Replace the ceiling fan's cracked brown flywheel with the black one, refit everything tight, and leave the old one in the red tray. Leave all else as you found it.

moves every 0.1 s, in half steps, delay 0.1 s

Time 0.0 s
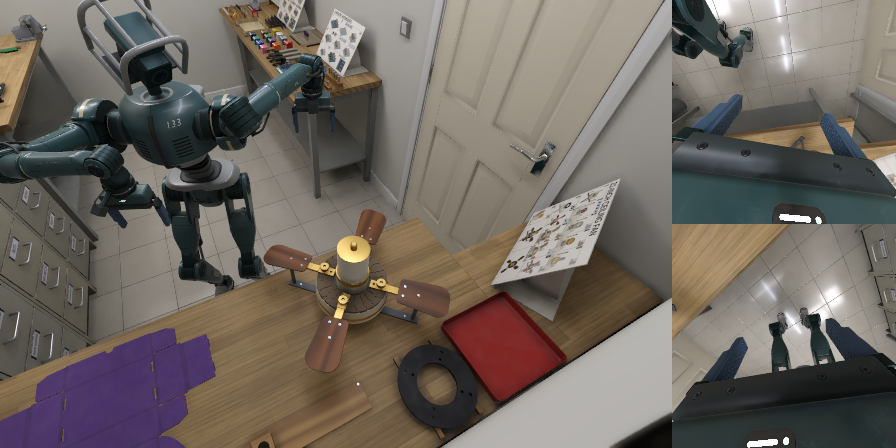C548 R367672403500600500400500496110e295628418 L484658500501600501600499504110e442609437

hold
R487494503
R462486508
R434472514
R407462521
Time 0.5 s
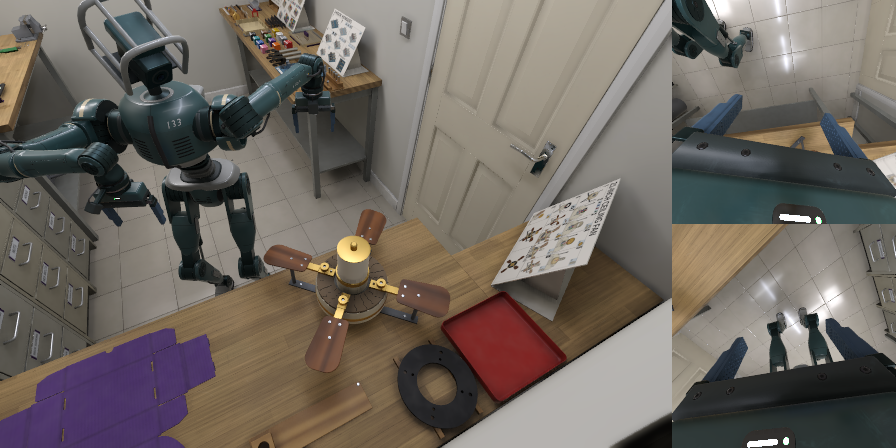C548 R362670405500600500400500496110e291628419 L484658500500600501600500504110e442609437

R393456525e402478536
R387454528e397466551
R387452528e402472557
R390454528e408478562
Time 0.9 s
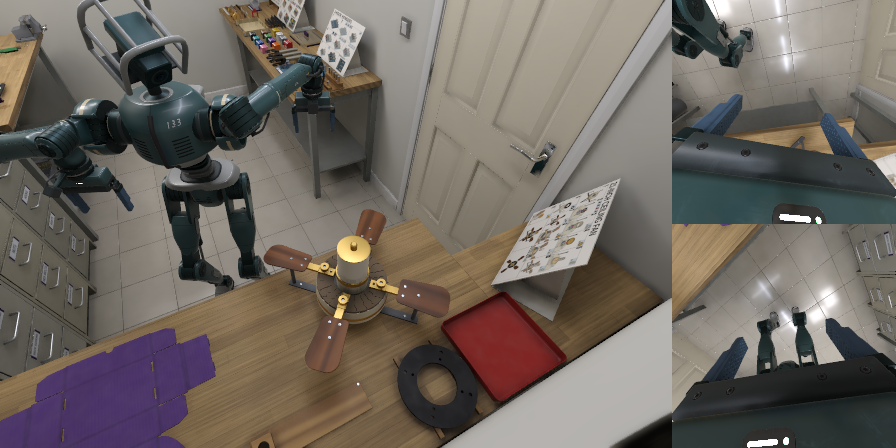C548 R338660411501600500400501496110e267622429 L484658500500600501600500504110e442609437

R402460523e421480562
R417466520e438490553
R439474515e459496538
R458482509e474496528
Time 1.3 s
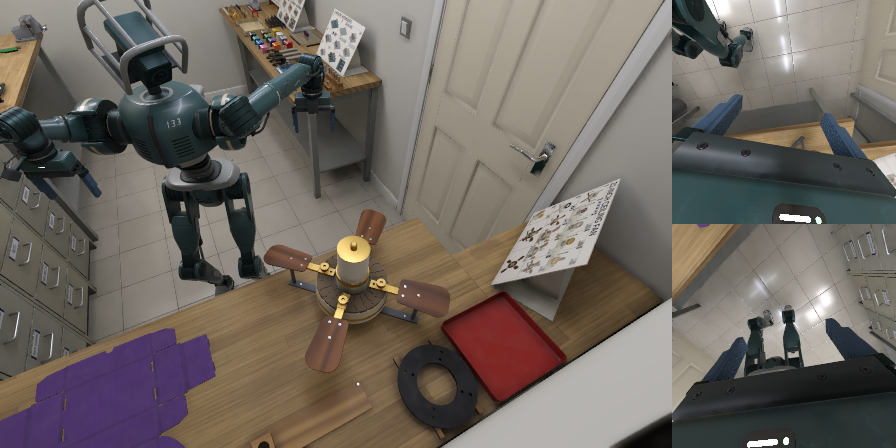C548 R321653415501600500400501496110e255620438 L484658500500600501600500504110e442608437

R478490505e486494517
R491496502
hold
hold
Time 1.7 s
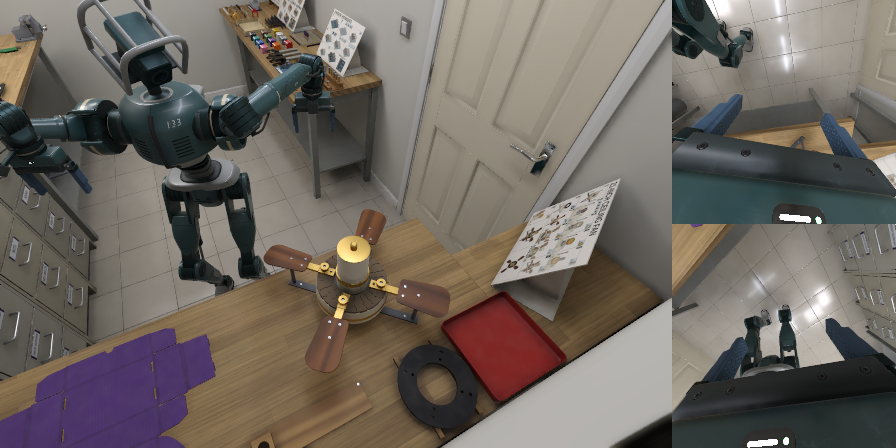C548 R317651416501600500400501496110e251620442 L484658500500600501600500504110e442609437

hold
B501502501
B502505503
B503508505
B505511506
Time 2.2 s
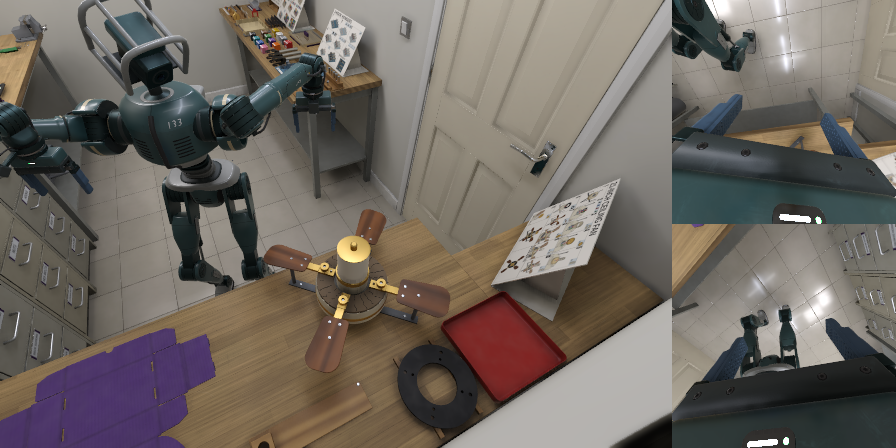C548 R320651415501600500400501495110e254620441 L486658500501600501600499505110e445609437

B506515508
B508519510
B509522511
B510524513
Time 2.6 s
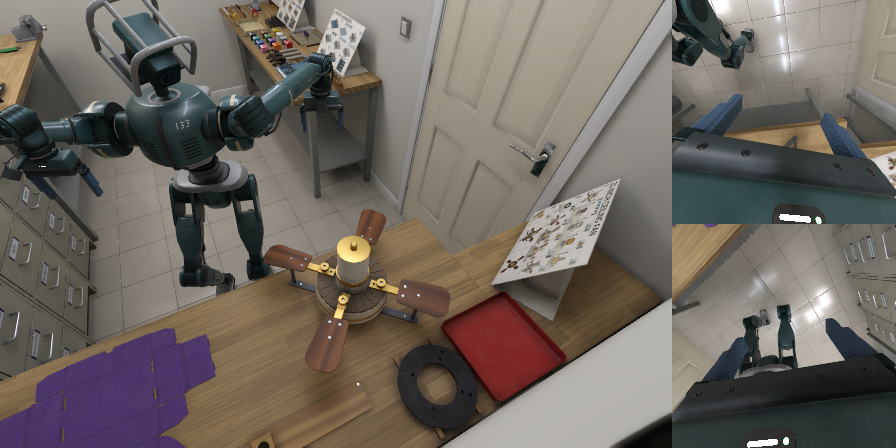C548 R330651411501600500400501492110e263620435 L493658501501600501600499508110e454609437

B511526514
B512529516
B513532517
B513534518
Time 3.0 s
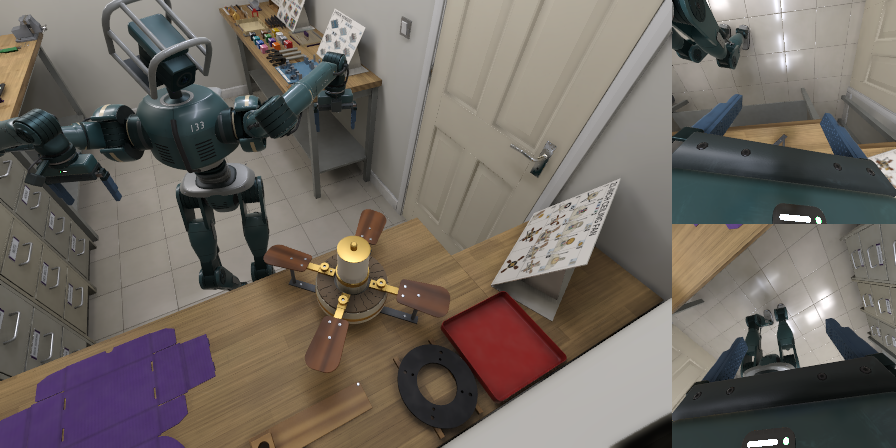C548 R343651406501600500401501489110e274620429 L503658502501600501599499511110e465609437

B514535519
B515537520
B516539521
B516540522
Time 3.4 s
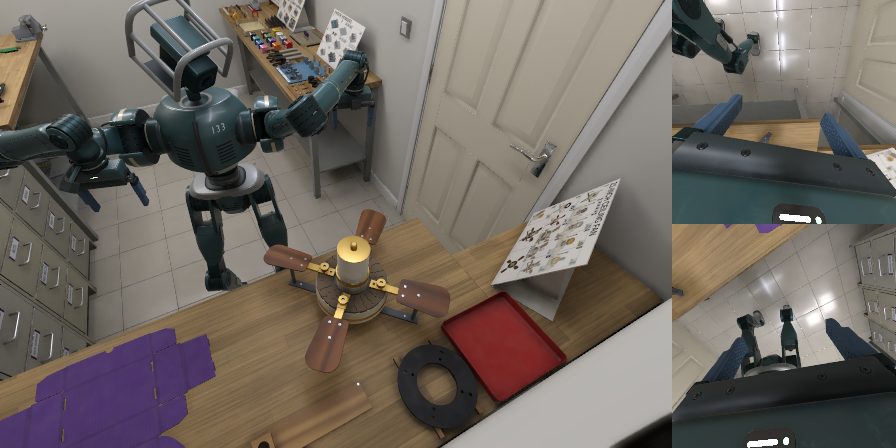C548 R364651401501600500401501483110e293620420 L519658505500600501599499517110e483609438

B517541523
B517541523
B517541522
B516541522
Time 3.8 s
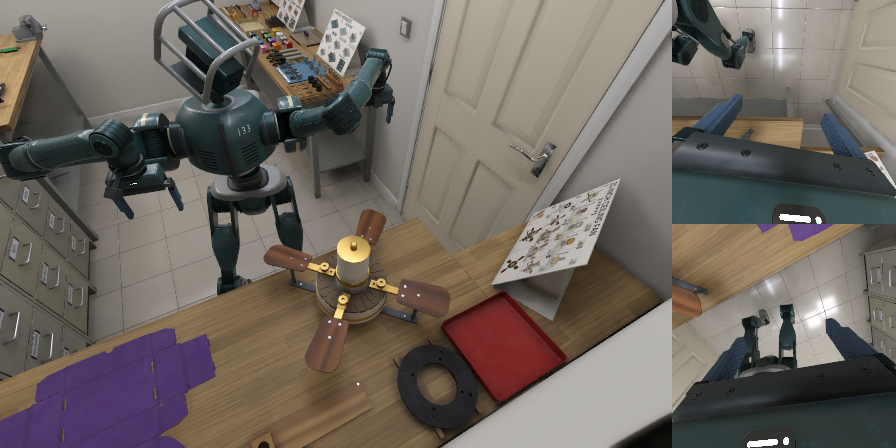C548 R392651395500600500403500476110e322620407 L538658510500600501597500524110e510609441

B516542522
B516541522
B516540522
B516539521
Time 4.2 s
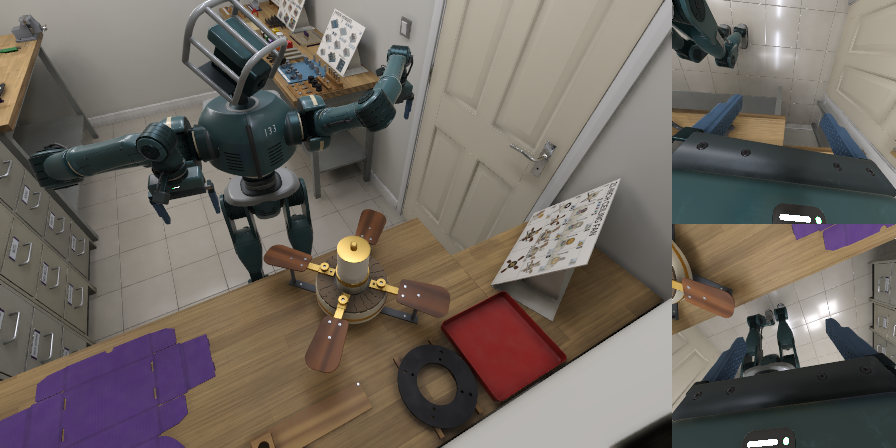C548 R417651391500600500405500470110e346620400 L555658516500600501595500530110e532608445

B515537520
B515536519
B514534519
B513532518
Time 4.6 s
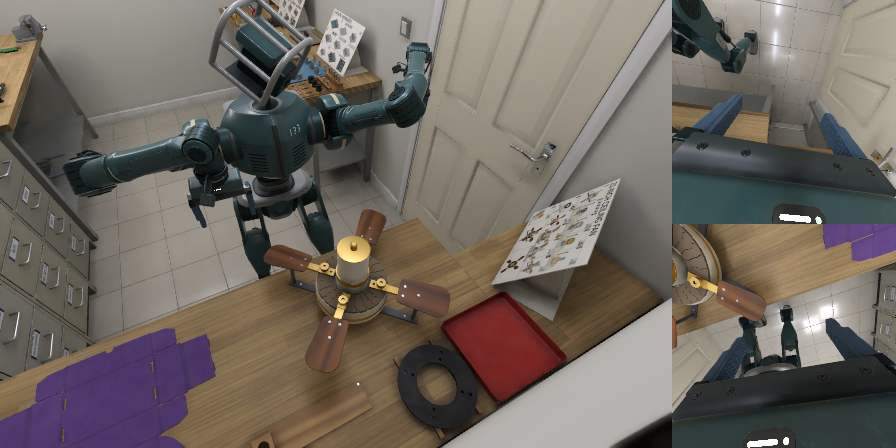C548 R439651390500600500407500464110e368620394 L570658522500600501593500536110e550609449

B512530516
R498500501 B511528514
B510525513
B509522512
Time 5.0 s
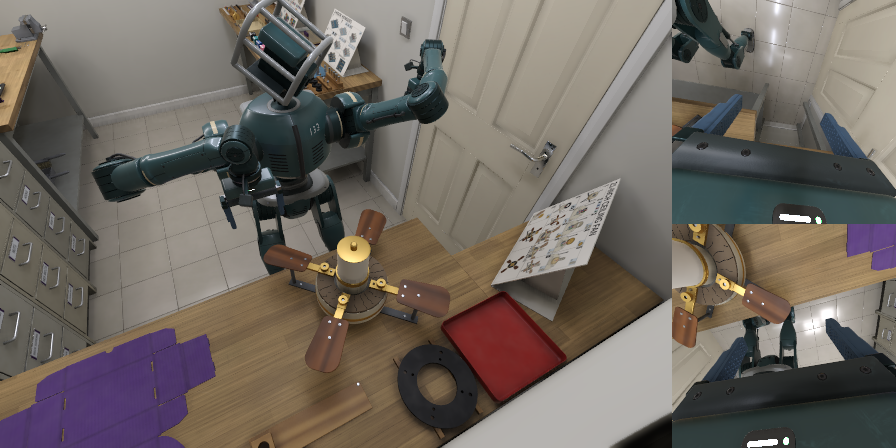C548 R456651389500600500408500460110e385620390 L581659527500600501592500540110e565609454

B508519511
B507515509
B506512507
B504509505
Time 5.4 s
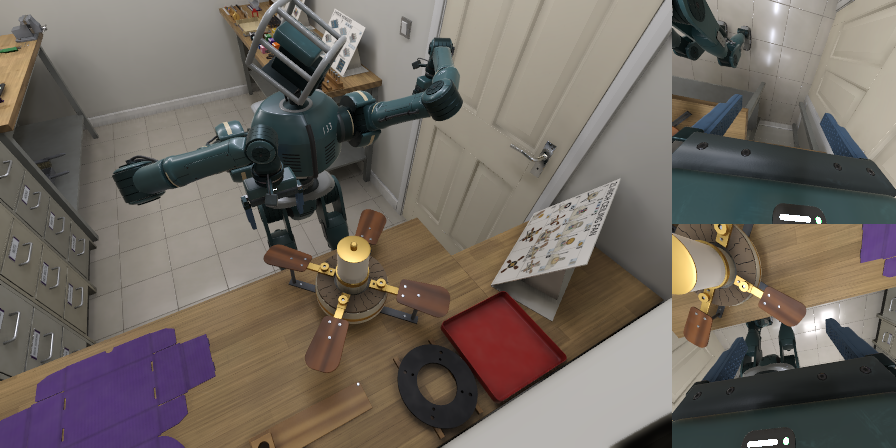C548 R466651389500600500409500458110e395620388 L588658531500600501591500542110e573609457

B502506503
hold
hold
hold
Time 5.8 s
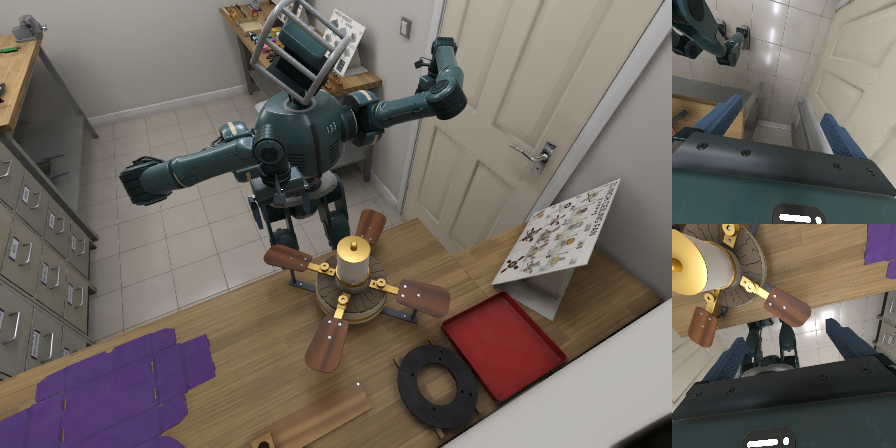C548 R468651390500600500410500457110e397620388 L589658532500600501590500543110e575609457

hold
hold
E499500
E484504
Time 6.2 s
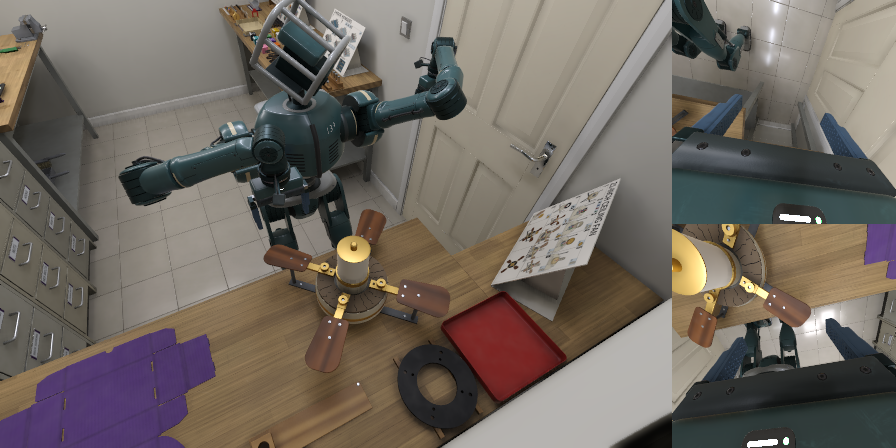C548 R468651389500600500410500457110e397620388 L589658531500600501590500543110e575609457

E456512
E421521
E390529
E372533
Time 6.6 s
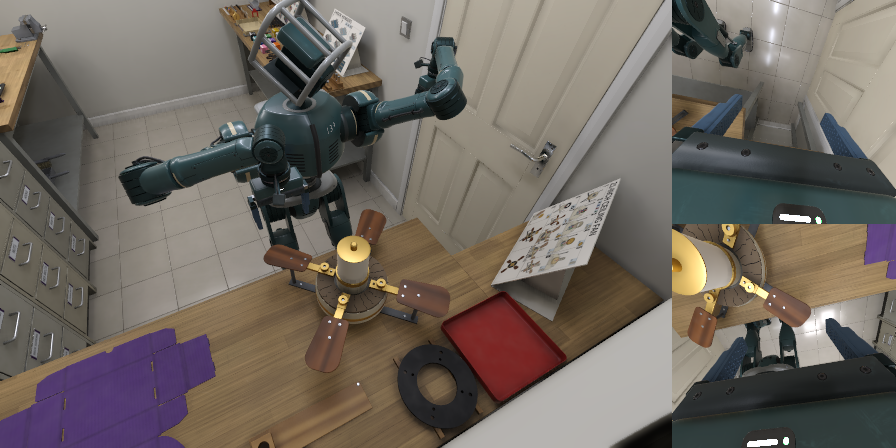C548 R468651389500600500410501457110e397620388 L589658531500600501590500543110e575609457

E371534
E387530
E419521
hold
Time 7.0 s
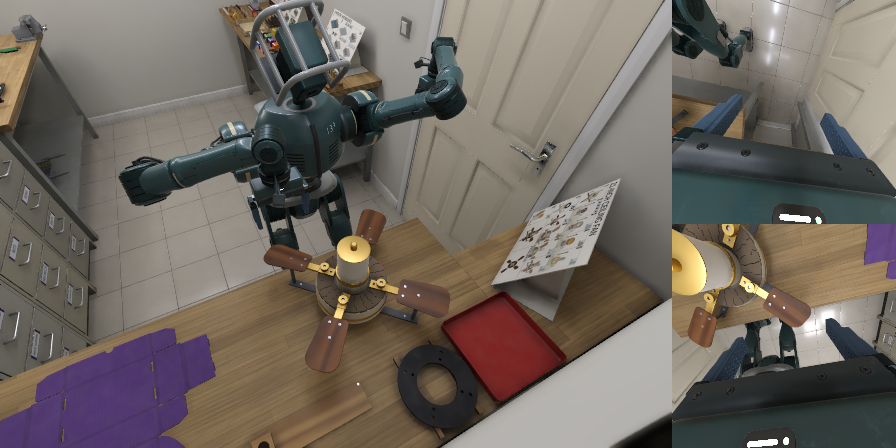C548 R468651389500600500410501457110e397620388 L589658531500600501590500543110e575609457

hold
hold
hold
hold
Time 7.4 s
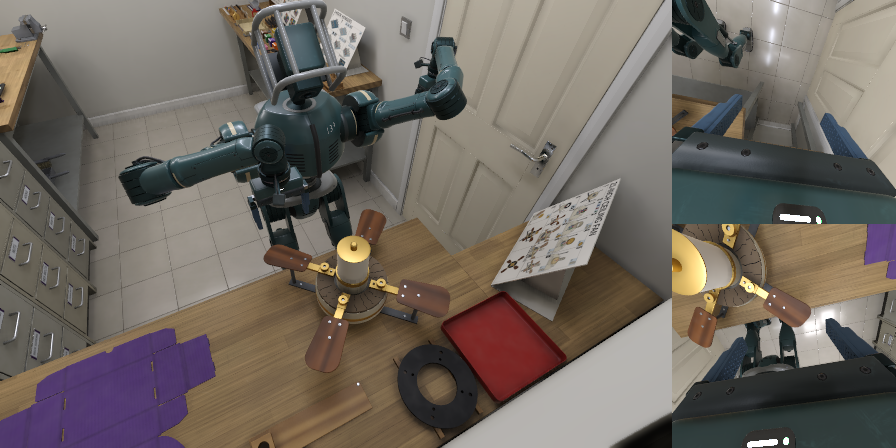C548 R468651389500600500410501457110e397620388 L589658531500600501590500543110e575609457

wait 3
L497498501
L494496504500502500500
L489494508502506501500e507504503
L486492511502508501500e512508503
L482488514504510502500e513510506
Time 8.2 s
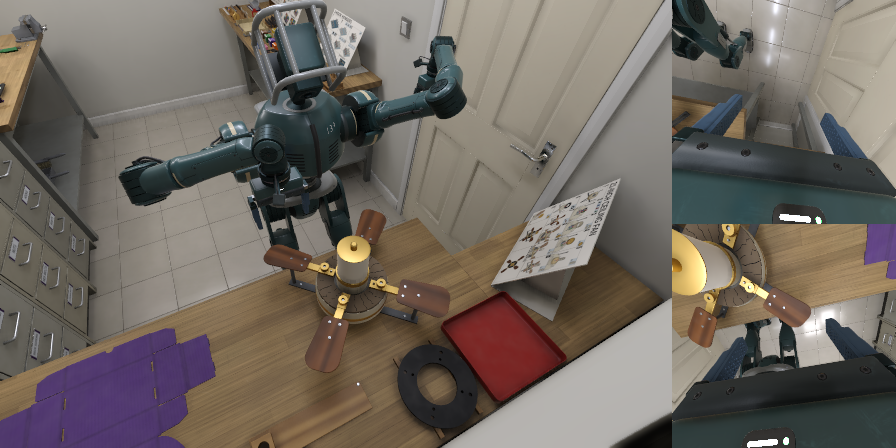C548 R468651389500600500410501457110e397620388 L588658532500600501591500541110e575608458

L478484514504512502500e512508508
L473482516504514502500e515510510
L468480516503516504500e517510510
L464478516505516504500e519512511
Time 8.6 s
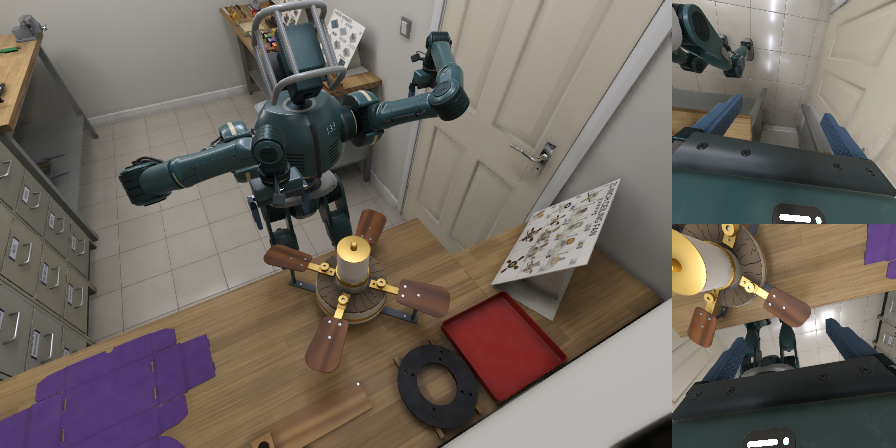C548 R468651389500600500410501457110e397620388 L582654536499600504595500532110e579611460

L462474515505518504500e521514512
L456472512505520504500e522514515
L455470510505524504500e524516516
L453468506506524505500e524518518
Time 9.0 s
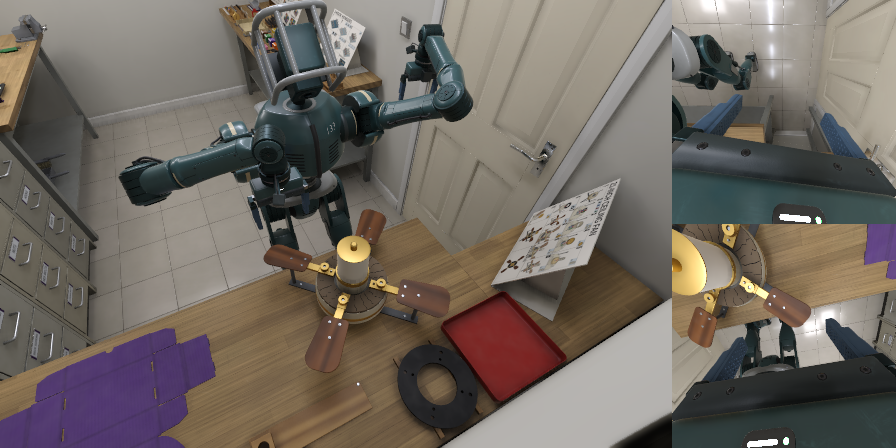C548 R468651389500600500410501457110e397620388 L575649538497600507598502520110e582613462

L453466502506526505500e526520519
L451466496506528505500e527522522
L449466491506528505500e526522524
L451466486505530507500e525522526
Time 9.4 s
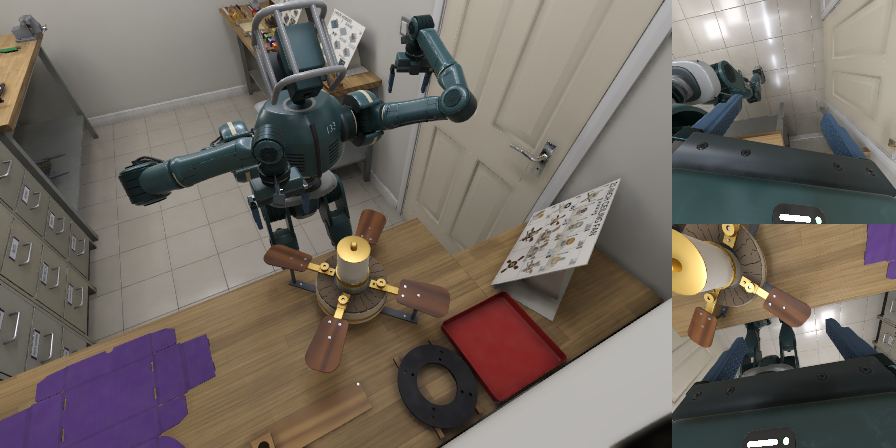C548 R468651389500600500410501457110e397620388 L563641539495599513600505499110e588618467

L455466478507532508500e526524528
L458468473508532506500e526524528
L460472468510534507500e526526530
L464474463510534507500e525526532
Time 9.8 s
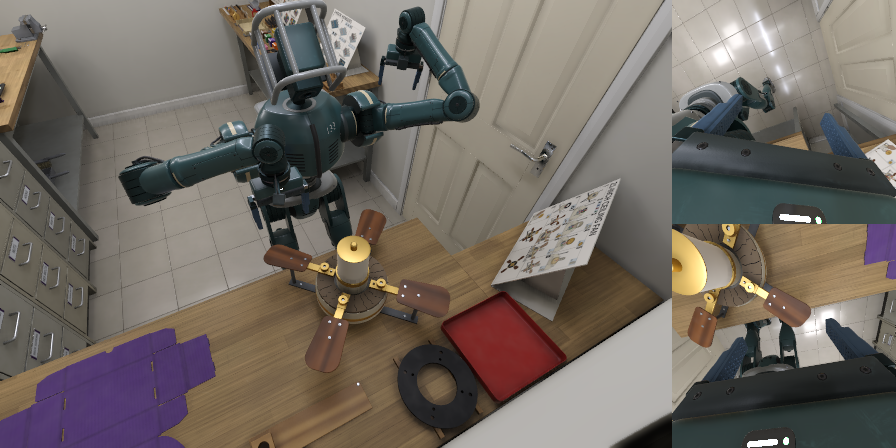C548 R468651389500600500410501457110e397620388 L554634534494598520597510478110e594623473

L468474456514534509500e525528532
L468470447522528510500e521530526
L465466439534514512500e516534512
L461466433540502513500e510532503
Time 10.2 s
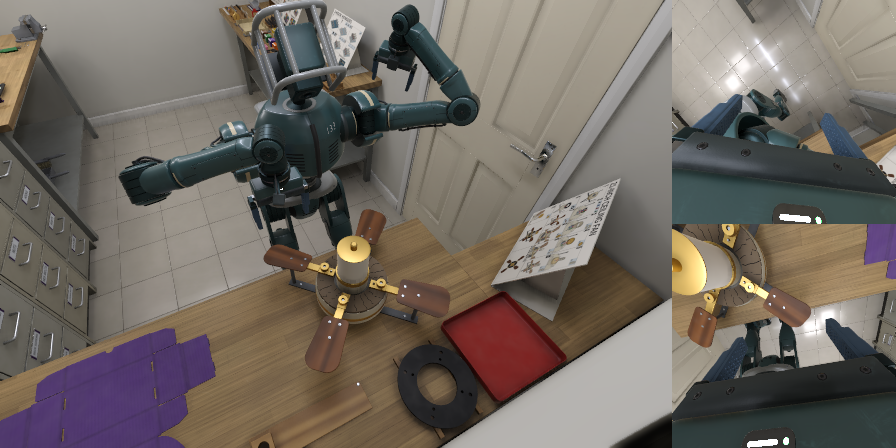C548 R468651390500600500410500457110e397620388 L547628524494594534589521460110e598629477

L462474426543496512500e507532499
L463482416540490515500e506532501
L457490391530472516500e507534499
L453496362518448518500e506528505
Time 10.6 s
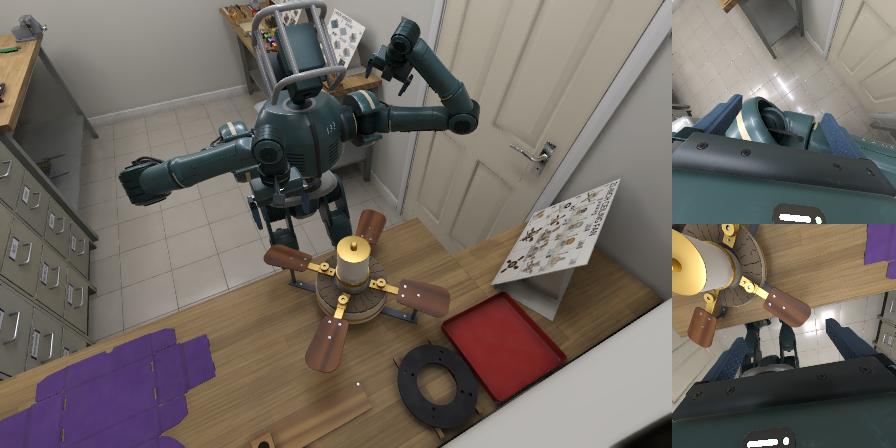C548 R468651389500600500410500457110e397620388 L539623507483578560588540473110e599635477

L459506341509430513500e507528508
L474518332505424507500e507528508
L493534330506424501500e505526507
L510552332505426494500e507524512
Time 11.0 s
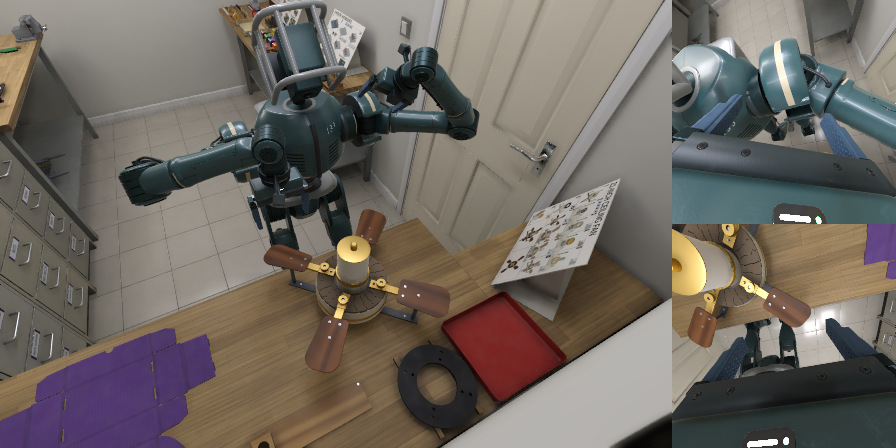C548 R468651389500600500410500457110e397619388 L532625475451571551587547518110e600641478

L522568347501436485500e507512514
L524572385486462478500e505484518
L520564425471492473500e502464519
L520552454464510469500e500452522
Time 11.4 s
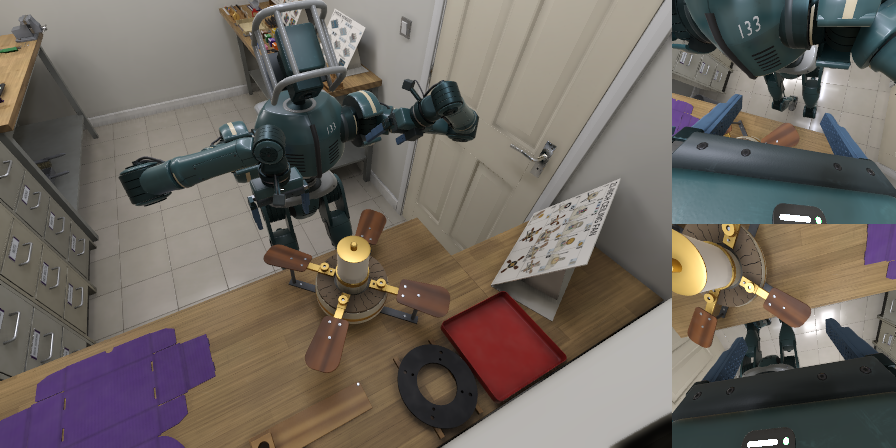C548 R468651389500600500410500457110e397619388 L536639447445578530580538547110e601639481

L525544466464518469500e498452523
L533538469468520469500e499454526
L534534474474520472500e498462523
L537530478477520474500e496464522
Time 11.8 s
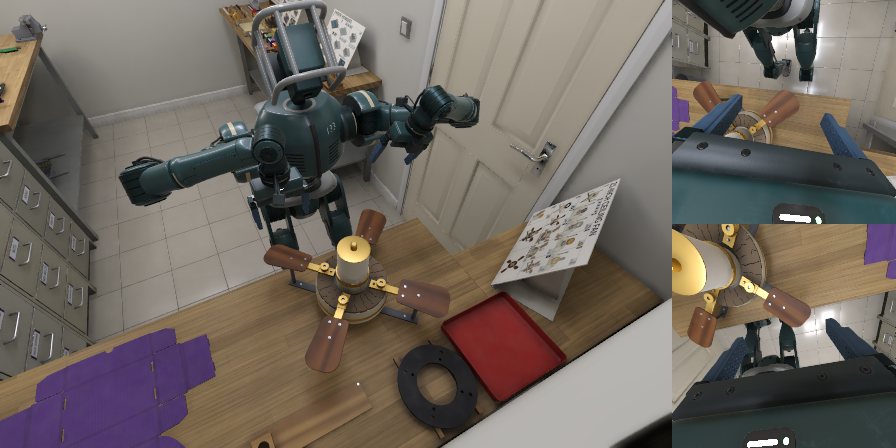C548 R468651389500600500410500457110e397620388 L541648441464592517590530530110e601632484

L538526481481520475500e496470522
L539520483483518476500e495472520
L537516487486518478500e496476518
L533512491490516480500e497480516
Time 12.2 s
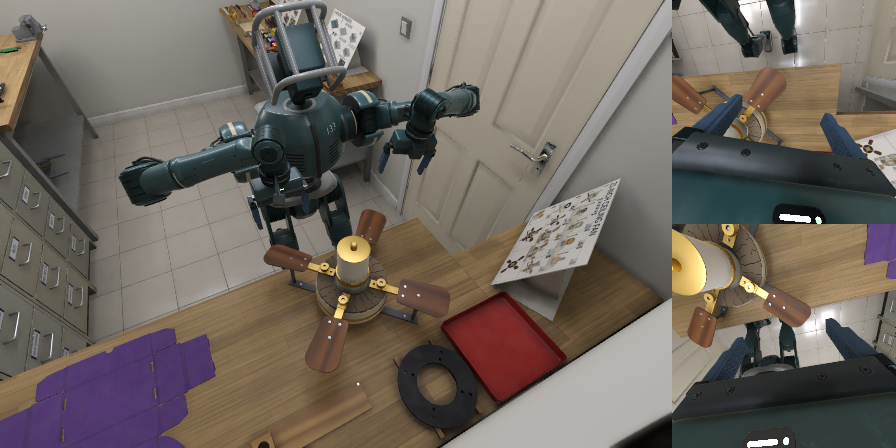C548 R468651389500600500410501457110e397620388 L550654436485599506598514511110e600625490

L530510492493514483500e498484514
L525508494493510486500e498486514
L520506496496508489500e498490513
L515504496497508492500e498492508
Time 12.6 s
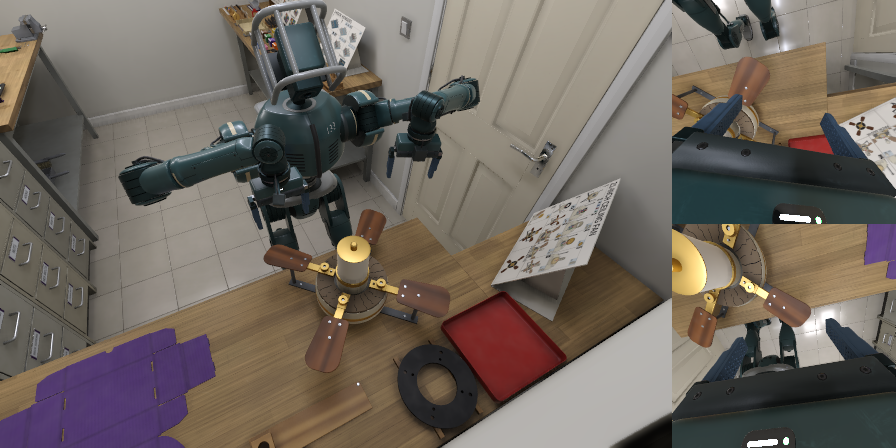C548 R468651389500600500410501457110e397620388 L555656435497600501600503502110e599622493

L510502498498506495500
hold
L502500501
hold
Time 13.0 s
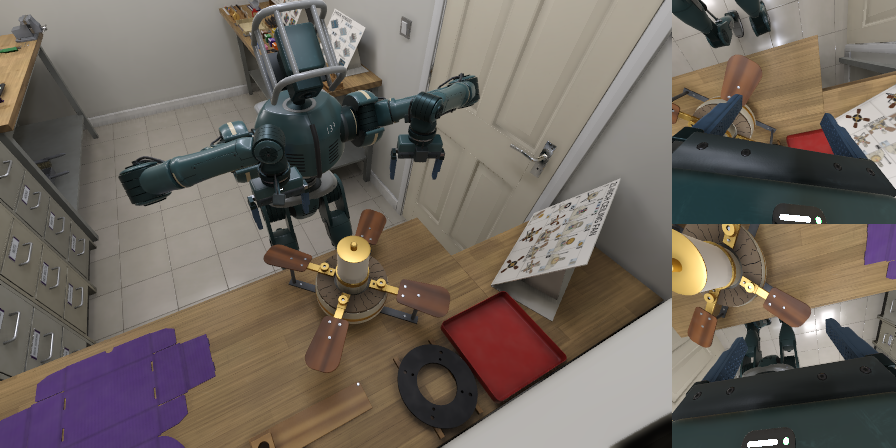C548 R468651389500600500410501457110e397620388 L557656435500600500600500498110e599621493

hold
hold
R529498505485494489500 L500502500500498500460
R557496510468486474500 L500504500500498500460
R582492515455480465500 L500504500500498500460
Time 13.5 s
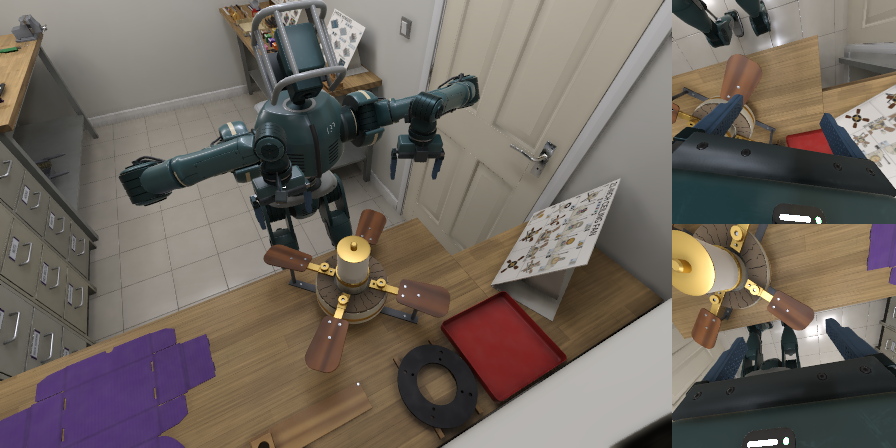C548 R472651390506600494411502455110e397619388 L557657434500600500600500499104e599621493

R591490515449478462500 L500502500500498500460
R591496510448480464500e529482499 L498502499500498500460
R586504506451482468500e534482499 L500504500500498500460
R576520494458486476500 L500502500500498500468
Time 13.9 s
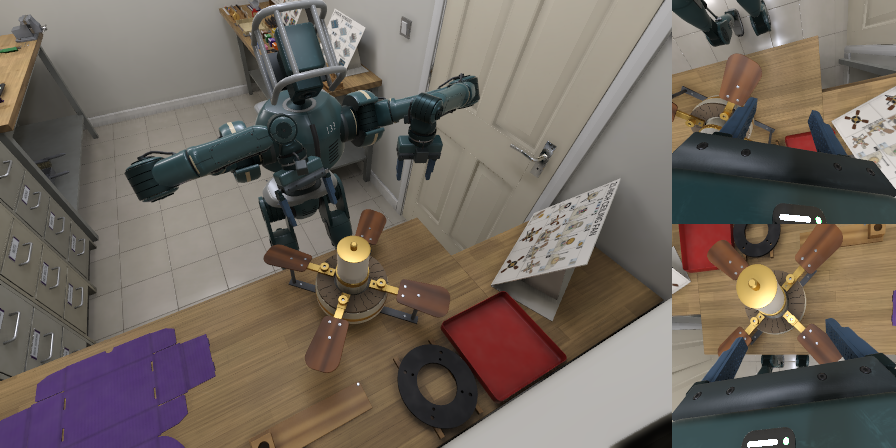C548 R492650392535585460420504440110e404615388 L557657434500600500600500501063e600622493

R565536485467490480500 L500502500
R550550475477494487500 L499502497500498500500
R535556473486496491500
R523546475494498495500
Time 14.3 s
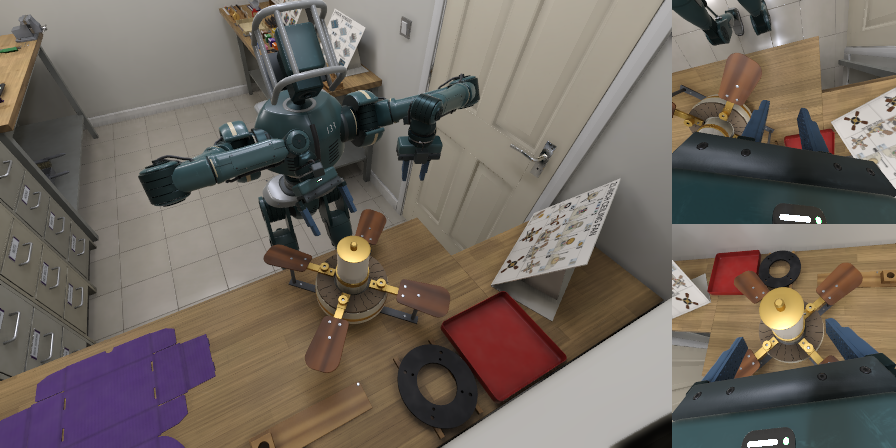C548 R502658389545573448424501435110e409617385 L557658434500600500600500502040e600622493

R512530484496498498500
R506516492498500499500
R502508496
L500502500
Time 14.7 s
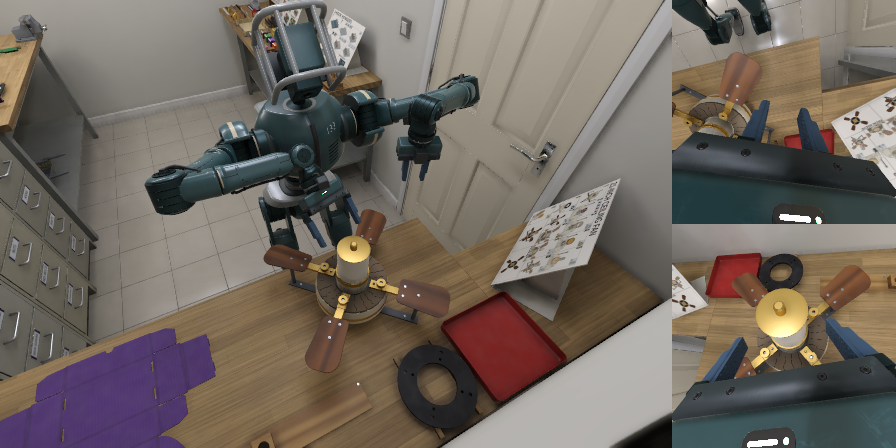C548 R504664386546571447424500435110e412621383 L557658434500600500600500502040e599622493

R501500498
hold
hold
hold
R507518490
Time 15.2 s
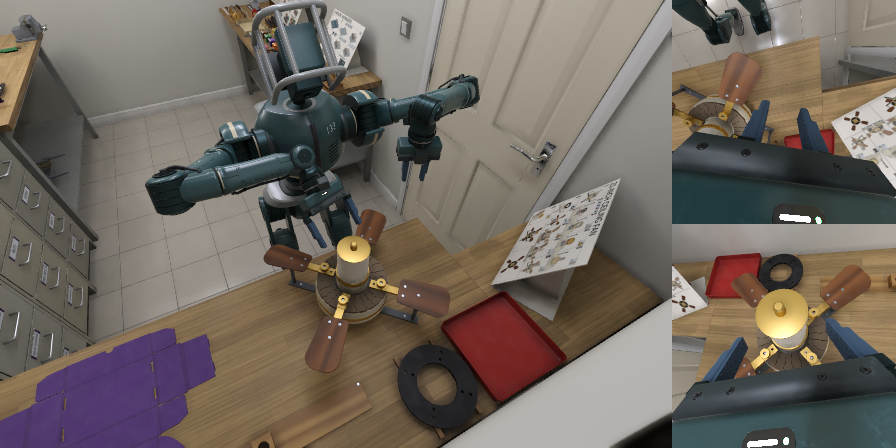C548 R505664386546571447424500435110e412622383 L557658434500600500600500502040e600622493

R518538480
R529554467
R536560462
R533552465498500499500
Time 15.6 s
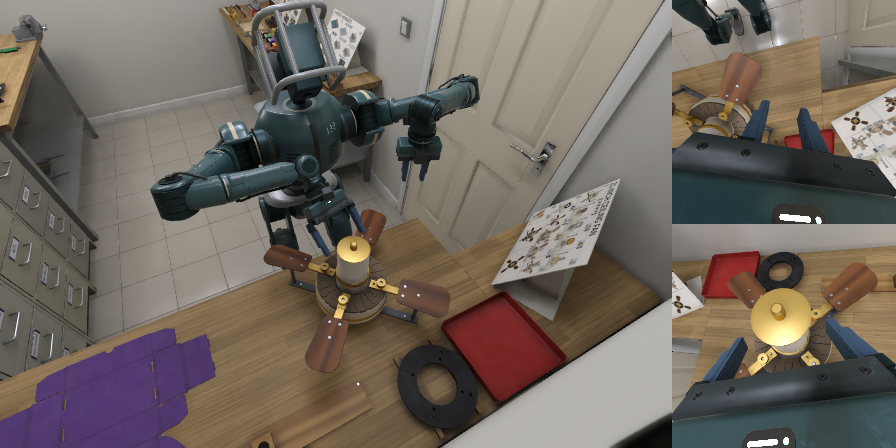C548 R508670382546571447424500435110e415625381 L557658434500600500600500502040e600622493

R525540470
R519528478
R513520486
R506512492
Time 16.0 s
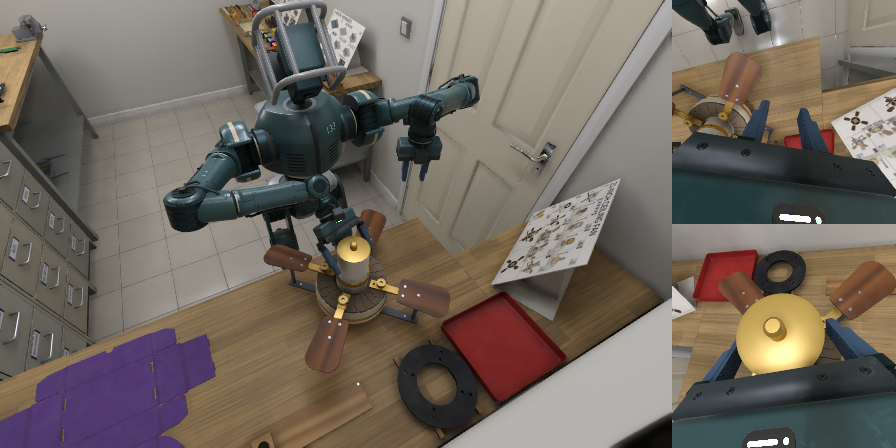C548 R514680375546571446424500435110e419632379 L557658434500600500600500502040e600622493

hold
R500498500
R499498502500500500495
hold
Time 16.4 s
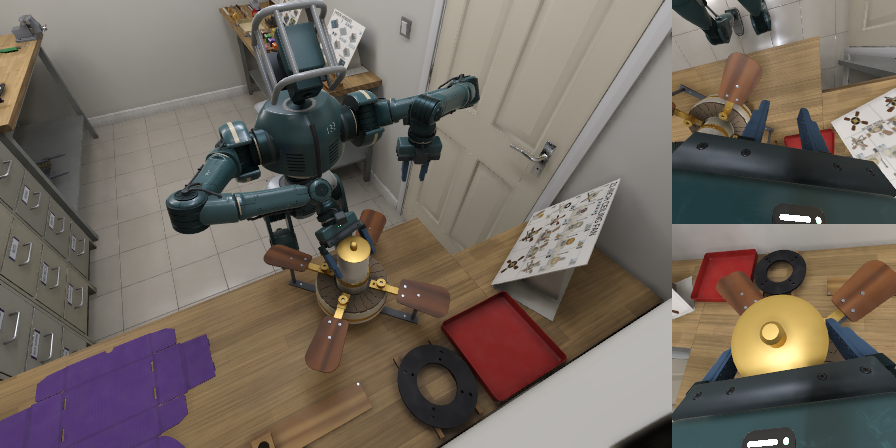C548 R514681374546570446424500435109e419632379 L557658434500600500600500502040e600622493

R500500500
R500500500500500500495
hold
R500500500500500500495
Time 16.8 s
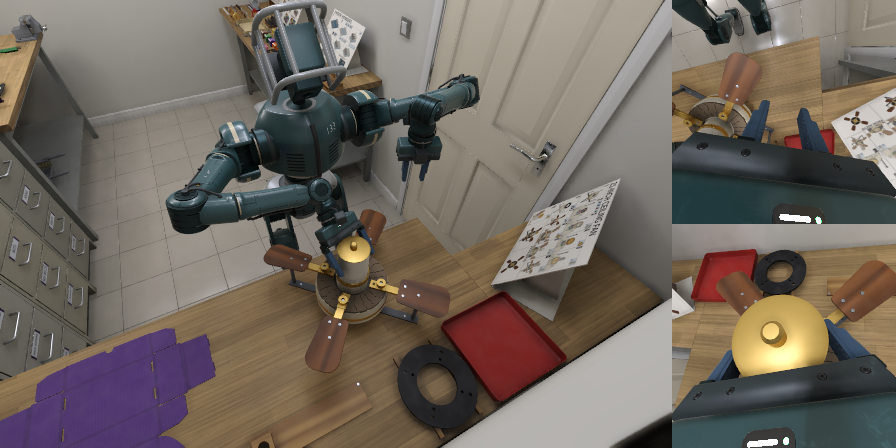C548 R514681374546571446424500435100e419632379 L557658434500600500600500502040e600622493

hold
R500500500500500500495
hold
R500500500500500500495
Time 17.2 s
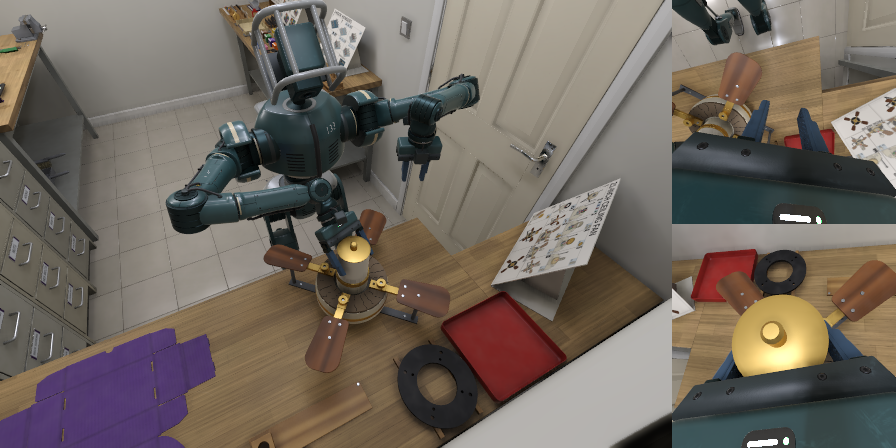C548 R514681374546570446424500435090e419632379 L557658434500600500600500502040e600622493

hold
R500500500500500500495
hold
hold
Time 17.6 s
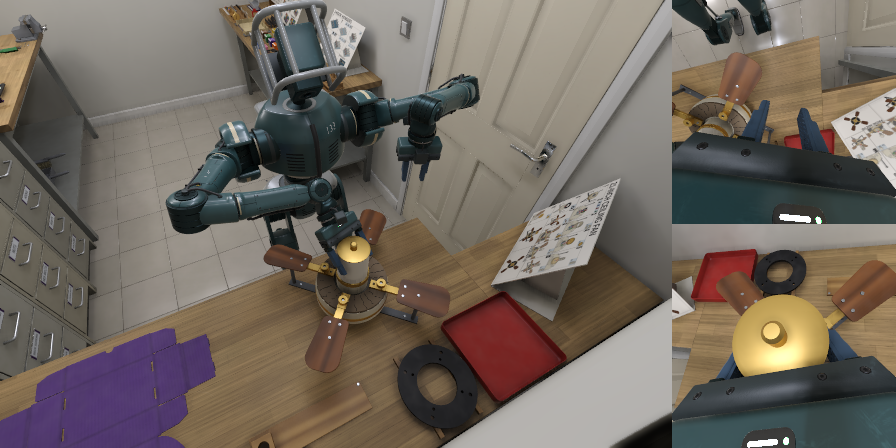C548 R514681374546570446424500435083e419632379 L557658434500600500600500502040e600622493

hold
R500500500500500500495
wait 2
R500488500
R500472500
R500452500
R499438502e495464511
R500418500e493454514
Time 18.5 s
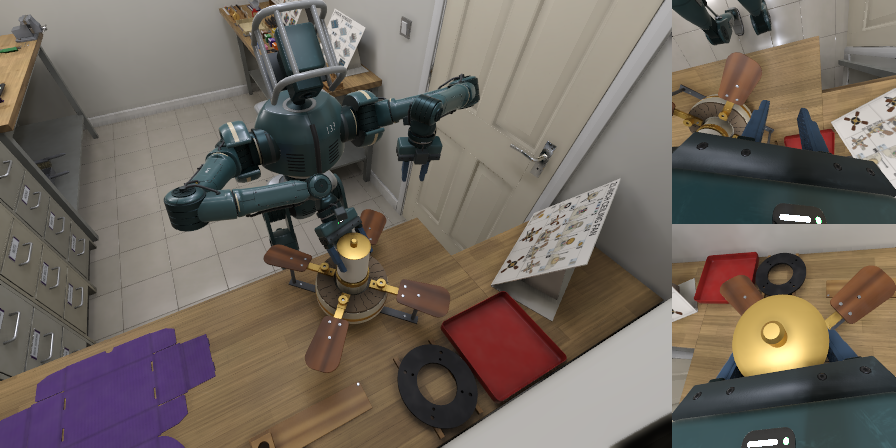C548 R514674375546571446424500435083e418627380 L557658434500600500600500502040e600622493

R500406500e492452516
R500414500
R498430499
R491452491
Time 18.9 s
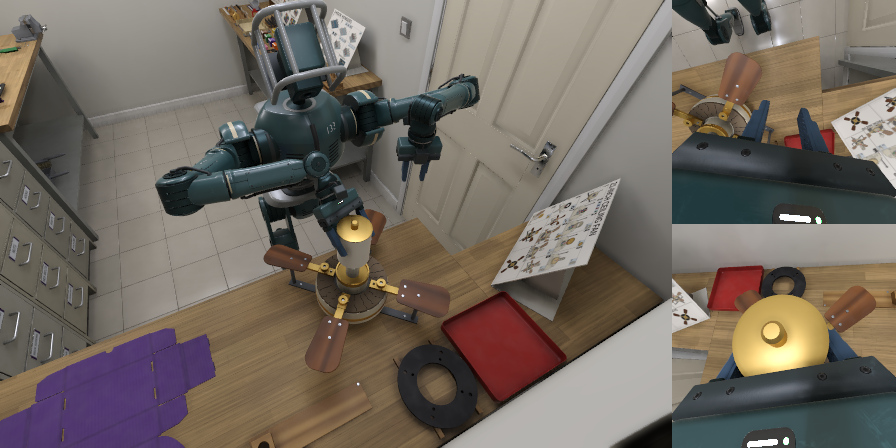C548 R514657374546571446424500435083e417619383 L557658434500600500600500502040e600622493

R480468482500504500500
R464482465502506501500
R448492451502510501500
R428500432502512501500
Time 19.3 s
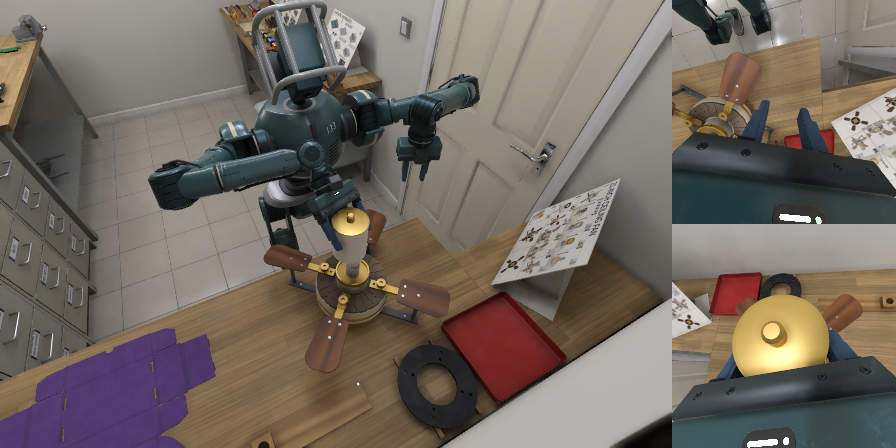C548 R510651371545571446423500436083e413619384 L557658434500600500600500502040e600622493

R413502418502514501500
R406506413502516501500
R405510412501516503500e427528518
R405514410499516502500e434524522
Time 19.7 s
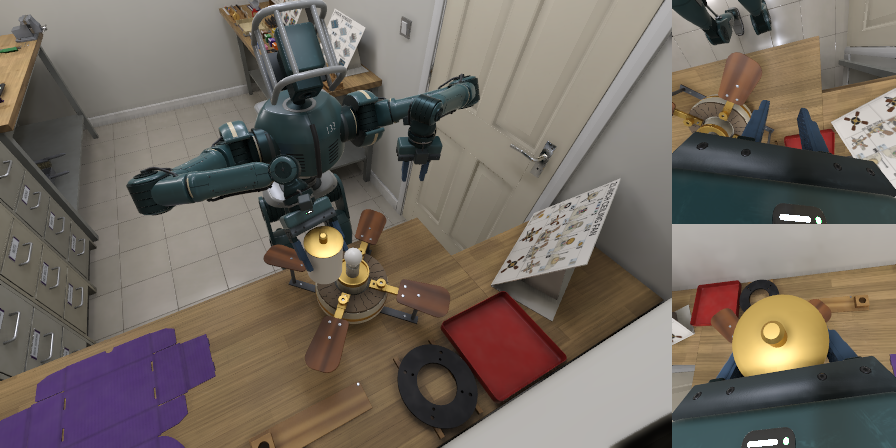C548 R493652355539572443417501444083e398624385 L557658434500600500600500502040e600622493

R405512410500516500500
R404514409500516500500
R405514412500514500500
R406514413499514502500
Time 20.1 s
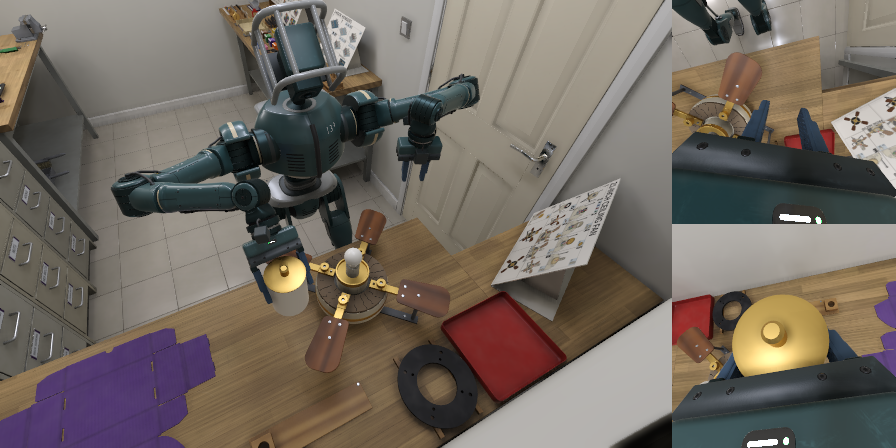C548 R474655336532572439411500453083e386630390 L557658434500600500600500502040e600622493

R406514413500514500500
R410518415500514500500
R410522415498516499500e481512511
R414534421497514501500
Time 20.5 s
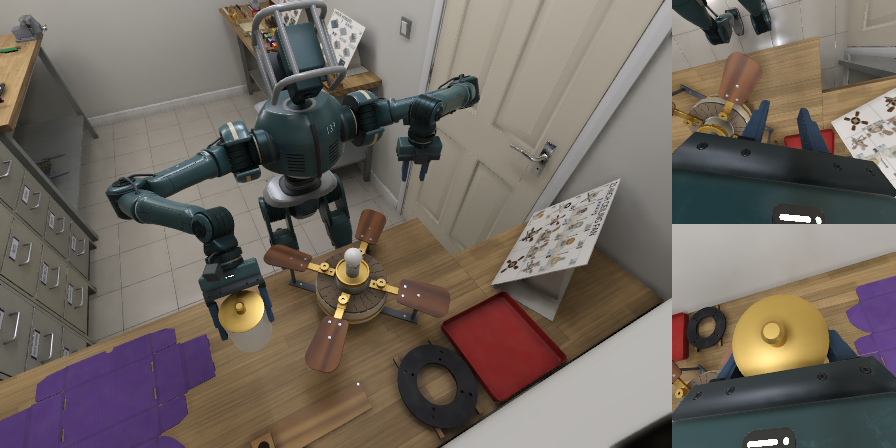C548 R454658318526573436407500462083e379636393 L557658434500600500600500502040e600622493

R418544425498514499500
R426566431498514499500
R438582439498512499500
R453600455497510501500
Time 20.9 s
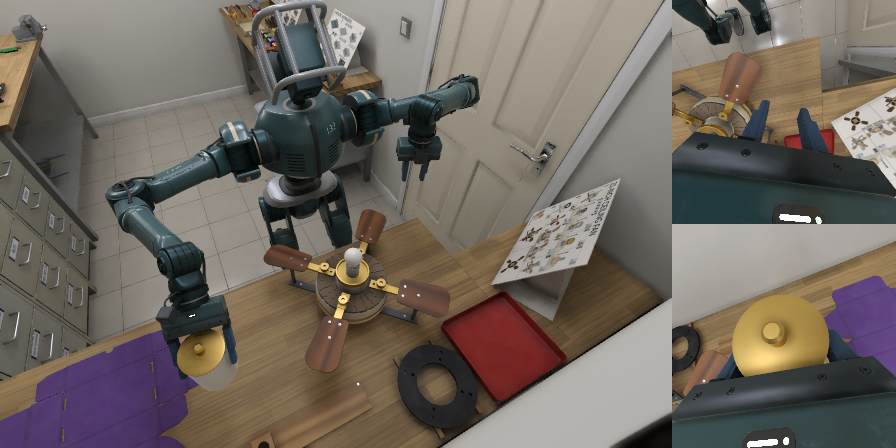C548 R435671301519572433404500473083e376641394 L557658434500600500600500502040e600622493

R468608469498508499500
R480620482498508499500
R486624487498506499500e511526490
R494618490498504499500
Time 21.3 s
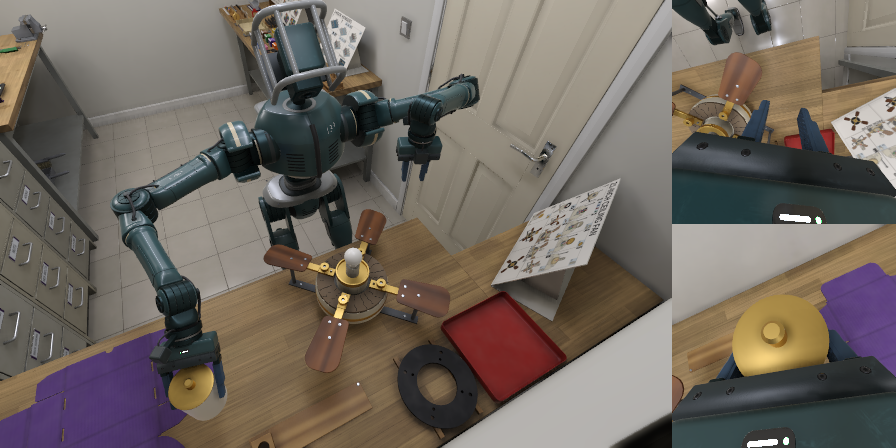C548 R428690295515571432402500478083e377646393 L557658434500600500600500502040e600622493

R496608494498504499500
R499588497
R500568500
R504546502
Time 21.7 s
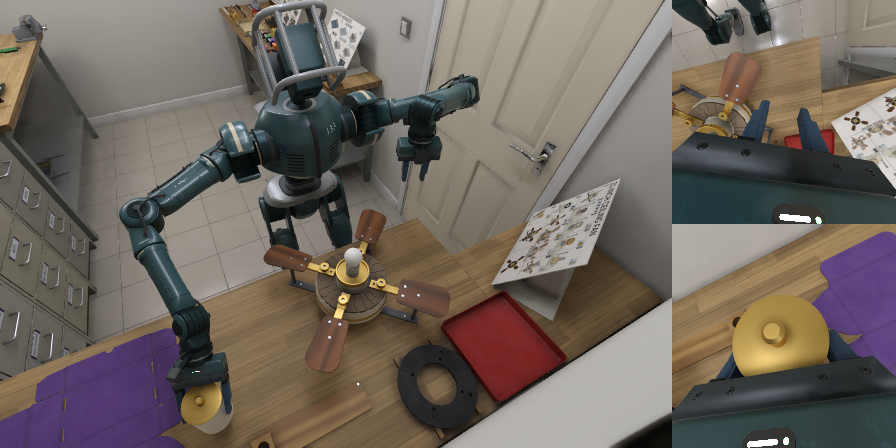C548 R426713293513571430402500481083e380652391 L557658434500600500600500502040e600622493

R501532503
R502520501
R500516500
R502510501
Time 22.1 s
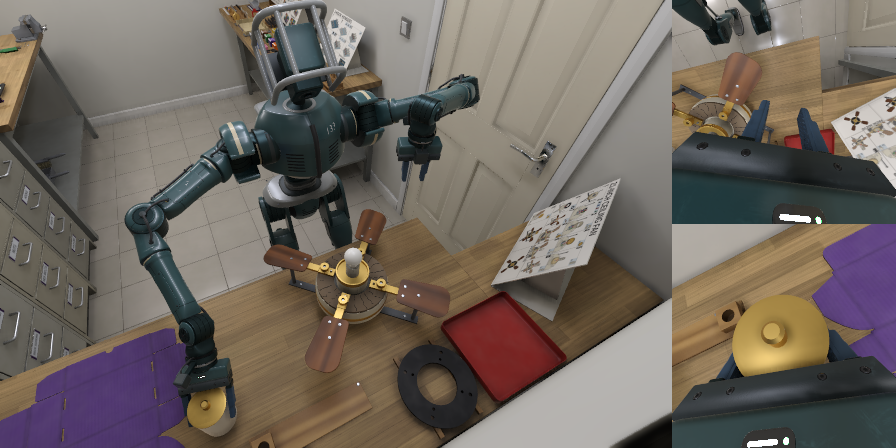C548 R427721293513570430402500481083e382655390 L557658434500600500600500502040e600622493

hold
L500500500
hold
R499506502503500499527
R499504502
R500502500
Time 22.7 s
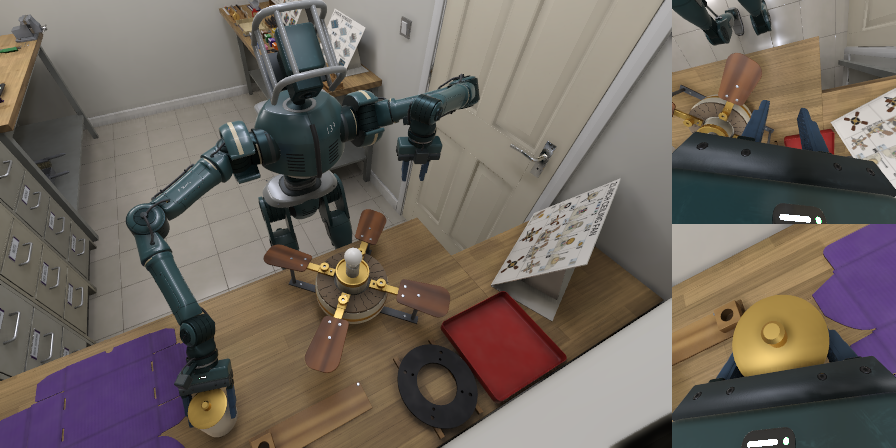C548 R427721293513570430402500481084e382655390 L557658434500600500600500502040e600622493

hold
R501496503
R498486514
R494474526
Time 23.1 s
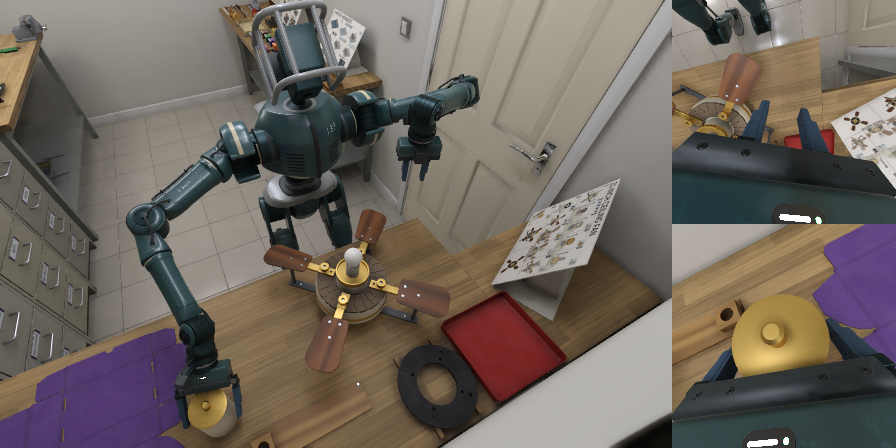C548 R427721294513571431402500481110e381654390 L557658434500600500600500502040e600622493

R491460538
R491452547
R491454542
R492462536
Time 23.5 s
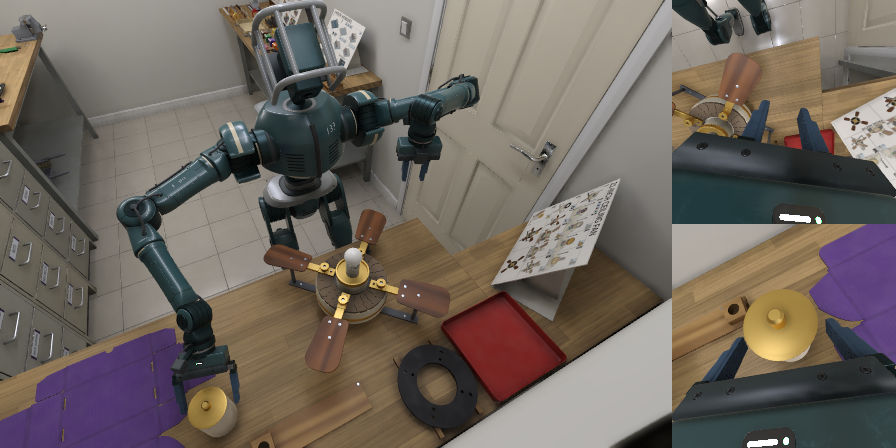C548 R425713302513571431402500481110e373651396 L557658434500600500600500502040e600622493

R494474526500500500500
R498480519 L499500497500498500496
R500472509 L495504496
R501460503502504496460 L491510491497500501500
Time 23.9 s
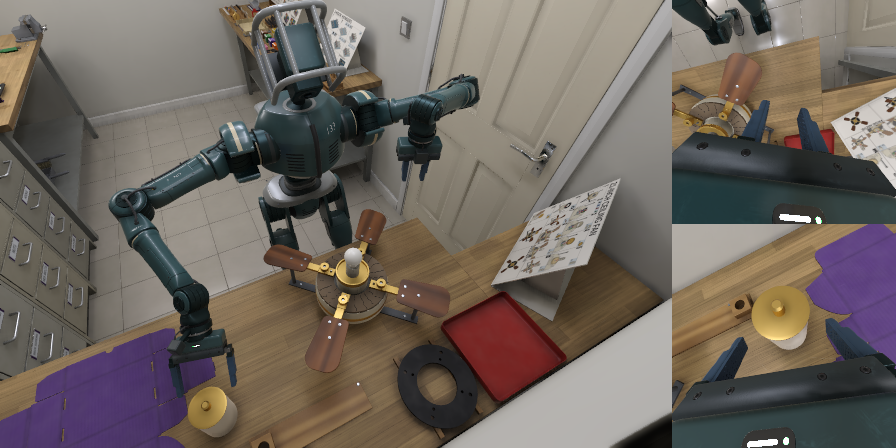C548 R424708307513571431402500481110e370650399 L557658434500600500600500502039e600622493

R505456503508518484460 L485516486497500501500
R508460506514532471460 L482518482
R515456511523550458460 L478524476
R518450513528566447460 L474528472499498502500
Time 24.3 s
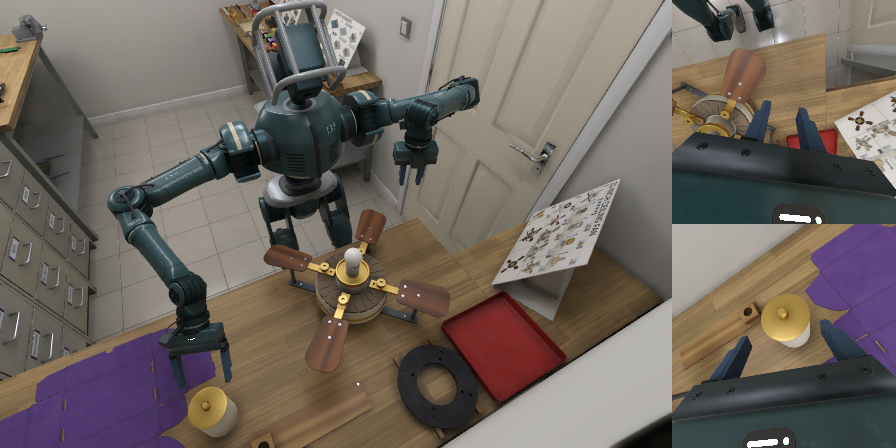C548 R425699308513574434401515498088e369648399 L554661431500600499600500503036e599622488

R522446515529574443460e519480483 L470530470497498501500
R524450518531578444462 L466532468497498501500
R533458523530582446500 L465532468497498501500e484494459
R544474528530582450500 L465534466497498501500
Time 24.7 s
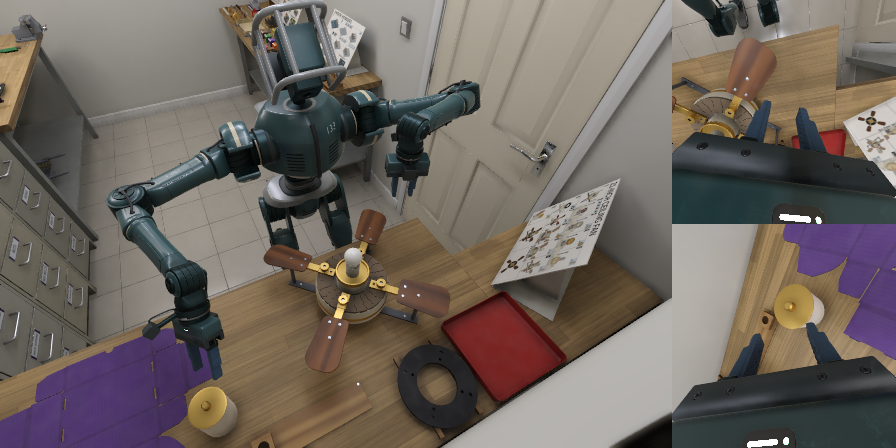C548 R430688311511582444428546553052e374645396 L547668425499600498600501504036e596622480

R554486535530584452500 L465532466497498501500
R563496539529586454500 L467534467497498501500
R570502544529590458500e542486472 L467534467497498501500
R573504546530592461500 L467532467497498501500
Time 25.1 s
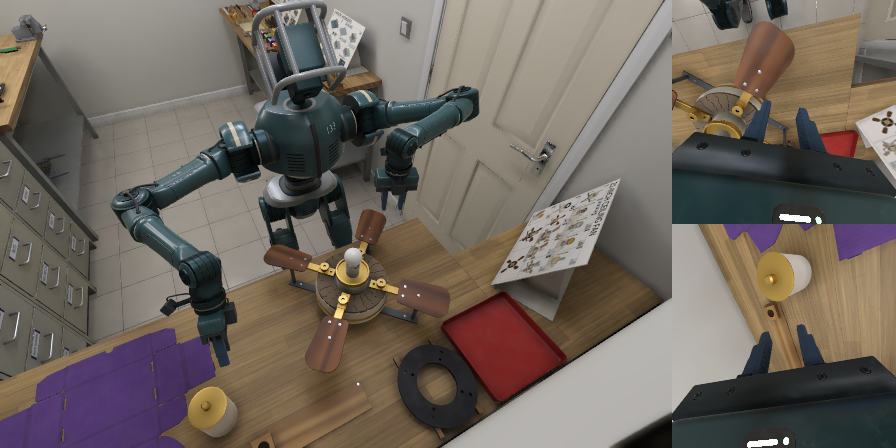C548 R442685319510589456489545589036e381643390 L540675418499600497600501506036e593623471

R575504547529594463500 L467532467
R573506546527596466500 L468530469497498501500
R573504546527598471500 L471528473e482500469
R575504547526600473500 L475524474497500501500e483502472
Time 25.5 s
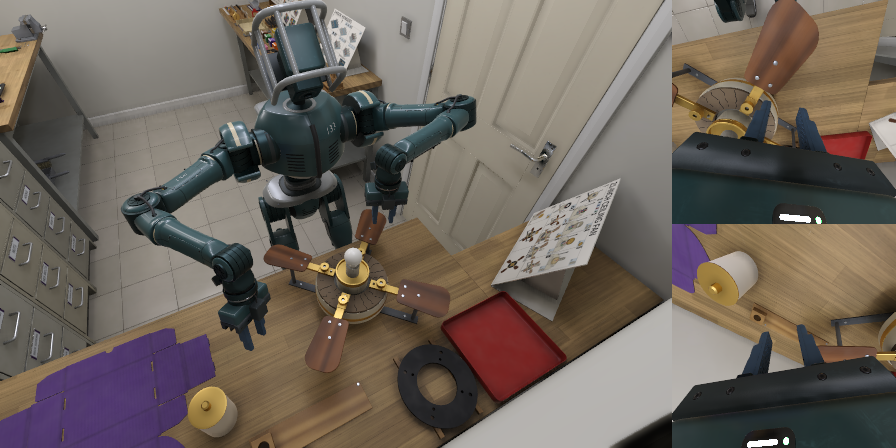C548 R457686328507595469558522579036e392641384 L533681411499600496600502507036e589624463

R575504547525600476500 L476520475497500501500e484506473
R575504547526600479500 L476520475e484510473
R573504546526600483500 L475516474497498501500e482504473
R573504546526602488500 L475514474
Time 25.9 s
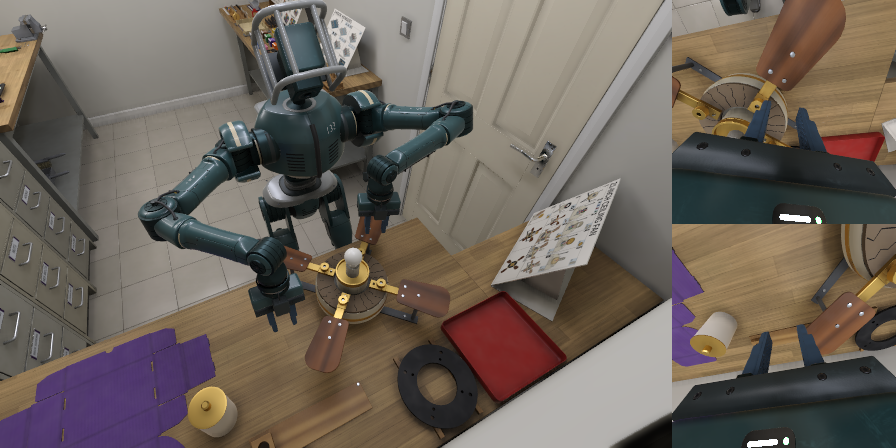C548 R471687337505598480595501531036e402641381 L529685406498600495600502508036e586625459

R573502546524604492500 L475510474
R573502546522602495500 L476508475
R575504547521598497500 L475504477
R575504547520590501500 L478500481
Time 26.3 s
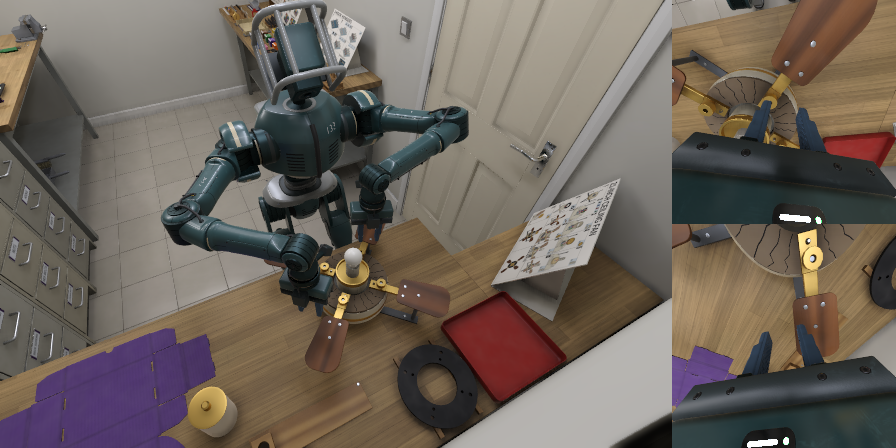C548 R486687346503600495591495459036e416641378 L524688401498600494600502508036e582626453

R570502543514570502500 L483500485
R563502539510546503500 L488500488
R546502529506526501500 L493500492
R530502516503514499500 L494500495
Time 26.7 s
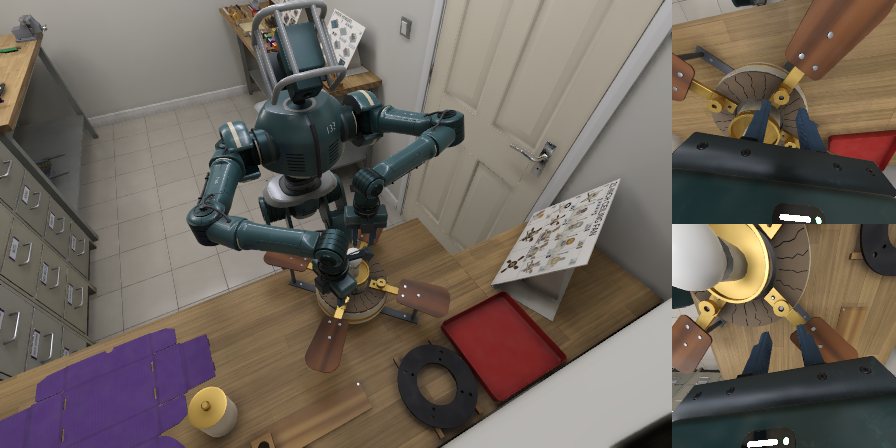C548 R502688356502600505557503418036e432641377 L520688397498600494600502508036e578626449

R514500507
R507500503500502500500 L499500497
hold
hold
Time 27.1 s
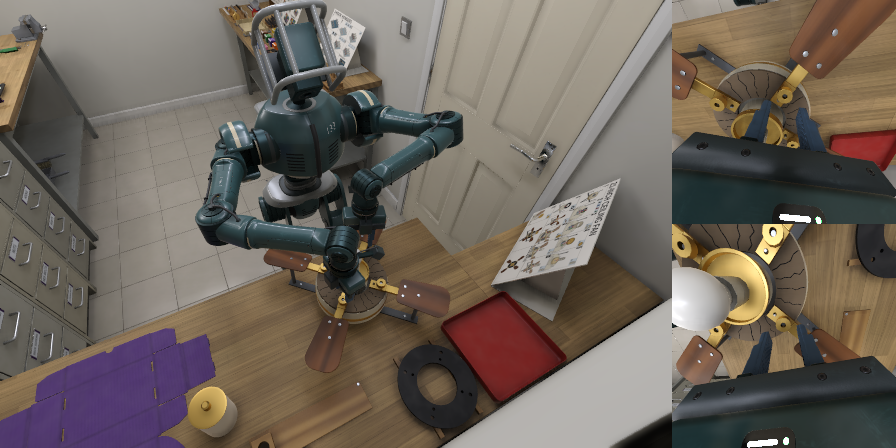C548 R505688357502600506554504416036e434641378 L519688397498600494600502508036e577626449

hold
hold
R499510502502518501500 L499510502500518500500
R499522502501538503500 L499520502499540497500
R497532501501552503500 L499528502499556497500
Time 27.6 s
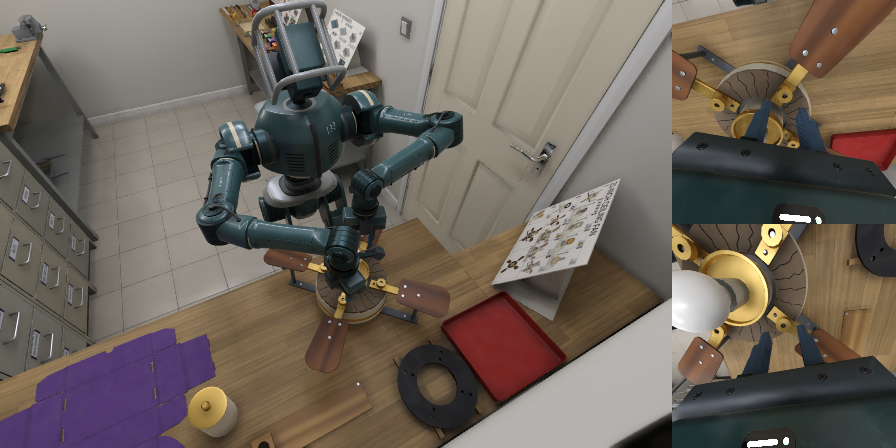C548 R505688357502600506550504413036e434641378 L519688397498600494600502504036e577627449

R496534500501558503500 L498530504500562496500
R497532501501552503500e496506500 L498530504500554496500e502514496
R499530502501538503500 L499530502499540497500e501510498
R499528502501520503500 L500528500500522500500
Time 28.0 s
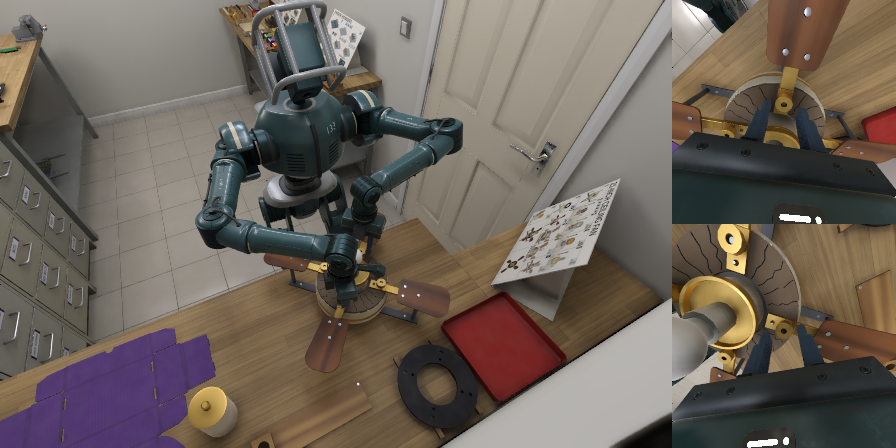C548 R505696358502600506511505401036e432644377 L519695397498600494592499461036e578631448

R499526502500506500464 L502526501500508500464
R500516500500500500500 L500514500
hold
L500500500
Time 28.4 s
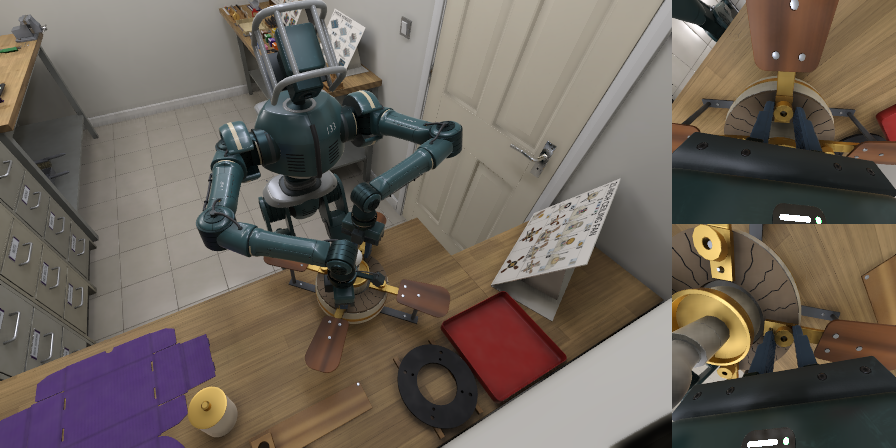C548 R505700358502600506505506400024e432645377 L519699398498600494589499455025e578633447

R500500500500492500500 L500500500500492500500
R500500500499454497500 L500500500501452503500
R500500500500412496500 L500500500502410505500
R500500500499386493500 L500500500503386508500
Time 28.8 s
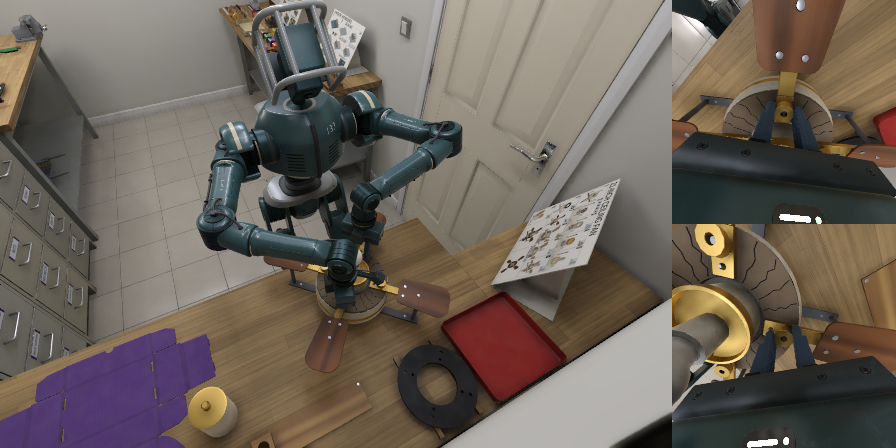C548 R505700358502600505526504403023e432646377 L519699398498600494597500475025e578633447

R500500500499382493500 L500500500502384510500e497488501
R500500500499384493500 L500500500500384509500
R501500498499384493500 L500500500500382509500
R501500498499384493500 L500500500500382509500
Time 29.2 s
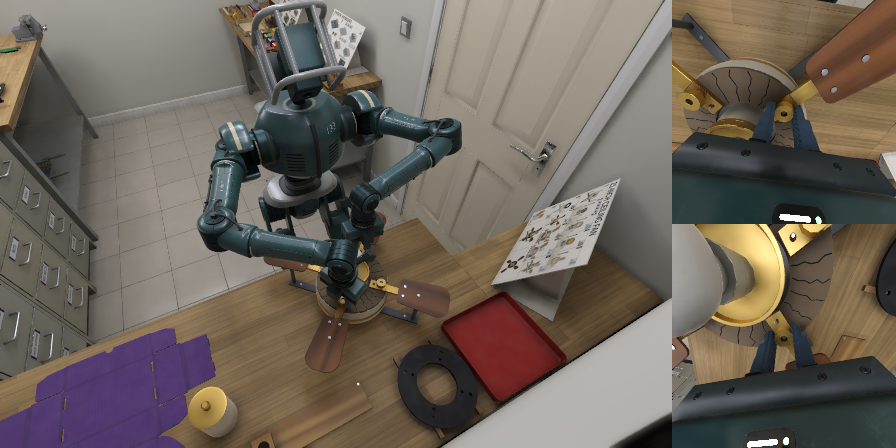C548 R504700358502600506583502445023e432646377 L519699398499600495589503545025e577630447

R501500498497384492500 L500500500499384511500e499482506
R501500498496384489500 L500500500497384510500
R501500498496384489500 L500500500498384508500
R501500498499382488500 L500500500499384506500
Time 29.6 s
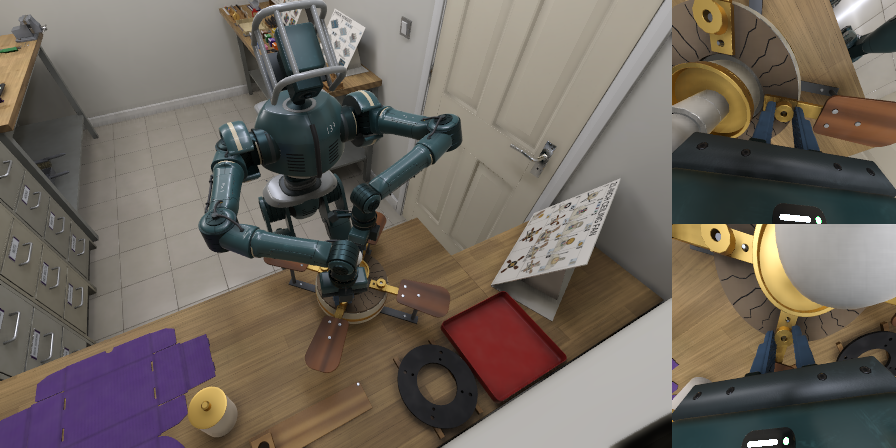C548 R504700358500600506594498534023e433647377 L519699398498600495515505599025e576627447

R503500499501384489500 L500500500499384506500
R503500499501384489500 L500500500499384506500e494478504
R503500499501384489500 L500500500501384507500
R503500499501382489500 L500500500501384507500
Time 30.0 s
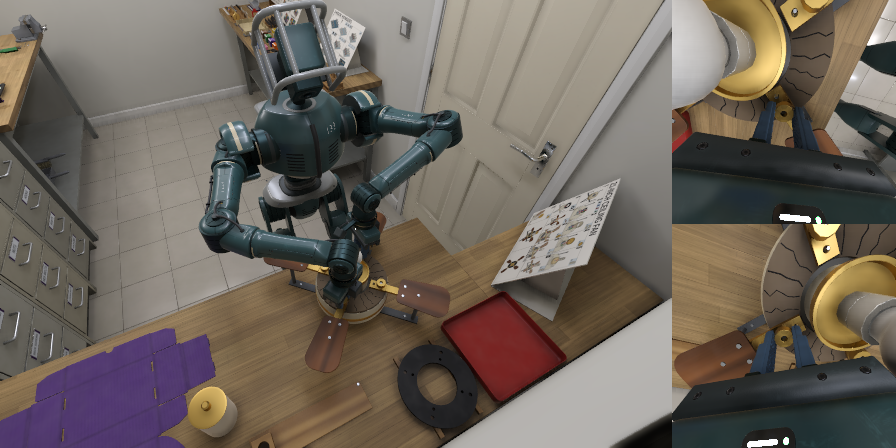C548 R504700358500600505537496593023e433648377 L519699398497600494437503578024e575624448

R503500499501384489500 L500500500502384505500
R503500499503384490500 L500500500502384505500e488478501
R502500501502384492500 L500500500503384508500
R502500501502384492500 L502500501502384510500
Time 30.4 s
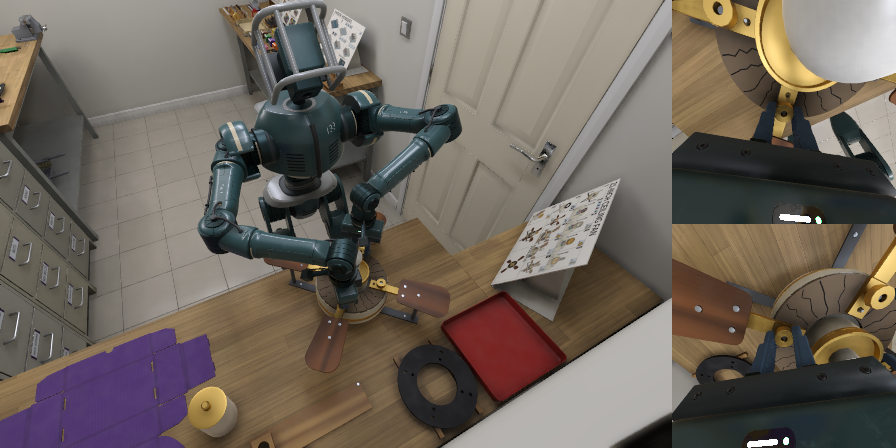C548 R504700358501600505457496590023e432649377 L519699398499600494400499507023e573619448

R502500501499382493500 L502500501502382510500e489478504
R502500501499384493500 L502500501500384509500
R502500501499384493500 L502500501500382509500
R502498501499384493500 L502500501500384509500
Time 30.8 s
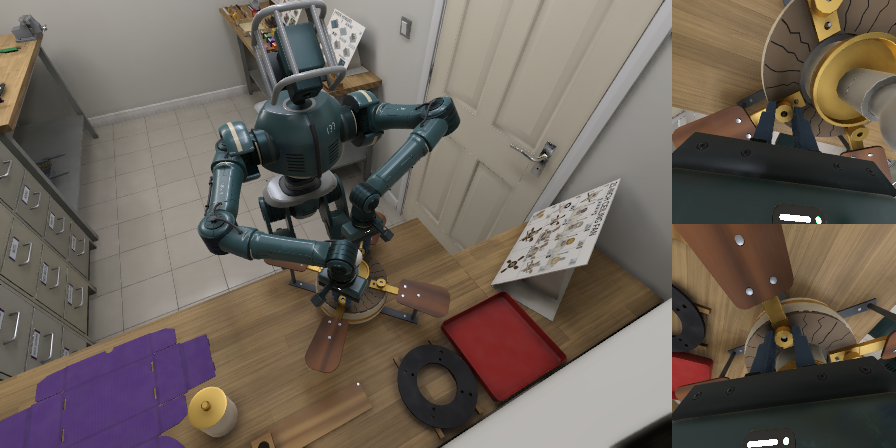C548 R504700358501600506404500529023e433649377 L519699397499600494428495431023e570615448

R502498501498382490500 L502500501500382509500e484472506
R502498501498382490500 L502500501500382509500
R500498500498392490500 L504500502499392506500
R500500500500430491500 L504500502498430504500
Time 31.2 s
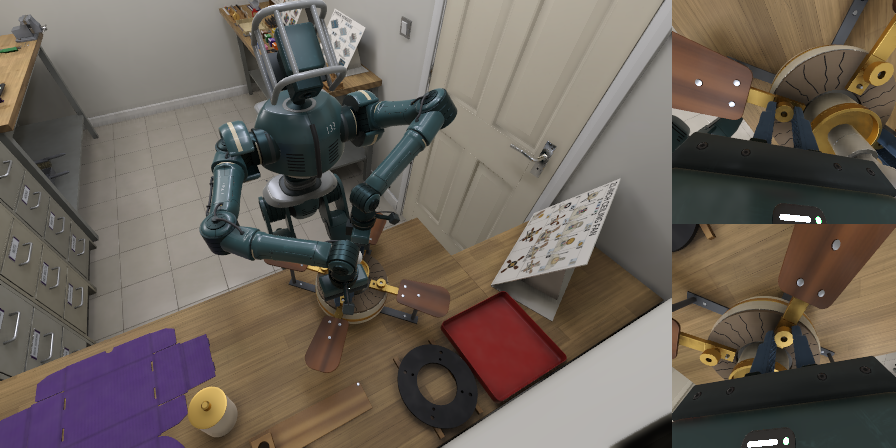C548 R504700358500600506409503458023e433649377 L519699397498600495492495400023e566610449

R500500500501472494500 L504500502499472502500
hold
hold
R500498500502502496510 L503498499498500499510
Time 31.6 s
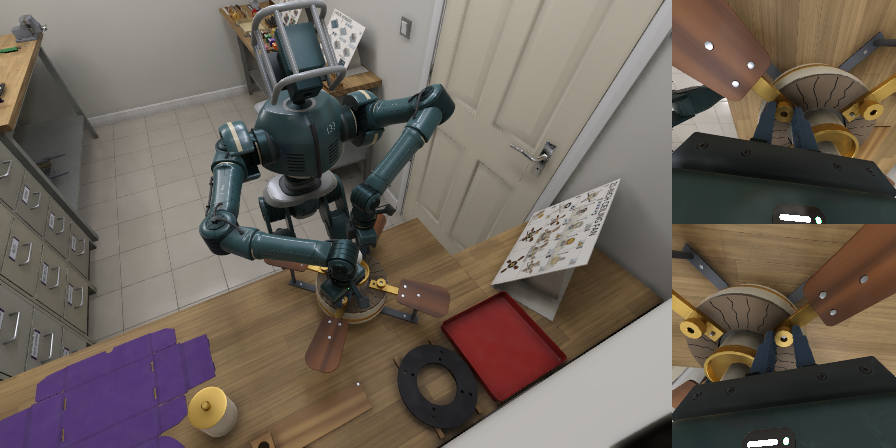C548 R504700358501600505427504431023e433649377 L519699397498600495524496403023e565609449

R500498500502502496509 L503498499498500499509
hold
R500502500503508499500 L498498499500508500500
R500502500503546504500 L498500499499546497500
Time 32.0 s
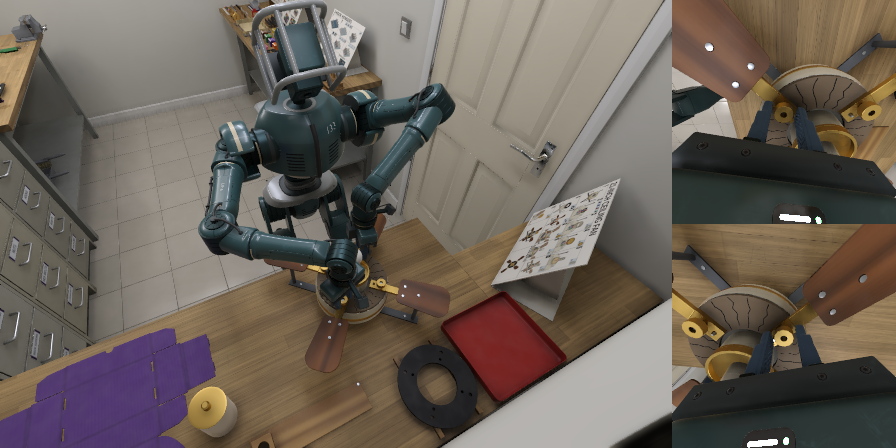C548 R504700358502600505427505432032e432650377 L519699397498600494524495403032e565608449

R500500500502588505500 L498500499498590495500
R500500500502610505500 L500500500498612495500
R500500500502616505500e496492498 L500500500498616495500
R500500500503618508500 L500500500499616493500
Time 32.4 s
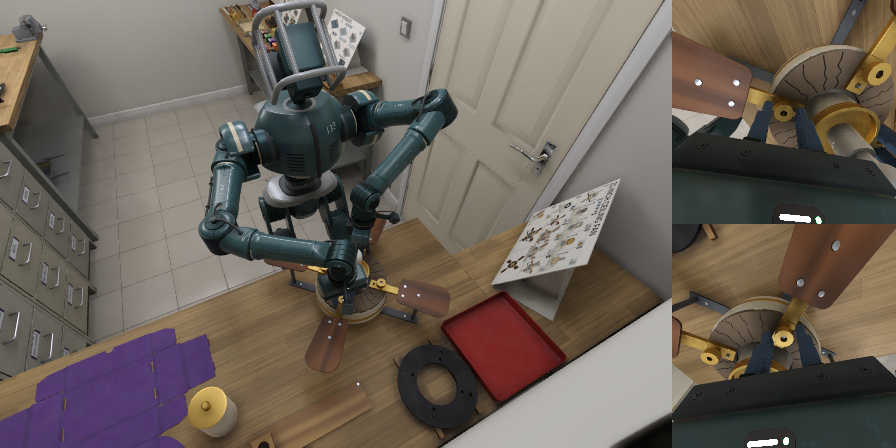C548 R504700358502600506401503487032e432649377 L519699397497600494463494407032e569614449

R500498500503616508500 L500500500499616493500
R500500500503616508500 L501500498499616493500
R500500500501616507500 L500500500496616494500e511518501
R500500500501616507500 L498500499498618495500
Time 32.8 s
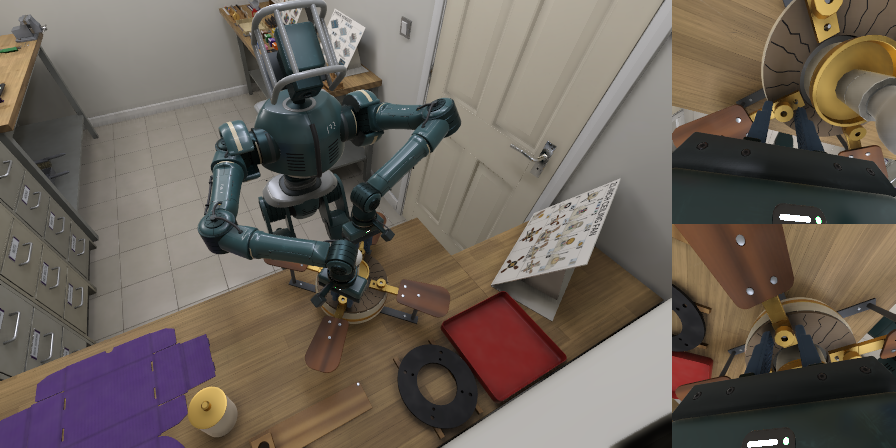C548 R504700358502600506424497565032e433648377 L519699397498600495406496465032e572619448

R499500502502616505500 L500500500499618493500
R500500500504618506500 L500500500499616493500
R500502500504616506500 L500500500498614495500
R500500500503616508500 L498500499498616495500e507516499
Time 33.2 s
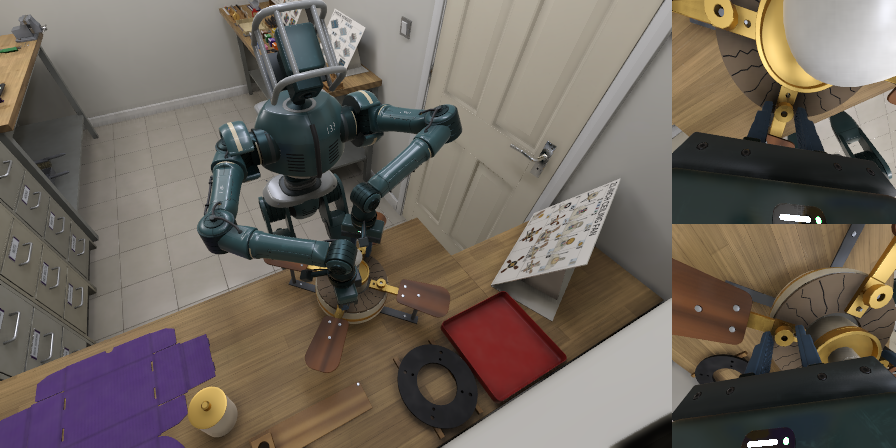C548 R504700358502600506497494600032e432648377 L519699397498600494411501546032e575623448

R500500500501614507500 L500500500497616492500
R500500500501616507500e500490500 L500500500497616492500e504508500
R500500500501616507500 L500500500499616493500
R500498500504616506500 L500500500499616493500
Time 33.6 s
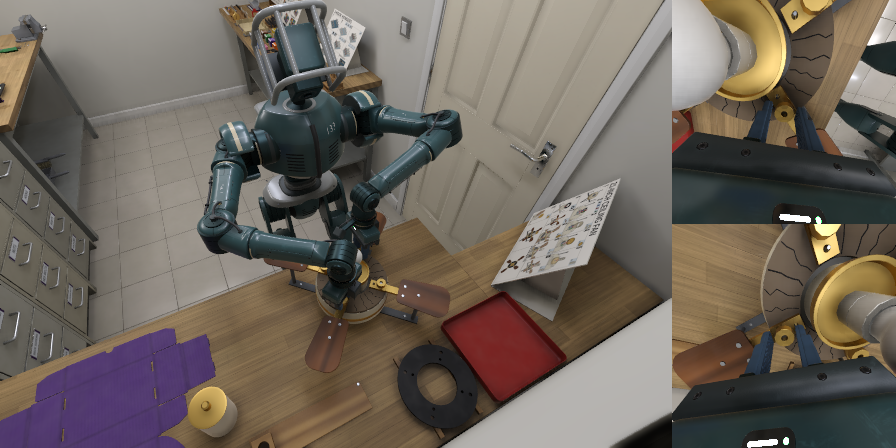C548 R504700358502600506572495569032e432647377 L519699397498600494474505597032e576626448

R500500500504616506500 L500500500499616493500
R500500500503616508500 L498500499499616493500
R500500500503616508500 L500500500499616493500
R500500500501616507500 L500500500499616493500
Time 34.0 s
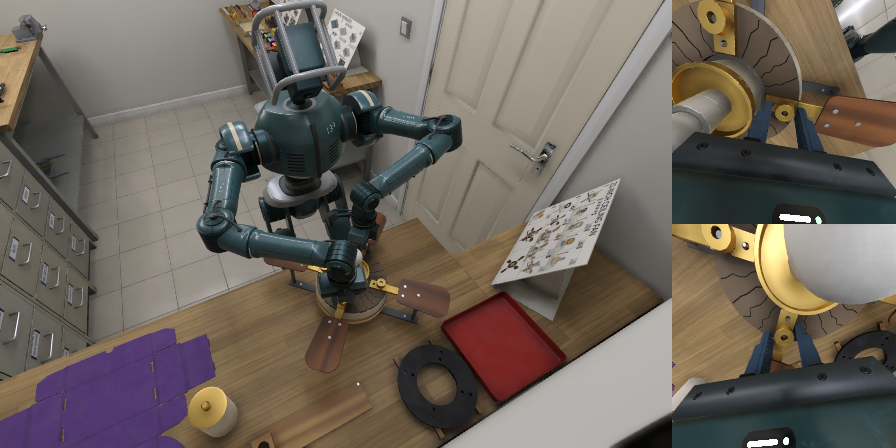C548 R504700358502600506600498505032e432647377 L519699397498600494545506589032e577629447

R500500500501616507500 L500500500499616493500e503510499
R500500500503616508500 L498500499499616493500
R500500500504616506500 L500502500499616493500
R500500500503616508500 L500502500499616493500
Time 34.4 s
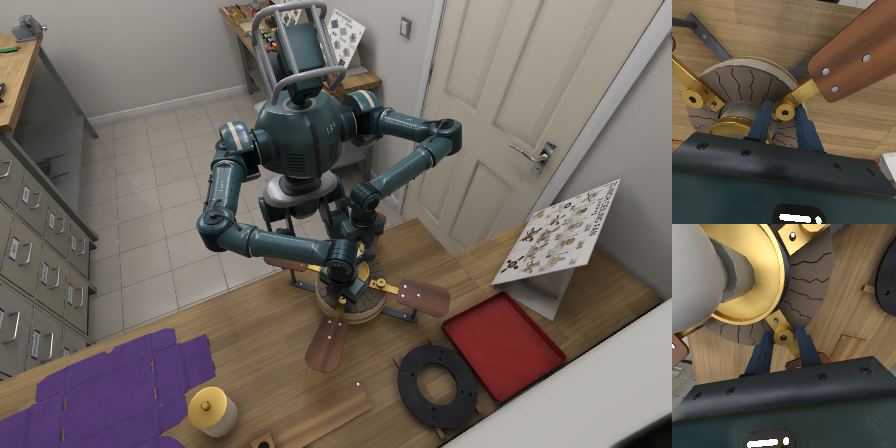C548 R504700358502600506571503429032e432646377 L519699397498600494596504526032e578632447

R500500500501608507500 L500500500498608495500e504506502
R500500500500570504500 L500500500497570496500
L500498500499528497500
L500500500
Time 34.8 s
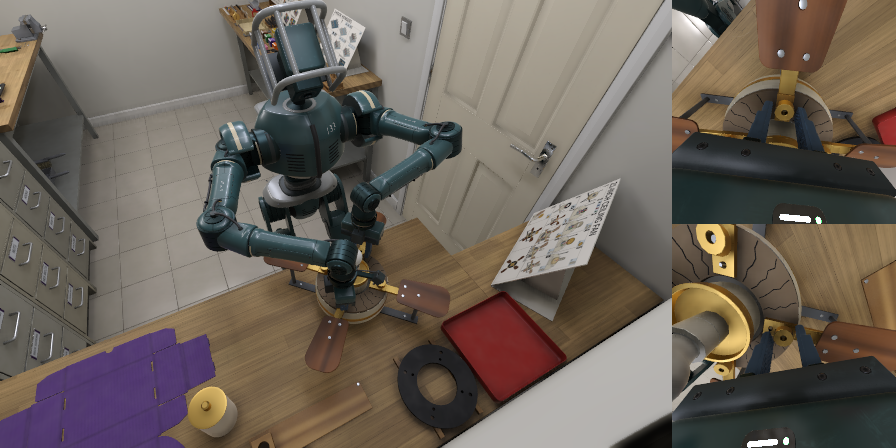C548 R504700358502600505506505400032e432646377 L519699397498600494590499456032e578633447

R500500500501500498500
hold
R500500500500500500468 L500500500500500500468
hold
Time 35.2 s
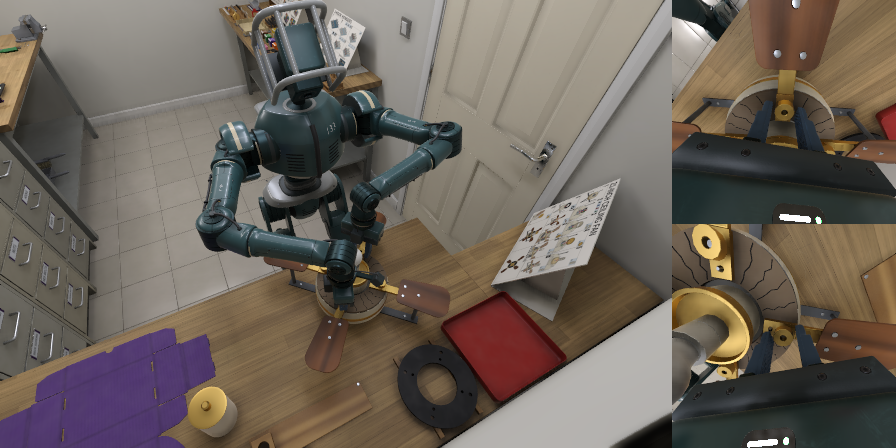C548 R504700358502600506505506400032e432646377 L519699397498600494590499455032e578633447

hold
hold
R500500500500492500500 L500500500500492500500
R500500500501454498500 L500500500501454503500
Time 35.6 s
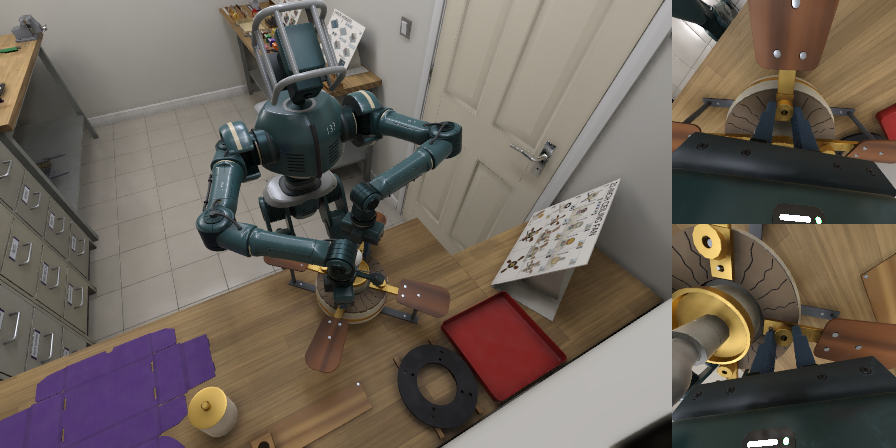C548 R504700358502600505506505400023e432646377 L519699397498600494590499456023e578633447

R500500500500412496500 L500500500502412505500
R500500500499388493500 L500500500501388507500
R500500500499386493500 L500500500502384510500e497488501
R500500500499384493500 L497500501501384512500
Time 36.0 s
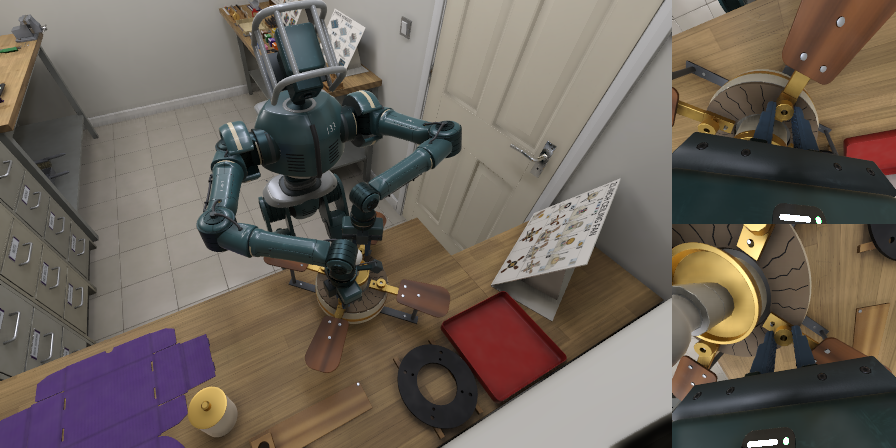C548 R504700358502600505563503422023e432646377 L519699397499600494599502516023e577631447

R500500500499384493500 L497500501499384511500
R500500500497382492500 L497500501500384509500
R500500500497382492500 L496500500499382511500e498486504
R500500500498384490500 L496500500499384511500
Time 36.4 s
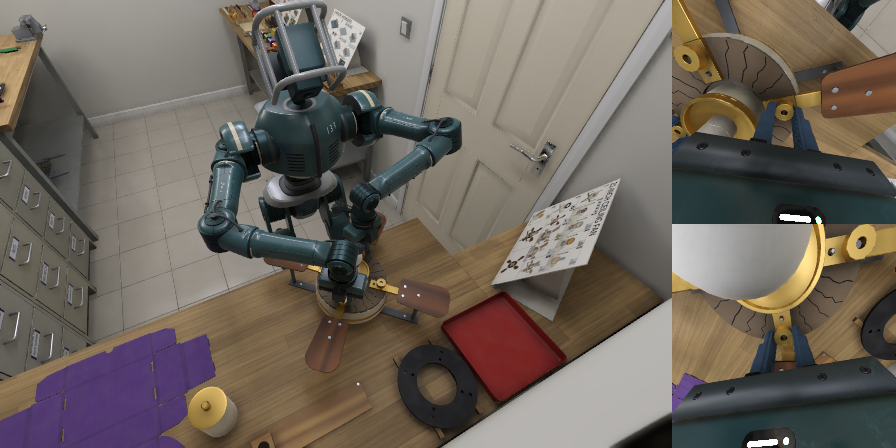C548 R504700358501600506600499494023e433647377 L519699397500600495555504584023e576629447

R500500500498384490500 L496500498499384511500
R500500500499384488500 L496500498497384510500e496486503
R500500500499384488500 L496498498498384508500
R500500500501384489500 L496498498498386508500
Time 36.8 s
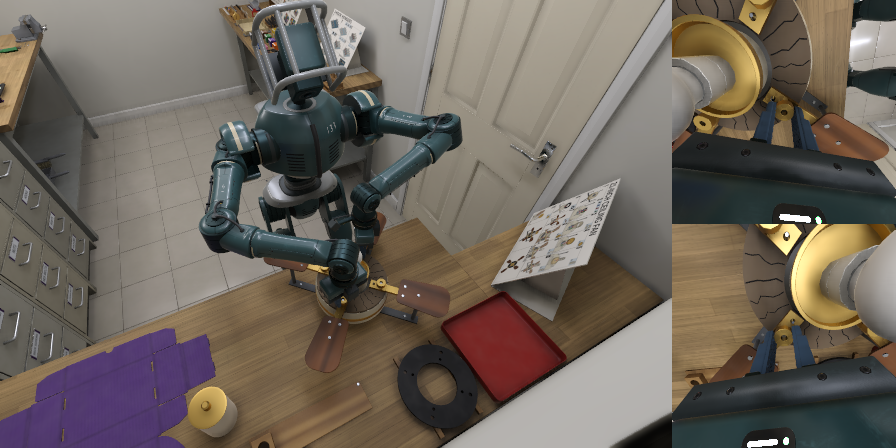C548 R504700358500600505578497562023e433648377 L519699398498600496484504599023e576627447

R500500500500384491500 L497498496498384508500e494480504
R500500500502384492500 L497500496498384508500
R498500499502384492500 L497500496499382506500
R498500499502384492500 L498500495499382506500
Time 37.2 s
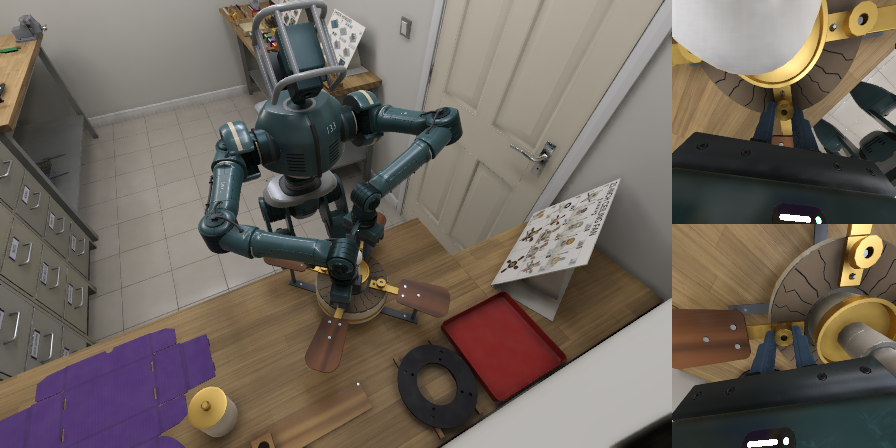C548 R505700358501600504507496600023e433648377 L519699398498600495417501556023e575623448

R498500499502384492500 L498500495501384507500e488478501
R498500499501382494500 L498500495500384509500
R498500499499384493500 L500500496500384509500
R498500499499384493500 L500498496498382508500
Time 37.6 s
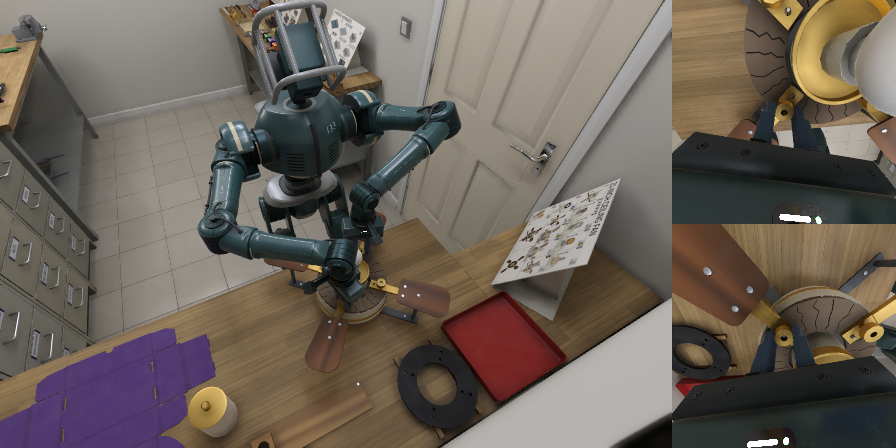C548 R504700358502600505424498565023e432649377 L519699398499600495406497466023e571617448

R499500497499384493500 L502500496498382508500e486474507
R499500497496382494500e500494500 L502500496498382508500
R499500497495384491500 L502500496498384508500
R499498497497384492500 L504500497498384508500
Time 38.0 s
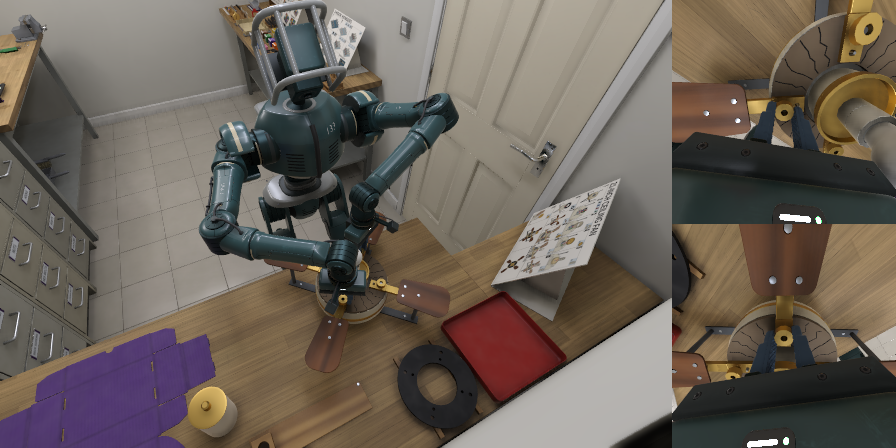C548 R504700358501600506401502488023e433649377 L519699398499600495462495408023e568612448

R499498497498392490500 L504500497498390508500
R501498498499428493500 L503500499498428504500
L503500499499470502500
hold
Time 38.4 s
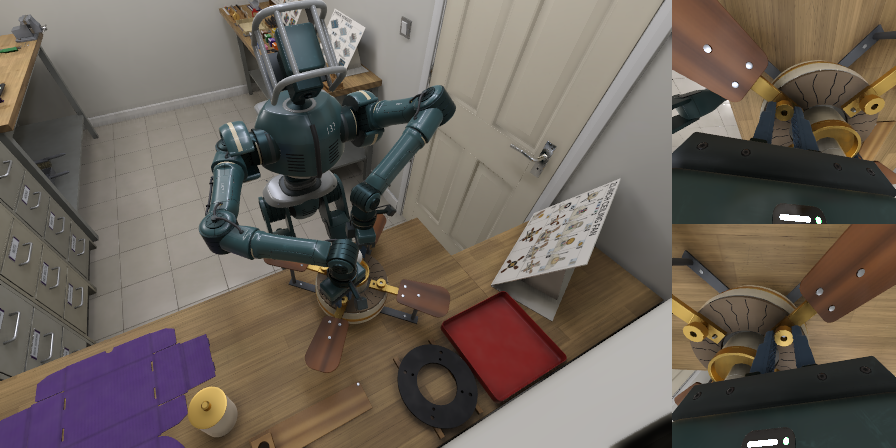C548 R504700358501600505425504433023e433649377 L518698397498600495522495402023e565609449

R501500498502500496500 L504500500498500499500
hold
hold
R501500498502502496510 L504500500498502499510
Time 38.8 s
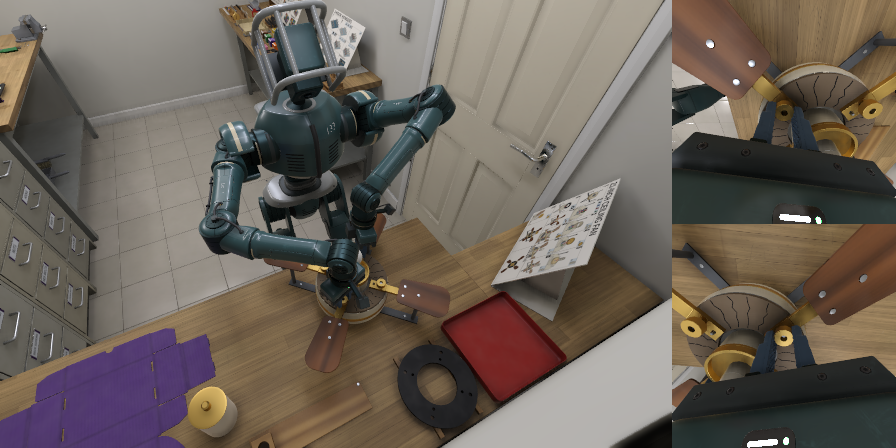C548 R504700358501600505427504431023e433649377 L518698397497600495524496403023e565609449

R501500498502502496509 L504500500498502499509
hold
R500500500501500498500
R499498502500508500500 L498500499499508497500
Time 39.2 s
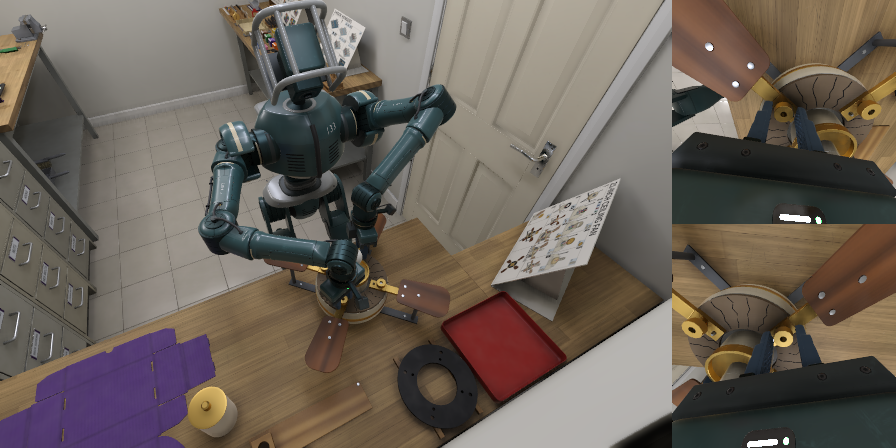C548 R504700358502600506427505432032e432649377 L519698397497600494524495403032e566609450

R500500500501546503500 L498500499499546497500
R500500500502588505500 L498500499498588495500
R502500501502610505500 L501500498498610495500
R502500501501616507500 L500500500499616493500
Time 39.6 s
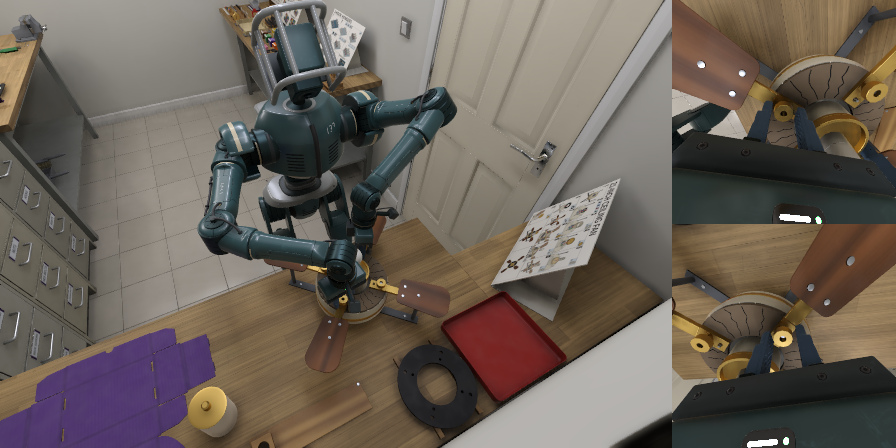C548 R504699358502600506410504458032e432649377 L519698397498600494493494400032e567611449

R500500500503616508500 L500500500499616493500e516520499
R500500500504616506500 L500500500499616493500
R500500500502616505500 L500500500496616494500
R500500500501616507500 L500500500498616495500
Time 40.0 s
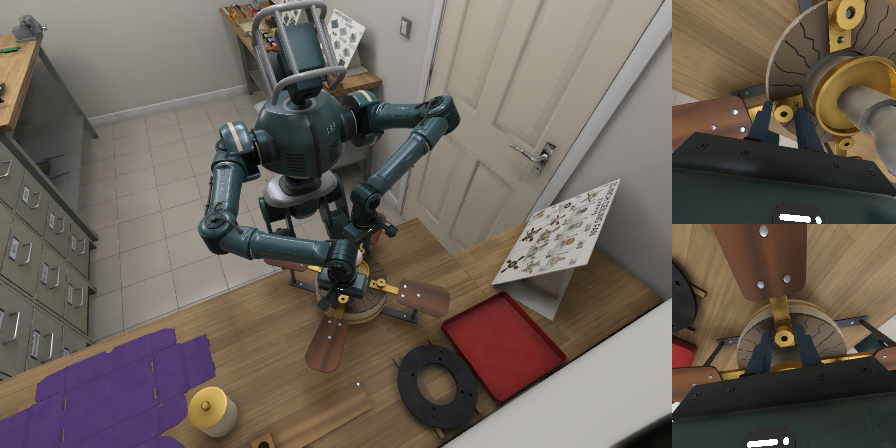C548 R504699358502600506412499548032e432649377 L519698397498600495415495447032e572618448

R500500500503616508500 L500498500499616493500
R500500500504616506500 L500500500499616493500
R498500499504616506500 L498500499499616493500e508518497
R500500500503618508500 L498500499498616495500
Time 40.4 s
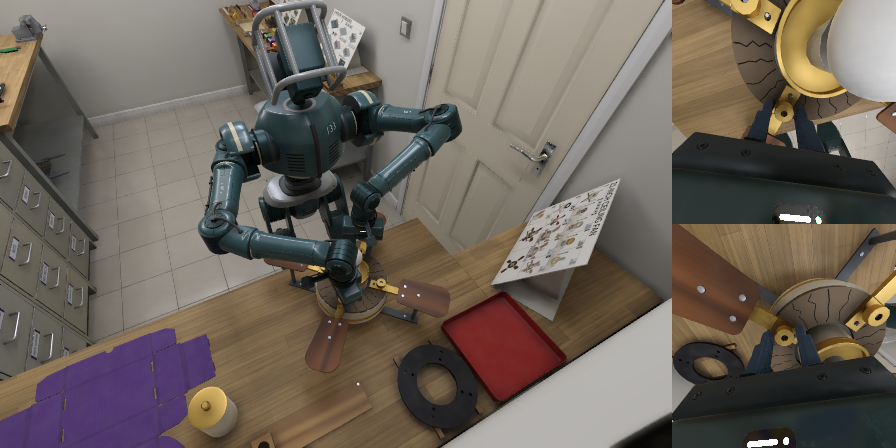C548 R505699358502600506465495594032e432649377 L519698397498600495401499516032e574622448

R500500500501618507500 L500500500496616494500
R500500500501616507500e500490500 L502502501497616492500e508512502
R500500500503616508500 L500500500499618493500
R500500500504614506500 L498500499499616493500
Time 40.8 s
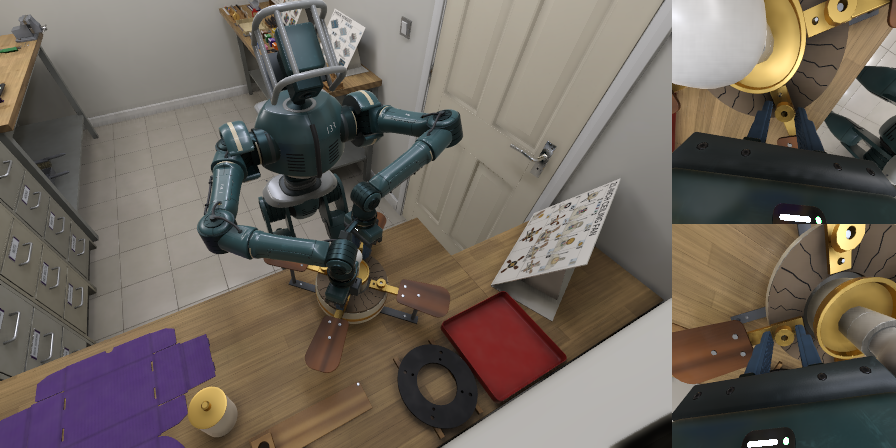C548 R504699358502600506556494583032e432647377 L519698397498600494455505589032e576626448

R500500500501616507500 L501500498499616493500
R500500500501616507500 L500500500499616493500
R500500500503616508500 L500500500499616493500e503510499
R500500500504616506500 L500500500499616493500
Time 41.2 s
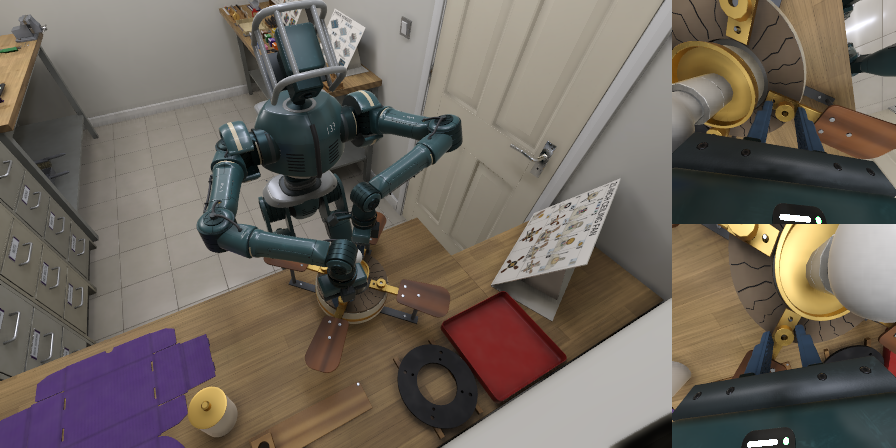C548 R504699358502600506599497515032e432647377 L519698397498600494536506593032e577629447

R500500500501616507500 L500500500499614493500
R500500500501616507500 L500500500499616493500
R500500500503616508500 L500500500498616495500
R500500500504616506500 L500500500499616493500e503508499
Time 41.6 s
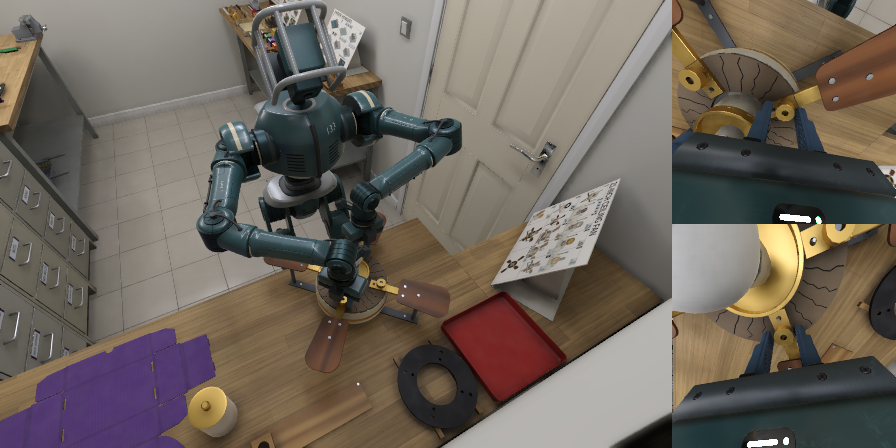C548 R504699358502600505584501445032e432646377 L519698397498600494589504546032e578631447

R500500500504616506500 L498500499497616492500
R499500502502608505500 L498500499497610492500
R500500500502570505500 L500500500500570496500
R500500500501528503500
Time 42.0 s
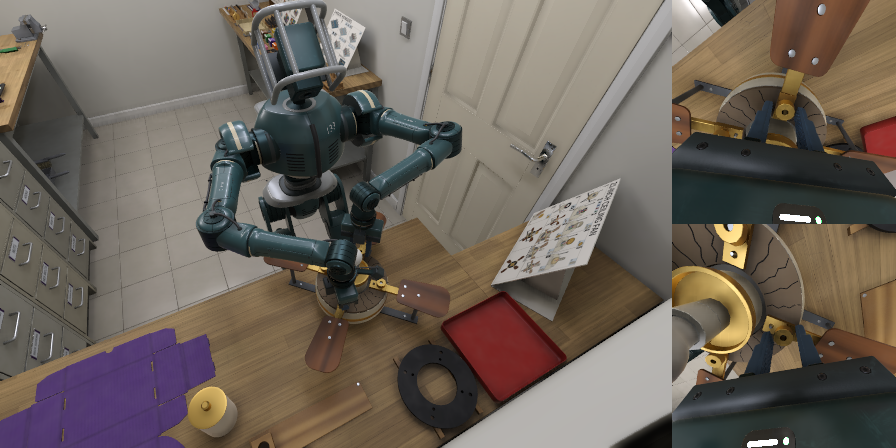C548 R504700358502600506511505401032e432646377 L519698397498600494592499460032e578634447

L500500500500504500500
R500500500
hold
R500500500500498500468 L500500500500500500468
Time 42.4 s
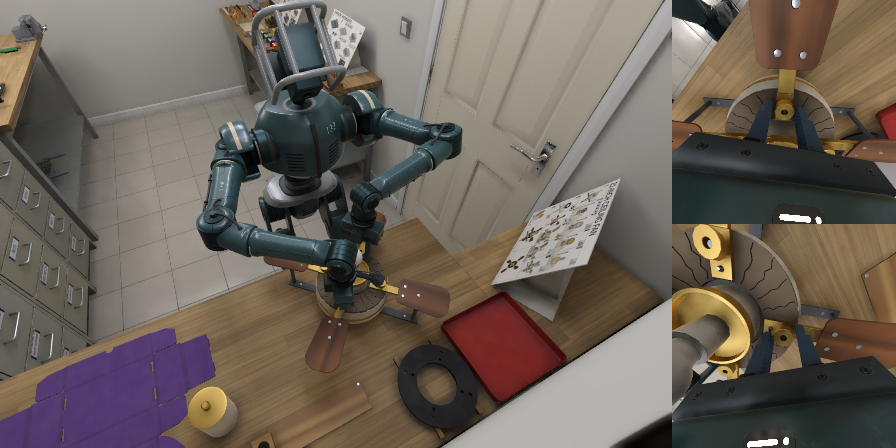C548 R504699358502600506505506400032e432646377 L519698397498600494589499455032e578634447

R500500500
R500500500500500500500
hold
R500500500500494500500 L500500500500492500500
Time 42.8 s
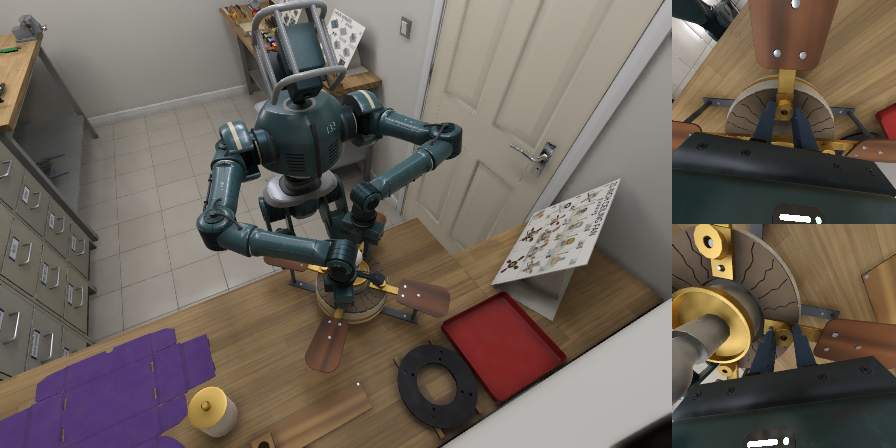C548 R504699358502600506506506400024e432646377 L519698397498600494589499455023e578634447

R500500500499454497500 L500500500501454503500
R500500500499412493500 L500500500502412505500e496486500
R500500500499388493500 L500500500501388507500
R500500500499384493500 L499500502500384509500
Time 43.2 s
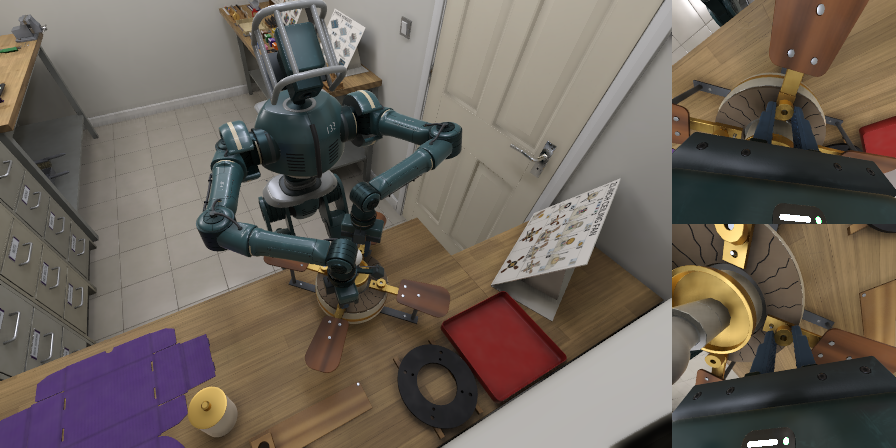C548 R504699358502600505545504411023e432646377 L519698397499600494600501495023e577632447

R500500500499384493500 L497500501502384510500
R500500500499384493500 L497500501501384512500e498486504
R500500500497384492500 L497500501499384511500
R500500500497382492500 L496500500499382511500
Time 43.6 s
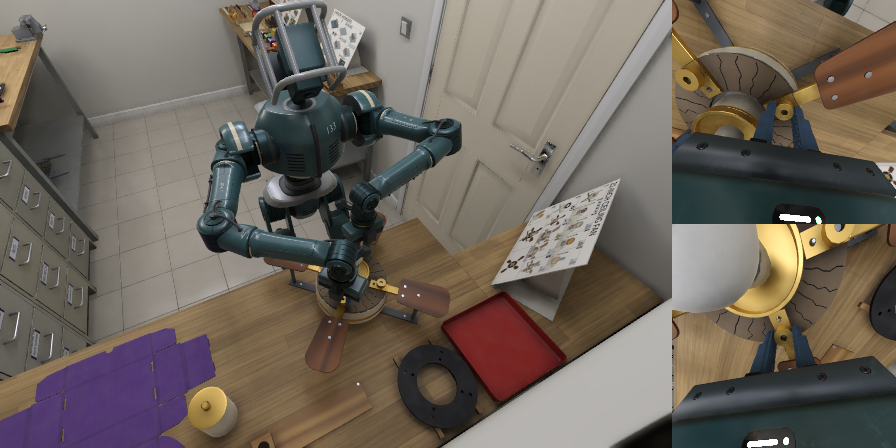C548 R504699358501600506596500473023e433647377 L519698397499600495571504571023e577629447

R500500500497384492500 L496500500499384511500
R500500500498384490500 L496500500499384511500
R500500500499384488500 L496500498497384510500e498486504
R500498500499382488500 L495500497498382508500
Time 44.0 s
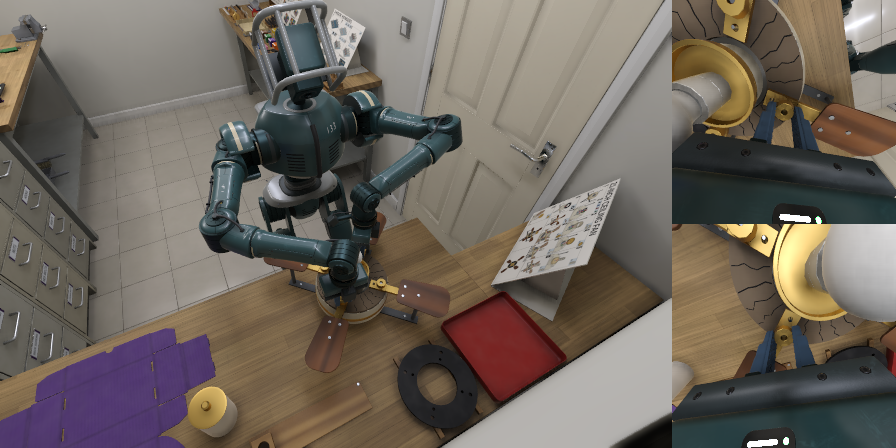C548 R504699358500600505585497552023e433648377 L520698398499600496496504600023e576627447

R500498500501382489500 L495500497498382508500
R500498500501384489500 L495500496498384508500e494480504
R500498500501384489500 L497500496498384508500
R498500499502384492500 L497500496498384508500
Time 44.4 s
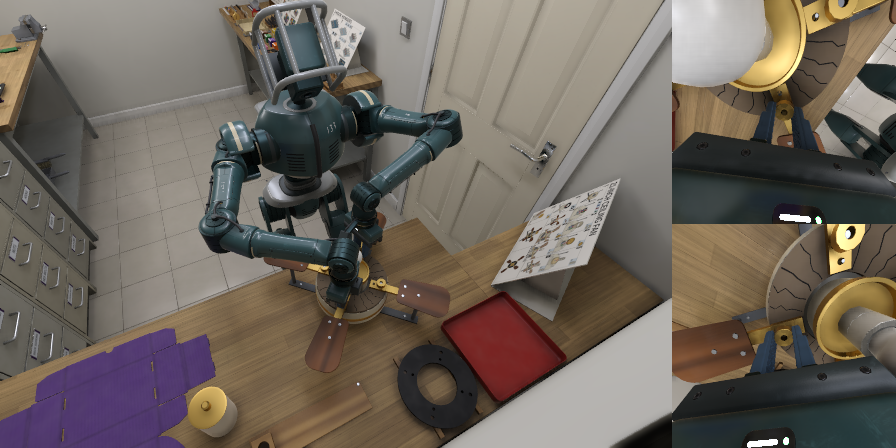C548 R505699358501600504518496598023e432648377 L519698398498600495423502564023e575623448

R498500499502382492500 L498500495498384508500
R498500499501384494500 L498500495500384509500
R498500499501384494500 L498500495501382507500e488476503
R498500499498384495500e500494500 L500500496501384507500
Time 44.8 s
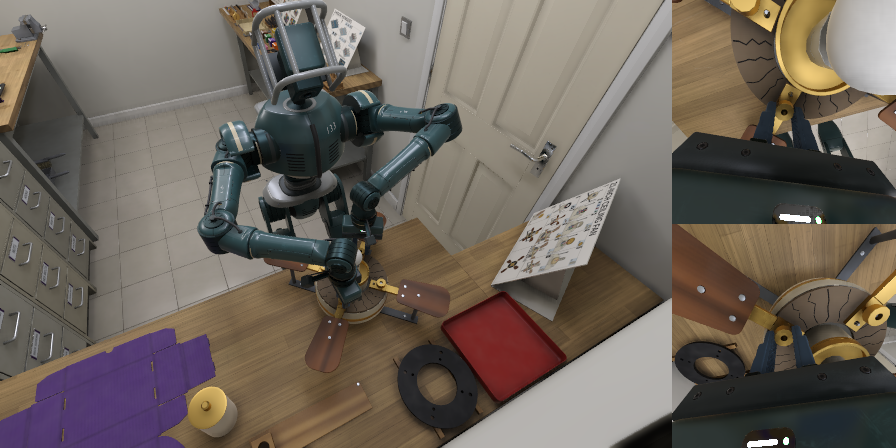C548 R505699358502600505447497585023e432649377 L519698398498600495400498496023e573620448

R499500497499382493500 L500500496500382509500
R499500497499384493500 L502500496500384509500
R499500497497384492500 L502500496498382508500
R499500497495384491500 L502500496498382508500e486470507
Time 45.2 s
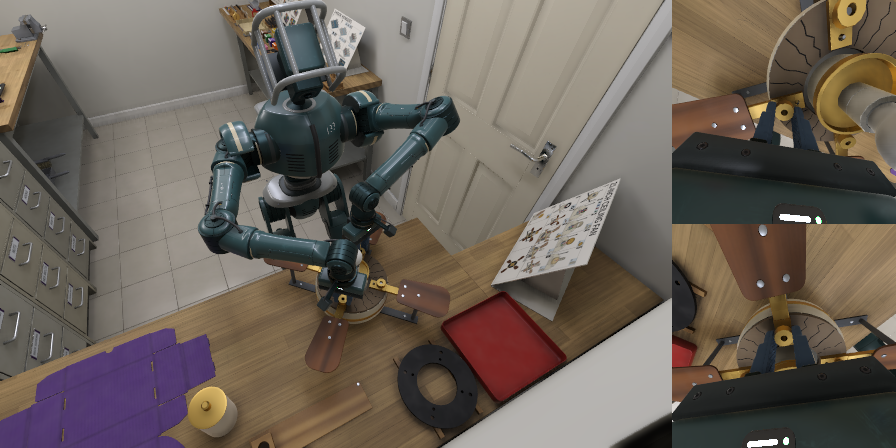C548 R504699358501600507400501509023e433649377 L519698398498600496443495418023e569614448

R499498497495382491500 L504500497498382508500
R499498497498390490500 L504500497499392506500
R501498498499430493500 L505500498498430504500
R501500498500474496500 L504500500499472502500
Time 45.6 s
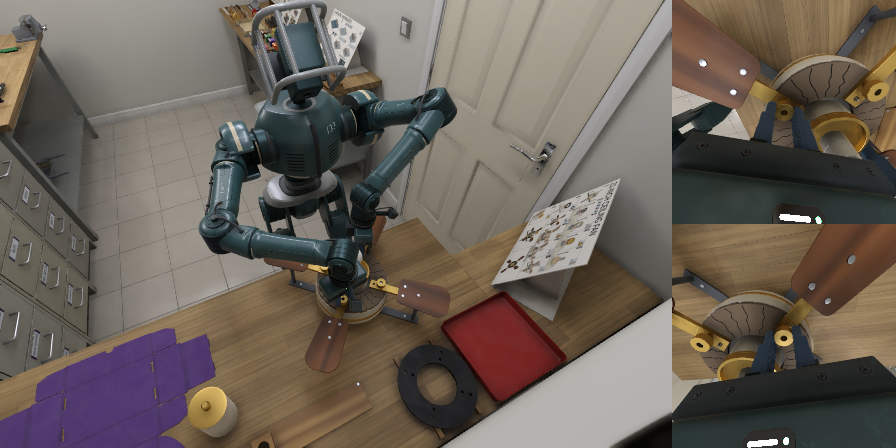C548 R504699358501600505419504441023e433649377 L518698397498600495511495401023e566610449

L504500500498494499500
hold
hold
R501500498502500496510 L504500500498502499510
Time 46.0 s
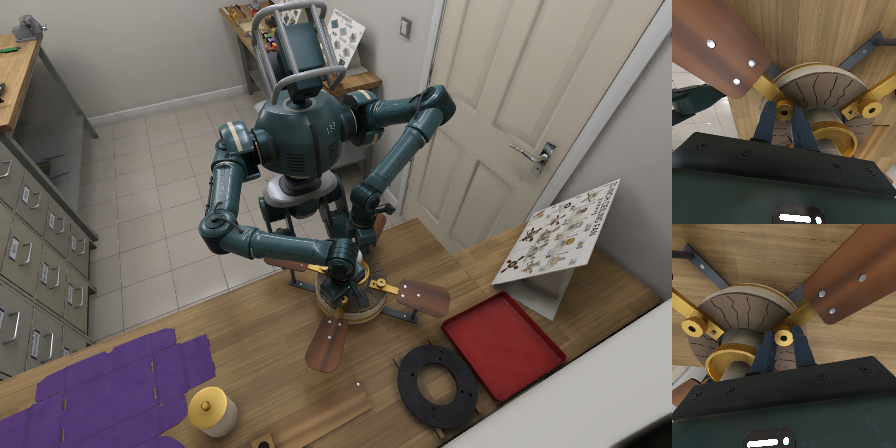C548 R504699358501600505427504432023e433649377 L518698397497600495524496403023e566609449

R501500498502500496509 L504500500498502499509
hold
R500500500
R500500500500508500500 L500500500500508500500
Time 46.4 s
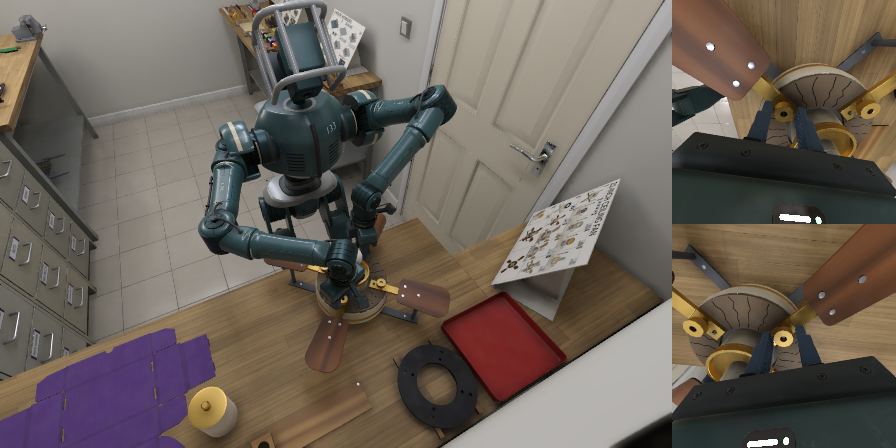C548 R504699358502600506427506432032e432649377 L519698397498600494524495403032e566609449

R500500500501546503500 L500500500499546497500
R500500500502588505500 L500500500498588495500
R500500500503612508500 L498500499499612493500
R500500500503616508500 L498500499499616493500
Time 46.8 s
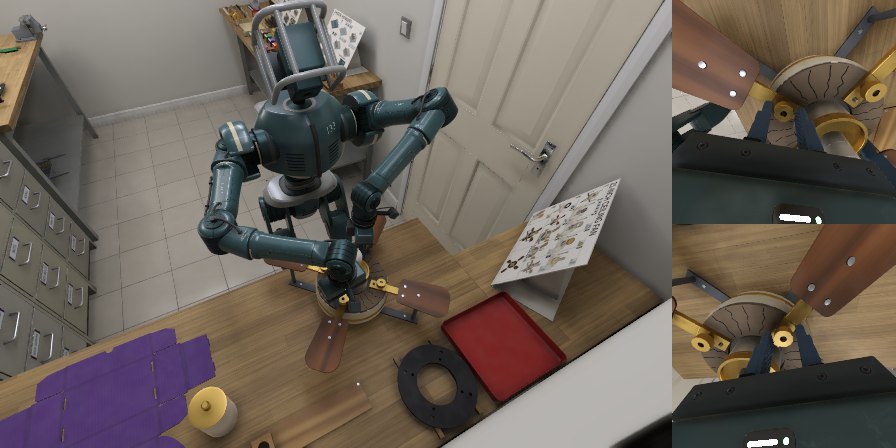C548 R504699358502600506410504457032e432649377 L519698397498600494492494400032e568611449

R500500500501618507500 L501500498499616493500
R500500500501618507500 L503500499498616495500e513520500
R500500500502616505500 L500500500498616495500
R500500500504616506500 L498500499496618494500
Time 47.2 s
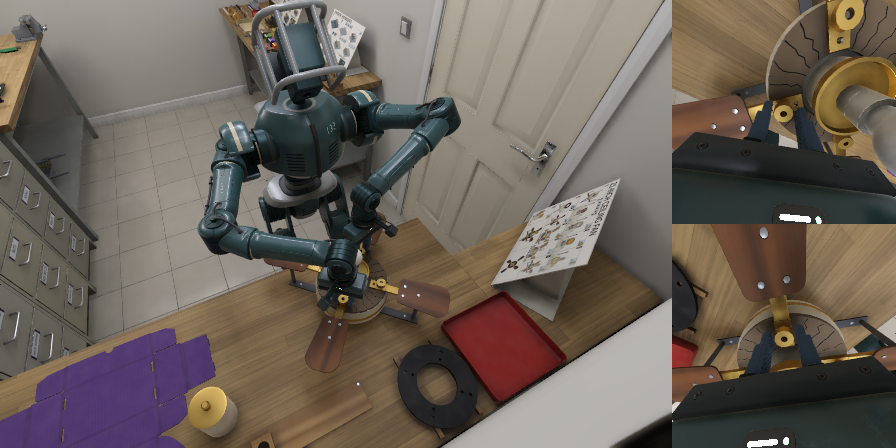C548 R504699358502600506408499538032e432649377 L519698397498600495422495438032e572617448

R500498500504616506500 L498500499497616492500
R500500500503616508500 L500500500499616493500
R500500500501616507500e500490500 L500500500499616493500e507514499
R500500500501618507500 L500500500498618495500
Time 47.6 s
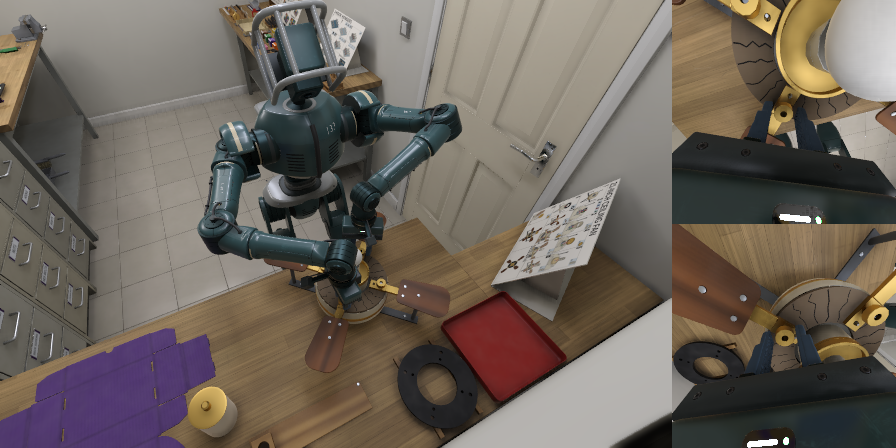C548 R504699358502600506476495597032e432648377 L519698397498600495404499527032e574622448

R499500502503616508500 L500500500499616493500
R500500500504616506500 L500500500499616493500
R500500500501616507500 L500500500496616494500
R500500500501616507500 L500500500498614495500
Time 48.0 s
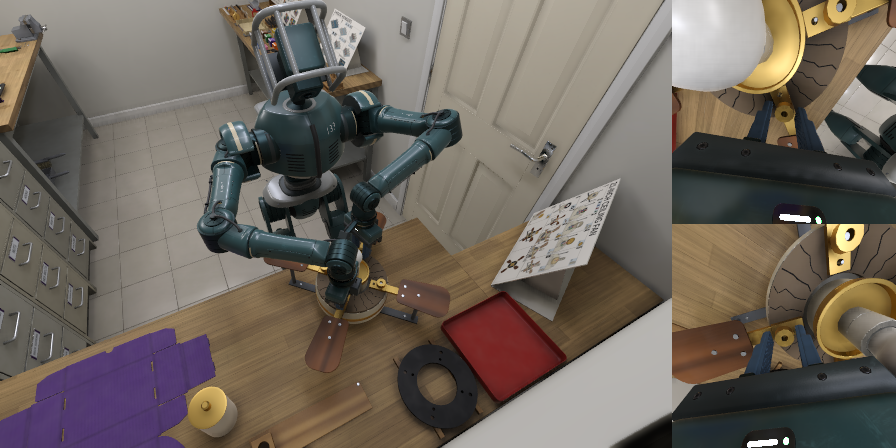C548 R504699358502600506556494583032e432647377 L519698397498600494455504589032e576626448

R502500501503616508500 L500500500499616493500
R500500500504616506500 L500500500499618493500e500512496
R500500500501614507500 L498500499497616492500
R500500500501616507500 L500500500497616492500
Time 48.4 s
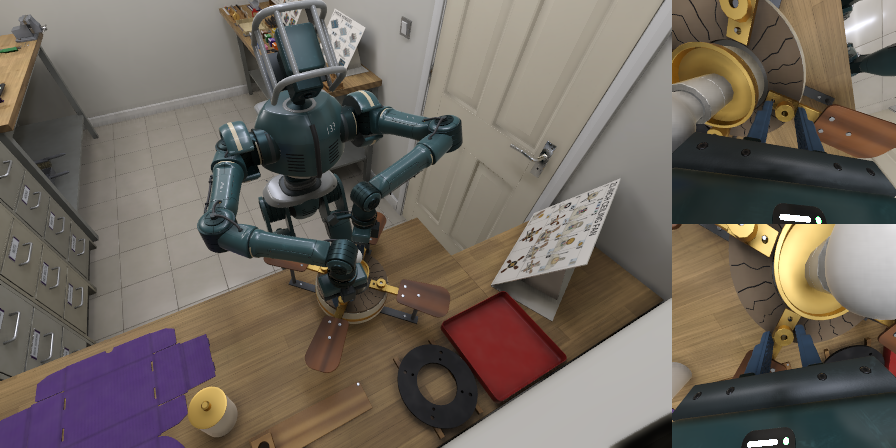C548 R504699358502600506597497525032e432647377 L519698397498600494526506596032e577629448

R500500500503618508500 L500500500499616493500
R500500500504618506500 L500500500499616493500
R500500500503616508500 L500500500499616493500e501508498
R500500500501616507500 L500500500499616493500
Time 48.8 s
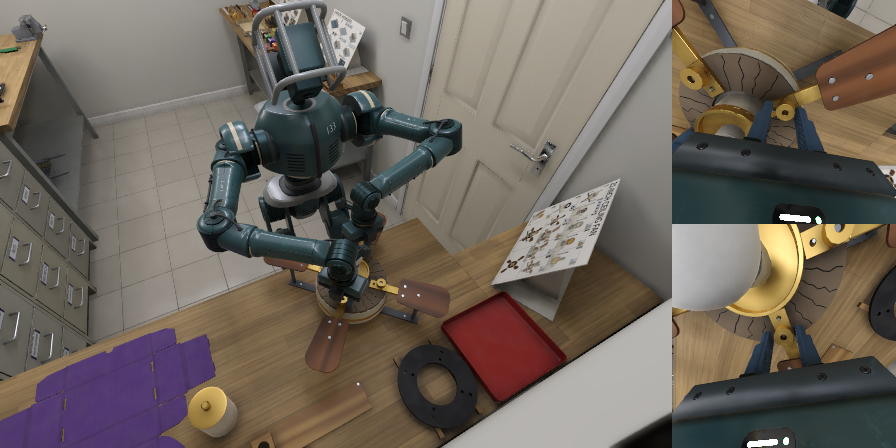C548 R504699358502600506584502445032e432646377 L519698397498600494589505546032e578632447

R500500500501616507500 L500500500499616493500
R500500500502610505500 L500500500499610493500
R500500500503570504500 L500500500498570495500
hold
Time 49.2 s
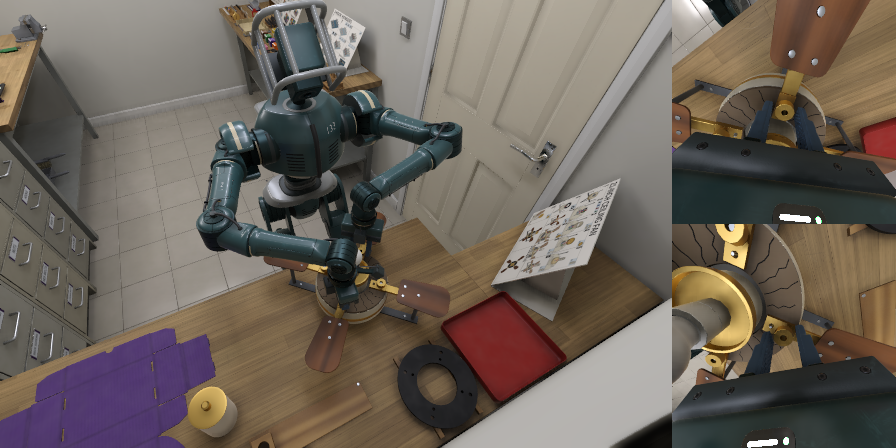C548 R504699358502600505510505401032e432646377 L519698397498600494592500460032e578634447

R500500500500504500500 L500500500500504500500
R500500500500500500500
R500500500500500500468 L500500500500500500468
hold
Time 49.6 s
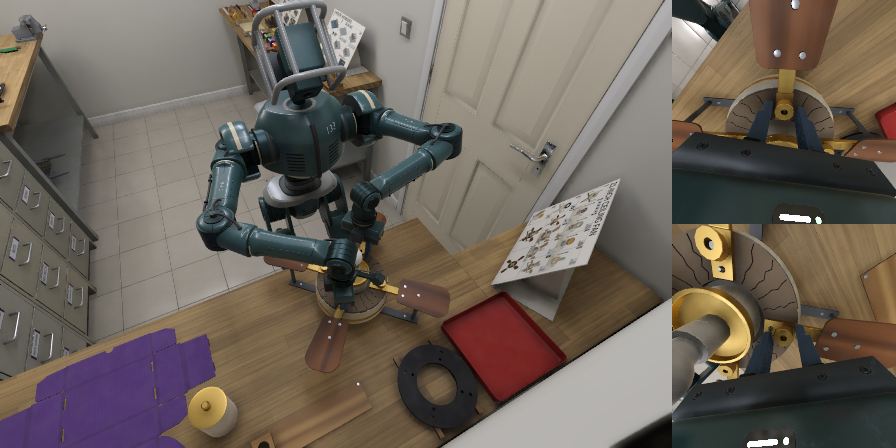C548 R504699358502600506505506400032e432646377 L519698397498600494590499455032e578634447

hold
hold
hold
hold
R500500500501476498500 L500500500501476503500
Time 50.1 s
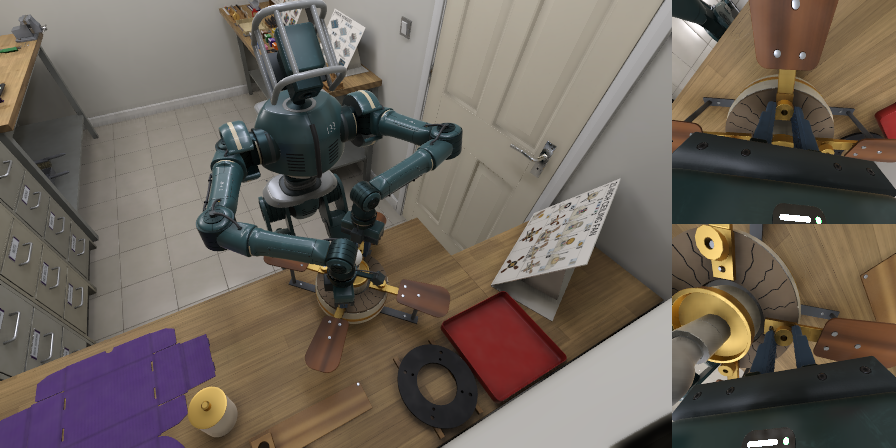C548 R504699358502600506505505400023e432646377 L519698397498600494590499456023e578634447

R500500500500430496500 L500500500502432505500e497488501
R500500500498396495500 L500500500501396507500
R500500500499384493500 L500500500501384507500
R500500500499384493500 L498500499502384510500
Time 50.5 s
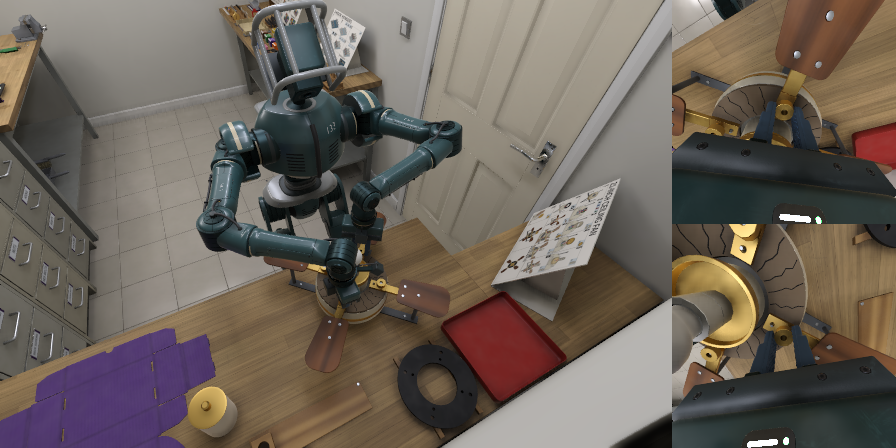C548 R504699358502600505555504416023e432646377 L519698397499600494600502506023e578632447

R500500500499386493500 L497500501502384510500e497490501
R500500500497384492500 L497500501499384511500
R501500498497384492500 L497500501499384511500
R501500498497382492500e497496501 L496500498499384511500e500486504
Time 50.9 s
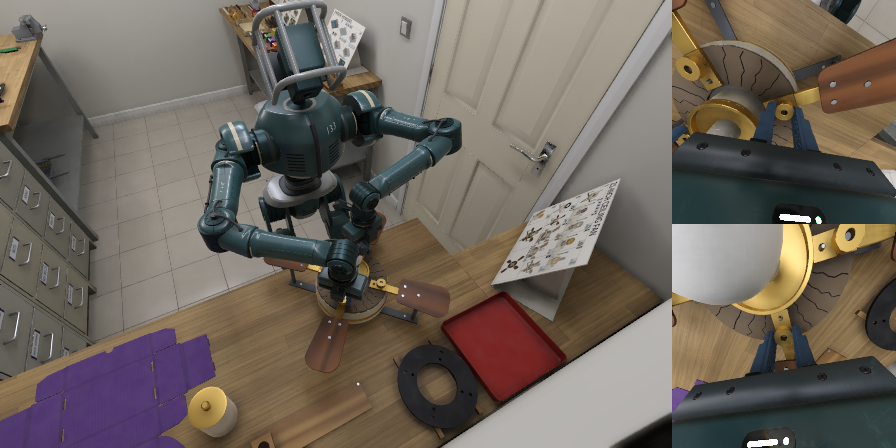C548 R504699358501600506599500483023e433647377 L519698397499600495563505578023e577630447

R501500498498384490500 L496500498499384511500
R500500500499384488500 L496500498499384511500
R500500500499384488500 L496500498498382508500
R500500500499382488500 L496500498498382508500e496482505
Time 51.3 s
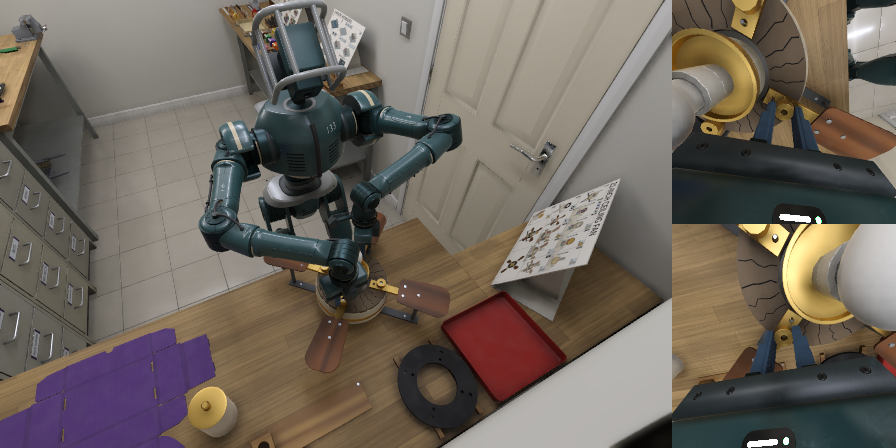C548 R504699358500600506585497553023e433647377 L519698398498600495496504600023e576627447

R500500500501382489500 L497500496498384508500
R500500500501384489500 L497500496498386508500
R500500500502384492500 L497500496498384508500
R500500500502384492500 L497500496501382507500e490478502
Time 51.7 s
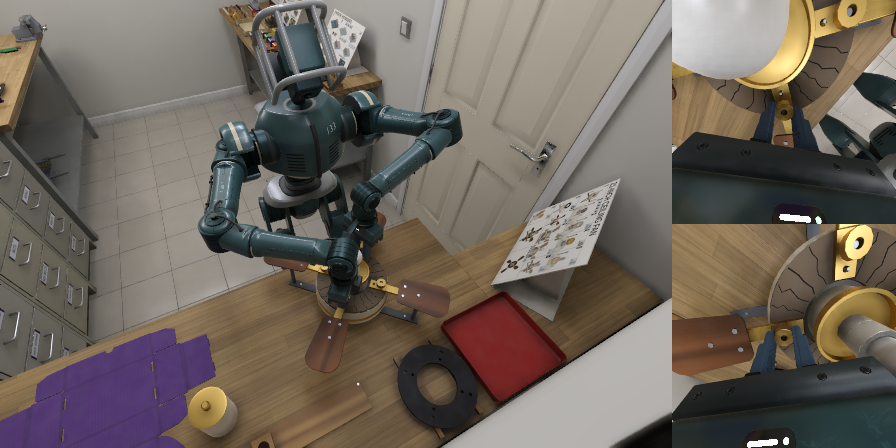C548 R504699358501600504518495598023e432648377 L519698398498600495423502564023e575624448

R498500499502384492500 L497500496501384507500
R498500499502384492500 L500500496501384507500
R498500499499384493500 L500500496500384509500
R498500499498384495500 L500500496500382509500e489476504
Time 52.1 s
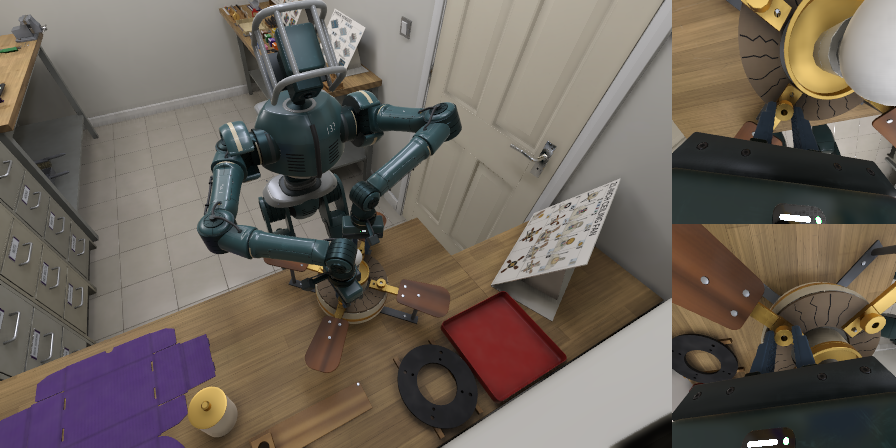C548 R504699358502600506439497579023e432649377 L519698398499600495401498486023e573620448

R499500497498382495500 L500500496498382508500
R499500497497384492500 L502500496498382508500
R499500497497384492500 L502500496498384508500
R499498497497384492500 L504500497498384508500
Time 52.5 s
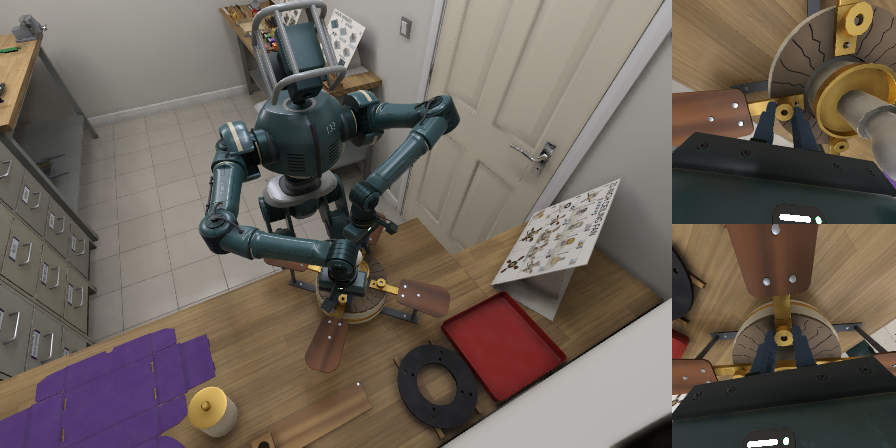C548 R504699358501600506400501508023e433649377 L519698398499600495444495417023e570615448

R499498497498382490500 L504500497498382508500
R501498498498408490500 L503500499499408506500e484474506
R499498497499452493500 L503500499499452502500
hold
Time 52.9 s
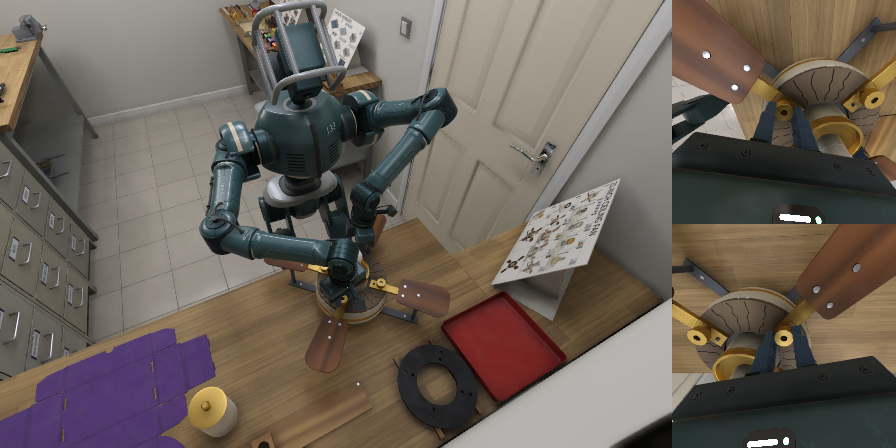C548 R504699358501600506423504436023e433649377 L519698397497600495518495402023e567610449

hold
hold
R500500500501500498510 L503500499498500499510
R500500500501500498509 L503500499498500499509
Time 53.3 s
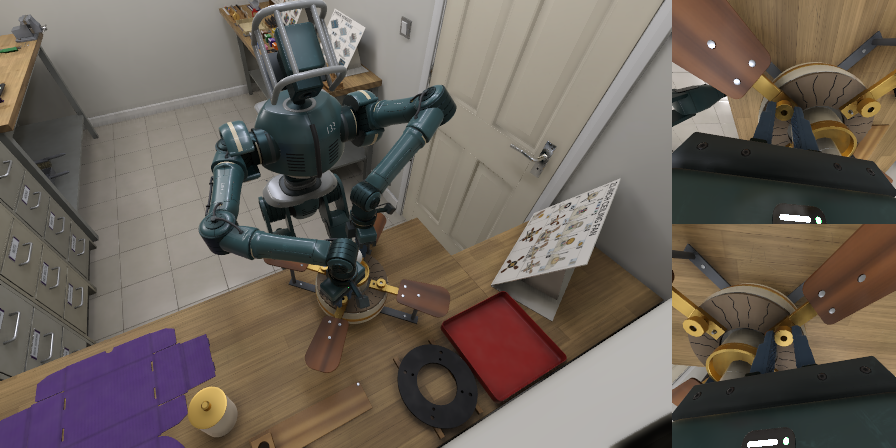C548 R504699358501600505427504432023e433649377 L519698397497600495524495403023e566609449

hold
R500500500501502498500
hold
hold
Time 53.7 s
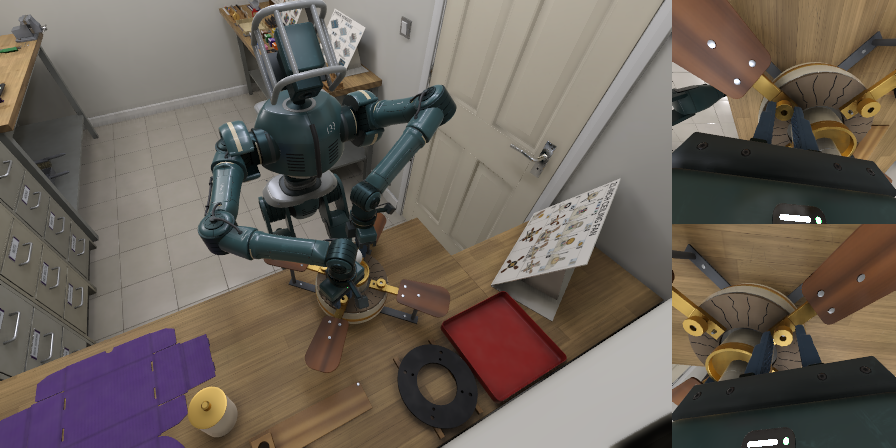C548 R504699358502600506427505432032e432649377 L519698397498600495524495403024e566609449

hold
hold
R500500500502522501500 L500500500501524498500
R501500498503564504500 L500500500500564496500
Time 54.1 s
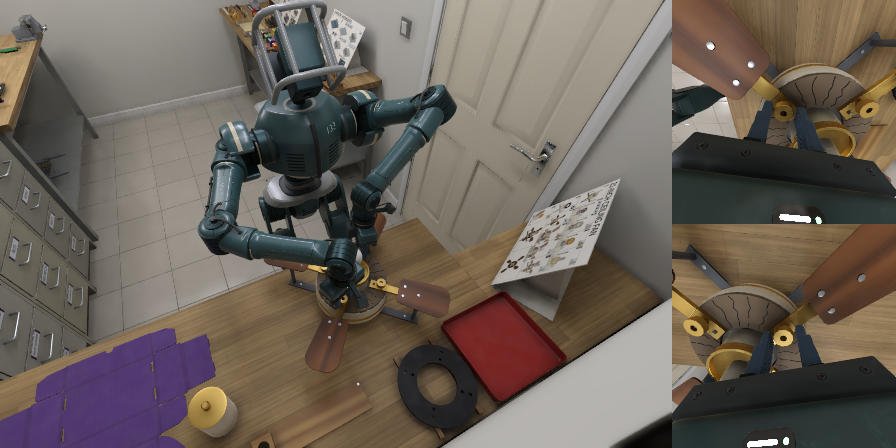C548 R504699358502600506424505436032e432649377 L519698397498600494518495402032e566609449

R501500498502596505500 L500500500498594495500
R500500500501606507500 L500500500498606495500
R499498502501606507500 L500500500498608495500
R500500500501608507500e501492498 L498500499498608495500
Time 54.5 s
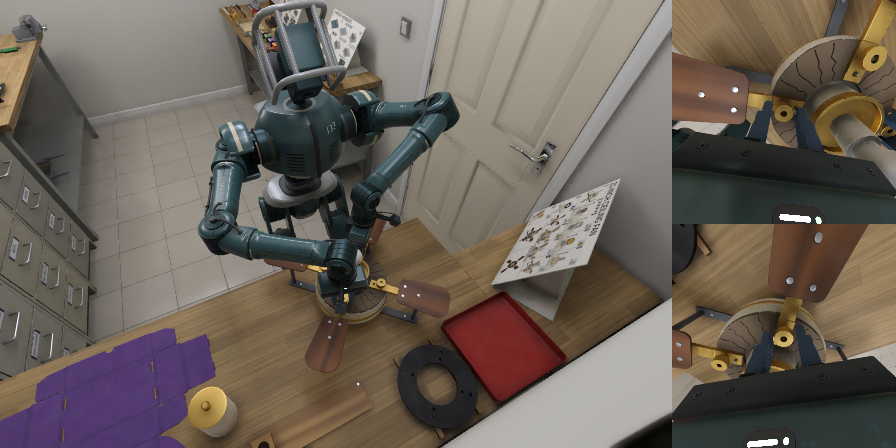C548 R504699358502600506400502492032e432649377 L519698397498600494458494410032e569613449

R500500500502606505500 L500500500499606493500
R500500500502606505500 L500500500499606493500
R500500500504608506500 L500500500498608495500
R500500500504608506500 L500500500498608495500
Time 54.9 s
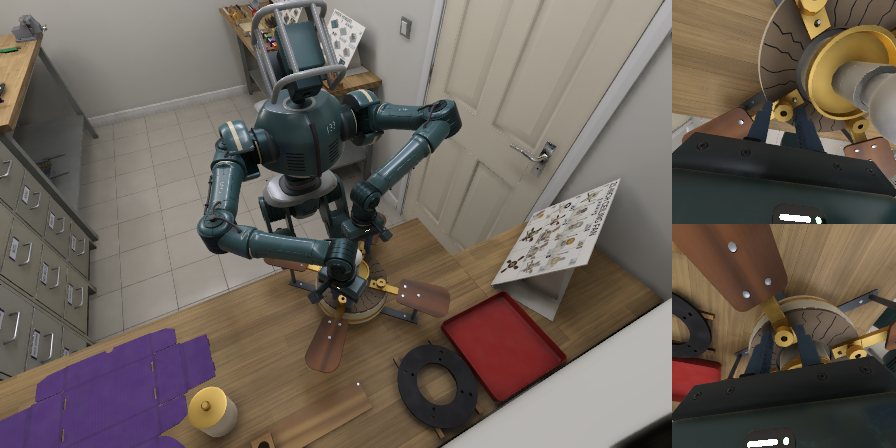C548 R504699358502600506423498563032e432648377 L519698397498600494407496464032e573618448

R500500500502606505500 L500500500499606493500
R500500500501606507500 L498500499499606493500e504514500
R500500500501608507500e502492501 L498500499498608495500e500506500
R500500500504606506500 L500500500498606495500
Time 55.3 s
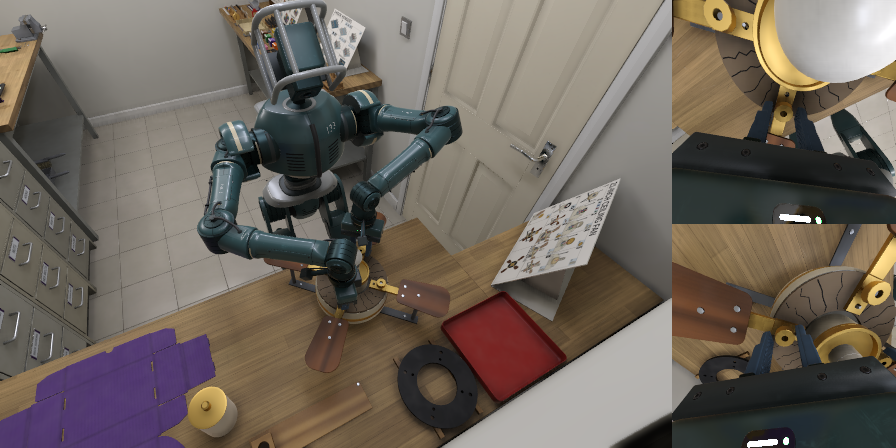C548 R504699358502600506498494600032e432648377 L519698397498600494412501548032e574623448

R500498500502606505500 L500500500498606495500
R500500500502608505500 L500502500499608493500
R500500500501608507500 L500500500499608493500
R500500500503608508500 L500500500499606493500
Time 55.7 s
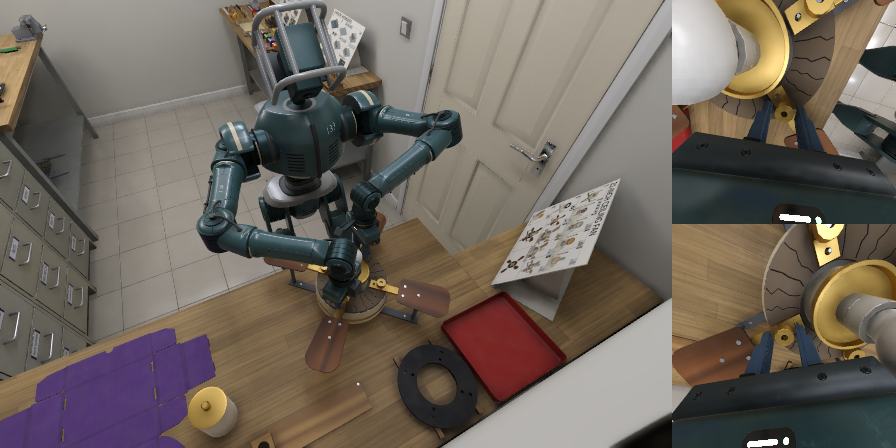C548 R504699358502600506568494573032e432647377 L519698397498600494470505595032e576626448

R500500500504606506500 L500500500498606495500
R500500500502606505500 L500500500498606495500
R500500500502584505500 L500500500498586495500
R500500500501544503500 L500500500499544497500
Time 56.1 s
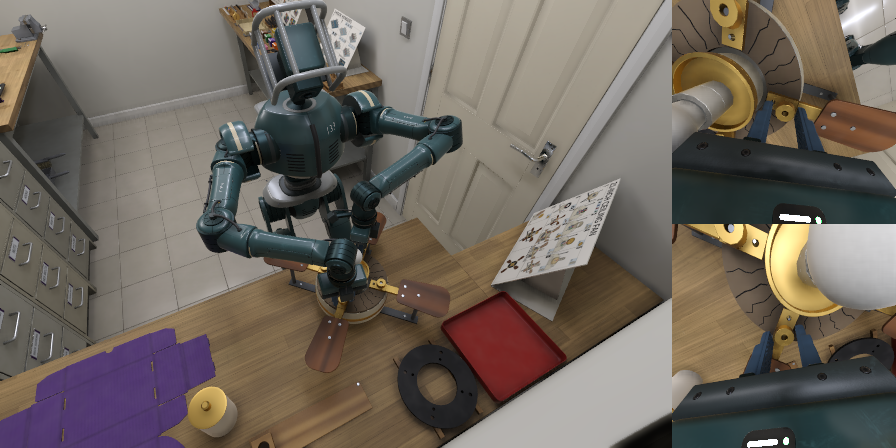C548 R504699358502600506599497511032e432647377 L519698397498600494540506592032e577630447

L500500500500512500500
hold
hold
R500500500500500500468 L500500500500500500468
hold
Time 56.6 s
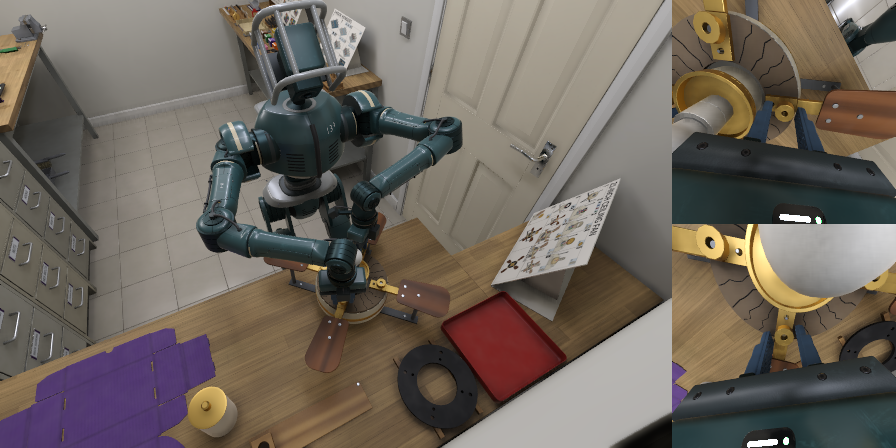C548 R504699358502600506600497505032e432647377 L519698397498600494545506589032e577630448

hold
hold
R500500500500492500500 L499500497500492500500
R500500500499454497500 L499500497499454502500e496488500
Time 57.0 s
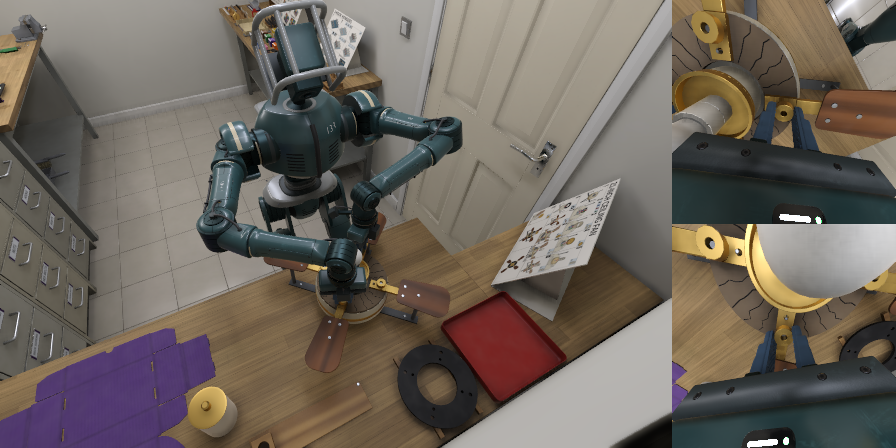C548 R504699358502600506600497506023e432647377 L519698398498600495544506589023e577630447

R500500500498414495500 L499500497500412504500
R500500500497392492500 L499498497501390507500
R500500500498386490500 L499500497498386508500
R500500500500386491500 L499500497498386508500e496480505
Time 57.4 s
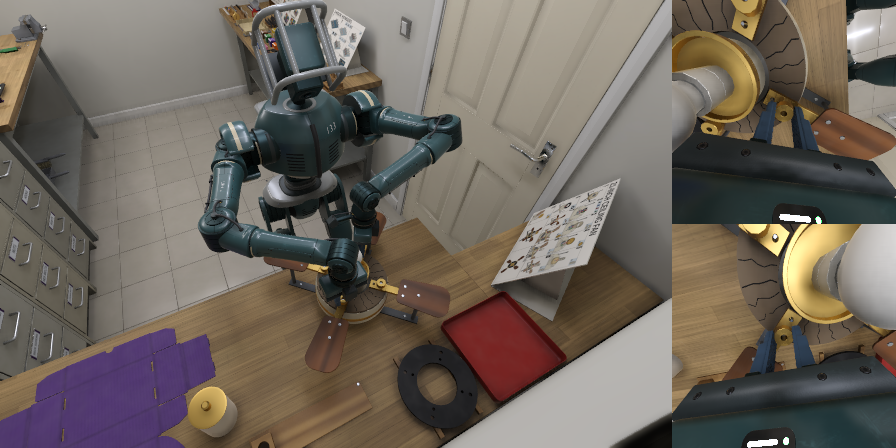C548 R504699358501600505579496561023e433647377 L519698398498600496485504599023e576627447

R500500500500386491500 L499500497499386506500
R498500499500386491500 L499500497499386506500
R498500499501386489500 L501500498499386506500
R498500499502386492500 L501500498501386507500
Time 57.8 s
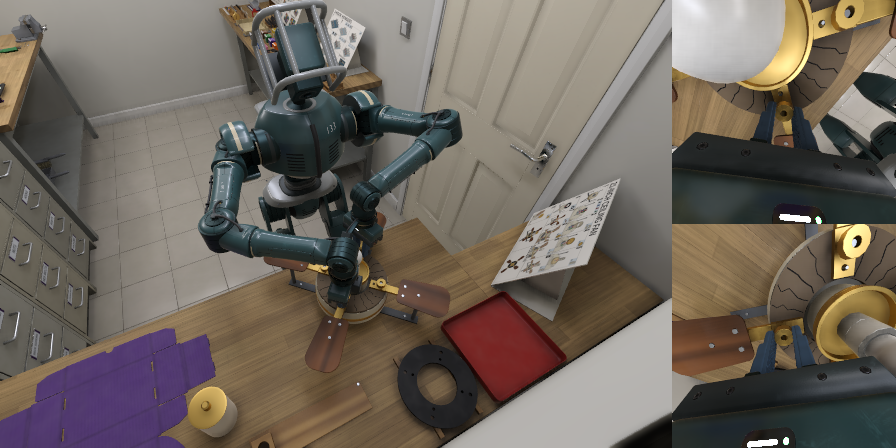C548 R504699358501600504509496600023e432648377 L519698398498600494418502557023e575623448

R498500499501386494500 L501500498501386507500e490478502
R498500499501388494500 L500500500501386507500
R498500499499386493500 L500500500501386507500
R499500497498386495500 L500500500500388509500
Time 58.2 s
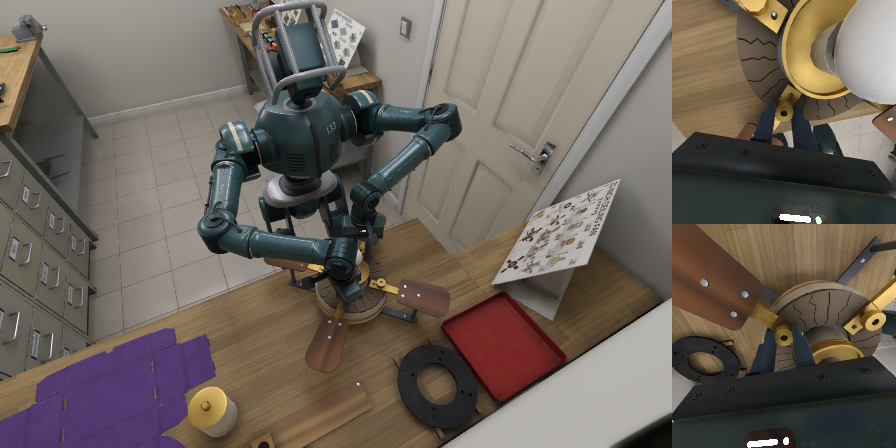C548 R504699358502600506434497575023e432649377 L519698397499600494402498479023e573619448

R499500497498386495500 L500500500500386509500e488476506
R499500497497386492500 L500500500500386509500
R499500497497386492500 L500500500500386509500
R499500497497386492500 L500500500500384509500
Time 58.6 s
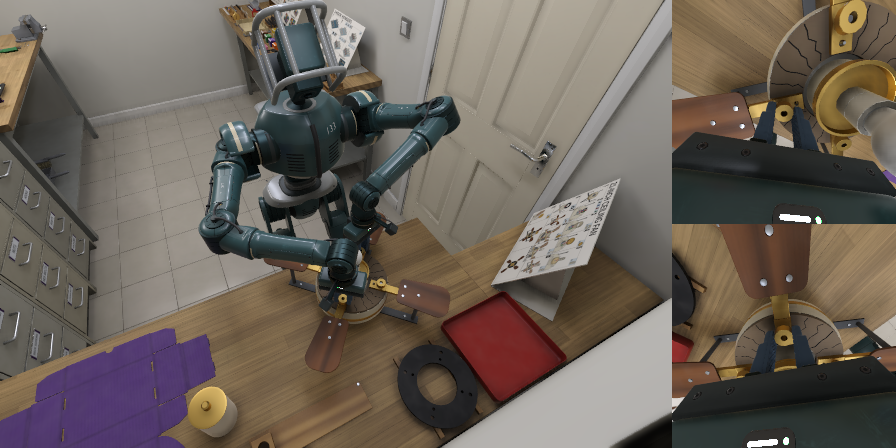C548 R504699358501600506400501503023e433649377 L519698397499600494448494415023e570614449

R501500498497394492500 L500500500501394507500
R501500498498430495500 L500500500503430504500
R501498498
R501494498 L500494500500496500500
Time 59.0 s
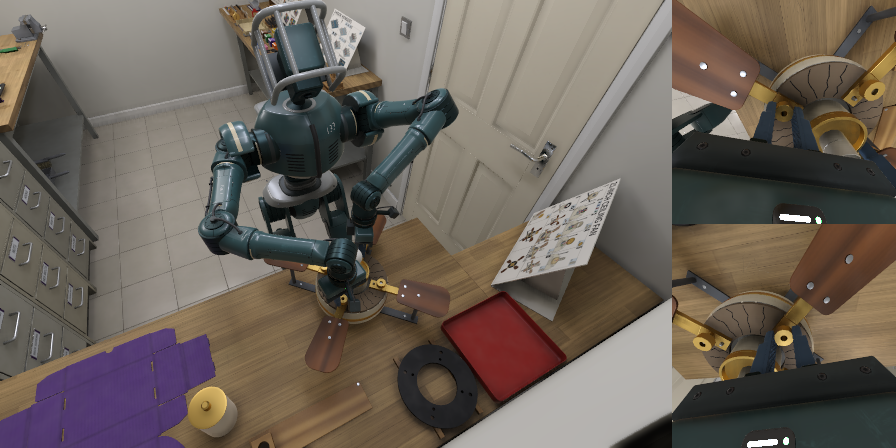C548 R504699358502600506416505446023e432649377 L519698397498600494506495400023e568611449

R500488500 L500488500
R500488500 L500488500
hold
hold
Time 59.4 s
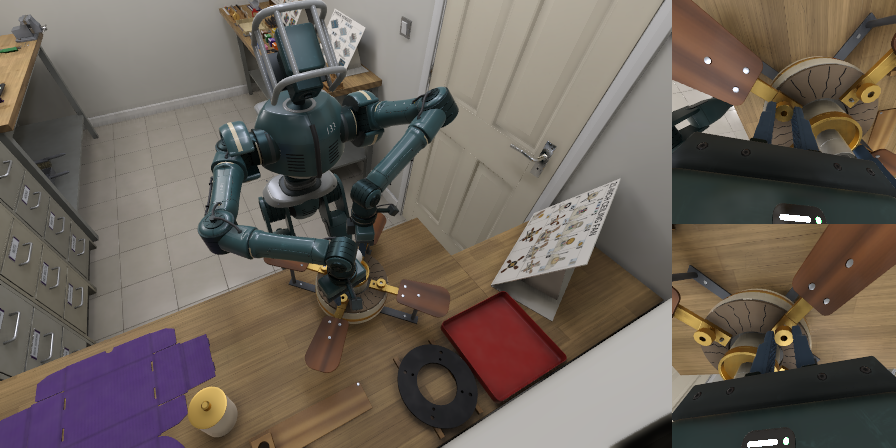C548 R504697358502600506416505446023e432649377 L519696397498600494506494400023e568611450

hold
R496480500500502500500 L504480500
R489462499500506500500 L511462501
R476456500500510500500 L522456504
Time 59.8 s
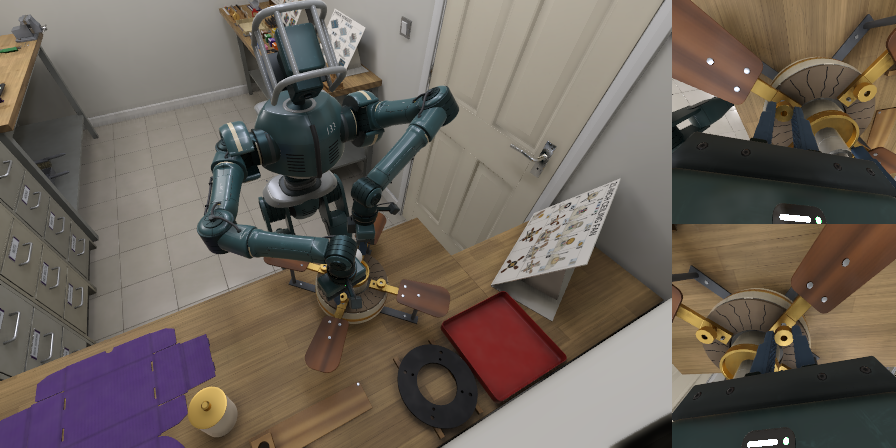C548 R504694358502600506416505446023e432648377 L520693397498600494506494400023e568610451

R464464501499514502500e470476499 L533464509502500501500
R455478501499514502500 L542478509e524490529
R449488500499514502500 L550490511503500499500
R433496501499516502500 L566496514
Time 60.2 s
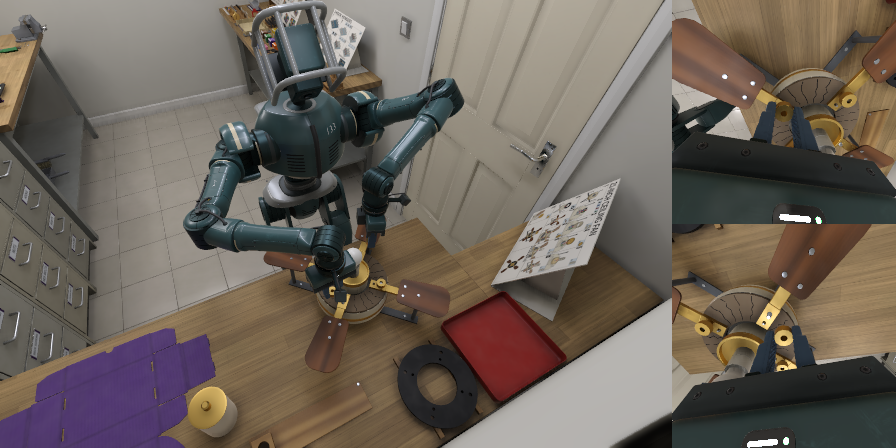C548 R495688358502600505410504456023e423643377 L528687399498600495506495400023e574607458

R415502501499518502500 L584502518
R395502501499522502500 L605502521503500499500
R380502500499526502500 L617502525
R376502500499526502500 L621502525503500499500
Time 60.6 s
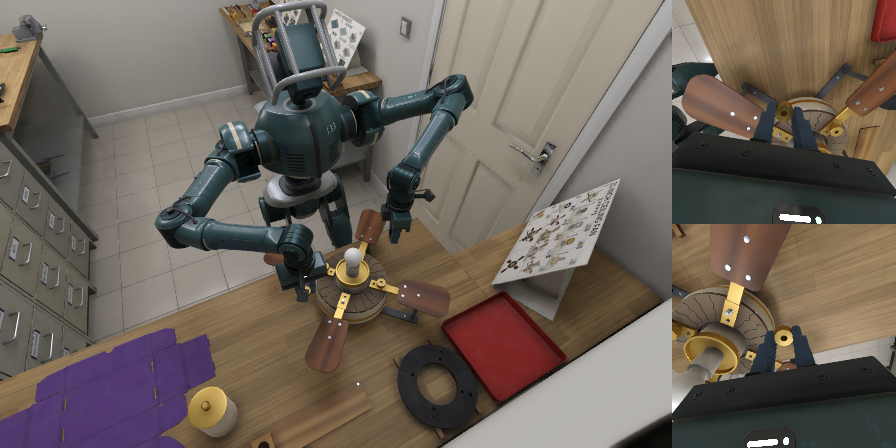C548 R477688358502600503405503468023e409644378 L546687403498600496506496400023e582609465

R373502501499526502500 L623504526e556538564
R373502501499526502500 L625504527504500497500e550542562
R373504501498528504500 L625504527e542540556
R377510503498526504500 L619508524e536544550
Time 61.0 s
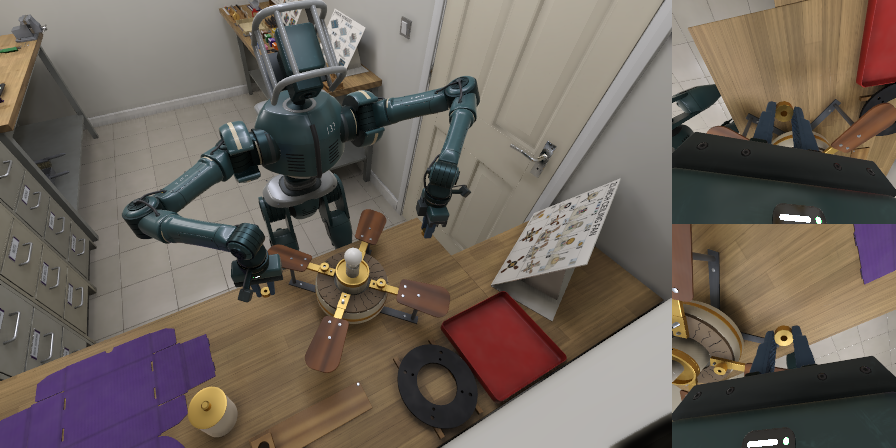C548 R448689359501600502401501489023e381646390 L575688409499600498506498400023e595619481

R381518503499524502500 L616518522e529544541
R386536501499524502500 L613536523503500499500
R394552500499522502500 L603550521
R409572501499518502500 L589570518e517550515
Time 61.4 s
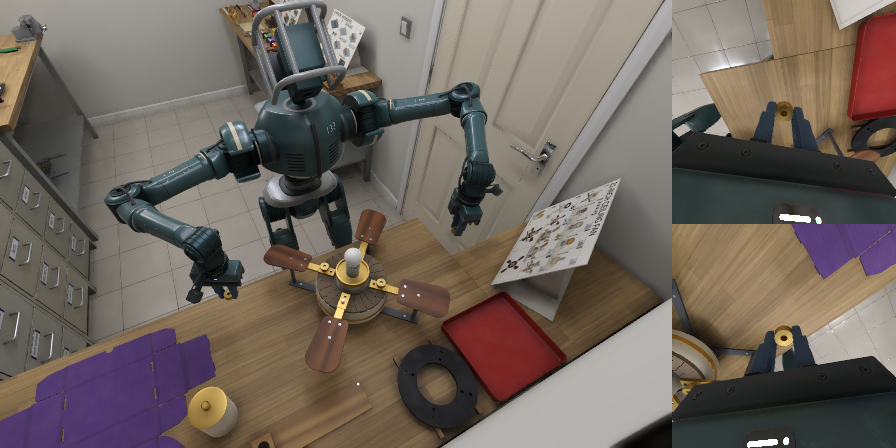C548 R424696359500600501400500506023e365648404 L598695414499600499506499400023e601627489

R422584500500514500500 L579584516501500498500e514554507
R436590500500510500500 L567592512
R443588499499508502500 L556588509
R453580500497508501500 L543578507
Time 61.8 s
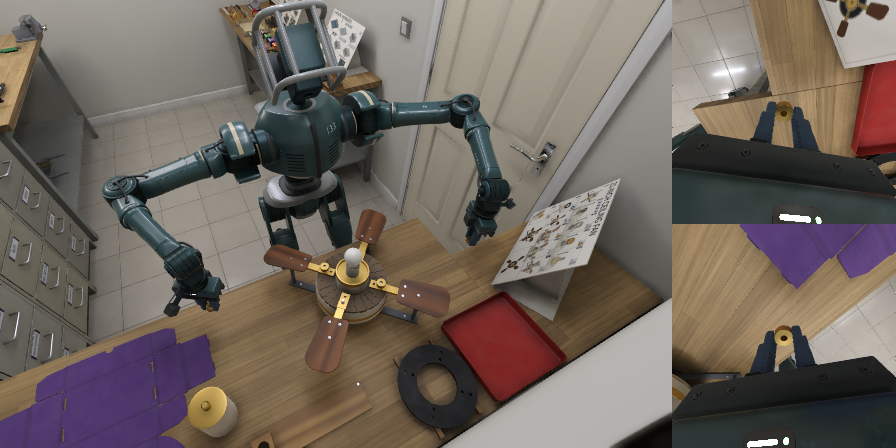C548 R410714360500600501401500514023e359650413 L613713417499600500506500400023e603637489

R464572501498506499500 L534572507
R479566501500504500500 L521566503
R491562500 L508562502
R498548499 L503548499
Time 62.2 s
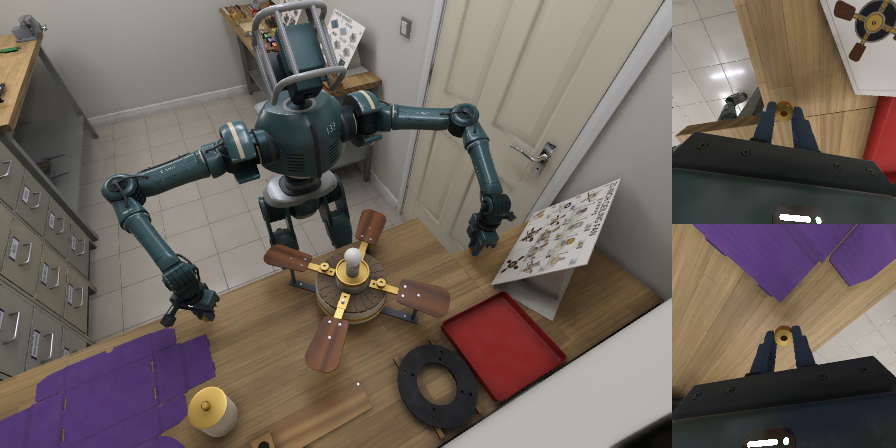C548 R405728360500600500402500517023e358651414 L617727418499600500506500400023e603644486

R500532500 L500532500
R500520500 L500520500
R500516500 L500516500
L500510500
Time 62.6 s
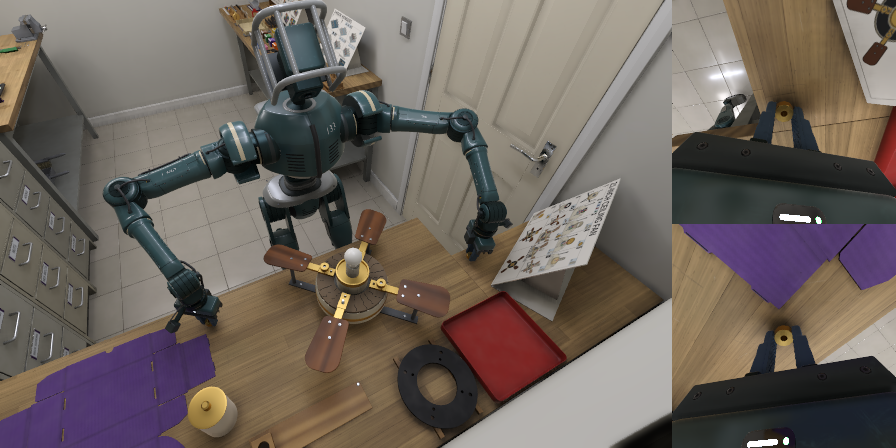C548 R405733360500600500402500517023e359652413 L618732418500600500506500400023e603646485

hold
hold
R500502500500500500513 L500502500502500501513
R500500500
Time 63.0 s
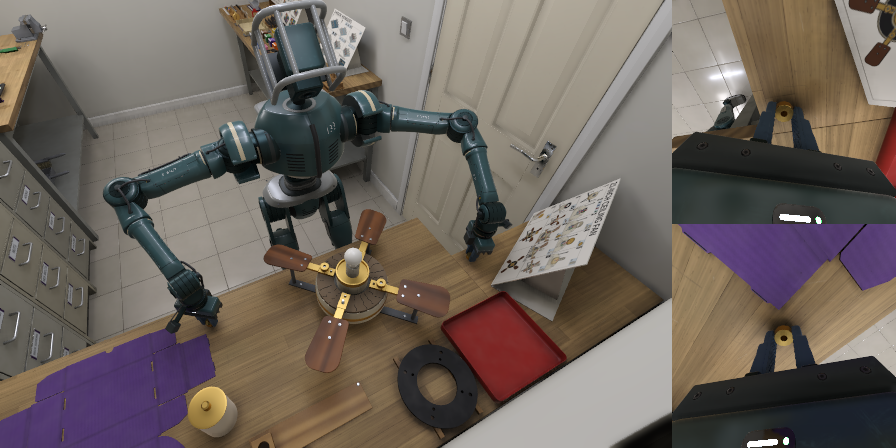C548 R405733360500600500402500517023e359652412 L618733418500600499506499400023e603646485

L500500500
R502492501 L500494500
R502476501 L498474499500502500500
R502456501500506500500 L496448498500512500500
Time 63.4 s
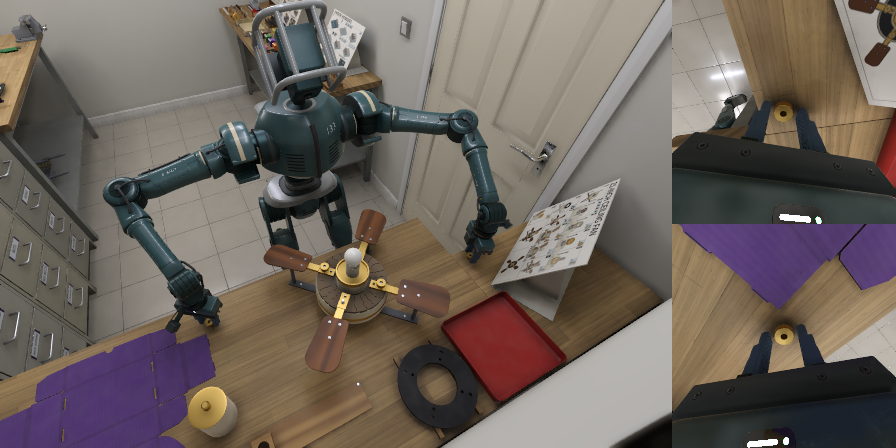C548 R405732360500600500402500517036e359652413 L618731418500600500506500400036e603645485

R506430501500528500500 L494418495500540500500e500462518
R512410503498552499500 L487396494500570500500e499456515
R515398505501566498500 L482384491500590500500
R517392506501572498500 L480382490501596503500
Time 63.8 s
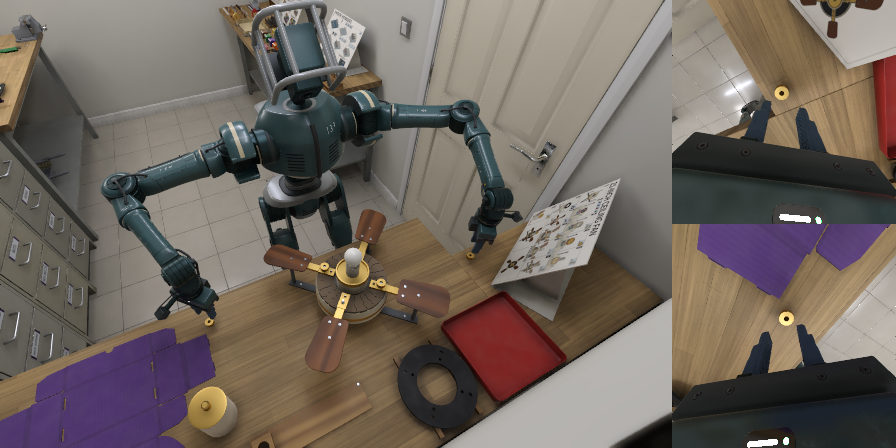C548 R407714360500600500412501547036e357650416 L615711417500600500463500407036e603637489

R518396504501572498500 L483392490501590503500
R519406507500568500500 L481406489502584501500
R525418508501568498500 L476424486502580501500
R531430508501570498500 L468440483501580503500
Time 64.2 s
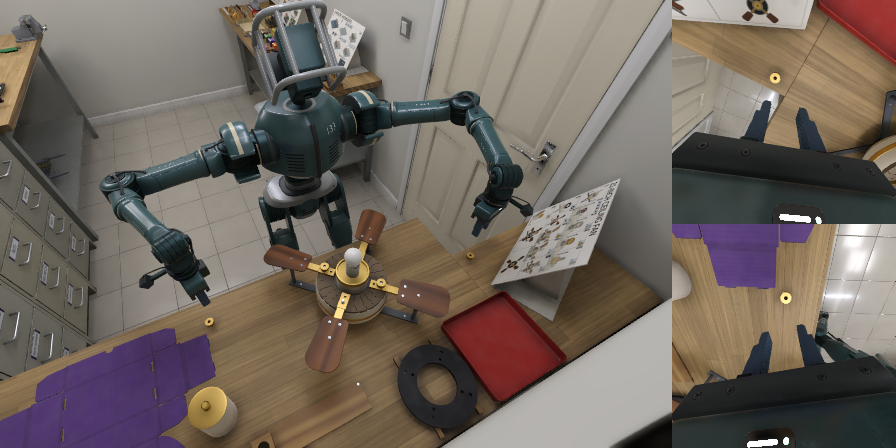C548 R410696361501600499440501580036e357649415 L611693415499600500420499440036e602633489

R538448509501570498500 L462462477499580502500e492482480
R545464513503572499500 L453478473499580502500e491484478
R553482514503574499500 L442490468499588502500
R560494518501578498500e523490471 L433498464499596502500e492500479
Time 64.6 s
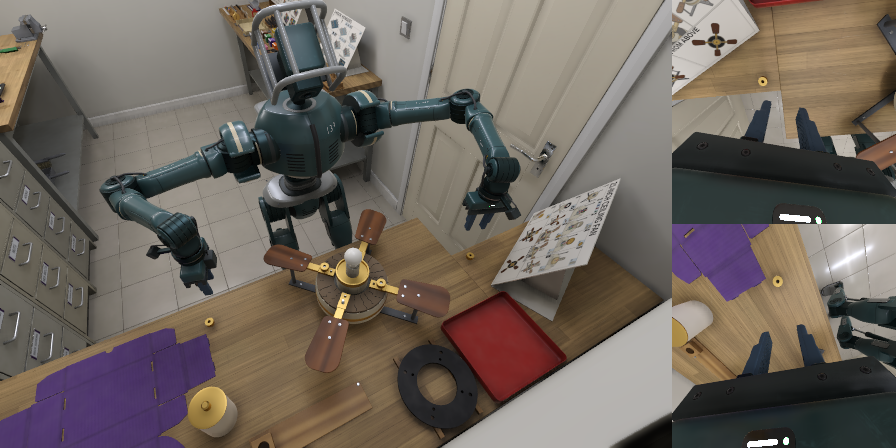C548 R419686364502600499487501599036e360648410 L603685410498600500400498494036e600629485

R568502519501584498500 L430504462499600502500e487500458
R576502523502592496500 L428504461499602502500e482496454
R578504522502594496500 L427502458498604504500
R580502523502596496500e542490458 L423500457498608504500
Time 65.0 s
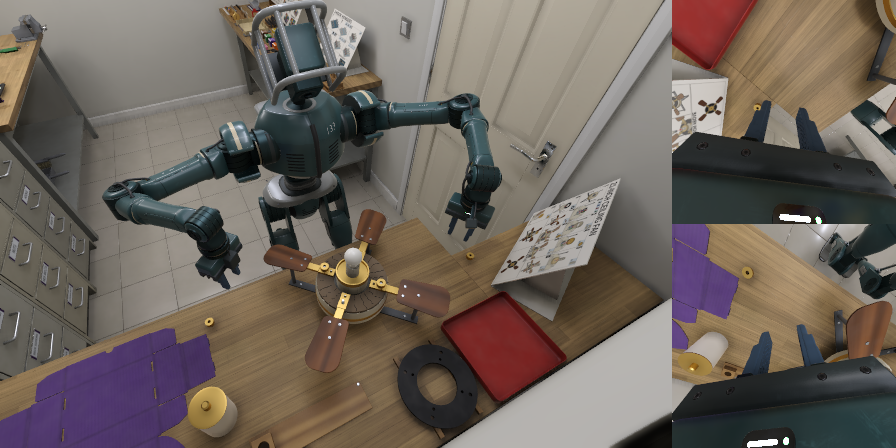C548 R435686368503600499554499584036e368647401 L586685401497600501427497569036e597629475

R580502523504596497500e548486456 L426502460498606504500
R580502523504598497500 L426502460496606503500
R579502525504598497500 L427504458496606503500
R579502525502596496500 L427502458496606503500
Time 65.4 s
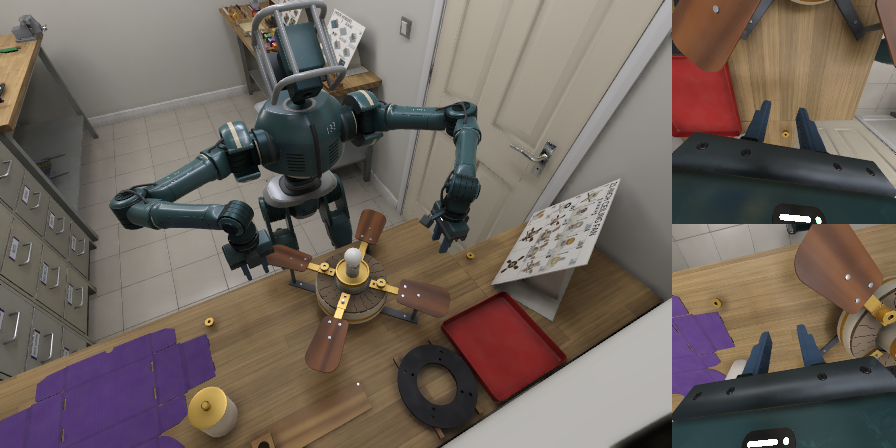C548 R450687373503600499592497539036e376645394 L572686393496600501486498599036e593629467

R578502522503596495500 L426502460496604503500
R580504523504596495500 L425502457496604503500
R578504522504596495500 L427502458496604503500
R580502523504596497500e570486469 L425502457496606503500e454506449
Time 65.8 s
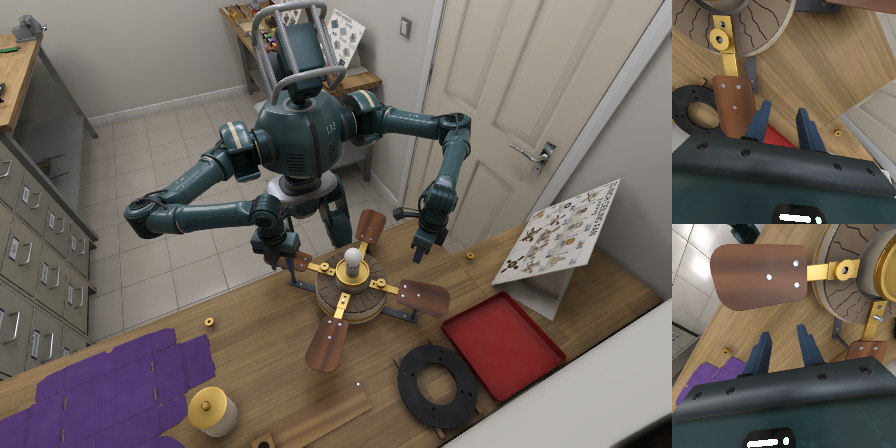C548 R469687378505600498593495464036e392644384 L555686383495600502565502576036e584632453

R579502525504588497500e573484473 L426502460496600503500e449504449
R579502525504576497500e575488478 L424502459496592503500e447506453
R572502521504556497500 L429502459496572503500
R561502516502534496500 L438502463496548503500
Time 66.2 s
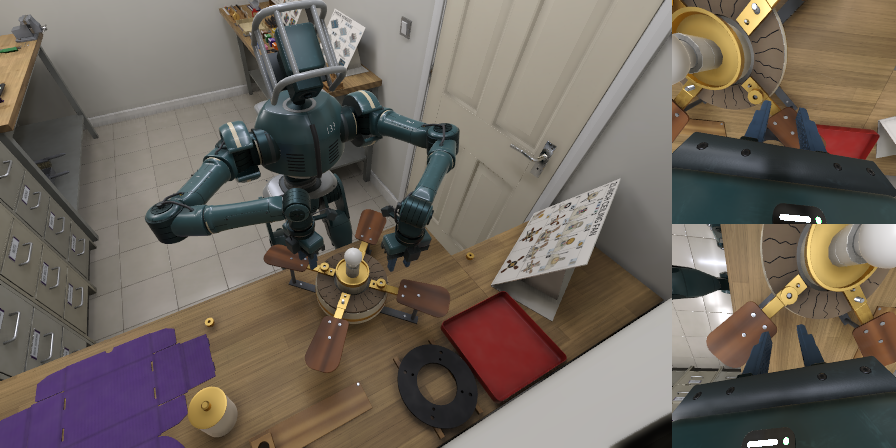C548 R483688382505600498564495423036e404642380 L541687376494600502596505526036e575633445

R545502513501518498500 L453502473497528501500
R527502508501510498500 L468502483498514499500
R513500504 L484500492500506500500
R505500503500502500500 L493500497
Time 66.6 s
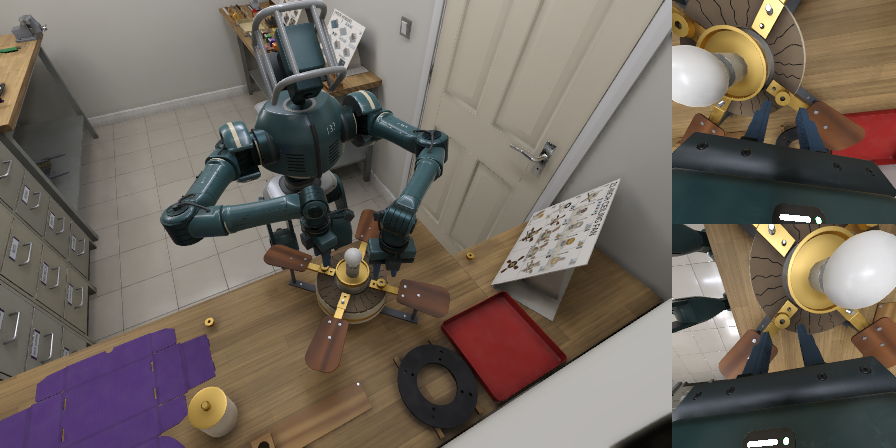C548 R491688384506600498553495416036e414641378 L533687371494600502600505508036e567634439

hold
hold
R500498500 L500500500
hold
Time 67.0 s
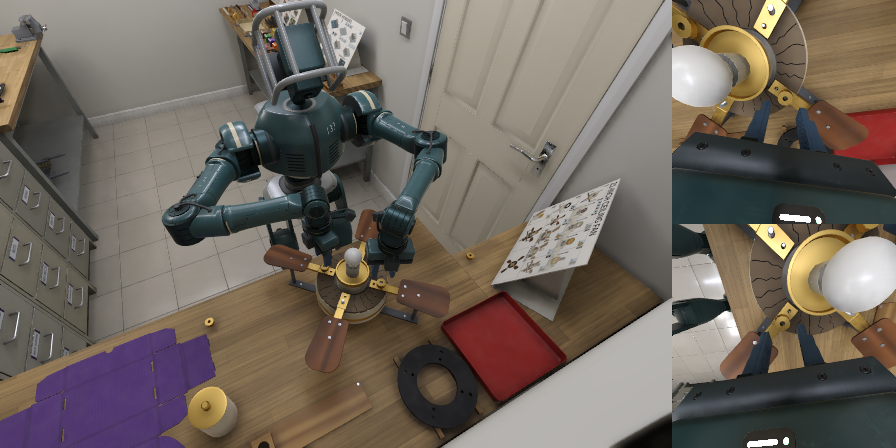C548 R491688385505600498553495415036e415641378 L532687371494600502600506507036e566635438

hold
hold
R502520501 L499520502
R504540502 L499538502
R504550502500498500500 L501548503500498500500
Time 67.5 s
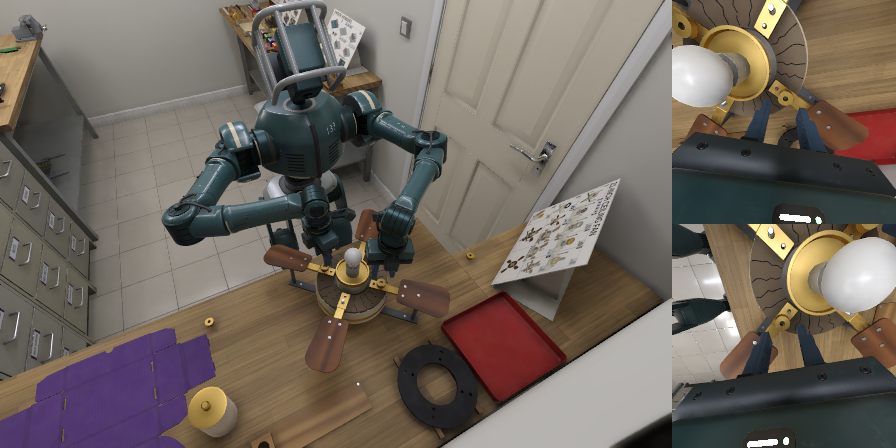C548 R492690385505600498553495415036e415643378 L532690371494600502600506508036e566637438

R502544501 L501542503
R502534501 L499534502
R500526500 L497526501
R500514500 L498514499
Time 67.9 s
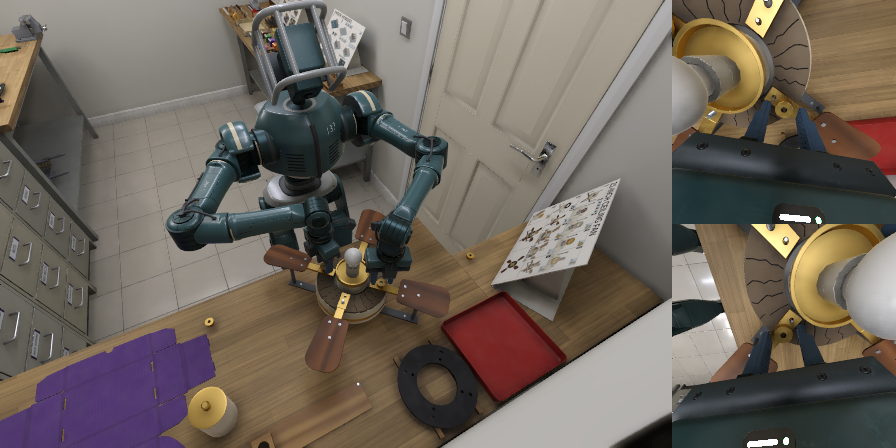C548 R492698385505600498554495416036e415646377 L532697371494600502599506509036e567639438

L500506500
hold
R500500500501500498464 L500500500500500500464
hold
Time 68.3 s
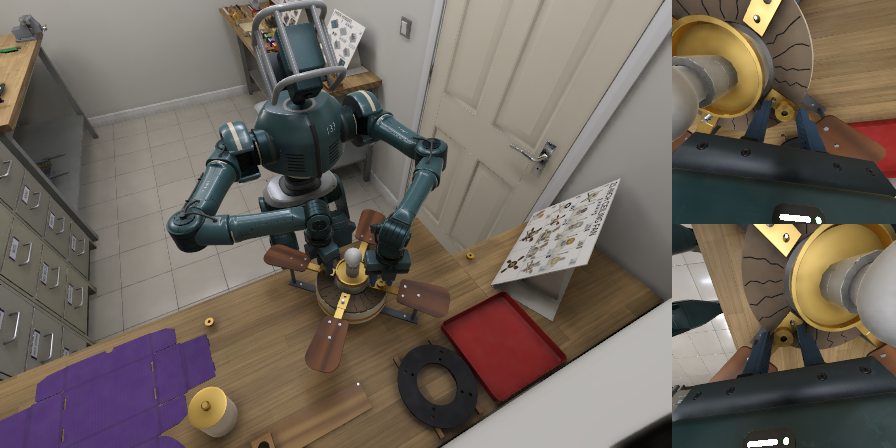C548 R492700385506600498554495416036e415647377 L532699371494600502599506509035e567640438

R500500500500500500500
hold
R501500498498492499500 L498500499500492500500
R501500498496454500500 L498500499502454501500
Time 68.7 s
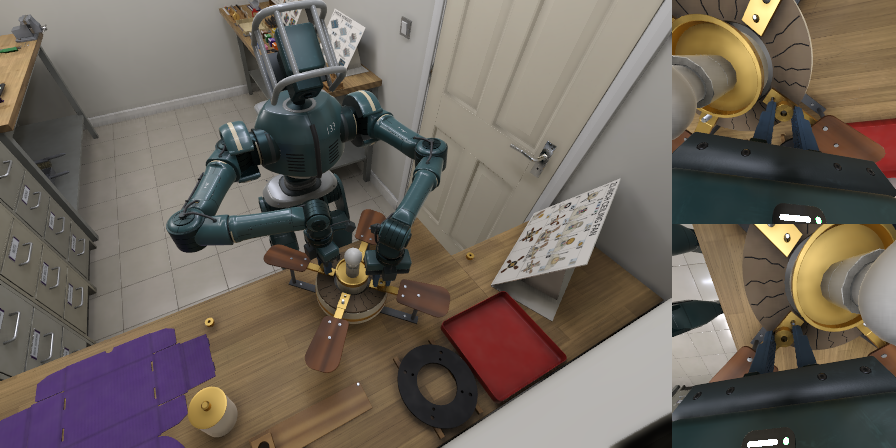C548 R492700385506600498554496416025e415647377 L532699371494600502599505509023e567640438

R501500498493412501500 L498500499503412499500
R501500498490388502500e500494500 L500500500505386498500
R502500496491384500500 L500500500507382499500
R502500496491382500500 L500500500507382499500e496484500
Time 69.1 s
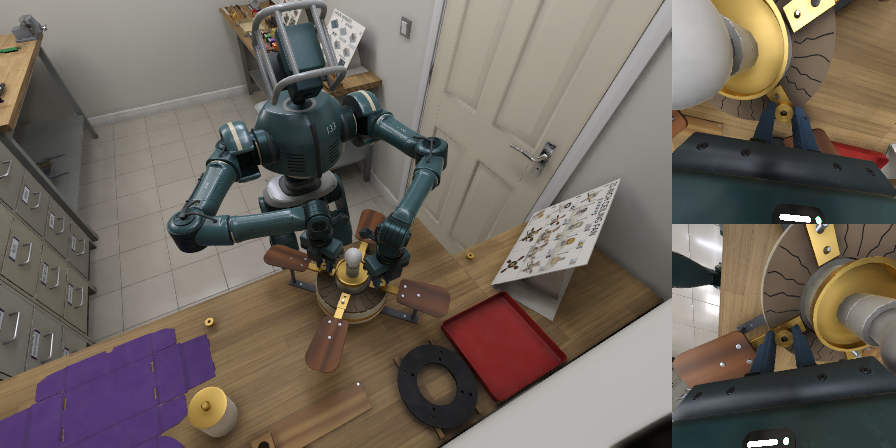C548 R492700385505600499593495463023e415647377 L532699371494600502576503565023e567639438

R502500496491382500500 L500500500505384498500
R502500496490384497500 L499500502506384496500
R504500497492384498500 L499500502508384497500
R504500497492384498500 L499500502508382497500
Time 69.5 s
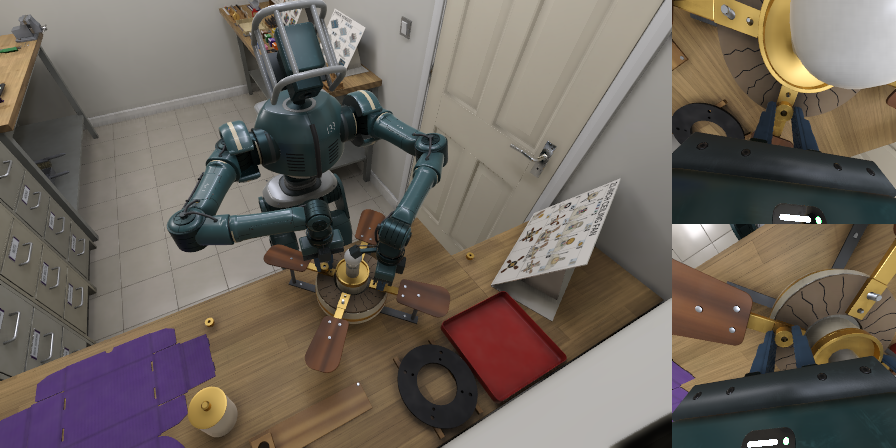C548 R492700385505600499590496544023e415647377 L532699371494600501503499600023e567636438

R504498497492384498500 L499500502507384499500
R504498497491384500500e496496500 L499500502509384500500
R504498497493382501500 L499500502509384500500
R505500498493384501500 L499500502509384500500
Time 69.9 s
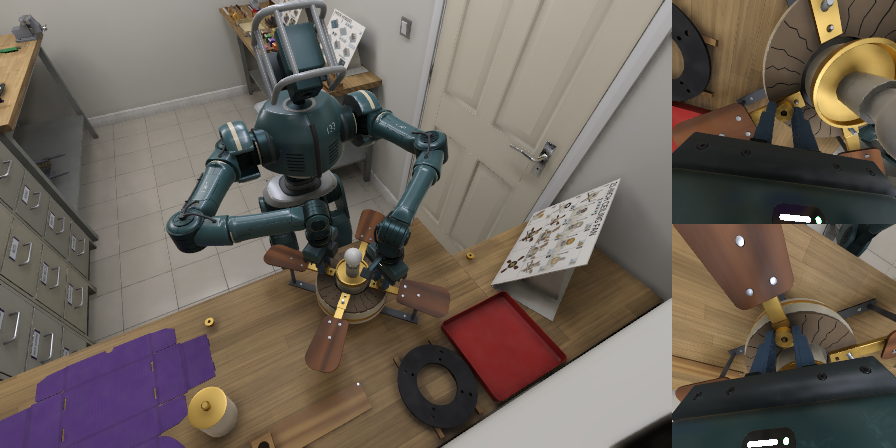C548 R492700385505600499529500596023e414647377 L532699371495600501428496570023e566634438

R505500498491384500500 L501500503506382501500
R504500500489384499500 L501500503506384501500e495484502
R504500500489382499500e502492501 L501500503507384499500
R504498500489382499500 L498500504509382500500
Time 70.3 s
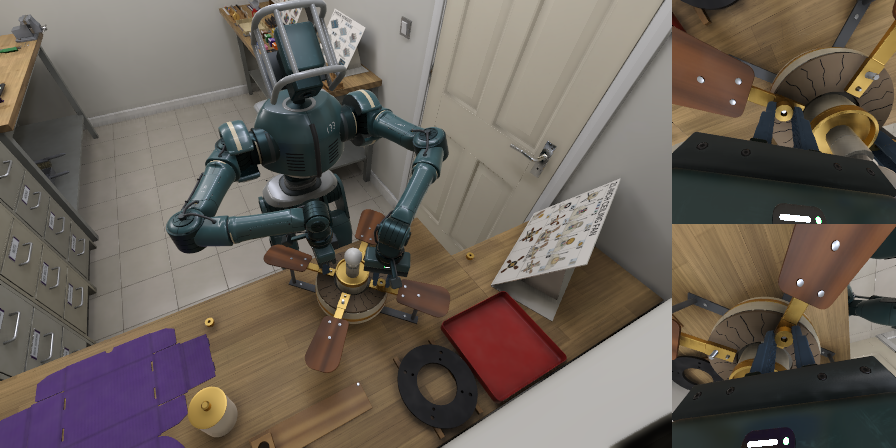C548 R492700385505600500458503591023e415648377 L532699371495600501400495504023e566632438

R504498500489384499500 L500500504507382499500
R504498500489382499500 L500500504507382499500
R504498502489382499500 L500500504507384499500e490480497
R504498502492382498500 L500500504508384497500
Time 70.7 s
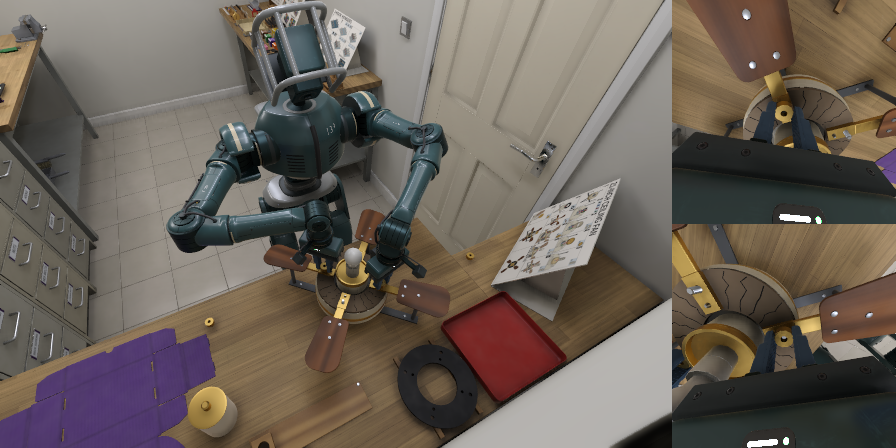C548 R492700385504600499402505519023e415647377 L532699371494600501438497422023e564628438

R504498502492384498500 L500500504508384497500
R502498501494384499500 L500500504508384497500
R502498501494382499500 L500500504508384497500
R502500501493382501500 L500502504510384498500
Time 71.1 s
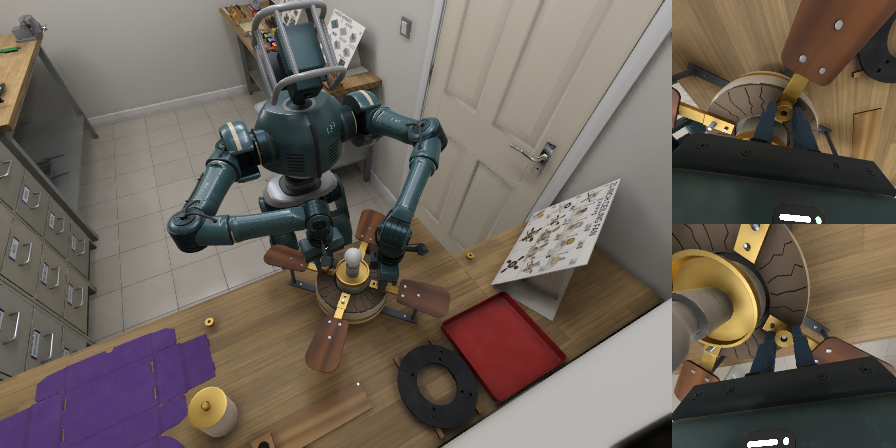C548 R492700385505600498414503449023e415647377 L532698371494600501505501400023e562625439

R502500501493392501500 L501502503510390498500
R500500500495430502500 L501502503507428499500
R500500500497472501500
hold
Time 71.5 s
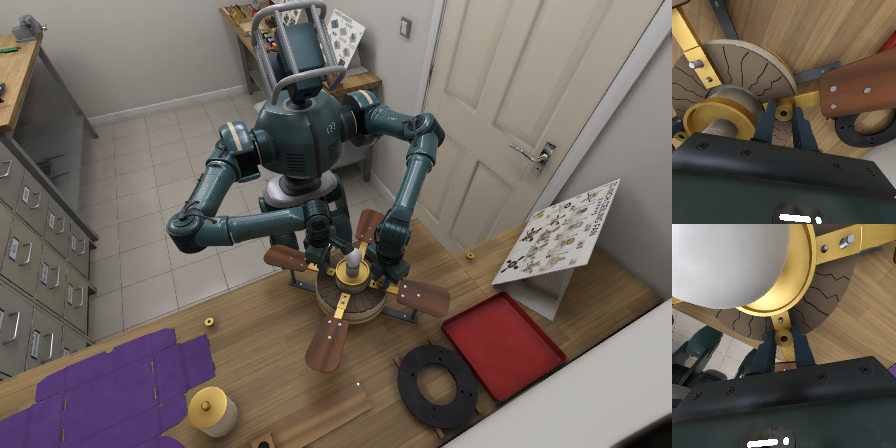C548 R492700385506600499470500405023e415648377 L532698371495600501570504429023e559622438

hold
R500500500497500501510 L502502501502500501510
R500500500498500499509 L501502498502500501509
hold
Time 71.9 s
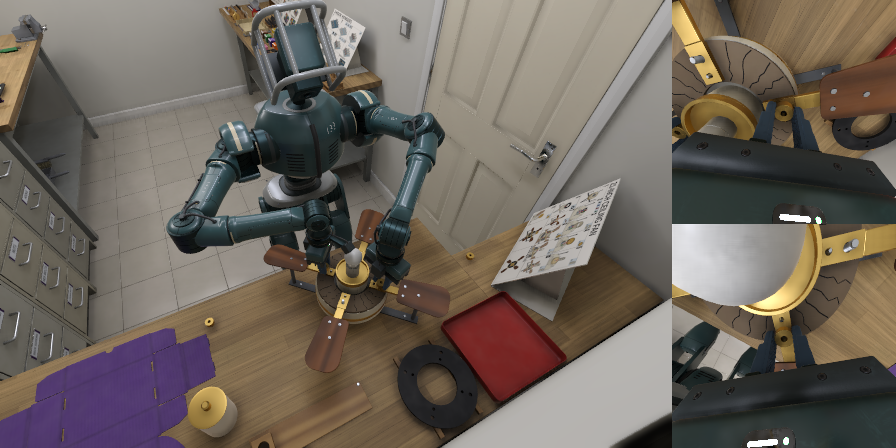C548 R492700385506600498470500405023e414648377 L532699371495600501571505429032e559622438

R500500500500508500500 L498500499502508501500
R500500500502546501500e502492501 L500500500499546502500e501504498
R500500500505588498500 L500500500496588503500
R501500498506610496500 L500498500495612502500
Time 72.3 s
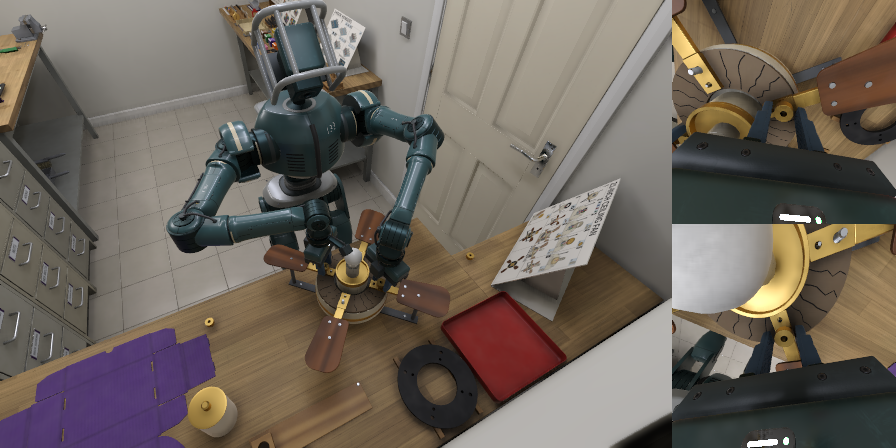C548 R492700385506600498450501413032e415647377 L532699371494600502554505416032e559623438

R500500500508614497500 L500498500495616502500
R500500500508618497500 L498500499494618504500
R500500500508618497500e502494501 L501500498494616504500
R500500500505616498500 L501500498494616504500
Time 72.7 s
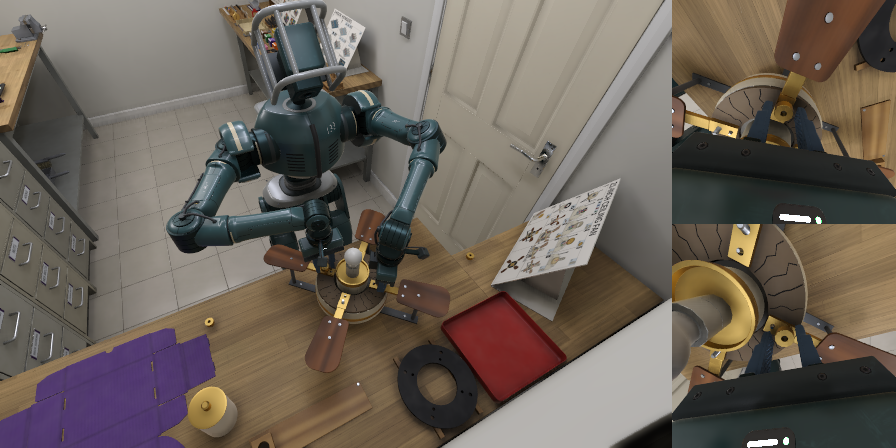C548 R492700385506600498401506488032e415647377 L532699371494600502465500406032e562628438

R498500499505616498500 L500500500495616502500
R500500500508616497500 L498498499495616502500
R500500500508616497500 L500500500495616502500
R500500500508616497500 L500500500494616504500e508508502
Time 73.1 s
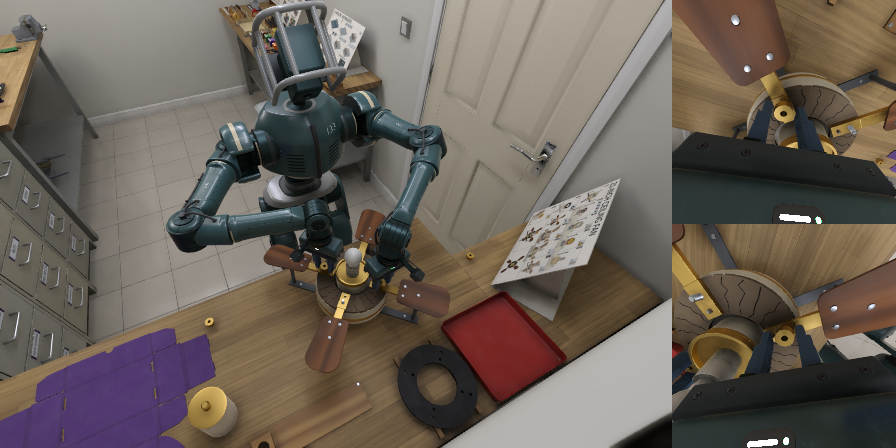C548 R492700385506600498424506565032e415647377 L532699371494600502407496463032e564631438

R500500500506616496500 L500500500494618504500
R500500500506616496500 L500500500495616502500
R500502500508616497500 L500500500495616502500
R500500500508616497500e500498500 L500500500494616504500
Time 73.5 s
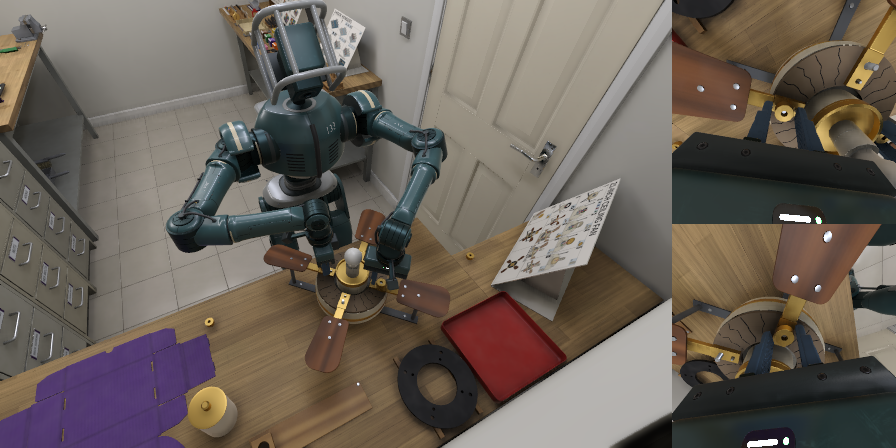C548 R492700385506600498487503599032e414647377 L532699371494600502406494534032e565633438

R500500500507616499500 L500500500494616504500
R500500500507616499500 L498500499495616502500
R500502500508616497500 L498502499495616502500
R500500500506616496500e502496501 L500500500495614502500
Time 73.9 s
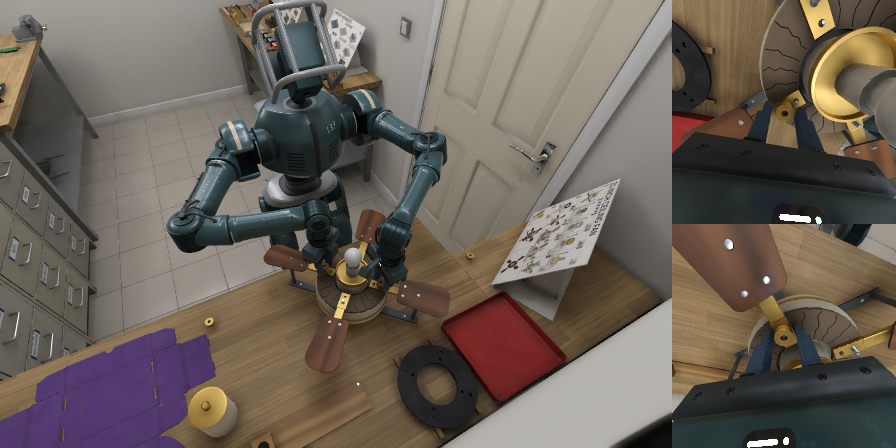C548 R492700385506600498571497570032e415647377 L532699371494600502472496596032e566636437

R500498500505618498500 L502500501495616502500
R500498500507616499500 L500500500495616502500
R500500500508616497500 L501500498494618504500
R500502500508616497500e496496500 L500500500494616504500
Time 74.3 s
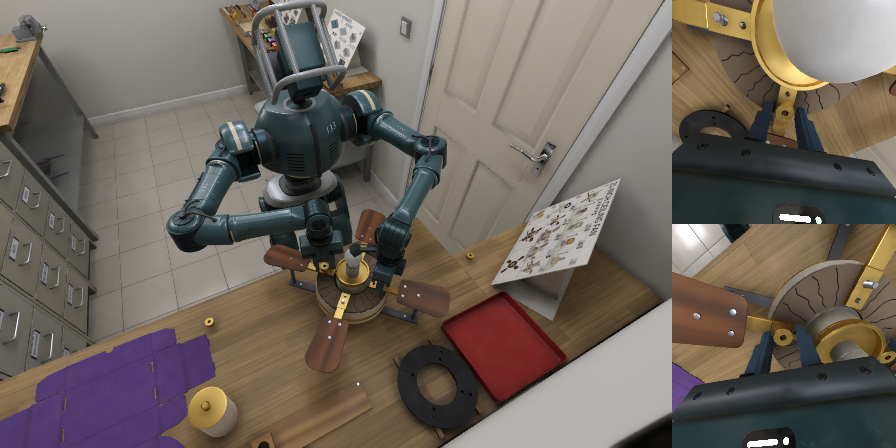C548 R492700385506600498600494493032e415647377 L532699371494600502552501585032e567639438

R500500500506616496500 L500500500495616502500
R500498500505616498500 L500500500495616502500
R500500500507608499500 L498500499495610502500e498500499
R500500500505568498500 L500500500497568501500
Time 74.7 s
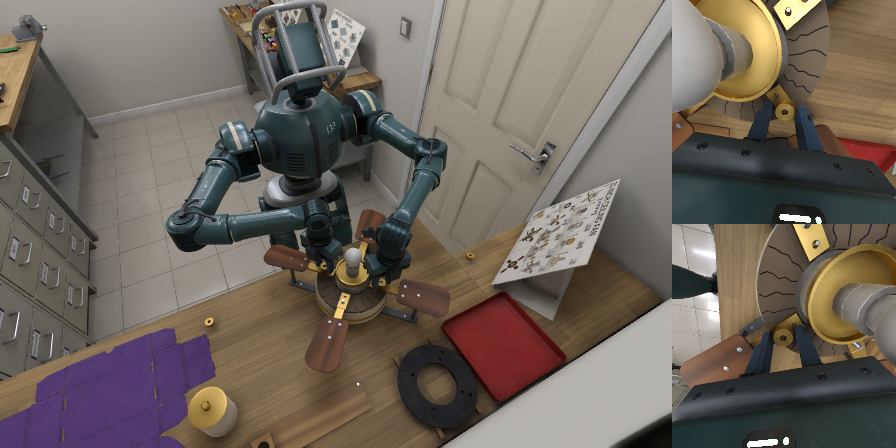C548 R492700385506600498564495423032e415646377 L532699371494600502598506521032e567640438

R500500500503528499500 L500500500498528499500
hold
L500500500
hold
R500500500500500500468 L500500500500500500468
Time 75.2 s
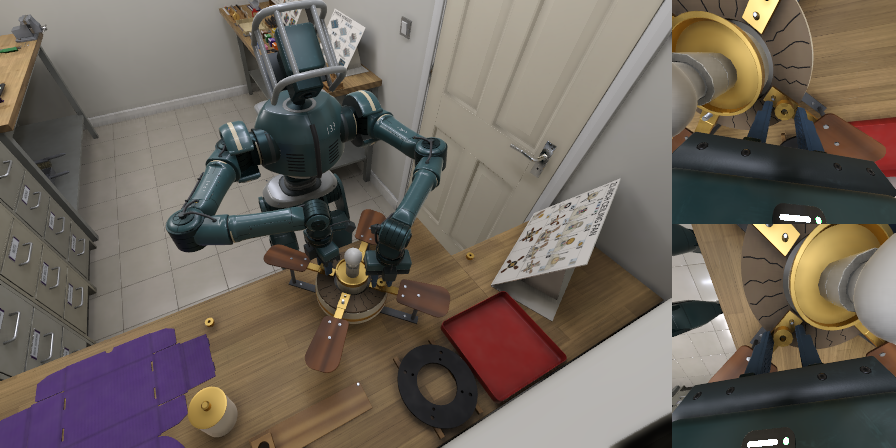C548 R492700385506600498554495416032e415647377 L532699371494600502599506508032e567640438

hold
hold
hold
hold
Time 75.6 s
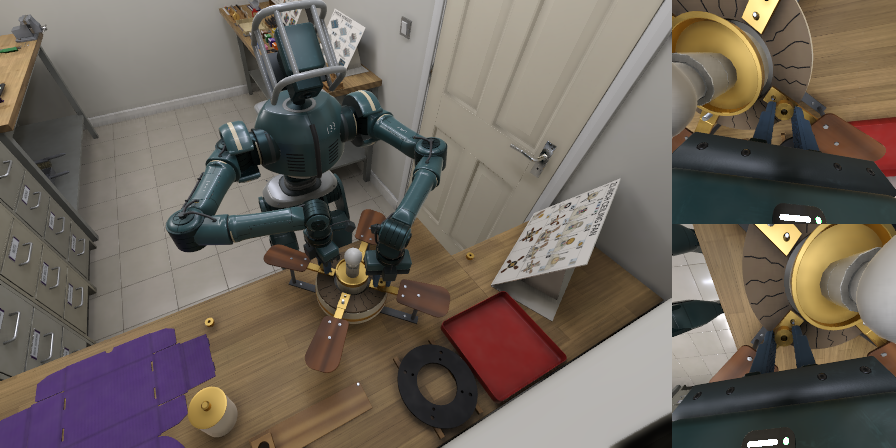C548 R492700385506600499554496416023e415647377 L532699371494600502600505508023e567640438

hold
R501500498496476498500 L500500500502474501500
R501500498494430499500 L500500500504430500500
R501500498493396501500 L500500500505396498500
R501500498490386502500e500492500 L498500499505386498500
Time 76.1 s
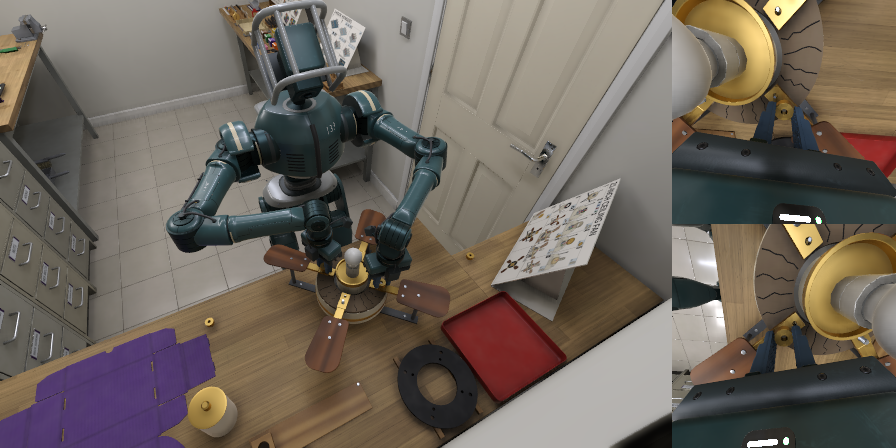C548 R492700385505600500577495437023e415647377 L532699371494600502592504539023e567640438

R501500498489386499500 L498500499505386498500
R501500498489382499500 L498500499505384498500
R503500499492382498500 L498500499505382498500
R503500499492382498500 L496500498505382498500
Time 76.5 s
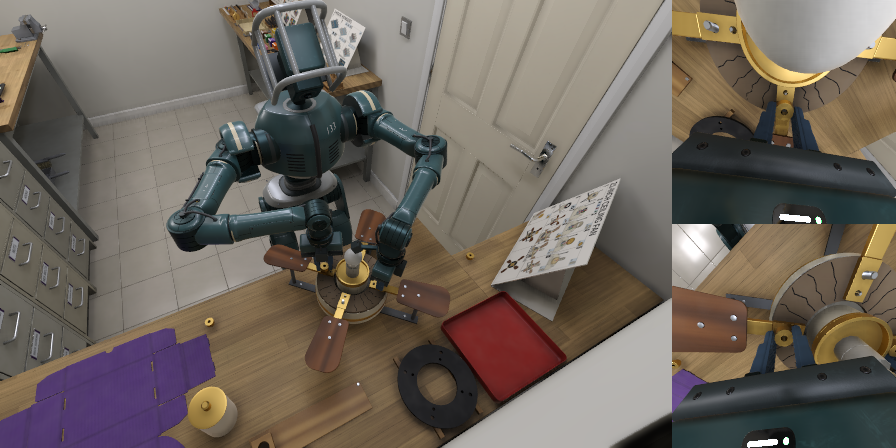C548 R492700385504600498599496514023e415646377 L533699371494600502534500594023e567638438

R503500499494384499500 L496500498505384498500e494484499
R503500499494384499500 L496500498507384499500
R503500499493384501500 L497500496507384499500
R503500499493384501500 L497500496507384499500
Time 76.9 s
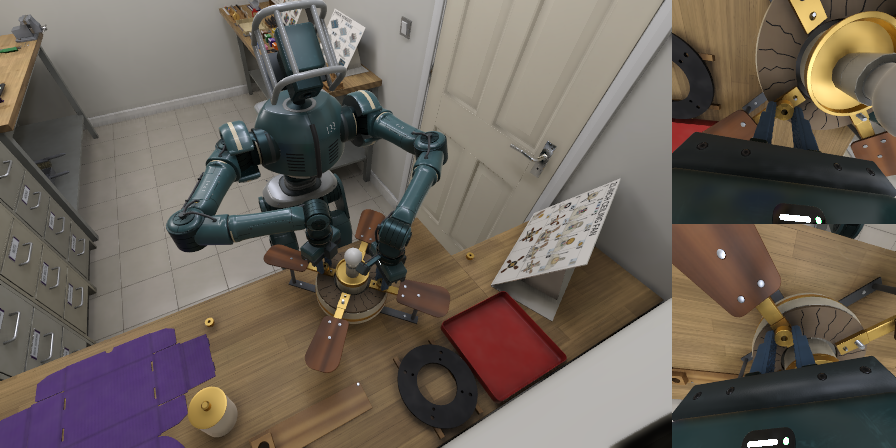C548 R492700385506600498547499588023e415647377 L532699371495600502444496583023e566635438

R503500499493384501500e500496500 L497500496504384500500
R503500499493384501500 L498500495504384500500
R501500498490384502500 L498500495504384500500
R501500498490382502500 L498500495505382498500
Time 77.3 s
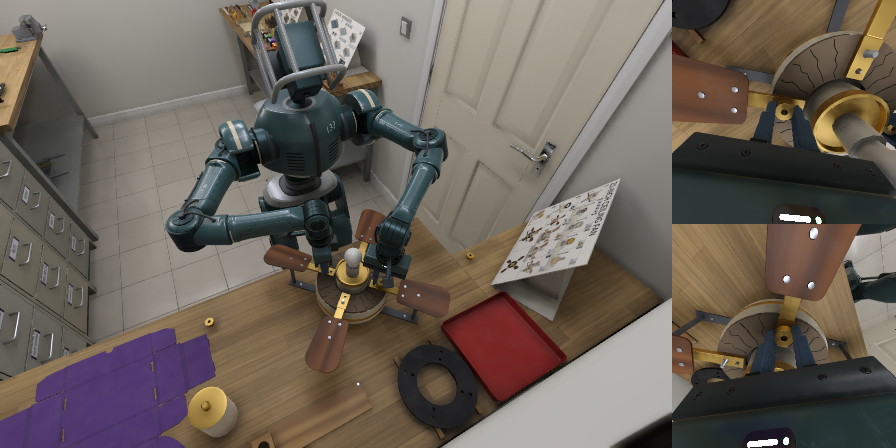C548 R492700385506600499467503594023e414647377 L532699371495600502401494515023e565633438

R501500498490382502500 L500500496505382498500
R503500499491384500500 L500500496505384498500e488482501
R503500499489384499500e496498500 L503500495504384497500
R501500498489384499500 L503500495504384497500
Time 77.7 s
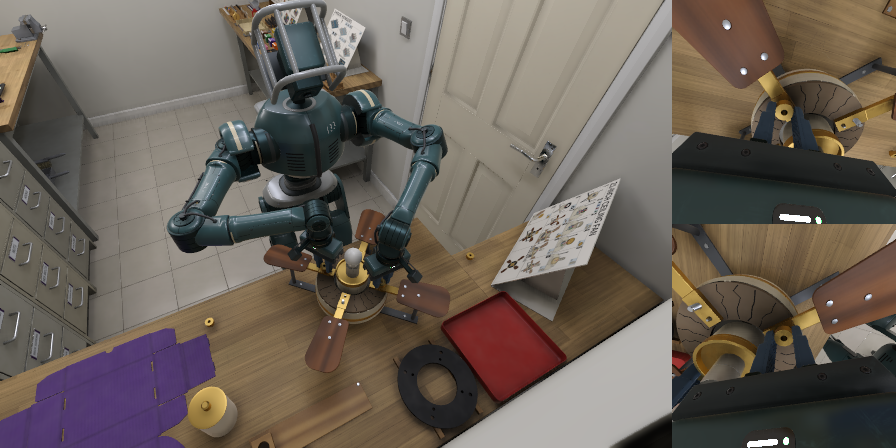C548 R492700385505600499408505539023e415647377 L532698371494600503423497437023e564629438

R501500498491384500500 L502500496504384497500
R501500498493384501500 L504500497506382496500
R501500498494384499500 L504500497506382496500
R501500498493384501500e497494501 L504500497506382496500
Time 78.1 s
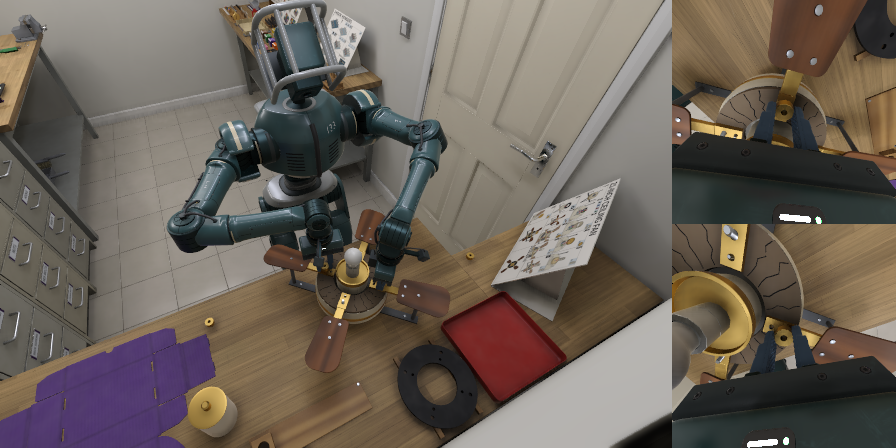C548 R492699385505600498409504458023e415647377 L532698371493600501495501400023e562626438

R501500498493384501500 L505500498508384497500
R501500498493384501500 L504500500508384497500e481480498
R501500498495408502500 L504500500508408497500
R501500498496452500500 L504500500505452498500
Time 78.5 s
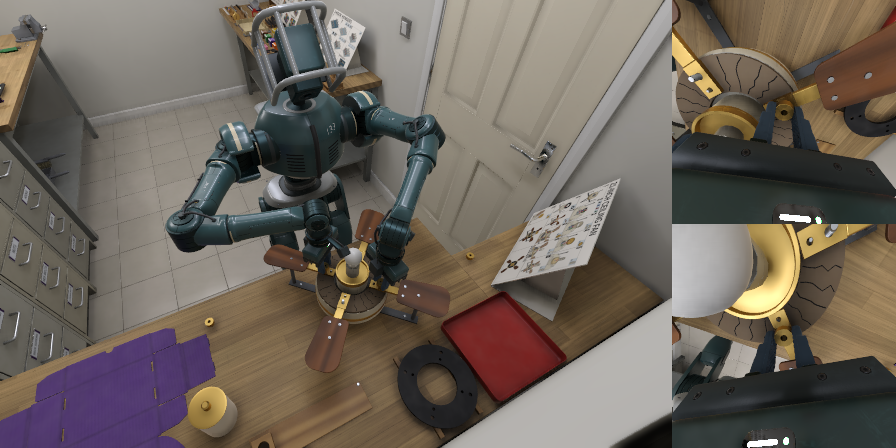C548 R492699385506600499459501409023e414647377 L532698371494600500562504421023e560624438

hold
hold
hold
R501500498497500501510 L504500502502500501510
R501500498497500501509 L504500502502500501509
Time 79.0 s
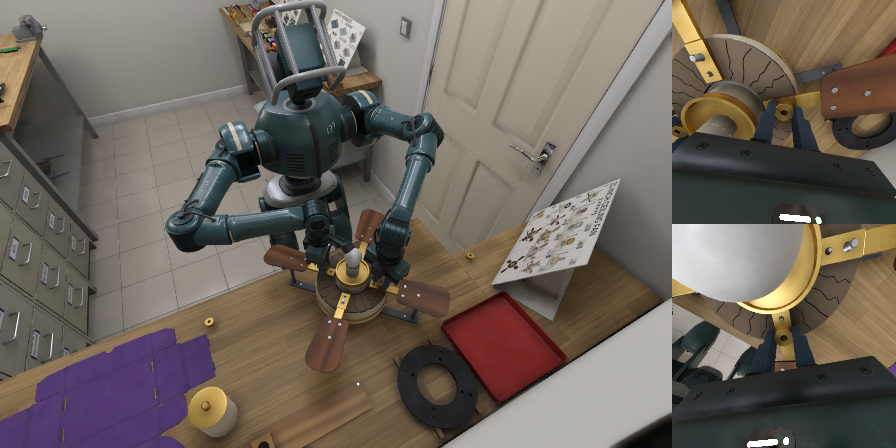C548 R492699385506600499470501405023e414647377 L532698371494600501571505429023e559622438

hold
R500500500500500500500 L500500500
R500500500503526499500 L498500499500526500500
R500500500505570498500 L500500500497570501500
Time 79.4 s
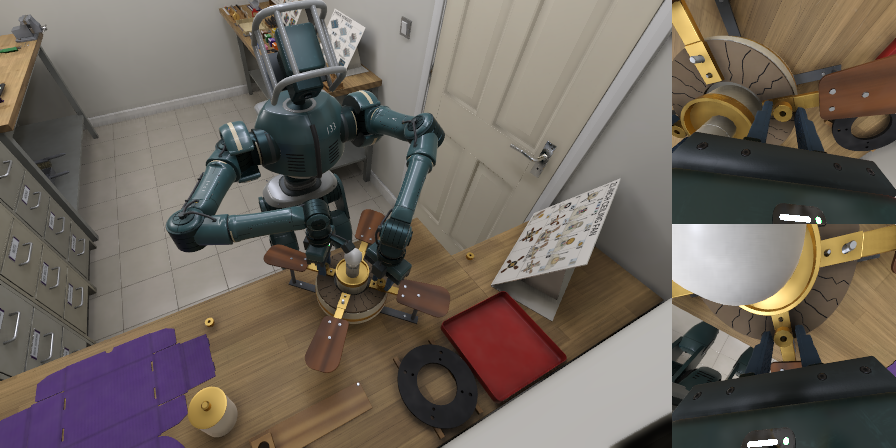C548 R492699385506600498470500404032e415647377 L532698371494600502571505430032e559622438

R500502500505602498500 L500500500495604502500
R500502500505614498500 L500500500495614502500
R501500503508616497500 L498500499495616502500
R499500502508616497500 L500500500495616502500
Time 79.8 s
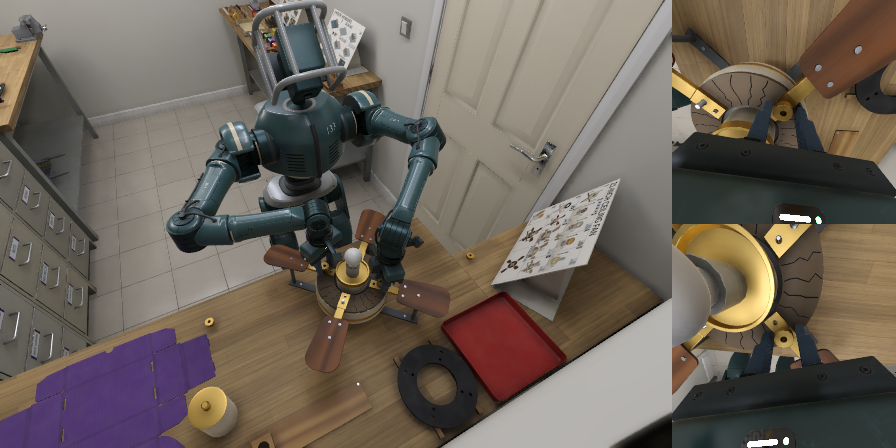C548 R492700385506600497414504449032e415647377 L532698371494600502505502400032e562627438

R500500500508616497500e496494500 L500500500494616504500
R500500500506616496500 L500500500495616502500
R500498500506616496500 L500500500495616502500
R500500500508616497500 L500500500495616502500
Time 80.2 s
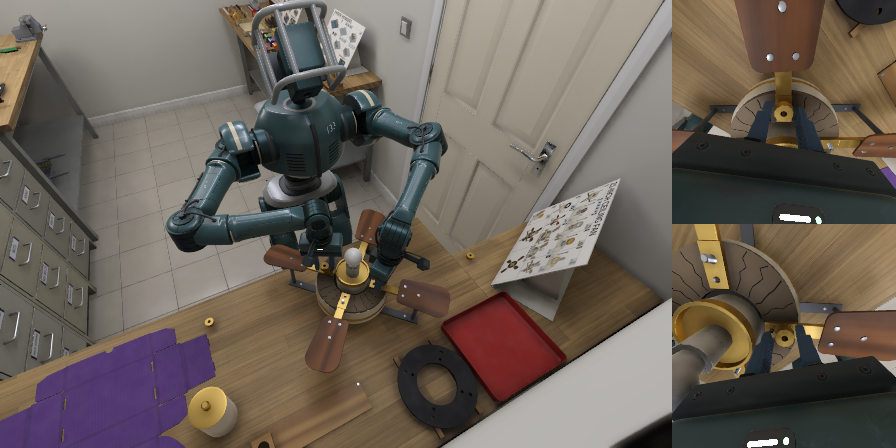C548 R492700385506600498404507529032e414647377 L532698371494600502430497429032e564630438

R500500500508616497500 L501500498494616504500
R500500500507616499500 L498500499494616504500
R500500500507616499500e500494500 L500500500495616502500
R500500500506618496500 L500500500495618502500e501510498
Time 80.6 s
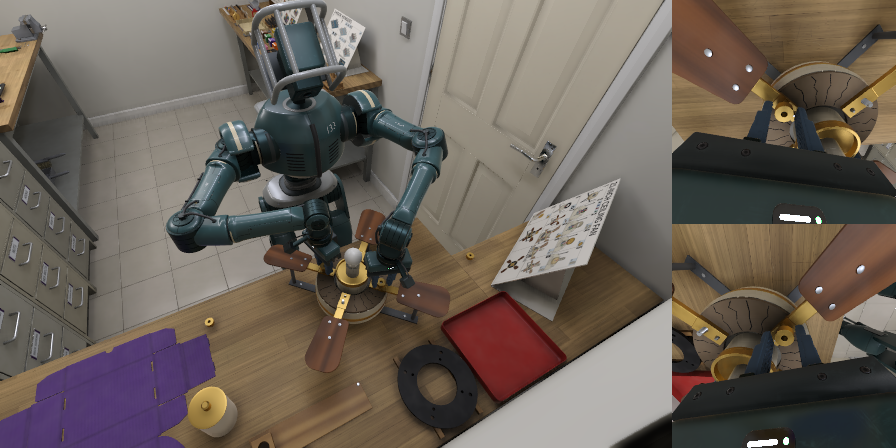C548 R492700385506600498447505585032e415647377 L532698371494600502400494493032e565633438

R500500500506616496500 L500500500495616502500
R500500500508616497500 L498498499495616502500
R500500500508616497500 L500500500495616502500
R500500500507616499500 L500500500494616504500
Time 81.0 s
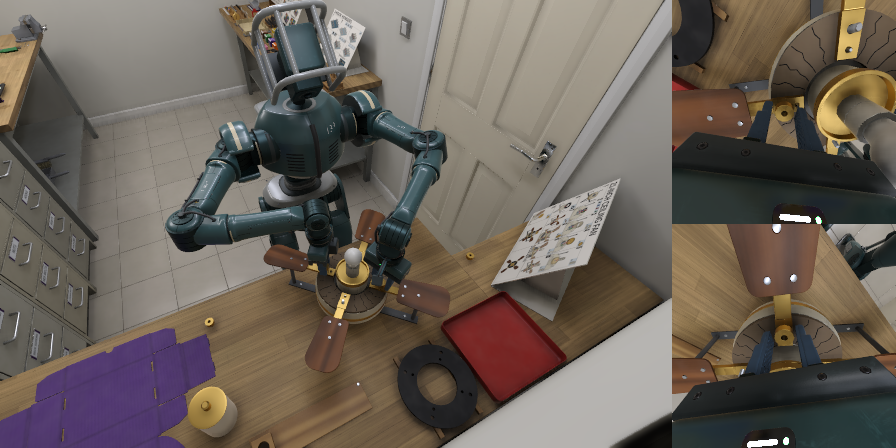C548 R492699385506600498528500596032e414647377 L532698371494600502428494569032e566635438

R500500500507616499500 L500500500494616504500
R500500500506616496500 L500500500495616502500
R500500500506616496500e502492501 L500500500495616502500
R500500500508616497500 L500500500495616502500
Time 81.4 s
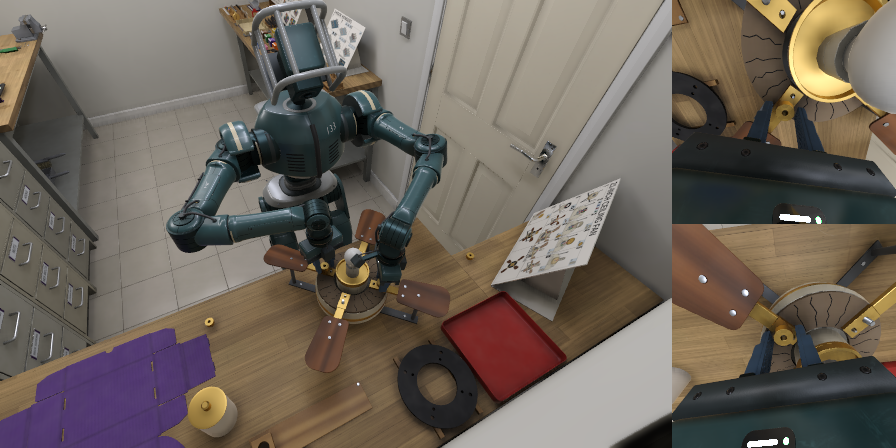C548 R492699385506600498594495535032e414647377 L532698371494600502513499599032e567638438

R500500500508616497500 L500500500495616502500
R500500500507616499500 L500500500495616502500e500502500
R500500500507616499500 L500500500495618502500
R500500500508616497500 L500500500495616502500
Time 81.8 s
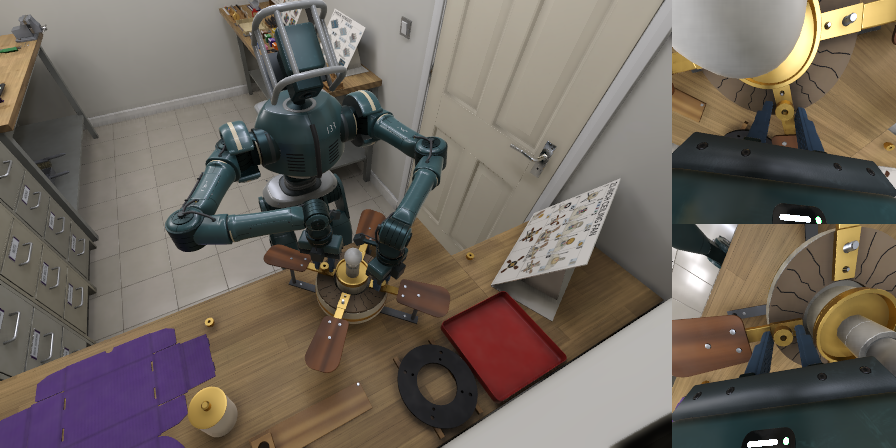C548 R492699385506600498589494454032e415646377 L532698371494600502582504558032e567639438

R500500500505594498500 L500502500495592502500
R500500500503548499500 L498500499497548501500
hold
hold
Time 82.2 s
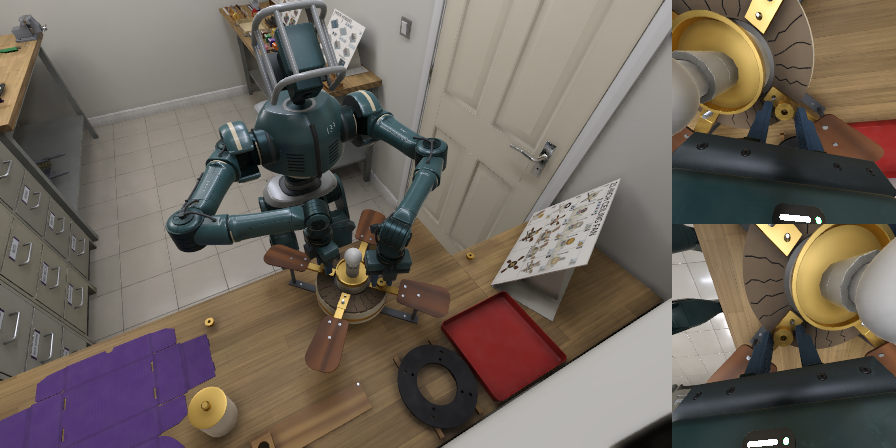C548 R492699385506600498553495416032e415647377 L532698371494600502599506508032e567640438

hold
R500500500500500500468 L502500501500498500468
hold
L500500500500500500500
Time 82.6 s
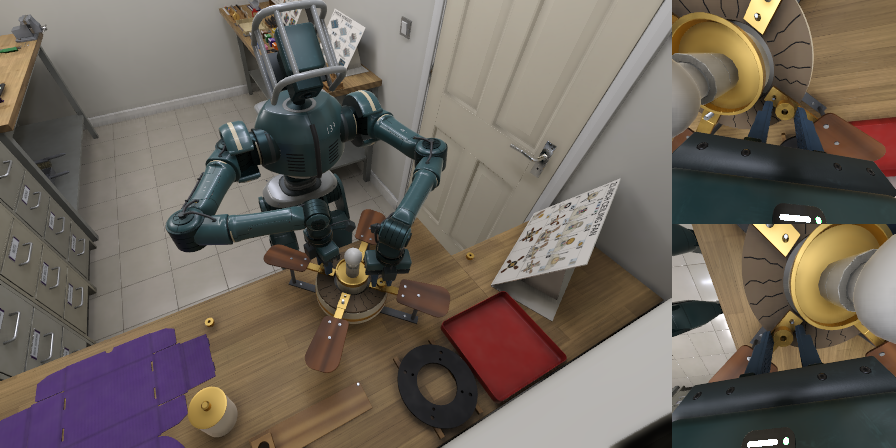C548 R492699385506600498554495416029e415647377 L532698371494600502599506509027e567640438

hold
R501500498497474501500 L498500499503476499500
R501500498495430502500 L500500500503432499500
R501500498493398501500e502492501 L500500500505398498500
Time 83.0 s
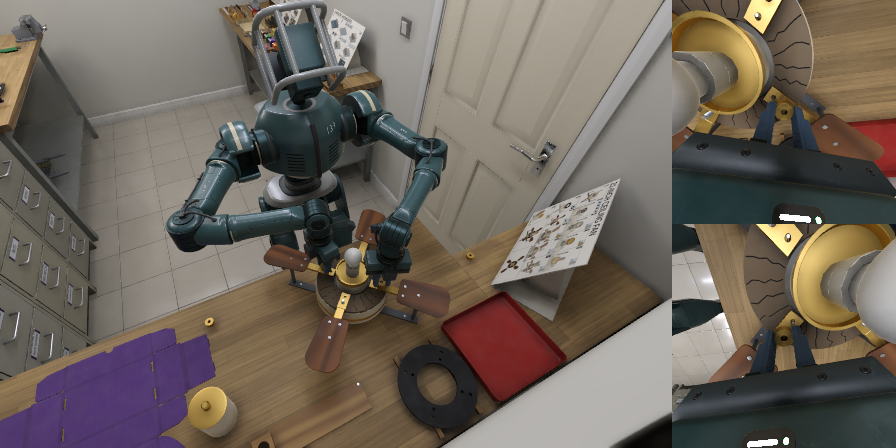C548 R492699385505600499564496423023e415647377 L532698371495600502598505520023e567640438

R501500498491386500500 L498500499505384498500
R501500498489384499500 L498500499505384498500e495486497
R502500496489384499500 L498500499505384498500
R502500496492384498500 L498500499505384498500
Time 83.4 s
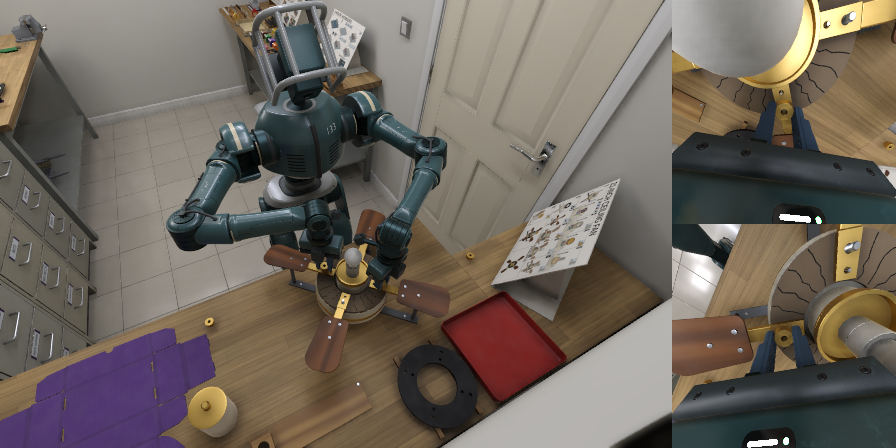C548 R492699385504600499600495493023e415646377 L532698371494600502553501585023e567638438

R502500496494382499500 L498500499505382498500
R501500498494384499500 L496500498507384499500
R503500499492384498500 L497500496507384499500
R503500499491384500500 L497500496507384499500
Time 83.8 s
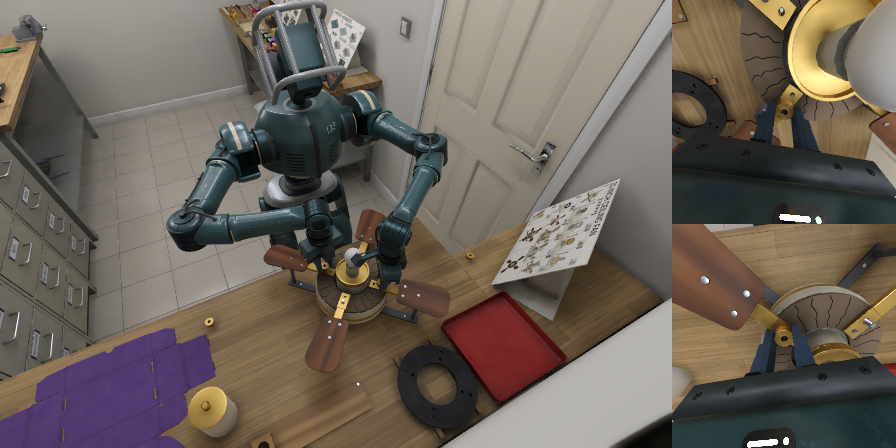C548 R492699385505600498572497569023e415647377 L532698371494600502473497596023e567636438

R503500499493382501500 L497500496505382498500e492484498
R503500499493384501500 L497500496504384500500
R503500499493384501500 L498500495504384500500
R503500499490384502500e500492500 L498500495504384500500
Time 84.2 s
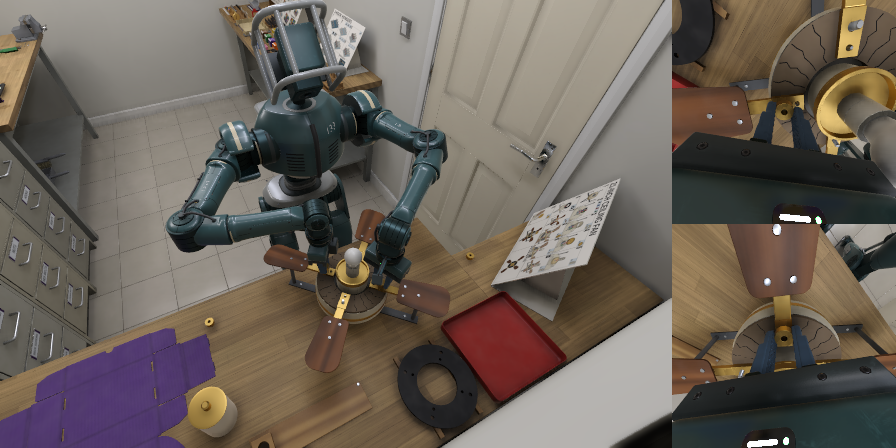C548 R492699385506600499498501600023e414647377 L532698371495600502411495545023e566633438

R503500499490382502500 L500500496505382498500
R503500499490384502500 L500500496505384498500
R503500499491384500500 L500500496505384498500e491482500
R503500499491384500500 L502500496504382497500
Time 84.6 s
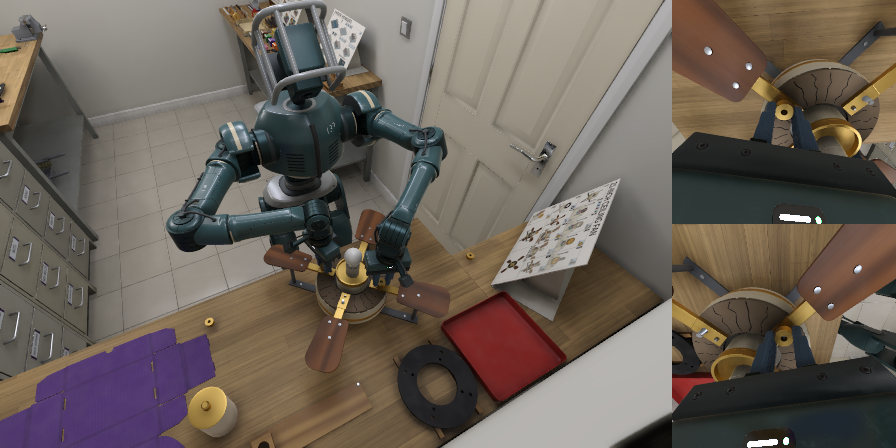C548 R492699385505600499424504565023e415647377 L532698371494600503407496463023e564631438

R503500499491384500500 L502500496504384497500
R503500499491382500500 L502500496505382498500
R503500499492382498500 L504500497506382496500
R501500498492384498500 L504500497506384496500
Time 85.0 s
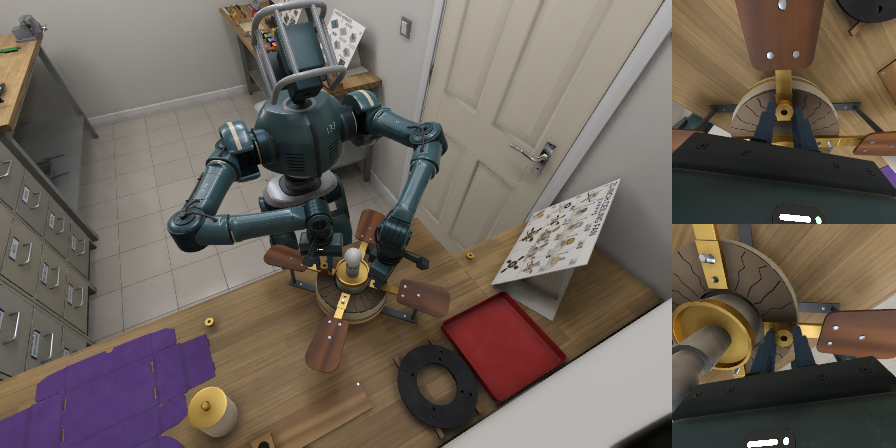C548 R492699385504600498400504498023e415647377 L532698371493600502455499411023e563628438

R501500498494384499500 L504500497506384496500
R501500498493384501500e496496500 L503500499508382497500e479478497
R501500498493384501500 L504500500508382497500
R501500498493408501500 L504500500508408497500
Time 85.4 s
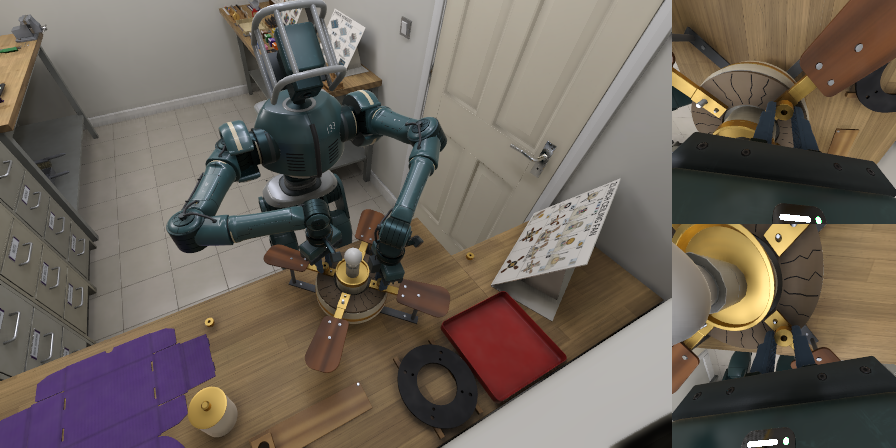C548 R492699385506600498442502419023e414647377 L532698371494600501545504411023e560623438

R501500498497452501500 L504500500505452498500
R501500498497486501500
hold
hold
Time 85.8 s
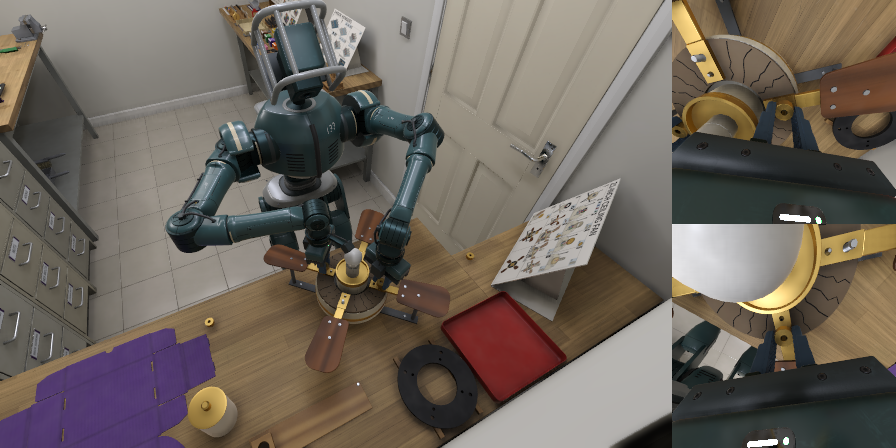C548 R492699385506600498470500404023e414647377 L532698371494600501571505429023e559622438

R501500498499500502510 L504500500502500501510
R501500498499500502509 L504500500502500501509
hold
L499502502
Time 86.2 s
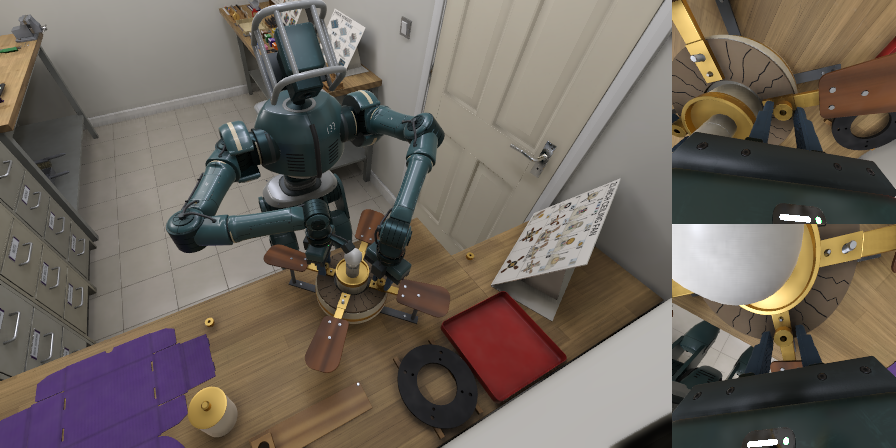C548 R492699385506600498470500404032e415647377 L532698371494600502571505430032e559622438

R499500502501526498500 L497500501500526500500
R500500500504570497500 L498500499497570501500
R500500500505602498500 L500500500495602502500
R500500500507614499500e500492500 L500500500494614504500
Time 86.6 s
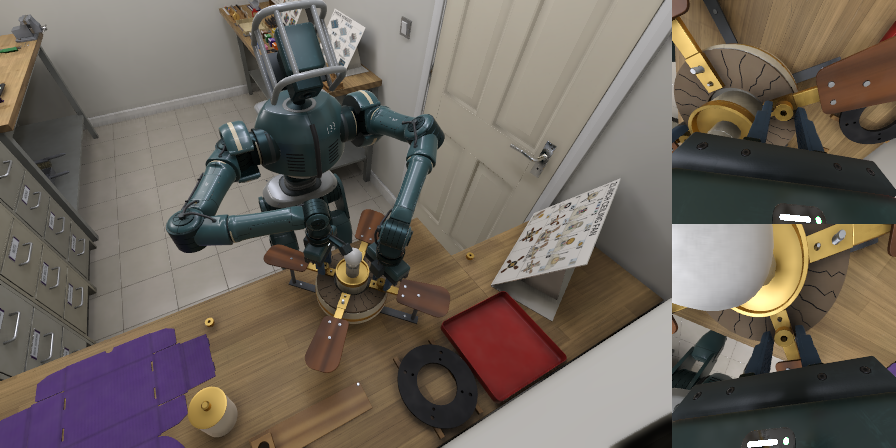C548 R492699385506600498451501413032e415647377 L532698371494600502554505416032e560624438

R500500500508616497500 L500500500495616502500
R500500500506616496500 L500500500495616502500
R500500500506616496500 L500500500495618502500
R500500500508616497500 L500500500494618504500
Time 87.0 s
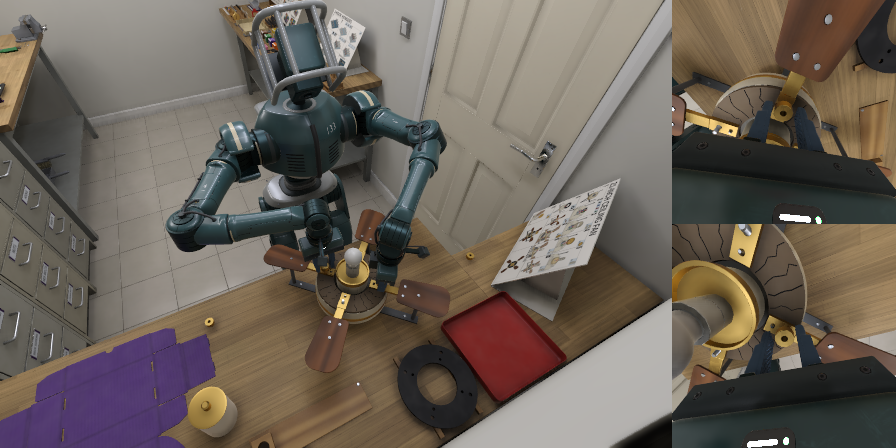C548 R492699385506600498403505477032e415646377 L532698371494600502475501403032e562627438

R500500500508616497500 L500500500494616504500
R500502500508618497500 L500500500495616502500
R500500500508616497500 L499500497495616502500
R500500500508616497500e502492501 L500500500495616502500
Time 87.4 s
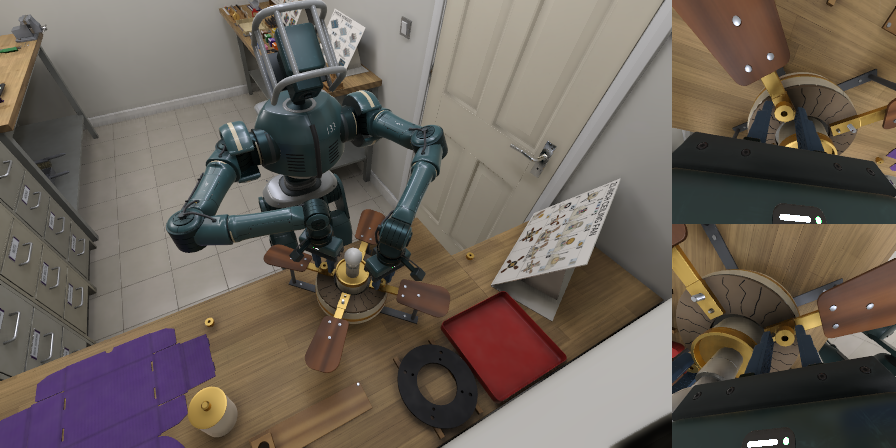C548 R492699385506600498418506557032e415647377 L532698371494600502411496454032e564631438

R500500500505616498500 L500500500494614504500e504506500
R500500500505616498500 L500500500494616504500
R500498500506614496500 L500500500495616502500
R500500500508616497500 L500502500495616502500
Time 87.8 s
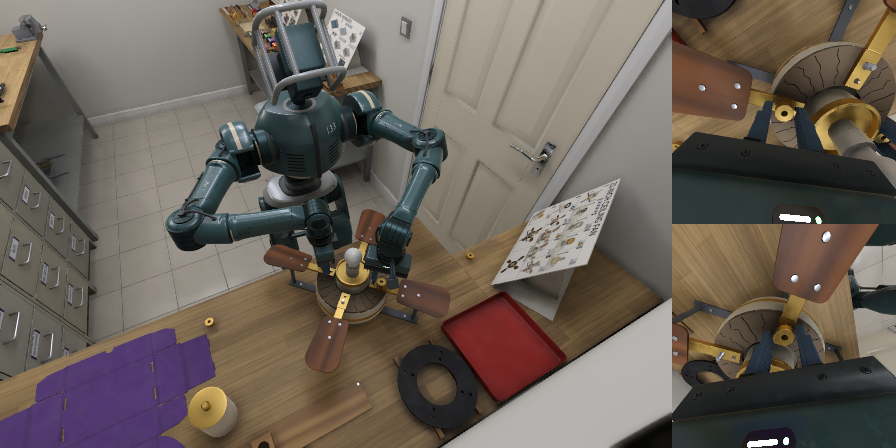C548 R492699385506600498487503599032e415645377 L532698371494600502406494534032e565633438

R500500500508618497500 L498498499495618502500
R500500500508618497500 L500500500495616502500
R500500500506616496500 L500500500495616502500
R500500500507616499500 L501500498494618504500
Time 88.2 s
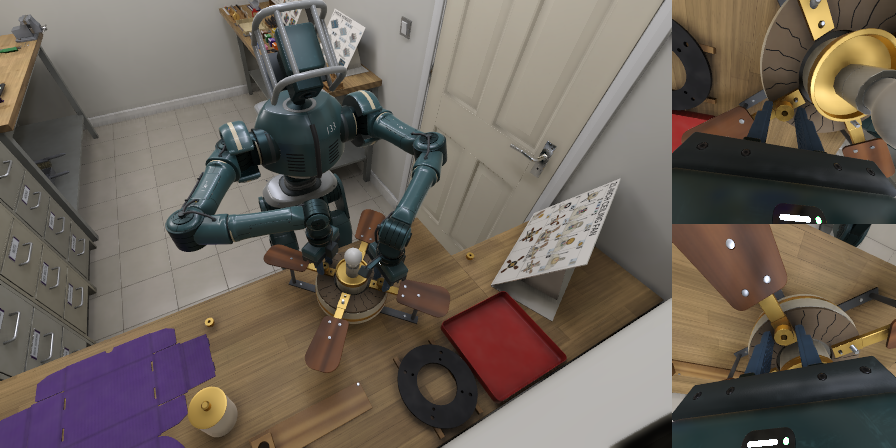C548 R492699385506600498564497577032e414646377 L532698371494600502462496592032e566636438

R500500500507616499500 L500500500494616504500
R500500500508618497500 L500500500495616502500
R500502500506616496500e496494500 L500500500495616502500
R500502500508614497500 L498500499495616502500
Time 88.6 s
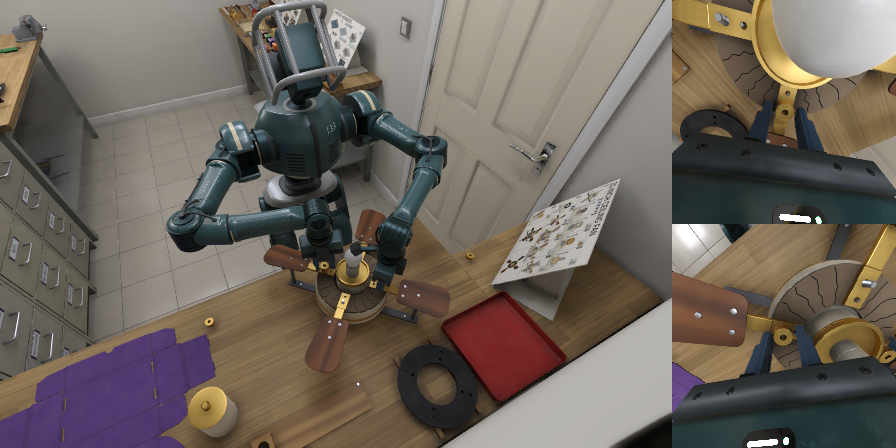C548 R492699385506600498600494493032e414646377 L532698371494600502552501585032e567639438

R500500500507616499500 L500500500495616502500
R499500502507616499500 L500500500495616502500
R500498500505592498500 L500500500495592502500
R500500500503546499500 L500500500497546501500
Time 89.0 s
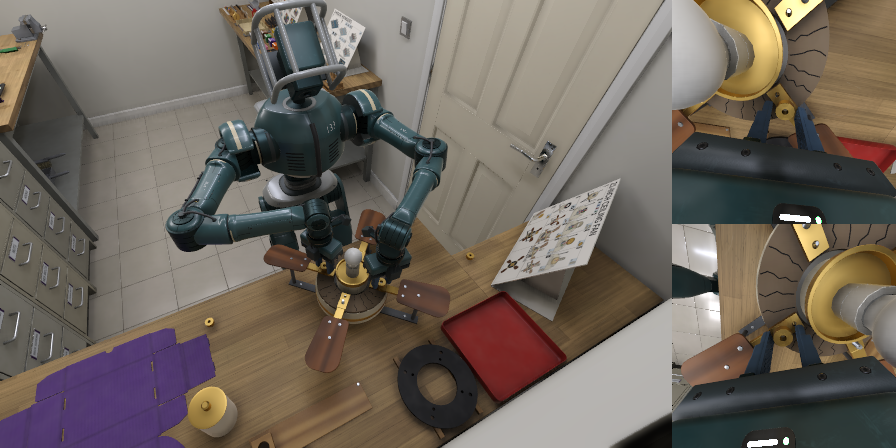C548 R492699385506600498563495423032e415646377 L532698371494600502598505520032e567641438

hold
R500500500500502500500
L500500500500500500500
R500500500500500500468 L500500500500500500468
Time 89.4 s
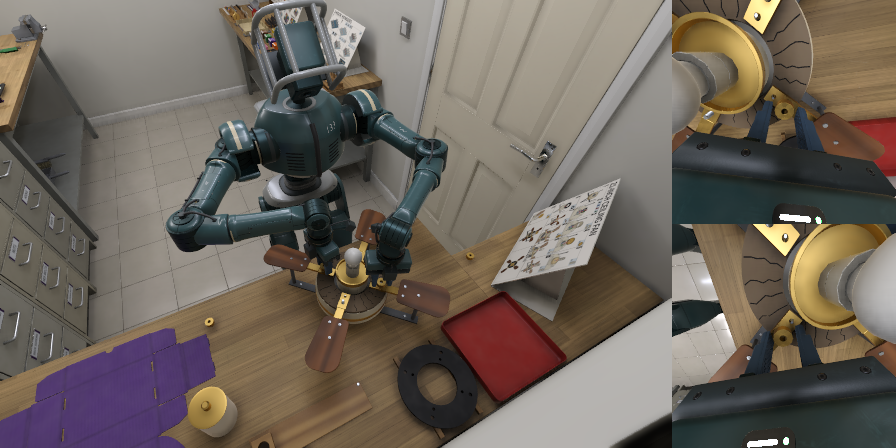C548 R492699385506600498554495416032e415646377 L532698371494600502599506509032e567641438

hold
hold
hold
hold
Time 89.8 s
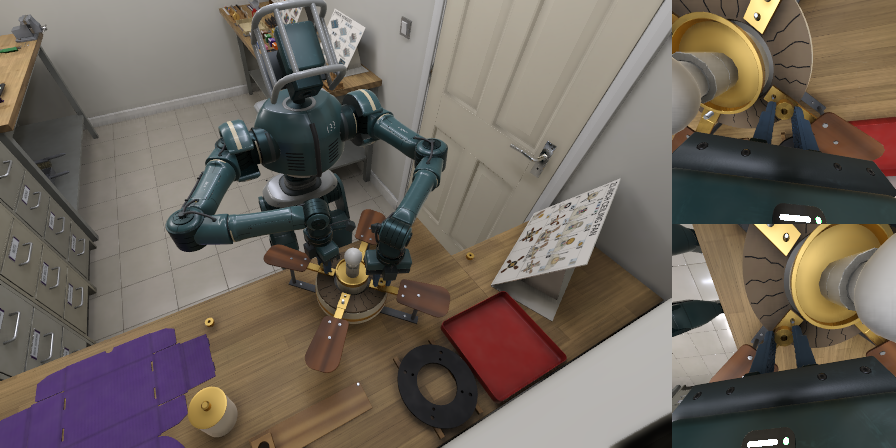C548 R492699385505600498553495416024e415646377 L532698371494600502599506509023e567641438

hold
R501500498498474499500 L500500500503476499500
R501500498496430500500 L500500500503432499500
R501500498493398501500e499494502 L500500500505398498500e497488501
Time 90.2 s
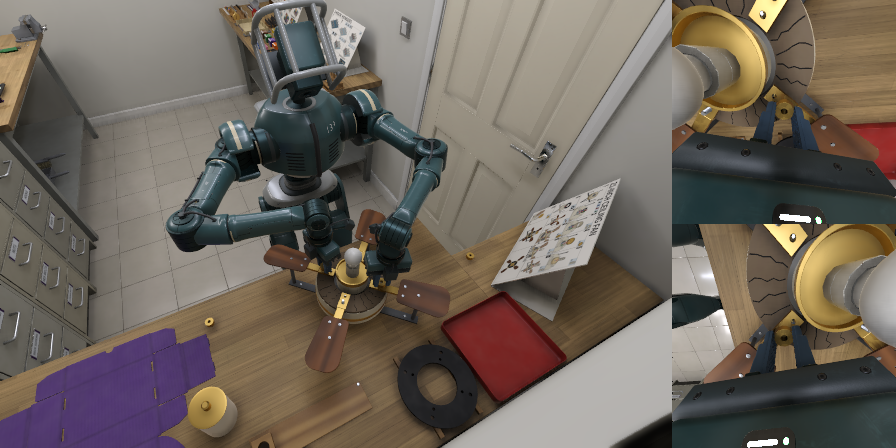C548 R492699385505600499571496430023e415647377 L532698371494600502595505530023e567640438

R501500498491386500500 L498500499505386498500
R501500498489384499500 L498500499505382498500
R501500498489384499500 L498500499505382498500
R503500499490384497500 L498500499505384498500
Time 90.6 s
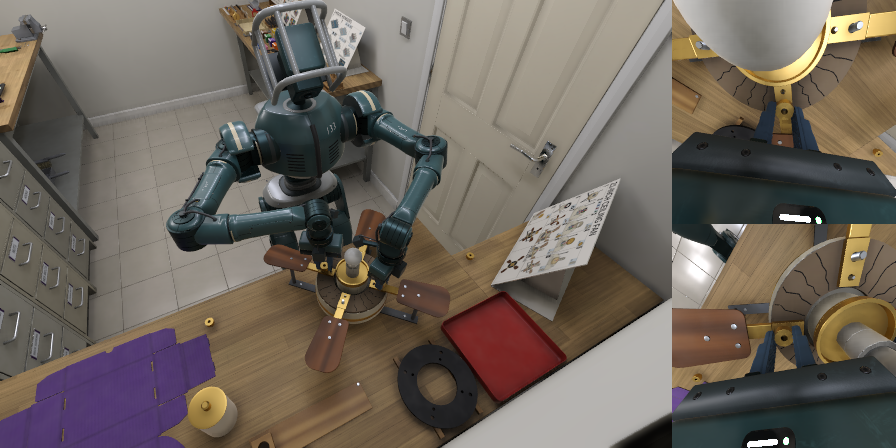C548 R492699385504600499600495493023e415646377 L533698371494600502552502585023e567639438

R503500499492384498500 L496500498505384498500
R503500499494382499500 L496500498505384498500e493486497
R501500498493382501500 L496500498507384499500
R501500498493384501500 L497500496507384499500
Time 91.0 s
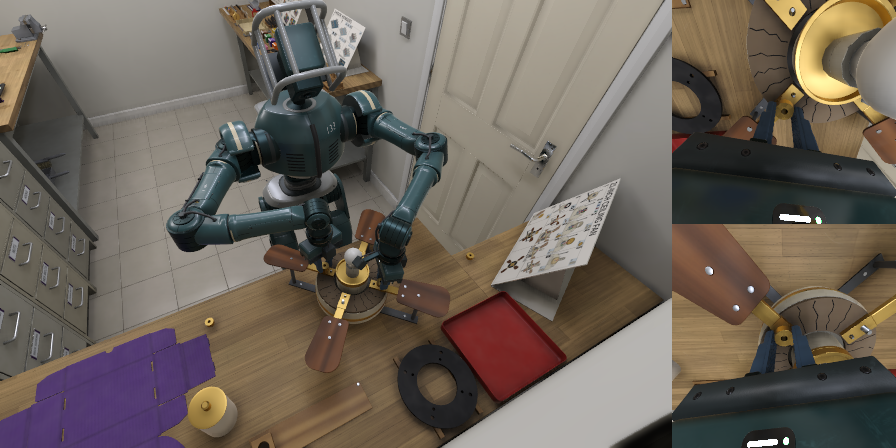C548 R492699385505600498572498570023e415647377 L533698371495600501472497596023e567637438

R501500498493384501500e502494501 L497500496507384499500
R501500498493384501500 L497500496504384500500
R501500498492384503500 L498500495504384500500
R501500498492384503500 L498500495504382500500
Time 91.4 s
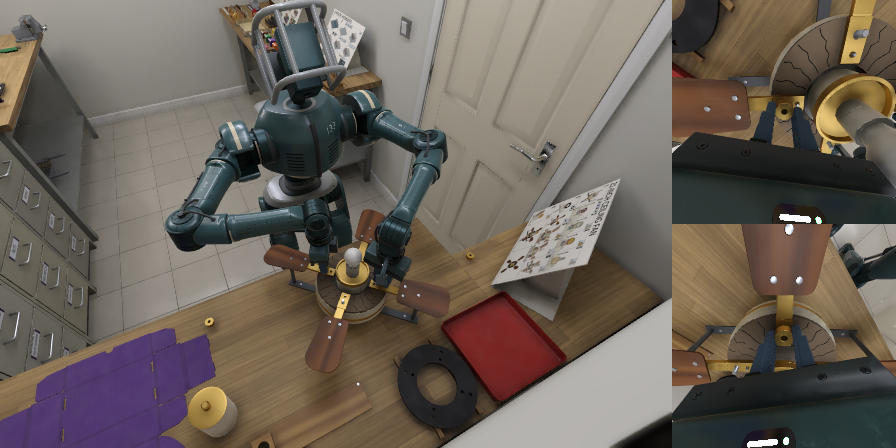C548 R492699385506600499497501600023e414646377 L532698372495600502410494544023e566634438

R501500498490384502500 L498500495505384498500e489482499
R501500498490384502500 L501500494505384498500
R501500498488384501500 L501500494504384497500
R501500498489384499500 L503502495504382497500
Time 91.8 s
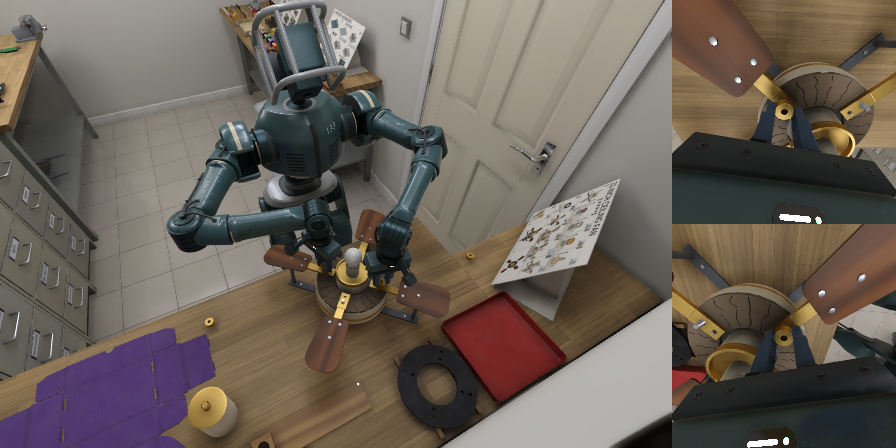C548 R492699385505600499418505557023e415647377 L532698371494600503411496454023e564631438

R501500498491384500500e497492501 L503502495504382497500
R501500498491384500500 L503502495506382496500
R501500498491384500500 L504502495506384496500
R501500498494382499500 L504500497506384496500e487478498
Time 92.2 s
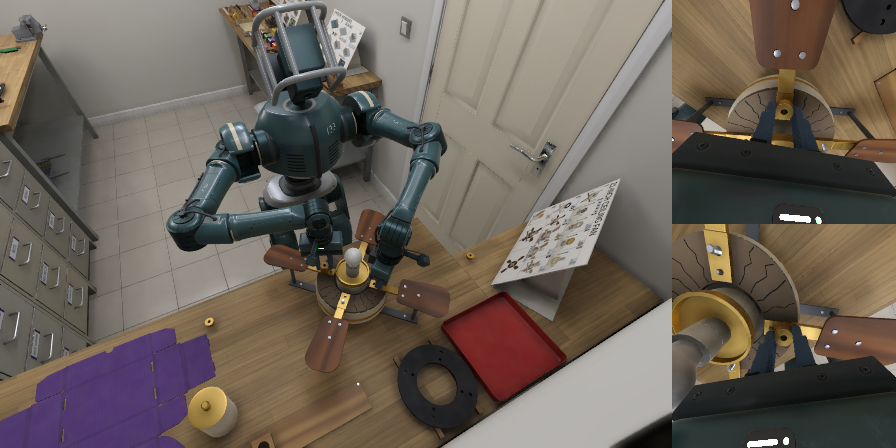C548 R492699385505600498401505488023e415646377 L532698371493600502465500406023e563629438

R501500498493384501500 L505500498506384496500
R501500498493384501500 L505500498507382495500
R501500498493384501500 L504500500509384495500
R501500498495408502500 L504500500508408497500
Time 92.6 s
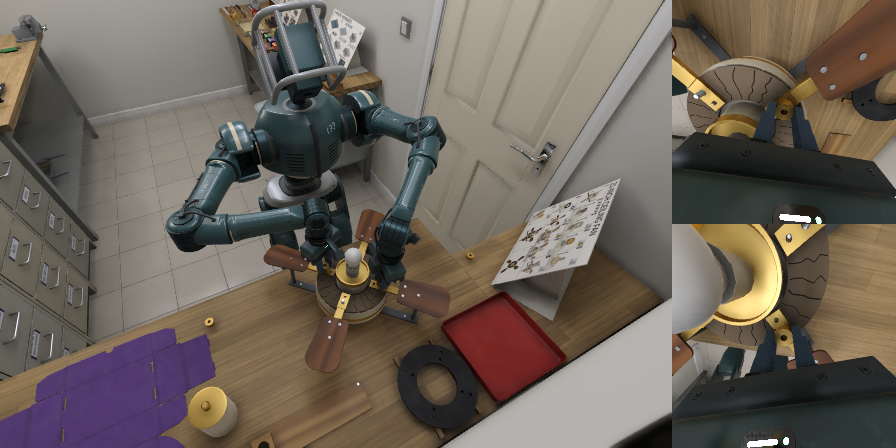C548 R492699385506600498451502413023e414647377 L532698371494600501554504416023e560624438

R501500498496452503500 L504500500504452500500
hold
hold
R501500498498500499510 L504500502502500501510
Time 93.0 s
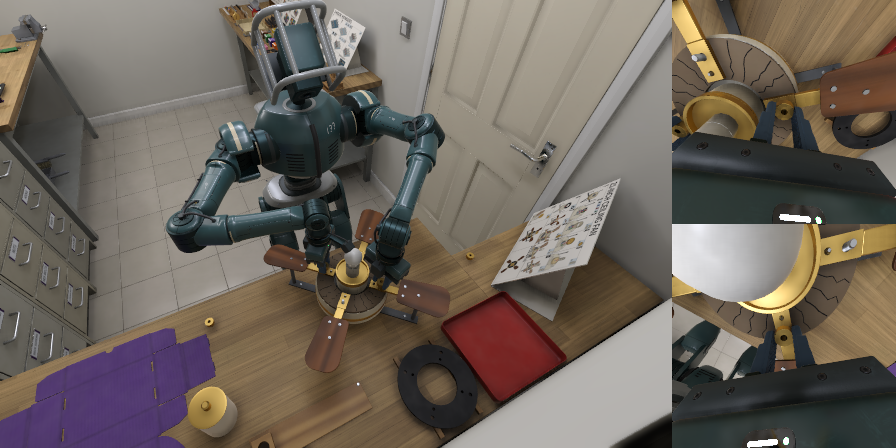C548 R492699385506600499470501405023e415647377 L532698371494600501571505429023e560623438

R501500498498500499509 L504500502502500501509
hold
L500502500
R500500500500506500500 L500502500500508500500
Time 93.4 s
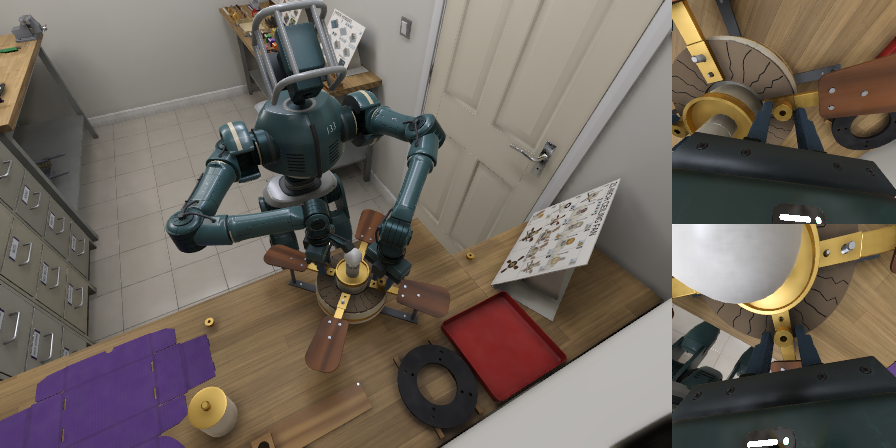C548 R492699385506600498470500405032e414647377 L532698371494600502571505429032e560623438

R500500500502542501500 L500500500500544500500
R500500500504582500500 L500498500497582501500
R500500500505604498500 L500500500495602502500
R500500500506606496500e497492501 L500500500494606504500
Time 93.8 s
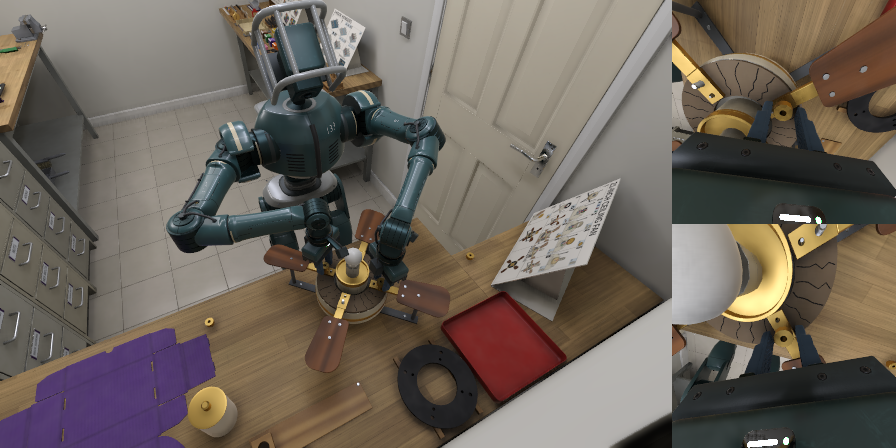C548 R492699385506600497429502429032e415647377 L532698371494600502530504405032e561625438

R499500502508606497500 L500500500495608502500e509512500
R500500500508608497500 L500500500495608502500
R500500500506608496500 L498500499495606502500
R500502500505606498500 L500502500495606502500
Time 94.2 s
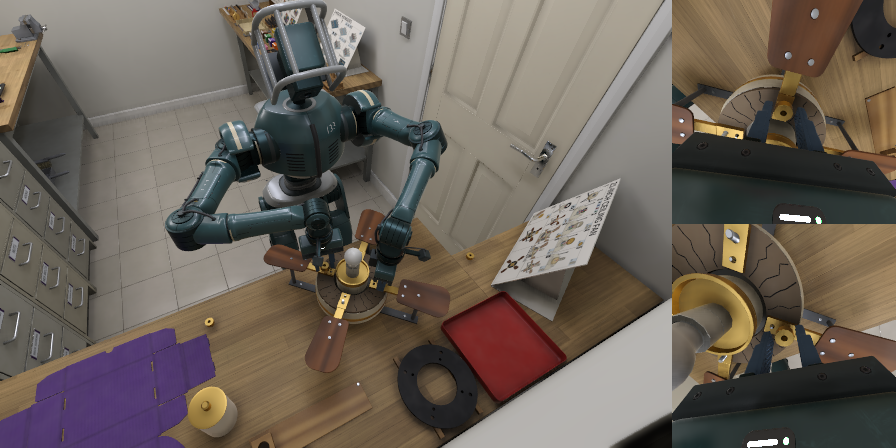C548 R492699385506600498400506498032e414646377 L532698371494600502455499411032e563628438

R500500500505606498500 L501500498495606502500
R500500500508608497500 L500500500495608502500
R500500500508608497500 L500500500495608502500
R500500500506606496500 L500500500495608502500
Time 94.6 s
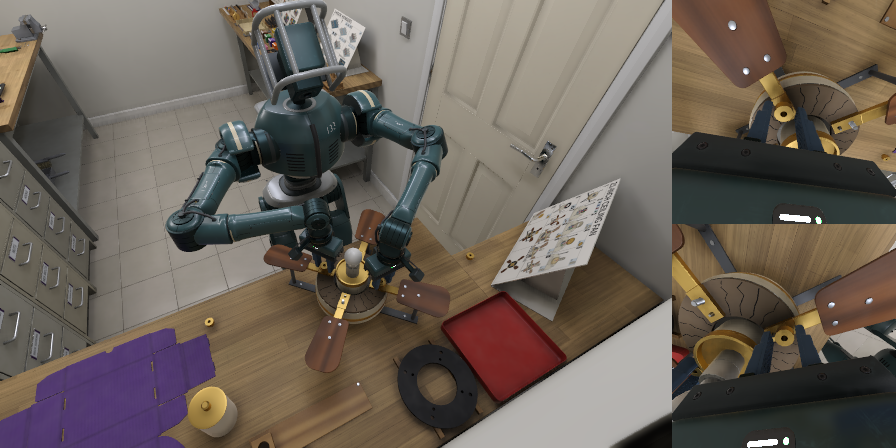C548 R492699385506600498421506561032e415646377 L532698371494600502409496458032e564631438

R502500501505606498500 L498500499496606503500
R500500500505608498500 L500500500495606502500
R500500500508608497500 L500500500495608502500
R500500500506606496500e497494501 L500498500495608502500e502504501
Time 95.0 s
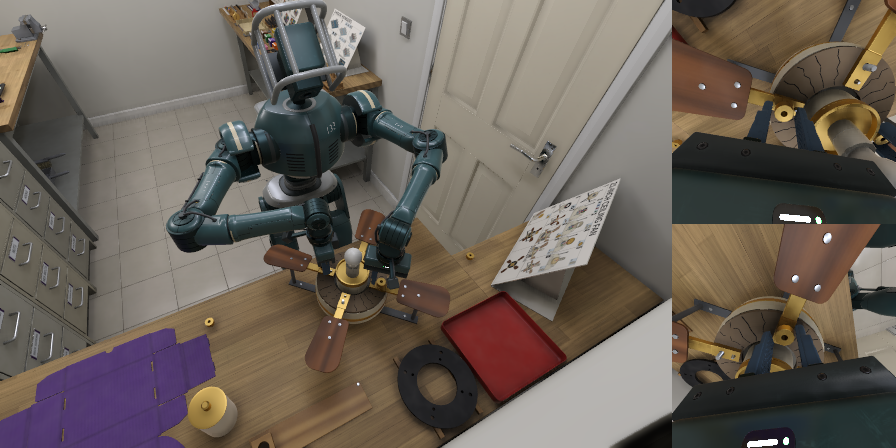C548 R492699385506600498494502600032e415647377 L532698371494600502409494541032e566634438

R500500500506608496500 L498500499495608502500
R500500500505608498500 L498500499495608502500
R500500500507606499500 L500500500496606503500
R500500500507600499500 L502500501496600503500
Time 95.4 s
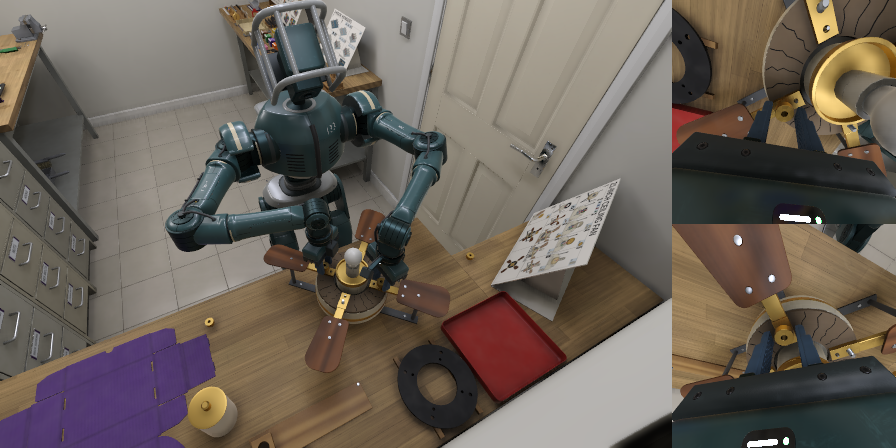C548 R492699385506600498558499581032e414646377 L532698371494600502455496589032e566635438

R500500500504564497500 L501500498497564501500
R500500500501526498500
L500500500500504500500
hold
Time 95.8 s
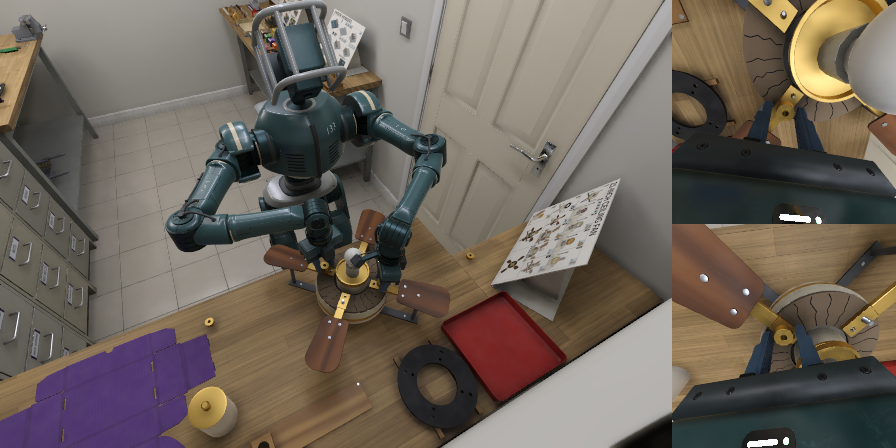C548 R492699385506600498584496553032e414646377 L532698371494600502492497600032e566637438

hold
R500500500500498500468 L500500500500498500468
hold
L500500500500500500500
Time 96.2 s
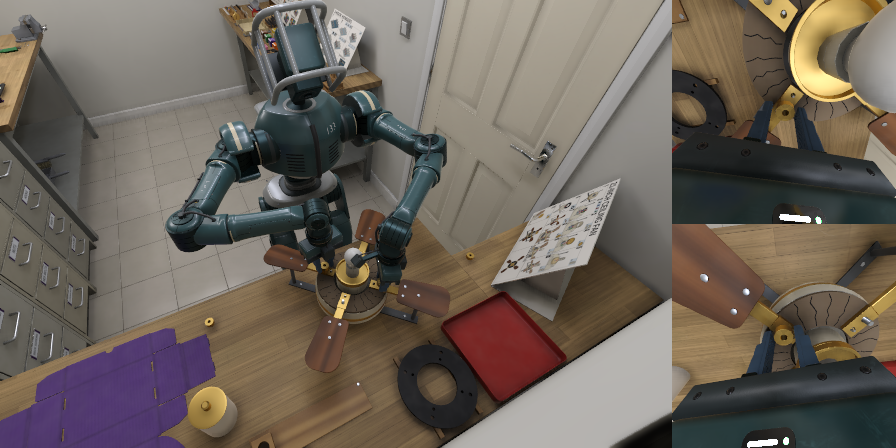C548 R492699385506600498584496554024e414647377 L532698371494600503491497600024e566637438

hold
R500500500500494500500 L501500498500492500500
R500500500497456501500 L501500498501454498500
R500500500495414502500 L501500498503414499500
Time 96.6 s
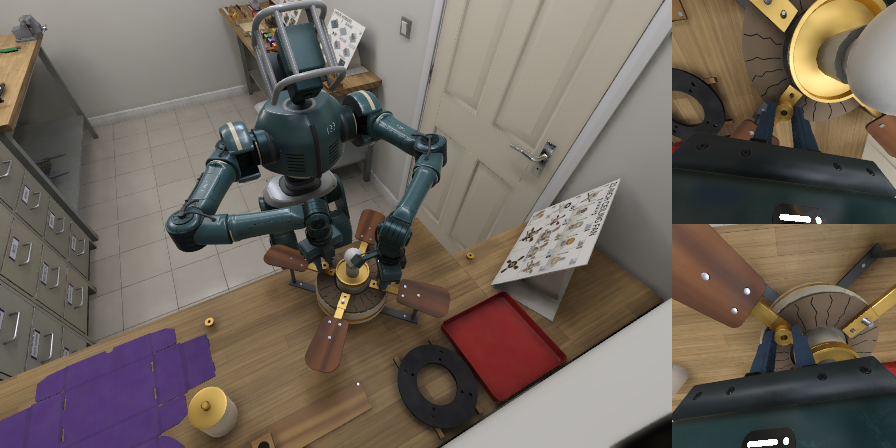C548 R492699385506600498582496558023e414647377 L532698371494600502487497599023e566637438

R500500500494390504500e500492500 L501500498505392498500
R500500500494386504500 L501500498507386499500e492482498
R500500500492388503500 L501500498507384499500
R500500500492386503500 L501500498507384499500
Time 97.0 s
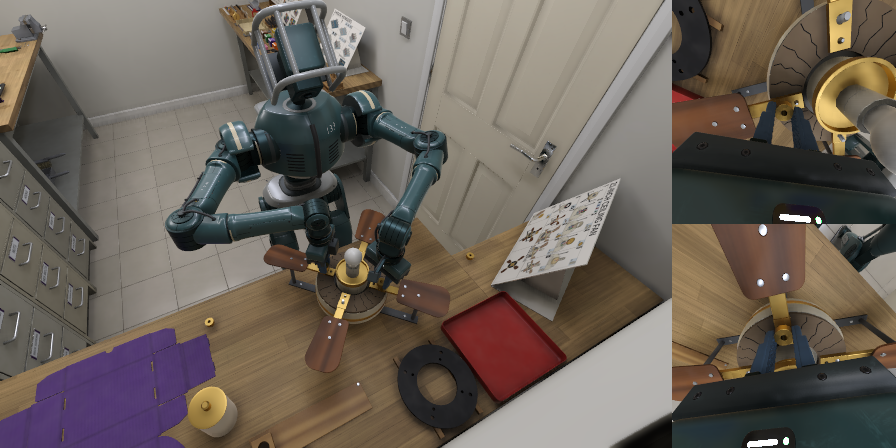C548 R492699385506600499518500598023e415646377 L532698371494600501422495563023e566635438

R498500499490386502500 L501500498507386499500
R499500497490386502500 L501500498505384498500
R499500497490388502500 L501500498505384498500
R499500497488386501500 L501500498505384498500
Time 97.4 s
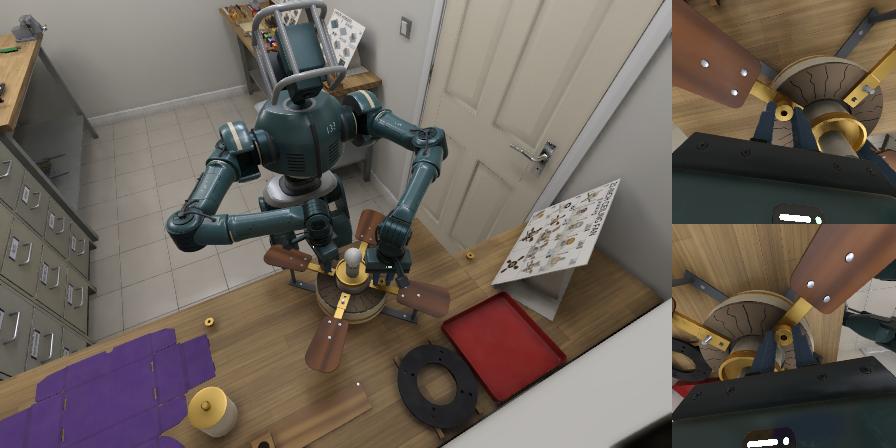C548 R492699385506600500442504581023e415647377 L532698371494600501401494487023e565632438

R499500497488384501500 L501500498508384497500
R501500498489386499500 L501500498506386496500
R502500496491386500500e497494501 L501500498506386496500e488480501
R502500496491386500500 L501500498506386496500
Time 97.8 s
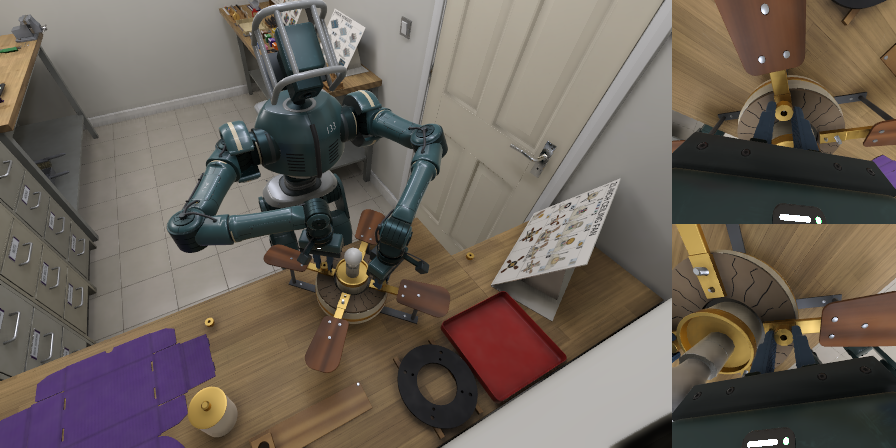C548 R492699385505600499401505513023e415647377 L532697371494600502442498418023e564630438

R502500496491386500500 L501500498506386496500
R502500496494386499500 L501500498506386496500
R502500496494386499500 L501500498506384496500
R502500496493396501500 L501500498507394499500
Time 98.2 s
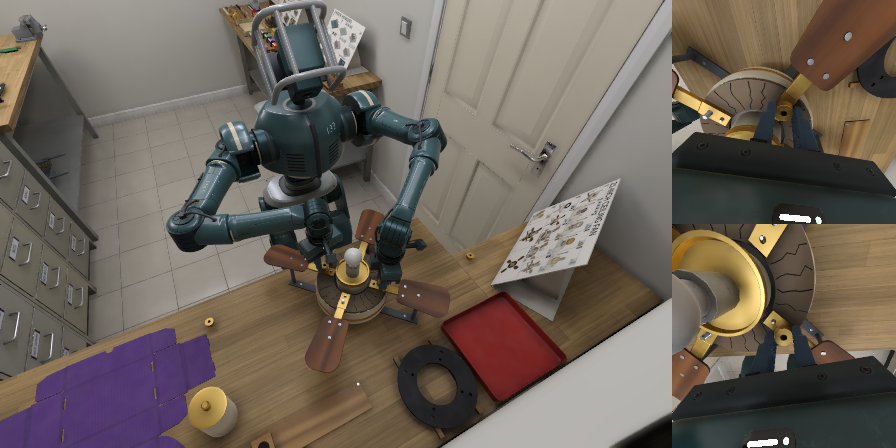C548 R492699385505600499423503437023e415647377 L532697371494600501520502402023e562626438

R502500496494432499500 L500500500504432500500
R503498499
R503492499498496499500 L501494498500494500500
R501486498500500500500 L501488498
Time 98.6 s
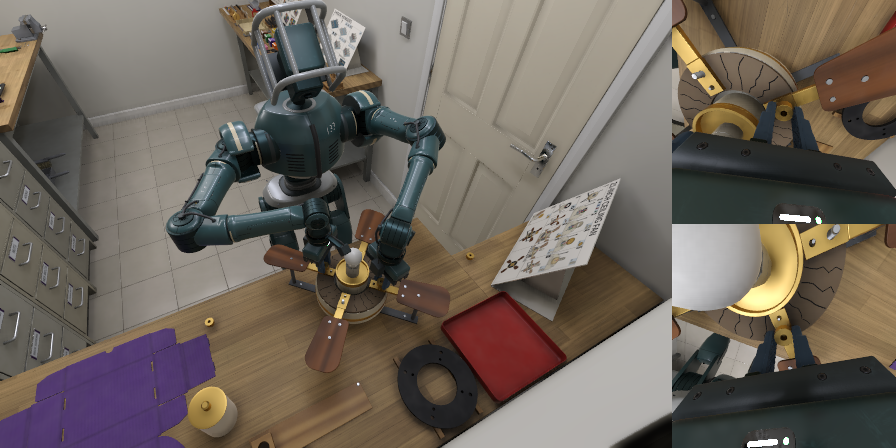C548 R492698385506600498454501411023e415647377 L532697371494600502557505418023e561624438

hold
L500496500
hold
hold
R496480498500504500500 L505480503
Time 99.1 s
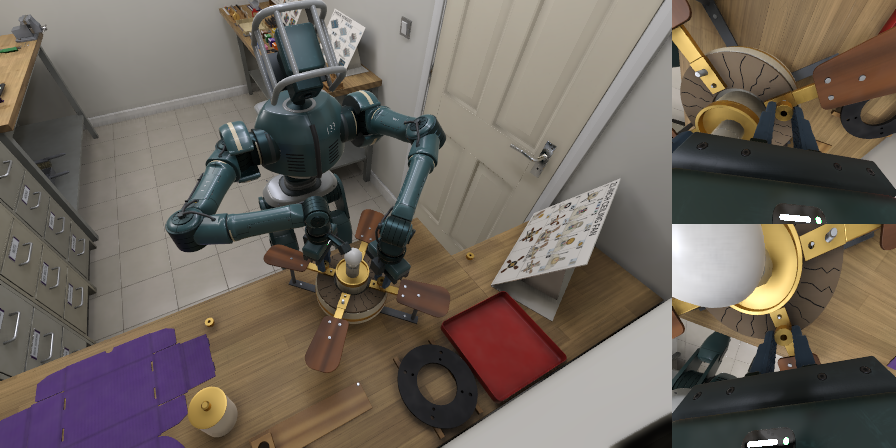C548 R492697385506600498454501411023e415647377 L532696371494600502557505418023e561624438

R492462498500510500500 L513460506
R479456497500516500500 L525454512499500497500
R469466496502522501500e471480506 L534464521
R459478494502524501500e463482509 L543478525
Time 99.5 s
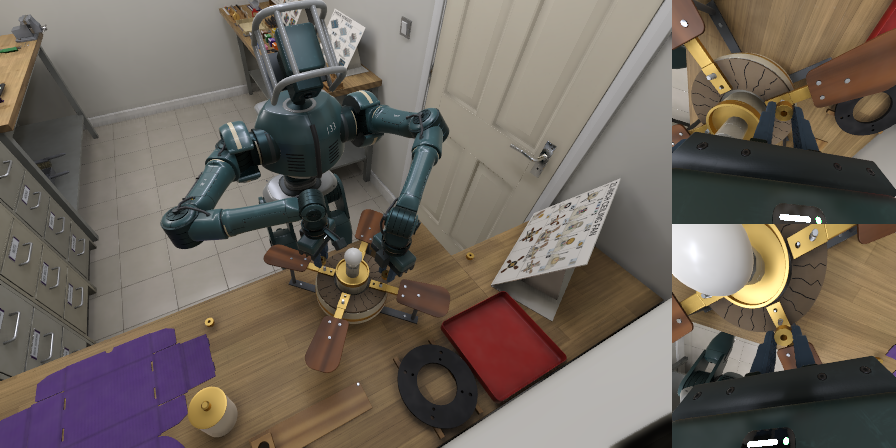C548 R488689384506600498445502417023e411643378 L537688373495600501557504418023e564619442

R452488493502524501500 L553490528
R438496490502526501500 L569500537501500498500
R424500488502530501500 L587500546
R405502485504536502500 L602502556e561488562
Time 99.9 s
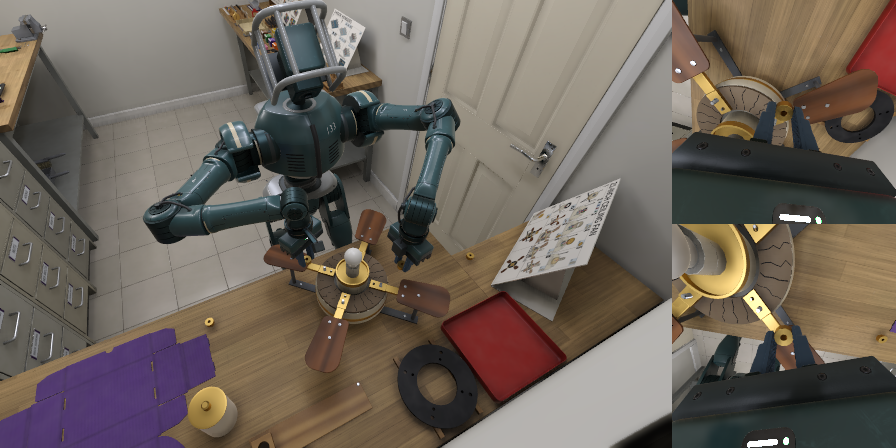C548 R476688382505600498430502429023e399642381 L550687381496600501557504418023e574617451

R388504484503542504500 L611502560501500498500
R380504482503546504500 L614502563
R378504481501546503500 L614502563499502497500e568522575
R380502482502546501500 L615502562e563528577
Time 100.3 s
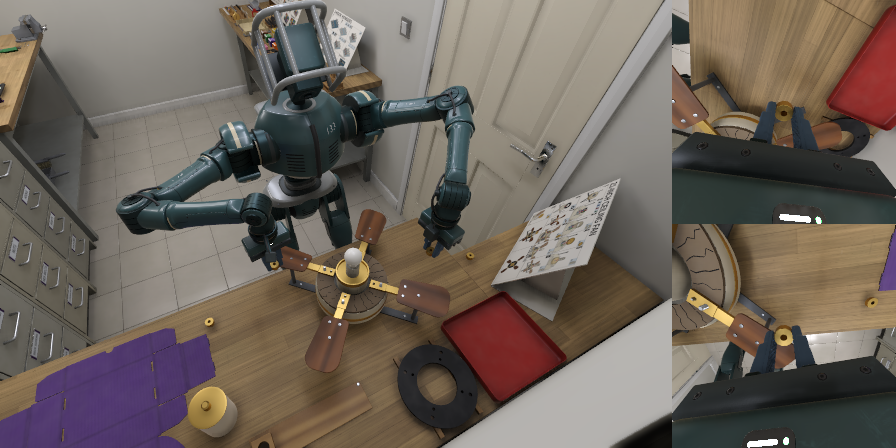C548 R452689379504600499411503454023e377645393 L574687393497600501557503418023e587617466

R381504481503546504500 L616504562499500497500e558536574
R384510482503544504500 L613506561e547534569
R389522482501542503500 L613514561
R397540484501538503500 L607530558501500498500
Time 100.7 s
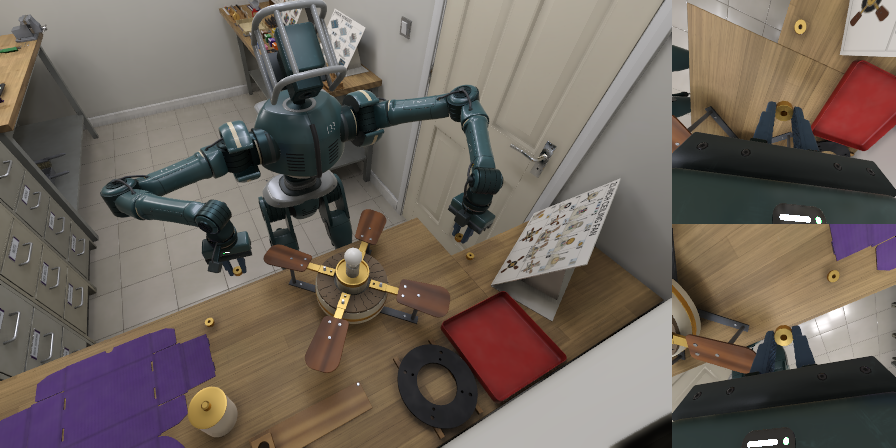C548 R428691375502600499401502484023e361647410 L598689406498600500557502418023e598624481

R403556485501534503500 L603546554e527546551
R416574486501528503500 L592570549500500496500
R428584488499522502500 L583586544
R443588490500518500500 L569590537
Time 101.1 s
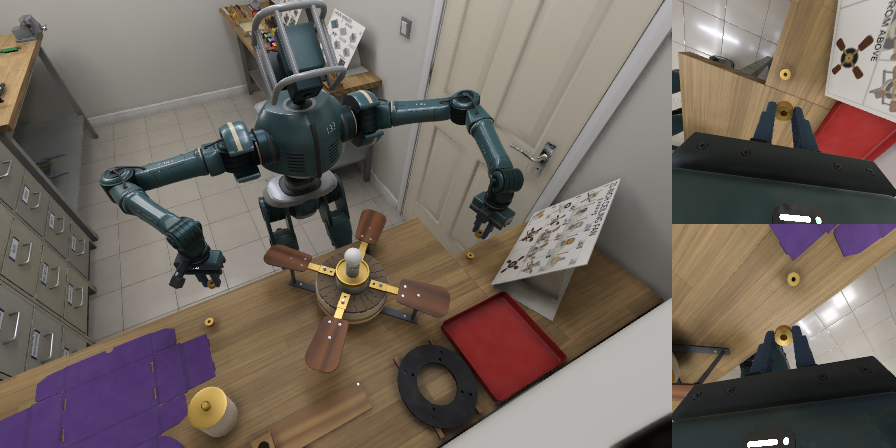C548 R411703373501600500400501504023e355649420 L615700416499600500557501418023e602631488

R451584492500516500500 L557590529
R461580494500512500500 L544582523
R471572495499508502500 L534572516
R481566498 L523566511
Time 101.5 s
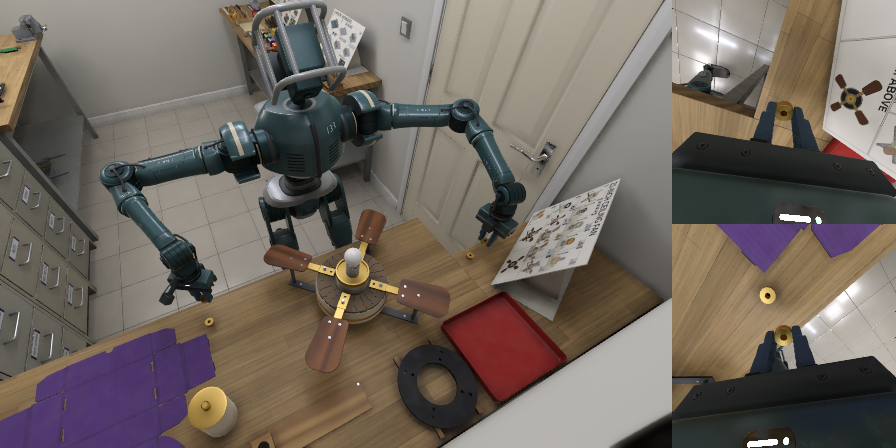C548 R401722371500600500401500515023e352649425 L628720422500600500557500418023e604641489

R492558498500502500500 L511564505
R498544499 L504550502
R500530500 L500534500
R500520500 L500522500
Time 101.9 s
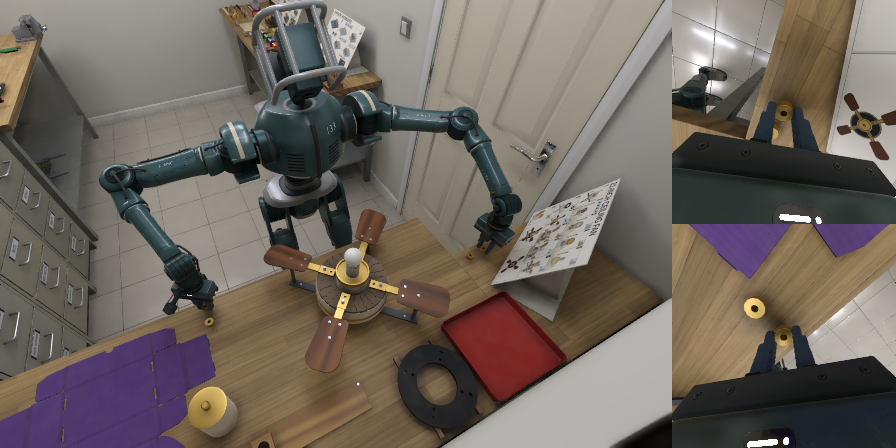C548 R400732371500600500401500516023e353649423 L629730423500600500557500418023e603645488

R502514501 L500518500
R502508501
hold
hold
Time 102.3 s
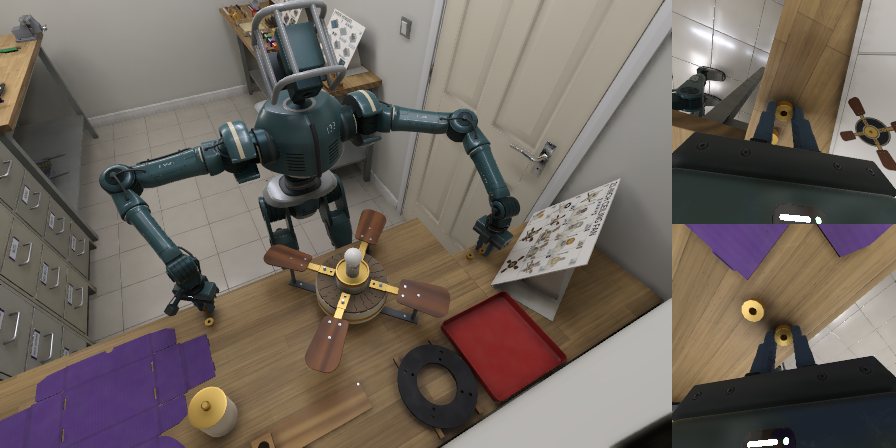C548 R400733371500600499401500516023e354649422 L629732423500600500557500418023e603647487

R502504501503500499515 L498502499500500500515
R502500501 L498500499
L500498500
R499492502 L500494500
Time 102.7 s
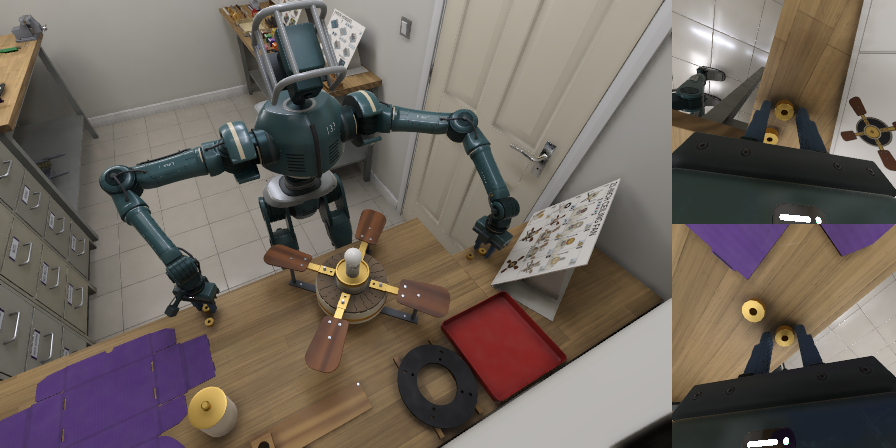C548 R400734371500600500401500516038e354650422 L629733423500600500557500418038e603647487

R499472502500502500500 L500482500
R502446501500508500500 L500464500500504500500
R508416502498530499500e490500520 L496442498500520500500
R515394505500552500500e491502518 L494426495500538500500
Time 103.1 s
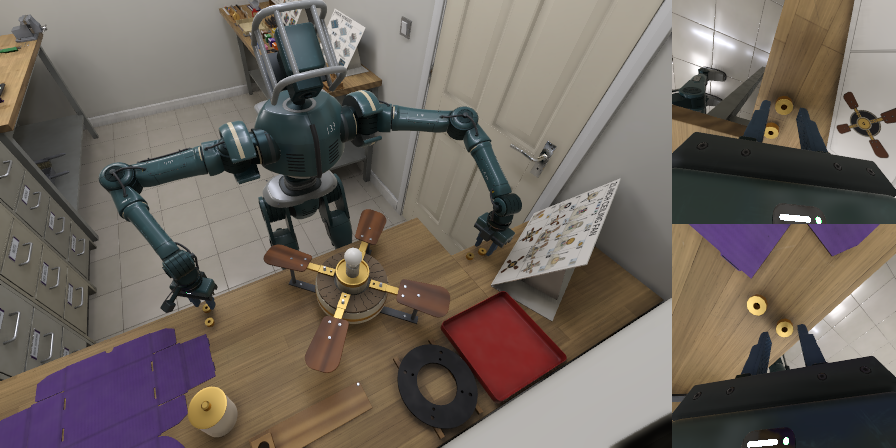C548 R401723371501600500403501525038e352649425 L629726423500600500553500415038e604644489

R520384505500564500500e494502508 L491412491500554500500
R520382505500568500500e501500498 L489406490502564501500
R521392508502566501500e505500489 L486406491502568501500
R524406509502560501500 L486408491500566500500
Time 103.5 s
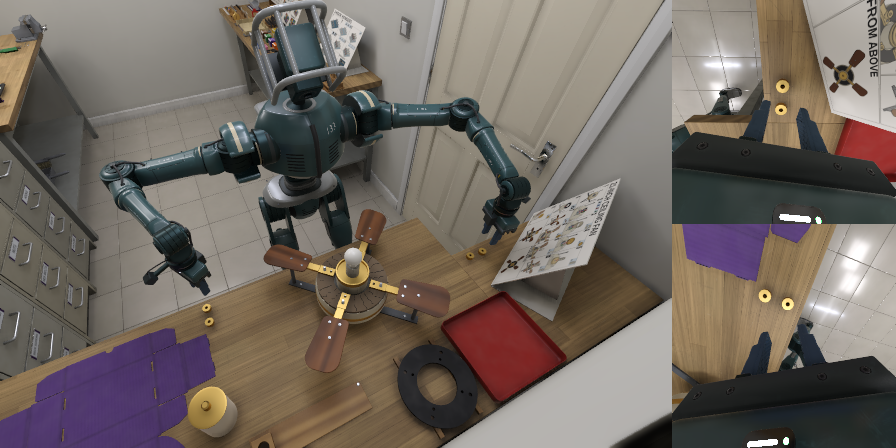C548 R404702372501600499421501561038e352649427 L627709421500600500518500402038e604639491

R540422513500560500500 L489416490500562500500
R558438517500564500500 L487424489500562500500
R573462524500562500500 L484438488502560501500
R585482527500562500500 L481450484503562499500
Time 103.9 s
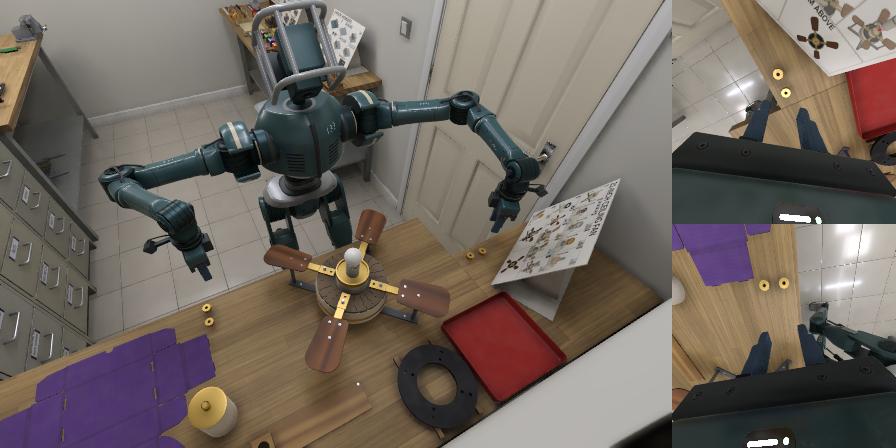C548 R416686376500600499459501591038e356648418 L624691419500600499468499405038e603633491

R600494532501566498500 L479464483503564499500
R615500537501572498500 L476476482500566500500
R622504541501574498500e573484413 L473490478499566502500
R623504539501576498500e586478413 L469500476502568501500
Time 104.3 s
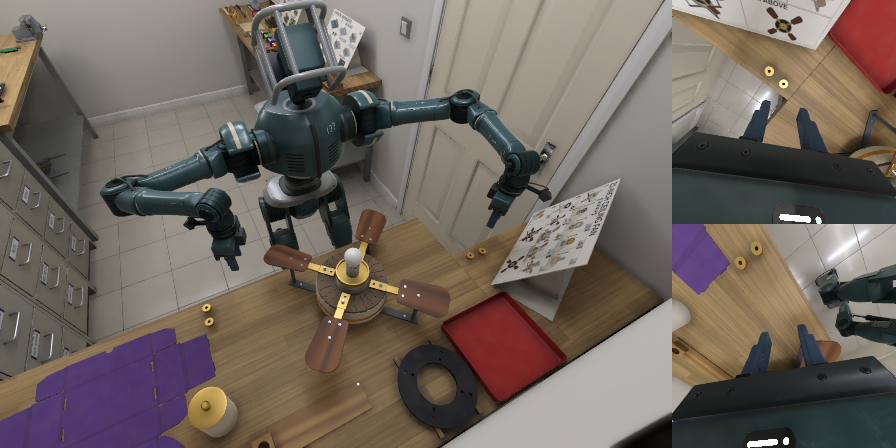C548 R435686382500600500501500600038e363647406 L619685416500600500433500426038e602631489

R625502540501576498500e599478414 L466502475502576501500
R624502542501576498500e613478421 L464502474500580500500
R624502542501576498500e621476432 L463502471500582500500
R625502540501578498500 L463504471500582500500
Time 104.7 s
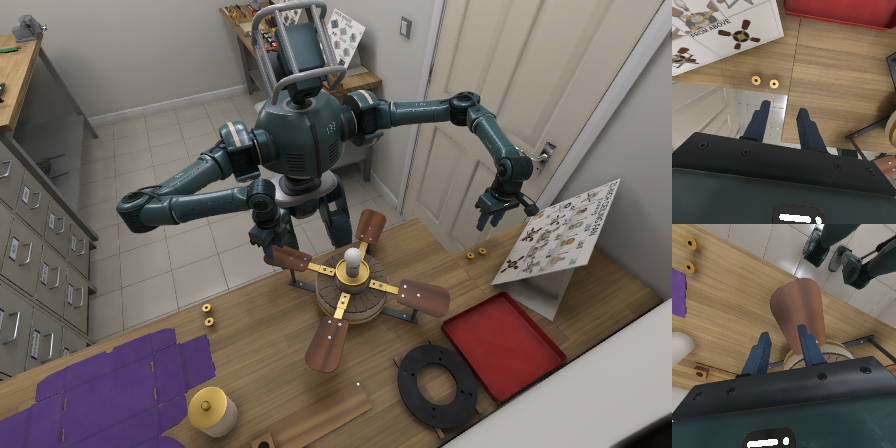C548 R464686392500600500558500582038e391641385 L611685410500600500402500479038e600631484

R621504538501576498500 L463504471500582500500
R619504539499574497500 L462502473500584500500
R605502535498566499500 L462502473502584501500
R593500529501558498500 L461502470502582501500
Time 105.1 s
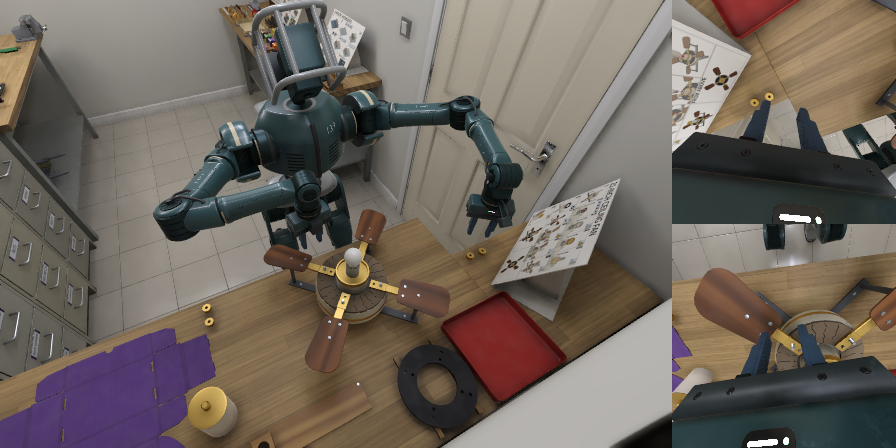C548 R488687400500600500590501543038e417637378 L603686404500600500407500538038e599632479

R584500523501556498500 L461502470500582500500
R578502517501558498500 L463502471500582500500
R573502510499562497500 L462504473500584500500
R564504502501562498500 L463506471502582501500e485498471
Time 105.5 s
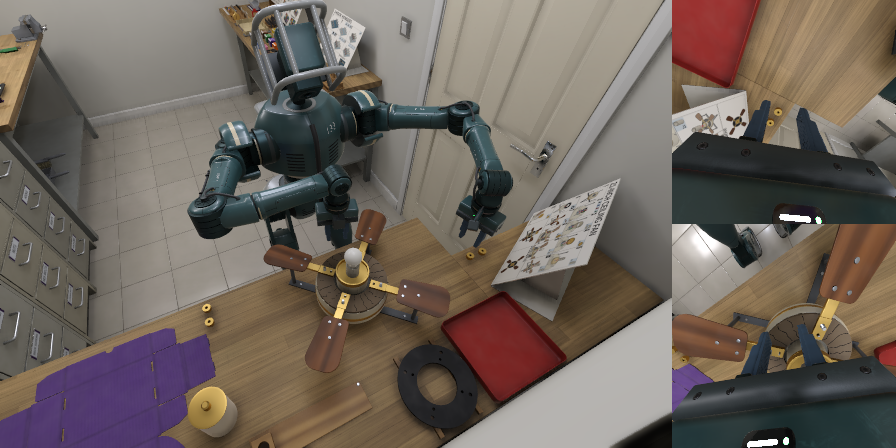C548 R503687403500600500600500509038e431636378 L596686398500600500438500579038e597633474

R560518500500556500500e555494511 L461510470502582501500
R561532503500544500500 L461512470500580500500
R556538507498528499500 L464516474500574500500
R548540512501518498500 L469518476500566500500
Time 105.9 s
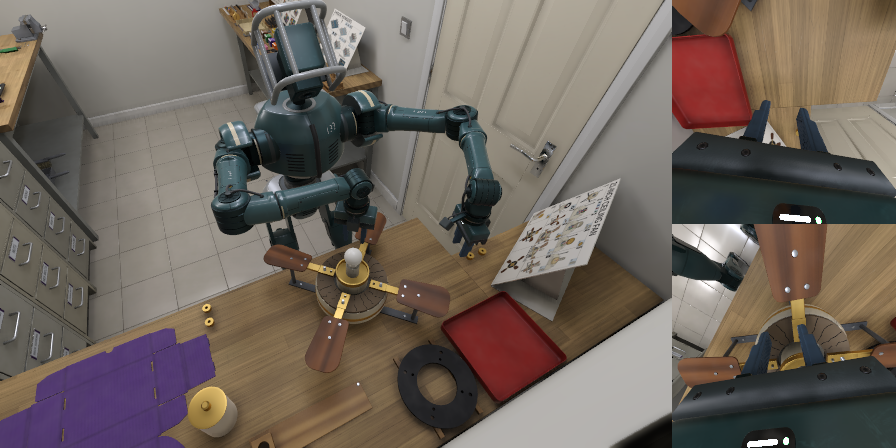C548 R517693404500600500596500471038e446636381 L588689392500600500498500600038e594633467

R531542508 L475516479500552500500
R515544505500504500500 L479512483500542500500
R506540501 L484508488500530500500
R502532501498500499462 L490506493500520500500
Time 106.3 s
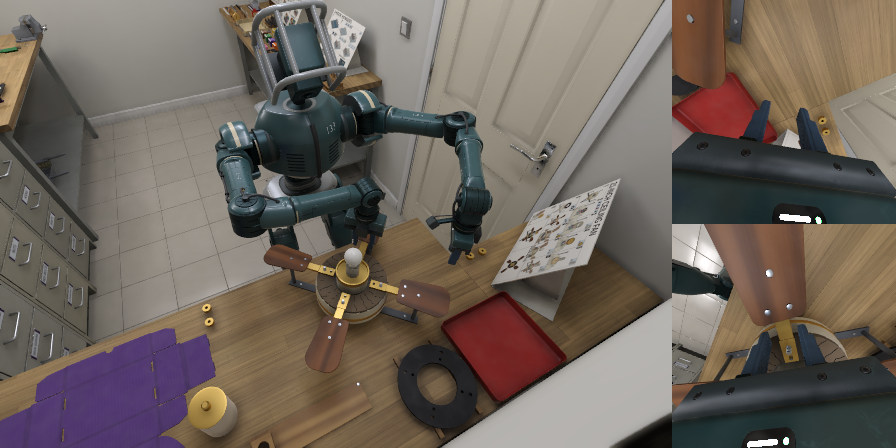C548 R521701405499600500594500467038e451640382 L583692388500600500529500596038e592635463

R500518500 L495504497
hold
R500500500 L500500500
hold
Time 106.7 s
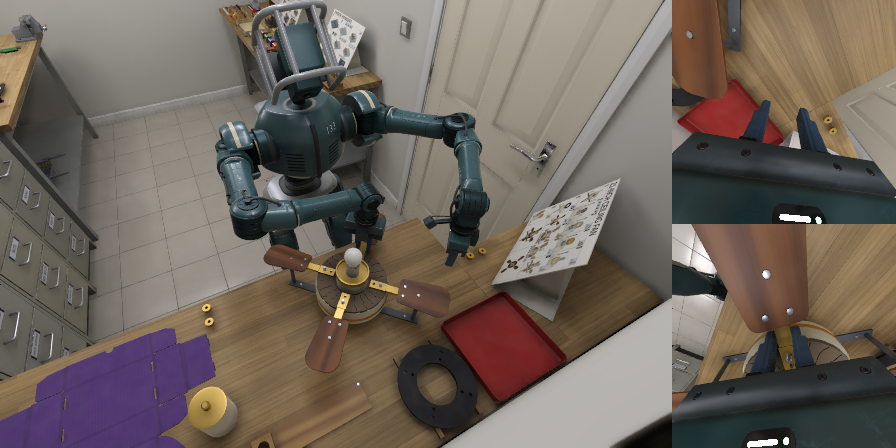C548 R521704405500600499594500467021e451641382 L582692388500600500533500594038e592636462

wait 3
R500482500
R500464500
R500452500
R496454500503498499500
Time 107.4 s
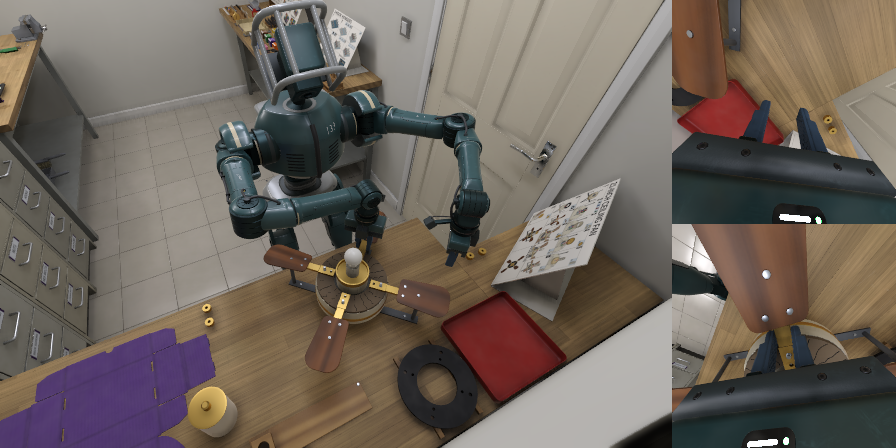C548 R521699405500600499594500467021e451638382 L582692388500600500533500594038e592636462

R486466502502488501500
R474480503500476500500
R460492505500464500500
R447498504500452500500
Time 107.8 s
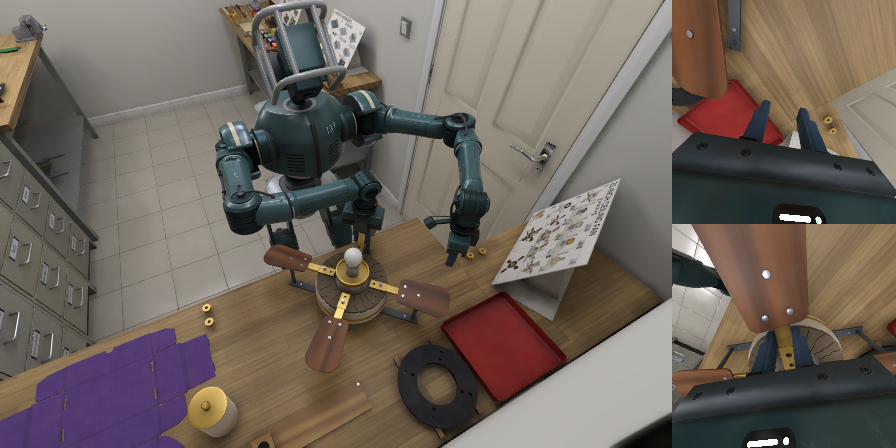C548 R519693405500600500597500475021e448636381 L582692388500600500533500594038e592636462

R423502503502436501500
R403502498502424501500
R389502482500432500500
R386502465499448502500
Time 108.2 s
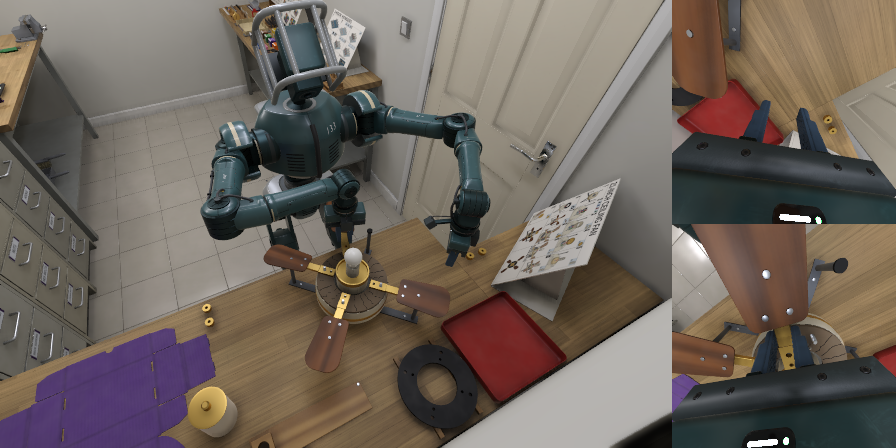C548 R504693406500600500598500518021e434638378 L583692388500600500533500594038e592636462

R390500447501470503500
R395500436501486503500
R399500427
R401502419e383506535
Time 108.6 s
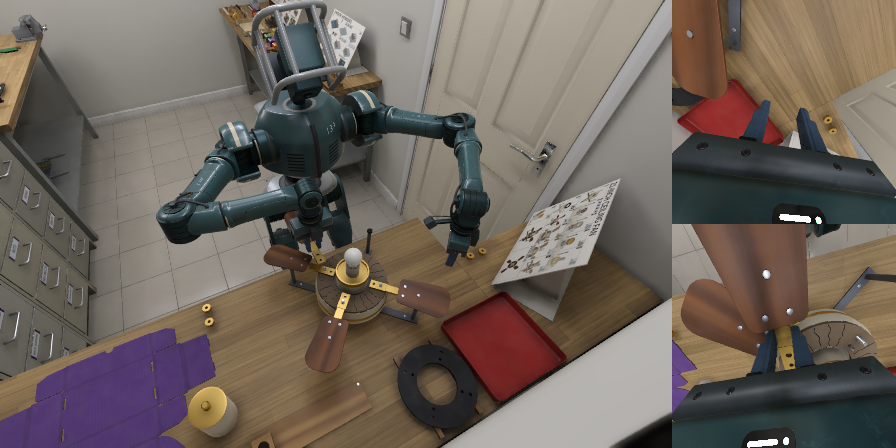C548 R478694395500600500590500544021e402641380 L582692388500600500533500594038e592636462

R405504412
R412506411
R418508407
R423508406
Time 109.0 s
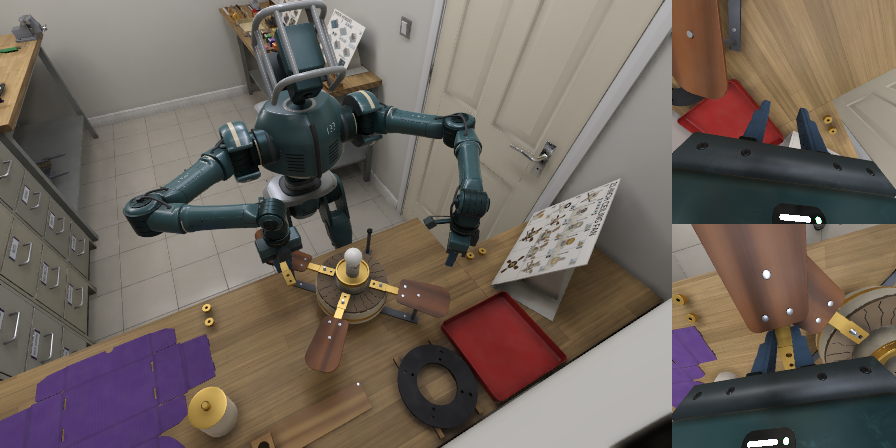C548 R461694379500600500590500543021e387643387 L582692388500600500533500594038e592636462

R431512414
R440516422
R448530428
R453544435
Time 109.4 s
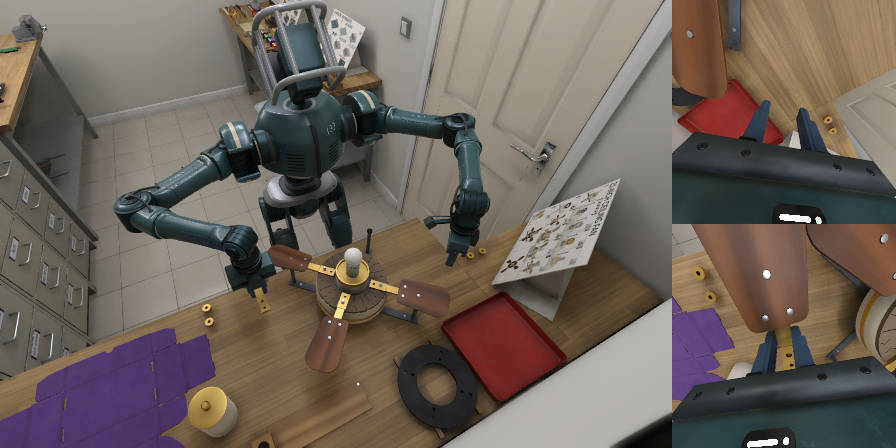C548 R445698360500600500590500543021e378646392 L582692388500600500533500594038e592636462

R461564448
R470578461e497516501
R477592469e504518497
R483598476e510524494
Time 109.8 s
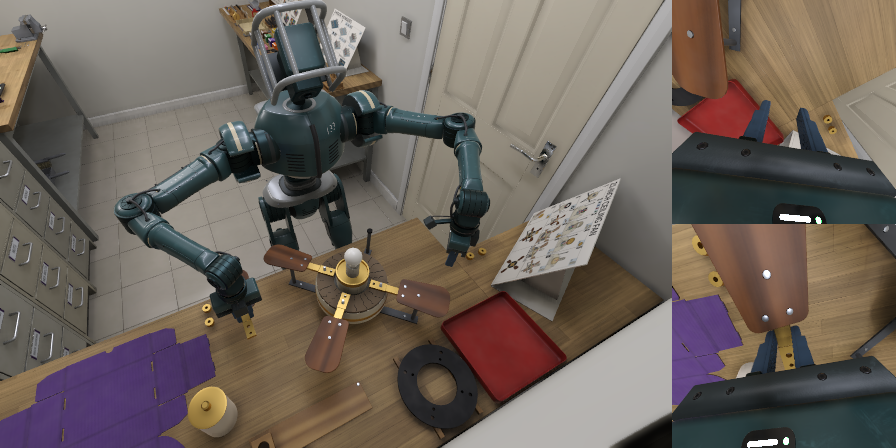C548 R437712349500600500590500543021e377650393 L582692388500600500533500594038e592635462

R489592486e510524494
R495578493
R499556497
R500540500
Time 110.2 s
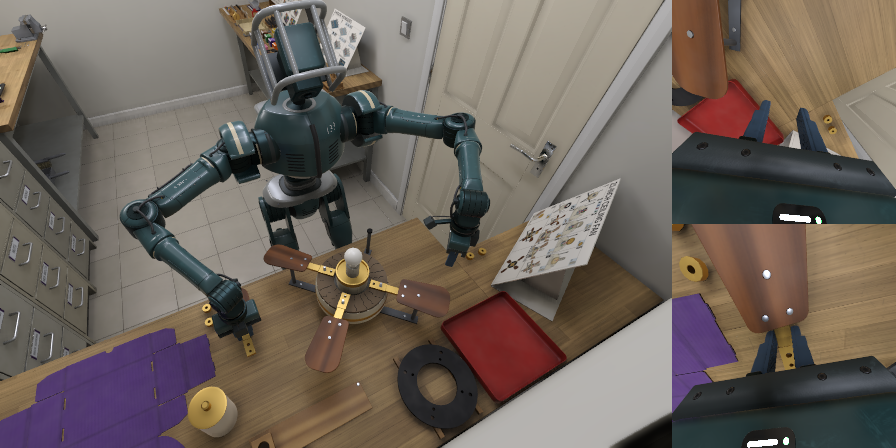C548 R435730347500600500590501543021e379655391 L582692388500600500533500594038e592636462

R502528501
R502520501
R500510500
R500504500
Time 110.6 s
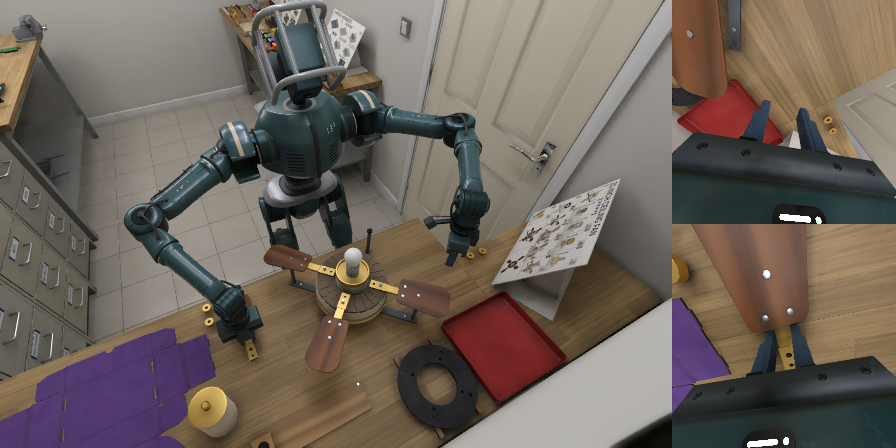C548 R435735347500600499590501543021e380656391 L582692388500600500533500594038e592636462

hold
hold
R500502500500500500517
R500500500
hold
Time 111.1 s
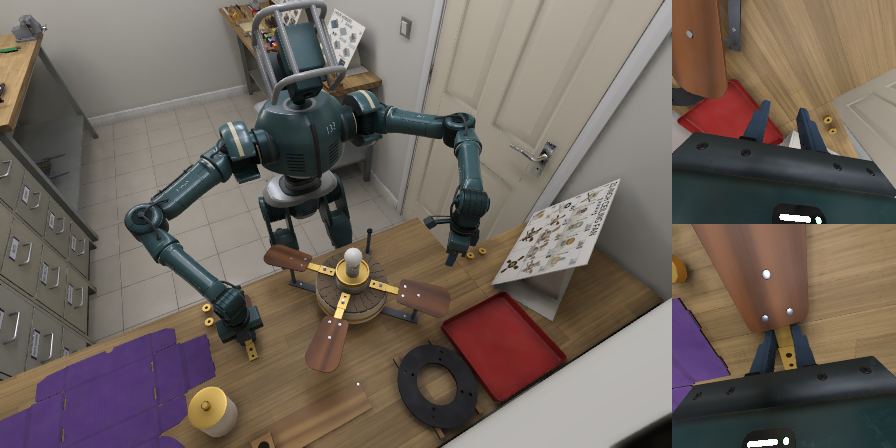C548 R435735347500600499590500543028e380656391 L582692388500600500533500594038e592636462

R500494500 L498500499
R500474500 L489500495
R501450503500498500500 L478500490
R506422505500494500500 L467500486
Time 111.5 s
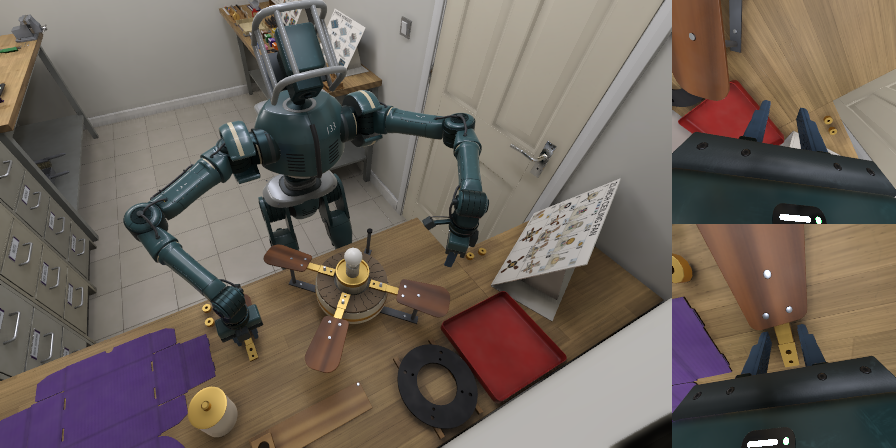C548 R435730347500600499590500544038e379655392 L580692387500600500533500594038e591636461

R513402511502488501500 L458500482
R516390512502484501500 L445500476
R515392514500484500500 L439500471
R518400518500484500500 L433500468
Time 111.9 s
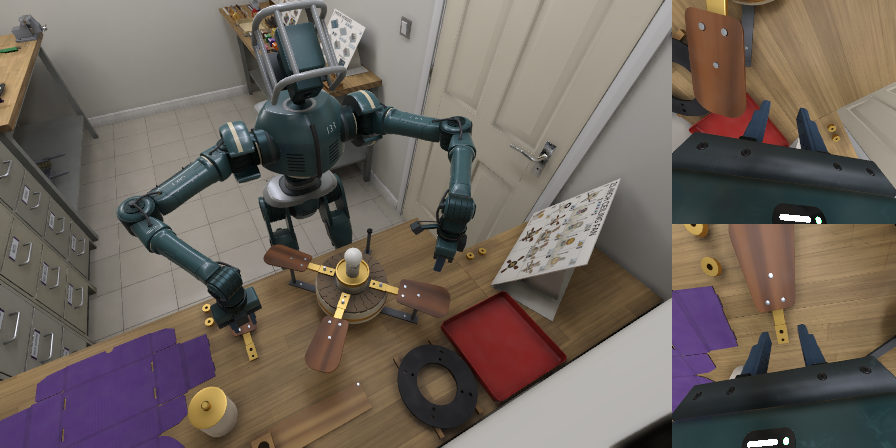C548 R438709349500600500585500552038e378649392 L570692382500600500533500594038e586635455

R524414520502482501500e506472496 L432500470
R537432529502478501500e516470490 L432500470
R547450540500472500500e519478487 L434502471e460494463
R558470550500470500500 L439504471499502502500
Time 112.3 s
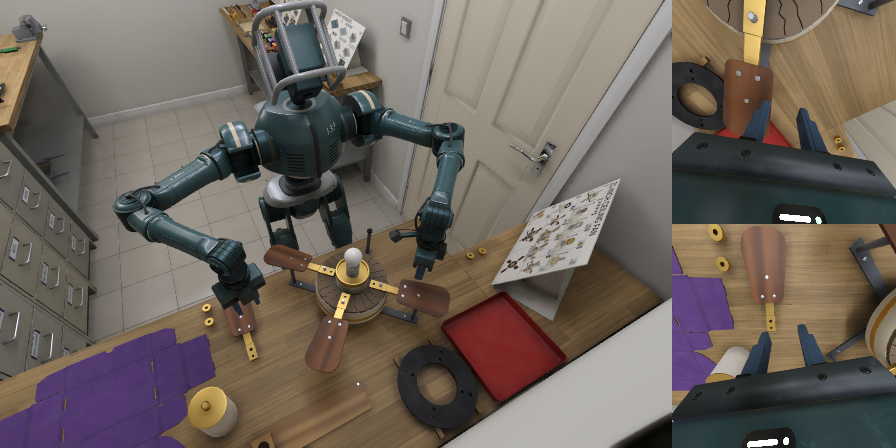C548 R444695354500600500578500563038e379645392 L557692376500600500533500594038e581635449

R568486557500466500500 L444504473
R580500565502462501500 L451508477
R591504575502458501500 L459510480
R593508578500458500500 L466510484
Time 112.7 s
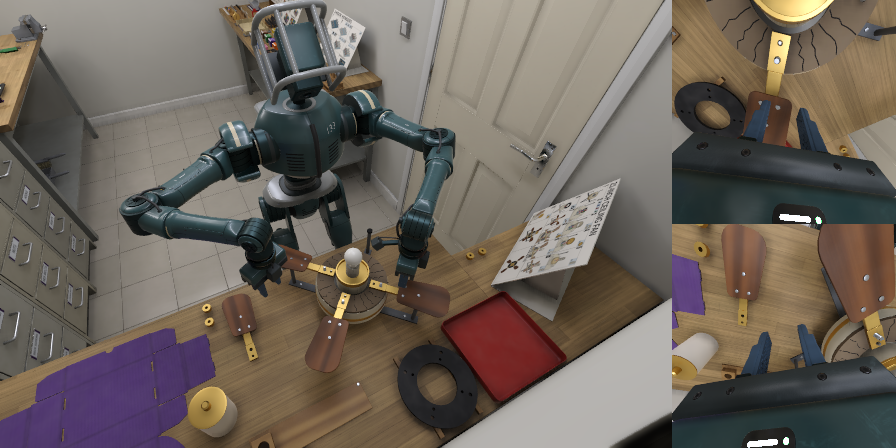C548 R461692368499600500556501583038e389643385 L545694371500600500534500594038e571636441

R592508577501460498500e572490470 L471508486
R583510568501470498500 L478510490
R570514558500480500500 L484514492
R554518546501488498500 L491518496
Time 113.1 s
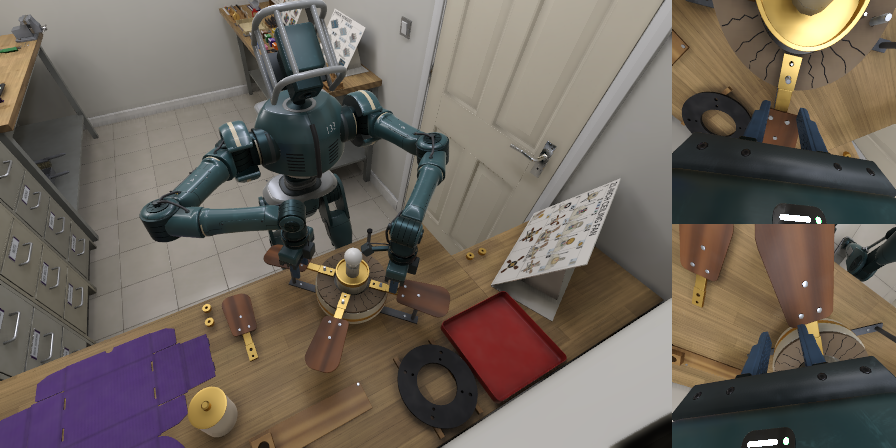C548 R479695382499600499536501593038e404642380 L540696368499600500533500594038e568637438

R538518532 L494522499
R523526518 L497526501
R511534510500500500500 L500526500
R503536504 L501520498
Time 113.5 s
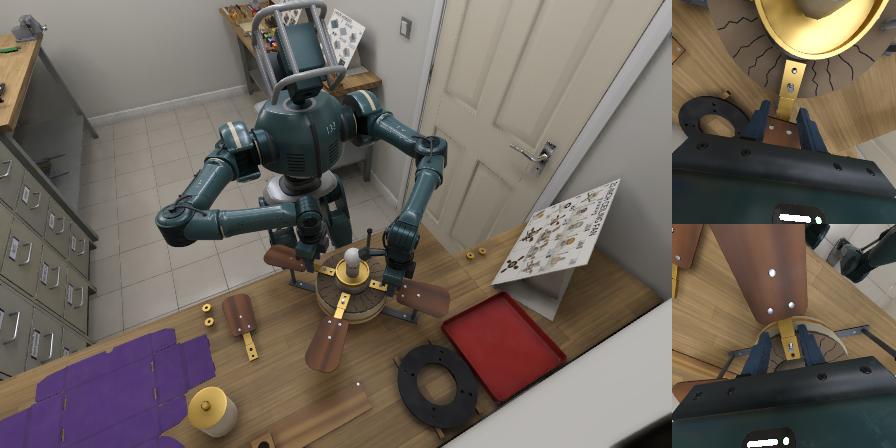C548 R484699387500600500534500594038e410643378 L539700368500600500533500594038e567639438

R500530500500500500462 L500514500500500500462
R500518500
hold
hold
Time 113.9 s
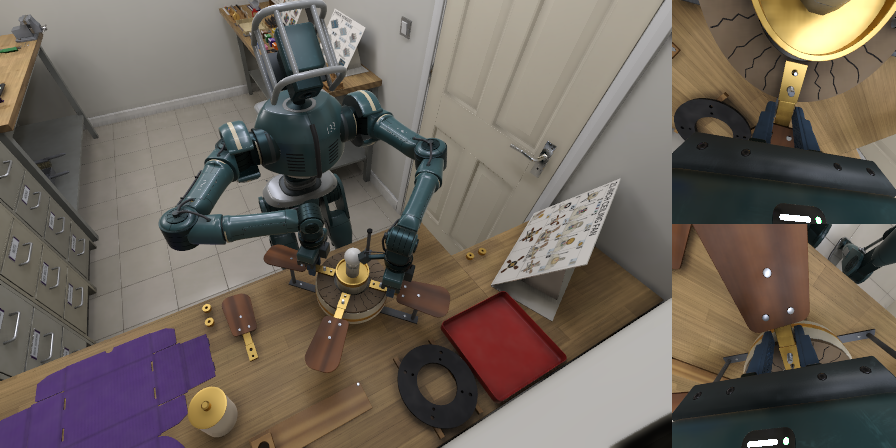C548 R484704387500600500534500594025e410646378 L540703368500600500533500594022e567641438

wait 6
R499498497
L499498497
hold
hold
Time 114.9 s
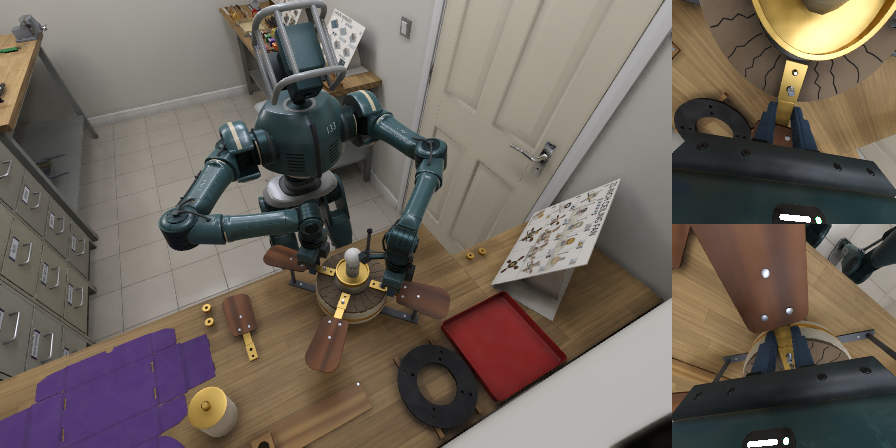C548 R484704387500600500533500594021e410646378 L540703368500600500534500594021e567641438

R499484497 L498480499
R499468497 L498460499
R499458497 L500450500
R499458497 L504454502500498500500
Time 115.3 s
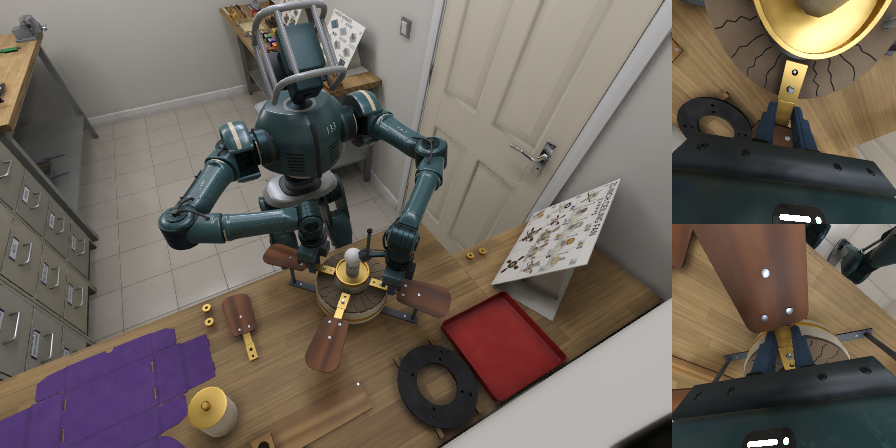C548 R484701387500600500533500594021e410645378 L540699368500600500534500594021e567639438

R495464493500504500500 L514466509500494500500
R491472491500508500500 L525480517500492500500
R485484486500512500500 L538492527500488500500
R481492480499516502500 L547498536501484498500
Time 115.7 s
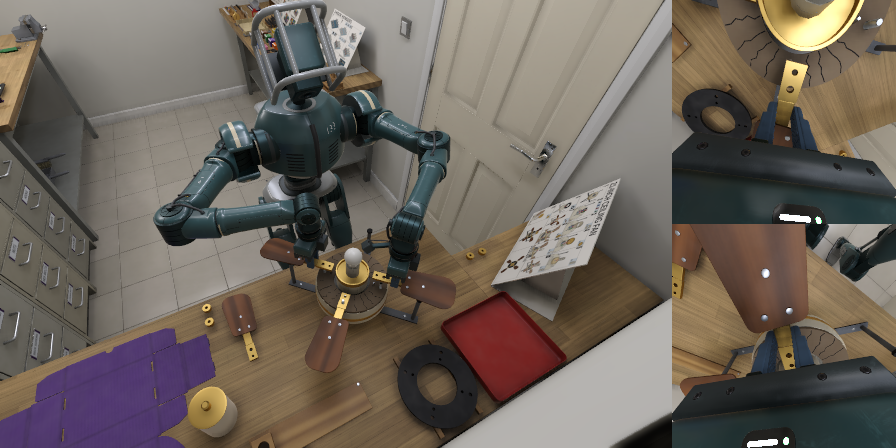C548 R483694386500600500537500593021e408641379 L543692370499600500530500595021e572635441

R472498471501524503500 L563502550501480498500e556486549
R463500462502530501500 L573502566500476500500
R454500452500538500500 L569500582500470500500
R449502445500544500500 L553500594500468500500
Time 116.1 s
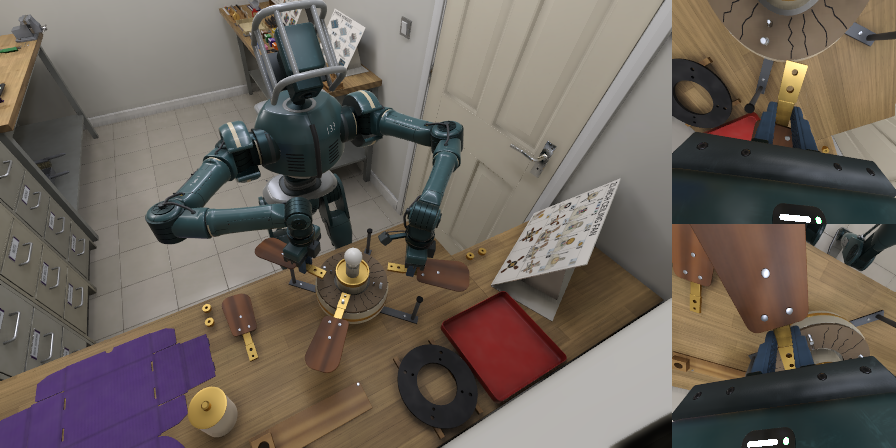C548 R478693380500600500550500586021e403642380 L554692380500600500517501599021e581633450

R446504441499548502500 L531500601501470498500
R448508442499546502500e462500515 L513500608502472501500
R458512449499540502500e470502512 L497500616502470501500
R468516456500534500500e480504508 L490502624500470500500
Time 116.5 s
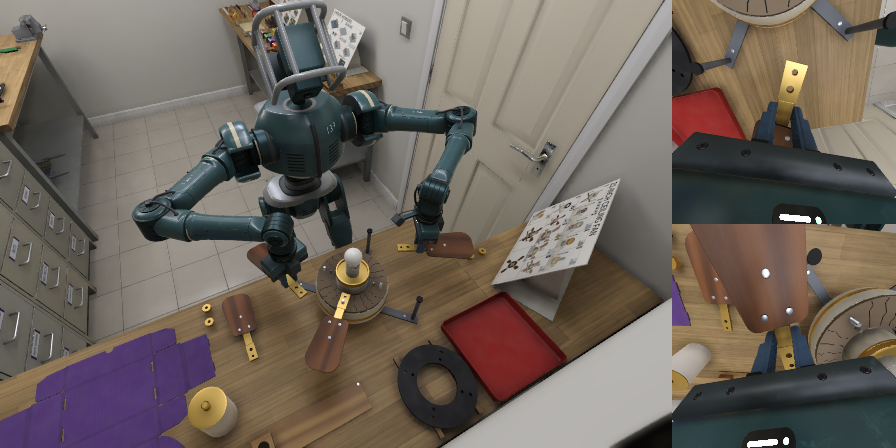C548 R466695367500600500578500563021e393643384 L562692403499600499492501600021e597632473

R478528467500526500500 L483504627501472498500
R485536475500518500500 L479508623503478499500
R492544485500512500500 L475512603502486501500
R494548488500508500500 L475520585502494501500e512508554
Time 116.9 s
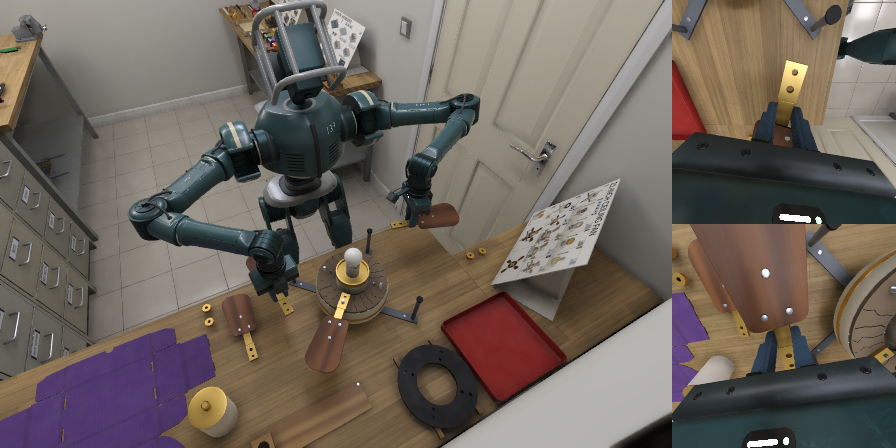C548 R461701360500600500588500548021e391646384 L558694428500600499474501597021e603634491

R496548494500506500500 L477534567
R495550496500504500500 L480550550
R498560495500504500500 L485566535
R498568495 L491574523
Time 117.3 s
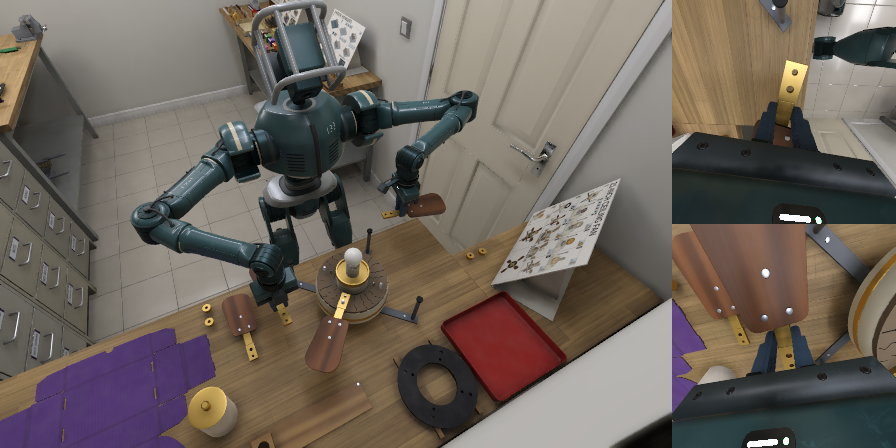C548 R460712359500600500589500545021e391650384 L554702441500600500473500596021e604638496

R499574497500502500500 L493584514
R499574497500502500500 L495592511e502534486
R500564500 L497592507e501532480
R500550500 L498582504e502530483
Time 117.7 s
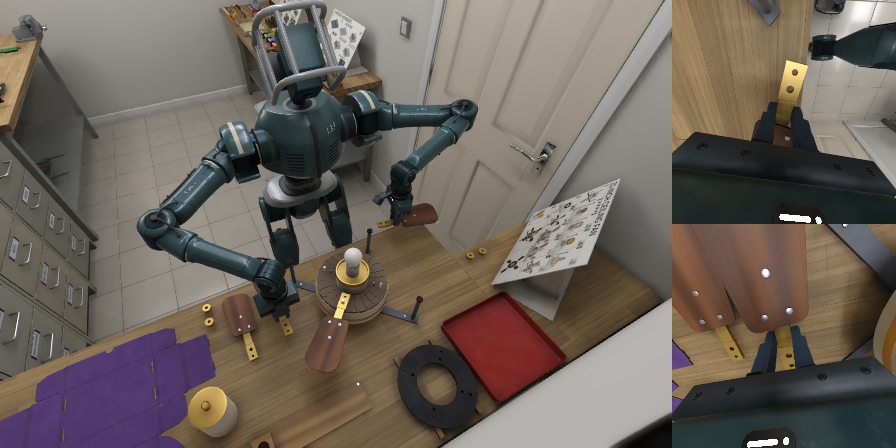C548 R460727358500600500590500543021e393656384 L553720444500600500473500596021e604645493

R500534500 L499560502e499526484
R499526502 L499542502e501518489
R500518500 L500528500e500508491
R500516500 L500520500500500500500
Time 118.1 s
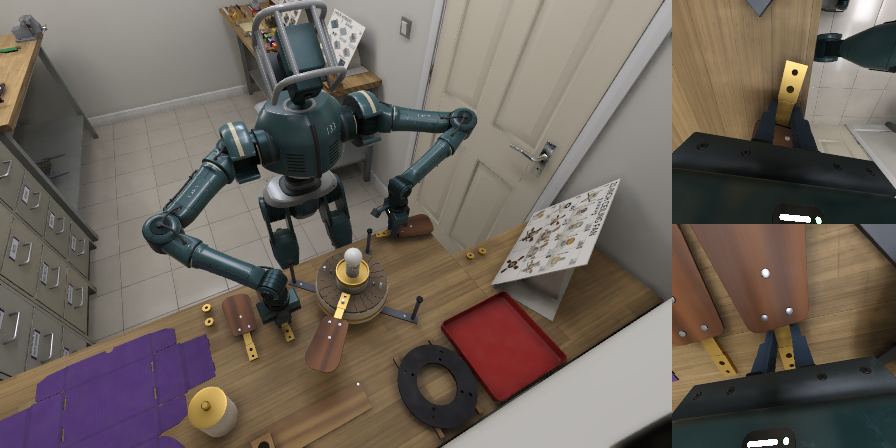C548 R460733358500600500590500543021e393658384 L552732445500600500473500596021e604649491

R500508500 L501510498
hold
hold
hold
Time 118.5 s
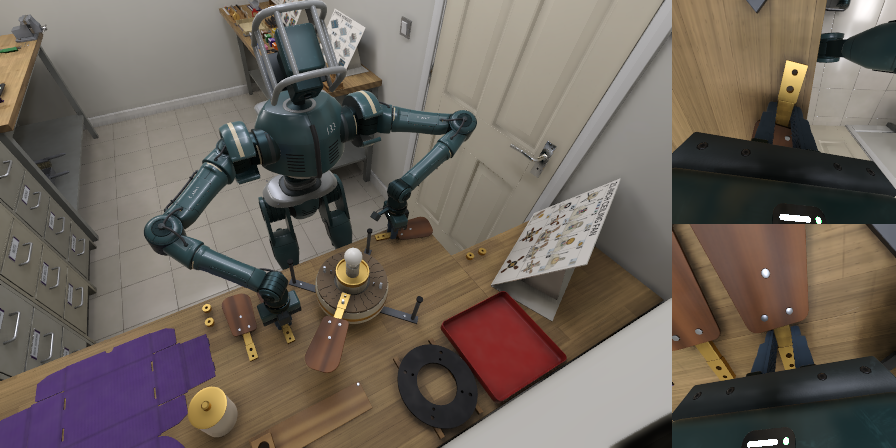C548 R460736358500600500590500543021e394659384 L553735445500600500473500596021e604650490

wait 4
R500500500500500500517 L502502501499500502517
hold
L500502500500500500500
hold
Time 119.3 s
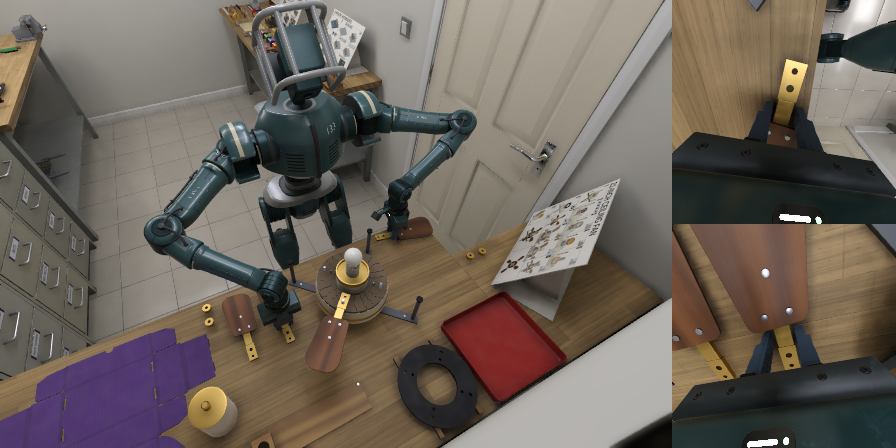C548 R460736358500600500590500543038e394659384 L553735445500600500473500596038e604650491

hold
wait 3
R500486500 L499488502
R502460501500496500500e493478501 L499470502
R505426498500484500500e494464499 L501446498500490500500
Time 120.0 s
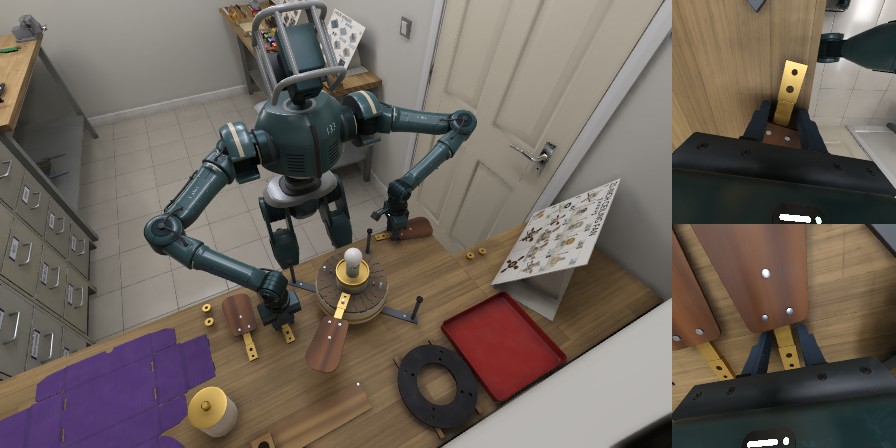C548 R460734358500600500590500543038e393657384 L552733445500600500473500596038e604649491

R510398498500464500500e496458498 L502424492500476500500
R512382497500452500500e500454496 L503406488500464500500
R514376498500446500500 L504396487500458500500
R519386498502442501500 L504400487501458498500
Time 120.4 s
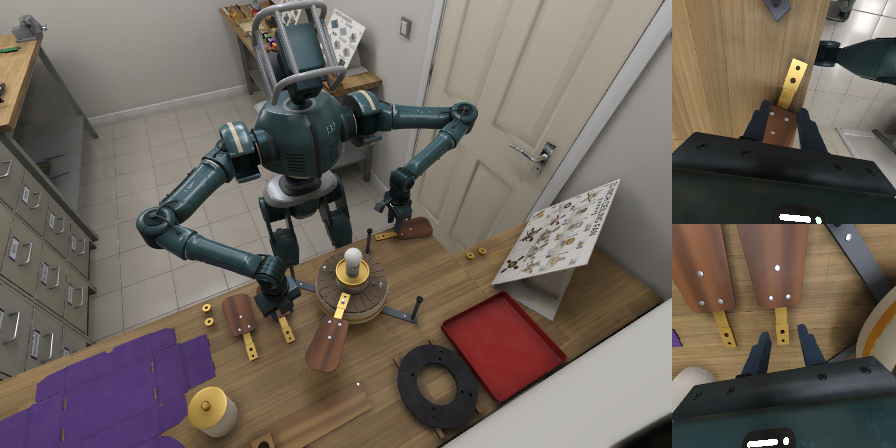C548 R462712358500600499576500565038e393648383 L553716443500600500456500590038e604641495

R524400496502434501500 L502406486501460498500
R532424493500426500500 L502416481500456500500
R537454491500420500500 L503426475500448500500
R544478492499414502500 L505442467500440500500e490466480
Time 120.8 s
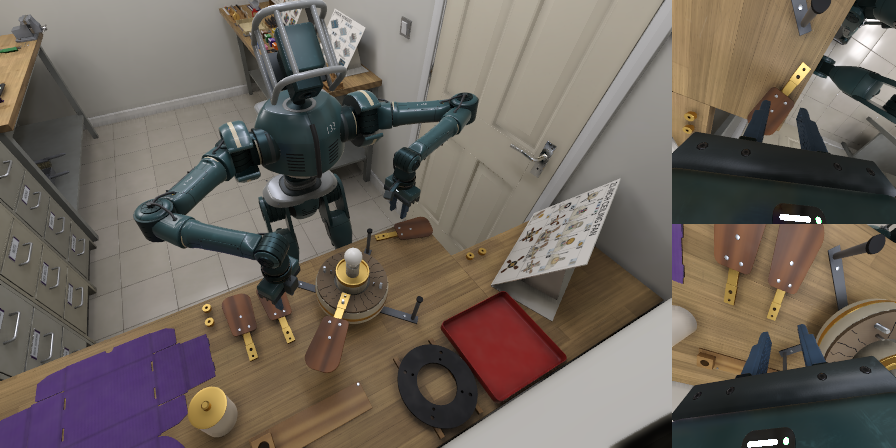C548 R468693357501600500536500593038e399642381 L553697440500600499430500572038e603635495

R551496491499404502500 L506460461500434500500
R554504488500396500500 L506480454500430500500
R557506487500392500500e554496488 L507494448500426500500
R556504489500394500500 L507502444500422500500
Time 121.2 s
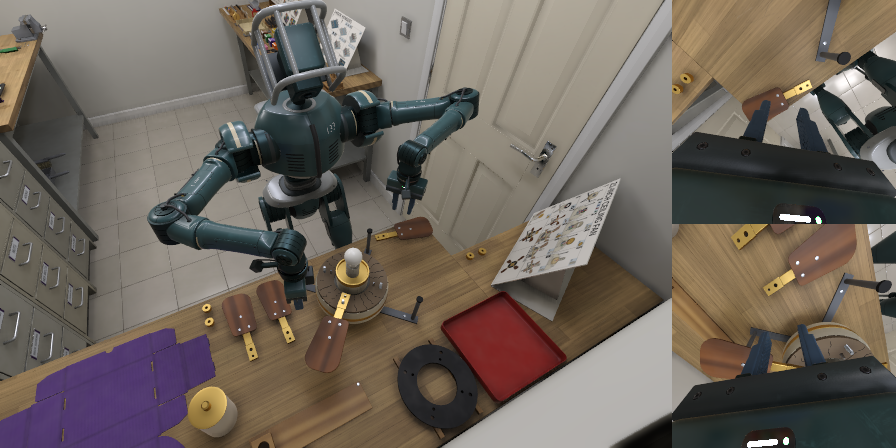C548 R478692355500600500467500595038e410642378 L554690431500600500405500531038e601630488

R554504490500398500500 L509504440500416500500e486488456
R554508490500410500500 L508504437497414501500e483484456
R562512487501424498500 L508504437498414499500
R565514489500446500500 L507504439498420499500
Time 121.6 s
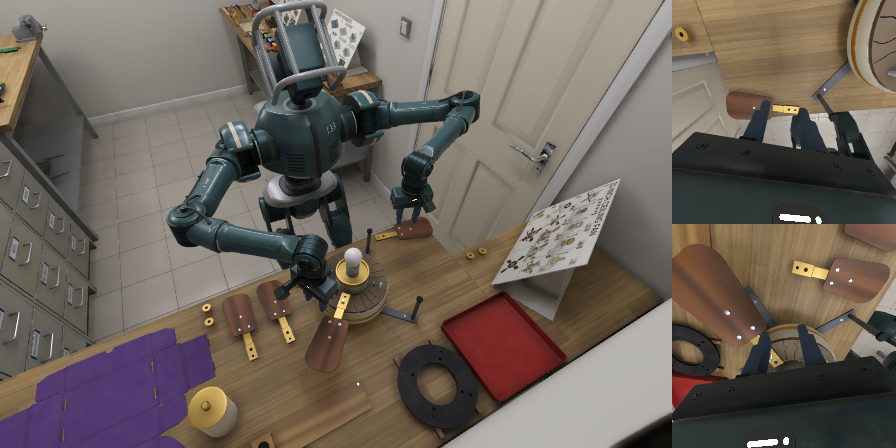C548 R488693353500600500418500558038e418642377 L556690420500600500402500479038e599628481

R561516489500470500500 L509504440498424499500
R546522491498486499500 L509502440498432499500
R527532495 L507500444498442499500
R512538499 L505500453500456500500
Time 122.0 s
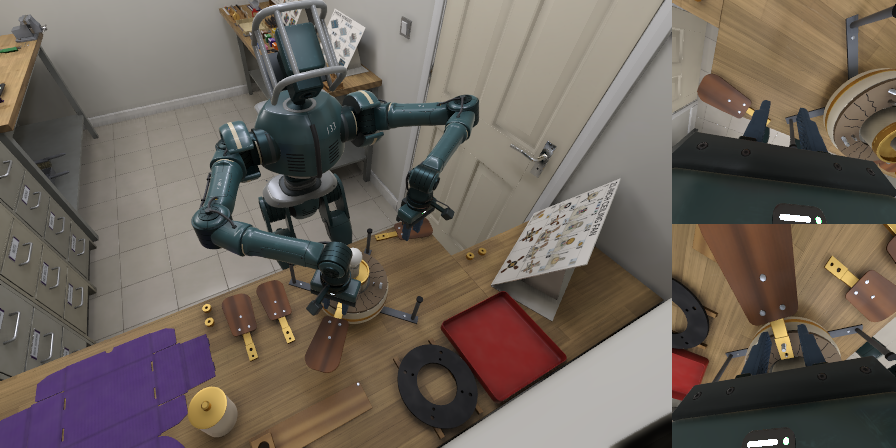C548 R500697350500600500406500534038e431644377 L558691407500600500428500431038e595627472

R503536499500500500500 L502500468500470500500
R501524498500500500462 L502500481498484499500
R500512500
L501500498
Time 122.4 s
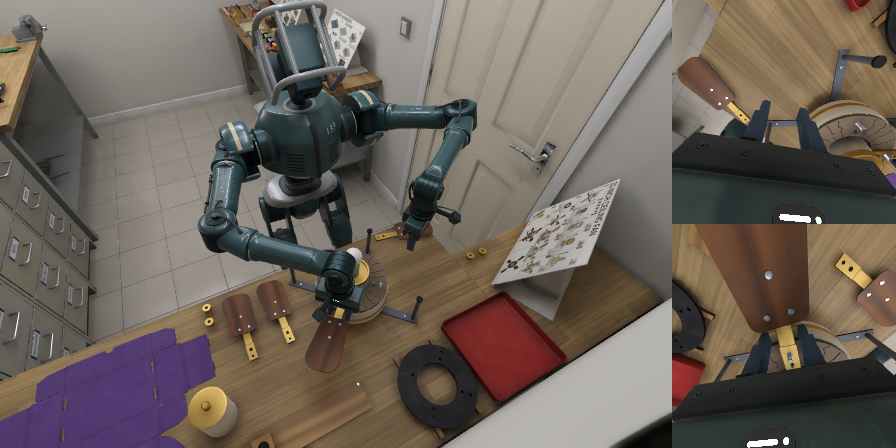C548 R502704350500600500406500533029e433647377 L558691400500600500446500416038e592627466

L500500500500500500500
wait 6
R502500501
hold
hold
R502482501
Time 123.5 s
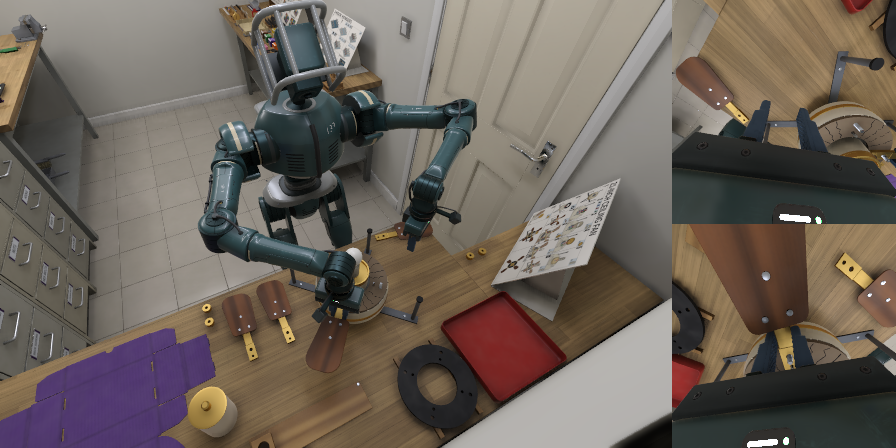C548 R502704350500600500406500533021e433647377 L558691400500600500447500416038e592627466

R502462501
R500450500
R496454500500498500500
R487464496500492500500
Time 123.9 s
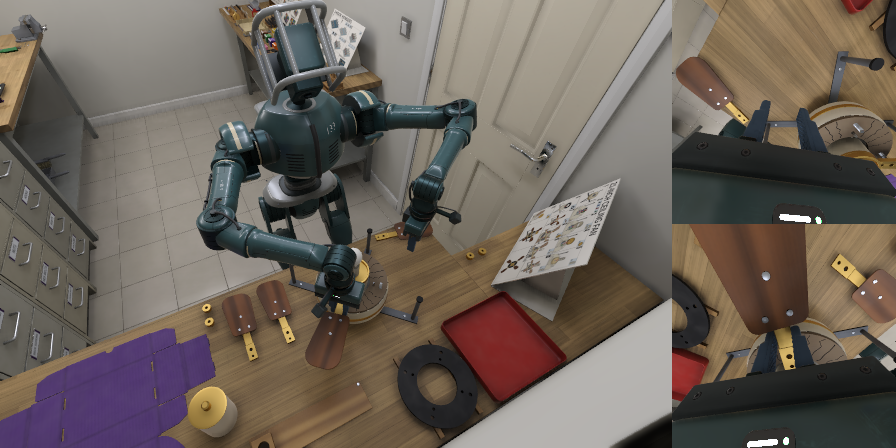C548 R502696350500600500406500533021e432644377 L558691400500600500447500415038e592627466

R473480492500486500500
R458490486500480500500
R443498484500472500500
R420500477500458500500
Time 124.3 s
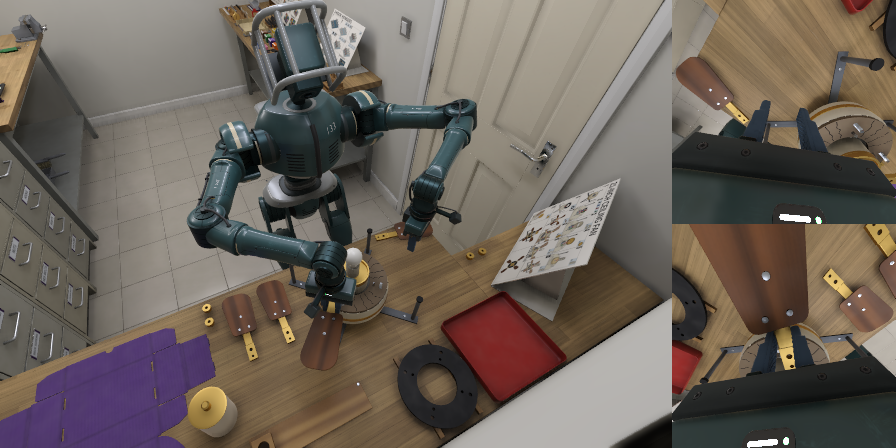C548 R494693348500600500402500519021e425643377 L558691400500600500447500416038e592627466

R397504470500448500500
R384506469500444500500
R386510474499446502500
R402514482499456502500
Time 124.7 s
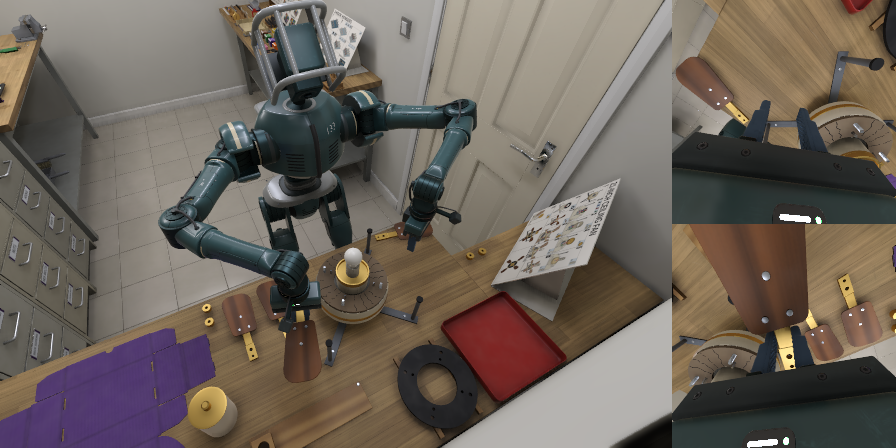C548 R474694343501600500401501485021e411644378 L558691400500600500447500416038e592627466

R419522488500466500500
R439538493500474500500
R454554494500482500500
R470566497497488501500
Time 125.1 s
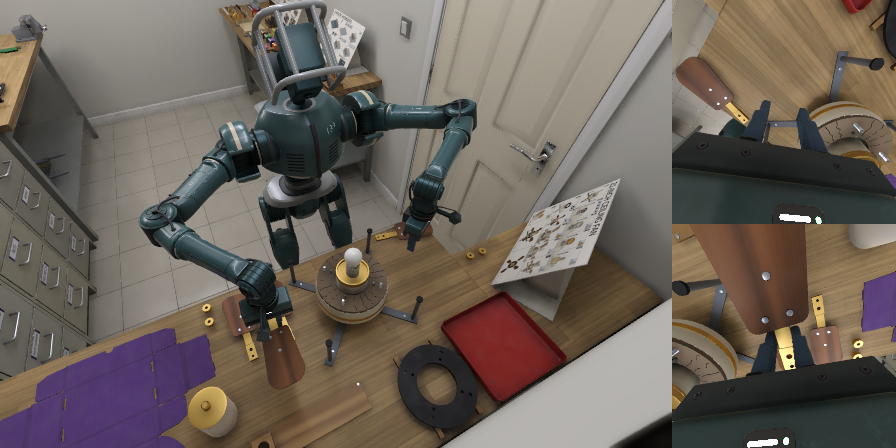C548 R459700341500600501407500463021e397647382 L558691400500600500447500416038e592627466

R481574498497492501500
R487584498500494500500
R490594497e499526502
R494592499 Le499494502
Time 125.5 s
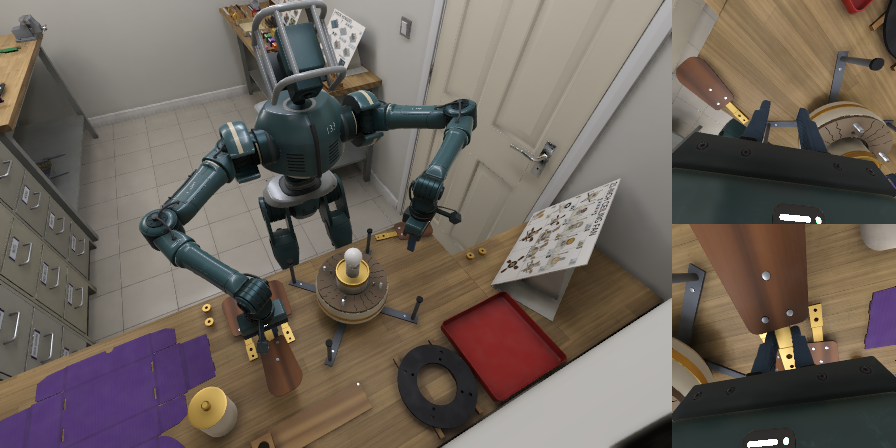C548 R454720340500600501410500457021e395654383 L558691400500600500447500415038e592627466

R497580501498498499500
R499560502
R500542500
R501526498
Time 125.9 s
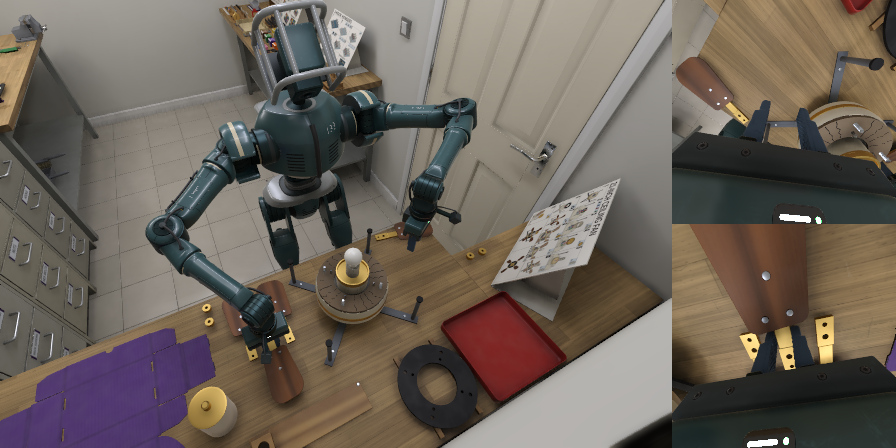C548 R454732340500600500410500457021e396658383 L558691400500600500446500416038e592626466

R500520500
hold
hold
R500502500
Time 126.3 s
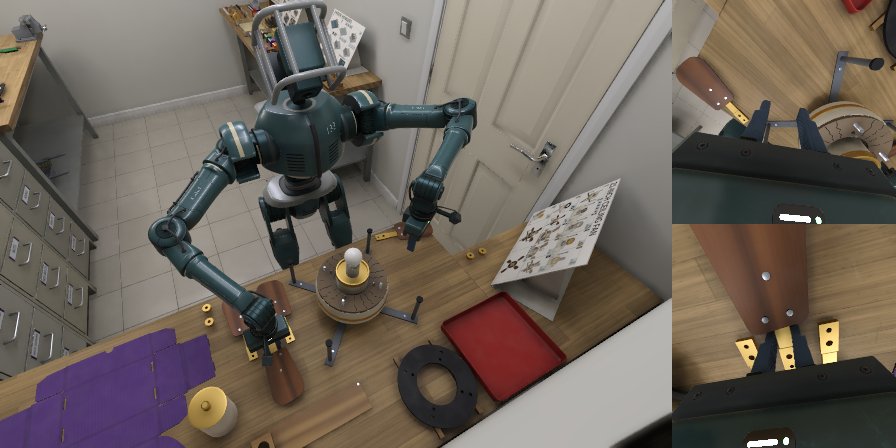C548 R454736340500600500410500457021e396660383 L558691400500600500447500416038e592626466

hold
R500502500500500500517
hold
hold
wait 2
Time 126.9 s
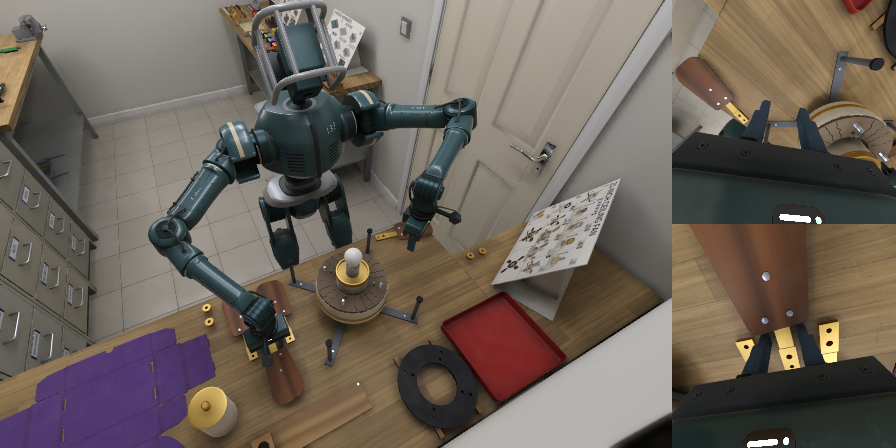C548 R454736340500600500410500457038e396660383 L558691400500600500447500416038e592626466

hold
R500496500 L499500497500500500540
R500474500 L493500488500500500540
R502444501500498500540 L485500475500500500540
R505412507500494500540 L476500462500500500535
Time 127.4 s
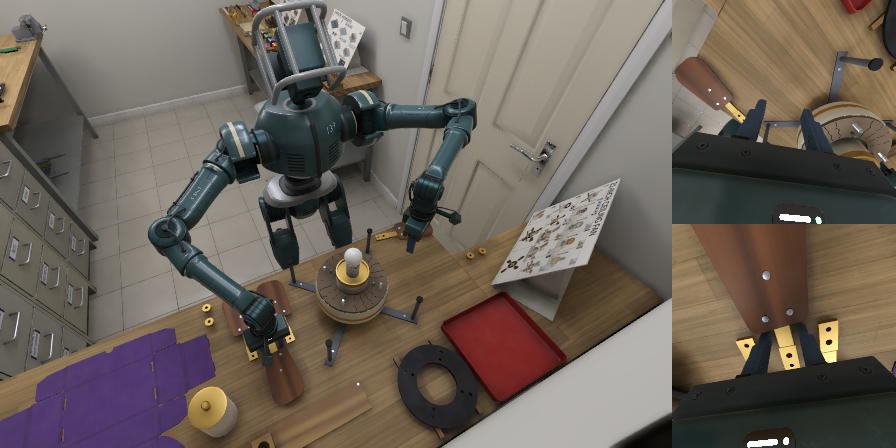C548 R454734340500600500410500456038e396659383 L558691399500600500447500415053e591626465

R508390515500490500540 L469500450
R511380519500488500539 L461500439
R513382519500488500500 L458500431
R515396525502488501500 L457500428
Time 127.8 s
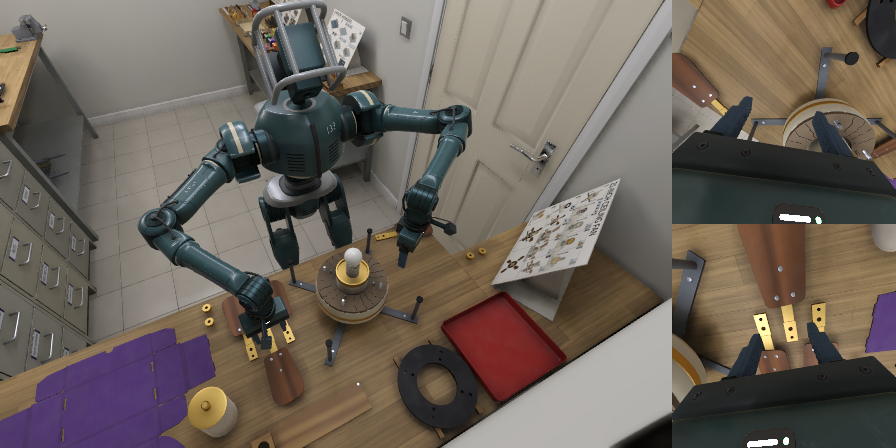C548 R456710343500600499413500450071e393649383 L551691387500600500447500415088e581628452

R518414531502486501500 L459502434
R530432548500482500500 L460504436
R539452561500478500500 L464508441
R550476577500474500500 L470512448
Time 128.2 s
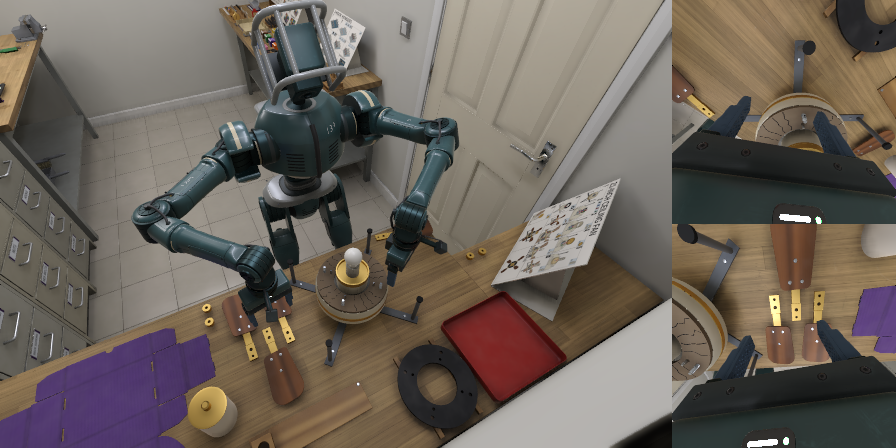C548 R461693351500600499419500441088e394644383 L542692373500600501447501415088e569631441

R556494587502472501500e527486491 L474514457
R565504600502470501500e537490487 L481514466
R571506607500466500500 L483514474
R569510606501470498500 L489518481
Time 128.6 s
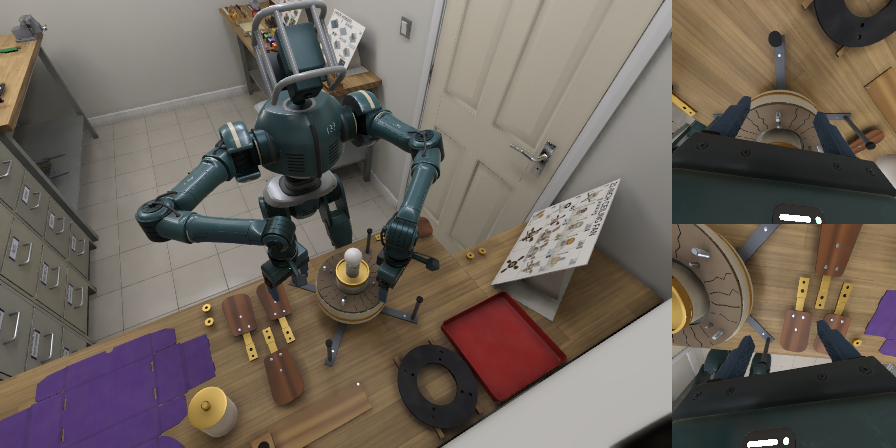C548 R473691370500600500434500425088e401642380 L537695365500600501447501415088e561634435

R562514596501476498500 L493522488
R551520578502484501500 L495528496
R540524559502492501500 L496530500
R527530537 L497532501
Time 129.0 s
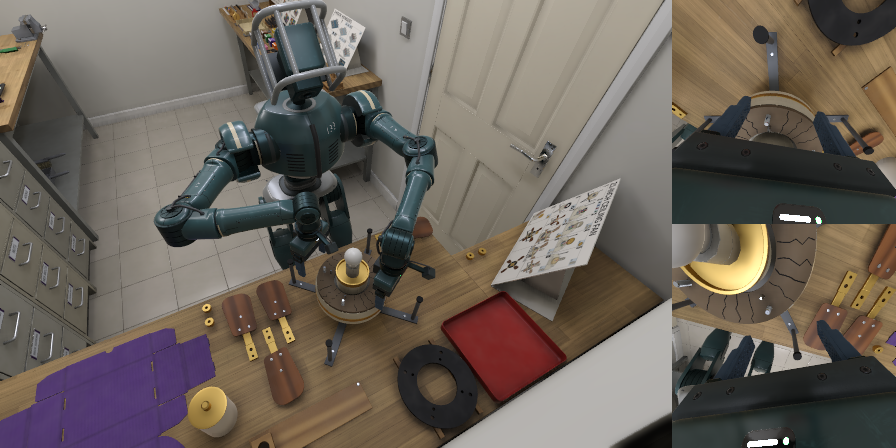C548 R486695388500600500446499416088e413644378 L535700363500600500447500415088e559637434

R516534521 L497530501
R510542507 L495522502
R506544501 L494510504
R507534495 L491504505
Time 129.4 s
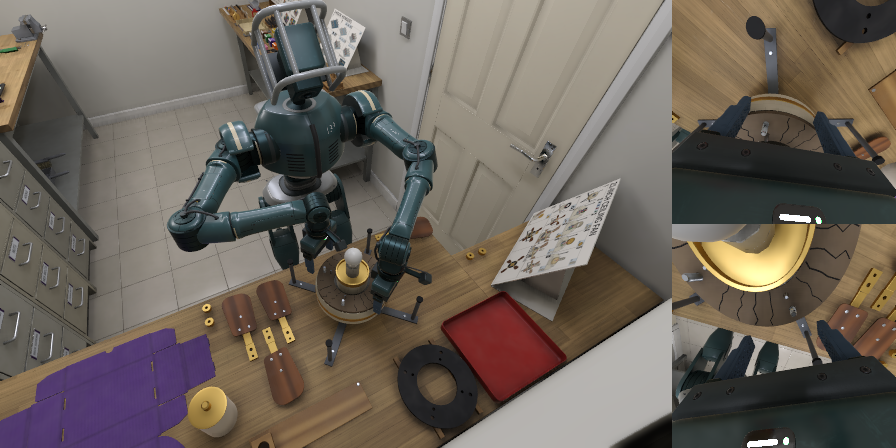C548 R489702392500600500446500416088e416648377 L535705363500600500447500415088e559639434

R510518494 L492500507
R512508493 L490500506
R512502493 L493500505
hold
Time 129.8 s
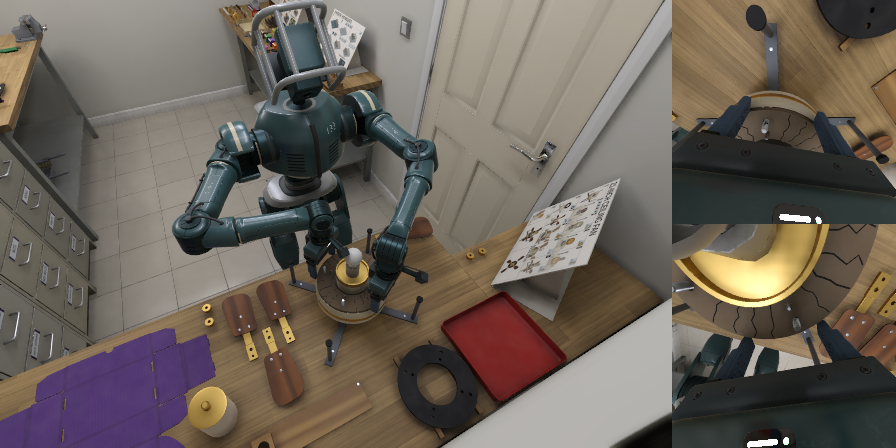C548 R490706392499600501446500416088e418649377 L534705364501600500447500415088e560639434

R511502492 L491500505501500503500
hold
hold
R511492492 L491490505
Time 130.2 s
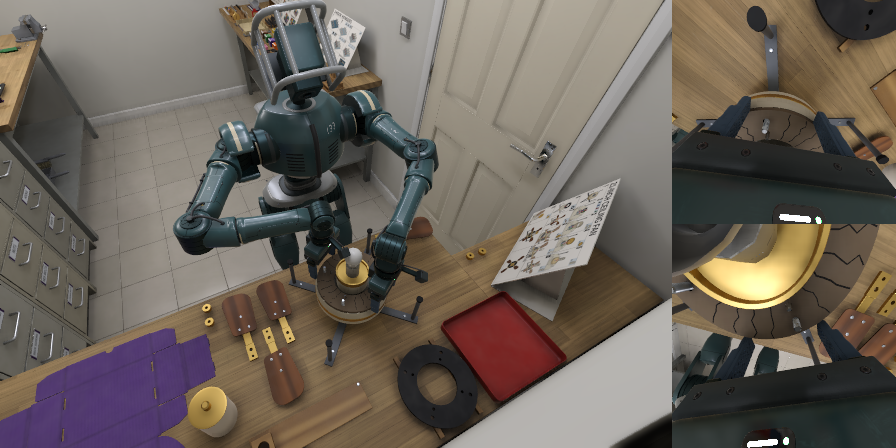C548 R490706392498600501446500416088e418649377 L534705364501600499447500415089e560639434

R511480492 L491480505
R511464492e502474501 L491464505
R510450494e497468501 L491454505
R511446492 L491450505
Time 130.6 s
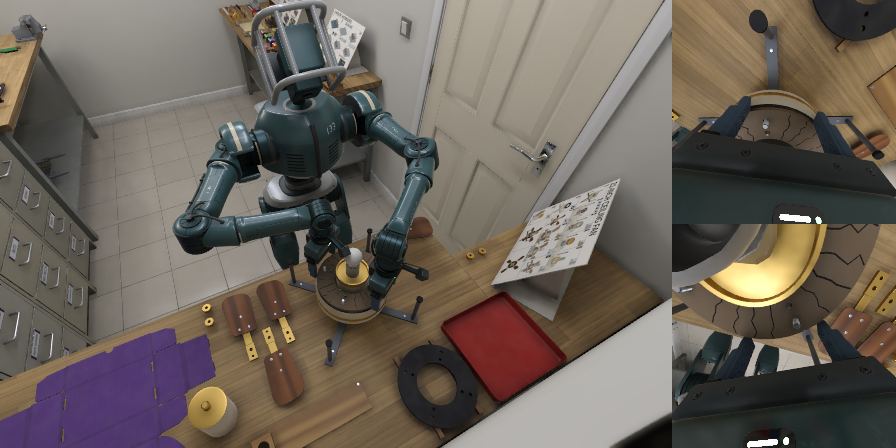C548 R490702392498600502446500416088e418645377 L534700364501600499447500415089e560636435

R511444492 L491448505
R508442493 L491446505
R507434495 L488440506
R505418494497500496500 L487422505e485460504
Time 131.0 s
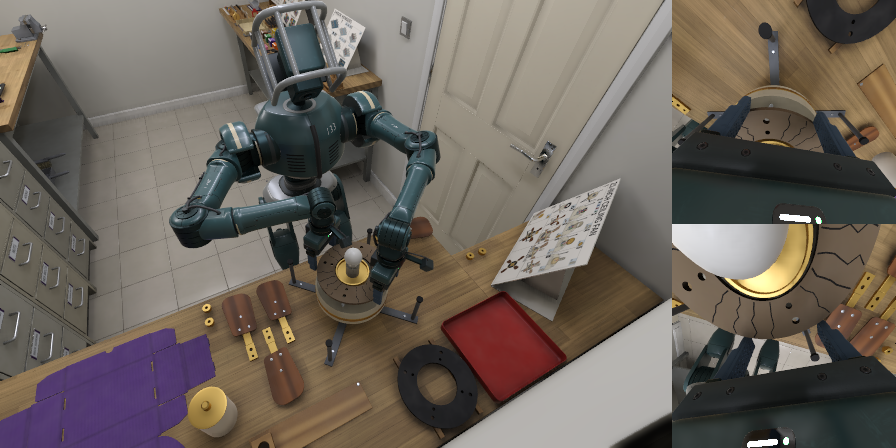C548 R491693391498600501446500416088e418642377 L534691364501600499447500415088e559632435

R507404495 L488408506
R506404496 L488408506
R506418496 L488422506
R506438496 L487440505
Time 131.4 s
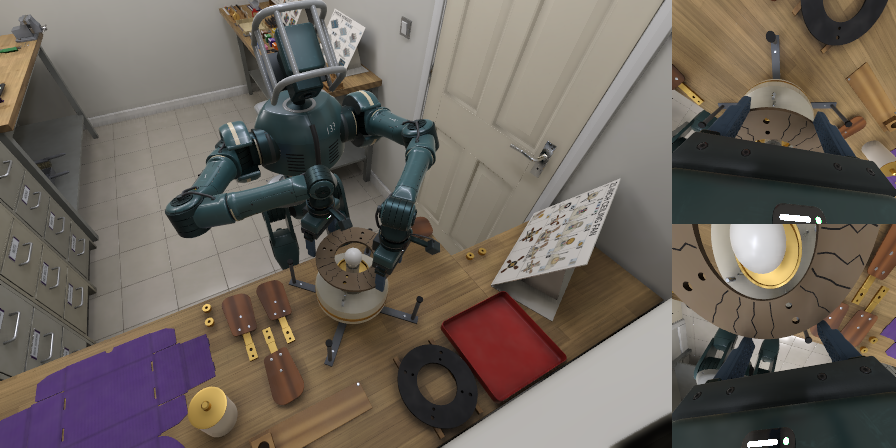C548 R491676391499600501447500415088e419634378 L534674364501600499447500415089e556624436

R506458496497500496500 L488460506
R506478496 L487480505
hold
hold
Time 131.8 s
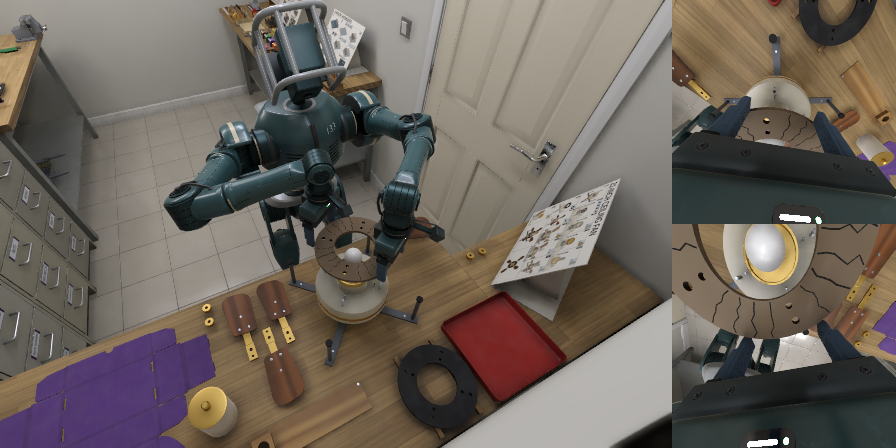C548 R491667391499600501447500415088e420630379 L534665364501600499447500415089e554621437

L488498506
L488498506 B501500500
B509498500
B524495500
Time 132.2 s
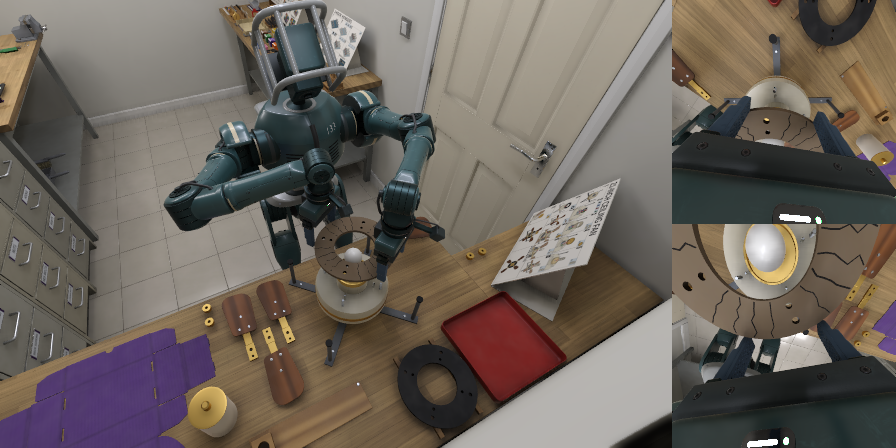C548 R491666391499600501447500415088e420630378 L534665364501600499447499415089e554621436

B540493500
B550492500
B551492500
R506494496 B543492500
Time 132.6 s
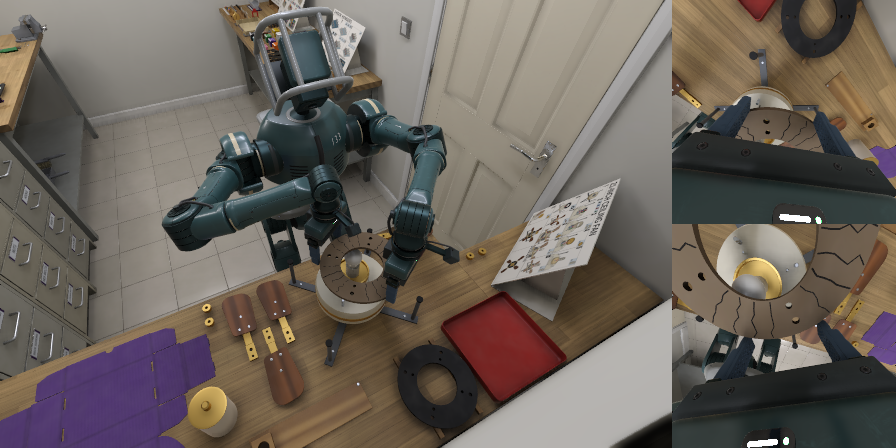C548 R496667375499600501447500415088e424630366 L539665348501600499447500415089e558621423

B528495500
hold
hold
hold
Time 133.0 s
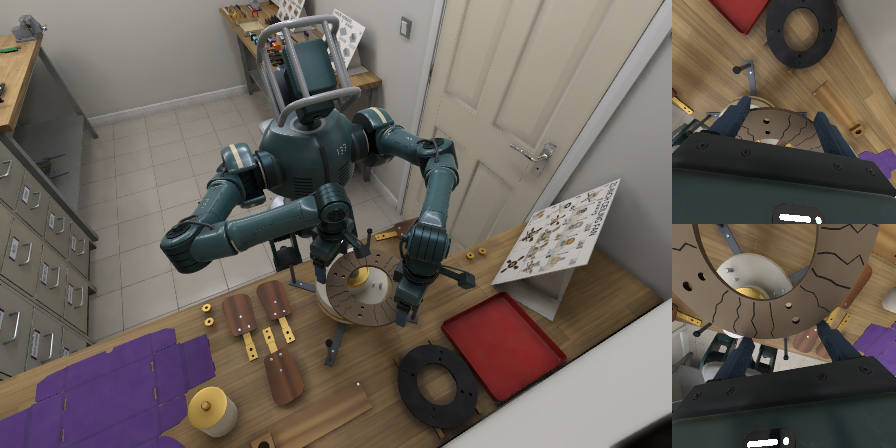C548 R498667364499600501447500415088e427630353 L542666338501600499447500415089e561621410

hold
hold
hold
hold
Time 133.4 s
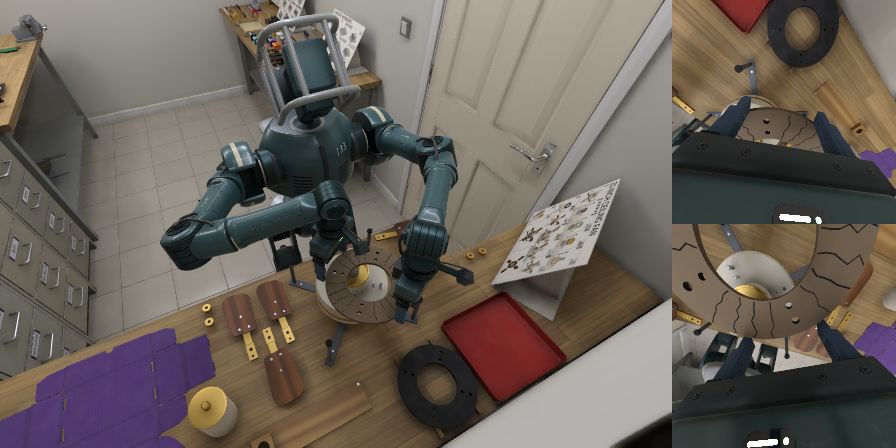C548 R498667365499600501447500415088e427630354 L541665339501600499447500415089e561621411

hold
hold
R524498514e515478505 L506502520
R545502535497502496500e538466509 L528504540503504504500
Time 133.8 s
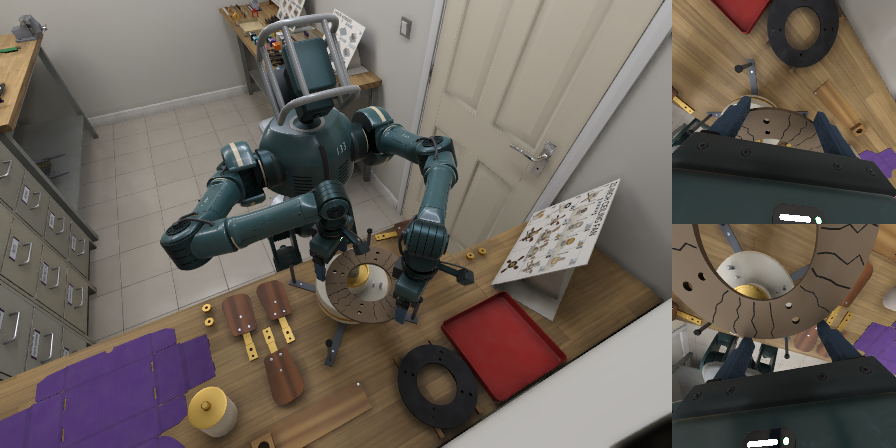C548 R498667366499600501447500415088e427630354 L541665339501600499447500415089e561621411

R573504560497504496500e568468510 L553506561503506504500
R590506576497506496500 L570510576503508504500
R601508586497506496500 L580512583503508504500
R603508591499506497500 L583512586504508502500
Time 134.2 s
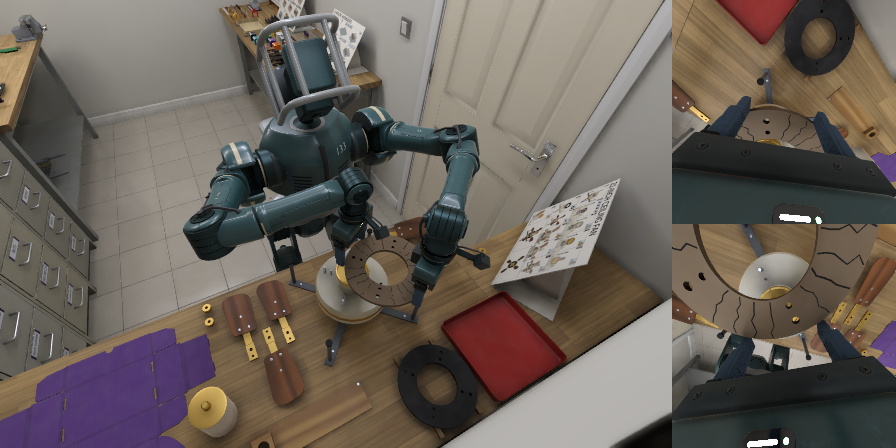C548 R512668379499600501444500417088e440624355 L555667351501600498444499417089e577619420

R601508590499506497500 L583510586504508502500
R601510590499506497500 L583512586504508502500
R596520586497506496500e604490556 L578520582504506502500
R591530579497504496500 L574532577504506502500
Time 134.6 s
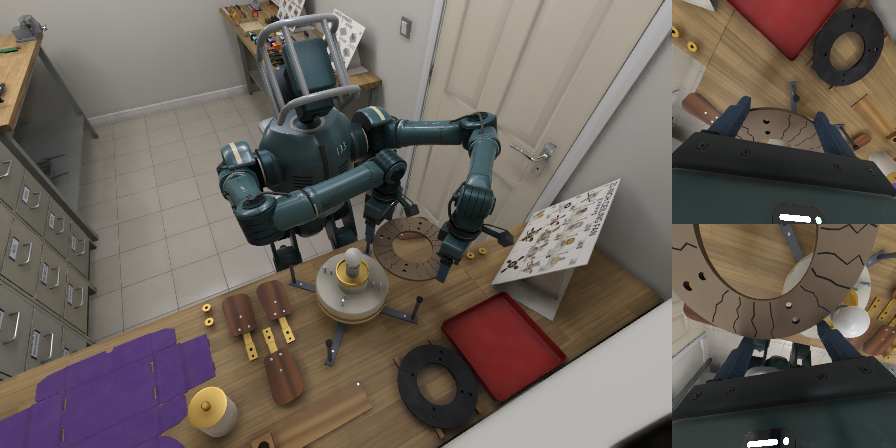C548 R532671398499600501439500420088e464623363 L573670367501600499440499420089e594621437

R580550569499504497500 L563552568504506502500
R570570558499504497500 L554574559
R553592541e559554530 L539594543501504503500
R540604528499502497500e542564518 L524606529
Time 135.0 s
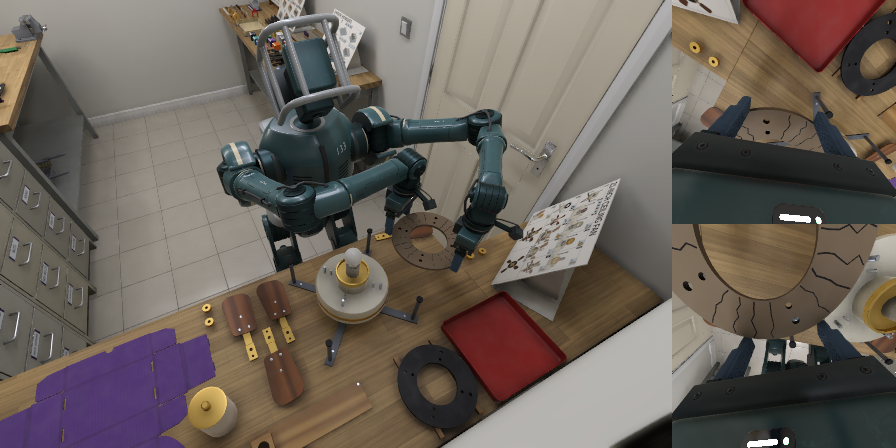C548 R548686412499600500437499423088e484629375 L588685381500600499437499422089e606629454

R527616517 L511618519504502502500e513540511
R519620511500500496500 L505622513504502502500e507538499
R518624509 L503626512
R516620508497500496500 L501624512501502503500
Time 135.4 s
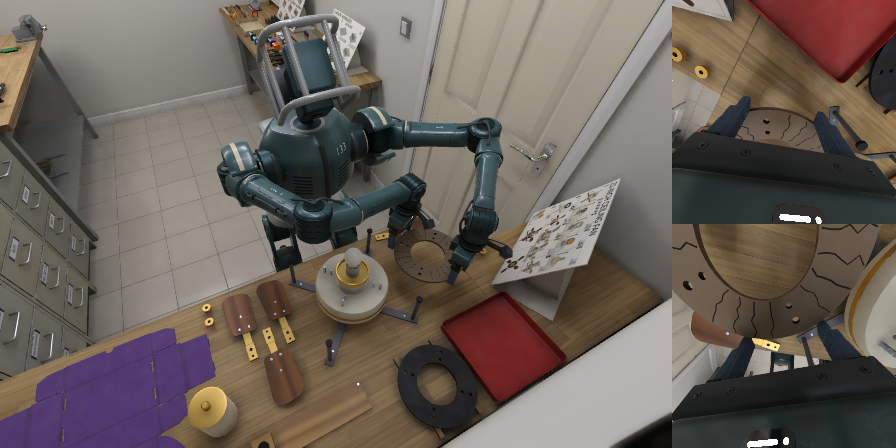C548 R551707416499600501435500424088e488639377 L590706383501600499436500423089e608636455

R515610505 L500612509
R513594502 L497598507
R508572497 L496574505
R506550496 L494554504
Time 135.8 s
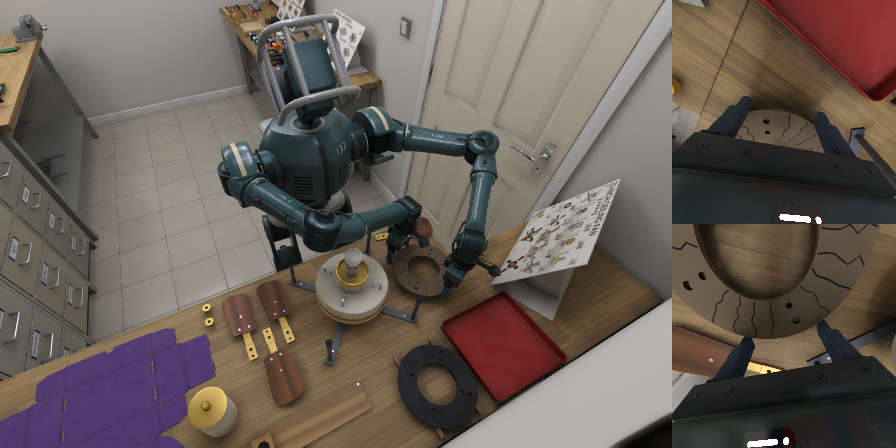C548 R553729417499600500435499424088e492651380 L592728385501600499435500424089e608645453

R506532496 L492536503
R506522496499498497500e497522501 L492526503
hold
hold
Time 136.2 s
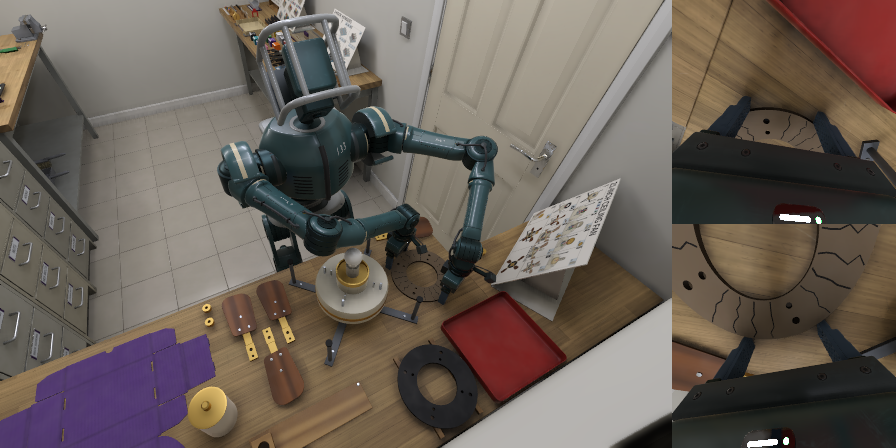C548 R553736417499600500435500424088e493657381 L592735385501600499435500424089e608649452

hold
R500502500 L496504498
R496502503 L503504495
R492502507 L506504492
R489498508 L509498491
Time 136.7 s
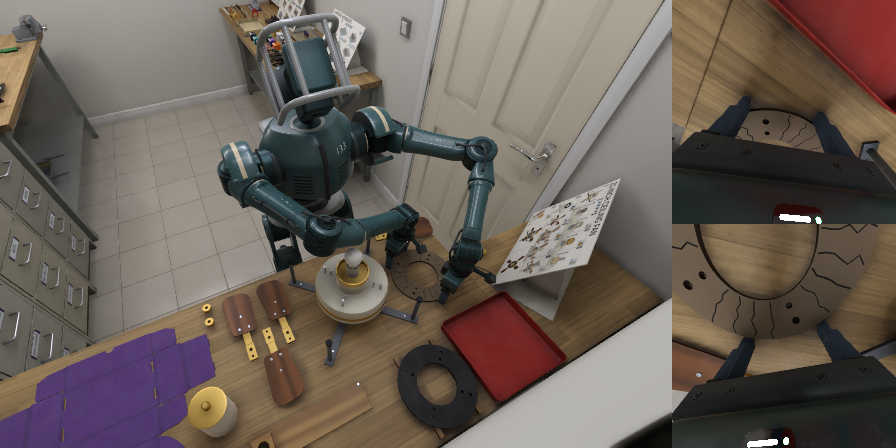C548 R553736417500600500435500424088e492657381 L592735384500600500435500424088e608649451

R493476505 L504480495
R496448500 L502464501
R491414496500502500500 L499462515500502500500
R485392495 L497472530500506500478
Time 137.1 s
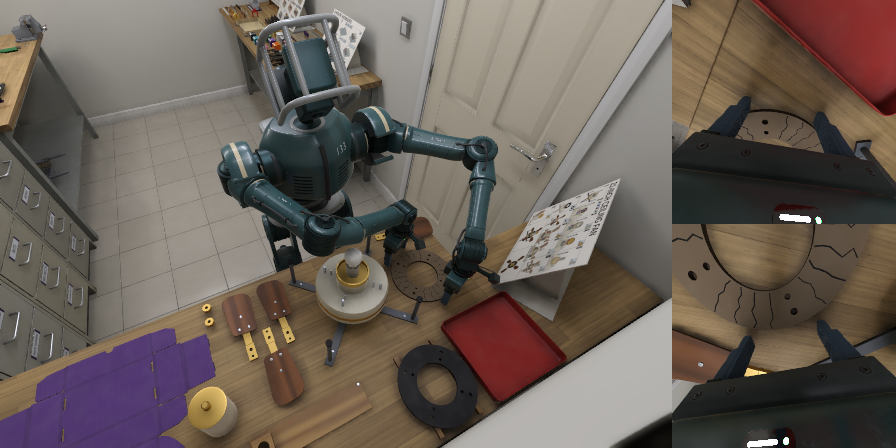C548 R551731418500600500435500424088e491654379 L593732383500600500435500424088e608648451

R482378491500504500500 L492484554500514500500
R480376490 L487494574500518500500e515488561
R479388492500504500500 L484498588500522500500
R477402491 L485500591500522500500
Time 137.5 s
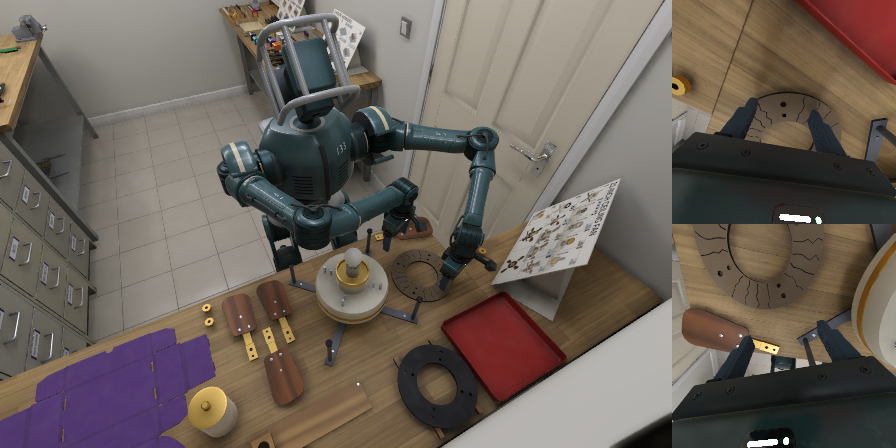C548 R548707417501600500434500425088e487641375 L591728394500600500429500430067e611646461

R466418488499504502500 L489502579502520501500
R451432483499504502500 L489506559502514501500
R433456479500506500500 L493516534500508500500
R419476475502506501500 L495530520500504500500
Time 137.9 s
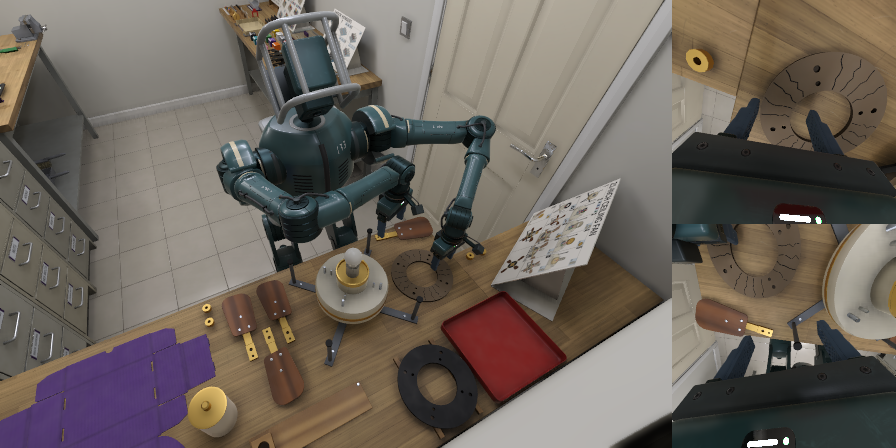C548 R541689415500600500432500427088e481631371 L589728409500600500420500440066e612646475

R411494473501506503500 L498534508
R409502472499506502500 L499532502
R420504477500506500500 L501518498
R435504482
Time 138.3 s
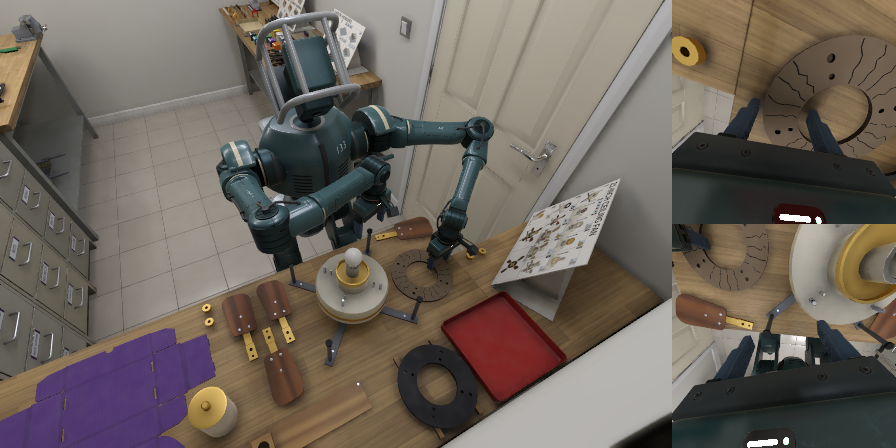C548 R521686409501600500428500430088e462629360 L588735412500600500419500442066e613648476

R453504486501504503500 L500500500
R463504489
R468504489499502502500
R468502489500502500500
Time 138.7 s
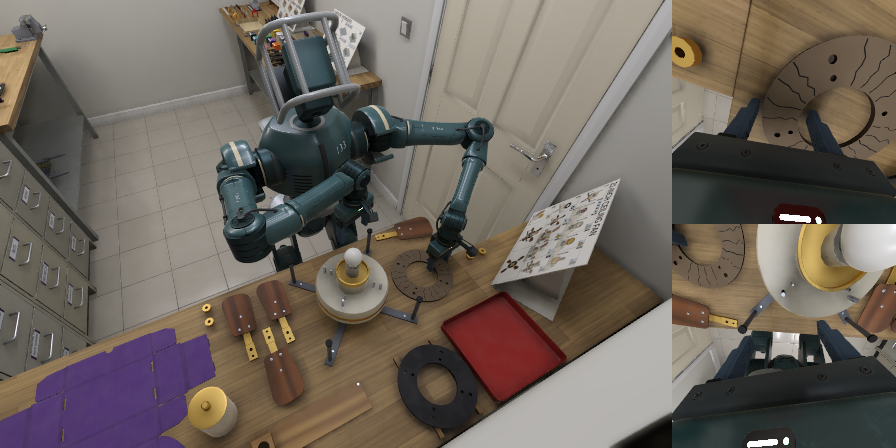C548 R512686407500600500427500432088e456630357 L588735412500600500419500441066e613648476

R468502487500504500500
R469502485
R476502482499504502500
R482502478500504500500
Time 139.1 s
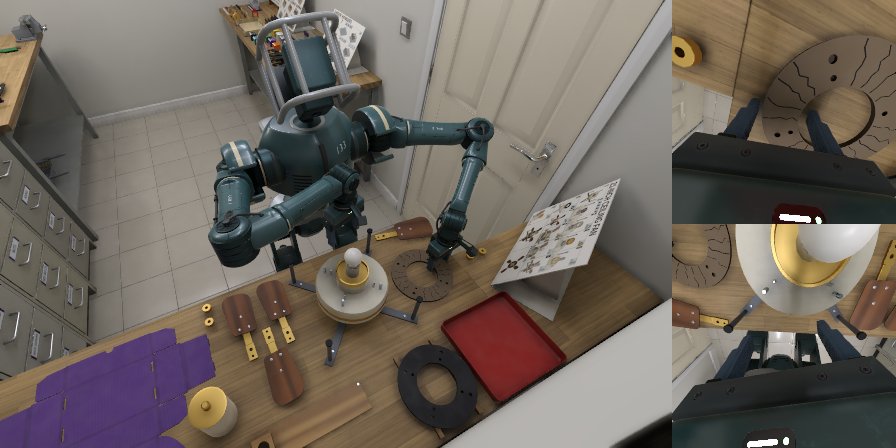C548 R505687404500600500425500434088e447631355 L588735412500600500419500441066e613648476

R485500475500504500500
R483500474
R475500477
R467500482500502500500
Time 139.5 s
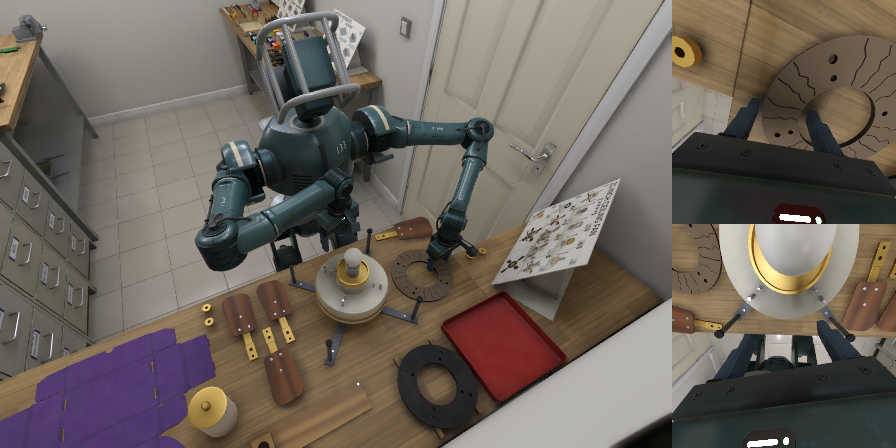C548 R502687399500600500424500435088e442631354 L588735412500600500419500441066e613648476

R465500485
R470500488e464498501 L500500500500500500460
R484500492 L500500500500500500460e498498499
L500500500500500500460e500494500
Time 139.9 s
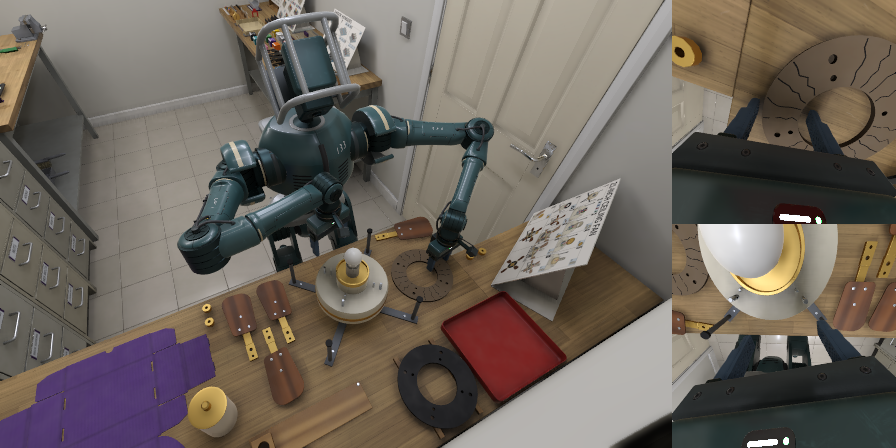C548 R495687396501600500423501436088e434632353 L588735412500600500419500441065e613649476

L500498500500500500460
R500500500 L500500500500500500490
L500500500500502500490
L500500500500502500490
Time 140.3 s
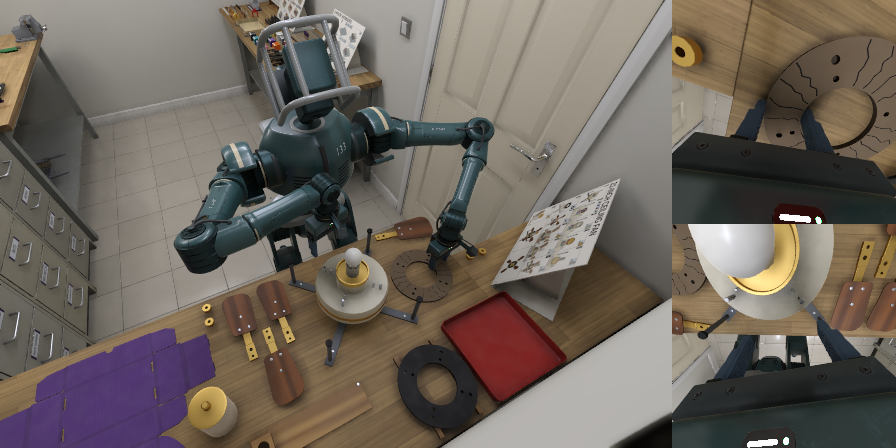C548 R495687396500600500423501436088e433632353 L588735412500600500419500441050e613648476

hold
hold
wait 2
L500484500
L500466500
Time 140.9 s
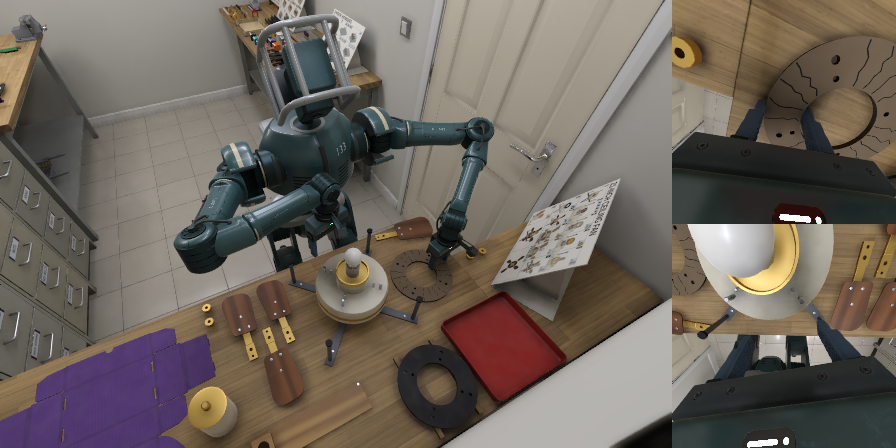C548 R495687396500600500423500436088e433632353 L588734412500600500419500442050e613648476

L500446496499498502500
L503440495
L511448485500492500500
L522462473500486500500
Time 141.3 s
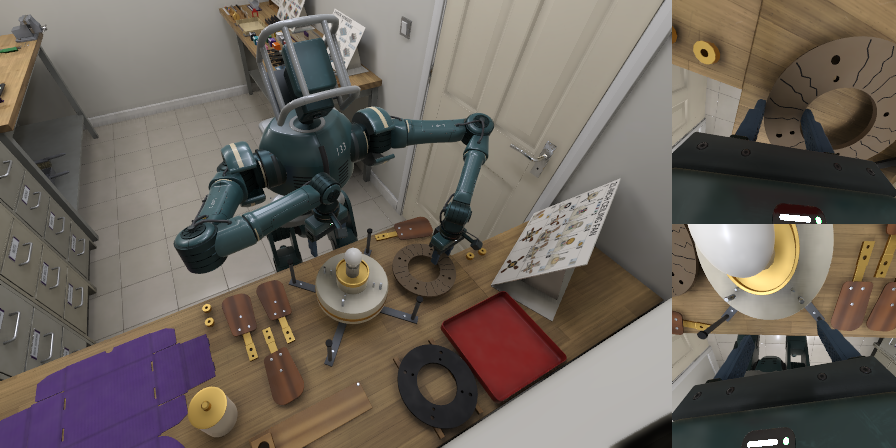C548 R495687396500600500423500436088e433632353 L589724411500600500419500441050e612646478

L530478461500480500500
L538488449499474502500
L551496431499464502500e495492445
L562498412498458499500e491490427
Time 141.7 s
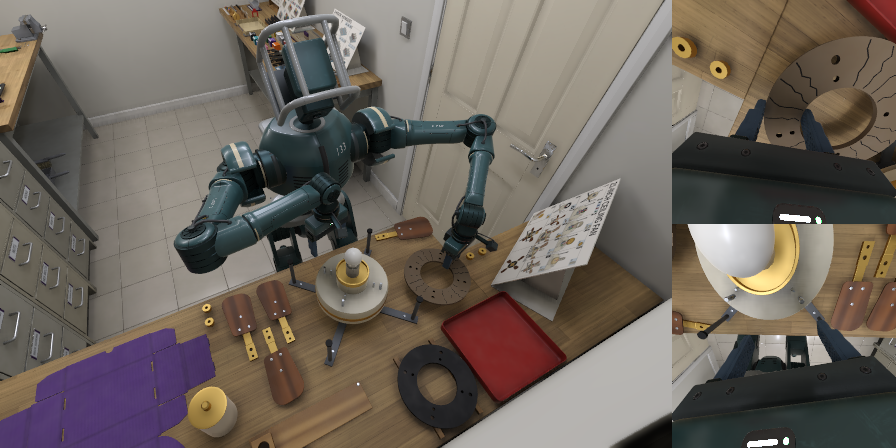C548 R495687396500600500423500436088e433632353 L597720401499600501433500426050e612644471

L569502398498454499500
L570506391498454499500
L566506390498456499500
L562508394498458499500
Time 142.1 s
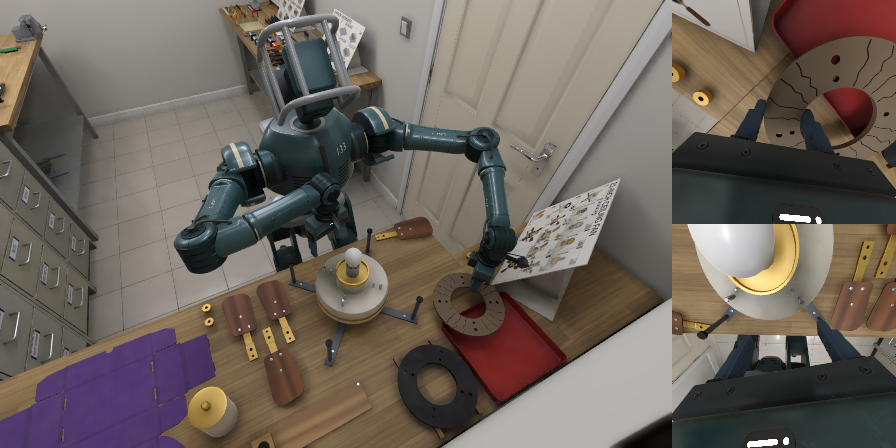C548 R495687396500600500423500436088e433632353 L611722379500600501461501408050e607645450

L551508407498464499500
L542506427496472498500
L530504448496480498500
L520502467498488499500
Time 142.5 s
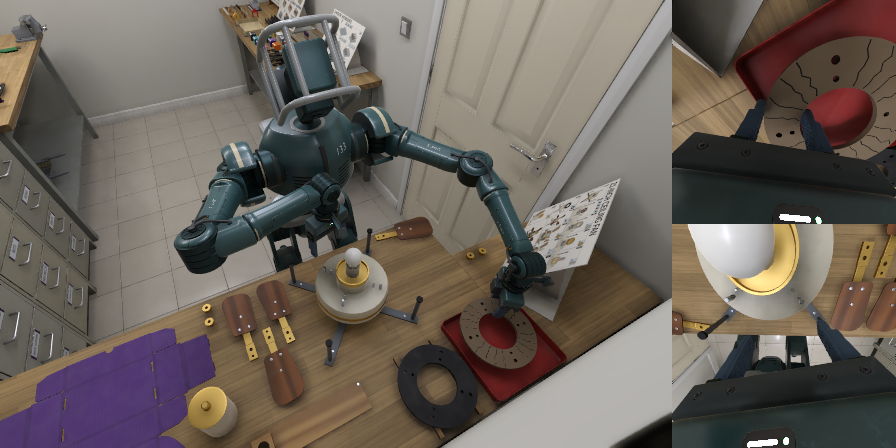C548 R495687396500600500423500436088e433632353 L620723363500600501481501402050e598651433

L510500483498494499500
hold
L503498499
hold
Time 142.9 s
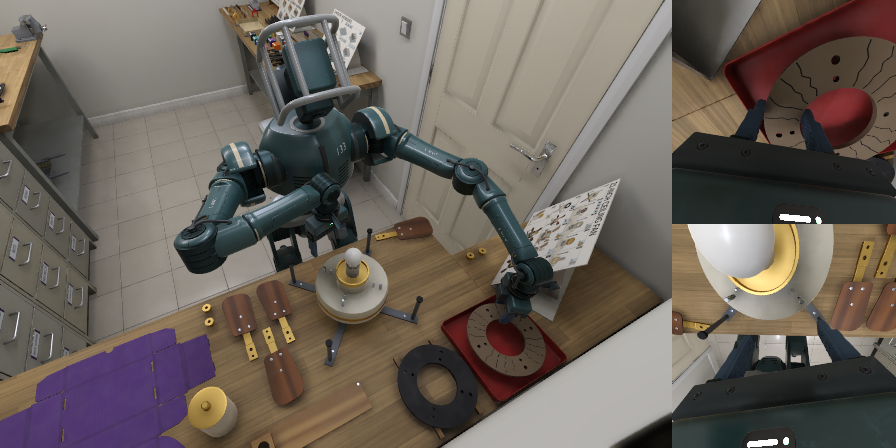C548 R495687396500600500423500436088e433632353 L621724361500600501484501401050e595652430

hold
hold
L500518500
L500536500
L500542500
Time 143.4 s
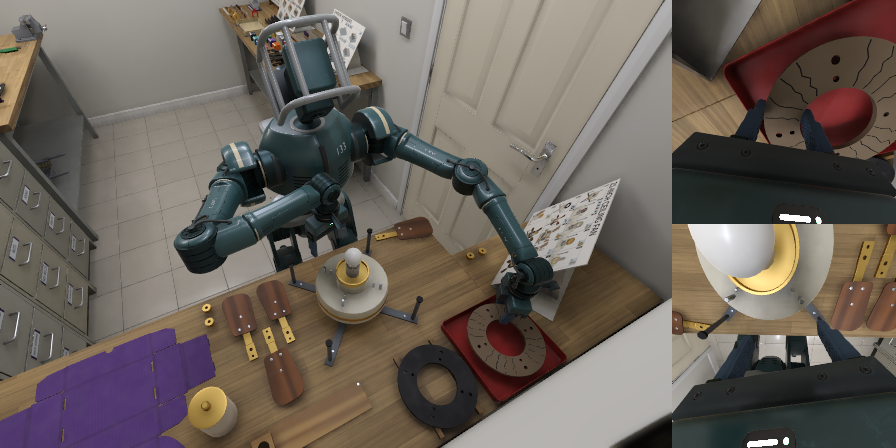C548 R495687396500600500423500436088e433632353 L622725361500600501484501401050e595653429

L501534498
L500526500
L500518500
L500508500497502501500
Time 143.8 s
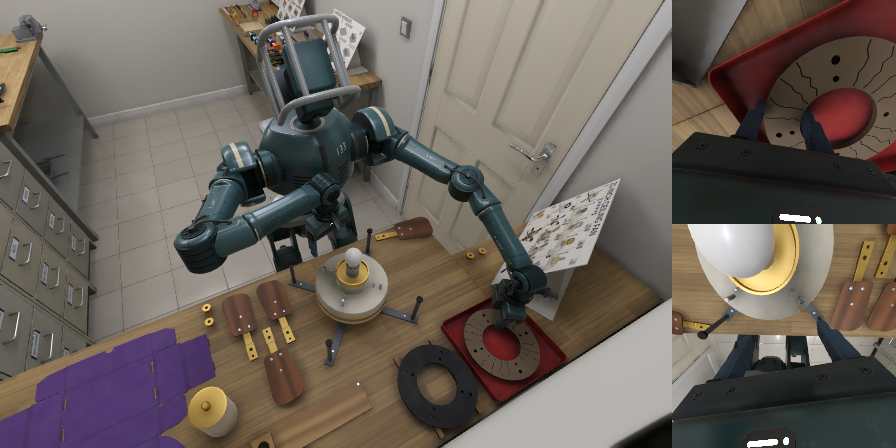C548 R495687396500600500423500436088e433632353 L622733361500600501484501401050e594657428

hold
hold
hold
hold
L499500497500500500510
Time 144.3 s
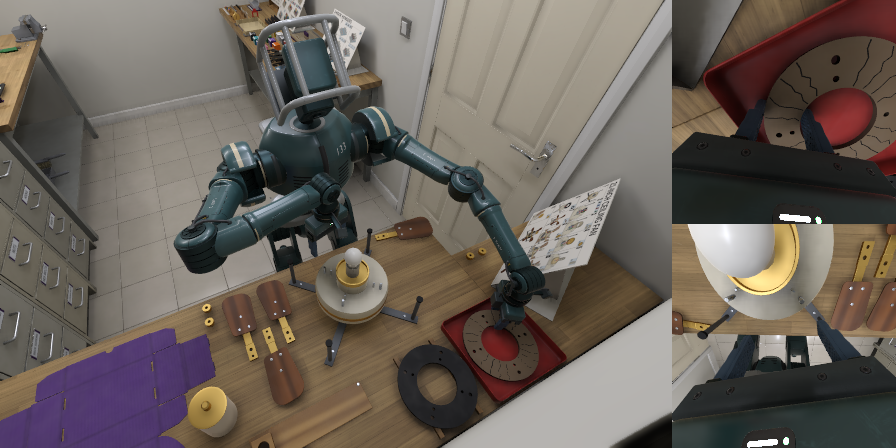C548 R495687396500600500423500436088e433632353 L622734362500600500483500401050e594658428

hold
hold
hold
hold
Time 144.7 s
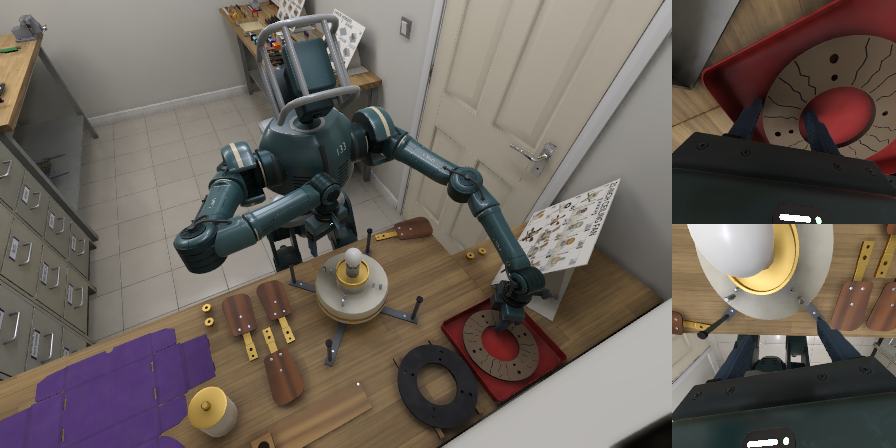C548 R495687396500600500423500436088e433632353 L621734361500600500483500401060e593658428

hold
L499496502
L499478502
L498456499500498500508
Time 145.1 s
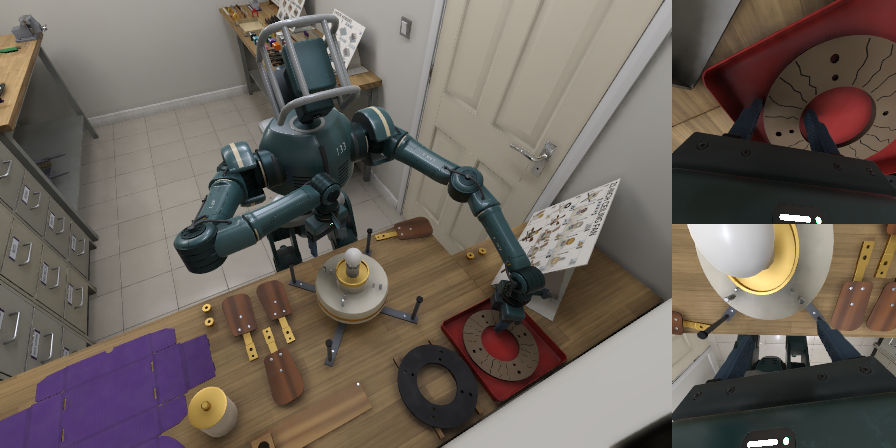C548 R495687396500600500423500436088e433632353 L621732361500600500484500401060e594657428

L489438495500496500500
L480428490500494500500
L473424487500494500500
L466428484500492500500
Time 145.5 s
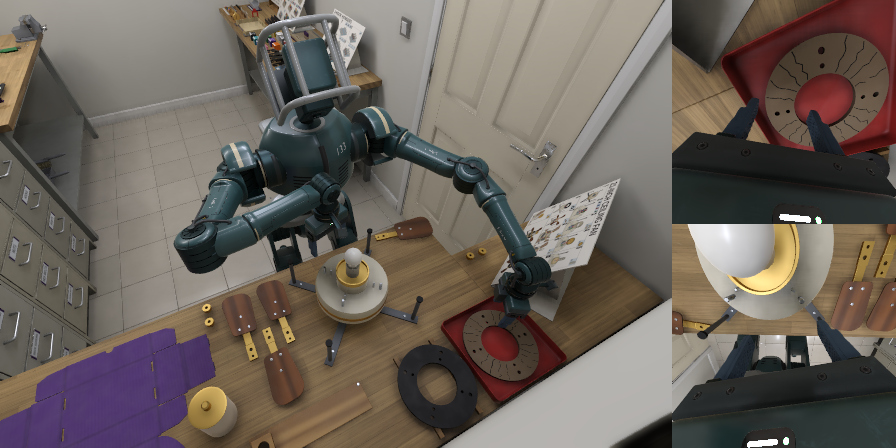C548 R495687396500600500423500436088e433632353 L618718359500600500487500401068e596649430

L451442477500492500500
L440460469502492501500e478472476
L431478464502492501500
L425490462500492500500
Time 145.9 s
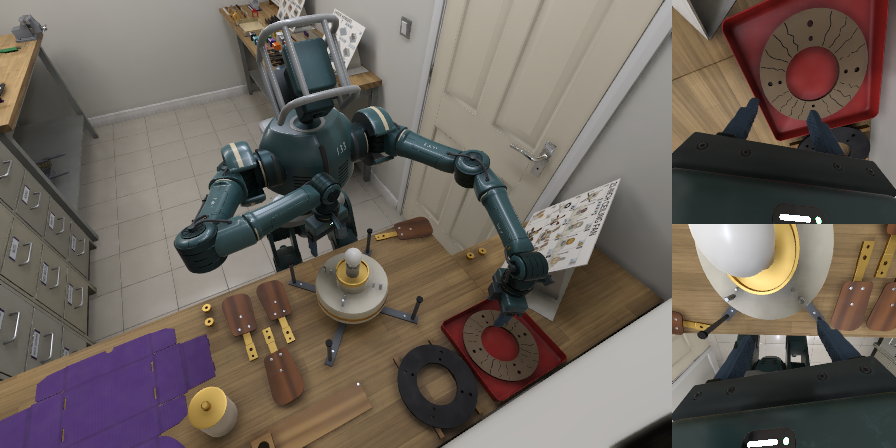C548 R495687396500600500423500436088e433632353 L606709353500600500493500400068e592643426

L414500457500490500500
L408504451500490500500
L407508453500490500500
L413510459500490500500
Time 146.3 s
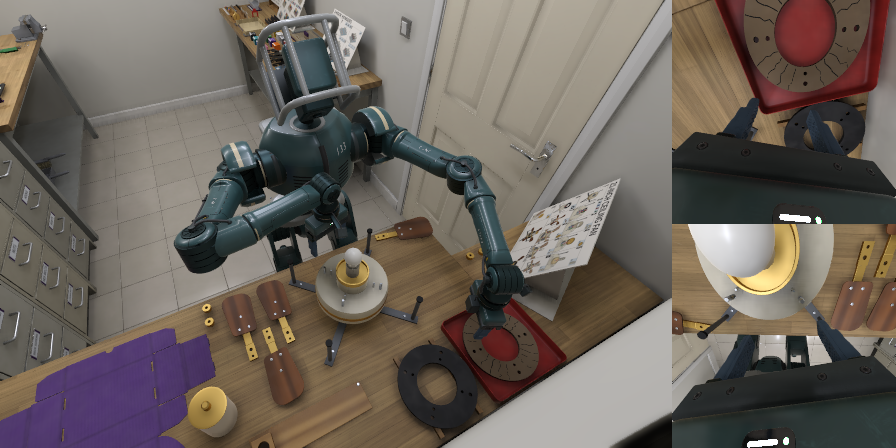C548 R495687396500600500423500436088e433632353 L588709344500600500500500400068e584643418

L421516460500492500500
L423524461500492500500
L431534464498494499500
L443540471498494499500
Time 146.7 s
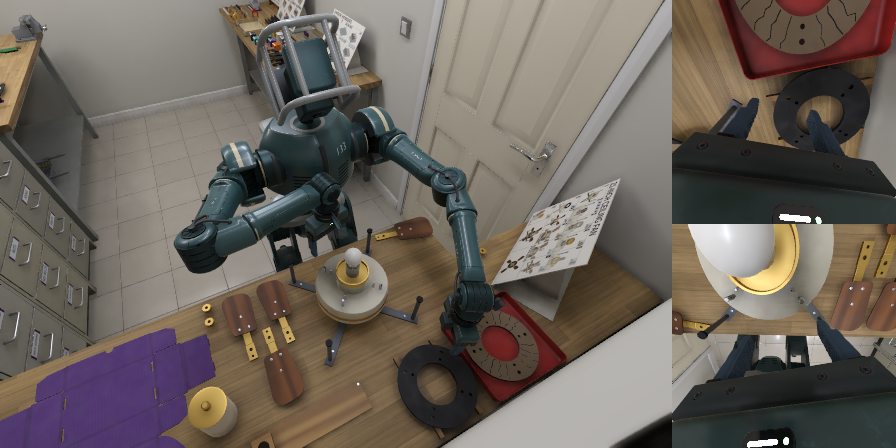C548 R495687396500600500423500436088e433632353 L574713337500600501505501400068e575646412

L463532480
L477522489500498500500
L490510493
L495506497
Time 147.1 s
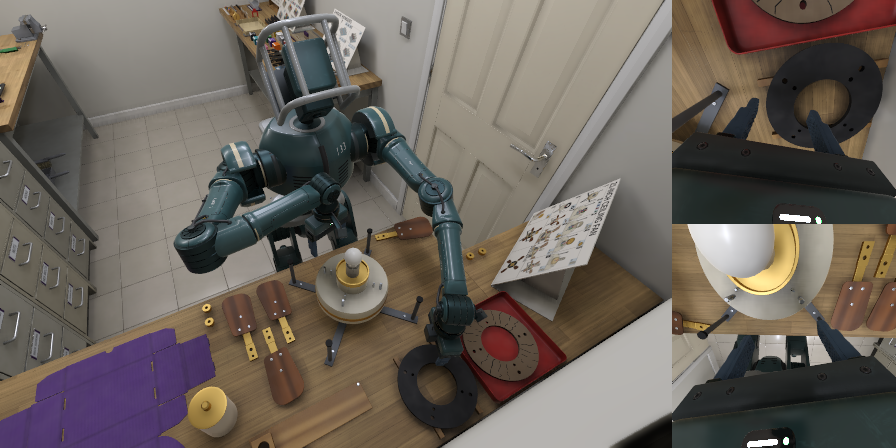C548 R495687396500600500423500436088e433632353 L566719333500600500508500400068e566651407

hold
hold
hold
hold
L498522504
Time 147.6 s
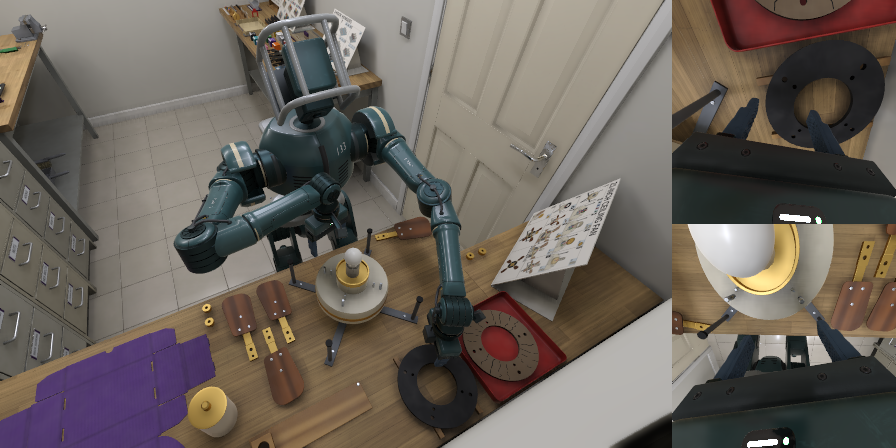C548 R495687396500600500423500436088e433632353 L566719333500600500508500400068e566651407

L495542506
L495554506
L496552503498498499500
L497542501
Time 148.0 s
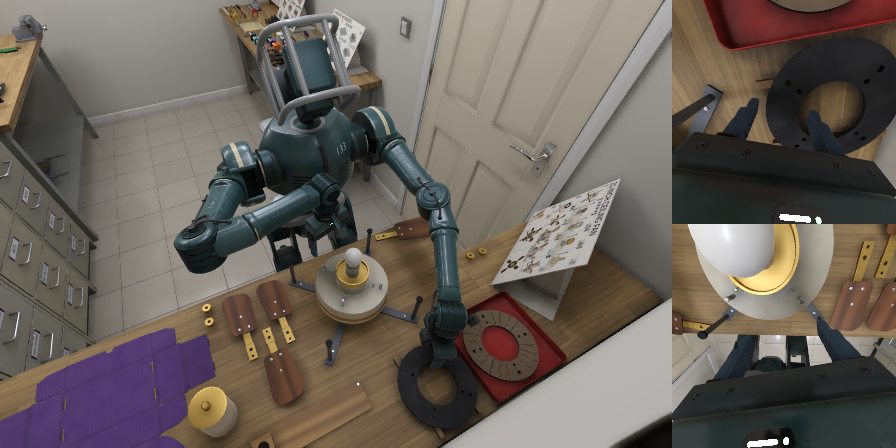C548 R495687396500600500423500436088e433632353 L565729334501600500508500400068e566656407

L499528502
L500512500
hold
hold
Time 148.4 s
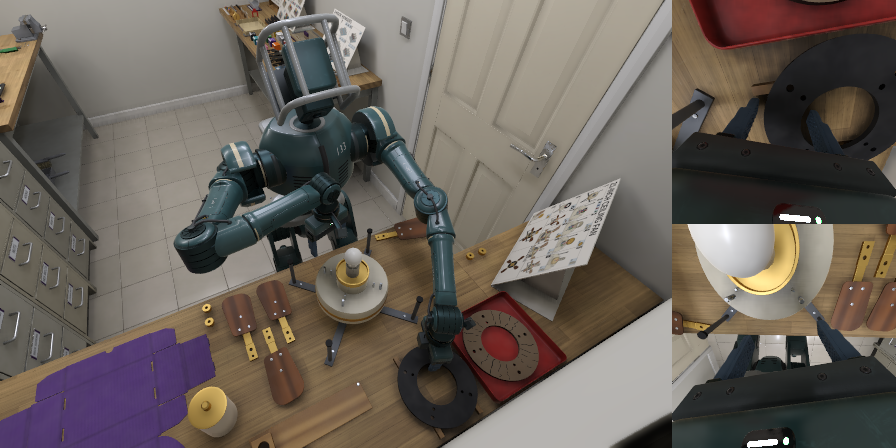C548 R495687396500600500423500436088e433632353 L565733334501600500509499400068e565658407

L500500500500502500460
L500500500500500500460
L500500500500500500460
L500500500500500500460
L500500500500500500490
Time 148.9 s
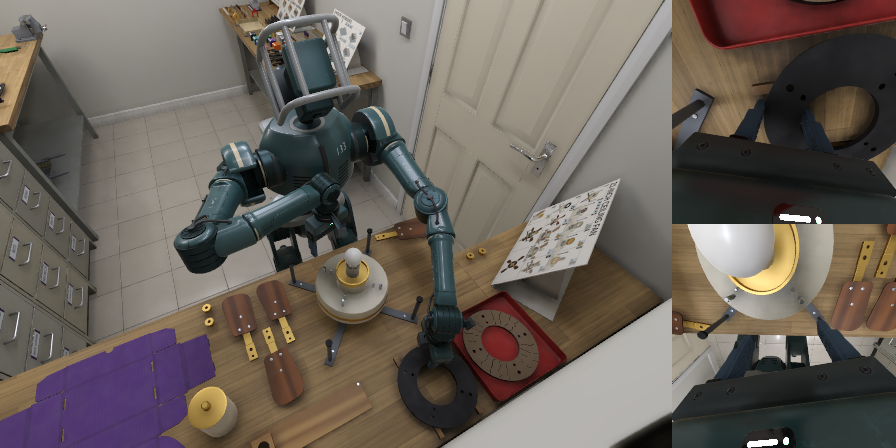C548 R495687396500600500423500436088e433632353 L565733334501600500509500400050e565658407

L500500500499500502490
L500500500499500502490
hold
L498500499500500500500
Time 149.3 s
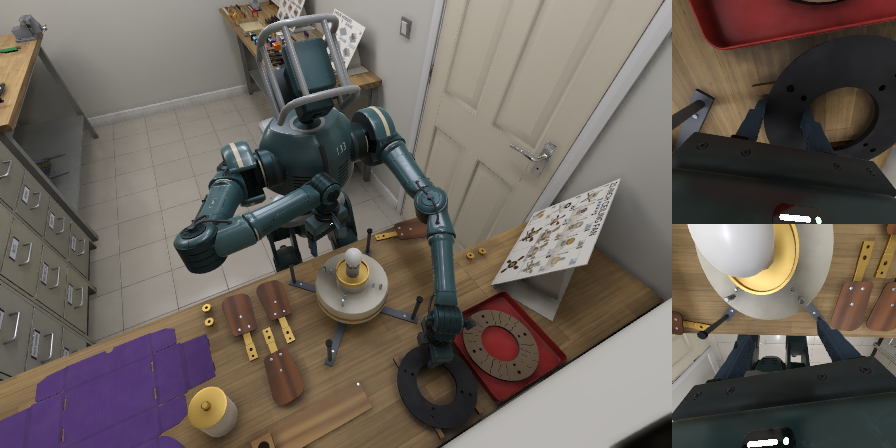C548 R495687396500600500423500436088e433632353 L565733334501600500508500400049e565658407

hold
hold
L500500500
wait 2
L500484500
L502462501
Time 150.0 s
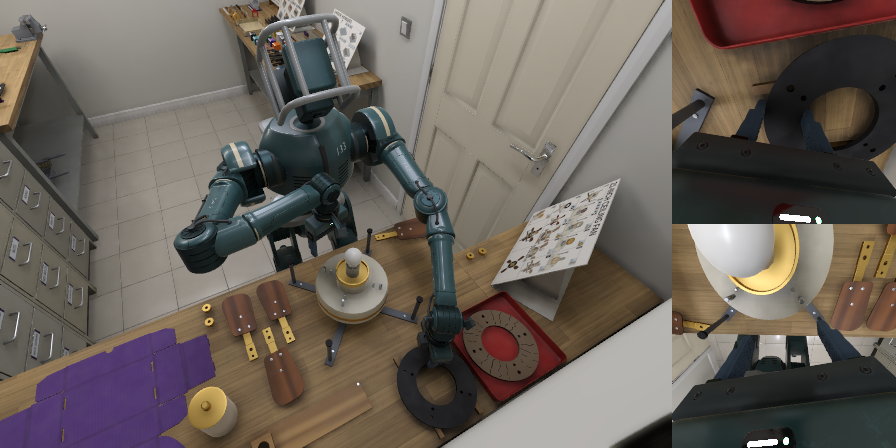C548 R495687396500600500423500436088e433632353 L565733335501600500508500400049e565658407

L502434501
L502412505
L501398507
L504396511500502500500
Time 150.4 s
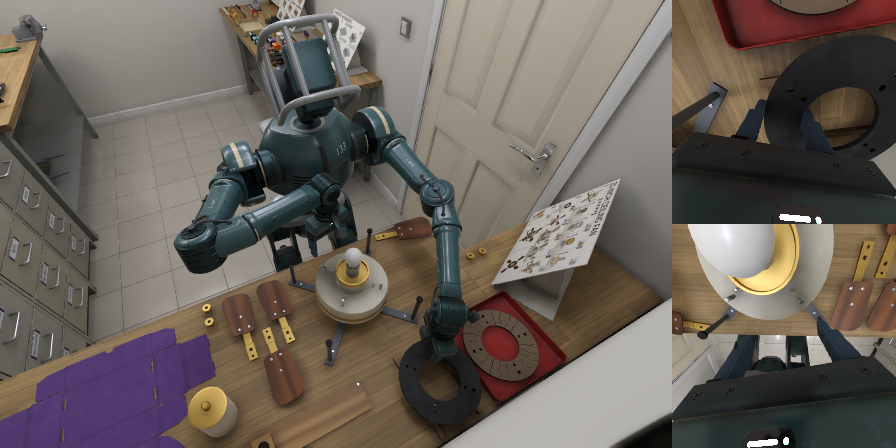C548 R495687396500600500423501436088e433632353 L565719335500600500508500400049e571648409

L505408518500504500500
L504422529
L505444549499504502500e553446543
L509462569499506502500e567454559
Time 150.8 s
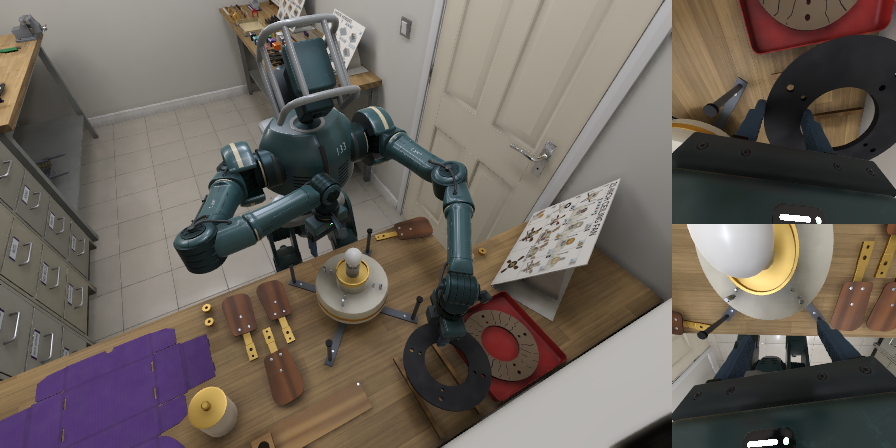C548 R495687396500600500423501436088e433632353 L566701340500600500506500400049e579636415

L515482589500508500500e576466572
L514494604500510500500e577472584
L516500619500512500500
L516500628499512502500
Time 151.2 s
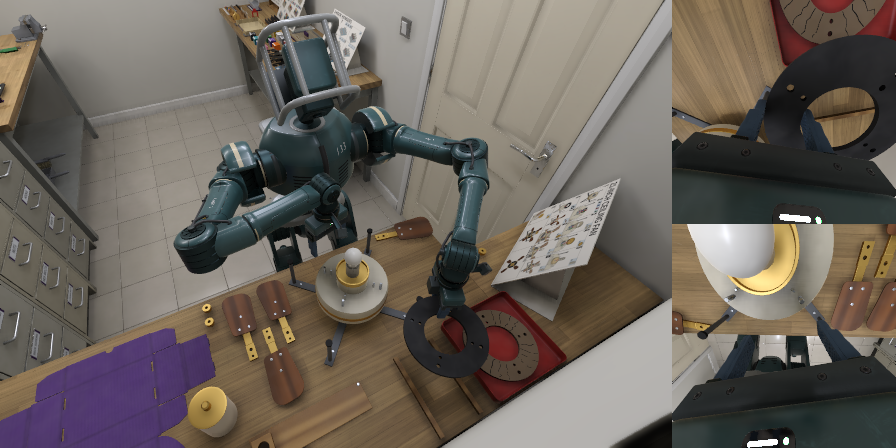C548 R495687396500600500423501436088e433632353 L568697356500600500501500400049e590631427

L518500633501512503500
L518500633502512501500
L517500630500514500500
L516500628500514500500
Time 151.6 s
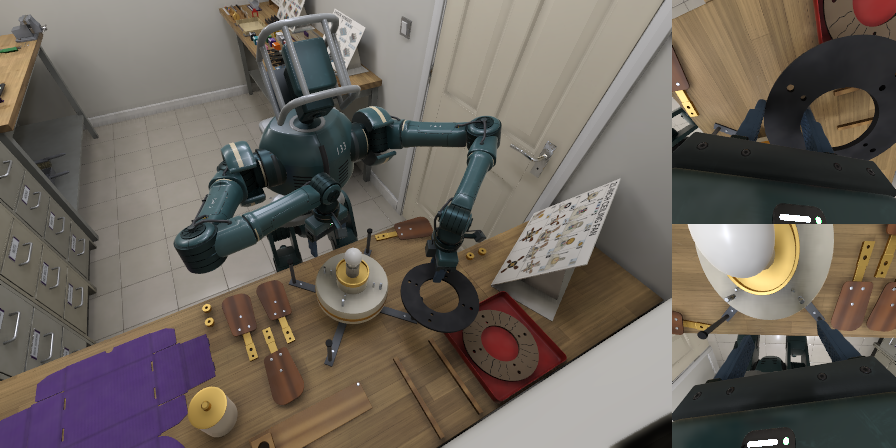C548 R495687396500600500423501436088e433632353 L572697383500600500492500400049e604629449

L515502616500512500500
L513506602500510500500
L512522586500508500500
L510540571502506501500e507528570
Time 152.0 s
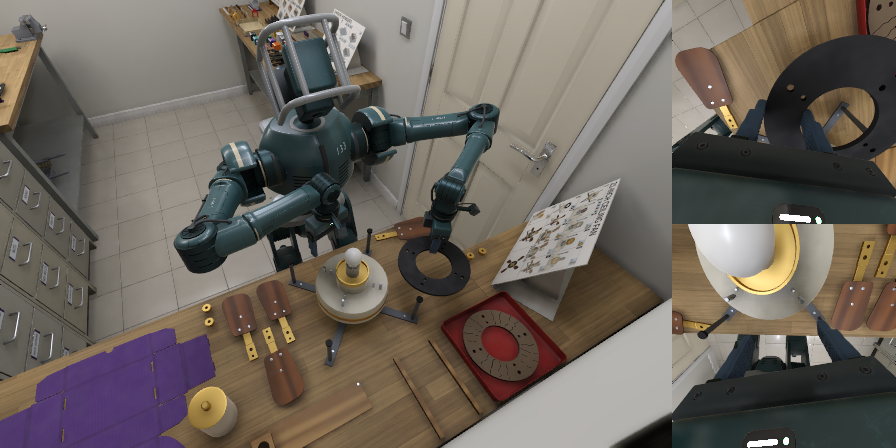C548 R495687396500600500423501436088e433632353 L575698407500600500483500401049e611633472

L506560552502504501500e504528546
L503576530500504500500e503526521
L502592519
L501600512497502501500
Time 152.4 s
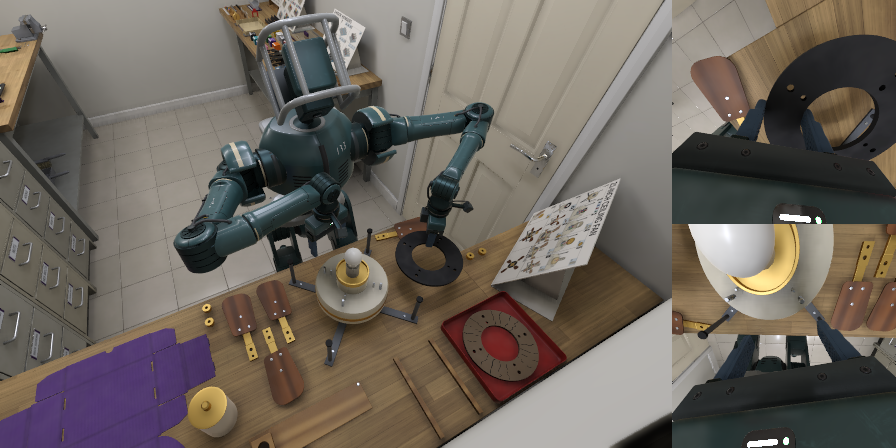C548 R495687396501600500423501436088e433632353 L576710418500600501480501402049e612639482

L500590504
L499576502e503532488
L500552500
L500534500
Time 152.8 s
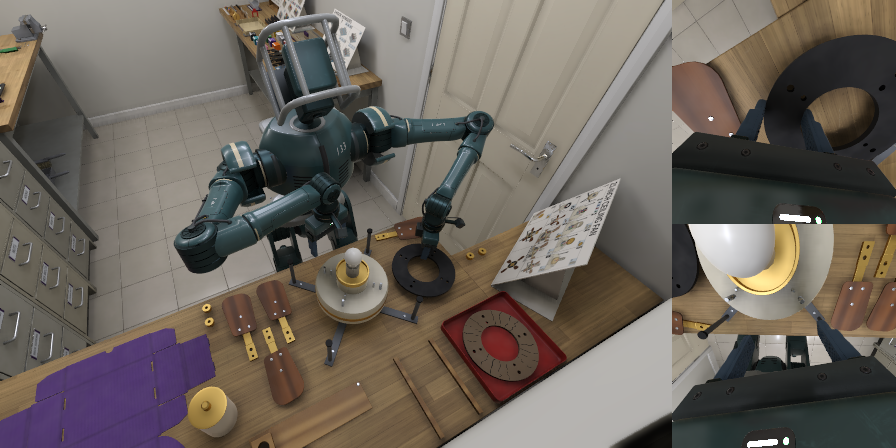C548 R495687396500600500423500436088e433632353 L577729420500600501479501402049e612646479

L501522498
L498518499
hold
hold
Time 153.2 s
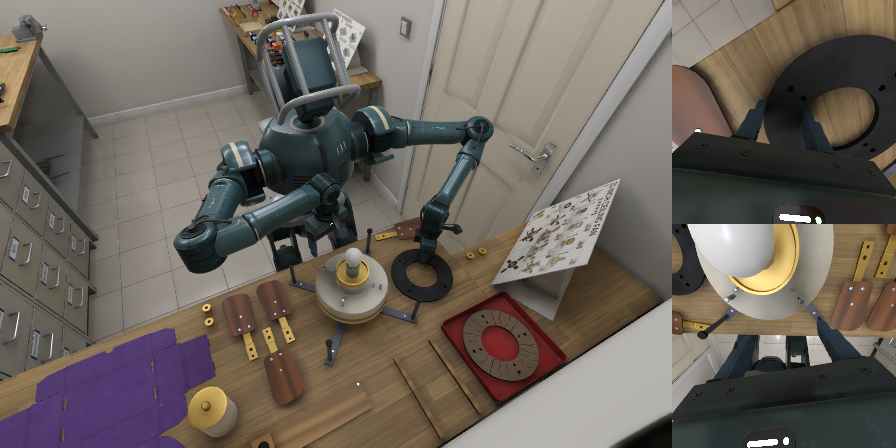C548 R495687396500600500423500436088e433632353 L577735420500600500479500402049e613648477

L500498500
hold
L500500500499500502517
hold
hold
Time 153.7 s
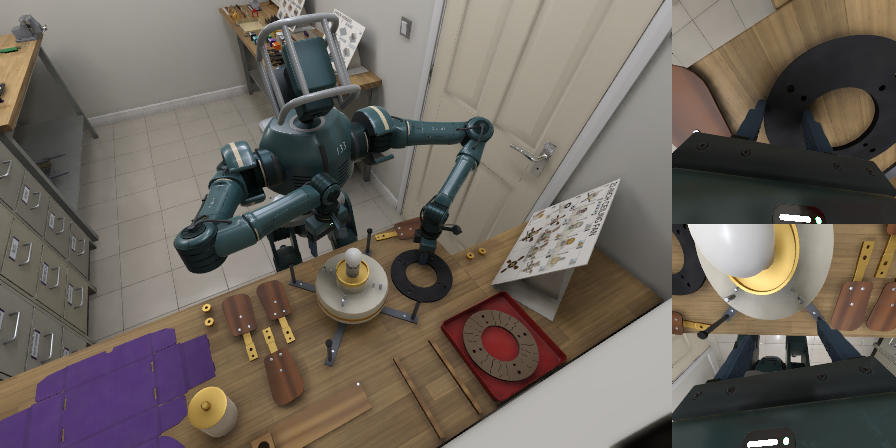C548 R495687396500600500423500436088e433632353 L577735420500600500479500402049e613648477

hold
hold
hold
R504500502 L500498500
R522500510 L500484500
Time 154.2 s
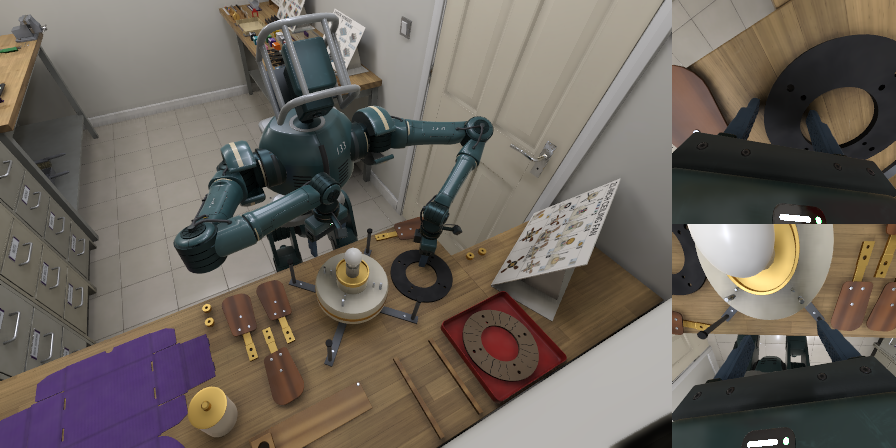C548 R495687396500600500423500436088e433632353 L577735420500600500479500402066e613648478

R545500522 L500468500
R576500536500498500500 L502456501
R596500544500496500500 L503452499
R609500550 L503452495501502498500
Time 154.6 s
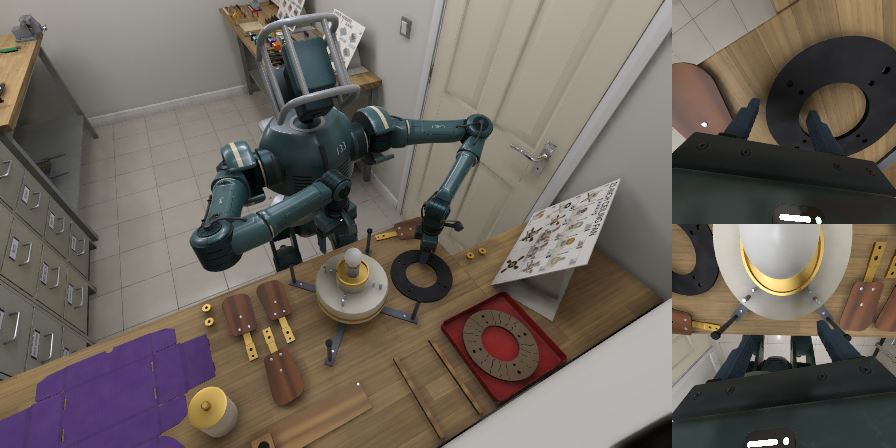C548 R503687400500600500423500436088e444631354 L577730420499600500479500402066e613647480

R610500553500498500500e617490547 L504460491501504498500
R612500554500498500500 L508470479500510500500
R611500551500496500500 L512480470500514500522
R600504546 L516490461500516500500e499482469
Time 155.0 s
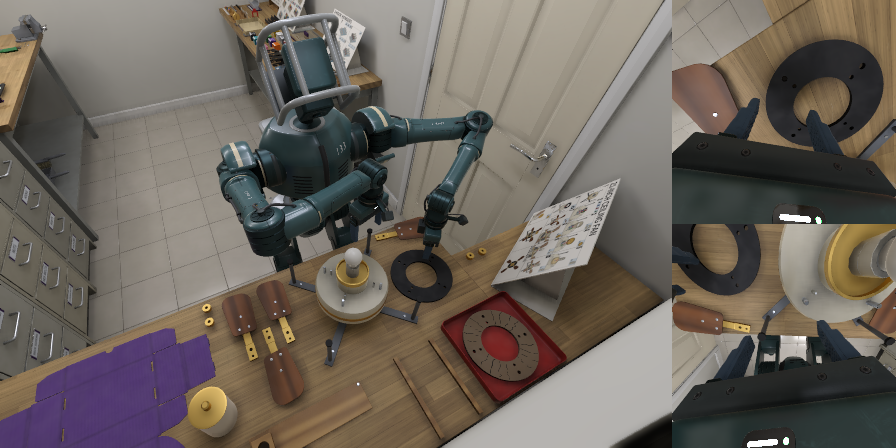C548 R529687411499600500425499434088e474630366 L578721417500600500474500403067e612644480

R589512541501498498500 L519496451500520500500e498486459
R580530536501498498500 L523498438500528500500e496490447
R568550530 L527500424500534500500
R550568522 L532502415500536500500
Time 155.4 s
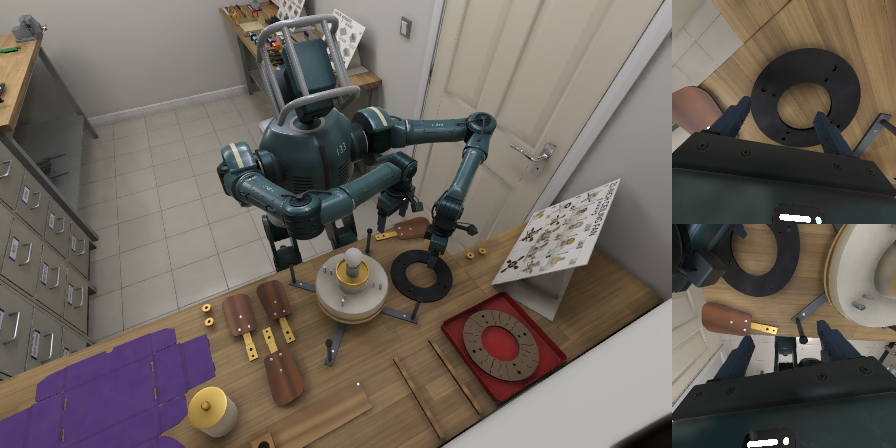C548 R547691419499600500426499433088e488634377 L582720406500600500458500409088e612642469

R529586514 L532506415500536500500
R515596505 L531508422500534500500
R506600501 L527510431498532499500
R500590500 L521514446498526499500
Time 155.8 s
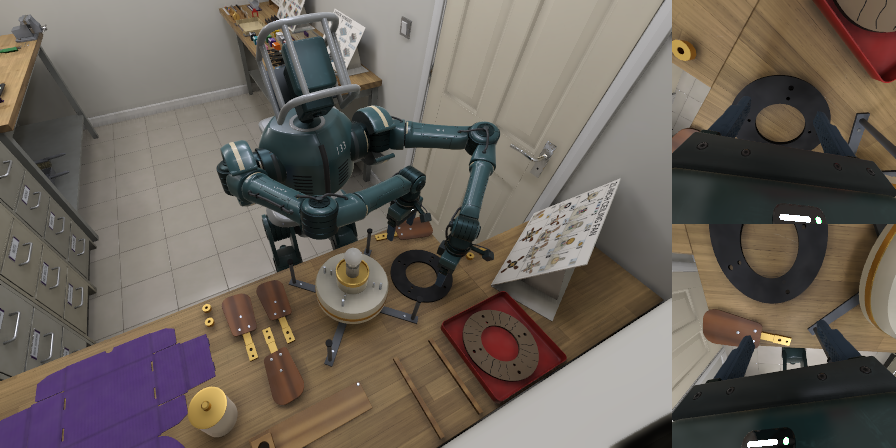C548 R553709422499600500426499433088e493644381 L589721389499600501437500422088e609643456

R498574499 L516512457498518499500
R500552500 L512510470501512498500
R500534500 L507506481500508500500
R500516500 L504502491498504499500
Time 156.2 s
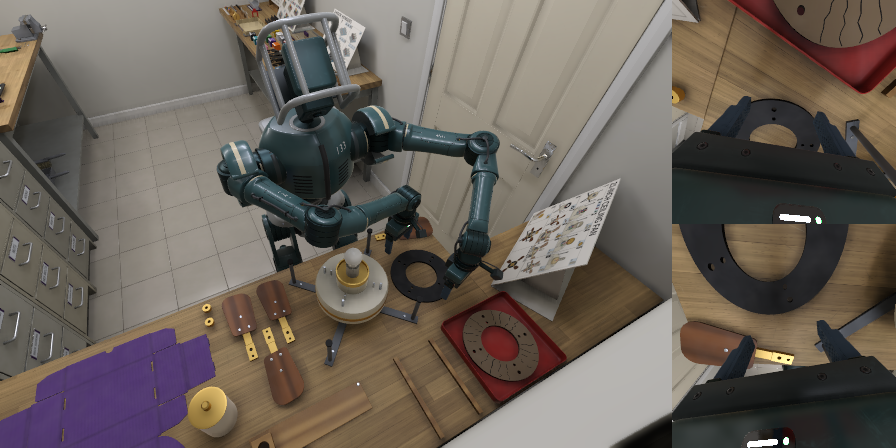C548 R553722422499600500426500433088e493649381 L591723381500600500428500430088e607644451

R500508500 L502500496498502499500
L501500498
hold
hold
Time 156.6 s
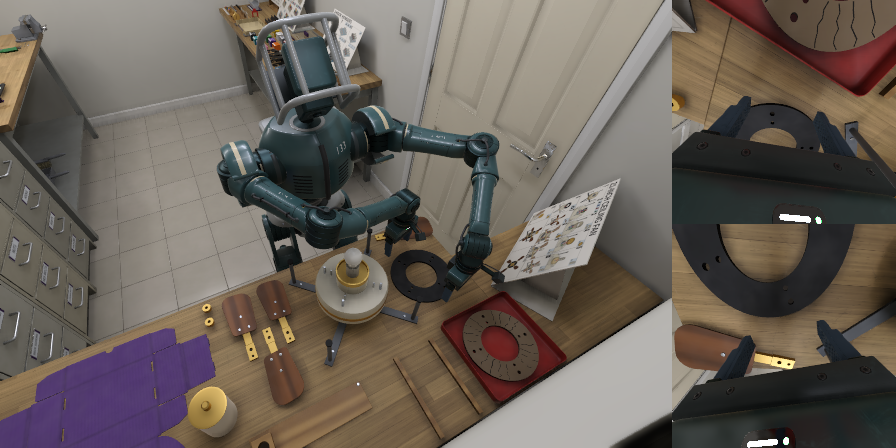C548 R553725422500600500426500433088e493650381 L592723380500600500427500432088e607645450

hold
R504522495500504500500 L492522498500506500500e496504489
R510542494500508500500e502534505 L484542497500510500500e493512481
R510550494501508498500e502548505 L485552499e494516484
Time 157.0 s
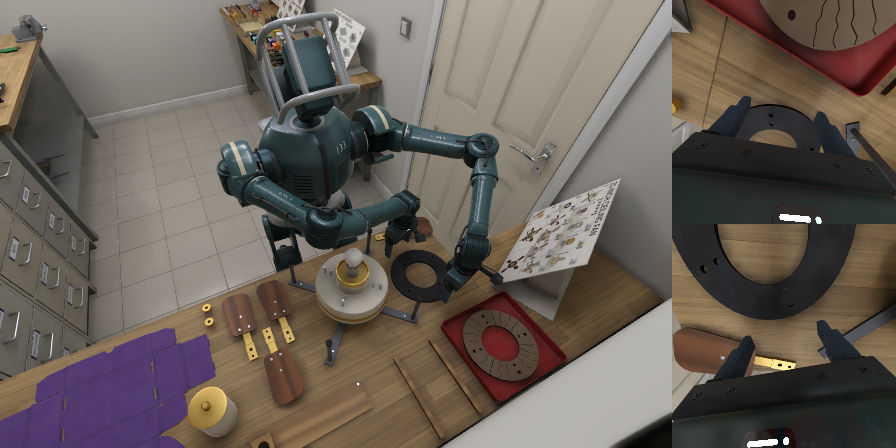C548 R554729421500600500424500435088e494653382 L590728380500600500424500435088e606646448

R507544495e500546504 L490546502500504500500
R506528492e500534504 L492530507
R509516491e500522504 L493516510
R510506489e499512502 L493504510
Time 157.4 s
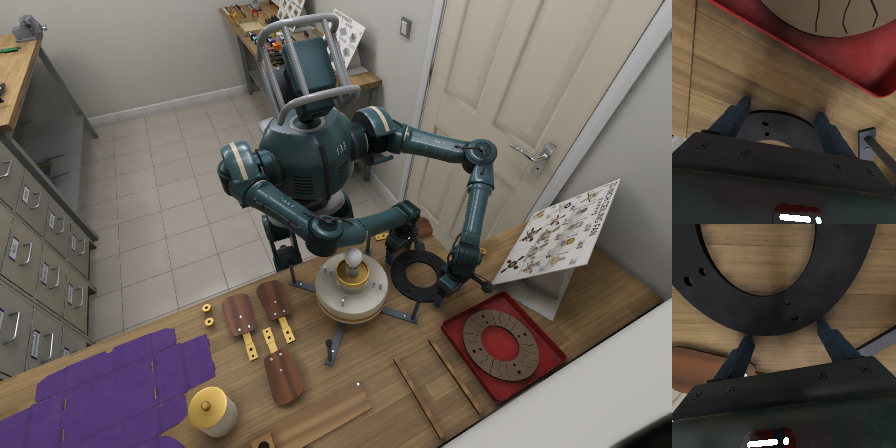C548 R555735420500600500423500436088e493660383 L589734381500600500423500436088e606648447

R507502490e498508499 L490502511
R507500490
hold
hold
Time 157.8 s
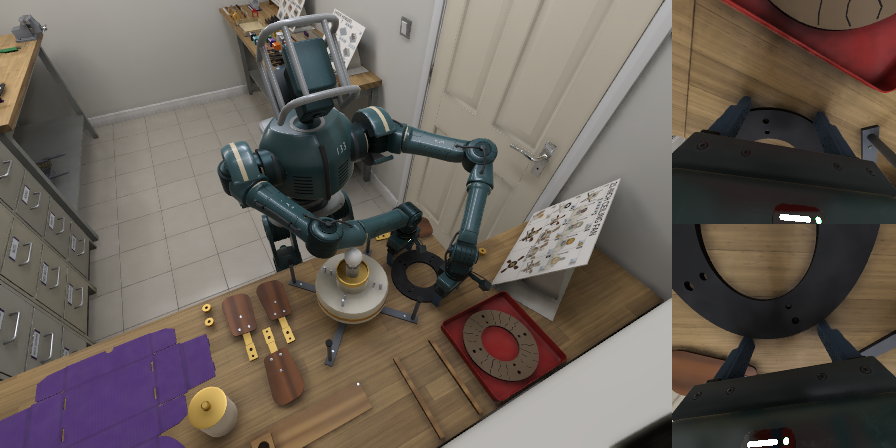C548 R556736419499600501423500436088e493662383 L588735381501600499423500436088e606648448

hold
R506490492 L495492506
R506478492 L495478506
R504462491 L495464506
R504448491 L492450507
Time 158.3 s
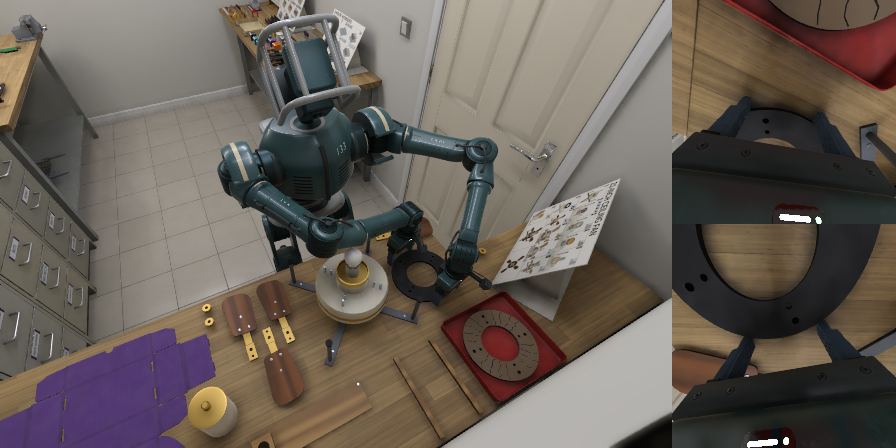C548 R556733419499600501423500436088e493660382 L588732382501600499423500436088e607646449

R504424491 L493426505
R504402491 L493404505
R504386491 L495390506
R503380490 L493382505
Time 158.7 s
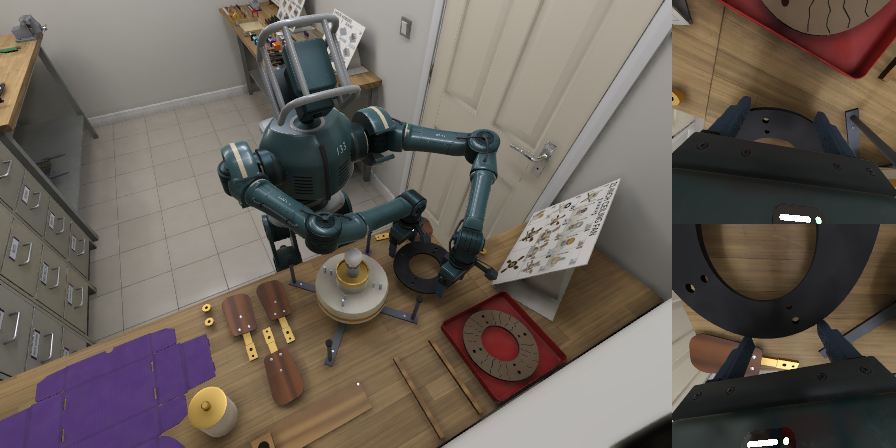C548 R556717419499600501423500436088e492650380 L588716382501600499423500436088e608639452

R495380487498498499500 L488382501504498502500e494450508
R488380479 L483382494504496502500e489450499
R475384468498496499500 L473386487504494502500e484452488
R465390461496494498500 L466390479502492501500e476450475
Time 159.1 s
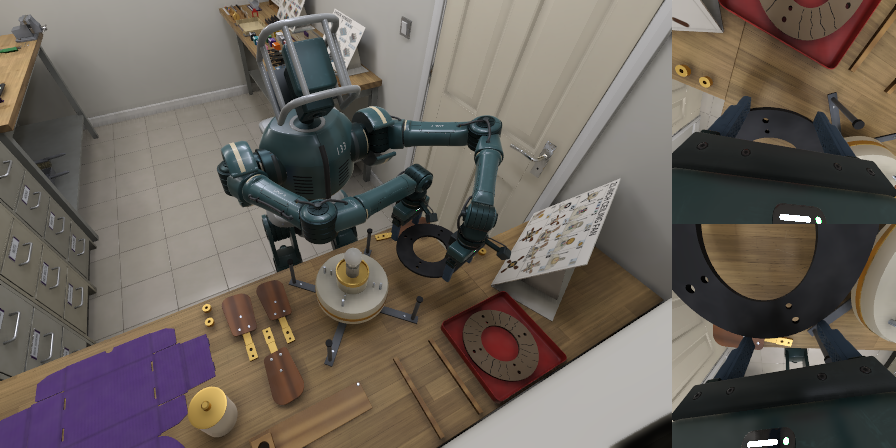C548 R555696417499600501424500435088e491641379 L587695381501600499424500436088e606632453

R454400452496494498500 L456402472501492503500
R448412446499492497500 L449414467501490503500
R452430448499492497500 L453432469504492502500
R460444454498494499500e448454475 L457444473504492502500
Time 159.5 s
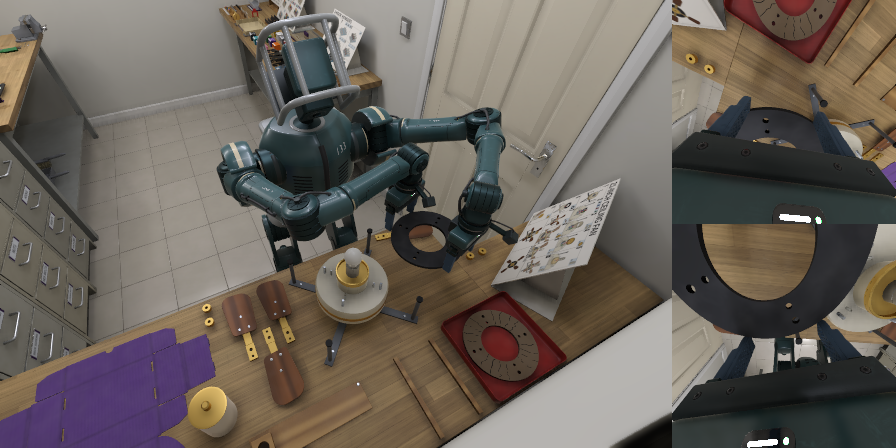C548 R544674408500600501429500430088e479630370 L578673374501600499428500431088e599621445

R472460466e460458485 L468460484
R483472476498498499500e473472492 L477472493501496503500
R493484486e487492494
Re495496497
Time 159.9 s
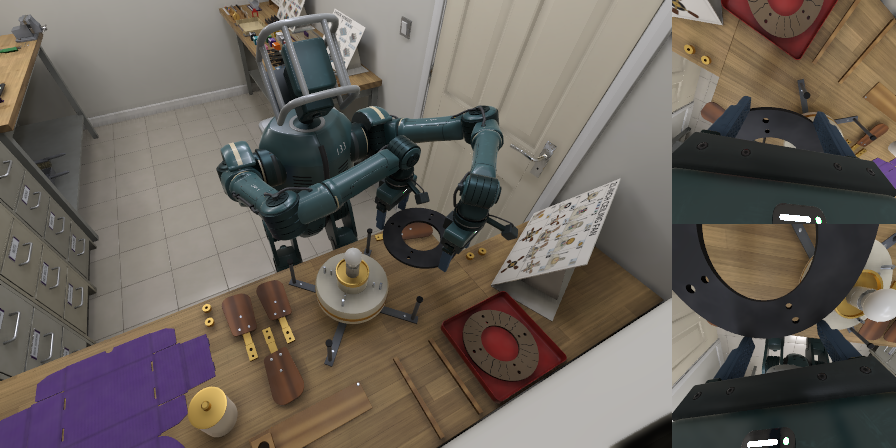C548 R538667403499600501431500427088e474625368 L574666370501600499431500428088e596619441

L494498504
R503498495
B499500500
B490502500
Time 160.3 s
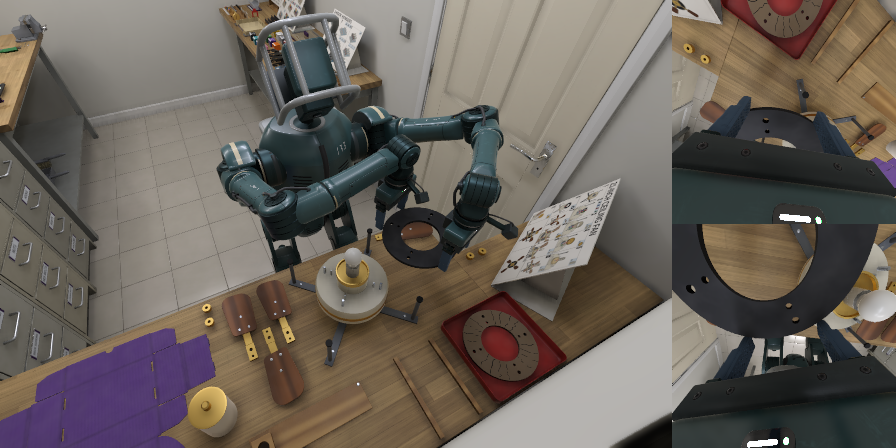C548 R538666403499600501431500428088e473624368 L573666370501600499431500428088e596618441

B476506500
R503496499 B461509500
B453511500
B454510500
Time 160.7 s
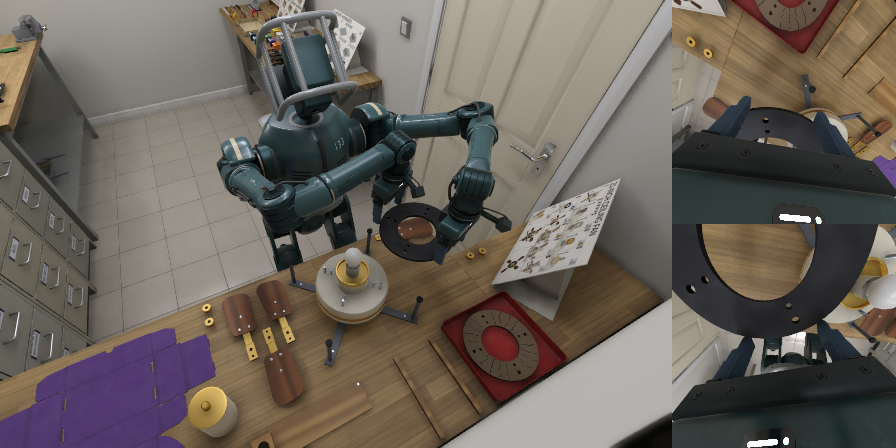C548 R536666414499600501431500428088e470625382 L571666381501600499431500428088e593618455

B463508500
B480504500
hold
hold
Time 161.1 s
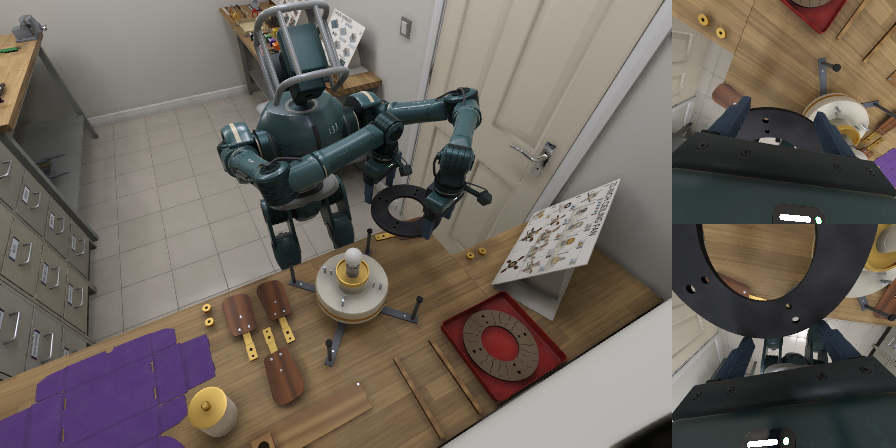C548 R532666428499600501431500428088e468624392 L568665395501600499431500428088e590618466

hold
hold
hold
hold
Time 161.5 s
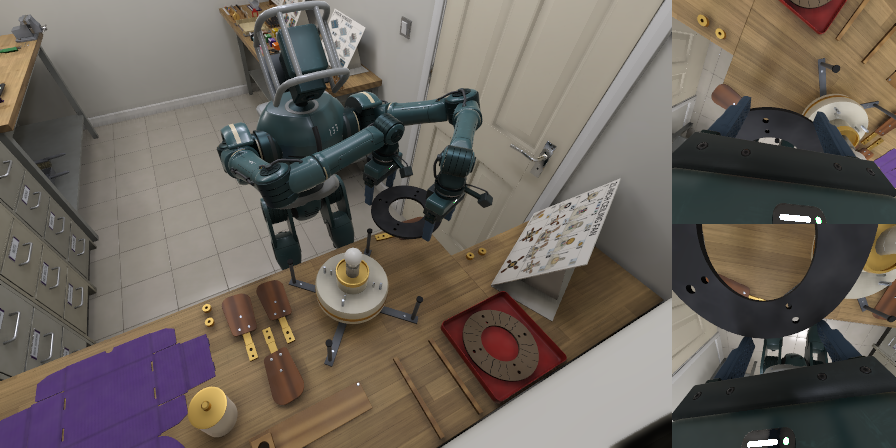C548 R532666427499600501431500428088e468624391 L568665393501600499431500428088e591618465

hold
hold
R499498493 L490498502
R483498476497498496500 L474498490501498503500
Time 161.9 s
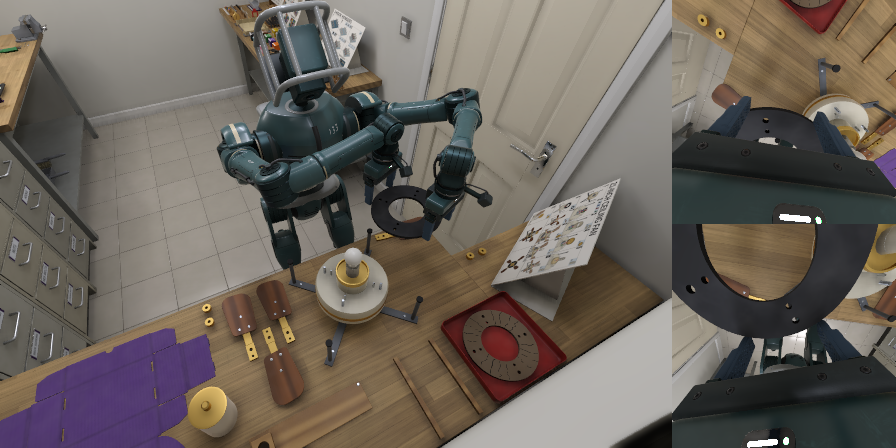C548 R532666427499600501431500428088e468624391 L568666393501600499431500428088e590618465

R458498453497494496500 L455498474502494501500
R429496426499490497500 L429498453504488502500
R409496408499486497500e389502449 L411498440503484504500
R398498398496486498500e372492457 L402498435501484503500
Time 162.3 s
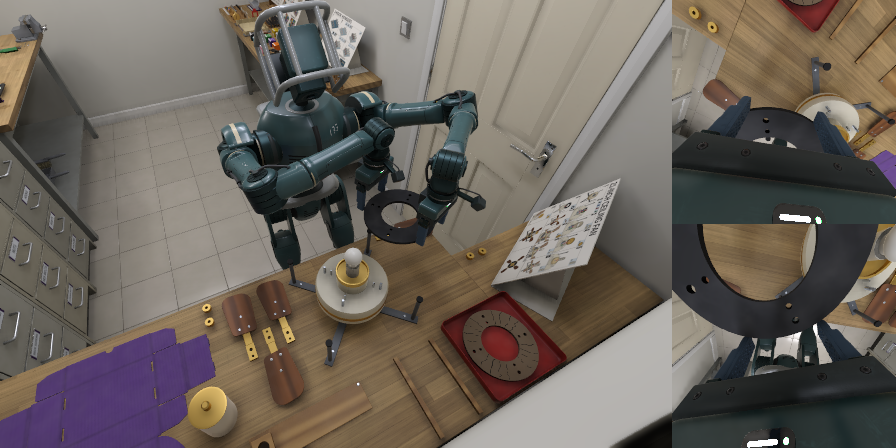C548 R524666419499600501435500424088e459626386 L561665388501600499434500425089e586618458

R398496398496486498500e370498466 L400498436501484503500
R409496408496488498500e385512476 L407498444501486503500
R422498418499490497500e400518486 L418500450503488504500
R439504433497492496500 L432506461503492504500
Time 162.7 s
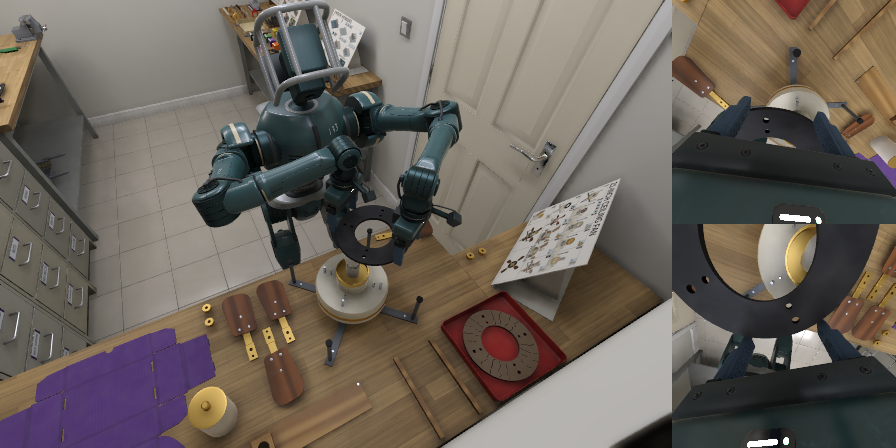C548 R501667399499600501446500416088e429628378 L542665372502600499445500416088e566617441

R454514447497496496500 L445516471503494504500
R473532465496498498500 L460534485
R488548479 L474552494500500504500
R501562489 L484566501
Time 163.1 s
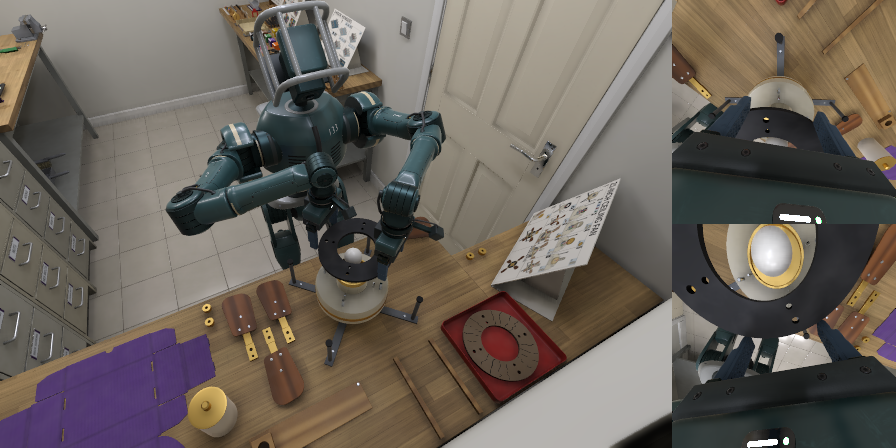C548 R492670390499600501450501413088e421632377 L534669366502600500450500414088e560620437

R505568494 L487570505
R507556495 L486558507503502504500
R507536495 L483538507
R508514493 L483520507
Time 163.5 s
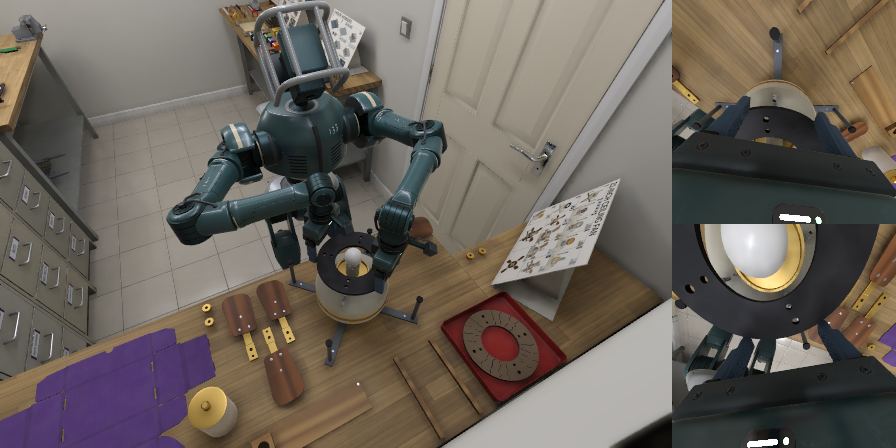C548 R491684390498600501451500413090e419638376 L534682365502600499450500413090e562626435

R510502494
hold
L482500509
hold
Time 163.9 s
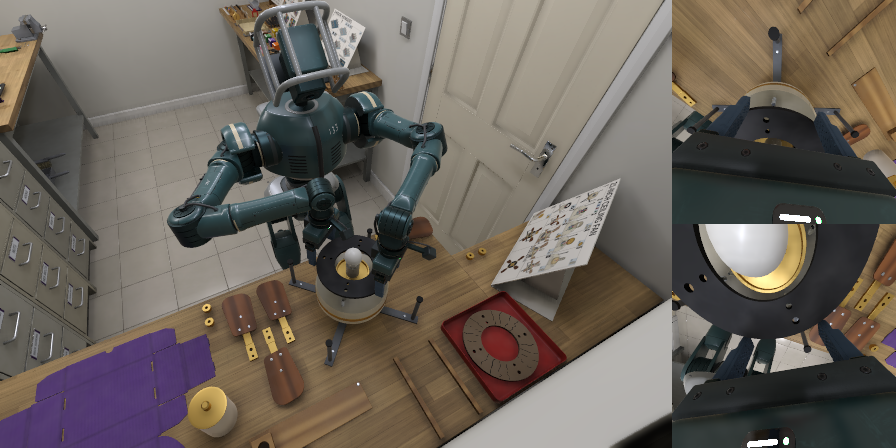C548 R490686390497600501450500413091e419640376 L535685365502600498451500413091e563627435

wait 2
R512518497496510494500 L475522506504510506500
R512538503496516494500 L471544501504516506500
R511548501496514494500 L472556502504514506500
R509542495e494512499 L478550505505508504500
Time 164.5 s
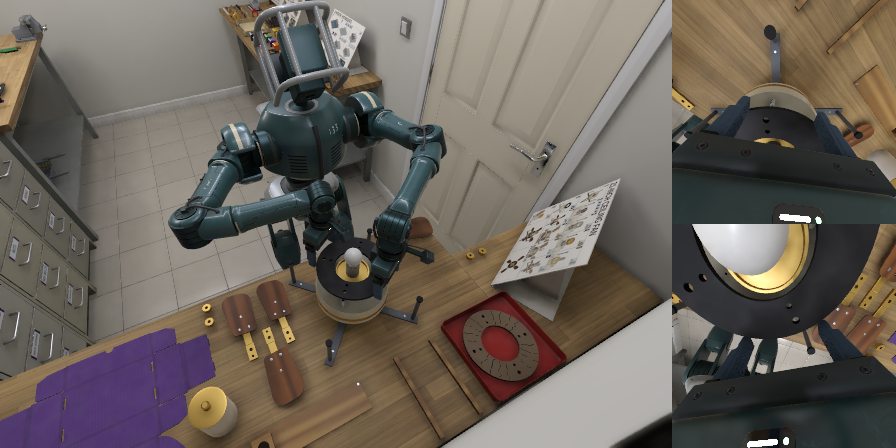C548 R490690391497600501447500415090e419642375 L534689365502600498447500415090e562629434

R508532493 L482538509
R508520493 L485526508
R510512494 L485518508
R510508494 L485514508
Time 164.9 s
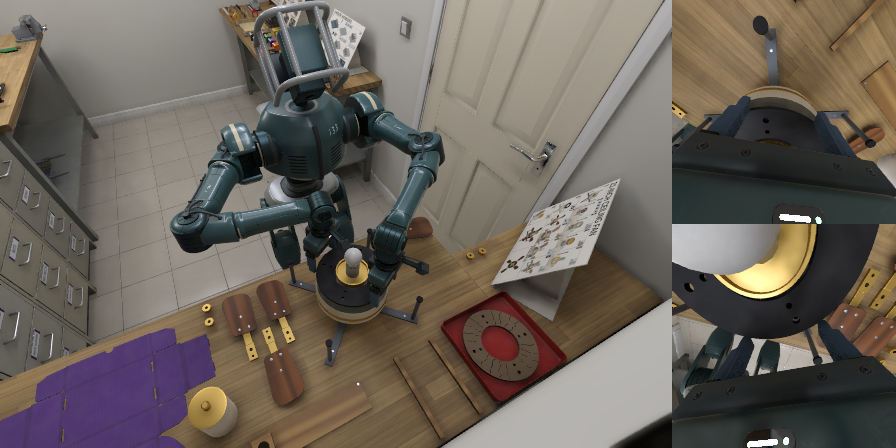C548 R490698392498600501445500417090e419645375 L533697364502600498445500416090e562633433

R508504493 L485510508
hold
hold
hold
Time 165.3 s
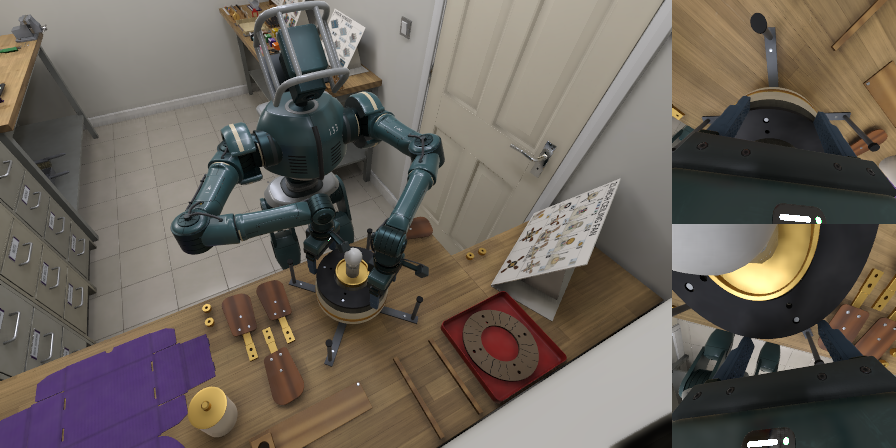C548 R490700392498600501445500417090e419646375 L533699364502600498445500416090e562634433

R508504493 L485508508
R508514493 L486518507
R508520493 L486524507
R505518494 L486522507
R505512494 L488518507
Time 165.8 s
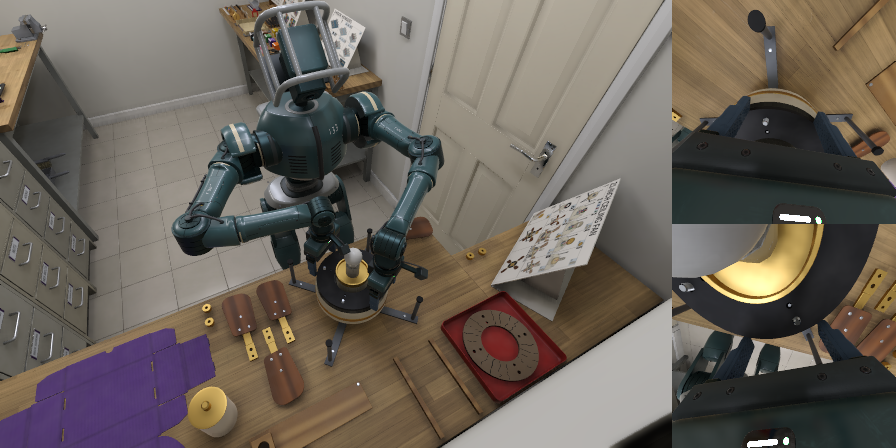C548 R490704392498600501445500417090e418648375 L533702364502600499445500416090e562636433

R505508494 L488514506
hold
hold
R502498496 L494500504
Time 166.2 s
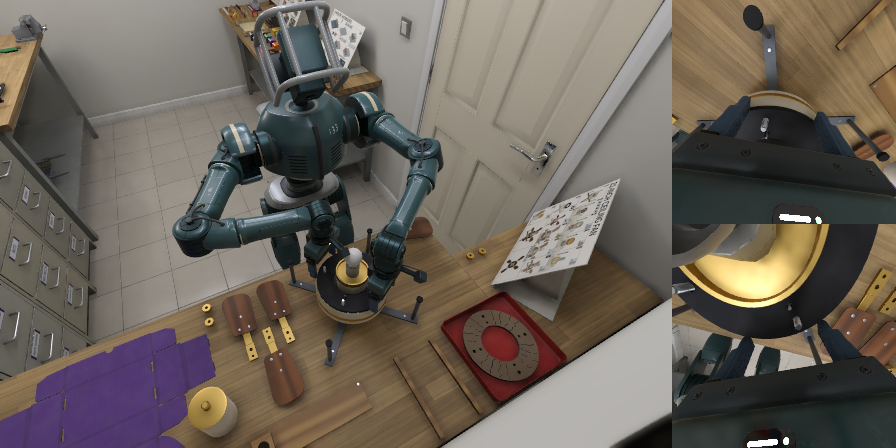C548 R490706392499600501445500417089e418648375 L533705364502600499445500417089e562637432

R498496499 L498500499
R495496502 L502498496503502504500
R494492504 L504496495
R494480504 L505484498
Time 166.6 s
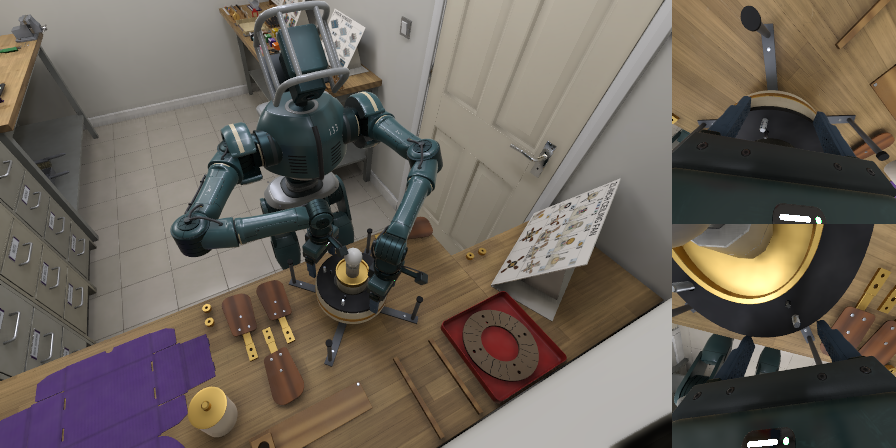C548 R490705392500600500444500417088e417648375 L533704363500600500444500417088e562638432

R496464500 L503472499
R486456493500502500500 L506464501500502500500
R473460487500504500460 L510464503500504500460
R463462476500506500460 L519464507500506500460
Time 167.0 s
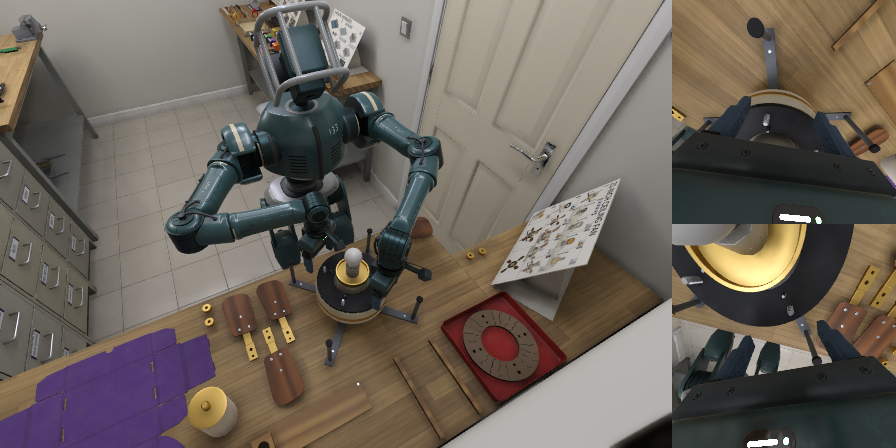C548 R486697391500600500443500418083e413645376 L535698363500600500443500418088e562635433

R456468466500508500460 L523462511500508500460
R454478453500514500466 L527466517500516500461
R457488446502518501500 L528476525500524500500
R459496438502520501500 L526484533502532501500
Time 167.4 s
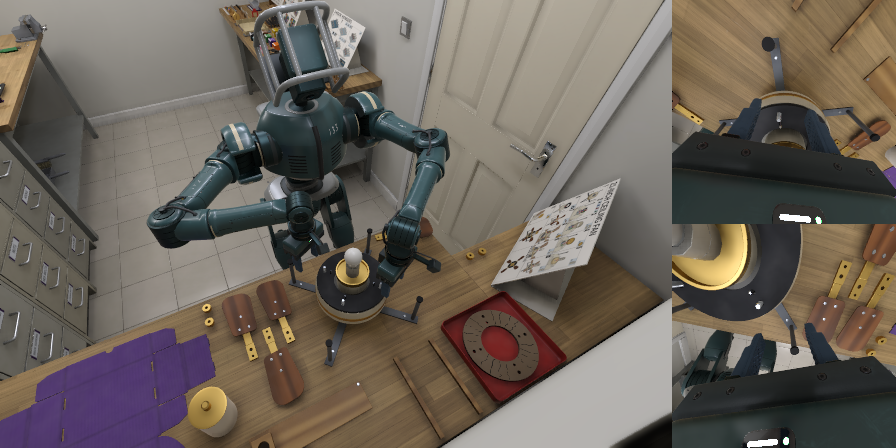C548 R477692382501600500436500423047e403643378 L540691367500600499434499425052e568631437

R459502432500522500500 L527492537502538501500e537482529
R454506420499526502500 L521496539501540498500e535486528
R448508411499528502500 L520498541501540498500
R446516410500528500500 L520502543502542501500
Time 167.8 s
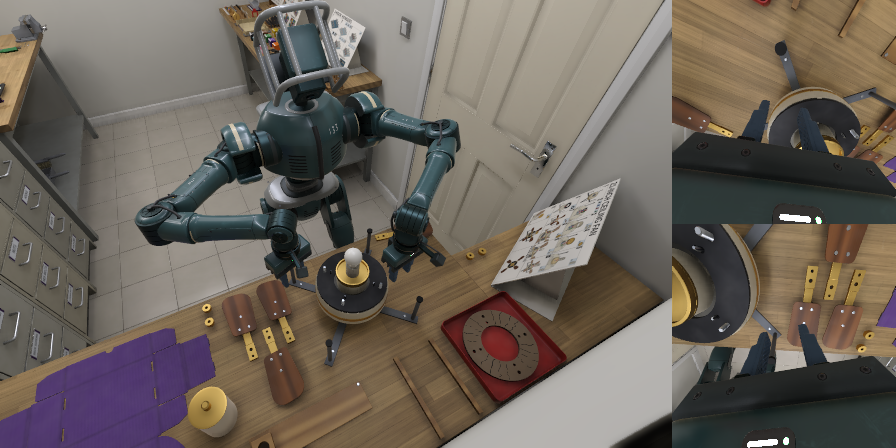C548 R468693366500600500423500436040e395645381 L545690375500600500416500446040e576628443

R449528416500528500500 L523504549502548501500
R456550426498524499500e486512507 L529506560500558500500
R463568438498518499500 L533504569500566500500
R471586455497512501500 L535504570502560501500
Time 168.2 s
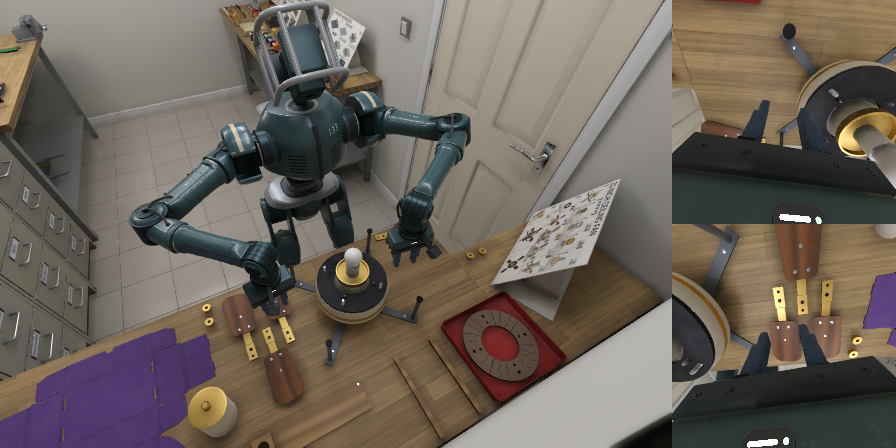C548 R459700352500600500414501449040e391647383 L550691385500600499403500477040e583628450

R477596465499510502500 L534502563502550501500
R482590473500508500500 L529502550502536501500
R486578478 L524500538502524501500
R489556486498502499500 L517500526501514498500
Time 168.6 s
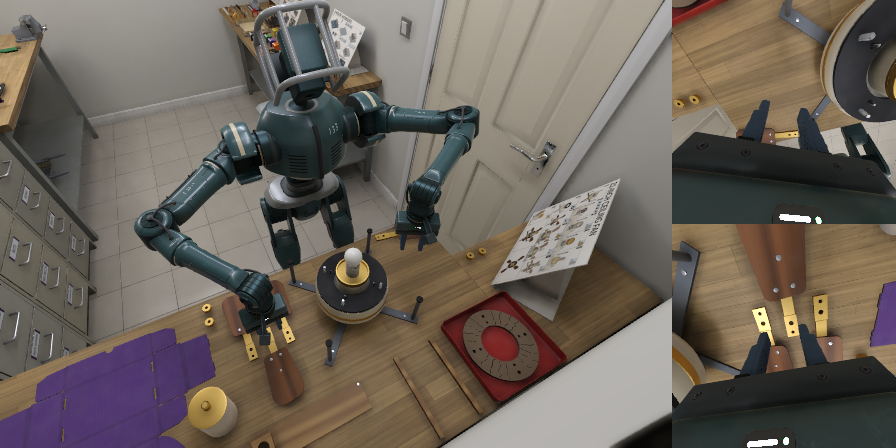C548 R454719345500600501411500455040e391653383 L556691397500600500401500510040e593629461

R494536490498502499500 L512500517501508498500
R496516494 L506500510502504501500
R499506497 L502500505502502501500
hold
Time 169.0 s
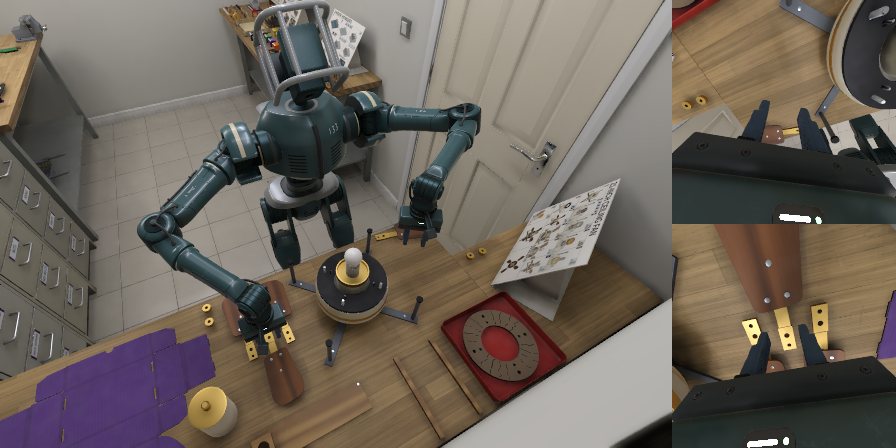C548 R453726343500600500410500456040e391656383 L558691400500600500401500516040e595630465

L500502500
hold
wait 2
R504514491
R508528484
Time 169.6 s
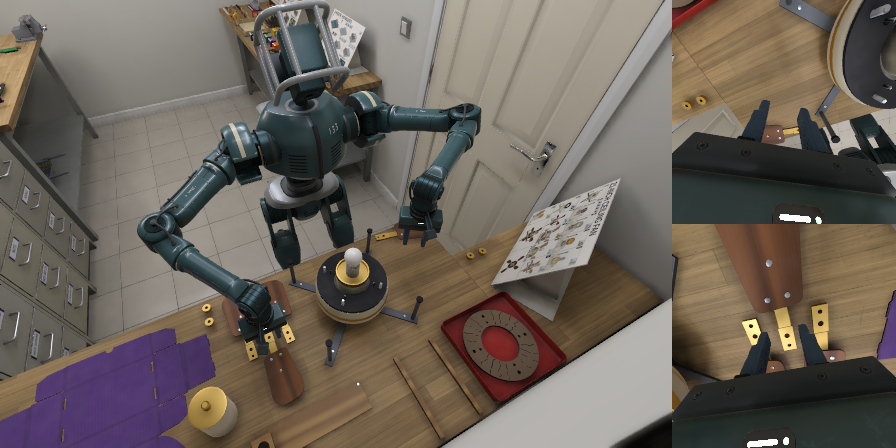C548 R453726343500600500410500456040e391656383 L558691400500600500401500516040e595630465

R506540487 L500500500
R503540493500502500500
R501534498
R501524498
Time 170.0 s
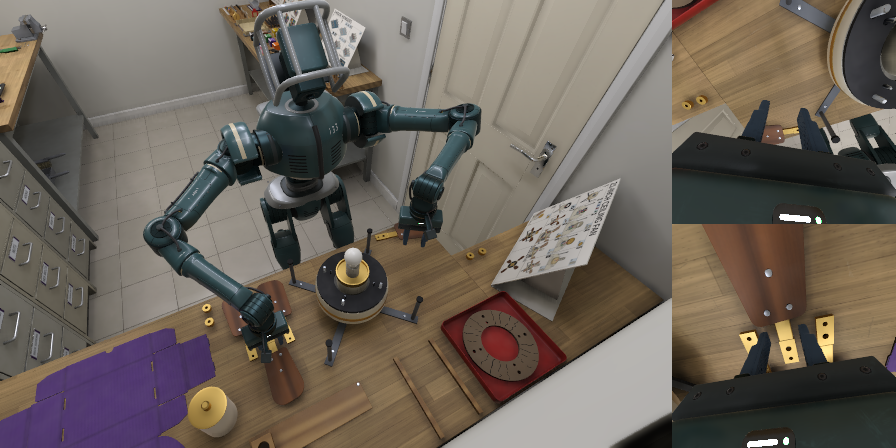C548 R454733341500600500410500456040e394659382 L558691400500600500401500516040e595630465

R500514500
hold
hold
R500502500500500500460
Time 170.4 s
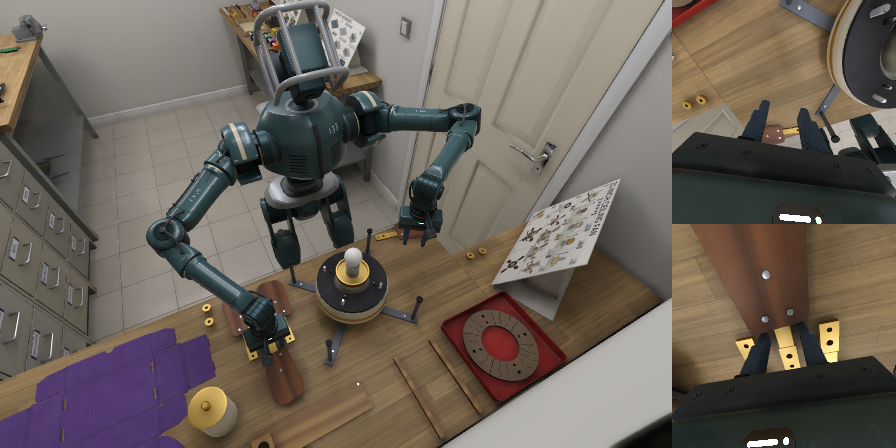C548 R454736341500600500410500456040e395660382 L558691400500600500401500516040e595630465

hold
hold
hold
hold
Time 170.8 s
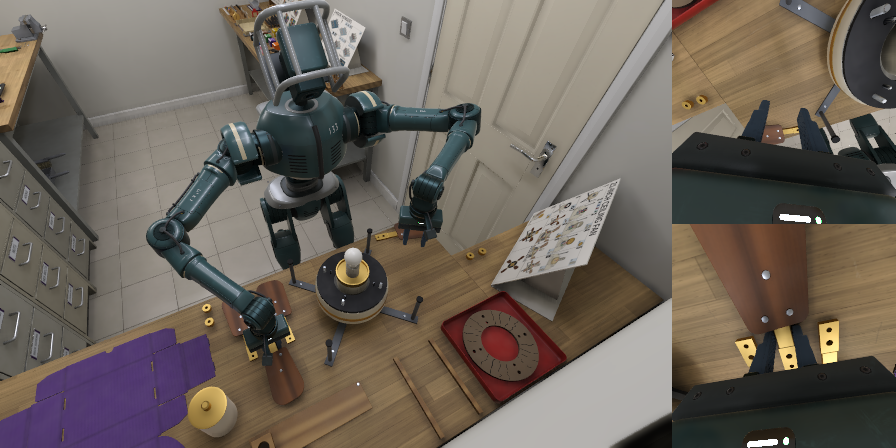C548 R454736340500600500410500456022e395660382 L558691400500600500401500516040e595630465

hold
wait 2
R500482500
R500460500
R501428498
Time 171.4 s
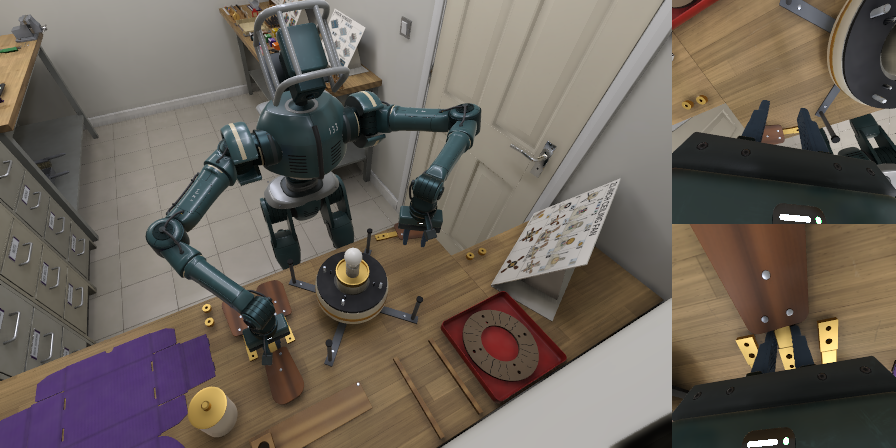C548 R454734341500600500410500456021e395660382 L558691400500600500401500516040e595630465

R502410501
R506400501500502500500e494460499
R508400502e499458497
R511410501500504500500e504464495
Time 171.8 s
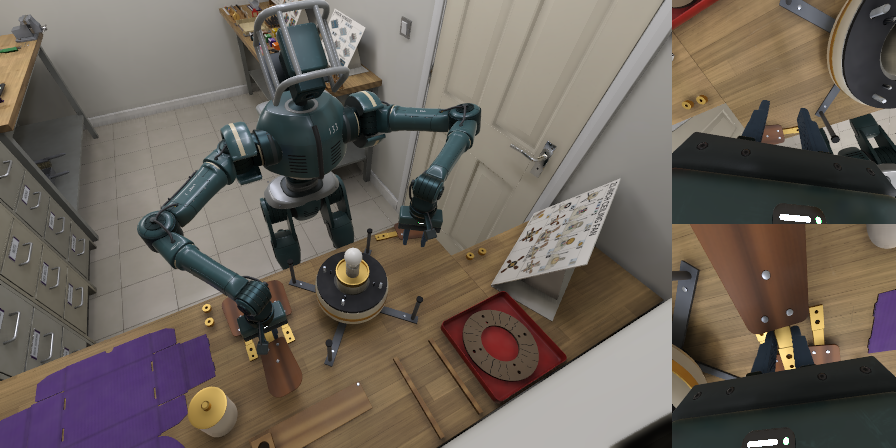C548 R455713341500600500410500457021e393651382 L558691400500600500401500516040e595630465

R513424502500506500500
R520434501500508500500
R530440501500510500500
R543454503500516500500
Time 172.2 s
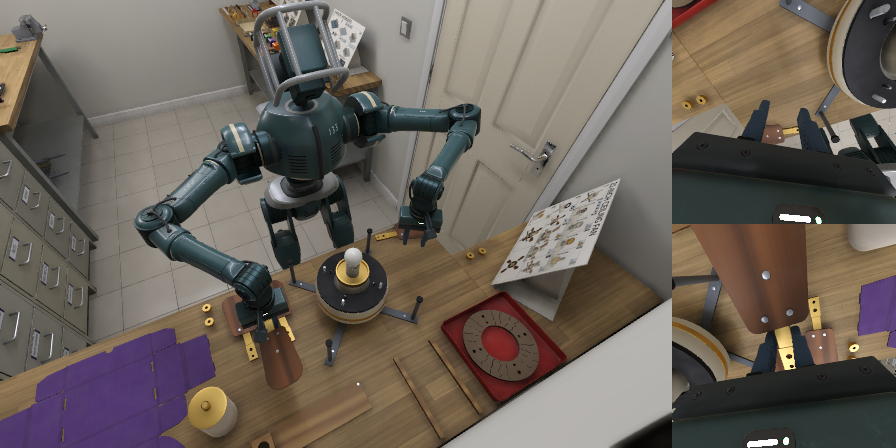C548 R459698341500600500407500462021e396646381 L558691400500600500401500516040e595630465

R558468508500524500500
R578482513500536500500
R597492520500548500500
R601498526500556500500
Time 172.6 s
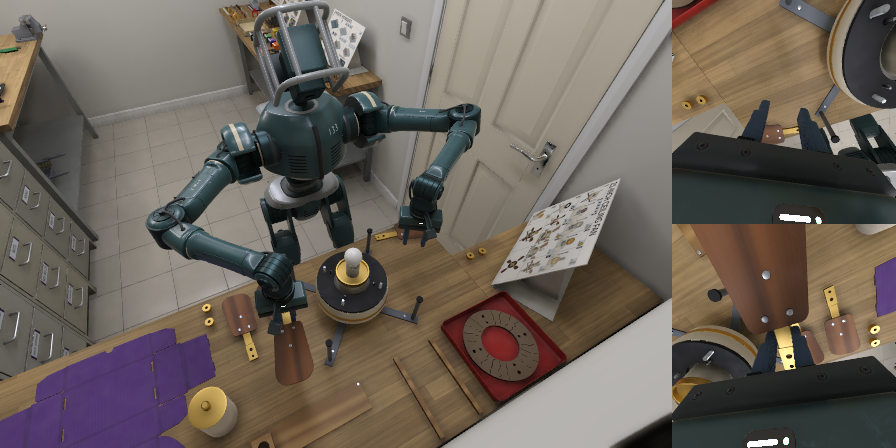C548 R474694343500600501401500486021e408644377 L558691400500600500401500516040e595630465

R596500531498558499500
R578500526498550499500
R562500523498542499500e548492497
R544502519501530498500e534492499
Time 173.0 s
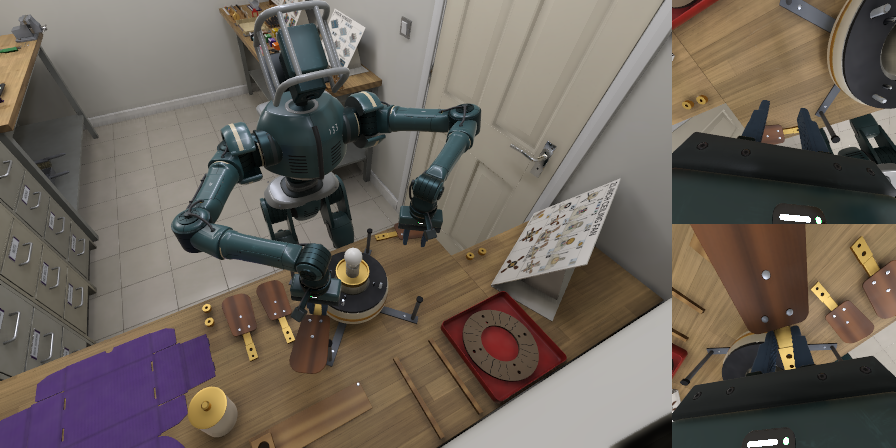C548 R491694349499600500403499523021e422644375 L558691400500600500401500516040e595630465

R532506517501522498500
R519512516500512500500
R511514514
R505510509
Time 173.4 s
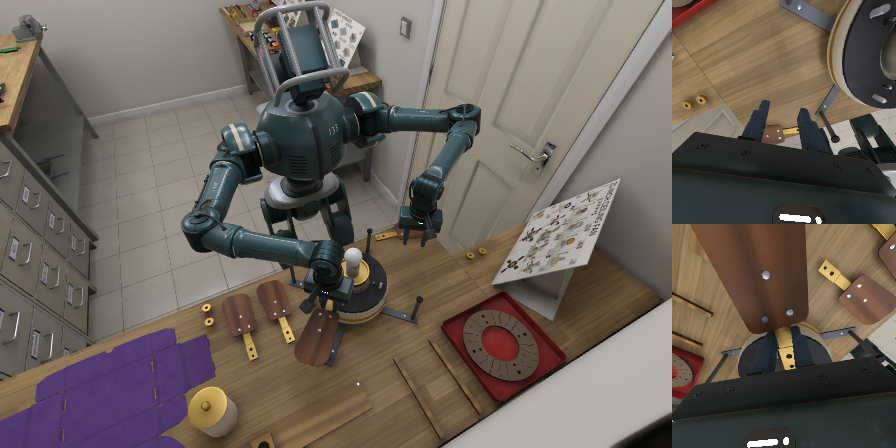C548 R496696352500600501405500533021e425644375 L558691400500600500401500516040e595630465

hold
hold
R500500500
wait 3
R513502495
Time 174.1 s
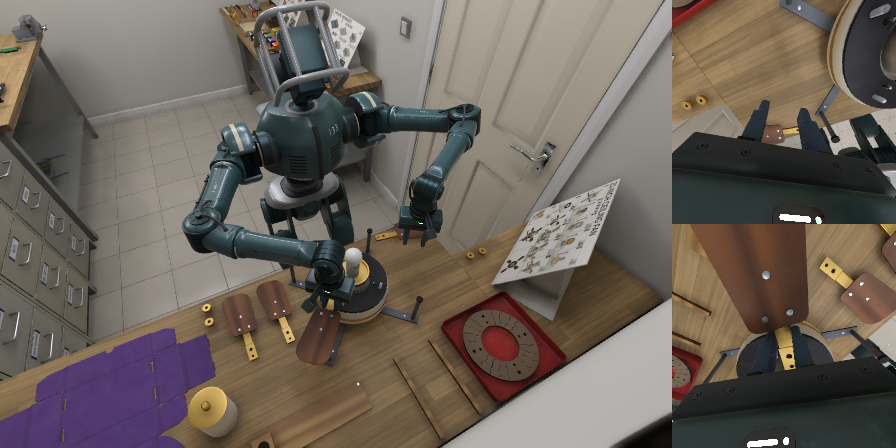C548 R496697353500600501405500533021e425644375 L558691400500600500401500516040e595630465

R527502491
R529504490
R521504492
R512508494
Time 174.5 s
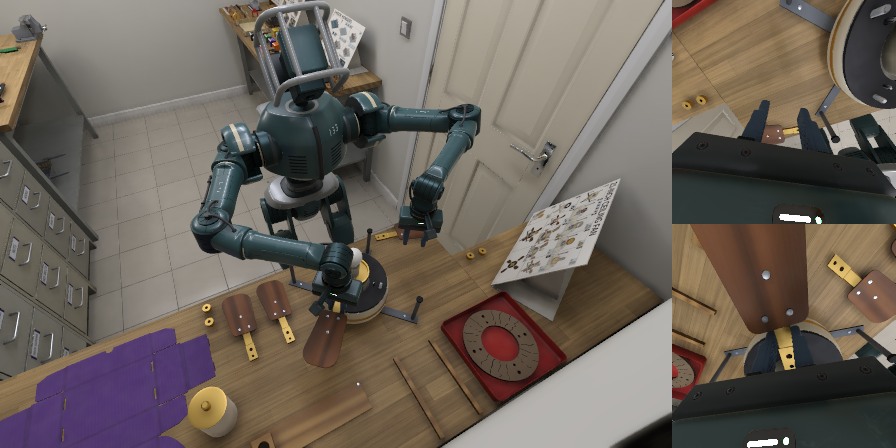C548 R501697351500600501405499533021e430644375 L558691400500600500401500516040e595630465

R504510497
R500512500
R500510500
R500508500
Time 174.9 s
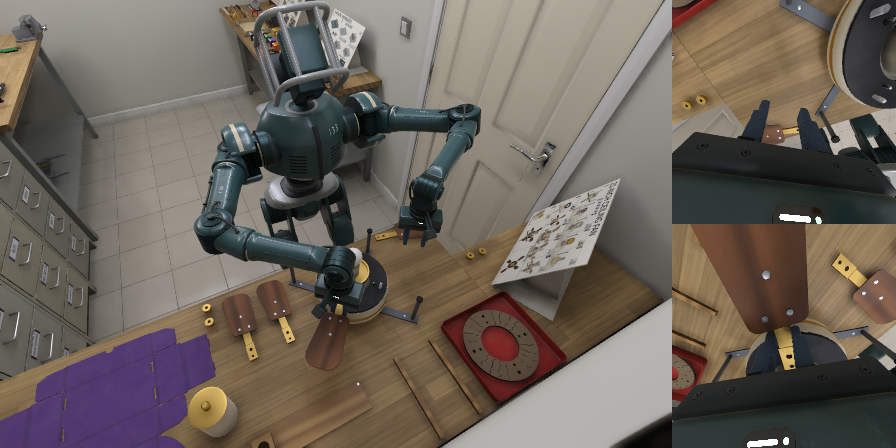C548 R502700350500600501405500533021e431646375 L558691400500600500401500516040e595630465

hold
hold
hold
R500508500
R500516500
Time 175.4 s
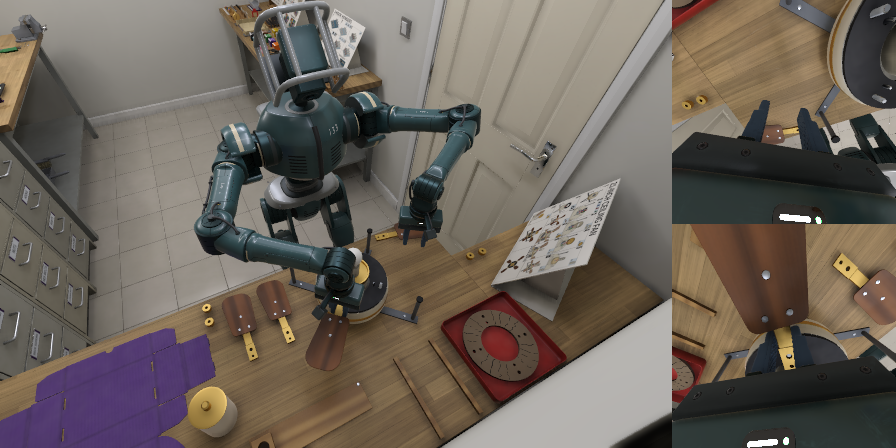C548 R502701350500600501405500532021e432646375 L558691400500600500401500516040e595630465

R500522500
R500520500
hold
R499504502
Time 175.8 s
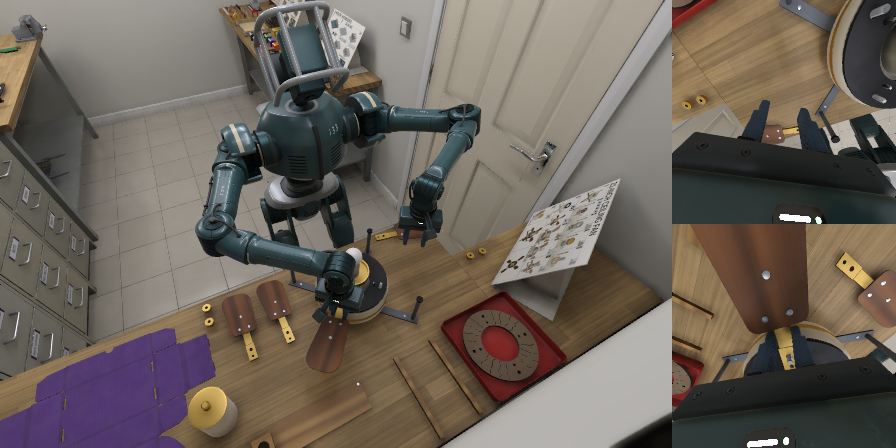C548 R502704350500600500405500533021e432648375 L558691400500600500401500516040e595630465

hold
hold
R499502502502500501517
hold
R500500500
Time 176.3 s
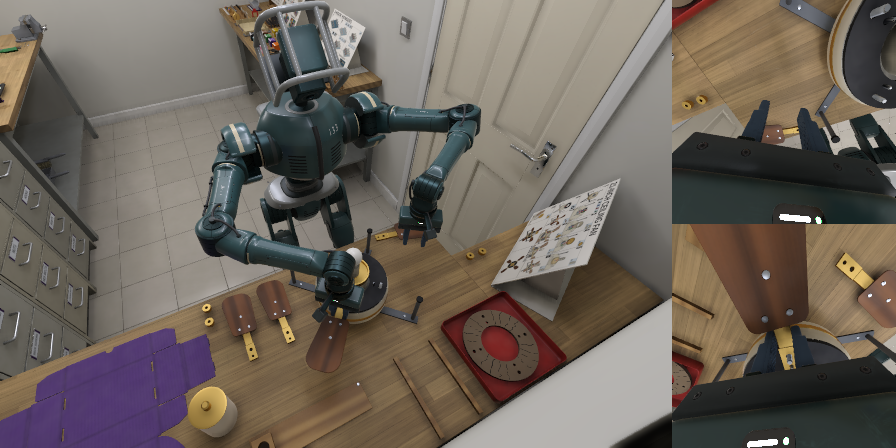C548 R502704350500600500405500533031e432648375 L558691400500600500401500516040e595630465

R500496500 L499500502500502500500
R500480500 L498500513500510500500
R496462498500502500500 L495500524500520500500
R486454491500508500500 L493500539500532500500
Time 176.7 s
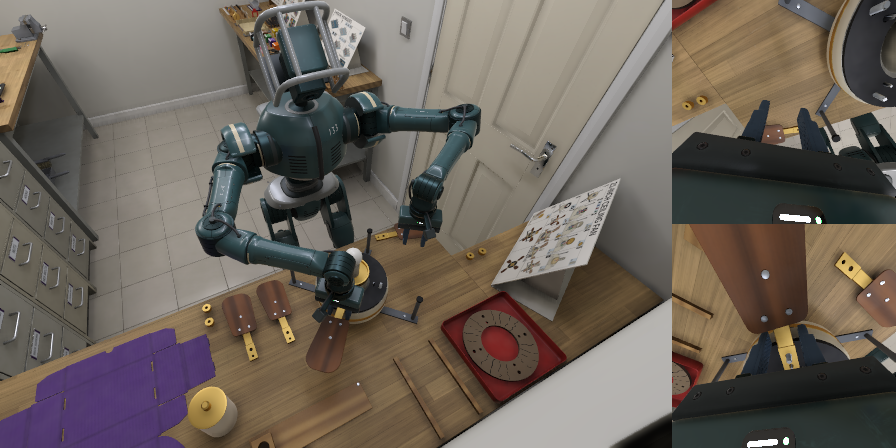C548 R502702350500600500405499533038e431646375 L558691402500600500402500520040e596630467

R476458486500516500500 L490502548500542500500e517496535
R467464486500530500500 L487502560500552500500
R462472491500542500500 L486502566500556500500
R464482496500550500500 L488504567502556501500
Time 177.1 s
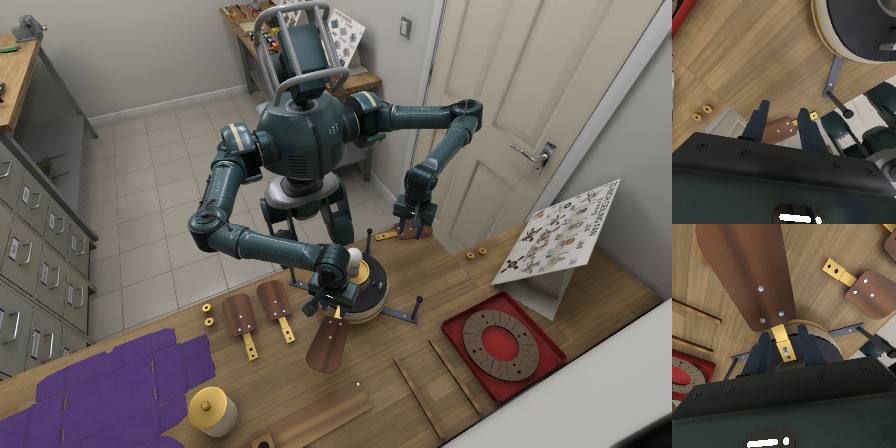C548 R497694348500600500412500547038e426643375 L556692413500600500414500550040e600631475

R471490501500556500503 L488506563502552501500
R472498507500562500500 L488510558502548501500
R470502508500568500500 L488516557500546500500
R464504511500582500500 L488526552500540500500
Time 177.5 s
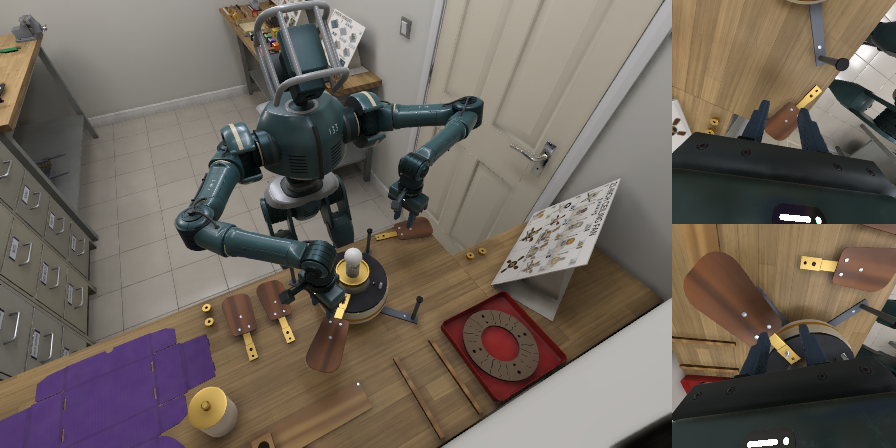C548 R491692348500600500434500575041e421642375 L553693424500600500435500576040e602632481

R458504513500598500500 L490536548502536501500
R456504514500606500500 L492542540502528501500
R454506513500608500500 L493548534500524500500e506516516
R454510513502606501500e453498511 L492554530500518500500
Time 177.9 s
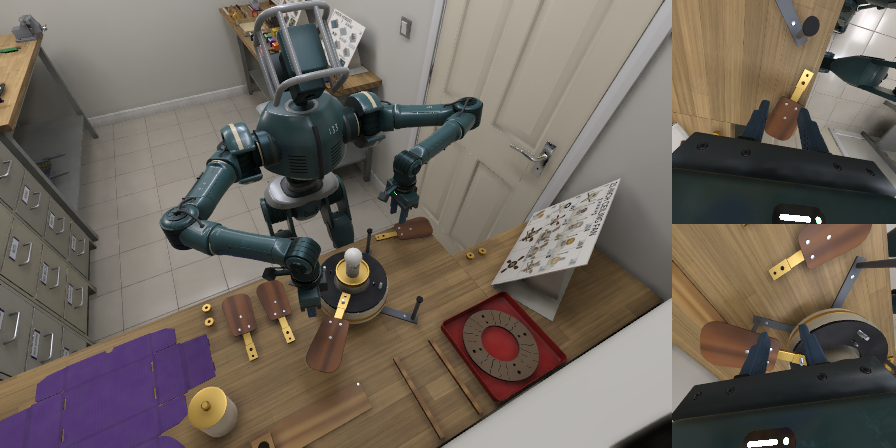C548 R481693351501600500503500600041e410643377 L551701435500600500458500591040e605637487

R454518513502600501500e455500512 L494556526500512500500
R455544511500592500500e454510513 L494558522502510501500
R453574511500582500500 L495558520500508500500
R454594509502564501500 L496552518500508500500
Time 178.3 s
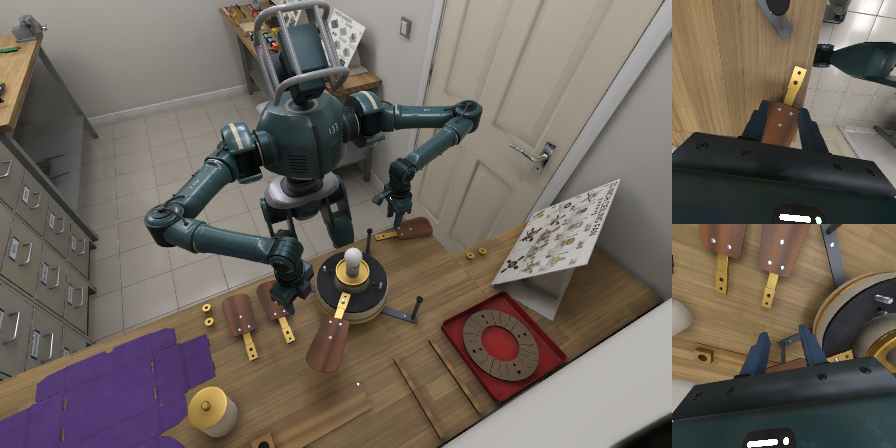C548 R472700354501600500566500575041e400645379 L550713440500600500467500595040e606643488

R459600507502546501500 L498542514500506500500
R466596506500534500500 L497536512500506500500
R474578503500526500500 L497530510
R481554502500516500500 L498520508500502500500
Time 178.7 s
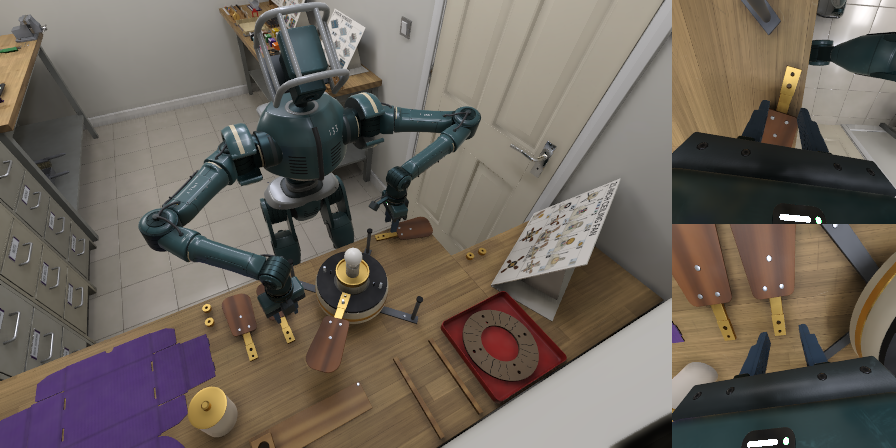C548 R464719356500600500587500550041e394653381 L549722443500600500472500596040e606647488

R487536500500510500500 L500512504
R496518500 L499506502500502500500
R497506501500502500500 L499504502
R500500500 L500502500
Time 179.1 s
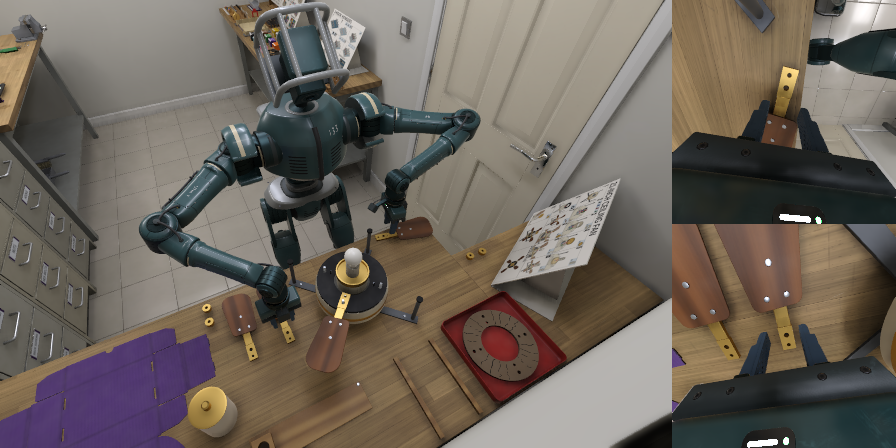C548 R461726356500600500590500544041e393655382 L549724444500600500473500596040e606648488

R500500500
hold
hold
R496514509 L511514501e503502508
R492526516 L519528502e503506512
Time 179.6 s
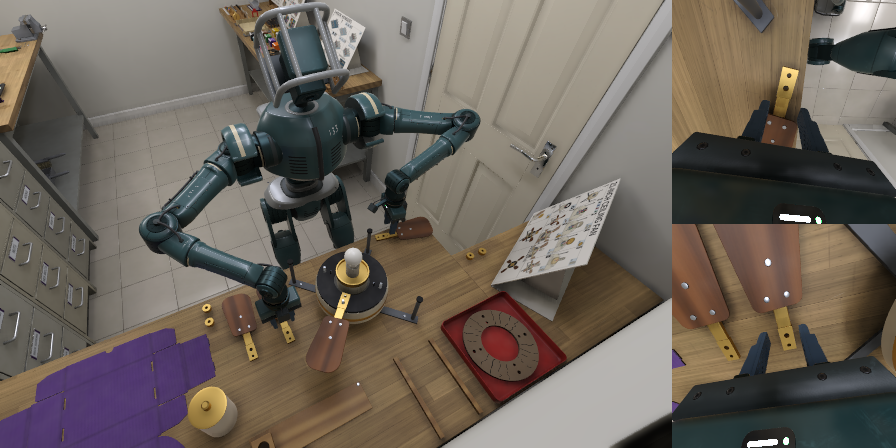C548 R461726356500600500590500544041e393655382 L549725444500600500473500596040e606648489

R492538516 L517538502e505510509
R496540509 L508540502499500502500e500514500
R498534504498502499500e499512502 L503534499e499514497
R500524500e504508500 L501524498
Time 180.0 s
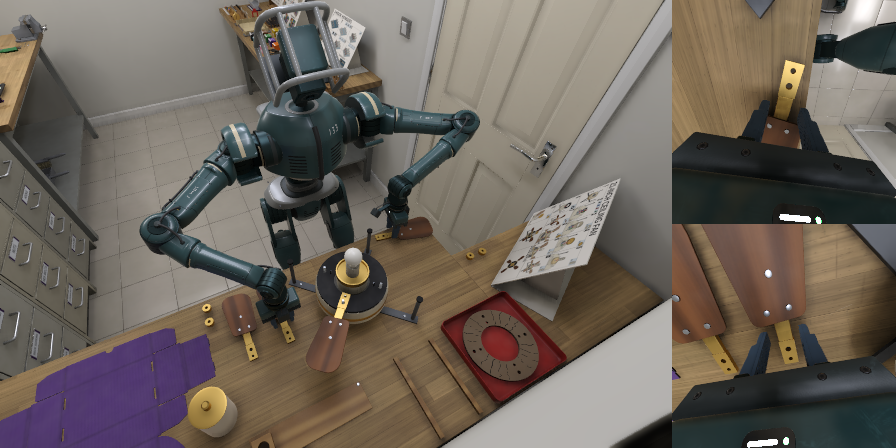C548 R460733359500600500590500544041e393657383 L552732444500600500473500596040e606650490

R501512498e505500498 L500512500
Re503504499
R500502500
R500502500500498500460 L500500500500500500460
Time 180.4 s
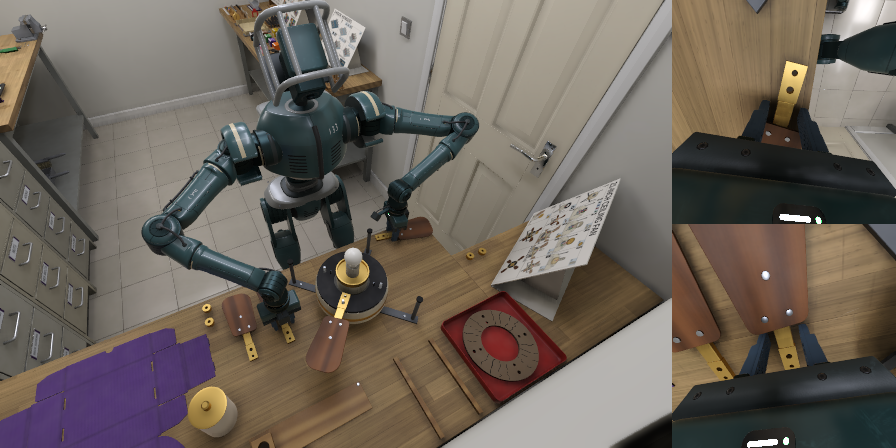C548 R460736359500600500590500543041e393658383 L552735444500600500473500596040e606651489

L500500500
hold
hold
hold
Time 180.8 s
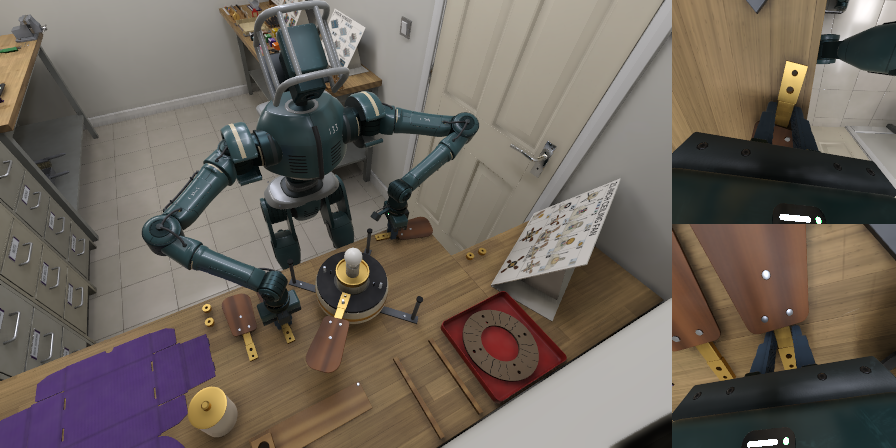C548 R460736359500600500590500544022e393658383 L552735444500600500473500596022e606651489

hold
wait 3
R500486500 L500480500
R500468500 L500456500
R500444500 L501426498
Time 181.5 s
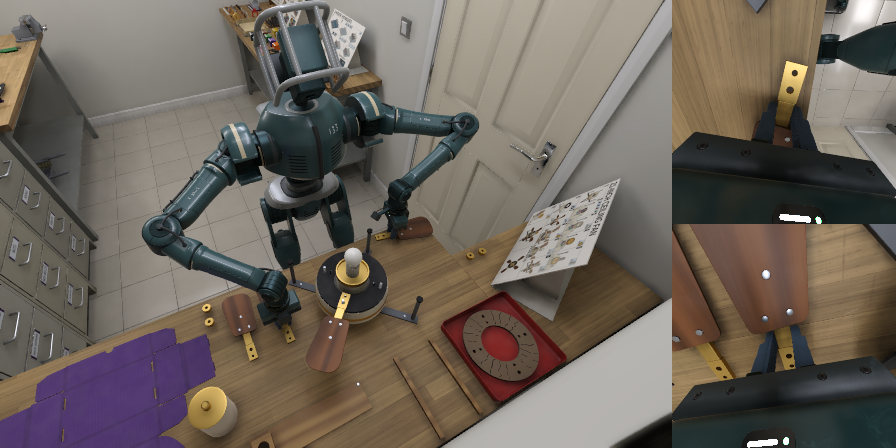C548 R460735359500600500590500544021e393658383 L552734444499600500473500596021e606651490

R499432502 L501406498501500498500
R499418502 L503398495
R501412503502498501500 L503398493e497452512
R501418503 L505410489
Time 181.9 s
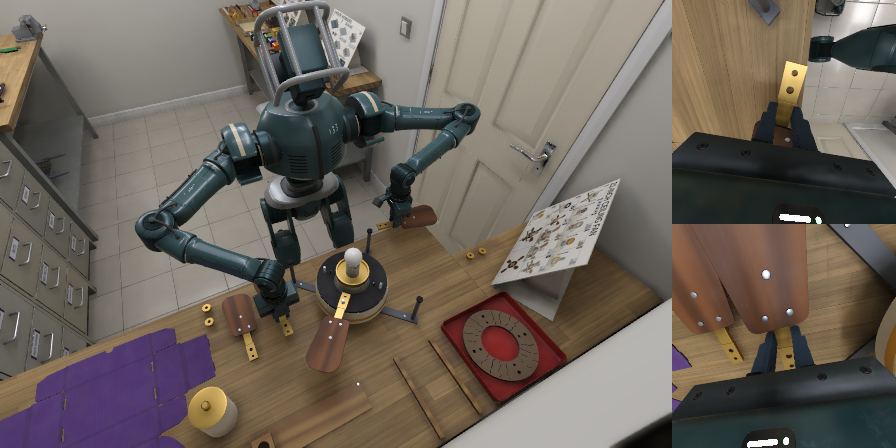C548 R460719359501600499590500544021e390651384 L553713443500600500473500596021e606641494

R503432504502498501500 L507424486
R502444505500498500500e501472503 L511436477
R502452505500496500500 L515444465501500498500
R502456505500494500500 L520460450
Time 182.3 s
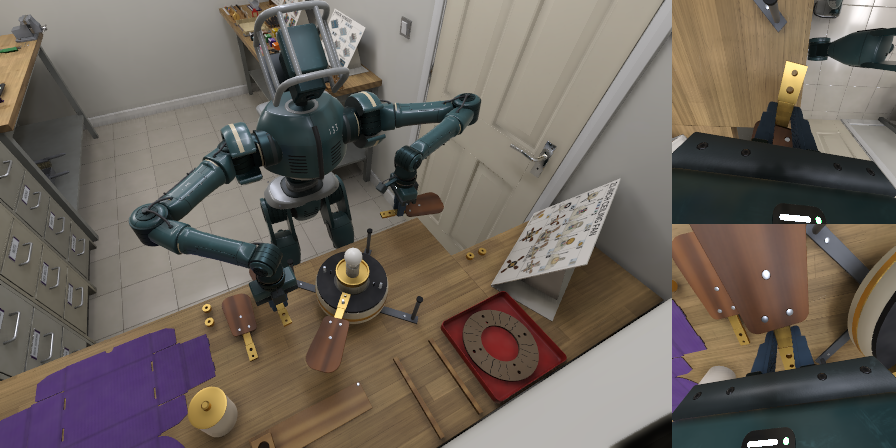C548 R461707360501600500589500545021e390648384 L554699441499600500473500596021e606637495

R505458507502494501500 L524476432501502498500
R509458513501490503500 L526488408500510500500
R513462519499486502500 L524494390498516499500
R517474528500478500500 L520498379499522497500e472492411
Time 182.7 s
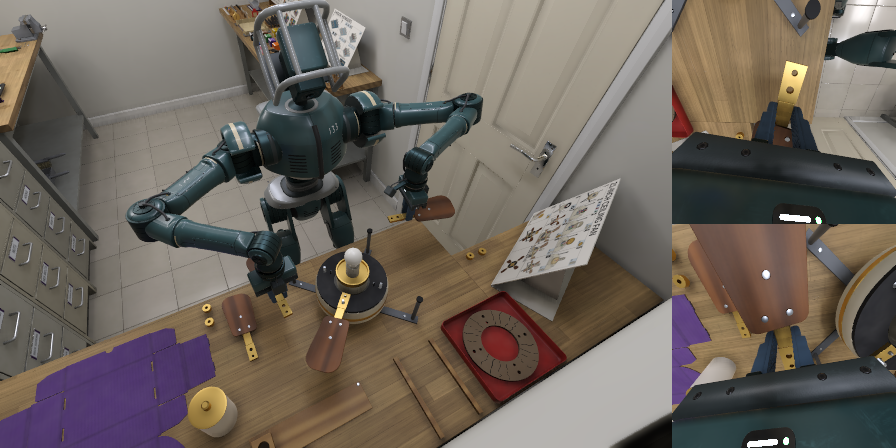C548 R462697362500600500586500551021e391643383 L559693424499600500477499597021e603633482

R525486541502470501500 L517500377499528497500e465492410
R537492558502462501500 L510500387498528499500
R550494573500454500500 L503498397498526499500
R553498579500452500500e546490482 L492500405498528499500
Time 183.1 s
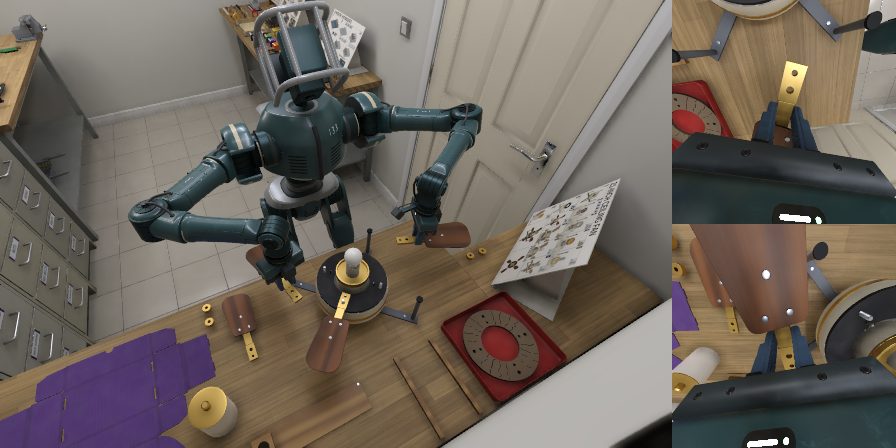C548 R468694372500600500572500569021e396643381 L562692400499600501495499600021e595633464

R551500578502454501500e549492481 L479500410499530497500
R547500569503460499500e550494484 L459500418499530497500
R539500558503466499500e544494488 L443498428498530499500
R529500545500474500500 L437500446498528499500
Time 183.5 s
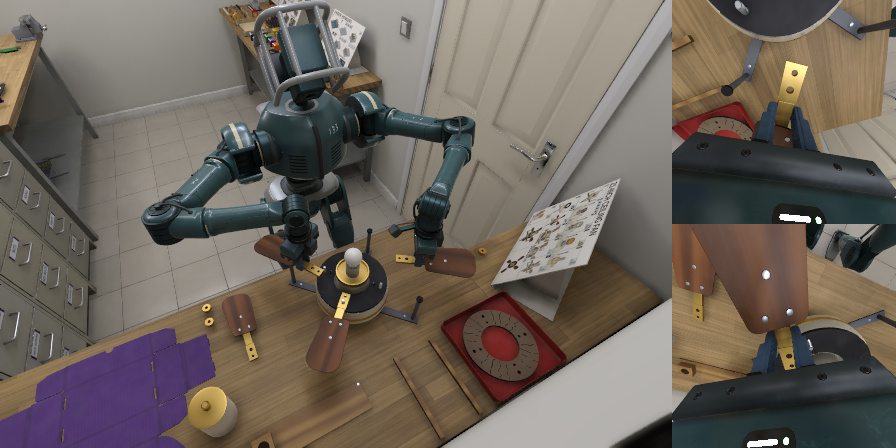C548 R478694385500600500549500587021e404641378 L558692384500600501514499599021e587634452

R524500534500480500500 L442500459498524499500
R520504523500486500500 L454502471498516499500
R520510514502490501500 L465506481498510499500
R517512506 L473512492498506499500
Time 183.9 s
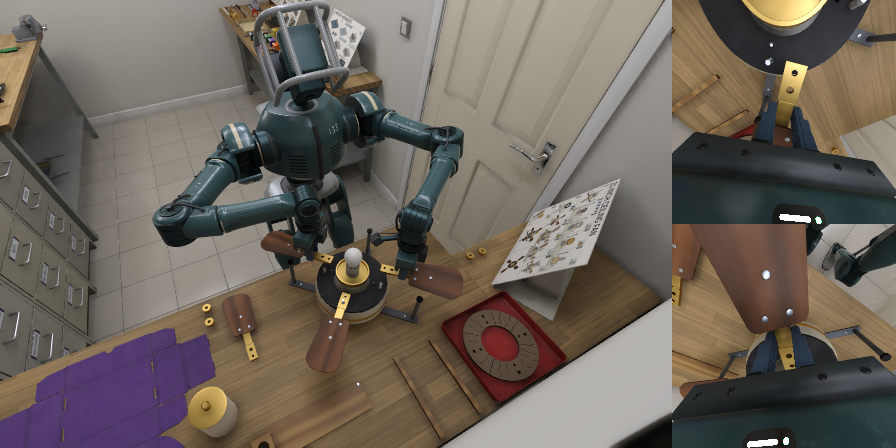C548 R484694393500600500534500594021e412641376 L545693374500600500531500595021e577635442

R513512500 L480516499
R505508498 L491512505
R503504499 L496504503
hold
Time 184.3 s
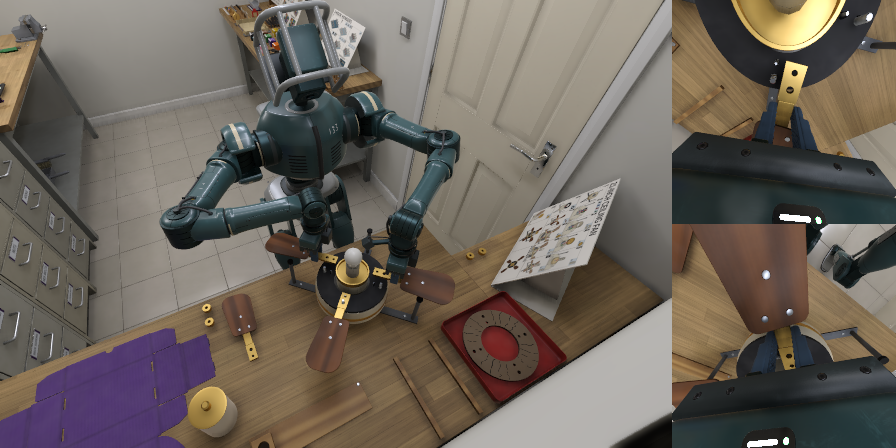C548 R486697393500600500533500594021e414642376 L542695374500600500533500595021e576636441

hold
L500500500
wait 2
R495500487 L493502488
R491502473 L488504474
R488504470 L489504472
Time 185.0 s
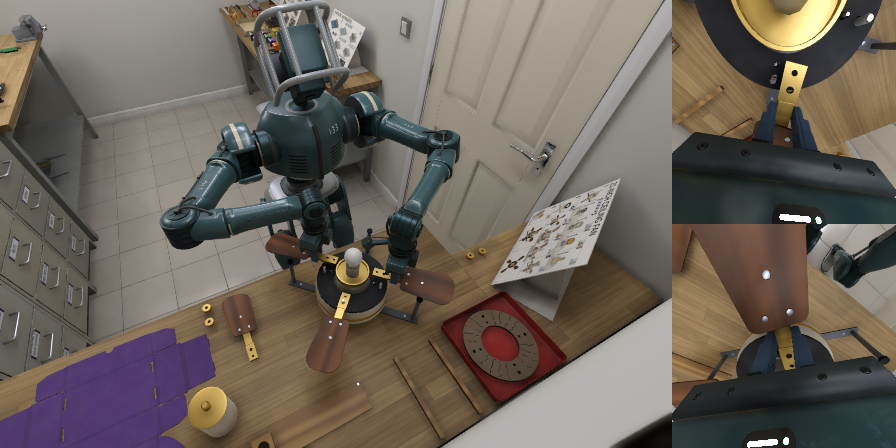C548 R486697392500600500533500594021e412642376 L541696372500600500532500595021e573637439

R491506478 L492504479
R496508489 L496508489
R499510497 L499512497
R500512500 L500512500
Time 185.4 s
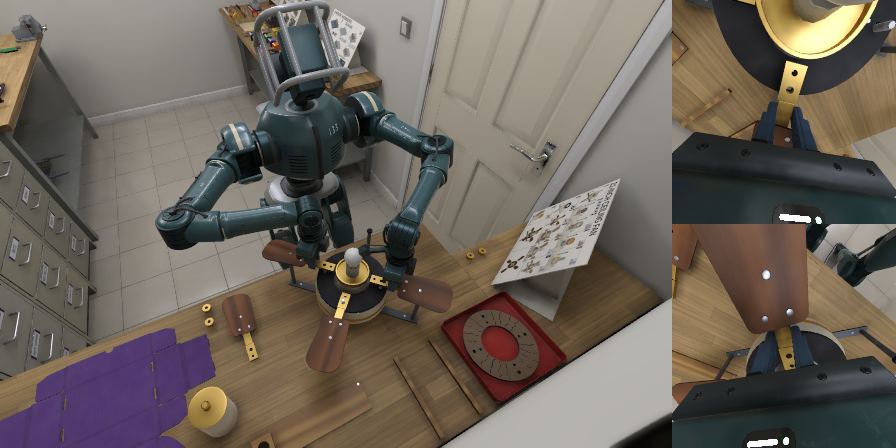C548 R484698388500600500533500594021e410643376 L539697369500600500533500595021e571638437

R500510500 L500510500
R500506500 L500506500
hold
hold
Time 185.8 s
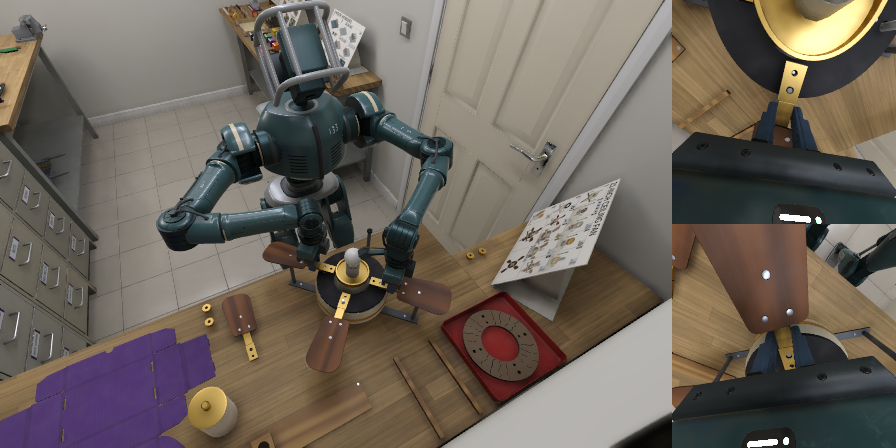C548 R484700388500600500533500594021e410644376 L539699369500600500533500595021e571639437

hold
R500508500 L500508500
R500518500 L500516500
R500522500 L500522500
R500518500 L500518500
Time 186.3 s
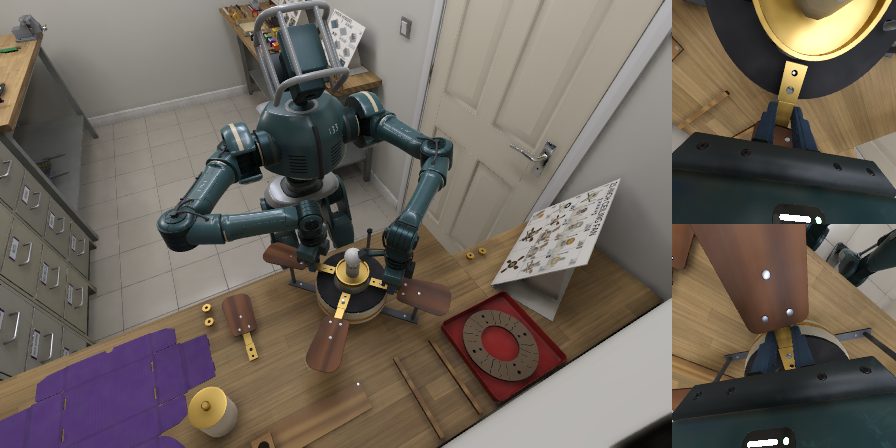C548 R484703387500600500533500594021e411646376 L539702369500600500532500595021e571640437

R500510500 L500512500
L500504500
hold
hold
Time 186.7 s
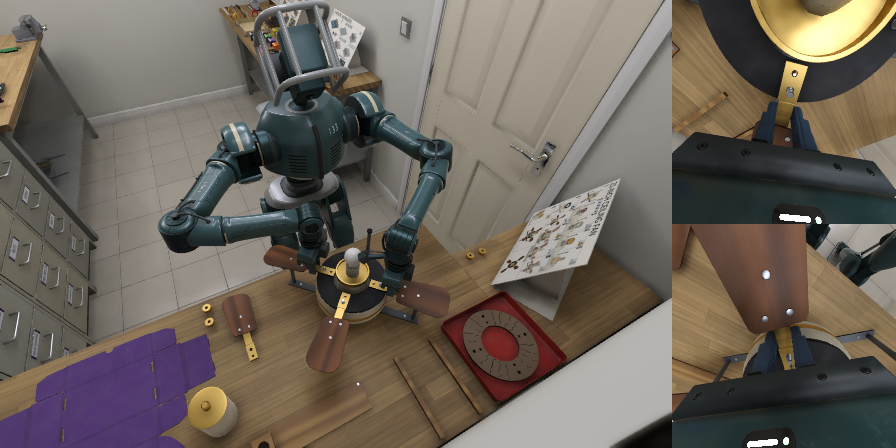C548 R484704388500600500533500594021e411646376 L539703369500600500533500595021e571641437

R500502500500500500517 L500502500500500500517
hold
hold
R500496500 L500496500
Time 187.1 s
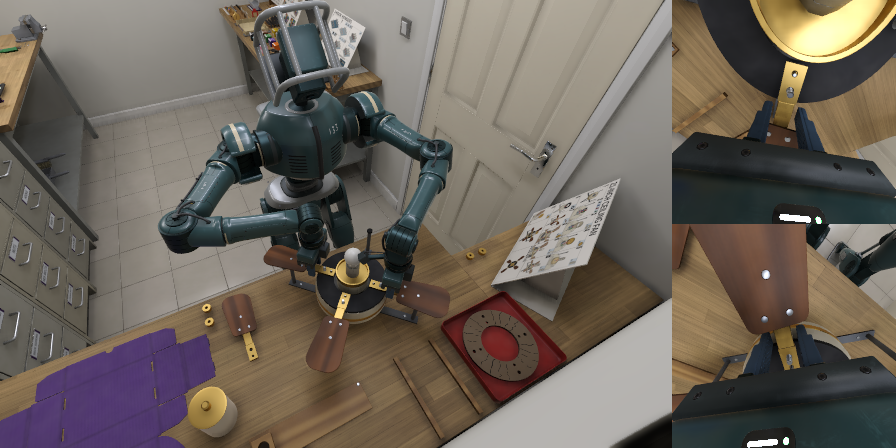C548 R484705388500600500533500594038e411646376 L539704369500600500533500595037e571641437

R500484500 L502480501
R498472499 L504466502
R494468499 L513462504500498500500
R487470496500502500500 L525466508501494498500
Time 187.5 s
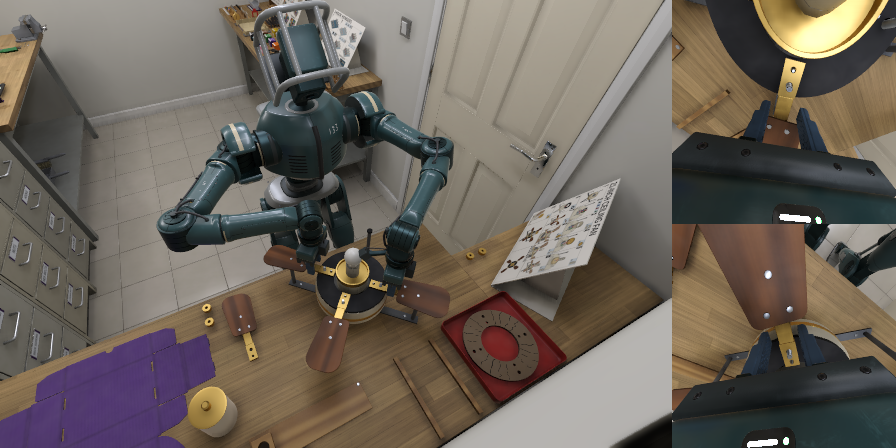C548 R484701387500600500533500594038e410645376 L540699369500600500532501595038e571639437

R476470491500504500500 L545466513500486500500
R463470485500504500500 L563466521500480500500
R455474478500508500500 L571474532500472500500
R452480470500514500500 L574484540500466500500
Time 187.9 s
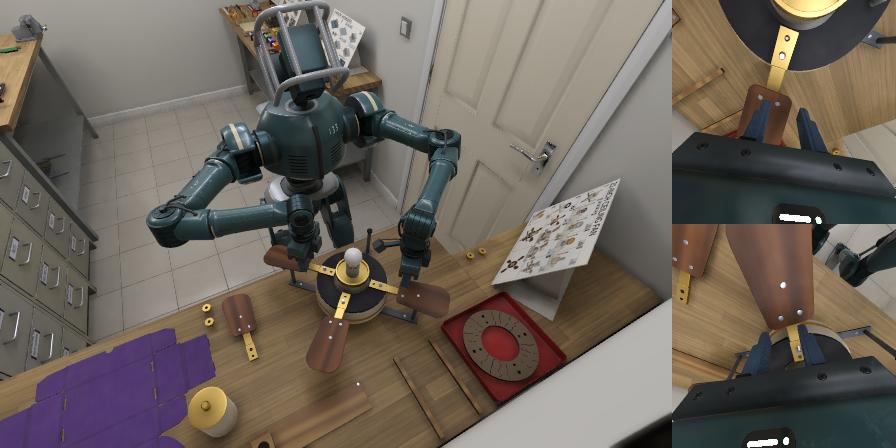C548 R477694385500600500537500593038e402642379 L552691373500600499519501598038e579635444

R454486462500520500500 L576496545502460501500e550486553
R455492459500522500500 L580500550502456501503e550490557
R455498456499524502500 L590502558500450500500
R454502452499526502503 L600502568500442500500
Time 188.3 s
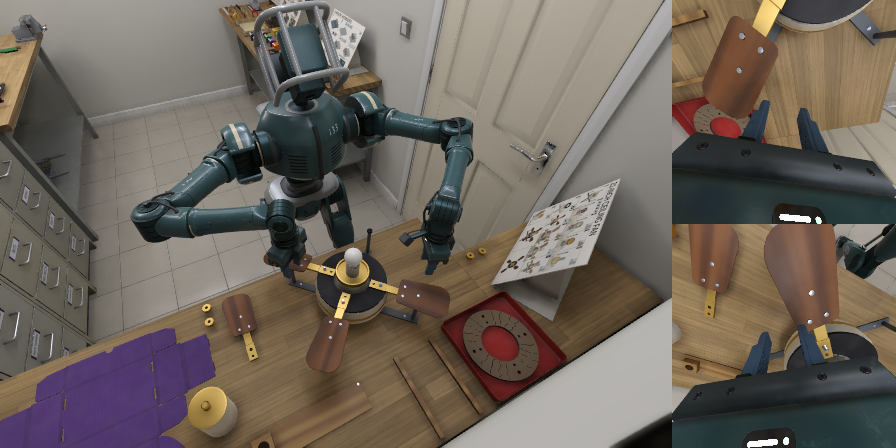C548 R467692376500600500551500586038e393643382 L569691384500600500487500599041e590633456

R449504445500530500500e464498520 L606502571500440500500
R442504437500534500500 L606504571500438500500
R441504434500536500500 L606504571500438500500
R443508437500534500500 L606502571500440500500
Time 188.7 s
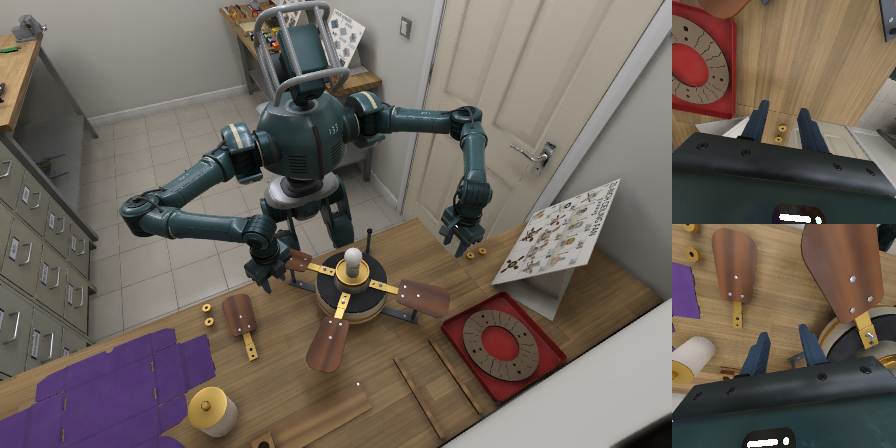C548 R456693364500600500569500572041e385643387 L591692398500600499446500584041e600635473

R446518441500532500500 L604504570500442500500e525504572
R451528445500530500500 L595506565500446500500e518500564
R454544452499526502500 L588514558501448498500e513508555
R460556459499522502500 L580528551501452498500
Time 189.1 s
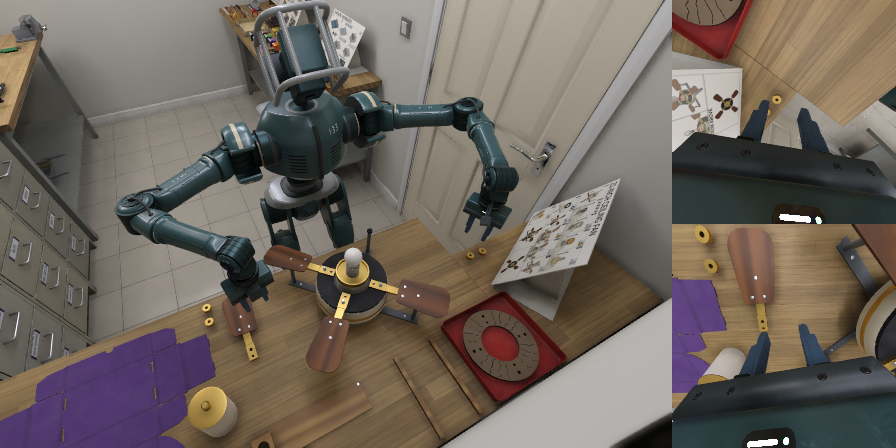C548 R445699352500600500583500556041e381646390 L611693412500600499417500556041e605636487

R471568468500516500500 L568552544502458501500
R476574475498512499500 L558570537500464500500
R479576479498508499500 L546586529500470500500
R480572482500508500500 L535592524500474500500
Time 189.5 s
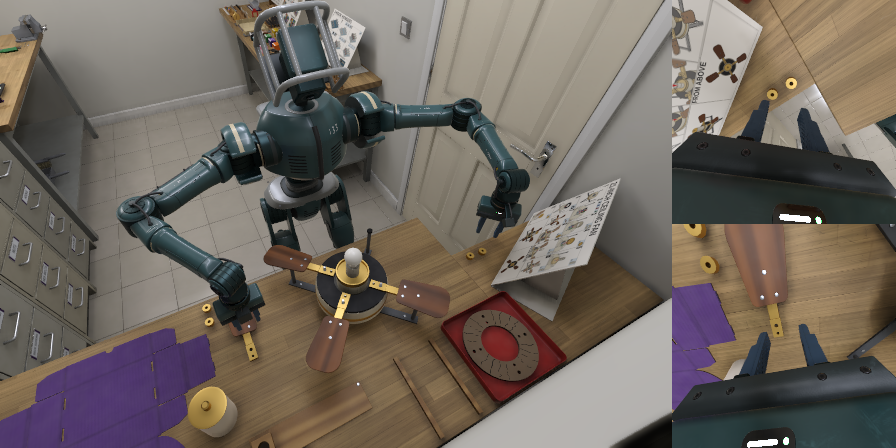C548 R440713347500600500588500547041e379650390 L624706420500600500405500532041e606642493

R485564486500506500500 L527588517500478500500
R488552488500504500500 L521576512500482500500
R491534491498504499500 L514552507500488500500
R495520496 L510532507
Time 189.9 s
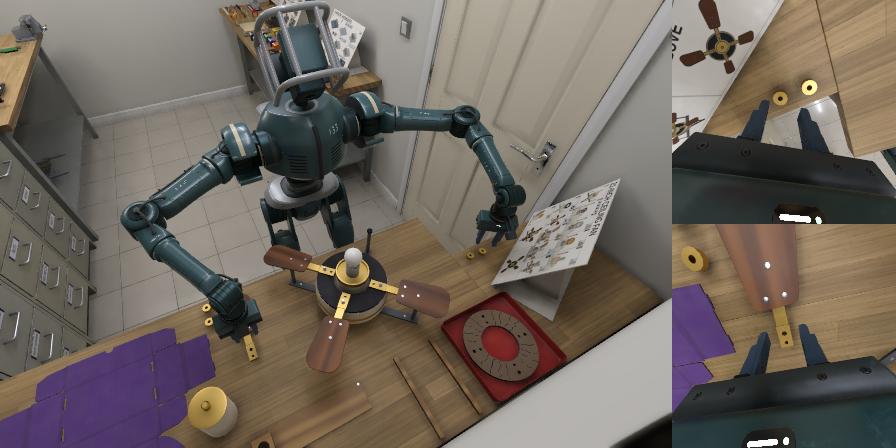C548 R437724344500600500590500544041e380653390 L628722423499600501402499519041e606647492

R496510498 L505516503498498499500
R499504497
L500502500
R500502500
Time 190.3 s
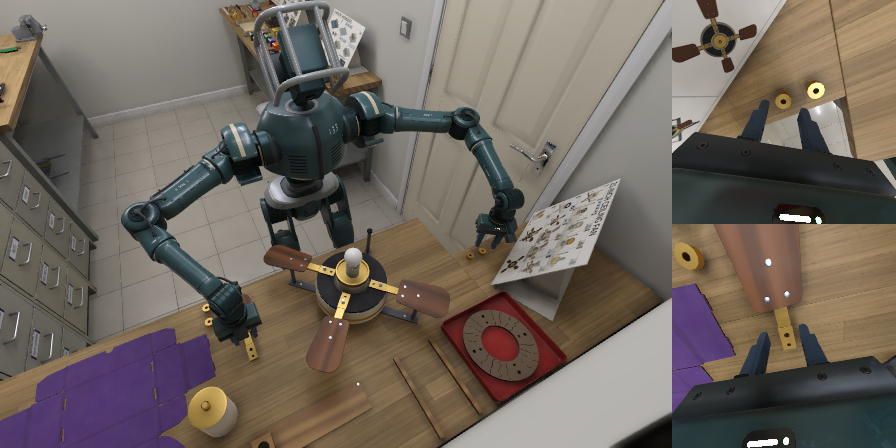C548 R436726344500600500590500544041e380654390 L629724424500600500402500518041e606648492

hold
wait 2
R496512509
R491526518
R492538516
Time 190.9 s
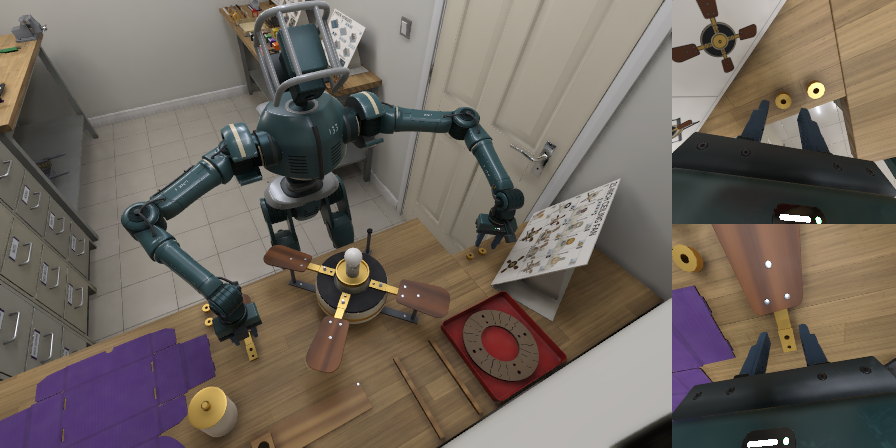C548 R435728346500600500590500544041e379654391 L629724424500600500402500518041e606648492

R497538510e504502497
R501534503e507500495
R500524500e506508496
R500514500e503510499 L500500500500498500500
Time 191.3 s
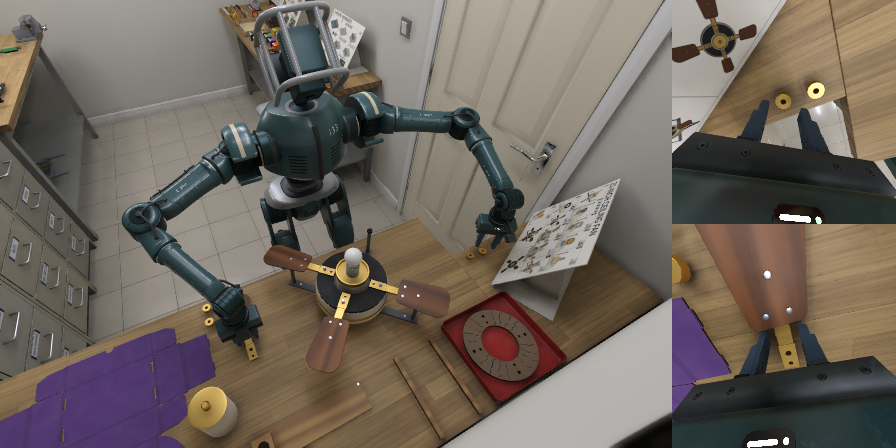C548 R435735347500600500590500544041e379655391 L629724424500600500402500518041e606648492

Re504500497
hold
R500502500500500500460
hold
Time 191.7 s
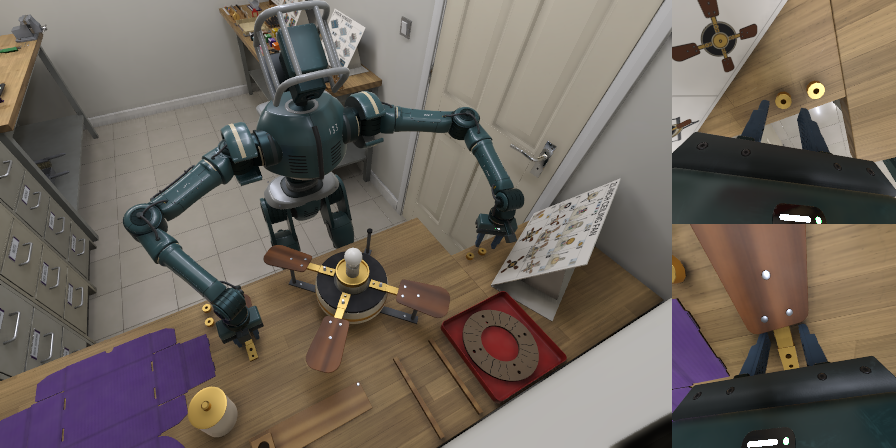C548 R435736347500600500590500544037e380655390 L629724424500600500401500517041e606648492

hold
hold
hold
hold
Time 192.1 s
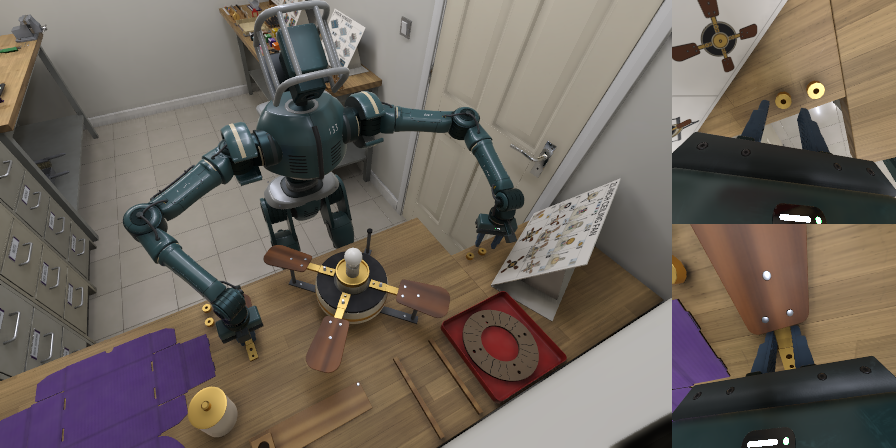C548 R435736347500600500590500544021e380655390 L629724424500600500401500517041e606648492

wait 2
R500480500
R500456500
R502424501
R505404507
R510392511
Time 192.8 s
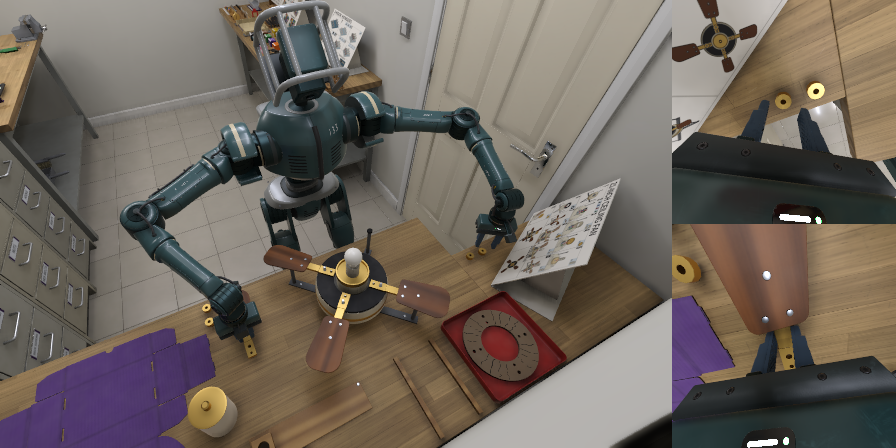C548 R435725347501600500590500544021e377652392 L629724424500600500401500517041e606648492

R515390520
R522398528501500503500
R530412539
R539434552
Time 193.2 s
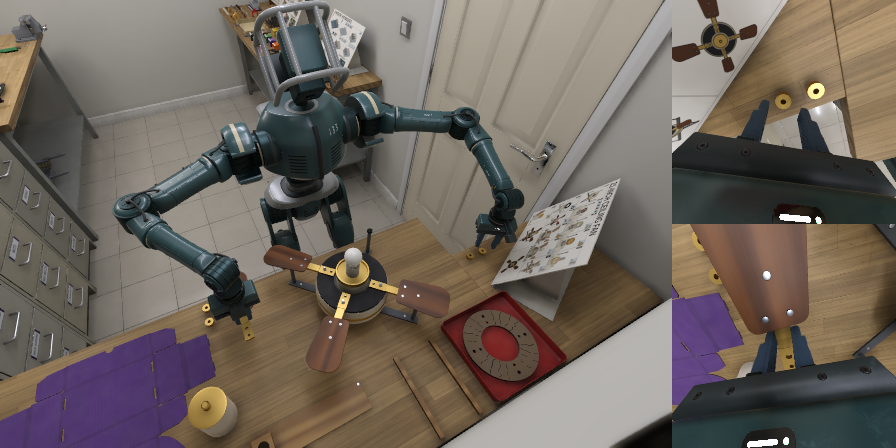C548 R439703352500600499590500543021e377647392 L629724424500600500401500517041e606648492

R549452564
R557472572e520484485
R562484579
R569492588
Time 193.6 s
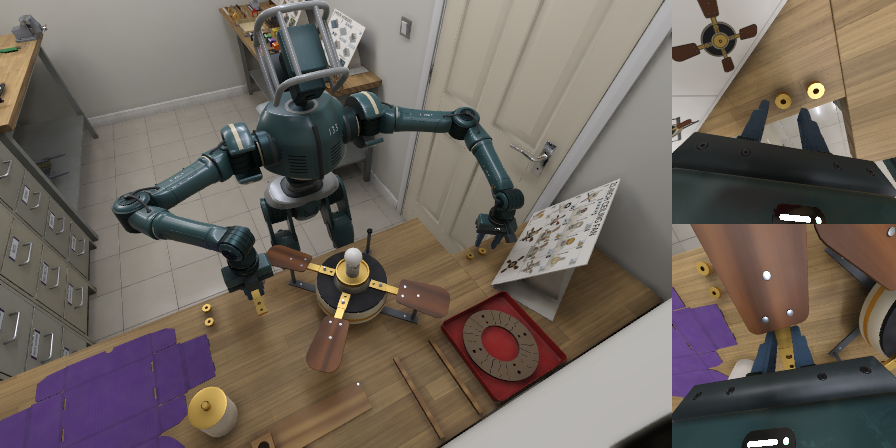C548 R448695363500600499590501543021e379645391 L629724424500600500401500517041e606648492

R578496597
R587498597
R593498593e588482456
R599500590e607480456
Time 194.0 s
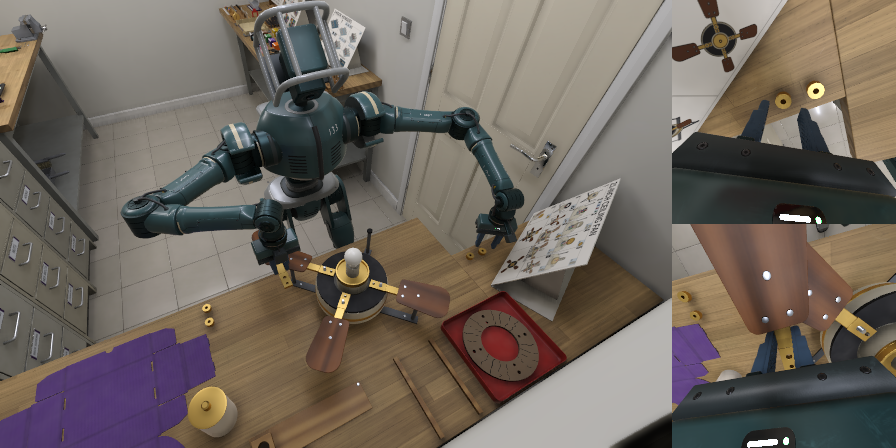C548 R464694382499600499590501543021e390643384 L629724424500600500401500517041e606648492

R602500582e620482462
R609500574501506498500
R615498566501516498500
R622500552501534498500
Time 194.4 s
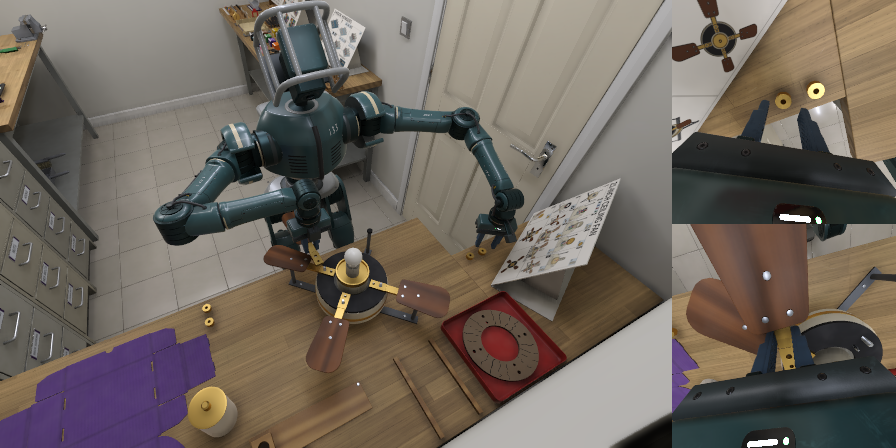C548 R488694401499600500591501541021e422638375 L629724424500600500401500517041e606648492

R626500534501550498500
R619500515501564498500
R610500502501570498500
R589500494501562498500
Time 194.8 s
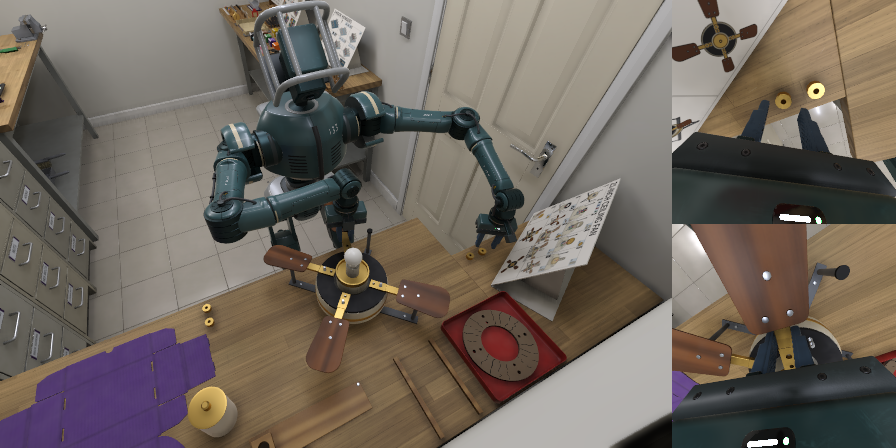C548 R513694407499600500600501504021e447637378 L629724424500600500401500517041e606648492

R568500493501550498500
R547502489500538500500
R533506487500526500500
R518512486501514498500
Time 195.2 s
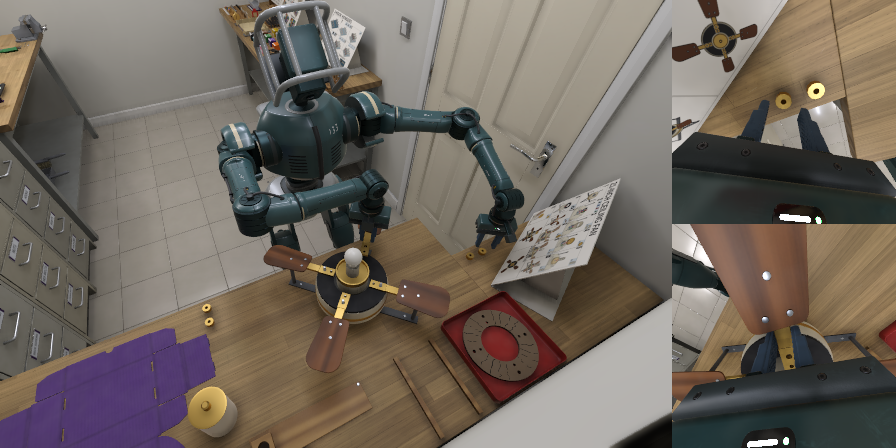C548 R526694405499600500596501471021e456637382 L629724424500600500401500517041e606648492

R504514487501506498500
R496510489
R498504495
hold
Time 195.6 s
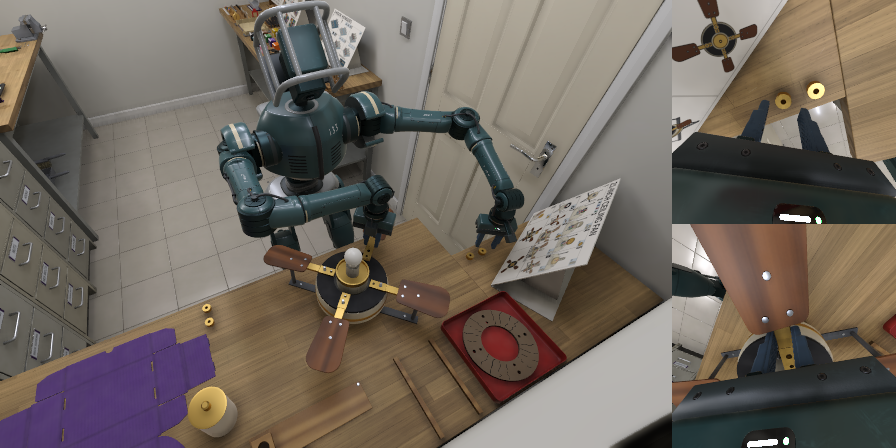C548 R527696403500600500594500467021e456639381 L629724424500600500401500517041e606648492

hold
hold
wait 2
R487502505
R473504509
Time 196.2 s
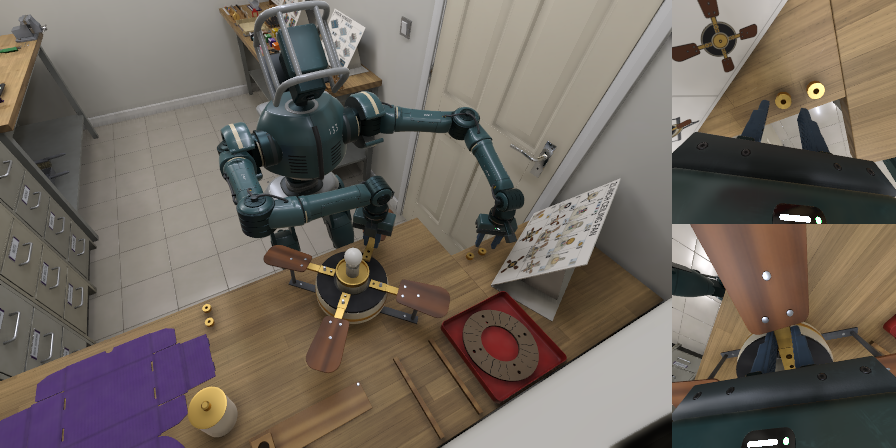C548 R526697404500600500594500467021e455639381 L629724424500600500401500517041e606648492

R471504510
R479504508
R488508506
R495510502
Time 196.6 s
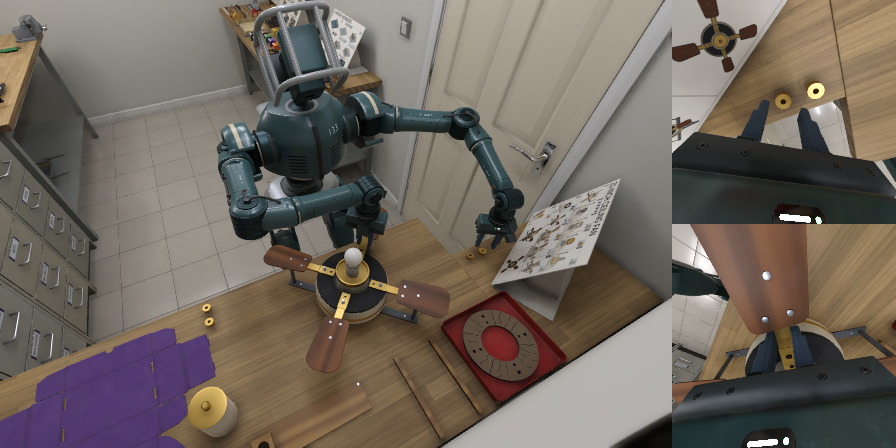C548 R522698405500600500594500467021e452639380 L629724424500600500401500517041e606648492

R498512499
R500510500
R500506500
hold
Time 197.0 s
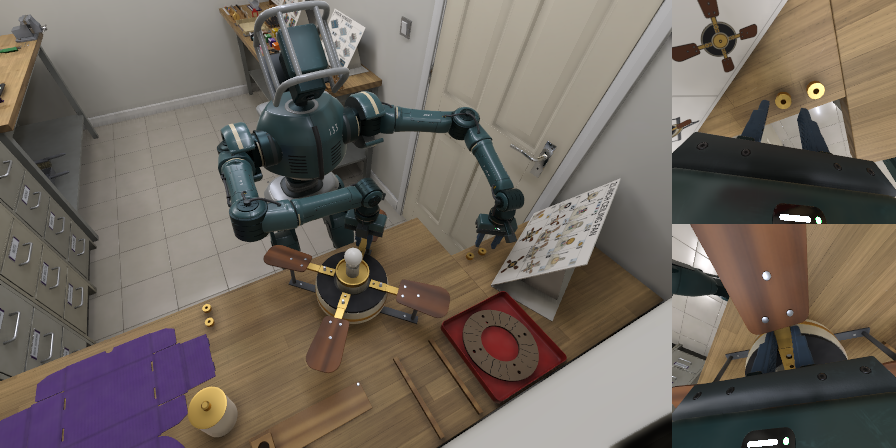C548 R521700405500600500594500467021e452640379 L629724424500600500401500517041e606648492

R500500500
hold
R500502500
R500508500
R500516500
R500520500
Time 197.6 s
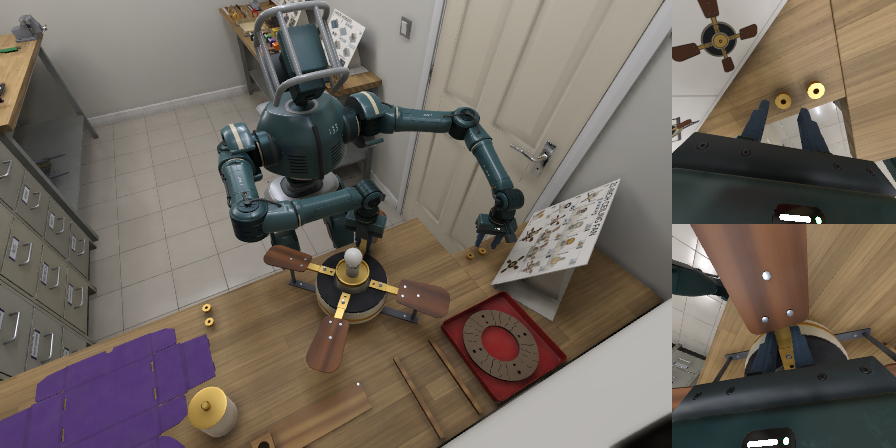C548 R521702405500600500594500467021e452640379 L629724424500600500401500517041e606648492

R500518500
R500512500
hold
hold
R500502500500500500517
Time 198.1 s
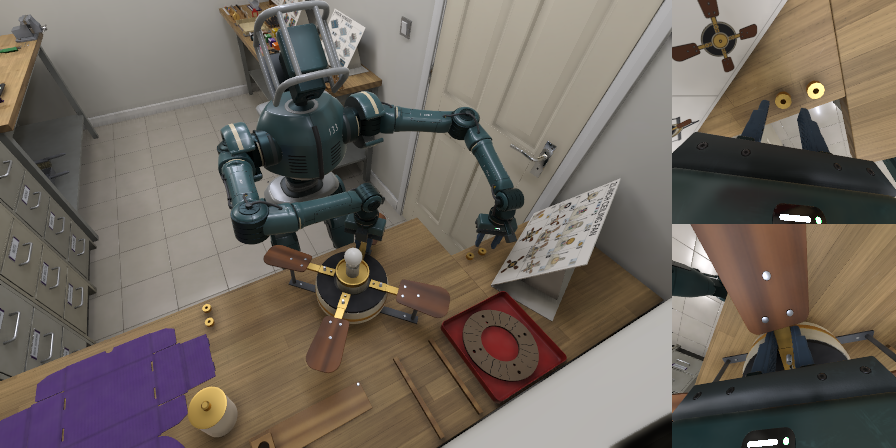C548 R521704405500600500594500467021e452642379 L629724424500600500401500517041e606648492

hold
hold
R500496500
R499476502
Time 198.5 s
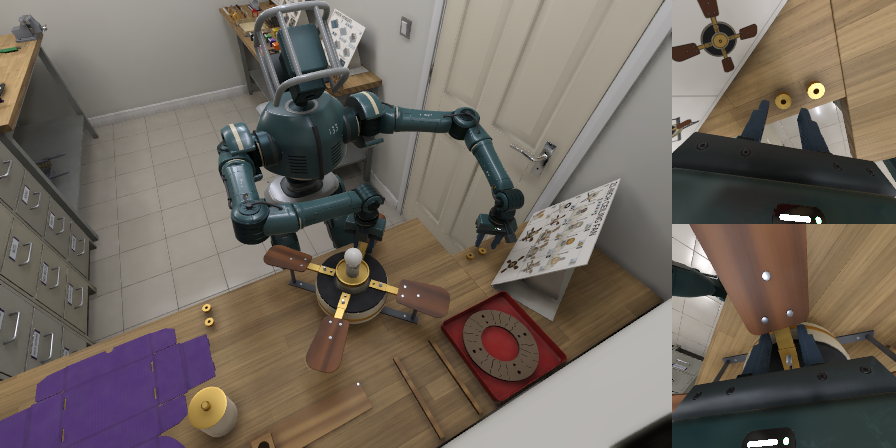C548 R521704405500600500594500467038e452642379 L629724424500600500401500517041e606648492

R496456503500498500500
R487442505500492500500
R477438507500486500500
R470442508500480500500
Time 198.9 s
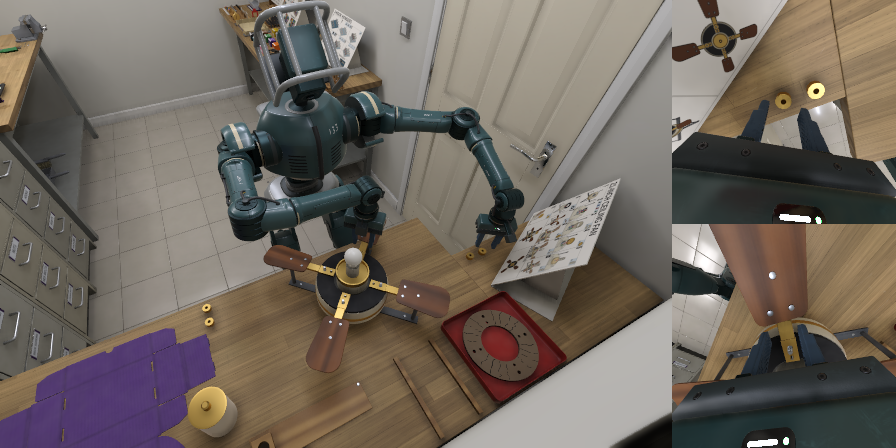C548 R520695406500600500596500470038e449637379 L629724424500600500401500517041e606648492

R462452504499478502500
R451470496500472500500
R439490489502468501503e437492488
R417502478502456501500e414502485
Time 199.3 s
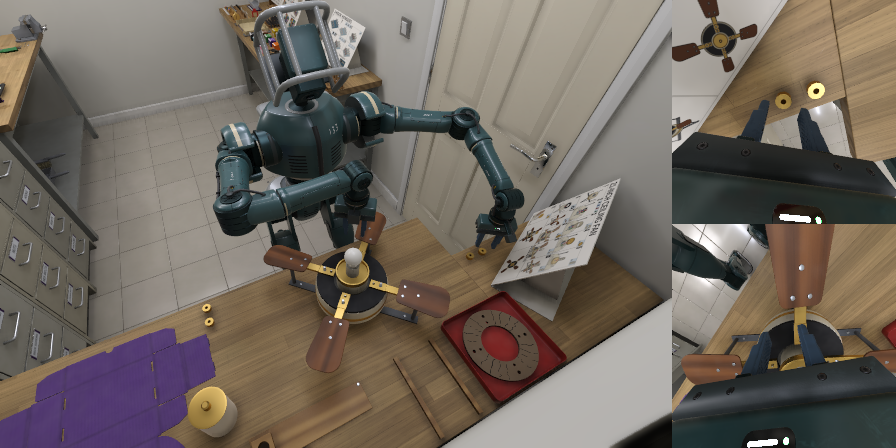C548 R513687407500600500599500485038e443634378 L629724424500600500401500517041e606648492

R397504469499444502500e393514487
R382504464500436500500e374520495
R376502458500432500500
R374500457499430502500
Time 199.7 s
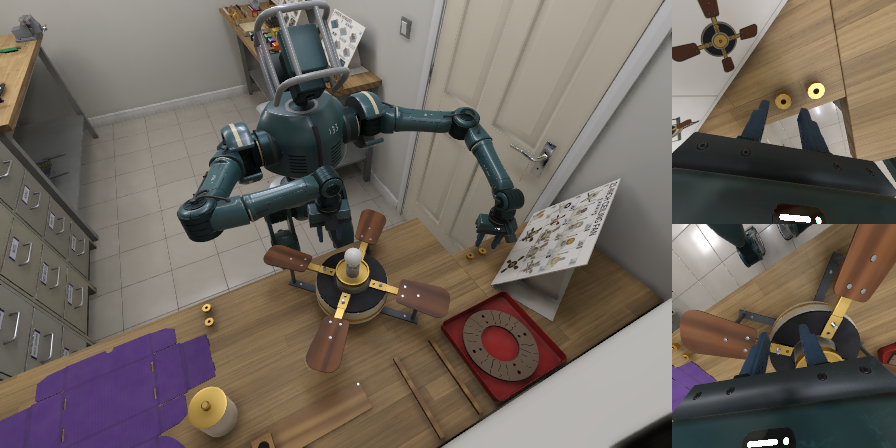C548 R493687401500600500598500522041e422636376 L629724424500600500401500517041e606648492

R374500457499428502500
R372500457499428502500
R372500457501428503500
R370500456501428503500
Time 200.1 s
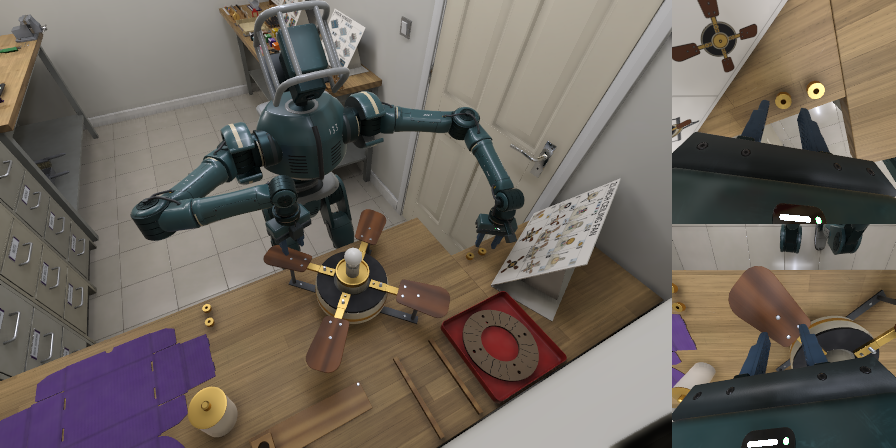C548 R463687391501600500570500571041e386642386 L629724424500600500401500517041e606648492

R372500457499428502500
R374500457499430502500
R374500457499430502500
R384502460502434501500
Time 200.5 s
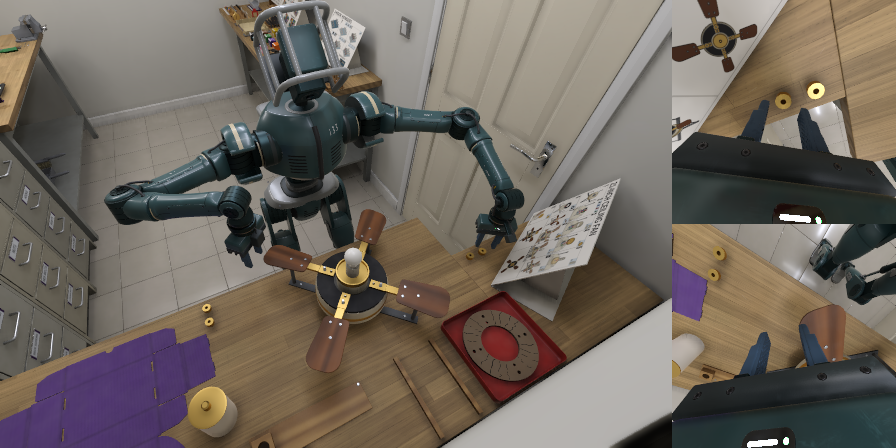C548 R437687383500600500526500596041e364647406 L629724424500600500401500517041e606648492

R394508462501438503500
R405522468499442502500
R415540473500446500500
R431562478500452500500
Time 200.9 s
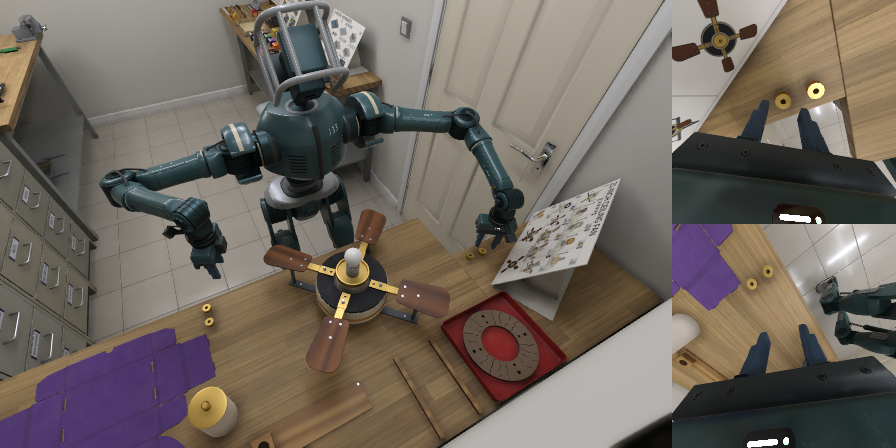C548 R415690376500600500483500599041e355648421 L629724424500600500401500517041e606648492

R447580481499458502500e485508535 Le502500501
R459598485499464502500e490506522
R466606488500466500500e494502513
R471600491500470500500e496498505
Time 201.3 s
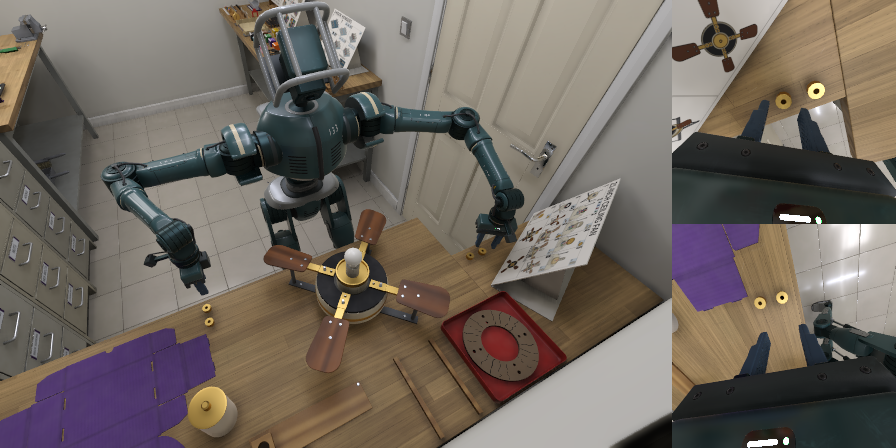C548 R404708372500600500456500590041e353649426 L629724424500600500401500517041e606648492

R478582494500476500500e498500499
R485556495498484499500e499500497
R490536497498490499500e499500497
R495516497e499500497
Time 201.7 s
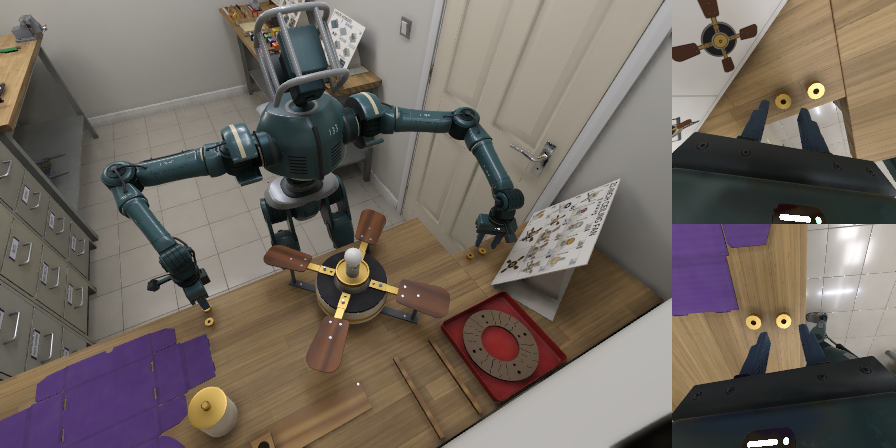C548 R400723371500600500443500582041e353649426 L629724424500600500401500517041e606648492

R498506499499498502500e502500496
Re502500496
R502502501
hold
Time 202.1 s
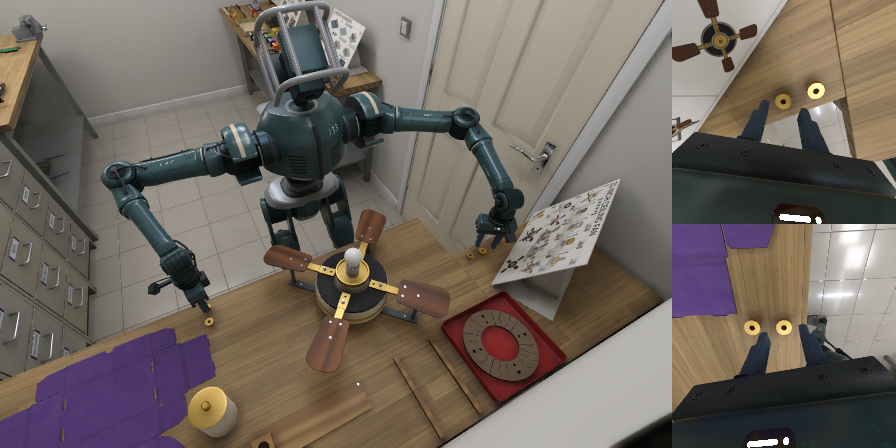C548 R399725371499600500441500581041e353649426 L629724424500600500401500517041e606648492

hold
hold
R502512501 L501514498
R502526501 L501528498
R500534500 L501534498
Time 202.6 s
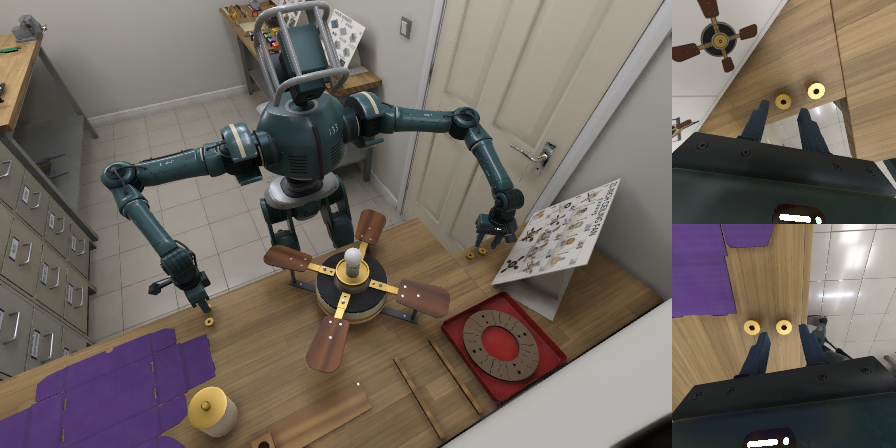C548 R400727371500600500441500581041e354649425 L629726423500600500401500517041e606649491

R500532500 L501530498
R499526502 L500526500
R500520500501500498500 L500520500
hold
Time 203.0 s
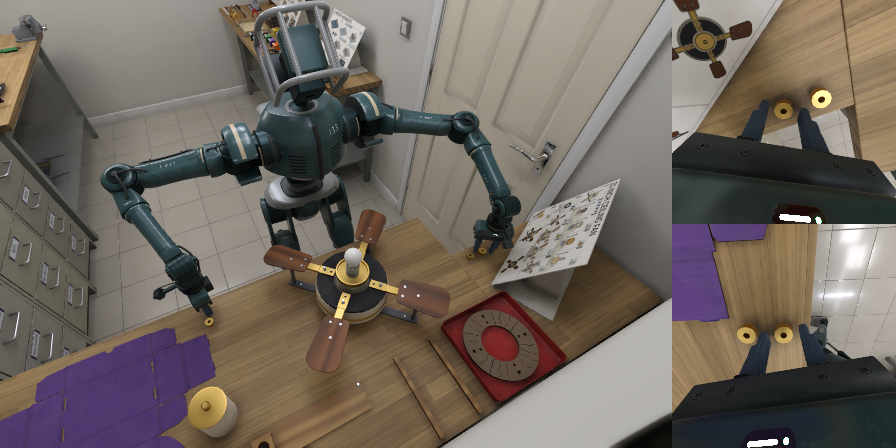C548 R400733371500600500441500581041e354649423 L629732423500600500401500517041e606651490

R500504500
hold
R500500500500500500460 L500500500500500500460
hold
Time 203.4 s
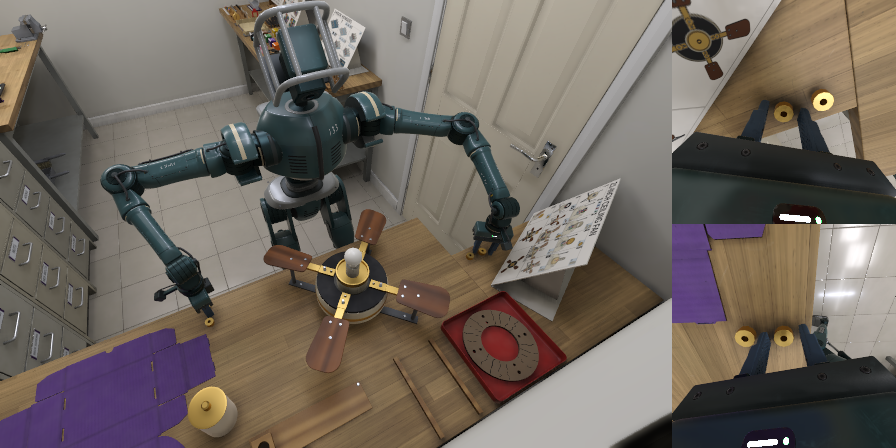C548 R400734371500600500441500581038e354649423 L629733423500600500401500517041e606651490

hold
hold
hold
hold
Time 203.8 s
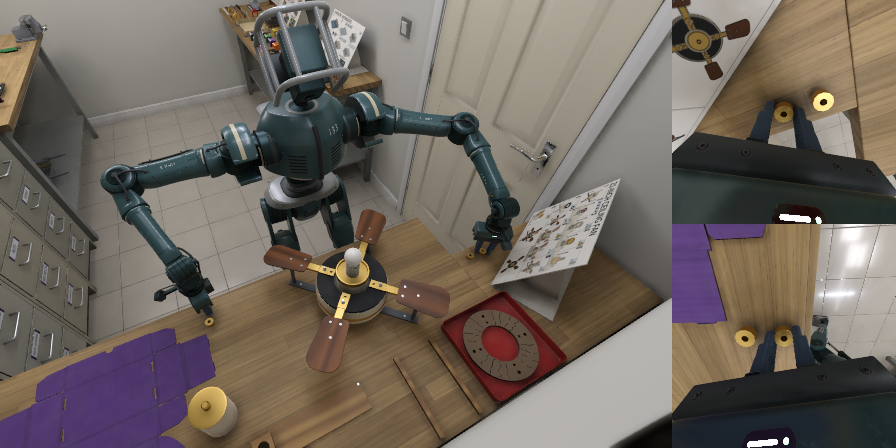C548 R400734371500600500441500581023e354649423 L629733423500600500401500517024e606651489

hold
hold
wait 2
R500478500 L500476500
R502454501500496500500 L498448499500496500500
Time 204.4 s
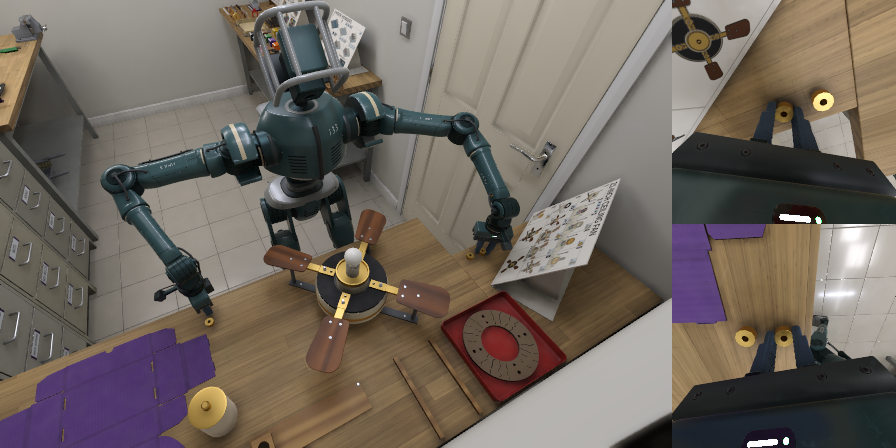C548 R400734371500600500441500581023e354649423 L629733423500600500401500517023e606651489

R508432502500486500500 L490422493500482500500e499466511
R514420502500476500500 L481410489500466500500e500458504
R521406501500466500500 L474398485502454501500e498460504
R525398503500460500500 L470390484502448501500e496460503
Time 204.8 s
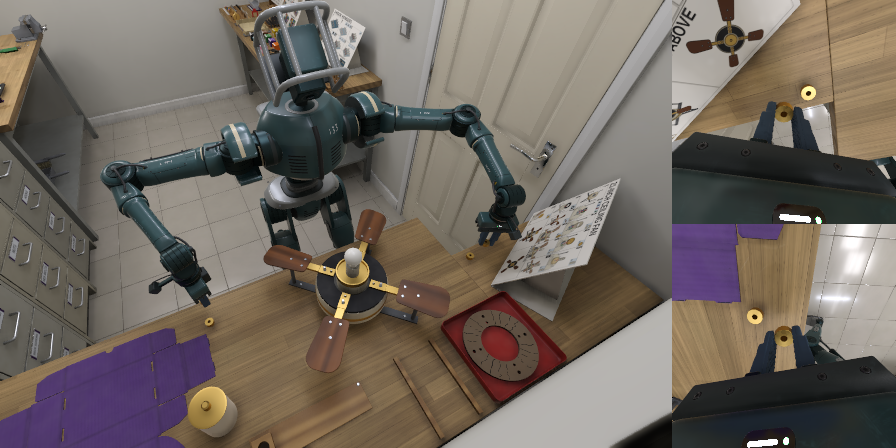C548 R403716371501600500429501571023e353649426 L626714421500600500400500496023e606643492

R530400503500456500500 L461394479502444501500
R538412505500452500500 L449404471502440501500
R553422505498446499500 L432422461502434501500
R566434505499442497500 L420442455502430501500
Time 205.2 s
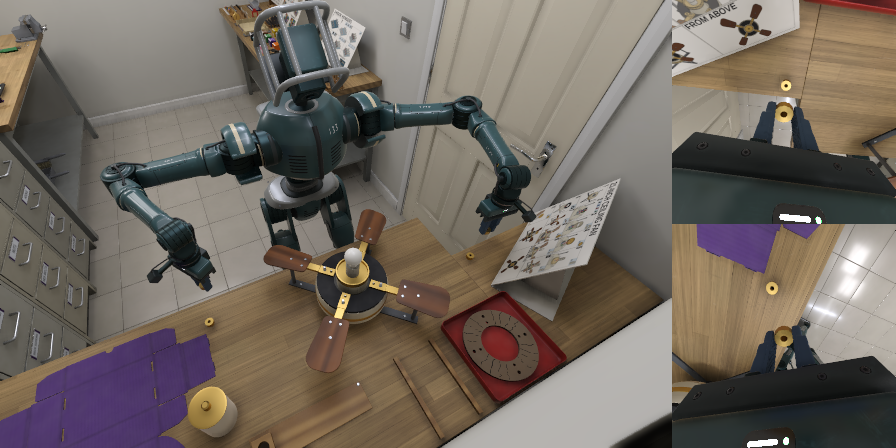C548 R411697372501600499410501543023e355648422 L616694415499600501411499455023e605636489

R581452508499438497500 L410466448502428501500
R590470507500436500500 L402482444501428503500
R599484510498432499500 L396494439501428503500
R604494510498432499500e554488424 L391500437502426501500e470478433
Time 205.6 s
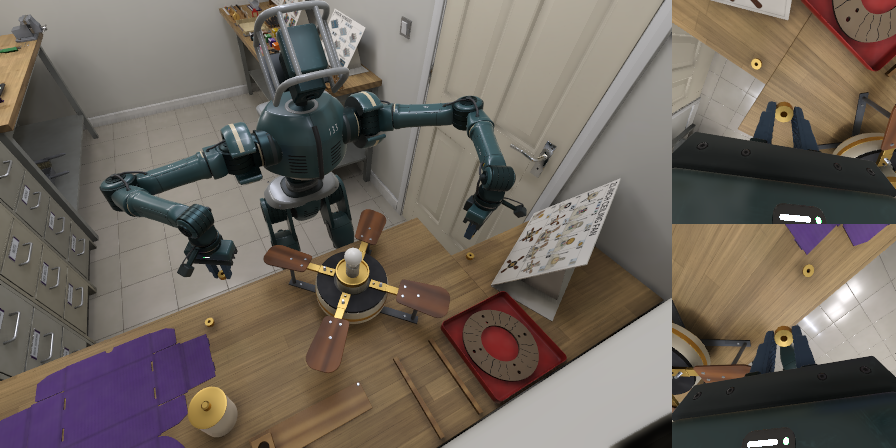C548 R429690374502600499400502497023e362648408 L596688404497600501444499417023e601632478

R609500512496430498500e563484424 L388502437502426501500e463474425
R612500512496430498500e575482423 L388500437502424501500
R614502512499428497500e585488425 L390500438502424501500
R616500511497426496500e591490430 L387500435502424501500
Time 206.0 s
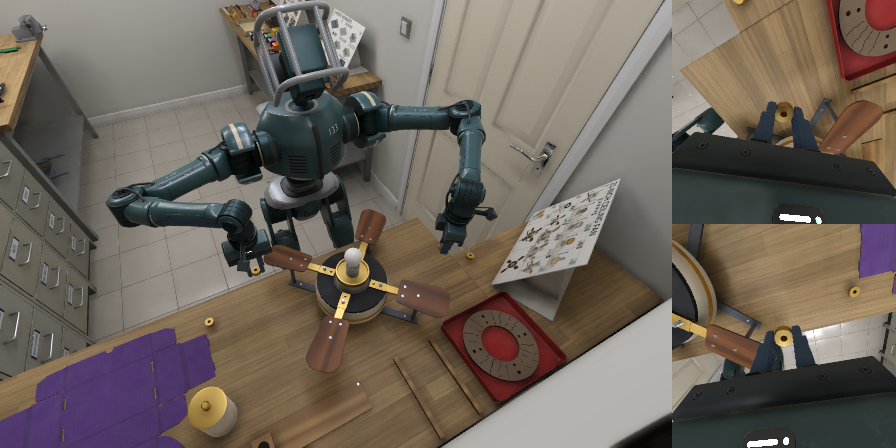C548 R452690376503600499414502449023e377645392 L572689391496600502494502400023e593627462

R614500512496428498500e597496436 L389500436502426501500
R612500512496430498500e597496445 L391500437502426501500
R608502512496438498500 L391502437502428501500
R599506510496450498500 L395504441503436499500
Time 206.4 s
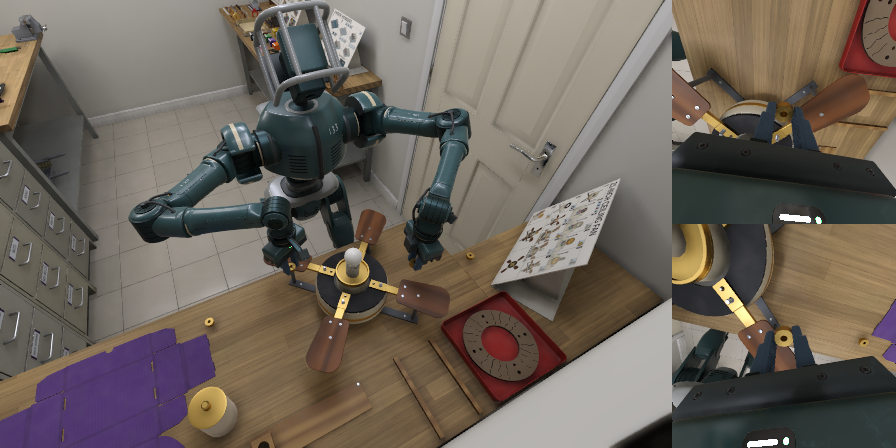C548 R472690378505600499445502416023e393644382 L552689379495600502540504408023e582625450

R582510508496470498500 L410508448502456501500
R567514508 L423514457500474500500
R547514505501498498500 L445516467500488500500
R531512504501500498500 L461514479
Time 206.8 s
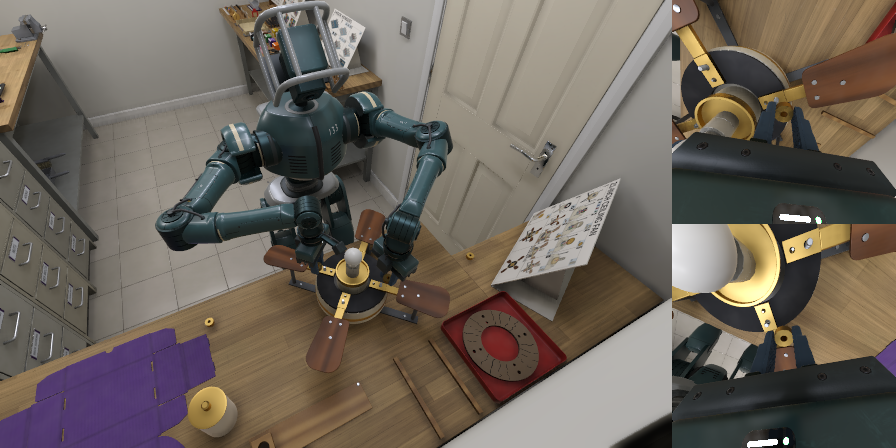C548 R490692380505600498462500408023e412644376 L533691368495600503564506424023e564628436

R517512502 L479514488
R508514502 L491514496
L496510498
R500504500
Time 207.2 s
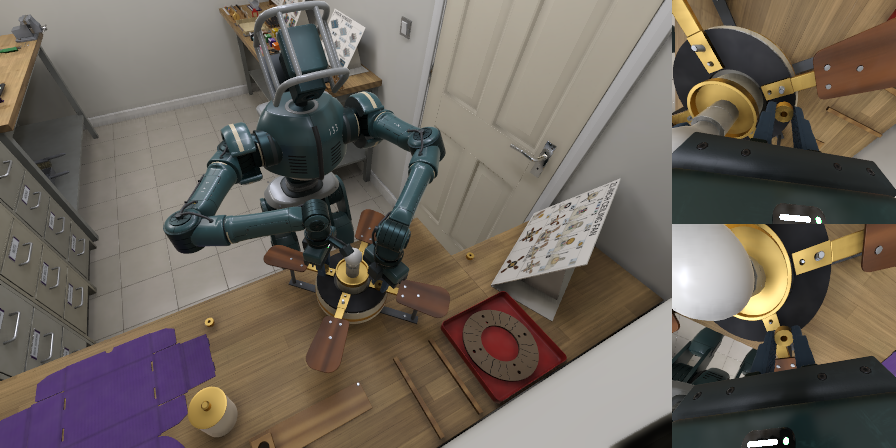C548 R492695380506600498462501408023e414645376 L530694366494600503564506424023e562630434

L500500500
hold
hold
R500500500
L500500500
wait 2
R499502515 L508502515
R497506530 L513506528
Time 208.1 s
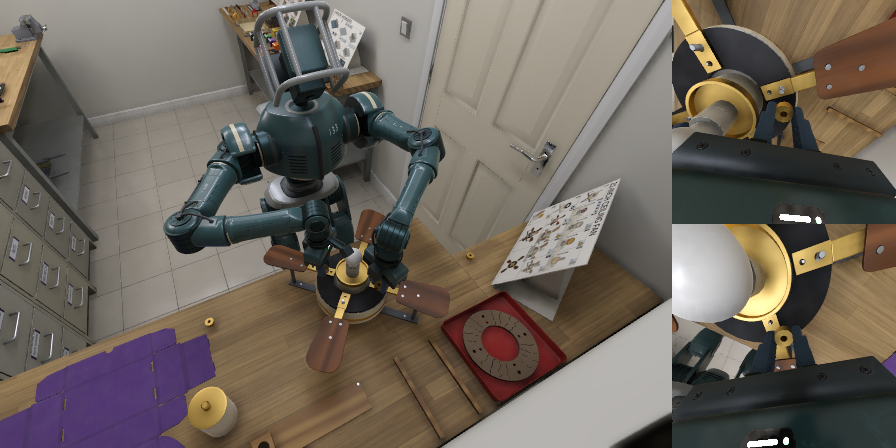C548 R492695380506600498462501408023e414646376 L530694366494600502564505424023e563629434

R498508528 L514506527
R499508515 L508506515
R499510506 L505510504
R499512502 L501512503
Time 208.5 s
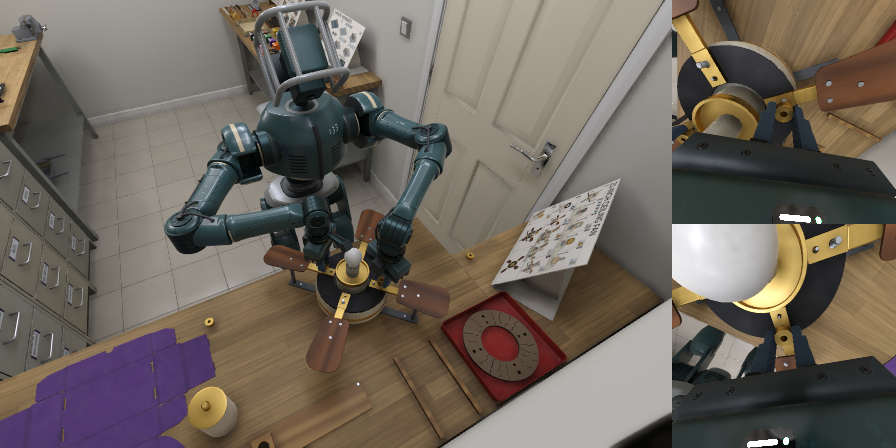C548 R492697385506600498462501408023e415647376 L532696371494600502564505424023e567629437

R500512500 L499514502
R500512500 L500512500
hold
hold
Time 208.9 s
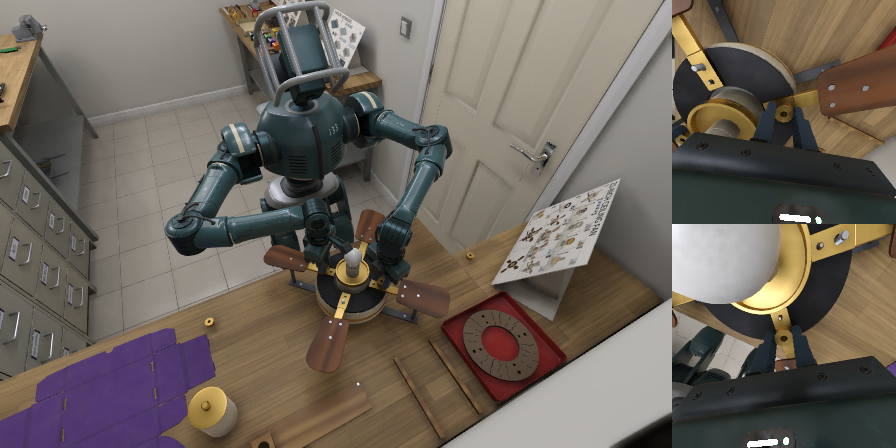C548 R492699385506600498462501408023e414648376 L532698371495600502564505424024e567630437

R498504499503546499500 L501502498497546501500
R498504499505592498500 L501502498496592503500
R498504499507614499500e500498500 L501502498496614505500
R498504499510616498500 L501502498494616504500
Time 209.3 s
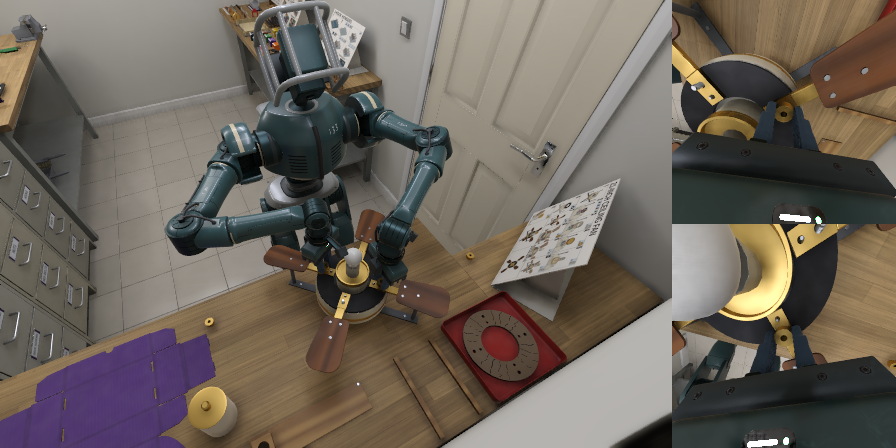C548 R492699385506600497436501423023e415648375 L532698371495600502538504407023e567631436

R498504499511618496500 L500502500494618504500
R498504499509618495500 L500502500495616502500
R498504499507620495500e493498501 L500502500495616502500
R498502499508618493500 L500502500494616504500
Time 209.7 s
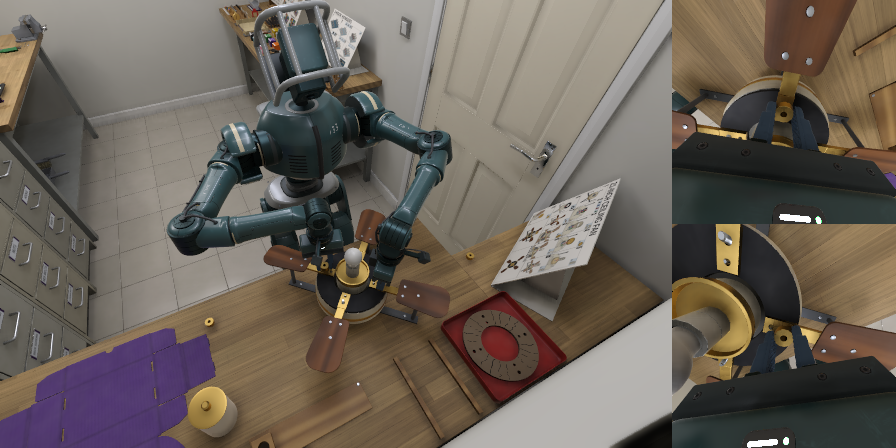C548 R492699385504600497400504506023e416647375 L532698371494600503448499415023e569635436

R498502499508618493500 L500502500494616504500
R498502499507620495500 L500502500494618504500
R498502499506618496500 L500502500494616504500
R498502499506618496500e493496501 L500502500493618505500
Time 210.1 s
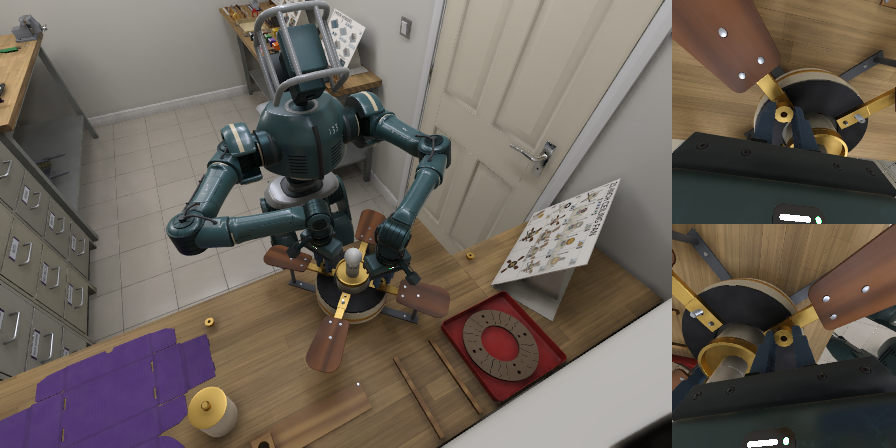C548 R492699385505600499437504578023e415647375 L532698371495600503402496481023e569637436

R498502499506618496500 L500502500493618505500
R498502499505618498500 L500502500493616505500
R498502499505618498500 L500502500496616505500
R498502499505616498500 L500502500496616505500
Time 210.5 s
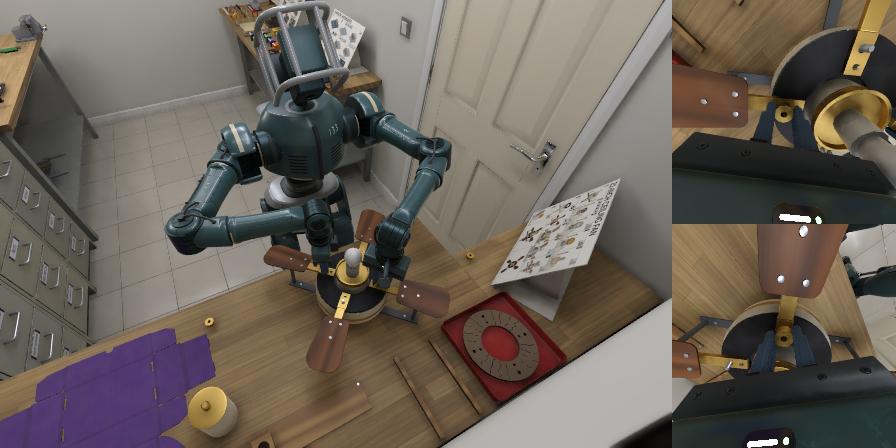C548 R492699385506600498516501599023e415647375 L532698371495600502420495560023e570640436

R497502501508616497500 L501502498496616505500
R497502501509616495500 L503502499496616505500e504504502
R497502501511618496500 L503500499496616503500
R497502501511618496500e497496501 L503500499495616502500
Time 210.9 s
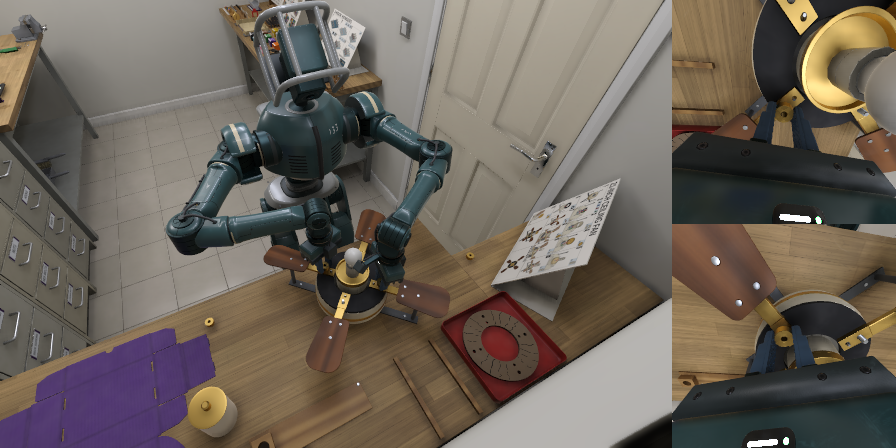C548 R492699385506600496583497555023e415647375 L532698371494600502491497600023e570641436

R498502499511618496500 L501500498495616502500
R498502499509616495500 L501500498493616501500
R498502499508618493500 L502500496492618503500
R498502499507618495500 L502500496494618504500
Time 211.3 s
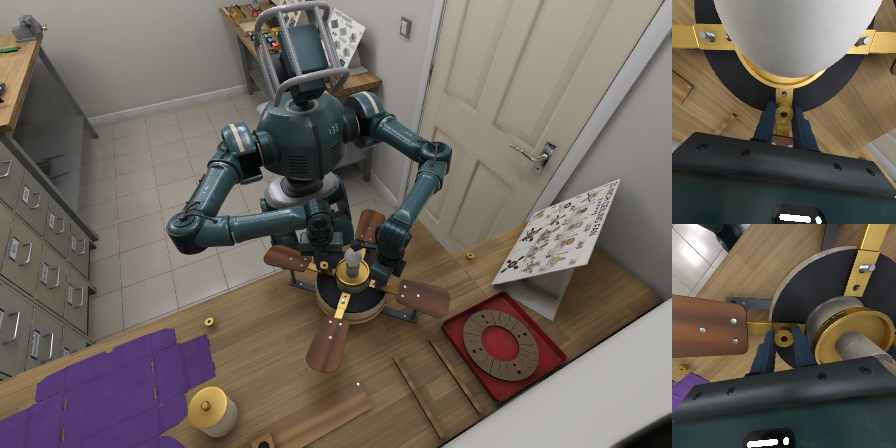C548 R492699385504600498597495476023e415647375 L532699371495600503567501574023e570643436

R498502499507618495500 L502500496494616504500
R498502499507612495500e495496502 L502500496492608503500
R498502499504572495500 L500500496494570504500
hold
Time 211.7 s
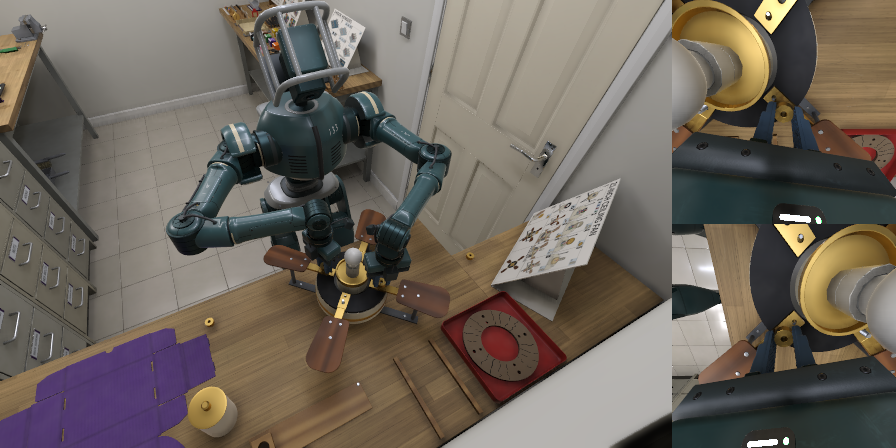C548 R492699385505600499551496414023e415646376 L532699371496600503600504506023e570644436

hold
R498502499498500499500 L499500497498500504500
hold
hold
R500500500498500499510 L499498497498498504510
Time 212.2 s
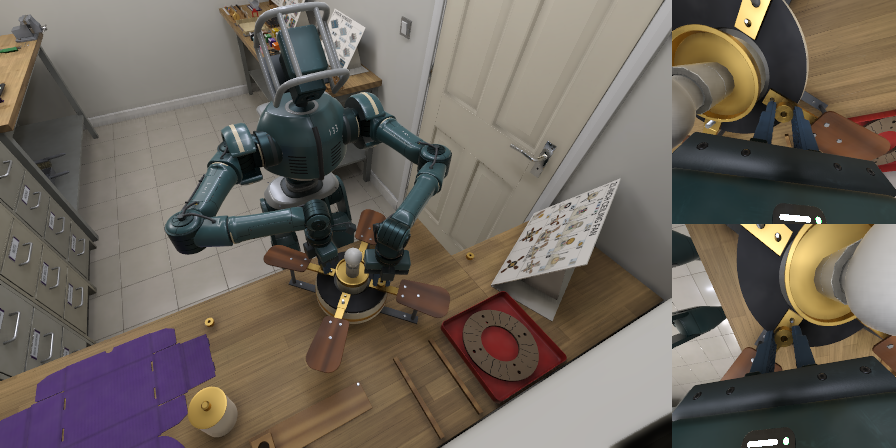C548 R492699385506600499546496411023e415646376 L532699371496600503600504500023e570644436

R502498501498500499509 L501496498498498504509
hold
R503498499498492499500 L500498500499492502500
R501500498497454501500 L498500499502454501500
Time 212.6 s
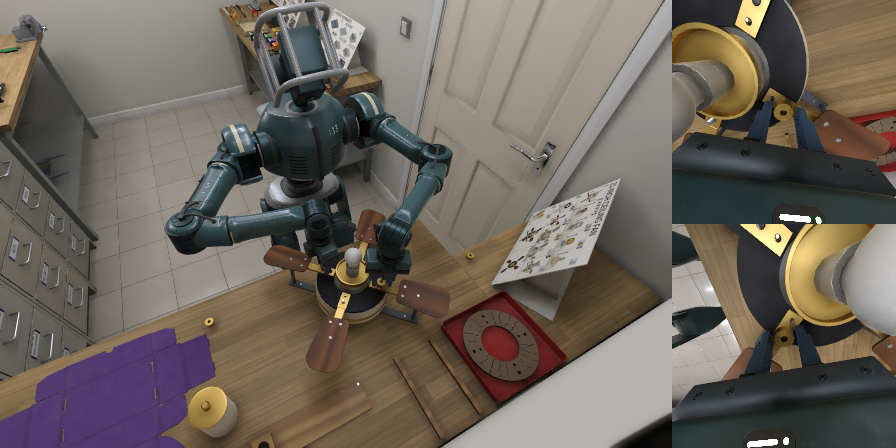C548 R492699385506600498546496411032e415646375 L532698371494600502600506501032e571644436

R501500498495412502500 L498502499504412500500e498486499
R500500500492388503500 L500500500505390498500
R499500502492382503500 L500498500505384498500
R499500502494382504500 L499500502505382498500
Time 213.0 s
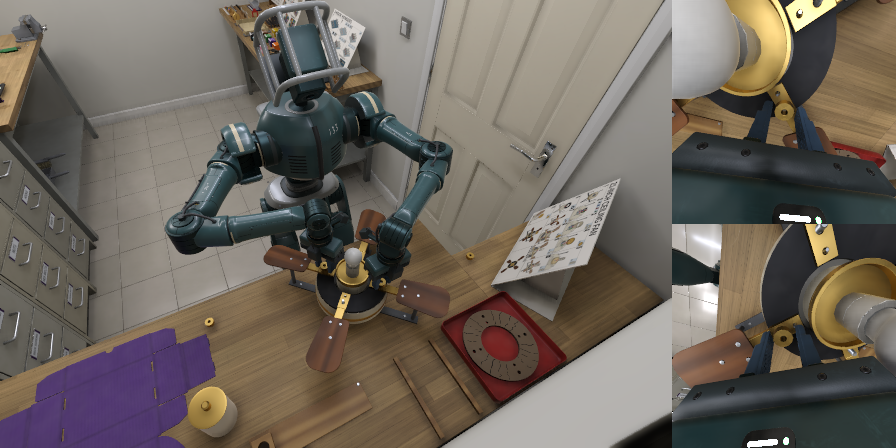C548 R492699385506600498589494455032e415646375 L532698371494600502581504558032e570642436

R500500500495384502500 L500502500505384498500
R501500498495386502500 L500500500505384498500
R500500500493384501500 L500500500505384498500
R500500500492384503500e500494500 L500500500505384498500
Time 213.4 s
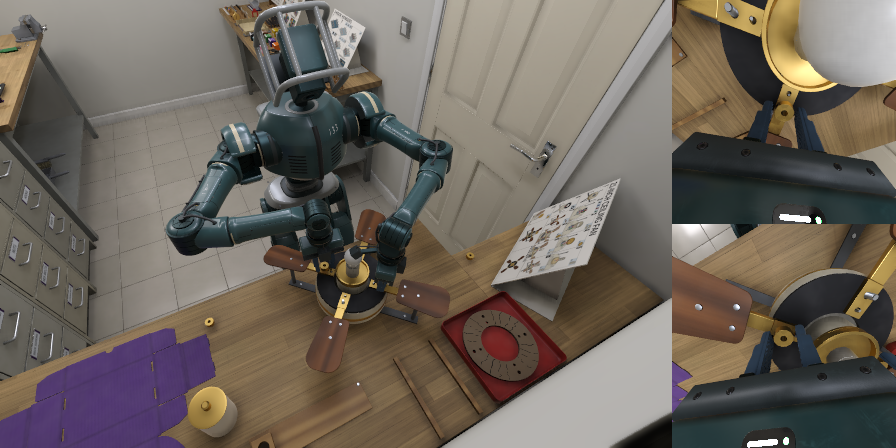C548 R492699385506600498589496546032e415647375 L532698371494600502501498600032e570641436

R500500500492384503500 L500500500505384498500
R500500500494384504500 L500500500505382498500
R500500500495384502500 L500500500505384498500
R500500500495382502500 L500500500505384498500
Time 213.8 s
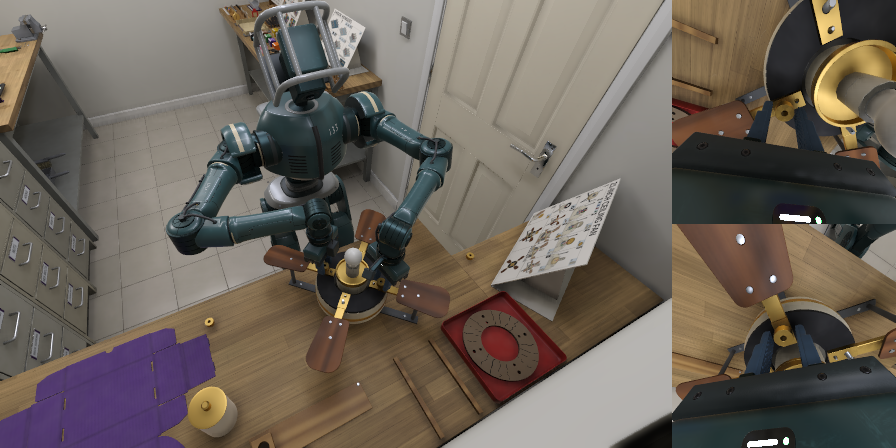C548 R492699385505600498527500596032e415647375 L532698371494600502427494568032e570639436

R500500500493384501500 L500500500505384498500
R500500500492384503500 L500500500505384498500
R500500500492384503500e500496500 L500500500505384498500
R500500500494384504500 L500500500505384498500
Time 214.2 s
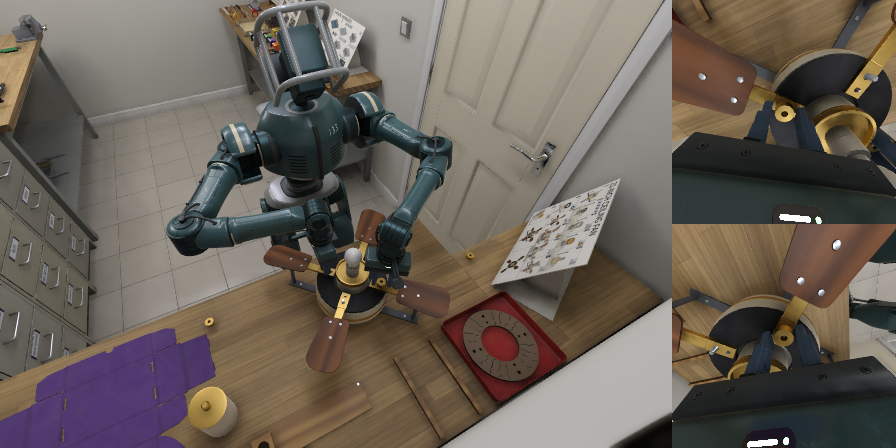C548 R492699385506600498456505590032e415648375 L532698371494600502400494502032e570638437

R500500500495384502500 L499500502505384498500
R500500500495384502500 L500502500505384498500e494482499
R500500500494384504500 L500500500505384498500
R500500500492384503500 L500500500507382499500
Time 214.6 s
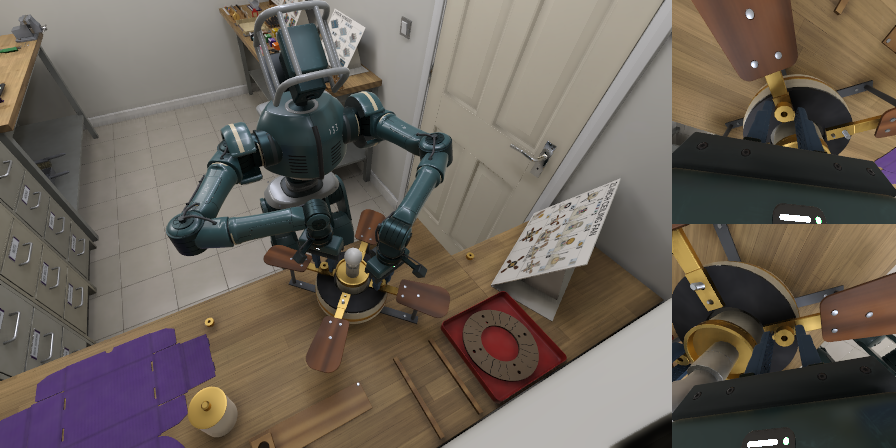C548 R492699385506600498404506528032e415648375 L532698371494600502431497428032e570636437

R500500500492384503500e500496500 L499500502507384499500
R498500499495384502500 L500500500506384496500
R500500500494382504500 L500500500506384496500
R500500500494384504500 L500500500505384498500
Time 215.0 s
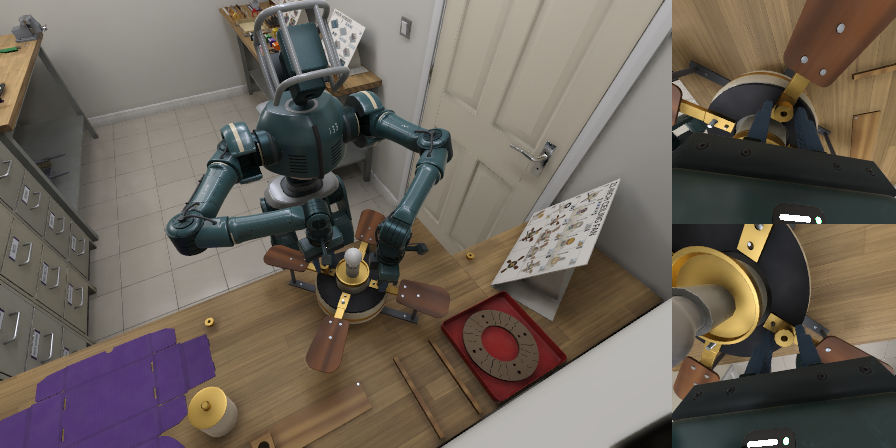C548 R492699385506600498415504447032e415647375 L532698371495600502508502400032e568632437

R500500500495392502500 L502500501505392498500
R500500500497430501500 L502500501503430499500
R500500500497472501500
L500500500500496500500
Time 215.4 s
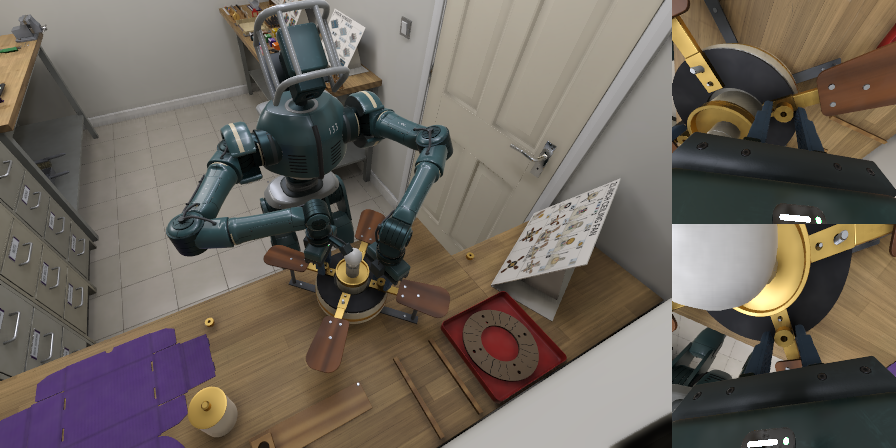C548 R492699385506600498462500407032e415648375 L532698371494600502564505423032e568630437

hold
L500500500
R500500500500500500468 L500500500500500500468
hold
hold
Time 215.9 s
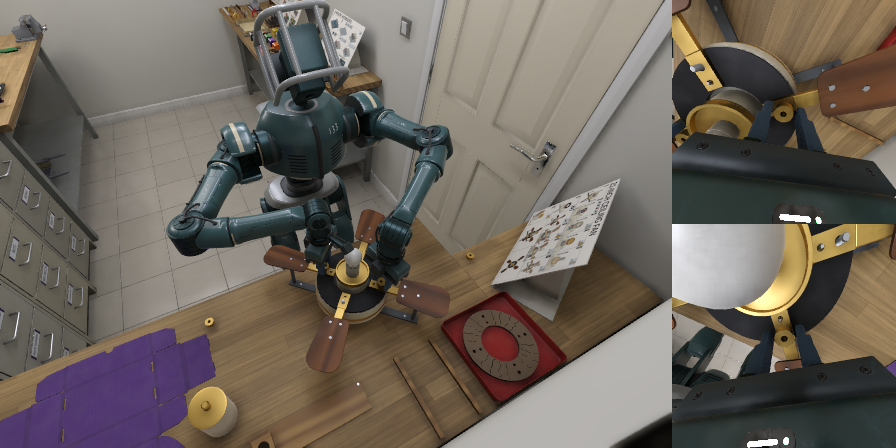C548 R492699385505600498462500407026e415648375 L532698371494600502564505424025e568630437

hold
R500500500501508498500 L500500500500508500500
R500500500504546497500e497496501 L500500500497546501500
R500502500505588498500 L500500500496588503500
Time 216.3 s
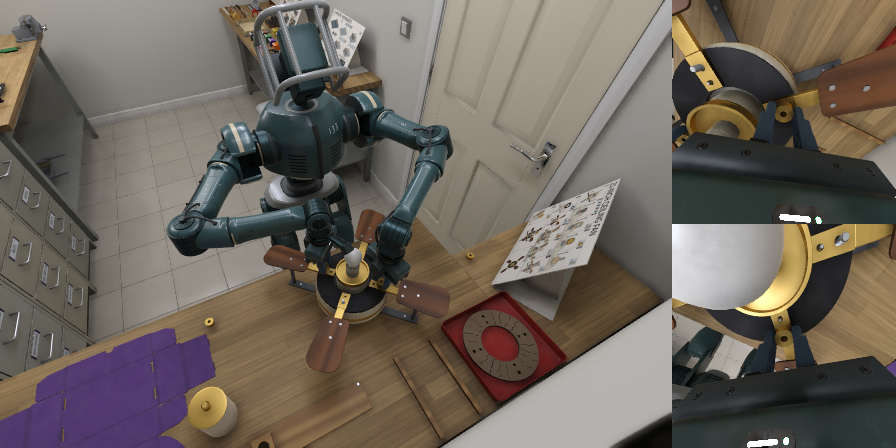C548 R492699385506600498457500410023e415648375 L532698371494600502560505420023e568630437

R500502500508610497500 L500500500496610503500
R500502500509616495500 L500500500495616502500
R500500500509618495500e496498500 L500500500495618502500e505508503
R502500501510616494500 L500500500495616502500
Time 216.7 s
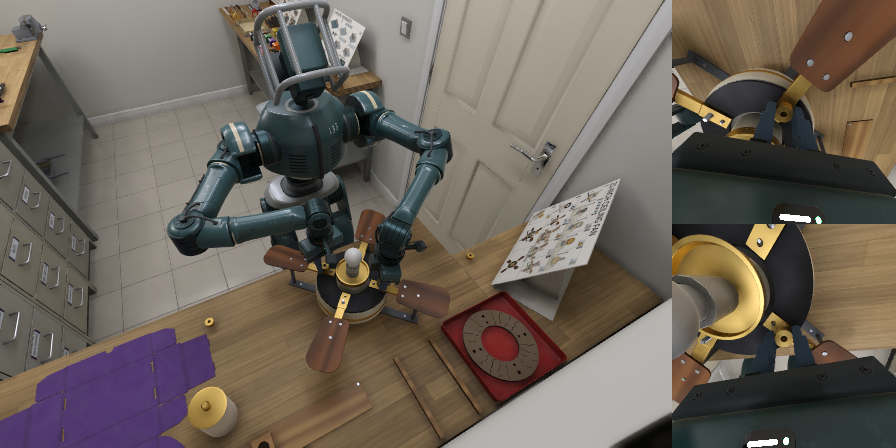C548 R492699385504600497410503456023e416647375 L532698371494600502497502400023e568633436

R502500501508616493500 L500500500495616502500
R502500501508616493500 L500500500494616504500
R502500501505618494500 L500500500494616504500
R502500501505618494500e495496502 L500500500494616504500
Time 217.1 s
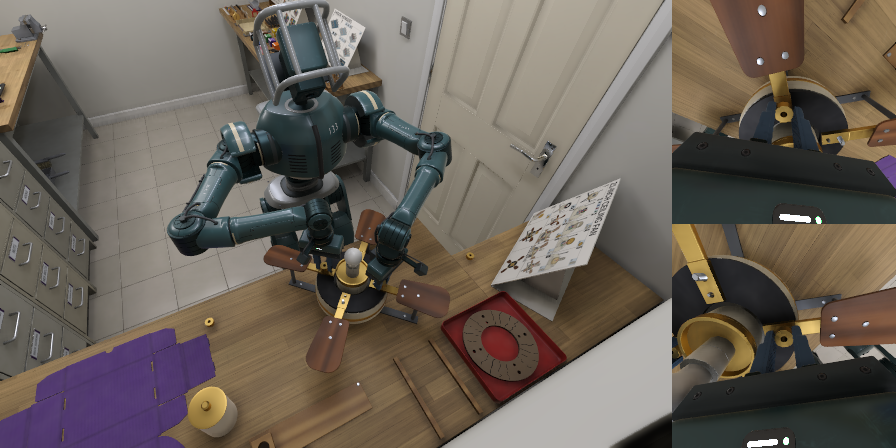C548 R492699385504600498407504536023e416647375 L532698371495600503424498435023e569635436

R502500501505614494500 L500500500493616505500
R502500501505616494500 L500500500493616505500
R502500501505616494500 L500500500495618506500
R503500499504616495500 L500500500496618505500
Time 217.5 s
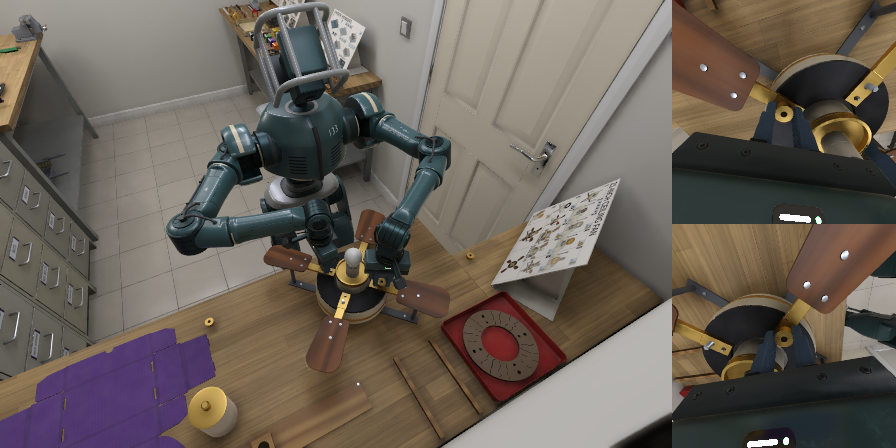C548 R492699385505600499475503597023e415647375 L532698371496600502403495522023e569639436

R503500499506618496500 L502500501496618505500
R503500499506618496500 L502500501495616506500
R503500499506618496500e500494500 L502500501496616505500e505504503
R503500499508616497500 L502500501496616505500
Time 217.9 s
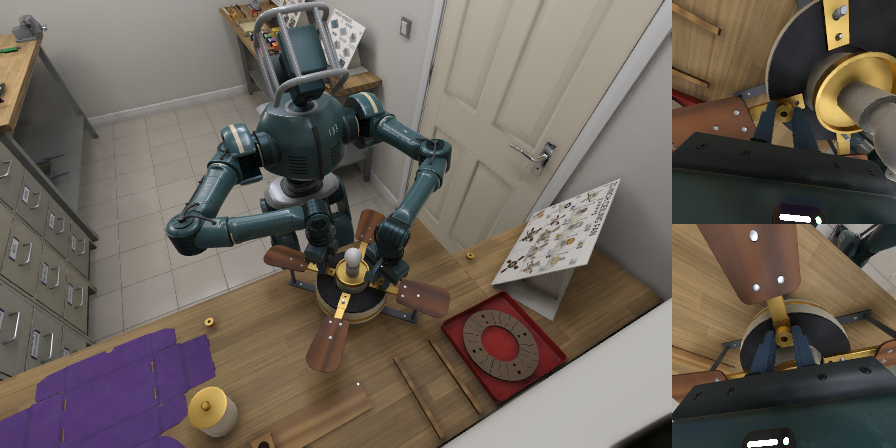C548 R492699385505600497554499584023e415647375 L532699371495600502451496587023e570641436

R503502499508616497500 L502500501495616502500
R503502499509616495500 L503500499495616502500
R503502499507618495500 L503500499495618502500
R503502499508618493500 L503500499495618502500
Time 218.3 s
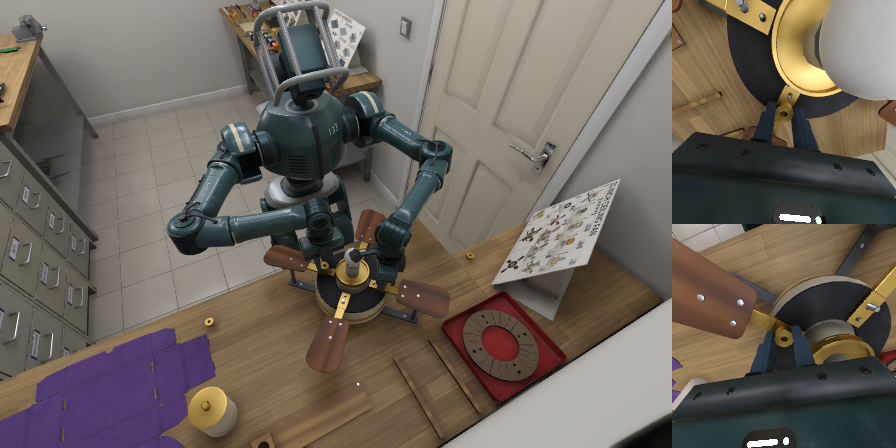C548 R492699385504600497596497527023e416647375 L532699371494600502521499598023e570642436

R503502499508616493500e493500501 L501500498493616501500
R501502498508616493500 L501498498492614503500
R501502498505618494500 L501498498492616503500
R501502498504610495500 L501498498494610504500
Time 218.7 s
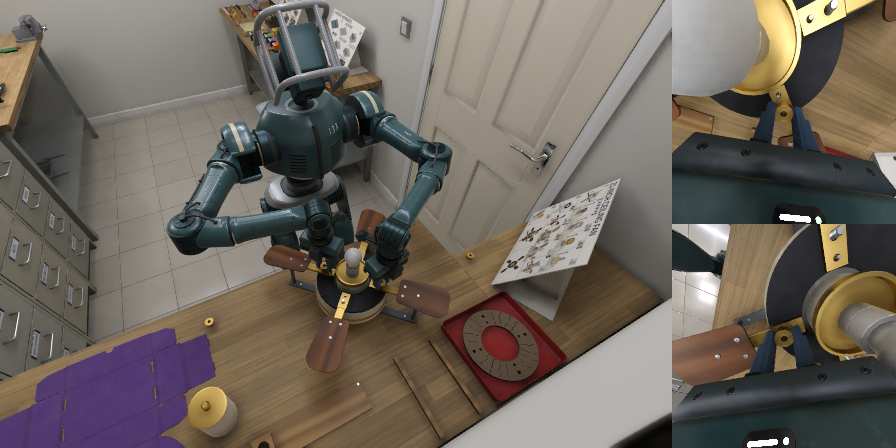C548 R492699385505600499578495438023e416647375 L532699371495600503591503541023e570643436

R501502498502570496500 L501498498496572505500
R501502498501528498500
L501498498498504504500
hold
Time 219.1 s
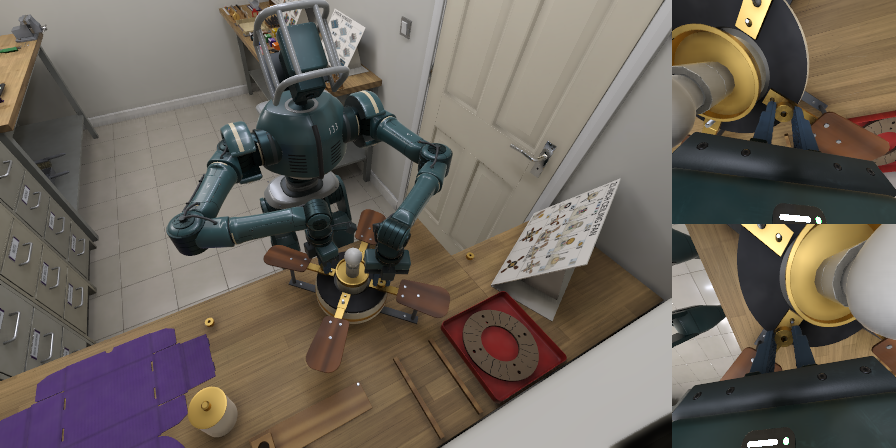C548 R492699385505600498546496411023e416647375 L532699371495600502600505500023e570644436

R501500498499498497510 L499498497499500502510
R501500498499498497509 L499498497499500502509
R500502500
hold
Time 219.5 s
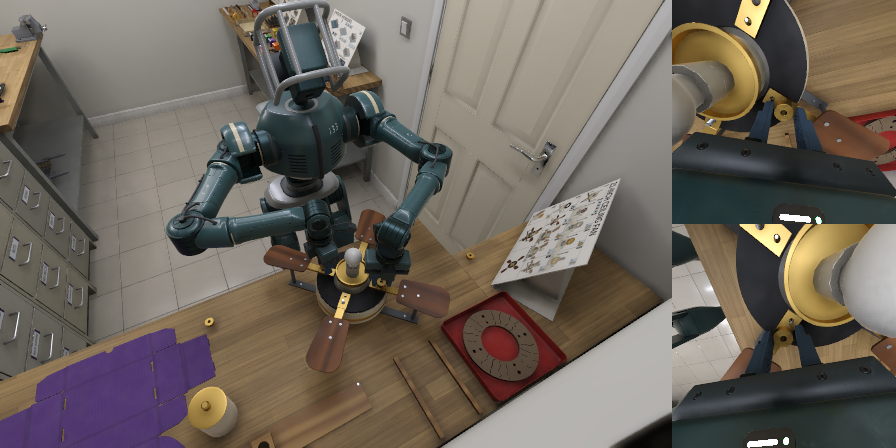C548 R492699385506600498546496411032e415647375 L532698371495600502600505500032e570643436

R499500502499492502500 L500502500499492502500
R500500500497454501500e502492501 L500502500502454501500
R500500500495412502500 L500500500504412500500e498492499
R500498500493390501500 L500500500505390498500
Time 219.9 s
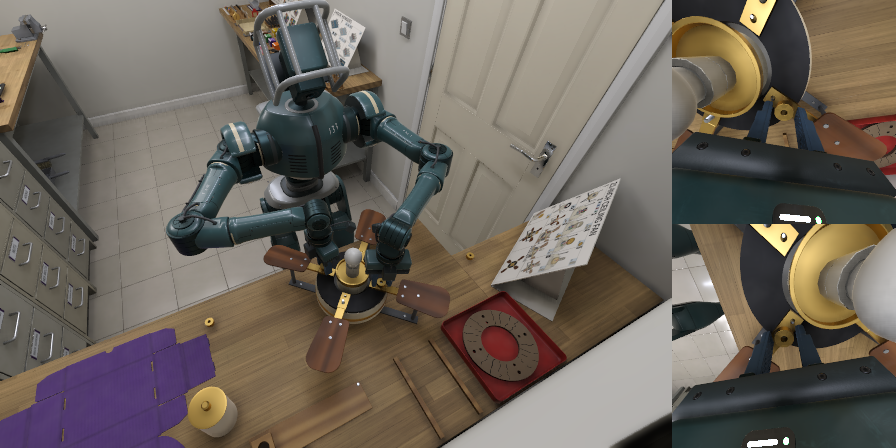C548 R492700385506600498557495418032e415647375 L532699371494600502599506513032e571644436

R500498500492386503500 L500498500505384498500
R500502500494384504500 L499502502505382498500
R501500498494384504500 L500500500505384498500
R500500500495384502500 L500500500505384498500
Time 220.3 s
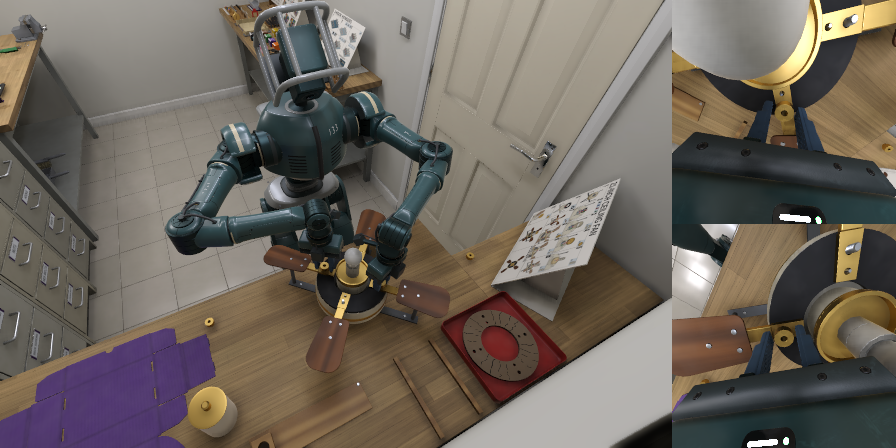C548 R492700385505600498600495495032e415647375 L532699371494600502551501586032e571642436

R500500500493382501500 L500500500505384498500
R500500500493384501500 L500500500505384498500
R500500500492386503500e500494500 L500500500505384498500
R500500500494384504500 L500500500505382498500
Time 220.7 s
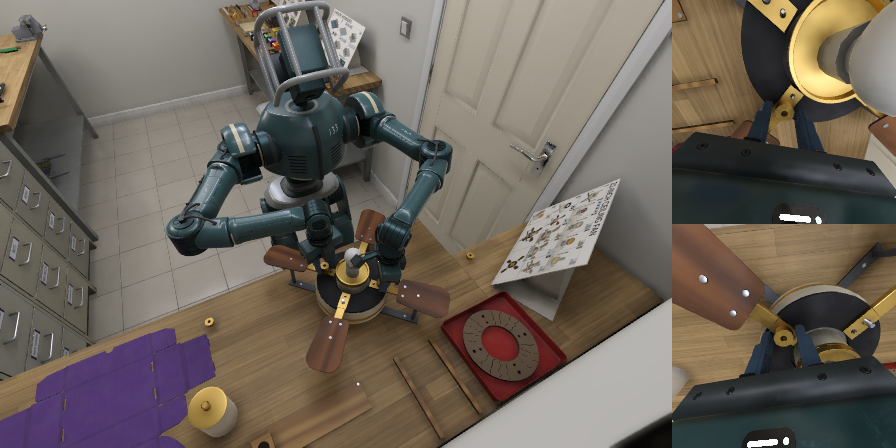C548 R492700385506600498571497571032e415647375 L532699371494600502470496595032e570641436

R500500500494384504500 L500500500505384498500
R500500500495382502500 L500500500505384498500
R500500500493382501500 L500500500505384498500
R500500500493386501500 L500500500505384498500e497486501
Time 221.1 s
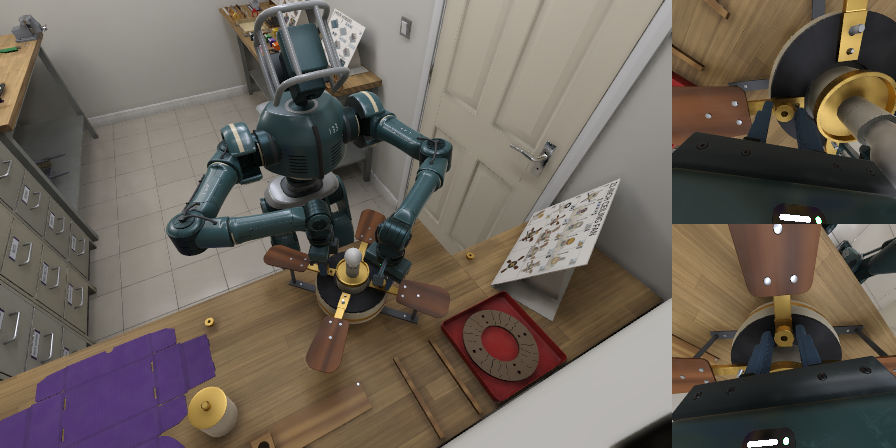C548 R492700385506600498495502600032e415648375 L532699371494600502410494542032e570639436

R500500500492384503500 L500500500505384498500
R500500500494384504500e500492500 L500500500505384498500
R500500500494382504500 L499500502505382498500
R500498500495384502500 L500500500505384498500
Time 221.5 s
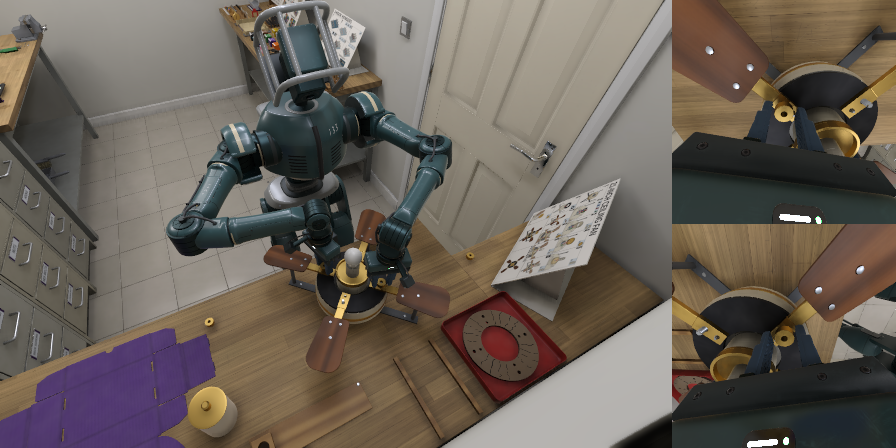C548 R492700385506600498430505571032e415647375 L532699371494600502404495471032e570637436

R500500500495384502500 L500500500506386496500
R500500500492384503500 L500500500506384496500
R500500500492384503500 L500500500505382498500
R500500500494384504500 L502500501505384498500e496484500
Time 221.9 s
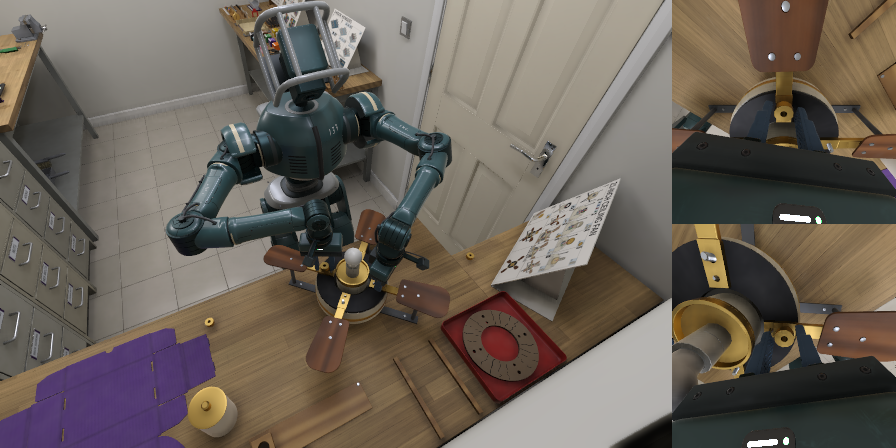C548 R492700385506600498401505486032e415648375 L532699371495600502466500406032e569634436

R500500500494384504500 L502500501505384498500
R500500500495384502500 L500500500505384498500
R500500500495390502500e500498500 L500502500505390498500
R500500500495430502500 L500500500503430499500
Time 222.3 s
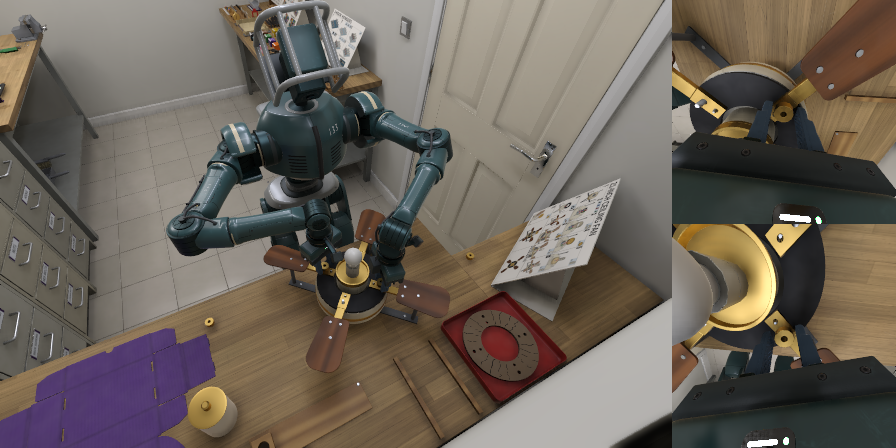C548 R492699385506600498443502418032e415648375 L532699371494600502546504411032e568631437

R500500500497472501500 L500500500503472499500
hold
R500500500500500500500 L500500500500500500500
hold
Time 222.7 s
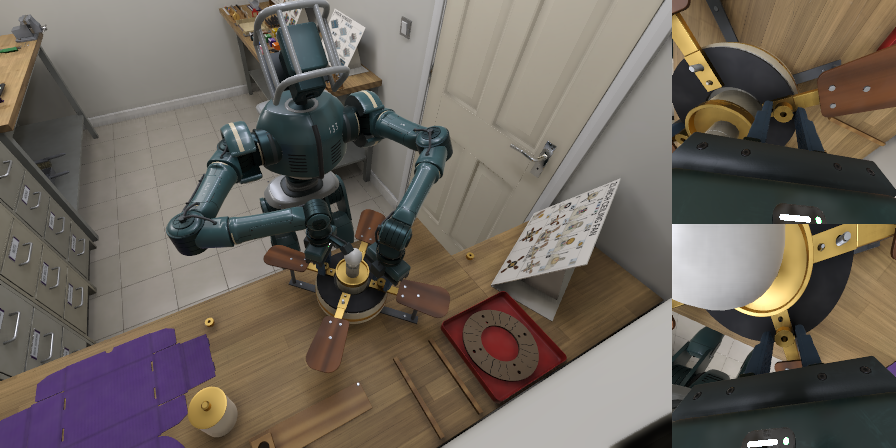C548 R492700385506600498462500408032e415647375 L532699371494600503564506424032e567631436

R500500500500500500468 L500498500500500500468
hold
hold
hold
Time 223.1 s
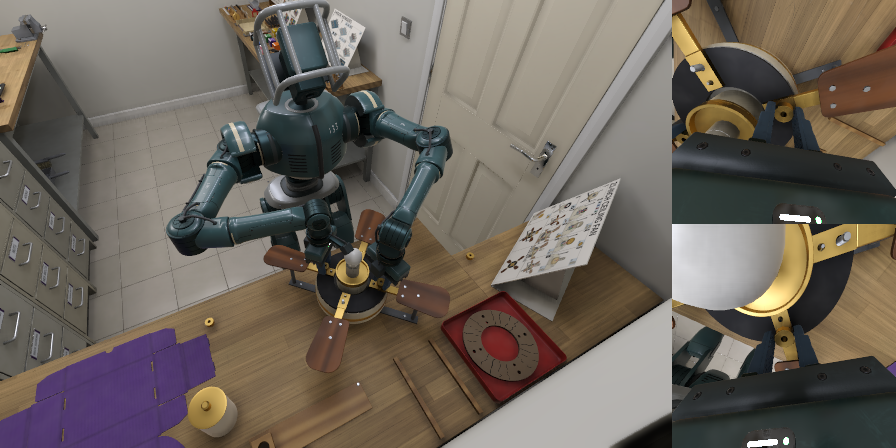C548 R492700385505600498462500407024e415647375 L532698371494600502564505424024e567630436

R500500500500508500500 L500500500499508502500
R500500500503546499500 L500500500497546501500
R500500500505588498500 L500500500495588502500
R500500500506610496500 L500500500495612502500
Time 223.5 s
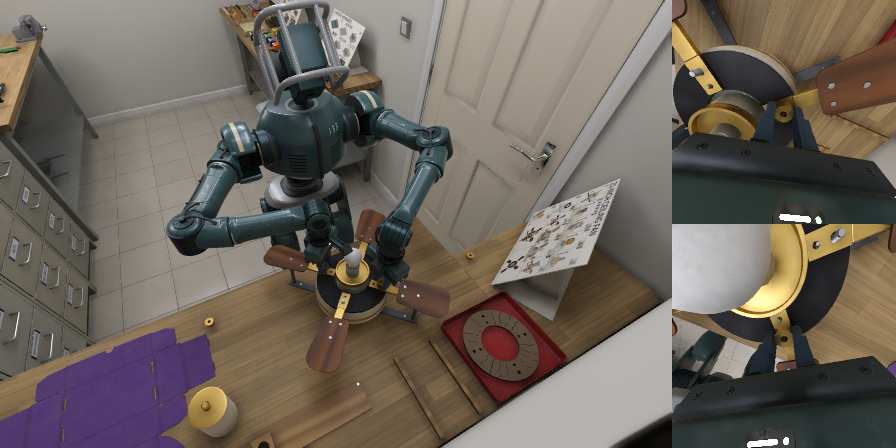C548 R492700385505600497443501418023e415648375 L532699371495600502547504412023e568632437

R500500500509616495500e497496501 L500500500495616502500e504508502
R502500501509616495500 L500500500495616502500
R502500501510618494500 L500500500495616502500
R502500501508618493500 L500500500494616504500
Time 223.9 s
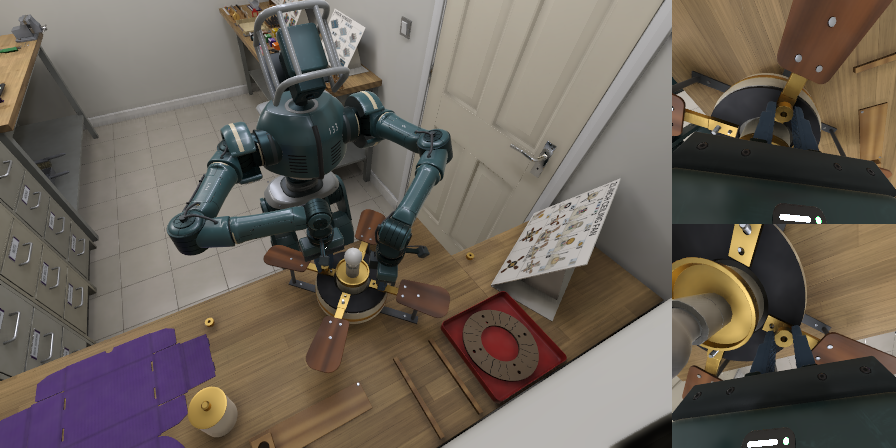C548 R492700385504600497403503475023e416647375 L532699371495600502477501403023e568633436

R502500501508616493500 L500500500494616504500
R502500501506616492500 L500500500494618504500
R502500501506616492500e490496502 L500500500494616504500
R502500501505616494500 L500500500493616505500
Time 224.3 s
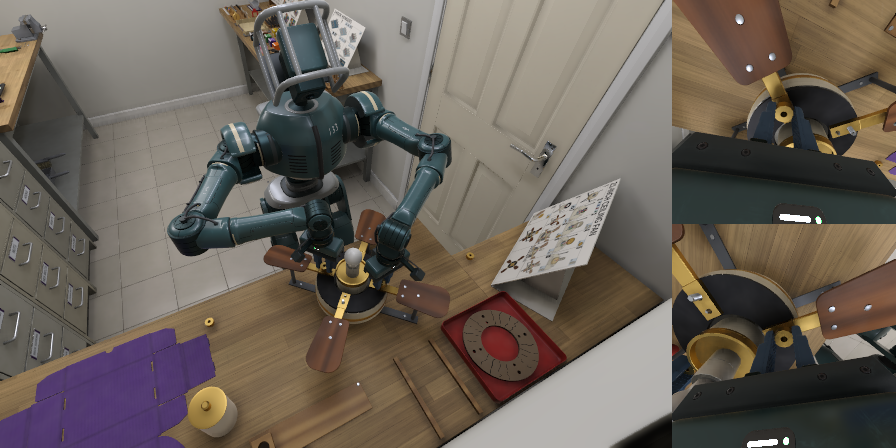C548 R492700385504600498417504555023e416648375 L532699371495600503412497452023e569636436

R502500501504616495500 L500500500493616505500
R503500499504616495500 L500500500495616506500
R503500499504616495500 L500500500496616505500
R503500499506616496500 L502500501496616505500
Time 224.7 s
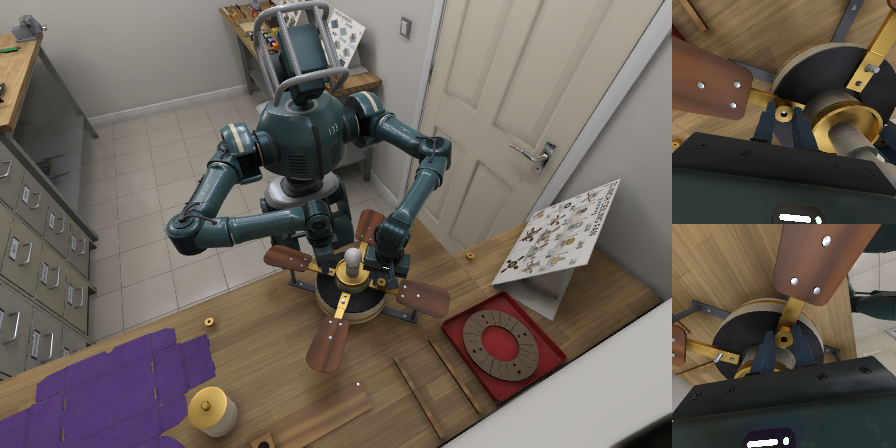C548 R492700385505600498495502600023e415647375 L532699371495600502409495542023e570639436

R503500499506616496500 L502500501496616505500
R503500499506618496500e502494501 L502500501496618505500
R503500499506616496500 L502500501496616505500
R503500499508616497500 L502500501496616505500
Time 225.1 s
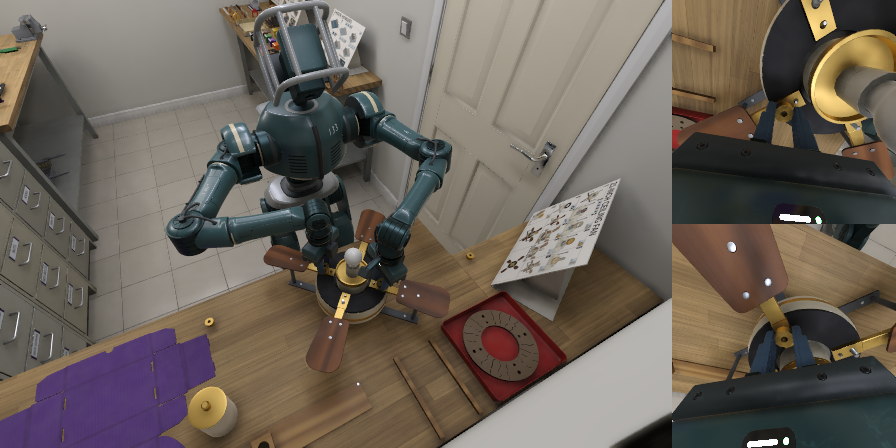C548 R492700385505600497571499571023e415647375 L532699371495600502471497595023e570642436

R503500499509616495500 L503500499495616502500e502500501
R503500499508618493500 L503500499495616502500
R503500499507616495500 L501500498493616501500
R503502499507618495500 L501500498493618501500
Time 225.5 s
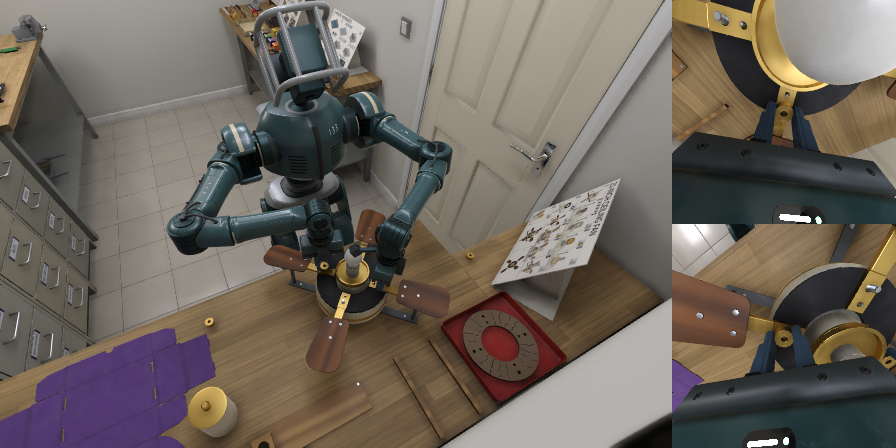C548 R492700385504600497600496506023e416646375 L532699371494600503541500591023e570642436

R501502498505616494500 L501500498492618503500
R501502498505616494500 L501500498494616504500
R501502498505608494500 L501500498494608504500
R501502498503572495500 L501500498496572505500
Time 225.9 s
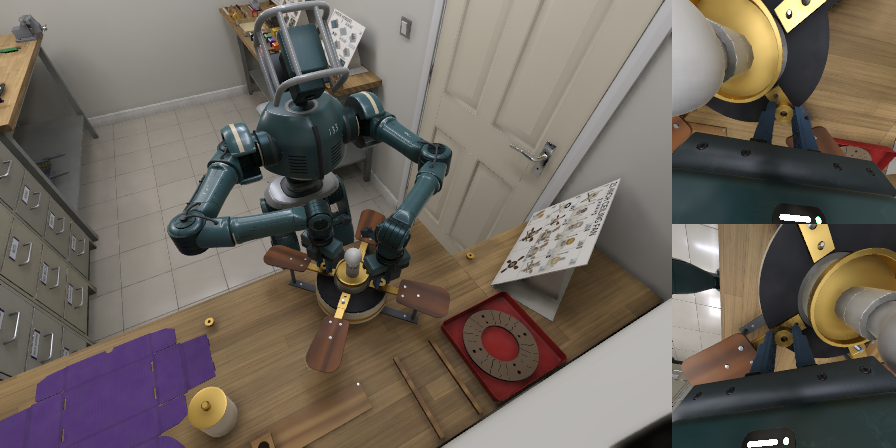C548 R492700385504600498572496431023e416647375 L532699371495600503595504531023e570643436

hold
R501500498499504497500
hold
R501500498498500499510 L499500497499500502510
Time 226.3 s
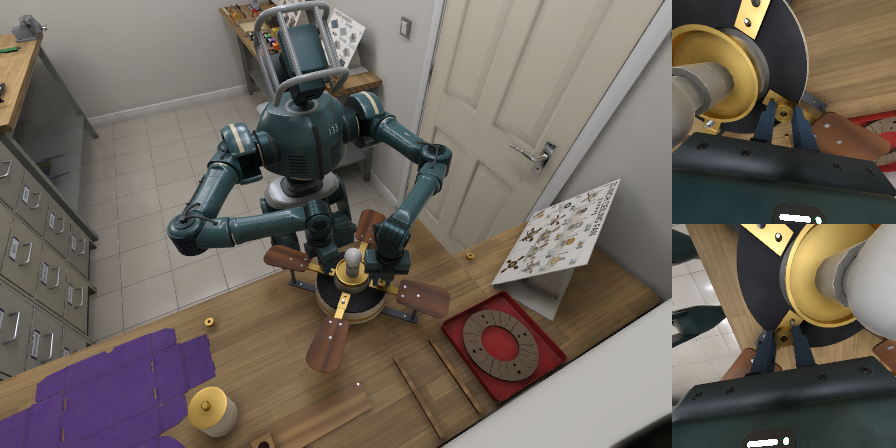C548 R492700385505600499546497411023e415648375 L532699371495600503600505500023e570644436

R501500498498500499509 L499500497499500502509
hold
hold
R499500502498492499500 L500500500499492502500
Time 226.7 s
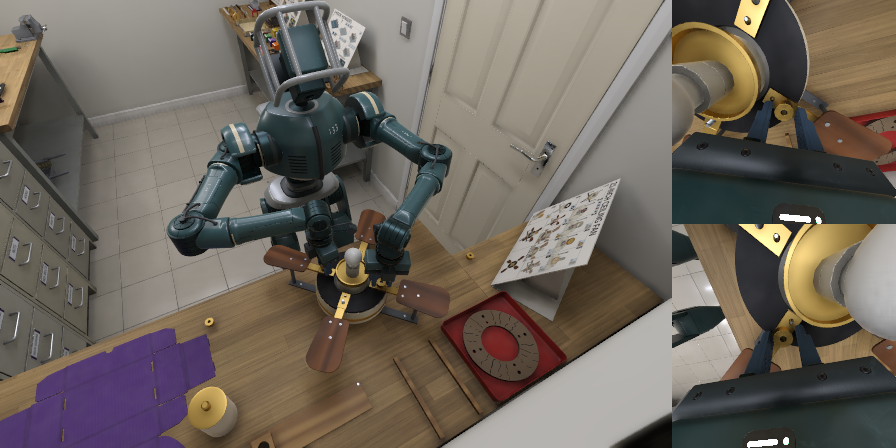C548 R492700385505600498546496411032e415648375 L532699371495600502600505500032e570644436

R500500500497454501500e496492500 L500500500502452501500
R500500500495412502500 L500500500504410500500
R500500500495390502500 L500500500505390498500
R499502502495384502500 L500500500505386498500
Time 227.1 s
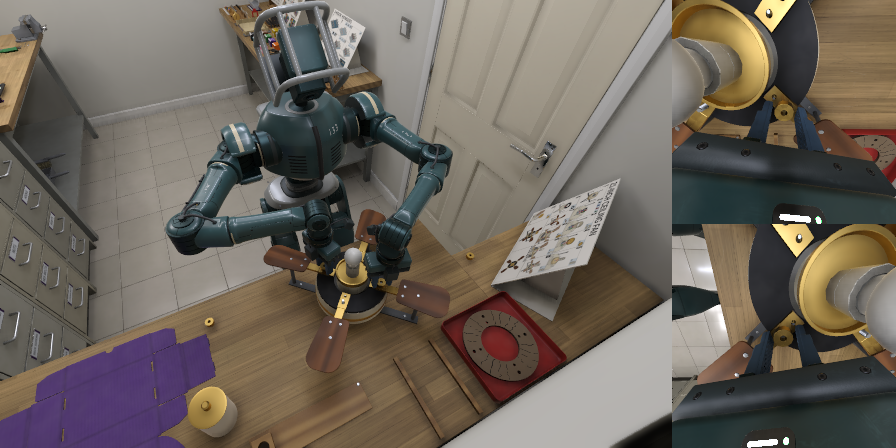C548 R492700385506600498571495430032e415647375 L532699371494600502595505531032e571644436

R500502500494384504500 L500500500505384498500e498488499
R500500500492384503500 L500500500505382498500
R502500501493384501500 L500500500505384498500
R500500500493384501500 L499500502505384498500
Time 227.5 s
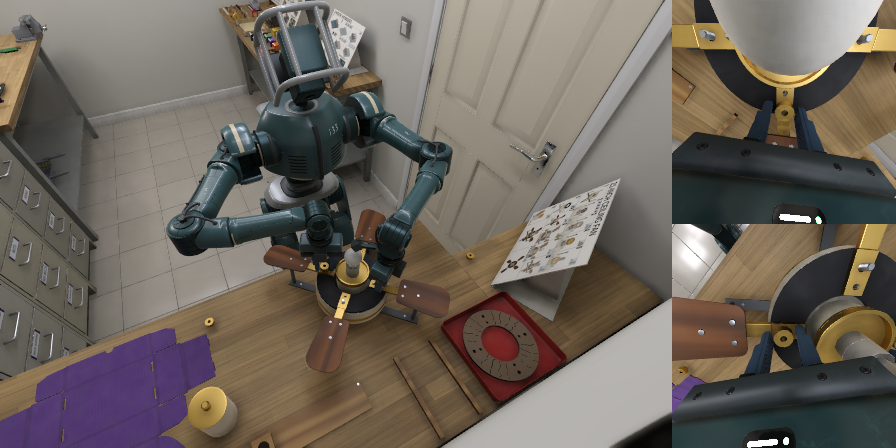C548 R492700385505600498599495516032e415648375 L532699371494600502532500595032e570642436

R500500500492382503500e500496500 L500500500505384498500
R500500500494382504500 L500500500505384498500
R500500500494384504500 L500500500505382498500
R500500500495386502500 L500500500505384498500
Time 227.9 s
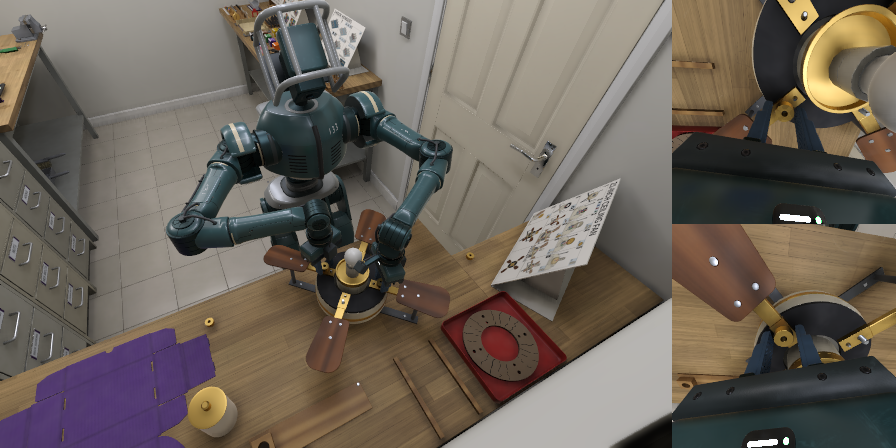C548 R492700385505600498554499584032e415648375 L532699371494600502451495587032e570640436

R500498500493384501500 L500500500505384498500
R500500500493384501500 L500500500505384498500
R500500500494384504500e500494500 L500500500505384498500
R500500500494384504500 L500500500505384498500e496482500
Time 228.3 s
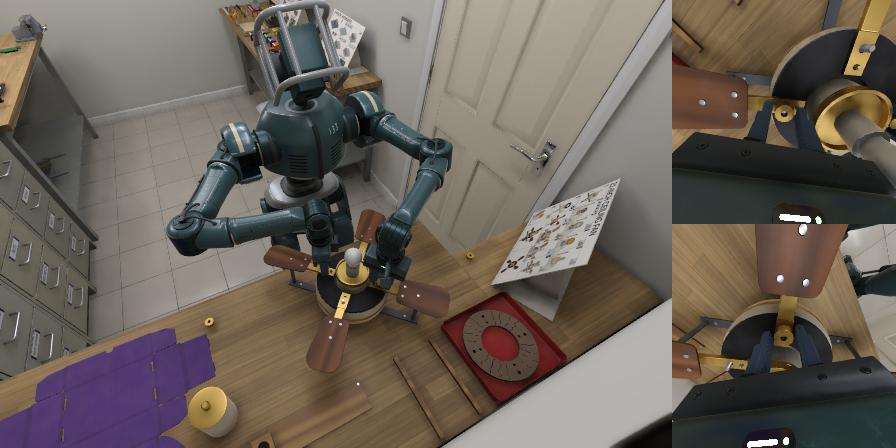C548 R492700385506600498485503599032e415648375 L532699371494600502406494533032e570639436

R500500500494384504500 L500500500505384498500
R500500500493384501500 L500498500506384496500
R500500500493384501500 L499500502506384496500
R500500500494384504500 L502500501505384498500
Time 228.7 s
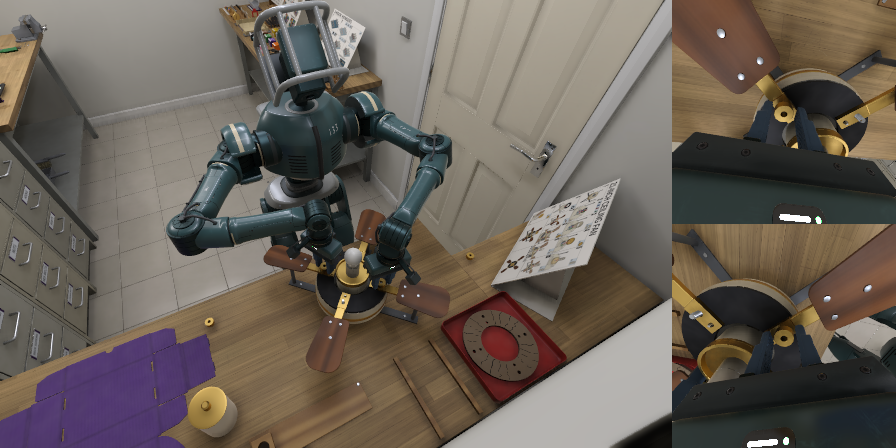C548 R492700385506600498412506547032e415648375 L532699371494600502418497443032e569636436

R500500500494384504500 L500500500505384498500
R500500500494384504500e500494500 L500502500505384498500
R500500500493384501500 L500502500505384498500
R500500500493384501500 L500500500505384498500
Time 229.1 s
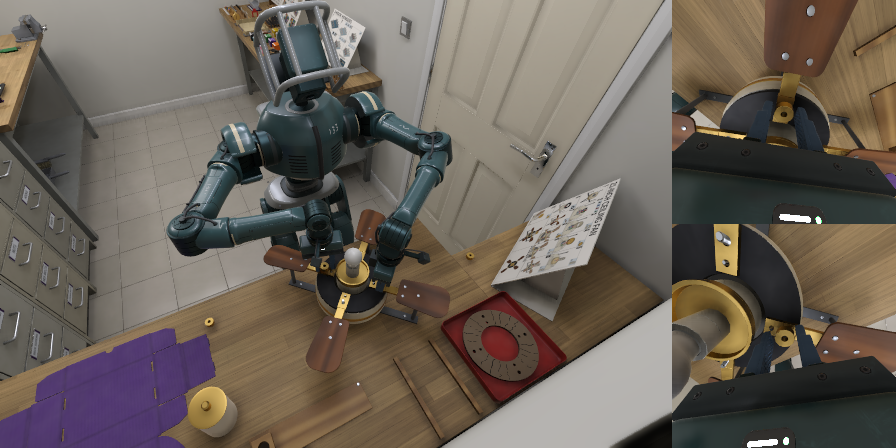C548 R492700385505600498403505476032e415648375 L532699371494600502476501403032e569634436

R500500500494384504500 L500498500505384498500
R500500500494390504500 L500500500505392498500
R500500500496430503500 L502500501503430499500
R500500500497472501500 L502500501503472499500
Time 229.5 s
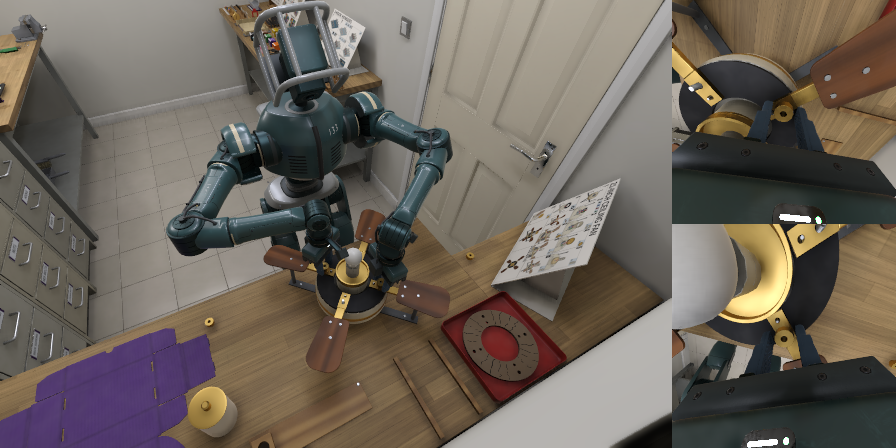C548 R492700385506600498458501409032e415648375 L532699371494600502560505420032e568631437

L500500500
hold
hold
R500500500500502500468 L500500500500500500468
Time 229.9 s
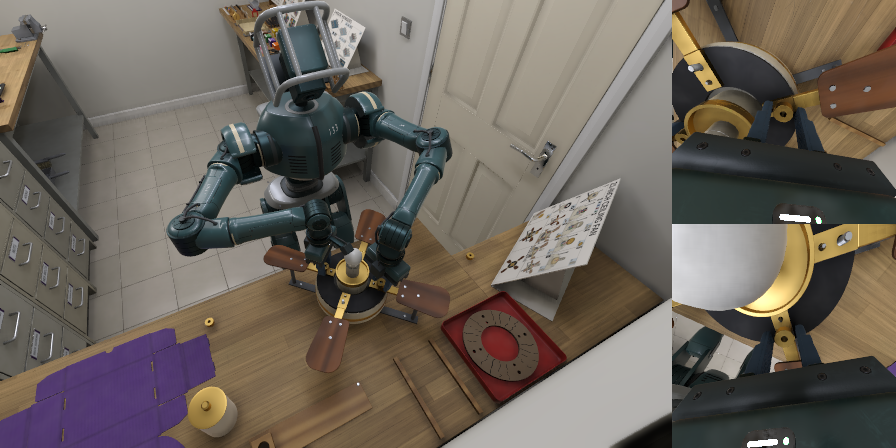C548 R492700385505600498462500407032e415648375 L532699371494600502564505424032e567632436

hold
hold
hold
R500500500503506499500 L500500500500508500500
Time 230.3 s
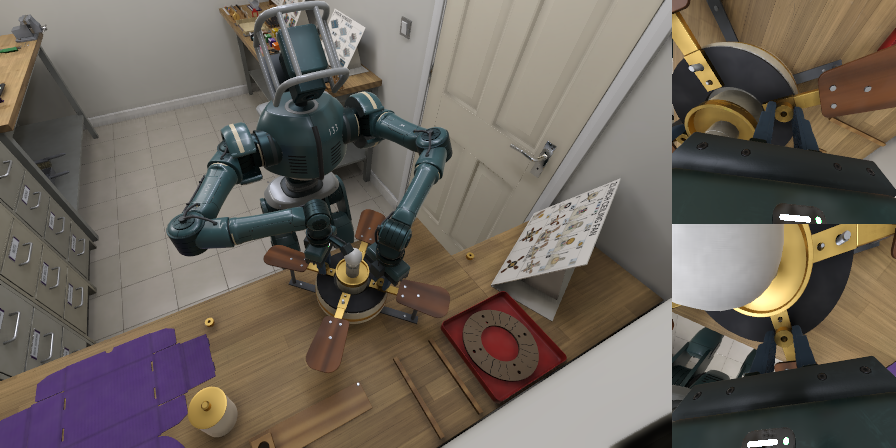C548 R492700385505600498462500408024e415648375 L532699371494600502564505424024e567632436

R500500500503546499500 L500500500497546501500
R500500500505588498500e500496500 L500500500495588502500
R500500500508610497500 L500500500494612504500
R500500500509616495500 L500500500496616505500
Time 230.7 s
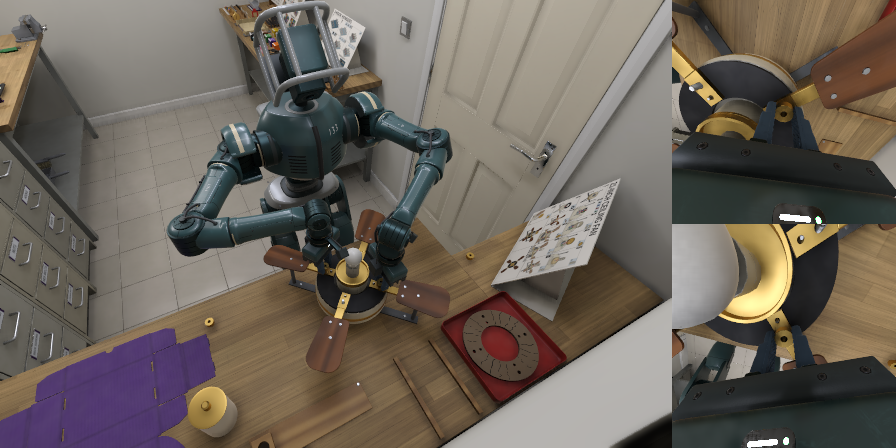C548 R492700385505600497436501423023e415648375 L532699371495600502538504408023e568632437

R502500501509618495500 L500500500495616502500
R502500501508618493500e495498502 L500500500495616502500e502508501
R502500501508618493500 L500500500495618502500
R502500501508616493500 L500500500494618504500
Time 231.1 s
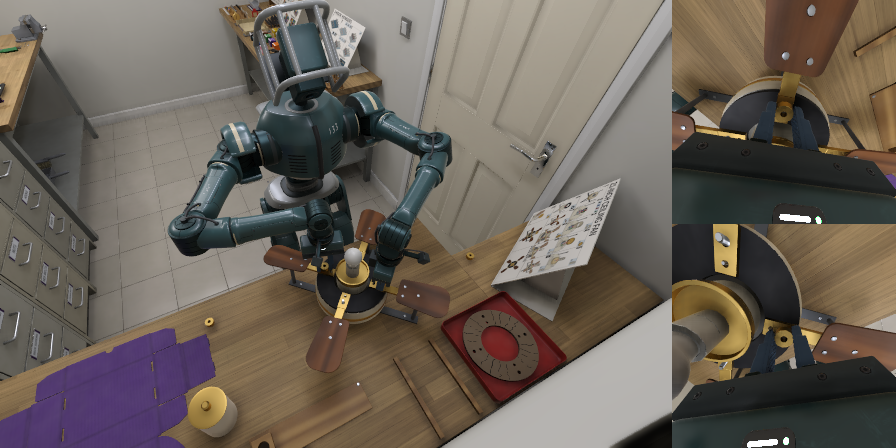C548 R492700385504600497400504507023e416647375 L532699371495600503448500414023e569635436

R502500501506616492500 L500500500494616504500
R502500501506616492500 L500500500493616505500
R502500501505616494500 L500500500493616505500
R502500501505616494500e493496501 L500500500493616505500
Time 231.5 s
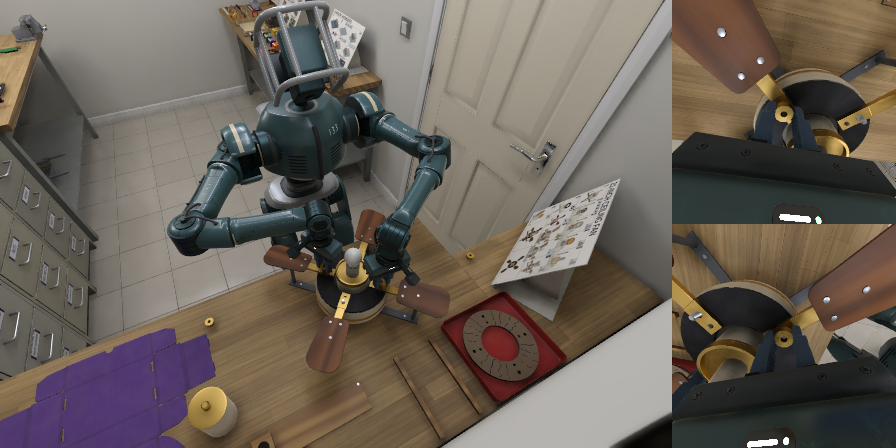C548 R492700385504600499438504578023e415648375 L532699371495600503402496481023e569638436

R503500499504616495500 L500500500493616505500
R503500499504616495500 L500500500495616506500
R503500499506616496500 L500500500496618505500
R503500499506616496500 L500500500496616505500
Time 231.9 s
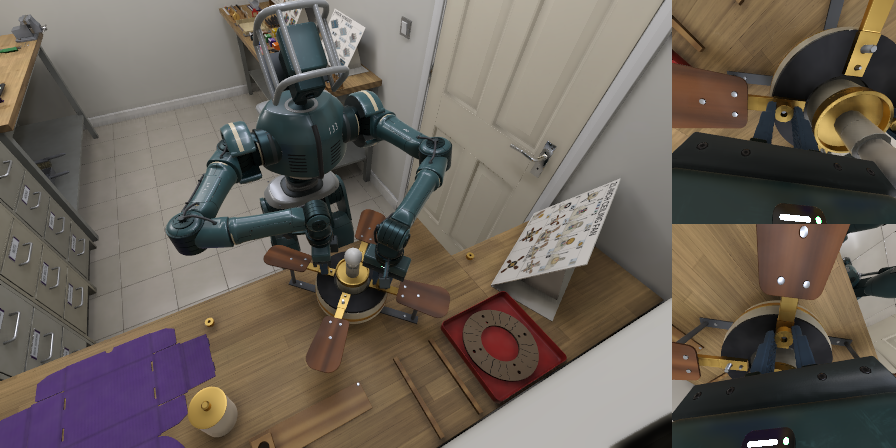C548 R492700385505600498516501599023e415648375 L532699371495600502420495560023e570640436

R503500499506616496500e502498501 L500500500496616505500
R503500499508616497500 L500500500496616505500
R503500499509616495500 L500500500496616503500
R503500499509616495500 L501500498495616502500
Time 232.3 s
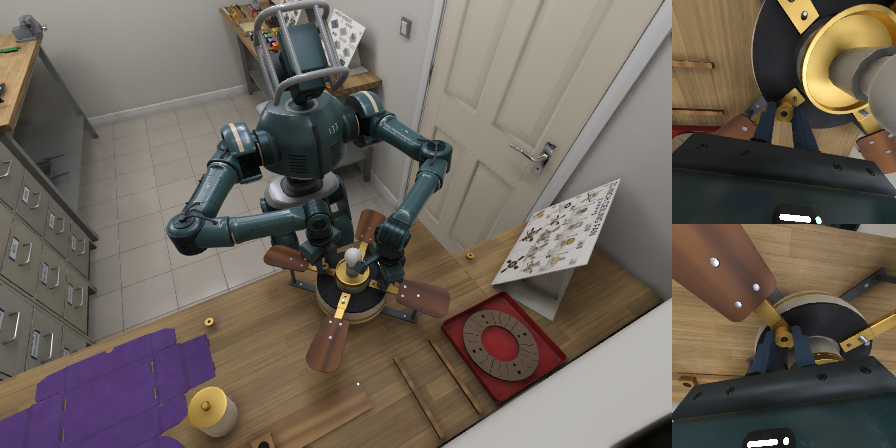C548 R492700385504600497583498555023e416647375 L532699371495600502490497600023e570642436

R503500499507618495500e497498501 L501500498494616504500
R503500499507618495500 L501500498494616504500
R503500499508616493500 L501500498494616504500
R503500499506616492500 L501500498492616503500e504496502
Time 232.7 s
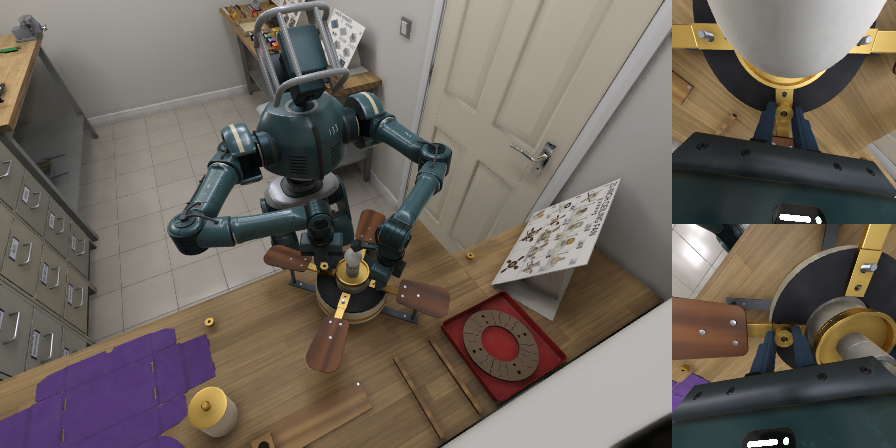C548 R492700385503600498597496475023e416647375 L532699371494600503567501574023e570644436

R501500498505616494500 L501500498492618503500
R501500498505610494500 L501500498492610503500
R501500498503572495500 L501500498496572505500
hold
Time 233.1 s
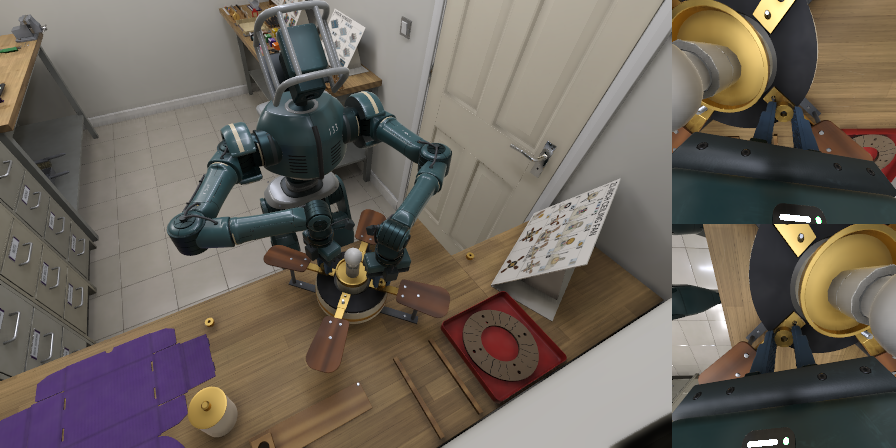C548 R492700385505600499551496414023e415648375 L532699371496600502600504505023e570644436

R501500498498504499500
hold
R501500498498500499510 L501500498499500502510
R501500498498500499509 L501500498499500502509
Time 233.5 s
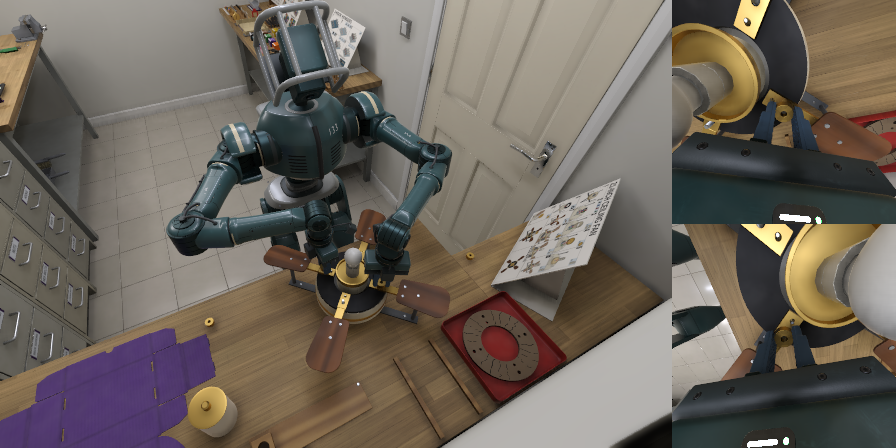C548 R492700385505600498546496411025e415648375 L532699371496600503600504500024e570644436

hold
hold
R499500502500492500500 L497500501499492502500
R500500500497458501500 L497500501502456501500
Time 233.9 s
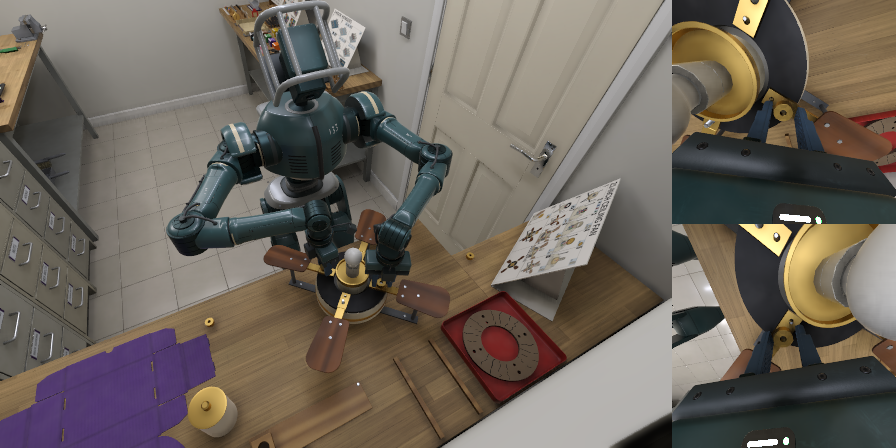C548 R492700385505600498547496412032e415648375 L532699371495600502600505500032e570644436

R500500500495420502500 L500500500504418500500
R500500500495398502500 L500500500505398498500
R500500500495392502500e502494501 L500500500505392498500
R500500500495392502500 L500500500505392498500
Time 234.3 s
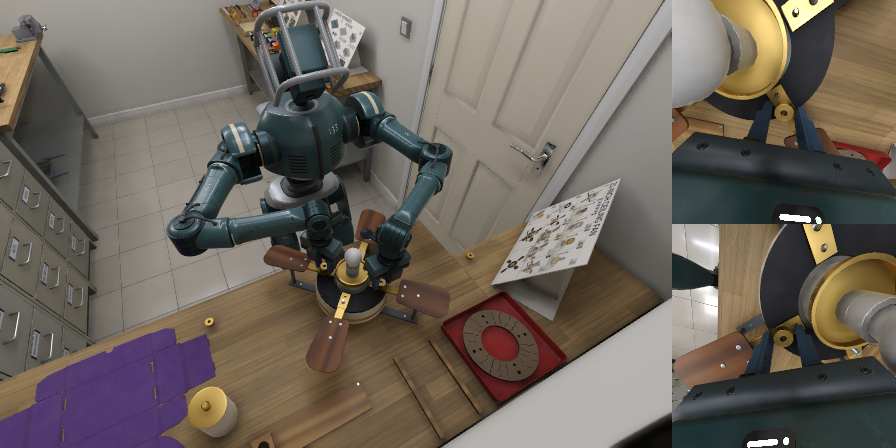C548 R492700385506600498591494460032e415648375 L532699371494600502578503562032e570643436

R500500500495392502500 L500500500505394498500
R500502500495392502500 L500500500504394497500
R500500500493394501500 L500500500504392497500
R500500500493394501500 L500498500505392498500
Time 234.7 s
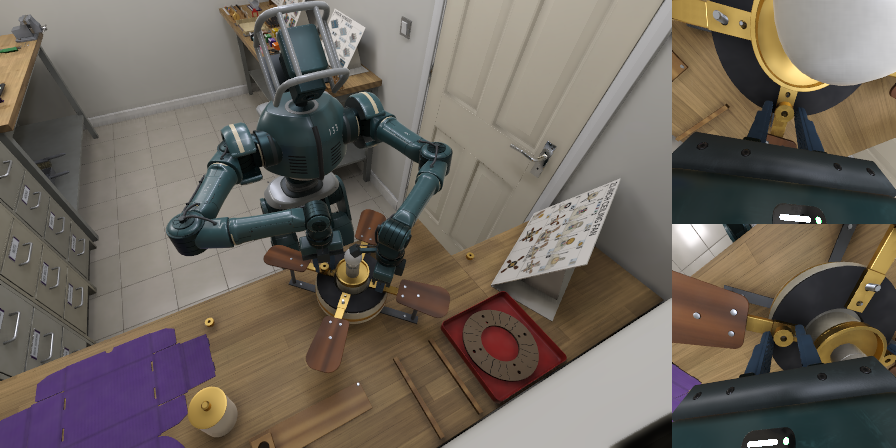C548 R492700385506600498594495534032e415648375 L532699371495600502513499599032e571642436

R500500500492392503500 L500500500505392498500
R500500500494392504500e503494499 L500500500505392498500e499488502
R502500501495394502500 L500500500505394498500
R500500500495392502500 L500500500505394498500
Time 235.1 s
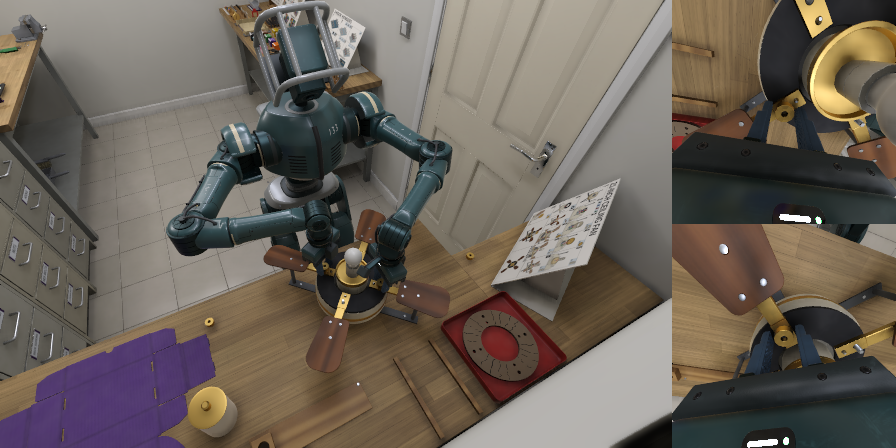C548 R492700385506600498544499590032e415647375 L532699371494600502441495580032e570640436

R500500500495392502500 L500502500505392498500
R500500500495394502500 L500500500504392497500
R500500500493394501500 L500498500504394497500
R500500500492392503500 L500500500505392498500
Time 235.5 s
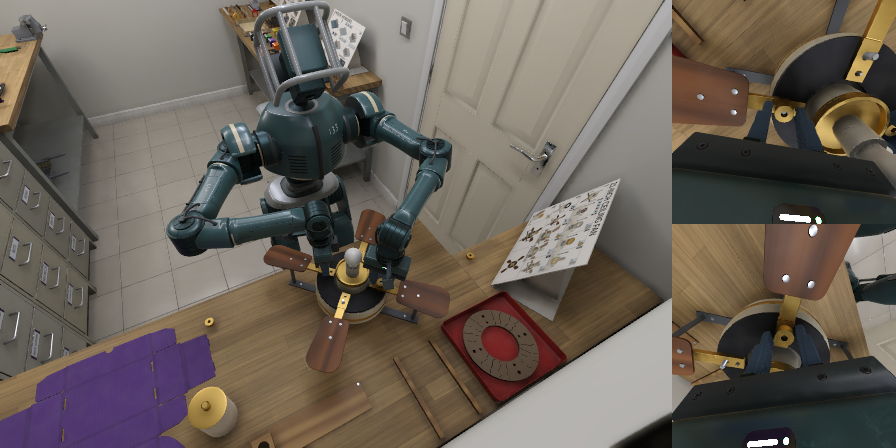C548 R492700385506600498469504595032e415648375 L532699371495600502401494516032e570639436

R500500500494394504500e498496499 L500500500505394498500
R500500500495394502500 L500500500505394498500
R500500500495400502500 L500500500504400497500
R500500500496434503500 L499502502503434499500
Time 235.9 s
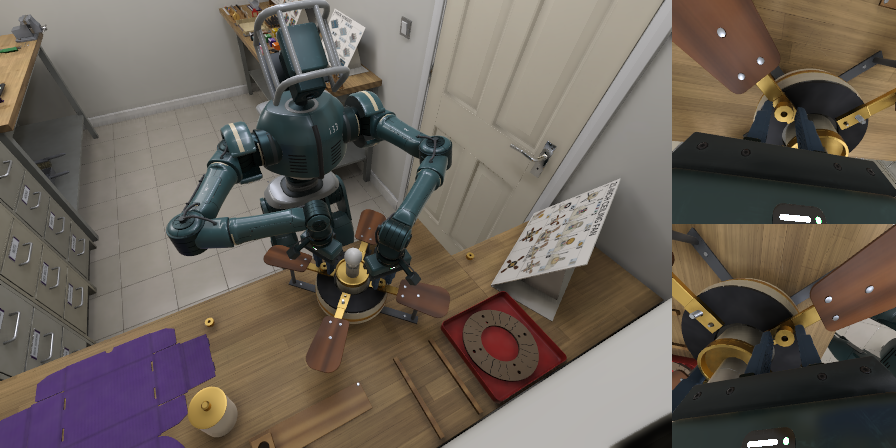C548 R492700385506600498413506548032e415648375 L532699371494600502417497445032e570637436

R500500500497474501500
R500500500500496500500 L502500501500496500500
hold
hold
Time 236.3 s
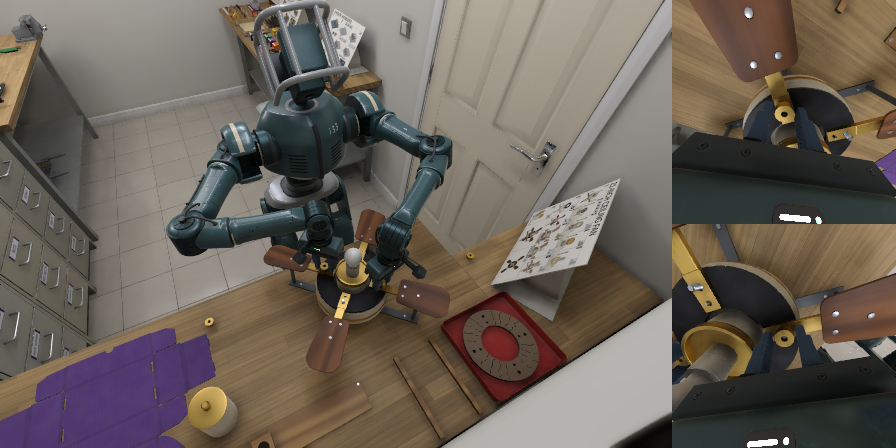C548 R492700385505600498408506538032e415648375 L532699371494600502424497435032e570637436

R500500500500500500468 L500500500500500500468
hold
hold
hold
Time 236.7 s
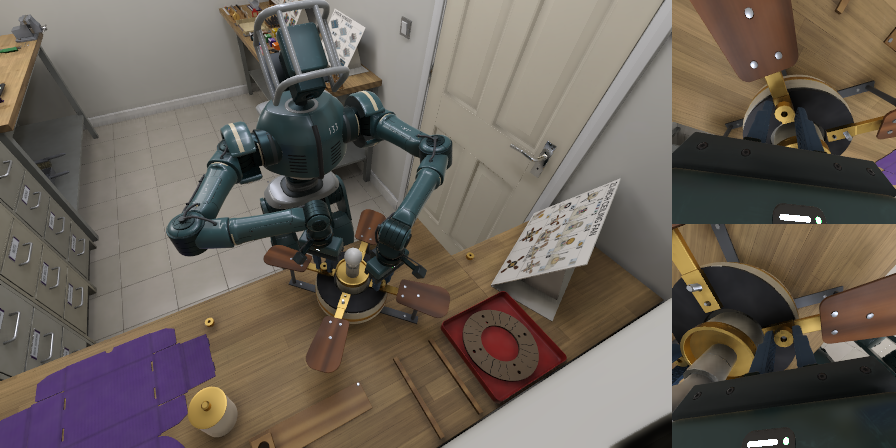C548 R492700385505600498408505538024e415648375 L532699371494600502424497435032e570637436

hold
hold
R503500499499508497500 L500500500500508500500
R503500499502542496500 L500500500499542502500
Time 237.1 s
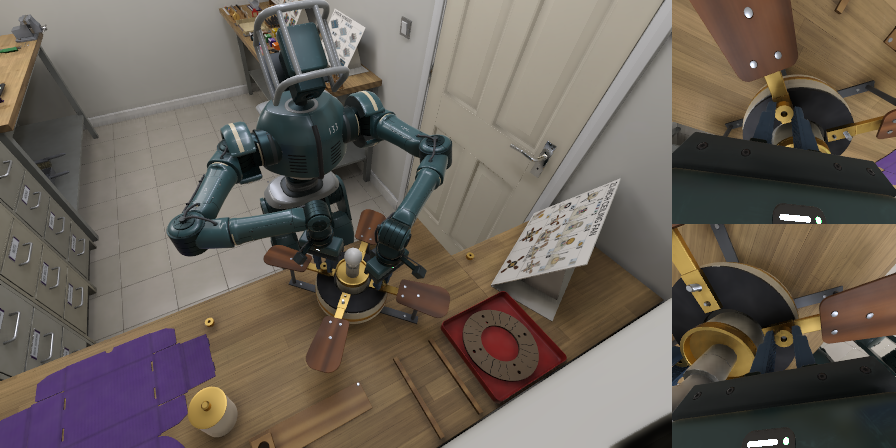C548 R492700385505600498408505538023e415648375 L532699371494600502423497436023e570637436

R503500499504580497500e497496501 L500500500496580503500e500502500
R503500499504602495500 L500500500495602502500
R503500499504608495500 L500500500494606504500
R503500499504606495500 L500500500494606504500
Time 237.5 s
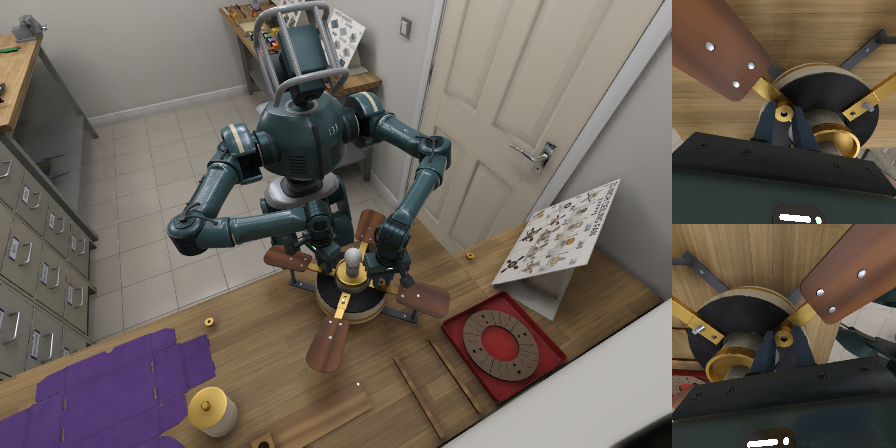C548 R492700385504600498442504582023e416647375 L532699371496600503401496487023e569638436

R503500499504608495500 L500500500495606506500
R503500499504606495500 L500500500495606506500
R503500499504608495500e496498500 L500500500496606505500
R503500499504608495500 L500500500496606505500
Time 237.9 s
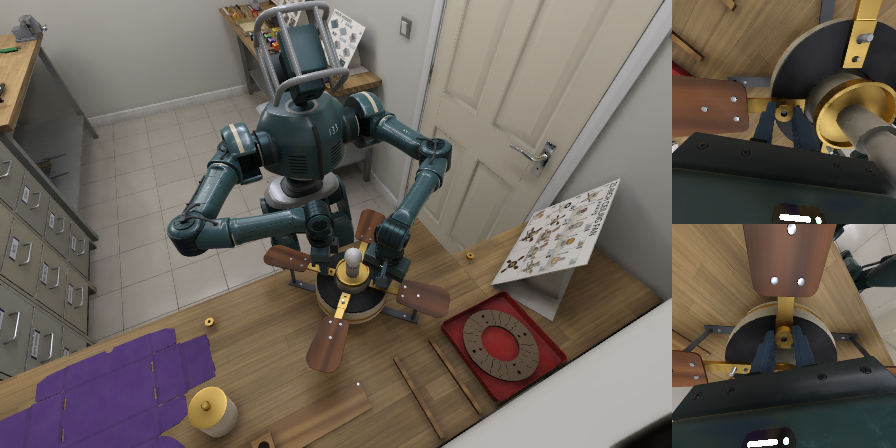C548 R492700385505600498514501599023e415648375 L532699371495600502419495559023e570640436

R503500499506608496500 L500500500496606505500
R503500499506606496500 L500500500496606505500
R503500499507606495500e497496501 L500500500496606503500e500506500
R503500499507606495500 L500500500496606503500
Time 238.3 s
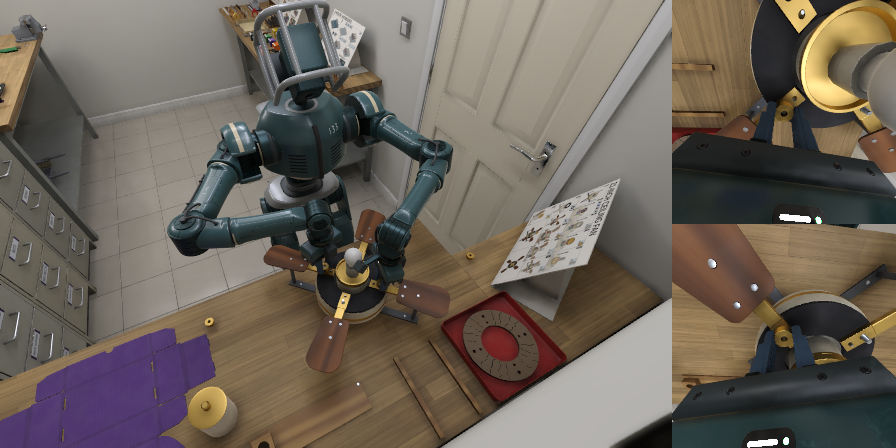C548 R492700385504600497584498555023e416647375 L532699371494600502491498600023e571641436

R503500499508608493500 L500500500495608502500
R503500499508608493500 L500500500495608502500
R503500499508608493500 L500500500495606502500
R503500499508608493500 L500500500495606502500
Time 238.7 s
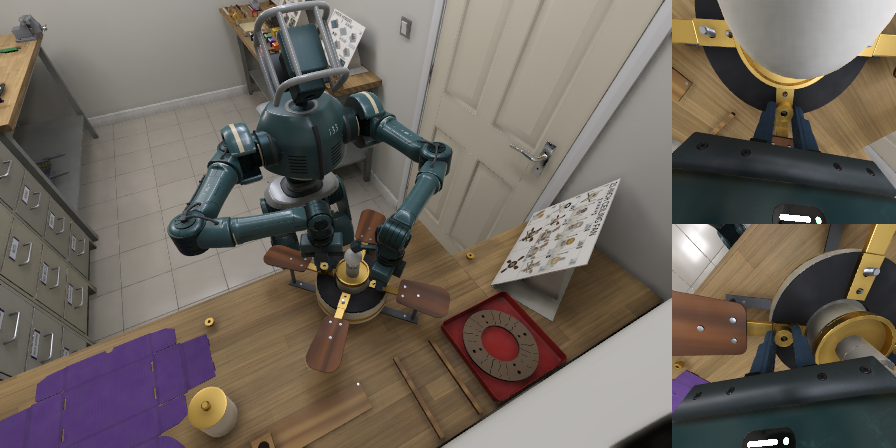C548 R492700385504600498598496481023e416648375 L532699371495600503563501578023e570643436

R503500499505600494500 L500500500494598504500
R503500499503566495500e493494501 L500500500496566503500
R503500499500532496500
hold
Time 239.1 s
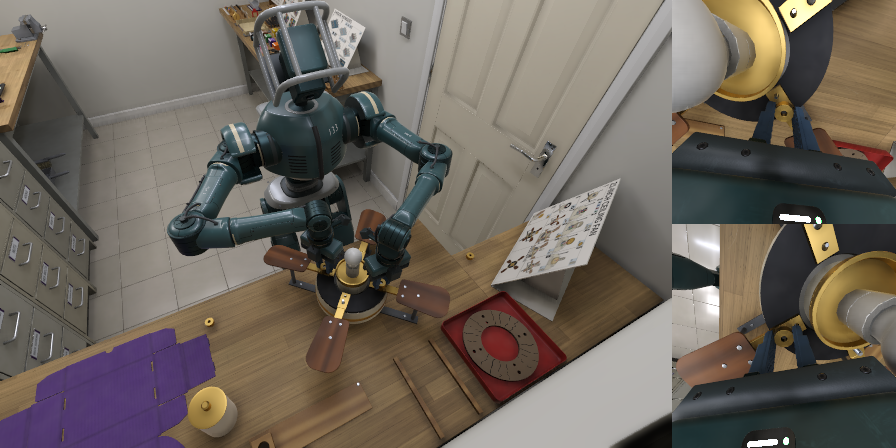C548 R492700385504600498580496440025e416647375 L532699371495600503591504542025e570644436

hold
R503500499500504496511 L501500498499504502511
hold
hold
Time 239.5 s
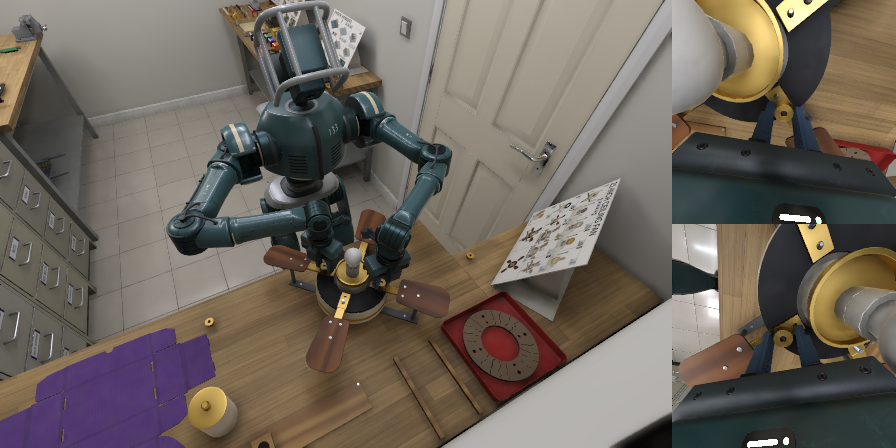C548 R492700385505600498579495438035e416647375 L532699371494600503591504541030e570644436

R499500502500500500500
hold
R500500500
R500498500 L500498500
R500484500 L500482500
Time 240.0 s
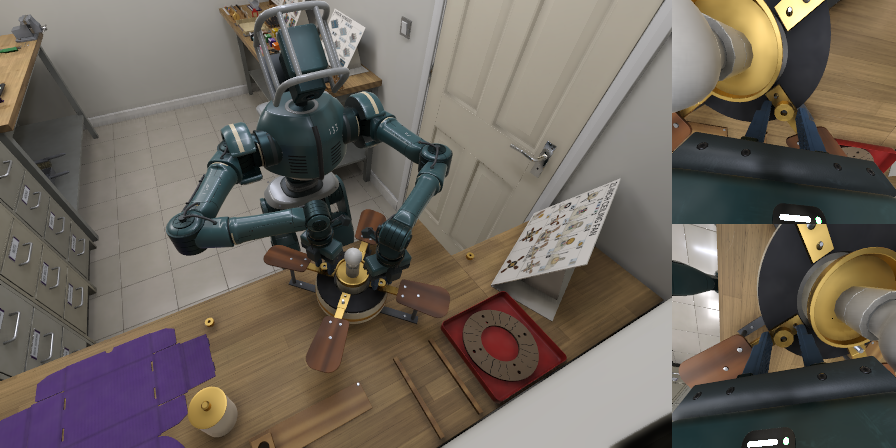C548 R492700385506600498578494438036e415647375 L532699371494600502591504541036e571644436

R497470501 L502466501498498499500
R487466498500498500500 L513464504498496499500
R474472499500492500500 L530472508501492498500
R452476495499484502500 L553478514503482499500
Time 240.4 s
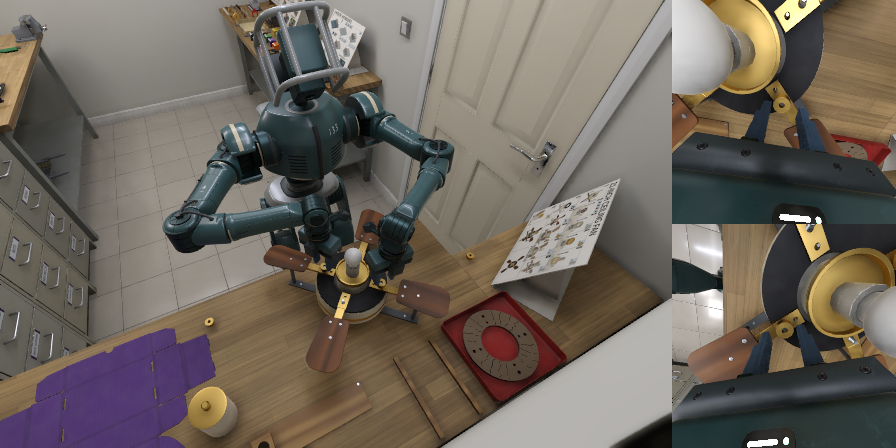C548 R490695385506600498579494439036e414645376 L534694372494600502590504542036e571641437

R431480491499474502500 L571480523503470499500
R417484484499460502500 L581484534501458498500
R409490476496446503504 L584492542501450498505
R403498471498436504500 L589500551501442498500
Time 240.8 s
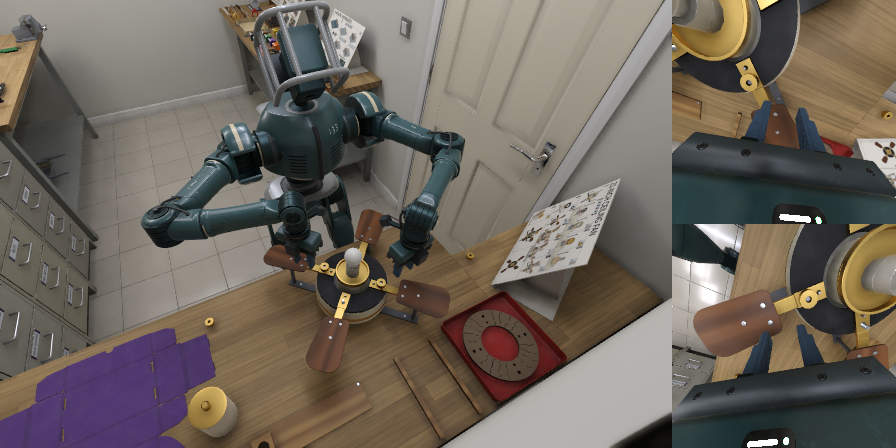C548 R474691382505600498593494464040e396645381 L551690378495600501575503566037e583639446

R397502469497428505500 L597504557504434497500
R390504465497420505500 L605504564504428497500e559494577
R383504462497414505500 L610502566502422496500
R379504460498412504500 L613502570502420496500
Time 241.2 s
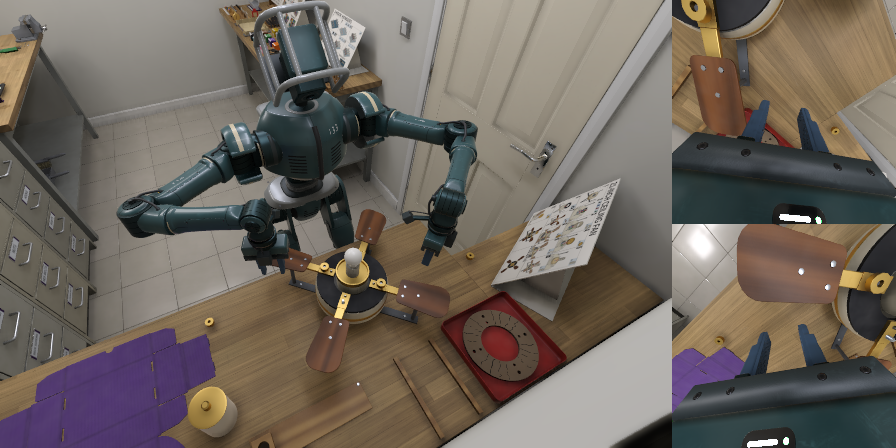C548 R451691375503600499598497518040e377647392 L572690391497600501533500594041e595638462

R382504459498412504500 L611504569502420496500
R391504463498418504500 L606504566501424498500
R398508467498424504500 L601506562501428498500
R407520471498430504500 L595516557501432498500
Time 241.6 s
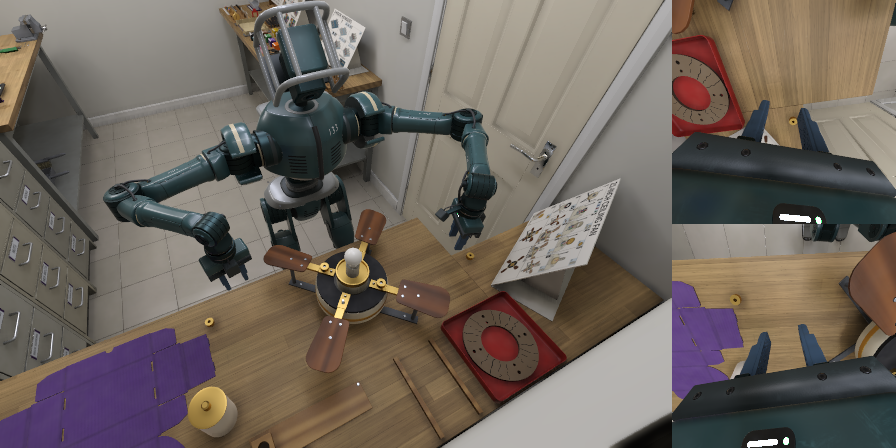C548 R428692367502600499572499569040e364648406 L594691405498600500479499598041e603640479

R416538471500436504500 L585530550501438498500
R430558475501444503500 L571552541501448498500e511512543
R444572482499454502500 L558572532501456498500
R455586487499462502500 L545590526501464498500
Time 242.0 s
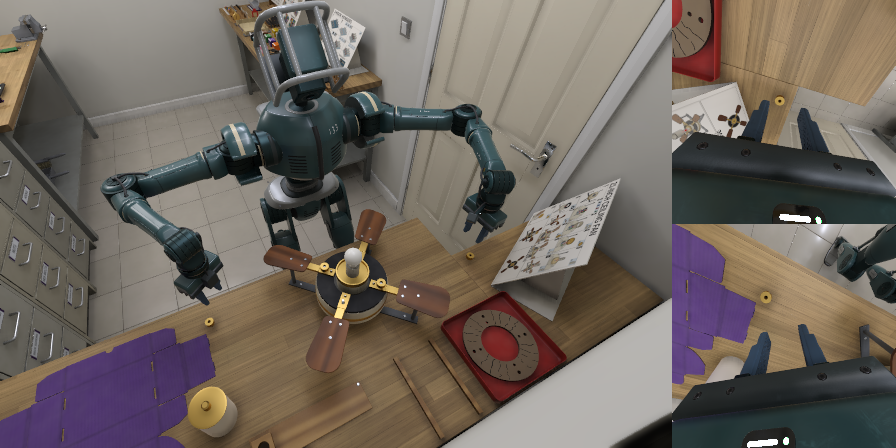C548 R414701363501600500543499590040e359649413 L608699413499600500446499584041e605642487

R463592489499470502500 L534598521499470497500
R471586491500476500500 L528592516499476497500
R477570493500482500500 L523578511498480499500
R485548495500486500500 L516554508500486500500
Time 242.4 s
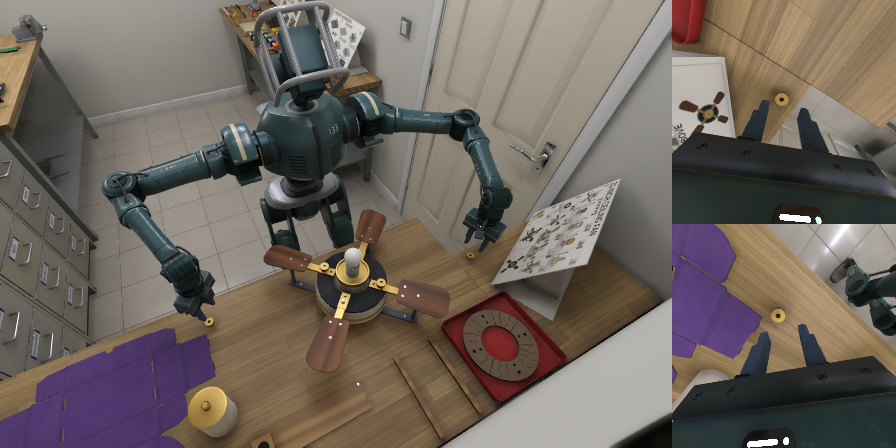C548 R406721361500600500522500598040e358650415 L616720418500600500428500569041e606650490

R490532497500492500500 L511534505500492500500
R496516498500496500500 L504516502
R498506499 L502508501
hold
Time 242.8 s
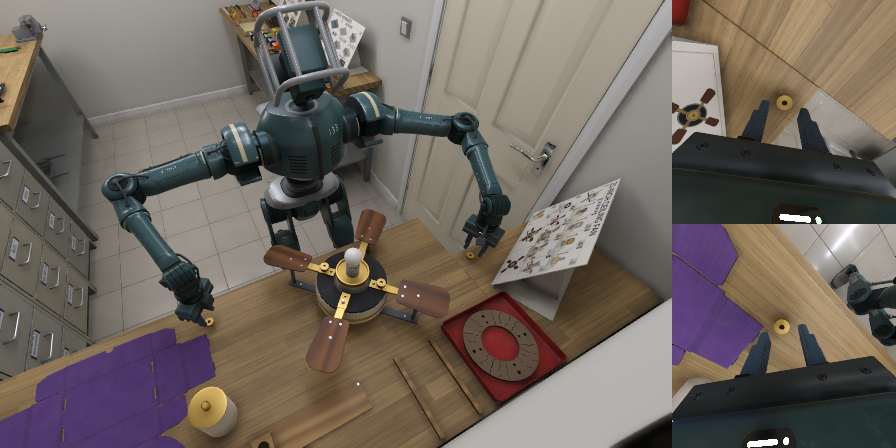C548 R405725360500600500518500598040e358650415 L618725418500600500426500567041e606651490

L502502501500498500500
R500500500 L500500500
hold
hold
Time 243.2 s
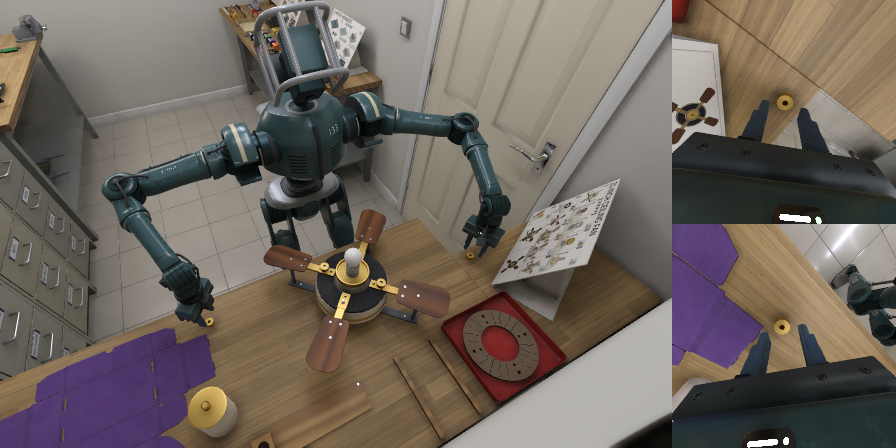C548 R405725360500600500518500598040e358650415 L618725418500600500425500566041e606652490

hold
R499514497 L500512500
R500528496 L497526501
R499534497 L497532501
R499530497 L498530499
R498524499 L500524500
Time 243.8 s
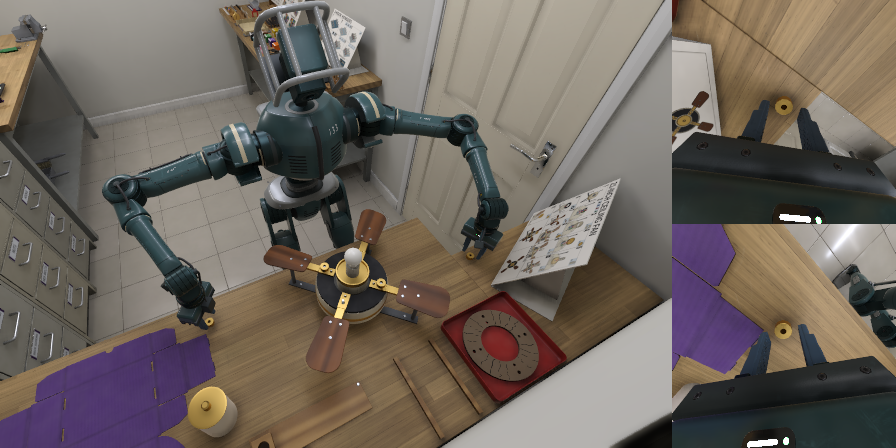C548 R405730360500600501518499598040e359651413 L617730418500600500425500566041e606654489

R500520500 L500518500
R500512500 L500510500
hold
R500500500
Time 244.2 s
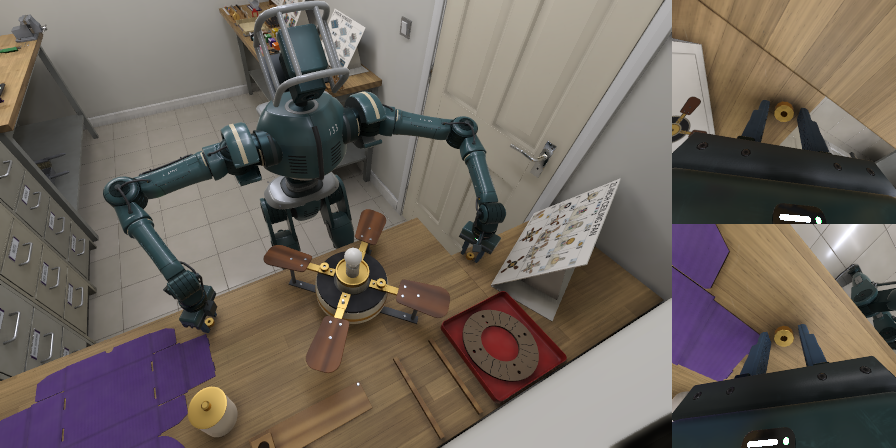C548 R404734360500600500518500598040e360652413 L617733418500600500425500566041e606655489

R500500500499500502460 L500500500500500500460
hold
hold
hold
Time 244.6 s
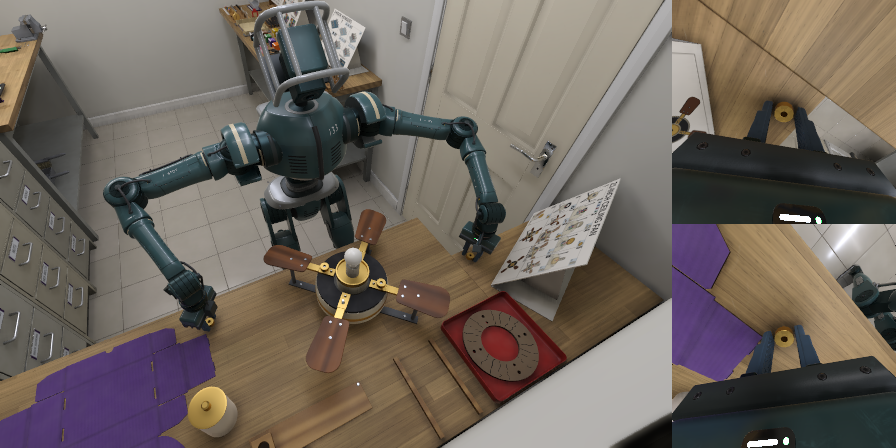C548 R404734359499600500518500598025e360652412 L617733418500600500425500566028e606655489

hold
hold
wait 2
R502474501500498500500 L500474500
R504446500501494498500 L496446498500494500500
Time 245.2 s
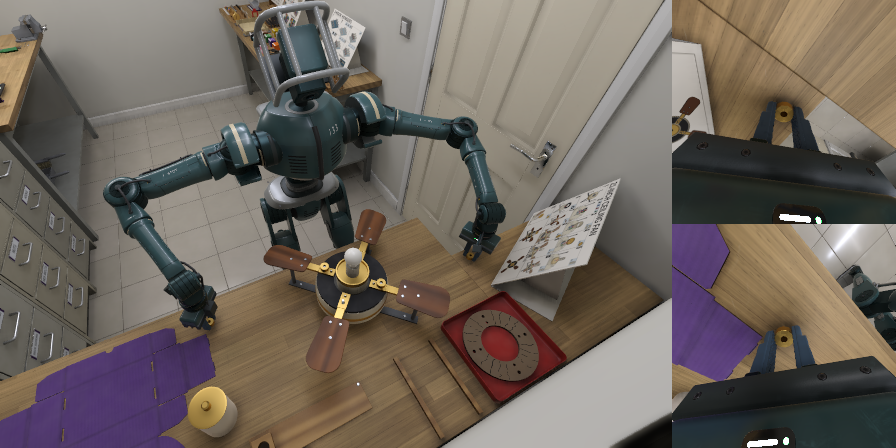C548 R404734360499600500518500598023e359652413 L617733418500600500425500566023e606654489

R512418499499478497500 L488418497498478499500
R520404501500462500500e497492507 L479404499498462499500e502462514
R529390499502448501500e503492495 L471390495498448499500
R534390499502442501500 L465388494499442502500
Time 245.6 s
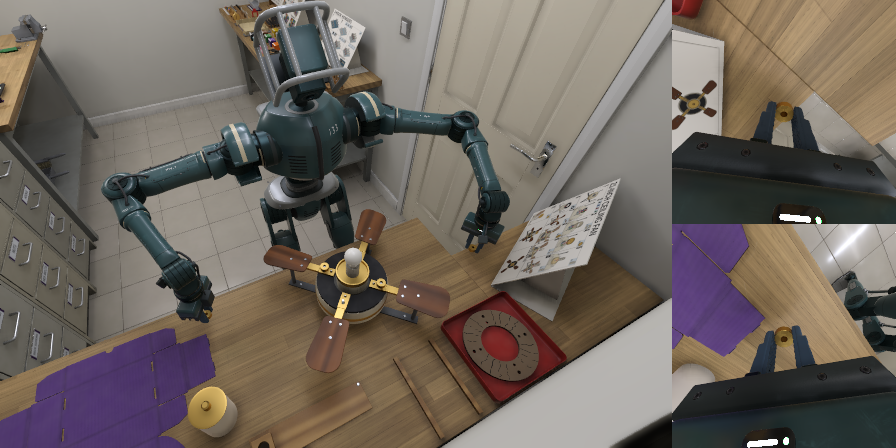C548 R407719360500600500503500600023e358650415 L615718418500600499416501555023e606649492

R547394498503436499500 L453394491499436502500
R561408498503430499500 L441406489499430502500
R580428496503424499500e541488442 L420426486499424502500e495484491
R595450497501420498500 L407448482498418504500e494476480
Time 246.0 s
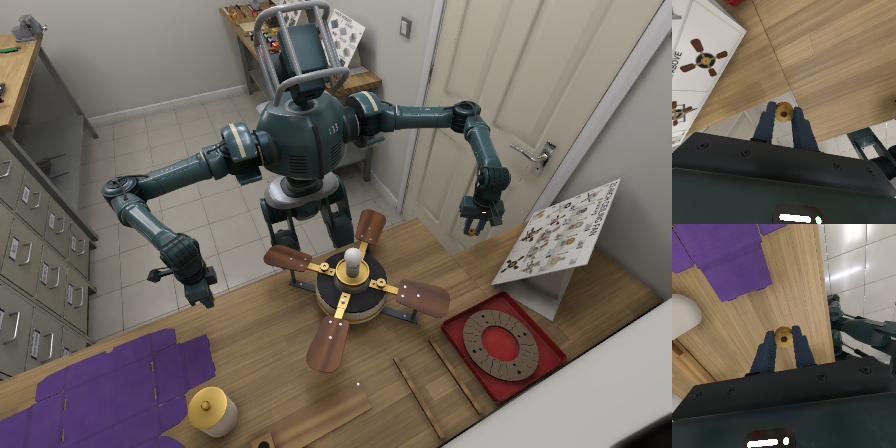C548 R418695359500600501453499588023e364649406 L604694416500600498400500506023e606641491

R609468495501418498500 L392472479498416504500e491474467
R617486496502416496500 L384486478498416504500
R625496493502416496500 L375498478498414504500
R630500493502414496500 L372500476498412504500
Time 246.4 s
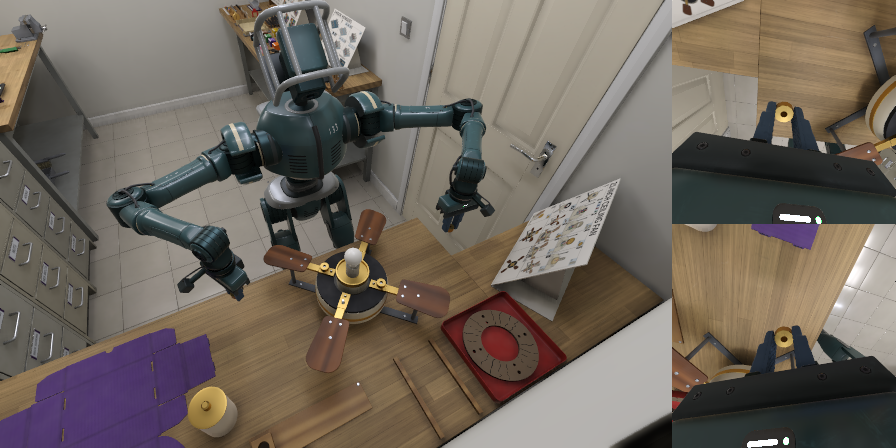C548 R438690358501600503415499553023e374646394 L584689412500600497410499456023e605637486

R631502494500412496500 L369500477497410505500
R631502496501412494500 L372502476497410505500e469476430
R632500497501410494500 L369500477497408505500e459472423
R631500496500412496500 L372500476497410505500e450474419
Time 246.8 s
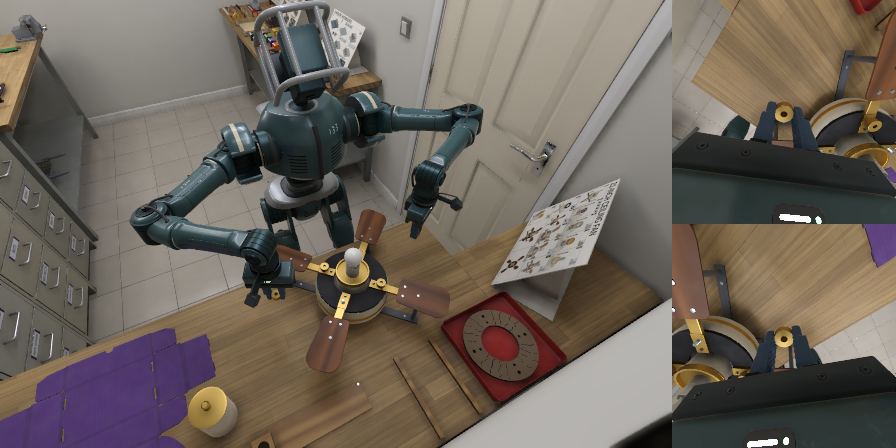C548 R468690357501600505401502485023e402646379 L554689407499600496461496408023e597632467

R630500493498414495500 L373502477497412505500e442478417
R625502493499422493500 L377504479499420506500e436478421
R606508496500444496500 L392508479499442506500
R590514497499468497500 L408514483498464504500
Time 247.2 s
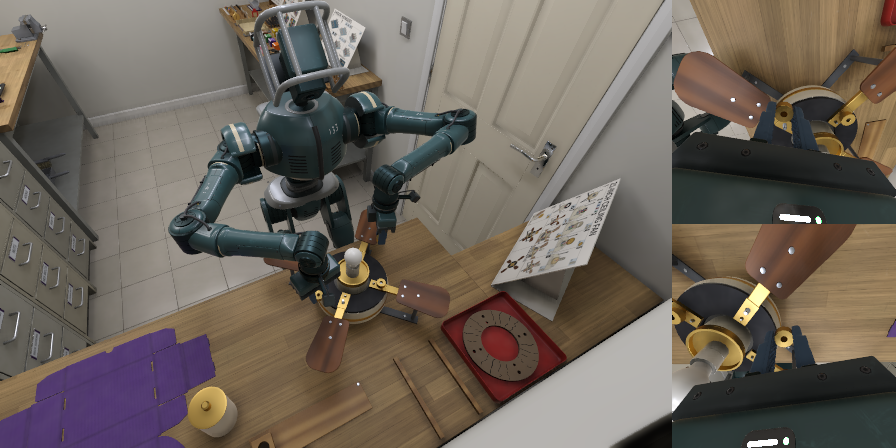C548 R492690356502600506422505437023e420646375 L531689402499600495513495401023e588629455

R569516495498486499500 L433516488
R546516496 L455514492499496502500
R525516499 L476514495
R510516498 L488516497
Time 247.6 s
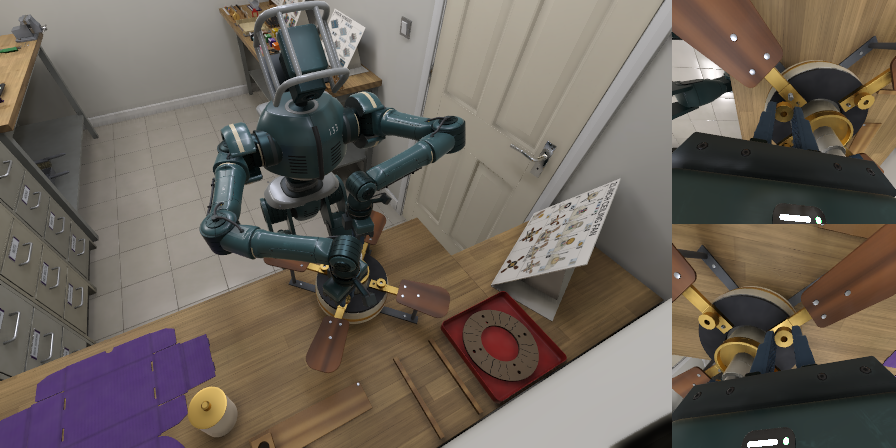C548 R507693355501600506433505426023e436647375 L516692400499600494529495404023e578628445

R503510499
L498504499
R500500500 L500500500
hold
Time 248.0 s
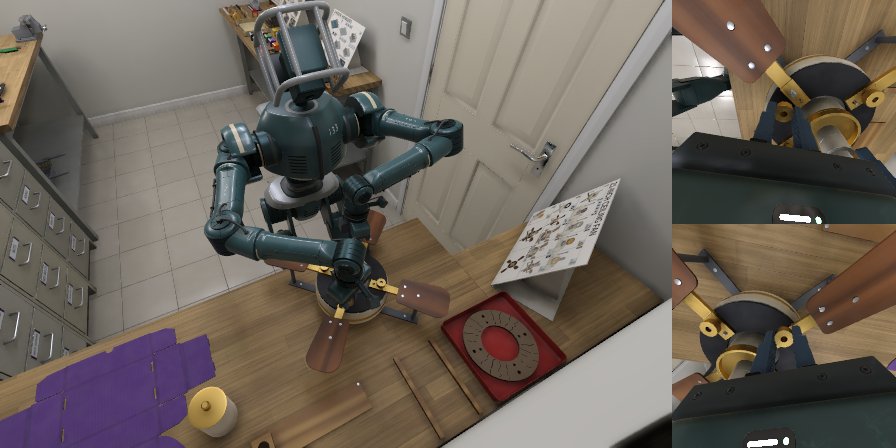C548 R508695355502600505433505426023e437648375 L514694399498600494529495404023e577629444

hold
R500500500
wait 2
R489504510 L515502496
R478506518 L529504494
R479508516 L528506493
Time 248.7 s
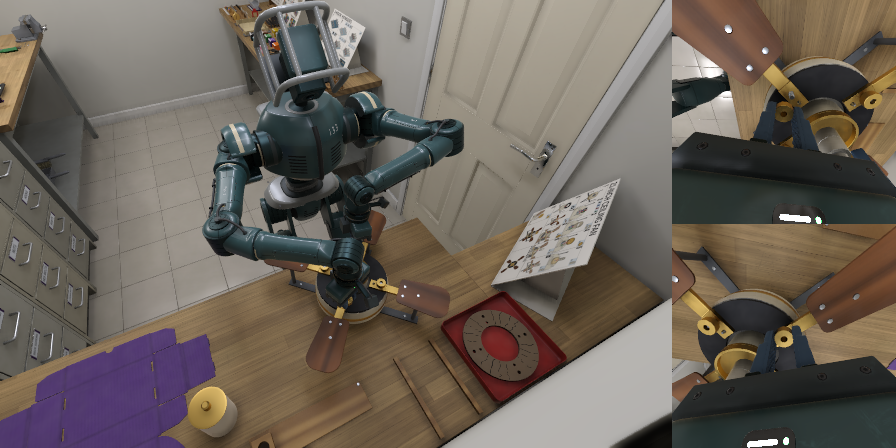C548 R507696356502600505433505426023e436648375 L516695399498600494529495404023e578630444

R489508510 L515506496
R496510505 L507510499
R497512501 L502512501
R500514500 L500512500
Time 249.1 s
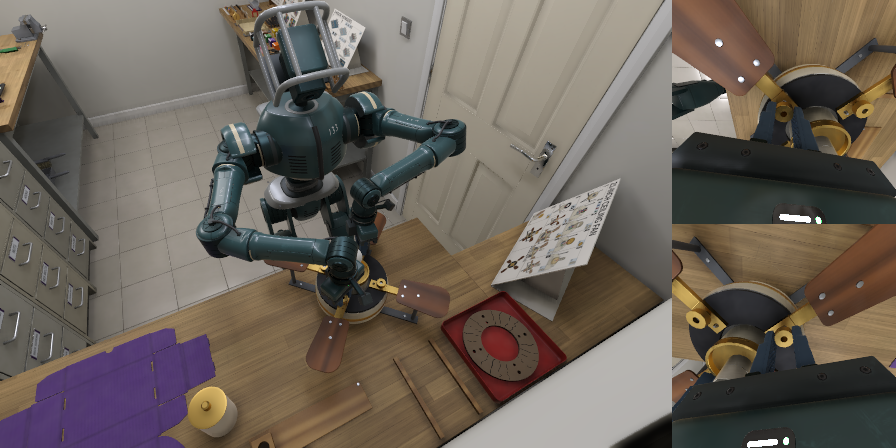C548 R505698358502600505433505426023e432649375 L519697398498600494529495404023e580631446

R500512500 L500512500
L499508502
R501504498 L499504502
hold
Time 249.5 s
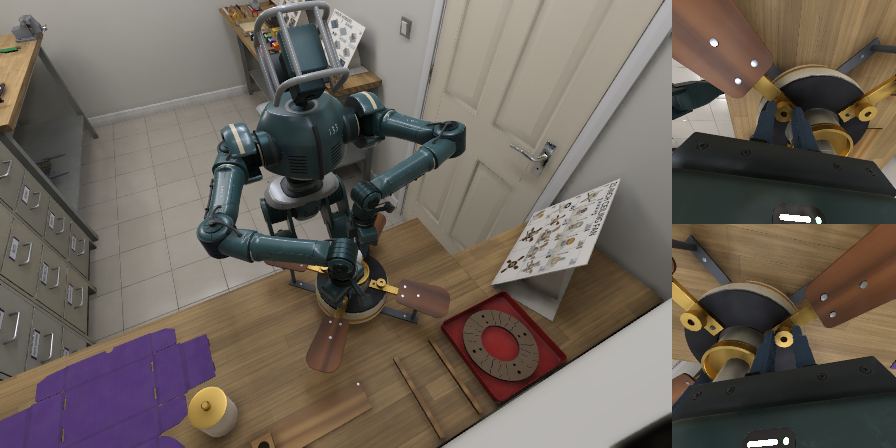C548 R505699358501600505433504426023e432650375 L519698398498600494529495404023e580632445

hold
R501504498502546501500 L498502504500546496500
R501504498503592504500 L498502504499592493500
R501504498505616504500 L498502504499614493500
R501504498505618504500 L498502504497616492500
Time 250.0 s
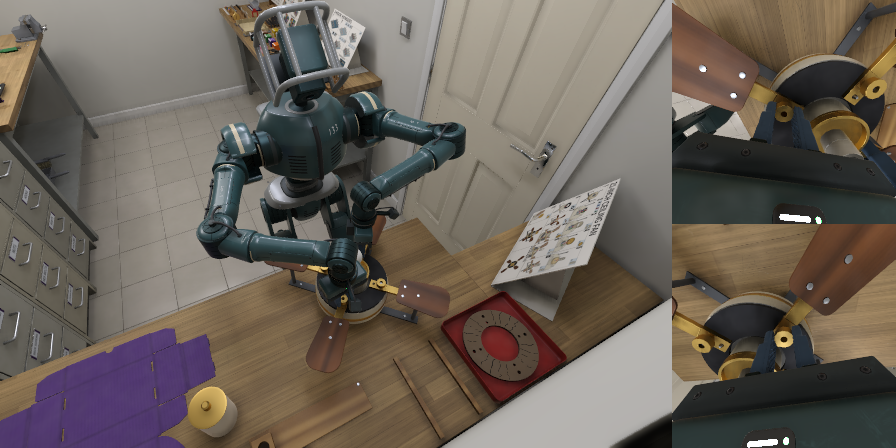C548 R505699358501600505409503459023e432650375 L519698398498600495489495401023e580633445

R501504498502618505500 L498502504497618492500
R501504498502618505500 L498502504499620493500
R501504498504616506500 L498502504499618493500e504504502
R503504499504618506500 L498502504499618493500
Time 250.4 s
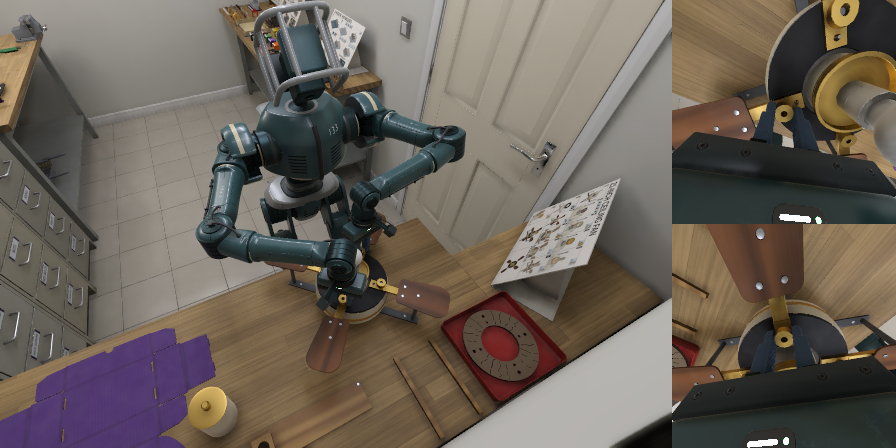C548 R504699358503600505408500539023e432650375 L519698398499600494419496442023e580635445

R503504499503618508500e503492499 L498502504501618494500
R503504499503618508500 L498502504501618494500
R503504499505618509500 L498502504501618494500
R503504499505618507500 L498502504500618491500
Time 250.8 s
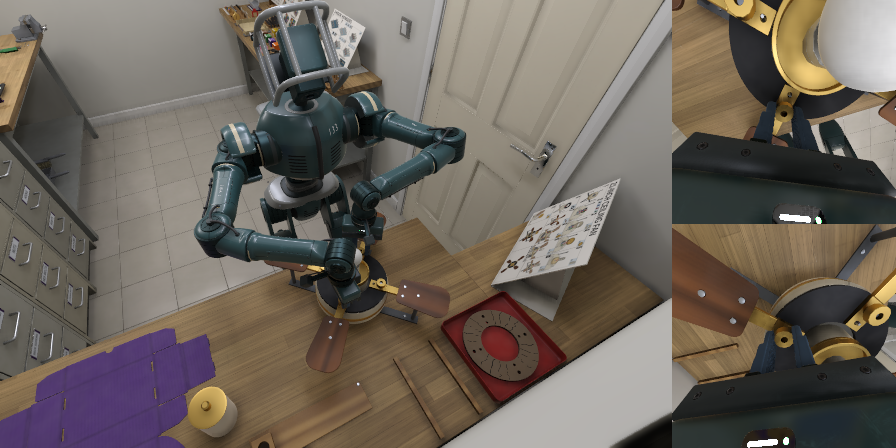C548 R504699358503600504477496597023e431649375 L519698398498600494405500530023e581637445

R503504499505618507500 L498502504500618491500
R504502497505618507500 L499502502500618491500
R504502497505618507500 L499502502498618490500
R504502497506620505500 L499502502498618490500e500496500
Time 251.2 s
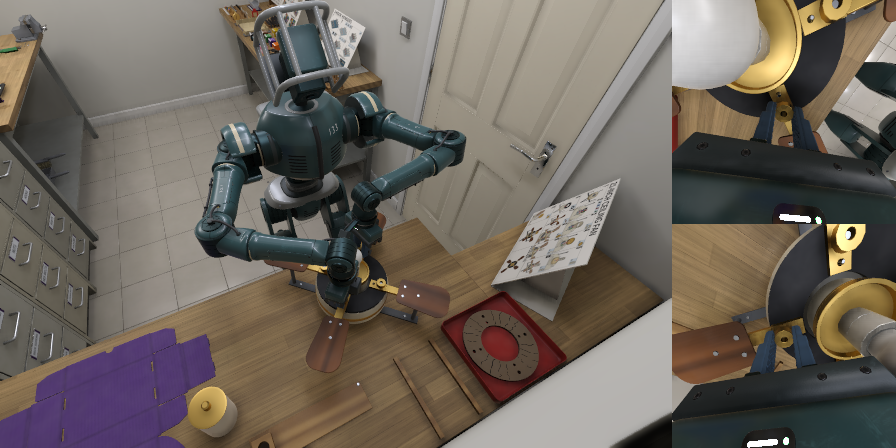C548 R504699358501600504556496582023e432649375 L519698398497600495458504591023e581639445

R504502497505618504500 L499502502498618490500
R504504497505618504500 L499502502497618492500
R502504496505618504500 L499502502497618492500
R502504496502618505500 L499502502497618492500
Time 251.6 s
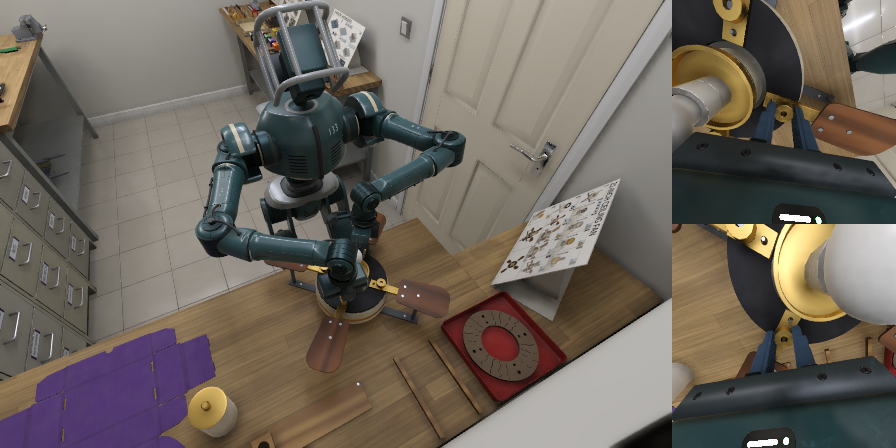C548 R504699358502600506599497513023e432648375 L519698398498600495539505592023e581639444

R502504496502618505500 L499502502497618492500
R502502496503618508500 L499502502496618494500
R502502496503618508500 L499502502498618495500
R502502496503618508500e502492501 L499502502499618493500
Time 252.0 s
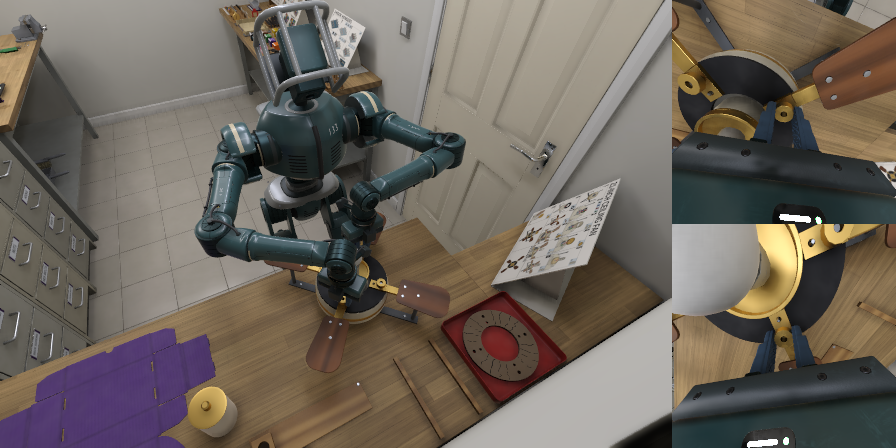C548 R505700358503600506577501436023e431648375 L519698398498600494594504533023e581641445

R501502498503618508500 L499502502499618493500
R501502498505610509500 L499502502499612493500
R501502498504572506500 L499500502501574494500
R501502498505530504500
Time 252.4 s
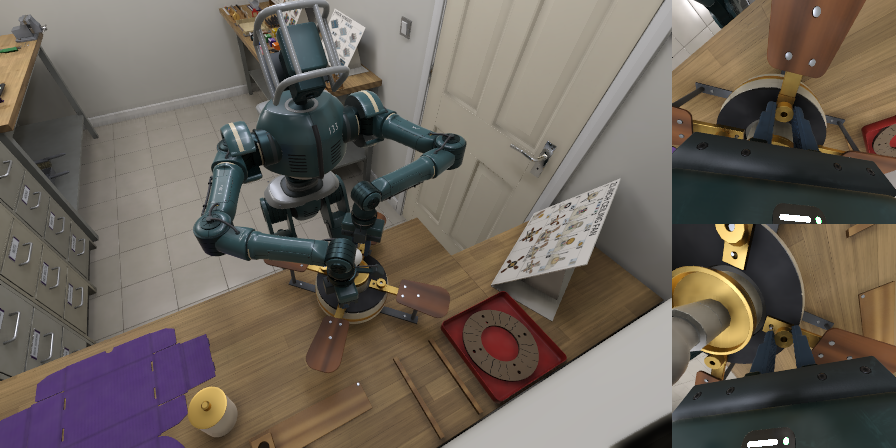C548 R505700358503600504517504401023e431647375 L519699398497600494593500463023e582642445

L499500502
hold
R501502498502500501510 L499500502501502498510
R501500498502500501509 L500500500501502498509
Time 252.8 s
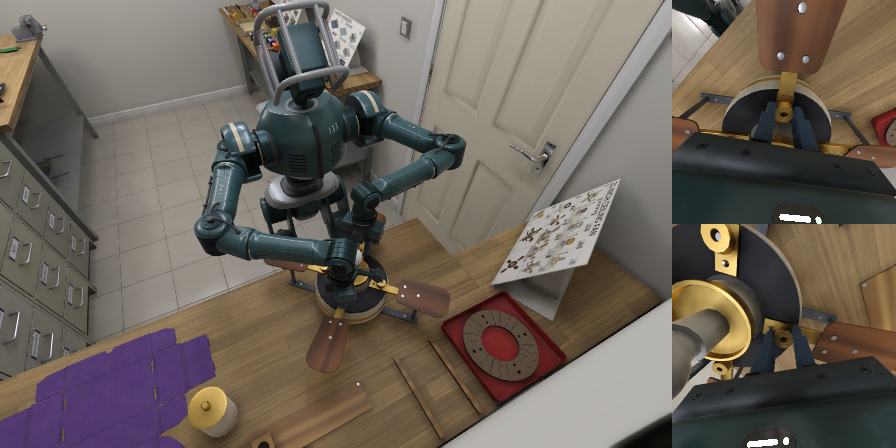C548 R505700358502600504514504401023e431647375 L519699398498600494592500461024e582642445

R501498498 L501498498
R500496500504500500500 L501496498
R499498502503494499500 L500498500500492500500
R499500502499454497500 L500500500501454503500
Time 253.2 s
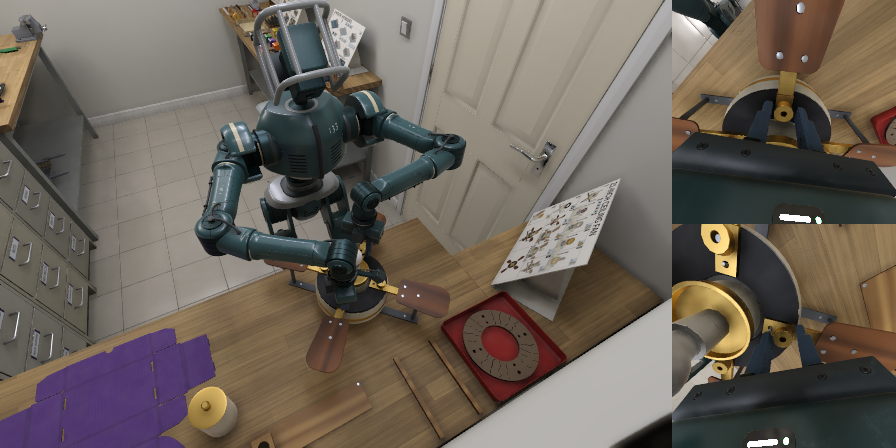C548 R505699358502600506515506401032e432647375 L519698398498600494592500462032e581641444

R500500500498412495500 L500500500499412506500
R500500500498390495500 L500500500501388507500e501490503
R500500500499386493500 L500500500501384507500
R502500501497382492500 L500500500501382507500
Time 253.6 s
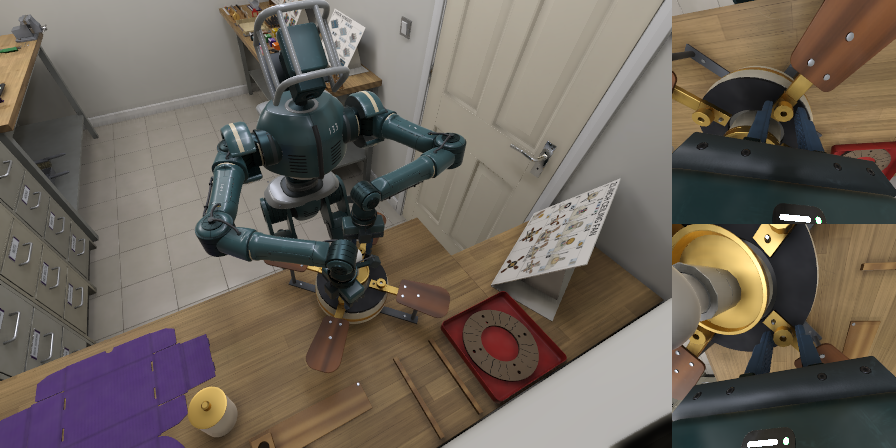C548 R505699358502600506569503427032e432648375 L519698398498600494598503522032e581641445

R500500500497384492500 L500500500501384507500
R500500500496384494500 L500500500501384507500
R500500500496384494500 L500500500501384507500
R500500500497384492500 L500500500501384507500e501488503
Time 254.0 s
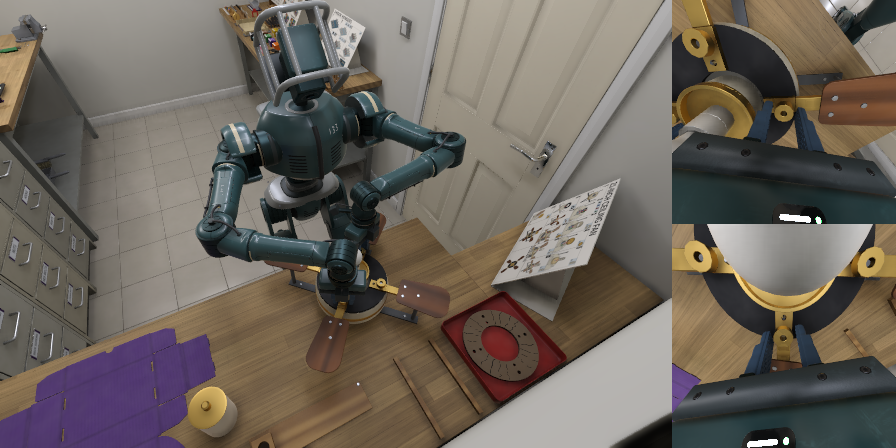C548 R505699358502600506600498502032e432649375 L519698398499600494550506587032e581640444

R500500500497382492500 L500500500500384509500
R500500500497384492500 L500500500500384509500
R500500500498384495500 L500500500501384507500
R500500500498384495500 L500500500501384507500
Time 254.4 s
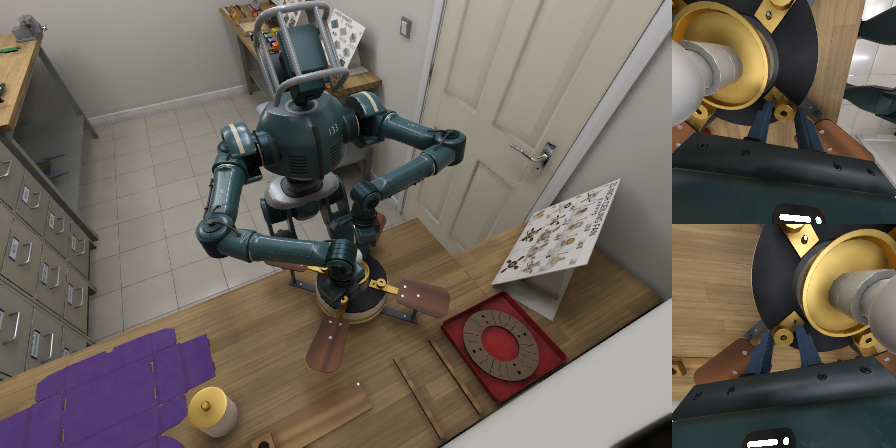C548 R505699358502600506566494575032e432649375 L519698398498600494469505595032e581638445

R500500500497384492500e501496498 L500500500501384507500
R500500500497384492500 L500500500501384507500
R500500500497384492500 L500500500501384507500e499488502
R500500500499384493500 L500500500501386507500
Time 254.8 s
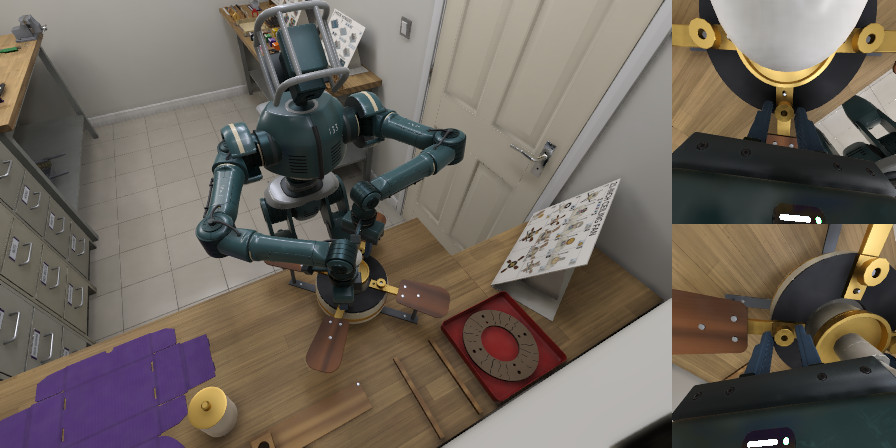C548 R505699358502600506488495599032e432649375 L519698398498600494409501541032e581637445

R500500500499384493500 L500500500501384507500
R500500500497384492500 L500500500501384507500
R500500500497384492500 L500500500500384509500
R500500500496384494500 L500500500500384509500
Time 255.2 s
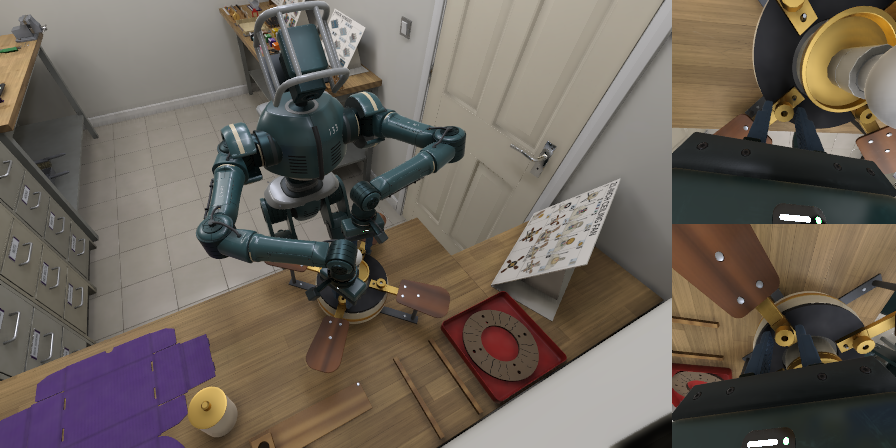C548 R505699358502600506413499549032e432650375 L519698398498600494413495451032e580635445

R500500500496386494500 L500500500501384507500e497486501
R500500500497384492500 L500500500503384508500
R500500500499384493500 L500500500501384507500
R500500500498384495500 L502500501501384507500
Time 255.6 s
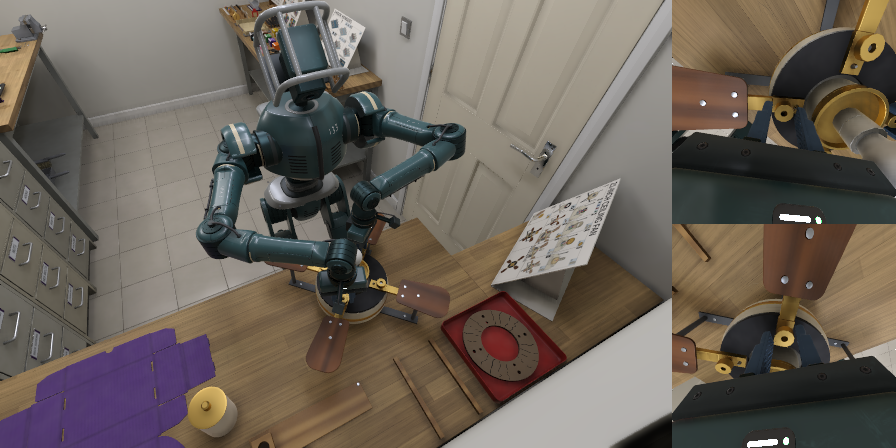C548 R504699358502600506405504470032e432650375 L519698398498600494477494403032e580633445

R502500501498390495500 L500500500501390507500
R500500500498430495500 L500500500502430505500
R500502500499472497500 L500500500501472503500
hold
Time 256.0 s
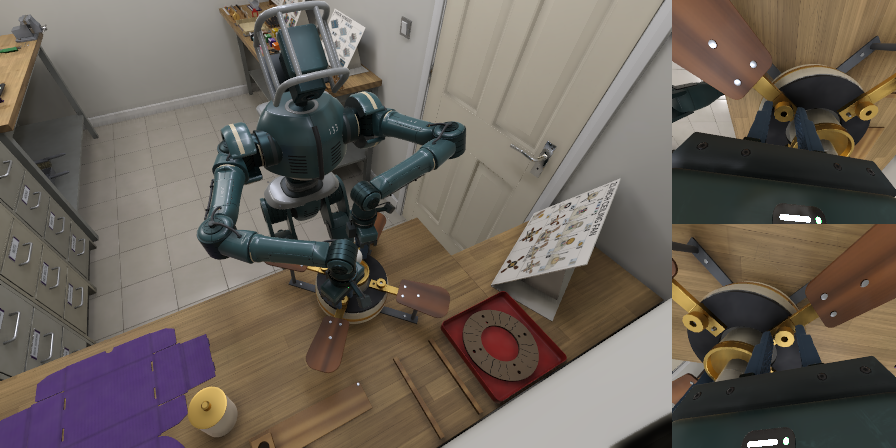C548 R505699358502600506433506426032e432650375 L519698398498600494529495404032e580632445

R500500500
hold
R500500500500502500468 L500500500500502500468
R500500500
hold
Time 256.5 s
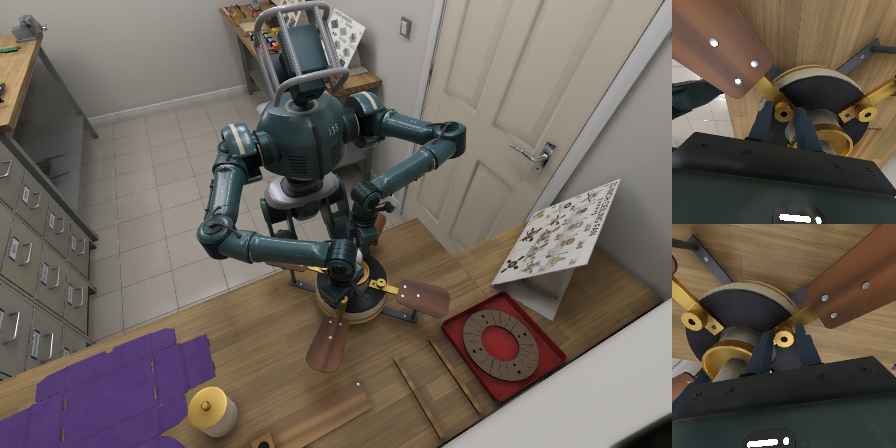C548 R505699358502600506433506426029e432651375 L519698398498600494529495404026e580632445

hold
R500500500502524501500 L500502500499524497500
R500500500503568504500 L500502500498568495500e498498499
R500500500504602506500 L500502500499602493500
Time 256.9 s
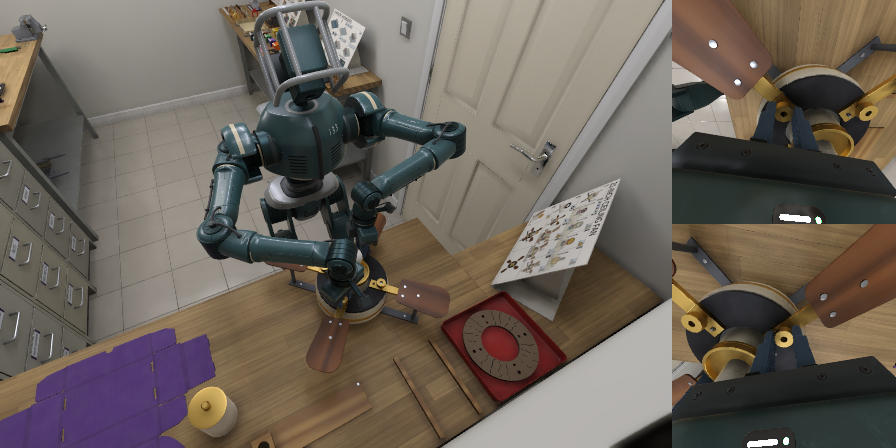C548 R505699358502600506429505430023e432650375 L519698398498600494523495403023e580633445

R500500500504614506500 L500502500497616492500
R502500501504616506500e498492499 L500502500497618492500
R502500501502618505500 L500502500496616494500
R502500501502616505500 L500502500496616494500
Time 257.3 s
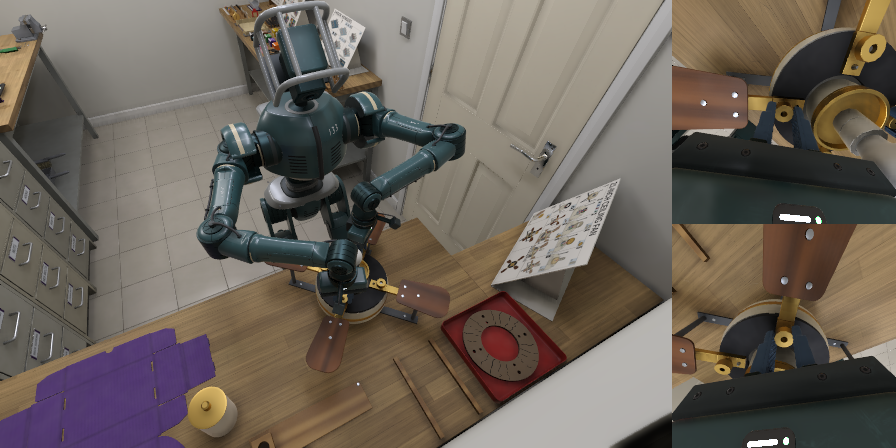C548 R504699358502600506400502499023e432650375 L519698398498600495449495414023e580634445

R502500501503616508500 L499500502496616494500
R502500501503616508500 L499500502496616494500
R502500501505616509500 L499500502499616493500
R503500499505616509500 L499500502499618493500e499504497
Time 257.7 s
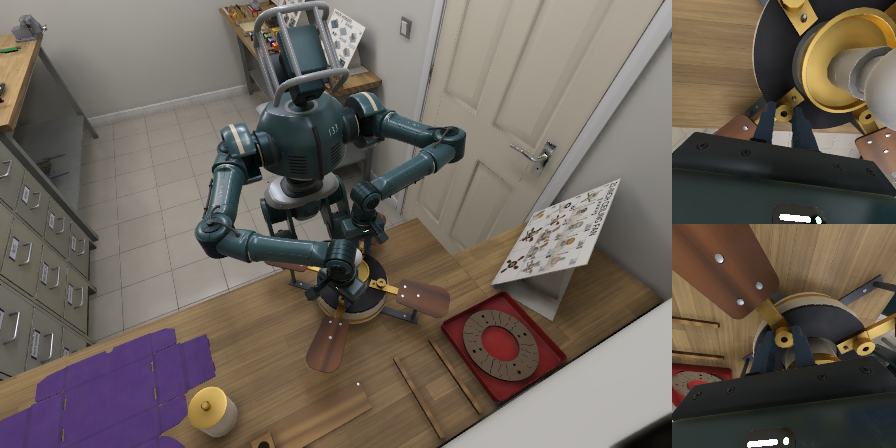C548 R504700358503600505440498580023e431649375 L519698398498600494401497490023e581637445

R503500499505616509500 L499502502499616493500
R503500499505616507500 L502500501497616492500
R503500499505616507500 L502500501498616490500
R503500499505616507500 L502500501498616490500
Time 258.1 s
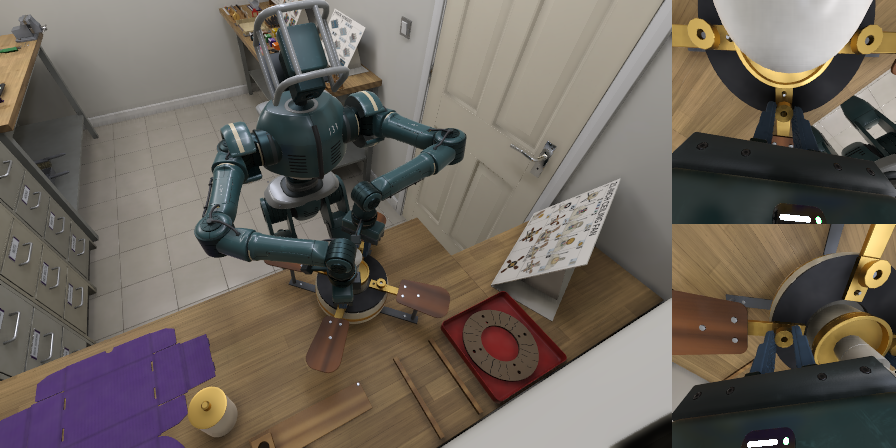C548 R504700358502600505509495600023e431649375 L519698398497600494419501559023e581638445

R503500499505618507500 L502500501498616490500
R504500497505618504500 L502500501496618489500
R504500497505616504500 L502500501495618491500
R504500497505616504500 L502500501495616491500e498500499
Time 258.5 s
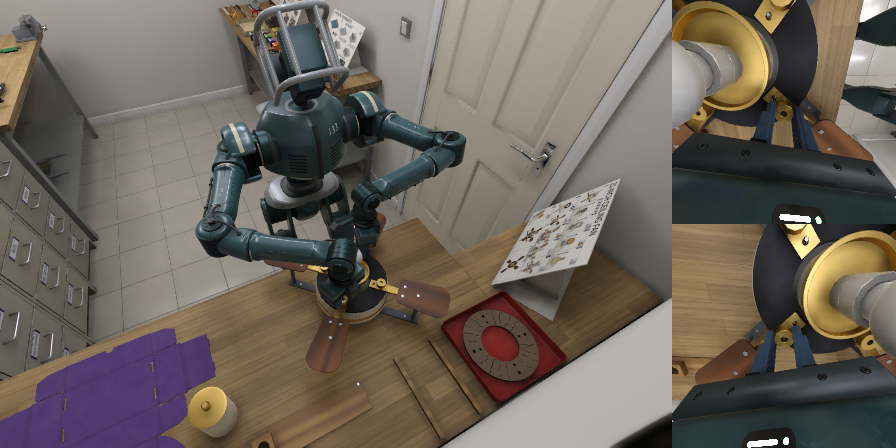C548 R504700358502600505585496552023e432648375 L519698398498600495500505600023e581640445

R504500497504616506500 L503500499495616491500
R502500496502618505500 L501500498495618491500
R502500496501618507500 L501500498497616492500
R501500498503616508500 L501500498497616492500
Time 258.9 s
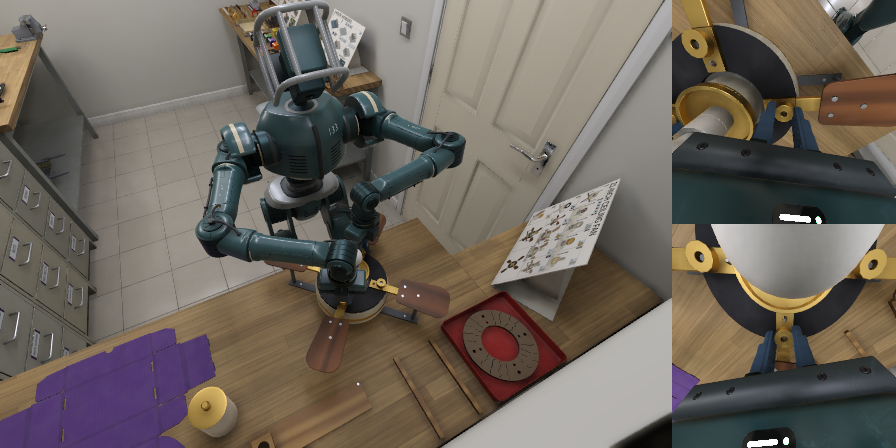C548 R504700358502600506598499482023e432649375 L519698398498600495567505574023e581640444

R501500498503616508500 L501500498499616493500
R501500498503618508500 L501500498499616493500
R501500498505618509500e506488501 L501500498499616493500e500498500
R501500498505590509500 L501500498498592495500
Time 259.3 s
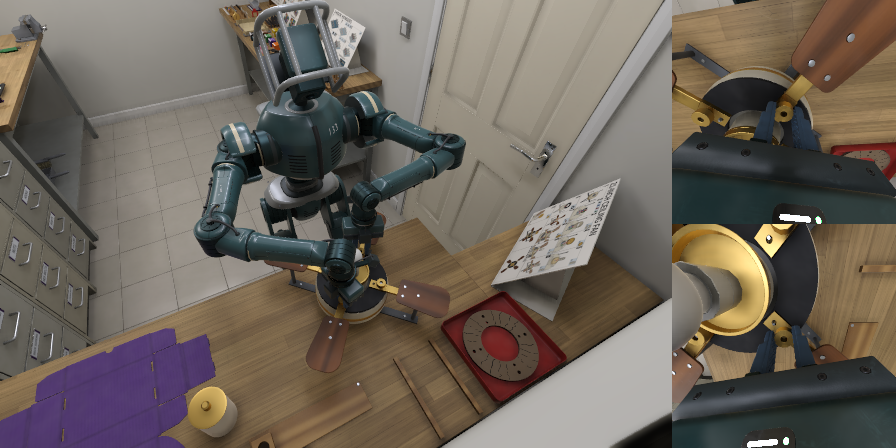C548 R505700358504600505552502415023e431648375 L519698398498600494600502501023e581642444

R501498498504548506500 L501500498500548496500
L501500498499514497500
hold
hold
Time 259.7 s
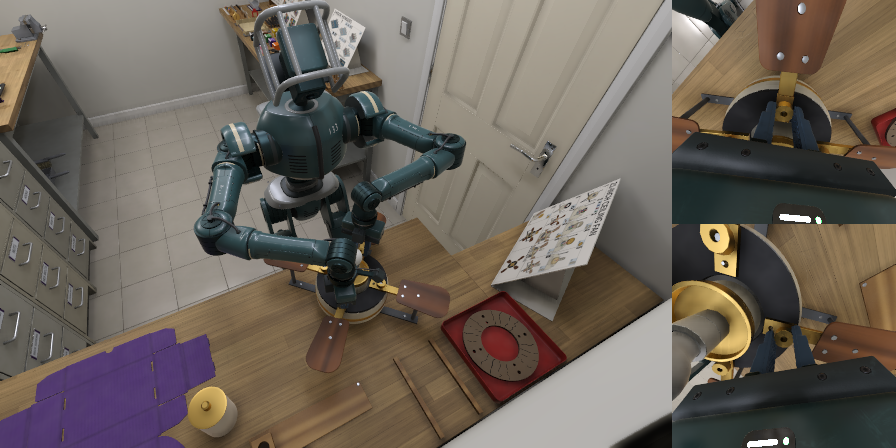C548 R505700358502600504513504401023e431647375 L519698398497600495592500460023e581641445

R501498498504500500510 L501500498498500499510
R501498498504500500509 L501500498498500499509
R500500500 L500502500
hold
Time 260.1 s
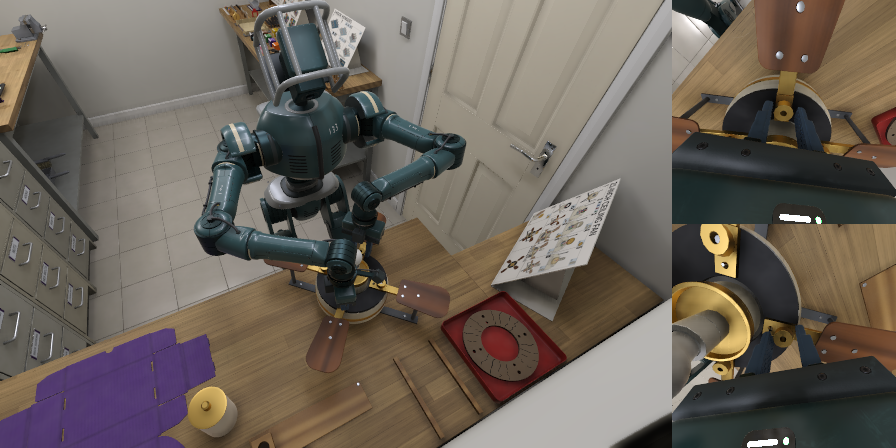C548 R505699358503600506513505401032e432647375 L519698397497600494592500460032e582641445

R499500502500474500500 L499500502500474500500
R500500500497430496500 L500500500501430503500
R500500500498398495500 L500500500502398505500
R500500500499384493500 L500500500501386507500
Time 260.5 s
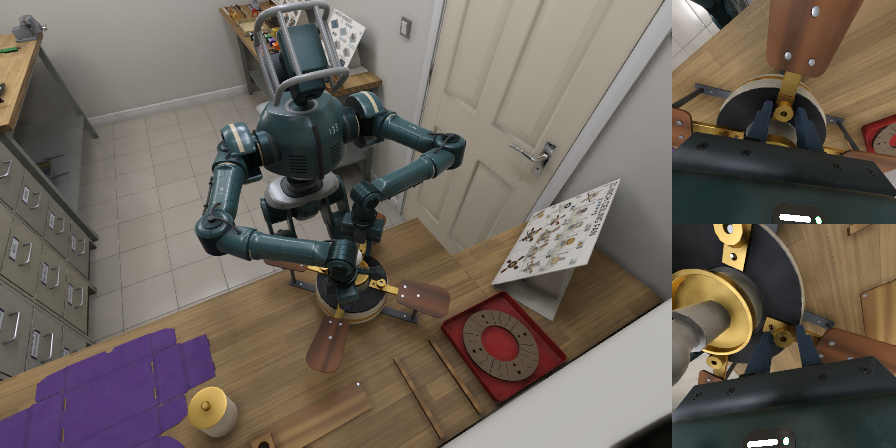C548 R505700358502600506534505406032e432647375 L519699398498600494598500481032e581641444

R500500500497382492500 L500500500500384509500e501490503
R500500500497384492500 L500500500500384509500
R500500500497384492500 L500500500501382507500
R500500500497384492500 L500500500503382508500
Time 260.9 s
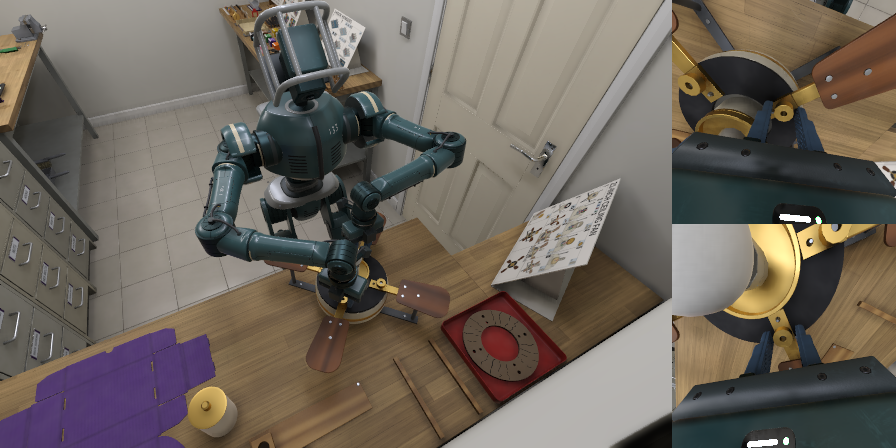C548 R505699358502600506596500471032e432648375 L519699398498600494574506567032e581640445

R500502500496384494500 L500500500503384508500
R500500500496384494500 L500500500501384507500
R500500500497384492500 L500500500501384507500
R498500499499384493500 L500500500501384507500e501488503
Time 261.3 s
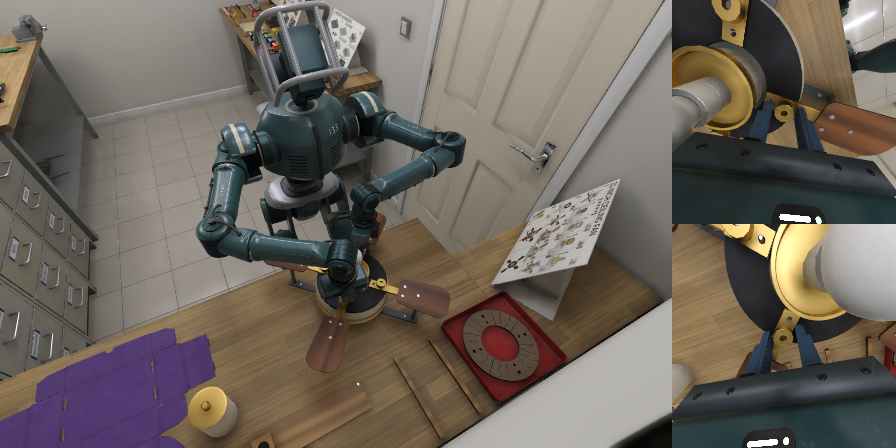C548 R505699358502600506586495551032e432649375 L519699398498600494500506600032e581639444

R498500499498384495500 L500500500501384507500
R502500501497384492500 L500500500501384507500
R502500501497384492500 L500500500501384507500
R500500500497384492500 L500500500501384507500
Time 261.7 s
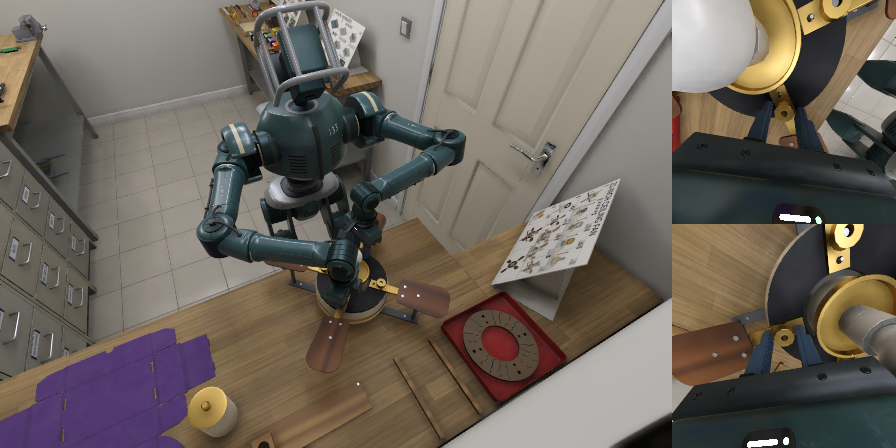C548 R505700358502600506520494598032e432650375 L519699398498600495426502567032e581638445

R500500500497382492500 L500500500501384507500
R500500500497384492500 L500500500501384507500e499488502
R500500500496384494500 L500500500501384507500
R500500500498384495500 L499500502501384507500
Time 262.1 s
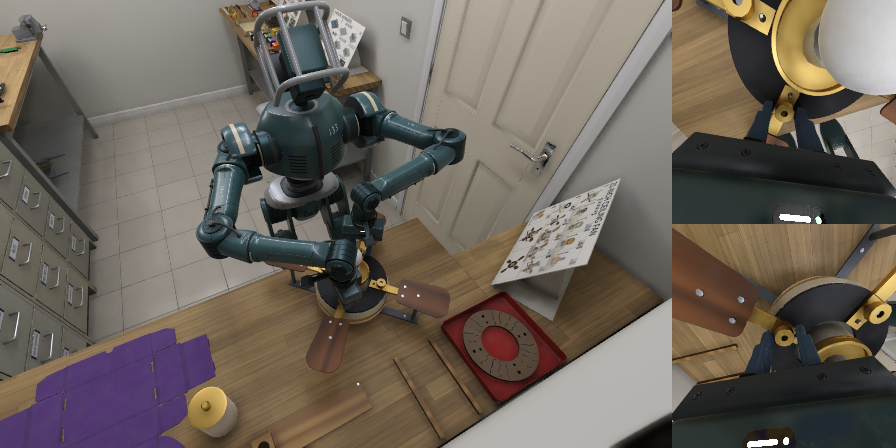C548 R505700358503600506449496586032e432650375 L519699398498600494400498501032e581637445

R500500500498384495500 L499500502501384507500
R500500500499384493500 L500500500501384507500
R500500500497384492500 L500500500501384507500
R500500500497384492500 L500500500501384507500e497486501
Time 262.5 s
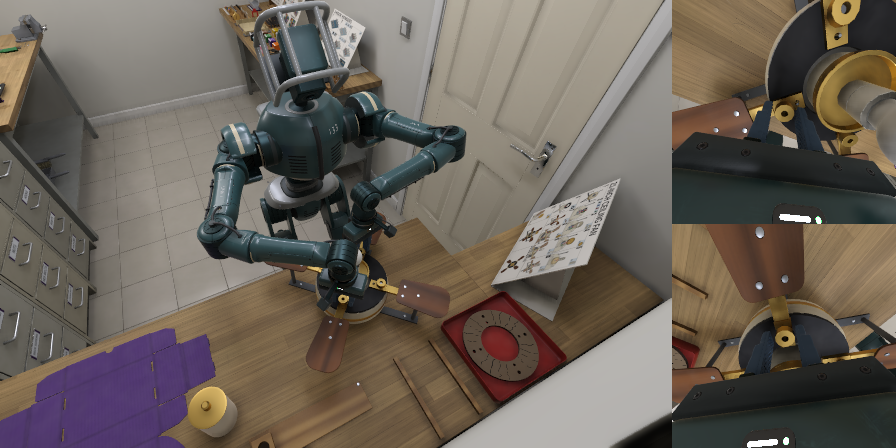C548 R505700358502600506401501510032e432651375 L519699398498600494440494420032e580635445

R500500500497384492500 L500500500501384507500
R500500500496384494500 L500500500501384507500
R500500500498408495500 L500500500502408505500
R500500500499452497500 L500500500501452503500
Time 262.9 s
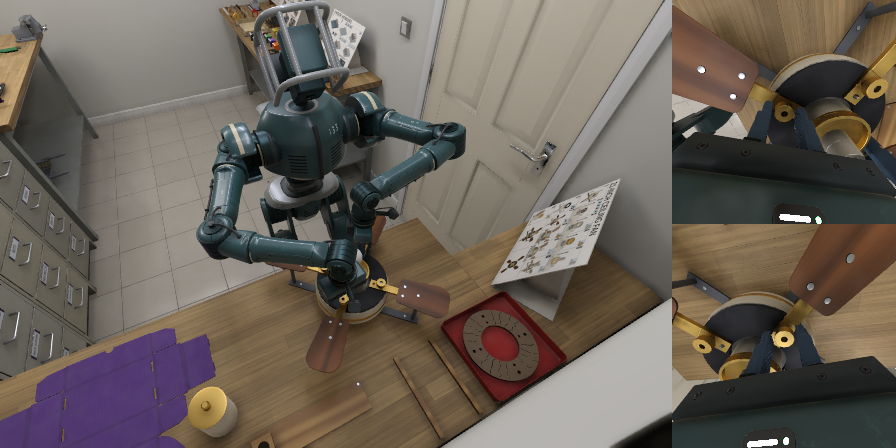C548 R505700358502600506425505434032e432651375 L519699398498600494517494402032e580632445

hold
hold
hold
R500500500500500500468 L500500500500500500468
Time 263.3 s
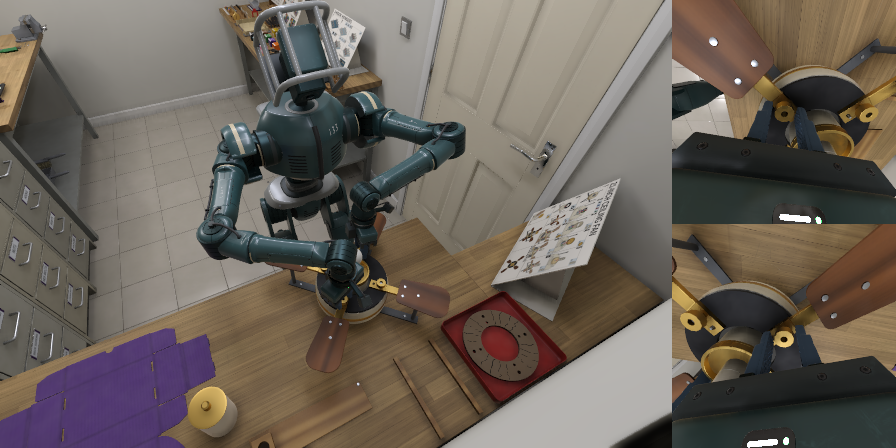C548 R505700358502600506433506426032e432651375 L519699398499600494529495405032e580632445

hold
hold
hold
hold
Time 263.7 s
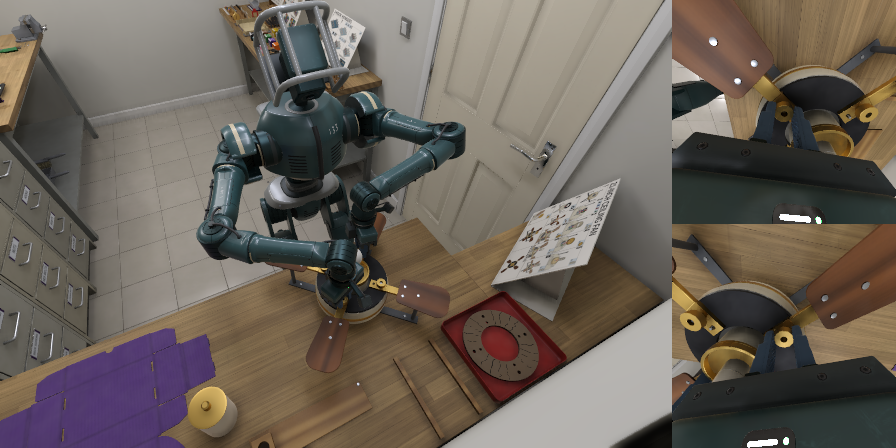C548 R505700358502600506433506426024e432651375 L519699398499600494529495405024e580632445

hold
R500500500502526501500 L500500500500526500500
R500500500503570504500 L500500500499570497500
R500500500504602506500 L500500500498602495500
R500500500504614506500e498492499 L500500500497614492500
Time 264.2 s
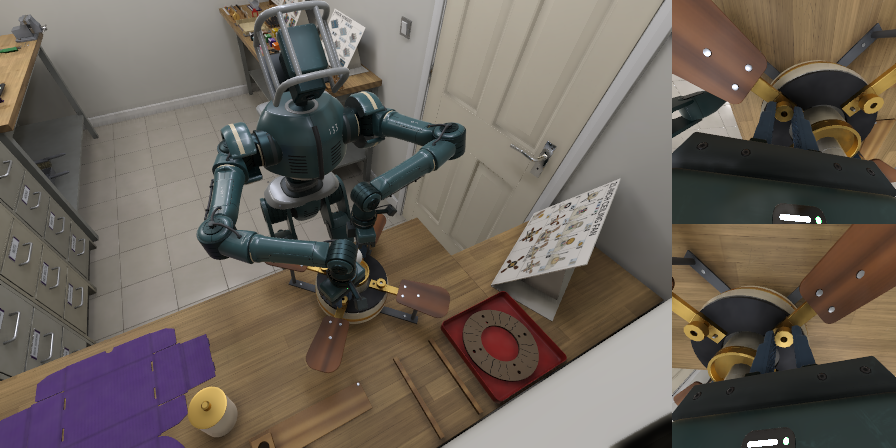C548 R505700358502600505413504450023e432651375 L519699398497600495498495400023e580634445

R502500501504616506500 L500500500495616491500e500502500
R502500501502616505500 L500500500495616491500
R502500501504616506500 L500500500496616494500
R502500501503618508500 L500500500496618494500
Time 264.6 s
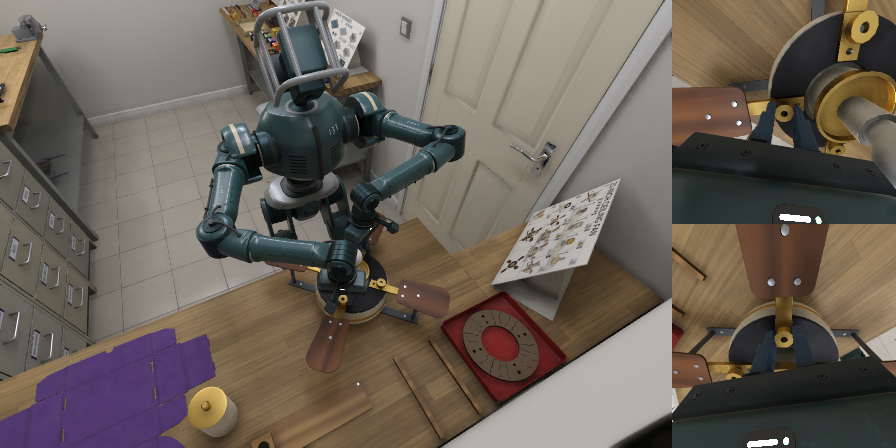C548 R504700358503600506405501530023e431649375 L519699398499600495425496434023e580635445

R502500501503616508500 L500500500498616495500
R502500501503616508500 L500500500499616493500
R502500501505616509500 L500500500499616493500
R503500499506616510500 L500500500499618493500
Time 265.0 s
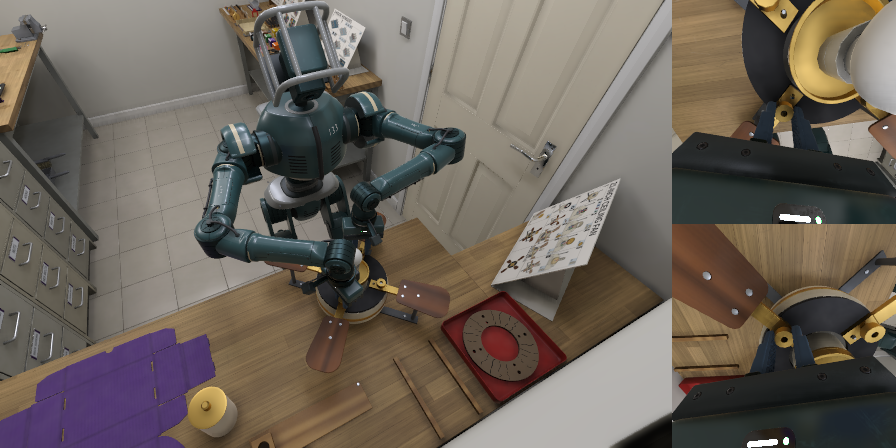C548 R504700358503600505449498586023e431649375 L519699398498600494400498500023e581637445

R503500499507616508500 L500500500497616492500e500500500
R503500499505618507500 L500500500498618490500
R503500499505618507500 L500500500498618490500
R503500499505616507500 L500500500498616490500
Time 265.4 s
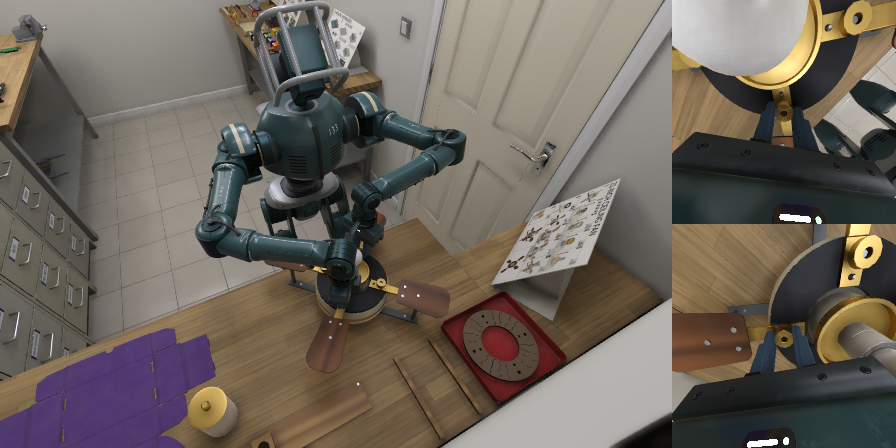C548 R504700358502600505539495592023e432649375 L519699398497600495441503581023e581639445

R503500499505618504500 L500500500495616491500
R504500497505618504500 L500500500495618491500
R504500497504618506500 L500500500495618491500
R504500497504616506500 L500500500497618492500e500498500
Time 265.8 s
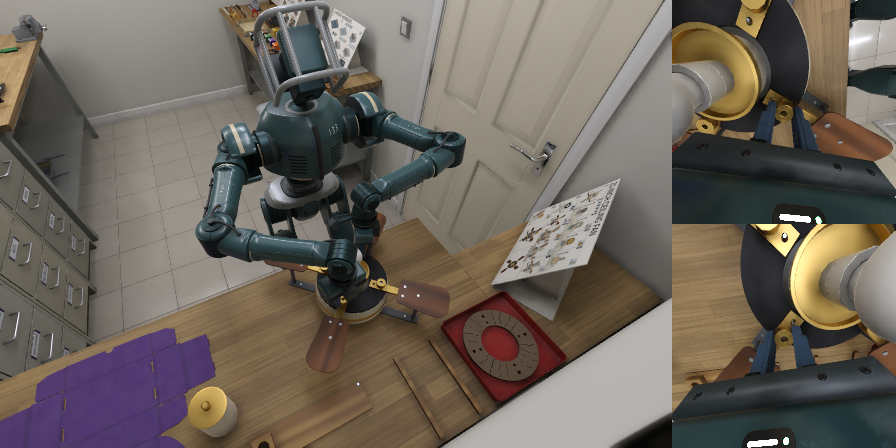C548 R504700358501600506594497533023e432649375 L519699398498600495520505598023e581640444

R501500498502616505500 L500500500497618492500
R501500498501616507500 L500500500496616494500
R501500498501616507500 L500500500496616494500
R501500498503618508500 L500500500499616493500
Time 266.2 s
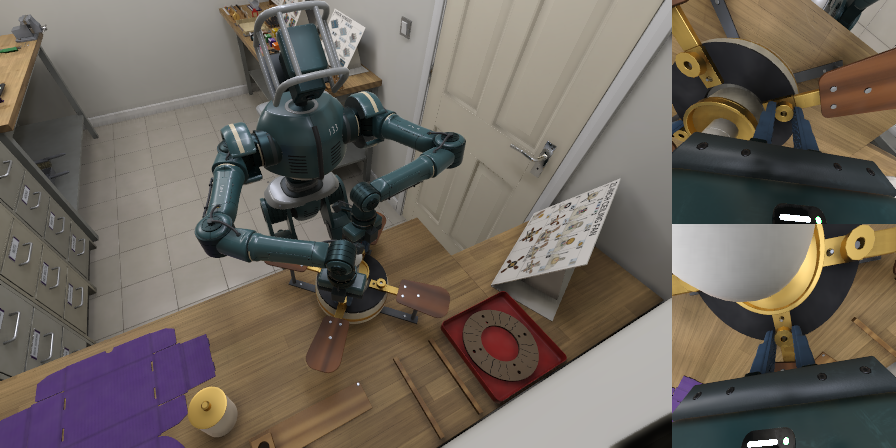C548 R505700358503600506593500462023e431649375 L519699398498600495580505560023e581640444

R501500498503618508500 L500500500499616493500
R501500498504618511500 L500500500499616493500
R501500498505592509500 L500500500499594493500
R501500498505546504500 L500500500500548496500
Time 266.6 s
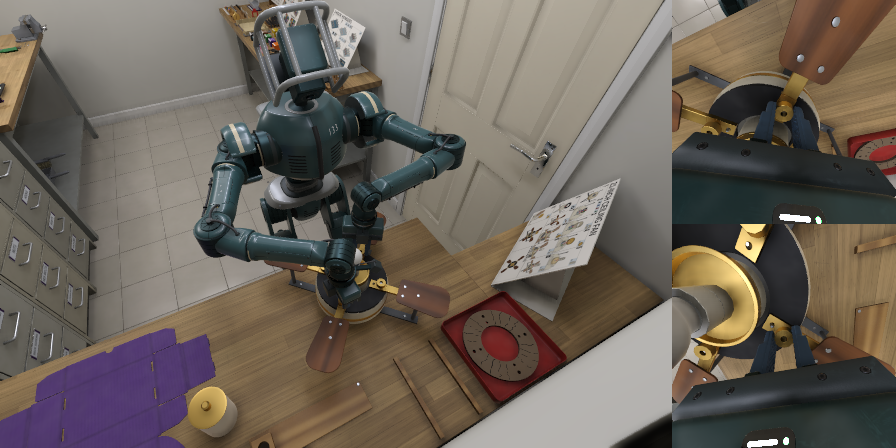C548 R505700358503600504534503406023e431648375 L519699398497600494598501481023e582642445

R501500498504514502500 L500500500499514497500
Re502492501
hold
hold
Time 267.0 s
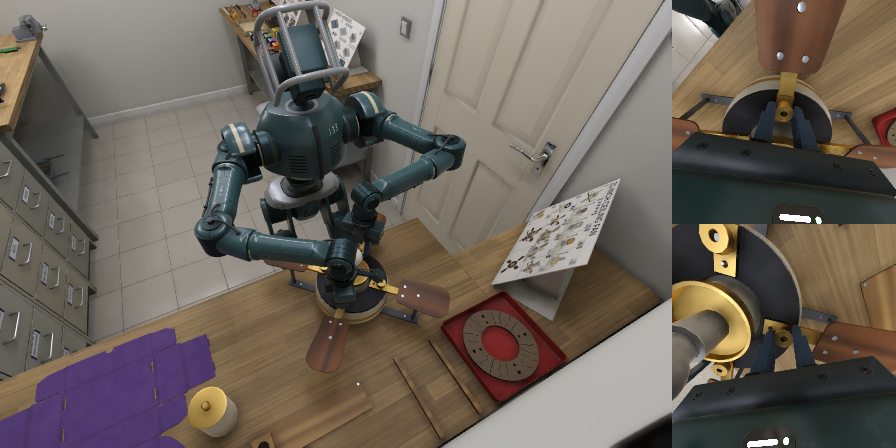C548 R505700358503600504513504401023e431647375 L519699398497600494592500460023e582642445

hold
R501500498504498502510 L500500500501500498510
R501500498504498502509 L500500500501500498509
R500500500
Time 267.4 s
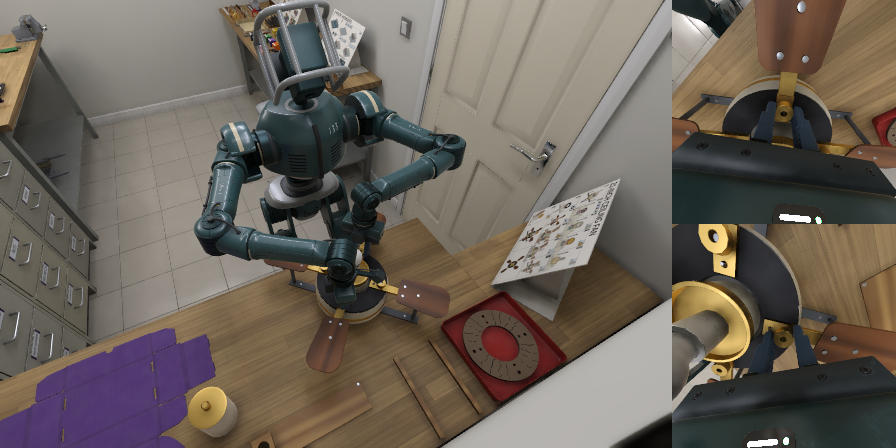C548 R505700358502600505514504401031e431647375 L519699398498600495592500460023e582642445

hold
hold
hold
hold
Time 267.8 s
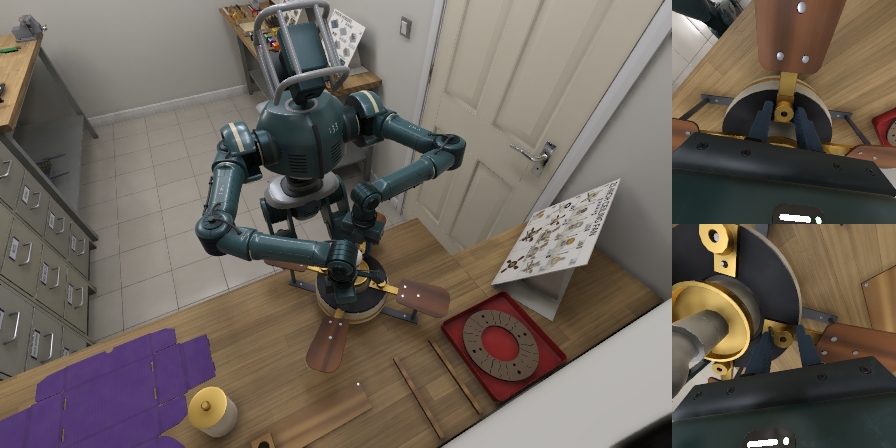C548 R505700358502600506514506401032e432647375 L519699398498600495592500460032e581642444

hold
R500500500499476497500 L500500500499474502500
R500500500498432495500 L500500500500430504500
R500500500498398495500 L500500500501398507500e501492503
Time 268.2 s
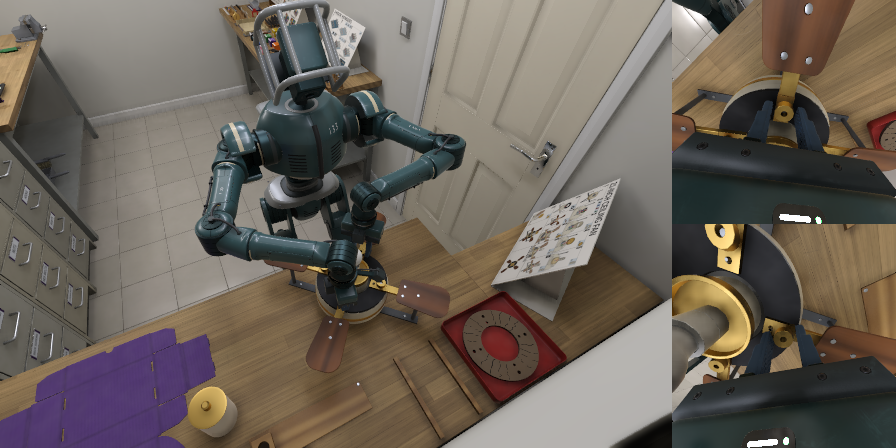C548 R505700358502600506534505406032e432647375 L519699398498600494598501481032e581642444

R500500500498384495500 L501500498501386507500
R500500500497384492500 L500500500501384507500
R500498500497384492500 L500500500501382507500
R500500500497384492500 L500500500501382507500
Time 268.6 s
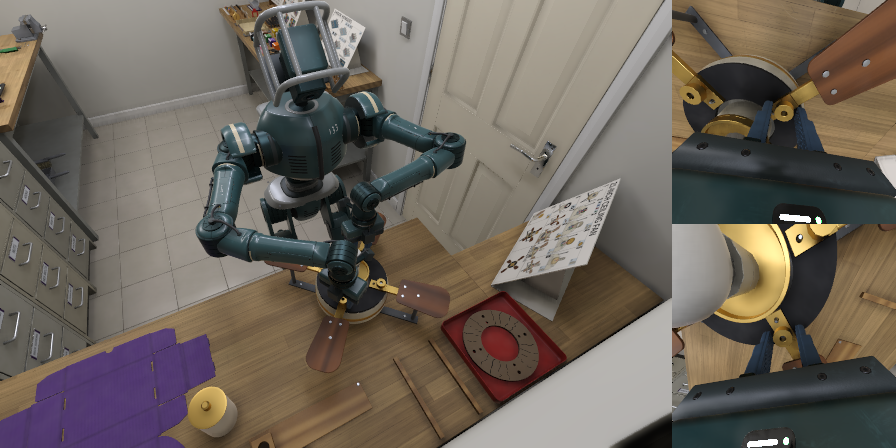C548 R505700358502600506588501452032e432648375 L519699398498600494586505550032e581640445

R502500501499384493500 L500500500501384507500
R500500500499384493500 L500500500501384507500e498492499
R500500500496382494500 L500500500501384507500
R500500500495382491500 L500500500500382509500
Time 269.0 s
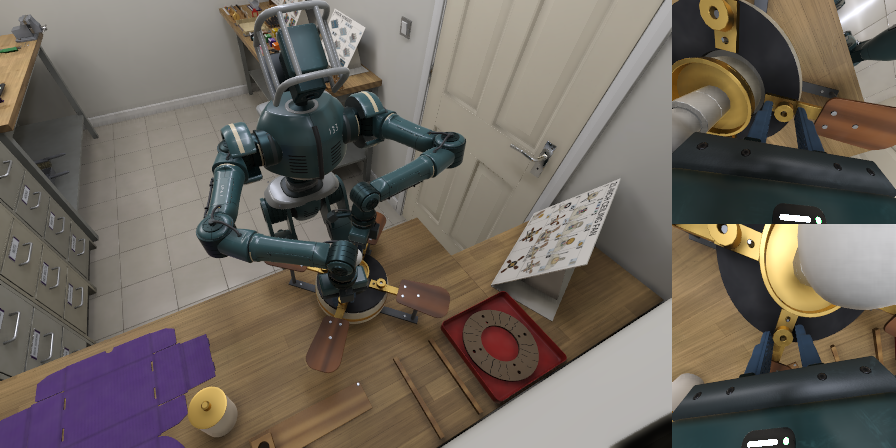C548 R505700358502600506590496542032e432649375 L519699398499600494510506599032e581639444

R500500500497384492500 L500502500500384509500
R500500500497386492500 L500500500501384507500e501490503
R500500500496384494500 L500500500501384507500
R500500500496384494500 L500500500501384507500
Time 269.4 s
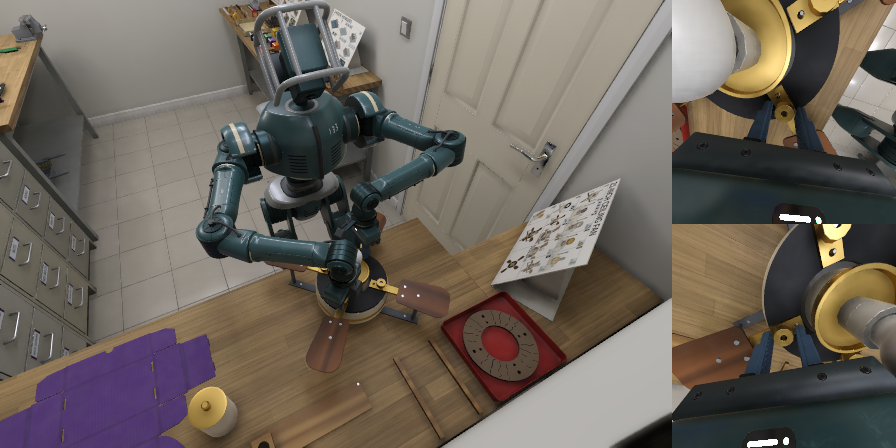C548 R505700358502600506540494592032e432649375 L519699398498600494441504581032e581639445

R500498500499384493500 L500500500501384507500
R500500500499384493500 L500500500501384507500
R500502500497384492500 L500500500500384509500e499490502
R500502500496384494500 L500500500500384509500
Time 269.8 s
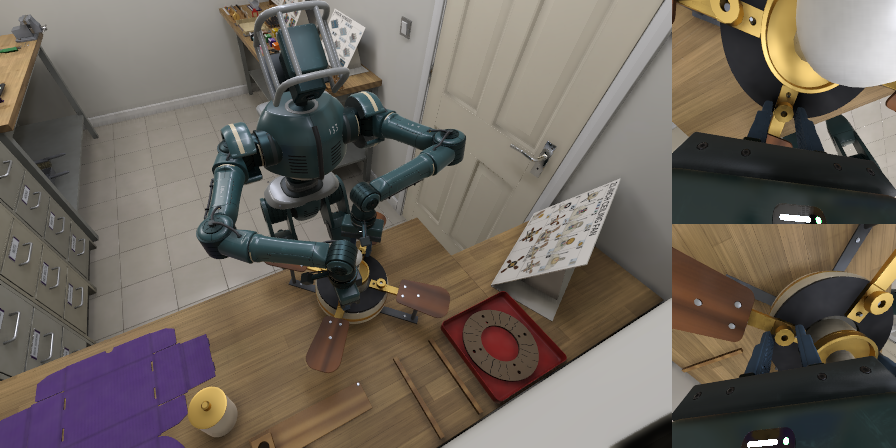C548 R505700358502600506449496586032e432650375 L519699398498600494400498500032e581637445

R500500500496384494500 L502500501501386507500
R500500500498384495500 L500500500503384508500
R500500500499384493500 L500500500503382508500
R500500500499384493500 L500500500501382507500e497486501
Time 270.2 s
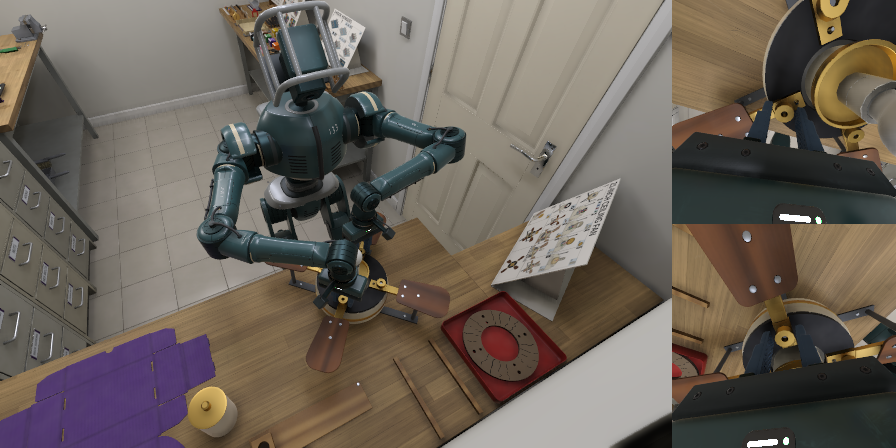C548 R505700358502600506402501521032e432651375 L519699398498600494432494427032e581636445

R500500500497384492500 L500500500501384507500
R500500500497384492500 L500500500501386507500
R500500500497384492500 L500500500501384507500
R500500500498408495500 L500500500502408505500
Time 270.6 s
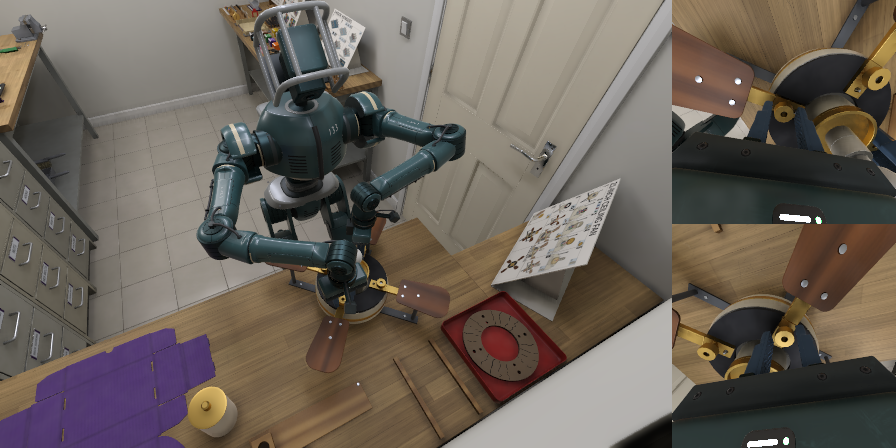C548 R505700358502600506419506442032e432651375 L519699398498600494508494401032e580633445

R500500500499452497500 L499500502501452503500
hold
hold
hold
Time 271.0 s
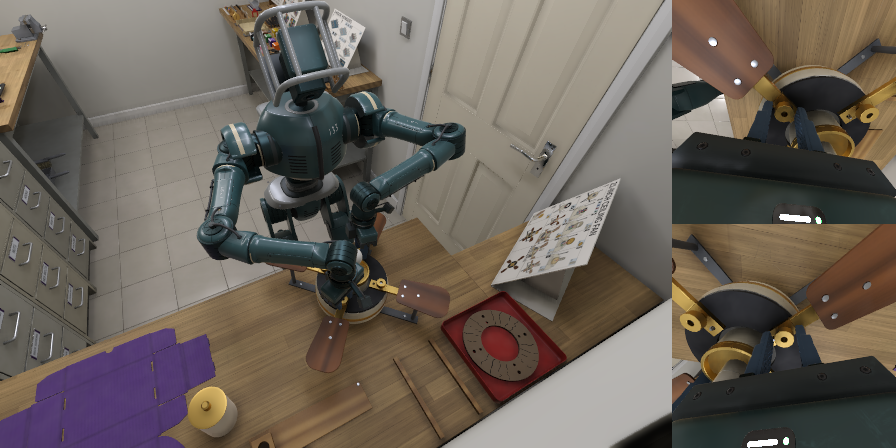C548 R505700358502600506433506426032e432651375 L519699398498600494529495405032e580633445

R500500500500500500468 L500500500500500500468
hold
hold
L500500500
R500500500500500500500
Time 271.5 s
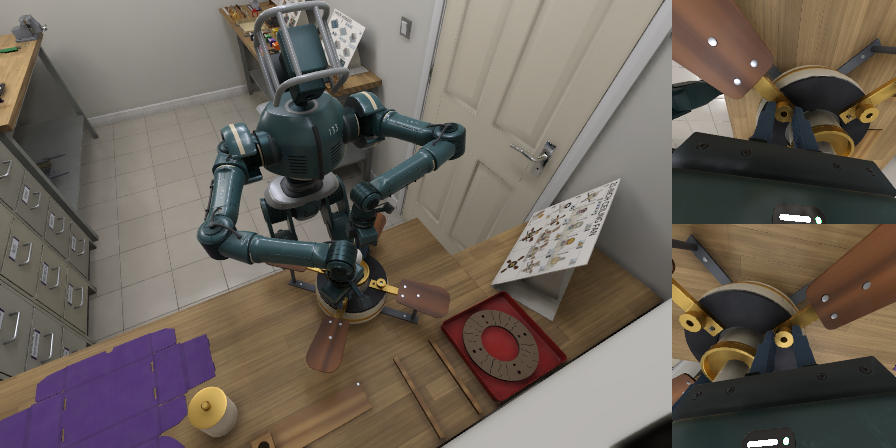C548 R505700358502600506433506426024e432651375 L519699398498600494529495405024e580633445

hold
R500500500502524501500 L500500500500526500500
R500500500503568504500e498492499 L500500500500570496500
R500500500502602505500 L500500500499602493500e504502502
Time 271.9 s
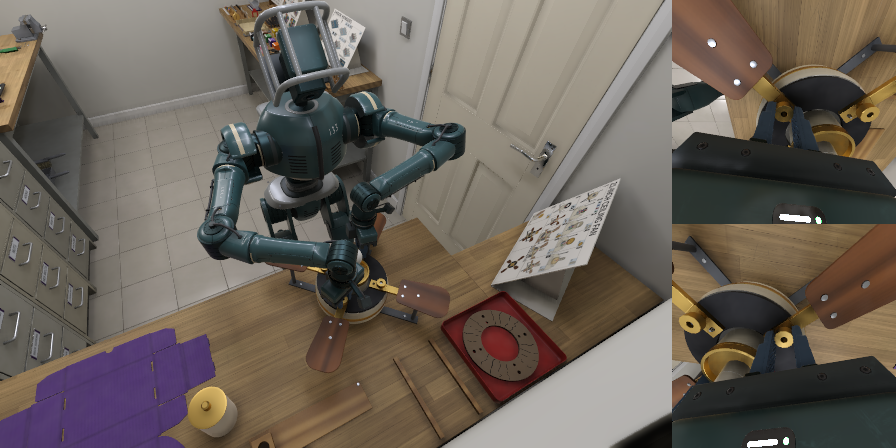C548 R505700358502600506425505434023e432650375 L519699398498600495517495402023e580634445

R500500500504616506500 L500500500497614492500
R502500501504616506500 L500500500495616493500
R502500501504616506500 L500500500495618493500
R502500501501616507500 L500500500496616494500
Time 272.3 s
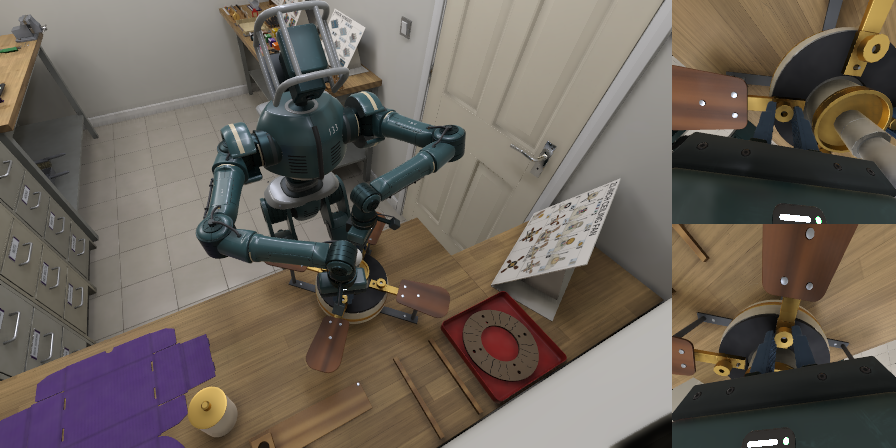C548 R504700358502600506400502500023e432649375 L519699398498600495449495414023e580635445

R502500501503616508500 L500500500496616494500
R502500501503618508500 L500500500498618495500
R502500501503616508500 L500500500499616493500
R502498501505616509500 L500500500499616493500
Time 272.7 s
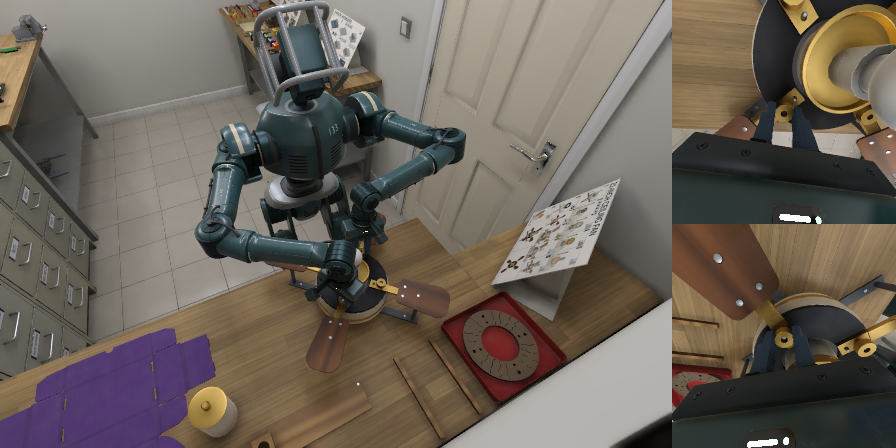C548 R504700358503600505432498573023e431650375 L519699398498600494402497480023e581637445

R504498500505616507500 L500500500497616492500e500500500
R504500500505616507500 L500500500497616492500
R504500500505618507500 L500500500498618490500
R503500499505616507500 L500500500498616490500
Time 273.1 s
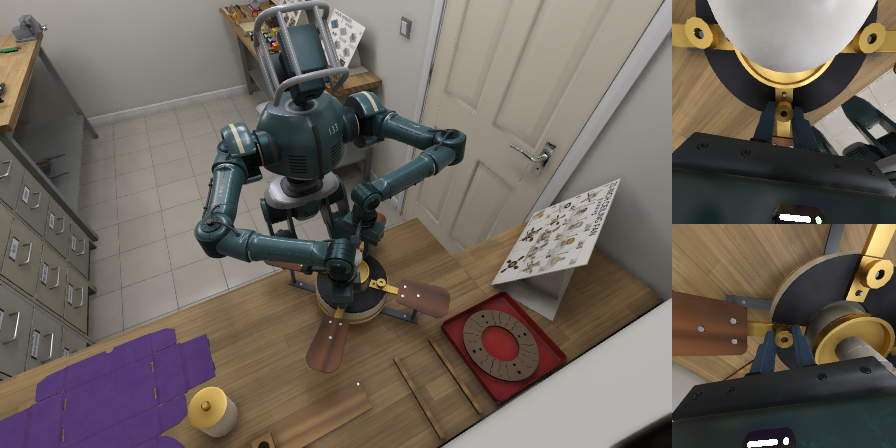C548 R504700358502600504519495598023e431649375 L519699398497600494426502567023e581639445

R503500499506616505500 L500500500498616490500
R504500497506616505500 L500500500495616491500
R504500497505618504500 L500500500495618491500
R504500497505616504500 L500500500495616491500
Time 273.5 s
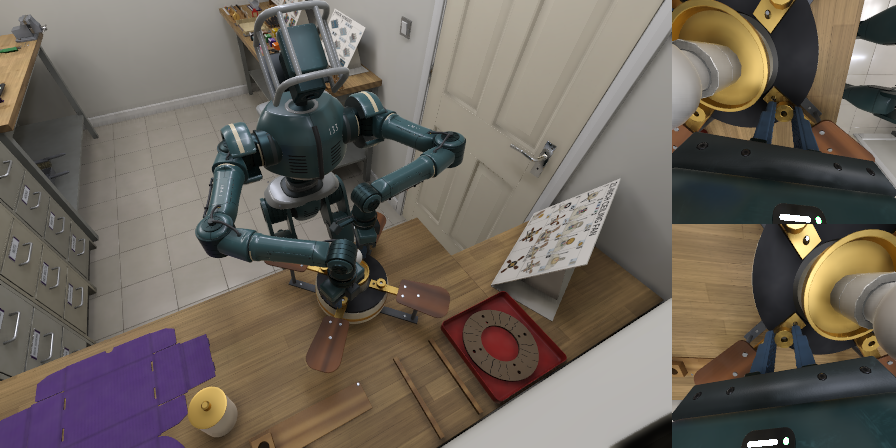C548 R504700358501600505580496560023e432649375 L519699398497600495489504599023e581640445

R504500497502616505500 L500500500495616491500
R504500497502618505500 L500500500497616492500e500500500
R502500496501618507500 L500500500496618494500
R501500498503618508500 L500500500498618495500
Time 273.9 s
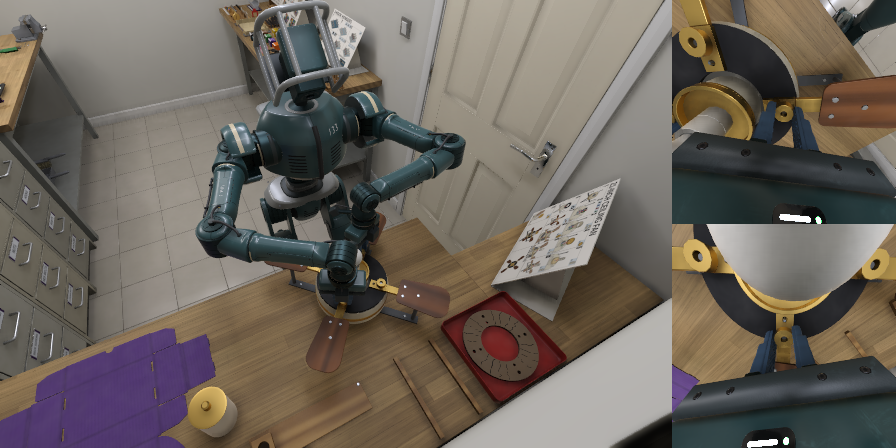C548 R505700358503600506596499471023e431649375 L519699398499600495574505568023e581641444

R501498498503616508500 L500500500499616493500
R501498498503614508500 L501500498499614493500
R501498498505616509500 L501500498497616492500e500500500
R501498498505592509500 L500500500498592495500
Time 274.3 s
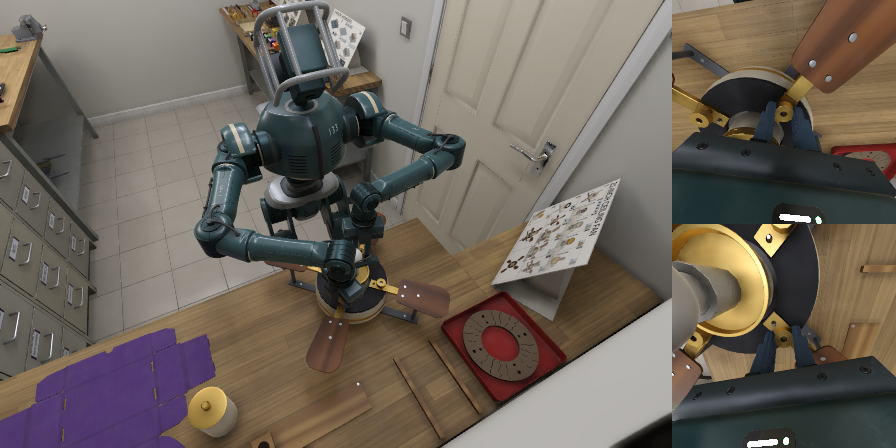C548 R505700358503600505544503410023e431649375 L519699398498600495600502491023e582642445

R501498498504548506500 L500500500498548495500
hold
L500500500499502497500
hold
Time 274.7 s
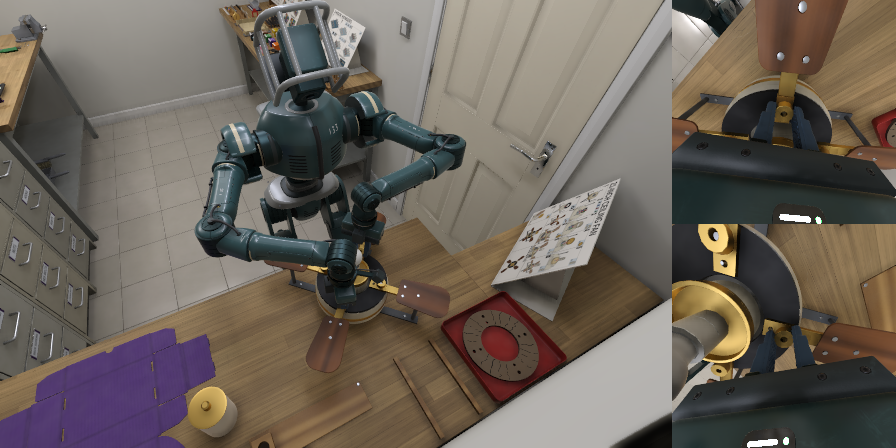C548 R505700358502600504514504401023e431648375 L519699398497600494592500461023e582642445

hold
R501498498504500500510 L500500500501500498510
R501498498504500500509 L500500500501500498509
L501500498
hold
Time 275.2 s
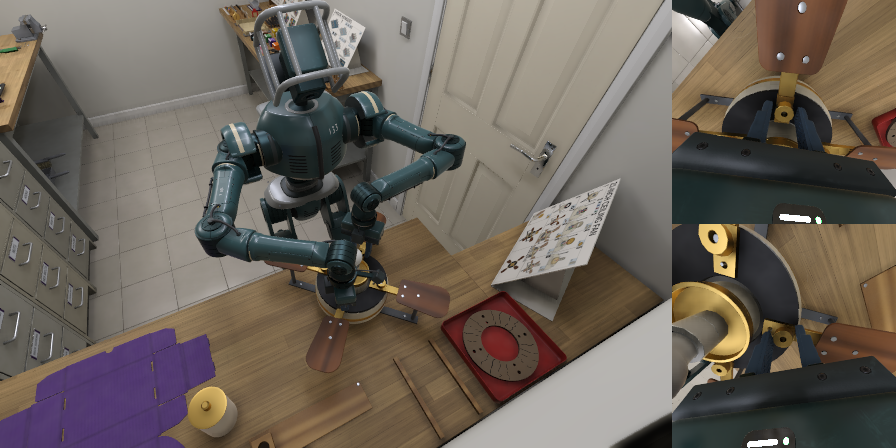C548 R505700358503600506513505401032e432648375 L519699398498600495592500461032e581642444

R499500502500476500500 L500500500499478502500
R499500502497436496500 L500500500500436504500
R500500500498406495500 L500500500502404505500
R500500500498394495500 L500500500501394507500e496494498
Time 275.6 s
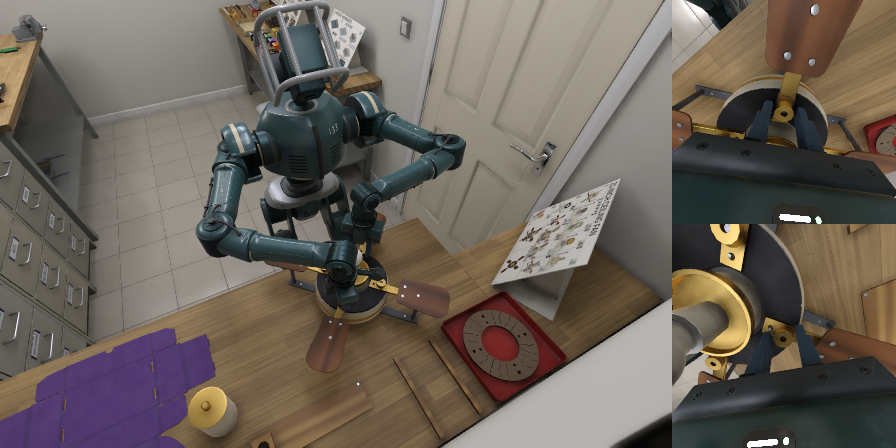C548 R505700358502600506533505406032e432648375 L519699398498600494598501479032e581642445

R500502500497392492500e503496499 L500500500501394507500
R500500500497392492500 L500500500501394507500
R500500500497392492500 L500500500501392507500
R500500500498392495500 L500500500501392507500
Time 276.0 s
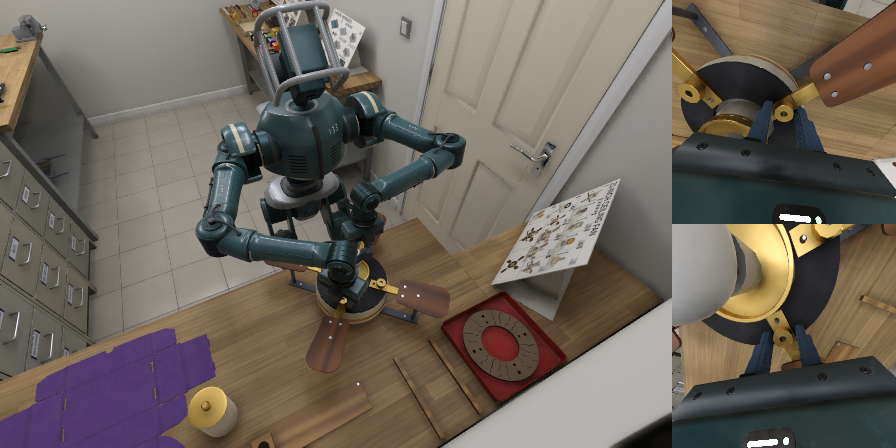C548 R505700358502600506589501454032e432648375 L519699398498600494585505552032e581641444

R500500500498394495500 L502500501501392507500e501490503
R500500500496394494500 L502500501501392507500
R500500500497392492500 L500500500501392507500
R500500500499392493500 L498500499501394507500
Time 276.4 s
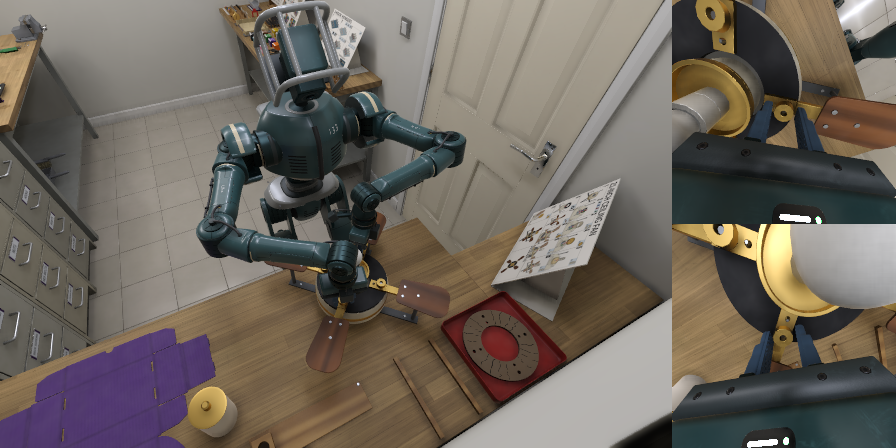C548 R505700358502600506596497529032e432649375 L519699398498600494524506597032e581639445

R500500500498392495500 L500500500501392507500
R500500500496394494500 L500500500501392507500
R500500500497394492500 L500500500501394507500
R500500500499392493500 L500500500501394507500e496492498
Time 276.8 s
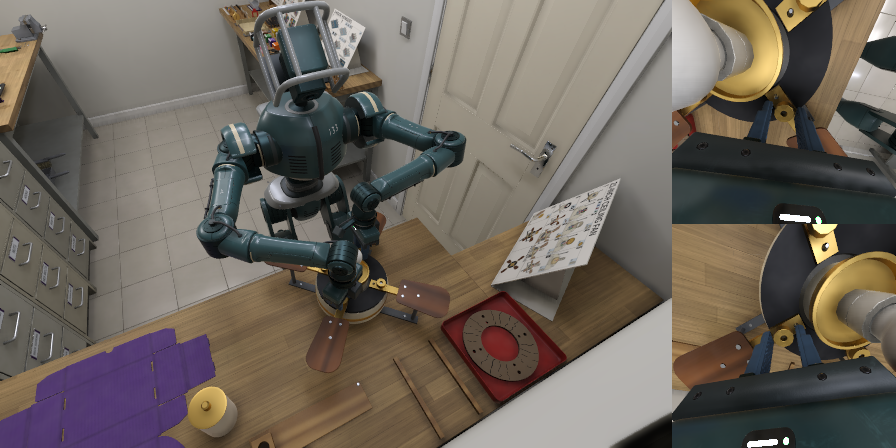C548 R505700358502600506540494591032e432650375 L519699398498600494442504581032e581639445

R500500500498394495500 L500500500501394507500
R500500500496392494500 L500500500501392507500
R500500500497392492500 L500500500501392507500
R500500500499392493500 L500500500501392507500e499488502
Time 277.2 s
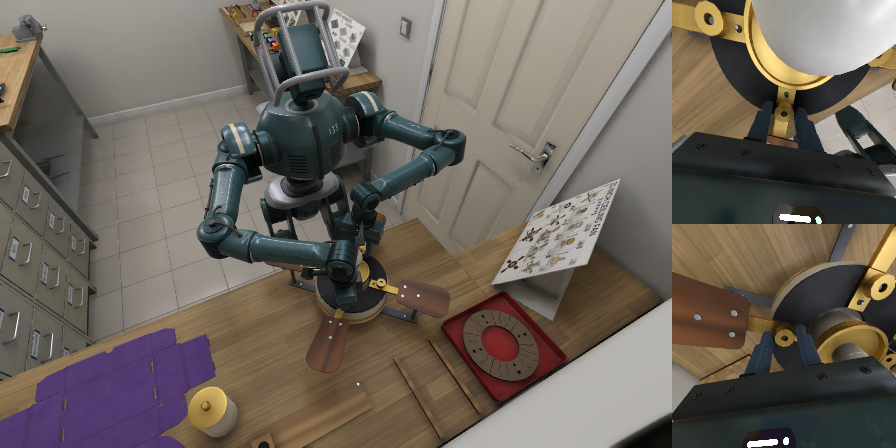C548 R505700358502600505465496594032e432650375 L519699398498600494402499519032e581638445

R500500500500416496500 L500500500502416505500
R500500500499456497500 L500500500501456503500
hold
hold
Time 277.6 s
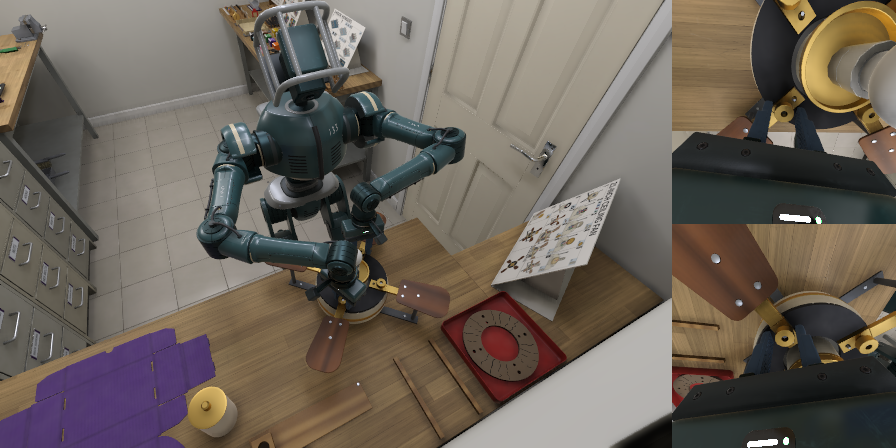C548 R505700358502600506426498567032e432650375 L519699398498600494404497471032e581636445

hold
R500500500500500500468 L500500500500500500468
hold
hold
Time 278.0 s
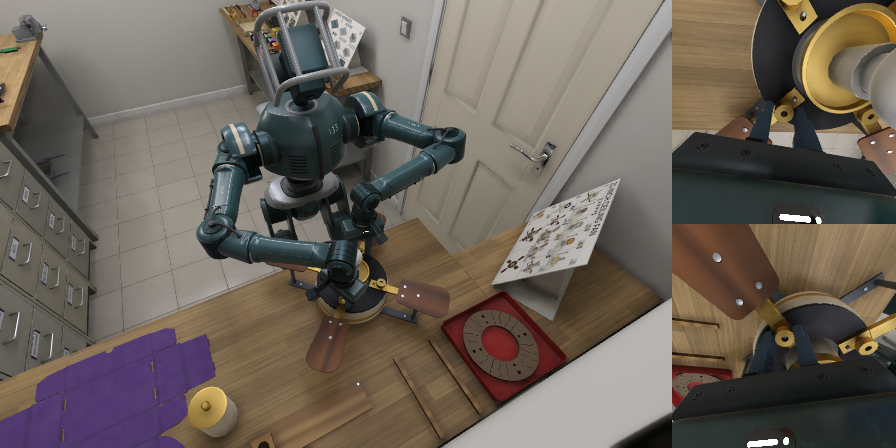C548 R505700358502600506426498567024e432650375 L519699398498600494404497471024e581636445

hold
hold
hold
R501500498501524503500 L500500500501524498500
R501500498502564505500 L500500500500564496500
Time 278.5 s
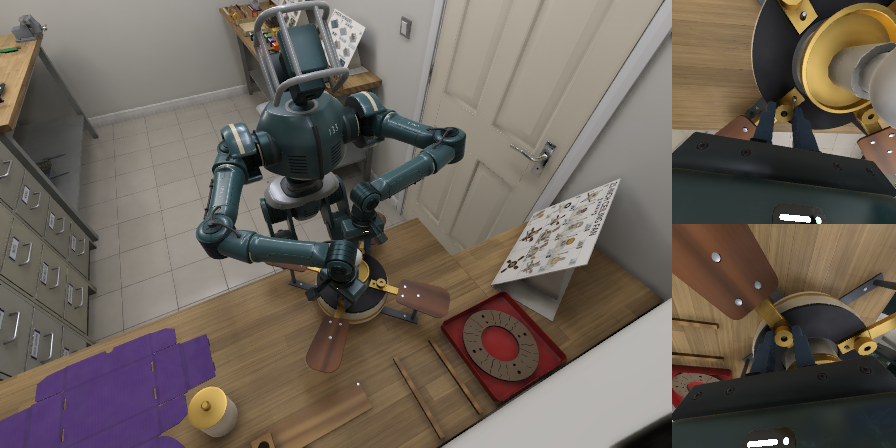C548 R505700358503600506429498571023e431650375 L519699398498600494403497477023e581636445

R501500498504594506500 L500500500500594496500
R501500498503606508500 L500500500498604495500
R501500498505608509500 L500500500499606493500
R501500498505608507500 L500500500498606490500
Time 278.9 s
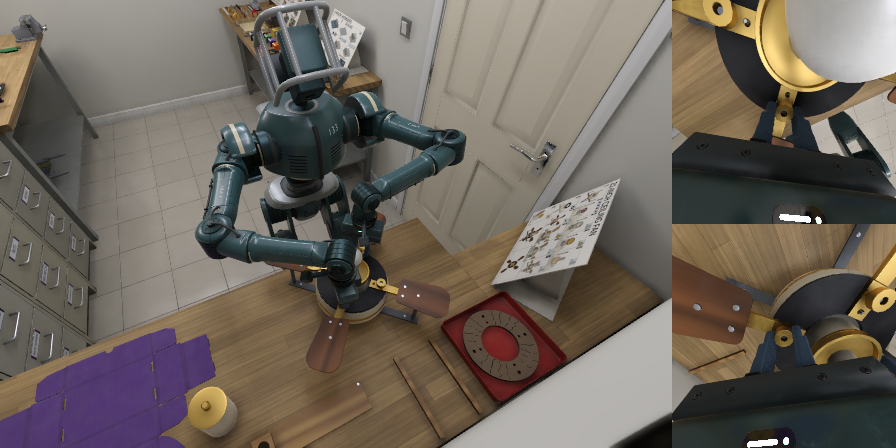C548 R505700358503600504491496600023e431650375 L519699398497600494411500545023e581639445

R501500498505608507500e504494500 L500500500498606490500
R500500500505608507500 L500500500497606492500
R500500500506608505500 L500500500497606492500
R502500501506608505500 L500500500495606491500
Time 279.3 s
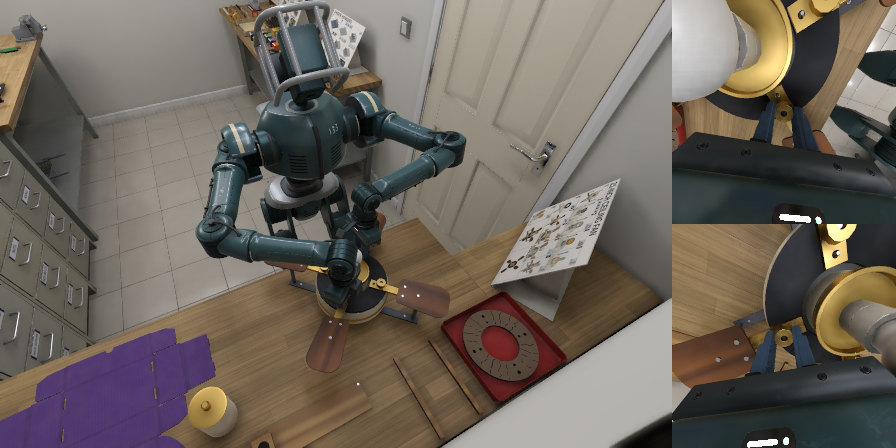C548 R505700358502600504563495578023e431649375 L519699398497600495466503594023e581640445

R502500501506608505500 L500500500495608491500
R502500501505606504500 L500500500495608491500e498496499
R502500501503606504500 L500500500495606491500
R502500501502606505500 L500500500496606494500
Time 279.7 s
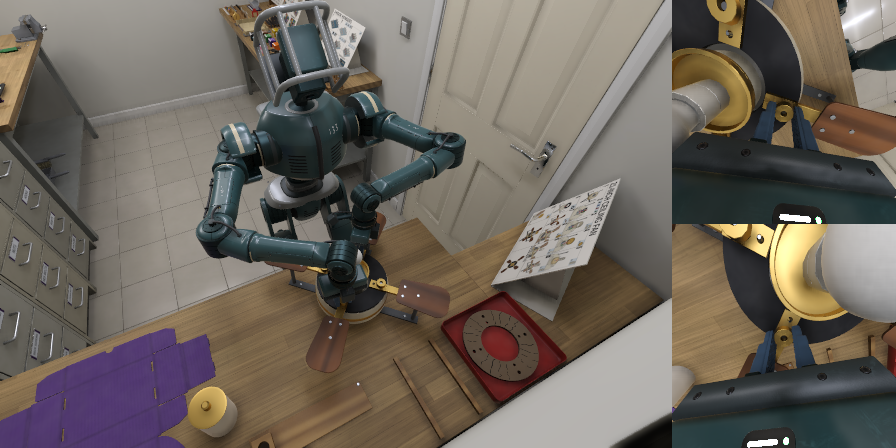C548 R504700358502600505597497522023e432649375 L519699398498600495531505595023e581640444

R502500501504606506500 L500500500496606494500
R502500501504606506500 L500500500498606495500
R502500501504606506500e502492501 L500500500498606495500e500502500
R502500501503606508500 L500500500498608495500
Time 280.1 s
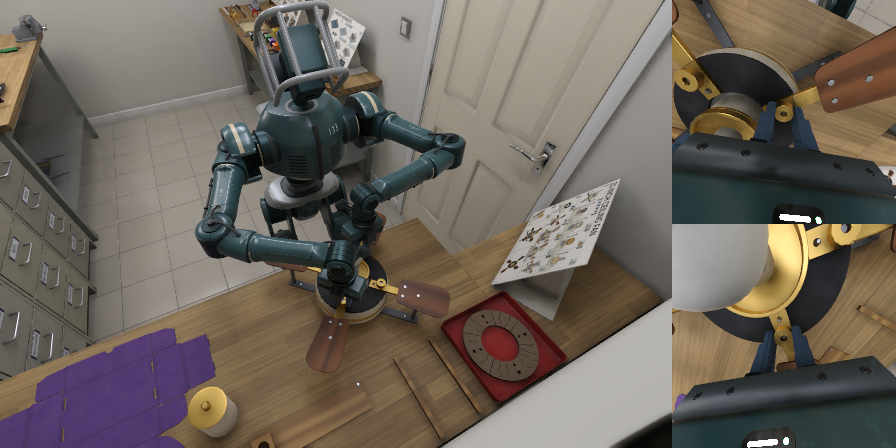C548 R504700358503600506586501449023e431649375 L519699398498600495588504547023e581641444

R502500501504584506500 L500500500498586495500
R503500499502546505500 L501500498499546497500
R501500498501518503500
hold
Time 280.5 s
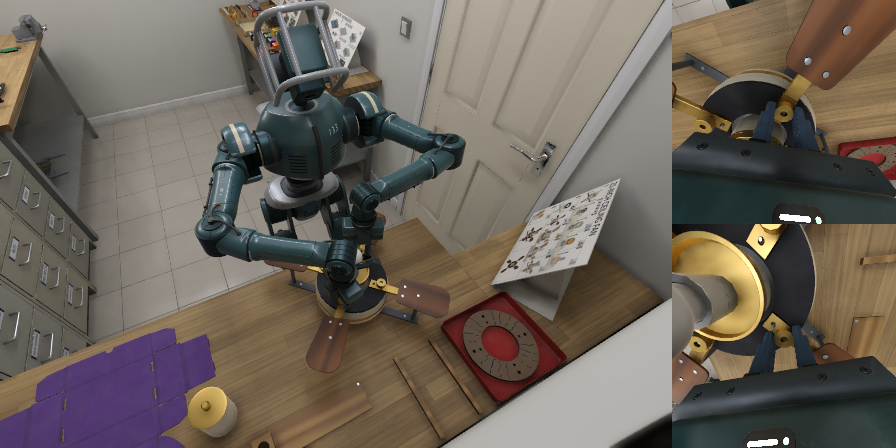C548 R505700358502600505554503416025e431648375 L519699398498600495600502503025e581641444

hold
R501500498502504501511 L500500500500502500512
hold
hold
hold
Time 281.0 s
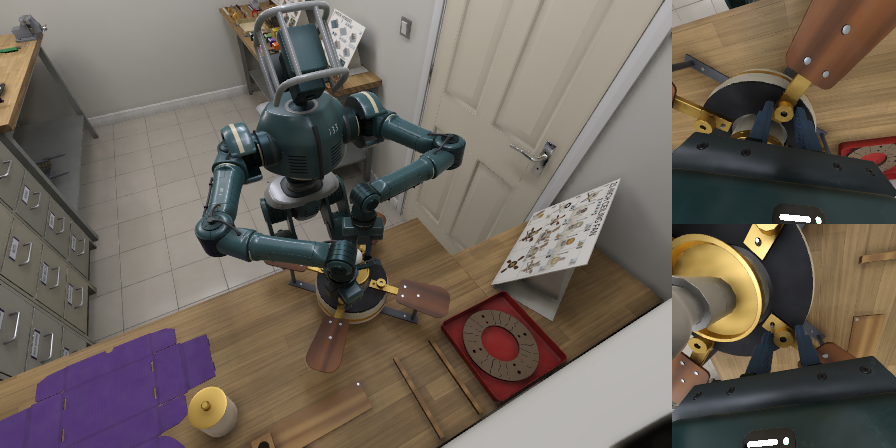C548 R505700358503600506553504415036e432648375 L519699398498600495600502502037e581641444

hold
hold
R498492499 L500490500
R498476499 L502470501
R497466496498496499500 L506452505499490502500
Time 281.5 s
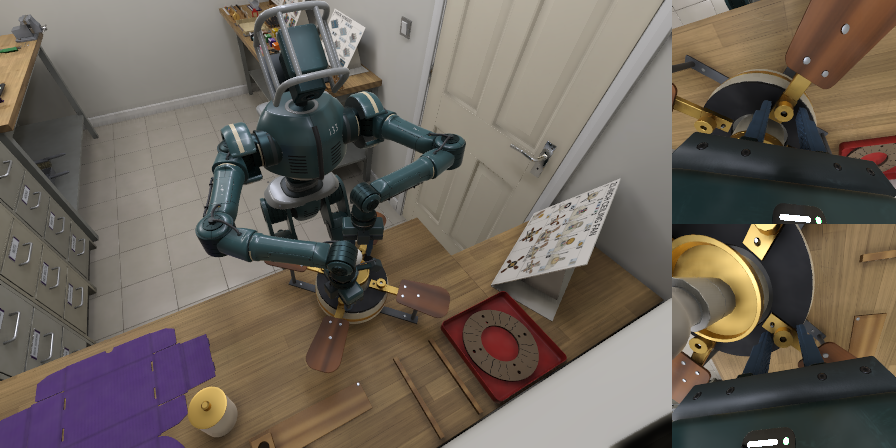C548 R505699358502600506552504415036e432647375 L519698398498600495600502501037e581640445

R493466492498492499500 L512444512498474504500
R482468482497486501500 L517450515499462506500
R472464471496478500500 L516458512498452508500
R464462465493466497500 L513472511500448509500
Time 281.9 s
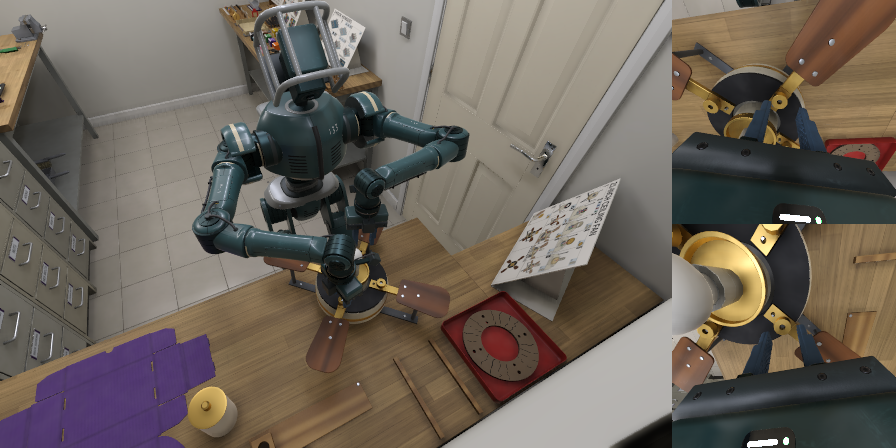C548 R502692355502600505559503419036e430644375 L522687400496600493598505521037e585635449

R456468463490454497500 L506482505500446509500
R453478464487446498500 L504492500501444512500e509490513
R456488468485440499500 L503498499501442512500
R458494471485436499540 L504500497503432512540
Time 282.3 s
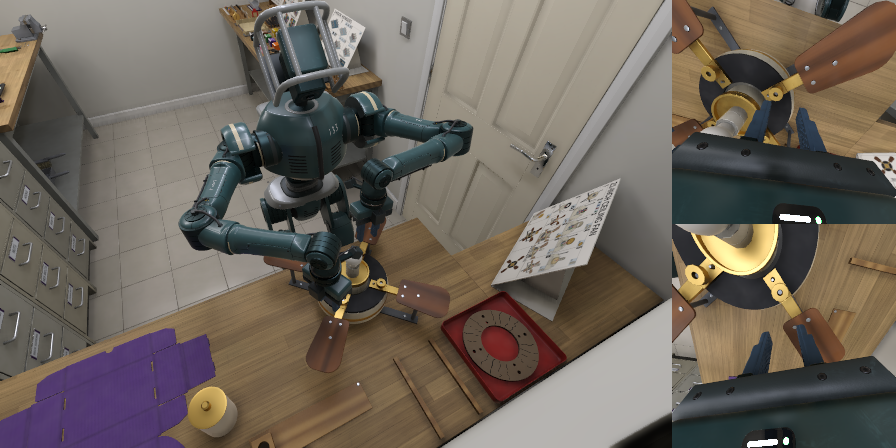C548 R493686348503600498582496443036e421642375 L523684401492599491581512557037e587634452

R456498472484430501540 L502500496503416517540
R452500470482422505540 L501500494506404520540
R447502468480416508540 L503502495509398522540
R445502467479412512540 L503502495511394523540e514496518
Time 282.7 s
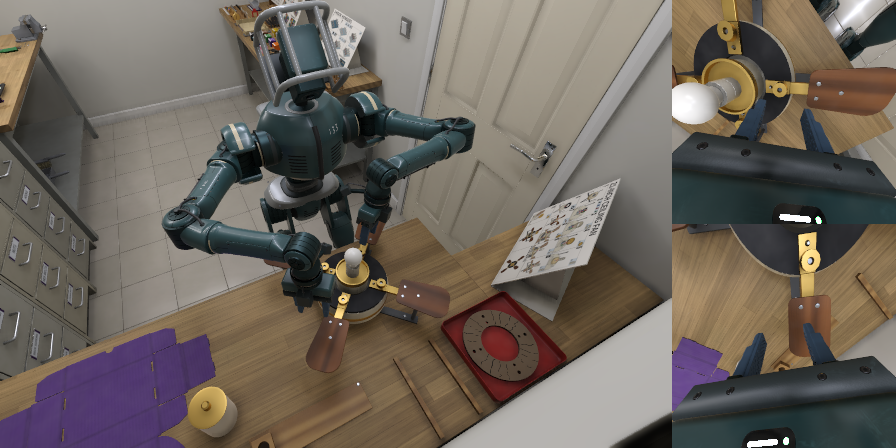C548 R484686342505599488600494493062e411642376 L524684400486598488532516594059e589634454

R445502467478412514540 L503502495512396526540
R445500467478414514535 L502500496512396526538
R443500466478414518500 L503500495517396526500
R443502466476414522500 L503500495518398527500e510496516
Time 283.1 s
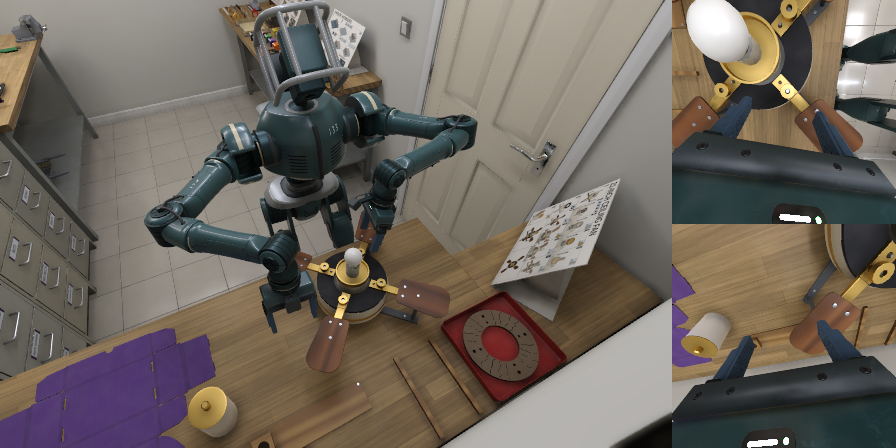C548 R472686335507597476585507552098e400643379 L524684399479597484457505590095e592634458

R445502467475414524500 L503500495519398529500
R445500467476416526500e449496524 L502502496521398530500
R445498467477418529500 L502502496524400529500
R445498467476418531500 L503500495526402530500
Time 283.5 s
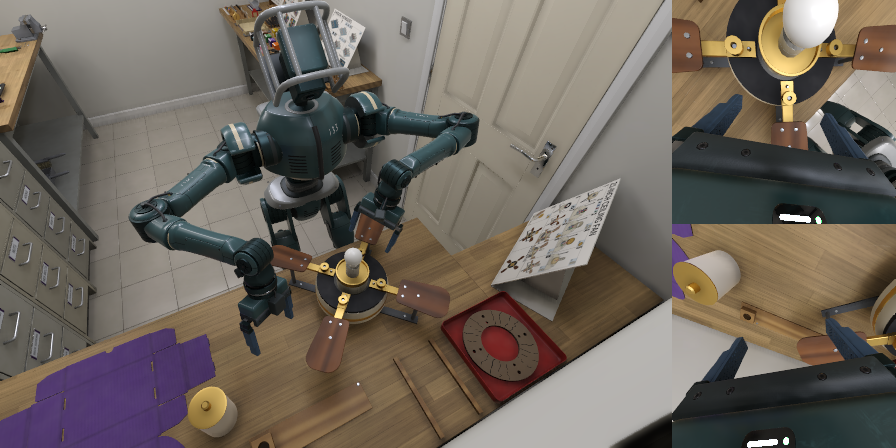C548 R460686328508593464537531588110e390643384 L525684398472594481409480537110e594634461

R445502467476420533500 L503500495527402531500e508496515
R442502468474420536500 L503500495530400534500
R444500469475422539500 L503500495532402535500
R447500468476426542500 L503500495533404533500
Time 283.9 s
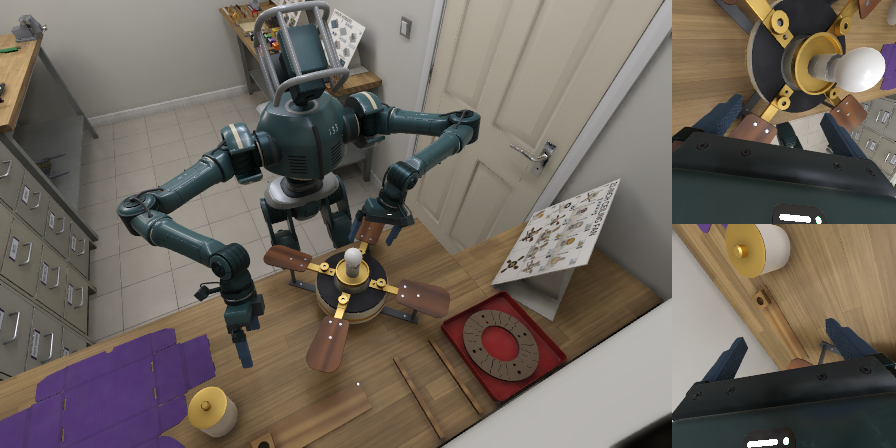C548 R449686322510588453476548584110e380644390 L525684397465591478416459466110e596634464

R450500470477430540500 L503502495535404534500e507494514
R451504472477434540500 L503500495536406535500
R455512474477440538500 L504500495538406536500
R458524476478442541500 L502500496538412536500
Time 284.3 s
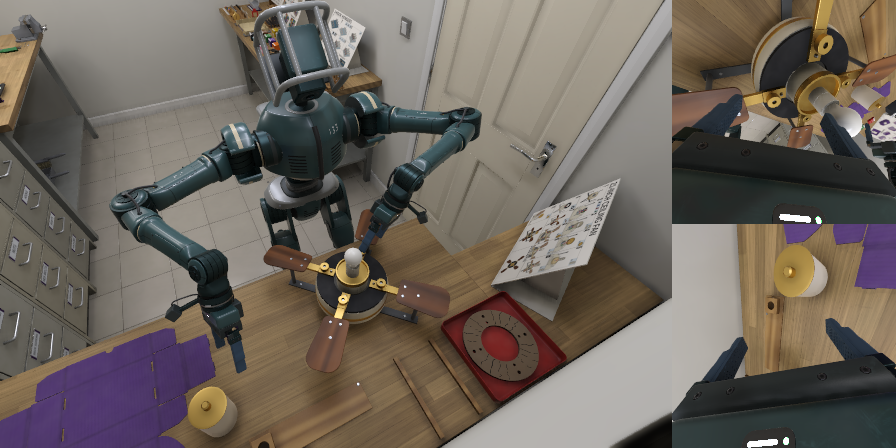C548 R438687316511582444427545552110e374646395 L526684396458587475469460414110e597633467

R459536474478444541500 L502500496535424532500
R461548475478446541500 L504500495529436527500
R462562477478448541500 L512498494526446524500
R467562480480454537500 L525500494522456519500
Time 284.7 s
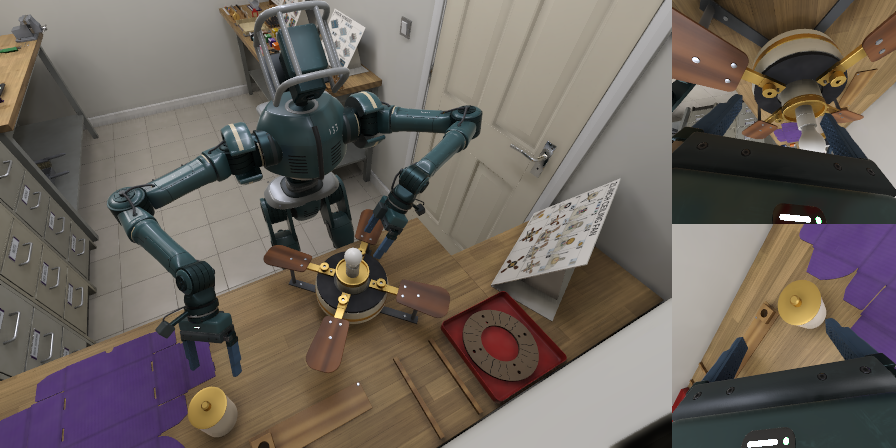C548 R431694311512577437406528516110e371648398 L527684395454584472520479404110e598633469

R475556483483462532500 L543500494519464516500e509498522
R482542487488472525500 L547500494514472513500
R487530494491482518500 L538498494509482509500
R492516494495490511500 L524502496506492505500
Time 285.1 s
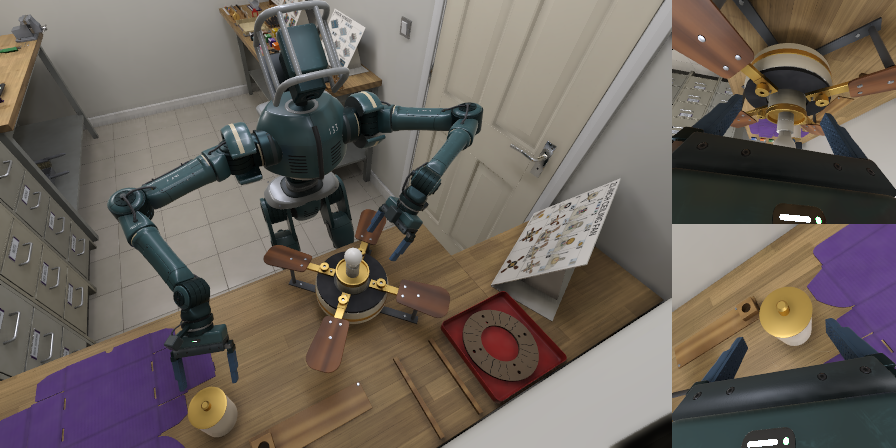C548 R425706307513572432401504485110e369651399 L535684393451582470549497413110e600634474

L512500497
R498502499 L505500498500498500500
R500500500500500500500
R500500500
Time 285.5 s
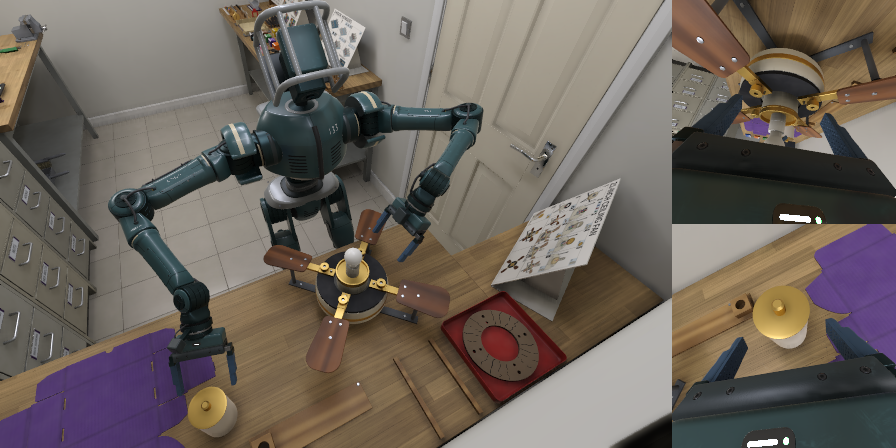C548 R424707307513571431402500482110e369651399 L537684393451582471551500414110e601634475

hold
hold
R502514487
R504530473498500499500
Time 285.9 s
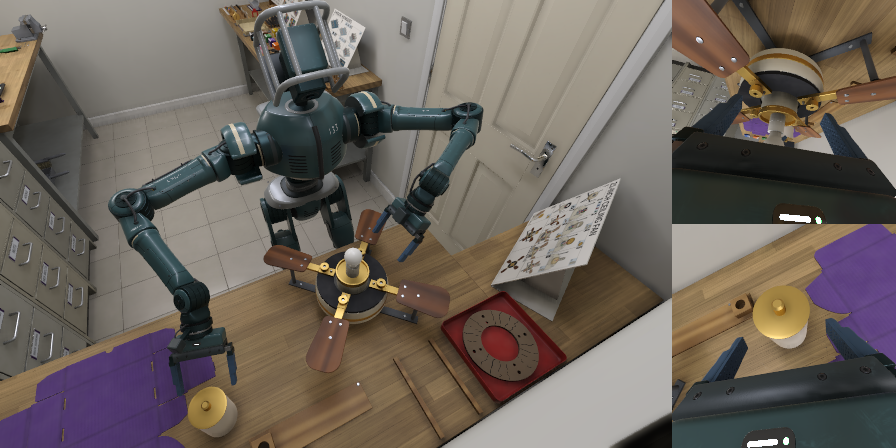C548 R424708306513571431402500482110e370651399 L537684393451582470551500414110e601634475

R508546460e533508467
R509550453e540508464
R509542458
R507532468
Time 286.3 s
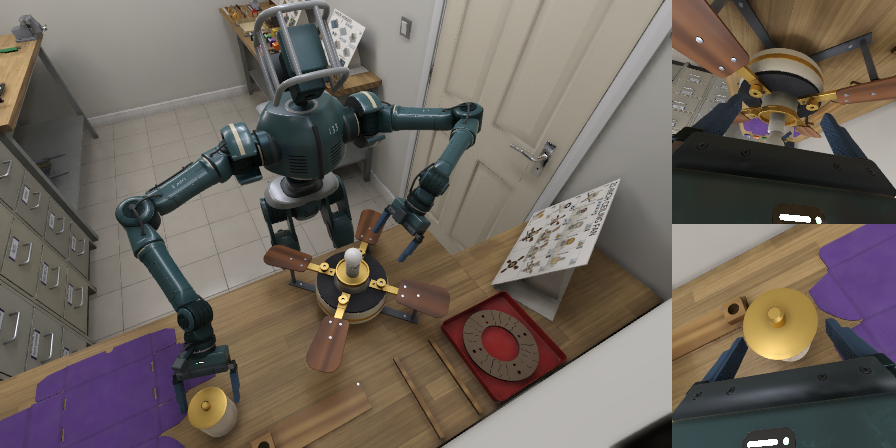C548 R426718297513571430402500482110e377653392 L537685393451582470551500414110e601634475

R504524478
R502518483
R503510490
hold
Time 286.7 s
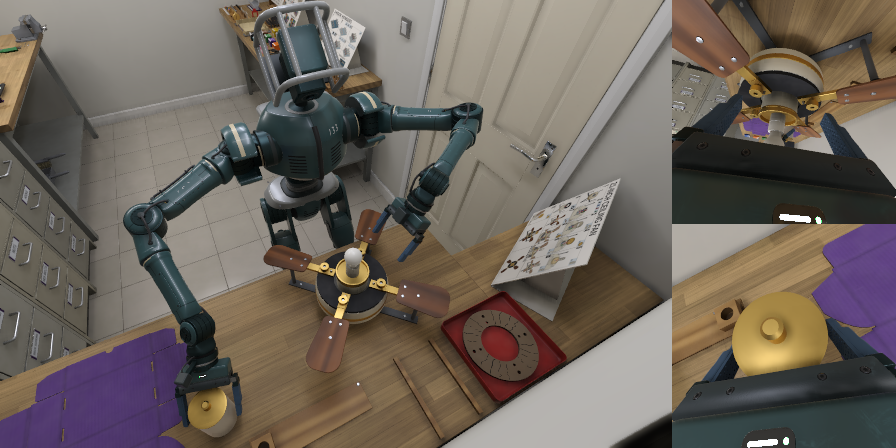C548 R426722293513570430402500482110e381655389 L537684393451582470551500414110e601634475

hold
R499498502500500500495
hold
R500500500
R500500500500500500495
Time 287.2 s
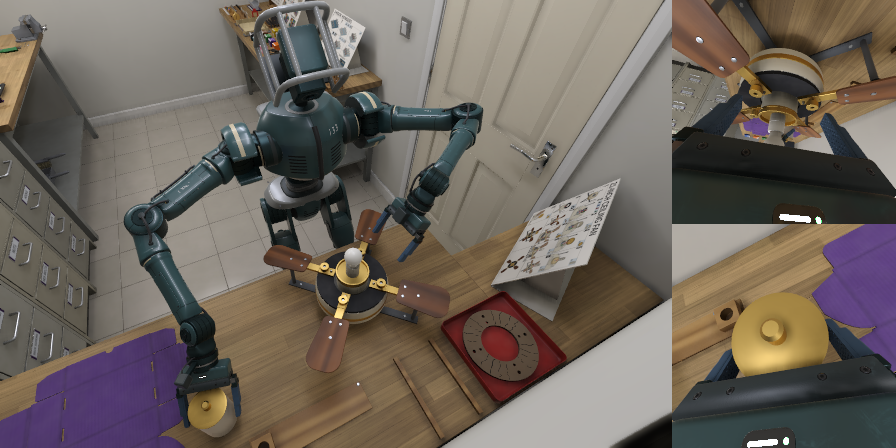C548 R426721294513570430402500482105e381655389 L537684393451582470551500414110e601634475

hold
R500500500500500500495
hold
R500500500500500500495
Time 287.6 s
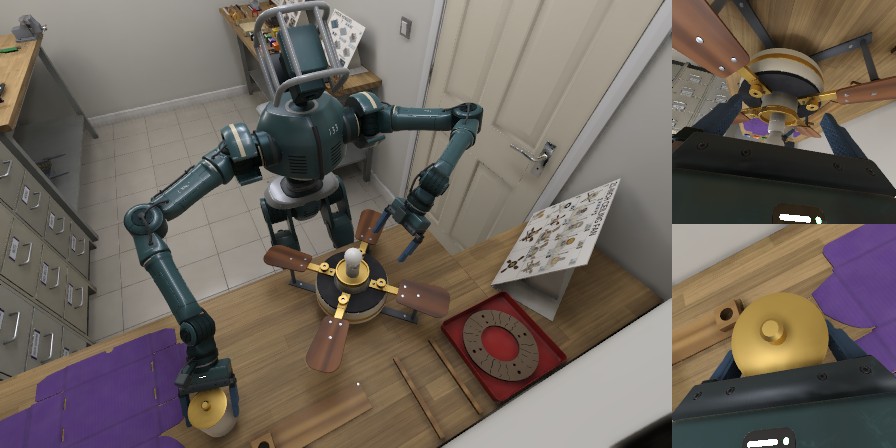C548 R426721294513570430402500482095e381655389 L537684393451582470551500414110e601634475

hold
R500500500500500500495
hold
R500500500500500500495
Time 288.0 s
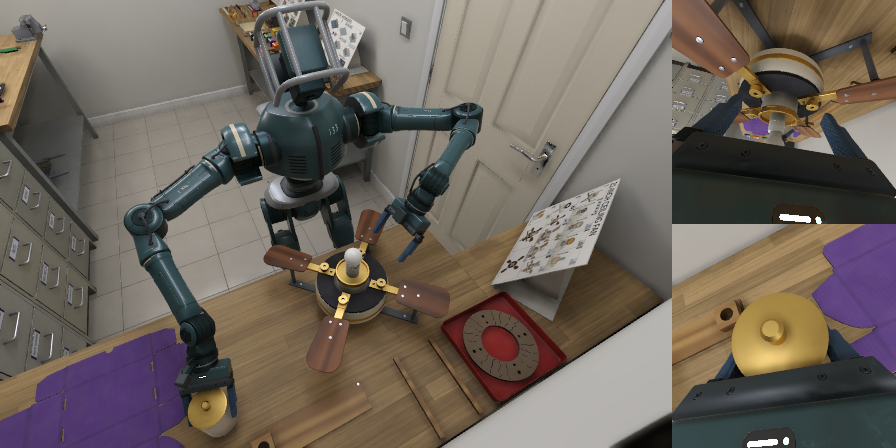C548 R427721294513570430402500482085e381655389 L537684393451582470551500414110e601634475

hold
hold
R500500500500500500495
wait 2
R500484500
R502462501
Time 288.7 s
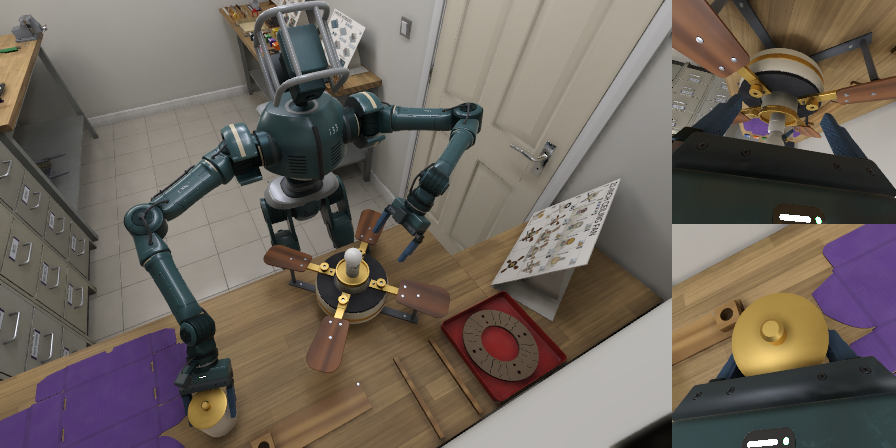C548 R426721294513571430402500482083e381654390 L537684393451582470551500414110e601634475

R505430503500498500500
R507406508500496500500
R511384510500494500500
R512374512502494501500
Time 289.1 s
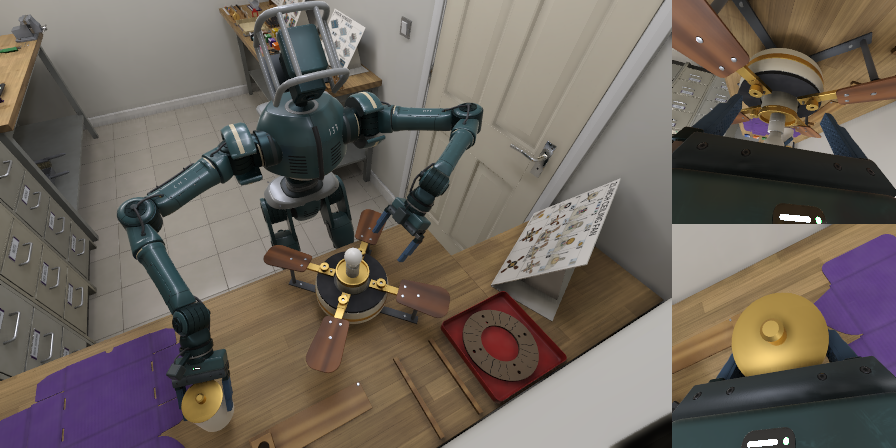C548 R428706295514571431402500480083e378651391 L537684393451582470551500414110e601634475

R515368514502494501500
R518370518502494501500e494464508
R531376528500494500500e497464505
R546384542500492500500
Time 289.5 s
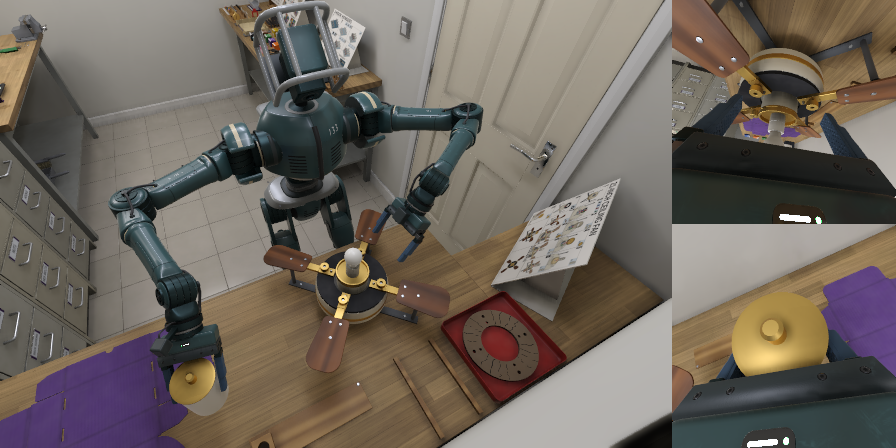C548 R431680298517571432403500476083e376644394 L537684393451582470551500414110e601634475

R563400559502488501500
R575418569502486501500
R586440579502486501500
R593460584502486501500
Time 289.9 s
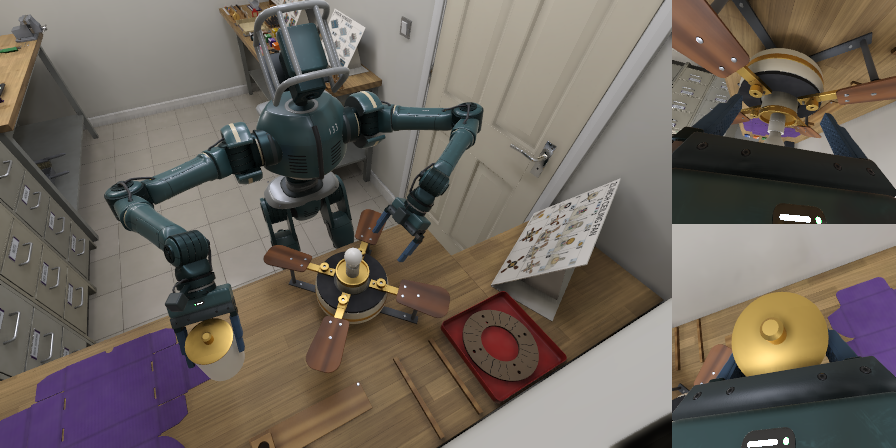C548 R444661310522572434405500468083e376638394 L537684393451582470551500414110e601634475

R597474589500484500500e520474490
R600482592500484500500
R599486594500486500500
R598488591503486499500
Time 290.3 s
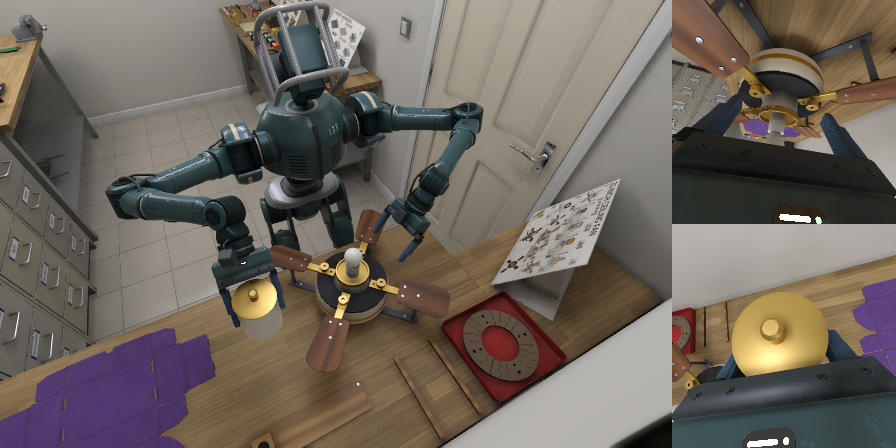C548 R467655331529572437410499457083e383632390 L537684393451582470551500414110e601634475

R598486591501484498500
R598486591500484500500
R597486593498484499500e566464478
R598488591499484497500e571462481
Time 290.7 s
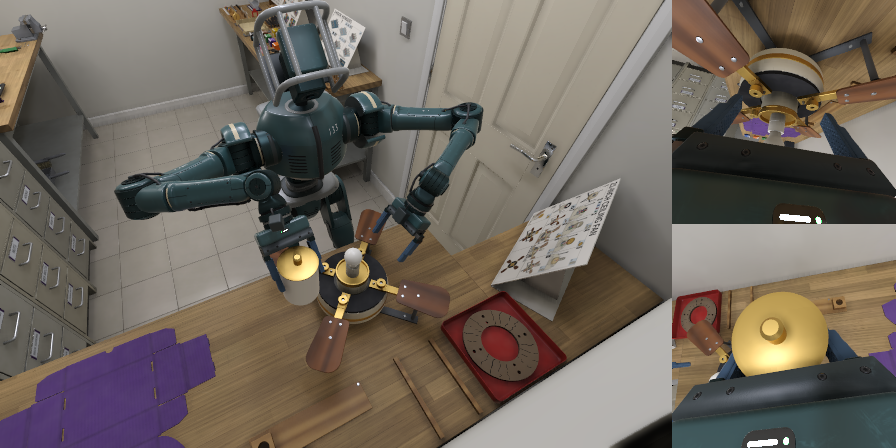C548 R488652350536572441415500447083e394626385 L537684393451582470551500414110e601634475

R595494590499484497500e575466483
R591498588498484499500e580470485
R581500576498486499500e574476489
R565502562498488499500e563482493
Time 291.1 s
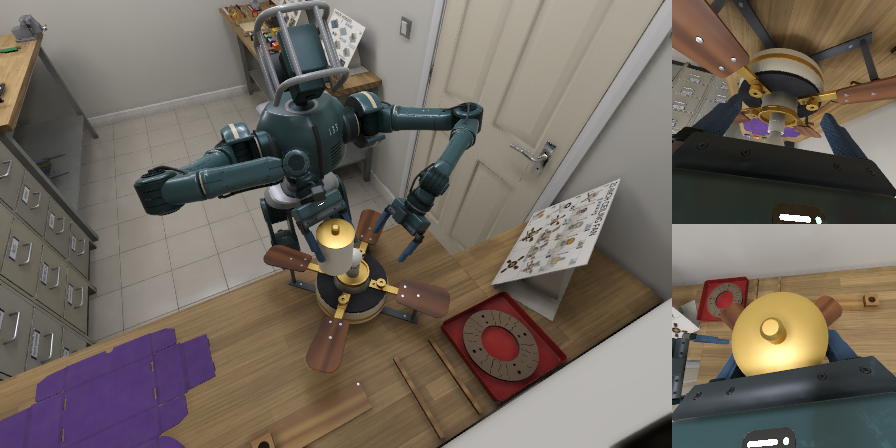C548 R504652366542571444420499440083e406621383 L537684393451582470551500414110e601634475

R547508545501490498500e546490496
R534516532501494498500
R520532518500496500500
R509550509
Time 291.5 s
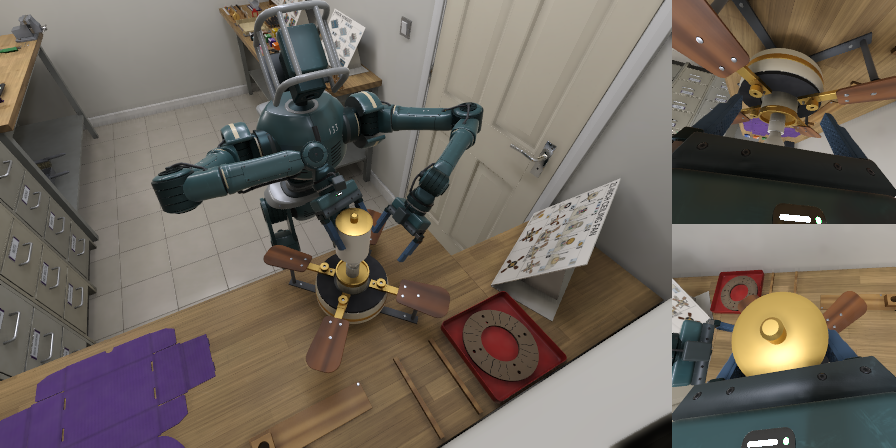C548 R514654374546571446424500435083e417619381 L537684393451582470551500414110e601634475

R501568503
R498578499501500498500
R498572499
R500556500
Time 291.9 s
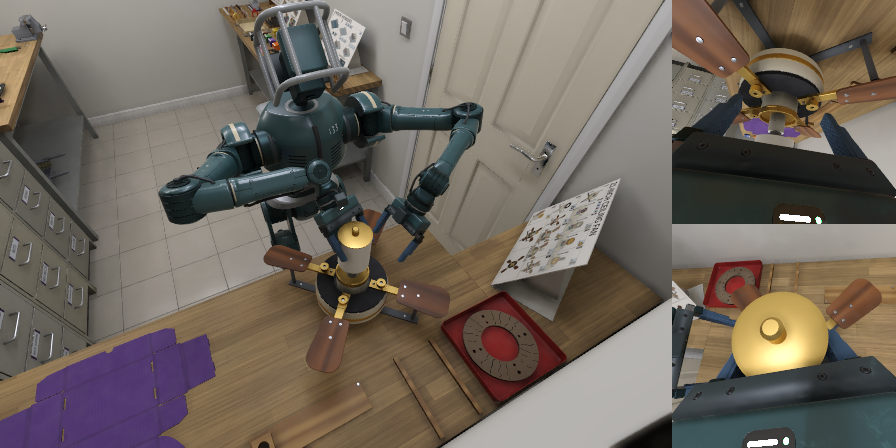C548 R514670375546571447424500435083e419626378 L537684393451582470551500414110e601634475

R500538500
R499526502
R499514502
R500506500
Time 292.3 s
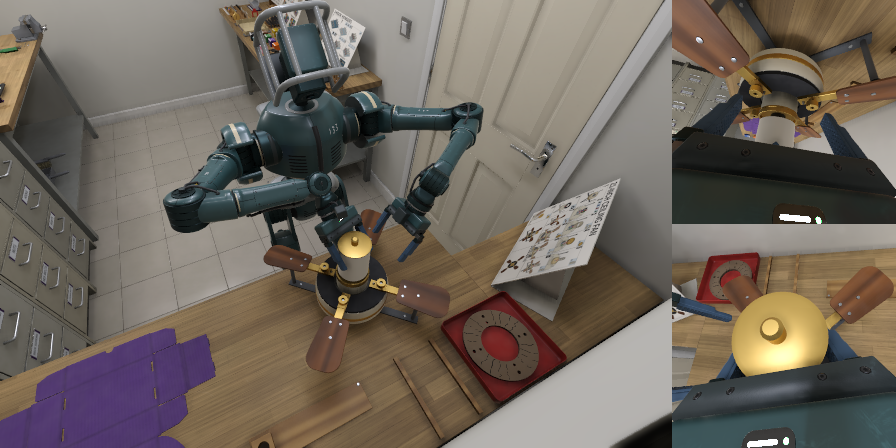C548 R514676375546571447424500435083e420629377 L537684393451582470551500414110e601634475

R500500500
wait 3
R500500500
hold
hold
R501498503492500507500
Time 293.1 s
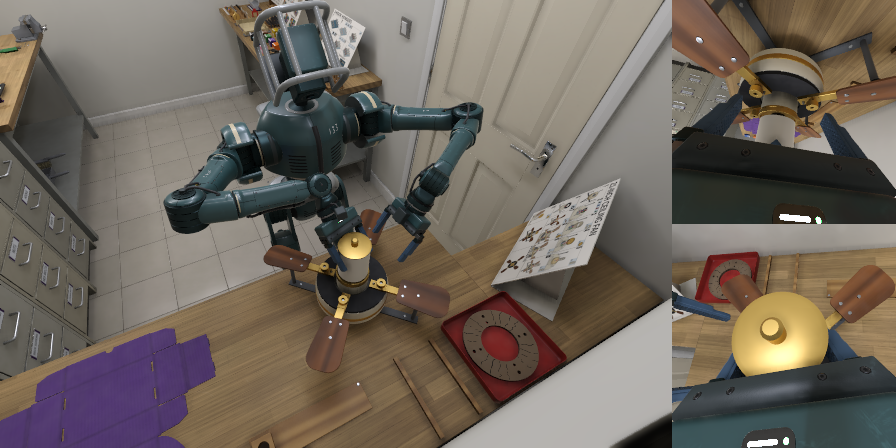C548 R514677375546571447424500435083e420630377 L537684393451582470551500414110e601634475

R502498505487500514500
R505498507486500515500
R505500504489500513500
R502504501
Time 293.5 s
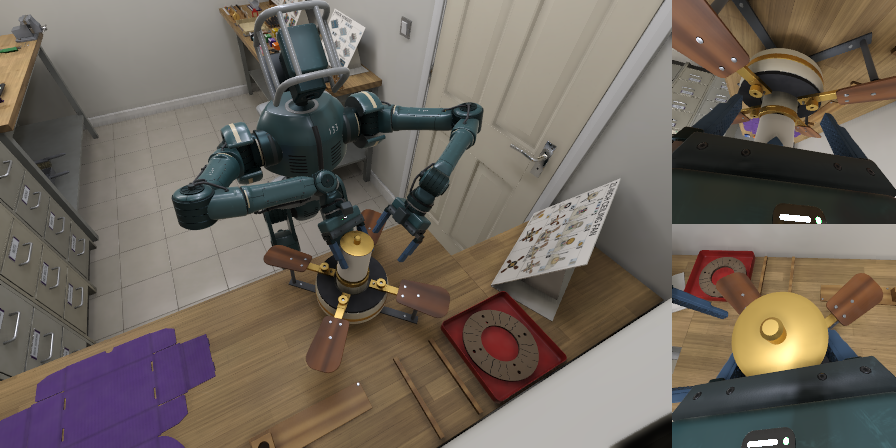C548 R515677376540570441425489435083e425627378 L537684393451582470551500414110e601634475

R500506500
R502506501
R503502504
R503500504
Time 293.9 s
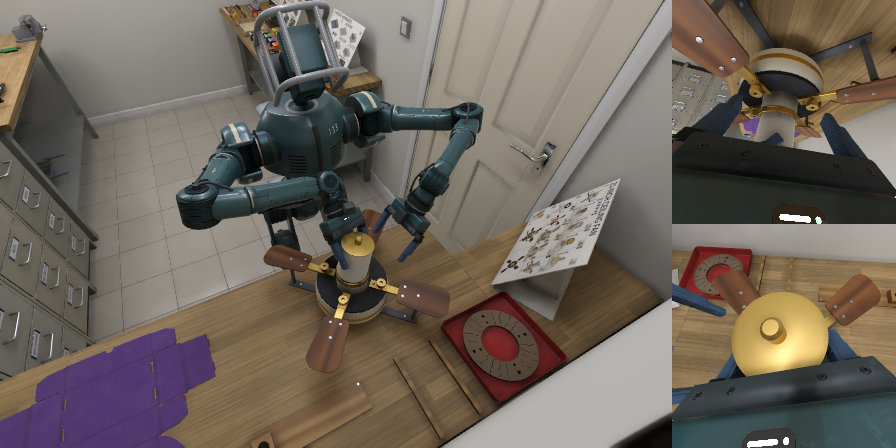C548 R515678376539570440425486435083e427627378 L537684393451582470551500414110e601634475

R503500504501500498500
R500502500505500494500
R495504497510500489500
R492506494511500485500
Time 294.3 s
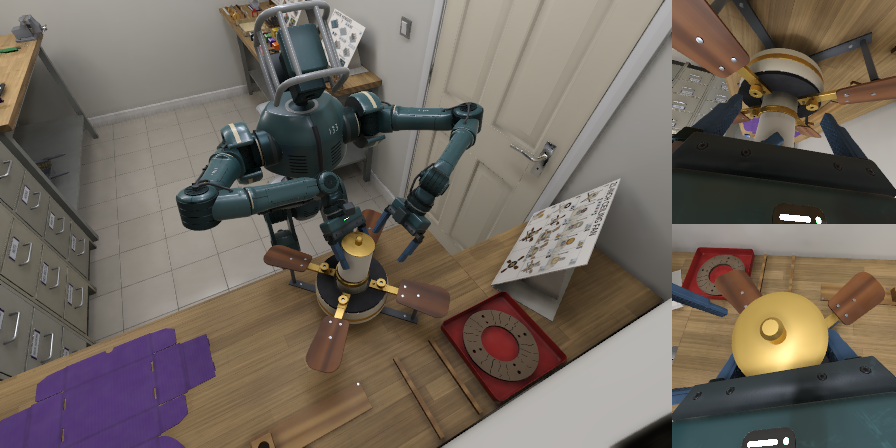C548 R515679376542570443425492435083e425629377 L537684393451582470551500414110e601634475

R492508494511500487500
R495508496508500493500
R496508498
R500506500
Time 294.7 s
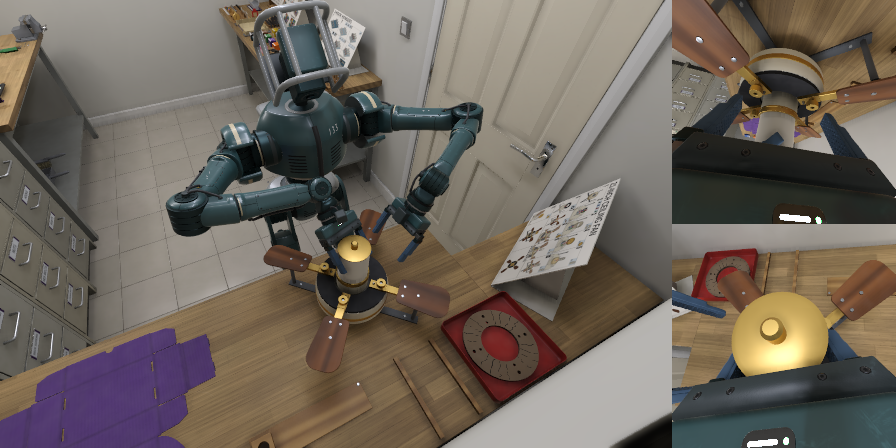C548 R514680375546571447424500435083e420632377 L537684393451582470551500414110e601634475

R500506500
R500504500
R498504499500500500500
hold
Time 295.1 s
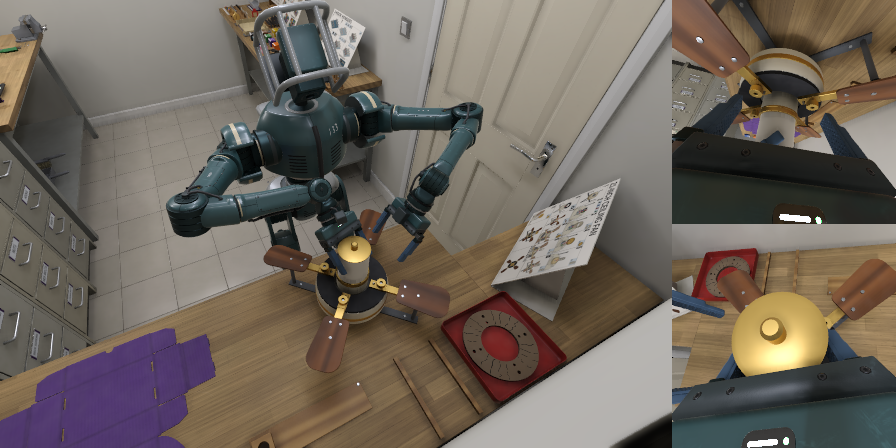C548 R514681375547571447424500435083e420632377 L537684393451582470551500414110e601634475

hold
R500504500500500500527
R500502500
hold
R497496501 L502498501
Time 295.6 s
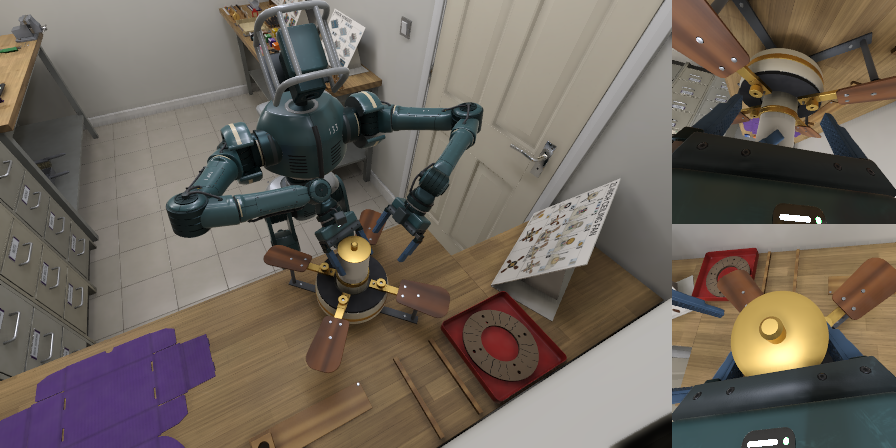C548 R514681375547571447424500434099e420632377 L537684393451582470551500414110e601634475

R488482512 L508486506
R476464526 L517470510
R466448539e480460515 L529452518
R460440547 L536440522
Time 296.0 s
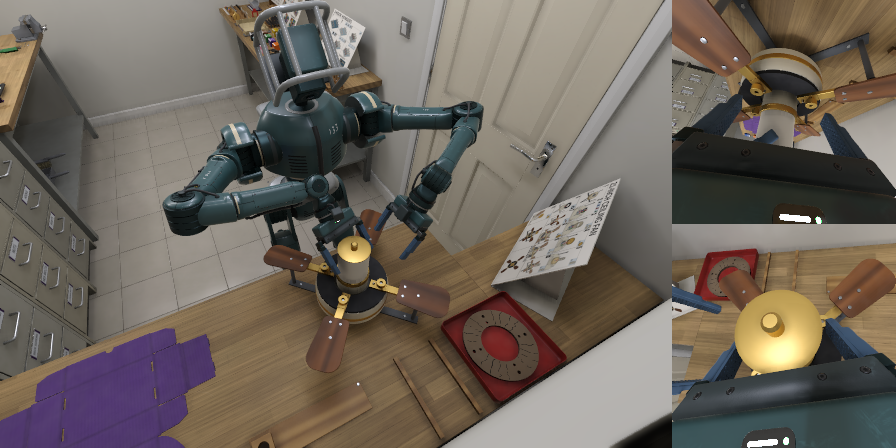C548 R511676378547570447424500434110e417628378 L540680394451582470551500414110e602633478

R455432552 L538436523
R453430553499500502500 L536440522
R457436548 L532448517
R465446541 L524458514
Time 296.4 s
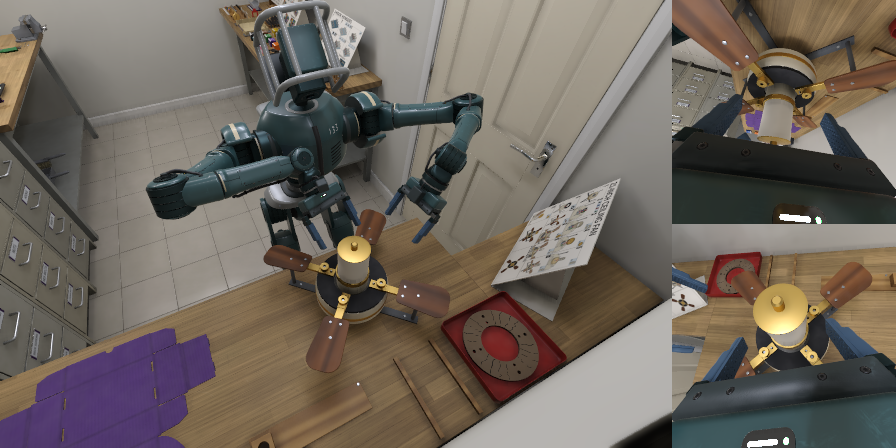C548 R503664388547570446424500434110e412621381 L547669399451582470551500414110e603631484

R474460532 L517472510
R482474520 L513482506
R491488509
L502496501
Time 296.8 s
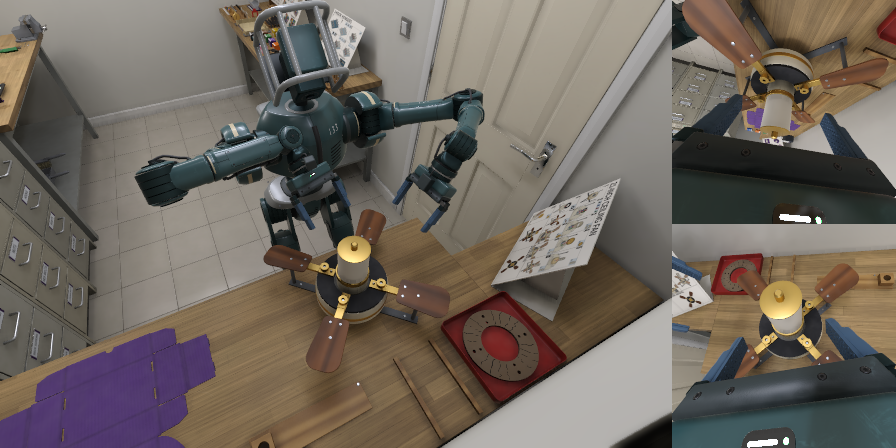C548 R497655395546570446424500434110e408616384 L551662401451582470551500414110e603630487

L500500500
hold
hold
hold
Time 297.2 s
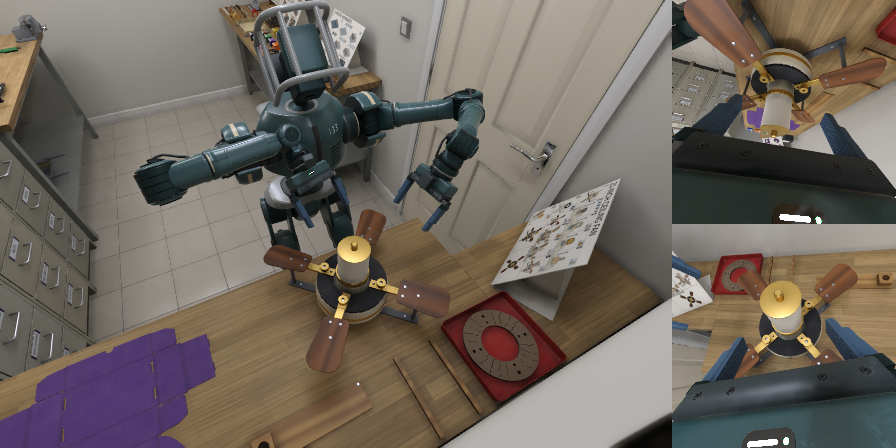C548 R497655395546570446424500435110e408616384 L551662401451582470551500414110e603630487

hold
hold
hold
hold
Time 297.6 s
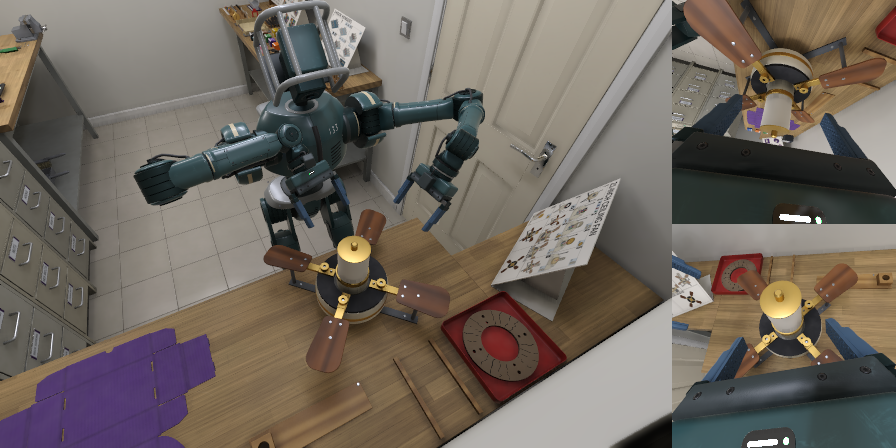C548 R497655395546571446424500435110e408616384 L551662401451582470551500414110e603630487

done
